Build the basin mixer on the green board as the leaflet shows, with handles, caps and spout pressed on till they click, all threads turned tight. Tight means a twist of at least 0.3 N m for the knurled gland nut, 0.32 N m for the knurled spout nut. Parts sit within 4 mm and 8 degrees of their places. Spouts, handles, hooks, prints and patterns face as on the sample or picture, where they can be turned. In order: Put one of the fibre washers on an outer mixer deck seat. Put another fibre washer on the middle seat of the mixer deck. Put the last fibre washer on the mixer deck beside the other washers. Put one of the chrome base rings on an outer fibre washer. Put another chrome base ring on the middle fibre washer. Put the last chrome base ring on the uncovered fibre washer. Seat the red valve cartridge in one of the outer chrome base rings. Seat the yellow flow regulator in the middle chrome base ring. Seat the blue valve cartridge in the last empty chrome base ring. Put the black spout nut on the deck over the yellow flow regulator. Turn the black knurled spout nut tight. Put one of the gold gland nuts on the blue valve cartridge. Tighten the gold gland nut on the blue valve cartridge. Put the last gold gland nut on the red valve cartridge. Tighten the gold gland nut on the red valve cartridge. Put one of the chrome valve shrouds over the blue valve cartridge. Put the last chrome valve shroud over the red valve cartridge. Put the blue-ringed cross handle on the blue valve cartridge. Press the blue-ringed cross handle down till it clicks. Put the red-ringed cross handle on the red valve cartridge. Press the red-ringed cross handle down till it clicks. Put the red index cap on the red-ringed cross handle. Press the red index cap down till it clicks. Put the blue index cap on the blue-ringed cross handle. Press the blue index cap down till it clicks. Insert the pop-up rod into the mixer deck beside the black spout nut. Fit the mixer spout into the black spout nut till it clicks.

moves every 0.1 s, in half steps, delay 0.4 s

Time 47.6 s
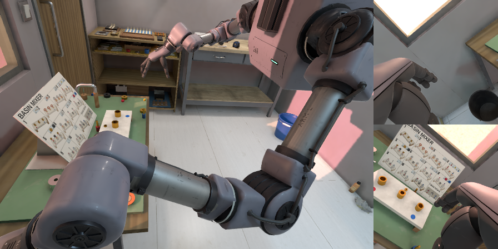C534 R472591485500600500401500485096t515488623i526605624m505606625r484606622l460602603e558541544 L454596281500600500599500515096t515512623i526395624m505394625r484394622l460398603e548579309

hold
B500498496
B500494486
B499488473
B498481459
B497476449
B497472440
B496469433
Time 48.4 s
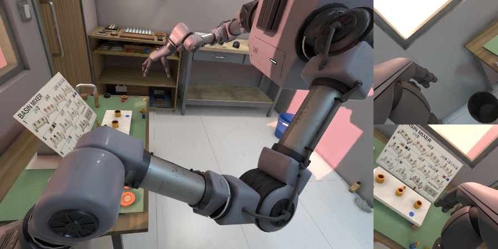C534 R473591487500600500401500486096t515488623i526605624m505606625r484606622l460602603e561541545 L451596284500600500599500514096t515512623i526395624m505394625r484394622l460398603e546579311

B495468428
B495466425
B496467427
B496468430
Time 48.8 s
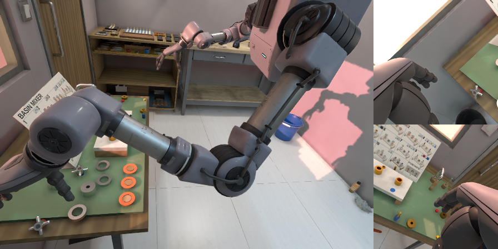C534 R488591517500600500400500504096t515488623i526605624m505606625r484606622l460602603e581541557 L432596321500600500600500496096t515512623i526395624m505394625r484394622l460398603e532579328

B496471436
B497475443
B498480454
B498485467
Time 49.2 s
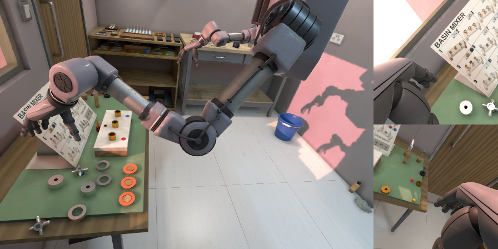C534 R516591551500600500403500526096t515488623i526605624m505606625r484606622l460602603e615541568 L416596373500600500597500474096t515512623i526395624m505394625r484394622l460398603e515579356

B499490480
B500496492
hold
hold
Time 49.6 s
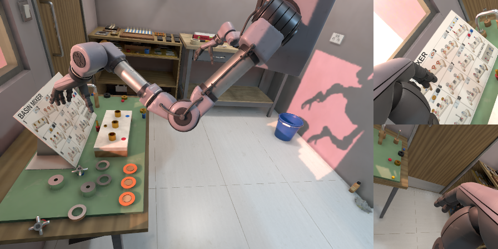C534 R537591569500600500408500540096t515488623i526605624m505606625r484606622l460602603e642541572 L413597408500600500592500460096t515512623i526395624m505394625r484394622l460398603e507579380

hold
hold
hold
hold
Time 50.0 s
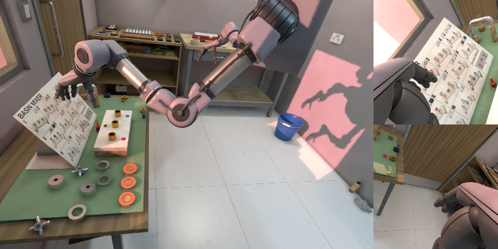C534 R543591573500600500410500543096t515488623i526605624m505606625r484606622l460602603e648541572 L412596416500600500590500457096t515512623i526395624m505394625r484394622l460398603e506579386

hold
Lr500502500
Lr502525500l502510504
Lr505555484l508539504
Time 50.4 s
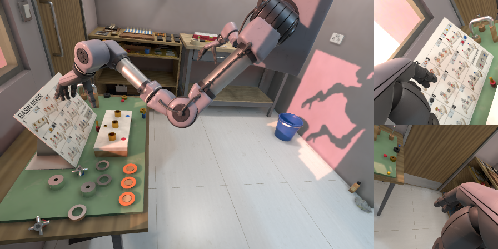C534 R543591573500600500410500543096t515488623i526605624m505606625r484606622l460602603e648541572 L412596416500600500590500457096t515512623i526395624m505394625r484394622l460398603e506579385

Lr504558458l512561482
Lr502537446l510550455
Lr500511465l504523458
Lr500502485l500502477
Lr500500496l500500493
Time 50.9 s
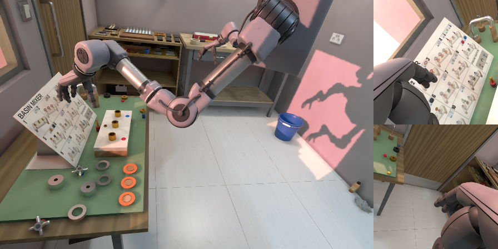C534 R543591573500600500410500543096t515488623i526605624m505606625r484606622l460602603e648541572 L412596416500600500590500457096t515512623i526395624m505394625r488437614l466425609e506579385

L503502496t500498501i500502501m500502500l500500495
L512512488500498500500t500495501i499505501m500506500
L524524475500496500500t500492501i499508501m500509500r500500499
L540538459500494500500t500490501i499509500m500510500
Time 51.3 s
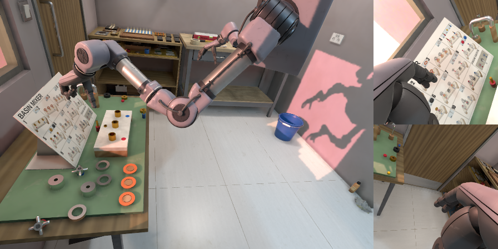C534 R543591573500600500410500543096t515488623i526605624m505606625r484606622l460602603e648541572 L412596416500600500590500457096t515512623i526395624m505394625r489460568l473462564e506579385

L553550444500494500500t500490500i499510500m500510500
L559556439500492500500t500492500i499506500m500505500
L558554440500492500500t500487501i500505501m500506500r500500499l500500499
L558554440501492502500t500499500i500501500m500501500r500501500l500500501
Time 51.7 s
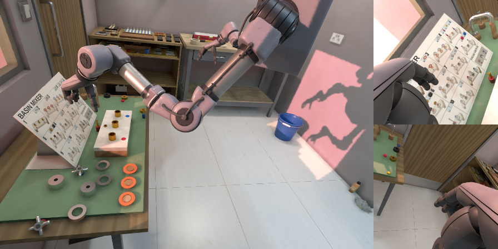C534 R543591573500600500410500543096t515488623i526605624m505606625r484606622l460602603e648541572 L416600412500600500591500458089t515505624i525402626m505401625r489460566l473463559e509580382

L559554439501492502500t500499500i500503500m500504500l500500501
L561556438500492500500i500501499r500500501
L559554439502492499500t500493500i500502500m500504500r500499500l500500499
L558554440502492499500t501477498i499509500m500511499r500499498l500500498
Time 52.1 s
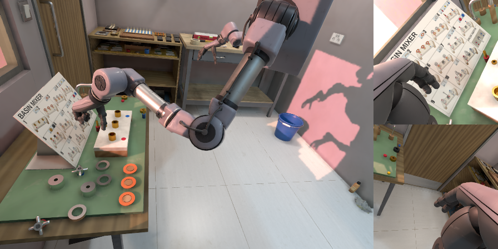C534 R543591573500600500410500543096t515488623i526605624m505606625r484606622l460602603e648541572 L427610401500600500593500463070t515495625i524410626m505409625r489460566l473463559e523581362

L559554437500492500500t500497500i500503500m500503500r500500499l500500499
L558554440500492500500t500508500i500498500m500497500r500500501l500500501
L559556441500492500500l500500501
L558558440500492500500r500500501
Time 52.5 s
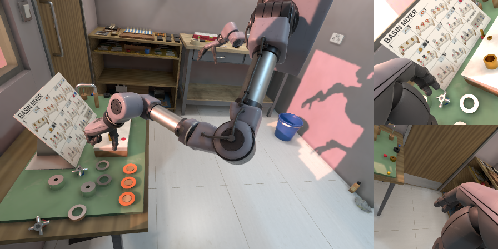C534 R543591573500600500410500543096t515488623i526605624m505606625r484606622l460602603e648541572 L442624386499600500595501470062t515490625i524413626m505414625r489460566l473463559e537573344

L555558443500492500500
L548556451500494500500
L537554462500494500500
L521544479
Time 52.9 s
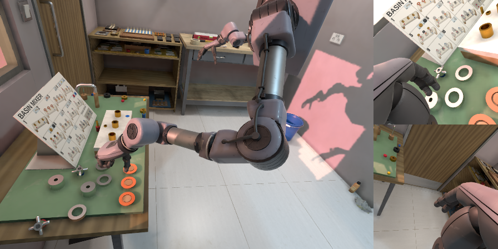C534 R543591573500600500410500543096t515488623i526605624m505606625r484606622l460602603e648541572 L454636372499600500597501475064t515492625i524413626m505413625r489460566l473463559e547563332

L506532493
L500516500
L500504500
hold
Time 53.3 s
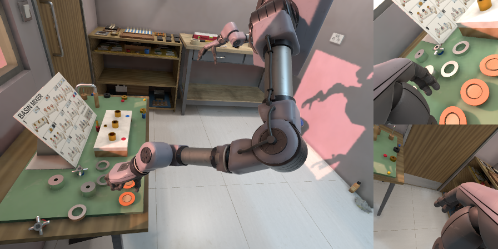C534 R543591573500600500410500543096t515488623i526605624m505606625r484606622l460602603e648541572 L464648363499600500598501480066t515493625i524413626m505413625r489460566l473463559e556562331

hold
L499512498
L499526494500498500500
L500534496
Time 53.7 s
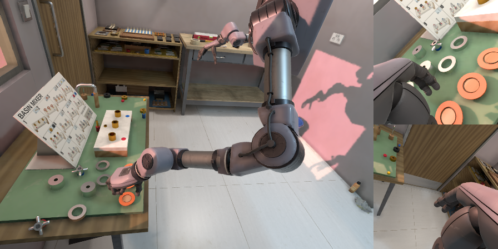C534 R543591573500600500410500543096t515488623i526605624m505606625r484606622l460602603e648541572 L464651362499600500598501480066t515493625i524413626m505413625r489460566l473463559e557566334

L499532498
L500528500
L500522500
L500512500
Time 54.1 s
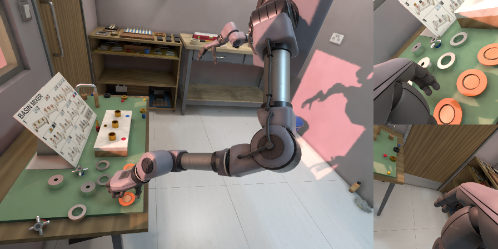C534 R543591573500600500410500543096t515488623i526605624m505606625r484606622l460602603e648541572 L464654361499600500598501481066t515493625i524413626m505413625r489460566l473463559e558568336

hold
hold
hold
hold
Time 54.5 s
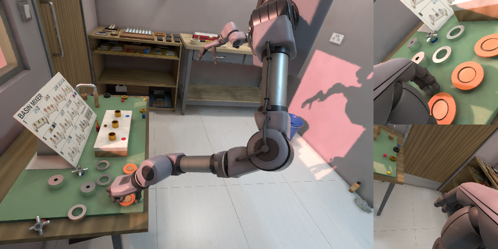C534 R543591573500600500410500543096t515488623i526605624m505606625r484606622l460602603e648541572 L464660361499600500598501481066t515493625i524413626m505413625r489460566l473463559e558573340

L499500498
hold
L499498498
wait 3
Lt500497500i500502500m500503500
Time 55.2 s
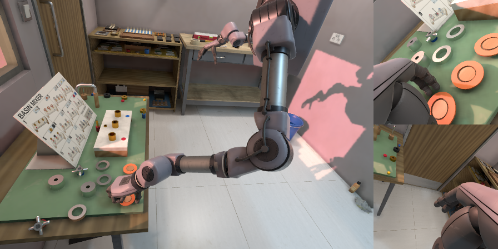C534 R543591573500600500410500543096t515488623i526605624m505606625r484606622l460602603e648541572 L464660361499600500598501481066t515493625i524413626m505413625r489460566l473463559e558574341

Lt500495500i500505500m500505500
Li499509500m500505500
Lt500496500i500504500m500505500
Lt500497500i500504500m500505500
Lt500496500
Lt500499500m500501500
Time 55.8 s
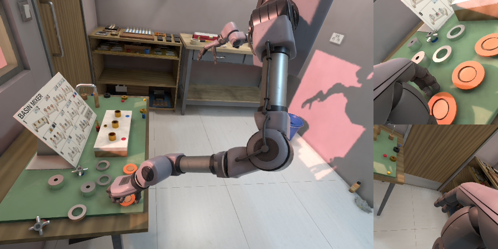C534 R543591573500600500410500543096t515488623i526605624m505606625r484606622l460602603e648541572 L464660361499600500598501481063t515492625i524414626m505414625r489460566l473463559e558573340

Lt500495499i500503499m500501499r500500498l500500499
Lt500491499i500505499m500503499r500500497l500500497
Lt500489499i500505499r500500497
L498490501t501488499i499507500m500505500r500500497l500500497
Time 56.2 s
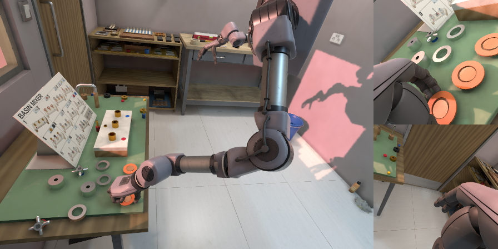C534 R543591573500600500410500543096t515488623i526605624m505606625r484606622l460602603e648541572 L464660361499600500598501481052t515488625i523421626m505421625r489460566l473463559e558573340

L497470504r500500497l500500498
L492454521498504501500i499508499m500506499r500500497l500500498
L483448548498512501500m500505499r500500497l500500498
L473450575500518500500t501491499i499506499m500504499r500499497l500499498
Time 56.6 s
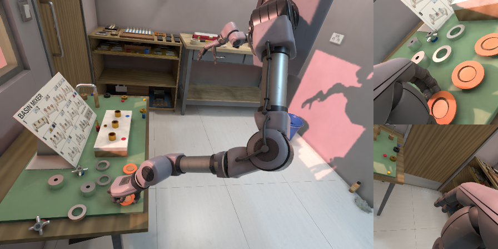C534 R543591573500600500410500543096t515488623i526605624m505606625r484606622l460602603e648541572 L464660361499600500598501481050t515487624i523421625m505422624r489460564l473462557e558573340

L467454589502520499500t501492499m500503499l500499498
L467462593502520499500t501493500i500505500m500502500r500499498
L469468594500522500500r500499499l500499499
L468472595500522500500
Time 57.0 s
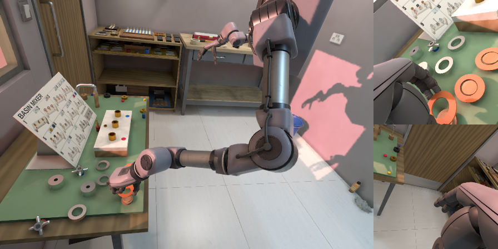C534 R543591573500600500410500543096t515488623i526605624m505606625r484606622l460602603e648541572 L462651366498600499597502477049t515486624i523422625m505423625r489460560l473462554e557570337

L465474599500522500500
L465476599500522500500t501494499i500504499r500500501
L465478599502522499500m500502499l500500501
L466480596502520499500t501495499r500500502
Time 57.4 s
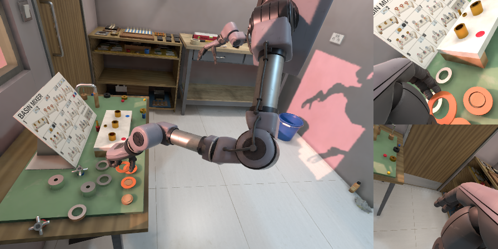C534 R543591573500600500410500543096t515488623i526605624m505606625r484606622l460602603e648541572 L455643386498600500593502462050t515487625i523422626m505423625r488458557l473461552e552578346

L466482596500520500500t501493500
L467484598500520500500t501489499i500506499m500503499r500500499
L467488598500520500500t501487499m500504499l500499499
L465490599500522500500i499507500r500499498
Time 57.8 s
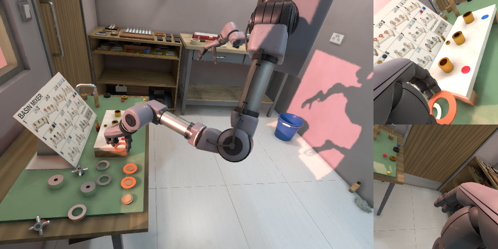C534 R543591573500600500410500543096t515488623i526605624m505606625r484606622l460602603e648541572 L448638408498600501585502447050t515487624i523422625m505423625r488458558l472461552e544589365

L467492598500522500500t500489499l500499498
L467492598500520500500t500490499r500499499
L467496598500520500500t500491499i500506499m500503499r500500499
L465498599500522500500t501493499i500505499m500502500
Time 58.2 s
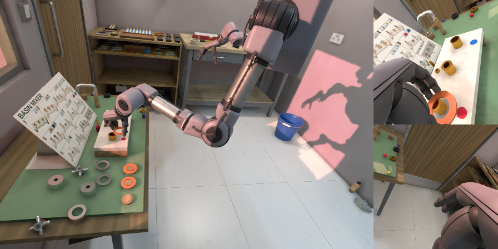C534 R543591573500600500410500543096t515488623i526605624m505606625r484606622l460602603e648541572 L440634429499600501576502435049t516487624i523422625m505423625r488458558l472461553e535594388

L466502600501522502500r500501500l500501501
L468508591501518502500t501493500r500501501
L474514576500516500500t501492500
L481518558500512500500
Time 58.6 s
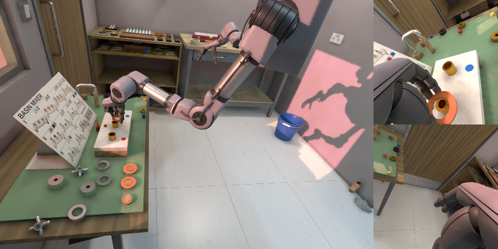C534 R543591573500600500410500543096t515488623i526605624m505606625r484606622l460602603e648541572 L434633448499600501566501425049t515486624i523422626m505423625r488457557l472460551e524591409

L489522534501508502500t501491499
L497520512501504502500m500503499
hold
hold
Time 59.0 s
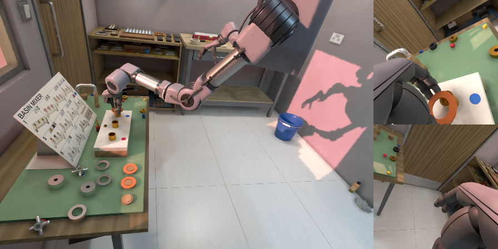C534 R543591573500600500410500543096t515488623i526605624m505606625r484606622l460602603e648541572 L426635470500600501552501415049t515487624i523422625m505423625r488458557l472461552e513582424

hold
hold
L496508497505500487500
L493512494510502475500
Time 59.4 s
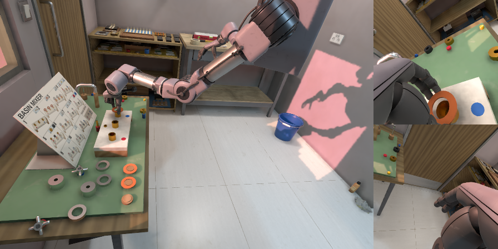C534 R543591573500600500410500543096t515488623i526605624m505606625r484606622l460602603e648541572 L424638475499600501549502413049t515487624i523422625m505423625r488458557l472461552e510578428

L490506494510500480500
L496506495507500488500
L504508500
L504506503499500503500
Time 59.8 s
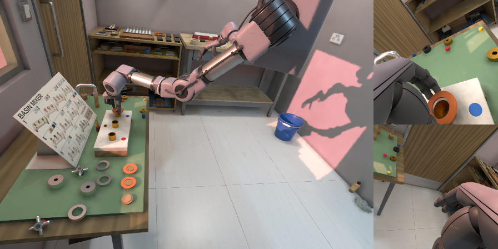C534 R543591573500600500410500543096t515488623i526605624m505606625r484606622l460602603e648541572 L425639475506600504549501413049t515487624i523422625m505423625r488458557l472461552e508577427

L504508505493500512500
L505512502489500519500
L505518502491500518500
L501524502494500512500
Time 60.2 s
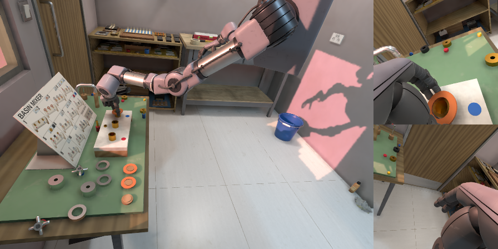C534 R543591573500600500410500543096t515488623i526605624m505606625r484606622l460602603e648541572 L424641475513599508548501412049t515487624i523422625m505423625r488458557l472461552e501571426

L498516501
L500506500t500492499r500499500
L500500500
hold
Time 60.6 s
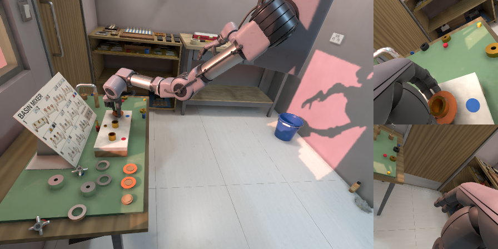C534 R543591573500600500410500543096t515488623i526605624m505606625r484606622l460602603e648541572 L425644475502600502548501412049t515487624i523422625m505423625r488458557l472461552e507576428

Lt500494500i500504500
Lt500498500i500501500m500501500
Lt501500500i500499500m500499500
Lt500501500
Li500499500m500499500
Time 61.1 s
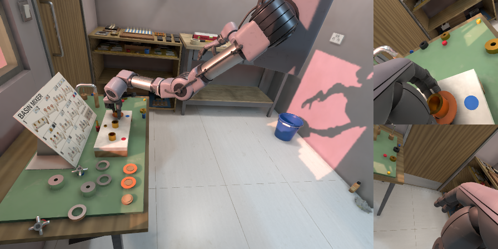C534 R543591573500600500410500543096t515488623i526605624m505606625r484606622l460602603e648541572 L425646475501600501548501412049t515487624i523422625m505423625r488457557l472461552e507576428

Lt500501500i500499500m500499500
Lt500503500i500497500m500497500
Lt500506500i501493500m500492500r500501503l500501502
Lt500505500m500492500r500502505l500501504
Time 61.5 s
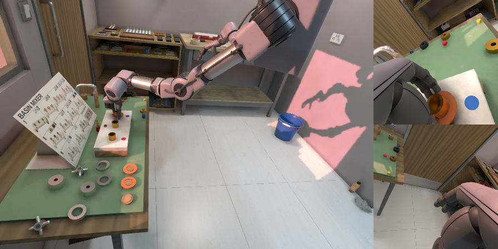C534 R543591573500600500410500543096t515488623i526605624m505606625r484606622l460602603e648541572 L425645475501600501548501412052t515488624i523420625m505422625r488457557l472461552e507576428

Lr500502506l500502505
Lr500501505l500501505
Lr500501504
L500496500l500500502
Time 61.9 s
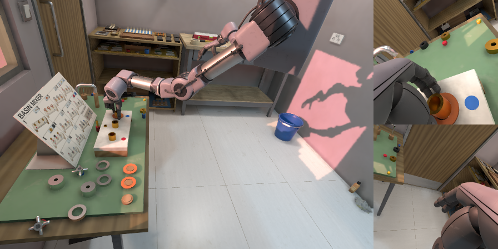C534 R543591573500600500410500543096t515488623i526605624m505606625r484606622l460602603e648541572 L424645475501600501548501412056t515490624i524418626m505420625r488457557l472461552e507576428

L500480500
L500464496
L509456476500496500500
L521454450500490500500
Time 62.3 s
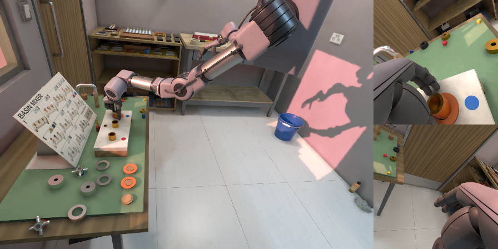C534 R543591573500600500410500543096t515488623i526605624m505606625r484606622l460602603e648541572 L424645475501600501548501412066t515494624i524413625m505413625r489460565l473462558e507576428

L531466426500488500500
L535478410500486500500
L536488403500486500500
L538496402499486498500
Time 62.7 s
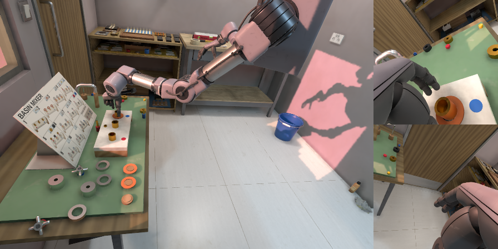C534 R543591573500600500410500543096t515488623i526605624m505606625r484606622l460602603e648541572 L425640474501600501549501413066t515494624i524413625m505413625r489460566l473463559e510579426

L538502402499486498500
L536504403500486500500
L536506403500486500500
L537508405500486500500
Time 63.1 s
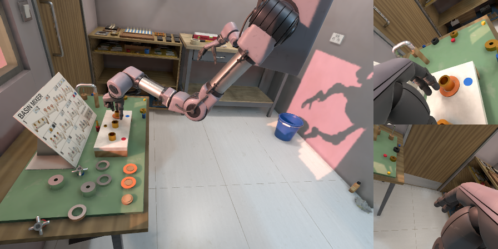C534 R543591573500600500410500543096t515488623i526605624m505606625r484606622l460602603e648541572 L431633458500600502557501418066t515494624i524413625m505413625r489460566l473463559e522589412

L539512404500486500500
L537514405500486500500
L536518403500486500500
L535520406500486500500
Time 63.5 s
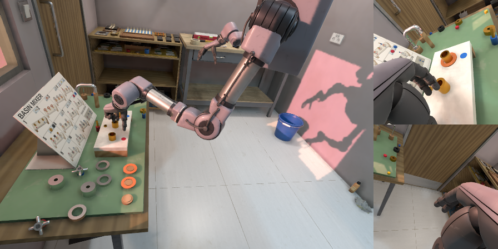C534 R543591573500600500410500543096t515488623i526605624m505606625r484606622l460602603e648541572 L440633434499600501566501425066t515494624i524413625m505413625r489460566l473463559e532593391

L535522406500486500500
L534524409500486500500
L535530410500486500500
L534534413500486500500
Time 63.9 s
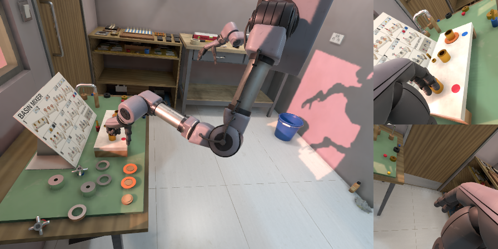C534 R543591573500600500410500543096t515488623i526605624m505606625r484606622l460602603e648541572 L448636413499600501574501433066t515494624i524413625m505413625r489460566l473463559e541589367

L530540424500486500500
L524544438500488500500
L512540465
L505532487498498501500
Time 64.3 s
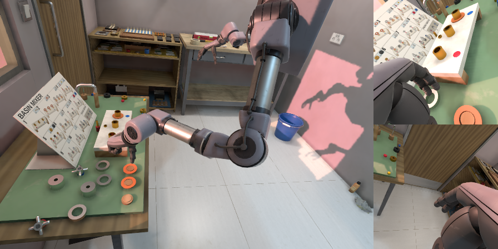C534 R543591573500600500410500543096t515488623i526605624m505606625r484606622l460602603e648541572 L456641393499600501581502441066t515494624i524413625m505413625r489460566l473463559e549578346

L502518499
hold
hold
hold
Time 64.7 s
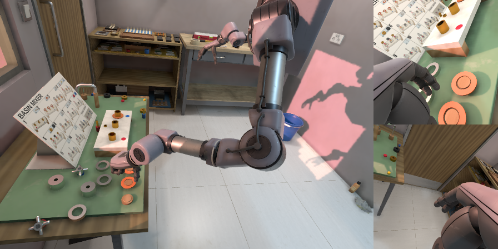C534 R543591573500600500410500543096t515488623i526605624m505606625r484606622l460602603e648541572 L461650379499600501585502448066t515494624i524413625m505413625r489460566l473463559e553572340

L498510501
L500522500
L500526500
L500526500
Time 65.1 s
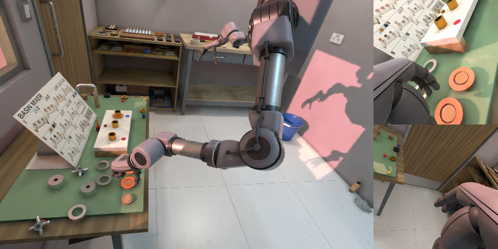C534 R543591573500600500410500543096t515488623i526605624m505606625r484606622l460602603e648541572 L461653379498600501585502448066t515494624i524413625m505413625r489460566l473463559e554574341

L500522500
L501516502
L500510500
hold
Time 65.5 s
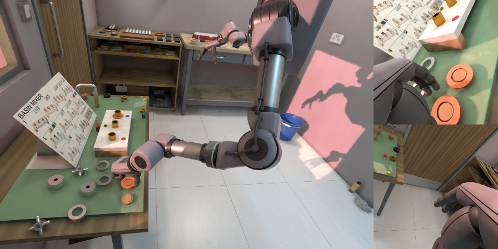C534 R543591573500600500410500543096t515488623i526605624m505606625r484606622l460602603e648541572 L461656379499600500585502448066t515494624i524413625m505413625r489460566l473463559e554577344

L500500500
hold
hold
hold
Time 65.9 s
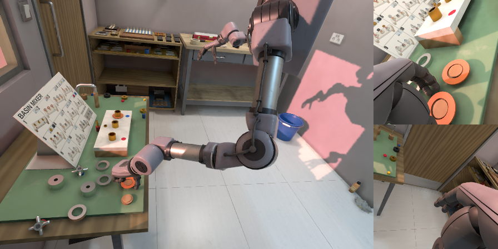C534 R543591573500600500410500543096t515488623i526605624m505606625r484606622l460602603e648541572 L461660379499600500585502448066t515494624i524413625m505413625r489460566l473463559e554579347

Lt500496500i500503500m500503501
Lt500495500i500505500m500505501
Lt500495500m500505500
Lt500495500i500505500m500505500
Lt500496500i500505500m500505500
Lt500496500
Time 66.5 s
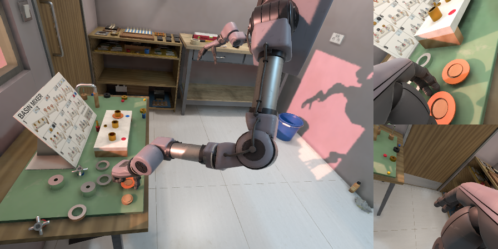C534 R543591573500600500410500543096t515488623i526605624m505606625r484606622l460602603e648541572 L461660379498600500585502448063t515493624i524415625m505414625r489460566l473463559e554579347

Li500501500m500501500
Lt500492500i500502500m500502499r500500498l500500499
Lt501488499i500505500m500504499r500500497l500500497
hold
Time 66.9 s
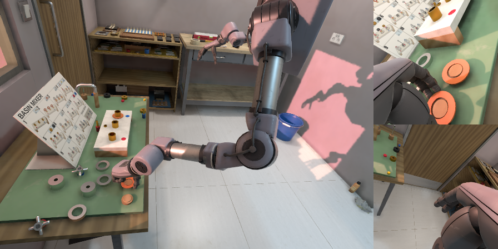C534 R543591573500600500410500543096t515488623i526605624m505606625r484606622l460602603e648541572 L461660379498600500585502448052t515488624i523420626m505421626r489460566l473463559e554579347

L498488501t501488499i499507499m500507499r500500497
L497466504r500500497l500500498
L489448519l500500498
L478438546499504498500t501489499m500505499r500500497l500500498
L466436574500506500500t501490499i500504500m500504499l500499498
L461444585502506499500t500491499r500499497l500499498
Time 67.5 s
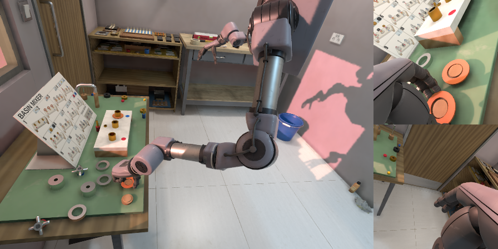C534 R543591573500600500410500543096t515488623i526605624m505606625r484606622l460602603e648541572 L461659379499600501585502448050t515486625i523421626m505421625r489460562l473463556e554579346

L458454593502506499500t500492499l500499498
L456460594500506500500m500504499r500499499l500499499
L456466598500506500500r500498500l500499499
L456472598500508500500t501492499
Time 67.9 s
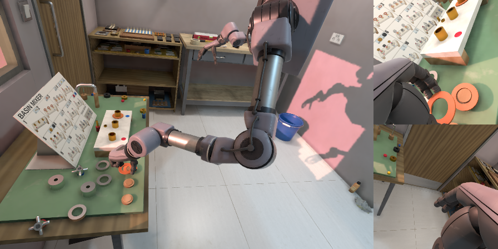C534 R543591573500600500410500543096t515488623i526605624m505606625r484606622l460602603e648541572 L458648386499600500584501446049t515486625i523422625m505422625r489460559l473462554e551578346

L454476599500508500500r500499500
L454480599500506500500
L455486601500506500500
L456492603500506500500t501491499
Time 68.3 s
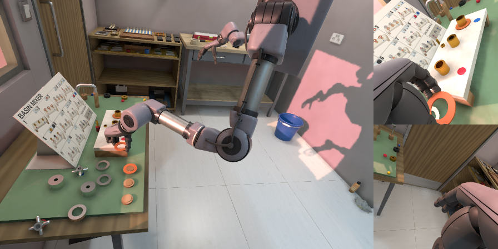C534 R543591573500600500410500543096t515488623i526605624m505606625r484606622l460602603e648541572 L448637409499600501582501442050t515487624i523421626m505422625r488458557l472461552e543589365

L458502597500506500500l500499500
L461512587498506501500r500500499
L471520565499504503500
L483526539501502502500
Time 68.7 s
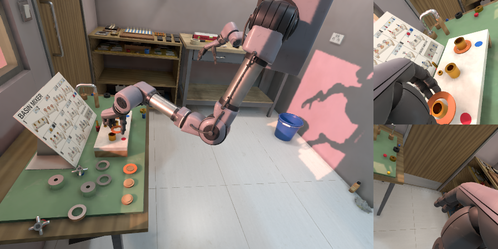C534 R543591573500600500410500543096t515488623i526605624m505606625r484606622l460602603e648541572 L438633430499600501579501438050t515487624i523421626m505422625r488457557l472461552e533594391

L494524516
hold
L500502500
hold
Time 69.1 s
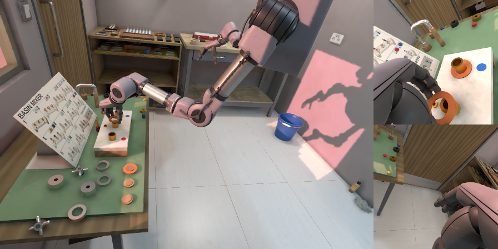C534 R543591573500600500410500543096t515488623i526605624m505606625r484606622l460602603e648541572 L430635448499600500576501435050t515486624i523421626m505422625r488457557l472460552e524591411

hold
L503506501493502508500
L504510503486502513500
L506510504488500512500
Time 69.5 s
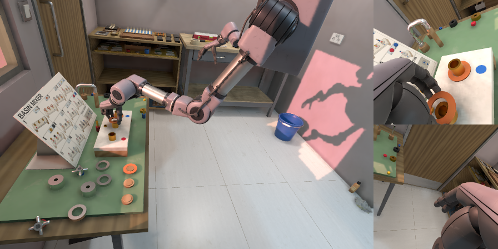C534 R543591573500600500410500543096t515488623i526605624m505606625r484606622l460602603e648541572 L429638452499600501576501435050t515486624i523421626m505422625r488457556l472460552e524590413

L501506502493500508500
L499506498
L496506497500500500500
L498508496509500491500
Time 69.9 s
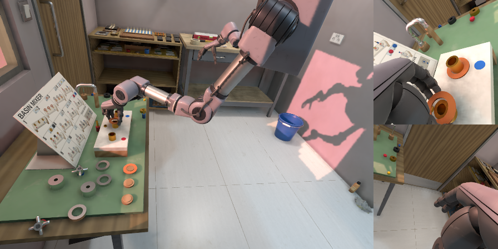C534 R543591573500600500410500543096t515488623i526605624m505606625r484606622l460602603e648541572 L429640452493600495575502434050t515486624i523421626m505422625r488457556l472460552e526591414

L496510495516500486500
L496516495514500487500
L499522498509500491500
L502516499505500496500
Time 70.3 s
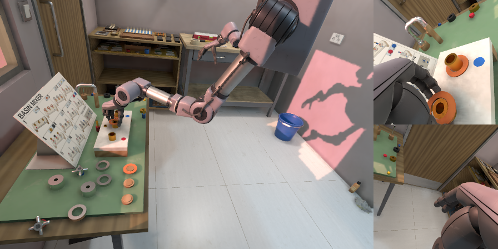C534 R543591573500600500410500543096t515488623i526605624m505606625r484606622l460602603e648541572 L429641451492599494575502434050t515486624i523421626m505422625r488457556l472460552e527591415

L500506500
hold
hold
hold
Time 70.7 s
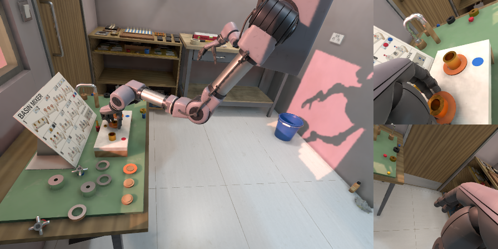C534 R543591573500600500410500543096t515488623i526605624m505606625r484606622l460602603e648541572 L429645451500600502575501434050t515486624i523421626m505422625r488457556l472460552e523590412

hold
L501500502
hold
L501502502
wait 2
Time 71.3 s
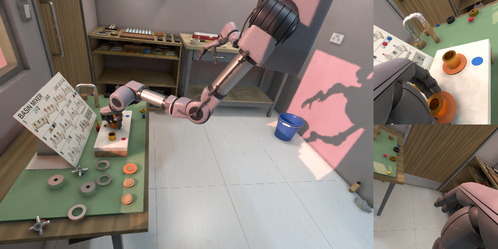C534 R543591573500600500410500543096t515488623i526605624m505606625r484606622l460602603e648541572 L428645451500600502575502434050t515486624i523421626m505422625r488457556l472460552e523590412

hold
Lt500496500i500502500m500502500
Lt500501500i500501500m500501500
Li500499500m500499500
hold
Lt500501500i500498500m500498500
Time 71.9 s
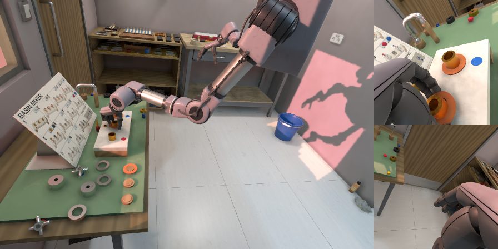C534 R543591573500600500410500543096t515488623i526605624m505606625r484606622l460602603e648541572 L429645451500600502575502434050t515486624i523421626m505422625r488457556l472460552e523590412

hold
Lt500505500i500495500m500495500
Lt500506500i501493500m500493500r500502505l500502504
Lt500504500r500503506l500501504
Lr500502507l500501505
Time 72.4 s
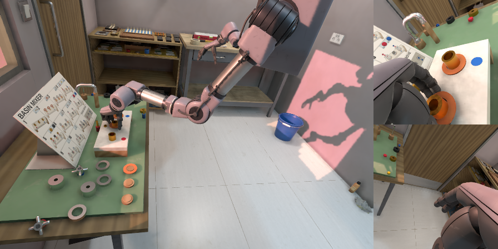C534 R543591573500600500410500543096t515488623i526605624m505606625r484606622l460602603e648541572 L429645451500600502575502434053t515488624i523420626m505420625r488457556l472460552e523590412

Lr500500505l500501504
hold
L500488500r500500502l500501502
L500468500
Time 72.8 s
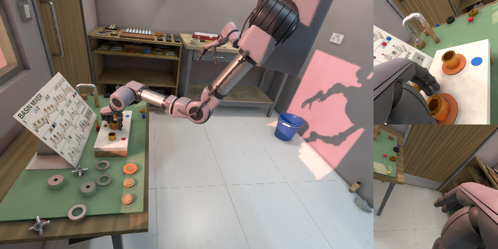C534 R543591573500600500410500543096t515488623i526605624m505606625r484606622l460602603e648541572 L429645451500600502575502434065t515493624i524413626m505414625r489460560l473461555e523590412

L508454485
L522450458
L538460431
L547478413500500500500
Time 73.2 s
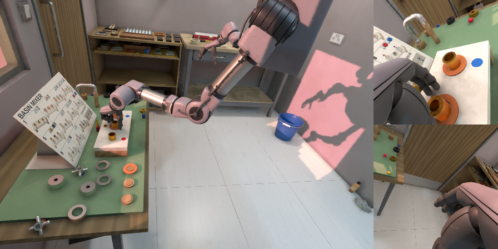C534 R543591573500600500410500543096t515488623i526605624m505606625r484606622l460602603e648541572 L429644451500600502575502434066t515494624i524412626m505413625r489460565l473462559e523590412

L553494406
L553506406
L552512405
L551518407498500501500
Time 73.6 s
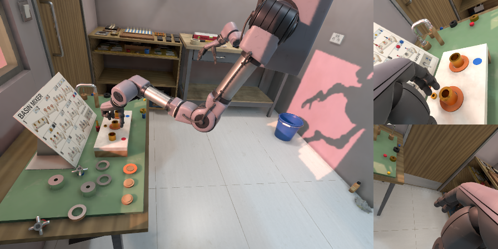C534 R543591573500600500410500543096t515488623i526605624m505606625r484606622l460602603e648541572 L434634441500600502575502434066t515494624i524412626m505413625r489460566l473462559e528593403

L551526407
L550536410
L545546417
L537554434
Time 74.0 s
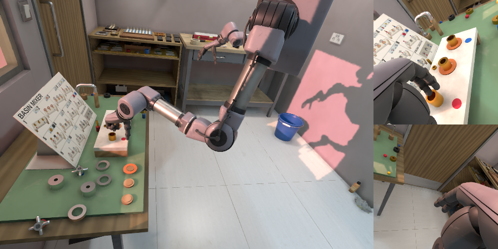C534 R543591573500600500410500543096t515488623i526605624m505606625r484606622l460602603e648541572 L446635420499600502575502434066t515494624i524412626m505413625r489460566l473462559e538593379

L526554457
L513546481
L502532495498500501500
hold
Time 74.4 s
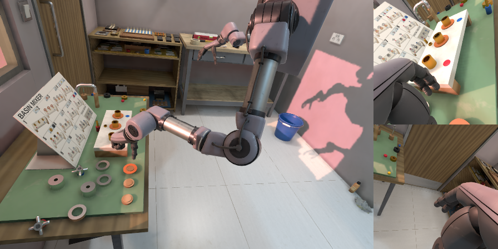C534 R543591572500600500410500543096t515488623i526605624m505606625r484606622l460602603e648541572 L456644401499600501575502434066t515494624i524412626m505413625r489460566l473462559e548585356

L500502500
hold
hold
hold
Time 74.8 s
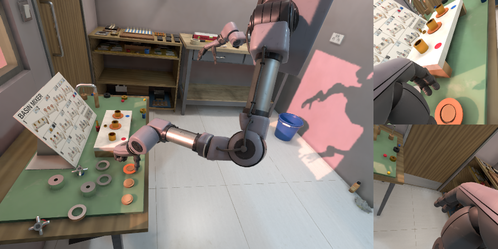C534 R543591573500600500410500543096t515488623i526605624m505606625r484606622l460602603e648541572 L459653397499600501575502434066t515494624i524412626m505413625r489460566l473462559e551584354

L498516501
L500534500
L501536502
L501528502
L500514500
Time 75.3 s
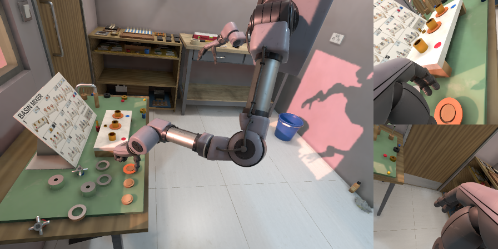C534 R543591573500600500410500543096t515488623i526605624m505606625r484606622l460602603e648541572 L459653397499600501575502434066t515494624i524412626m505413625r489460566l473462559e551584355

hold
L499502498499500498500
hold
L500500500
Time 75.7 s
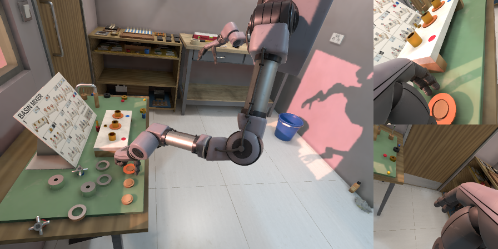C534 R543591573500600500410500543096t515488623i526605624m505606625r484606622l460602603e648541572 L459659397499600501575502434066t515494624i524412626m505413625r489460566l473462559e551587359

hold
hold
hold
L499500498
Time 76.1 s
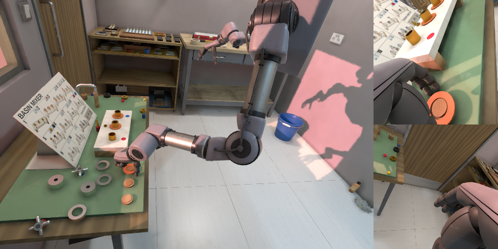C534 R543591573500600500410500543096t515488623i526605624m505606625r484606622l460602603e648541572 L459660397499600501575501434066t515494624i524412626m505413625r489460566l473462559e551587359

hold
hold
hold
Lt500498500m500502500
Lt500495500i500503500m500505500
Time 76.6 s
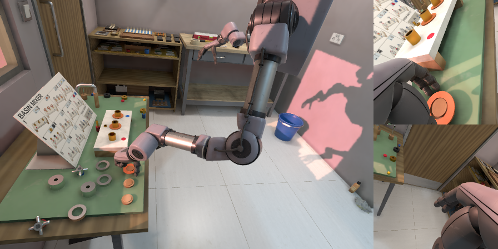C534 R543591573500600500410500543096t515488623i526605624m505606625r484606622l460602603e648541572 L459660397499600501575501434066t515494624i524412626m505413625r489460566l473462559e551587359

Lt500495500i499507500m500505500
Lt500495500i499509500m500505500
Lt500496500i500503500m500505500
Lt500496500i500503500
Lt500498500m500501500
Lt500494499i500505499m500502499r500500499l500500499
Lt501490499i500506499m500504499r500500497l500500497
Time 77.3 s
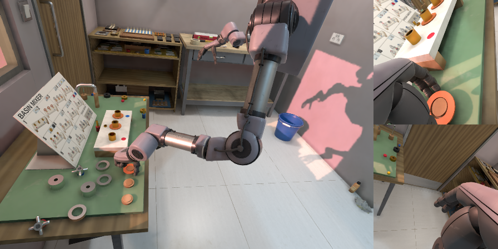C534 R543591573500600500410500543096t515488623i526605624m505606625r484606622l460602603e648541572 L459660397499600501575501434056t515489624i524419626m505418625r489460566l473462559e551587359

Lt501489499i500506499m500505499
L500496500t501488499i499508499m500505499r500500497
L500476500m500505499r500500497l500500498
L497454504l500500498
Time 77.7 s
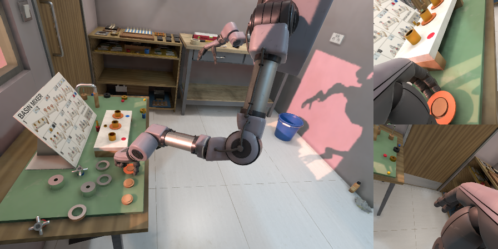C534 R543591573500600500410500543096t515488623i526605624m505606625r484606622l460602603e648541572 L459660397499600500575501434052t515487624i523420626m505421625r489460566l473462559e551587359

L482434522t501490499i499507499r500500497l500500498
L465424543t501491499m500503499r500499497l500499498
L449430562i500506500m500503500l500499498
L441442572t501492500i500505500r500499498l500499498
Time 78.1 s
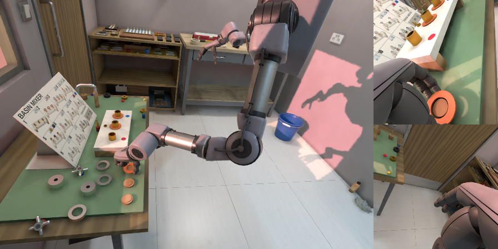C534 R543591573500600500410500543096t515488623i526605624m505606625r484606622l460602603e648541572 L459659397499600501575501434049t515486624i523422625m505423625r489460562l473462556e551586358

L435454577r500499499
L432464576m500503499r500499499l500499499
L433478574t501493499m500502499r500499500
L441492563t501494499i500504499r500500501l500500501
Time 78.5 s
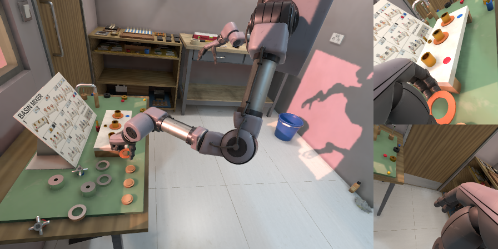C534 R543591573500600500410500543096t515488623i526605624m505606625r484606622l460602603e648541572 L454645403499600500575501434049t515486624i523422625m505423625r488459558l473462554e546587360

L462510542m500501500
L483524519t500493500m500502500r500500501
L495520504t500490499i500506500m500503500
L500506500t501489499m500504499r500499499l500499499
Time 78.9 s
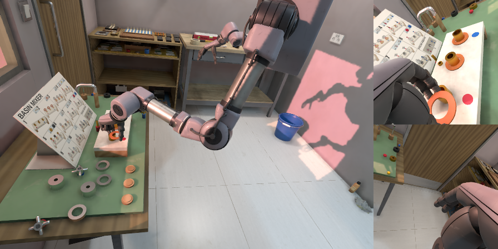C534 R543591573500600500410500543096t515488623i526605624m505606625r484606622l460602603e648541572 L438635422500600501575501434049t515486625i523422626m505423625r488458557l472461552e532592381

hold
Lt501491499r500499498l500499498
L502502499499500503500t501493499i500505499m500503499r500500499l500500499
L501506502491500509500t501494500m500502500r500501501l500500501
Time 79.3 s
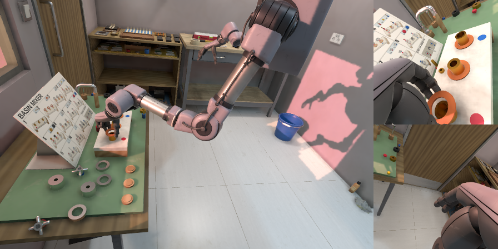C534 R543591573500600500410500543096t515488623i526605624m505606625r484606622l460602603e648541572 L432639427500600500575501434049t515486624i523421625m505422625r488458558l473461553e528592390

L502512504484500512500
L503512505485500511500t501492500l500501501
L503508501491500509500t501491499m500503499
L501506497
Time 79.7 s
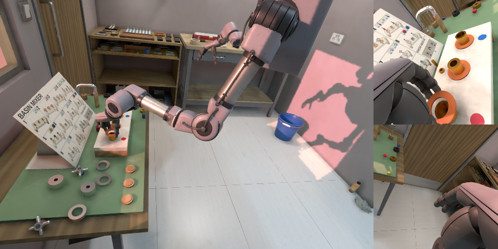C534 R543591573500600500410500543096t515488623i526605624m505606625r484606622l460602603e648541572 L432639427499600500575501434049t515486624i523422626m505423625r488457556l472460551e528592390

L498504496499500498500
L496506495509500491500l500499500
L496510495516500486500
L496516497515500489500
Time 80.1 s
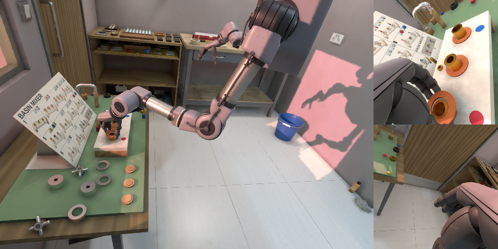C534 R543591573500600500410500543096t515488623i526605624m505606625r484606622l460602603e648541572 L433641428491599491575501434049t515486625i523422625m505423625r488458558l472461552e532594394

L497520499510500493500
L500514500505500496500
L502506499
hold
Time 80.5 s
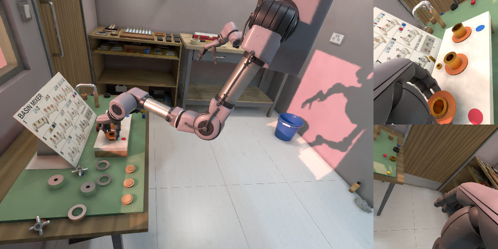C534 R543591573500600500410500543096t515488623i526605624m505606625r484606622l460602603e648541572 L432642427496600496575500434049t515486624i523422625m505423625r488458558l472460552e529593392

hold
Lt500494500i500504500m500502500r500499499l500500499
Lt500498500i500501500m500501500r500500499l500500499
Lt500501500i500499500m500499500r500501500l500500501
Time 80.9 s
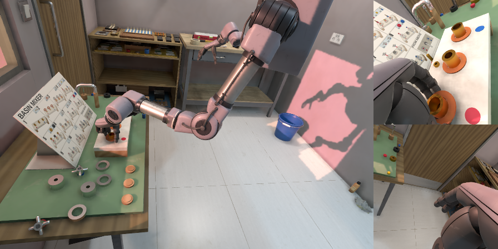C534 R543591573500600500410500543096t515488623i526605624m505606625r484606622l460602603e648541572 L432645427500600501575500434049t515486624i523421625m505423625r488458558l472460552e527592391

Lr500501501l500500501
Lt500501500i500499500m500499500
Li500499500m500499500
Lt500503500i500497500m500497500
Lt500506500i501494500m500493500r500500502l500501502
Lt500505500m500493500r500501505l500501504
Lr500501506l500502505
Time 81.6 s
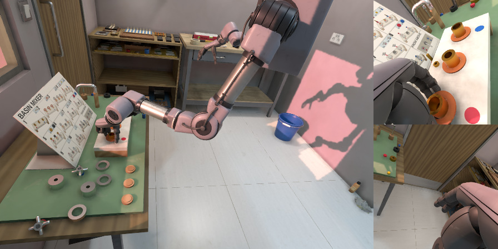C534 R543591573500600500410500543096t515488623i526605624m505606625r484606622l460602603e648541572 L432645427500600501575500434052t515488624i523420625m505421625r488459558l472460553e528592391

Lr500501505
Li500499500r500500503l500501503
L500496500r500500502
L500480500
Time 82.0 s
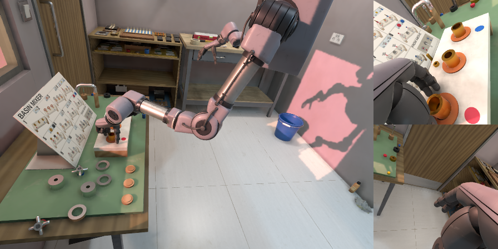C534 R543591573500600500410500543096t515488623i526605624m505606625r484606622l460602603e648541572 L432645427500600501575500434064t515493625i524414625m505414625r489459561l473461556e528592391

L498464496
L494460474500494500500
L492466446500486500500
L491482420500482500500
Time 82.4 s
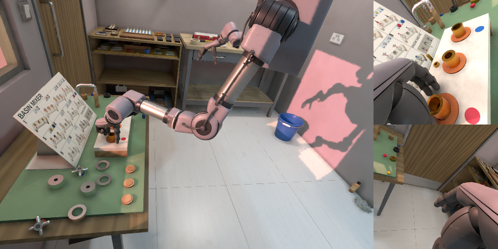C534 R543591573500600500410500543096t515488623i526605624m505606625r484606622l460602603e648541572 L432645427500600501575500434065t515494624i524413625m505414625r489460565l473462559e528592391

L489498406500480500500
L489508397500478500500
L491512396500478500500
L492514400501480502500
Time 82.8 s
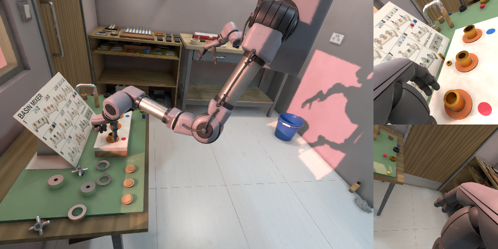C534 R543591573500600500410500543096t515488623i526605624m505606625r484606622l460602603e648541572 L431637419500600500579501439065t515494624i524413625m505414625r489460566l473462559e528591385

L492514400501480502500
L494514399500480500500
L497514400498480501500
L499516399498478501500
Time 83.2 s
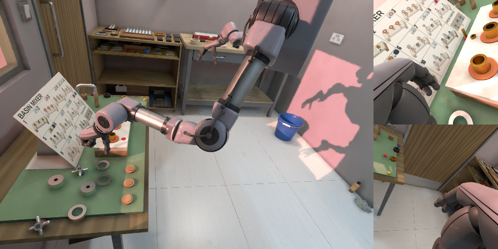C534 R543591573500600500410500543096t515488623i526605624m505606625r484606622l460602603e648541572 L429639397500600501588501453065t515494624i524413625m505414625r489460566l473462559e528586368

L499518401500478500500
L499518399500480500500
L501518404498484501500
L503524412498490501500
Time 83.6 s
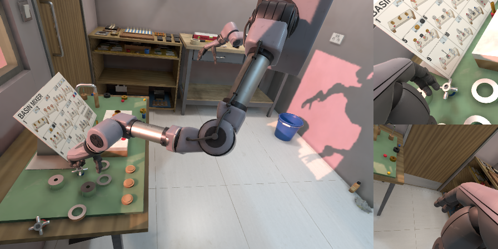C534 R543591573500600500410500543096t515488623i526605624m505606625r484606622l460602603e648541572 L428642375499600500594501467065t515494624i524413625m505414625r489460566l473462559e530579355

L503530428
L501532455
L500528482
L501520497
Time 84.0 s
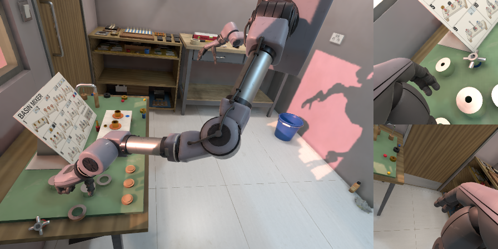C534 R543591573500600500410500543096t515488623i526605624m505606625r484606622l460602603e648541572 L428646353499600500598501480065t515494624i524413625m505414625r489460566l473462559e529573348

hold
L500500500500500500500
hold
hold
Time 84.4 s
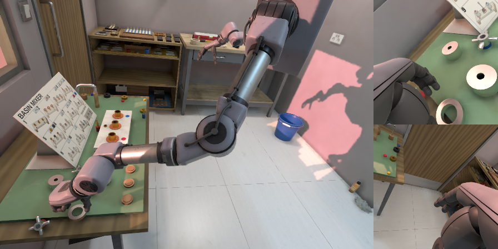C534 R543591573500600500410500543096t515488623i526605624m505606625r484606622l460602603e648541572 L428652345499600500598501480065t515494624i524413625m505414625r489460566l473462559e527573349

L501518502
L501534502t500499500
L499536503
L498528501
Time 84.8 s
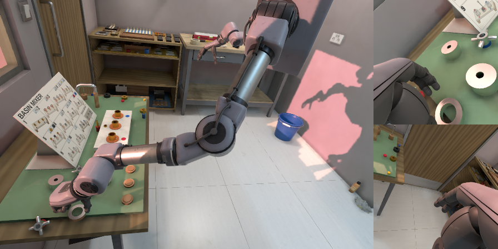C534 R543591573500600500410500543096t515488623i526605624m505606625r484606622l460602603e648541572 L428652345499600500598501480065t515494624i524413625m505414625r489460566l473462559e526573349

L499516498
hold
hold
hold
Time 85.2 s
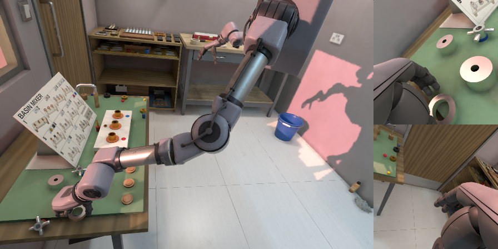C534 R543591573500600500410500543096t515488623i526605624m505606625r484606622l460602603e648541572 L428659346499600500598501480065t515493624i524413625m505414625r489460566l473462559e524575353

Lt500497500i500504500m500503500
Lt500493500i499507500m500507500
Lt500491500i499510500m500510500
Lt500490500i500505500m500506500
Lt500496500i500505500m500505500
Lt500499500i500501500m500501500
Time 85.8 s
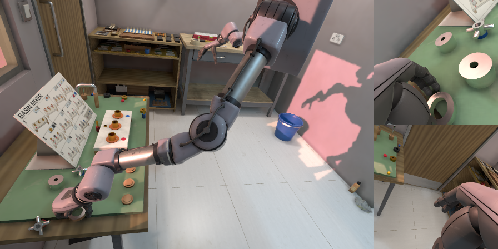C534 R543591573500600500410500543096t515488623i526605624m505606625r484606622l460602603e648541572 L428660345499600500598501480063t515492624i524414625m505414625r489460566l473462559e523576355

Lt501495499i500504499m500503499r500500499l500500499
Lt501490499i500505500m500504499r500500497l500500497
L500490504t501489499m500505499
L500470513500502500500t501488499i499507500m500506499r500500497
L499456536500506500500i499507499m500507499r500500497l500500498
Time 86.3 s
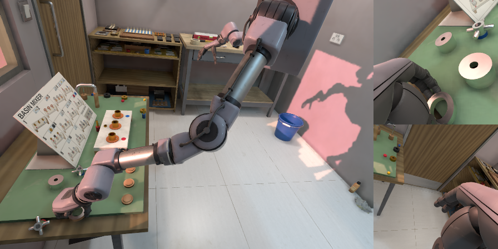C534 R543591573500600500410500543096t515488623i526605624m505606625r484606622l460602603e648541572 L428660345499600500598501480049t515486625i523422625m505422625r489460566l473462559e523576355

L498450565500512500500l500500498
L496452590500518500500t501488498r500500497l500500498
L495456602500522500500t501487498l500499498
L495462602502522499500r500499497l500499498
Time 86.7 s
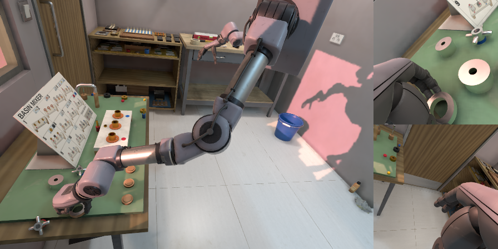C534 R543591573500600500410500543096t515488623i526605624m505606625r484606622l460602603e648541572 L428656348499600500598501479047t515485625i523423626m505423625r489460562l473462556e525575353

L497464605503520501500
L497470605500520500500r500499498l500499498
L498472607500522500500
L496474608502522499500
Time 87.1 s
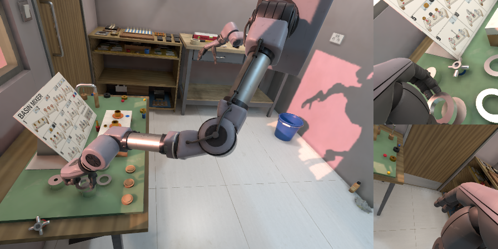C534 R543591573500600500410500543096t515488623i526605624m505606625r484606622l460602603e648541572 L427646367499600500594501466047t515485624i523423626m505423625r489460559l473462554e529576352

L495476606502520499500r500499499l500499499
L496478608500520500500
L497480610500522500500
L497482610502522499500
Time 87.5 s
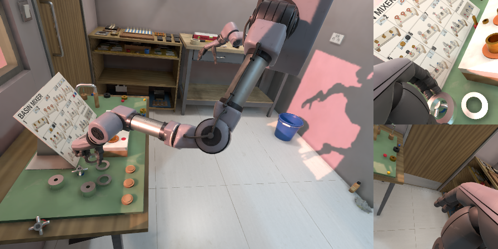C534 R543591573500600500410500543096t515488623i526605624m505606625r484606622l460602603e648541572 L427640390498600500588501452047t515485624i523423626m505423625r488458557l472461552e528582361

L496484608502520499500
L497486610500520500500
L498488612500520500500
L498490612500522500500
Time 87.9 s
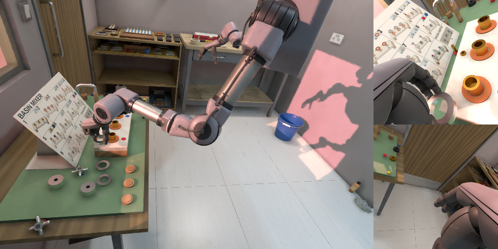C534 R543591573500600500410500543096t515488623i526605624m505606625r484606622l460602603e648541572 L426635414499600501579501438047t515485624i523423626m505423625r488457556l472460551e524587377

L497492610500522500500
L498494607500520500500
L498498607500520500500
L498504603500520500500
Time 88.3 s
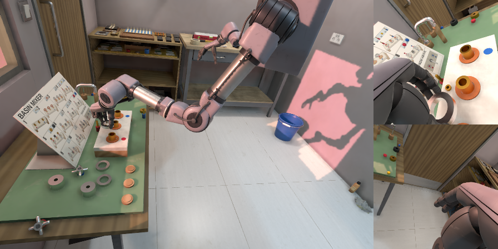C534 R543591573500600500410500543096t515488623i526605624m505606625r484606622l460602603e648541572 L426633438499600501568501427047t515485624i523423626m505423625r488457556l472460551e520589397

L499510591501516502500
L499516569501512502500
L499522540500508500500
L499518516500504500500
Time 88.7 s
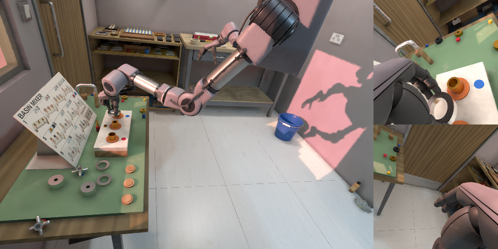C534 R543591573500600500410500543096t515488623i526605624m505606625r484606622l460602603e648541572 L425632459500600501557501418047t515485624i523423626m505423625r488457556l472460551e515585416

hold
hold
L500500500
hold
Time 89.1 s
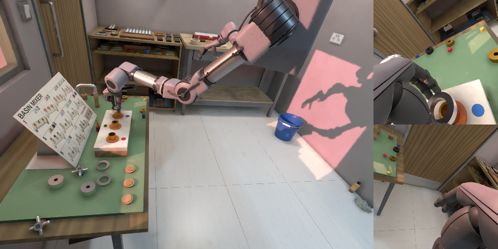C534 R543591573500600500410500543096t515488623i526605624m505606625r484606622l460602603e648541572 L425636475500600501549501413047t515485624i523423626m505423625r488457556l472460551e511579427

L497502499504500494500
L494508496510502484500
L491508495513500481500
L491506495509500487500
L498504501506500493500
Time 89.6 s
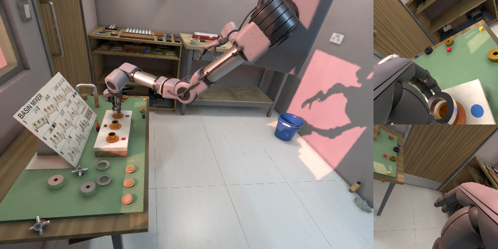C534 R543591573500600500410500543096t515488623i526605624m505606625r484606622l460602603e648541572 L425637475499600501548501413047t515485624i523423626m505423625r488457556l472460551e511579428

L504504503t500488498
L504506503496500506500
L505510502490500516500
L506514504489500519500
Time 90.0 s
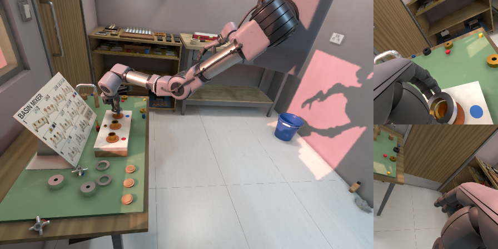C534 R543591573500600500410500543096t515488623i526605624m505606625r484606622l460602603e648541572 L424638475510599508548502412047t515485624i523423626m505423625r488457556l472460551e504574426

L506520504493500514500
L500520500497500508500
L497516499497500504500
L498508501
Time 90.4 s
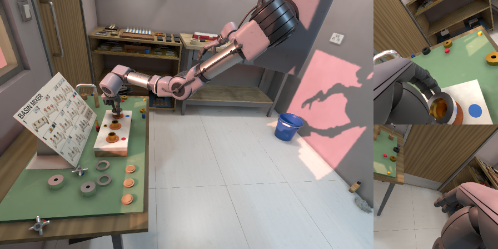C534 R543591573500600500410500543096t515488623i526605624m505606625r484606622l460602603e648541572 L425640475506600506548502412047t514485624i523423626m505423625r488457556l472460551e506576427

hold
L500500500
hold
hold
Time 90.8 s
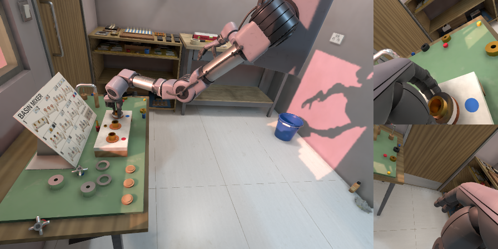C534 R543591573500600500410500543096t515488623i526605624m505606625r484606622l460602603e648541572 L425644475499600502548502412047t514485624i523423626m505423625r488457556l472460551e509577428

hold
hold
Lt502487499
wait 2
L498500501t501494499i500503499m500503499
Lt499500500i500501500m500501500
Lt499501500i500499500m500499500
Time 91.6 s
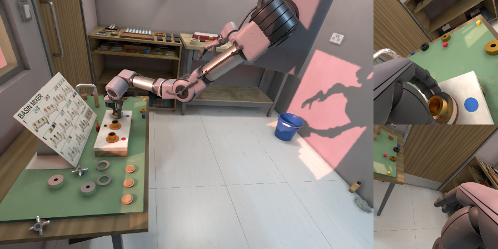C534 R543591573500600500410500543096t515488623i526605624m505606625r484606622l460602603e648541572 L425645475499600502548502412047t514485624i523423626m505423625r488457556l472460551e509577428

hold
Lt500500499i500499500m500499500
Lt500501500i500498500m500498500
Lt500505500i500495500m500495500
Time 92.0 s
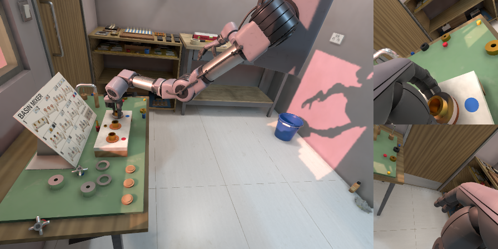C534 R543591573500600500410500543096t515488623i526605624m505606625r484606622l460602603e648541572 L425645475499600502548502412049t515486624i523423625m505423625r488457556l472460551e509577428

Lt501507500i501492500m500492500r500502505l500501504
Lt501504500r500501505l501503505
Lr500500506l501502506
Lr500501506l500501505
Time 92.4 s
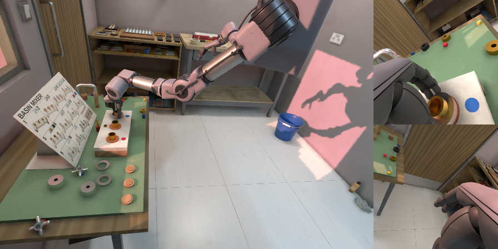C534 R543591573500600500410500543096t515488623i526605624m505606625r484606622l460602603e648541572 L425644475499600502548502412053t514488624i523421625m505421626r488457556l472460551e509577428

hold
L500490500r500501503l500500502
L500470500
L504458480500498500500
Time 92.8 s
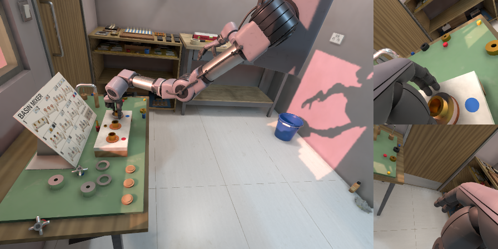C534 R543591573500600500410500543096t515488623i526605624m505606625r484606622l460602603e648541572 L425644475499600502548502412065t515493624i524414625m505414626r488459562l473462557e509577428

L508456447500494500500
L513466414500490500500
L513478401500490500500
L513488397499490498500
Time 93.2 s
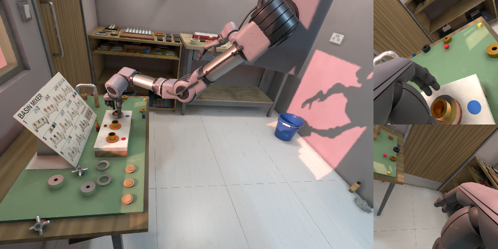C534 R543591573500600500410500543096t515488623i526605624m505606625r484606622l460602603e648541572 L425640475499600502548502412065t515493624i524414625m505413626r489460566l473462559e510578428

L514494394499490498500
L514500394500490500500
L513504397500490500500
L513506397499490498500
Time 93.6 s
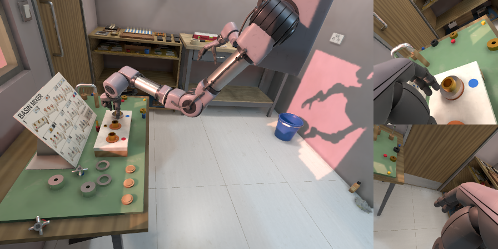C534 R543591573500600500410500543096t515488623i526605624m505606625r484606622l460602603e648541572 L427634457498600502554502416065t515493624i524414625m505413626r489460566l473462559e516586416

L514508394499490498500
L515512396500490500500
L514516398500490500500
L514518398502490499500
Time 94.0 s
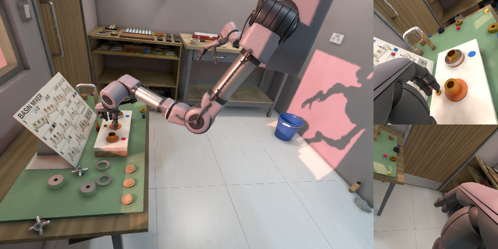C534 R543591573500600500410500543096t515488623i526605624m505606625r484606622l460602603e648541572 L430633437498600501560502420065t515493624i524414625m505413626r489460566l473462559e521590396

L513520397500490500500
L514526398500490500500
L513532401500488500500
L513538410500490500500
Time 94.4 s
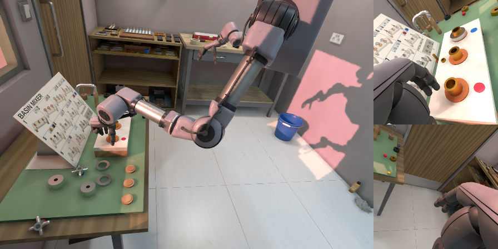C534 R543591573500600500410500543096t515488623i526605624m505606625r484606622l460602603e648541572 L434636411499600501566502425065t515493624i524413625m505413626r489460566l473462559e526587374

L511546424500492500500
L506546448500492500500
L504540476
L502528495
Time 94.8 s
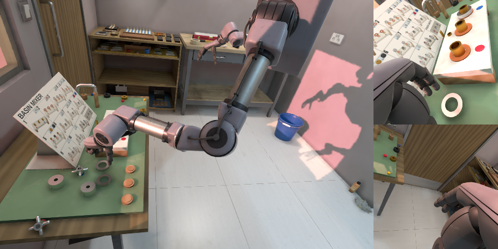C534 R543591573500600500410500543096t515488623i526605624m505606625r484606622l460602603e648541572 L436642389499600501572502431065t515493624i524414625m505413626r489460566l473462559e531580356

hold
hold
L500500500
hold
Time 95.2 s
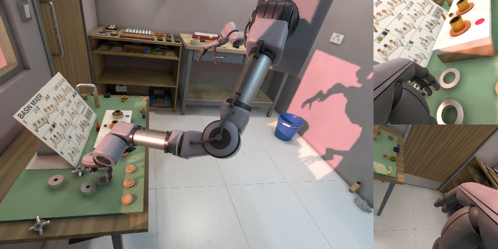C534 R543591573500600500410500543096t515488623i526605624m505606625r484606622l460602603e648541572 L438651380499600502575502434065t515493624i524414625m505413626r489460566l473462559e532578352

L500506500
L500516500
L501524502
L501526502
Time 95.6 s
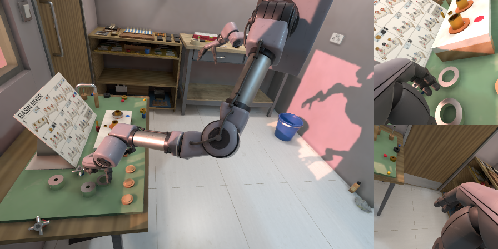C534 R543591573500600500410500543096t515488623i526605624m505606625r484606622l460602603e648541572 L438652380499600501575502434065t515493624i524414625m505413626r489460566l473462559e532579353

L500524500
L500520500
L500514500
hold
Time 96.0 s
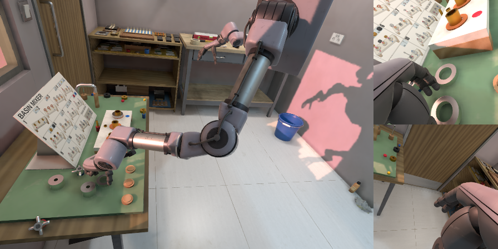C534 R543591573500600500410500543096t515488623i526605624m505606625r484606622l460602603e648541572 L438656380499600501575502434065t515493624i524414625m505413626r489460566l473462559e531580355

hold
hold
Lt500496500i500503500m500504500
Lt500492500i499507500m500507500
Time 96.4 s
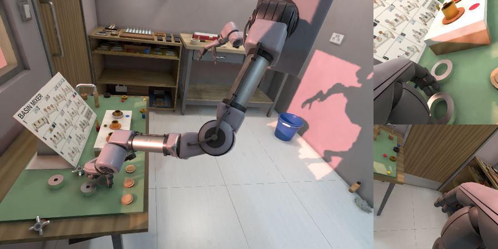C534 R543591573500600500410500543096t515488623i526605624m505606625r484606622l460602603e648541572 L438660380499600501575502434065t515493624i524414625m505413626r489460566l473462559e530581358

Lt500490500i499510500m500510500
Lt500495500i499506500m500505500
Lt500501500i500505500m500505500
Lt500498500i500501500m500502499
Lt501492500i500502500m500503499r500500499l500500499
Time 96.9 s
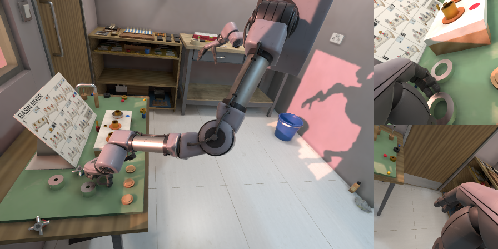C534 R543591573500600500410500543096t515488623i526605624m505606625r484606622l460602603e648541572 L438660380499600501575502434055t515488624i524418625m505418626r489460566l473462559e530581358

Lt501487499i500503500m500504499r500500497l500500497
L499490503i500504499
L499472507t501488498i499507499m500507499r500500497
L495452522r500500497l500500498
L492440548l500500498
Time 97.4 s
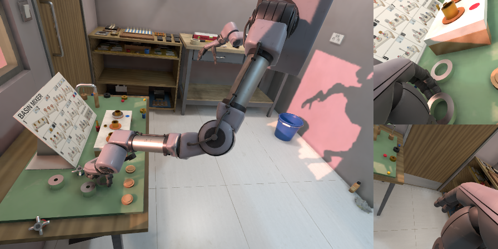C534 R543591573500600500410500543096t515488623i526605624m505606625r484606622l460602603e648541572 L438660380499600501575502434049t515487624i523422626m505422625r489460566l473462559e530581358

L490438571t500488498r500500497l500500498
L489442585l500499498
L487450590r500499497l500499498
L486456591
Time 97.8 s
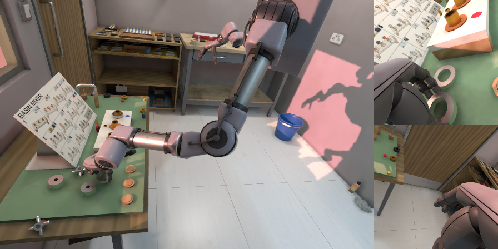C534 R543591573500600500410500543096t515488623i526605624m505606625r484606622l460602603e648541572 L438654382499600501575502434047t515485624i523423625m505423626r489460562l473462556e531581356

L485460595r500499498l500499498
L488466596
L488472596
L487476599t502487499r500498499l500499499
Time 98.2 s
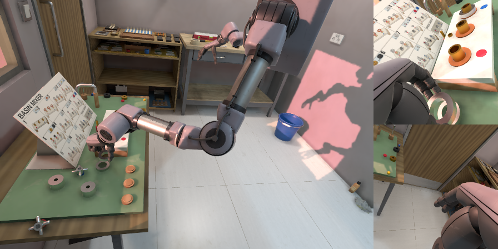C534 R543591573500600500410500543096t515488623i526605624m505606625r484606622l460602603e648541572 L435642399499600501575502434047t514485624i523423625m505423626r488460558l473462553e531584363

L487482599
L487488599
L489496594
L489506589
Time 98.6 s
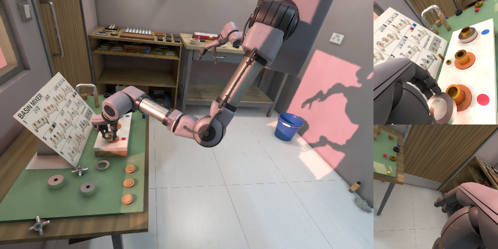C534 R543591573500600500410500543096t515488623i526605624m505606625r484606622l460602603e648541572 L433635420499600501575502434047t514485624i523423625m505423626r488459556l472461551e528590381

L491516566
L495522536
L499520512
L501510502
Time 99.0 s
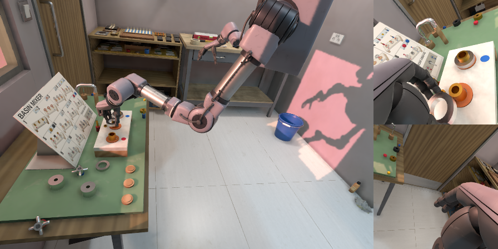C534 R543591573500600500410500543096t515488623i526605624m505606625r484606622l460602603e648541572 L430632442499600501575502434047t515485624i523423625m505423626r488457556l472460551e525591403

hold
Lt500488498
hold
L496502497503500496500
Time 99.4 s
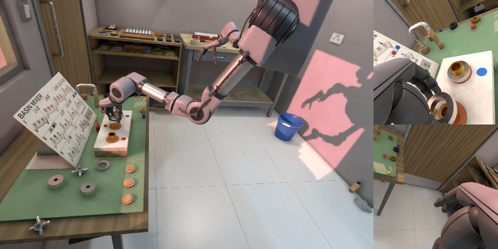C534 R543591573500600500410500543096t515488623i526605624m505606625r484606622l460602603e648541572 L429636451499600501575501434047t515485624i523423625m505423626r488457556l472460551e523590412

L496506495510498489500
L493506494516498486500
L495506494513500490500
L499506498
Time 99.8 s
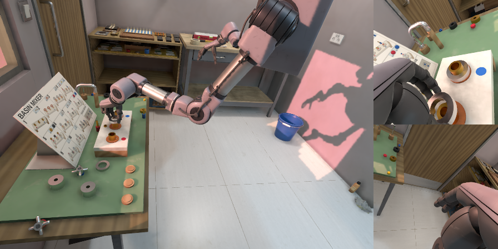C534 R543591573500600500410500543096t515488623i526605624m505606625r484606622l460602603e648541572 L429636452499600501575502434047t515485624i523423625m505423626r488457556l472460551e524590412

L501504502
L503506505495500504500
L504508505485500511500
L504514505484500514500
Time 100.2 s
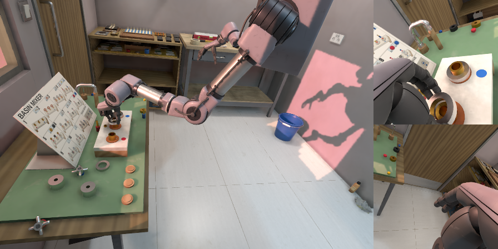C534 R543591573500600500410500543096t515488623i526605624m505606625r484606622l460602603e648541572 L428638451507599510576501434047t515485624i523423625m505423626r488457556l472460551e520589409

L504520505487500510500
L501520502492500506500
L500516500
L499510498
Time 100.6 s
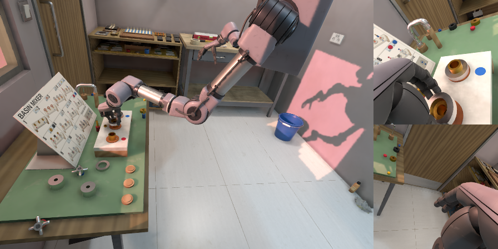C534 R543591573500600500410500543096t515488623i526605624m505606625r484606622l460602603e648541572 L428640451504600506575501434047t515485624i523423625m505423626r488457556l472460551e521589411

hold
hold
hold
L500500500t500494499i500503499m500503499
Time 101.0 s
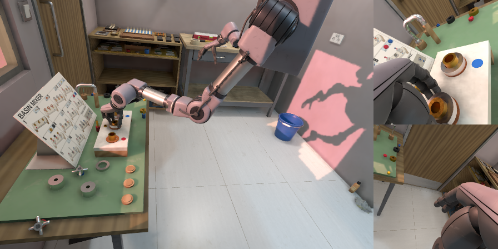C534 R543591573500600500410500543096t515488623i526605624m505606625r484606622l460602603e648541572 L429643452498600499575501434047t515485624i523423625m505423626r488457556l472460551e524590413

Lt500501500i500501500m500501500
Li500499500m500499500
hold
Lt501500500i500498500m500498500
Lt500501500
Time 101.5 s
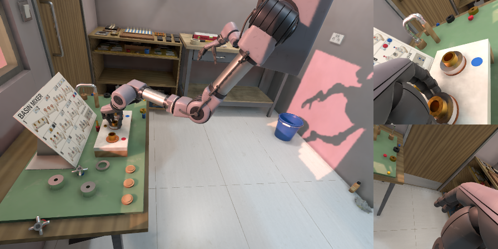C534 R543591573500600500410500543096t515488623i526605624m505606625r484606622l460602603e648541572 L429644452498600499575501434048t514486624i523423625m505423626r488457556l472460551e524590413

Lt500505500i500495500m500495500
Lt500507500i501493500m500493500r500502504l500501504
Lt500504500r500501505l501503505
Lr500501505l501502506
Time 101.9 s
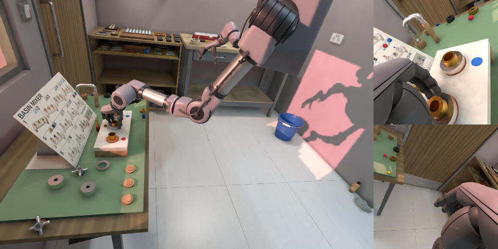C534 R543591573500600500410500543096t515488623i526605624m505606625r484606622l460602603e648541572 L429644451498600499575501434051t515487624i523421625m505421626r488457556l472460551e524590413

Lr500501505l500501505
Lr500501505
L500490500r500501504l500500502
L500474500
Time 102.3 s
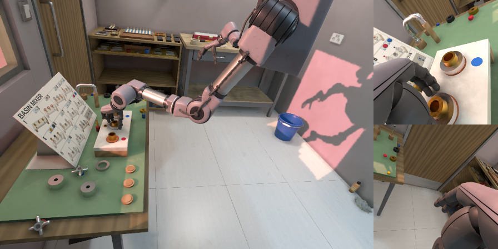C534 R543591573500600500410500543096t515488623i526605624m505606625r484606622l460602603e648541572 L429644452498600499575501434064t515493624i524415625m505414626r488458560l473462555e524590413

L499460485500498500500r500501501
L500456458500494500500
L502466430502492499500
L503484412502492499500
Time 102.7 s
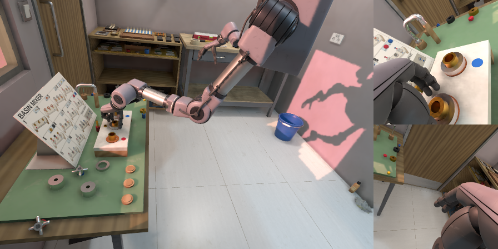C534 R543591573500600500410500543096t515488623i526605624m505606625r484606622l460602603e648541572 L429643452498600499575501434064t515493624i524414625m505414626r489459565l473462559e524590413

L504498405500492500500
L503506403500492500500
L502514402502492499500
L502520402502492499500
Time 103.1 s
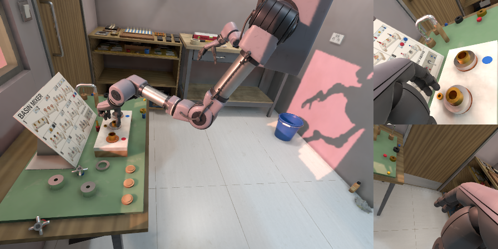C534 R543591573500600500410500543096t515488623i526605624m505606625r484606622l460602603e648541572 L429635441498600500578501438064t515493624i524414625m505414626r489460566l473462559e525591406

L501524404500492500500
L503532408499490498500
L503544423499492498500
L502554444500494500500
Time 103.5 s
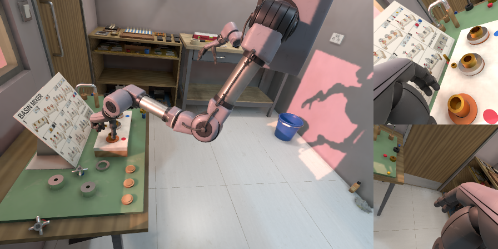C534 R543591573500600500410500543096t515488623i526605624m505606625r484606622l460602603e648541572 L430637420498600500582502442064t515493624i524414625m505414626r489460566l473462559e527591387

L502552466
L500540487
L499526498
hold
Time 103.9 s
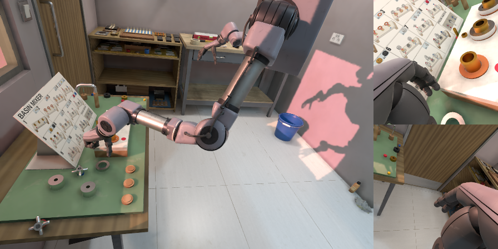C534 R543591573500600500410500543096t515488623i526605624m505606625r484606622l460602603e648541572 L430643403499600500585501447064t515493624i524414625m505414626r489460566l473462559e529588372

hold
hold
L500518500
L500534500
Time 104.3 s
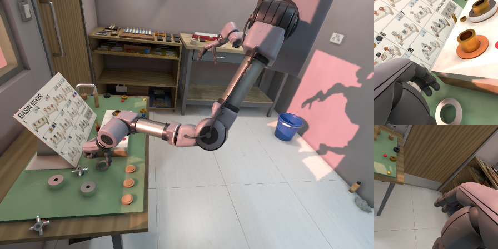C534 R543591573500600500410500543096t515488623i526605624m505606625r484606622l460602603e648541572 L430652398499600500586501448064t515493624i524414625m505414626r489460566l473462559e529588372

L500536500
L500528500
L500516500
hold
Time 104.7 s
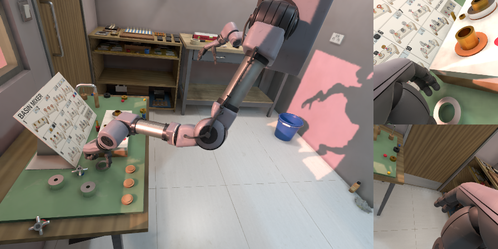C534 R543591573500600500410500543096t515488623i526605624m505606625r484606622l460602603e648541572 L430655398499600500586501448064t515493624i524414625m505414626r489460566l473462559e529588373

hold
hold
Lt500496500i500503500m500504499
Lt500492500i499507500m500507499
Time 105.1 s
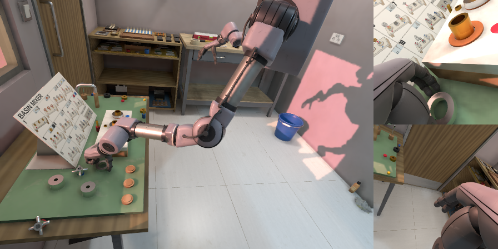C534 R543591573500600500410500543096t515488623i526605624m505606625r484606622l460602603e648541572 L430660398499600500586501448064t515493624i524414625m505414626r489460566l473462559e527589376

Lt500490500i499510500m500510500
Lt500498500i500501500m500501500
Lt501494500i500501500m500502500r500500499l500500499
Lt501490499i500503499m500503499r500500497l500500497
L500490500t501489499i500505500
L501472502t501489499i499507500m500506499r500500497
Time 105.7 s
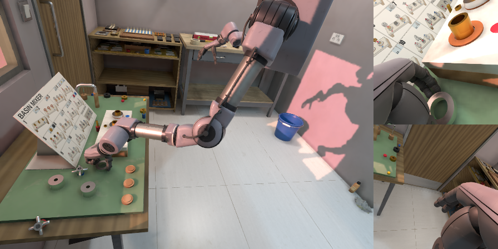C534 R543591573500600500410500543096t515488623i526605624m505606625r484606622l460602603e648541572 L430660398499600500586501448051t515486624i523421625m505421625r489460566l473462559e528589376

L500450509m500507499r500500497l500500498
L501428521t500489499i499508499l500500498
L505420538i500507499r500500497l500500498
L507426557t501488498m500505499l500499498
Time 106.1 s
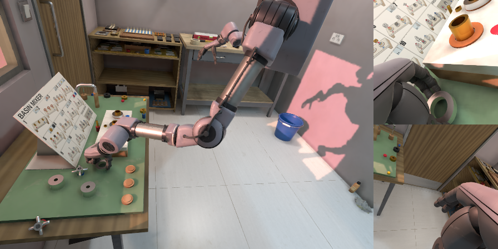C534 R543591573500600500410500543096t515488623i526605624m505606625r484606622l460602603e648541572 L430659398499600500586501448048t515484624i523420625m505421625r489460563l473462557e528589376

L508438574i500505499r500499497l500499498
L506450583
L504462584r500499498l500499498
L502478579
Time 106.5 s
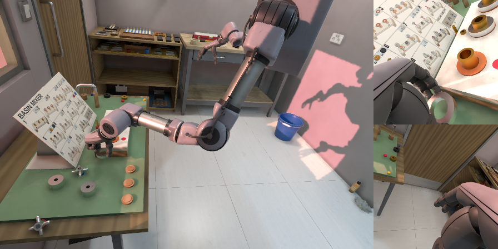C534 R543591573500600500410500543096t515488623i526605624m505606625r484606622l460602603e648541572 L431646403499600500586501448047t514485625i523422626m505423625r489460560l473462555e530588373

L500498555
L500516529i500506500r500498499l500499499
L500520509
hold
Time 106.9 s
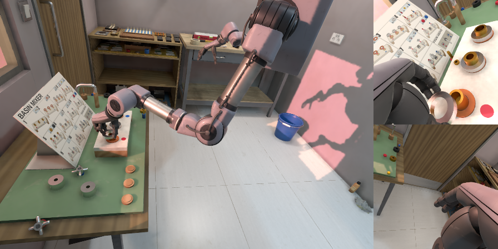C534 R543591573500600500410500543096t515488623i526605624m505606625r484606622l460602603e648541572 L432634422499600500586501448047t515484624i523421625m505422625r488459557l473461552e531592384

hold
hold
hold
L503506501492500506500
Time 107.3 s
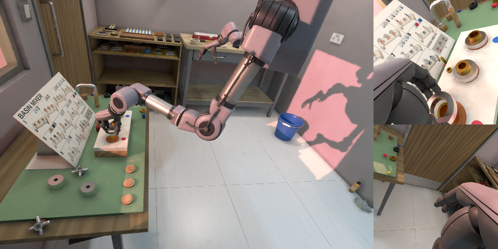C534 R543591573500600500410500543096t515488623i526605624m505606625r484606622l460602603e648541572 L433636427499600500586501448047t515484624i523421626m505422625r488457556l472460551e531593393

L504510505484500512500
L506510508484500512500
L504508505488500508500
L498506496
L496504495502500499500
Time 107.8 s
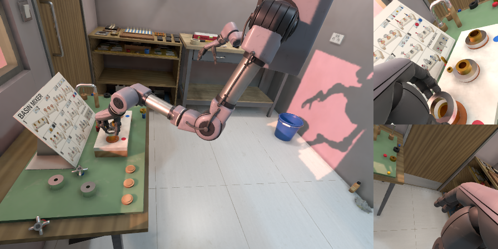C534 R543591573500600500410500543096t515488623i526605624m505606625r484606622l460602603e648541572 L432636427498600499586501448047t515484624i523421626m505422625r488457556l472460551e531594394

L496504495513500494500
L496508495519500489500
L497516493515500490500
L498522496510500493500
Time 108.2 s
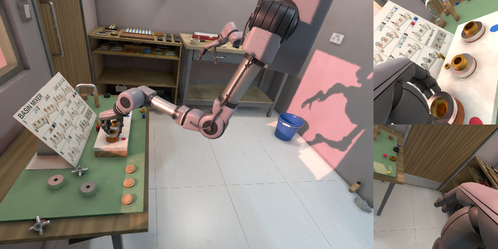C534 R543591573500600500410500543096t515488623i526605624m505606625r484606622l460602603e648541572 L433639428491599489586502448047t515484624i523421626m505422625r488457556l472460551e535595398

L502520499
L500512500502500499500
L500506500
hold
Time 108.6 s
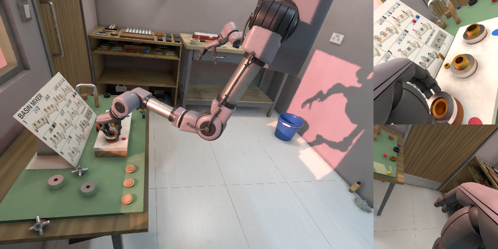C534 R543591573500600500410500543096t515488623i526605624m505606625r484606622l460602603e648541572 L432641427497600499586502448047t515484624i523421626m505422625r488457556l472460551e532594393

hold
hold
L498500501t500494499i500503499m500503499
Lt500501500i500501500m500501500
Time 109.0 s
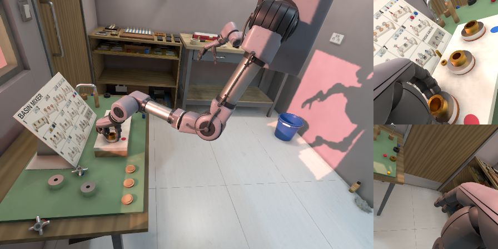C534 R543591573500600500410500543096t515488623i526605624m505606625r484606622l460602603e648541572 L432644427499600502586502448047t515484624i523421626m505422625r488457556l472460551e531593393

Li500499500m500499500
hold
Lt501500500i500498500m500498500
Lt500501500
Lt500505500i500495500m500495500
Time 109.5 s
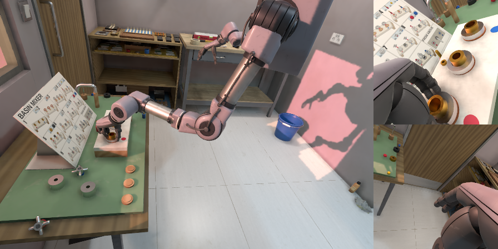C534 R543591573500600500410500543096t515488623i526605624m505606625r484606622l460602603e648541572 L432645427499600502586502448049t515486624i523421626m505422625r488457556l472460551e531593393

Lt500506500i501495500m500494500r500502505l500501504
Lr500503506l501503505
Lr500503507l501502506
Lr500501505l500501505
Lr500500504
L502490499l500500502
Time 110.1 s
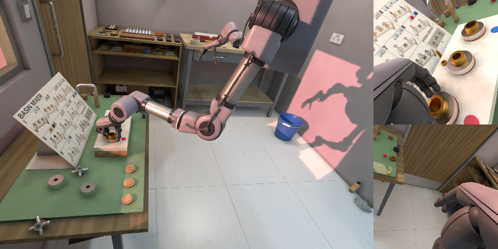C534 R543591573500600500410500543096t515488623i526605624m505606625r484606622l460602603e648541572 L432644427499600502586502448057t515489624i524417626m505418625r488457556l472460551e531593393

L502472499
L500454500
L498440501
L498442501
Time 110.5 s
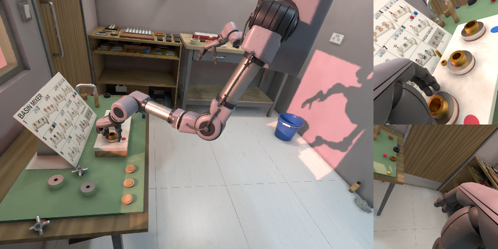C534 R543591573500600500410500543096t515488623i526605624m505606625r484606622l460602603e648541572 L432644427499600502586502448063t515492624i524414626m505414625r489460565l473462558e531593393

L500456500
L500474500
L500490500
hold
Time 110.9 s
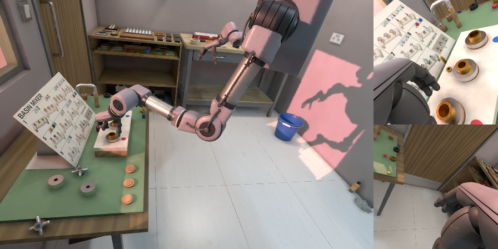C534 R543591573500600500410500543096t515488623i526605624m505606625r484606622l460602603e648541572 L433635427499600502586502448063t515492624i524414626m505414625r489460566l473462559e531593391

hold
B500500502
B500498507
B500494514
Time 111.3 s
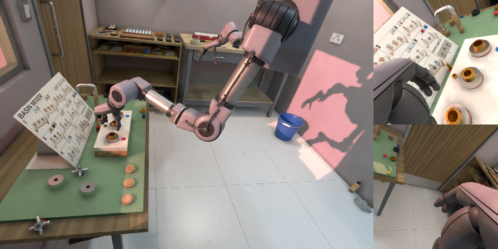C534 R543591573500600500410500543096t515488623i526605624m505606625r484606622l460602603e648541572 L432629427499600502586502448063t515492624i524414626m505414625r489460566l473462559e530593390

B501491522
B501489529
B501486535
B501483542
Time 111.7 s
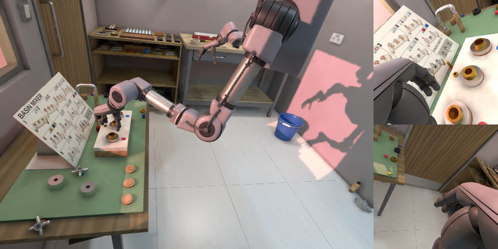C534 R541591572500600500409500542096t515488623i526605624m505606625r484606622l460602603e647541573 L433629425499600502586502450063t515492624i524414626m505414625r489460566l473462559e530593390

B502481550
B502479555
B503477560
B503475566
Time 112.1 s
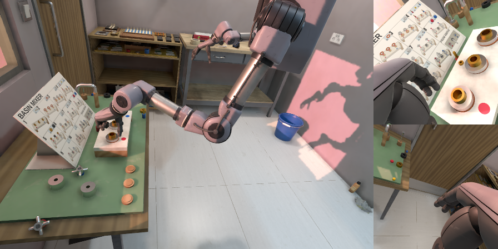C534 R532591572500600500406500533096t515488623i526605624m505606625r484606622l460602603e638541581 L437629415499600502591502458063t515492624i524414626m505414625r489460566l473462559e537593389

B503473570
B503471574
B504470577
B504469579
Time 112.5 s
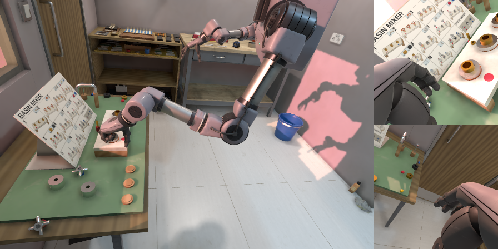C534 R514591569500600500401500517096t515488623i526605624m505606625r484606622l460602603e618541596 L448629398498600501597502474063t515492624i524414626m505414625r489460566l473462559e550593390

B504469581
B504468583
B504468584
B504468584
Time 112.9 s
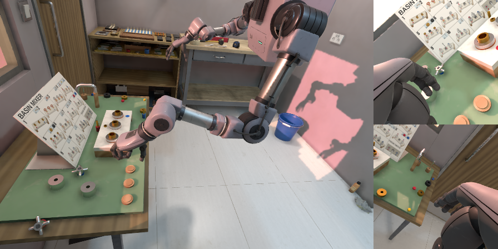C534 R495591562500600500400500497096t515488623i526605624m505606625r484606622l460602603e587541610 L464629382498600501600502494063t515492624i524414626m505414625r489460566l473462559e567593394

B504468584
B504468582
B504470578
B504471575
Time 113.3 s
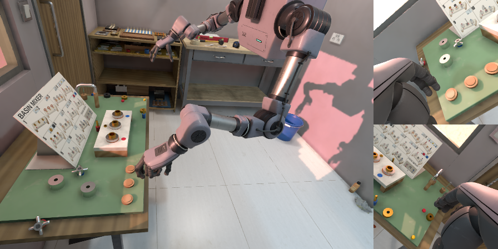C534 R471591546500600500405500469096t515488623i526605624m505606625r484606622l460602603e551541617 L491629364498600501598502522063t515492624i524414626m505414625r489460566l473462559e585593403

B504472572
B503474567
B503475565
B502477560
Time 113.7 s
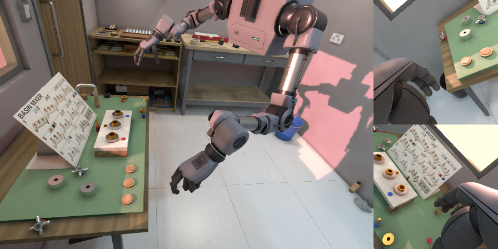C534 R454591526500600500416500446096t515488623i526605624m505606625r484606622l460602603e514541615 L519629355498600500589502545063t515492624i524414626m505414625r489460566l473462559e600593416

B502479555
B502482547
B502484541
B501487534
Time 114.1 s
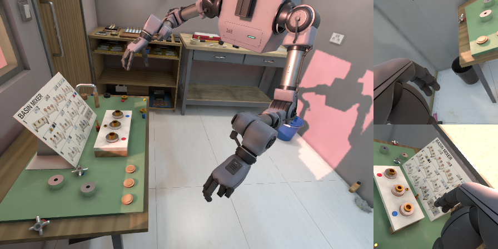C534 R444591507500600500428500430096t515488623i526605624m505606625r484606622l460602603e484541606 L542629353498600500578502563063t515492624i524414626m505414625r489460566l473462559e610593429

B500490527
B500492520
B501495513
hold
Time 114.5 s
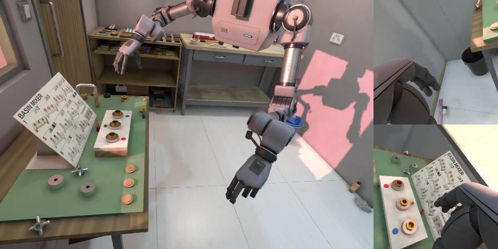C534 R439591493500600500438500421096t515488623i526605624m505606625r484606622l460602603e464541596 L558629354498600499569502573063t515492624i524414626m505414625r489460566l473462559e615593440

hold
hold
hold
hold
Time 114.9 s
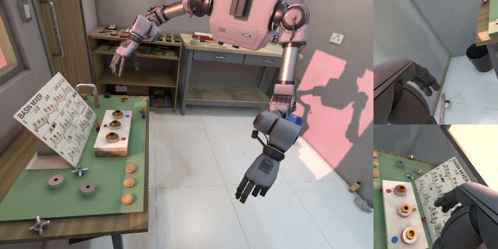C534 R438591487500600500443500418096t515488623i526605624m505606625r484606622l460602603e456541591 L564629355498600499565502576063t515492624i524414626m505414625r489460566l473462559e616593445

hold
hold
hold
R493500499e504510500
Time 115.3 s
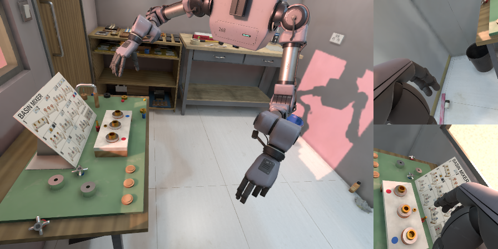C534 R438591487500600500443500418096t515488623i526605624m505606625r484606622l460602603e456541591 L564629355498600499565502576063t515492624i524414626m505414625r489460566l473462559e616593445

R484500499500502504500e514530498
R475500499499506507500e522550494
R468502498499508507500e529568486
R466504494499506507500e536582474
R470508488500504504500e542592458
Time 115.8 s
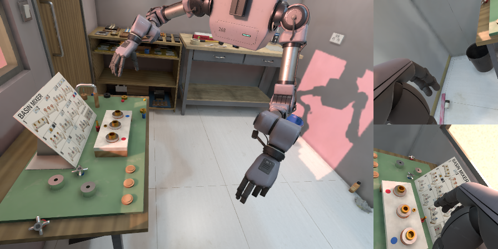C534 R437591487500600500443500418096t515488623i526605624m505606625r484606622l460602603e456542590 L564629355498600499565502576063t515492624i524414626m505414625r489460566l473462559e616593445

R476512482501504502500
R486514476
R495514467501498497500
R504514463502496495500
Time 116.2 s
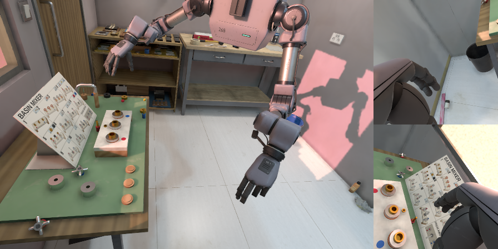C534 R430591486495600499439496421096t515488623i526605624m505606625r484606622l460602603e462556587 L564629355498600499565502576063t515492624i524414626m505414625r489460566l473462559e616593445

R510510460502494495500
R512506465500494496500
R511504473500494496500
R507502486
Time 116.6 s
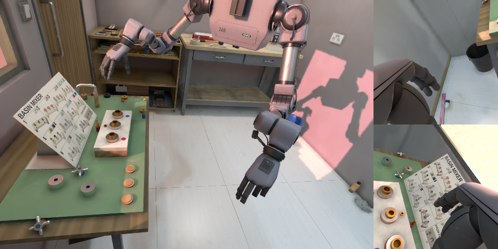C534 R428594480496600500439498421096t515488623i526605624m505606625r484606622l460602603e471576573 L564629355498600499565502576063t515492624i524414626m505414625r489460566l473462559e616593445

R502500495500498500500
hold
hold
hold
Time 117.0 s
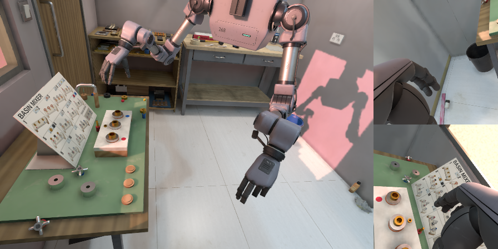C534 R430596474500600500442500419096t515488623i526605624m505606625r484606622l460602603e477586557 L564629355498600499565502576063t515492624i524414626m505414625r489460566l473462559e616593445

hold
Rr500498500
Rr502475500l502490504
Rr505445484l508461504
Rr504442458l512439482
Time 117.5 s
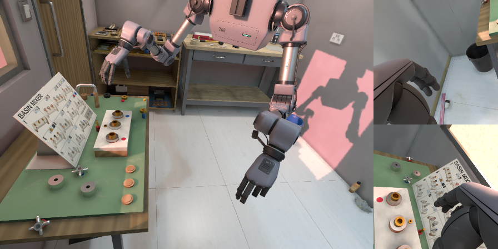C534 R430596473500600500443500418096t515488623i526605624m505606625r484606622l460602603e478586556 L564629355498600499565502576063t515492624i524414626m505414625r489460566l473462559e616593445

Rr502463446l510450455
Rr500490465l504477458
Rr500499485l500498477
Rr500500496l500500493
R497504499t500502501i500498501m500498500r500499497l500500495
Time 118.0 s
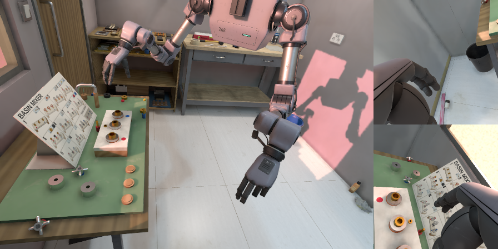C534 R430596473500600500443500418096t515488623i526605624m505606625r488563614l466575609e478586556 L564629355498600499565502576063t515492624i524414626m505414625r489460566l473462559e616593445

R491514495500496500500t500505501i499495501m500494500
R482528491500488500500t500508501i499492501m500491500
R471546485500480500500t500510501i499491500m500490500
R459564479500476500500t500510500i499490500m500490500
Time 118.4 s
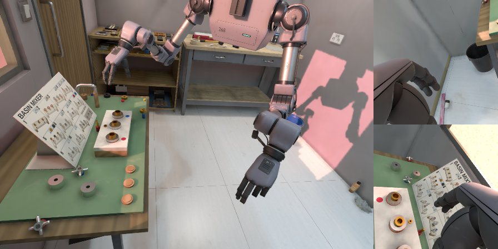C534 R430596473500600500443500418096t515488623i526605624m505606625r489541568l473537563e478586556 L564629355498600499565502576063t515492624i524414626m505414625r489460566l473462559e616593445

R452576474498472501500t500511500i499490500m500489500
R449576471498470501500t500511500i499490500m500489500
R447580472500468500500t500511500i499490500m500489500
R447580472498468501500t500511500i499489500m500489500
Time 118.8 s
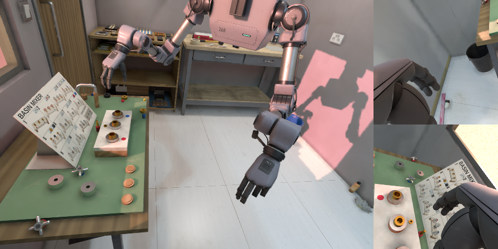C534 R427602471500600500450500414086t515496624i525596626m505597625r489540566l473537559e477586556 L564629355498600499565502576063t515492624i524414626m505414625r489460566l473462559e616593445

R451578472498470501500t500511500i499489500m500489500
R455576475498472501500t500510500i499489500m500489500
R464566480498476501500t500509500i499494500m500495500
R475556485501480502500t500503500i500496500m500495500
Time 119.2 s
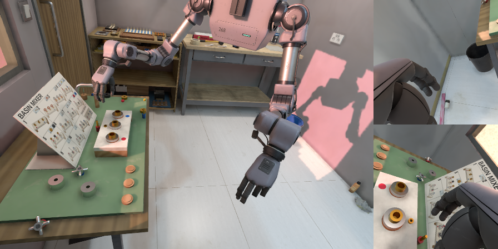C534 R417617466500600500468501405062t515508624i524585626m505585625r489540566l473537559e474585548 L564629355498600499565502576063t515492624i524414626m505414625r489460566l473462559e616593445

R488540494501488502500t500503500i500498500
R497530499t500505499i500495499m500496499r500500499
R500518500500498500500t500501500i500499500m500499500r500500501
R500504500r500500501
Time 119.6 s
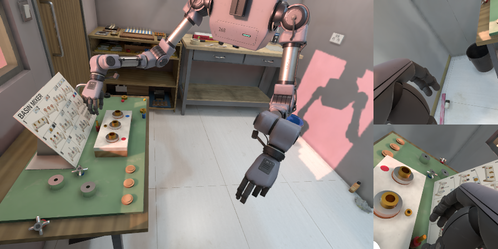C534 R406635460501600499492500400033t515522625i523571626m505571625r489540566l473537559e469582534 L564629355498600499565502576063t515492624i524414626m505414625r489460566l473462559e616593445

Rt500499500
Rm500501500
R500504500r500500499
R499520494501500502500
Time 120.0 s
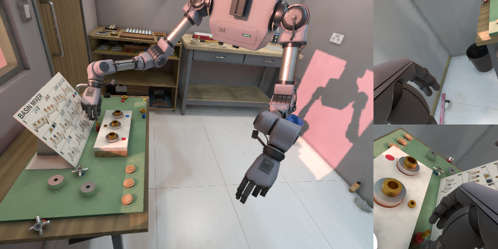C534 R405642459501600500498500400026t515526624i522567625m505567625r489540566l473537559e467581528 L564629355498600499565502576063t515492624i524414626m505414625r489460566l473462559e616593445

R499536489
R501548493
R501550497
R500542500
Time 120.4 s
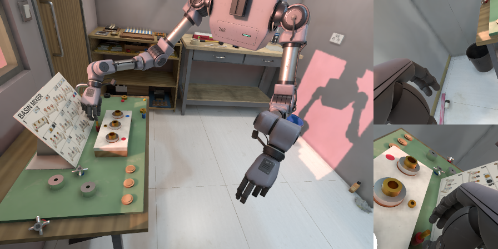C534 R404642459501600500498500400028t515525624i522568626m505568625r489540567l473537559e467581528 L564629355498600499565502576063t515492624i524414626m505414625r489460566l473462559e616593445

R500528500
R500514500
R500504500
hold
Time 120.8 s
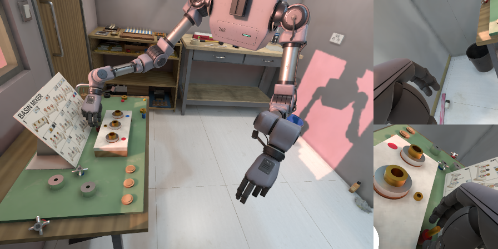C534 R404652458500600500498500400028t515525624i522568626m505569625r489540566l473537559e467579522 L564629355498600499565502576063t515492624i524414626m505414625r489460566l473462559e616593445

hold
Rt500501500i500497500m500498500
Rt500504500i499494500m500495500
Ri499494500
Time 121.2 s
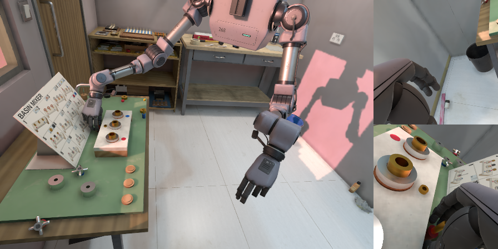C534 R404656458500600500498500400028t515525624i522568626m505569625r489540566l473537559e467578520 L564629355498600499565502576063t515492624i524414626m505414625r489460566l473462559e616593445

Rt500504500i499494500m500495500
Rt500504500i499493499m500495500
Rm500495500
Rt500499500i500499499m500495500
Rt501509497i500494498m500496498
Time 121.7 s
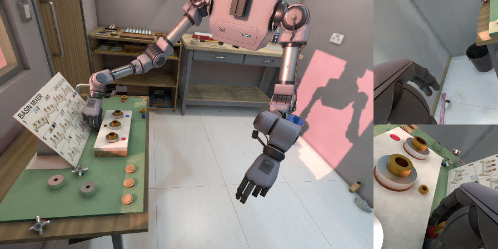C534 R404656458500600500498500400019t515529624i522563626m505564625r489540566l473537559e467578520 L564629355498600499565502576063t515492624i524414626m505414625r489460566l473462559e616593445

Rt503526490i499486495m500490494r500500498l500500498
Rt505539482i498480492m500484491r500500497
R500496500t504531487i499483493m500488493r500500497l500500497
R500478500t504529488r500500497
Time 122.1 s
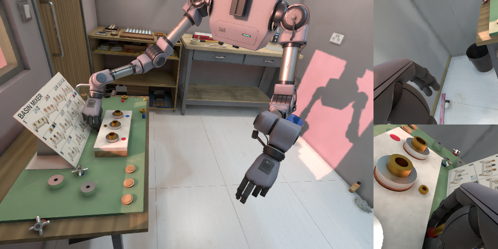C534 R404656458500600500498500400015t515529624i522559625m505558625r489540566l473537559e467578520 L564629355498600499565502576063t515492624i524414626m505414625r489460566l473462559e616593445

R501458497500502500500m500487493r500500497l500500498
R506438493500508500500r500500497l500500498
R515426484500514500500t505527489m500488494r500501497l500500498
R534428464500516500500t505530486i499482492m500486493r500501497l500501498
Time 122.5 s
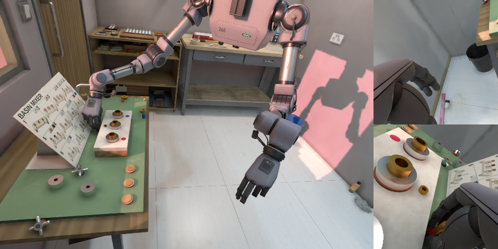C534 R404655458500600500498500400011t514533624i521559625m505558624r489540563l473538557e467578520 L564629355498600499565502576063t515492624i524414626m505414625r489460566l473462559e616593445

R551438445500518500500t506533484i498480491m500485492l500501498
R563454432500518500500t506536482i498478490m500483491r500501498l500501498
R568464428500520500500l500501498
R568470428500520500500r500501499
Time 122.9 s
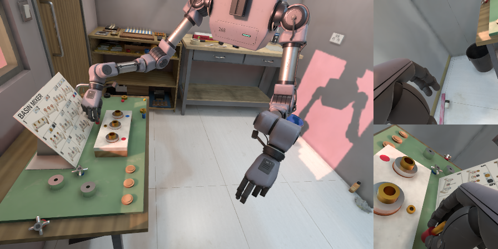C534 R407641455500600500490500400011t514533624i521559625m505558624r488541559l473538554e470582526 L564629355498600499565502576063t515492624i524414626m505414625r489460566l473462559e616593445

R566476429500518500500t506534483i498479490m500484491r500501499l500501499
R560486434500516500500
R549500448500512500500t506533484i498479491
R528516471500508500500
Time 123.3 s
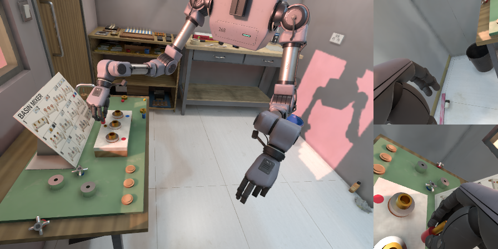C534 R420631441500600500476500403010t514533623i521559625m505558625r488542556l473539552e481588521 L564629355498600499565502576063t515492624i524414626m505414625r489460566l473462559e616593445

R511524490500506500500t505529487i498481492m500486493l500501500
R502516499t504522492i499485494m500489495l500501499
hold
Rm500490495
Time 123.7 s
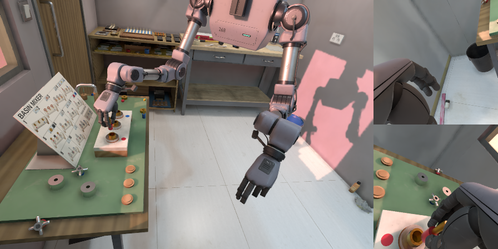C534 R432629428500600500465500406010t514533623i521559625m505558625r488543556l472540551e494589509 L564629355498600499565502576063t515492624i524414626m505414625r489460566l473462559e616593445

hold
R498502501
R498506501496500497500
R498508501493500494500t504525490i499484494m500490495l500500501
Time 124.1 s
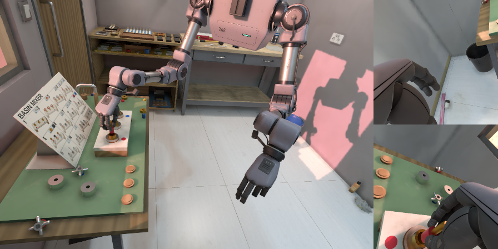C534 R433632427500600500464500407011t515533624i521559625m505558625r488543556l472541550e496589508 L564629355498600499565502576063t515492624i524414626m505414625r489460566l473462559e616593445

R498512501
R500514500
R501514497499500498500
R500512500
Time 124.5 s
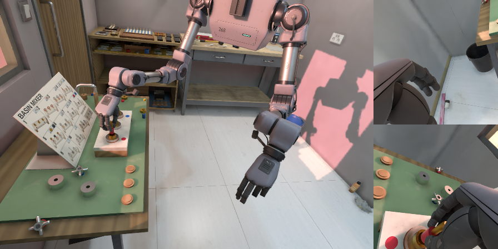C534 R433633427501600499464499407011t515532624i521559625m505558624r488543556l472541550e496589508 L564629355498600499565502576063t515492624i524414626m505414625r489460566l473462559e616593445

R501510502t505527489i499483493m500489495
Rt505530487i498481492m500487494
Rt506534484i498479490m500486492
Rt506535483m500485492
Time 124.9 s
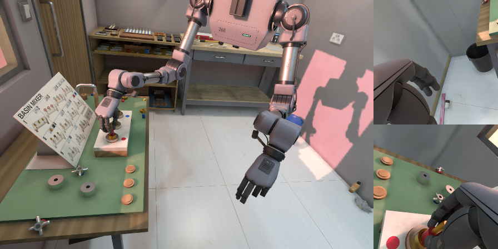C534 R433636427503600497464498407011t515533624i521559626m505558624r488543556l472541551e495589509 L564629355498600499565502576063t515492624i524414626m505414625r489460566l473462559e616593445

R502510504
R505516506
R507524510
R507530510t505533484
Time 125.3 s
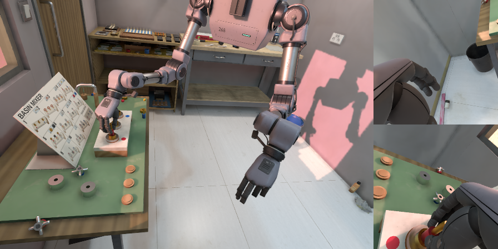C534 R433636427503600497464498407010t515533624i521558625m505558624r488543556l472541551e495589509 L564629355498600499565502576063t515492624i524414626m505414625r489460566l473462559e616593445

R509532509
R509528509
hold
hold
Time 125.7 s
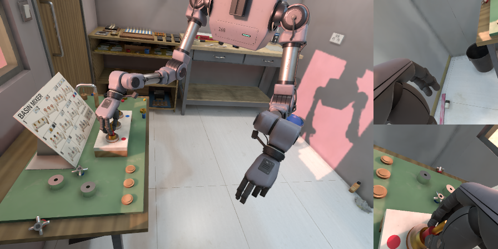C534 R433637427502600496464497407010t515533623i521559625m505558624r488543556l472541551e495590510 L564629355498600499565502576063t515492624i524414626m505414625r489460566l473462559e616593445

R506516508t505530487i498479491m500486493
R504508505t502516495i499490497m500493497
R501500502t500500499i500500501m500499500
R500498500t500499500i500501500m500501500
hold
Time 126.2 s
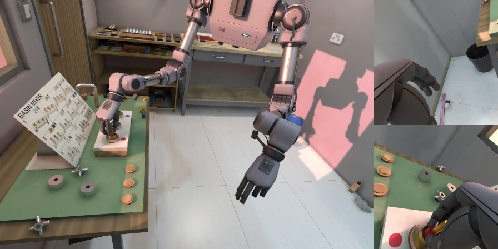C534 R433639427502600496464497407010t515534623i521559625m505558624r488543556l472541551e496590510 L564629355498600499565502576063t515492624i524414626m505414625r489460566l473462559e616593445

Rt501500500i500500499m500501499
Rt500499499i500501499
R500494500502500504500t500497500i500503500m500503500
R500486500504500505500i500503500m500503500
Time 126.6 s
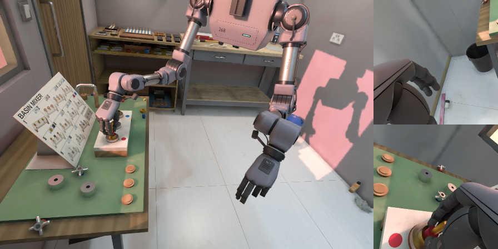C534 R433639427503600497464498407014t515531623i522561626m505560625r488543556l472541551e495589509 L564629355498600499565502576063t515492624i524414626m505414625r489460566l473462559e616593445

R502486499504500503500t500499500
R499488498504500503500r500498504l500498503
Rt500500501r500497506l501497505
Rm500501501r500497507l501498506
Rr500499506l500499505
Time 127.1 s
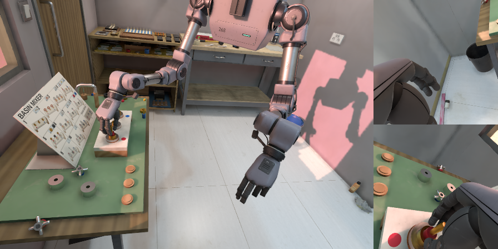C534 R433637428501600498464499407019t515529623i522564626m505563625r488543556l472541551e496589509 L564629355498600499565502576063t515492624i524414626m505414625r489460566l473462559e616593445

hold
Rt500502500i500497500m500498500r500501503l500500502
Rt500505500i499495500m500495500
Rm500495500
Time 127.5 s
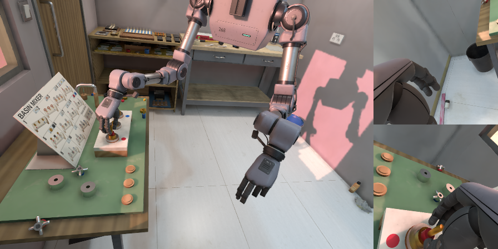C534 R433636427500600500464500407021t515528624i522565626m505564625r489539562l473538557e496589508 L564629355498600499565502576063t515492624i524414626m505414625r489460566l473462559e616593445

Rt500501500m500499500
Rt501508498i500495498m500496498r500500499l500500499
Rt500501500i500499500m500499500r500499500l500500501
Rt500502500i500499500m500498500r500499500l500499500
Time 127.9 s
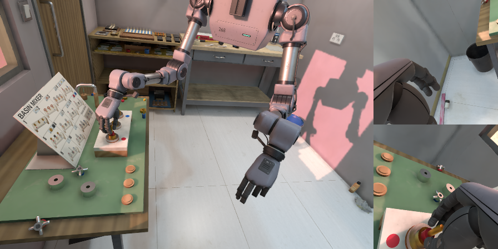C534 R433636427500600500464500407017t515530624i522562626m505563625r489540566l473538559e496589508 L564629355498600499565502576063t515492624i524414626m505414625r489460566l473462559e616593445

R501506502t501506498i500497499m500497499r500500498l500500498
R504514503t500499500i500501500m500501500r500501500l500500499
R504518505t500498501m500501501l500500501
R508522507i500503501m500503502
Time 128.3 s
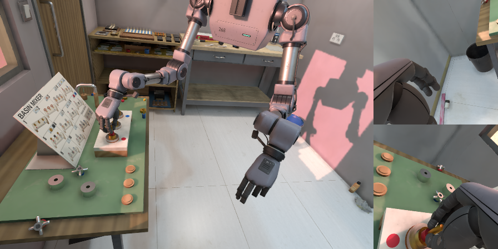C534 R433636427500600500464500407008t515535624i521558625m505559625r489540566l473538559e496589508 L564629355498600499565502576063t515492624i524414626m505414625r489460566l473462559e616593445

R509528509t500498501i500503501
R511532510m500504503
R512534512t499497501
R513534514t499497501
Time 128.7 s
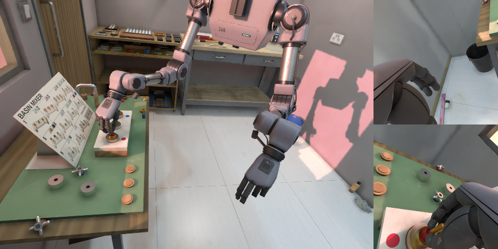C534 R433637427499600499464499407006t515536624i521557625m505557624r489540565l473537559e496589508 L564629355498600499565502576063t515492624i524414626m505414625r489460566l473462559e616593445

R514534516i500503501m500505504
hold
Rt499497501m500506505
hold
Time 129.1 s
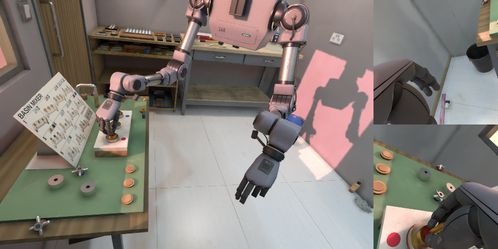C534 R432638427498600498464498407007t515535624i521558625m505557623r489541566l473537560e497590509 L564629354498600499565502576063t515492624i524414626m505414625r489460566l473462559e616593445

R513530514t499495500i500503500m500509505
R508516507t499491500i500505499m500514505
R501500502t499488500i500505499m500517505
R499498498t500494500m500518506
R498496496t501500500m500514504
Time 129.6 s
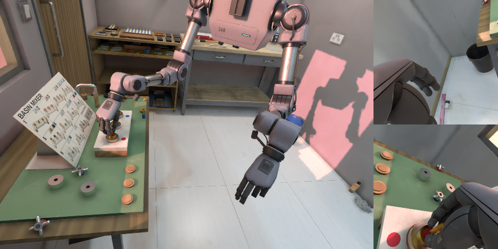C534 R432638427498600498464498407009t515535625i522561626m505557623r489541566l473537560e497590509 L564629354498600499565502576063t515492624i524414626m505414625r489460566l473462559e616593445

R498476496m500497498
R499460503500502500500m500492497
R502454514500508500500m500492497
R504460531500514500500
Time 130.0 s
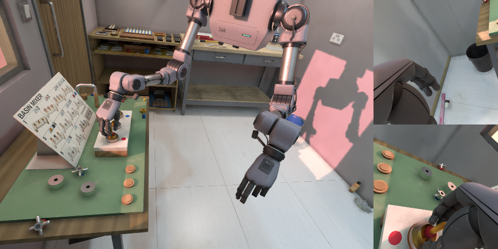C534 R433638428500600500464500407030t514525625i522566625m505574629r489541566l473537560e496589508 L564629355498600499565502576063t515492624i524414626m505414625r489460566l473462559e616593445

R507478561500522500500
R509498589500532500500
R512510605500536500500
R514514604500536500500
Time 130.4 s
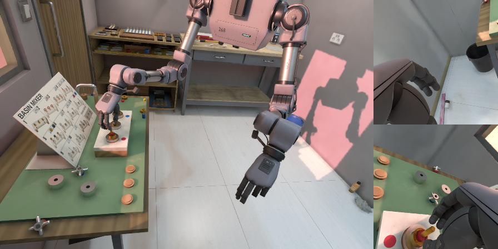C534 R433630430500600500460500408025t515527625i522566625m505567626r489541566l473537560e497590509 L564629355498600499565502576063t515492624i524414626m505414625r489460566l473462559e616593445

R513516602500536500500
R512518605501538502500
R512520605501538502500
R514520604500536500500
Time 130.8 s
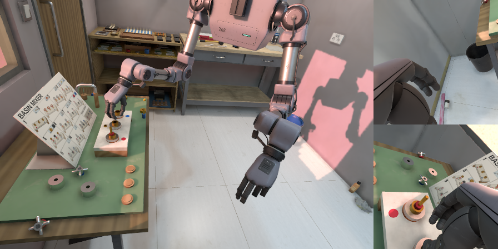C534 R435629449499600499440499420024t515527625i522566625m505566625r489541566l473537560e503595523 L564629355498600499565502576063t515492624i524414626m505414625r489460566l473462559e616593445

R513518602500536500500
R511518603501538502500
R513518602501536502500
R515518601500536500500
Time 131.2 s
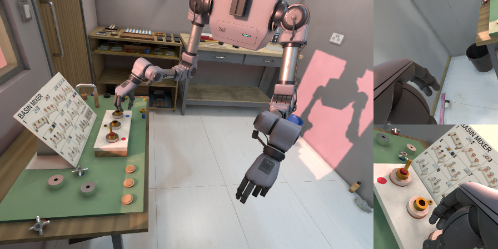C534 R437632469498600499422498438024t515527625i522566625m505566625r489541566l473537560e511598543 L564629355498600499565502576063t515492624i524414626m505414625r489460566l473462559e616593445

R514518604500538500500
R513520602501538502500
R512520600501536502500
R515518601500536500500
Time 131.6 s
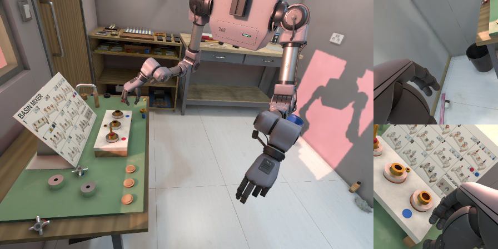C534 R441636494497600500406497465024t515527625i522566625m505566625r489541566l473537560e517595563 L564629355498600499565502576063t515492624i524414626m505414625r489460566l473462559e616593445

R515518601500538500500
R514522604501538502500
R514522600501536502500
R514524595500536500500
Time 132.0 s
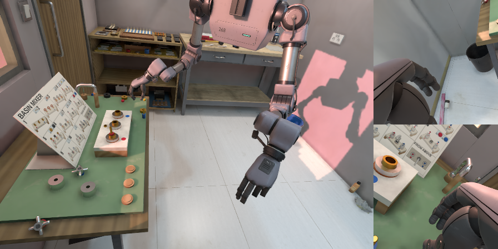C534 R444640517497600500400497492024t515527625i522567625m505566625r489541566l473537560e519587582 L564629355498600499565502576063t515492624i524414626m505414625r489460566l473462559e616593445

R512526581500530500500
R509528562501524502500
R506528537501516502500
R504528514500508500500
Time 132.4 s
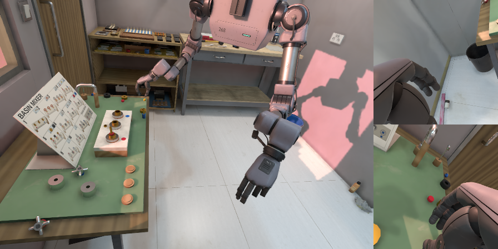C534 R447644537496600501402496517024t515527625i522567625m505566625r489541566l473537560e519576597 L564629355498600499565502576063t515492624i524414626m505414625r489460566l473462559e616593445

R501518502
R500506500500502500500
hold
hold
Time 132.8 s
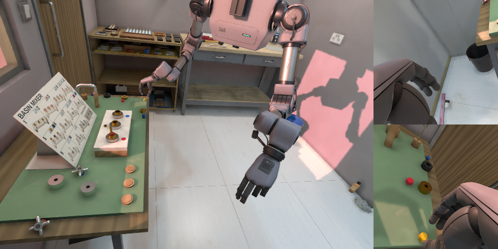C534 R449651551496600501407495535024t515527625i522567625m505566625r489541566l473537560e519571602 L564629355498600499565502576063t515492624i524414626m505414625r489460566l473462559e616593445

R494510501
R489520505
R491524504
R496524502
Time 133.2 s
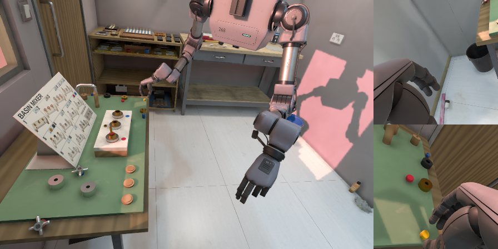C534 R449652551496600501407495536024t515527625i522567625m505566625r489541566l473537560e520573601 L564629355498600499565502576063t515492624i524414626m505414625r489460566l473462559e616593445

R500522500
R499518498
R498510501
hold
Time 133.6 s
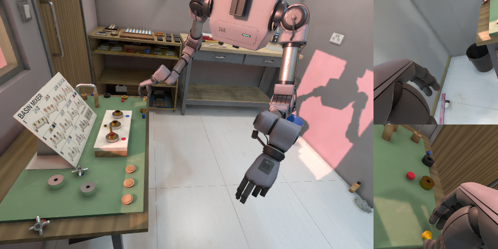C534 R447656552496600501407495536024t515527625i522567625m505566625r489541566l473537560e519574600 L564629355498600499565502576063t515492624i524414626m505414625r489460566l473462559e616593445

hold
hold
Rt500502500m500498500
Rt500505500i500496500m500495500
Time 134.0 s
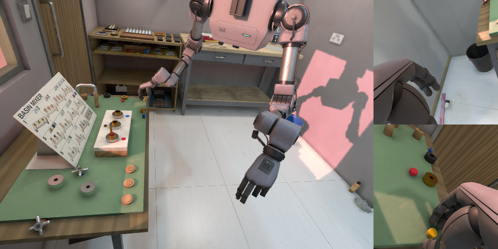C534 R447660552496600501407495536024t515527625i522566625m505566625r489541566l473537560e520576597 L564629355498600499565502576063t515492624i524414626m505414625r489460566l473462559e616593445

Rt500505500i499493500m500495500
Rt500505500m500495500
Rt500505500i500496500m500495500
Rt500501499i500501500m500499499
Rt500506498i500498499m500498498r500500499l500500499
Rt501507497i500497499m500497498r500500497l500500497
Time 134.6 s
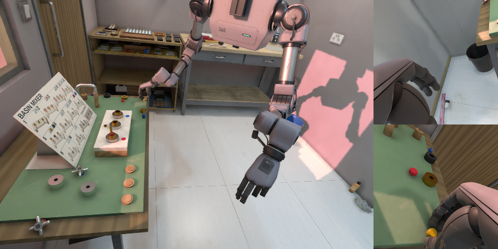C534 R447660552496600501407495536015t515531625i522562625m505562625r489541566l473537560e520576597 L564629355498600499565502576063t515492624i524414626m505414625r489460566l473462559e616593445

R501498497t500506498
R499484489r500500497l500500497
R500468476499498498500i500497499r500500497l500500498
R498462448502488499500l500500498
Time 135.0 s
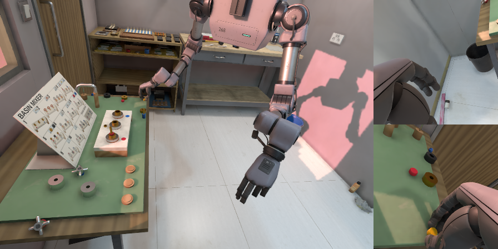C534 R447660552496600501407495536010t515535624i522560625m505559624r489541565l473537559e520576598 L564629355498600499565502576063t515492624i524414626m505414625r489460566l473462559e616593445

R495464420502478499500t501505499r500500497l500500498
R494468403500472500500
R491470398498468501500
R488474400500466500500r500501498l500501499
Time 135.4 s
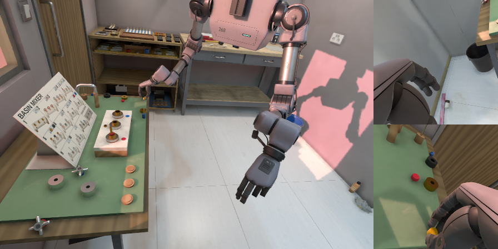C534 R447655548496600501406496535009t515535623i522559625m505559625r489541561l473537556e520576598 L564629355498600499565502576063t515492624i524414626m505414625r489460566l473462559e616593445

R487474398500464500500t500503500i500498500m500499500
R486474396500466500500r500501500
R486474396497466499500t500503499l500501500
R484476397497466499500t501504498i500497499m500497499r500500502
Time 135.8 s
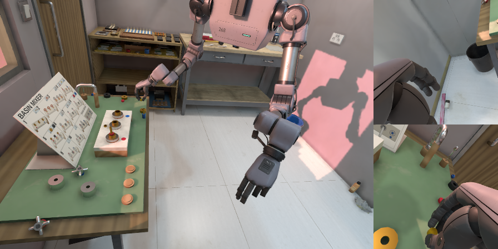C534 R445648527496600501401496514009t515535624i522559625m505559624r488541559l473537554e522583588 L564629355498600499565502576063t515492624i524414626m505414625r489460566l473462559e616593445

R481476398500466500500
R481476398500464500500t501504499
R479478399500466500500m500498500
R476478398500466500500t500506499
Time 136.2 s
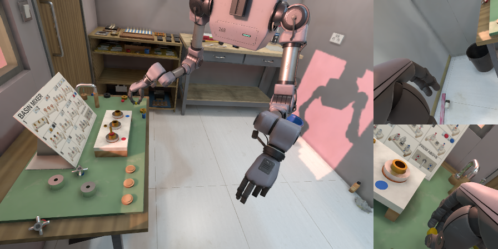C534 R442643504496600499401496488010t515535624i522559625m505559625r488542558l473539553e522592572 L564629355498600499565502576063t515492624i524414626m505414625r489460566l473462559e616593445

R477478400500466500500t500505499
R476480403498466501500t500505499
R475484406498468501500t500506498i500497499m500497498r500500499
R475490414500476500500t501507498i500496499
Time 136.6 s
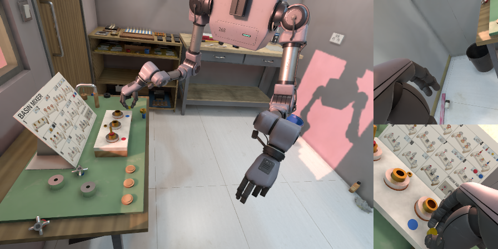C534 R438638482496600499407496462009t515534624i521559625m505558625r488542560l473539553e518597554 L564629355498600499565502576063t515492624i524414626m505414625r489460566l473462559e616593445

R478498426500484500500r500500498l500500499
R486510451
R492518477m500497499r500501499
R497514493t500505499i500497499
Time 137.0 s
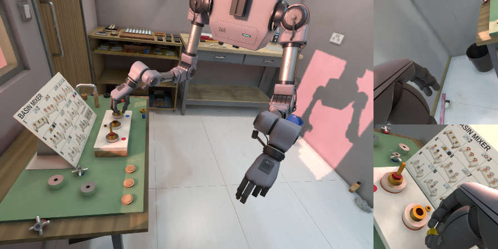C534 R432634461496600498419496441009t515535624i522559625m505558625r488542559l473539553e510598537 L564629355498600499565502576063t515492624i524414626m505414625r489460566l473462559e616593445

R499504498t500504499m500498499r500500501
Rl500500501
Rm500498500
R501502502r500500501
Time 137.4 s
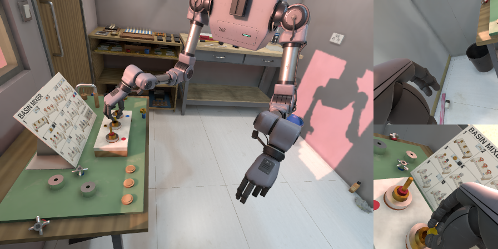C534 R429636451497600498422496437008t515535624i521559625m505558625r488542557l473539552e506596526 L564629355498600499565502576063t515492624i524414626m505414625r489460566l473462559e616593445

R501506502495500498500
R501508502489500496500
R499510503492500497500
R498510501495500498500
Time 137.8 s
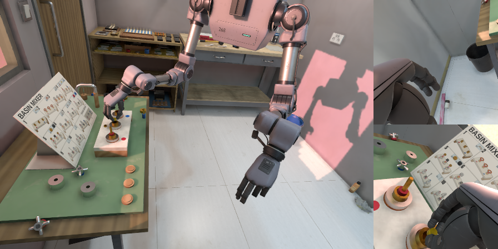C534 R429636451497600498422496437009t515535624i521559625m505559625r488542558l473539553e506596526 L564629355498600499565502576063t515492624i524414626m505414625r489460566l473462559e616593445

R500508500
hold
hold
Rt501503499i500498499
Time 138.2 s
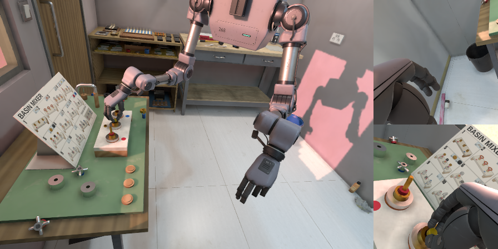C534 R429638451498600493422494438009t515535624i521559625m505558626r488542559l473539553e505597528 L564629355498600499565502576063t515492624i524414626m505414625r489460566l473462559e616593445

Rt500501500i500499500m500499500
Rt500499500i500501500m500501500
hold
Rt500499500i500501500m500501500
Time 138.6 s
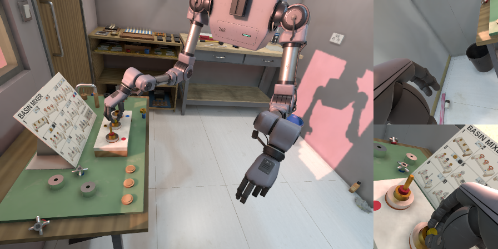C534 R429639451499600492422494438009t515535624i521559625m505558626r488542559l473539553e505597529 L564629355498600499565502576063t515492624i524414626m505414625r489460566l473462559e616593445

Rt500499500i500501500m500502500
Rt500497500i500503500m500504500
Rt500494500i501507500m500508500r500499502l500499502
Rt500491500i501510500m500510500r500499504l500499504
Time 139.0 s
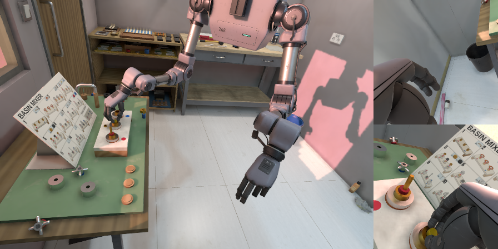C534 R429639451499600492422494438011t515533624i522560625m505559626r488542559l473539553e505597529 L564629355498600499565502576063t515492624i524414626m505414625r489460566l473462559e616593445

Rt500489500i501511500m500511500r500499505l500499504
Rr500499504l500499503
Rr500499503l500500502
hold
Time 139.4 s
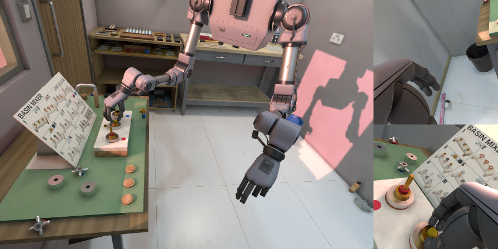C534 R429639451499600492422494438021t515529624i522565625m505565626r488541560l473538555e505597529 L564629355498600499565502576063t515492624i524414626m505414625r489460566l473462559e616593445

Rl500500501
R500498500
R500486500
R502474504502500499500
R510480515506500499500
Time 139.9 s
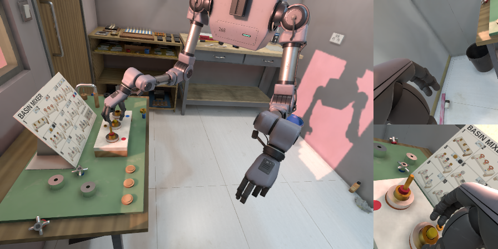C534 R429639451499600492422494438040t515520624i523574625m505575626r489540566l473538559e505597529 L564629355498600499565502576063t515492624i524414626m505414625r489460566l473462559e616593445

R516494525511500499500
R518502525511500499500
R513502518508500498500
hold
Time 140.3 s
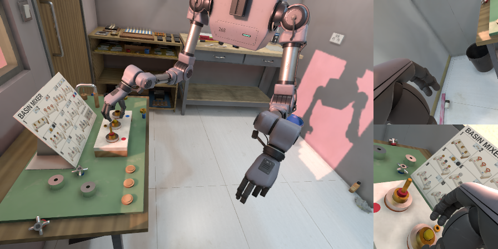C534 R430635452499600493422495438040t515519624i523574625m505575626r489540566l473538559e505597529 L564629355498600499565502576063t515492624i524414626m505414625r489460566l473462559e616593445

R499500503502500499500
hold
R500500500
Rm500493499
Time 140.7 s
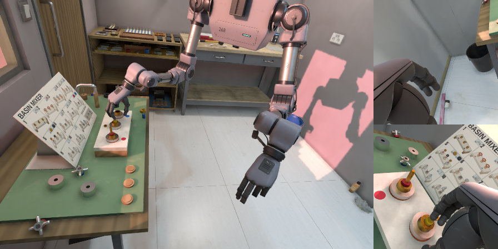C534 R433635457500600499422499437040t515519624i523574625m505575626r489540566l473538559e508597531 L564629355498600499565502576063t515492624i524414626m505414625r489460566l473462559e616593445

Rm500488500
Rm500483493
Rm500483492
Rm500484491
Rm500485490
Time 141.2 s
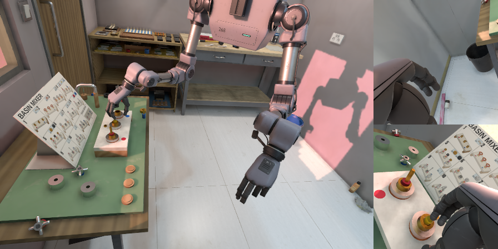C534 R433635457500600500422500437039t515519624i523574625m505573626r489540566l473538559e507597531 L564629355498600499565502576063t515492624i524414626m505414625r489460566l473462559e616593445

Rm500486489
Rm500487488
Rm500490488
Rm500494490
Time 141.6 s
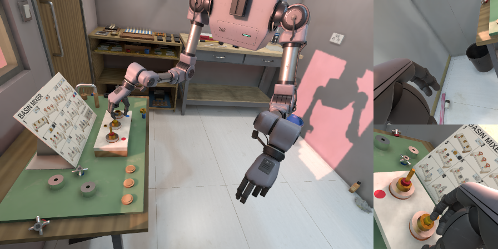C534 R433635457500600500422500437029t515519624i523574625m505552618r489540566l473538559e507597531 L564629355498600499565502576063t515492624i524414626m505414625r489460566l473462559e616593445

Rm500497493
Rm500499494
Rm500500494
Rm500501494
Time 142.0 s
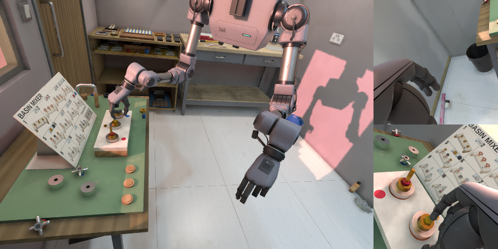C534 R433635457500600500422500437020t515519624i523574625m505535603r489540566l473538559e507597531 L564629355498600499565502576063t515492624i524414626m505414625r489460566l473462559e616593445

R501504502m500501495
R503510501m500501496
R503510501
R503508501
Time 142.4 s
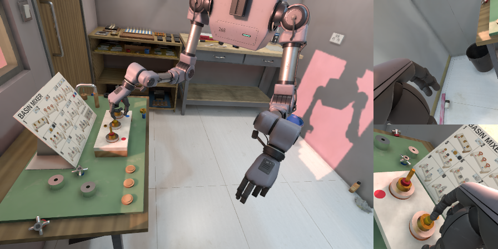C534 R433635457500600500422500437019t515519624i523574625m505532593r489540566l473538559e507597531 L564629355498600499565502576063t515492624i524414626m505414625r489460566l473462559e616593445

R501506502
hold
hold
hold
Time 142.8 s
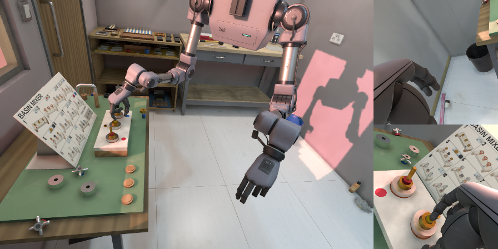C534 R433637457500600500422500437019t515519624i523574625m505533588r489540566l473538559e508597531 L564629355498600499565502576063t515492624i524414626m505414625r489460566l473462559e616593445

R500508500
R500514500
R500518500
R500518500
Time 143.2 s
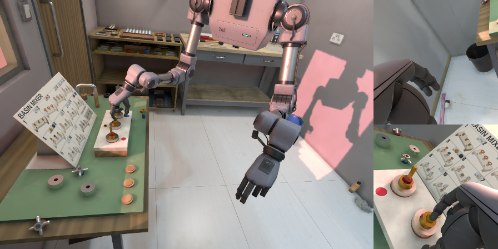C534 R433637457500600500422500437019t515519624i523574625m505533587r489540566l473538559e508597531 L564629355498600499565502576063t515492624i524414626m505414625r489460566l473462559e616593445

R500518500
R500518500
R501518502
R504516505
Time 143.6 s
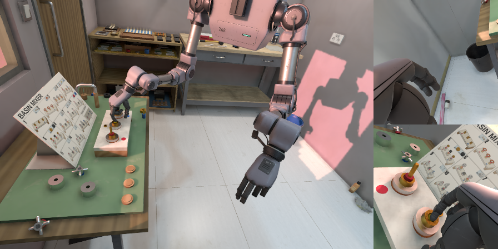C534 R433639457500600500422500437019t515519624i523573625m505533587r489540566l473537559e508597531 L564629355498600499565502576063t515492624i524414626m505414625r489460566l473462559e616593445

R504514505i500502501
hold
hold
R504500503t500501500i500502501m500512520
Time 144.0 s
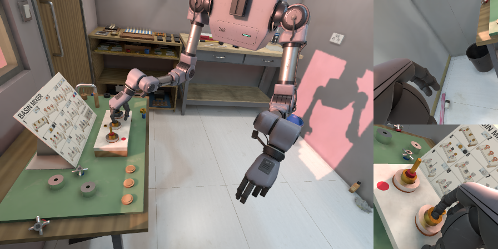C534 R433642457500600499422499437018t515519624i523572624m505533587r489540566l473537559e508597531 L564629355498600499565502576063t515492624i524414626m505414625r489460566l473462559e616593445

R500488500t501500500i500503501m500534535
R499474498i500502501m500533530
R497462499m500526515
R505462511m500514506
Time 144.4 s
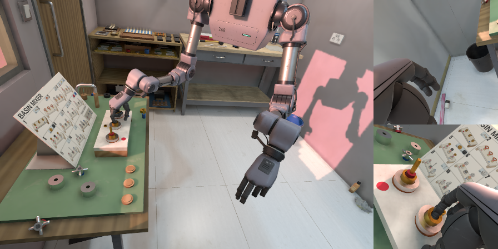C534 R433642457499600499422498437019t515519624i523572625m505533588r489540566l473538559e509597532 L564629355498600499565502576063t515492624i524414626m505414625r489460566l473462559e616593445

R515468526i500499499
R533482555
R546496582
R553506592
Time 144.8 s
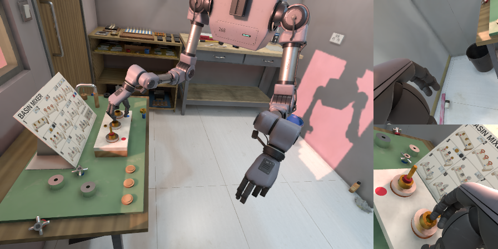C534 R433637457500600499422500438038t515519624i523575626m505569622r489540566l473537559e508597531 L564629355498600499565502576063t515492624i524414626m505414625r489460566l473462559e616593445

R553508592
R553510594
R552512595
R547518586
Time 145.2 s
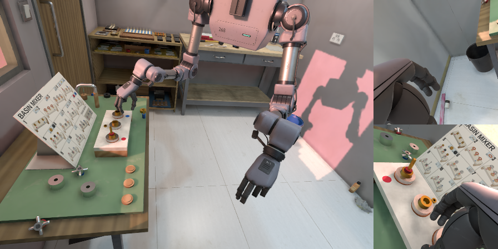C534 R441634471500600500422500437040t515519624i523574625m505574625r489540566l473537559e513598543 L564629355498600499565502576063t515492624i524414626m505414625r489460566l473462559e616593445

R541524573
R525530543
R509532520
R501520502
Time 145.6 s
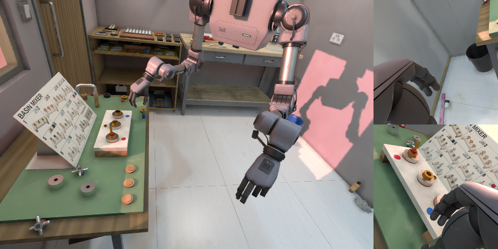C534 R452636492500600500422500438040t515519624i523574625m505574625r489540566l473537559e522594566 L564629355498600499565502576063t515492624i524414626m505414625r489460566l473462559e616593445

hold
R500500500
hold
R498504501t500502500m500498500
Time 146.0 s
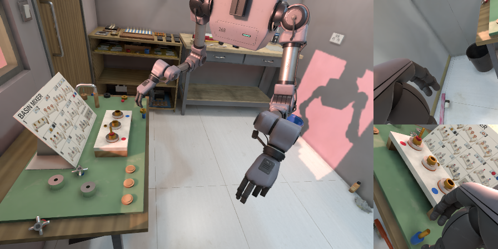C534 R457642500500600500422500437040t515519624i523574625m505574625r489540566l473537559e527589578 L564629355498600499565502576063t515492624i524414626m505414625r489460566l473462559e616593445

R493518494t500506500i500496500m500495500
R489534490
R492546493m500496500
R498550496i500500501m500499500
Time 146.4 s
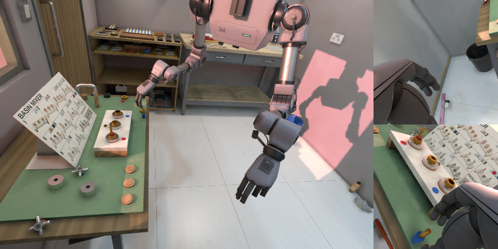C534 R457642500500600500422500437040t515519624i523574625m505574625r489540566l473537559e528589578 L564629355498600499565502576063t515492624i524414626m505414625r489460566l473462559e616593445

R501544502t500510498i500496500m500495499r500500498l500500499
R501530502t499500500i500498500m500499500r500500501l500500501
R500516500r500500501l500500501
hold
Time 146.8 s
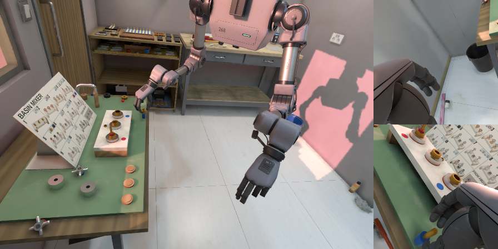C534 R455650499500600500422500437030t516525624i523570625m505569625r489540566l473537559e527590575 L564629355498600499565502576063t515492624i524414626m505414625r489460566l473462559e616593445

Rt500498500m500501500
hold
Rt500502500i500499500m500498500
Rt500505500i500496500m500495500
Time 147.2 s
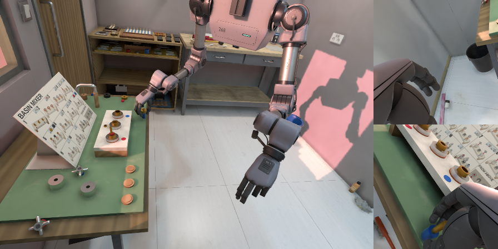C534 R455656499500600500422500437026t515527624i522568625m505567625r489540566l473537560e527591573 L564629355498600499565502576063t515492624i524414626m505414625r489460566l473462559e616593445

hold
Rt500504500i500496500m500495500
Rt500504500i500495500m500495500
Rm500495500
Rt500504500i500495500m500495500
Rt500499500i500497500m500501500
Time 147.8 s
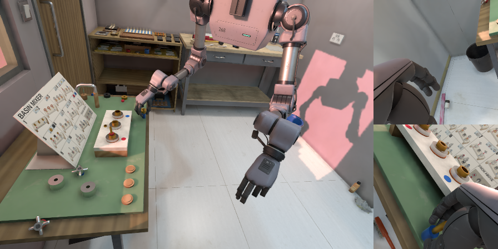C534 R456656499500600500422500438021t515529624i522566625m505564625r489540566l473538560e527591573 L564629355498600499565502576063t515492624i524414626m505414625r489460566l473462559e616593445

Rt502516494i499493497m500493496r500500498l500500498
Rt504533486i499485494m500485492r500500497
R500498500t504534485i499484494m500484492r500500497l500500497
R496480497t503529487i499485494m500485493r500500497
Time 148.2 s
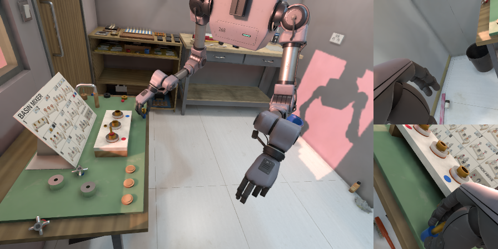C534 R455656499500600500422500438015t515531624i522562625m505560626r489540566l473538560e527591573 L564629355498600499565502576063t515492624i524414626m505414625r489460566l473462559e616593445

R491460491i499484493r500500497l500500498
R472446473r500500497l500500498
R454438455i499484494r500500497l500500498
R440438444
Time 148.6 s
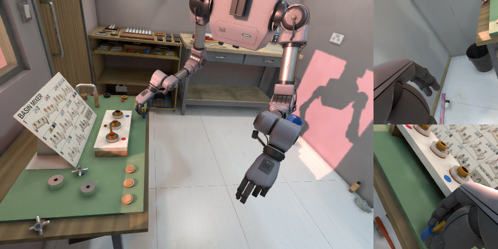C534 R456656499500600500422500438010t515534624i522561625m505559625r489540564l473538558e527591573 L564629355498600499565502576063t515492624i524414626m505414625r489460566l473462559e616593445

R433442443t504529487i499483494m500484492r500501497l500501498
R430448445
R431452448
R430458451t504530486i499483493r500501499l500501498
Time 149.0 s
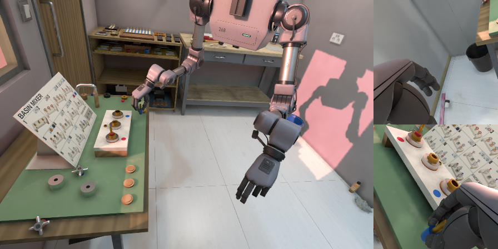C534 R450645494500600500422500438010t515535623i522561625m505559625r489540560l473538555e522592571 L564629355498600499565502576063t515492624i524414626m505414625r489460566l473462559e616593445

R436470457
R457496474
R482516491t504533484i498481492m500482491r500501499l500501499
R496516497t505534483m500481490
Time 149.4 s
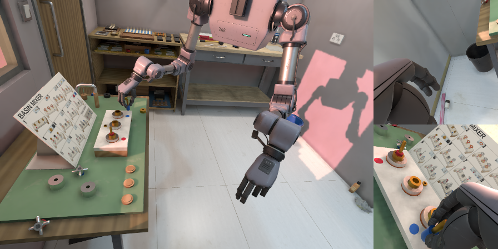C534 R435634482500600500422500437010t515535624i522561625m505559625r488541557l473538553e506595559 L564629355498600499565502576063t515492624i524414626m505414625r489460566l473462559e616593445

hold
Rm500482490
Rt504533483
hold
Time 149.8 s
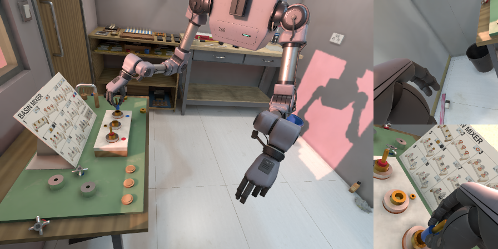C534 R425632475500600500422500437010t515535624i522561625m505559625r488542556l472539551e497595552 L564629355498600499565502576063t515492624i524414626m505414625r489460566l473462559e616593445

R502504504497500504500
R502508504494500505500t504532485
R504512503
R501512502496500502500
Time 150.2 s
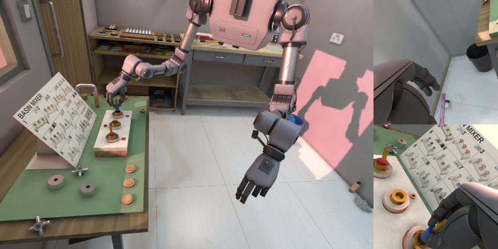C534 R425632475500600500422500437010t515535623i522561625m505559625r488543556l472540551e497595551 L564629355498600499565502576063t515492624i524414626m505414625r489460566l473462559e616593445

R502512504
R504514505
R504518505t504531485m500483491
R504524505
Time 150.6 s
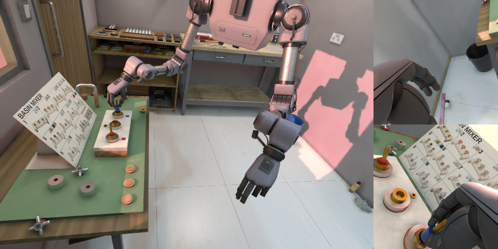C534 R426634476498600497422496437010t515535623i522560625m505559625r488543556l472540551e499595553 L564629355498600499565502576063t515492624i524414626m505414625r489460566l473462559e616593445

R504526505
R505526506502500499500
R507520506
Rt504532485m500482491
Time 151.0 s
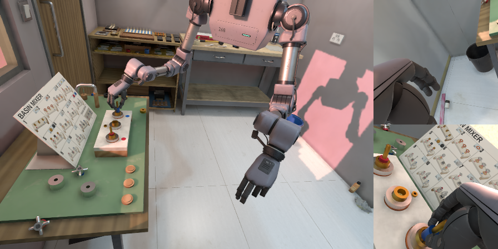C534 R426636476497600495422495437010t515535623i522561625m505559625r488543556l472540551e500595554 L564629355498600499565502576063t515492624i524414626m505414625r489460566l473462559e616593445

R505512506
hold
Rt503525489i499485494m500486493
R504504503t501509497i500495498m500495498
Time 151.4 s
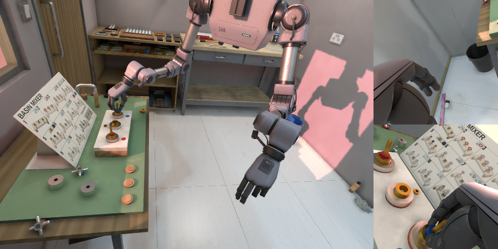C534 R426639476496600495422494437010t515535623i522561625m505559625r488543556l472540551e501595554 L564629355498600499565502576063t515492624i524414626m505414625r489460566l473462559e616593445

R501498502t500499500i500501500m500501500
hold
Rt500499500
R500500500i500500499m500500499
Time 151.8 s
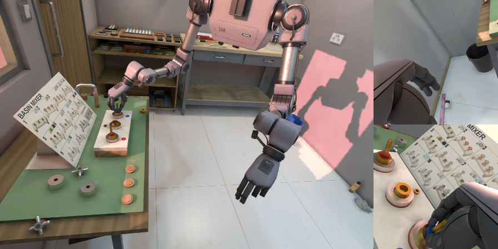C534 R426639476496600495422494437010t515535623i522561625m505559625r488543556l472540551e501595554 L564629355498600499565502576063t515492624i524414626m505414625r489460566l473462559e616593445

R500498500t500497500i500502500m500502500
R499494498504500498500t500496500i500503500m500503500
R498488496505500496500t500497500i500503500
R497486495505500496500i500501500r500499502l500499501
R496488497505500496500i500499500r500499505l500499504
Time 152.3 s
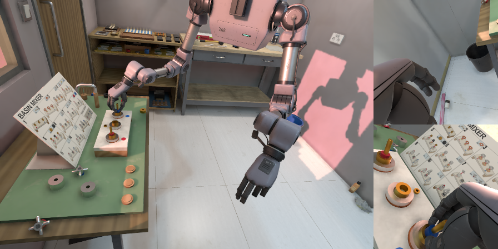C534 R426639476497600496422495437015t515533624i522563625m505562625r488543556l472540551e501595554 L564629355498600499565502576063t515492624i524414626m505414625r489460566l473462559e616593445

Rr500499505l500499504
Rt500500501r500499506l500499505
Rr500499505l500499504
Rr500499504l500499504
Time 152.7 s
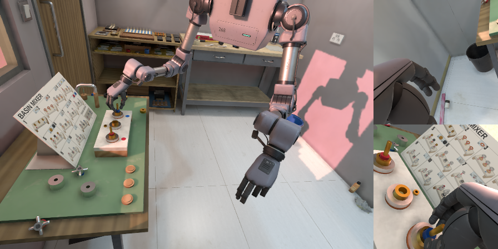C534 R425637475500600499422499437021t515529624i522566625m505565625r488542557l472539552e499595552 L564629355498600499565502576063t515492624i524414626m505414625r489460566l473462559e616593445

Rt500501500i500498500m500498500r500499503
Rt500504500i500495500m500495500
Rt500505500m500495500r500500501
Rt501511497i500495498m500495498r500500499l500500499
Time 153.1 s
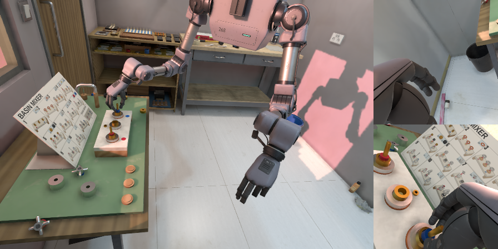C534 R425636475500600500422500437021t515529624i522565625m505565625r489540564l473538558e498595551 L564629355498600499565502576063t515492624i524414626m505414625r489460566l473462559e616593445

Rt500501500i500499500m500499500r500501500l500500501
Rt501504499i500498500m500498499l500499500
Rt501512496i500494499m500494498r500500498l500500498
Rt502521492i499489496m500490495r500500497
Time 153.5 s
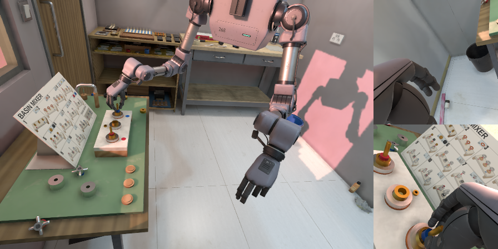C534 R425636475500600500422500437012t515533624i522560625m505560625r489540566l473538559e498595551 L564629355498600499565502576063t515492624i524414626m505414625r489460566l473462559e616593445

R500500500t500496501i500502500m500502501r500500501l500500501
R501506502t500493502i500503501m500505502r500500502l500500502
R501512502t500492502i500503501m500505502
R504518503t500496501m500504502
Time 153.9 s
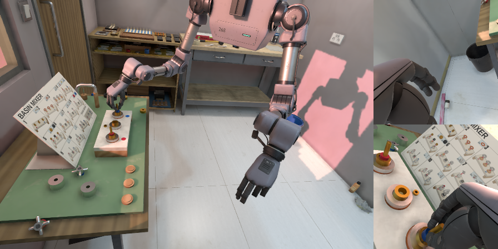C534 R425636475500600500422500437002t515539623i521557625m505555624r489540565l473537558e498595551 L564629355498600499565502576063t515492624i524414626m505414625r489460566l473462559e616593445

R507524506t500500501
R510526506502500499500t500502500m500505503
R511526508
R511524508i500499500m500506504
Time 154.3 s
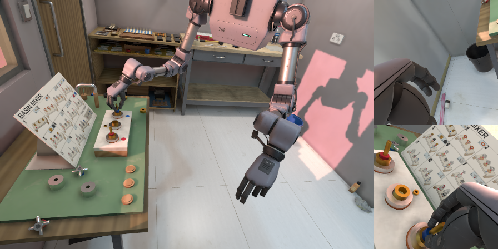C534 R425637475500600499422500437009t515534624i522560625m505557624r489540566l473538559e499595551 L564629355498600499565502576063t515492624i524414626m505414625r489460566l473462559e616593445

Rm500506505
Rt500502499m500507506
R511524508
R511522508t500500499i500502500m500510506
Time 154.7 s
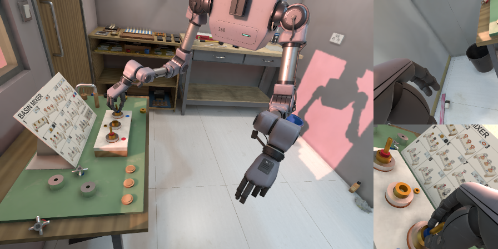C534 R425638475498600499422498437010t515533625i522560625m505557623r489540566l473538559e500595552 L564629355498600499565502576063t515492624i524414626m505414625r489460566l473462559e616593445

R505512506t500496499i501506500m500515506
R501502502t500492499i501511500m500521506
R498500501t500489500i501512500m500526505
R497498499t500489501i501511500m500527502
R499476498t500489501i501509500m500507497
R499458503t500491500i501507500m500499497
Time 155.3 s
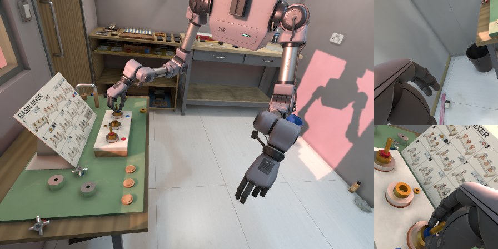C534 R425638476499600500422499437014t515532624i522563625m505558624r489540566l473538559e500595552 L564629355498600499565502576063t515492624i524414626m505414625r489460566l473462559e616593445

R491452522500496500500t500494500m500495498
R483456543500494500500
R471476574500492500500
R462502593500488500500
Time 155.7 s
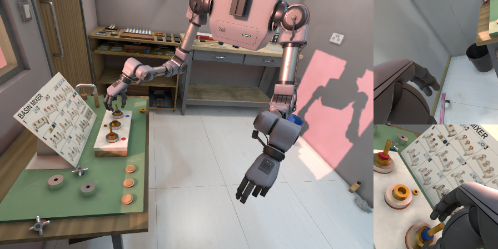C534 R425636475500600500422500437046t515520624i523575625m505585627r489540566l473538559e498595551 L564629355498600499565502576063t515492624i524414626m505414625r489460566l473462559e616593445

R459516599499488498500
R457520600499488498500
R453524597500488500500
R452526596500488500500
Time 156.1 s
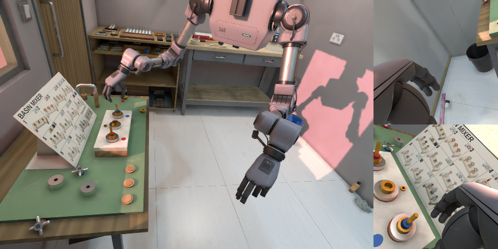C534 R421628487499600500425500433051t515514624i523579625m505580625r489540566l473538559e489589566 L564629355498600499565502576063t515492624i524414626m505414625r489460566l473462559e616593445

R450526595500488500500
R449526593500488500500
R446526592500488500500
R446528592500488500500
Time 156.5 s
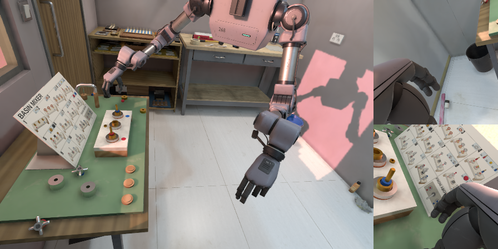C534 R411633509500600500432500427051t515513624i523579625m505580625r489540566l473538559e474566590 L564629355498600499565502576063t515492624i524414626m505414625r489460566l473462559e616593445

R447528585500490500500
R447528580500490500500
R450530572500490500500
R454534566502490499500
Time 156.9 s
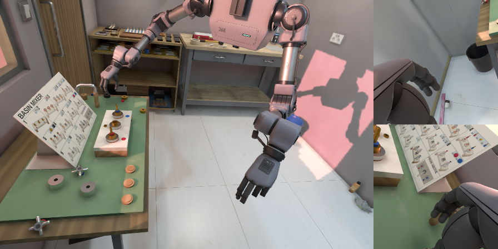C534 R400639529500600500439500420051t515513624i523579625m505580625r489540566l473538559e465548596 L564629355498600499565502576063t515492624i524414626m505414625r489460566l473462559e616593445

R467540547500492500500
R485538520500494500500
R498528505
R501514502
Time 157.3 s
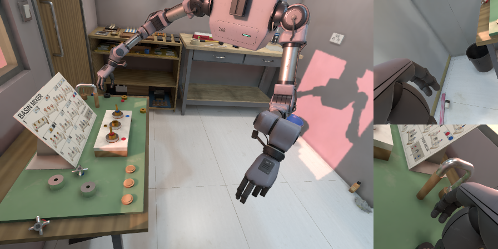C534 R389644545500600500444500417051t515513624i523579625m505580625r489540566l473538559e460547593 L564629355498600499565502576063t515492624i524414626m505414625r489460566l473462559e616593445

hold
hold
R500502500
R500516500
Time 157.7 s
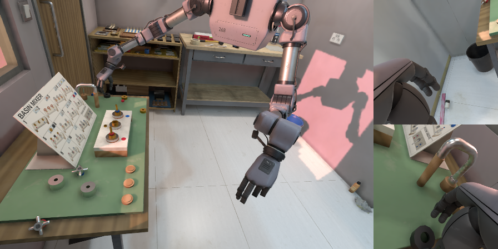C534 R385652551500600500448500414051t515513624i523579625m505580625r489540566l473538559e460557585 L564629355498600499565502576063t515492624i524414626m505414625r489460566l473462559e616593445

R500532500
R500534500
R502528499
R500516500
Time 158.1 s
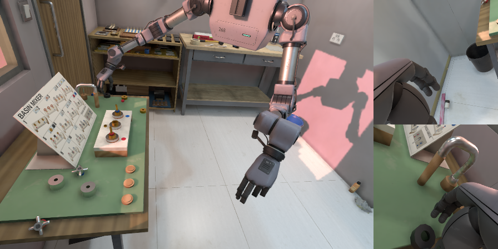C534 R385652551500600500448500414051t515513624i523579625m505580625r489540566l473538559e460557584 L564629355498600499565502576063t515492624i524414626m505414625r489460566l473462559e616593445

hold
hold
R500500500t500503500i500498500m500499500
Rt500506500i500495500m500495500
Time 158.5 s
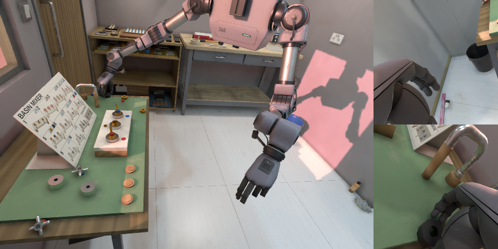C534 R385659551500600500448500414051t515513624i523579625m505580625r489540566l473538559e461563578 L564629355498600499565502576063t515492624i524414626m505414625r489460566l473462559e616593445

Rt500509500i499492500m500492500
Rt500505500i500495500m500490500
Rt500504500i500495500m500495500
Rt500501500i500499500m500501500
Rt501508498i500497499m500499499r500500499l500500499
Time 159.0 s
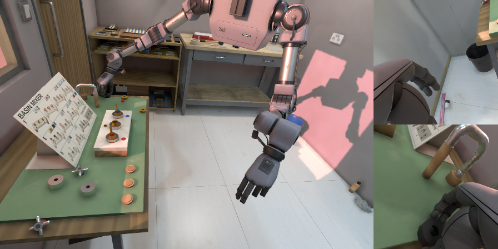C534 R385659551500600500448500414047t515516625i523578625m505579625r489540566l473538559e461563577 L564629355498600499565502576063t515492624i524414626m505414625r489460566l473462559e616593445

Rt501515497i500494499m500495498r500500497l500500497
R500498500t501518496i499491498m500492498
R501484497500496500500t501516497m500492498r500500497l500500497
R505466491500492500500i499490498m500491498r500500497l500500498
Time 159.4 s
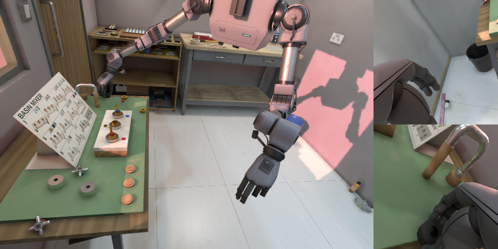C534 R385659551500600500448500414038t515520625i523573626m505573625r489540566l473538559e461563577 L564629355498600499565502576063t515492624i524414626m505414625r489460566l473462559e616593445

R512450474500482500500t502516496l500500498
R523442456500472500500r500500497l500500498
R533440438500468500500
R538440427499466498500r500501497l500501498
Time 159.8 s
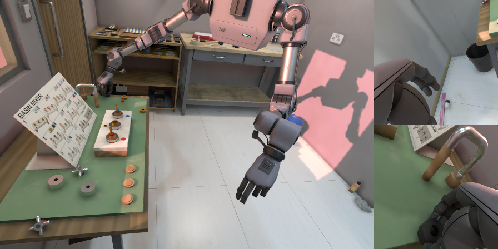C534 R385657551500600500450500413035t514522624i523573625m505572625r489540562l473538556e461562579 L564629355498600499565502576063t515492624i524414626m505414625r489460566l473462559e616593445

R540446421499464498500
R539452419497464499500
R540456417498464501500r500501498l500501499
R539458415500464500500
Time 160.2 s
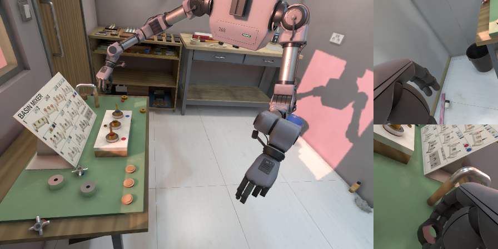C534 R391644540500600501469501405035t515522624i523572625m505571625r489540559l473538554e459552587 L564629355498600499565502576063t515492624i524414626m505414625r489460566l473462559e616593445

R539462415499466498500
R539466413499466498500r500501500l500501499
R541470410499464498500
R539476410500464500500
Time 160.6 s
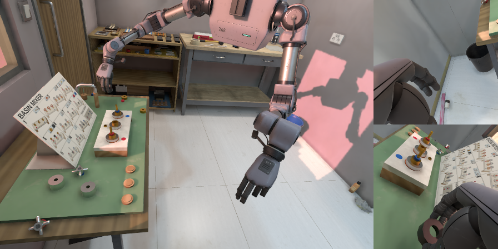C534 R400634522499600500496500400035t515522624i523572625m505571625r488542556l473539552e457547588 L564629355498600499565502576063t515492624i524414626m505414625r489460566l473462559e616593445

R540480408500464500500
R540482408500466500500
R540488406500466500500
R540494406500464500500
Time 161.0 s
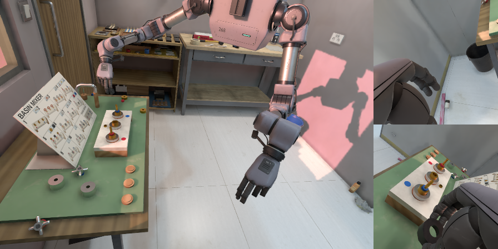C534 R408627503500600500522500403035t515522624i523572625m505571625r488543556l472540551e457556581 L564629355498600499565502576063t515492624i524414626m505414625r489460566l473462559e616593445

R538500407499464498500
R536506408500466500500
R535516410500466500500
R533526411502468499500
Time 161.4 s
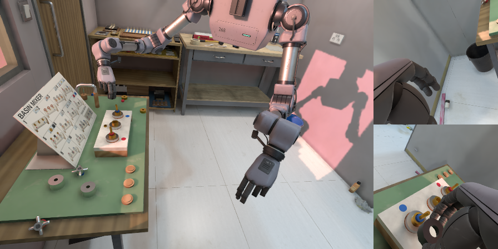C534 R417623483499600500547500412035t515522624i523572625m505571625r488543556l472540551e461572561 L564629355498600499565502576063t515492624i524414626m505414625r489460566l473462559e616593445

R527536425502476499500
R521542441501486502500
R511540468501494502500
R505532487
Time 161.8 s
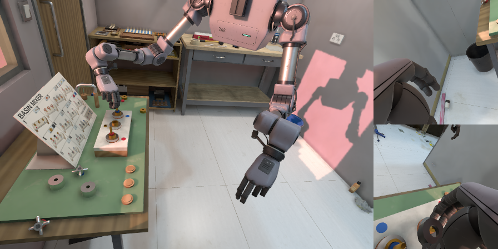C534 R425626463500600499569499427035t515522624i523572625m505571625r488543556l472540551e466580534 L564629355498600499565502576063t515492624i524414626m505414625r489460566l473462559e616593445

R500518496
hold
hold
R499506503498502501500
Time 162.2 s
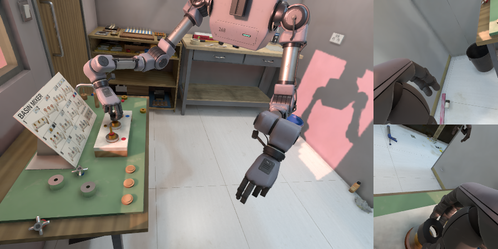C534 R429634452500600500576500435035t515522624i523572625m505571625r488543556l472540551e470579515 L564629355498600499565502576063t515492624i524414626m505414625r489460566l473462559e616593445

R498510501496502500500
R500512500
R500512500
R500514500
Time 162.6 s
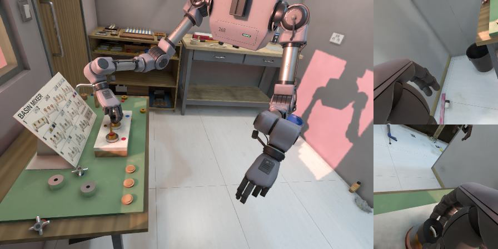C534 R429636451500600500575500434035t515522624i523572625m505571625r488543556l472540551e470579514 L564629355498600499565502576063t515492624i524414626m505414625r489460566l473462559e616593445

R500514500
R500510500
hold
hold
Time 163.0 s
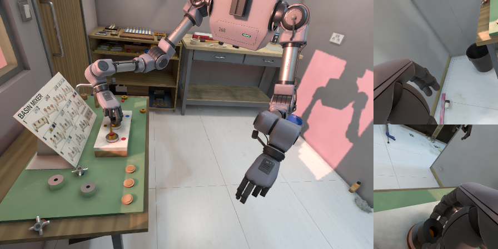C534 R429639452500600498575499434035t515522624i523572625m505571625r488543556l472540551e470579515 L564629355498600499565502576063t515492624i524414626m505414625r489460566l473462559e616593445

R501502502500520500500
R501500502500546500500
R501500502500574500500
R502500499500596500500t502515497
R503498501500606500500
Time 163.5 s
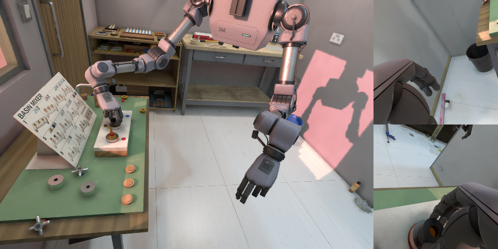C534 R429640451500600498575499434035t515522624i523572625m505571625r488543556l472540551e470579514 L564629355498600499565502576063t515492624i524414626m505414625r489460566l473462559e616593445

R502498499498606501500
R502500499499606503500
R502500499499610503500
R502500499498608501500
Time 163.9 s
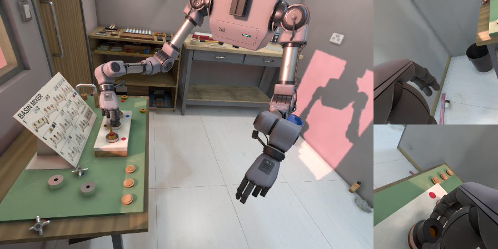C534 R429640451499600499532499405035t515522624i523572625m505571625r488543556l472540551e478587527 L564629355498600499565502576063t515492624i524414626m505414625r489460566l473462559e616593445

R502500499500606500500
R501500497501606502500
R501498497501610502500
R500498500501608502500
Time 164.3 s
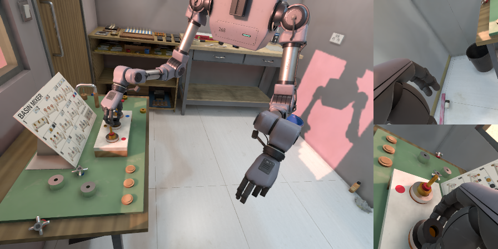C534 R429640451499600500454499411035t515521624i523572625m505571625r488543556l472540551e496595530 L564629355498600499565502576063t515492624i524414626m505414625r489460566l473462559e616593445

R500498500501606502500
R501498502501608502500
R501498502503610501500
R500500500503610501500
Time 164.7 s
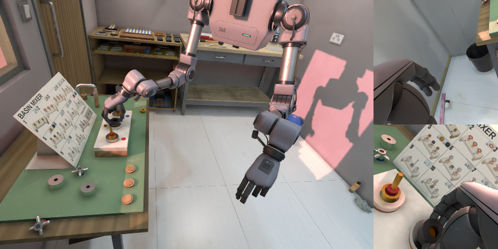C534 R429640451499600500408500462035t515522624i523572625m505571625r488543556l472540551e508595518 L564629355498600499565502576063t515492624i524414626m505414625r489460566l473462559e616593445

R500500500502602499500
R500502500500584500500
R499502498500560500500
R500502500502530499500
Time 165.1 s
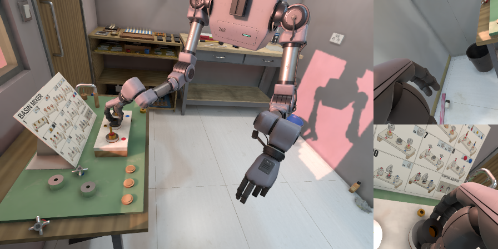C534 R429640451500600501413500550035t515521624i523572625m505571625r488543556l472540551e504588501 L564629355498600499565502576063t515492624i524414626m505414625r489460566l473462559e616593445

hold
hold
hold
Rt501508499i500496500m500497499
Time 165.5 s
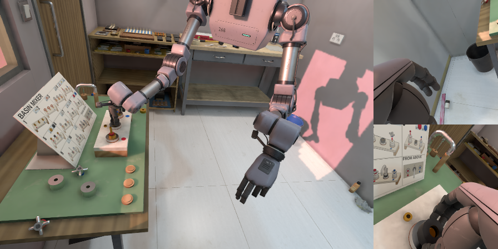C534 R429640451500600501459499591035t515521624i523572625m505571625r488543556l472540551e492575487 L564629355498600499565502576063t515492624i524414626m505414625r489460566l473462559e616593445

R500502500500498500500t499500500i500499500m500499500
R500502500500494500500t500499500i500501500m500501500
R500502500500486500500
R501500502498466501500t501500500i500501500m500501500
R501498502498444501500t500499500i500501500m500501500
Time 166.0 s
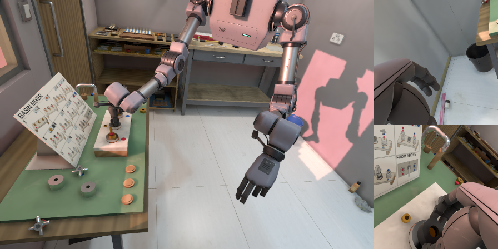C534 R429640451501600502462498593035t515521624i523572625m505571625r488543556l472540551e491574486 L564629355498600499565502576063t515492624i524414626m505414625r489460566l473462559e616593445

R501498502500424500500t500495500i500505500m500506500
R500498500500406500500t500493500i501506500m500507500r500498504l500499504
R502500499500398500500t500495500m500506500r500497506
R502500499498398501500t500498500r500497507l500499504
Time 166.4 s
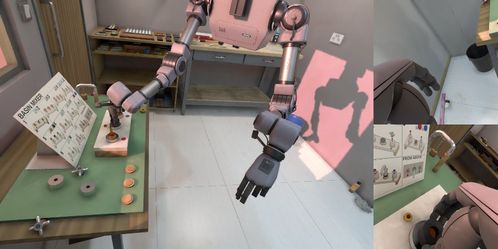C534 R429640451501600502451499587039t515519624i523574625m505572625r488543556l472540551e494577489 L564629355498600499565502576063t515492624i524414626m505414625r489460566l473462559e616593445

R500500500498398501500r500499506l500499504
R500500500498400501500l500499504
R500500500497398499500l500499503
R500500500497398499500
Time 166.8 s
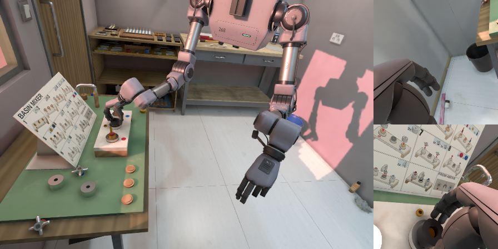C534 R429640451500600502407500538051t515513624i523579625m505579625r488541560l473539554e506589503 L564629355498600499565502576063t515492624i524414626m505414625r489460566l473462559e616593445

R498500501497398499500
R498500501499396498500
R497498499499398498500
R497496499499398498500
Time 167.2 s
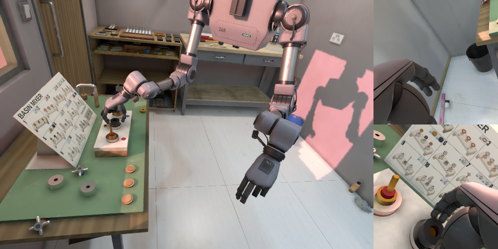C534 R429640451499600501407500463052t515513624i523580625m505580625r489540565l473538559e508595519 L564629355498600499565502576063t515492624i524414626m505414625r489460566l473462559e616593445

R497498499498396496500
R500498500498398496500r500500501
R500498500500398496500
R500500500501396497500
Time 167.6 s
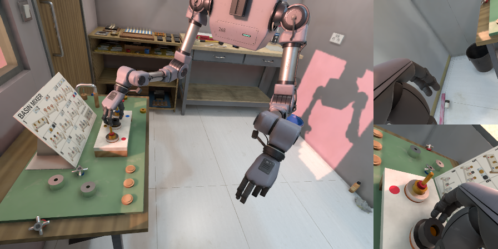C534 R429640452498600501451500413052t515513624i523580625m505580625r489540565l473538559e495595530 L564629355498600499565502576063t515492624i524414626m505414625r489460566l473462559e616593445

R497498499501398497500
R499500498501402497500
R499500498501420497500
R500500500501444497500
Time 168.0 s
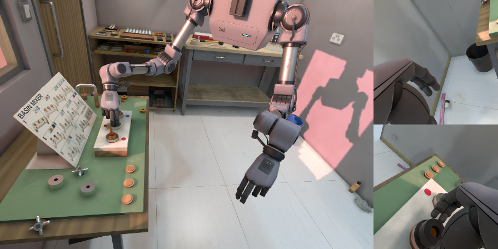C534 R429640452498600500535501406052t515513624i523580625m505580625r489540566l473538559e478587527 L564629355498600499565502576063t515492624i524414626m505414625r489460566l473462559e616593445

R501498502501468497500
R500498500
R500500500502498499500
hold
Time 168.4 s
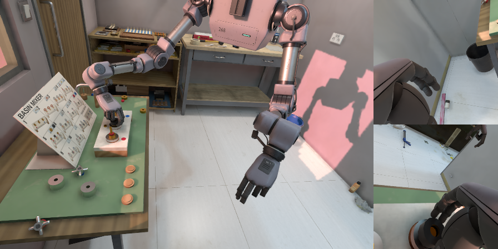C534 R429640451499600499587501451052t515513624i523580625m505580625r489540566l473538559e469575507 L564629355498600499565502576063t515492624i524414626m505414625r489460566l473462559e616593445

hold
R502498499t500502500i500498500m500498500
R503498501500506500500t500506500i500495500m500495500
R503498501500524500500t500509500i499492500m500491500
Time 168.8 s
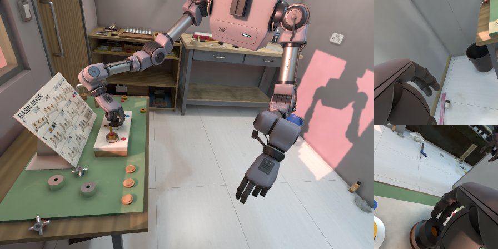C534 R429640452500600499593500464052t515513624i523580625m505580625r489540566l473538559e467569501 L564629355498600499565502576063t515492624i524414626m505414625r489460566l473462559e616593445

R501498502500546500500t500510500i500495500m500495500
R503500501500572500500t500504500i500495500m500495500
R502498499500594500500t501501500i500498500m500498500
R502498499500604500500t501506498i500495499m500495498r500500498l500500499
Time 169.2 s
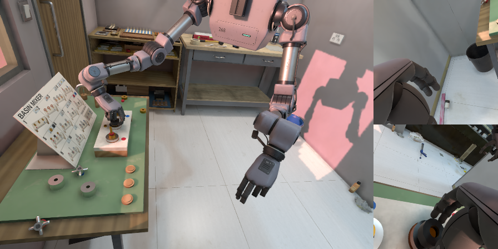C534 R429640451500600499593500462048t515515624i523578625m505578625r489540566l473538559e467570502 L564629355498600499565502576063t515492624i524414626m505414625r489460566l473462559e616593445

R500500500498606501500t502514497i499493499m500493498r500500497l500500497
R498500501498606501500t502516496i499492498m500492497r500500497
R500500500498608501500t502516497i499491498m500491498r500500497
R499500498498606501500r500500497l500500498
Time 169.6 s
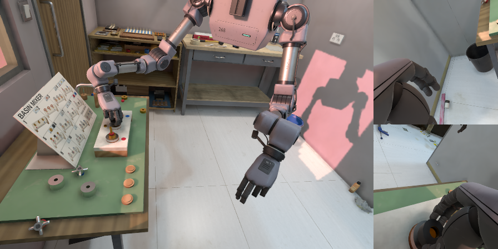C534 R429640451499600501563501422038t514520625i523573626m505573626r489540566l473538559e473582518 L564629355498600499565502576063t515492624i524414626m505414625r489460566l473462559e616593445

R499500498499606503500r500500497l500500498
R499500498501608502500t503515497m500491497r500500497l500500498
R499500498501606502500r500501497l500501498
R499500498501606502500
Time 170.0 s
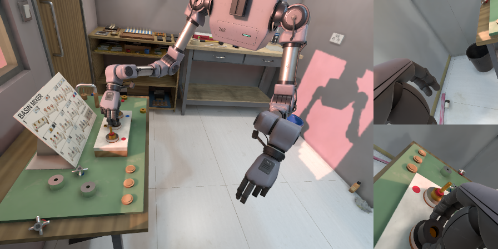C534 R429640451500600501488501401035t514522624i523572625m505572625r489540563l473538556e487592531 L564629355498600499565502576063t515492624i524414626m505414625r489460566l473462559e616593445

R500500500502604504500
R500500500504604503500r500501498l500501498
R500500500503606501500
R501500502503606501500
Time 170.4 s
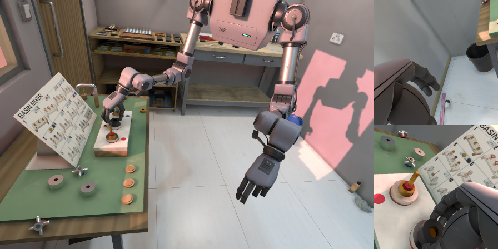C534 R429640451501600500420501440035t515522624i523572625m505571625r489540559l473538554e504596524 L564629355498600499565502576063t515492624i524414626m505414625r489460566l473462559e616593445

R501500502503606501500t501516497m500492498r500501499l500501499
R498500501502604499500
R498502501502602499500
R500502500503584501500
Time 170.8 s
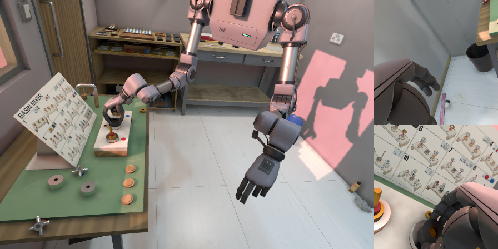C534 R429640451501600499401501515035t516521624i523572625m505571625r488542557l472539552e508592509 L564629355498600499565502576063t515492624i524414626m505414625r489460566l473462559e616593445

R500502500500558500500
R500504500500530500500
hold
hold
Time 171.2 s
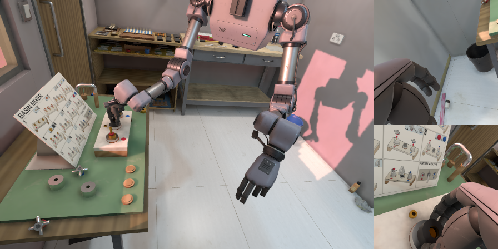C534 R429640451500600500441500581035t515521624i523572625m505571625r488543556l472540551e497580492 L564629355498600499565502576063t515492624i524414626m505414625r489460566l473462559e616593445

R500502500499500498500
hold
hold
R500502500500498500500t501512498i500494499m500494498
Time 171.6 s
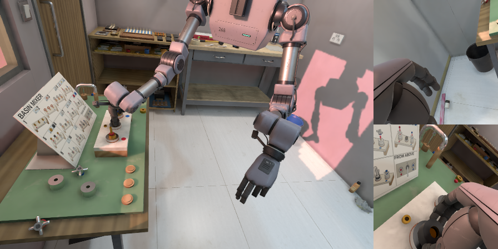C534 R429640451500600501466499594035t514521624i523572625m505571625r488543556l472540551e491573486 L564629355498600499565502576063t515492624i524414626m505414625r489460566l473462559e616593445

R500502500500496500500t500504500i500498500m500498500
R500502500500492500500t500499500i500501500m500501500
R502502499500486500500
R503502501500468500500i500501500m500501500
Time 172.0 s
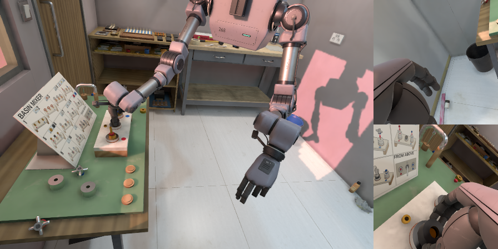C534 R429640451501600500466500594035t514521624i523572625m505571625r488543556l472540551e490573486 L564629355498600499565502576063t515492624i524414626m505414625r489460566l473462559e616593445

R501500502498446501500t500499500i500501500m500501500
R501498502498422501500t500497500i500503500m500503500
R501498502500404500500t500493500i501506500m500508500r500499503l500499502
R500498500501398502500t500495500r500498506l500499504
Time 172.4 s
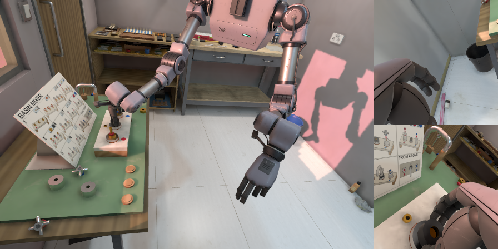C534 R429640451501600501458500591039t514519625i523573625m505572626r488543556l472540551e492575487 L564629355498600499565502576063t515492624i524414626m505414625r489460566l473462559e616593445

R499500498499396503500r500498507l500499505
R499500498498396501500m500501500r500499506l500499505
R500500500498396501500t501500500r500500504l500499504
R500498500498394501500r500500503l500499503
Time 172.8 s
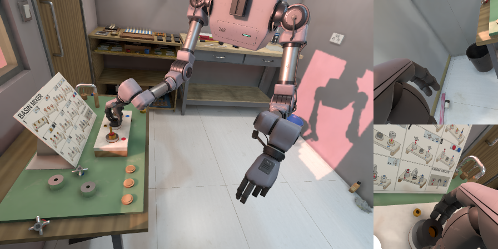C534 R429640451501600501413501550048t514515625i523578625m505578626r488542557l472540552e502586499 L564629355498600499565502576063t515492624i524414626m505414625r489460566l473462559e616593445

R500498500498394501500l500499502
R500498500498396501500
R498498501499398498500
R497498499499398498500
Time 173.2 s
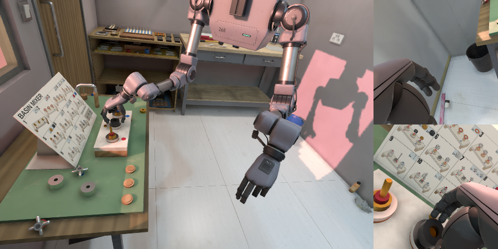C534 R429640451500600501403500475052t515513625i523579625m505580626r489540565l473538558e508594515 L564629355498600499565502576063t515492624i524414626m505414625r489460566l473462559e616593445

R497496499497396499500
R498498501498394496500
R498498501498396496500
R499496498499394498500
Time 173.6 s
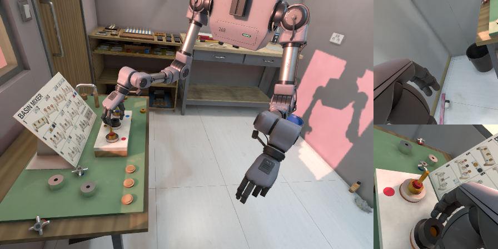C534 R429640452499600501448501414052t515513625i523579625m505580626r489540566l473538559e500595528 L564629355498600499565502576063t515492624i524414626m505414625r489460566l473462559e616593445

R500498500499398498500
R500500500499398498500
R497500499501400497500
R496500497501416497500
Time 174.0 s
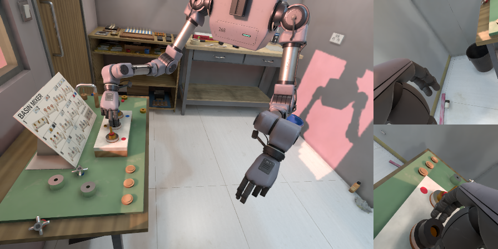C534 R429640452499600501516501401052t515513625i523579625m505580626r489540566l473538559e482589530 L564629355498600499565502576063t515492624i524414626m505414625r489460566l473462559e616593445

R499498498501440497500
R501498502502468499500
hold
hold
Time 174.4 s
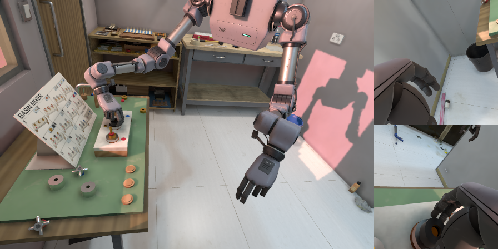C534 R429641452499600499584500445052t515513625i523579625m505580626r489540566l473538559e470578512 L564629355498600499565502576063t515492624i524414626m505414625r489460566l473462559e616593445

hold
R502500499t500502500i500498500m500498500
R502500499500504500500t500505500i500495500m500494500
R503498501500522500500t500509500i499492500m500491500
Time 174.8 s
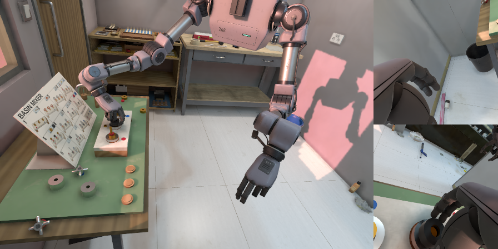C534 R429640452500600499593500463052t515513625i523579625m505580626r489540566l473538559e467570501 L564629355498600499565502576063t515492624i524414626m505414625r489460566l473462559e616593445

R501498502500544500500t500510500i500495500m500494500
R503500501500572500500t500504500i500495500m500494500
R502498499500592500500i500498500m500498499
R502498499497602499500t501507498i500495499m500495498r500500498l500500499
R498500501497606499500t502515496i500494498m500493497r500500497l500500497
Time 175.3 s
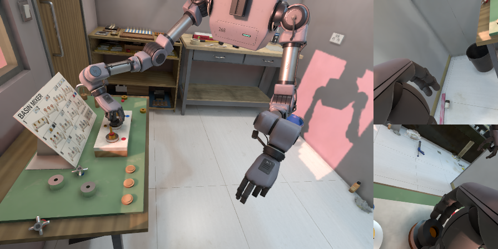C534 R429640451499600500590500457042t515518625i523575625m505575626r489540566l473538559e468572504 L564629355498600499565502576063t515492624i524414626m505414625r489460566l473462559e616593445

R498500501498606501500t502516496i499493498m500492497
R499500498498604501500t502515497i499491499m500491498r500500497
R499500498498606501500r500500497l500500498
R499500498499606503500l500500498
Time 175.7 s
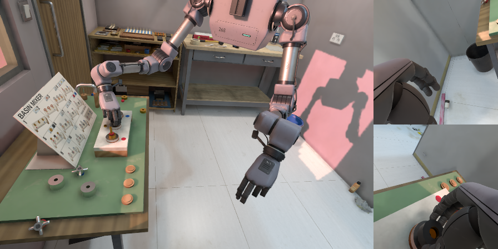C534 R429640451500600501547501412037t514520625i523572626m505572626r489540566l473538559e476585523 L564629355498600499565502576063t515492624i524414626m505414625r489460566l473462559e616593445

R501500497501604502500i499491498m500491497r500500497l500500498
R501500497501604502500l500501498
R499500498501606502500
R500500500503606501500r500501498l500501498
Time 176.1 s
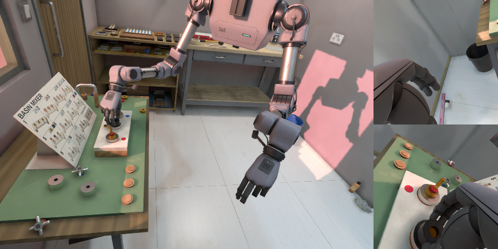C534 R429640451501600500471500404035t515522624i523572626m505572626r489540561l473538556e491593531 L564629355498600499565502576063t515492624i524414626m505414625r489460566l473462559e616593445

R500500500503606501500
R500500500503604501500
R501500502503602501500r500501499l500501499
R499500503503604501500
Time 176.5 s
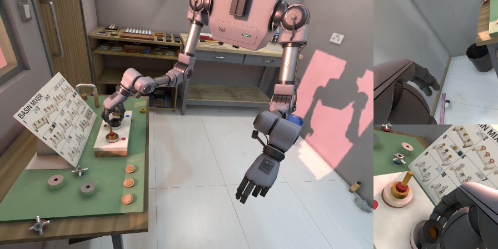C534 R429640451501600499412500453035t515522624i523572625m505571625r489540559l473538553e506596522 L564629355498600499565502576063t515492624i524414626m505414625r489460566l473462559e616593445

R501500502503604501500
R500502500502600499500
R500502500502582499500
R500502500502556499500
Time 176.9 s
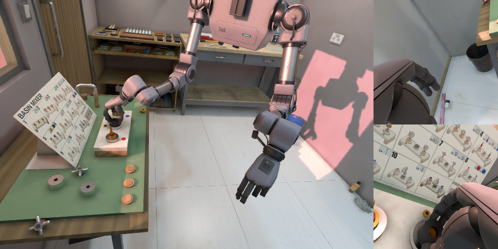C534 R429640451501600499404501529035t515521624i523572625m505571625r488542557l473539552e507591506 L564629355498600499565502576063t515492624i524414626m505414625r489460566l473462559e616593445

R500502500500530500500
R500502500500510500500
hold
hold
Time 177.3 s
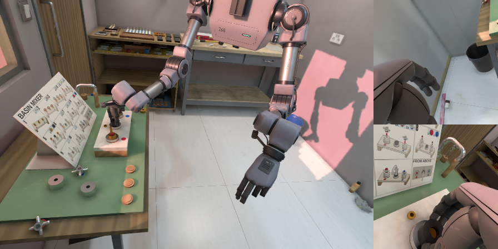C534 R429640451500600500448500585035t515521624i523571625m505571625r488542556l472540551e495579490 L564629355498600499565502576063t515492624i524414626m505414625r489460566l473462559e616593445

Rt501512498i500494499m500494499r500501499
R500502500500496500500t500504500i500498500m500498500r500501500
R500502500500492500500t500499500i500501500m500501500r500499500
R500502500500488500500r500499501
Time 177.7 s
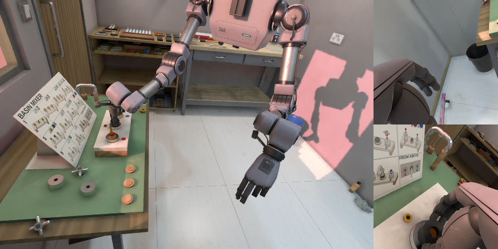C534 R429640451500600500460500591035t515521624i523571625m505571625r488542556l472540551e492575487 L564629355498600499565502576063t515492624i524414626m505414625r489460566l473462559e616593445

R503502501500468500500i500501500m500501500
R503500501500446500500t500499500i500501500m500501500
R501498502500422500500t500497500i500503500m500503500
R500498500500406500500t500493500i501507500m500508500r500499502l500499502
R500500500500400500500m500507500r500499505l500499504
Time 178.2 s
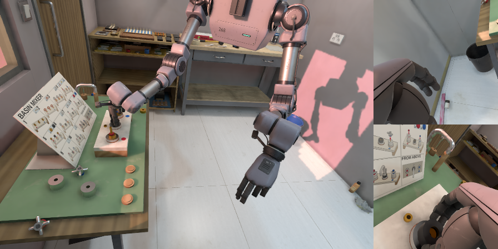C534 R429640451500600501455499589038t515519624i523573625m505572625r488542556l472540551e493576488 L564629355498600499565502576063t515492624i524414626m505414625r489460566l473462559e616593445

R500500500498398501500t500497500i500504500m500504500r500498506l501498505
R500500500498398501500i500501500r500499506l500499505
R500498500498396501500l500499504
R499498498498398501500r500500503
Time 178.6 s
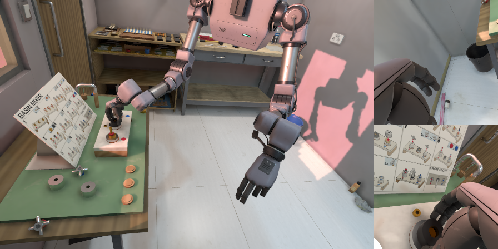C534 R429640451501600501421500562042t515517624i523575625m505575625r488542557l472540551e503587499 L564629355498600499565502576063t515492624i524414626m505414625r489460566l473462559e616593445

R499498498498398501500
R500498500497400499500l500500501
R498498501499400498500
R498498501499398498500
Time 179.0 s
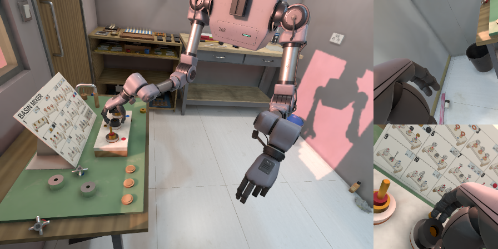C534 R429640451500600501401501490052t515513624i523580625m505580626r489540564l473538557e508594516 L564629355498600499565502576063t515492624i524414626m505414625r489460566l473462559e616593445

R498498501497398499500
R498498501497398499500
R500496500499400498500
R500496500499398498500
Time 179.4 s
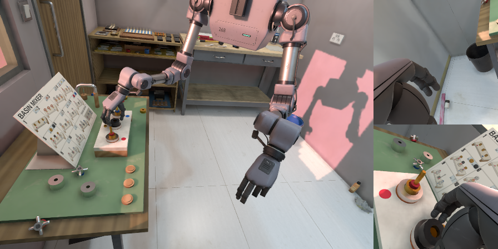C534 R429640451500600501442501418052t515513624i523580625m505580626r489540566l473537559e499595528 L564629355498600499565502576063t515492624i524414626m505414625r489460566l473462559e616593445

R500498500498396496500
R498500501501398497500
R497500499501402497500
R498500496501420497500
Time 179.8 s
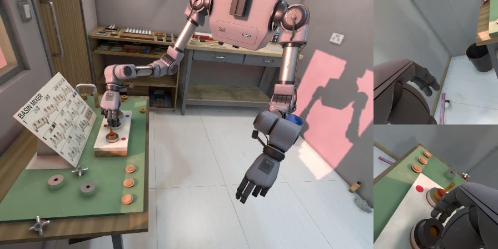C534 R429640452499600501514501401052t515513624i523580625m505580626r489540566l473537560e482590530 L564629355498600499565502576063t515492624i524414626m505414625r489460566l473462559e616593445

R499498498501442497500
R501498502502468499500
hold
hold
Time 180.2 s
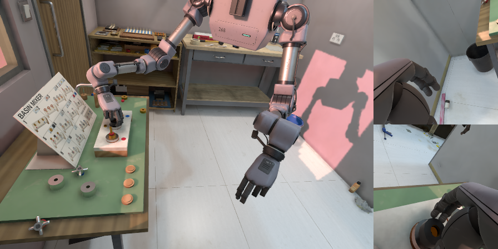C534 R429641452499600500578501437052t515513624i523580625m505580626r489540566l473537560e470578512 L564629355498600499565502576063t515492624i524414626m505414625r489460566l473462559e616593445

hold
hold
hold
Rt500504500i500496500m500496500
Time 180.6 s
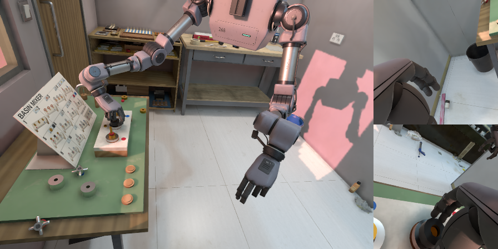C534 R429641452500600500592500461052t515513624i523580625m505580626r489540566l473537560e467570502 L564629355498600499565502576063t515492624i524414626m505414625r489460566l473462559e616593445

R502500499500504500500t500507500i499493500m500493500
R502498499500522500500t500510500i499490500m500490500
R502498499500544500500t500504500i500495500m500495500
R503500501500570500500t500504500i500499500m500495500
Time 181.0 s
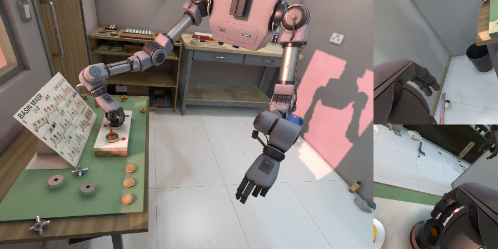C534 R429641452500600500592500461052t515513624i523580625m505580626r489540566l473537560e467570502 L564629355498600499565502576063t515492624i524414626m505414625r489460566l473462559e616593445

R501498502498592501500t501505499i500497499m500498499l500500499
R501498502498602501500t502511498i500494499m500495498r500500497l500500498
R500500500498602501500t502516496i499491498m500493497l500500497
R499500498497604499500m500492497r500500497
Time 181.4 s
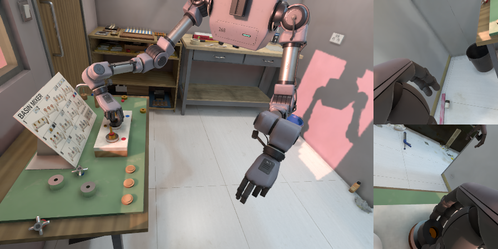C534 R429640451500600500580501441038t514519625i523573626m505572626r489540566l473537560e469575508 L564629355498600499565502576063t515492624i524414626m505414625r489460566l473462559e616593445

R500500500498602501500t502515497i499490498m500490497r500500497l500500498
R499500498498604501500r500500497l500500498
R499500498499604503500r500500497l500500498
R499500498501602502500m500491498r500501497l500500498
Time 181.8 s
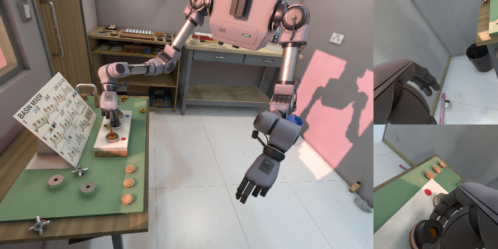C534 R429640451500600501527501404036t514522624i523572625m505572625r489540564l473537558e479588527 L564629355498600499565502576063t515492624i524414626m505414625r489460566l473462559e616593445

R502500499501606502500
R500500500501606502500r500501498l500501498
R500500500503602501500
R500500500503602501500t502516497r500501498l500501498
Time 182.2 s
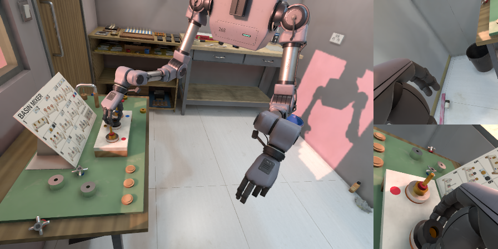C534 R429640451501600500445500417035t515521624i523572625m505571625r489540560l473537555e496595530 L564629355498600499565502576063t515492624i524414626m505414625r489460566l473462559e616593445

R500500500503604501500
R501500502503602501500
R501500502503602501500r500501499l500501499
R500500500503604501500
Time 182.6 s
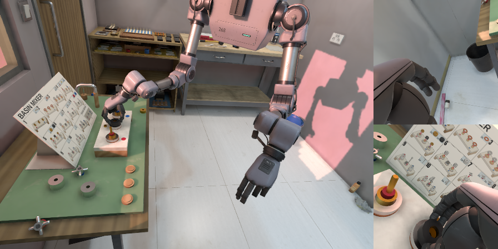C534 R429640451501600499402501480035t515522624i523572625m505571626r488541557l473538553e508595518 L564629355498600499565502576063t515492624i524414626m505414625r489460566l473462559e616593445

R500502500503602501500
R500502500502582499500
R500502500502558499500
R500502500500530500500
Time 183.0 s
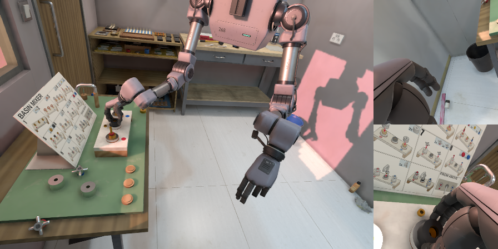C534 R429640451500600499416501554035t515521624i523572625m505571626r488542556l472539551e505589502 L564629355498600499565502576063t515492624i524414626m505414625r489460566l473462559e616593445

Rt502514497i499492498m500493497l500501500
Rt502513498i499493499m500493498
Rt502515497i499492499
Rt501512498i500494499m500494498
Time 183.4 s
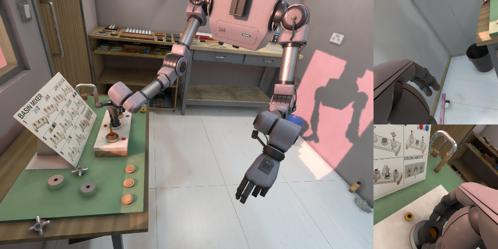C534 R429640451500600501456499590035t515521624i523571625m505571626r488543555l472539551e494577489 L564629355498600499565502576063t515492624i524414626m505414625r489460566l473462559e616593445

Rt500504499i500498499m500498499
R500504500500498500500t500499500i500500499m500500499
R500504500500494500500i500501500m500501500
R500502500500486500500t500499500
R500500500500468500500i500501500m500501500
R501498502500446500500t500497500i500503500m500503500
R503498501500424500500t500493500i501506500m500508500r500499503l500499502
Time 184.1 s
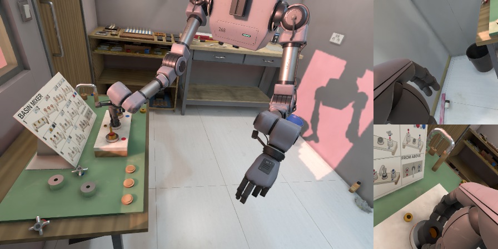C534 R429641451500600500457500590037t515520624i523572625m505572625r488543555l472540551e493576488 L564629355498600499565502576063t515492624i524414626m505414625r489460566l473462559e616593445

R503498501500408500500t500494500m500508500r500499505l501498505
R500500500500402500500t500497500i500504500m500504500r500499506l501498506
R500500500500398500500r500499506l500499505
R500500500498398501500r500499505l500499504
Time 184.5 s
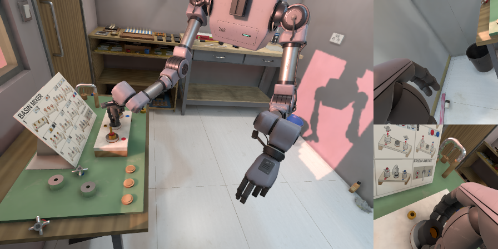C534 R429641451500600500442500581039t515519624i523573625m505573625r488543555l472540551e498582493 L564629355498600499565502576063t515492624i524414626m505414625r489460566l473462559e616593445

R500500500498402501500r500499504
R499500498498402501500
R499500498498400501500
R500498500499398498500
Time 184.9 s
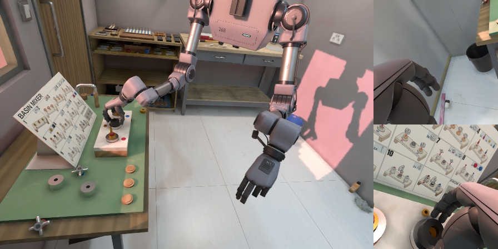C534 R429640451501600501401501516052t515513624i523580625m505580625r489541562l473538557e508592508 L564629355498600499565502576063t515492624i524414626m505414625r489460566l473462559e616593445

R498498501499400498500
R498498501499398498500
R498498501498402496500
R498498501498400496500
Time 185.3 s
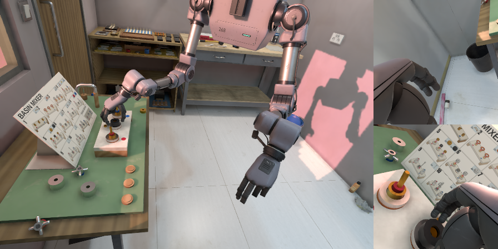C534 R429641451499600501417500445052t515513624i523580625m505580625r489540566l473537559e506596523 L564629355498600499565502576063t515492624i524414626m505414625r489460566l473462559e616593445

R498498501499402498500
R500498500499400498500
R502498499500398496500
R499500498500400496500
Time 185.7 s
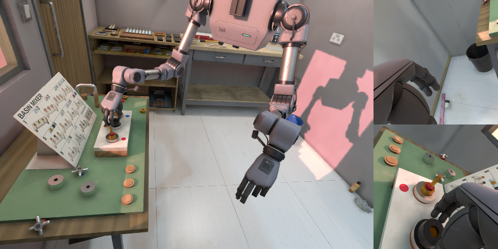C534 R429640451499600501469501405052t515513624i523580625m505580625r489540566l473537559e491593531 L564629355498600499565502576063t515492624i524414626m505414625r489460566l473462559e616593445

R497500499501402497500
R497500499501422497500
R500498500501444497500
R501498502501468497500
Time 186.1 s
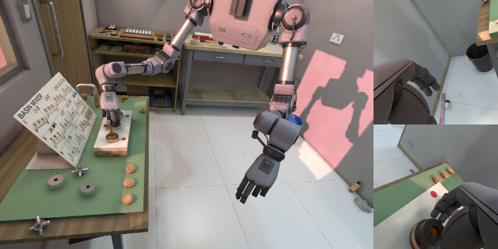C534 R429641452498600500549501413052t515513624i523580625m505580625r489540566l473537559e476585523 L564629355498600499565502576063t515492624i524414626m505414625r489460566l473462559e616593445

hold
hold
hold
Rt500502500i500498500m500498500
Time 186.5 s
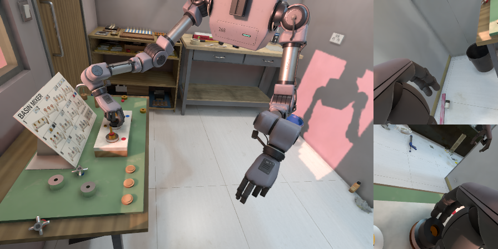C534 R429641451500600499590500456052t515513624i523580625m505580625r489540566l473537559e468572504 L564629355498600499565502576063t515492624i524414626m505414625r489460566l473462559e616593445

R502498499500504500500t500506500i500495500m500495500
R502498499501522502500t500509500i499492500m500492500
R503500501501544502500t500510500i500495500m500495500
R504500503500570500500t500504500i500495500m500495500
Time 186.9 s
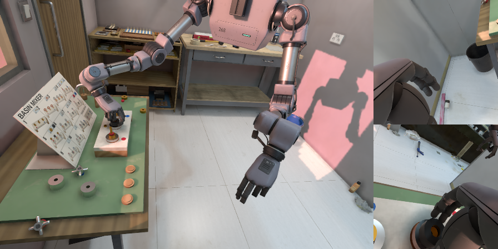C534 R429641452500600500592499460052t515513624i523580625m505580625r489540566l473537559e467570502 L564629355498600499565502576063t515492624i524414626m505414625r489460566l473462559e616593445

R503498501499590498500t501500500i500499500m500499500
R502498499497600499500t502504499i500497499m500497499r500500499l500500499
R500500500498602501500t503510498i500496499m500496498r500500497l500500498
R500500500498602501500t502512498i500495499m500495498l500500497
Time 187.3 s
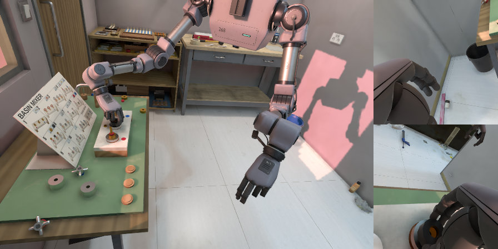C534 R429640451499600500579501439038t514521625i523574625m505573625r489540566l473537559e469576509 L564629355498600499565502576063t515492624i524414626m505414625r489460566l473462559e616593445

R499500498498602501500i500494499r500500497
R499500498498602501500i499493499m500494499r500500497l500500498
R501500497498602501500l500500498
R501500497501604502500r500500497l500500498
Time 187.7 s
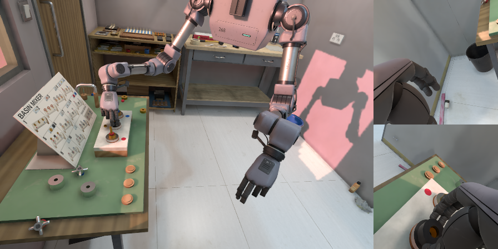C534 R429640451500600501517501401036t514521624i523573625m505573625r489540564l473537558e479588528 L564629355498600499565502576063t515492624i524414626m505414625r489460566l473462559e616593445

R501502497501604502500
R499502498501602502500r500501497l500501498
R499500498503604501500
R500500500503602501500
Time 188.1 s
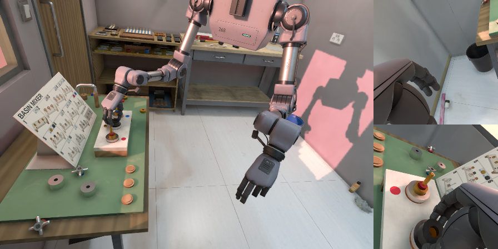C534 R429640451501600500452500412036t514522624i523573625m505572625r489540561l473537555e496595530 L564629355498600499565502576063t515492624i524414626m505414625r489460566l473462559e616593445

R500500500503602501500t501511498r500501498l500501498
R500500500503604501500
R498500501503602501500
R498502501503602501500
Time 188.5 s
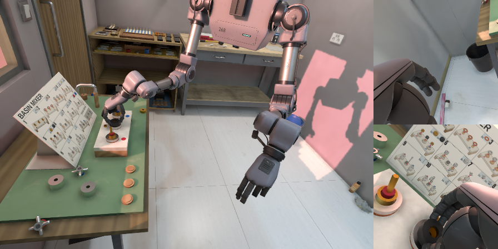C534 R429640451501600499402501479036t514521624i523572625m505572625r488541557l473538553e508595518 L564629355498600499565502576063t515492624i524414626m505414625r489460566l473462559e616593445

R498502501503598501500r500501500l500501499
R500502500502580499500
R500504500502556499500
R500504500502530499500
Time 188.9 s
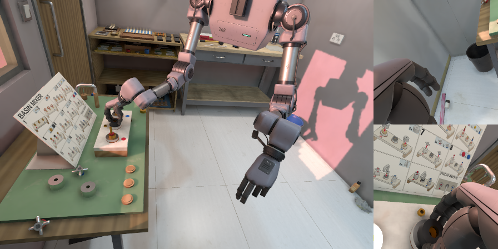C534 R429641451500600499415501553036t514521624i523572625m505571625r488542556l473539551e505589502 L564629355498600499565502576063t515492624i524414626m505414625r489460566l473462559e616593445

hold
R501502502501502497500t504512498
hold
hold
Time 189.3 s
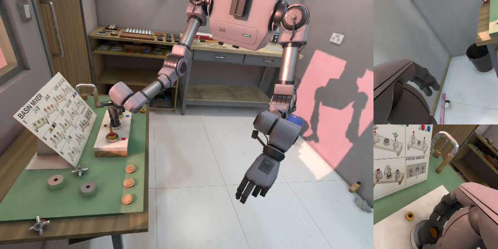C534 R429641451499600500454500589036t513521624i523572625m505572625r488543556l472540550e494578489 L564629355498600499565502576063t515492624i524414626m505414625r489460566l473462559e616593445

R500504500500498500500t502509499i500496500m500496499
R500504500500496500500t500503500i500499500m500499500
R500502500500492500500t499500500i500501500m500501500
R500502500499488498500t500499500
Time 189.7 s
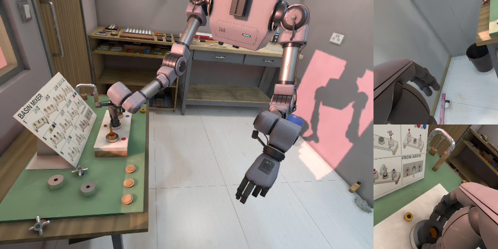C534 R429641451500600500456500590036t515521624i523572625m505571625r488543556l472540550e493576488 L564629355498600499565502576063t515492624i524414626m505414625r489460566l473462559e616593445

R500502500501470497500i500501500m500501500
R501500502500446500500t500499500i500501500m500501500
R503500501500424500500t500497500i500503500m500503500
R501500502500410500500t500493500i501506500m500508500r500499503l500499503
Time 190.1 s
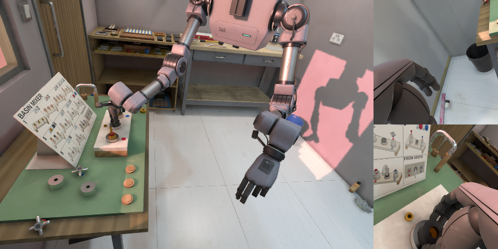C534 R429641451499600500454500589037t514520625i523573625m505572625r488543556l472540550e494577488 L564629355498600499565502576063t515492624i524414626m505414625r489460566l473462559e616593445

R500498500500404500500t500495500m500507500r500499505l500499504
R500500500498400501500m500504500r500499505l500499505
R500500500498402501500r500499505l500499505
R500500500498402501500r500499505l500499504
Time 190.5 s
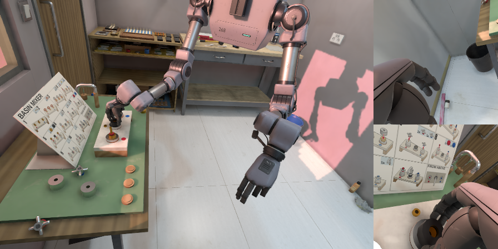C534 R429641451501600500424500565041t514518625i523575625m505574625r488543556l472540550e501585496 L564629355498600499565502576063t515492624i524414626m505414625r489460566l473462559e616593445

R499500498498402501500r500499504l500499503
R499500498500402500500
R500500500500404500500r500499501l500500501
R500500500497402499500l500500501
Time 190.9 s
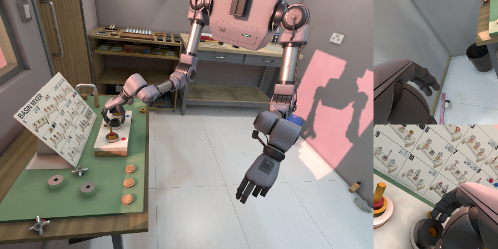C534 R429641451500600501401501489052t514513625i523580625m505580625r489541562l473538557e508593512 L564629355498600499565502576063t515492624i524414626m505414625r489460566l473462559e616593445

R499500503498400496500
R498498501498402496500
R497498499499400498500
R500498500499402498500
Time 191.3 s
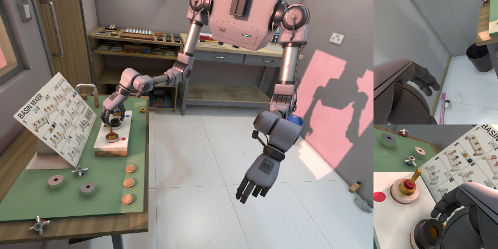C534 R429641451499600501434500425052t514513625i523580625m505580625r489540566l473538559e503596525 L564629355498600499565502576063t515492624i524414626m505414625r489460566l473462559e616593445

R500498500500402496500
R500498500500402496500
R499500498501400497500
R497500499501406497500
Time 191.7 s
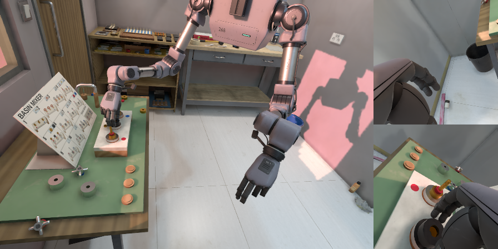C534 R429641452498600501502501400052t514513625i523580625m505580625r489540566l473538560e487592531 L564629355498600499565502576063t515492624i524414626m505414625r489460566l473462559e616593445

R499500498501422497500
R500500500501446497500
R501500502501470497500
hold
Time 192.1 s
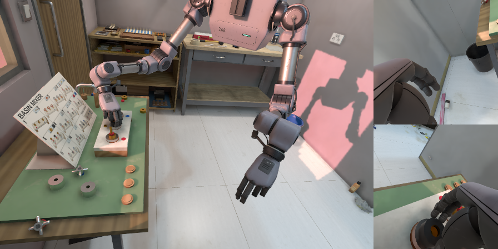C534 R429641452498600500569501428052t514513625i523580625m505580625r489540566l473538560e473583519 L564629355498600499565502576063t515492624i524414626m505414625r489460566l473462559e616593445

hold
hold
R502498499t501502500i500498500m500498500
R502498499500504500500t501506500i500495500m500494500
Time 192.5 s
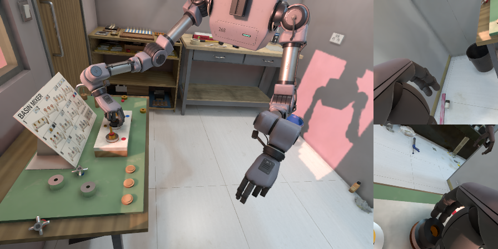C534 R429641452500600499590500455052t514513625i523580625m505580625r489540566l473538560e468572504 L564629355498600499565502576063t515492624i524414626m505414625r489460566l473462559e616593445

R502500499500522500500t500509500i499492500m500491500
R503500501500544500500t500510500i500495500m500495500
R502498504500570500500t500504500i500495500m500495500
R503498501500590500500i500499500m500499500
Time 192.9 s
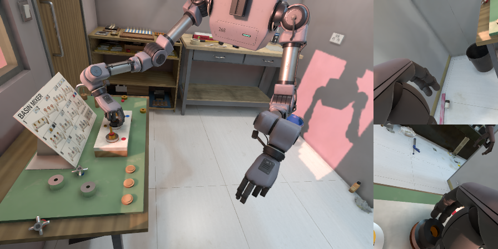C534 R429641452500600500589500455050t515514625i523579625m505579625r489540566l473538560e468572504 L564629355498600499565502576063t515492624i524414626m505414625r489460566l473462559e616593445

R502498499500600500500t502505499i500496500m500496499r500500499l500500499
R500500500498602501500t502509498i500496499m500495498r500500497l500500497
R500500500498602501500
R500500500498602501500t502510498i499494499m500494498r500500497l500500497
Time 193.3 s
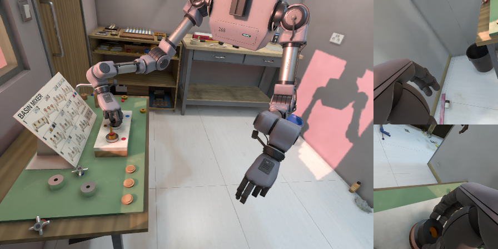C534 R429641451500600500571500430038t514521625i523573626m505573626r489540566l473538560e471580515 L564629355498600499565502576063t515492624i524414626m505414625r489460566l473462559e616593445

R501500497498604501500r500500497l500500498
R501500497499602503500l500500498
R501500497501602502500r500500497l500500498
R501500497501602502500
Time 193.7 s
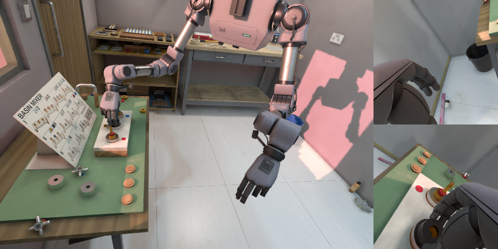C534 R429641452500600501494501400036t514521624i523573625m505572625r489540563l473538557e484590530 L564629355498600499565502576063t515492624i524414626m505414625r489460566l473462559e616593445

R501500497501602502500r500501497l500501498
R499500498501602502500
R499500498501604502500
R500500500503604501500r500501499l500501498
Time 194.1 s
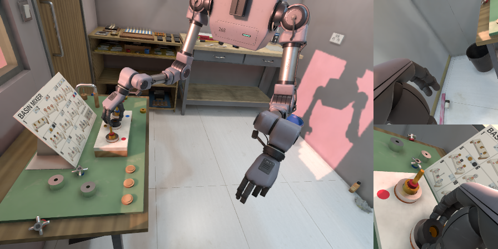C534 R429641451501600500426501433036t515521624i523572626m505572625r489540560l473538554e501596527 L564629355498600499565502576063t515492624i524414626m505414625r489460566l473462559e616593445

R500498500503604501500
R500498500503602501500
R498500501503602501500m500495499r500501499l500501500
R498502501503598501500
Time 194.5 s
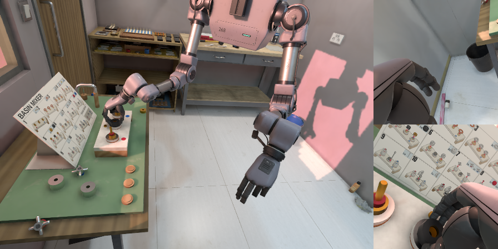C534 R429641451501600499400501493036t515521624i523572626m505572625r488541557l473539553e508594514 L564629355498600499565502576063t515492624i524414626m505414625r489460566l473462559e616593445

R498502501502580499500
R499502498502556499500
R500502500502530499500
hold
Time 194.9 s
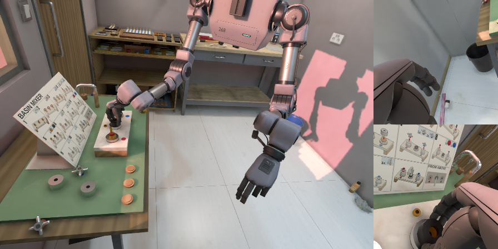C534 R429641451500600499430500572036t515521624i523572626m505571625r488542556l472540551e501585497 L564629355498600499565502576063t515492624i524414626m505414625r489460566l473462559e616593445

hold
hold
Rt501508499i500496499m500496499
R500502500500496500500t500503500i500499500m500499500
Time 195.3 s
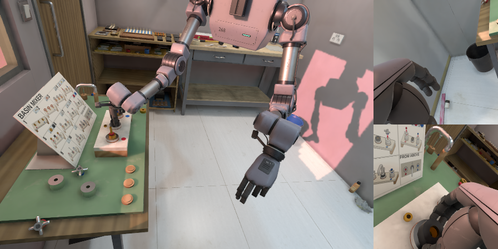C534 R429641451500600500460500592036t514521624i523572626m505571625r488543556l472540551e492576487 L564629355498600499565502576063t515492624i524414626m505414625r489460566l473462559e616593445

R500502500500492500500t500499500i500501500m500501500
R500502500499488498500
R500500500501470497500t500499500i500501500m500501500
R501500502502448499500t500499500i500501500m500501500
R503500501500426500500t500497500i500503500m500503500
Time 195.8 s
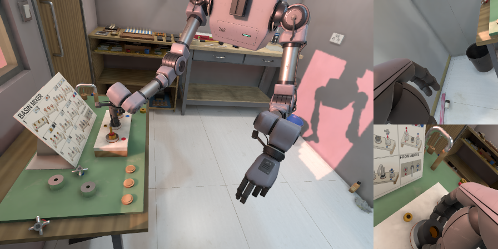C534 R429641451500600500458500591037t514520625i523572626m505571625r488543556l472540551e492576487 L564629355498600499565502576063t515492624i524414626m505414625r489460566l473462559e616593445

R501500502498410501500t500494500i501506500m500507500r500499503l500499502
R500500500498404501500t500496500r500498506l501498505
R499500498501402502500t501498500r500497506l501498506
R499500498501402502500m500501500r500499506
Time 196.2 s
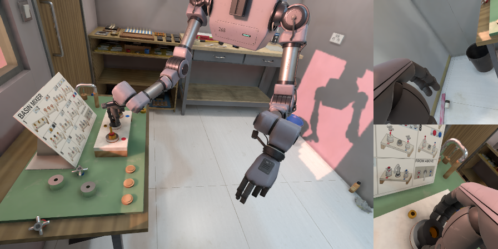C534 R429641451501600500434500575040t514518625i523574626m505573625r488543556l472540551e497581492 L564629355498600499565502576063t515492624i524414626m505414625r489460566l473462559e616593445

R500500500498404501500r500500504l500500503
R500502500497402499500r500500503l500500502
R500502500497406499500
R500502500498424501500r500500501
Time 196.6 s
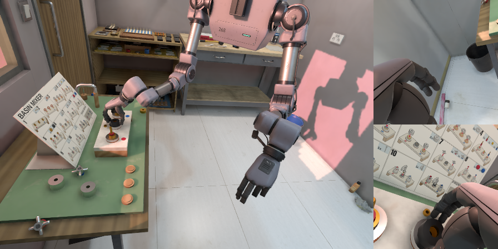C534 R429641451500600501401500513050t515514625i523579626m505580625r489540562l473538557e507591507 L564629355498600499565502576063t515492624i524414626m505414625r489460566l473462559e616593445

R498502501498444501500
R500502500499470498500
hold
hold
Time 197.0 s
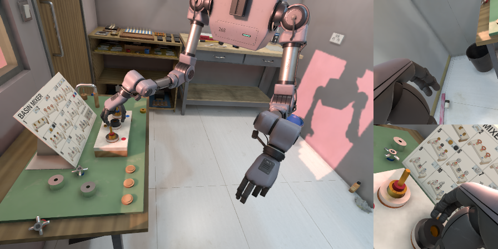C534 R429641451499600501416500446051t515514625i523579626m505580625r489540565l473538559e507596521 L564629355498600499565502576063t515492624i524414626m505414625r489460566l473462559e616593445

R500502500
Rt500502500i500498500m500498500
Rt500505500i499494500m500494500
Rt500509500i499491500m500491500
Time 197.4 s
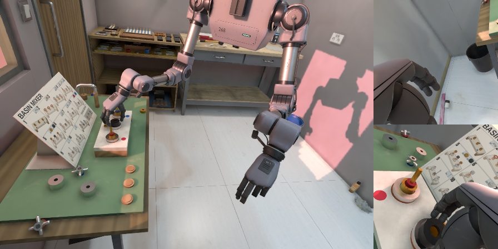C534 R429641451500600500428500431051t515514625i523579626m505580625r489540566l473538559e503596526 L564629355498600499565502576063t515492624i524414626m505414625r489460566l473462559e616593445

Rt500511500i499490500m500490500
Rt500509500i499494500m500494500
Rt501510498i500494499m500495498r500500499
Rt502528491i499486496m500487494r500500497l500500498
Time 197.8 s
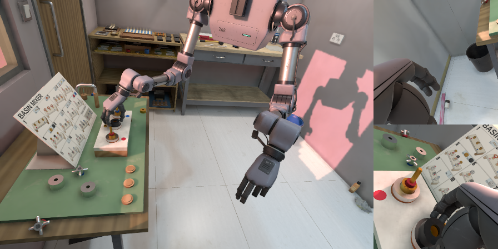C534 R429642451500600500428500431044t515517625i523576626m505576626r489540566l473538559e503596526 L564629355498600499565502576063t515492624i524414626m505414625r489460566l473462559e616593445

Rt504542482i498478492m500480490
R500500500500502500500m500479491r500500497l500500497
R500498500500518500500t505544480i498474491m500476490r500500497
R500498500500536500500l500500498
R499498498500554500500t506542481i498475492m500476491r500500497l500500498
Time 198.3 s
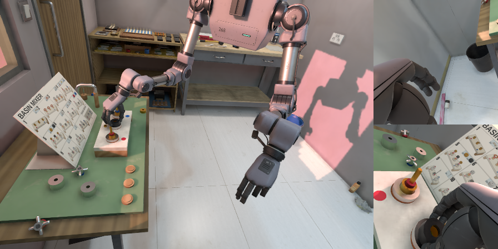C534 R429642451500600500428500431036t515521625i523572626m505572626r489540565l473538559e503596526 L564629355498600499565502576063t515492624i524414626m505414625r489460566l473462559e616593445

R500498500500562500500t506540483i498476493m500478492l500500498
R500498500501550502500t506537486i498478494m500479493r500501497l500501498
R498498501501532502500t506533488i498480494m500481493l500501498
R498500501500516500500t505530490i499482495m500483494r500501498l500501498
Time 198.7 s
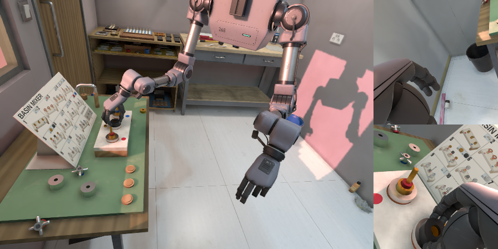C534 R429642451500600500419500441033t514523624i523571625m505572625r489540561l473538556e505596524 L564629355498600499565502576063t515492624i524414626m505414625r489460566l473462559e616593445

Rt504528492i499483496m500485495r500501499l500501498
Rt503526492i499484496r500501499
Ri499485496m500486495r500501499l500501499
R501500502500504500500t504528492i499485496m500485495r500501499
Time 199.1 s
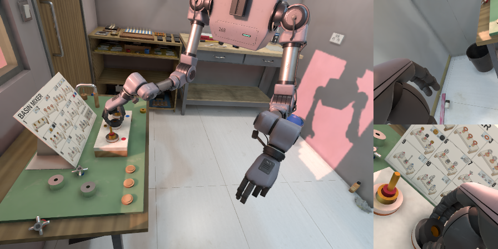C534 R429642451500600500404500472033t514523624i523571626m505572626r488541558l473538553e508595517 L564629355498600499565502576063t515492624i524414626m505414625r489460566l473462559e616593445

R500498500500518500500t504531490i499482495m500484494
R500498500500538500500t504534488i498481494m500482493
R500498500500562500500
R500498500500576500500
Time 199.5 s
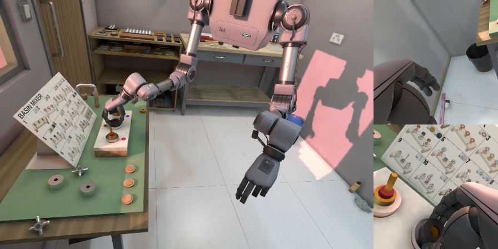C534 R429642451500600500403500477034t515522624i523571626m505571626r488542556l472540551e508595517 L564629355498600499565502576063t515492624i524414626m505414625r489460566l473462559e616593445

R500498500500564500500
R500498500502542499500t505535487i498481494
R500498500502520499500
hold
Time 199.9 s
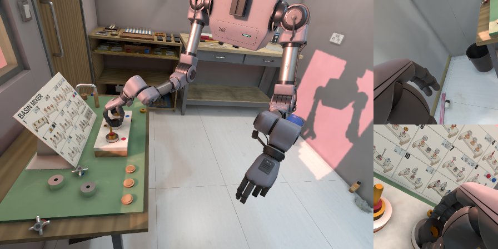C534 R429642451500600500401500512034t515522624i523571626m505571625r488543556l472540551e508593511 L564629355498600499565502576063t515492624i524414626m505414625r489460566l473462559e616593445

hold
R500498500500518500500
R501496502500540500500
R498496501500564500500
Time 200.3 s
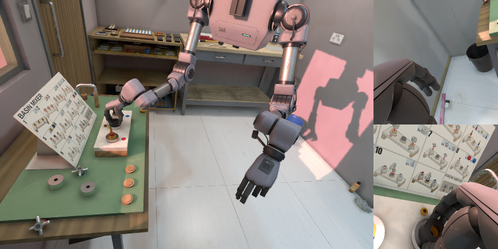C534 R429642451500600500407500538034t515522624i523571625m505571625r488543556l472540551e505589504 L564629355498600499565502576063t515492624i524414626m505414625r489460566l473462559e616593445

R498498501500578500500
R498498501500564500500
R500498500500542500500
R500498500500522500500t506534488
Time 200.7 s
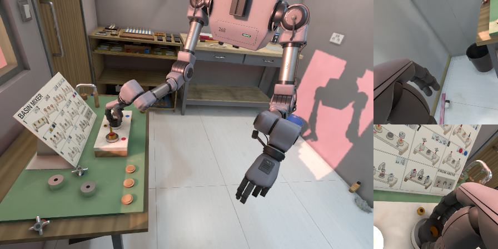C534 R429642451500600500417500556034t515522624i523571626m505571625r488543556l472540551e504588501 L564629355498600499565502576063t515492624i524414626m505414625r489460566l473462559e616593445

hold
hold
hold
Rt505526493i499486497m500487496
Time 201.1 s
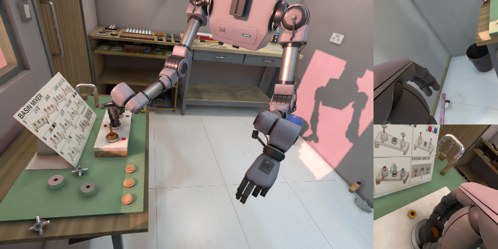C534 R429642451500600500447500585034t514522624i523571625m505571625r488543556l472540551e496579490 L564629355498600499565502576063t515492624i524414626m505414625r489460566l473462559e616593445

R500498500500498500500t502509498i500495499m500495499
R500498500500496500500t500499500i500501500m500501500
R500498500500490500500
R503498501500472500500i500501500
R501498502500450500500t500500499i500501500m500501500
R501498502500430500500t500498500i500503500m500502500
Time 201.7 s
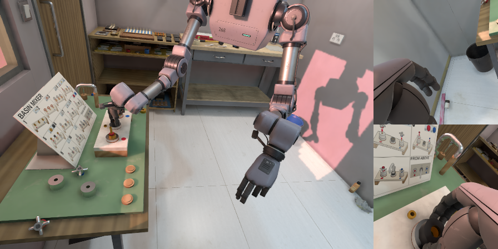C534 R429642451500600500446500584035t513522624i523571626m505571626r488543556l472540551e495579490 L564629355498600499565502576063t515492624i524414626m505414625r489460566l473462559e616593445

R501498502500416500500t500494500i501506500m500506500r500499503l500499502
R501500502500410500500t501493500i501507500m500507500r500499505l501498505
R500502500500406500500t501496500i500504500m500504500r500499505l501498506
R499500498498404501500t501499500r500499506l500499505
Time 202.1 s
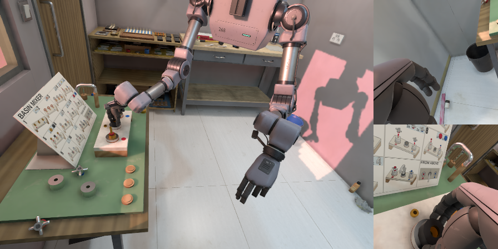C534 R429641451500600500434500575039t514520624i523573626m505573626r488543556l472540551e499583495 L564629355498600499565502576063t515492624i524414626m505414625r489460566l473462559e616593445

R502500499498406501500r500499505l500500504
R502500499498406501500r500499504
R500500500498406501500t500501500
R498500501499406498500
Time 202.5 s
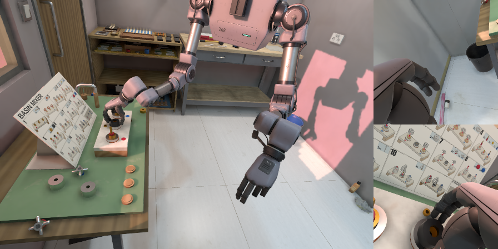C534 R429641451501600501401501513052t514513624i523580626m505580626r488542560l473538555e507592509 L564629355498600499565502576063t515492624i524414626m505414625r489460566l473462559e616593445

R499502503499410498500
R500502500497428499500
R500502500497448499500
R500502500499472498500
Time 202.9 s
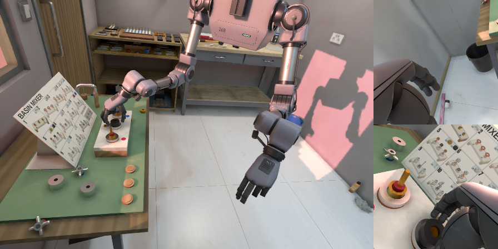C534 R429641451499600501416500445051t515514624i523580626m505580626r489540565l473538559e506596523 L564629355498600499565502576063t515492624i524414626m505414625r489460566l473462559e616593445

R500500500499490498500
hold
hold
Rt500502500i500498500m500497500
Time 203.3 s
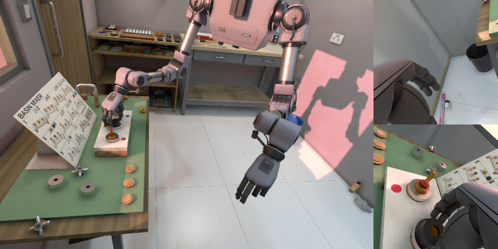C534 R429642451499600500457500410051t515514624i523580626m505580626r489540566l473538559e496595530 L564629355498600499565502576063t515492624i524414626m505414625r489460566l473462559e616593445

Rt500505500i499494500m500494500
Rt500508500i499491499m500491499
Rt500510500i499490500
Rt500509500i499495500m500494500
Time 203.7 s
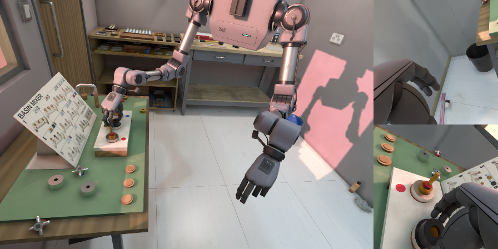C534 R429641451499600500461499408051t515514624i523580626m505580626r489540566l473538559e494594531 L564629355498600499565502576063t515492624i524414626m505414625r489460566l473462559e616593445

Rt501506499m500496499
R499502503t502524493i499488497m500488496r500500498l500500498
Rt504539484i498480493m500480491r500500497
R501500502502504499500t505543481i498478492m500478490l500500497
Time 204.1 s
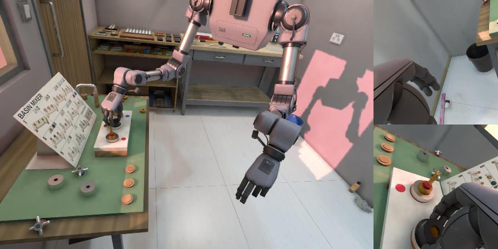C534 R429641451500600500461499408037t515520625i523572626m505573626r489540566l473538559e494594531 L564629355498600499565502576063t515492624i524414626m505414625r489460566l473462559e616593445

R500500500500518500500t505544481i498475492m500475490r500500497
R499498498500536500500r500500497l500500498
R500498500500552500500t506543481m500476490l500500498
R498500501500562500500t509540483i498478493m500477491r500501497l500500498
R496500502501552502500t510536486i498481494m500480492l500501498
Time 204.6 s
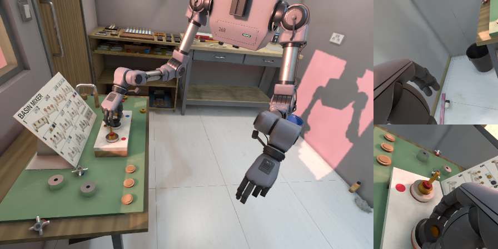C534 R429642451500600500460500408033t515523624i523571625m505572625r489540563l473538557e495594531 L564629355498600499565502576063t515492624i524414626m505414625r489460566l473462559e616593445

R497500504501532502500t511532489i499483495m500482494r500501497l500501498
R497500504501516502500t511529491i499485496l500501498
Rt511528491i499486496m500483494r500501498l500501498
Rt511527492m500484495
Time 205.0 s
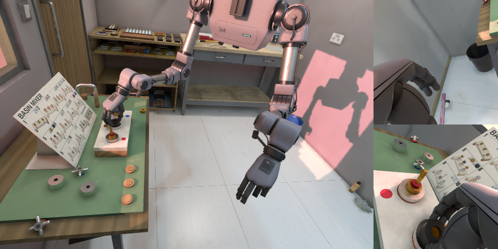C534 R430642451500600499431500428033t509523624i523570625m505572625r489541560l473538554e502596527 L564629355498600499565502576063t515492624i524414626m505414625r489460566l473462559e616593445

R497500504502502499500i499487497r500501499l500501499
Rt511531490i499484496m500482494
Rt512533489i498483495
R498500505500504500500t512534488m500481493
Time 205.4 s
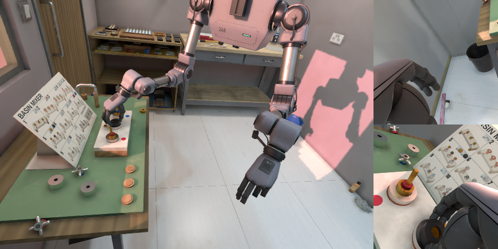C534 R429642451499600500421499439034t510522624i523570625m505572626r488542557l472539552e505596524 L564629355498600499565502576063t515492624i524414626m505414625r489460566l473462559e616593445

R497500504500514500500
R499500503500524500500
R499500503500538500500m500482493
R499500503502546499500t512534488
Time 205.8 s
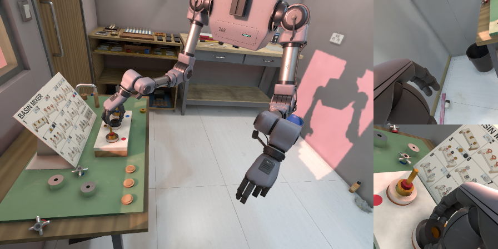C534 R429642451500600500421500439034t511522624i523570625m505572626r488543556l472540551e505596524 L564629355498600499565502576063t515492624i524414626m505414625r489460566l473462559e616593445

R499500503502540499500
R500500504500528500500
R500500504500518500500
Rt515534488
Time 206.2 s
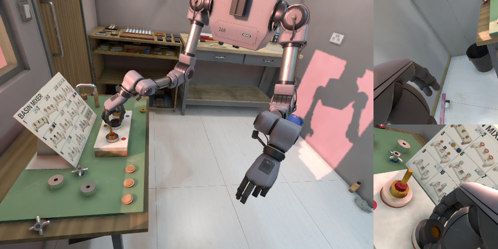C534 R429642451500600499412500452034t512522624i523570625m505571625r488543556l472540551e507596522 L564629355498600499565502576063t515492624i524414626m505414625r489460566l473462559e616593445

hold
hold
Rt509518496i499492498m500490497
Rt499500500i500499500m500499500
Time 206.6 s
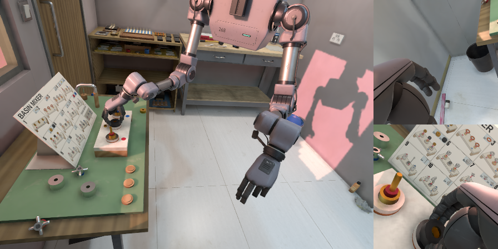C534 R429642451500600499405500470033t510522624i523570625m505572625r488543556l472540551e508595518 L564629355498600499565502576063t515492624i524414626m505414625r489460566l473462559e616593445

Rt500499500i500501500m500501500
hold
Rt502500500i500501500
Rt501499500i500501500m500501500
Rt501495500i500504500m500504500r500500501
Rt503492500i501508500m500507500r500498505l500499504
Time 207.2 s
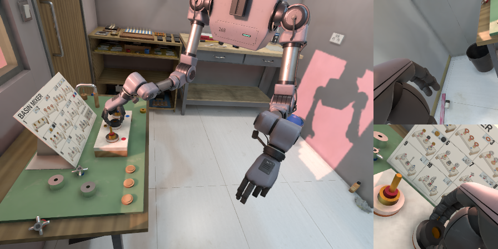C534 R429642450500600499404500470036t508521624i523570625m505573626r488543556l472540551e508595518 L564629355498600499565502576063t515492624i524414626m505414625r489460566l473462559e616593445

Rt504494500r500497506l501497505
Rt503498500i500503499m500502499r500498507l501498506
Ri500499500r500499505l500499504
Rt501501500i500499500r500500504l500500503
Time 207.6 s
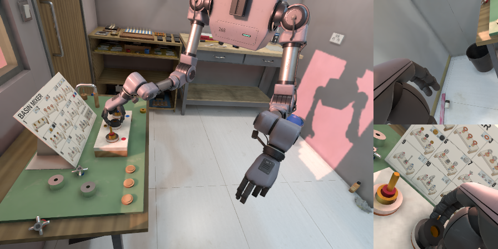C534 R429642451500600500404500472041t510519624i523574626m505575626r488543556l472540551e508595518 L564629355498600499565502576063t515492624i524414626m505414625r489460566l473462559e616593445

R499490503l500500502
R497474508500502500500
R495470531500504500500t501500500
R490482567500508500500
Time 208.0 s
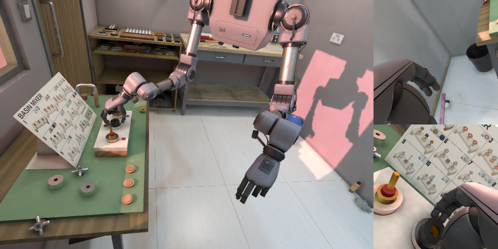C534 R429642451500600500404500472051t514514624i523580625m505579625r489540564l473538557e508595518 L564629355498600499565502576063t515492624i524414626m505414625r489460566l473462559e616593445

R485496595500512500500
R484506603502514499500
R484510603502514499500
R483510599500514500500
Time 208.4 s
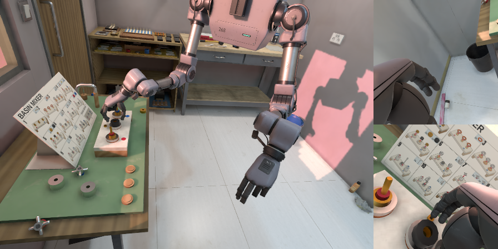C534 R429637454500600500404500474050t514514624i523579625m505579625r489540566l473538559e508595520 L564629355498600499565502576063t515492624i524414626m505414625r489460566l473462559e616593445

R483512603501514502500
R484512603501514502500
R484512601500514500500
R483512603500514500500
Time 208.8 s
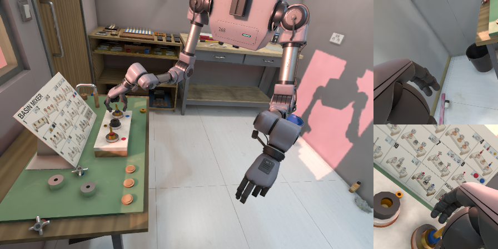C534 R425638475500600500401500483050t515514624i523579625m505579625r489540566l473538559e506597539 L564629355498600499565502576063t515492624i524414626m505414625r489460566l473462559e616593445

R483512603500514500500
R484512601502514499500
R484512601502514499500
R484512603500514500500
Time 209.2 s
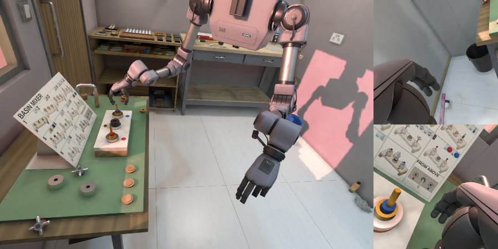C534 R422640498500600500400500494050t515514624i523579625m505579625r489540566l473538559e501594561 L564629355498600499565502576063t515492624i524414626m505414625r489460566l473462559e616593445

R484512603500514500500
R484514601500514500500
R484518596500514500500
R486522586500512500500
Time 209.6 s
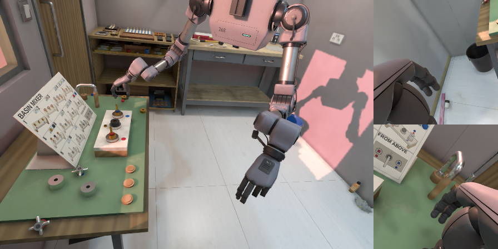C534 R418643520500600500400500504050t515514624i523579625m505579625r489540566l473538559e494583583 L564629355498600499565502576063t515492624i524414626m505414625r489460566l473462559e616593445

R491526560500510500500
R497530530
R500524509
R500512500
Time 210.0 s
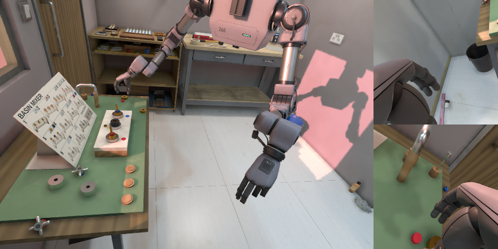C534 R415646542500600500401500515050t515514624i523579625m505579625r489540566l473538559e487566598 L564629355498600499565502576063t515492624i524414626m505414625r489460566l473462559e616593445

hold
R500500500
hold
R500510500t500503500i500499500m500499500
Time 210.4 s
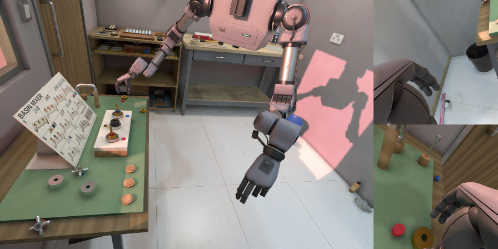C534 R413651551500600500402500519050t515514624i523579625m505579625r489540566l473538559e487565600 L564629355498600499565502576063t515492624i524414626m505414625r489460566l473462559e616593445

R500526500t500507500i500497500m500497500r500500499l500500499
R500534500500502500500t500502500i500499500m500499500r500500501l500500501
R502532499t500498500m500501500
R500522500t500497500r500500501l500500501
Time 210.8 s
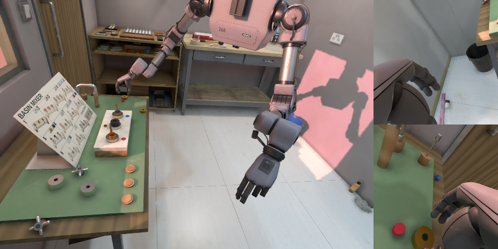C534 R413652551500600500402500519050t515514624i523579625m505579625r489540566l473538559e488566599 L564629355498600499565502576063t515492624i524414626m505414625r489460566l473462559e616593445

R500508500
hold
R500500500
hold
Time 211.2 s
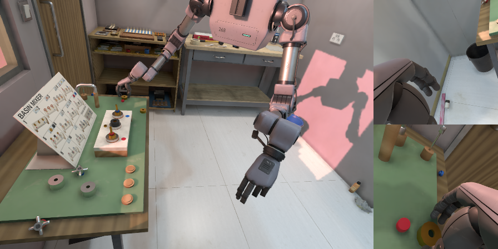C534 R413659551500600500402500520046t515517624i523578625m505578625r489540566l473538560e491572595 L564629355498600499565502576063t515492624i524414626m505414625r489460566l473462559e616593445

Rt500503500i500497500m500497500
Rt500507500i499493500m500494500
Rt500510500i499490500m500491500
Rt500504500i500495500m500494500
Rt500498500m500496500
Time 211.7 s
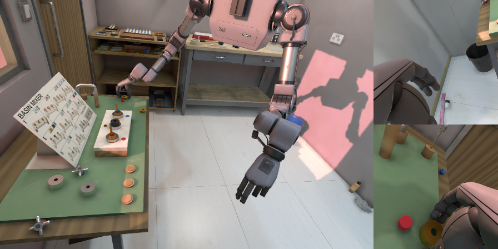C534 R413660551500600500402500520048t515516624i523578625m505579625r489540567l473538560e492573594 L564629355498600499565502576063t515492624i524414626m505414625r489460566l473462559e616593445

Rt500502500i500497500m500499500r500500499
Rt501511498i500495499m500497499r500500497l500500498
Rt501518496i499492498m500495498
R500490500500496500500t501518496i499492498m500494498r500500497l500500497
R500474500500492500500t502518496i499490498m500492498r500500497
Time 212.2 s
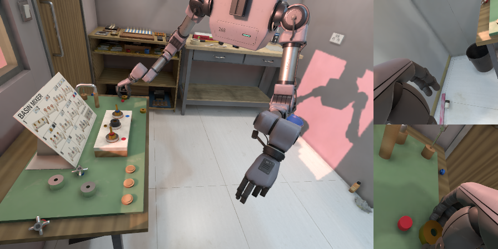C534 R413660551500600500402500520036t515520624i523571626m505571625r489540567l473538560e492573594 L564629355498600499565502576063t515492624i524414626m505414625r489460566l473462559e616593445

R501458488500486500500t502517496r500500497l500500498
R504450467500476500500r500500497l500500498
R509450445500470500500r500500497l500500498
R512454428500466500500
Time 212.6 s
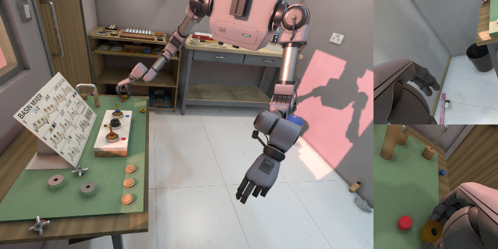C534 R414658551500600500402500518032t514523624i523570625m505571625r489540563l473538557e492572595 L564629355498600499565502576063t515492624i524414626m505414625r489460566l473462559e616593445

R512458422500464500500r500501497l500501498
R512460419500464500500
R512462419499466498500
R512464417499464498500r500501499l500501498
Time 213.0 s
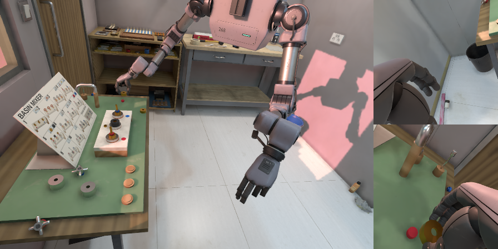C534 R415648542500600500400500499032t514523624i523570626m505570625r489540559l473538555e487565600 L564629355498600499565502576063t515492624i524414626m505414625r489460566l473462559e616593445

R512464417500464500500
R513466416500464500500
R513466416500464500500
R512466419500464500500
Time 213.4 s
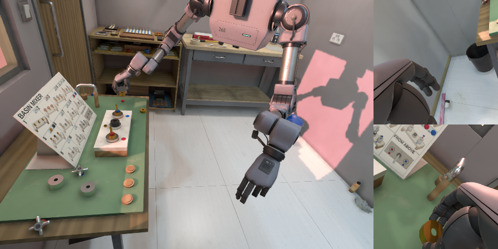C534 R417640527500600500403500476032t514523624i523570626m505570625r488541557l473539553e485566597 L564629355498600499565502576063t515492624i524414626m505414625r489460566l473462559e616593445

R513466416499464498500
R513466416499464498500
R512468417500464500500
R512472419498466501500
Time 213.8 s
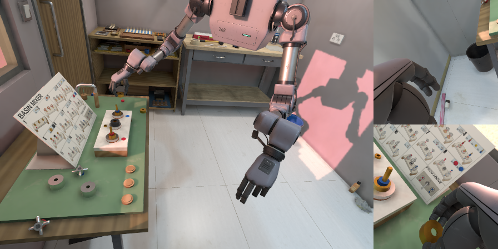C534 R420633508500600501413500451032t514523624i523570626m505570625r488542556l472539552e485574589 L564629355498600499565502576063t515492624i524414626m505414625r489460566l473462559e616593445

R511480426498468501500
R509492436500472500500
R505504455500480500500
R503516479500488500500
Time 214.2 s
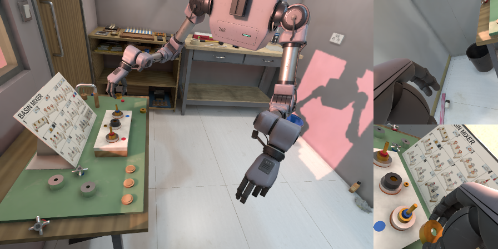C534 R423626490500600501430500429032t514523624i523570626m505570625r488542556l472539552e485583575 L564629355498600499565502576063t515492624i524414626m505414625r489460566l473462559e616593445

R502518495500494500500
Rt503517496r500501500l500501499
hold
hold
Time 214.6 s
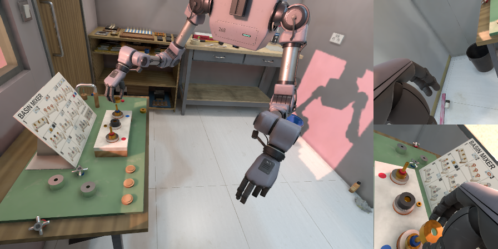C534 R425624476500600500446500416032t514523624i523570626m505570625r488542556l472539552e486589561 L564629355498600499565502576063t515492624i524414626m505414625r489460566l473462559e616593445

hold
R494512501
R491524500499500503500
R493526499
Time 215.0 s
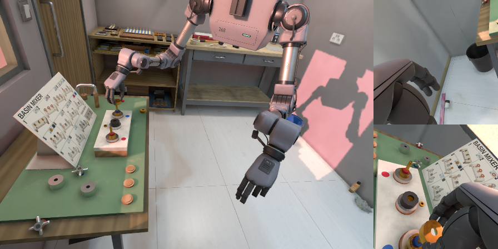C534 R425626475500600500448500414032t515523624i523570626m505570625r488543556l472540551e487590560 L564629355498600499565502576063t515492624i524414626m505414625r489460566l473462559e616593445

R500522500
R502520499
R503522501
R503526501
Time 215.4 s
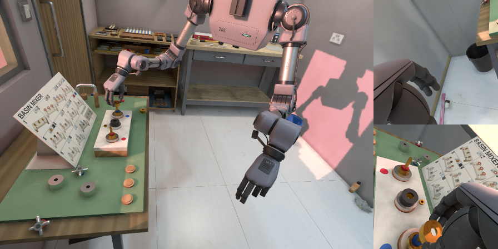C534 R424629475499600500448499415032t515523624i523570626m505570625r488543556l472540551e487590559 L564629355498600499565502576063t515492624i524414626m505414625r489460566l473462559e616593445

R504530500
R504526500
R503516501
hold
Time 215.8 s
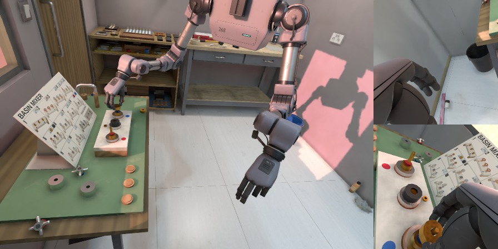C534 R424634475499600500448499415032t515523624i523570626m505570625r488543556l472540551e489591558 L564629355498600499565502576063t515492624i524414626m505414625r489460566l473462559e616593445

R500504500
hold
hold
R500502500500520500500t501516497
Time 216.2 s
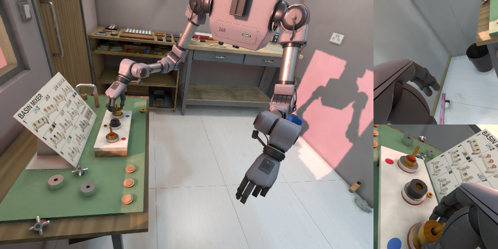C534 R425639475498600499448499415032t516523624i523570626m505570625r488543556l472540551e492592557 L564629355498600499565502576063t515492624i524414626m505414625r489460566l473462559e616593445

R500502500500542500500
R502502499500566500500
R502500499502586499500
R502500499500594500500
R500502500500596500500
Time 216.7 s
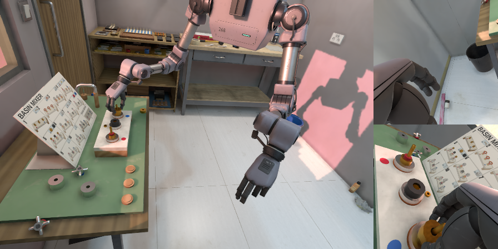C534 R425639475498600499440498420032t515522624i522570626m505569625r488543556l472540551e493593556 L564629355498600499565502576063t515492624i524414626m505414625r489460566l473462559e616593445

R500500500501598502500
R500500500503596501500
R500500500502596499500
R498500501500596500500
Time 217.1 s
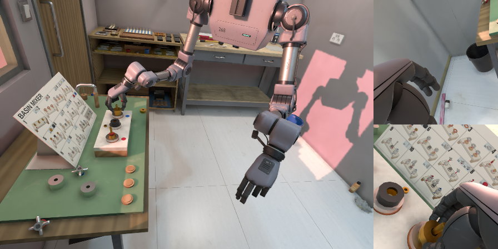C534 R425639475499600500408499461032t514523624i522569626m505570625r488543556l472540551e504597544 L564629355498600499565502576063t515492624i524414626m505414625r489460566l473462559e616593445

R499500503501598502500
R501502502503594501500
R500502500502576499500
R500502500502554499500
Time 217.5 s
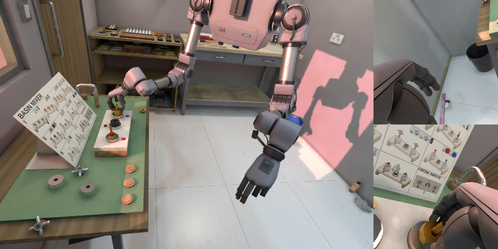C534 R425639475500600501405500532032t514523625i522569626m505570625r488543556l472540551e506596526 L564629355498600499565502576063t515492624i524414626m505414625r489460566l473462559e616593445

R500502500502530499500
hold
hold
R500502500500498500500t503512497i500494498m500495498
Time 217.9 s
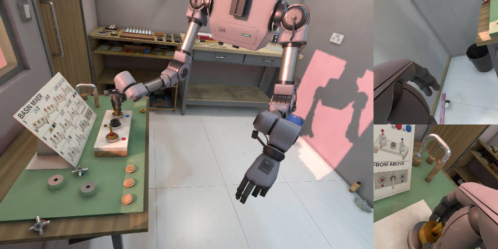C534 R425639475500600501448499586032t514523625i522569626m505570625r488543556l472540551e498591511 L564629355498600499565502576063t515492624i524414626m505414625r489460566l473462559e616593445

R500504500500496500500t501504499i500498499m500498499
R500504500500494500500t500499500i500501500m500501500
R500502500500486500500
R501500502500466500500t500499500i500501500m500501500
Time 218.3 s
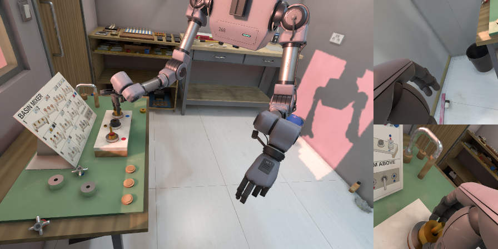C534 R425639475500600502456499590032t514523625i522569626m505570625r488543556l472540551e495589508 L564629355498600499565502576063t515492624i524414626m505414625r489460566l473462559e616593445

R501498502500444500500i500501500m500501500
R503498501500420500500t499497500i500503500m500503500
R503500501499404498500t500494500i501507500m500506500r500499503l500499502
R503500501498398501500m500506500r500498506l501498505
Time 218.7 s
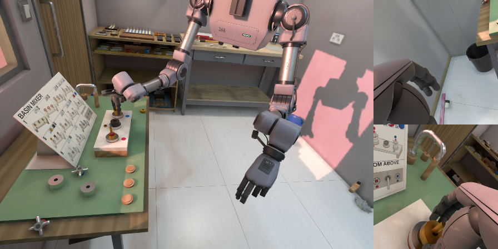C534 R425639475500600502448499586036t514521624i523571626m505572625r488543556l472540551e496590509 L564629355498600499565502576063t515492624i524414626m505414625r489460566l473462559e616593445

R500498500498396501500t501497500r500497507l501498506
R500498500498396501500r500499505l500498505
R500498500498396501500r500500504l500499504
R501498502498396501500
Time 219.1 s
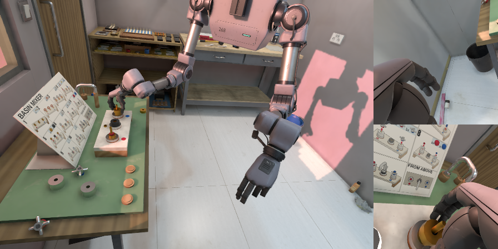C534 R425639475500600501408500539045t514516624i523576626m505576625r488542558l472540552e504595521 L564629355498600499565502576063t515492624i524414626m505414625r489460566l473462559e616593445

R499498503497394499500r500500502
R499498503499396498500
R498496501499396498500
R497496499497394499500
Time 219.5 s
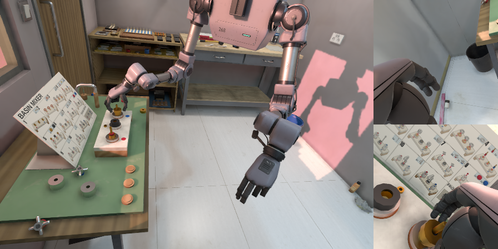C534 R426639475499600501407500463049t515515624i523578625m505579625r489540565l473537558e505597540 L564629355498600499565502576063t515492624i524414626m505414625r489460566l473462559e616593445

R497496499497396499500
R500496500499396498500
R501496497499396498500
R501498497499394498500
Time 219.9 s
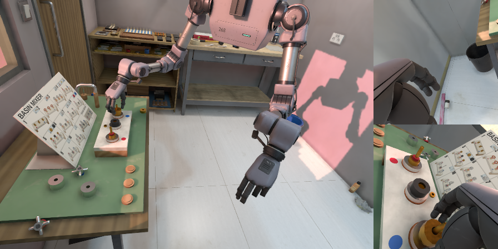C534 R425639475499600501460501408049t515515624i523578625m505579625r489540566l473537559e490592557 L564629355498600499565502576063t515492624i524414626m505414625r489460566l473462559e616593445

R500500500499394498500
R498500501501396497500
R499500498501398497500
R499498498501418497500
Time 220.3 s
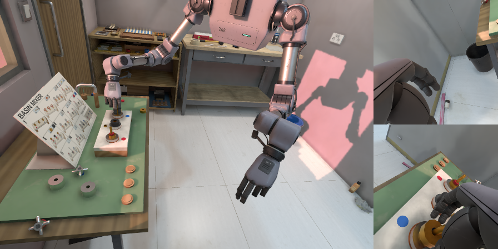C534 R425639475499600500536501407049t515515624i523578625m505579625r489540566l473537559e474584554 L564629355498600499565502576063t515492624i524414626m505414625r489460566l473462559e616593445

R500500500502440499500
R499500503502468499500
R500498500502488499500
hold
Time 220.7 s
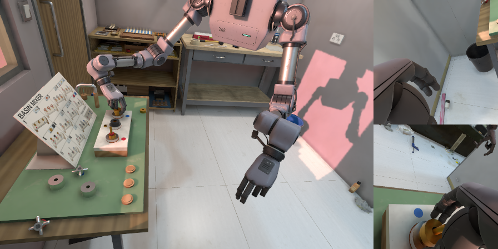C534 R425639475500600499590500457049t515515624i523578625m505579625r489540566l473537559e466580531 L564629355498600499565502576063t515492624i524414626m505414625r489460566l473462559e616593445

hold
R500500500500502500500t500502500i500498500m500499500
R500500500500506500500t500506500i499495500m500495500
R502498499500524500500t500509500i499491500m500492500
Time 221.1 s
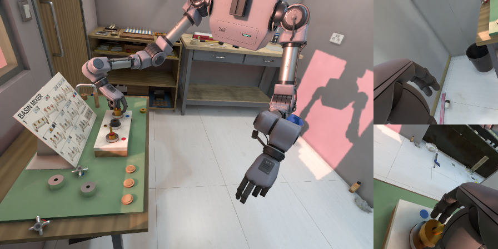C534 R425639476500600500597500476049t515515624i523578625m505579625r489540566l473537559e465577521 L564629355498600499565502576063t515492624i524414626m505414625r489460566l473462559e616593445

R503498501500546500500t500510500i499495500m500490500
R503500501500572500500t500504500i499495500m500495500
R503500501500594500500t501501500i500498500m500501500
R503498501500606500500t502507498i500496499m500498499r500500499
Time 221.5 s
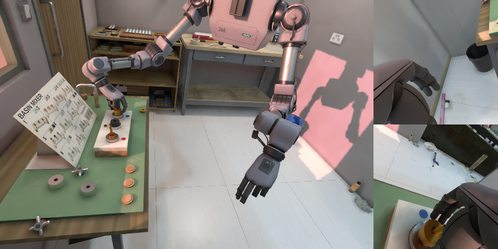C534 R425639475500600500596500472042t515518625i523575626m505576625r489540566l473537559e465577521 L564629355498600499565502576063t515492624i524414626m505414625r489460566l473462559e616593445

R502498499498608501500t502513497i499493498m500494498r500500497l500500498
R499498498498606501500t502516496i499492498m500491497
R497498499498608501500r500500497l500500497
R497498499496608502500i499491498m500491497r500500497
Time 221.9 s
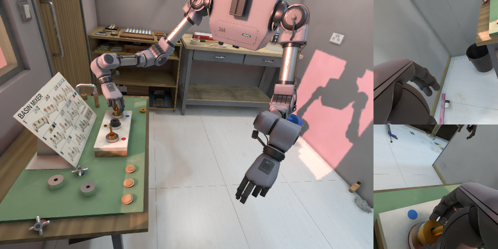C534 R425639475500600501564501424035t514521625i523571626m505572625r489540566l473537559e468582539 L564629355498600499565502576063t515492624i524414626m505414625r489460566l473462559e616593445

R500498500497606504500l500500498
R500500500499606503500r500500497l500500498
R499500498501606502500
R499500498501606502500r500501497l500501498
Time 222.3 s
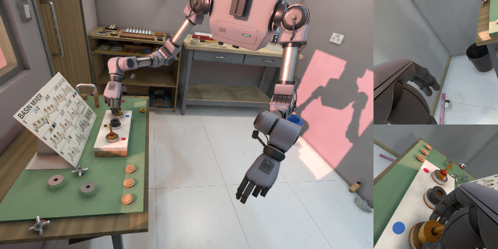C534 R425639475501600501489501401032t515523624i523570625m505571625r489540562l473537556e478586557 L564629355498600499565502576063t515492624i524414626m505414625r489460566l473462559e616593445

R499500498501608502500
R500500500503608501500
R500498500503606501500t501515497r500501498l500501498
R500498500503608501500
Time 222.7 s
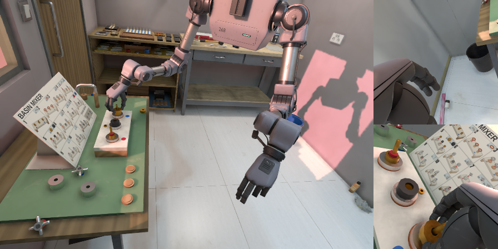C534 R425639475501600500422501438032t515523624i523570625m505571625r489540559l473537554e497594553 L564629355498600499565502576063t515492624i524414626m505414625r489460566l473462559e616593445

R499500503503606501500
R499500503502606499500
R501500502502604499500r500501500l500501499
R501502502502584499500
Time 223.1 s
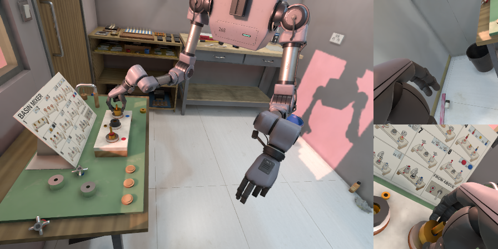C534 R425639475500600499401500514032t514523624i523570625m505571625r488542556l473539552e507597533 L564629355498600499565502576063t515492624i524414626m505414625r489460566l473462559e616593445

R500502500502560499500
R500502500502532499500
hold
hold
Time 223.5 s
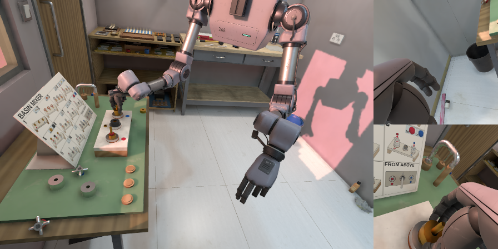C534 R425639475500600499438500579032t514523624i523570625m505571625r488543556l472540551e500593515 L564629355498600499565502576063t515492624i524414626m505414625r489460566l473462559e616593445

hold
Rt502512498i500494499m500494499
R501502502500498500500t501504500i500498500m500498500
R501502502500494500500t500499500i500501500m500501500
R503502501500486500500
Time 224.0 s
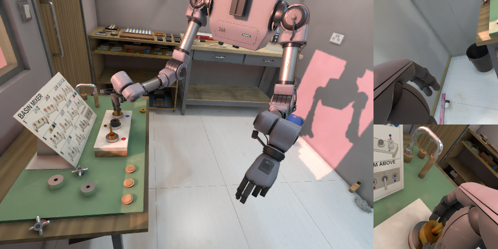C534 R425639475500600500456500590032t514523624i522569625m505571625r488543556l472540550e495589509 L564629355498600499565502576063t515492624i524414626m505414625r489460566l473462559e616593445

R502500499500468500500i500501500
R503498501500446500500t500499500i500501500m500501500
R503498501500422500500t500497500i500503500m500503500
R500498500500408500500t500493500i501507500m500507500r500499503l500499503
R500500500500400500500t500495500i501508500m500505500r500499505l500499504
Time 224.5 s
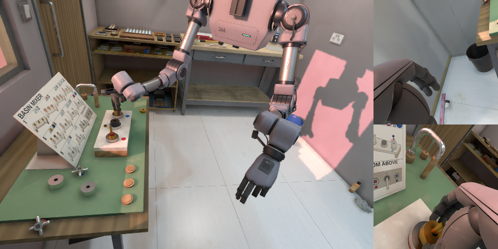C534 R425639475500600500451500587035t514521625i523571625m505572625r488543556l472540550e496590510 L564629355498600499565502576063t515492624i524414626m505414625r489460566l473462559e616593445

R500500500498398501500t501497500i500504500m500503500r500499505l500499504
R502500499498398501500r500499505l500499505
R500498500498398501500r500499505l500499504
R498498501497400499500r500499504l500499504
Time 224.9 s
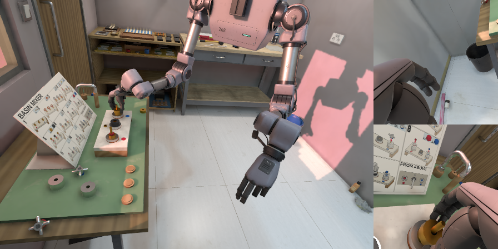C534 R425639475501600501413500550042t514518625i523575625m505575625r488543556l472540551e504595521 L564629355498600499565502576063t515492624i524414626m505414625r489460566l473462559e616593445

R498498501497398499500
R498498501497398499500r500499501
R498498501497398499500
R498498501499400498500
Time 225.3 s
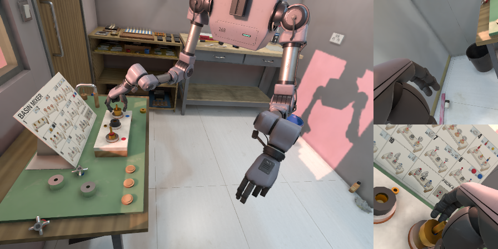C534 R426639475500600501403500476049t515515624i523579626m505578625r489541563l473538557e505597540 L564629355498600499565502576063t515492624i524414626m505414625r489460566l473462559e616593445

R499496498499400498500
R499496498499398498500
R499498498498396496500
R500498500498396496500
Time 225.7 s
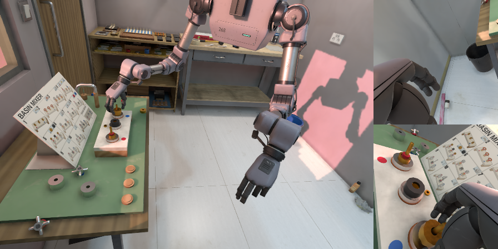C534 R425639475499600501448500415049t515515624i523579626m505578625r489540566l473538559e491592556 L564629355498600499565502576063t515492624i524414626m505414625r489460566l473462559e616593445

R500498500499398498500
R498500501501398497500
R497500499501400497500
R499498498501418497500
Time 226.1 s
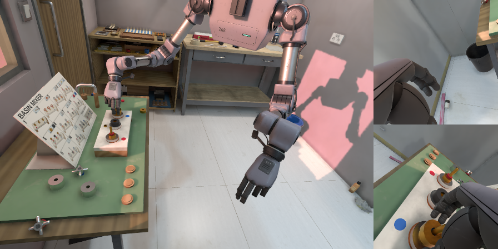C534 R425639475499600501521501402049t515515624i523579626m505578625r489540566l473538559e475585555 L564629355498600499565502576063t515492624i524414626m505414625r489460566l473462559e616593445

R500500500503442496500
R501500502504468498500
R500498500
hold
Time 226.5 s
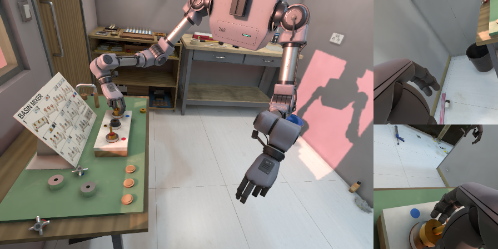C534 R425639476499600499582500443049t515515624i523579626m505578625r489540566l473538559e467581534 L564629355498600499565502576063t515492624i524414626m505414625r489460566l473462559e616593445

hold
Rt500502500i500498500m500498500
R502500499500504500500t500505500i499495500m500495500
R502498499500522500500t500509500i499492500m500492500
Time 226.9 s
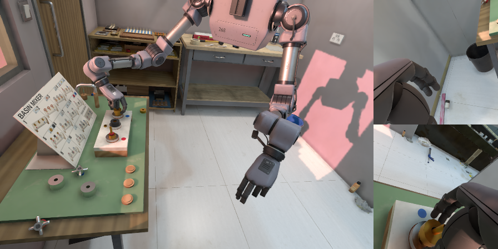C534 R425639475500600500595500468049t515515624i523579626m505578625r489540566l473538559e466578524 L564629355498600499565502576063t515492624i524414626m505414625r489460566l473462559e616593445

R502498499500544500500t500510500i499495500m500495500
R501498502500570500500t500504500i499494500m500495500
R503498501500590500500i500498500m500499500
R503498501498600501500t502507498i500495499m500496499r500500499l500500499
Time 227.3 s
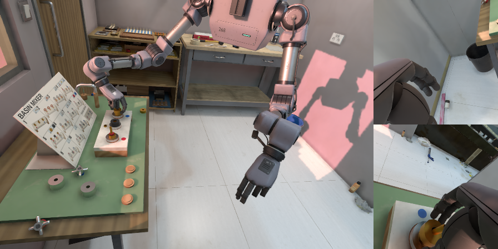C534 R425639475500600500594500467045t515517625i523577626m505576625r489540566l473538559e466578524 L564629355498600499565502576063t515492624i524414626m505414625r489460566l473462559e616593445

R500498500498604501500t502514496i499493498m500493497r500500497l500500497
R499500498497602499500t503515496i499492498m500492497
R499500498498602501500t502515497i499491498m500491497r500500497
R500498500498604501500r500500497l500500498
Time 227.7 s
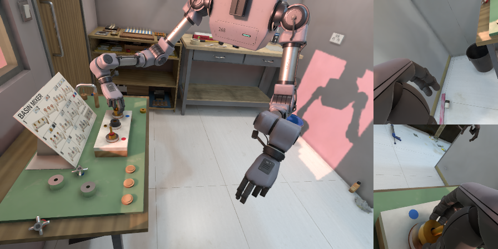C534 R425639475500600501568501427035t514522625i523571626m505572626r489540566l473538559e468582541 L564629355498600499565502576063t515492624i524414626m505414625r489460566l473462559e616593445

R500500500499602503500l500500498
R499500498499604503500r500500497l500500498
R499500498499602503500l500501498
R499500498501602502500r500501497l500501498
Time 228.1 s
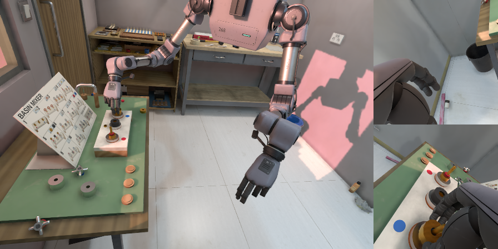C534 R425639475501600501497501400032t515523624i523571625m505571625r489540563l473538557e479586558 L564629355498600499565502576063t515492624i524414626m505414625r489460566l473462559e616593445

R499500498501604502500
R500500500501602502500t502516496r500501498l500501498
R500500500503604501500
R500500500503602501500
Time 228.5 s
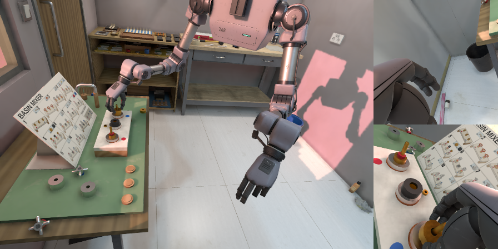C534 R425639475501600500429500430032t514523624i523570625m505570625r489540559l473538554e496594553 L564629355498600499565502576063t515492624i524414626m505414625r489460566l473462559e616593445

R500500500503602501500r500502499l500501499
R500500500503602501500
R498500501503598501500
R498502501502582499500
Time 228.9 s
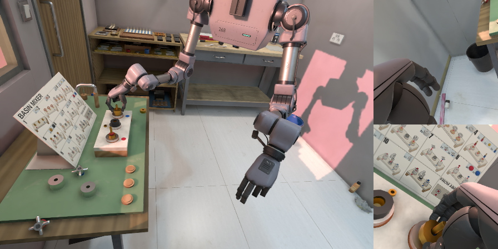C534 R425639475501600499400501499032t514523624i523570625m505570625r488541557l472539552e506597535 L564629355498600499565502576063t515492624i524414626m505414625r489460566l473462559e616593445

R498502501502558499500
R500502500502532499500
R500502500
hold
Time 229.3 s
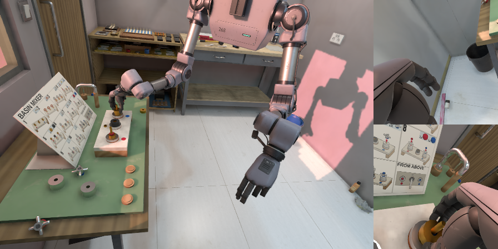C534 R425639475500600499427500568032t514523624i523570625m505570625r488543556l472540551e502593516 L564629355498600499565502576063t515492624i524414626m505414625r489460566l473462559e616593445

Rt504516497
Rt503512498i499494499m500494499
R500502500500498500500t501504500i500498500m500498500
R500502500500496500500t499500500i500501500m500501500
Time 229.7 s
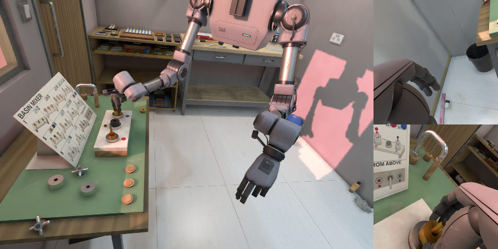C534 R425639475500600500449500586032t514523624i523570625m505570625r488543556l472540551e497590510 L564629355498600499565502576063t515492624i524414626m505414625r489460566l473462559e616593445

R500502500500494500500t499500500
R500502500500488500500t500500499i500501500m500501500
R500500500500468500500t500499500i500501500m500501500
R500498500500448500500t500497500i500503500m500503500
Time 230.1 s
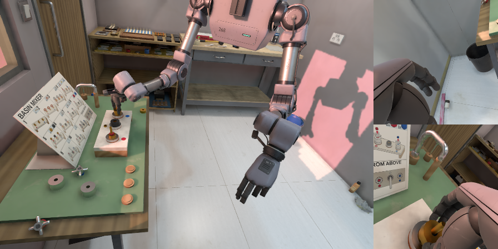C534 R425639475500600500448500585033t514522624i523570625m505570625r488543556l472540551e497590510 L564629355498600499565502576063t515492624i524414626m505414625r489460566l473462559e616593445

R503500501500426500500t500493500i501507500m500507500r500499503l500499502
R503500501500408500500m500506500r500499505l500499504
R503500501500402500500t501497500r500499505l500499505
R500498500500400500500r500499505l500499505
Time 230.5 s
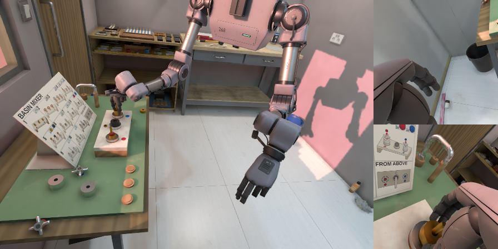C534 R425639475500600500437500578036t514521624i523572625m505572625r488543556l472540551e499592513 L564629355498600499565502576063t515492624i524414626m505414625r489460566l473462559e616593445

R500498500498398501500r500499505l500499504
R500500500498400501500r500499504l500499503
R501500502498400501500
R498498501497400499500r500499501
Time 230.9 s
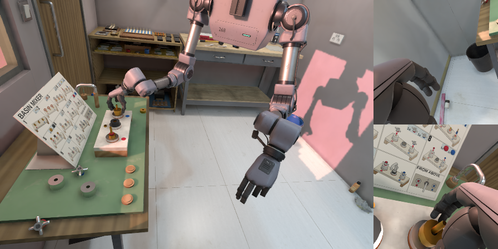C534 R425639475501600501403501526049t514515624i523578626m505578625r488542560l473539554e506597527 L564629355498600499565502576063t515492624i524414626m505414625r489460566l473462559e616593445

R498498501499400498500
R498498501499400498500
R500498500498400496500
R498496501498402496500
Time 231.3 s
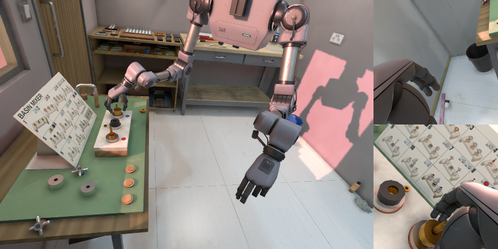C534 R425639475500600501412500453049t515515624i523579625m505579625r489541565l473538559e503597546 L564629355498600499565502576063t515492624i524414626m505414625r489460566l473462559e616593445

R498496501499402498500
R499498498499400498500
R501500497498400496500
R500498500498400496500
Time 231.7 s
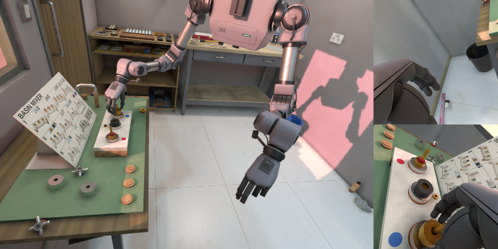C534 R425639475499600501469501405049t515515624i523579625m505579625r489540566l473538559e486590558 L564629355498600499565502576063t515492624i524414626m505414625r489460566l473462559e616593445

R500498500501398497500
R500500500501402497500
R499500498501420497500
R498500501502444499500
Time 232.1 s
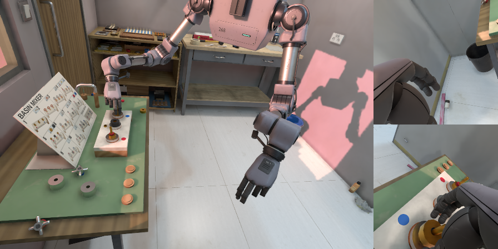C534 R425639475499600501532501405049t515515624i523579625m505579625r489540566l473538559e472584551 L564629355498600499565502576063t515492624i524414626m505414625r489460566l473462559e616593445

R501500502504470498500
hold
R500498500502498499500
hold
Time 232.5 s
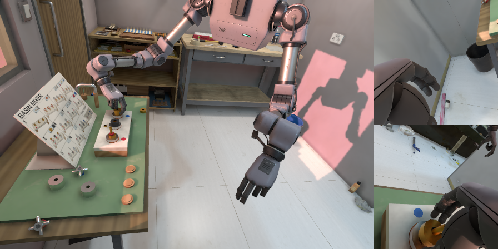C534 R425639475500600499590500456049t515515624i523579625m505579625r489540566l473538559e466580529 L564629355498600499565502576063t515492624i524414626m505414625r489460566l473462559e616593445

hold
R500500500500502500500t500502500i500498500m500498500
R500500500500506500500t500505500i499495500m500495500
R502500499500522500500t500509500i499491500m500492500
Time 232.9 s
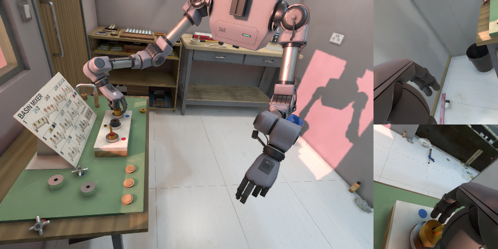C534 R425639476500600500595500468049t515515624i523579625m505579625r489540566l473538559e465578524 L564629355498600499565502576063t515492624i524414626m505414625r489460566l473462559e616593445

R502498499500544500500t500510500i499495500m500495500
R503498501501570502500t500504500i499494500m500495500
R503498501500592500500t501500500i500498500m500499500
R502498499497602499500t501505499i500495499m500497499r500500499
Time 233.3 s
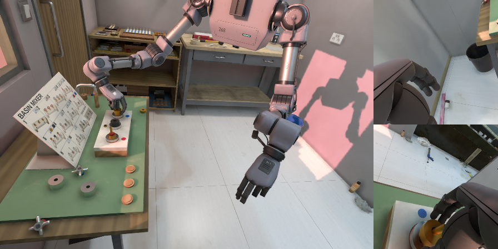C534 R425639475500600500594500465042t515518624i523575626m505575625r489540566l473538559e465578524 L564629355498600499565502576063t515492624i524414626m505414625r489460566l473462559e616593445

R500498500498604501500t502513497i499493498m500495498r500500497l500500498
R500498500498604501500t502516496i499492498m500493498
R499498498498604501500m500493498r500500497l500500497
R499498498498604501500t502515497i499490498m500492498r500500497
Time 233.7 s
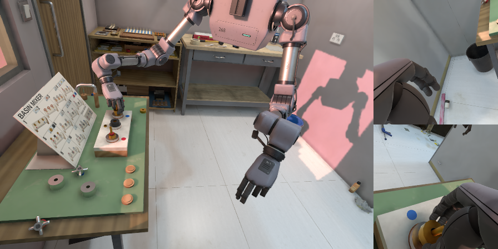C534 R425639475500600501568501427035t514521625i523571626m505571626r489540566l473538559e468582540 L564629355498600499565502576063t515492624i524414626m505414625r489460566l473462559e616593445

R499500498499602503500l500500498
R499500498499602503500r500500497l500500498
R500500500499604503500l500500498
R500500500501604502500t502516496r500501497l500501498
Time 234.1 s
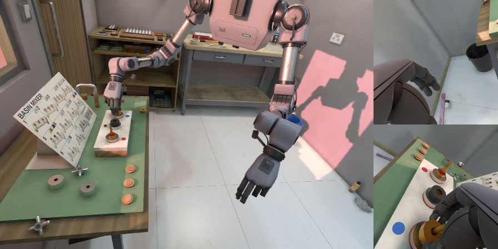C534 R425639475501600501487501401032t515524624i523571626m505571625r489540562l473538556e479586558 L564629355498600499565502576063t515492624i524414626m505414625r489460566l473462559e616593445

R499500498501602502500
R499500498501606502500
R500500500503602501500r500501499l500501498
R500500500503602501500
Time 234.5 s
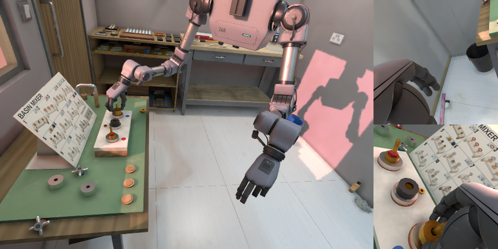C534 R425639475501600499422500437032t515523624i523571626m505570625r489540559l473538554e497594553 L564629355498600499565502576063t515492624i524414626m505414625r489460566l473462559e616593445

R500500500503604501500
R500500500503604501500r500501499l500501499
R498502501502602499500
R498502501502582499500
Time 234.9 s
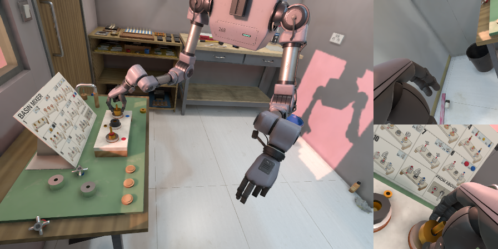C534 R425639475501600499400501509032t515523624i523570626m505570625r488541557l472539552e506597535 L564629355498600499565502576063t515492624i524414626m505414625r489460566l473462559e616593445

R500502500504556498500
R501502502504532498500
hold
hold
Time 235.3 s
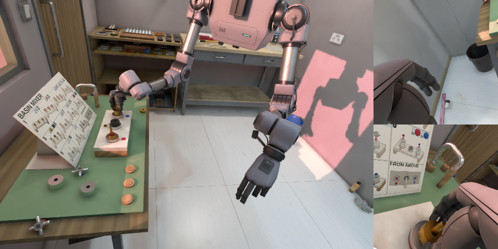C534 R425639475500600499428501569032t514523624i523570626m505570625r488542556l472540551e501593516 L564629355498600499565502576063t515492624i524414626m505414625r489460566l473462559e616593445

R500502500500498500500t502512497i499493498m500494498
Rt500504499i500498499m500498499
R500502500500494500500t499500500i500501500m500501500
R500502500500488500500t500499500
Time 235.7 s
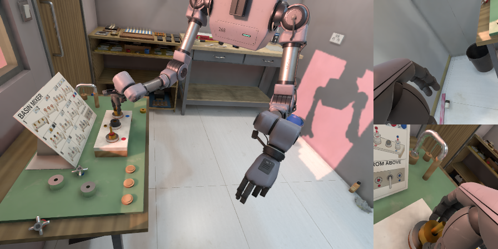C534 R425639475500600500449500586032t514523624i523570626m505570625r488543556l472540551e497590510 L564629355498600499565502576063t515492624i524414626m505414625r489460566l473462559e616593445

R500500500500468500500i500501500m500501500
R503498501500446500500t500499500i500501500m500501500
R503498501500426500500t500498500i500503500m500503500
R503500501500408500500t500494500i501507500m500507500r500499503l500499502
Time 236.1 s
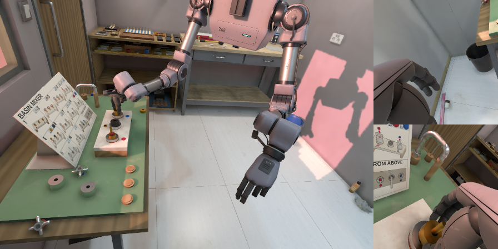C534 R425639475500600500446500584035t514521624i523571625m505571625r488543556l472540551e497590510 L564629355498600499565502576063t515492624i524414626m505414625r489460566l473462559e616593445

R500500500498402501500r500498506l501498505
R500498500498400501500r500497507l501497506
R500498500500402500500t501499500m500501500r500499506l500498505
R500500500500402500500r500500504l500500504
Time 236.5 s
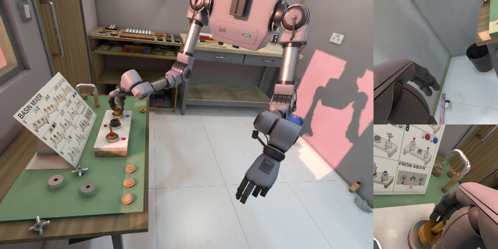C534 R425639475501600500415500552039t514519624i523573625m505573625r488543556l472540551e503594518 L564629355498600499565502576063t515492624i524414626m505414625r489460566l473462559e616593445

R500500500497400499500
R499498503497402499500r500500502
R498498501497402499500l500500501
R498498501499402498500
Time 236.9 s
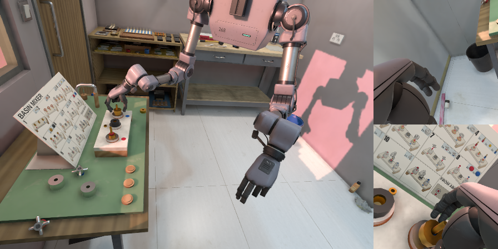C534 R425639475500600501402500480049t515515624i523579625m505579625r489540564l473537557e506597536 L564629355498600499565502576063t515492624i524414626m505414625r489460566l473462559e616593445

R498496501499402498500
R497496499499400498500
R499498498498398496500
R499498498498400496500
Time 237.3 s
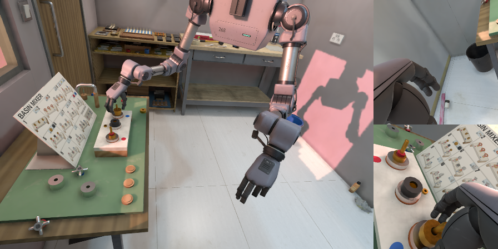C534 R425639475499600501442500419049t515515624i523579625m505579625r489540566l473538559e495594554 L564629355498600499565502576063t515492624i524414626m505414625r489460566l473462559e616593445

R500498500499400498500
R500498500501400497500
R500500500501402497500
R499500498501404497500
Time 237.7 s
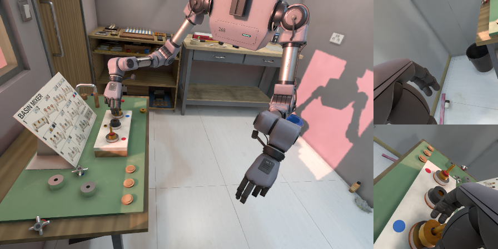C534 R425639475499600501513501401049t515515624i523579625m505579625r489540566l473538560e478586557 L564629355498600499565502576063t515492624i524414626m505414625r489460566l473462559e616593445

R500500500501420497500
R500500500501444497500
R499500503502468499500
hold
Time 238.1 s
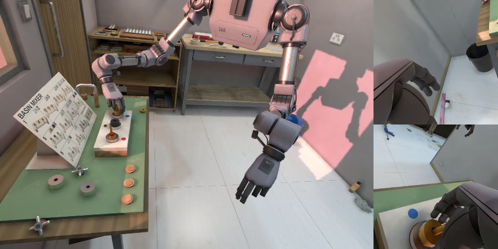C534 R425639476499600500577501436049t515515624i523579625m505579625r489540566l473538560e468582541 L564629355498600499565502576063t515492624i524414626m505414625r489460566l473462559e616593445

hold
R500500500502500499500
hold
hold
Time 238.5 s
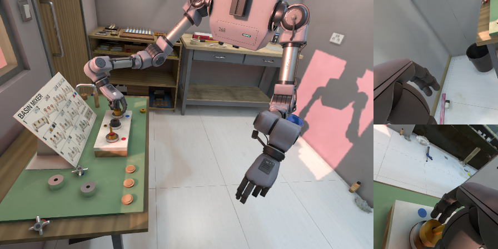C534 R425640476500600499594500466049t515515624i523579625m505579625r489540566l473538560e466579525 L564629355498600499565502576063t515492624i524414626m505414625r489460566l473462559e616593445

Rt500502500i500498500m500498500
R502498499500506500500t500505500i500495500m500495500
R502498499500522500500t500509500i499492500m500492500
R503498501500542500500t500507500i500496500m500497500
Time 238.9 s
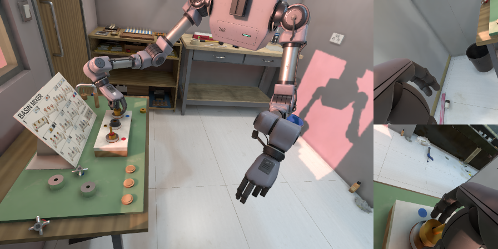C534 R425639475500600500594500466049t515515624i523579625m505579625r489540566l473538560e466578524 L564629355498600499565502576063t515492624i524414626m505414625r489460566l473462559e616593445

R503498501500570500500i500498500m500498500r500500499l500500499
R502498499500590500500t501507499i500496499m500497499r500500497l500500497
R502500499498598501500t501510498i500495499m500495499
R502500499498600501500r500500497
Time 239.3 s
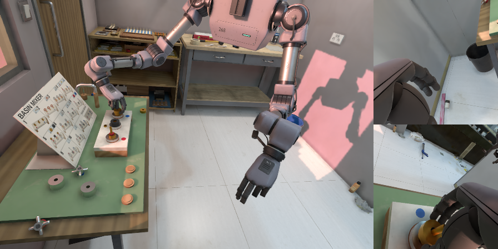C534 R425639475500600500590500456037t515521624i523573625m505573625r489540566l473538560e466579527 L564629355498600499565502576063t515492624i524414626m505414625r489460566l473462559e616593445

R500500500497604499500t501511498i500494499m500494498r500500497l500500498
R499500498498604501500l500500498
R499500498498600501500r500500497l500500498
R499500498497602504500l500500498
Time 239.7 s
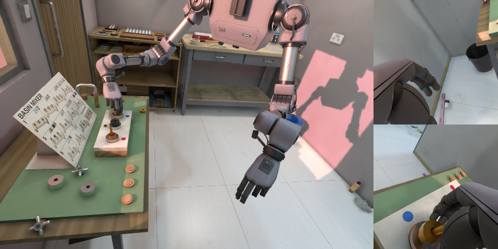C534 R425639475499600501544502410033t514523624i523571625m505572625r489540563l473538557e470583547 L564629355498600499565502576063t515492624i524414626m505414625r489460566l473462559e616593445

R500500500499602503500m500494499r500501497l500501498
R501500497499604503500
R499502498501602502500r500501498l500501498
R499502498501600502500
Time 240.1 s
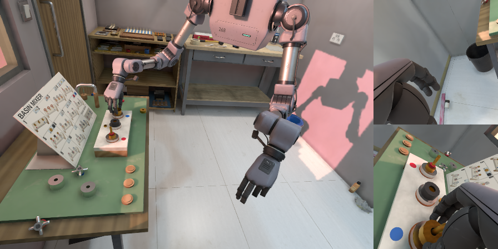C534 R425639475501600501469501405033t514523624i523571625m505571625r489540560l473538555e483588558 L564629355498600499565502576063t515492624i524414626m505414625r489460566l473462559e616593445

R499500498503602501500t502511498r500501498l500501498
R499500498503602501500
R500500500503604501500
R500500500503602501500
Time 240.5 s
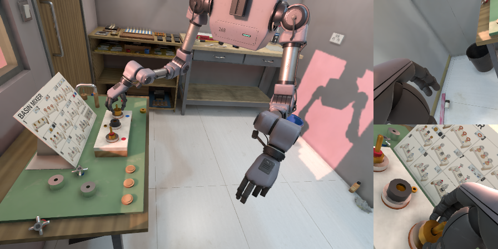C534 R425639475501600499412501453033t514523624i523571625m505571625r488541557l473539552e500596549 L564629355498600499565502576063t515492624i524414626m505414625r489460566l473462559e616593445

R500502500503604501500
R498502501503596501500
R498502501503582501500
R500504500502558499500
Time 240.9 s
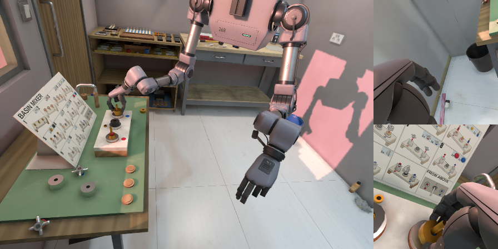C534 R425639475501600499404501527033t514523624i523571625m505571625r488542556l472540551e506597530 L564629355498600499565502576063t515492624i524414626m505414625r489460566l473462559e616593445

R500502500502532499500
hold
hold
hold
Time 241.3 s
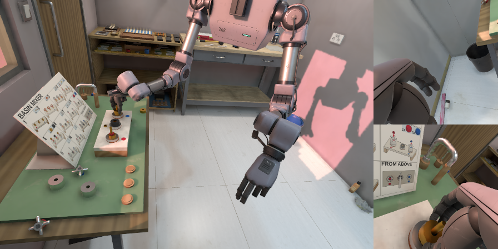C534 R425639475499600499440500580033t514523624i523570625m505571625r488542556l472540551e500592514 L564629355498600499565502576063t515492624i524414626m505414625r489460566l473462559e616593445

Rt502509499i500497500m500496499r500501500
R500504500499496498500t501503500i500499500m500499500r500501500
R500504500499494498500t500499500i500501500m500501500r500499500
R500502500502488499500r500499500
R500502500502468499500t500499500i500501500m500501500
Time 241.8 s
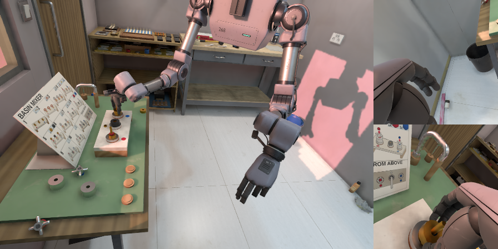C534 R425639475499600500447500585033t514523624i523570625m505571625r488542556l472540551e497591511 L564629355498600499565502576063t515492624i524414626m505414625r489460566l473462559e616593445

R501500502500446500500i500501500m500501500
R504498503500422500500t500497500i500503500m500503500
R503498501500408500500t500493500i501506500m500506500r500499503l500499502
R500500500500398500500t501495500r500499505l500499504
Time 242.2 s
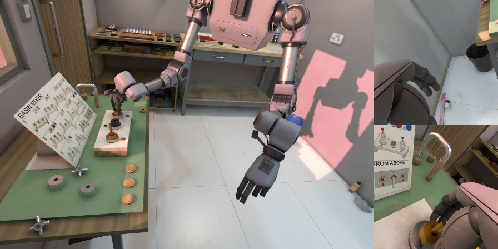C534 R425639475500600500444500583035t514521625i523571625m505572625r488542556l472540551e498591511 L564629355498600499565502576063t515492624i524414626m505414625r489460566l473462559e616593445

R500500500498396501500r500500507l500499505
R500500500498398501500r500499506l500499505
R500498500498398501500i500501500r500499505l500499504
R500498500498398501500l500499503
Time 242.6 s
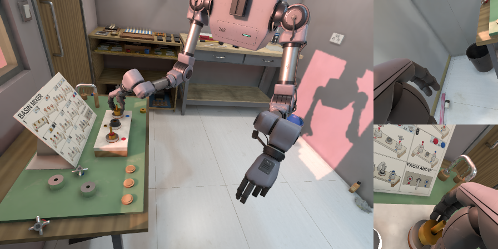C534 R425639475501600500409500542042t514518625i523575625m505575625r488542556l472539551e505596523 L564629355498600499565502576063t515492624i524414626m505414625r489460566l473462559e616593445

R500498500499400498500
R498498501499398498500r500500501l500500501
R498498501497398499500
R498498501499398498500
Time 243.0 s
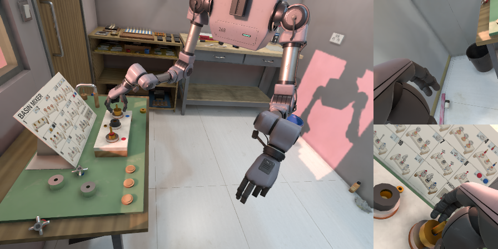C534 R425639475500600501406500466048t515515625i523578625m505578625r489540564l473538557e504597542 L564629355498600499565502576063t515492624i524414626m505414625r489460566l473462559e616593445

R500496500499398498500
R499496498499398498500
R500498500499398498500
R500500500498398496500
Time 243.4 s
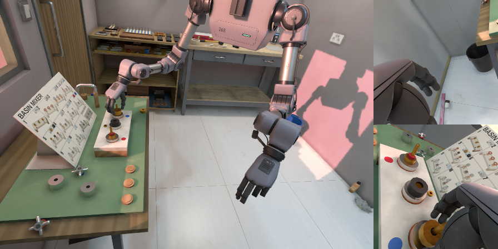C534 R425639475499600501455501411049t515515625i523578625m505578625r489540566l473538559e490591557 L564629355498600499565502576063t515492624i524414626m505414625r489460566l473462559e616593445

R500500500499398498500
R499498498501398497500
R499500498501402497500
R499500498501418497500
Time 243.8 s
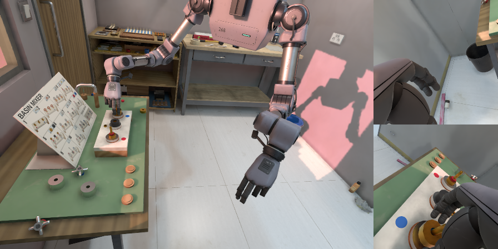C534 R425639475499600501529501404049t515515625i523578625m505578625r489540566l473538559e474584553 L564629355498600499565502576063t515492624i524414626m505414625r489460566l473462559e616593445

R500500500502440499500
R501500502502468499500
hold
hold
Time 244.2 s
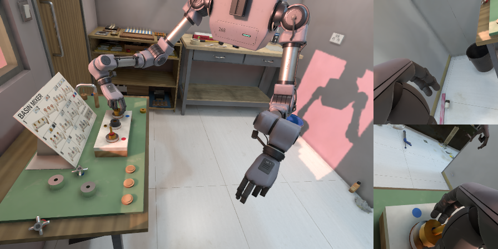C534 R425640476499600500581500442049t515515625i523579625m505578625r489540566l473538559e466580531 L564629355498600499565502576063t515492624i524414626m505414625r489460566l473462559e616593445

hold
R500498500t500502500i500498500m500498500
R500498500500504500500t500506500i500495500m500494500
R502498499500522500500t500509500i499492500m500491500
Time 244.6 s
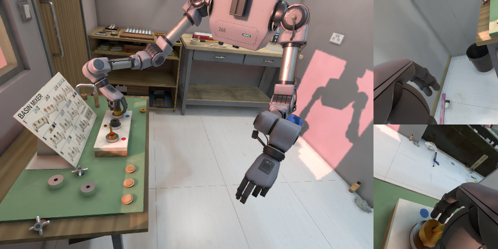C534 R425640475500600499597500475049t515515625i523579625m505578625r489540566l473538559e465577521 L564629355498600499565502576063t515492624i524414626m505414625r489460566l473462559e616593445

R502498499500546500500t500507500m500495500
R503498501500574500500i500495500m500495500
R503498501500594500500t501501499i500499500m500499499
R502498499500606500500t501505499i500498500m500496499r500500499
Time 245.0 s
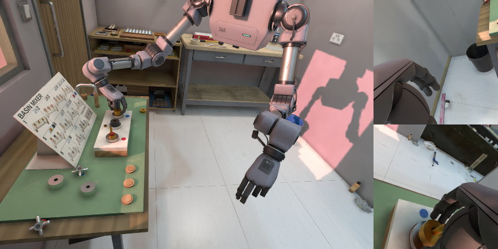C534 R425639475500600500596500472042t515518625i523575625m505575625r489540566l473538559e465578522 L564629355498600499565502576063t515492624i524414626m505414625r489460566l473462559e616593445

R499498498498606501500t502510498i500496499m500495498r500500497l500500498
R497498499496608502500t501512498i500495499m500493498
R497500499496606502500r500500497l500500497
R499500498498608501500t501511498i500494499m500493498r500500497
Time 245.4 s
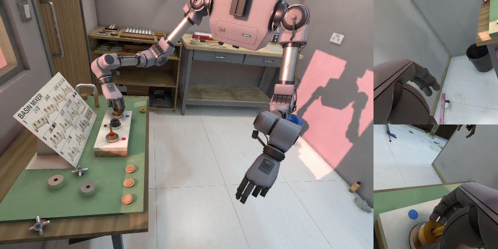C534 R425639475500600501564501423035t514521624i523571625m505572626r489540566l473538559e468582539 L564629355498600499565502576063t515492624i524414626m505414625r489460566l473462559e616593445

R500500500498608501500l500500498
R500500500499606503500r500500497l500500498
R500500500499608503500l500500498
R499500498501606502500r500501497l500501498
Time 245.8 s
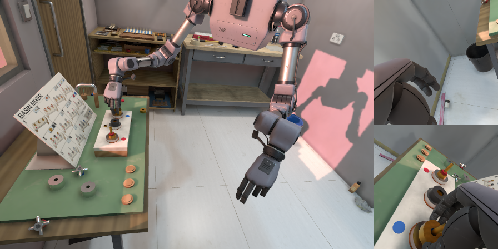C534 R425639475500600501489501401033t515523624i523571625m505571625r489540562l473538557e478586557 L564629355498600499565502576063t515492624i524414626m505414625r489460566l473462559e616593445

R499502498503608501500
R499502498503608501500r500501498l500501498
R500500500503608501500
R500500500503608501500
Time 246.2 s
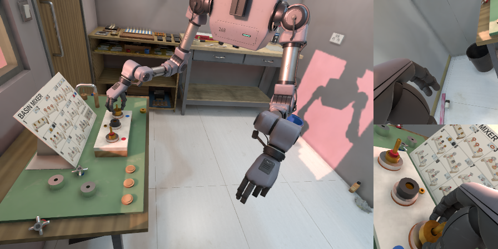C534 R425639475501600499422500438033t515523624i523571625m505571625r489540559l473538554e497594553 L564629355498600499565502576063t515492624i524414626m505414625r489460566l473462559e616593445

R500502500503608501500r500501499l500501499
R499502503502606499500
R499502503502604499500
R500502500502586499500
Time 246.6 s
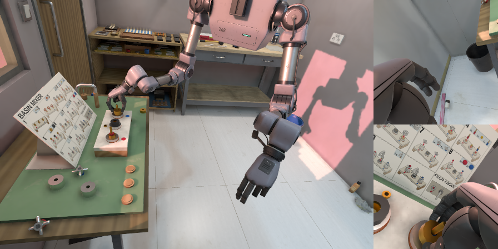C534 R425639475500600499401501513033t515523624i523571625m505570625r488541557l473539552e506597534 L564629355498600499565502576063t515492624i524414626m505414625r489460566l473462559e616593445

R500504500502560499500
R500504500502532499500
hold
hold
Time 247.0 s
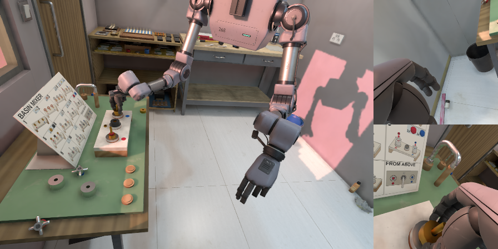C534 R425639475500600499438500578033t514523624i523570625m505570625r488542556l472540551e500593515 L564629355498600499565502576063t515492624i524414626m505414625r489460566l473462559e616593445

Rt502509498i500496499m500495498r500501500
R500504500499496498500t500503500i500499500m500498500r500501500
R500504500499492498500t500499500i500501500m500501500r500499500
R500502500500486500500r500499500
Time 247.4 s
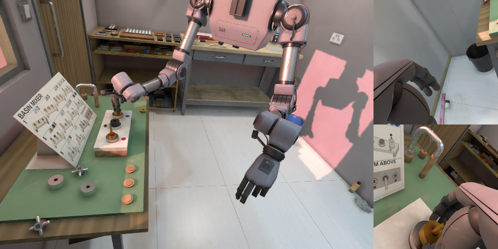C534 R425640475499600500455500589032t514523624i523570625m505570625r488542556l472540551e496589509 L564629355498600499565502576063t515492624i524414626m505414625r489460566l473462559e616593445

R502502499500468500500i500501500m500501500
R503500501500446500500t500499500i500501500m500501500
R503498501499424498500t500497500i500503500m500503500
R503498501500408500500t500493500i501507500m500507500r500499503l500499502
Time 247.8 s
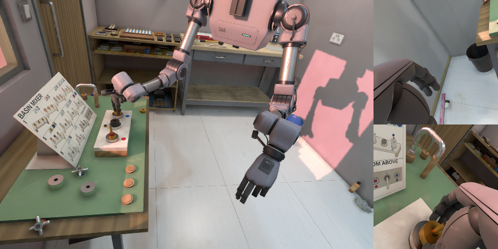C534 R425640475500600500452500588035t514521624i523571625m505571625r488542556l472540551e496589509 L564629355498600499565502576063t515492624i524414626m505414625r489460566l473462559e616593445

R500500500500400500500t500495500m500506500r500499505l500499504
R500500500500398500500t501497500r500499507l501498505
R500500500498400501500r500499506l500499505
R500500500498400501500r500499505l500499504
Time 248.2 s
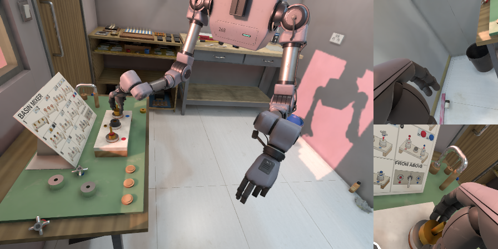C534 R425640475501600500423500564038t514520624i523573625m505573625r488542556l472540551e502594517 L564629355498600499565502576063t515492624i524414626m505414625r489460566l473462559e616593445

R501498502498400501500
R501498502497400499500
R498498501499398498500l500500501
R497498499499400498500
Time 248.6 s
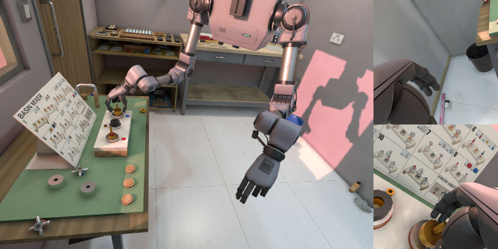C534 R425640475500600501401500485049t515515624i523579625m505579625r489540564l473538557e506597535 L564629355498600499565502576063t515492624i524414626m505414625r489460566l473462559e616593445

R497498499499398498500
R500496500497398499500
R500496500498398496500
R500498500498398496500
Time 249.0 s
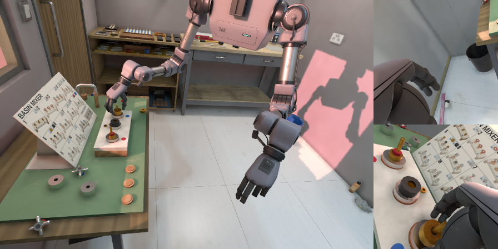C534 R425640475499600501438501421049t515515624i523579625m505579625r489540566l473537559e497594552 L564629355498600499565502576063t515492624i524414626m505414625r489460566l473462559e616593445

R499498498499400498500
R500500500499398498500
R500500500501398497500
R499500498501400497500
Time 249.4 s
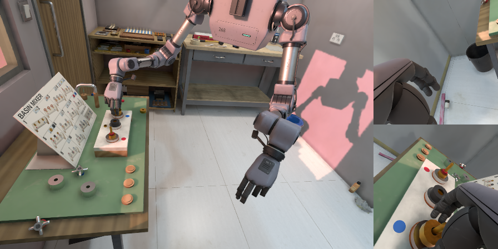C534 R425639475499600501509501400049t515515624i523579625m505579625r489540566l473537560e479587557 L564629355498600499565502576063t515492624i524414626m505414625r489460566l473462559e616593445

R499498498501418497500
R500498500501444497500
R499500503501470497500
R500500500
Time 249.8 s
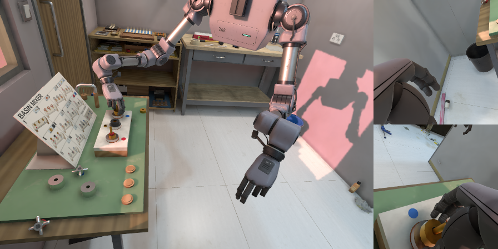C534 R425640476499600500568501427049t515515624i523579625m505579625r489540566l473537560e469582541 L564629355498600499565502576063t515492624i524414626m505414625r489460566l473462559e616593445

hold
hold
Rt500502500i500498500m500498500
R500500500501504502500t500505500i500495500m500495500
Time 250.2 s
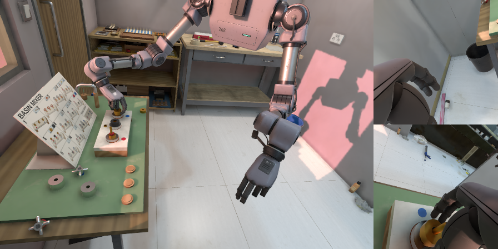C534 R425640476500600499593499464049t515515624i523579625m505579625r489540566l473537560e466579525 L564629355498600499565502576063t515492624i524414626m505414625r489460566l473462559e616593445

R502498499501522502500t500509500i499492500m500491500
R503498501500544500500t500510500i500495500m500495500
R503498501500570500500t500504500i500495500m500495500
R502498499500592500500t501500500i500499500m500499500
R502498499497600499500t501504499i500496499m500496499r500501499l500500499
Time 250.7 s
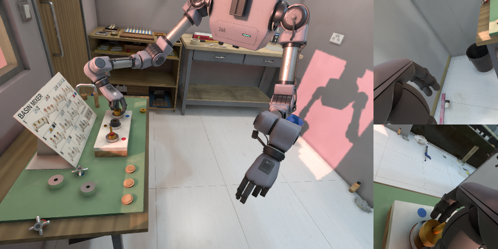C534 R425640475500600500593500463045t515517624i523577625m505577625r489540566l473537560e466579525 L564629355498600499565502576063t515492624i524414626m505414625r489460566l473462559e616593445

R500498500497602499500t502509498i500495499m500496498r500500497l500500497
R500500500498604501500i500496499
R500500500498604501500t502509498i500495499m500495498r500500497l500500497
R500500500498604501500i500494499m500495499r500500497l500500498
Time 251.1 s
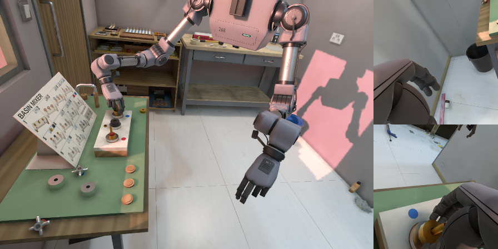C534 R425639475499600501564501423035t514521625i523572626m505571626r489540566l473537560e469582542 L564629355498600499565502576063t515492624i524414626m505414625r489460566l473462559e616593445

R501500497498604501500l500500498
R501500497499602503500r500500497l500500498
R502500499501602502500
R501500497501604502500r500501497l500501498
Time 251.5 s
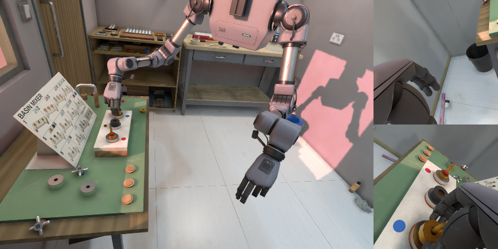C534 R425639475501600501493501400033t515523624i523572625m505571625r489540563l473537556e480587558 L564629355498600499565502576063t515492624i524414626m505414625r489460566l473462559e616593445

R501502497501606502500
R501500497501604502500
R501500497503602501500r500501499l500501499
R499500498503602501500
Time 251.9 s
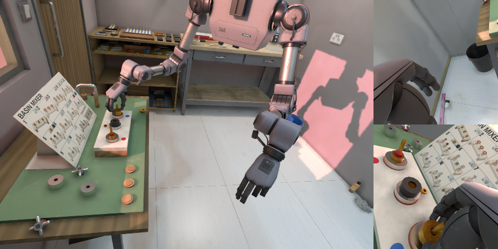C534 R425639475501600500426501433033t515523624i523571625m505570625r489540559l473537554e497595552 L564629355498600499565502576063t515492624i524414626m505414625r489460566l473462559e616593445

R500500500503602501500
R500500500503604501500r500501499l500501499
R499502498502602499500
R499502498502580499500
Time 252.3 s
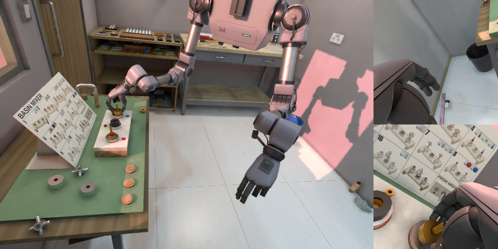C534 R425640475501600499400501495033t515522624i523571625m505570625r488541557l473538553e506597533 L564629355498600499565502576063t515492624i524414626m505414625r489460566l473462559e616593445

R499502498502560499500
R500502500502532499500
hold
R500502500
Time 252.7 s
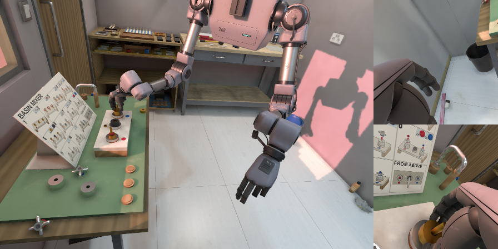C534 R425640475500600499430501571033t514522624i523570625m505570625r488542556l472540551e501593515 L564629355498600499565502576063t515492624i524414626m505414625r489460566l473462559e616593445

hold
Rt503507499i500497499m500497499
Rt501502500i500499500m500499500
R500502500500498500500t500499500i500501500m500501500
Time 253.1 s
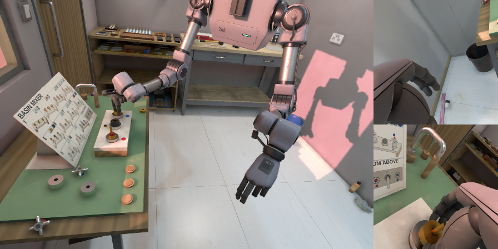C534 R425640475500600500452500588033t514522624i523570625m505570625r488543556l472540551e496590510 L564629355498600499565502576063t515492624i524414626m505414625r489460566l473462559e616593445

R500502500500494500500
R500502500500488500500t500499500i500501500m500501500
R502500499502468499500i500501500m500501500
R502500499502444499500t500497500i500503500m500503500
R503500501500422500500t501495500i501506500m500506500r500499503l500499502
R503500501498406501500t501496500m500506500r500498506l500498505
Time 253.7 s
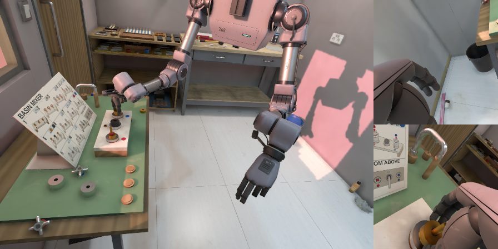C534 R425640475500600500449500586036t513520624i523571625m505571625r488543556l472540551e496590510 L564629355498600499565502576063t515492624i524414626m505414625r489460566l473462559e616593445

R500502500500398500500t501498500r500497507l501498506
R500502500500396500500r500499506l500499505
R500502500498398501500t501500500r500500504l500500503
R501502502497396499500l500500502
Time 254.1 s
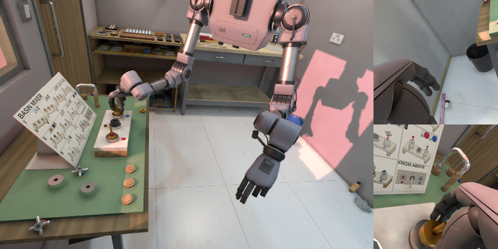C534 R425640475500600500416500554044t514517624i523576625m505576625r488542557l472539552e503594518 L564629355498600499565502576063t515492624i524414626m505414625r489460566l473462559e616593445

R501502502499398498500
R498502501497396499500r500500501
R498502501497396499500
R498502501499398498500
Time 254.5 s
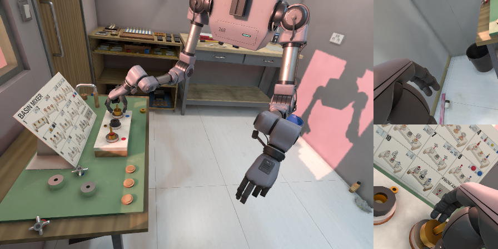C534 R425641475500600501402500480047t515516624i523578625m505578625r489540565l473538558e506597536 L564629355498600499565502576063t515492624i524414626m505414625r489460566l473462559e616593445

R498502501499418498500
R498502501497444499500
R501502502497468499500
hold
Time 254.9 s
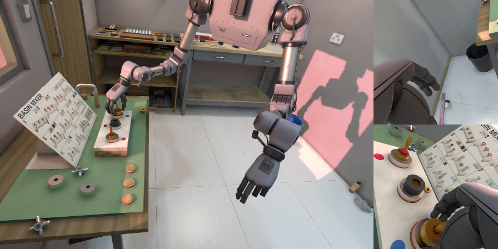C534 R425641475499600501445501416047t515516624i523578625m505578625r489540566l473538559e495594554 L564629355498600499565502576063t515492624i524414626m505414625r489460566l473462559e616593445

hold
hold
Rt500503500i500497500m500496500
Rt500507500i499493500m500493500
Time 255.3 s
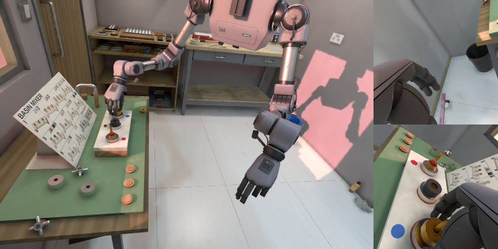C534 R425642476499600500479500402047t515516624i523578625m505578625r489540566l473538559e484589558 L564629355498600499565502576063t515492624i524414626m505414625r489460566l473462559e616593445

Rt500510500i499490500m500490500
Rt500511500i499490500m500490500
R500500500502500499500t501508498i500496499m500496498r500500499
Rt502525492i499489496m500490495r500500497l500500498
Rt504540483i499481493m500482491
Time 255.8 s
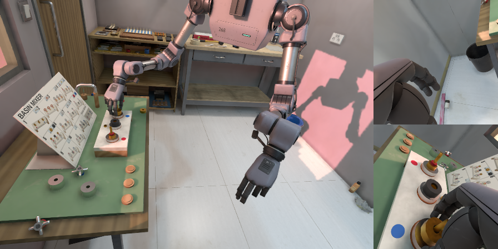C534 R425642476499600500478499402041t515518624i523575625m505575625r489540566l473538559e484589559 L564629355498600499565502576063t515492624i524414626m505414625r489460566l473462559e616593445

Rt505541482i498479493m500481492r500500497l500500497
R499498498500510500500t505542481i498476492m500478491r500500497
R501498497500526500500t505541481l500500498
R501498497498544501500m500478491r500500497l500500498
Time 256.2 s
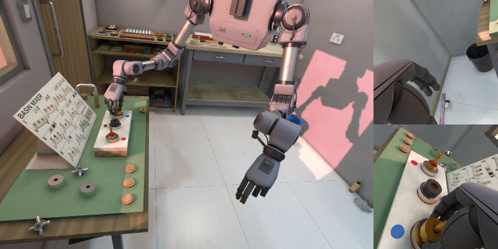C534 R425642475500600500478500402032t515524624i523571625m505571625r489540565l473538559e484589558 L564629355498600499565502576063t515492624i524414626m505414625r489460566l473462559e616593445

R499498498498560501500i498477493l500500498
R497498499500558500500r500501497l500501498
R497500499500542500500t509539483i498478494m500479492l500501498
R496500500501524502500t511538484i498480494m500480492r500501498l500501498
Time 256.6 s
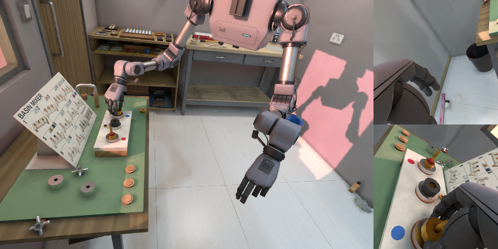C534 R425642475500600500470500405030t513525624i523570625m505570625r489540561l473538556e486590558 L564629355498600499565502576063t515492624i524414626m505414625r489460566l473462559e616593445

R496500502501510502500t511536486i498482495m500481493r500501498
Rt511534487i499483495m500482494l500501499
Rt510533488m500483494r500501499l500501499
R498500501t510531488i499484495m500484494l500501499
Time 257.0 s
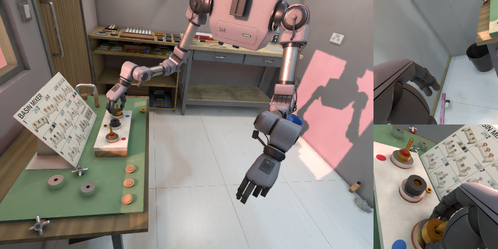C534 R426642475501600500438500422030t510525624i523570625m505570625r488541558l473538553e495594554 L565629355498600499565502576063t515492624i524414626m505414625r489460566l473462559e616593445

R498500501500508500500t509530489m500485494
R498500501500520500500t509530490i499485496
R500500500500536500500t509532488i499484495m500484494
R500500500500550500500t510536485i498481494m500482493
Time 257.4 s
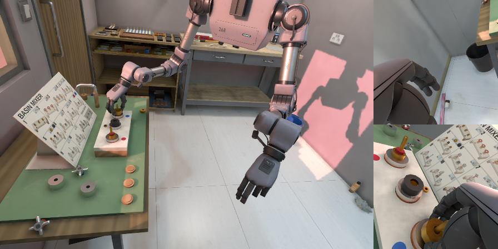C534 R425642475500600500433500426031t512524624i523570625m505570625r488542556l472540551e496594553 L564629355498600499565502576063t515492624i524414626m505414625r489460566l473462559e616593445

R498500501502550499500t510537485
R498500501502538499500
R498500501501524502500t513538484m500481492
R497500504t515537485
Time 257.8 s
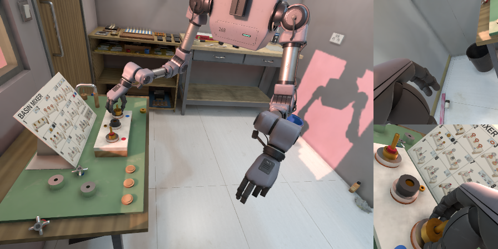C534 R425642475500600500423500436031t512524624i523570625m505570625r488543556l472540551e499595551 L564629355498600499565502576063t515492624i524414626m505414625r489460566l473462559e616593445

Rt516536486i498483495m500482493
Rt516535487m500483494
hold
Rt508518496i499491498m500492497
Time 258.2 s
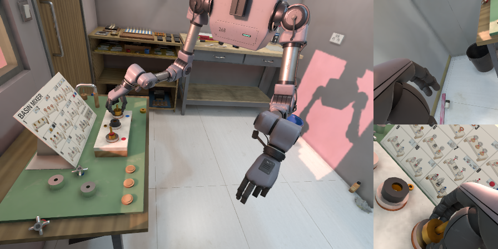C534 R425642475500600500409500459030t509524623i522569625m505570625r488543556l472540551e504597544 L564629355498600499565502576063t515492624i524414626m505414625r489460566l473462559e616593445

Rt499500500i500499500m500501500
R500500500t499500500i500501500
Rt499500500m500501500
Ri500501500m500501500
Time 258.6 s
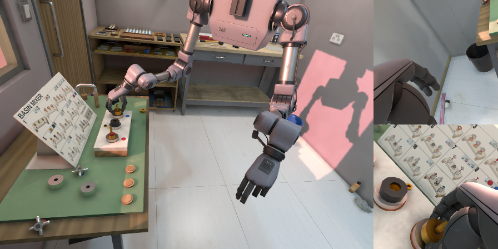C534 R425642475500600500409500459030t511524624i523570625m505569625r488543556l472540551e504597544 L564629355498600499565502576063t515492624i524414626m505414625r489460566l473462559e616593445

Rt501500500m500501500
Rt501496499i500505500m500505500
Rt504491500i501509500m500508500r500498505l500499504
Rt505492500r500499505
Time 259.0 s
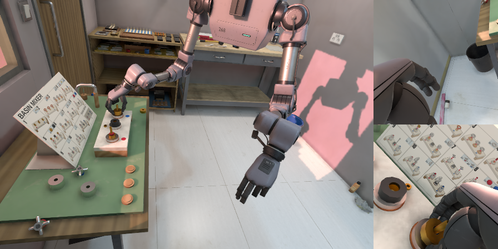C534 R425642475500600500408500460035t509522624i523572625m505571625r488543556l472540551e504597544 L564629355498600499565502576063t515492624i524414626m505414625r489460566l473462559e616593445

Rt504497501i500503500m500503500r500499505l500499505
Ri500499500m500499500r500499506l500499504
Ri500498500m500499500l500499504
R500488500t501501500
R500468500
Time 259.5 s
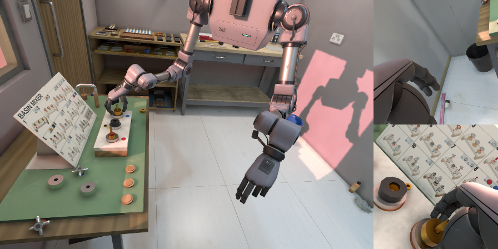C534 R425642475500600500408500461049t512515624i523579625m505578625r488541559l473539554e504597544 L564629355498600499565502576063t515492624i524414626m505414625r489460566l473462559e616593445

R500446500r500500501
R500428500l500500501
R500430500
R500446500
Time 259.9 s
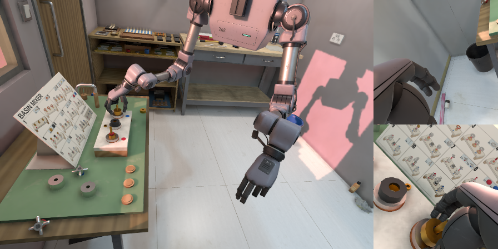C534 R425641475500600500408500461048t514515625i523578625m505578625r489540565l473538559e504597544 L564629355498600499565502576063t515492624i524414626m505414625r489460566l473462559e616593445

R500470500
R500488500
hold
hold
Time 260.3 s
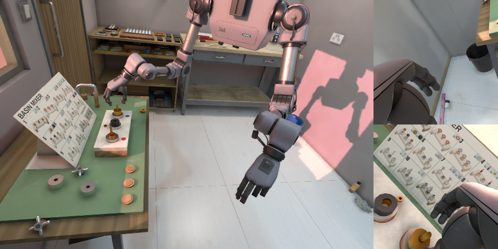C534 R425629475499600500408499461048t515515624i523578625m505578625r489540566l473538559e501596544 L564629355498600499565502576063t515492624i524414626m505414625r489460566l473462559e616593445

hold
B502499505
B506495519
B511490537
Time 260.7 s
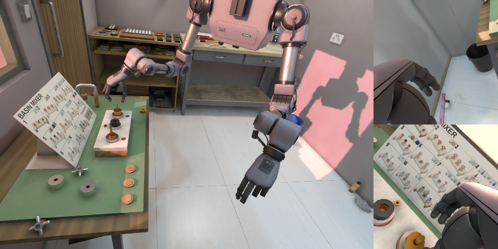C534 R425623475500600500408500461048t515515624i523578625m505578625r489540566l473538560e500596544 L564629355498600499565502576063t515492624i524414626m505414625r489460566l473462559e616593445

B515487548
B515488547
B511491534
B505496515
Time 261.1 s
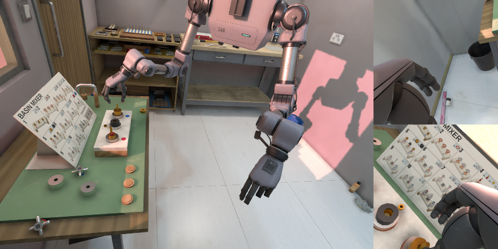C534 R425623469500600500410500457048t515515624i523578625m505578625r489540566l473538560e498596542 L569629354498600499562502579063t515492624i524414626m505414625r489460566l473462559e617593446

hold
hold
R500500500
hold
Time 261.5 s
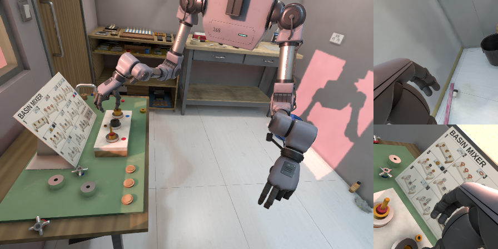C534 R424623449499600500416500446048t515515624i523578625m505578625r489540566l473538560e488596530 L581629353498600499552502586063t515492624i524414626m505414625r489460566l473462559e618593450

hold
hold
R506496517500502500500
R514492535500504500500
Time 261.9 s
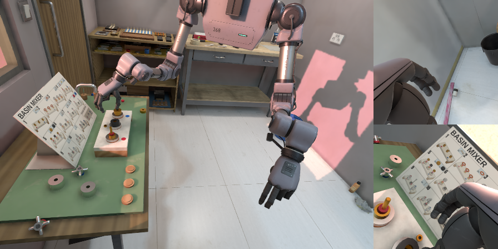C534 R425623450500600500415500447048t515515624i523578625m505578625r489540566l473538560e488596530 L581629353498600499552502585063t515492624i524414626m505414625r489460566l473462559e618593450

R525496561500508500500
R531504580500512500500
R535512592500516500500
R537518591500516500500
R536522589501514497500
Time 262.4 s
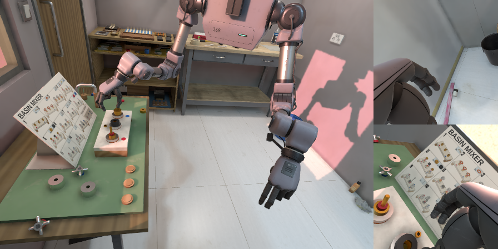C534 R425622452499600500415500447048t515515624i523578625m505578625r489540566l473538560e488596534 L581629353498600499552502585063t515492624i524414626m505414625r489460566l473462559e618593450

R535528588501514497500
R534532586500516500500
R537538587500516500500
R536542585500514500500
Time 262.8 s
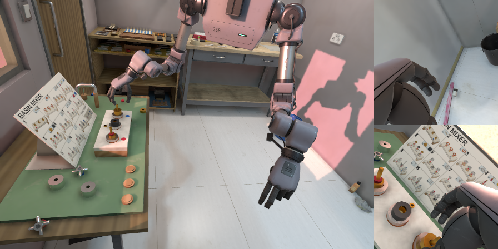C534 R433624472499600500410499457048t515515624i523578625m505578625r489540566l473538560e494593554 L581629353498600499552502585063t515492624i524414626m505414625r489460566l473462559e618593450

R533546584500514500500
R531552580500516500500
R531556574500516500500
R527558562502514499500
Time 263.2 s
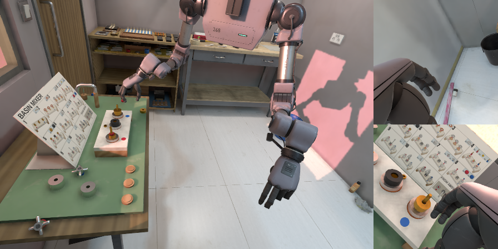C534 R441631491500600500405500468048t515515624i523578625m505578625r489540566l473538560e501585573 L581629353498600499552502585063t515492624i524414626m505414625r489460566l473462559e618593450

R520554548502512499500
R510544526
R504532509500502500500
R500518500
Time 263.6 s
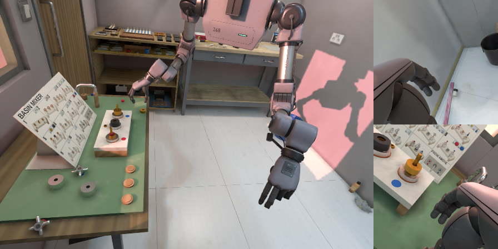C534 R448642509500600500402500479048t515515624i523578625m505578625r489540566l473538560e509576586 L581629353498600499552502586063t515492624i524414626m505414625r489460566l473462559e618593450

R500506500
hold
hold
R499516498499502498500
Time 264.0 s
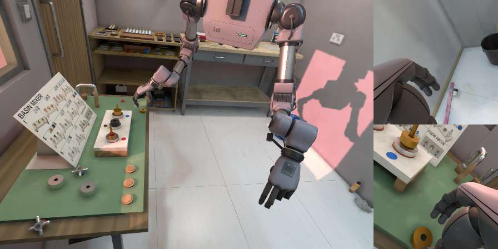C534 R451651515500600500401500484048t515515624i523578625m505578625r489540566l473538560e514575586 L581629353498600499552502586063t515492624i524414626m505414625r489460566l473462559e618593450

R499534498
R499536498
R500528500
R501514502
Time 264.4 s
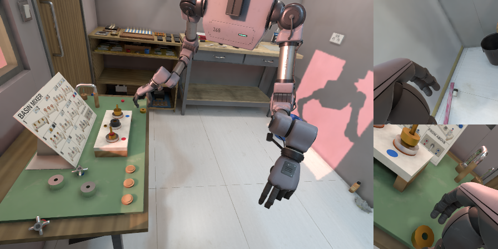C534 R451653515500600500401500484048t515515624i523578625m505578625r489540566l473538560e514576586 L581629353498600499552502586063t515492624i524414626m505414625r489460566l473462559e618593450

R500504500
hold
R500500500
Rt500502500i500498500m500498500
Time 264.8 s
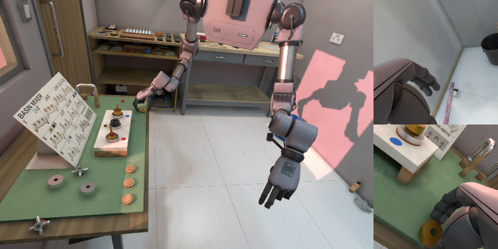C534 R451660515501600500401501485048t515515624i523578625m505578625r489540566l473538560e514578583 L581629353498600499552502586063t515492624i524414626m505414625r489460566l473462559e618593450

Rt500505500i500495500m500495500
Rt500508500i499492500m500492500
Rt500506500i500495500m500495500
Rt500504500i500495500m500495500
Ri500498499m500498499
Rt501509498i500495499m500496498r500500498l500500498
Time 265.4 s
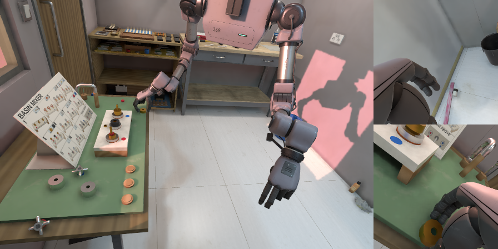C534 R451660515501600500401501485044t515517624i523576625m505576625r489540566l473538560e514578583 L581629353498600499552502586063t515492624i524414626m505414625r489460566l473462559e618593450

Rt501516496i499493498m500493497r500500497
R500498500t501517496m500492498l500500497
R499482498498496501500t501517496i499491498m500491498r500500497
R498464492500490500500r500500497l500500498
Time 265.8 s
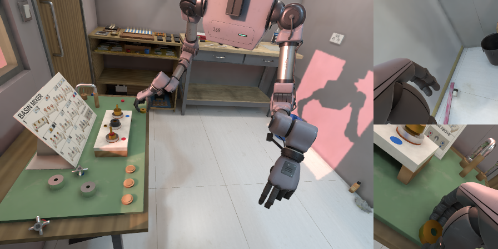C534 R451660515501600500401501485035t515521625i523571625m505571626r489540566l473538560e514578583 L581629353498600499552502586063t515492624i524414626m505414625r489460566l473462559e618593450

R493452470500480500500l500500498
R487446444500472500500r500500497l500500498
R484448424500468500500
R482452411500466500500r500501497l500501498
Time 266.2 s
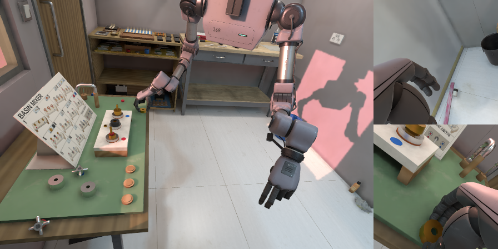C534 R451658515500600499401500484032t515523624i523571625m505571625r489540563l473538557e514578584 L581629353498600499552502586063t515492624i524414626m505414625r489460566l473462559e618593450

R481460407500464500500
R481462407500464500500
R480462406500464500500r500501499l500501498
R480464406500464500500
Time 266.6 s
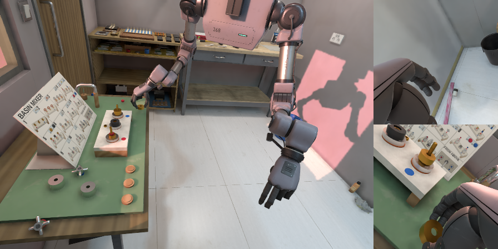C534 R449647504501600500406500465032t515523624i523570625m505571625r489540559l473538554e510579583 L581629353498600499552502586063t515492624i524414626m505414625r489460566l473462559e618593450

R479464404500464500500
R480466406500464500500r500501499l500501499
R481468407498464501500
R481468407498464501500
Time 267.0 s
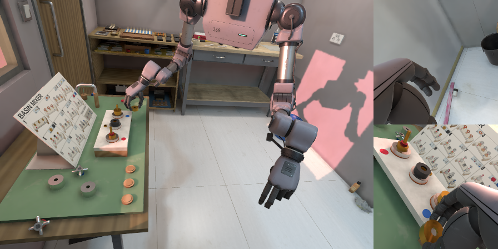C534 R445639484501600500419501442032t515523624i523570625m505571625r488541557l472539553e503587570 L581629353498600499552502586063t515492624i524414626m505414625r489460566l473462559e618593450

R480468406500464500500
R479468404500464500500
R481470403500464500500
R481476407500466500500
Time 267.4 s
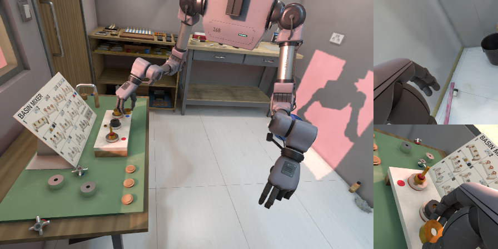C534 R440632463500600500438500422032t515523624i523570625m505571625r488543556l472540551e494594553 L581629353498600499552502586063t515492624i524414626m505414625r489460566l473462559e618593450

R484486419499472498500
R488496437497478499500
R492508460498484501500
R496516482500490500500
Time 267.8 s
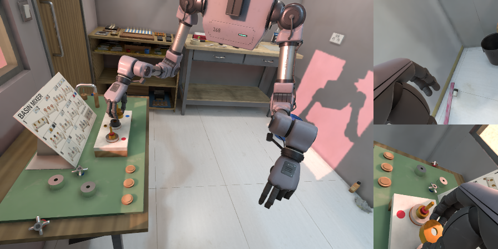C534 R436625442500600501461501408032t515523624i523570625m505571625r488543556l472541551e485595532 L581629353498600499552502586063t515492624i524414626m505414625r489460566l473462559e618593450

R498514496
hold
R500500500
hold
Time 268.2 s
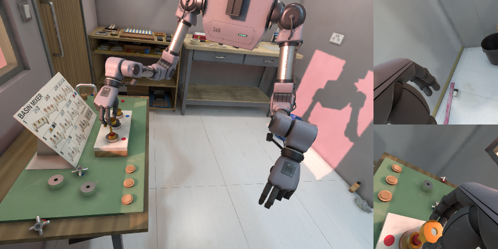C534 R433624429501600500477500403032t515523624i523570625m505571625r488543556l472541551e480593517 L581629353498600499552502586063t515492624i524414626m505414625r489460566l473462559e618593450

R500500500
R499512498500500504500
R496524497501500506500
R498524496
R499520498
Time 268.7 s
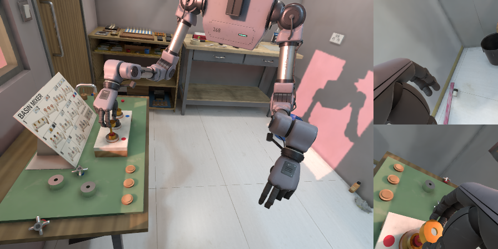C534 R433626428501600500480500402032t515523624i523570625m505571625r488543556l472541551e480593516 L581629353498600499552502586063t515492624i524414626m505414625r489460566l473462559e618593450

R500520500
R501522502
R503526501
R504530503
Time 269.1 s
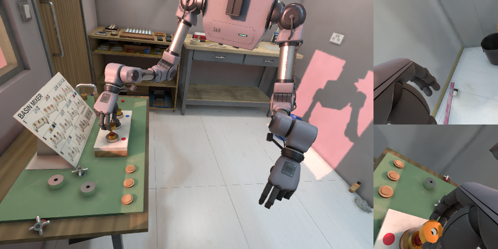C534 R432630427498600501480500402032t515523624i523570625m505571625r488543556l472541551e482594516 L581629353498600499552502586063t515492624i524414626m505414625r489460566l473462559e618593450

R503526501
R501516502
R500506500
hold
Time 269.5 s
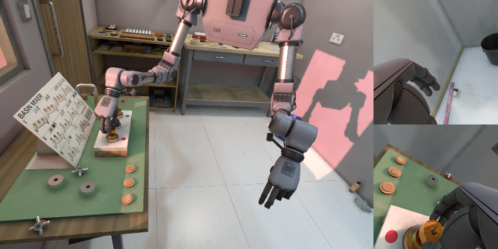C534 R432635427498600501480500402032t515523624i523570625m505571625r488543556l472541551e483594516 L581629353498600499552502586063t515492624i524414626m505414625r489460566l473462559e618593450

hold
R500502500500522500500t503516496i499492499m500491497
R501500497500548500500
R501500497502574499500
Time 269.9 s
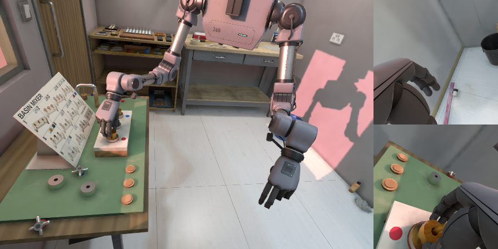C534 R433639427498600500480500402032t515523624i523570625m505570625r488543556l472541551e484594516 L581629353498600499552502586063t515492624i524414626m505414625r489460566l473462559e618593450

R501498497502596499500
R501498497500608500500
R499498498501608502500
R499498498501612502500
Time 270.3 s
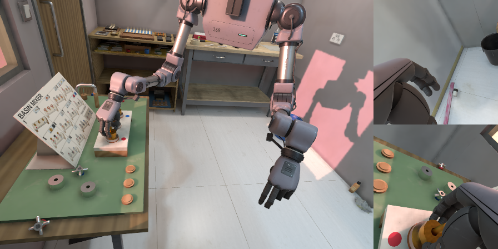C534 R433639427498600501463500407032t515523624i523570625m505570625r488543556l472541551e488595515 L581629353498600499552502586063t515492624i524414626m505414625r489460566l473462559e618593450

R499498498501610502500
R498498501501608502500
R498498501501610502500
R498498501501610502500
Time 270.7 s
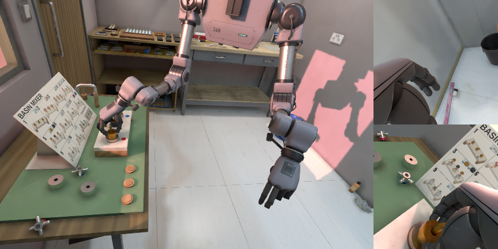C534 R433639427501600502406502467032t515523624i523570626m505570625r488543556l472541551e500595504 L581629353498600499552502586063t515492624i524414626m505414625r489460566l473462559e618593450

R498500501502608499500
R497500499502586499500t501516496i500493498m500492497
R499500498502564499500
R500500500500534500500
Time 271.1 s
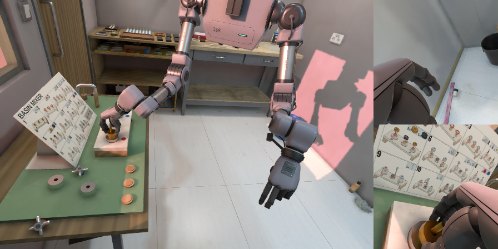C534 R433639427501600501411501545032t515523624i523570626m505570625r488543556l472541551e498588488 L581629353498600499552502586063t515492624i524414626m505414625r489460566l473462559e618593450

R500500500500512500500
hold
hold
Rt502512498i500495499m500494498
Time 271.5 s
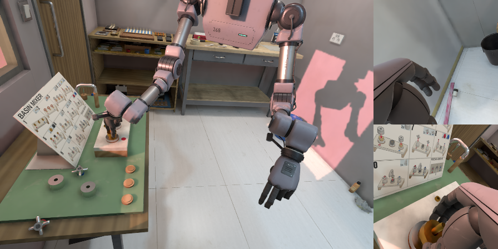C534 R432639427502600500450500586032t514523624i523570625m505571625r488543556l472541551e489575472 L581629353498600499552502586063t515492624i524414626m505414625r489460566l473462559e618593450

R500502500500498500500t501504500i500498500m500498500
R500502500500494500500t500499500i500501500m500501500
R500500500500486500500
R500500500500468500500i500501500m500501500
R501498502500446500500t500499500i500501500m500501500
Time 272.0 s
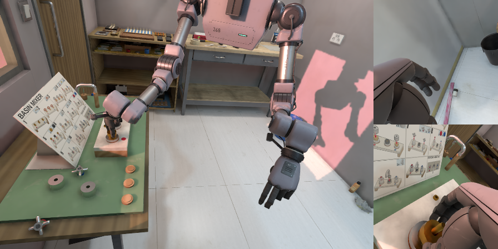C534 R432639427501600500451500587032t514523624i523570625m505570625r488543556l472541551e488574471 L581629353498600499552502586063t515492624i524414626m505414625r489460566l473462559e618593450

R504498503500422500500t500497500i500503500m500503500
R503500501500404500500t500494500i501506500m500506500r500499503l500499502
R501500502500396500500r500499505l501498505
R500500500498396501500i500504500r500499505l501497505
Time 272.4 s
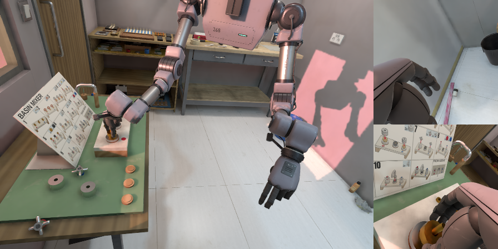C534 R432639427502600500440501580036t514521624i523571625m505572625r488543556l472541551e490577474 L581629353498600499552502586063t515492624i524414626m505414625r489460566l473462559e618593450

R499500498498394501500r500499506l500498505
R500500500498394501500r500499505l500499504
R502500499498396501500t501500500r500499504l500500503
R500498500497398499500
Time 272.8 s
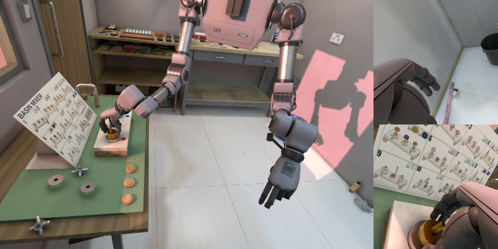C534 R433639427502600502404501527046t514516624i523577625m505577625r488542558l472539553e499589489 L581629353498600499552502586063t515492624i524414626m505414625r489460566l473462559e618593450

R500498500497398499500
R498498501497396499500
R498500501498396496500
R498498501498396496500
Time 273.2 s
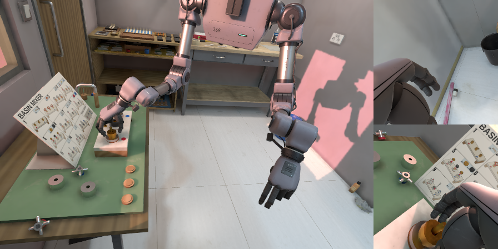C534 R433639427500600502409501458049t514515624i523578625m505578625r489541565l473537558e500595506 L581629353498600499552502585063t515492624i524414626m505414625r489460566l473462559e618593450

R497496499498396496500
R498498501498394496500
R500498500498394496500
R500498500501394497500
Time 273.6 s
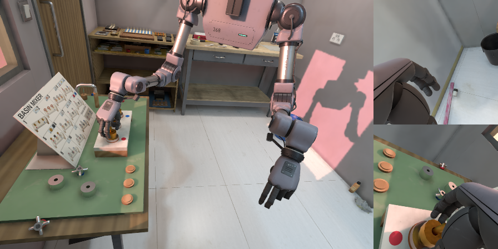C534 R433639427499600502464501407049t515515624i523578625m505578625r489540566l473537559e485595515 L581629353498600499552502585063t515492624i524414626m505414625r489460566l473462559e618593450

R499500498501396497500
R499500498501400497500
R498500501501418497500
R500498500503442496500
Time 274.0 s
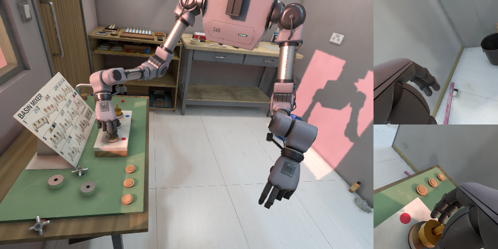C534 R433639428499600500549501413049t515515624i523578625m505578625r489540566l473537559e469587510 L581629353498600499552502586063t515492624i524414626m505414625r489460566l473462559e618593450

R500500500504468498500
hold
hold
hold
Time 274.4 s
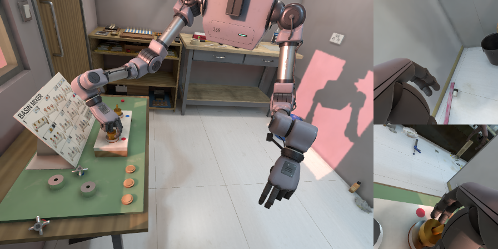C534 R432639427499600499592500461049t515515624i523578625m505578625r489540566l473537559e463575489 L581629353498600499552502586063t515492624i524414626m505414625r489460566l473462559e618593450

R501498502t500502500i500498500m500498500
R503498501500506500500t500505500i500495500m500495500
R503498501500524500500t500509500i499492500m500492500
R502498499500546500500t500510500i500495500m500495500
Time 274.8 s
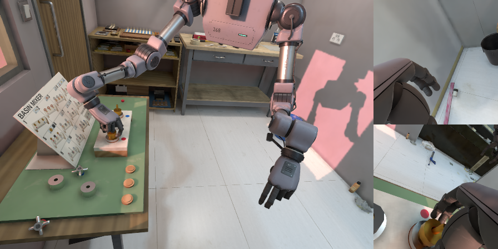C534 R432639427500600500598500481049t515515624i523578625m505578625r489540566l473537559e462570482 L581629353498600499552502586063t515492624i524414626m505414625r489460566l473462559e618593450

R501498502500574500500t500504500i500495500m500495500
R503498501500594500500t501501500i500499500m500499500
R503498501497606499500t501507498i500496499m500496498r500500499l500500499
R499500498498608501500t502513497i500494498m500493497r500500497l500500497
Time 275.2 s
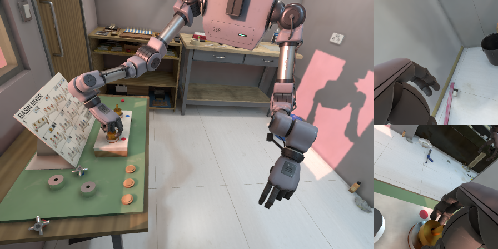C534 R433639427500600500596500473039t515519624i523574625m505573625r489540566l473537559e462573486 L581629353498600499552502586063t515492624i524414626m505414625r489460566l473462559e618593450

R499500498498606501500t502515496i499493498m500492497
R499500498498606501500t502514497i499492499m500491498r500500497
R499500498498606501500r500500497l500500498
R501500497498608501500l500500498
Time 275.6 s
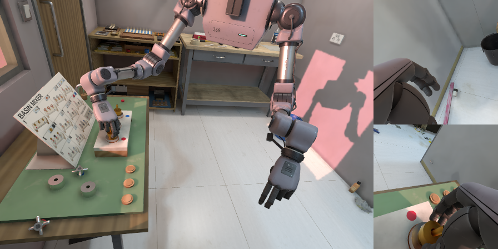C534 R433638428500600501560501420034t515522624i523571625m505571625r489540566l473537559e467585506 L581629353498600499552502585063t515492624i524414626m505414625r489460566l473462559e618593450

R501500497499608503500r500500497l500500498
R501500497501608502500l500501498
R499500498501606502500r500501497l500501498
R499500498502608504500
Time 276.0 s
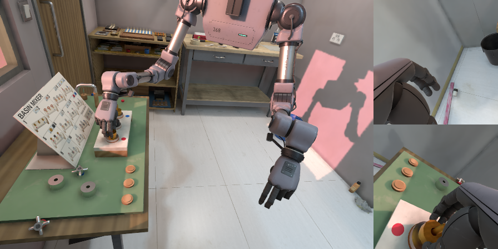C534 R433638427501600501484501401032t515523624i523570625m505570625r489540562l473537556e482594516 L581629353498600499552502586063t515492624i524414626m505414625r489460566l473462559e618593450

R500500500504606503500r500501498l500501498
R498500501503606501500
R498500501501608502500
R501498502501606502500t501515497r500501499l500501499
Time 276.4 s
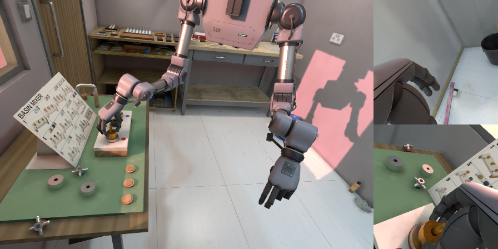C534 R433638427501600499418501443032t515523624i523570626m505570625r488541558l473538553e498596508 L581629353498600499552502586063t515492624i524414626m505414625r489460566l473462559e618593450

R501500502502606499500
R500502500502602499500
R500502500503584501500
R500502500502562499500
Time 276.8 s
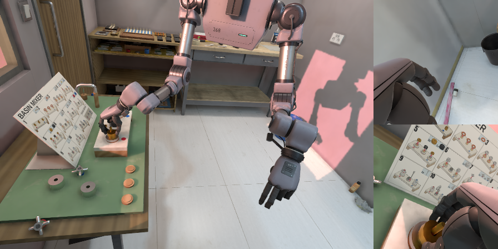C534 R432639427500600499402501520032t515523624i523570626m505570625r488542556l472539551e500590492 L581629353498600499552502586063t515492624i524414626m505414625r489460566l473462559e618593450

R500502500500534500500
R500502500500510500500
hold
hold
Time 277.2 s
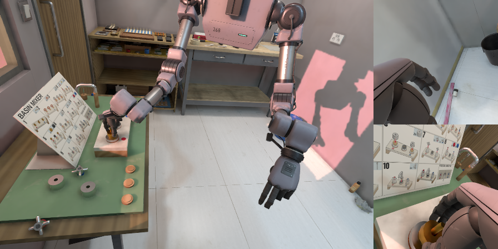C534 R432639427499600500440500580032t515523624i523570626m505570625r488542556l472540551e491578475 L581629353498600499552502586063t515492624i524414626m505414625r489460566l473462559e618593450

Rt502511498i500494499m500494498
R502502499500496500500t501504499i500498499m500498499
R502502499500492500500t500499500i500501500m500501500
R500502500500488500500
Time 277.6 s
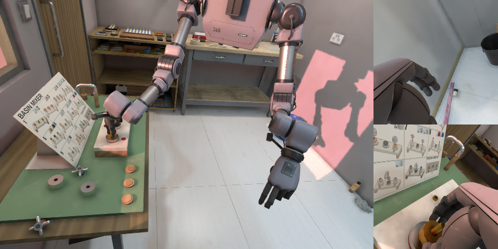C534 R432639427499600500452500588032t514523624i523570626m505570625r488542556l472540551e488574471 L581629353498600499552502586063t515492624i524414626m505414625r489460566l473462559e618593450

R501500502499468498500t500499500i500501500m500501500
R501498502499444498500i500501500m500501500
R501500502500422500500t500497500i500503500m500503500
R500500500498404501500t499493500i501506500m500506500r500499503l500499502
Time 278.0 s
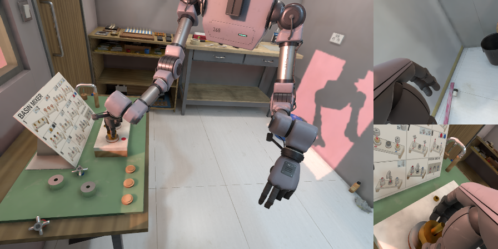C534 R432639427500600500449499586035t515522624i523571625m505571625r488542556l472540551e489575472 L581629353498600499552502586063t515492624i524414626m505414625r489460566l473462559e618593450

R500498500498396501500t500493500i501506500m500506500r500498506l500499504
R500498500499394503500t500497500r500497506l500499505
R499500498499396503500r500499506l500499505
R500500500498396501500r500500504l500499504
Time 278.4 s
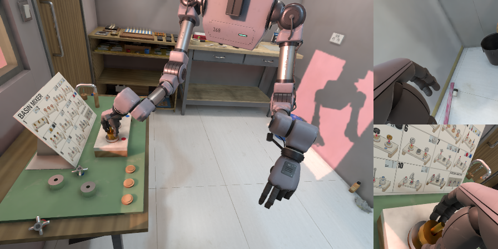C534 R433639427501600500421500562038t515520624i523573626m505573625r488542556l472540551e495583481 L581629353498600499552502586063t515492624i524414626m505414625r489460566l473462559e618593450

R500500500498394501500r500500503l500499503
R500500500500396500500r500500502
R499498498499396498500l500500501
R497498499497398499500l500500501
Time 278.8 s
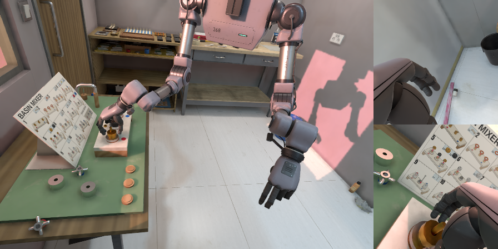C534 R433639427500600501403500478049t515515624i523579626m505579625r489540563l473538557e502593498 L581629353498600499552502585063t515492624i524414626m505414625r489460566l473462559e618593450

R498498501497396499500
R499498503499394498500
R497496499500394496500
R497498499500394496500
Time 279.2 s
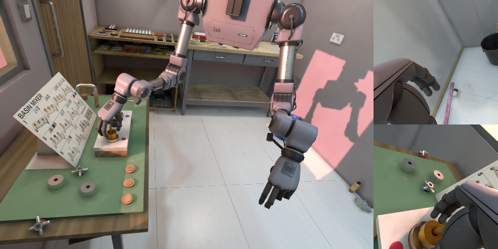C534 R433639427500600501446500416049t515515624i523579626m505579625r489540566l473538559e494596512 L581629353498600499552502586063t515492624i524414626m505414625r489460566l473462559e618593450

R499498498499396498500
R502498499499394498500
R500498500501394497500
R497500499501400497500
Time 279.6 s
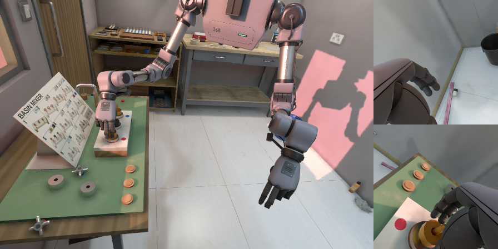C534 R433639427499600501522501402049t515515624i523579626m505579625r489540566l473538560e476592515 L581629353498600499552502586063t515492624i524414626m505414625r489460566l473462559e618593450

R497500499501418497500
R500500500501442497500
R501500502502468499500
hold
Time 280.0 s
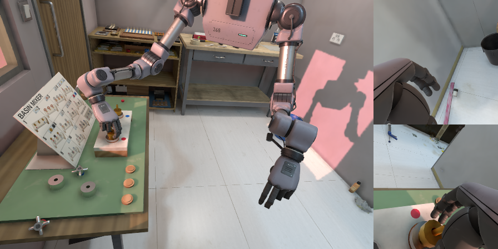C534 R433639428499600500584501446049t515515624i523579626m505579625r489540566l473538560e465582499 L581629353498600499552502586063t515492624i524414626m505414625r489460566l473462559e618593450

R500498500502498499500
hold
hold
Rt500502500i500498500m500498500
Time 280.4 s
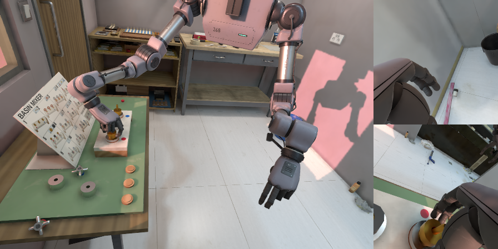C534 R432639427500600499598500480049t515515624i523579626m505579625r489540566l473538560e462571484 L581629353498600499552502586063t515492624i524414626m505414625r489460566l473462559e618593450

R501500502500506500500t500505500i499495500m500494500
R503498501500524500500t500509500i499491500m500491500
R503498501500544500500t500510500i499495500m500495500
R503500501500572500500t500504500i499494500m500495500
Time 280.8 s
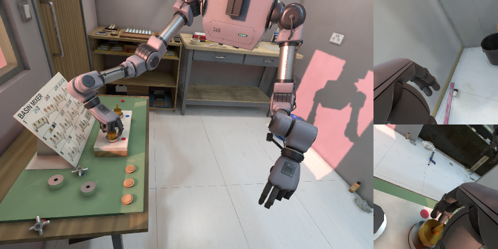C534 R432639427500600500598500481049t515515624i523579626m505579625r489540566l473538560e462570483 L581629353498600499552502586063t515492624i524414626m505414625r489460566l473462559e618593450

R503498501500594500500t501501499i500498499m500498499
R503498501500604500500t502507498i500495498m500495498r500500498l500500498
R500500500498606501500t503514497i499493498m500493497r500500497
R497500499498604501500t503515497l500500497
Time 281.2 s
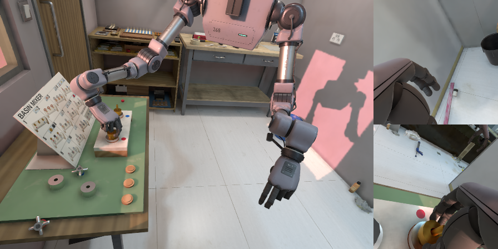C534 R433638427500600500591500458035t514522625i523572626m505572626r489540566l473538560e463575489 L581629353498600499552502586063t515492624i524414626m505414625r489460566l473462559e618593450

R497500499498606501500i499492499m500492498r500500497
R499500498498604501500t502514497r500500497l500500498
R501500497498606501500l500500498
R501500497499606503500t501514497r500500497l500500498
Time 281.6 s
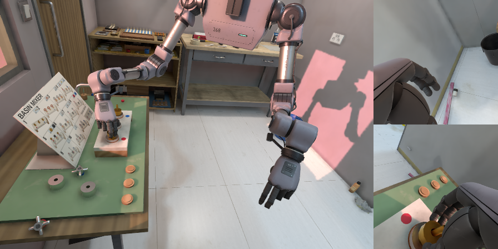C534 R433638428500600501545501411033t514522624i523570625m505571625r489540564l473538558e469588510 L581629353498600499552502586063t515492624i524414626m505414625r489460566l473462559e618593450

R499502498502606504500
R499502498502606504500r500501497l500501498
R499500498501606502500
R500500500501604502500
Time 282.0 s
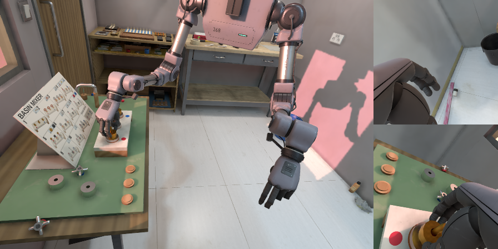C534 R433638427502600500458501409032t515523624i523570625m505570625r489540560l473538555e486595516 L581629353498600499552502586063t515492624i524414626m505414625r489460566l473462559e618593450

R498500501503606501500r500501499l500501498
R498500501503604501500
R499500503503604501500
R499502503503604501500r500501499l500501499
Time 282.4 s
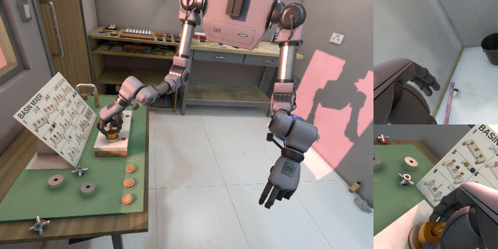C534 R433638427501600499406501466032t515523624i523570625m505570625r488541557l473539553e500595506 L581629353498600499552502586063t515492624i524414626m505414625r489460566l473462559e618593450

R500502500503602501500
R500502500502584499500
R500504500500558500500
R500504500500530500500
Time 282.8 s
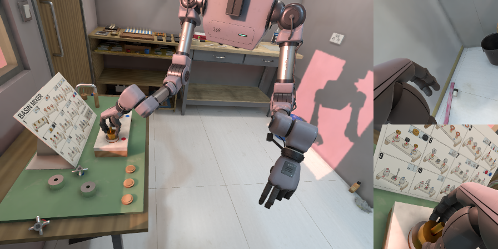C534 R432639427500600499410501543032t515523624i523570625m505570625r488542556l472539551e499589489 L581629353498600499552502586063t515492624i524414626m505414625r489460566l473462559e618593450

hold
hold
Rt501511498i500495499m500494498
R502502499500496500500t500504500i500498500m500498500
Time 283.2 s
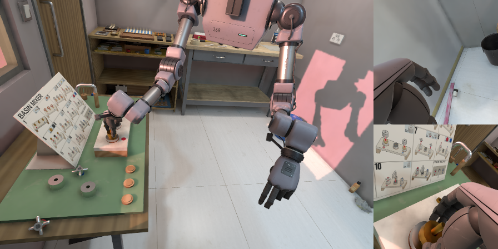C534 R432639427499600500445500584032t514523624i523570625m505570625r488543556l472540551e490577474 L581629353498600499552502586063t515492624i524414626m505414625r489460566l473462559e618593450

R502502499500492500500t500499500i500501500m500501500
R500502500499486498500
R501502502499468498500t500499500i500501500m500501500
R501500502500446500500i500501500m500501500
R503500501498420501500t500497500i500503500m500503500
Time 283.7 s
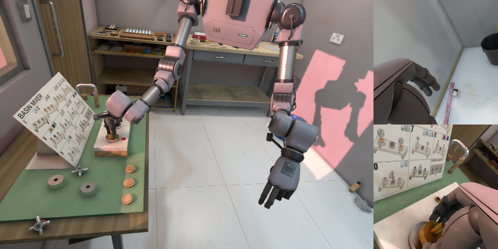C534 R432639427500600500447500585032t514523624i523570625m505570625r488543556l472540551e490576473 L581629353498600499552502586063t515492624i524414626m505414625r489460566l473462559e618593450

R500498500498404501500t500493500i501507500m500507500r500499503l500499502
R501498502500400500500t500494500r500498506l500499504
R500498500498398501500t500497500r500497507l500499504
R499500498498398501500r500499506l500499505
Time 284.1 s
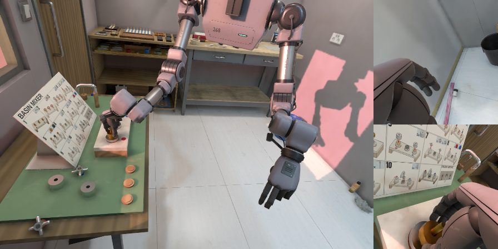C534 R432639427500600500428500569036t514520624i523572626m505572626r488543556l472540551e494581478 L581629353498600499552502586063t515492624i524414626m505414625r489460566l473462559e618593450

R499500498498398501500r500500504l500499504
R501498497498396501500r500500503l500499504
R500498500498398501500t501500500
R498498501498398501500
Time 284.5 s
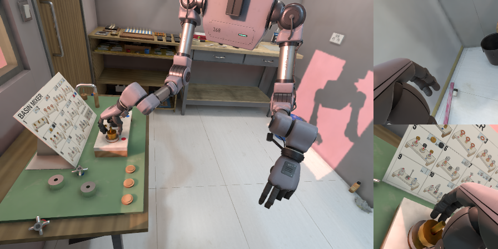C534 R433639427501600500400501502049t514515624i523578626m505579626r489540561l473539554e501592496 L581629353498600499552502585063t515492624i524414626m505414625r489460566l473462559e618593450

R498498501497396499500
R498496501497396499500
R497496499499396498500
R499496498499398498500
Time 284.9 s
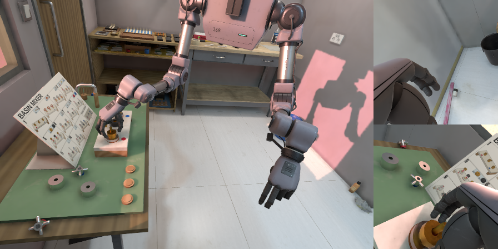C534 R433639427500600501426501432049t515515624i523579626m505579626r489540566l473538559e497596510 L581629353498600499552502585063t515492624i524414626m505414625r489460566l473462559e618593450

R499496498498398496500
R500498500498398496500
R500498500499398498500
R499498498499398498500
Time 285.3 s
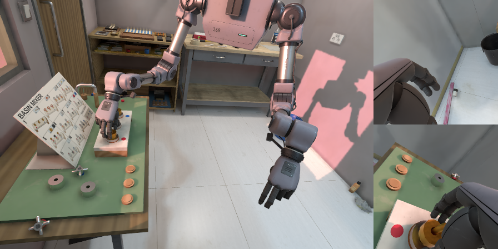C534 R433639428499600501495501400049t515515624i523579626m505579626r489540566l473538559e480593516 L581629353498600499552502586063t515492624i524414626m505414625r489460566l473462559e618593450

R499500498501398497500
R496500497501416497500
R499498498500442500500
R501498502500468500500
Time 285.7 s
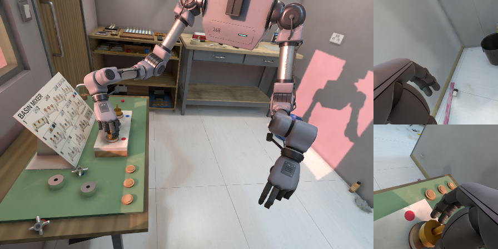C534 R433639428499600500565501424049t515515624i523579626m505579626r489540566l473538559e466585505 L581629353498600499552502586063t515492624i524414626m505414625r489460566l473462559e618593450

hold
R500500500
hold
Rt500502500i500498500m500498500
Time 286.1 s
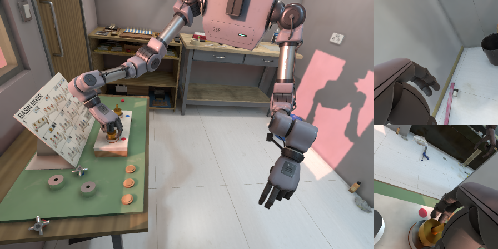C534 R432639427500600499597500476049t515515624i523579626m505579626r489540566l473538559e462572485 L581629353498600499552502586063t515492624i524414626m505414625r489460566l473462559e618593450

Rt500505500i499494500m500494500
R500498500500504500500t500509500i499491500m500491500
R502498499500522500500t500510500i499494500m500494500
R503498501500546500500t500504500i499494500m500494500
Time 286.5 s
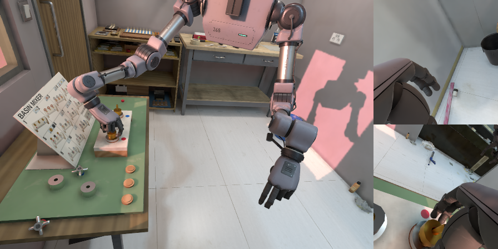C534 R432639428500600500598500481049t515515624i523579626m505579626r489540566l473538559e462570483 L581629353498600499552502586063t515492624i524414626m505414625r489460566l473462559e618593450

R503500501500572500500i500497499m500498499
R503498501500592500500t501507498i500495499m500495498r500500498l500500499
R500498500500602500500t502514497i499493498m500493497r500500497l500500497
R498500501498606501500t502516496
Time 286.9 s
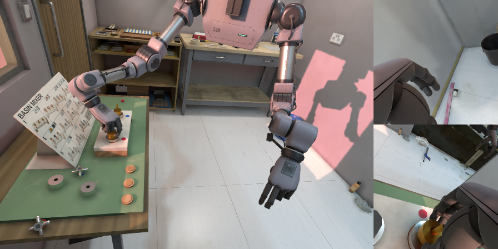C534 R432639427500600500595500469035t515522625i523572626m505572626r489540566l473538559e462572486 L581629353498600499552502586063t515492624i524414626m505414625r489460566l473462559e618593450

R499500498498608501500t503516496i499491498m500491497r500500497
R499500498498606501500r500500497l500500498
R499500498498604501500l500500498
R499500498498606501500t502515497r500500497l500500498
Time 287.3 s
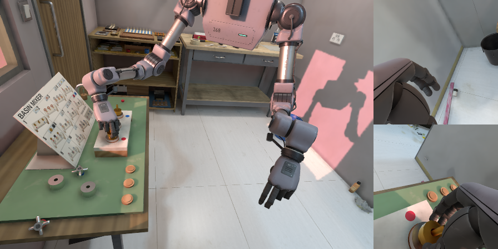C534 R433639428500600501562501422033t514522624i523570625m505571625r489540564l473538558e467585505 L581629353498600499552502586063t515492624i524414626m505414625r489460566l473462559e618593450

R501500497499606503500l500501498
R501500497501606502500r500501497l500501498
R501500497501606502500
R499500498502604504500l500501498
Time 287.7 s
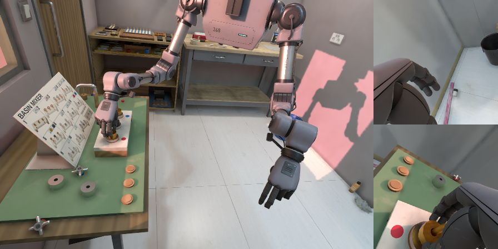C534 R433639427501600500478501402032t515523624i523570625m505570625r489540560l473538555e481593516 L581629353498600499552502586063t515492624i524414626m505414625r489460566l473462559e618593450

R500500500504604503500r500501499
R500500500503604501500
R500500500503606501500
R501500502503604501500r500501499l500501499
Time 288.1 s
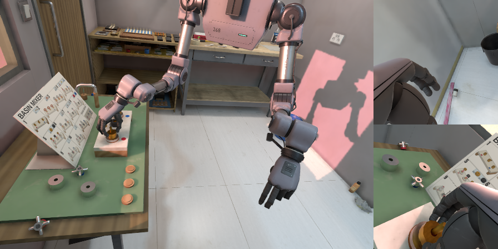C534 R433639427501600499415501447032t515523624i522569625m505570625r488541557l473539553e498596509 L581629353498600499552502586063t515492624i524414626m505414625r489460566l473462559e618593450

R501500502503604501500
R500502500503600501500
R500502500503584501500
R500502500502558499500
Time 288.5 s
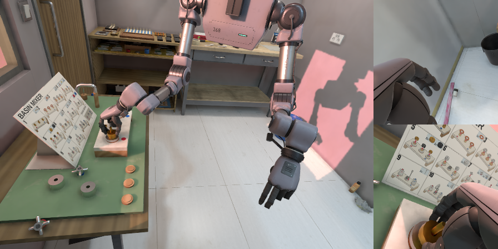C534 R432639427501600499403501523032t515523624i522570625m505570625r488542556l472540551e501591494 L581629353498600499552502586063t515492624i524414626m505414625r489460566l473462559e618593450

R500502500502530499500
R502502499502510499500
hold
hold
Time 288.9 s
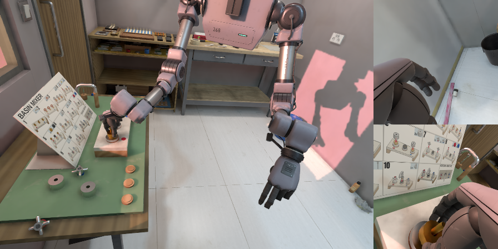C534 R432639427499600500438500579032t515523624i522569625m505570625r488542556l472541550e492580477 L581629353498600499552502586063t515492624i524414626m505414625r489460566l473462559e618593450

R500502500500498500500t502512498i499494499m500494499
R500502500498496501500t501504500i500498500m500498500
R502502499498494501500t500499500i500501500m500501500
R502502499500488500500
R500502500499468498500t500499500i500501500
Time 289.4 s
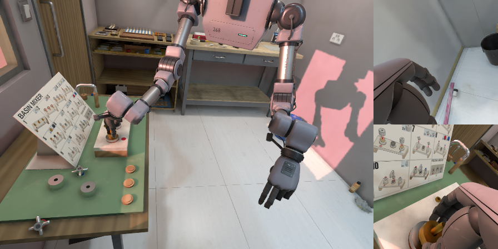C534 R432639427500600501446499584032t515523624i522569625m505570625r488542556l472541550e490576473 L581629353498600499552502586063t515492624i524414626m505414625r489460566l473462559e618593450

R501500502499446498500i500501500m500501500
R501498502500426500500t500497500i500503500m500503500
R501498502501410502500t500493500i501508500m500506500r500499503l500499502
R502500499501402502500t500495500m500506500r500498506l500499504
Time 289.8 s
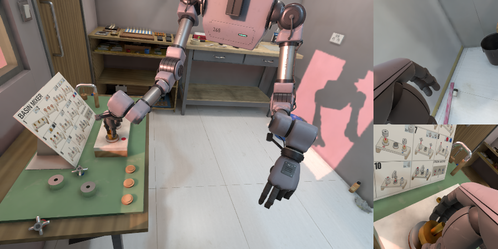C534 R432639427499600500443500582035t515521624i523571626m505571626r488542556l472541550e491578474 L581629353498600499552502586063t515492624i524414626m505414625r489460566l473462559e618593450

R502500499500402500500i500504500r500497506l500499504
R499500498498402501500r500499506l500499505
R499500498498404501500r500500504l500499504
R500500500497402499500r500500503l500499504
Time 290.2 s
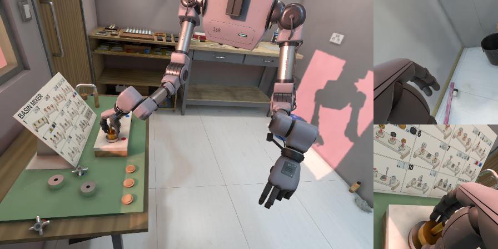C534 R432639427500600500408500540042t515518625i523575626m505575625r488542556l472540551e498587487 L581629353498600499552502586063t515492624i524414626m505414625r489460566l473462559e618593450

R500500500499400498500r500500502l500499503
R500498500500402500500
R500498500497400499500
R498500501498402496500
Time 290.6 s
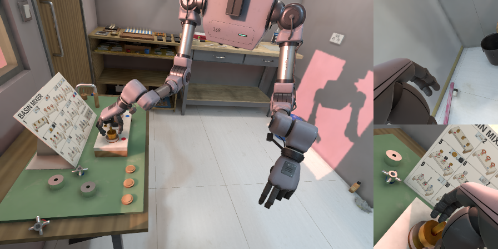C534 R433639427500600501405500469049t515515625i523579626m505579625r489540564l473539557e501594502 L581629353498600499552502585063t515492624i524414626m505414625r489460566l473462559e618593450

R496498502499400498500
R497496499499402498500
R500498500501402497500
R500498500500402496500
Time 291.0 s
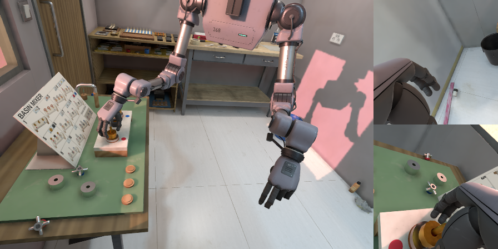C534 R433639427499600501451500413049t515515625i523579626m505579625r489540566l473538560e491596514 L581629353498600499552502586063t515492624i524414626m505414625r489460566l473462559e618593450

R500498500500400496500
R498500501501400497500
R499500498501404497500
R499500498501424497500
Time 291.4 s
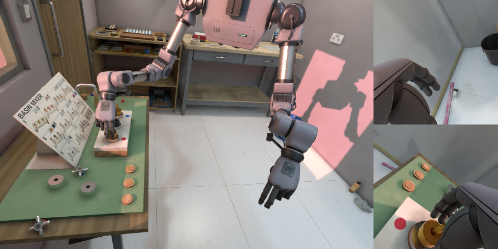C534 R433639428499600501523501403049t515515625i523579626m505579625r489540566l473538560e474591514 L581629353498600499552502586063t515492624i524414626m505414625r489460566l473462559e618593450

R498500501501446497500
R501500502502470499500
R500500500502490499500
hold
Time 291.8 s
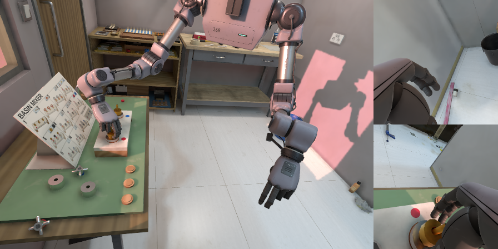C534 R432639428499600500583501444049t515515625i523579626m505579625r489540566l473538560e464580497 L581629353498600499552502586063t515492624i524414626m505414625r489460566l473462559e618593450

hold
R500498500t500502500i500498500m500498500
R500498500500504500500t500505500i499494500m500494500
R503498501500522500500t500509500i499491500m500491500
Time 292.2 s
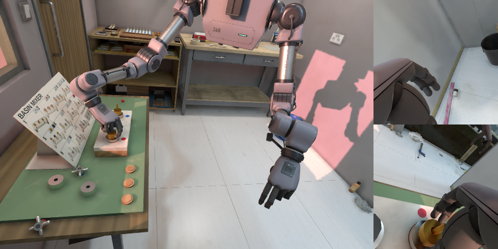C534 R432640428500600500594500467049t515515625i523579626m505579625r489540566l473538560e462574488 L581629353498600499552502586063t515492624i524414626m505414625r489460566l473462559e618593450

R503498501500546500500t500510500i499494500m500495500
R503498501500574500500t500504500i499494500m500494500
R502498499500596500500t501501499i500497499m500498499
R502498499498608501500t502505499i500496499m500496499r500500499l500500498
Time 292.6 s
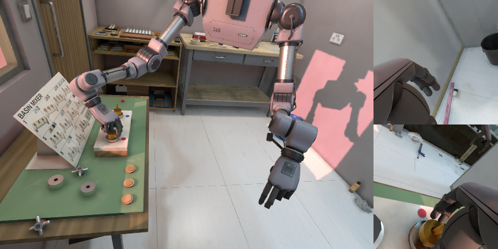C534 R432639427500600500594500466045t515516625i523577626m505576626r489540566l473538560e462574488 L581629353498600499552502586063t515492624i524414626m505414625r489460566l473462559e618593450

R500500500498608501500t502511498i500494499m500495498r500500497
R500500500498608501500t502511498i500494499l500500497
R499500498498610501500t502512498i499493499m500493498r500500497
R501500497498608501500i499492498r500500497l500500498
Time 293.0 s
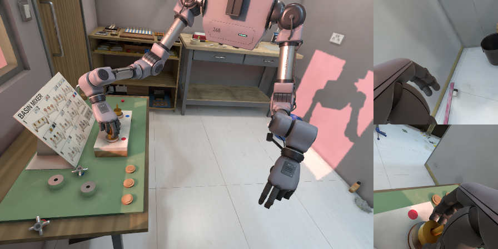C534 R433639427500600501565501424035t514521625i523571626m505571626r489540566l473538560e466584504 L581629353498600499552502585063t515492624i524414626m505414625r489460566l473462559e618593450

R501500497501606502500l500500498
R501500497501606502500r500500497l500500498
R501500497501608502500
R500500500501608502500r500501497l500501498
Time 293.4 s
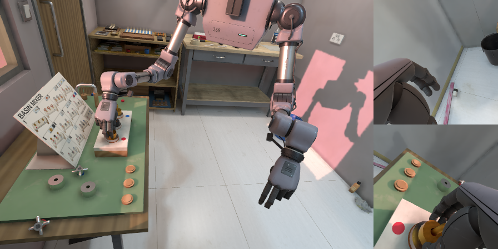C534 R433639427501600501499501400033t515523624i523571626m505571625r489540563l473538557e481593516 L581629353498600499552502586063t515492624i524414626m505414625r489460566l473462559e618593450

R500500500502608504500
R500500500504608503500
R500500500503606501500r500501498l500501498
R500500500503606501500
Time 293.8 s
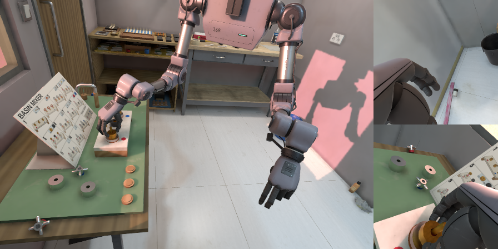C534 R433639427501600499420501440032t514523624i523570626m505570625r489540559l473538554e498596509 L581629353498600499552502586063t515492624i524414626m505414625r489460566l473462559e618593450

R500502500503602501500
R500502500503584501500
R500502500502560499500
R502502499502534499500
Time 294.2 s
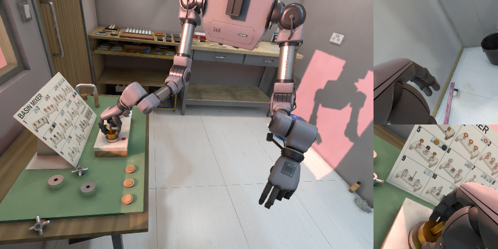C534 R432639427500600499401501517032t515522625i523570625m505570625r488541557l473539553e501591493 L581629353498600499552502586063t515492624i524414626m505414625r489460566l473462559e618593450

hold
hold
hold
Rt501509498i500495499m500495498r500501500l500501500
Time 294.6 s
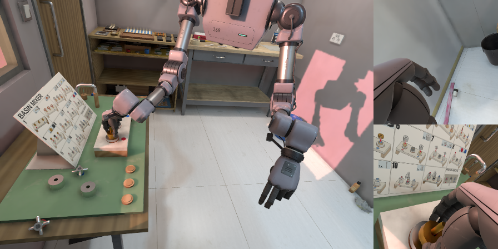C534 R432639427499600499430500571032t514522625i522570625m505570625r488542556l472540551e493581478 L581629353498600499552502586063t515492624i524414626m505414625r489460566l473462559e618593450

R500504500500498500500t500503500i500498500m500498500
R500502500500494500500t500499500i500501500m500501500r500499500l500499500
R502502499500488500500r500499500l500499500
R502502499500468500500t500499500i500501500m500501500
R500500500500444500500i500501500m500501500
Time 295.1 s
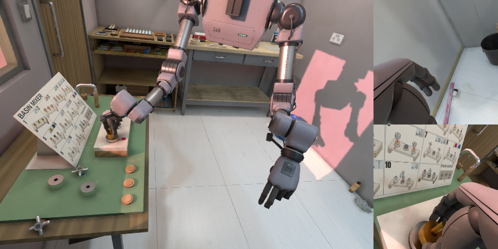C534 R432639427500600500433500574032t514522624i523570625m505570625r488542556l472540551e492580477 L581629353498600499552502586063t515492624i524414626m505414625r489460566l473462559e618593450

R501498502500422500500t500497500i500503500m500503500
R501498502500406500500t500493500i501506500m500506500r500499503l500499502
R501498502500398500500t501494500i501506500m500506500r500499505l500499505
R500498500500398500500t501497500r500500507l500498505
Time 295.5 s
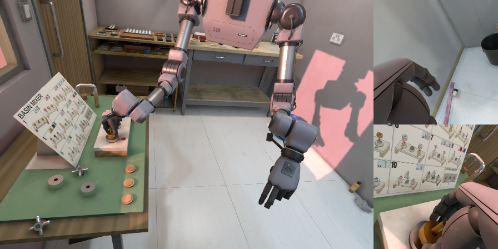C534 R432639427500600500428500569036t514521625i523571625m505572625r488542556l472539551e494582480 L581629353498600499552502586063t515492624i524414626m505414625r489460566l473462559e618593450

R499500498498396501500r500499506l500499505
R501500497497398499500r500499505
R500500500499396498500l500500502
R498498501499396498500
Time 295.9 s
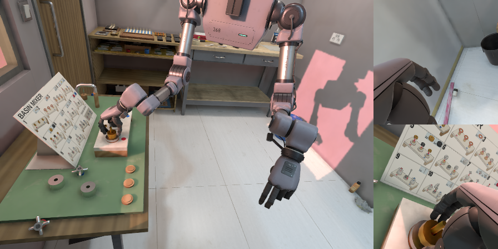C534 R433639427500600501400500505047t515515625i523577626m505577626r488541558l473538553e501592495 L581629353498600499552502586063t515492624i524414626m505414625r489460566l473462559e618593450

R498498501497398499500l500500501
R498498501497396499500
R498498501499396498500
R498498501499398498500
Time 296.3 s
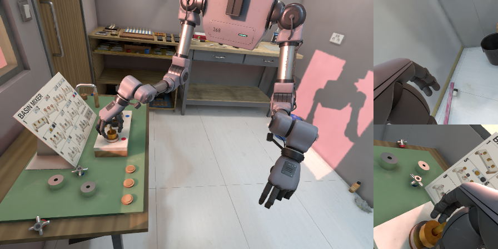C534 R433639427500600501426501433049t515515625i523578626m505578626r489540565l473537558e497596510 L581629353498600499552502585063t515492624i524414626m505414625r489460566l473462559e618593450

R500498500501398497500
R502498499500398496500
R499500498500396496500
R497500499501398497500
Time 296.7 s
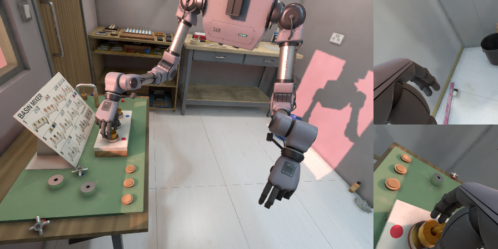C534 R433639428499600501494501400049t515515625i523578626m505579626r489540566l473537559e480593516 L581629353498600499552502586063t515492624i524414626m505414625r489460566l473462559e618593450

R500498500501418497500
R500500500501440497500
R499502503502470499500
R500498500502490499500
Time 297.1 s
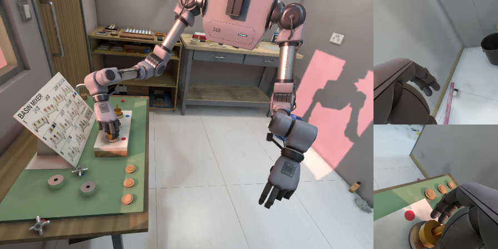C534 R433640428499600500565501424049t515515625i523578626m505579626r489540566l473537559e466585505 L581629353498600499552502586063t515492624i524414626m505414625r489460566l473462559e618593450

R501500502
hold
Rt500502500i500498500m500498500
Rt500506500i499494500m500494500
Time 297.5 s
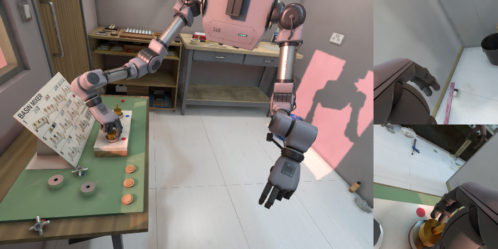C534 R432640427500600499592500461049t515515625i523578626m505579626r489540566l473537559e463576490 L581629353498600499552502586063t515492624i524414626m505414625r489460566l473462559e618593450

R500498500500506500500t500509500i499491500m500491500
R502498499500522500500t500507500i499494500m500494500
R503498501500544500500t500505500m500494500
R503498501500572500500t500502499m500499499
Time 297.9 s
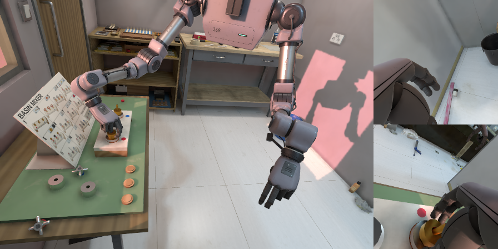C534 R432640428500600500592500462047t515516625i523577626m505577626r489540566l473537559e463575490 L581629353498600499552502586063t515492624i524414626m505414625r489460566l473462559e618593450

R502498499500594500500t501506498i500496499m500497498r500501499l500500499
R500498500498602501500t502511498i500494499m500495498r500500497l500500497
R500498500498606501500t503512498
R500498500498606501500i499493499m500494499r500500497l500500497
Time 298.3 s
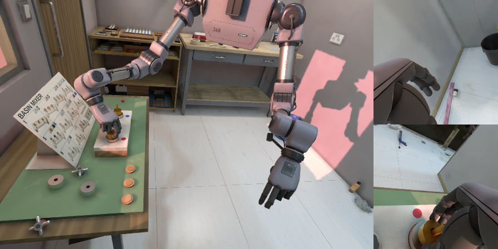C534 R433639427500600500580500440035t514521625i523572626m505570626r489540566l473537559e464579496 L581629353498600499552502586063t515492624i524414626m505414625r489460566l473462559e618593450

R501500497498606501500r500500497l500500498
R501500497498606501500m500493498l500500498
R503500496499606503500m500494498r500500497l500500498
R503500496501606502500
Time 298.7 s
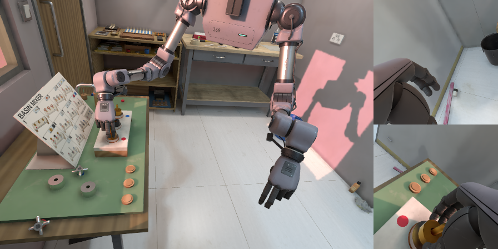C534 R433639428500600501516501401033t514523624i523571626m505571625r489540563l473537557e473590514 L581629353498600499552502586063t515492624i524414626m505414625r489460566l473462559e618593450

R501500497501606502500r500501497l500501498
R501500497501606502500
R501500497501604502500
R499500498503604501500r500501499l500501499
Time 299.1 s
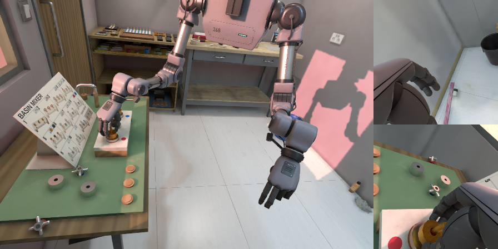C534 R433639427501600500450500414033t515522624i523571626m505570625r489540560l473537554e491596514 L581629353498600499552502586063t515492624i524414626m505414625r489460566l473462559e618593450

R499498498503604501500
R499500498503606501500
R499502498503602501500r500501499l500501499
R501502497503584501500
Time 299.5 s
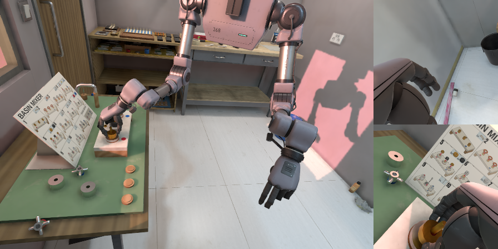C534 R433639427501600499401501484033t515522624i523571626m505570625r488541557l473538552e501594502 L581629353498600499552502586063t515492624i524414626m505414625r489460566l473462559e618593450

R501502497503558501500
R499502498502532499500
hold
hold
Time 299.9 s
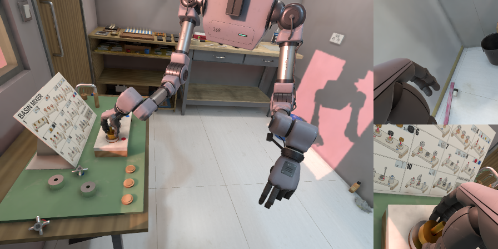C534 R432640427500600499418500557033t514522624i523570626m505569625r488542556l472540551e497586485 L581629353498600499552502586063t515492624i524414626m505414625r489460566l473462559e618593450

hold
Rt502506499i500497499m500498499
R499502498500498500500t499500500i500499500m500499500
R501502497500494500500t500499500i500501500m500501500
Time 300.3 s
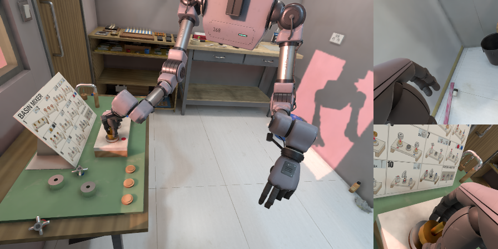C534 R432640427500600500431500572033t514522624i523570626m505569625r488543556l472540551e493581478 L581629353498600499552502586063t515492624i524414626m505414625r489460566l473462559e618593450

R502500499502488499500
R500500500502468499500t501499500i500501500m500501500
R500498500500446500500i500501500m500501500
R503498501499422498500t500495500i500505500m500505500r500500501
R503498501500406500500t500494500i501507500m500509500r500498505l500499504
R500500500500400500500t500496500m500507500r500499505
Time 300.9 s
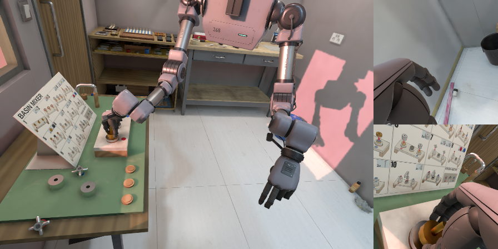C534 R432640427500600500426500567036t514520624i523572626m505571625r488543556l472540551e494582479 L581629353498600499552502586063t515492624i524414626m505414625r489460566l473462559e618593450

R500502500500400500500m500503500r500499505l500499505
R500500500498400501500t501500500r500499505l500499504
R502500499498398501500m500499500r500499505l500499504
R500500500500400500500
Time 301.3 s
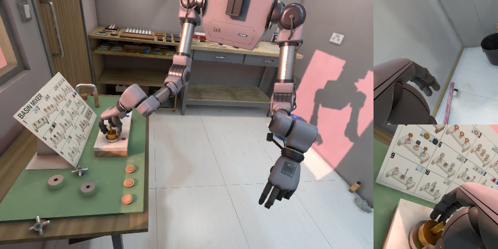C534 R433639427500600500401500512047t514515625i523577626m505578625r488541559l472539553e500590491 L581629353498600499552502586063t515492624i524414626m505414625r489460566l473462559e618593450

R498500501499398498500
R498500501499396498500l500500501
R498498501499398498500
R498498501499398498500
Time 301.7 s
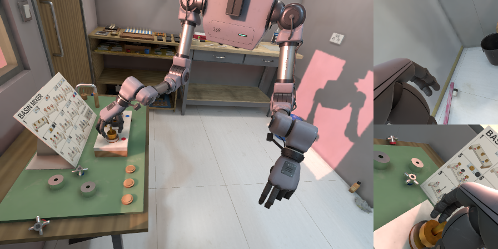C534 R433639427500600501419500441049t515515624i523579626m505579625r489540565l473538558e500595507 L581629353498600499552502585063t515492624i524414626m505414625r489460566l473462559e618593450

R497498499498398496500
R498500501500398496500
R498500501501404497500
R500502500501418497500
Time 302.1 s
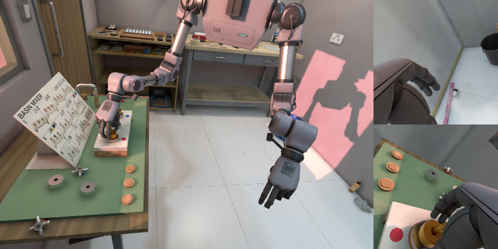C534 R433639428499600501473500404049t515515624i523579626m505579625r489540566l473538559e485595516 L581629353498600499552502586063t515492624i524414626m505414625r489460566l473462559e618593450

R500502500500440496500
R500500500501468497500
hold
hold
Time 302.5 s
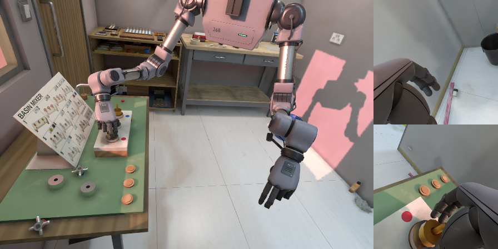C534 R433640428499600500546501411049t515515624i523579626m505579625r489540566l473538560e469588510 L581629353498600499552502586063t515492624i524414626m505414625r489460566l473462559e618593450

hold
Rt500502500i500497500m500498500
R500500500500506500500t500505500i499494500m500495500
R500500500500522500500t500509500i499491500m500492500
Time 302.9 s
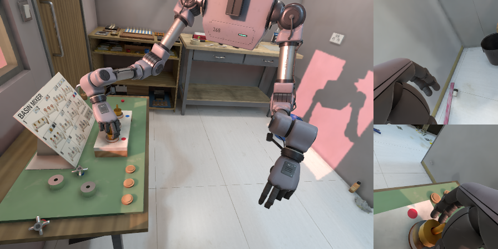C534 R433640428500600500569500428049t515515624i523579626m505579625r489540566l473538560e466584503 L581629353498600499552502586063t515492624i524414626m505414625r489460566l473462559e618593450

R501498502500544500500t500510500m500495500
R500498500500572500500t500504500i499494500m500495500
R502498499500592500500t500500499i500497499m500499499
R502498499498602501500t501504499i500495499m500496499r500500499l500500499
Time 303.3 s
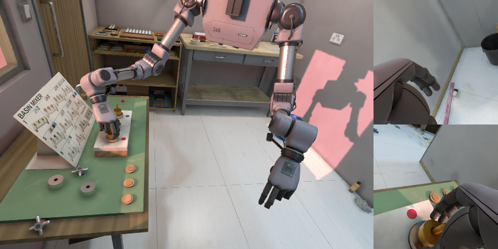C534 R432640427500600500566500425042t515518625i523575626m505575625r489540566l473538560e466584504 L581629353498600499552502586063t515492624i524414626m505414625r489460566l473462559e618593450

R500500500498606501500t501509498i500494498m500496498r500500497l500500497
R499500498500604500500m500496499
R501500497501602502500m500495499r500500497
R499500498501604502500t502508499r500500497l500500498
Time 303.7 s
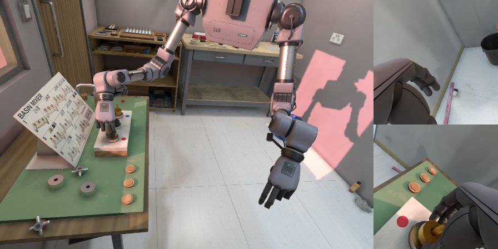C534 R433639427500600501525501403035t515521625i523571626m505572626r489540566l473538560e473590514 L581629353498600499552502586063t515492624i524414626m505414625r489460566l473462559e618593450

R499500498501604502500l500500498
R499500498501606502500r500500497l500500498
R500500500503604501500m500496499l500500498
R500500500503606501500r500501497l500501498
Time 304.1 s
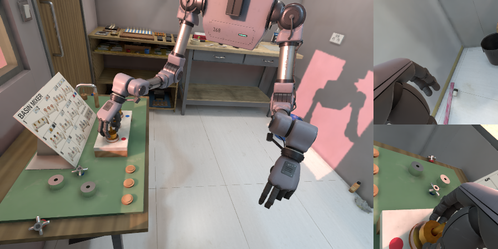C534 R433639427501600500441500420033t514523624i523570625m505571625r489540562l473538557e491596514 L581629353498600499552502586063t515492624i524414626m505414625r489460566l473462559e618593450

R500500500503604501500
R500500500503604501500r500501498l500501498
R498502501503602501500
R500502500503584501500
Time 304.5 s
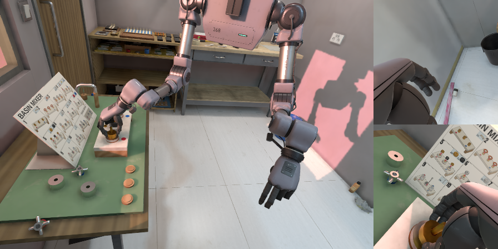C534 R433639427501600499401501486033t515523624i523570625m505571625r489540559l473538554e501594502 L581629353498600499552502586063t515492624i524414626m505414625r489460566l473462559e618593450

R500502500502562499500r500502499l500501499
R501502502504532498500
hold
R500502500501502497500
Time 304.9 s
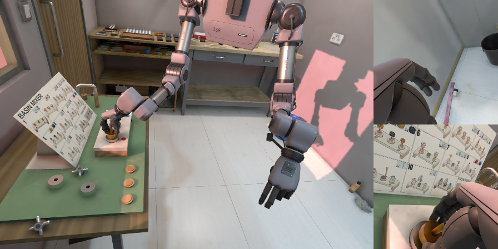C534 R432640427499600499417500556033t515522624i523570625m505571625r488542556l472539552e497586485 L581629353498600499552502586063t515492624i524414626m505414625r489460566l473462559e618593450

Rt502505499i500496500m500497499r500499501
Rt502506499l500500501
Rt502505499
Rt500502500i500499500m500499500r500501500l500499500
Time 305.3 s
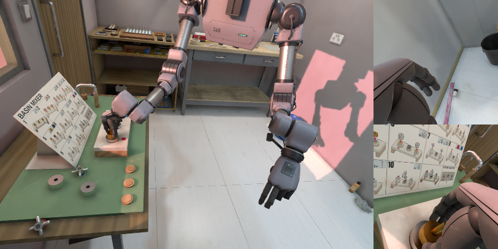C534 R432640427499600500431499572033t515522624i523570625m505571625r488543556l472540551e493581478 L581629353498600499552502586063t515492624i524414626m505414625r489460566l473462559e618593450

R502502499500498500500t499500500i500500499m500501500r500501499l500500499
R502502499500494500500t500499500i500501499
R503502501502486499500i500501500m500501500
R501502502502466499500t501499500i500501500m500501500
R501500502500444500500t500497500i500503500m500503500
R501502502500422500500t500495500i501506500m500506500r500499503l500499503
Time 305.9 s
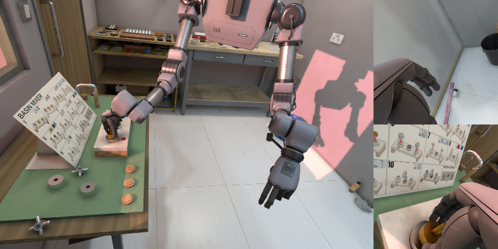C534 R432640427500600500431500572034t514521624i523570626m505571625r488543556l472540552e493581478 L581629353498600499552502586063t515492624i524414626m505414625r489460566l473462559e618593450

R501504502500404500500m500505500r500497506l501498505
R501504502500398500500r500497506l501498505
R500504500498394501500r500498506l500499505
R500504500497396499500r500500505l500500504
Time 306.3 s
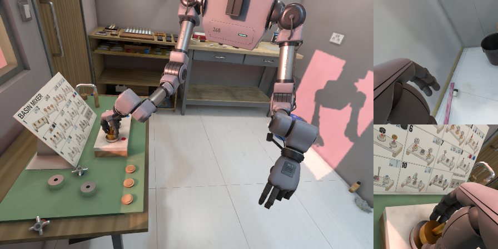C534 R432640427500600500415500553038t515520624i523572625m505573625r488543556l472540551e497585483 L581629353498600499552502586063t515492624i524414626m505414625r489460566l473462559e618593450

R500502500499400498500
R498502501498418501500r500500502
R500502500498440501500
R502502499499468498500
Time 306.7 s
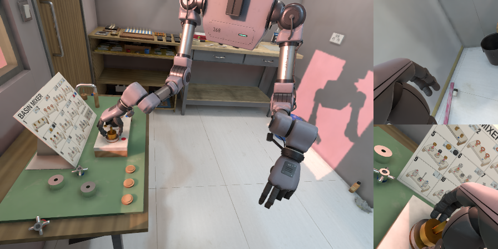C534 R433641427500600501402500481047t515516624i523578625m505578625r489540562l473538557e501594500 L581629353498600499552502585063t515492624i524414626m505414625r489460566l473462559e618593450

hold
hold
hold
Rt500502500i500498500m500498500
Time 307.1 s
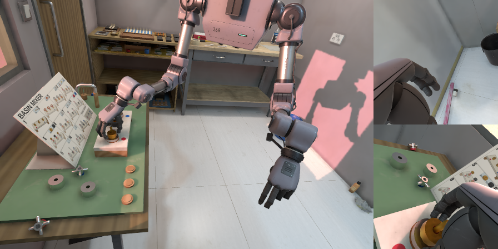C534 R433641428499600500428500431047t515516624i523578625m505578625r489540566l473538559e496596511 L581629353498600499552502585063t515492624i524414626m505414625r489460566l473462559e618593450

Rt500505500i500495500m500495500
Rt500509500i499492500m500492500
Rt500511500i499490500m500490500
Rt501504500i500498500m500498500
Rt502519495i499491498m500492497r500500498l500500499
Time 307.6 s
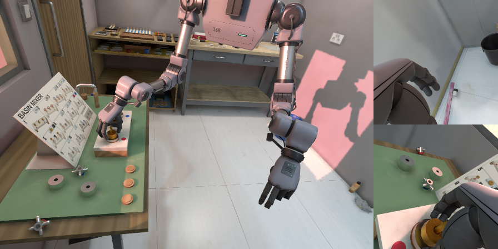C534 R433641427500600500435500424047t515516624i523577625m505578625r489540566l473538559e495596512 L581629353498600499552502586063t515492624i524414626m505414625r489460566l473462559e618593450

Rt504536486i499483495m500484493r500500497l500500497
Rt505543481i498479493m500480491r500500497
R500500500500502500500t505541481i498478492m500480491r500500497
R499500498500518500500t505543480i498475491m500477490r500500497l500500498
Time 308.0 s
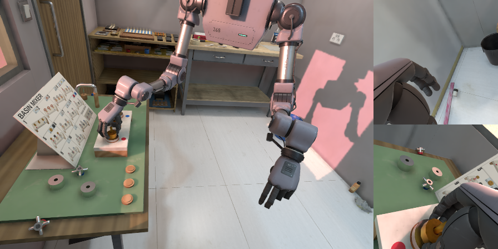C534 R433641427500600500435500424034t515522625i523571626m505571626r489540566l473538559e495596512 L581629353498600499552502586063t515492624i524414626m505414625r489460566l473462559e618593450

R499498498500536500500r500500497l500500498
R499498498500552500500i498476492m500477491r500500497l500500498
R497498499501562502500t507540482i498478493m500478491r500501497l500501498
R498500501501550502500t507538484i498480494m500480492r500501497l500501498
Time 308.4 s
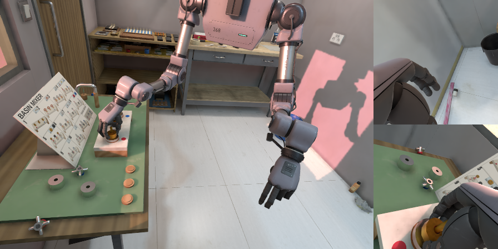C534 R433642427500600500433500426030t515525624i523570625m505571625r489540562l473538556e495596512 L581629353498600499552502586063t515492624i524414626m505414625r489460566l473462559e618593450

R498500501501534502500t508535486i498481494m500481493l500501498
R499500503500516500500t508533487i499483495m500482493r500501498l500501498
R499500503500506500500t508532488m500483494
Rt508531489i499484495r500502499l500501499
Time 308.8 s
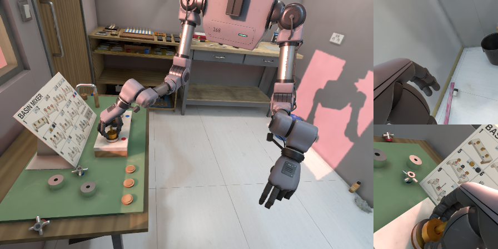C534 R433642427500600500410500457030t511525624i522569625m505571625r488541558l473539554e500595506 L581629353498600499552502586063t515492624i524414626m505414625r489460566l473462559e618593450

hold
R498500501500502500500t507532488i499483495
R498498501500518500500
R498498501500536500500t507534488
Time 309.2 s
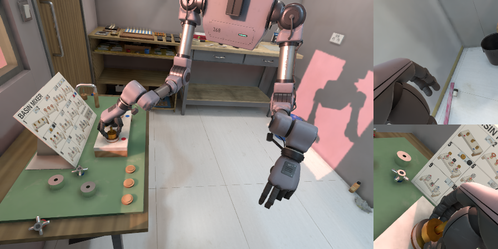C534 R433642427500600500406500467031t513524624i522569625m505571625r488542556l472540551e501595504 L581629353498600499552502586063t515492624i524414626m505414625r489460566l473462559e618593450

R498498501500556500500t507535487i498482495m500482493
R498498501500570500500
R498500501501562502500
R499500503501542502500
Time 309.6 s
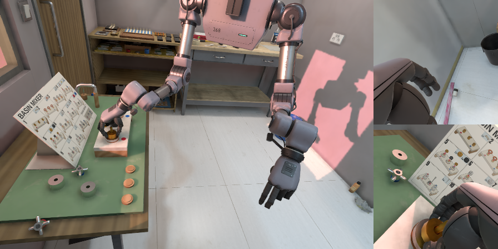C534 R433642427500600500403500476031t513524624i522570625m505570625r488543556l472540551e501594502 L581629353498600499552502586063t515492624i524414626m505414625r489460566l473462559e618593450

R500500504500522500500t512534487
hold
Rt514533488i499484495m500483493
R500500504502502499500
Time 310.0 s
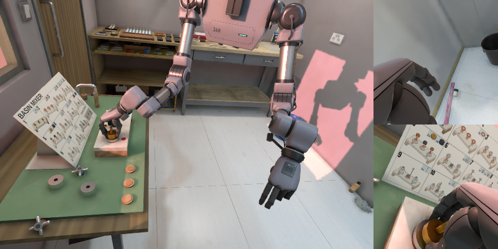C534 R433642427499600499402499518030t509524624i522569625m505571625r488543556l472540551e501591493 L581629353498600499552502586063t515492624i524414626m505414625r489460566l473462559e618593450

hold
R500500504502506499500t514533488m500483494
R500500504500522500500
R500500504500534500500t515533488
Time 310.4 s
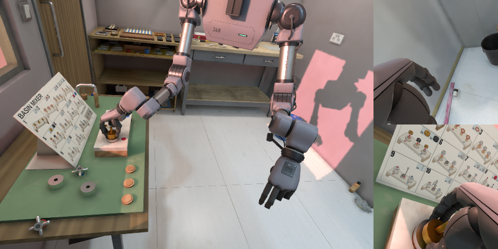C534 R432642427499600499403500523030t509524624i522569625m505571625r488543556l472540551e500590491 L581629353498600499552502586063t515492624i524414626m505414625r489460566l473462559e618593450

R500500504502526499500
R501500506502512499500
hold
hold
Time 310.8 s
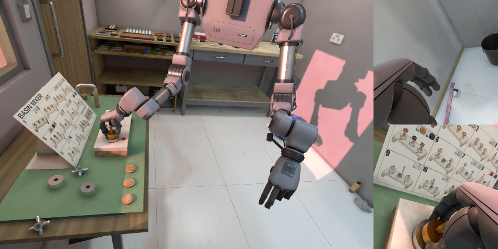C534 R432642427499600499405500532031t510524624i522569625m505571625r488543556l472540551e499589490 L581629353498600499552502586063t515492624i524414626m505414625r489460566l473462559e618593450

Rt512525493i499488497m500487496
Rt504509499i500496499m500495499
Rt500499500i500501500m500501500
hold
Ri500501500
Rt500500499m500502500
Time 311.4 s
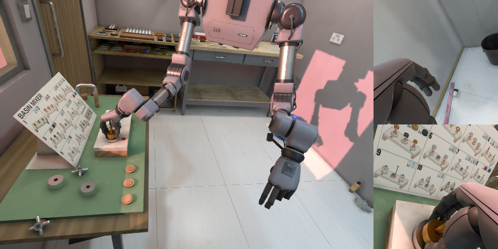C534 R432641426499600500408500538031t511524624i522569625m505571626r488543556l472540551e498588487 L581629353498600499552502586063t515492624i524414626m505414625r489460566l473462559e618593450

Rt500498500i500502500m500504500
Rt501493500i501506500m500506500r500499503l500499502
Rt503493500i501509500m500507500r500497506l500499504
Rt503496500i501505500m500504500r500497507l500499504
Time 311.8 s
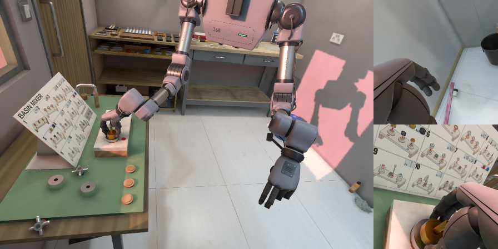C534 R432641427500600500408499540035t511521624i523571625m505572626r488543556l472540551e498587487 L581629353498600499552502585063t515492624i524414626m505414625r489460566l473462559e618593450

Ri500501500m500501500r500498506l500499505
Rt502501500m500499500r500500504l500499504
R502496499r500500503l500499504
R502478499
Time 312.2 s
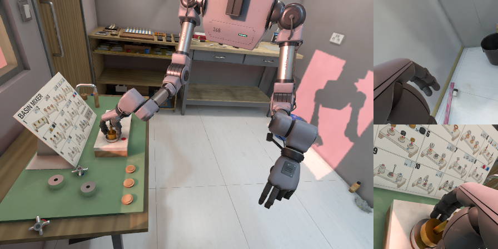C534 R432642427500600500408500540049t513515624i523578626m505579626r488541560l473539554e498587487 L581629353498600499552502586063t515492624i524414626m505414625r489460566l473462559e618593450

R500458500
R499436498
R499426498
R499436498
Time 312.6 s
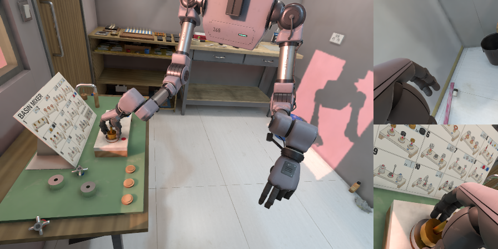C534 R433641427500600500408500540048t515515624i523578626m505579626r489540565l473538558e498587487 L581629353498600499552502586063t515492624i524414626m505414625r489460566l473462559e618593450

R500456500
R501480502
hold
hold
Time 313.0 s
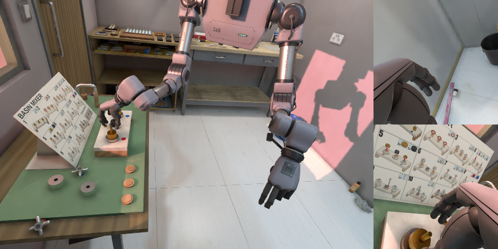C534 R433627427500600500408500540048t515515624i523578626m505578626r489540566l473538560e499587486 L581629353498600499552502586063t515492624i524414626m505414625r489460566l473462559e618593450

hold
B500501498
B500502494
B500505489
B501508482
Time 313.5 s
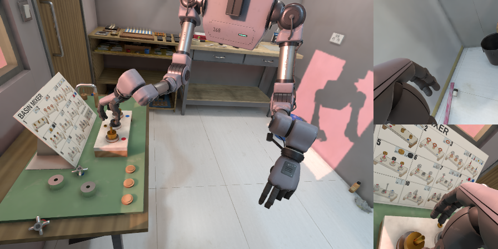C534 R433623427500600500408500540048t515515624i523578626m505578626r489540566l473538560e499587485 L581629353498600499552502586063t515492624i524414626m505414625r489460566l473462559e618593450

B501510475
B502512469
B502515463
B502517459
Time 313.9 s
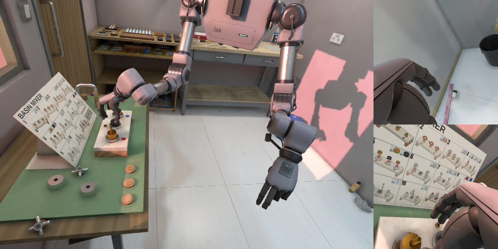C534 R432623430500600500409500542048t515515624i523578626m505578626r489540566l473538560e500587486 L578629352498600499554502584063t515492624i524414626m505414625r489460566l473462559e618593449

B502519453
B503522447
B503524443
B504525440
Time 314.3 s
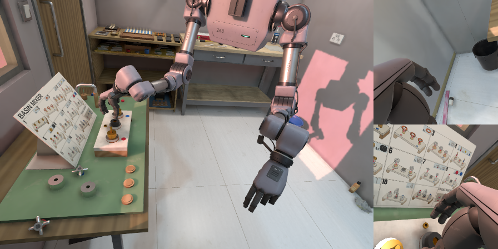C534 R429623438500600500413500549048t515515624i523578626m505578626r489540566l473538560e502587489 L568629348498600499561502579063t515492624i524414626m505414625r489460566l473462559e616593441

B504527434
B505528429
B505529426
B505531424
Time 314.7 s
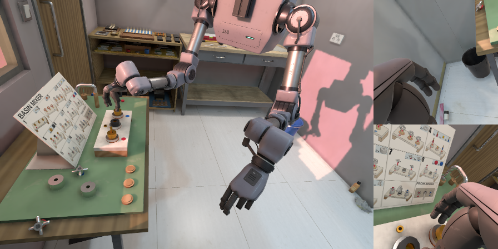C534 R427623456500600500423500564048t515515624i523578626m505578626r489540566l473538560e507587493 L548629343498600499574502567063t515492624i524414626m505414625r489460566l473462559e612593428

B505532423
B505534418
B505533419
B505533417
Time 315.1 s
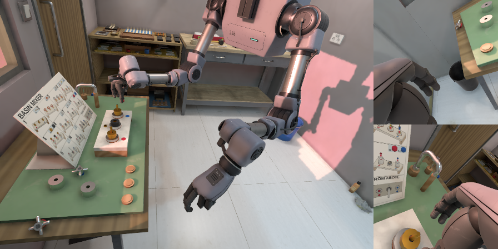C534 R428623479500600500439500579048t515515624i523578626m505578626r489540566l473538560e513587498 L521629343498600500587502550063t515492624i524414626m505414625r489460566l473462559e602593412

B506534414
B506535415
B506535416
B506534416
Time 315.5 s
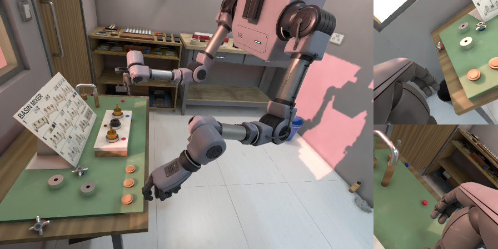C534 R434623501500600500457500590048t515515624i523578626m505578626r489540566l473538560e523587501 L497629347498600500595502530063t515492624i524414626m505414625r489460566l473462559e588593396

B506534416
B505533419
B505532420
B505531424
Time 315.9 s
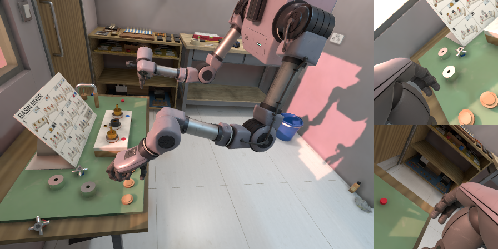C534 R450623527500600500485500599048t515515624i523578626m505578626r489540566l473538560e533587501 L465629362498600501600501501063t515492624i524414626m505414625r489460566l473462559e569593383

B505530425
B504528430
B504527433
B504526438
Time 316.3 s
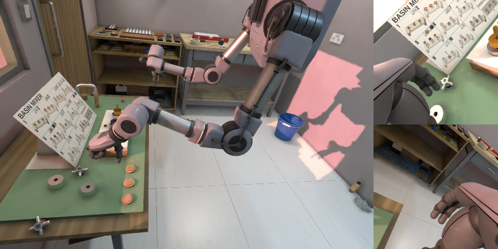C534 R468623545500600500510500600048t515515624i523578626m505578626r489540566l473538560e542587500 L443629381499600501597501477063t515492624i524414626m505414625r489460566l473462559e549593376

B504525441
B503522447
B502519451
B502517456
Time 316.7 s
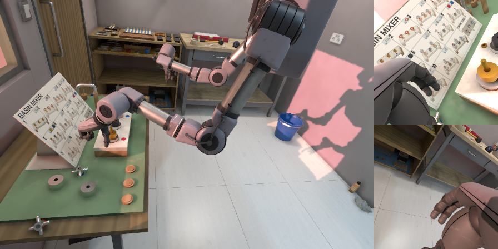C534 R487623557500600500530500595048t515515624i523578626m505578626r489540566l473538560e550587497 L428629402499600501590502457063t515492624i524414626m505414625r489460566l473462559e530593375

B502516462
B502513469
B501510475
R501500502 B501508480
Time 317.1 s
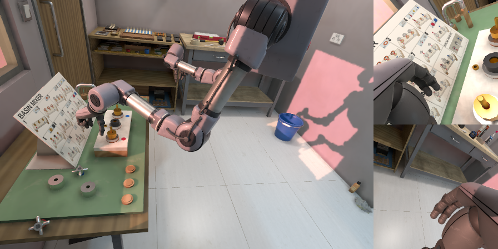C534 R502623563500600500545500589048t515515624i523578626m505578626r489540566l473538560e556587493 L419629419499600502582502443063t515492624i524414626m505414625r489460566l473462559e515593376

B500505487
B500503493
hold
hold
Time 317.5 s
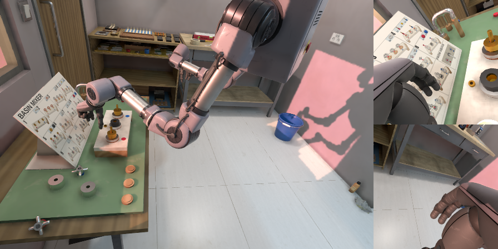C534 R511623565500600500553500585048t515515624i523578626m505578626r489540566l473538560e559587490 L416629430499600502577502436063t515492624i524414626m505414625r489460566l473462559e507593378

hold
hold
L505504482t500498500i500501500m500502500
L508510461i500500499m500501500
L512516432t500493500i500502500m500503500r500500499l500500499
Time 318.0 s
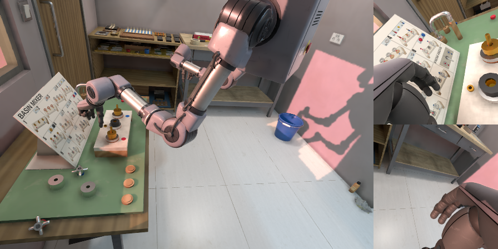C534 R513623565500600500555500584048t515515624i523578626m505578626r489540566l473538560e559587490 L415629432499600502575502434063t515492624i524414626m505414625r489460566l473462559e505593378

L519520414t500499500m500501500r500500501l500500501
L520520406l500500501
L521522404499500498500r500500501
L519520405
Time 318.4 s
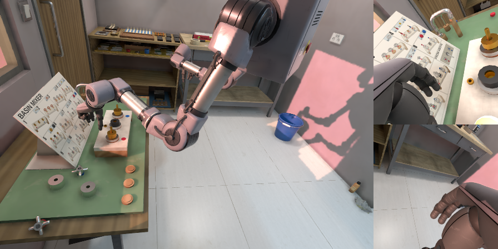C534 R513623565500600500555500584048t515515624i523578626m505578626r489540566l473538560e559587490 L416630426499600502575502434061t515491624i524415625m505415625r489460566l473462559e505592374

L521520404
L520520402498500501500
L519520405
L520522406499500498500
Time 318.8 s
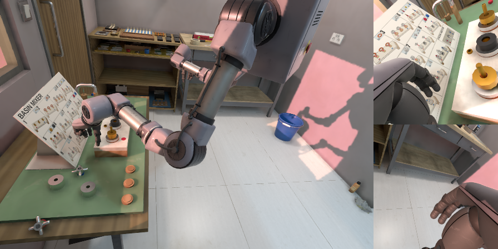C534 R513623565500600500555500584048t515515624i523578626m505578626r489540566l473538560e559587490 L420634408499600501575501434058t515490624i524416626m505416625r489460566l473462560e509587351

L521526408
L516530417
L515534433
L508534461
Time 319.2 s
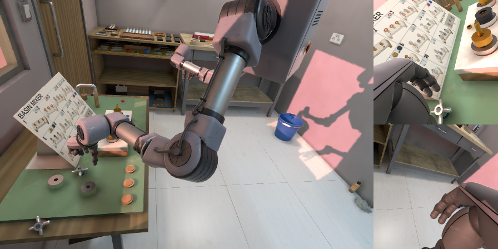C534 R513623565500600500555500584048t515515624i523578626m505578626r489540566l473538560e559587490 L425639384499600500575501434059t515490624i524416626m505416625r489460566l473462560e510573328

L504530485
L502518499
hold
hold
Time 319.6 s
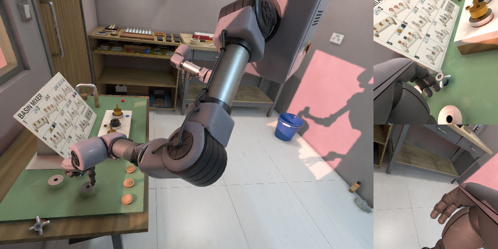C534 R513623565500600500555500584048t515515624i523578626m505578626r489540566l473538560e559587490 L429646367500600500575500434059t515490624i524416626m505416625r489460566l473462560e510561317

L499512498498500501500
L499524498
L500526500
L498524501
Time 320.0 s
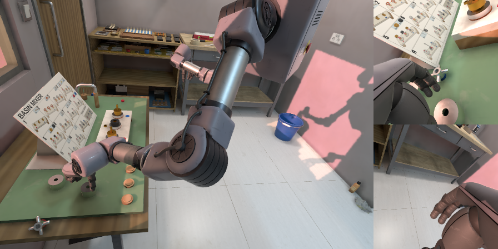C534 R513623565500600500555500584048t515515624i523578626m505578626r489540566l473538560e559587490 L429649367500600500575500434059t515490624i524416626m505416625r489460566l473462560e512563319

L498522501
L501518502499502498500
hold
hold
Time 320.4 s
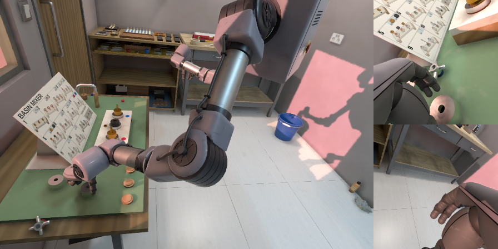C534 R513623565500600500555500584048t515515624i523578626m505578626r489540566l473538560e559587489 L429653367500600500575500434059t515490624i524416626m505416625r489460566l473462560e513567322

hold
hold
Lt500498500i500501500m500502500
Lt500495500i500505500m500505500
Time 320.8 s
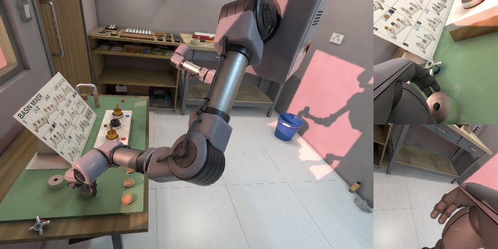C534 R513623565500600500555500584048t515515624i523578626m505578626r489540566l473538560e559587489 L429657367501600499575499434059t515490624i524416626m505416625r489460566l473462560e513570324

Lt500491500i499508500m500509500
Lt500490500i499510500m500505500
Lt500496500i500505500m500505500
Lt500501500i500501500m500501500
Lt501494499i500504499m500504499r500500499l500500499
Lt501486498i500507499m500506498r500500497l500500497
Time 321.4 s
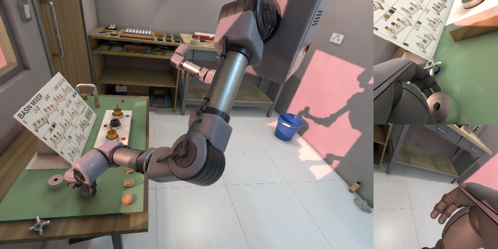C534 R513623565500600500555500584048t515515624i523578626m505578626r489540566l473538560e559587490 L429657367501600499575499434049t515485624i523421626m505421625r489460566l473462560e513570324

L500498500t501482497i499508499m500508498
L496484506500502500500r500500497l500500497
L493466519500504500500t502482497i499510498m500509498r500500497l500500498
L486454544501510502500m500510498r500500497l500500498
L481452573500516500500r500500497l500500498
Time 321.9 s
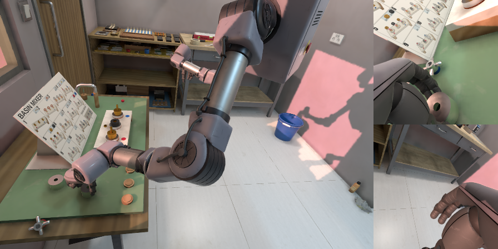C534 R513623565500600500555500584048t515515624i523578626m505578626r489540566l473538560e559587490 L429657367501600499575499434042t515482624i523425625m505425625r489460565l473462559e513570324

L480456589500518500500r500500497l500500498
L481460595500518500500
L484464596500518500500t501485497i499508499m500507498r500499497l500499498
L484464601500518500500t501487498i500507499m500506498
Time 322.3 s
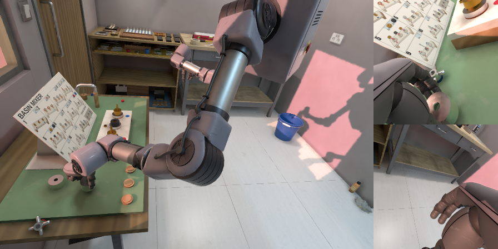C534 R513623565500600500555500584048t515515624i523578626m505578626r489540566l473538560e559587490 L427650371500600499572500431041t515482624i523425625m505426625r489460561l473462555e511568323

L485466600500518500500l500499498
L487468599500518500500r500498499l500499499
L489468598500518500500l500499499
L492470599502516499500
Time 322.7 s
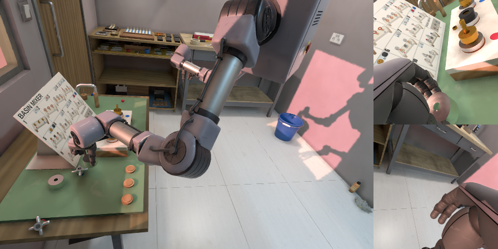C534 R513623565500600500555500584048t515515624i523578626m505578626r489540566l473538560e559587489 L424643389500600499563499423041t515482625i523426625m505426625r489460558l473462554e507577334

L496470599502516499500
L499470600500518500500
L500470602500518500500
L500470602500518500500
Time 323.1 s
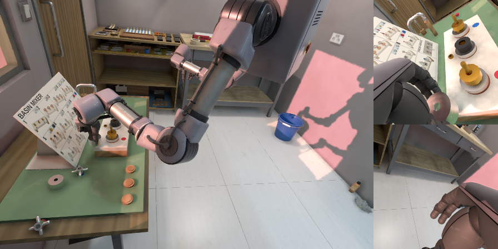C534 R513623565500600500555500584048t515515624i523578626m505578626r489540566l473538560e559587489 L420634413500600499551499414042t515482625i523425626m505426625r488457556l472461551e503586355

L503472600500518500500
L508474600500518500500
L512476600500518500500
L513478598500516500500
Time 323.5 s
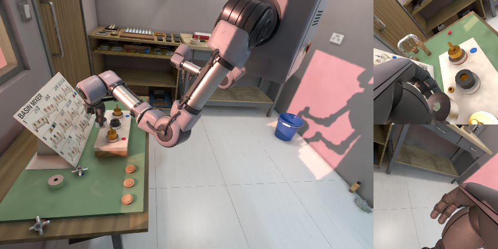C534 R513623565500600500555499584048t515515624i523578626m505578626r489540566l473538560e559587489 L420628436500600500539500408042t515482625i523425626m505426625r488457556l472461551e499590377

L515486592501516502500
L516496576501514502500
L513510547500508500500
L506518522500504500500
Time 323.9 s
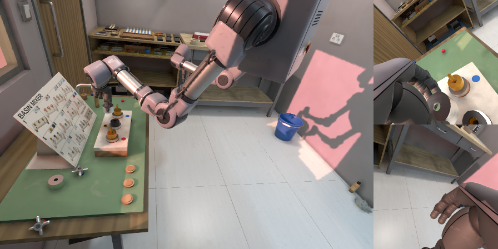C534 R513623565500600500555499584048t515515624i523578626m505578626r489540566l473538560e559587489 L421622458500600499526499403042t515482625i523425626m505426625r488457556l472461551e496588400

L501514506
hold
hold
L502514499497500499500
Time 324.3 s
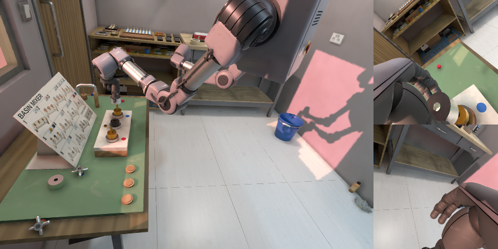C534 R513623565500600500555499584048t515515624i523578626m505578626r489540566l473538560e559587489 L425621474500600499516499401042t515482625i523425626m505426625r488457556l472461551e497583414

L501528502
L501536502
L500536500
L500528500
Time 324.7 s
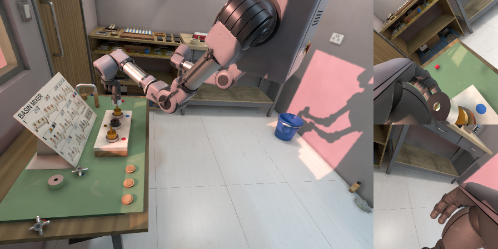C534 R513623565500600500555500584048t515515624i523578626m505578626r489540566l473538560e559587489 L425623475499600499515500401042t515482625i523425626m505426625r488457556l472461551e497583414

L500520500
L500518500
L500522500
L500526500
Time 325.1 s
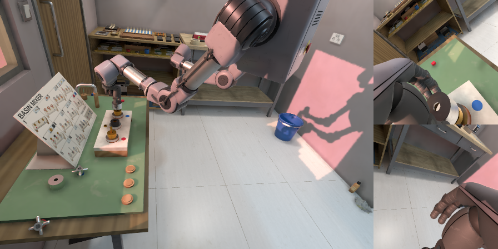C534 R513623565500600500555500584048t515515624i523578626m505578626r489540566l473538560e559587490 L425630475500600498515498401042t515482625i523425626m505426625r488457556l472461551e497583415

L500524500
L500514500
hold
hold
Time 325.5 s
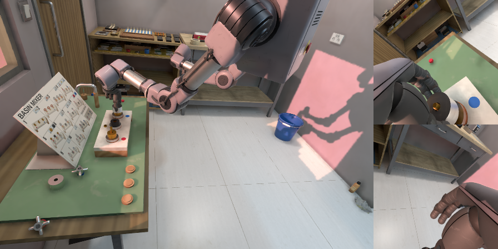C534 R513623565500600500555500584048t515515624i523578626m505578626r489540566l473538560e559587490 L425635475500600498515498401042t515482625i523425626m505426625r488457556l472461551e497583414

L500500500t501490498i500505499m500504499l500499500
Lt500497500i500502500m500502500
Lt500501500i500499500m500499500l500501500
Ll500501500
Li500499500m500499500
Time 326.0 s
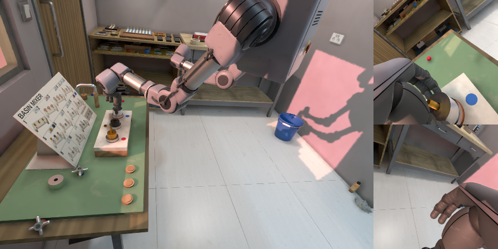C534 R513623565500600500555500584048t515515624i523578626m505578626r489540566l473538560e559587490 L425638475500600498515498401042t515482625i523425626m505426625r488457556l472461551e497583414

Lt500501500i500499500m500499500
Lt500503500i500497500m500497500
Lt500506500i501494500m500493500r500501503l500501502
Li501494500r500501505l500501504
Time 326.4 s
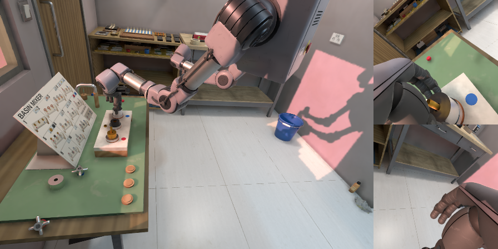C534 R513623565500600500555500584048t515515624i523578626m505578626r489540566l473538560e559587490 L425638475500600498515498401045t515484625i523424626m505424625r488457556l472461551e497583414

Lr500501505l500501505
Lr500501505l500501505
Lr500501505l500501504
L500496500r500501504l500500503
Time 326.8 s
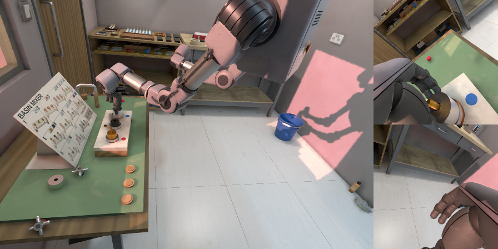C534 R513623565500600500555500584048t515515624i523578626m505578626r489540566l473538560e559587490 L425638475500600498515498401051t515487625i523421626m505421626r488457556l473461552e497583414

L500480500
L501460497
L501446484
L503442465
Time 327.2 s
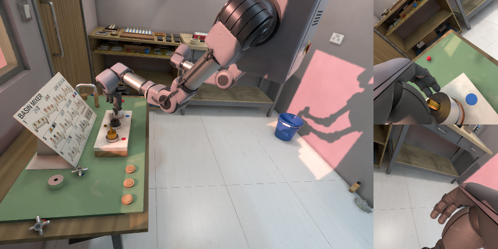C534 R513623565500600500555500584048t515515624i523578626m505578626r489540566l473538560e559587490 L425638475500600498515498401058t514490625i524417626m505417625r489459563l473463558e497583414

L507452435
L508470410
L506484395
L503494395
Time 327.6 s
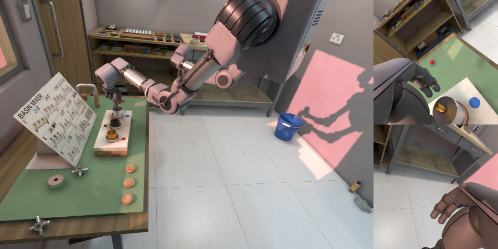C534 R513623565500600500555500584048t515515624i523578626m505578626r489540566l473538560e559587490 L425631474500600498515498401058t514490625i524417626m505417625r489460565l473462559e497584413

L498498393
L496502393499498498500
L493506393499492498500
L490510394500486500500
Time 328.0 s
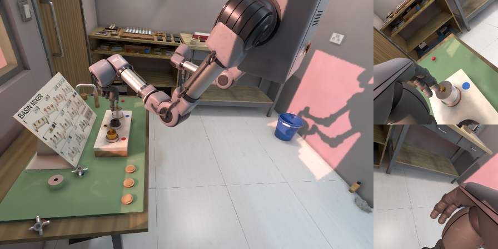C534 R513623565500600500555500584048t515515624i523578626m505578626r489540566l473538560e559587490 L427623456499600498515498401058t514490625i524417626m505417625r489460566l473462559e499589398

L486514396500482500500
L483516398502480499500
L477518400502480499500
L473520400500480500500
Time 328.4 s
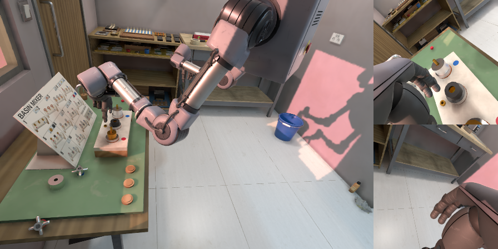C534 R513623565500600500555500584048t515515624i523578626m505578626r489540566l473538560e559587490 L426623433500600498518498402058t514490625i524417626m505417625r489460566l473462559e497589372

L469522402500480500500
L463526403501480502500
L456530408501480502500
L453532414500480500500
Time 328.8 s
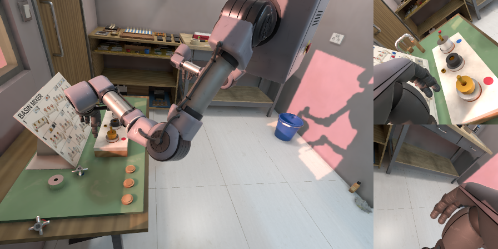C534 R513623565500600500555500584048t515515624i523578626m505578626r489540566l473538560e559587490 L422626410500600499532499405058t514490625i524417626m505417625r489460566l473462559e497580347

L447538421500480500500
L442546428500480500500
L443550445501482502500
L455552466499484503500
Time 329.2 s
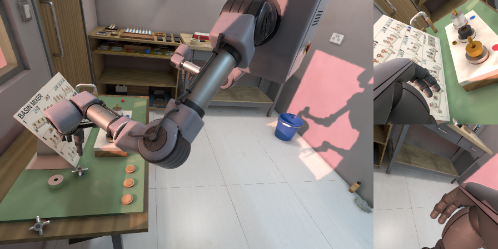C534 R513623565500600500555500584048t515515624i523578626m505578626r489540566l473538560e559587490 L414632389500600499546499411058t514490625i524417626m505417625r489460566l473462559e496570333

L474546483498490501500
L492536497
L499520503
hold
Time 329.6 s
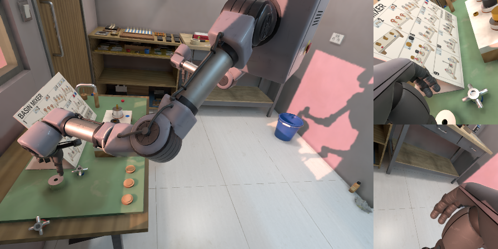C534 R513623565500600500555500584048t515515624i523578626m505578626r489540566l473538560e559587489 L402641374500600500559500419058t514490625i524417626m505417625r489460566l473462559e490570338

hold
L500500500
L500502500
L500510500500498500500
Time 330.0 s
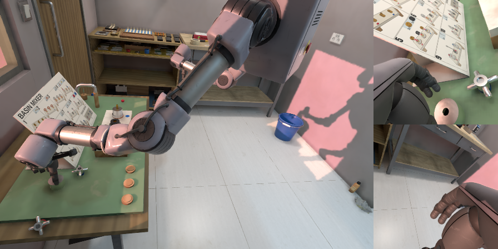C534 R513623565500600500555500584048t515515624i523578626m505578626r489540566l473538560e559587489 L399649371500600500562500422058t514490625i524417626m505417625r489460566l473462559e487573346

L500520500
L500526500
L498526501
L499522503
L501516502
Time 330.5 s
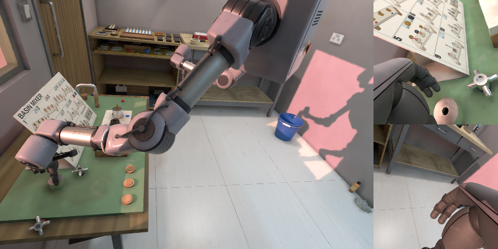C534 R513623565500600500555500584048t515515624i523578626m505578626r489540566l473538560e559587490 L398650371500600500562500422058t514490625i524417626m505417625r489460566l473462559e487573346

L500508500
hold
hold
hold
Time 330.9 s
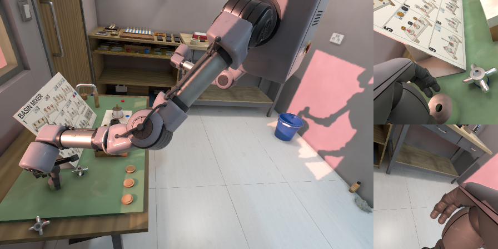C534 R513623565500600500555500584048t515515624i523578626m505578626r489540566l473538560e559587490 L398656372500600500563500422058t514490625i524417626m505417625r489460566l473462559e485574351

Lt501498500i500501500m500502500
Lt501495500i500505500m500505500
Lt500492500i499508500m500509500
Lt500490500m500505500
Lt500496500i500505500m500505500
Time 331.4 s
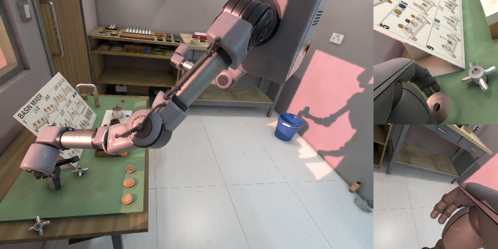C534 R513623565500600500555500584048t515515624i523578626m505578626r489540566l473538560e559587490 L398657372500600500563500422058t514490625i524417626m505417625r489460566l473462559e485575352

Li500502499m500502499
Lt501493498i500505499m500506498r500500499l500500499
Lt501485497i500507499m500508498r500500497l500500497
L500498500t501483497i499507499m500508498
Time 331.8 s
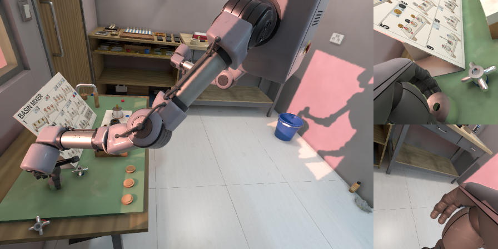C534 R513623565500600500555500584048t515515624i523578626m505578626r489540566l473538560e559587490 L398657372500600500563500422044t515483625i523424626m505424626r489460566l473462559e485575352

L504480503t501482497i499509499m500509498r500500497
L511458510m500510498r500500497l500500498
L528442531l500500498
L546438556r500500497l500500498
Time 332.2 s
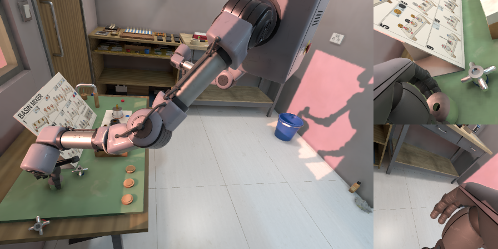C534 R513623565500600500555500584048t515515624i523578626m505578626r489540566l473538560e559587490 L398657372500600500563500422042t515482624i523425625m505425625r489460564l473462557e485575352

L558442572l500499498
L559448578r500499497l500499498
L556450582
L555450583r500499498l500499498
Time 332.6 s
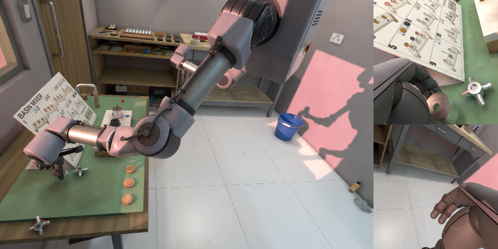C534 R513623565500600500555500584048t515515624i523578626m505578626r489540566l473538560e559587490 L401649375500600499563499422041t515482624i523426625m505426625r489460561l473462555e491574344

L554452585
L550454587
L546456589r500499499l500499499
L545456590
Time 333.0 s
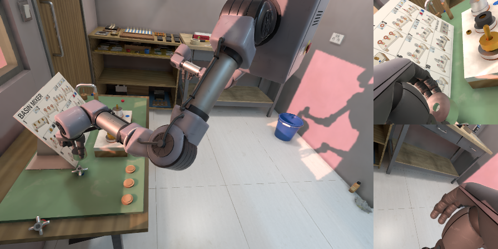C534 R513623565500600500555500584048t515515624i523578626m505578626r489540566l473538560e559587490 L415635393500600499563499422041t515482624i523426625m505426625r488459557l473461553e500576337

L539464588
L533474579
L521496554
L508516527
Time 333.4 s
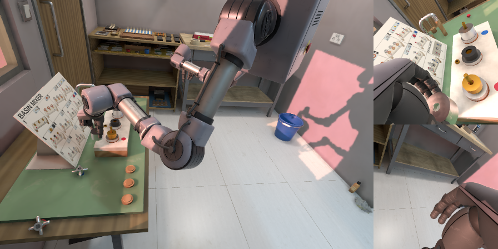C534 R513623565500600500555500584048t515515624i523578626m505578626r489540566l473538560e559587489 L426625412500600499563500422041t515482624i523426625m505426625r488458556l472460551e507584346

L502514508
hold
L500500500
hold
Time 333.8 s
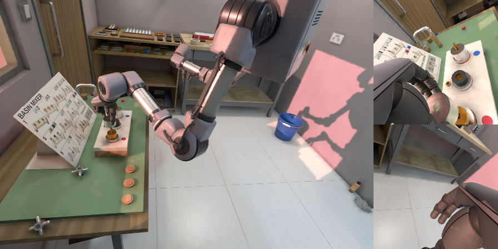C534 R513623565500600500555499584048t515515624i523578626m505578626r489540566l473538560e559587489 L432622427500600500563500422041t515482624i523426625m505426625r488457555l472460551e512593365

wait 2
L500514500
L501530502
L501538502
L500538500
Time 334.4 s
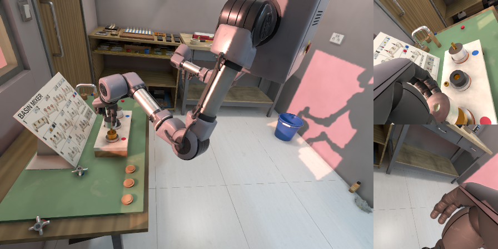C534 R513623565500600500555500584048t515515624i523578626m505578626r489540566l473538560e559587489 L433623427500600500563500422041t515482624i523426625m505426625r488457555l472460551e513594367

L500528500
L500520500
L500518500
L500522500
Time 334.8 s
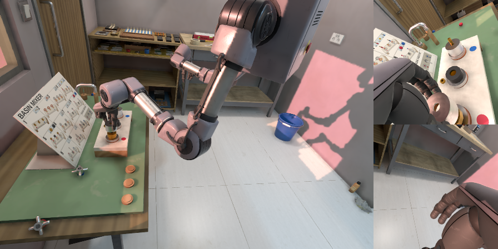C534 R513623565500600500555500584048t515515624i523578626m505578626r489540566l473538560e559587490 L433629428500600499563499422041t515482624i523426625m505426625r488457555l472460551e515594368

L500526500
L500524500
L500514500
L500504500
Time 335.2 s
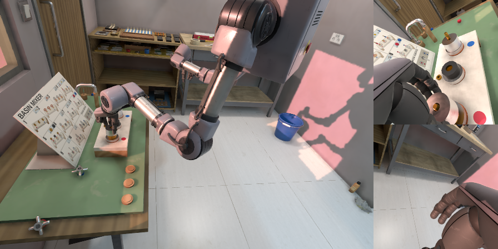C534 R513623565500600500555500584048t515515624i523578626m505578626r489540566l473538560e559587490 L433634428500600500563500422041t515482624i523426625m505426625r488457555l472460551e516595369

hold
hold
Lt502487498i500506499m500507498
Lt500496500i500502500m500502500
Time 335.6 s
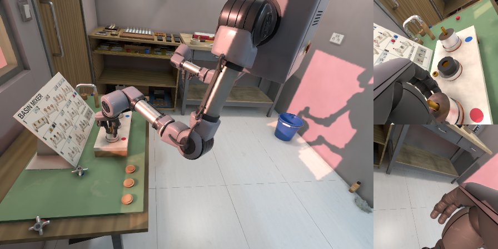C534 R513623565500600500555500584048t515515624i523578626m505578626r489540566l473538560e559587490 L433638428500600500563500422041t515482624i523426625m505426625r488457555l472460551e517595370

Lt500501500i500499500m500499500
hold
Li500499500m500499500
Lt500501500i500499500m500499500
Lt500503500i500497500m500497500
Lt500507500i501493500m500493500r500501503l500501502
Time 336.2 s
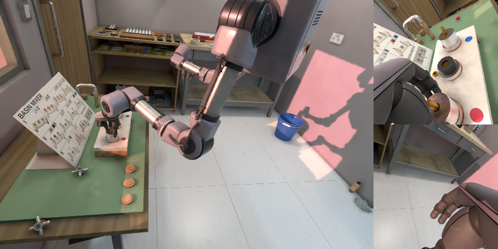C534 R513623565500600500555500584048t515515624i523578626m505578626r489540566l473538560e559587490 L433638428500600500563500422043t515483625i523426626m505425626r488457555l472460551e517595370

Lt500505500r500502506l501502505
Lt500502500r500502508l501503506
Ll500502505
Lr500500504l500500504
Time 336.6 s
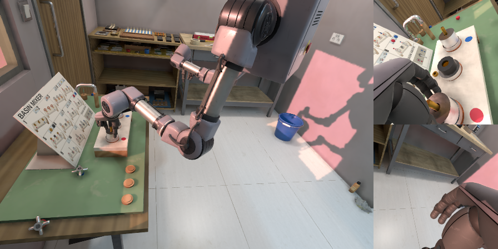C534 R513623565500600500555500584048t515515624i523578626m505578626r489540566l473538560e559587490 L433638428500600500563500422049t515486624i523423626m505422626r488457556l472460551e517595370

L500498500
L500480500r500500502
L500464500
L500460500
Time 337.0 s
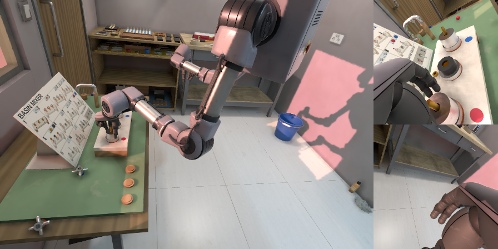C534 R513623565500600500555500584048t515515624i523578626m505578626r489540566l473538560e559587490 L433638428500600500563500422057t515490624i524417626m505417626r489460564l473463557e517595370

L500464500
L500480500
hold
hold
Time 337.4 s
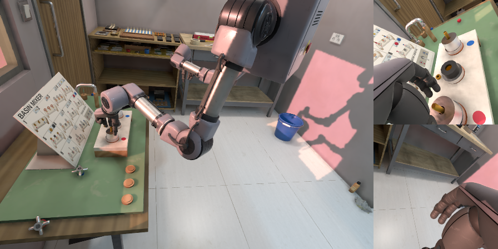C534 R513623565500600500555500584048t515515624i523578626m505578626r489540566l473538560e559587490 L433633428500600500563500422057t515489624i524417626m505417626r489460566l473462559e517595369

hold
Lt500501500i500499500m500501499
Lt500505501i500493501m500511496
Lt500513501i501486501m500530479
Lt501519499i502482499m500535462
Lt501517498i502486498m500525459
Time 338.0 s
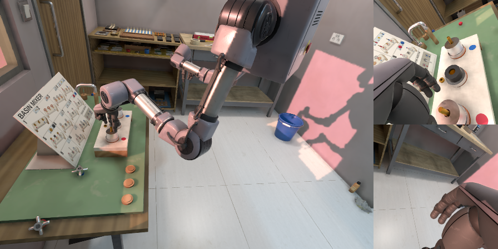C534 R513623565500600500555500584048t515515624i523578626m505578626r489540566l473538560e559587490 L433630428500600499563500422057t515489624i524417626m505417626r489460566l473462559e515595368

hold
Lm500503490
Lm500501494
Lm500500496
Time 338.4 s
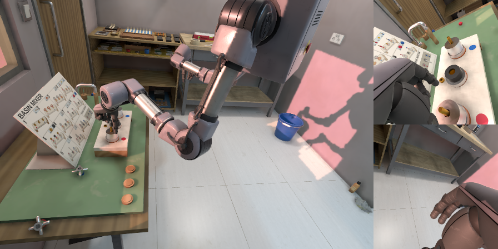C534 R513623565500600500555500584048t515515624i523578626m505578626r489540566l473538560e559587490 L433630428500600500563500422065t515505625i525400626m505452595r489460566l473462559e515595368

L497500493500496500500t500492502i500503501
L489500481500490500500t499488501i499507501
L481504460500482500500t499486501i499509501
L471508439500474500500t500488500i499510500
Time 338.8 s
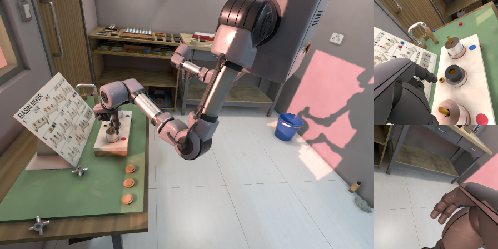C534 R513623565500600500555500584048t515515624i523578626m505578626r489540566l473538560e559587490 L433630428500600500563500422071t515512623i526395625m505457576r489460566l473462559e515595368

L466514423500466500500t500489500i499509500
L462516416500464500500t500489500i499510500
L462520416501462502500t500489500i499510500
L463522418499462503500t500489500i499510500
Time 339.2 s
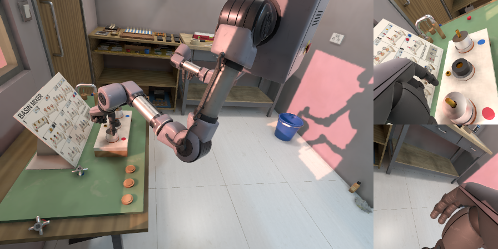C534 R513623565500600500555500584048t515515624i523578626m505578626r489540566l473538560e559587490 L430630422500600500570500429053t515499624i525404626m505457575r489460566l473462559e515594364

L466526419498462501500t500491500i499510500
L468532422500464500500i499511500
L473538433500466500500t500501499i500504499m500500499
L481544451498472501500t500493499i499509498m500500497r500500498l500500499
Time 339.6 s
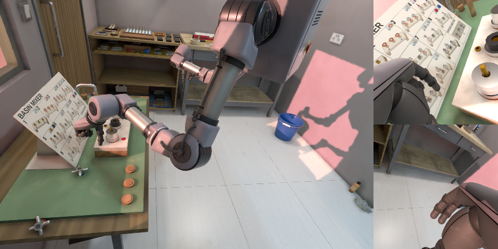C534 R513623565500600500555500584048t515515624i523578626m505578626r489540566l473538560e559587490 L421634404500600500587500451034t515485624i524417626m505457575r489460566l473462559e512588351

L490544474498478501500t500500501i500502500m500500499r500501500l500501500
L498540490500488500500t500499500i500502500m500500501
L499526498500494500500t501493499i500508499m500500499r500500499l500500499
L500512500t500501500i500499500m500500501r500499500l500500501
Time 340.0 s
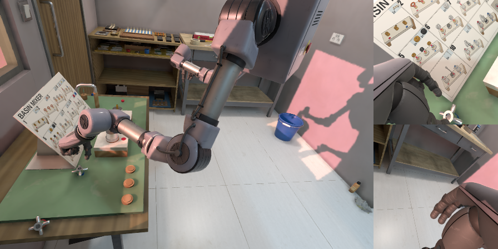C534 R513623565500600500555500584048t515515624i523578626m505578626r489540566l473538560e559587490 L415640389501600500596500472022t515479624i523427626m505457574r489460566l473462559e511585345

L501502502t500502500l500500501
Lr500500501
hold
hold
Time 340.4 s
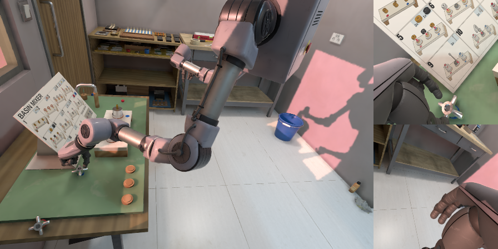C534 R513623565500600500555500584048t515515624i523578626m505578626r489540566l473538560e559587490 L414648386501600500599499484014t515474624i522434625m505456573r489460565l473462558e512587348

L494510501
L487520502
L488526503
L495524503
L500522500
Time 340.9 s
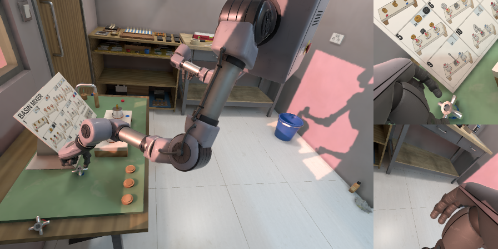C534 R513623565500600500555500584048t515515624i523578626m505578626r489540566l473538560e559587489 L414649386501600500599500484020t515478624i523429625m505457574r489460566l473463560e512587349

L500518500
hold
L500502500
L499500498
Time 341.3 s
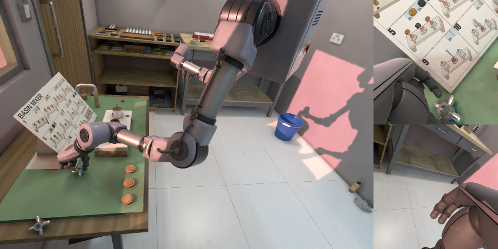C534 R513623565500600500555500584048t515515624i523578626m505578626r489540566l473538560e559587489 L412653386501600500599499484020t515478624i523429625m505457574r489460566l473463560e511589353

hold
Lt500499500i500501500
Lt500495500i500504500
Lt500492500i499507500
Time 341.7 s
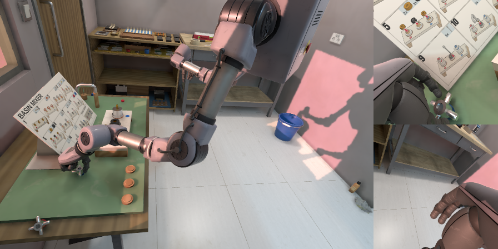C534 R513623565500600500555500584048t515515624i523578626m505578626r489540566l473538560e559587489 L412656386501600500599499484020t515478624i523429625m505457574r489460566l473463560e511589354

Lt500490500i499510500
Lt500497499i500503499
Lt502485495i499515494m500500498r500500498l500500498
Lt504469487i498529485m500500497r500500497
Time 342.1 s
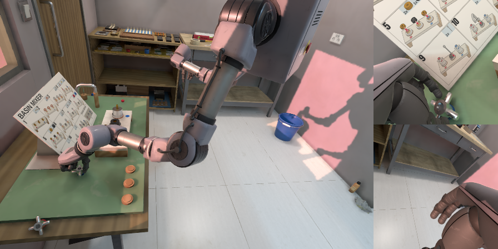C534 R513623565500600500555500584048t515515624i523578626m505578626r489540566l473538560e559587490 L412656386501600500599499484018t515476624i522430625m505457574r489460566l473463560e511589354

Lt506460480i497537478m500500497r500500497l500500497
L500498500498502501500m500500497r500500497
L500484500498508501500t510461479i497537477m500500497r500500497l500500498
L500466500500514500500m500500497r500500497l500500498
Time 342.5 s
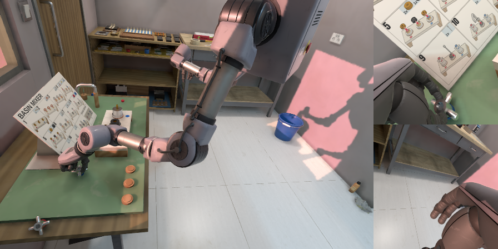C534 R513623565500600500555500584048t515515624i523578626m505578626r489540566l473538560e559587490 L412656386501600500599499484007t515469623i522438624m505457573r489460565l473463559e511589354

L497442499502522499500t514462480i497537477m500500497r500500497l500500498
L499424498500530500500m500500497r500499497l500500498
L499414498500534500500
L500412500502536499500t515463480m500500497r500499498l500499498
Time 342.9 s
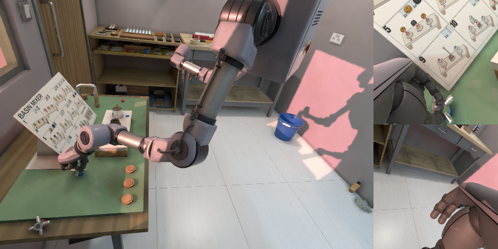C534 R513623565500600500555500584048t515515624i523578626m505578626r489540566l473538560e559587490 L412655386500600499598500481003t508466622i522439624m505456570r489460561l473463556e511589353

L500410504502536499500
L501410511500538500500i497537478m500499498r500499499l500499498
L505426533499538498500
L507444557501536497500t513463480m500499499r500499499l500499499
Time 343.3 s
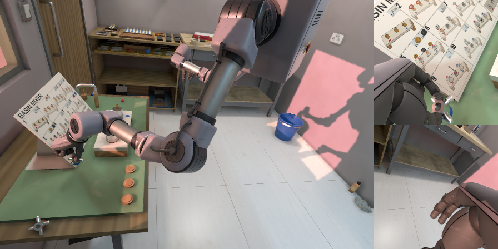C534 R513623565500600500555500584048t515515624i523578626m505578626r489540566l473538560e559587490 L412637386500600499591500458003t508466622i522439624m505456566r488459557l473463554e507581341

L509466575502536499500
L510482582502538499500t513464481l500499499
L512492585500538500500
L512496585500536500500
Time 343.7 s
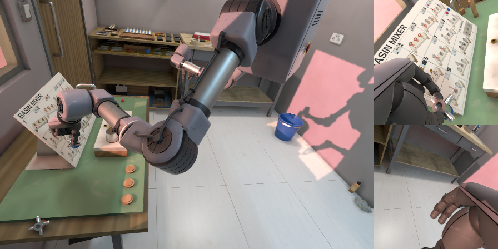C534 R513623565500600500555500584048t515515624i523578626m505578626r489540566l473538560e559587490 L413620391500600499576500435005t511466623i522438624m505456563r488458556l473461552e499568329

L512500585500536500500
L511502583500536500500
L510502586500536500500
L509500584500536500500
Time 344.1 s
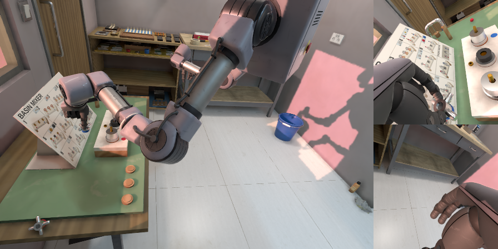C534 R513623565500600500555500584048t515515624i523578626m505578626r489540566l473538560e559587489 L415617409499600499554500416006t515467623i522438625m505455563r488457556l472460551e495576342

L510500586500538500500
L511500583500536500500
L512500585500536500500
L512502585500536500500
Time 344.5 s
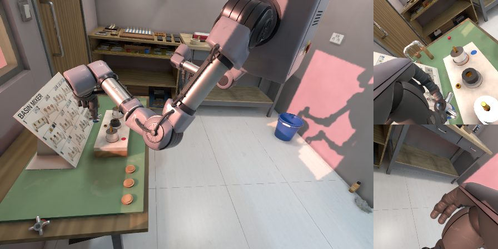C534 R513623565500600500555499584048t515515624i523578626m505578626r489540566l473538560e559587489 L418617427499600500529500404006t516467623i522438625m505455563r488457556l472460551e493584363

L512500585500536500500
L511500583500536500500
L512502585500536500500
L510504582500534500500
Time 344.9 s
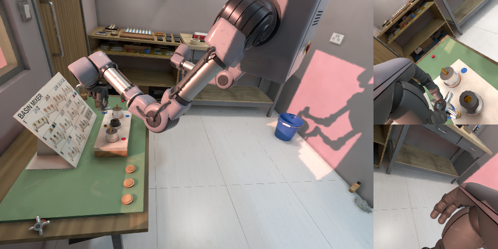C534 R513623565500600500555500584048t515515624i523578626m505578626r489540566l473538560e559587489 L420618446499600500501500400006t516467623i522438625m505455563r488457556l472460551e489585385

L509506571500532500500
L509510560500526500500
L505516538500518500500
L501520517500510500500
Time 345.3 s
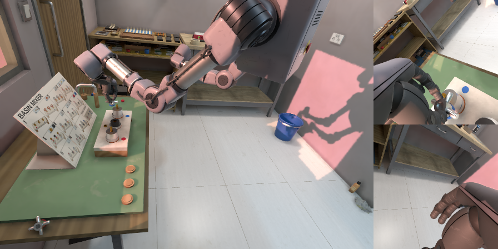C534 R513623565500600500555499584048t515515624i523578626m505578626r489540566l473538560e559587489 L423618465500600500475500403006t516467623i522438625m505455563r488457556l472460551e486580406

L500514504
hold
hold
L497504499504498498500
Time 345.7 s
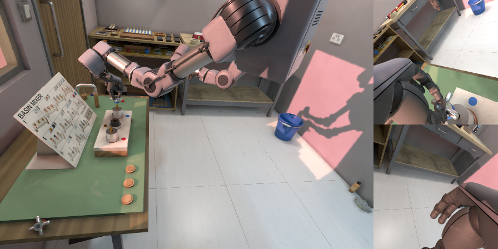C534 R513623565500600500555500584048t515515624i523578626m505578626r489540566l473538560e559587489 L424621476500600500458500409006t516467623i522438625m505455563r488457556l472460551e482571418

L496510497507496497500
L498514496t507463481l500499500
L499516498
L500522500
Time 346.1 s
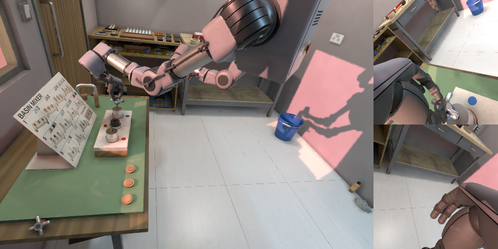C534 R513623565500600500555500584048t515515624i523578626m505578626r489540566l473538560e559587489 L424622476500600500457500410006t516467623i522438625m505455563r488457556l472460551e482570419

L500526500
L500518500
hold
hold
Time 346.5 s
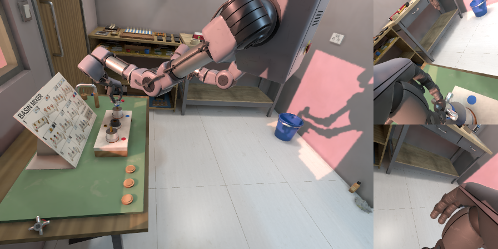C534 R513623565500600500555500584048t515515624i523578626m505578626r489540566l473538560e559587490 L424626476501600503459503409006t514467623i522438625m505455563r488457556l472460551e481570418

L500500500500494500500t509464482i497537479
L499500498500488500500
L503506496
L504512494500496500500
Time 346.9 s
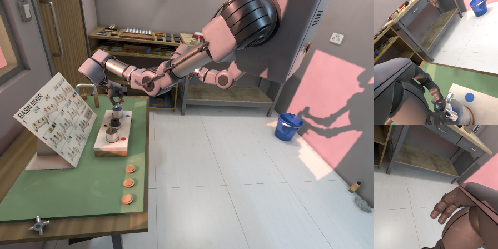C534 R513623565500600500555500584048t515515624i523578626m505578626r489540566l473538560e559587490 L424629476501600503459503409006t514467623i522438625m505455563r488457556l472459551e481570418

L506518493
L509524491
L511524490
Lt506464482i497537479
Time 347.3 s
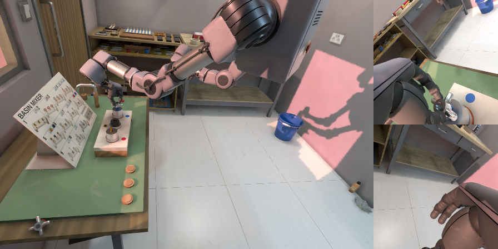C534 R513623565500600500555500584048t515515624i523578626m505578626r489540566l473538560e559587490 L424629475501600503464504407005t514467623i522438625m505455563r488457556l472459551e483572417

hold
Lt508464481i497537478
L506520493t507472488i497529486
L501508497t504490498i499511497
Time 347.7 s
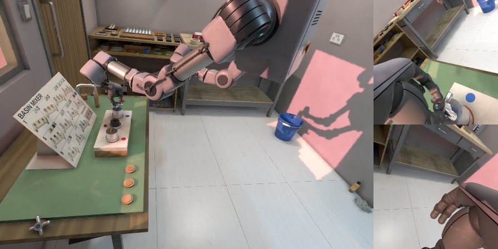C534 R513623565500600500555500584048t515515624i523578626m505578626r489540566l473538560e559587490 L424629475500600504464504407005t513467623i522438625m505455563r488457556l472459551e484573416

L498498501497500499500t501501500i500499500
L498498501t501501500
Li500499500
Lt501500500
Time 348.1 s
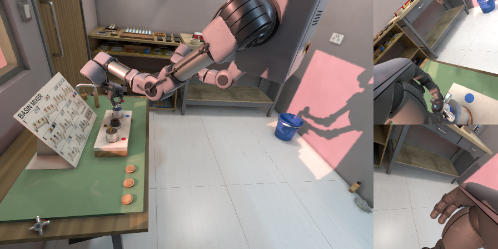C534 R513623565500600500555500584048t515515624i523578626m505578626r489540566l473538560e559587489 L425630475501600504465504407004t510466622i522438625m505455563r488457556l472459551e484574416

Lt500502500i500498500
Lt502508500i501494500m500501503r500501503l500501502
L500498500t503510501i501493500m500501507r500502506l501502505
L500486500t503506501i500495500m500502507r500502508l501503505
L499476498t502502501i500499500m500500506l500502506
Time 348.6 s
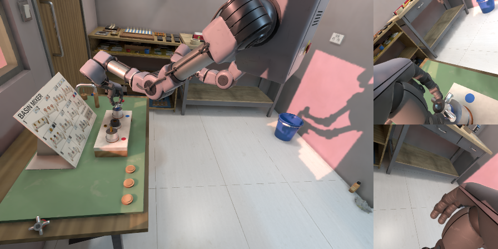C534 R513623565500600500555500584048t515515624i523578626m505578626r489540566l473538560e559587490 L424629475501600503465503407009t511469623i522435625m505455563r488457556l472459551e483573417

L492480488498500501500i500502501m500500505r500500504
L486490480496500502500l500500503
L485496478496500502500i500502500r500500502
L490498483496500502500
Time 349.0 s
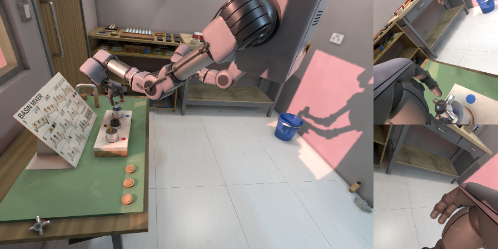C534 R513623565500600500555500584048t515515624i523578626m505578626r489540566l473538560e559587490 L424627475501600503465503407020t514477624i523428625m505457570r489460562l473462556e483573417

L493500490
hold
hold
hold
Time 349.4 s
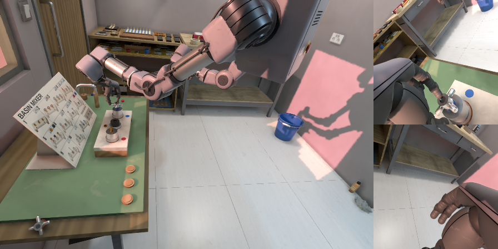C534 R513623565500600500555500584048t515515624i523578626m505578626r489540566l473538560e559587490 L422625471500600501465501406018t514477624i522430626m505457574r489460566l473463559e482573415

L503510501
L503518501
L505522497
L506520495
L509524491
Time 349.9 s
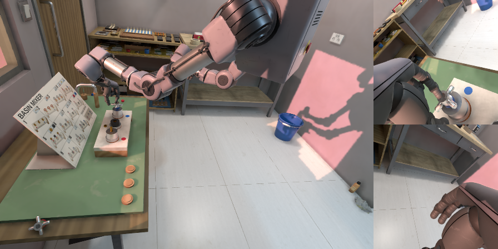C534 R513623565500600500555500584048t515515624i523578626m505578626r489540566l473538560e559587490 L421625470500600500465500406018t514477624i522431625m505457574r489460566l473463559e481572415

L512532488497500499500i500498501
L515538484
L516542483i500496502
L517542481
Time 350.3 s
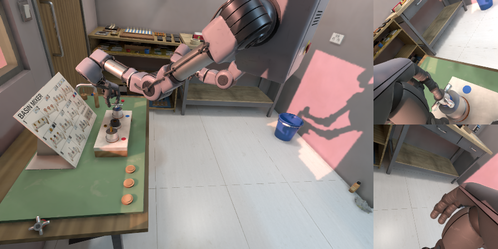C534 R513623565500600500555500584048t515515624i523578626m505578626r489540566l473538560e559587490 L421628471499600501465501406018t514477624i522432625m505457574r489460566l473463559e482573414

L517542481i500495502
hold
Li500495502
L516538483i500494502
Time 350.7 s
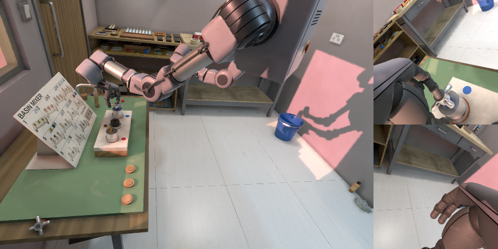C534 R512622566500600500555500584048t515515624i523578626m505578626r489540566l473538560e559586490 L422628471500600503465503406017t514477624i522433624m505457574r489460566l473463559e483574413

L510516493i501494503
L503492501
L503476505494506501500
L504464509498512501500i500496501
L510464522499520503500i500498500
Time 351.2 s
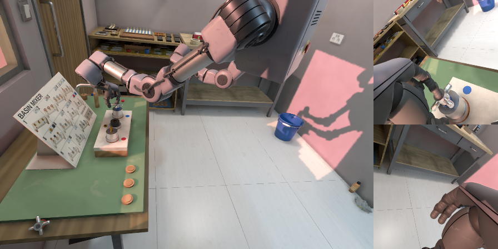C534 R512623566500600500555500584048t515515624i523578626m505578626r489540566l473538560e559587490 L421628470500600503465503406018t514477624i522432624m505457574r489460566l473463559e483574413

L515474531498524501500i500503499
L515494526500520500500
L506514513500512500500i500503499
L504528503
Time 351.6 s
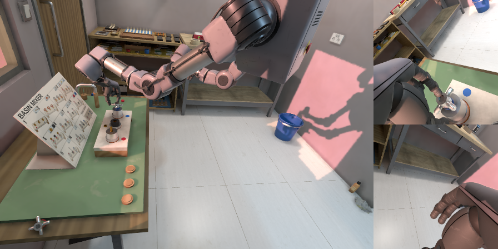C534 R513623565500600500555500584048t515515624i523578626m505578626r489540566l473538560e559587489 L422624471500600500461500408020t514477624i523426627m505457574r489460566l473463559e481572415

L500532500500502500500
L500534500
L500528500
L500516500
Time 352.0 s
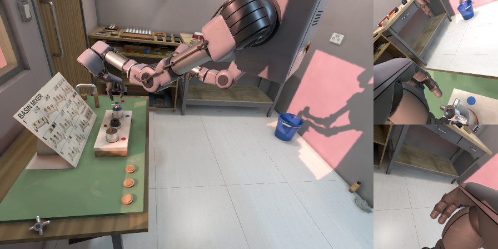C534 R513623565500600500555500584048t515515624i523578626m505578626r489540566l473538560e559587490 L424622476500600500449500414019t514477624i523429626m505457574r489460566l473463559e480567421

hold
hold
hold
Li500503500
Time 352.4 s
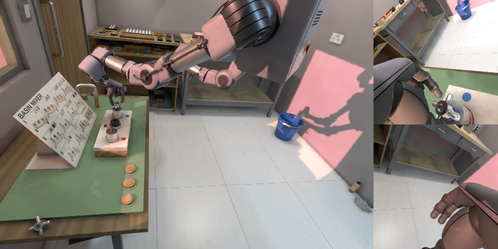C534 R513623565500600500555500584048t515515624i523578626m505578626r489540566l473538560e559587490 L424629476500600500448500415019t514477624i523430626m505457574r489460566l473463559e479565422

Lt500496501i499506500
Lt500492501i499509500
Lt500490500i499506500
Lt500494500i499506500
Lt501493498i499508498
L500500500t502481493i498521491m500500498r500500498l500500498
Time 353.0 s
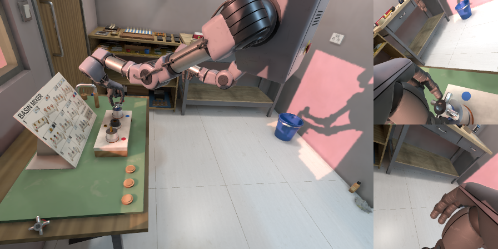C534 R513623565500600500555500584048t515515624i523578626m505578626r489540566l473538560e559587490 L424629476500600500448500415015t514475625i522434626m505457574r489460566l473463559e479565422

Lt504470488i498529485m500500497r500500497
L500500500500498500500t504473490i498525488m500500497l500500497
L497500499500492500500t505471488i498526487m500500497r500500497
L497500499500486500500t506470487i498527486m500500497r500500497l500500498
L497500499500480500500t506471488m500500497l500500498
L498500501500478500500m500500497r500500497l500500498
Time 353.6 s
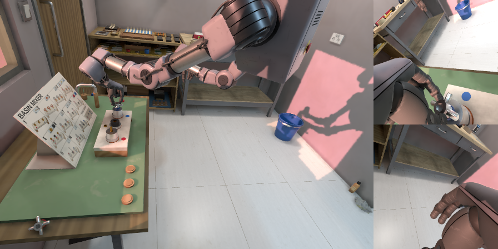C534 R513623565500600500555500584048t515515624i523578626m505578626r489540566l473538560e559587490 L425629476500600500448500415007t513470624i522440625m505457572r489460564l473462558e479565422

L498500501500482500500
L498500501501486502500i498527487m500500497r500499497l500499498
hold
Lt509473490i498526488m500500497r500499498l500499498
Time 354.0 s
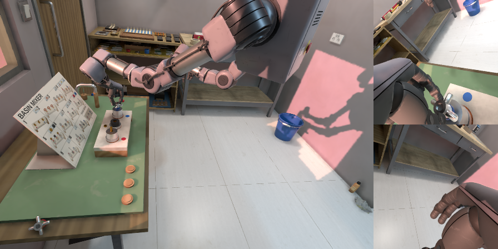C534 R513623565500600500555500584048t515515624i523578626m505578626r489540566l473538560e559587490 L424629476500600500457500410006t512469624i522439625m505457568r489460561l473462555e481569420

hold
hold
L498500501498492501500t509475491i498524489m500498499r500499499l500499499
L498500501498484501500
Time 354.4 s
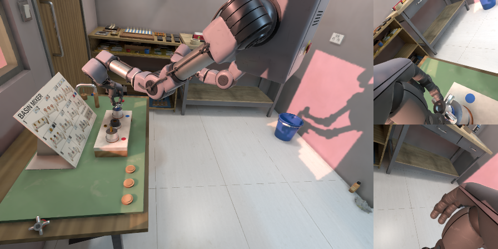C534 R514623565500600500555500584048t515515624i523578626m505578626r489540566l473538560e559587490 L425629476500600500467500406005t511469624i522440625m505457565r488459558l473462553e484573418

L500500500500482500500t509476491i498523489l500499499
L500500500500486500500r500499500
L498500501500492500500i498523490l500499500
Lt511475491i498524489
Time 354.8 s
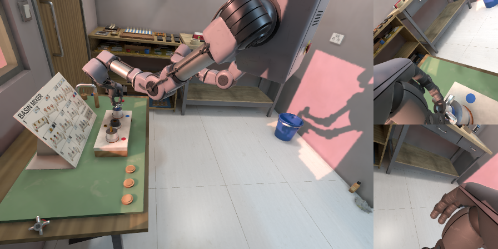C534 R513623565500600500555500584048t515515624i523578626m505578626r489540566l473538560e559587490 L424629476500600500470500404006t511469624i522440625m505455563r488458556l472461551e485573418

Lt511474490i498525489
hold
L498498501500498500500
L500500500500492500500
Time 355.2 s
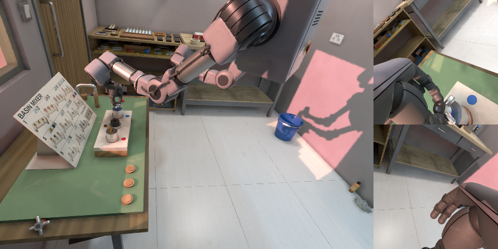C534 R513623565500600500555500584048t515515624i523578626m505578626r489540566l473538560e559587490 L425629476500600500478500402007t510469624i522440625m505455562r488457556l472460551e487576417

L500500500500486500500t512476491i498523489
L500500500500484500500t512477492i498522490
L500500500500486500500t513477492i498521490
hold
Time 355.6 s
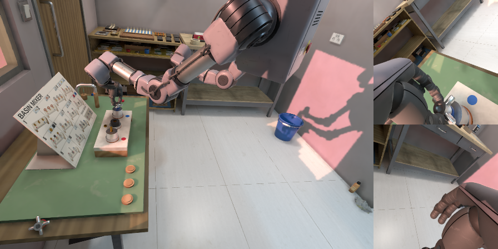C534 R513623565500600500555500584048t515515624i523578626m505578626r489540566l473538560e559587490 L425629476500600500479500402007t510469624i522440625m505455562r488457556l472459551e487576417

hold
Lt513476491i498522490
Lt514474490i498524489
Lt511480494i498519493
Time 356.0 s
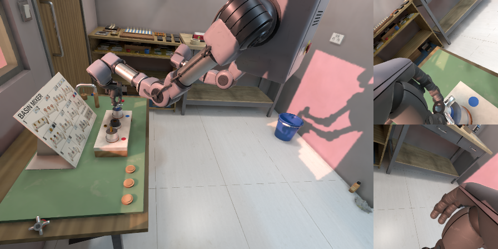C534 R513623565500600500555500584048t515515624i523578626m505578626r489540566l473538560e559587490 L425629476501600500489500401007t510469624i522440625m505455562r488457556l472459551e490578415

Lt504493499i500507498
Lt500501500i500499500
hold
L500500500t500501500
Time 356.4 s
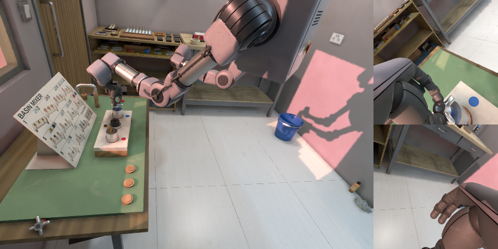C534 R513623565500600500555500584048t515515624i523578626m505578626r489540566l473538560e559587490 L425629476501600500489500401007t511469624i522440625m505455562r488457556l472459551e490578415

Li500499500
Lt501503500i500497500
Lt503506500i501493500m500501503r500501503l500501502
Lt504508500i501490500m500502507r500502506l501502505
Lt504504500i501494500m500502507r500503507l501503506
Li500498500m500501507r500502506l500502505
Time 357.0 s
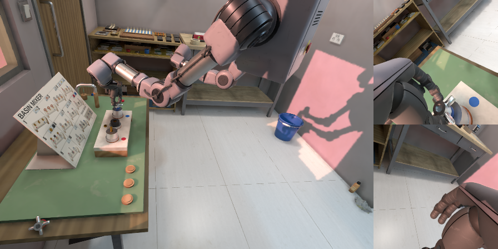C534 R513623565500600500555500584048t515515624i523578626m505578626r489540566l473538560e559587490 L425629476500600500489500401011t509472624i522437626m505455562r488457556l472459551e490579415

Lm500500505r500501504l500501504
L500498500500498500500
L500486500501494497500t502499500
L500470500502488495500t501499500m500500501r500500501
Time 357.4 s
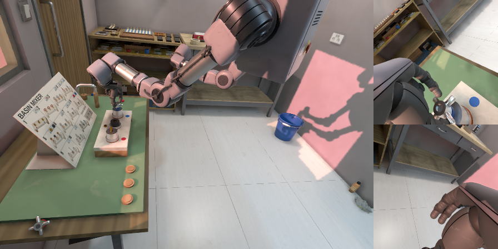C534 R513623565500600500555500584048t515515624i523578626m505578626r489540566l473538560e559587490 L425629476500600500489500401021t514478624i523429626m505457569r489459562l473462556e490579415

L499446498505478491500
L497428499505470487500
L496420497506468484500
L496418497507468486500
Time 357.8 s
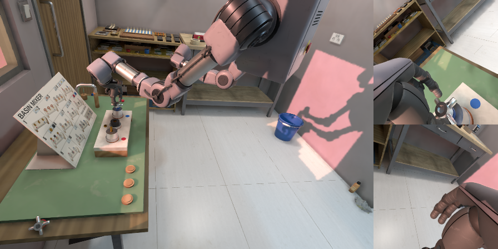C534 R513623565500600500555500584048t515515624i523578626m505578626r489540566l473538560e559587490 L425627476502600500492501400020t515478624i523429626m505457573r489460565l473463559e490579415

L498414496506466484500
L498424492506468484500
L495442467508468483500
L493468439508466483500
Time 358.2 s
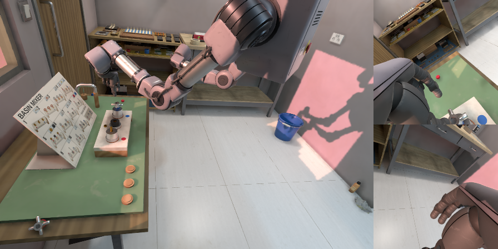C534 R513623565500600500555500584048t515515624i523578626m505578626r489540566l473538560e559587490 L424611476511599506515504401020t515478624i523429626m505457574r489460566l473463559e490580413

L493492424506466484500
L492510422506468484500
L492520422508468483500
L491526420508466483500
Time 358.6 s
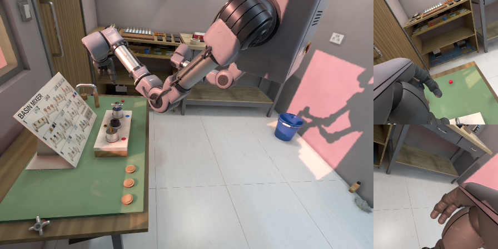C534 R513623565500600500555500584048t515515624i523578626m505578626r489540566l473538560e559587490 L424596471520597515540506408020t515478624i523429626m505457574r489460566l473463559e489581409

L494528421506466484500
L494528423507466486500
L493530424508466485500
L494530426508468483500
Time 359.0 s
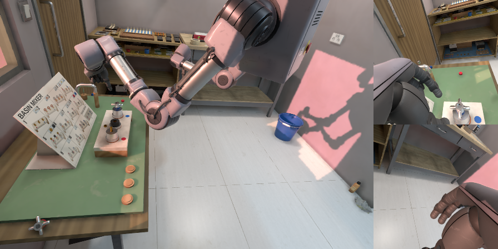C534 R513623565500600500555500584048t515515624i523578626m505578626r489540566l473538560e559587490 L423598457525594524559504419020t515478624i523429626m505457574r489460566l473463559e489585389

L494530426506468484500
L494532426507466486500
L494532423506466484500
L494532423506466484500
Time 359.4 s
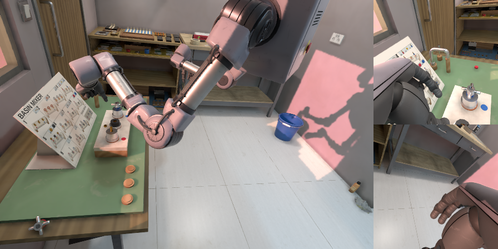C534 R513623565500600500555500584048t515515624i523578626m505578626r489540566l473538560e559587490 L421605438529588537580499440020t515478624i523429626m505457574r489460566l473463559e493585366

L493532424507466486500
L495532425507468486500
L495532425506466484500
L495532425506466484500
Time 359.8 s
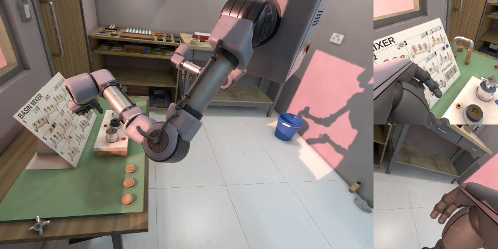C534 R513623565500600500555500584048t515515624i523578626m505578626r489540566l473538560e559587490 L420611422528583548592491462020t515478624i523429626m505457574r489460566l473463559e497579345

L495532425507466486500
L495532425507466486500
L495532425506466484500
L495532425506466484500
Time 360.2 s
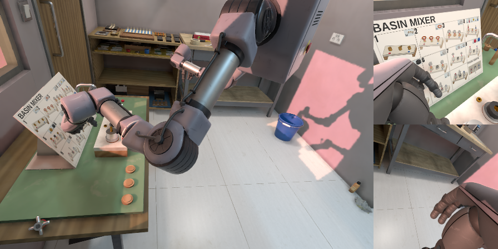C534 R513623565500600500555500584048t515515624i523578626m505578626r489540566l473538560e559587490 L418618406524577559597481486020t515478624i523429626m505457574r489460566l473463559e500569330

L495530425506468484500
L496530427506468484500
L495532425506466484500
L497532424507466486500
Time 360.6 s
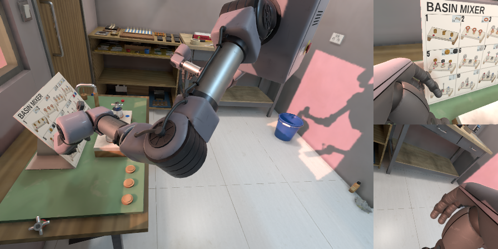C534 R513623565500600500555500584048t515515624i523578626m505578626r489540566l473538560e559587490 L417624391517572567596471506020t515478624i523429626m505457574r489460566l473463559e501559320

L496530427507466486500
L496532427506466484500
L496532427506466484500
L496530427506466484500
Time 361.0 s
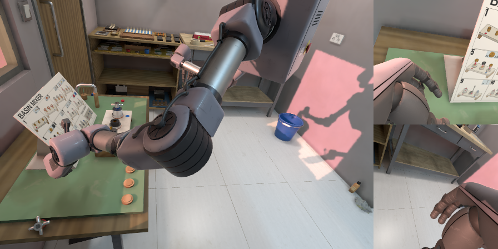C534 R513623565500600500555500584048t515515624i523578626m505578626r489540566l473538560e559587490 L416630375508567574587459528020t515478624i523429626m505457574r489460566l473463559e502552315

L496530427506468484500
L495530425504466485500
L494532427504466485500
L494532427506466484500
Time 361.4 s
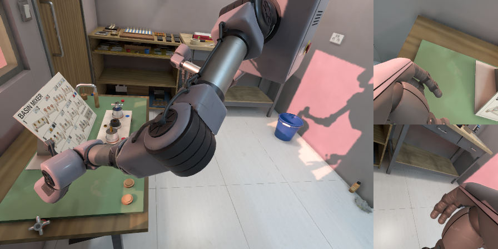C534 R513623565500600500555500584048t515515624i523578626m505578626r489540566l473538560e559587490 L415638357494563578570447548020t515478624i523429626m505457574r489460566l473463559e503550314

L493532428506468484500
L493532428506468484500
L491532440505470487500
L491530453504474489500
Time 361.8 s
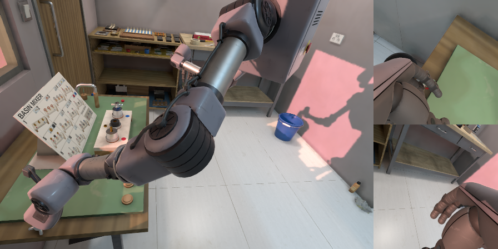C534 R513623565500600500555500584048t515515624i523578626m505578626r489540566l473538560e559587490 L413644341482560578549437560020t515478624i523429626m505457574r489460566l473463559e503552315

L492528479501484493500
L492522502500492496500
L494514507
hold
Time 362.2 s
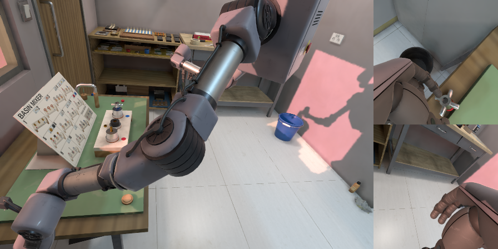C534 R513623565500600500555500584048t515515624i523578626m505578626r489540566l473538560e559587489 L411651327470559575526430566020t515478624i523429626m505457574r489460566l473463559e500558320

hold
hold
L496506506496498500500
L494514510493496499500
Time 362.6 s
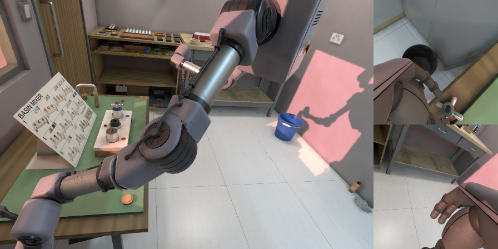C534 R513623565500600500555500584048t515515624i523578626m505578626r489540566l473538560e559587489 L409655326468559574521428567020t515478624i523429626m505457574r489460566l473463559e498563325

L492518515496496500500
L491518518497496499500
L491516518
L494514516
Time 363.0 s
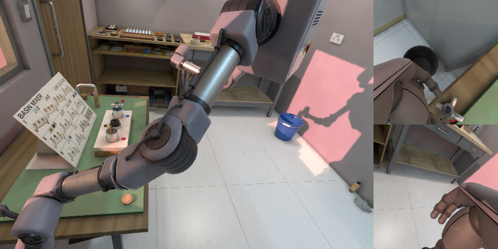C534 R513623565500600500555500584048t515515624i523578626m505578626r489540566l473538560e559587490 L409656326468561573520429568020t515478624i523429626m505457574r489460566l473463559e498564326

L497508508
hold
hold
hold
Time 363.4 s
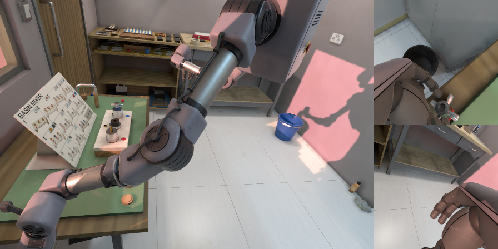C534 R513623565500600500555500584048t515515624i523578626m505578626r489540566l473538560e559587489 L407659330466563570518431570020t515478624i523429626m505457574r489460566l473463559e497568331

Lt500499500i500502500
Lt500495500i500505500
Lt500492500i499508500
Lt500490500i499510500
Lt500496500i500505500
Lt500500499i500502499
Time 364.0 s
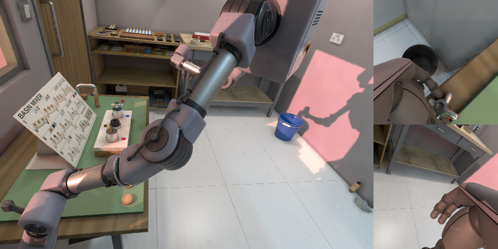C534 R513623565500600500555500584048t515515624i523578626m505578626r489540566l473538560e559587489 L407661331466563570518431570019t515477624i523430626m505457574r489460566l473463559e497569332

Lt502484494i499517493m500500499r500500499l500499499
Lt504468487i498531485m500500497r500500497l500500497
L500498500t506458479i497539476
L506486493499504503500t507459479i497538476m500500497r500500497l500500498
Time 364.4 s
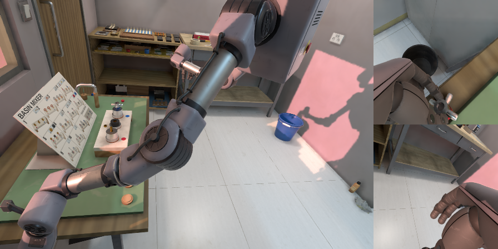C534 R513623565500600500555500584048t515515624i523578626m505578626r489540566l473538560e559587490 L407660331466563570518431570009t515471625i522437626m505457574r489460566l473463559e497569332

L513474490495508504500t510458478i497538476m500500497r500500497l500500498
L518460509492518506500t514461480m500500497l500500498
L520452542491528509500t516464482i497536478m500500497r500500497l500500498
L519452564489532510500t517468485i497534481m500500497l500499498
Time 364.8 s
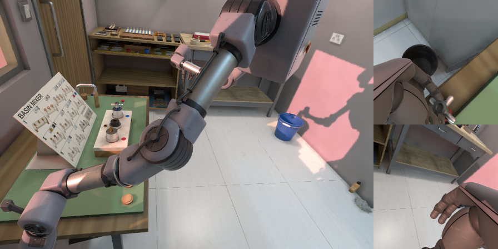C534 R513623565500600500555500584048t515515624i523578626m505578626r489540566l473538560e559587490 L407660331466563570518431570005t509468623i522440625m505457571r489460563l473463557e497569332

L519452573490532511500t517470487i498532483m500500497r500499497l500499498
L517452574490534511500t515471488i498530485m500500497l500499498
L517454574490534511500t512473489i498529486r500499498l500499498
L515456573490534511500t508474490i498528487m500499498r500499498
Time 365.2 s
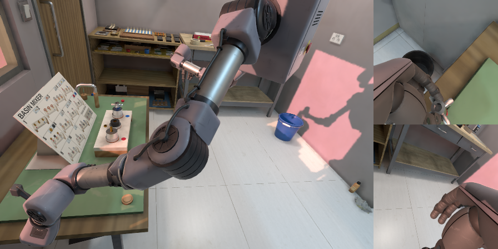C534 R513623565500600500555500584048t515515624i523578626m505578626r489540566l473538560e559587490 L411651335474566571533437571003t507466622i522440625m505457567r489460560l473462554e503562322

L515456573489534510500t506476491i498526488r500499499l500499499
L515456573487532510500t505477491i498525488m500499499r500499499l500499499
L514456571488532512500i498525489m500499499
L515454575490534511500t505475490i498527487r500499500
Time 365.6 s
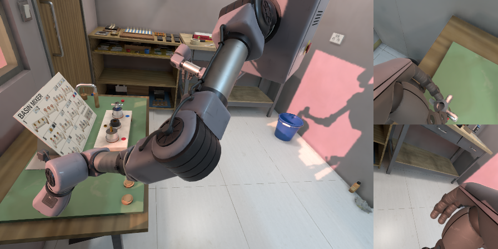C534 R513623565500600500555500584048t515515624i523578626m505578626r489540566l473538560e559587490 L416641351486570570555447565006t516469624i522438626m505457564r488459557l473461552e506554315

L515456573489534510500t505472488i498529485
L513456574489534510500t505471488i498530485
L513456574490534511500i498531484
L514454575490534511500t506470487
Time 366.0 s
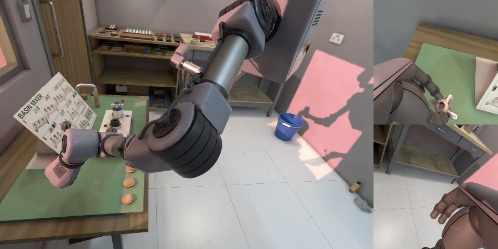C534 R513623565500600500555500584048t515515624i523578626m505578626r489540566l473538560e559587490 L419632367496576564574459553007t516469624i522438626m505455563r488458556l472460551e505549312

L514456575487532510500
L514454575487532510500
L514456577490534511500
L514456575490534511500
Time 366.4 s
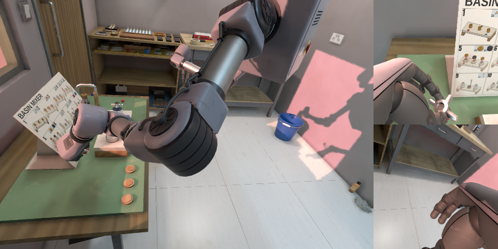C534 R513623565500600500555500584048t515515624i523578626m505578626r489540566l473538560e559587489 L423622383506582557588469535007t515469624i522439625m505455562r488457556l472460551e503549313

L514458575489532510500
L515460579487534510500
L514462582487534510500
L513472580487532510500
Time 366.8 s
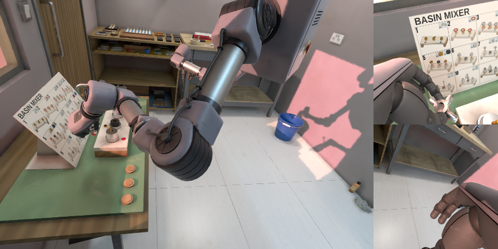C534 R513623565500600500555500584048t515515624i523578626m505578626r489540566l473538560e559587489 L426614397511587548596478517007t515469624i522439625m505455562r488457556l472460551e504562320

L515484579488532512500t507471488i498530485
L512512558491528509500
L506534532492524506500
L502540510494518505500
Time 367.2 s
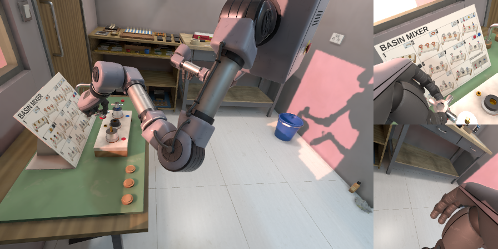C534 R513623565500600500555499584048t515515624i523578626m505578626r489540566l473538560e559587489 L429605414514592537599487495007t514469624i522439625m505455562r488457556l472460551e506581341

L502538504494514507500
L501536502495512504500
L501536502495512504500
L498534501495512504500
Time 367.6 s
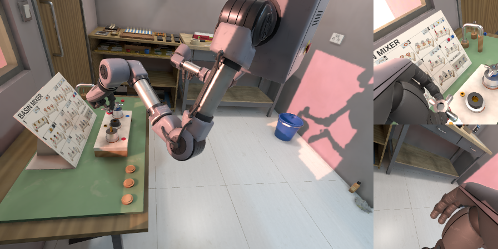C534 R513623565500600500555499584048t515515624i523578626m505578626r489540566l473538560e559587490 L432607426515595526596492474007t515469624i522439625m505455562r488457556l472460551e510592364

L500534500495512504500
L500530500497510504500
L500524500497508504500
L500514500
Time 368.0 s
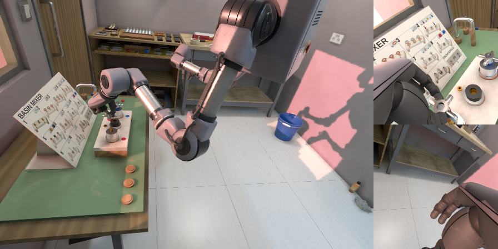C534 R513623565500600500555500584048t515515624i523578626m505578626r489540566l473538560e559587489 L432616427513597520593495464007t515469624i522439625m505455562r488457556l472460551e513593365

hold
hold
hold
L501502497506498499500
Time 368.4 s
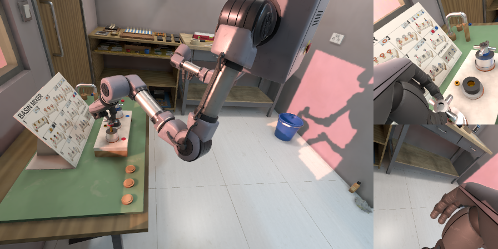C534 R513623565500600500555500584048t515515624i523578626m505578626r489540566l473538560e559587490 L432622427512598517590496457007t515469624i522439625m505455562r488457556l472460551e515594366

L500504496510494498500
L499506494510494498500
L499508498508496498500
L498514501506498499500
L500518500
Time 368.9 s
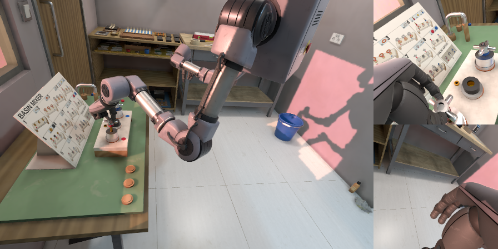C534 R513623565500600500555500584048t515515624i523578626m505578626r489540566l473538560e559587490 L432623427512597519591497458007t515469624i522439625m505455562r488457556l472460551e515594365

L500522500
L500522500
L500516500
hold
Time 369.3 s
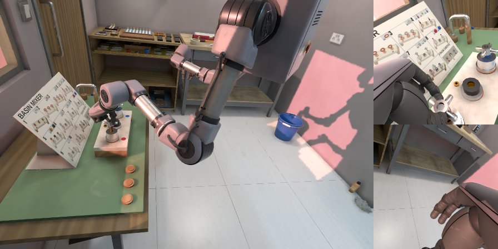C534 R513623565500600500555500584048t515515624i523578626m505578626r489540566l473538560e559587490 L432625426513596525592498461007t515469624i522439625m505455562r488457556l472460551e516593362

hold
Lt505478492i498523490
Lt501492498i499508497
Lt500501500i500499500
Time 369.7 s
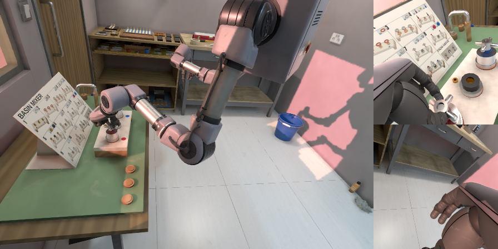C534 R513623565500600500555500584048t515515624i523578626m505578626r489540566l473538560e559587490 L432629426513596525592498461007t515469624i522439625m505455562r488457556l472460551e517594363

hold
Lt500501500
Li500500499
Lt500502500i500498500
Lt501506500i501493500m500501503r500501503l500501502
Lt501507500i501493500m500502507r500501505l500501504
Lt500504500i500496500m500502508r500501505l500501505
L500496500t500501500m500501507r500501505l500501505
L500482500498500501500m500500505r500501504l500501504
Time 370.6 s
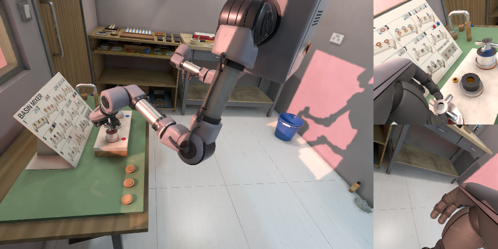C534 R513623565500600500555500584048t515515624i523578626m505578626r489540566l473538560e559587490 L432629426513596525592498461011t514472624i522436625m505455562r488457556l472460551e517594363

L502470499496500502500m500499503r500501504l500501503
L510476498486500507500l500501502
L520492495477500511500
L526500494473500513500
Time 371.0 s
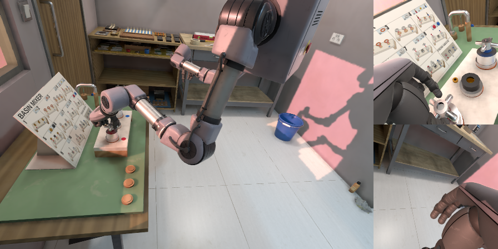C534 R513623565500600500555500584048t515515624i523578626m505578626r489540566l473538560e559587490 L432629426513596525592498461019t515478624i523430626m505457571r488458562l473461556e517594363

L523500493475500512500
L515500495480500509500
L510500498487500506500
L504502498493500503500
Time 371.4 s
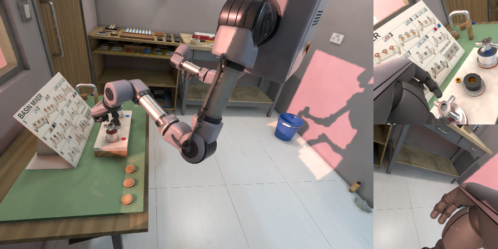C534 R513623565500600500555500584048t515515624i523578626m505578626r489540566l473538560e559587489 L434625425508598516592499461019t515477624i523430626m505456574r489459566l473463559e520595367

hold
L500500500
hold
hold
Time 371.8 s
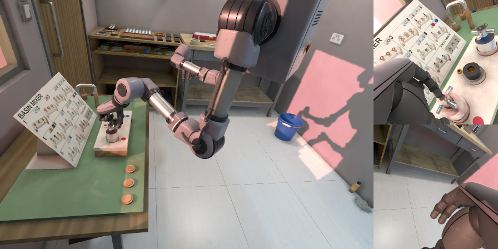C534 R513623565500600500555500584048t515515624i523578626m505578626r489540566l473538560e559587490 L437625424501600501592500461019t515477624i523430626m505456574r489459566l473463559e527598375

hold
L500508500
L500518500
L502522499
L505522497
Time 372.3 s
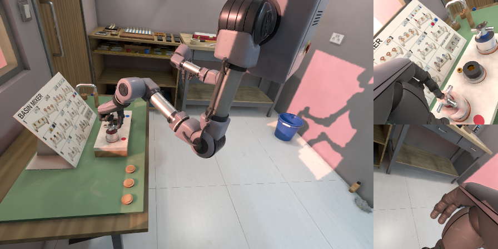C534 R513623565500600500555500584048t515515624i523578626m505578626r489540566l473538560e559587490 L437625423500600500592500461019t515477624i523430626m505456574r489459566l473463559e528598376

L509522496
L514530493
L518536491
L520540491i500498501
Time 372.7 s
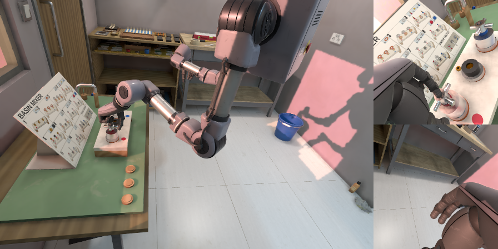C534 R513623565500600500555500584048t515515624i523578626m505578626r489540566l473538560e559587490 L437627423500600500592500461019t515477624i523430626m505456574r489459566l473463559e529598376

L520540491
Li500499502
Li500499502
hold
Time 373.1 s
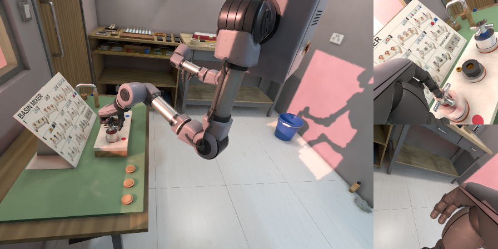C534 R513623565500600500555500584048t515515624i523578626m505578626r489540566l473538560e559587490 L437628423497600502592504461019t515477624i522431625m505456574r489459566l473463559e531598374

L516538492i500499502
L513530494
L509522496
L505514497
L502508499
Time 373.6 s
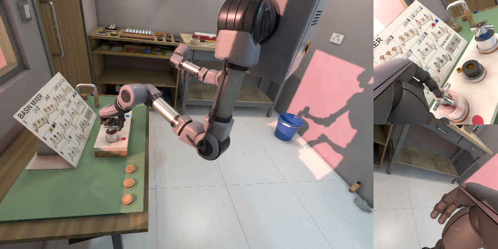C534 R513623565500600500555500584048t515515624i523578626m505578626r489540566l473538560e559587489 L437628423496600503592505461019t515477624i523430625m505456574r489459566l473463559e532598374

L504512498
L507518497i500498501
L513526494i500497501
L516536492
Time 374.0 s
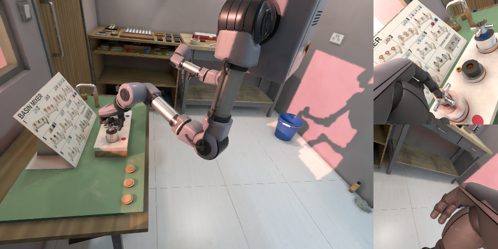C534 R513623565500600500555500584048t515515624i523578626m505578626r489540566l473538560e559587489 L437628423498600502592503461019t515477624i522431626m505456574r489459566l473463559e530598374

L522542490
L523548489i500496501
L523550489
hold
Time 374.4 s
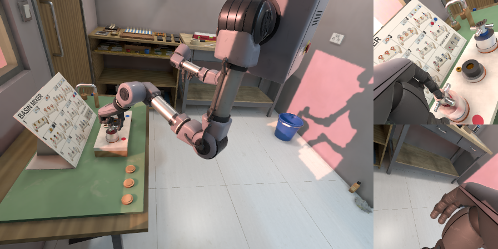C534 R513623565500600500555500584048t515515624i523578626m505578626r489540566l473538560e559587490 L437628423498600501592503461018t515477624i522432626m505456574r489459566l473463559e530598375

hold
hold
L516540492
L513532494
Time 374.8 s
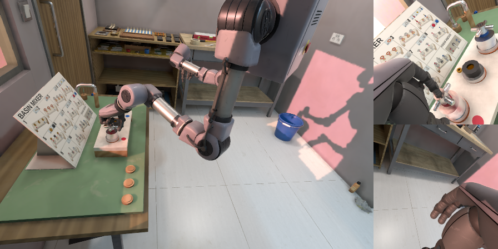C534 R512623565500600500555500584048t515515624i523578626m505578626r489540566l473538560e559586490 L437628423495600503592506461019t515477624i523430625m505456574r489459566l473463559e532598373

L507522497
L504516498
L502510499
L502508499
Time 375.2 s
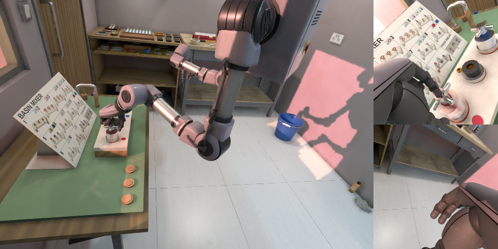C534 R513623565500600500555500584048t515515624i523578626m505578626r489540566l473538560e559587489 L437628423496600503592505461019t515477624i523430625m505456574r489459566l473463559e532598373

L505516497
L511526495
L516534492
L520542491i500496501
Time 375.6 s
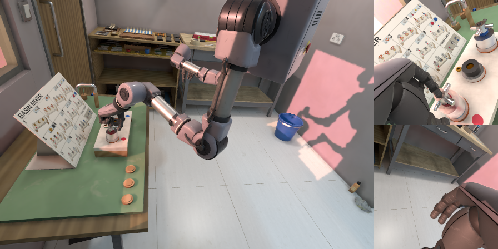C534 R513623565500600500555500584048t515515624i523578626m505578626r489540566l473538560e559587490 L437628423499600501592502461019t515477624i522431626m505456574r489459566l473463559e530598375

L523550489
L525554488
L525556488
Li500497502
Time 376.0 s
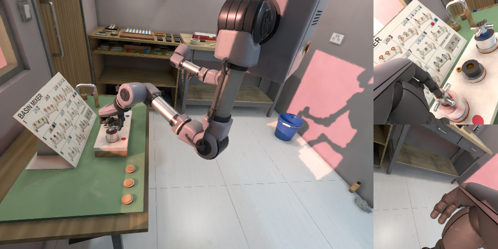C534 R513623565500600500555500584048t515515624i523578626m505578626r489540566l473538560e559587490 L437628423497600502592504461019t515477624i522431625m505456574r489459566l473463559e531598374

hold
hold
R509496500 L511522495
R509492500 L500492500
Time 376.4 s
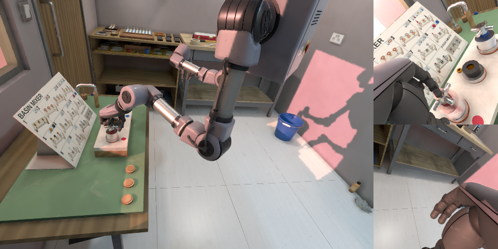C534 R512623565500600500555500584048t515515624i523578626m505578626r489540566l473538560e559586490 L437628423494600504592507461019t515477624i523430625m505456574r489459566l473463559e533597373

L495474503i500500502
L495460503
R497498499 L498460501i500503499
L500470500
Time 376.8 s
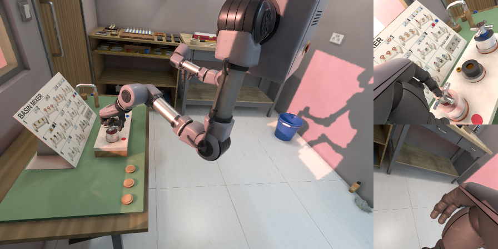C534 R513622565500600500555500584048t515515624i523578626m505578626r489540566l473538560e559587490 L438628423497600502592504461020t515477624i523427626m505456574r489459566l473463559e532598373

L500484500i500502498
hold
hold
hold
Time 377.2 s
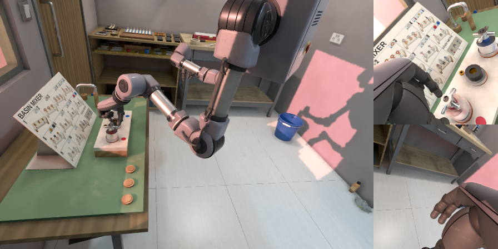C534 R513621565500600500555500584048t515515624i523578626m505578626r489540566l473538560e559587490 L437620423500600500592500461019t515477624i523429627m505456574r489459566l473463559e527598376

hold
hold
R500496500
R500492500
R500494500
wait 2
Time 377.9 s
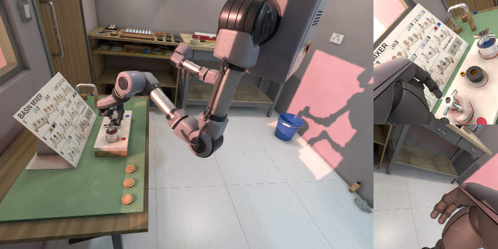C534 R513621565500600500555500584048t515515624i523578626m505578626r489540566l473538560e559586490 L437619423500600500592500461019t515477624i522431625m505456574r489459566l473463559e526598376

hold
B500498503
B500494509
B499489516
B499485522
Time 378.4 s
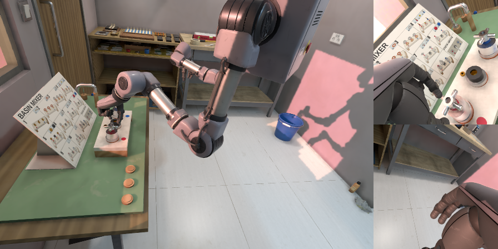C534 R513620565500600500555500584048t515515624i523578626m505578626r489540566l473538560e559586490 L437619423500600500592500461019t515477624i522431625m505456574r489459566l473463559e526598376

B498481528
B498477534
B498473541
B499469546
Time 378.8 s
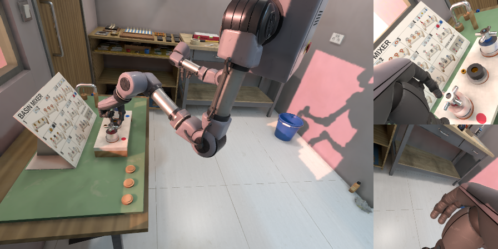C534 R511620565500600500552500585048t515515624i523578626m505578626r489540566l473538560e559586491 L439619421500600500593500464019t515477624i522431625m505456574r489459566l473463559e529598377

B499466551
B498462556
B498459561
B498456566
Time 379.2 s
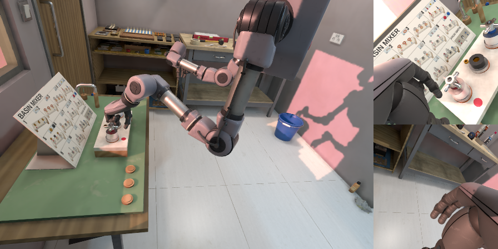C534 R504620566500600500544500590048t515515624i523578626m505578626r489540566l473538560e558586497 L446619415500600500596500473019t515477624i522431625m505456574r489459566l473463559e540597380

B499454569
B499451572
B499449576
B499447579
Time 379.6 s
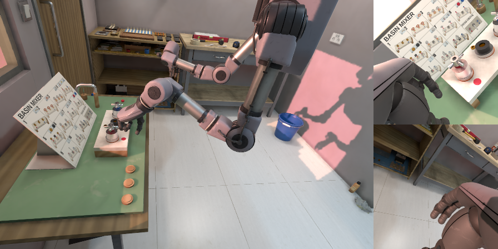C534 R488620564501600500526499597048t515515624i523578626m505578626r489540566l473538560e556586506 L461619405500600500600500492019t515477624i522431625m505456574r489459566l473463559e558597387

B499446581
B499445582
B499444583
B499444584
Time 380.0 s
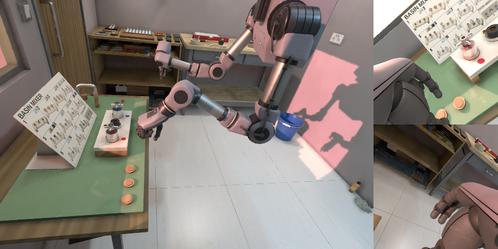C534 R471620559500600501503499600048t515515624i523578626m505578626r489540566l473538560e550586517 L480619398500600500599500514019t515477624i522431625m505456574r489459566l473463559e578597401

B499444584
B499443586
B499445583
B499446581
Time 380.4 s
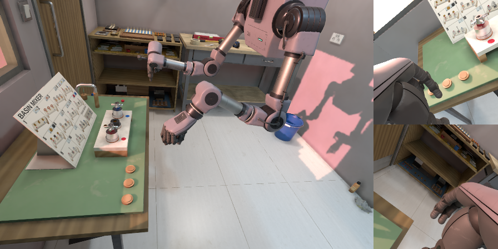C534 R454620549500600501478499598048t515515624i523578626m505578626r489540566l473538560e541586527 L503619395500600500592500539019t515477624i522431625m505456574r489459566l473463559e597597423

B499446581
B499447579
B499448576
B498451573
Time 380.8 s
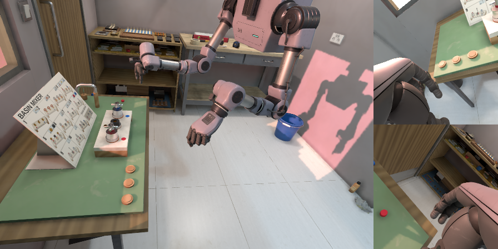C534 R440620534500600501454499589048t515515624i523578626m505578626r489540566l473538560e530586536 L527619398500600500579500561019t515477624i522431625m505456574r489459566l473463559e610597448

B498454570
B499458564
B499459560
B498462556
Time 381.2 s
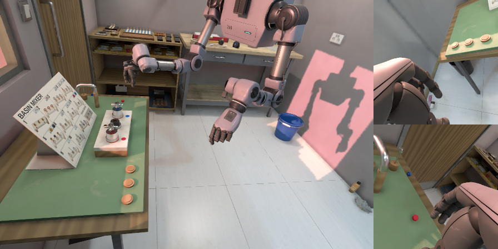C534 R431620518500600501435499576048t515515624i523578626m505578626r489540566l473538560e517586541 L547619406500600500563500578019t515477624i522431625m505456574r489459566l473463559e616597475

B498466551
B498470545
B499474539
B499477534
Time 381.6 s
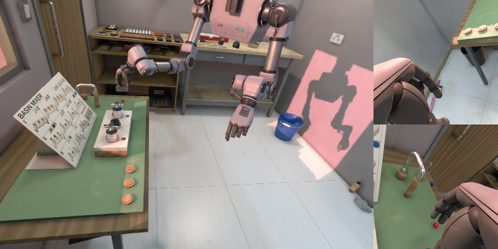C534 R426620503500600501421499561048t515515624i523578626m505578626r489540566l473538560e506586542 L561619416500600500546500589019t515477624i522431625m505456574r489459566l473463559e616597498

B499481528
B498485522
B499490516
B499494509
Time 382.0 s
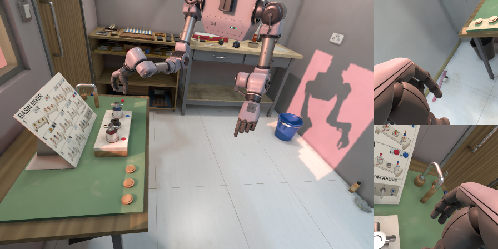C534 R425620493500600500414499550048t515515624i523578626m505578626r489540566l473538560e499586542 L570619424500600500534500594019t515477624i522431625m505456574r489459566l473463559e614597514

hold
hold
hold
hold
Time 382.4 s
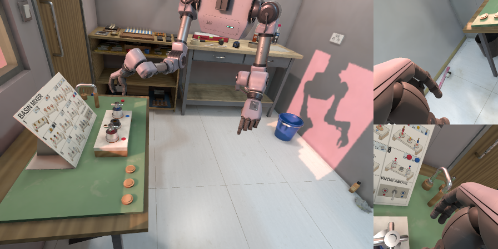C534 R424620488500600500411499545048t515515624i523578626m505578626r489540566l473538560e495586542 L574619428500600500529500596019t515477624i522431625m505456574r489459566l473463559e611598522

hold
R500496500
R500492500
R500492500
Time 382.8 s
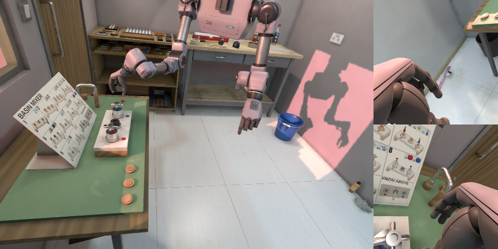C534 R425620488500600500411500545048t515515624i523578626m505578626r489540566l473538560e494586542 L574619429500600500528500596019t515477624i522431625m505456574r489459566l473463559e611598522

hold
hold
hold
B502499504
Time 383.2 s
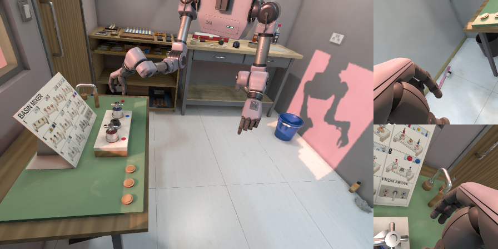C534 R425619488500600500411500545048t515515624i523578626m505578626r489540566l473538560e494586542 L574619429500600500528500596019t515477624i522431625m505456574r489459566l473463559e611598522

B506497516
B510496527
B510496526
B505498514
hold
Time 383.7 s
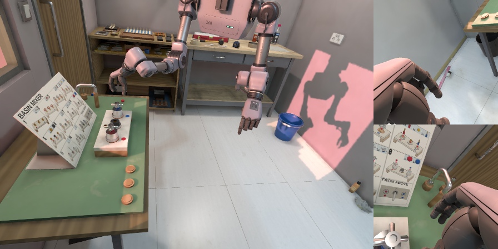C534 R425619487500600500410500545048t515515624i523578626m505578626r489540566l473538560e494586541 L575619429500600500528500596019t515477624i522431625m505456574r489459566l473463559e611598522

hold
hold
hold
hold
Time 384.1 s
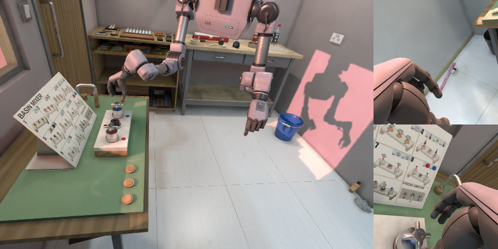C534 R427619476500600500408500539048t515515624i523578626m505578626r489540566l473538560e493586535 L580619427500600500521500598019t515477624i522431625m505456574r489459566l473463559e611597523

hold
R498504514500494500500t500502501i500498500m500498500
R497510530500488500500t500505501i500495500m500494500
R494520554500482500500t500505500i500495500
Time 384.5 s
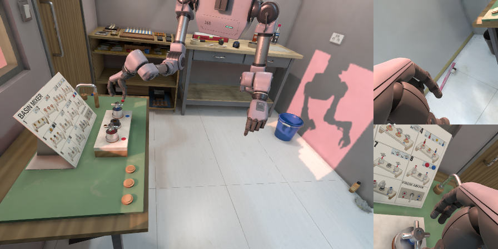C534 R427619477500600500408500539048t515515624i523578626m505578626r489540566l473538560e493586535 L580619428500600500522500598019t515477624i522431625m505456574r489459566l473463559e611598524

R491528570501474502500t500505500i499495500m500494500
R489534580501468502500t500505500i500495500m500495500
R487536590500466500500t500501500i500499500m500499500
R486536591498466501500t500509498i500495499m500495498r500500499l500500499
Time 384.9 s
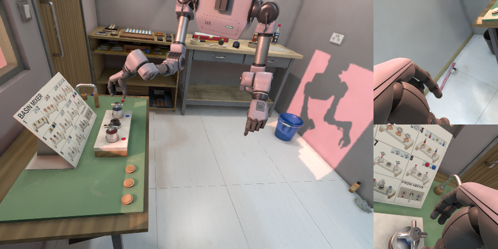C534 R427620480500600500406500535044t515517625i523576626m505576626r489540566l473538560e494588539 L580619428500600500522500598019t515477624i522431625m505456574r489459566l473463559e611598524

R485534589499466503500t500502500i500499500m500499500r500500501l500499500
R485536589501466502500t500505499i500497499m500497499r500501500l500500499
R483536590500466500500t500498501i500501501m500501501r500500501l500500501
R481538591498466501500i500501500
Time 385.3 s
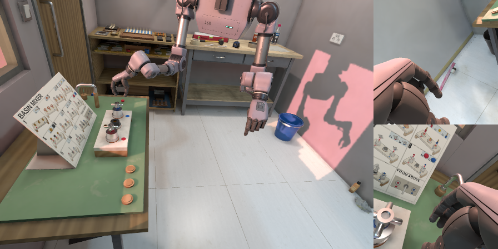C534 R425627497499600500401499513032t515523625i523570626m505570626r489540566l473538560e495596560 L581619428500600500522500598019t515477624i522431625m505456574r489459566l473463559e611598523

R480538589499466503500
R482540584501468502500t500499500m500501500
R483542577500470500500
R485542558500474500500
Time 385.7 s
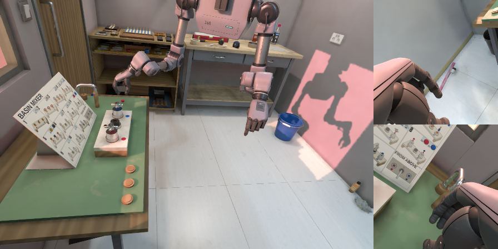C534 R421635516498600500401498487026t515527624i522568625m505567625r489540566l473538559e490597589 L581619428500600500522500598019t515477624i522431625m505456574r489459566l473463559e611597523

R489542543500478500500
R496538520498486501500
R499532507
R500518500500498500500l500500499
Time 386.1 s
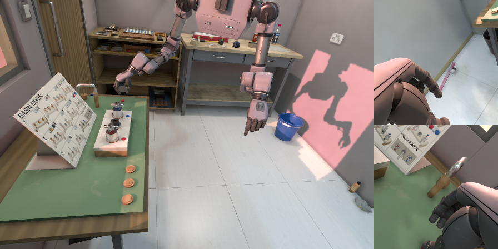C534 R417644535497600499407497463029t515525625i522569625m505569625r489540566l473538560e480587616 L581619428500600500522500598019t515477624i522431625m505456574r489459566l473463559e611597524

hold
hold
hold
R496510495
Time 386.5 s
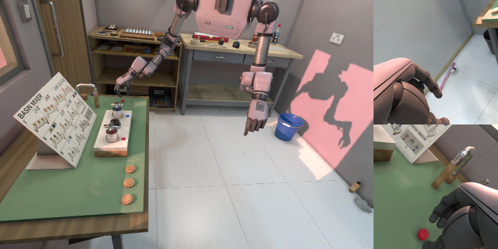C534 R416651540497600498412497452029t515525625i522569625m505569625r489540566l473538560e478583622 L580619428500600500522500598019t515477624i522431625m505456574r489459566l473463559e611598524

R492520493
R494524492
R496524497
R498522501
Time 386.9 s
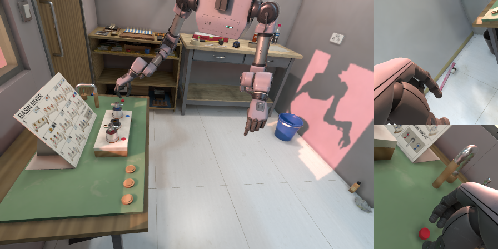C534 R416652540497600499412497452029t515525625i522569625m505569625r489540566l473538559e478584621 L581619428500600500522500598019t515477624i522431625m505456574r489459566l473463559e611598524

R500518500
R500510500
R500504500
hold
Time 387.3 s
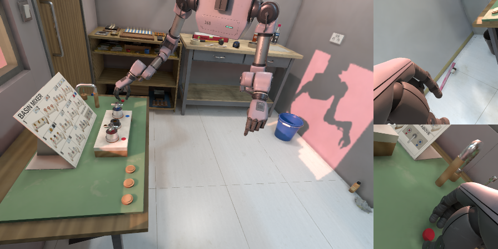C534 R414657539497600499412497452029t515525625i522569625m505569625r489540566l473538559e479586618 L581619428500600500522500598019t515477624i522431625m505456574r489459566l473463559e611598524

hold
Rt500502500i500499500m500498500
Rt500506500i500496500m500495500
Ri499492500m500495500
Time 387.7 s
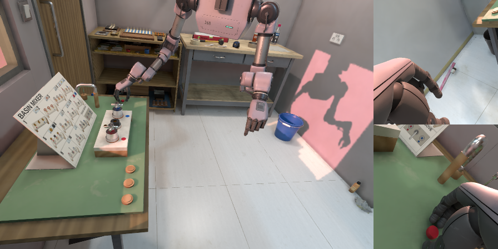C534 R414660539497600499412497452029t515525625i522569625m505569625r489540566l473538559e480587617 L581619428500600500522500598019t515477624i522431625m505456574r489459566l473463559e611598524

Rt500505500i500496500m500495500
Rt500504500i500496500m500495500
Rm500498500
Rt500504499i500497500m500498499r500500499
Rt500507498i500497499m500498499r500500497l500500497
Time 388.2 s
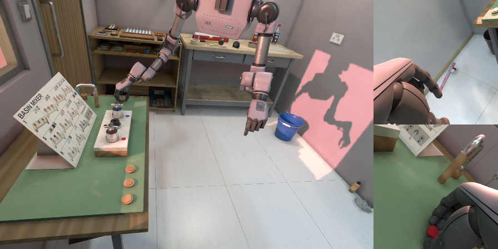C534 R414660539497600499412497452019t515530625i522564625m505564625r489540566l473538559e480587616 L581619428500600500522500598019t515477624i522431625m505456574r489459566l473463559e611598524

R500496500m500498499
R502480495t501507498i500495499m500496499r500500497
R507462486r500500497l500500498
R517446461r500500497l500500498
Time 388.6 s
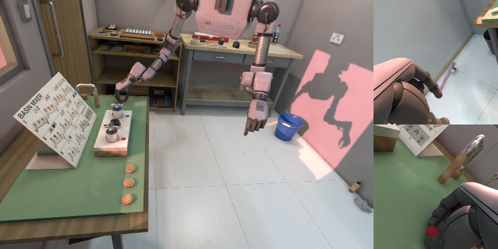C534 R414660539497600498412497452015t515532625i522562626m505562625r489540566l473538559e480587617 L581619428500600500522500598019t515477624i522431625m505456574r489459566l473463559e611598524

R526438439r500500497l500500498
R532438423
R531444421500496500500r500501498l500501498
R530448419500486500500
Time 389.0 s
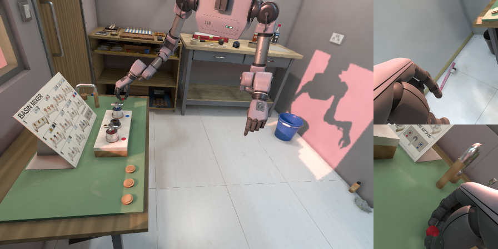C534 R415654537497600499412497452014t515533624i522562626m505561625r489540562l473538556e480586617 L580619428500600500522500598019t515477624i522431625m505456574r489459566l473463559e611598524

R530450415500474500500
R528456414499466498500t500507498r500501499l500501499
R527456412499464498500
R524458411500464500500
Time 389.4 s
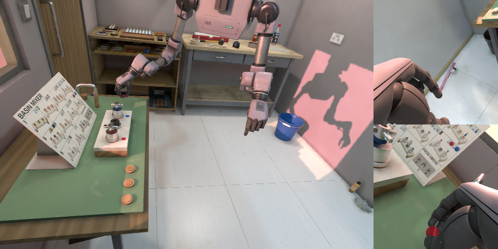C534 R422641520497600498414496450013t515533624i522561626m505561625r488541559l473538553e485592607 L581619428500600500522500598019t515477624i522431625m505456574r489459566l473463559e611598524

R523462407500464500500
R522464406500464500500
R521464404500464500500
R517470406499466498500
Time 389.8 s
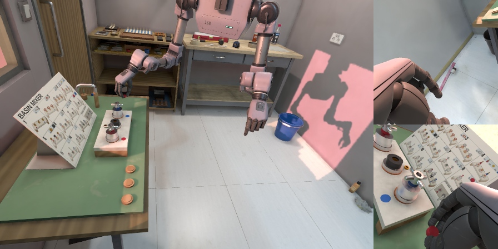C534 R428631501498600498429497430013t515533624i522561626m505561625r488542558l472539552e488597590 L580619428500600500522500598019t515477624i522431625m505456574r489459566l473463559e611598524

R516472402499466498500
R510474400500464500500
R508478401500464500500
R505484398498466501500
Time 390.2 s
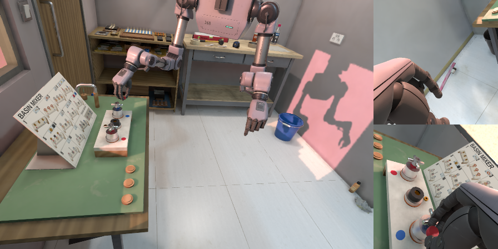C534 R433623481498600497450497413013t515533624i522561626m505561625r488542558l472539552e489597570 L581619428500600500522500598019t515477624i522431625m505456574r489459566l473463559e611598524

R503490399498466501500
R499494401500468500500
R494500403500474500500
R489512412497486499500
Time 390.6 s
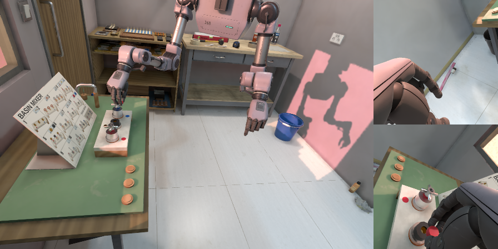C534 R435618459499600497475497403013t515533624i522561626m505561625r488542558l472539552e485592550 L581619428500600500522500598019t515477624i522431625m505456574r489459566l473463559e611598524

R487524426
R490530451498500501500
R493528477
R496520495
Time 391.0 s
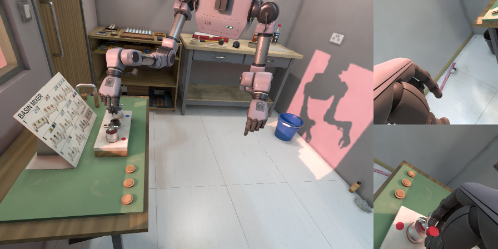C534 R435618437500600497497497400013t515533624i522561626m505561625r488542558l472539552e479580530 L580619428500600500522500598019t515477624i522431625m505456574r489459566l473463559e611598524

hold
hold
hold
R500506500498500496500
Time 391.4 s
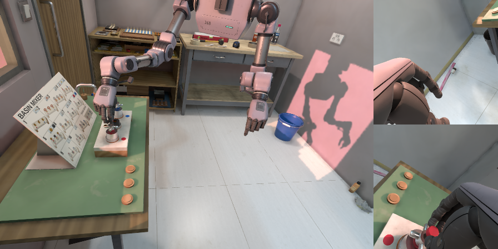C534 R433623428500600497498497400013t515533624i522561626m505561625r488542558l472539552e475571521 L581619428500600500522500598019t515477624i522431625m505456574r489459566l473463559e611598524

R498512501495500494500
R498514501
R499514503
R502508499
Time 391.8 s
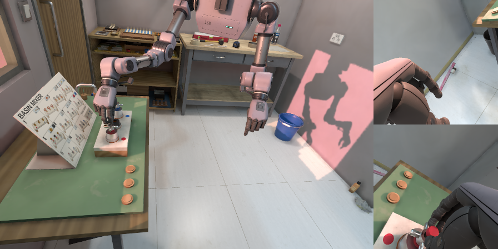C534 R433624428500600496498496400013t515533624i522561626m505561625r488542558l472539552e475571521 L581619428500600500522500598019t515477624i522431625m505456574r489459566l473463559e611598524

R500504500
hold
hold
Rt501503499i500498499m500499499
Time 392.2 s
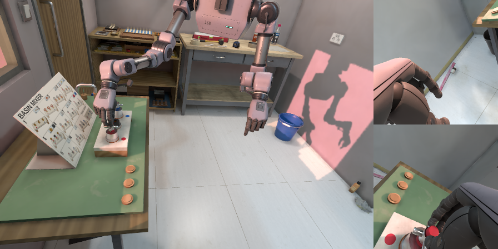C534 R433626428503600494497494400013t515533624i522561626m505561625r488542558l472539552e474571521 L581619428500600500522500598019t515477624i522431625m505456574r489459566l473463559e611598524

Rt500501500i500500501m500499500
Rt500499500i500501500m500501500
Ri500501500
Rt500499500m500501500
Rt500499500i500501500m500501500
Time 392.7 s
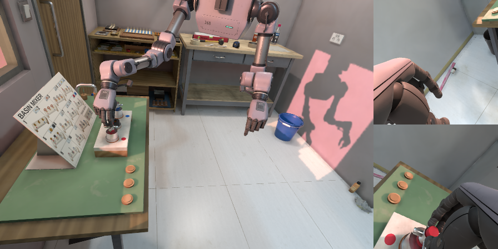C534 R433627428503600494498494400014t515532624i522561625m505561625r488542558l472539552e474571521 L581619428500600500522500598019t515477624i522431625m505456574r489459566l473463559e611598524

Rt500495500i501506500m500506500
Rm500506500r500499504l500499504
Rr500499505
Ri500501500m500501500r500499506l500499505
Rr500499504l500499504
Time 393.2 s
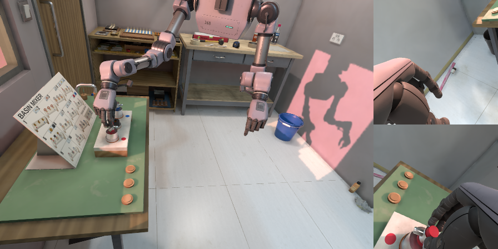C534 R433627428503600494497494400018t515530624i522563626m505563625r488542558l472539552e474571521 L581619428500600500522500598019t515477624i522431625m505456574r489459566l473463559e611598524

Rr500499503
R500492500r500500502
R500480500l500500501
R498476505503500501500
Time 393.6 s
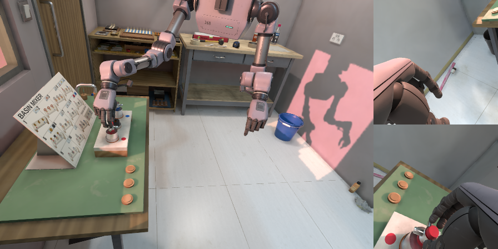C534 R433627428503600494497494400027t515526624i522569626m505568625r489540564l473538557e474571521 L581619428500600500522500598019t515477624i522431625m505456574r489459566l473463559e611598524

R493484519508500503500
R491494524508500503500
R492500519506500504500
R494500512
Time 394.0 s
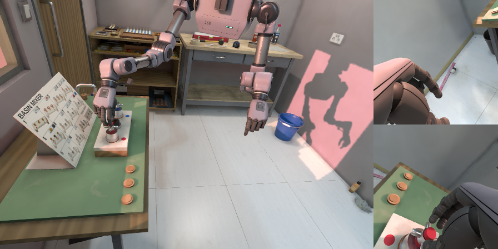C534 R433624428503600494498494400027t515526624i522568626m505568625r489540566l473538559e474572521 L581619428500600500522500598019t515477624i522431625m505456574r489459566l473463559e611598524

R498500505503500501500
hold
hold
hold
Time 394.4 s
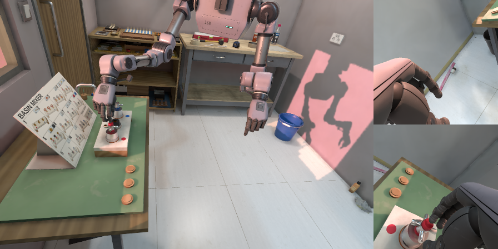C534 R431623433500600499498499400027t515526624i522568626m505568625r489540566l473538559e475573523 L581619428500600500522500598019t515477624i522431625m505456574r489459566l473463559e611598524

R502508499
R503516501
R503520505
R505526511
R508532516
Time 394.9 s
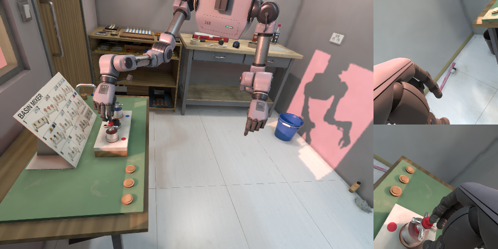C534 R431623433500600500497500400027t515526624i522568626m505568625r489540566l473538559e474573523 L581619428500600500522500598019t515477624i522431625m505456574r489459566l473463559e611598524

R508540521
R509546524
R511552528i500503501
R513550527508500498500i500503501
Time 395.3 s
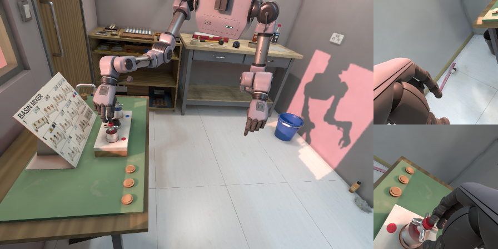C534 R431624432500600498497498400026t515526624i522566625m505568625r489540566l473538559e475574524 L580619427500600500522500598019t515477624i522431625m505456574r489459566l473463559e611597524

hold
R512550525i500502502
hold
R510544522
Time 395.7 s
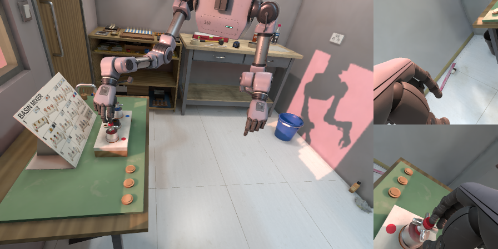C534 R431624432500600496497496400026t515526624i522567624m505568625r489540566l473538559e475576526 L580619427500600500522500598019t515477624i522431625m505456574r489459566l473463559e611597524

R506520513i500502503
R501494502
R501482497
R500476496
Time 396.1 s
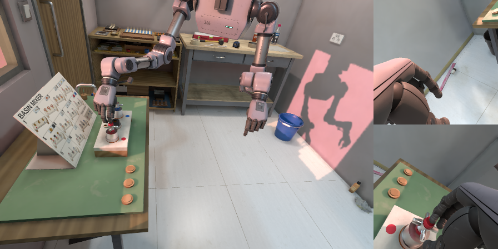C534 R431625433500600495497495400027t515526624i522568624m505568625r489540566l473538559e475576526 L580619427500600500522500598019t515477624i522431625m505456574r489459566l473463559e611597524

R498480496i500499499
Ri500498499
hold
hold
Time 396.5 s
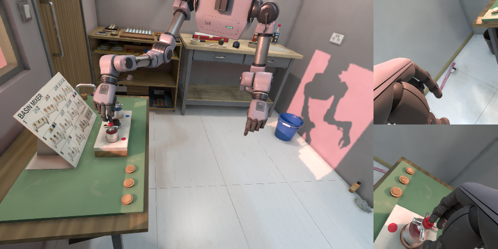C534 R431623433501600499497499400028t515526624i522570627m505568625r489540566l473538559e475574524 L581619428500600500522500598019t515477624i522431625m505456574r489459566l473463559e611598524

hold
Rt500496501i501505501m500496498
Rt500485502i502517502m500484486
Rt500472501i503529501m500479470
Rt500468498i503530498m500482459
Rt500476496i502519496m500492466
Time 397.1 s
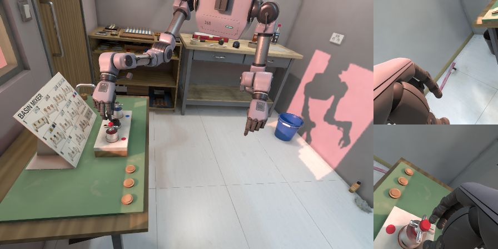C534 R431620433500600500497500400027t515526624i522568626m505568625r489540566l473538559e474573523 L581619428500600500522500598019t515477624i522431625m505456574r489459566l473463559e611598524

Rm500497484
Rm500499494
Rm500500497
Rm500501497
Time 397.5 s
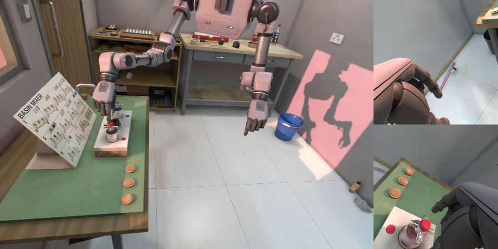C534 R431620433500600500497500400056t515500626i525596627m505545594r489540566l473538559e475573523 L581619428500600500522500598019t515477624i522431625m505456574r489459566l473463559e611598524

hold
hold
hold
hold
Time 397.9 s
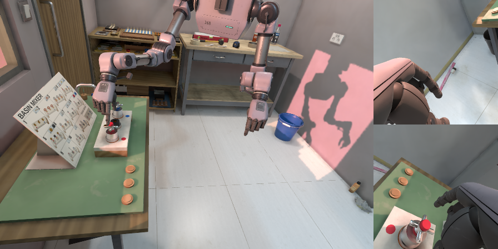C534 R431621433500600500497500400071t515488623i526605624m505543576r489540566l473538559e474573523 L581619428500600500522500598019t515477624i522431625m505456574r489459566l473463559e611598524

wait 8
R499494516499504498500t500508502i499494501
R495490536498510496500t500511502i499490501
R487488561497518495500t500513501i499489501
R479488581496524491500t500512500i499490500
R473488592495526489500t500511500i499490500
R467490599495528489500t500511500i499489500
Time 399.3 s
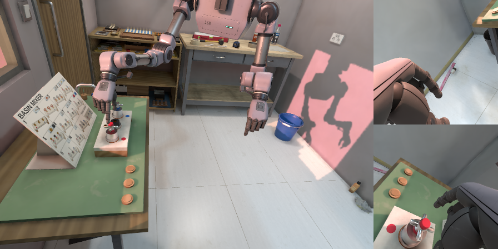C534 R431620435501600499495499400066t515491624i525601625m505544575r489540566l473538559e475574525 L580619427500600500522500598019t515477624i522431625m505456574r489459566l473463559e611598524

R464494601493530490500t500511500i499489500
R461496600494530487500t500511500i499489500
R459498599494530487500t500510500i499489500
R455500597495530489500t500508500i499495500
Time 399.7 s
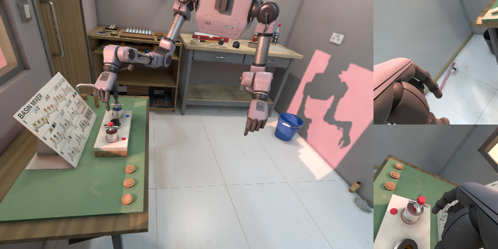C534 R426617453507600495477497403044t515507624i524587626m505544575r489540566l473538559e474585540 L581619428500600500522500598019t515477624i522431625m505456574r489459566l473463559e611597523

R454506599495530489500t500506500i499495500
R453508597493530490500t500501500i500496500
R451508596492530488500i500498500
R450510595494530487500t500507498i499492498m500500498r500500499l500500499
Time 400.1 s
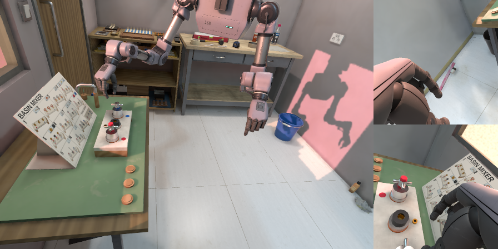C534 R419616471512599489458495410026t515518624i523575626m505544575r489540566l473538559e466590564 L581619428500600500522500598019t515477624i522431625m505456574r489459566l473463559e611597524

R448512591495530489500t500501500i500499500m500500499r500499500l500500501
R447514589493530490500t501503499i500497499r500500499l500500499
R445516590493530490500t500498501i500503501m500500501r500500501l500500501
R444520588495530489500
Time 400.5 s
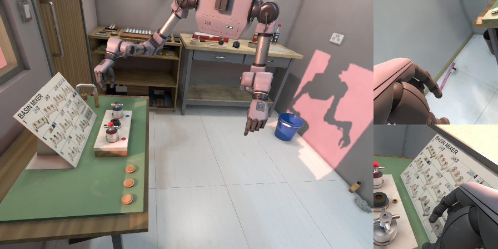C534 R407617495517596479436495424019t515522624i522569626m505544574r489540566l473538559e455584593 L581619428500600500522500598019t515477624i522431625m505456574r489459566l473463559e611597523

R444522586494530487500
R443526585492530488500i500501500
R442528583493530490500l500500499
R442532583495530489500
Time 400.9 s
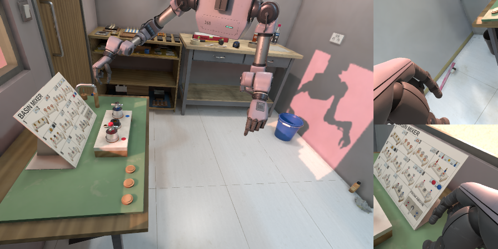C534 R397620512519594472422498438014t515526624i522566625m505544574r489540566l473538559e444566615 L581619428500600500522500598019t515477624i522431625m505456574r489459566l473463559e611597523

R440536579495530489500
R438540576493530490500
R438548576493532490500
R439552568496532491500
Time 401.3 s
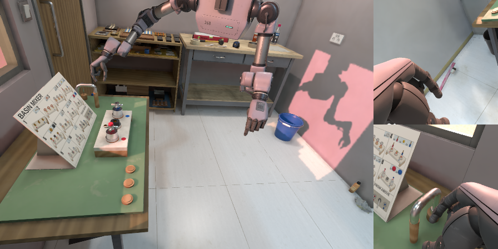C534 R383626533520590462409503460017t515524625i522568625m505544574r489540567l473538560e437549624 L581619428500600500522500598019t515477624i522431625m505456574r489459566l473463559e611597524

R442560560496530491500
R449568551496528491500
R464572531497524493500
R477570513497518495500
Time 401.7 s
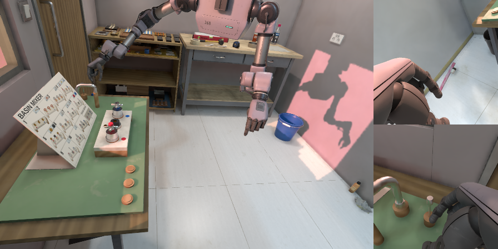C534 R372634548518587454403509478017t515524625i522568625m505544574r489540567l473538559e438550625 L581619428500600500522500598019t515477624i522431625m505456574r489459566l473463559e611597524

R490556498
R498540492502502499500
R499522494
hold
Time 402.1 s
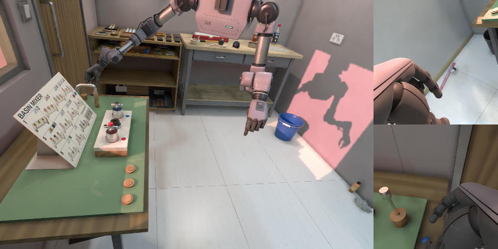C534 R360649559513584447401516500017t515524625i522569625m505544574r489540567l473538559e442563617 L580619428500600500522500598019t515477624i522431625m505456574r489459566l473463559e611598524

hold
hold
R501508497500500504500
R505516496498500510500
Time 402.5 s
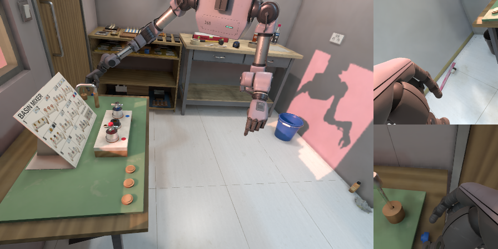C534 R360657558513583447401517502017t515524625i522569625m505544574r489540567l473538559e444570608 L581619428500600500522500598019t515477624i522431625m505456574r489459566l473463559e611598524

R506522493498502510500
R506528493499502507500
R501526493
R499520494
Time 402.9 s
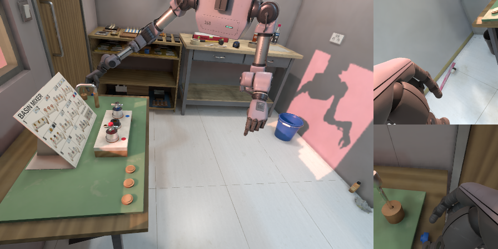C534 R359658557511584447401514502017t515524625i522569625m505544574r489540567l473538559e444571607 L580619428500600500522500598019t515477624i522431625m505456574r489459566l473463559e611598524

R500510496
R502504499
hold
hold
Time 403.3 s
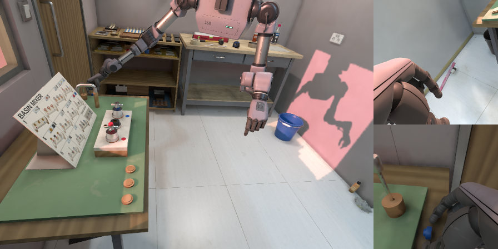C534 R360663556507584446401510503017t515524625i522569625m505544574r489540567l473538559e446575602 L581619428500600500522500598019t515477624i522431625m505456574r489459566l473463559e611598524

Rt500502500i500499500
Rt500506500i500495500
Ri499492500
Rt500505500i500495500
Rt500505500i500495500
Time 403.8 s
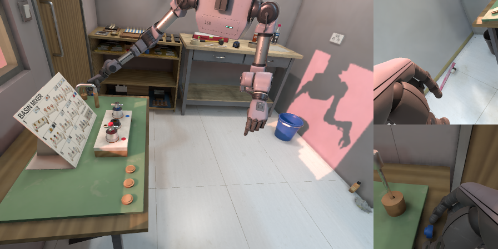C534 R360664556507584446401510503017t515524625i522568625m505544574r489540567l473538559e446576601 L580619428500600500522500598019t515477624i522431625m505456574r489459566l473463559e611598524

Rt500502500i500499500
Rt501504499i500495499m500500499r500500499
Rt501508497i499491497m500500497r500500497l500500498
R500498500
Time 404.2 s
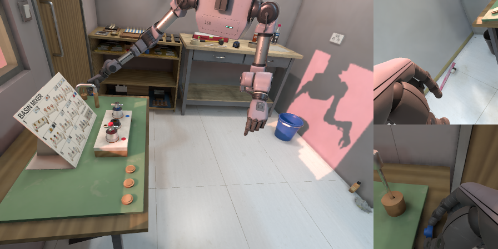C534 R360664556507584446401510503008t515530625i522562626m505544574r489540567l473538559e446576601 L581619428500600500522500598019t515477624i522431625m505456574r489459566l473463559e611598524

R500484500502496504500t501509498i499490497m500500497r500500497l500500497
R500464500505492506500m500500497r500500497
R502440499510488513500m500500497r500500497l500500498
R504422494513486518500m500500497r500500497l500500498
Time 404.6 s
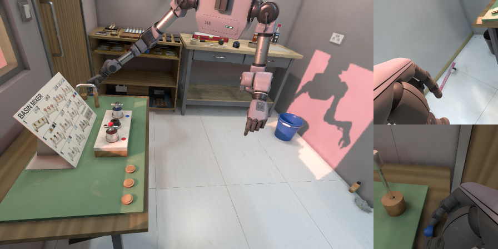C534 R360664556507584446401510503006t515531624i522561626m505544572r489540565l473538558e446575601 L581619428500600500522500598019t515477624i522431625m505456574r489459566l473463559e611598524

R514416478513482523500
R525418464514478524500m500500497r500501497l500501498
R533428453516478524500
R537436447516478524500m500500497r500501498l500501498
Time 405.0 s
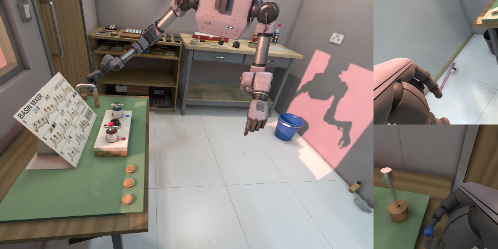C534 R360654556504587452400503496006t514531625i522560626m505544569r489540561l473538555e447573609 L581619428500600500522500598019t515477624i522431625m505456574r489459566l473463559e611598524

R540440444515478522500
R541444443516478524500m500501498r500501498l500501498
R543448442516480524500
R548452438516480524500
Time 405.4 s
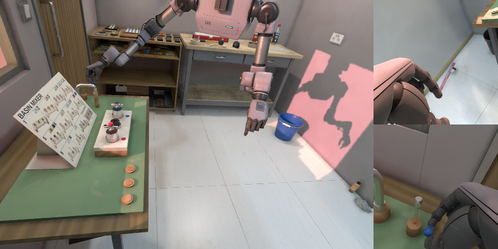C534 R365638548495593463403487481006t514531625i522560626m505544565r488541558l473538553e446564621 L581619428500600500522500598019t515477624i522431625m505456574r489459566l473463559e611597524

R548456438516478524500
R548458438516478524500
R549460439516480524500
R551462438517480523500
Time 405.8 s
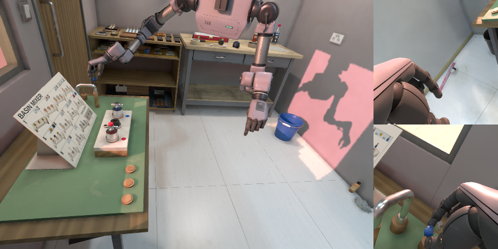C534 R374626536483595473411473464006t514531625i522560626m505545563r488542556l472539551e445560624 L580619428500600500522500598019t515477624i522431625m505456574r489459566l473463559e611598524

R553462435517478523500
R553464435516478524500
R552468438516480524500
R554472437517480523500
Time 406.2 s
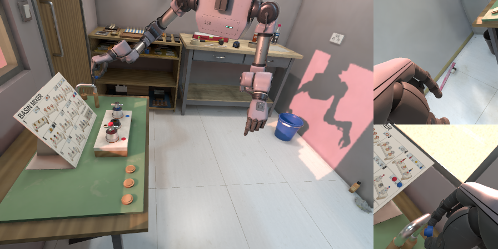C534 R384616523469593481424464446006t514531625i522560626m505545563r488542556l472539551e450568620 L580619428500600500522500598019t515477624i522431625m505456574r489459566l473463559e611598524

R558474435518478525500t503510497r500501500l500501500
R558474435516478525500
R559478437516478524500
R560482434517478523500
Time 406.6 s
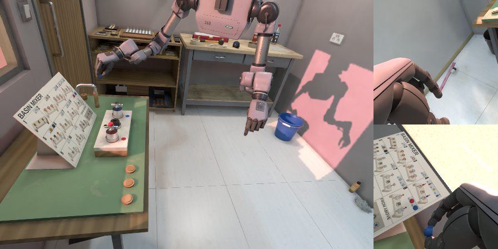C534 R395608509456589486440459431006t514531625i522560626m505545563r488542556l472539551e462583609 L580619428500600500522500598019t515477624i522431625m505456574r489459566l473463559e611598524

R560488436518478525500
R560496436518478525500
R559508439516478524500
R559520441516478524500
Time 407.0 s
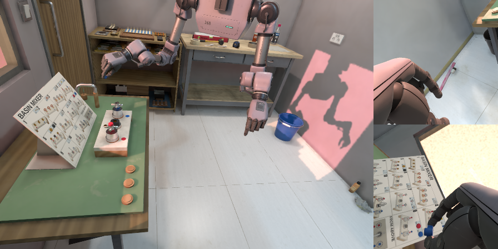C534 R408603495442581489460460418006t515531624i522561626m505545563r488543556l472540551e480595591 L581619428500600500522500598019t515477624i522431625m505456574r489459566l473463559e611598524

R546536456515482522500
R531550472513484518500
R515550489511486515500
R504542498507490510500
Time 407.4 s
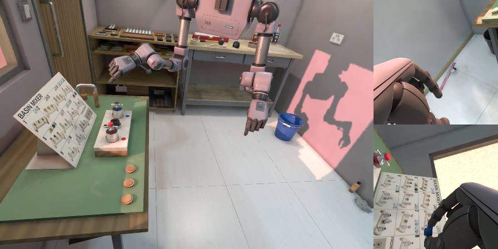C534 R421603481430570489481466408006t515531624i522561626m505545563r488543556l472540551e499598573 L581619428500600500522500598019t515477624i522431625m505456574r489459566l473463559e611598524

R500538500506492508500
R500536500506492508500
R501536502504492509500
R501536502504492509500
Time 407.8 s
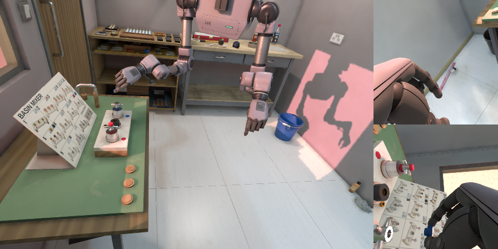C534 R426612475423562487495474404006t515531624i522561626m505545563r488543556l472540551e508598570 L581619428500600500522500598019t515477624i522431625m505456574r489459566l473463559e611598524

R501530502505492506500
R500524500504494505500
R497514499
R498506501501500502500
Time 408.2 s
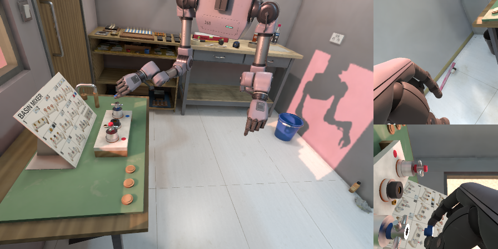C534 R426620475419557485502478403006t515531624i522561626m505545563r488543556l472540551e507598573 L581619428500600500522500598019t515477624i522431625m505456574r489459566l473463559e611598524

R500500500
Rt501509498
hold
R500502500496500500500
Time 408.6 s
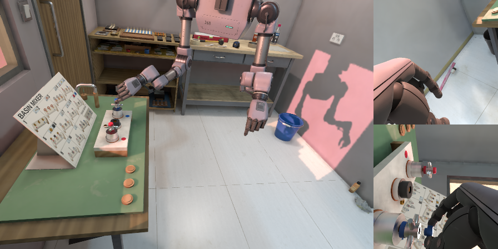C534 R426624475418555484506480402006t515531624i522561626m505545563r488543556l472540551e505598575 L581619428500600500522500598019t515477624i522431625m505456574r489459566l473463559e611598524

R503506501494500501500
R503510501494500501500
R500510500
R500512500
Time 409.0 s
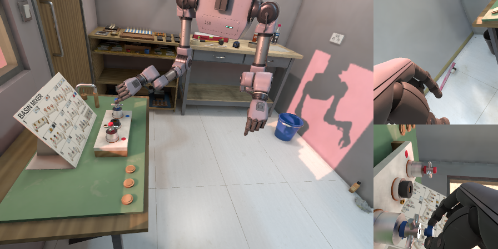C534 R426624475418555484506480402006t514531624i522560626m505545563r488543556l472540551e505598575 L581619428500600500522500598019t515477624i522431625m505456574r489459566l473463559e611598524

R500510500
R501508502
hold
R500500500499498498500t503509498
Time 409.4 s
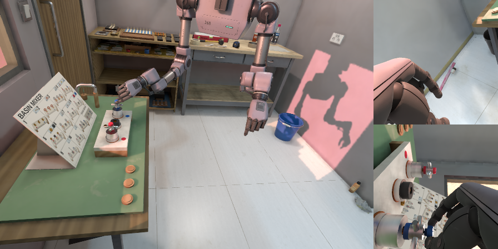C534 R426626475418554482506477403006t514531624i522560626m505545563r488543556l472540551e503598577 L581619428500600500522500598019t515477624i522431625m505456574r489459566l473463559e611598524

hold
R500500500500500500500
hold
hold
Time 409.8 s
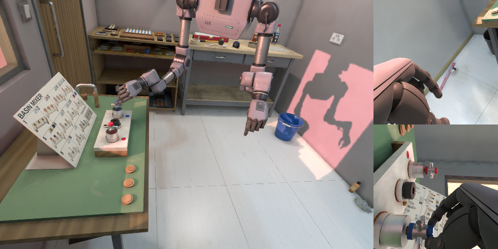C534 R426627476418554482507477403006t514531624i522560626m505545563r488543556l472540551e502598577 L580619428500600500522500598019t515477624i522431625m505456574r489459566l473463559e611598524

Rt502507498i499493497
Rt501502499i500498499
Rt500499500i500501500
hold
Rt500499500i500501500
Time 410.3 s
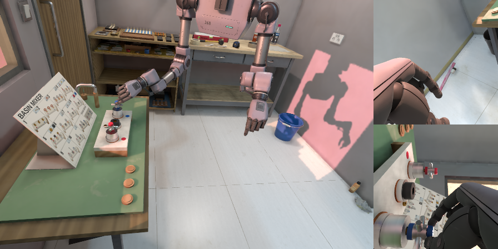C534 R426627476418554481507476403006t515531625i522560626m505545563r488543556l472540551e502598577 L581619428500600500522500598019t515477624i522431625m505456574r489459566l473463559e611598524

Rt500499500i500501500
Rt500497500i500503500
Rt500495500i500505500m500499503r500499503l500499502
R500500500t501497500m500499507r500499505l500499504
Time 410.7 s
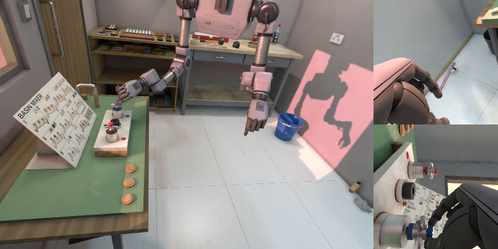C534 R426627476418554481507476403008t514530624i522562626m505545563r488543556l472540551e503598577 L581619428500600500522500598019t515477624i522431625m505456574r489459566l473463559e611598524

Ri500502500m500498507r500499505l500499504
R500498500m500500506r500499505l500499505
R498482501501500497500m500500504r500499505l500499504
R496470502502500495500m500500503r500499504l500499504
R495476503506500484500m500500502r500499503l500499502
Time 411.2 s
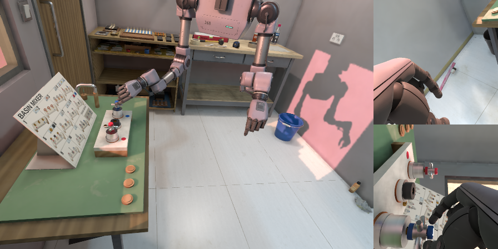C534 R426627476418554481507476403015t515526625i522567626m505544568r488542559l472539554e502598577 L581619428500600500522500598019t515477624i522431625m505456574r489459566l473463559e611598524

R494488505509498472500
R495494504511496466500
R495496504510494464500
R494498505510496464500
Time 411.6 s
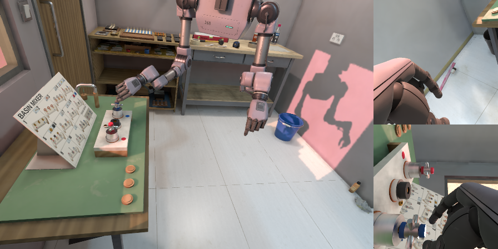C534 R426623476420557482506477403014t515526624i522567626m505543573r489541565l473538559e504598576 L581619428500600500522500598019t515477624i522431625m505456574r489459566l473463559e611598524

R491498504510496464500
R491496504512496464500
R491496504512496465500
R491496504511496466500
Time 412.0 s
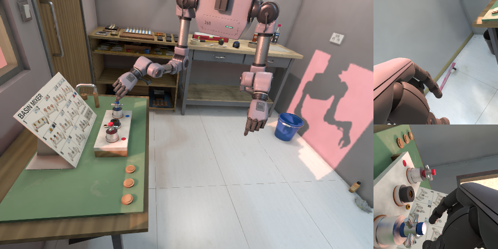C534 R425623477437576484505483402015t515526625i522567626m505543574r489540566l473538559e500598574 L581619428500600500522500598019t515477624i522431625m505456574r489459566l473463559e611598524

R492498506510496464500
R492498506510496464500
R491500504511496466500
R491500504509496467500
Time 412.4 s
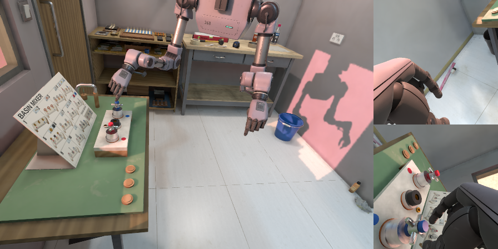C534 R424623478456589488504489401015t515526625i522567626m505543574r489540566l473538559e487597573 L580619428500600500522500598019t515477624i522431625m505456574r489459566l473463559e611598524

R491498504508498470500
R493498503507498477500
R496500502506498484500
hold
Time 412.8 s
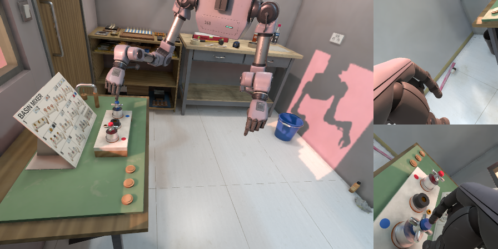C534 R424623480484599496505496400015t515526625i522567626m505543574r489540566l473538559e472593572 L581619428500600500522500598019t515477624i522431625m505456574r489459566l473463559e611598524

R500500500501500497500
hold
R498500501
hold
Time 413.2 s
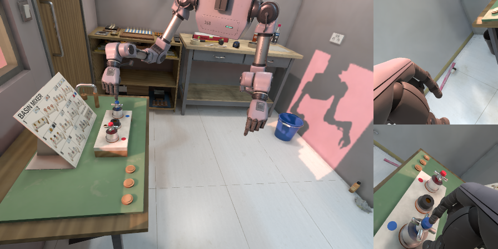C534 R423623480499600500507500400015t515526625i522567626m505543574r489540566l473538559e463590571 L580619428500600500522500598019t515477624i522431625m505456574r489459566l473463559e611598524

R501510502
R502518504
R503520507
R505524511500500500500
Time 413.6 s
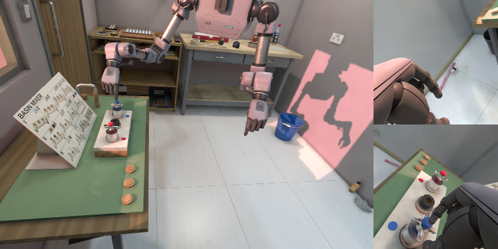C534 R423623480500600500507500400015t515526625i522567626m505543574r489540566l473538559e462589570 L581619428500600500522500598019t515477624i522431625m505456574r489459566l473463559e611598524

R508532516
R509536518i500503501
R509536518
hold
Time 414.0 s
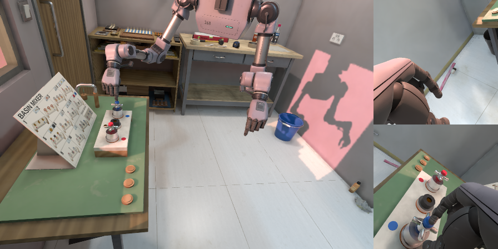C534 R423624480500600499507499400014t515526625i522566625m505543574r489540566l473538559e463589571 L580619427500600500522500598019t515477624i522431625m505456574r489459566l473463559e611597524

Ri500503502
hold
R510532515
R504514509i500503502
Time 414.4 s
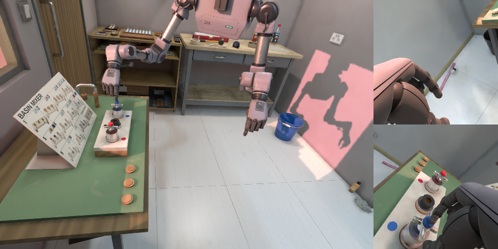C534 R423624480500600496507496400014t515526625i522566624m505543574r489540566l473538559e463590574 L580619427500600500522500598019t515477624i522431625m505456574r489459566l473463559e611597524

R500494500
R501482497
R500474496
R499482498i500498499
hold
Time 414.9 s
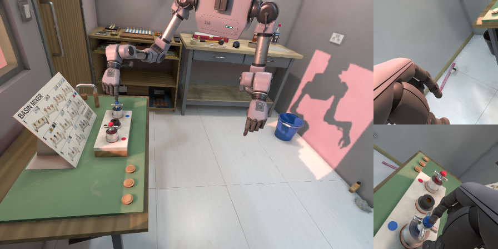C534 R423624481501600497506497400015t515526625i522567626m505543574r489540566l473538559e463590573 L580619427500600500522500598019t515477624i522431625m505456574r489459566l473463559e611598524

hold
hold
hold
Rt500496501i500506502m500500505
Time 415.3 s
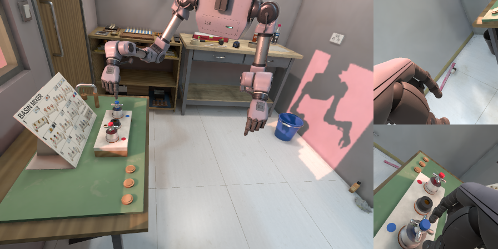C534 R423620481500600499507499400015t515526625i522569626m505543574r489540566l473538559e462589571 L580619428500600500522500598019t515477624i522431625m505456574r489459566l473463559e611598524

Rt500485502i502518503m500505523
Rt500472501i503530501m500528544
Rt500468498i503529497m500552543
Rt500477496i502520496m500555526
Rm500534506
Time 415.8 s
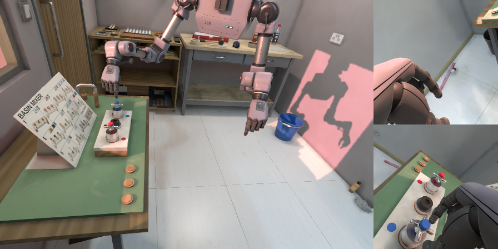C534 R423620481500600500507500400016t515525625i522569626m505543575r489540566l473538559e462589571 L581619428500600500522500598019t515477624i522431625m505456574r489459566l473463559e611598524

Rm500516500
hold
hold
hold
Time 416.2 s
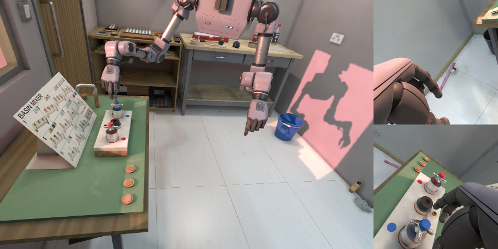C534 R423620481500600500507500400089t515492624i526603625m505590625r489540566l473538559e462589571 L581619428500600500522500598019t515477624i522431625m505456574r489459566l473463559e611598524

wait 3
R489494510500504500500t500509502i500497501m500497500
R475488521500510500500t500512502i499493501m500493500
R453486540500516500500t500514501i499490501m500490500
R437488554500520500500t500512500i499490500m500490500
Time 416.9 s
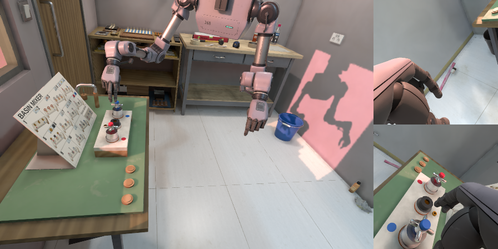C534 R423620481500600500507500400096t515488623i526605624m505606625r489540566l473538559e462589571 L581619428500600500522500598019t515477624i522431625m505456574r489459566l473463559e611598524

R426494564500524500500t500510500i499491500m500490500
R424498565500524500500t500510500i499490500m500489500
R423498565500526500500t500510500i499490500m500489500
R421500566500526500500t500511500i499490500m500489500
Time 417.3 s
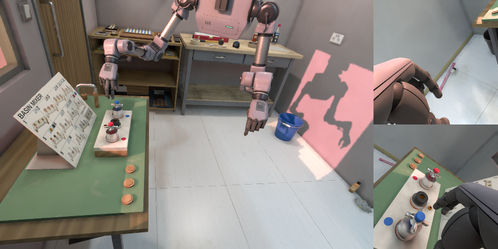C534 R419619484500600500502500400088t515497625i525600626m505601625r489540566l473538559e457587577 L581619428500600500522500598019t515477624i522431625m505456574r489459566l473463559e611598524

R423502567500526500500t500510500i499490500m500489500
R423504567500526500500t500509500i499490500m500489500
R422504568501526502500t500508500i499489500m500489500
R423506565499526503500t500503500i499494500m500495500
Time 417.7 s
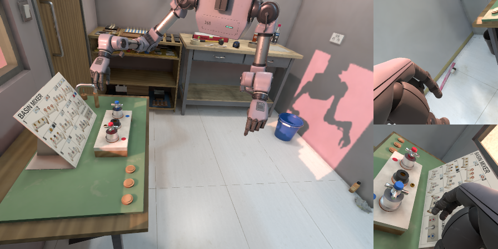C534 R401617499500600500481500402058t515512625i524585626m505585625r489540566l473538559e445577593 L581619428500600500522500598019t515477624i522431625m505456574r489459566l473463559e611597524

R423508565498526501500t500503500i499494500m500495500
R424512565500524500500t500508498i500494499m500496499r500500499
R426516564501524502500t500501500i500498500m500498500r500499500
R428520563501526502500t499500500m500499500r500500501
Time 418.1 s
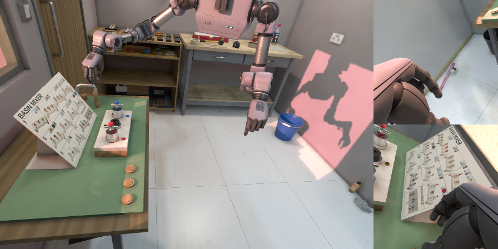C534 R384618514500600500462500407033t515524625i523572626m505572626r489540566l473538559e437564605 L581619428500600500522500598019t515477624i522431625m505456574r489459566l473463559e611597524

R441526552500522500500t500498501i500501500r500500501
R454532539500518500500
R476534520501510502500
R493532508501506502500
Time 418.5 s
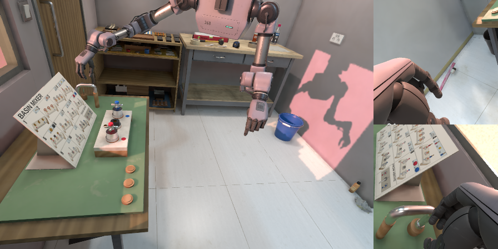C534 R369620526500600499447500415022t515529624i522565625m505567625r489540566l473538559e433556609 L580619428500600500522500598019t515477624i522431625m505456574r489459566l473463559e611597524

R500518500
hold
hold
hold
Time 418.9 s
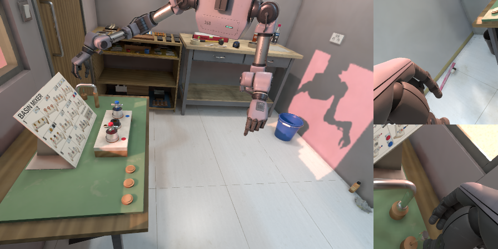C534 R357627537500600499435500424024t515528625i522566625m505566625r489540567l473538559e434559607 L580619428500600500522500598019t515477624i522431625m505456574r489459566l473463559e611598524

R496510495
R491520491
R493524490502500499500
R497526495
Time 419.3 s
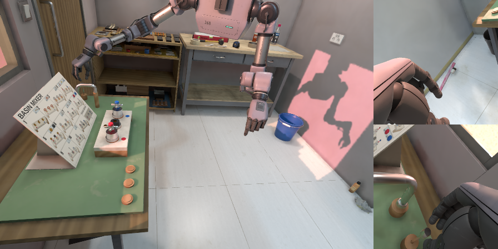C534 R357629537500600499434499425024t515528625i522566625m505566625r489540567l473538559e434561606 L580619428500600500522500598019t515477624i522431625m505456574r489459566l473463559e611598524

R499524498500500500500
R500518500
R500510500
hold
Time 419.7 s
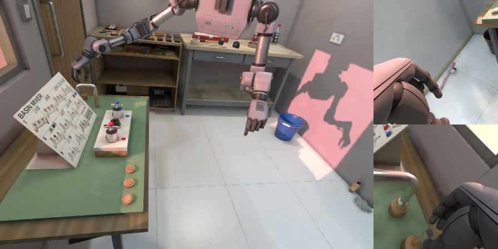C534 R356633536500600500434500425024t515528625i522566625m505566625r489540567l473538559e435565601 L581619428500600500522500598019t515477624i522431625m505456574r489459566l473463559e611598524

hold
hold
Rt500505500i500497500m500496500
Rt500506500i500495500m500495500
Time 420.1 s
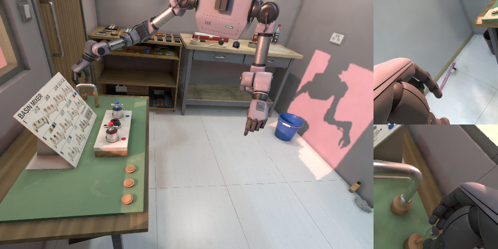C534 R356637535500600500434500425024t515528625i522566625m505566625r489540567l473538559e437567598 L581619428500600500522500598019t515477624i522431625m505456574r489459566l473463559e611598524

Rt500506500m500495500
Rt500505500i500495500m500495500
Rt500504498i500498499m500498499r500500499
Rt501514495i499493498m500494497r500500497l500500498
Rt502522491i499489496m500490495
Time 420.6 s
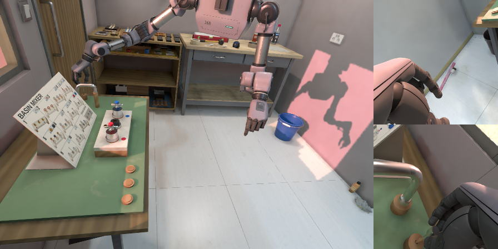C534 R356637536500600500434500425015t515532625i522563625m505562625r489540567l473538559e437567598 L581619428500600500522500598019t515477624i522431625m505456574r489459566l473463559e611598524

Rt503525490i499487496m500488495r500500497l500500497
R500488500t503525489i499486495m500488494r500500497
R500468500t504524490r500500497l500500498
R498440501t503521491i499488495m500489495r500500497l500500498
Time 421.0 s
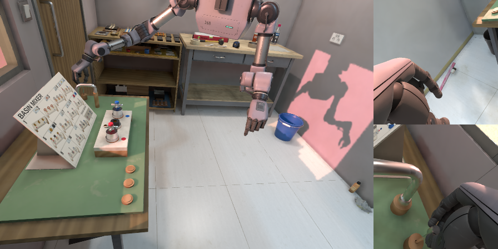C534 R356637536500600500434500425008t515537624i522560625m505559624r489540565l473538558e437567598 L581619428500600500522500598019t515477624i522431625m505456574r489459566l473463559e611598524

R498412501t503519493i499489496m500490496r500500497l500500498
R502398495t503517493i499490496m500491496l500501498
R508396485t503516494m500492497r500501497l500501498
R518402467t502515495i499491497m500493497l500501498
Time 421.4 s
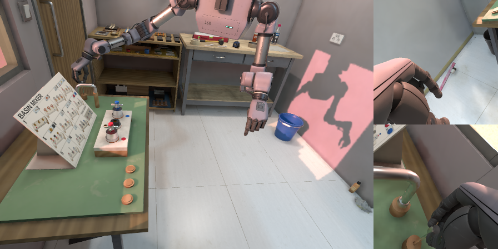C534 R356632535500600500434500425006t515538624i522559625m505559625r489540561l473538556e436565600 L581619428500600500522500598019t515477624i522431625m505456574r489459566l473463559e611598524

R529416449t502514495l500501498
R540430435499500498500i499492497r500501499
R546444425t502513495m500494497r500502499l500501499
R551460421501500497500l500501499
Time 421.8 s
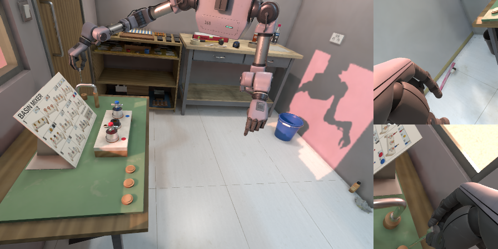C534 R357611533500600500434500425007t515537624i522560625m505558625r488541557l473539553e429549610 L580619428500600500522500598019t515477624i522431625m505456574r489459566l473463559e611597524

R555470414
R557478411t502515495
R559486410t502517494i499491497m500493497
R560494412499500498500i499490497
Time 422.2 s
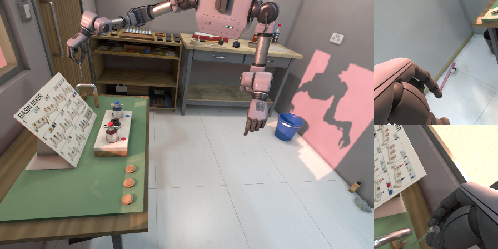C534 R366596519500600500434500425007t515537624i522560625m505558625r488542556l472540551e427547607 L580619428500600500522500598019t515477624i522431625m505456574r489459566l473463559e611598524

R561500414
R560508416t502516494
R562514415
R564518416t502514495i499491497
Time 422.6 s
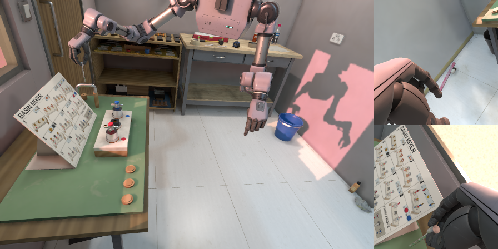C534 R379592499501600500434501425007t515537624i522560625m505558625r488543556l472540551e434567587 L580619428500600500522500598019t515477624i522431625m505456574r489459566l473463559e611598524

R562522420m500494497
R562530420t502513496i499492497
R563536422
R561542427499500498500
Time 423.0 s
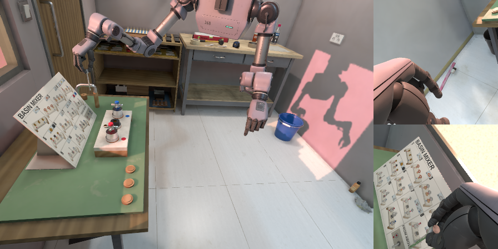C534 R390594483502600500434501425007t515537624i522560625m505558625r488543556l472540551e448579563 L580619428500600500522500598019t515477624i522431625m505456574r489459566l473463559e611598524

R558548431
R554558437t501513496m500495498
R546562447t501512496
R530558466500500500500
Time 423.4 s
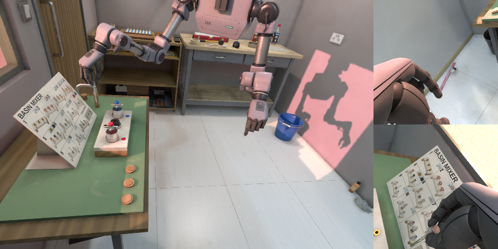C534 R406601464502600500434501425007t515537624i522560625m505558625r488543556l472540551e463582544 L581619428500600500522500598019t515477624i522431625m505456574r489459566l473463559e611598524

R513546485i499493498
R505528496t502511496
R500512500
Rm500495498
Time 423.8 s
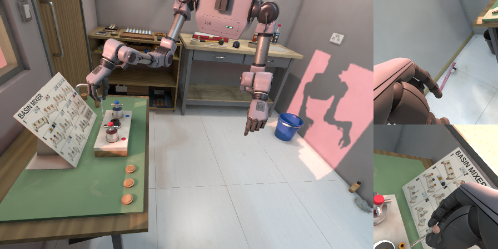C534 R417613451503600500434502425007t515537624i522560625m505558625r488543556l472540551e475582535 L581619428500600500522500598019t515477624i522431625m505456574r489459566l473463559e611598524

Rt501510497m500496498
hold
Rt501511496m500495498
hold
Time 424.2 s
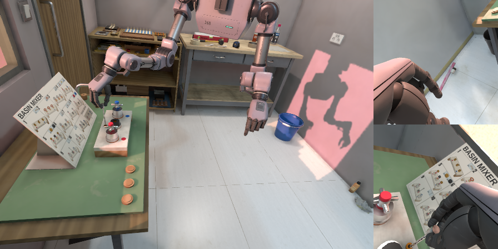C534 R418619450503600500434502425007t515537624i522560625m505558625r488543556l472540551e478582534 L581619428500600500522500598019t515477624i522431625m505456574r489459566l473463559e611598524

R501504502498500501500
R501508502496498500500
R501510502t501512496i499492497
R501510502497500499500t501513496
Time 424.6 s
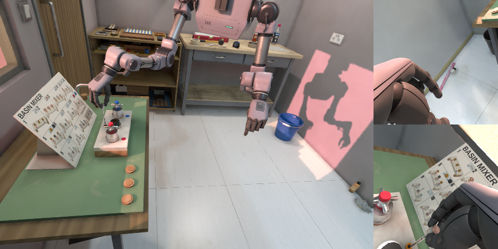C534 R418619450503600500434502425008t515536624i522559625m505558625r488543556l472540551e478582534 L581619428500600500522500598019t515477624i522431625m505456574r489459566l473463559e611598524

R500510500
R500510500m500494497
R500508500
hold
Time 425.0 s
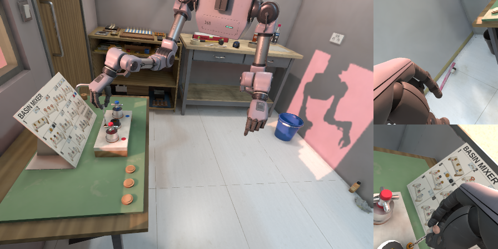C534 R418620450503600498434500424007t515537624i522559625m505558625r488543556l472540551e478583535 L581619428500600500522500598019t515477624i522431625m505456574r489459566l473463559e611598524

hold
hold
R500514500
R500532500
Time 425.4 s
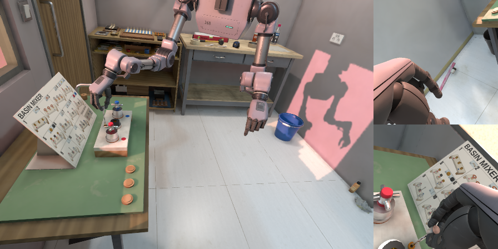C534 R418622450503600497434500425007t515537624i522559625m505558625r488543556l472540551e478584536 L581619428500600500522500598019t515477624i522431625m505456574r489459566l473463559e611598524

R500544500t502512496m500495498
R500542500
R500532500
R500520500
R500510500
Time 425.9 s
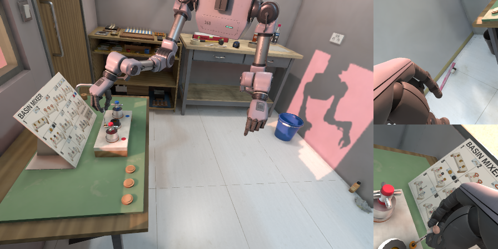C534 R418624450503600497434500425007t515537624i522559625m505558625r488543556l472540551e478584536 L580619428500600500522500598019t515477624i522431625m505456574r489459566l473463559e611598524

hold
hold
hold
Rt501509497i500495498m500497498
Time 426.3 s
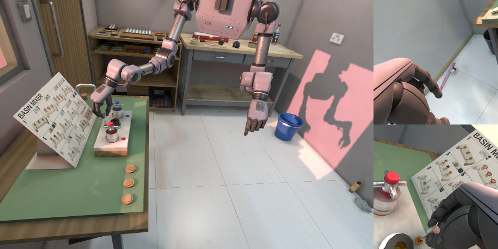C534 R418633450504600497434500425007t515536624i522559625m505558625r488543556l472540551e478584536 L581619428500600500522500598019t515477624i522431625m505456574r489459566l473463559e611598524

Rt500502499i500498499m500499499
Rt500499500i500501500m500501500
hold
Rt500499500i500501500m500501500
Ri500501500m500501500
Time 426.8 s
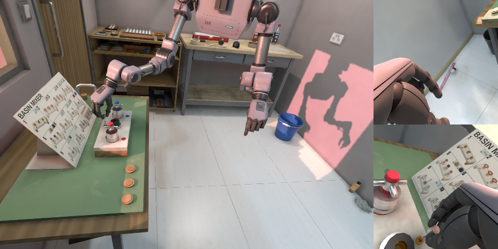C534 R418633450503600497434500425008t515536624i522560625m505559625r488543556l472540551e478584536 L581619428500600500522500598019t515477624i522431625m505456574r489459566l473463559e611598524

Rt500497500i500503500m500504500
Rt500493500i501507500m500507500r500499503l500499503
Rt500490500i501509500m500509500r500498506l501498505
Ri501506500r500497507l501498506
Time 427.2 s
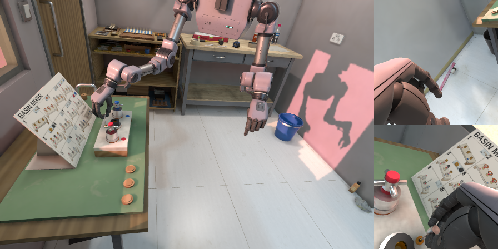C534 R418633450503600497434500425011t515534624i522561625m505560625r488543556l472540551e478584536 L581619428500600500522500598019t515477624i522431625m505456574r489459566l473463559e611598524

Rr500499506l500499505
Rr500500504l500499504
R500496500r500500503
R498480501500498500500
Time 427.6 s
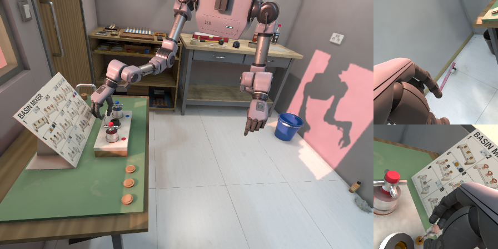C534 R418633450503600497434500425027t515526624i522569625m505568625r488541560l473538554e478584536 L581619428500600500522500598019t515477624i522431625m505456574r489459566l473463559e611598524

R493466508501494502500
R475464532501486502500
R456466556500478500500
R442474574500472500500
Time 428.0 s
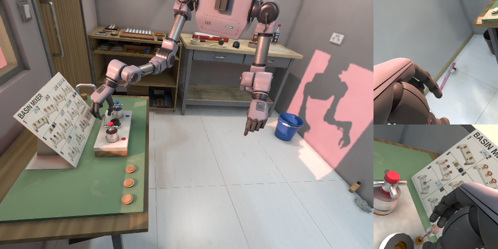C534 R418633450503600497434500425031t514524624i523570625m505570625r489540566l473537559e478584536 L581619428500600500522500598019t515477624i522431625m505456574r489459566l473463559e611598524

R439478577501470502500
R439482577501470502500
R437484578500470500500
R436484579500470500500
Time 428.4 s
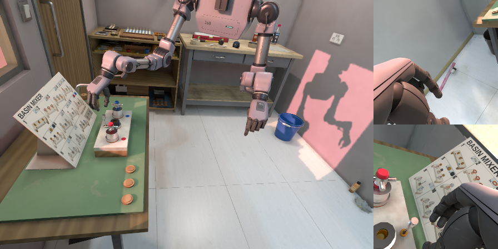C534 R413626456503600498442500418031t514524624i523570625m505570625r489540566l473537559e473585542 L581619428500600500522500598019t515477624i522431625m505456574r489459566l473463559e611597524

R435482582500470500500
R437482578500472500500
R436484579500470500500
R437486578500470500500
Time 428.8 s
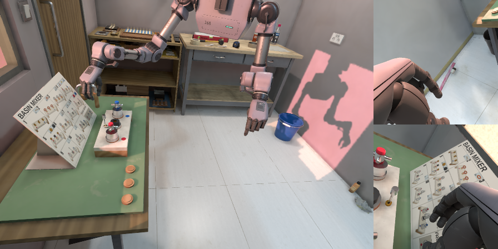C534 R398621476502600499465499406031t514524624i523570625m505570625r489540566l473537559e457584559 L581619428500600500522500598019t515477624i522431625m505456574r489459566l473463559e611597524

R437486578500472500500
R437486578500472500500
R440488575501472502500
R450498563501476502500
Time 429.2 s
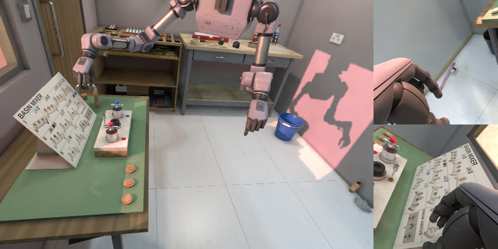C534 R384618493501600499487499401031t514524624i523570625m505570625r489540566l473537559e441575575 L581619428500600500522500598019t515477624i522431625m505456574r489459566l473463559e611597524

R463508548500480500500
R480518527502488499500
R492522511502494499500
R501516502
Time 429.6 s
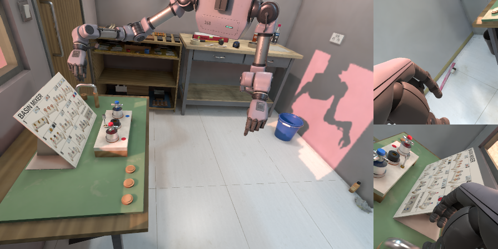C534 R370615510500600500508500400031t514524624i523570625m505570625r489540566l473537559e431563582 L580619428500600500522500598019t515477624i522431625m505456574r489459566l473463559e611597524

hold
hold
hold
R501510493
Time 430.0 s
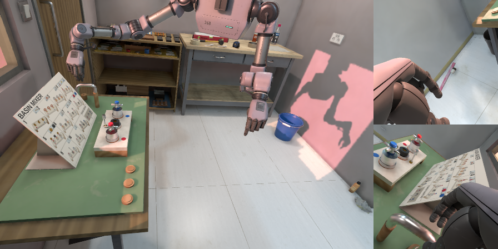C534 R367619515501600500516500401031t514524624i523570625m505570625r489540566l473537559e429560579 L581619428500600500522500598019t515477624i522431625m505456574r489459566l473463559e611598524

R500520487
R501526488
R501526493499502503500
R502524499
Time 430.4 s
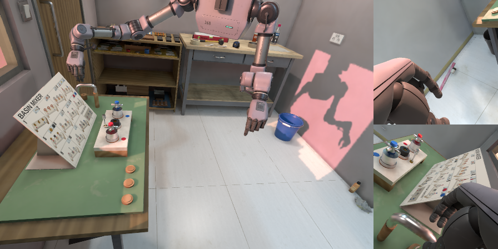C534 R367619515500600500516500401031t514524624i523570625m505570625r489540566l473537559e429560578 L580619428500600500522500598019t515477624i522431625m505456574r489459566l473463559e611598524

R501518502500500500500
R500510500
hold
hold
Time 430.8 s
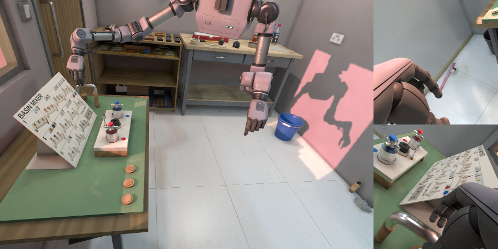C534 R367624513500600500515500401031t514524624i523570625m505570625r489540566l473537559e430562574 L580619428500600500522500598019t515477624i522431625m505456574r489459566l473463559e611598524

Rt501501500i500499500m500499500
Rt501505500i500496500m500496500
Rt500508500i499492500m500492500
Rt500510500i499490500m500490500
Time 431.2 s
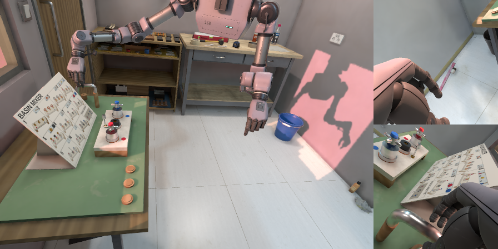C534 R367626513500600500515500401031t514524624i523570625m505570625r489540566l473537559e430562573 L580619428500600500522500598019t515477624i522431625m505456574r489459566l473463559e611598524

Rt500503500i500499500m500499500
Rt502517494i499493497m500493497r500500498l500501499
Rt504533485i499485494m500486493r500500497l500500497
Rt505540478i498479491m500480490
R499498498t505537480i498479491r500500497l500500498
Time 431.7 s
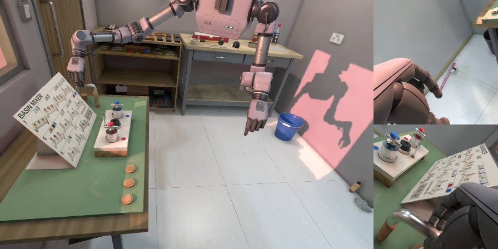C534 R367626513500600500515500401020t515529624i522565625m505564625r489540566l473537559e430562573 L581619428500600500522500598019t515477624i522431625m505456574r489459566l473463559e611598524

R500482500t506538479i498477490m500479489r500500497l500500498
R501462497l500500498
R511448490r500500497l500500498
R526446476
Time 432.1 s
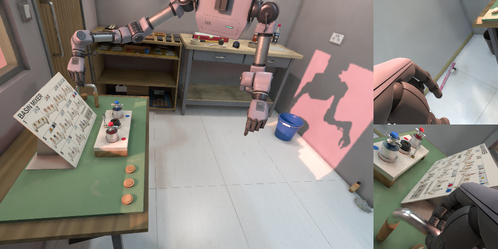C534 R367626513500600500515500401013t515535623i522563625m505563624r489540563l473537557e430562573 L581619428500600500522500598019t515477624i522431625m505456574r489459566l473463559e611598524

R553454457i498478491r500501497l500501498
R570466442
R578476436t506537480m500480490r500501498l500501498
R576480437
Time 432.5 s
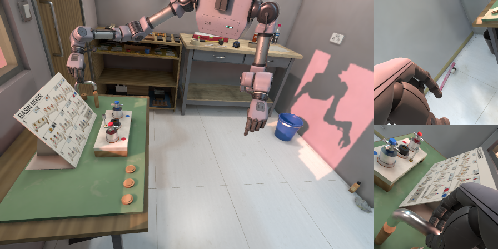C534 R368620512500600500515500401012t515535623i522562625m505562624r489540560l473537554e430562577 L581619428500600500522500598019t515477624i522431625m505456574r489459566l473463559e611598524

R576480435t506536481i498479491r500501499l500501499
R575480434
R575480434t505535482i498480492m500481491r500502499l500501499
R576482435m500482491l500501499
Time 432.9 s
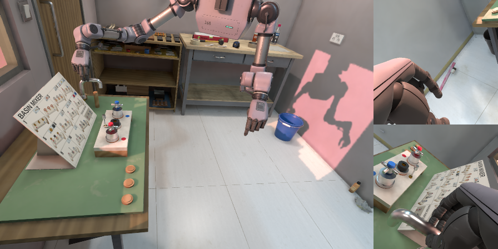C534 R382612501500600500515500401012t515535623i522562625m505562624r488541557l473538552e433566581 L581619428500600500522500598019t515477624i522431625m505456574r489459566l473463559e611598524

R576482435t505534483
R575482434
R575480434t505533484
R577480433
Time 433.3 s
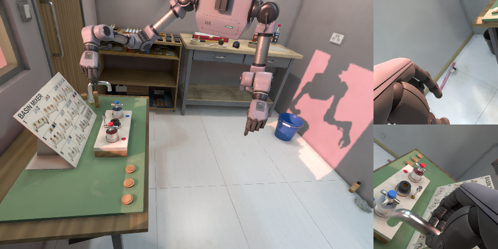C534 R399608486500600500515500401012t515535623i522562625m505562625r488542556l472539551e441575573 L581619428500600500522500598019t515477624i522431625m505456574r489459566l473463559e611598524

R578482432t505532484i498481493
R576484431
R569490436
R560498445
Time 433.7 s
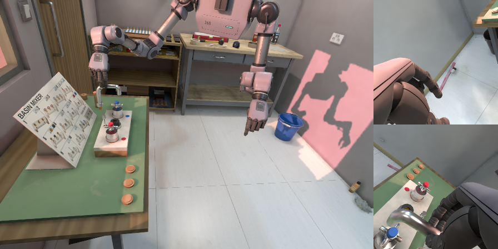C534 R413605474500600500515500401012t514535623i522562625m505562625r488543555l472540551e453581558 L581619428500600500522500598019t515477624i522431625m505456574r489459566l473463559e611598524

R539510466t505531485i499482492m500483491
R518518483t505531486i499482493m500484492
R505514496t505530486i499483493
hold
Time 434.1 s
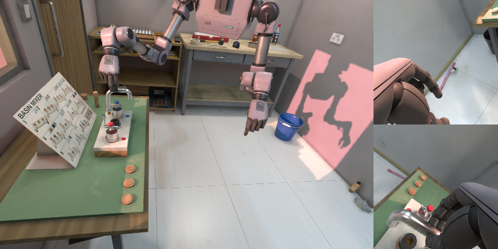C534 R432601458500600500515500401013t514534623i522562625m505562625r488543555l472540551e468583542 L581619428500600500522500598019t515477624i522431625m505456574r489459566l473463559e611598524

hold
R500504500499502498500
R500510500
R500514500
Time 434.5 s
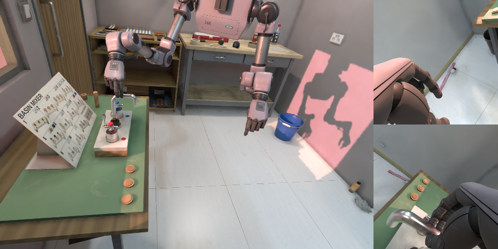C534 R437604453500600500515500401013t515534624i522562625m505562625r488543555l472540551e474584538 L581619428500600500522500598019t515477624i522431625m505456574r489459566l473463559e611598524

R499516498
R499520498
R500522500
R501514502
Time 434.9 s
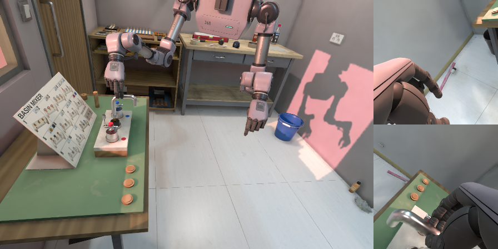C534 R438606453501600500514499401013t515534623i522562625m505562625r488543555l472540551e475584538 L581619428500600500522500598019t515477624i522431625m505456574r489459566l473463559e611598524

R500504500
hold
hold
R499508503t505531485i499482492m500483491
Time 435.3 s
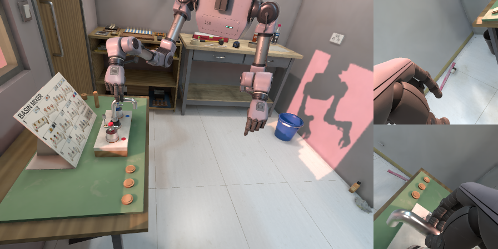C534 R437610453501600500514500401013t515534623i522562625m505562625r488543555l472540551e475585539 L581619428500600500522500598019t515477624i522431625m505456574r489459566l473463559e611598524

R498514505
R498520510
R497528512t505535482i498480492m500482491
R497534512t505537480i498479491m500481490
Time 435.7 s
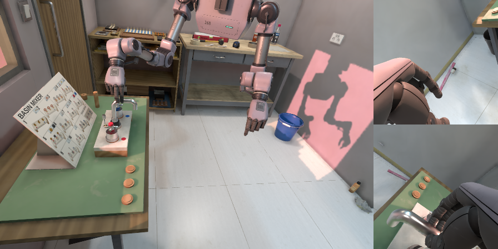C534 R438611453501600499514499401013t515534623i522562625m505562625r488543555l472540551e475585539 L581619428500600500522500598019t515477624i522431625m505456574r489459566l473463559e611597524

R496538515t505539479m500481491
Rt505539478
hold
hold
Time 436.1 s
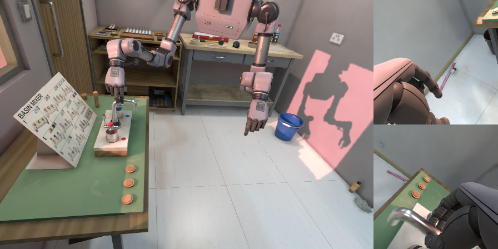C534 R437611453501600498515498401013t516534623i522562625m505561624r488543555l472540551e475585541 L581619427500600500522500598019t515477624i522431625m505456574r489459566l473463559e611597524

R499528512
R499520507
R500510504
R498502501
R499494498
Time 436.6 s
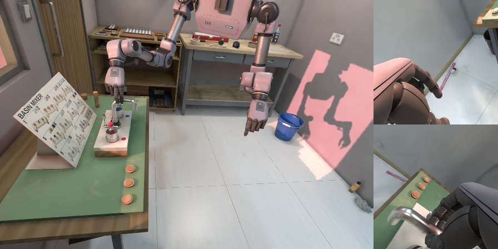C534 R437612453501600497515497401013t516535623i522563625m505562624r488543555l472540551e475586541 L580619427500600500522500598019t515477624i522431625m505456574r489459566l473463559e611597524

R497490495
R496488495
hold
hold
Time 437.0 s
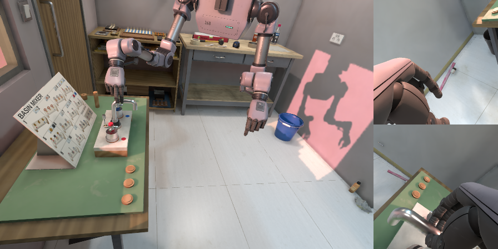C534 R437611453501600499515499401012t515535623i522563625m505562624r488543555l472540551e475585540 L581619428500600500522500598019t515477624i522431625m505456574r489459566l473463559e611598524

R499496498t504530487i499484495m500486493
R499500498t501511497i500495499m500495498
R500500500t500500499i500501500m500501500
R500500500t500500499
Ri500501499m500501500
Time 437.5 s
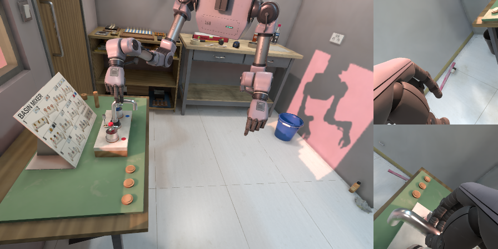C534 R437611453501600500514500401012t515535623i522562625m505561625r488543555l472540551e475585539 L581619428500600500522500598019t515477624i522431625m505456574r489459566l473463559e611598524

Rt500501500i500501500m500501500
Rt500498500i500503500m500503500
R501498502t500492500i501507500m500506500r500499503l500499502
R499484503t500487500i501510500m500509500r500499505l500499504
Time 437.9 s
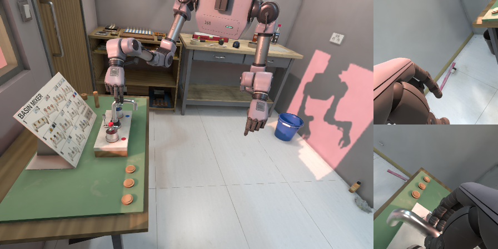C534 R437611452501600499514499401017t515532623i522564625m505563625r488543555l472540551e475585539 L581619428500600500522500598019t515477624i522431625m505456574r489459566l473463559e611597524

R499468512500502500500t500487501i501512500m500511500r500499505l500499505
R496468542500504500500t500489501i501512501m500512500r500499505l500499505
R491478575500506500500t500490501i501512500m500512500r500499505l500499504
R489492594502506499500t500489500i501511500m500511500r500499504l500499503
R489502598502506499500t500490500i501509500m500509500r500499503l500499502
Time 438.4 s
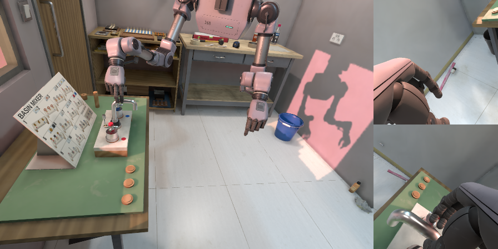C534 R437610453501600499514499401026t515527623i522569625m505567625r488543557l472540552e475585539 L581619428500600500522500598019t515477624i522431625m505456574r489459566l473463559e611598524

R488508596500508500500i500505500
R486512597500508500500i500501500r500499501l500500501
R486514597502506499500i500499500
R485514595502506499500
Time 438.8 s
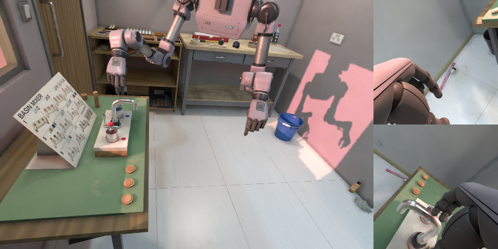C534 R436604467500600499510499401059t515511624i524586625m505584625r489541564l473538558e471589552 L581619428500600500522500598019t515477624i522431625m505456574r489459566l473463559e611597523

R484516596500508500500
R484516596500508500500
R486512588500506500500
R489508574499504498500
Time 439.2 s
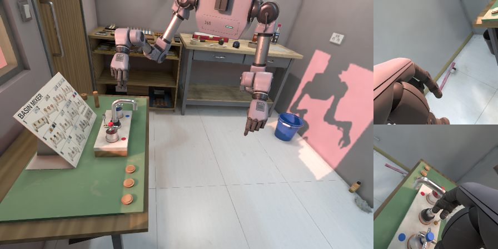C534 R433606488500600500505500400070t515504624i524590625m505589625r489540566l473538559e462589579 L581619428500600500522500598019t515477624i522431625m505456574r489459566l473463559e611597523

R493506554
R495504536500502500500
R499502516
R500500504
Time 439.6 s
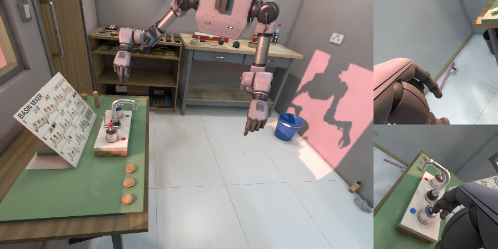C534 R430609508499600500499500400070t515504624i524590625m505589625r489540566l473538560e447571611 L581619428500600500522500598019t515477624i522431625m505456574r489459566l473463559e611597523

hold
hold
hold
hold
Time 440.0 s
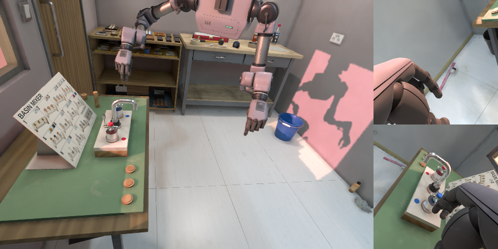C534 R429610517500600500498500400070t515504624i524590625m505589625r489540566l473538560e435548622 L580619428500600500522500598019t515477624i522431625m505456574r489459566l473463559e611597524

hold
hold
hold
hold
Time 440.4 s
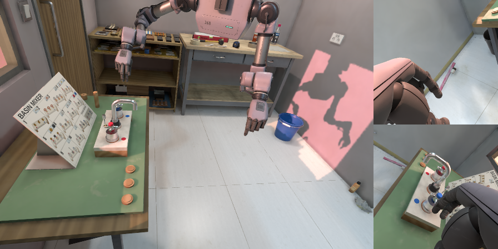C534 R429610517500600500498500400070t515504624i524590625m505589625r489540566l473538560e435547622 L581619428500600500522500598019t515477624i522431625m505456574r489459566l473463559e611598524

hold
hold
hold
hold
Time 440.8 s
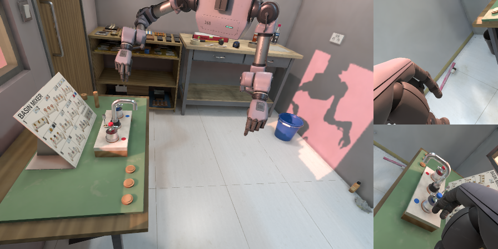C534 R429610517500600500498500400070t515504624i524590625m505589625r489540566l473538560e435547622 L581619428500600500522500598019t515477624i522431625m505456574r489459566l473463559e611598524

hold
hold
hold
hold
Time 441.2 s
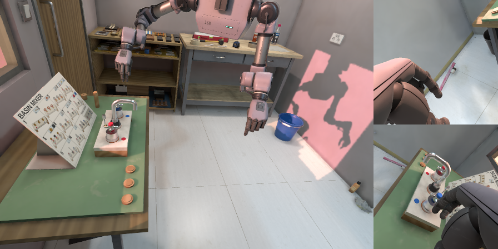C534 R429610517500600500498500400070t515504624i524590625m505589625r489540566l473538560e435548622 L581619428500600500522500598019t515477624i522431625m505456574r489459566l473463559e611598524

done
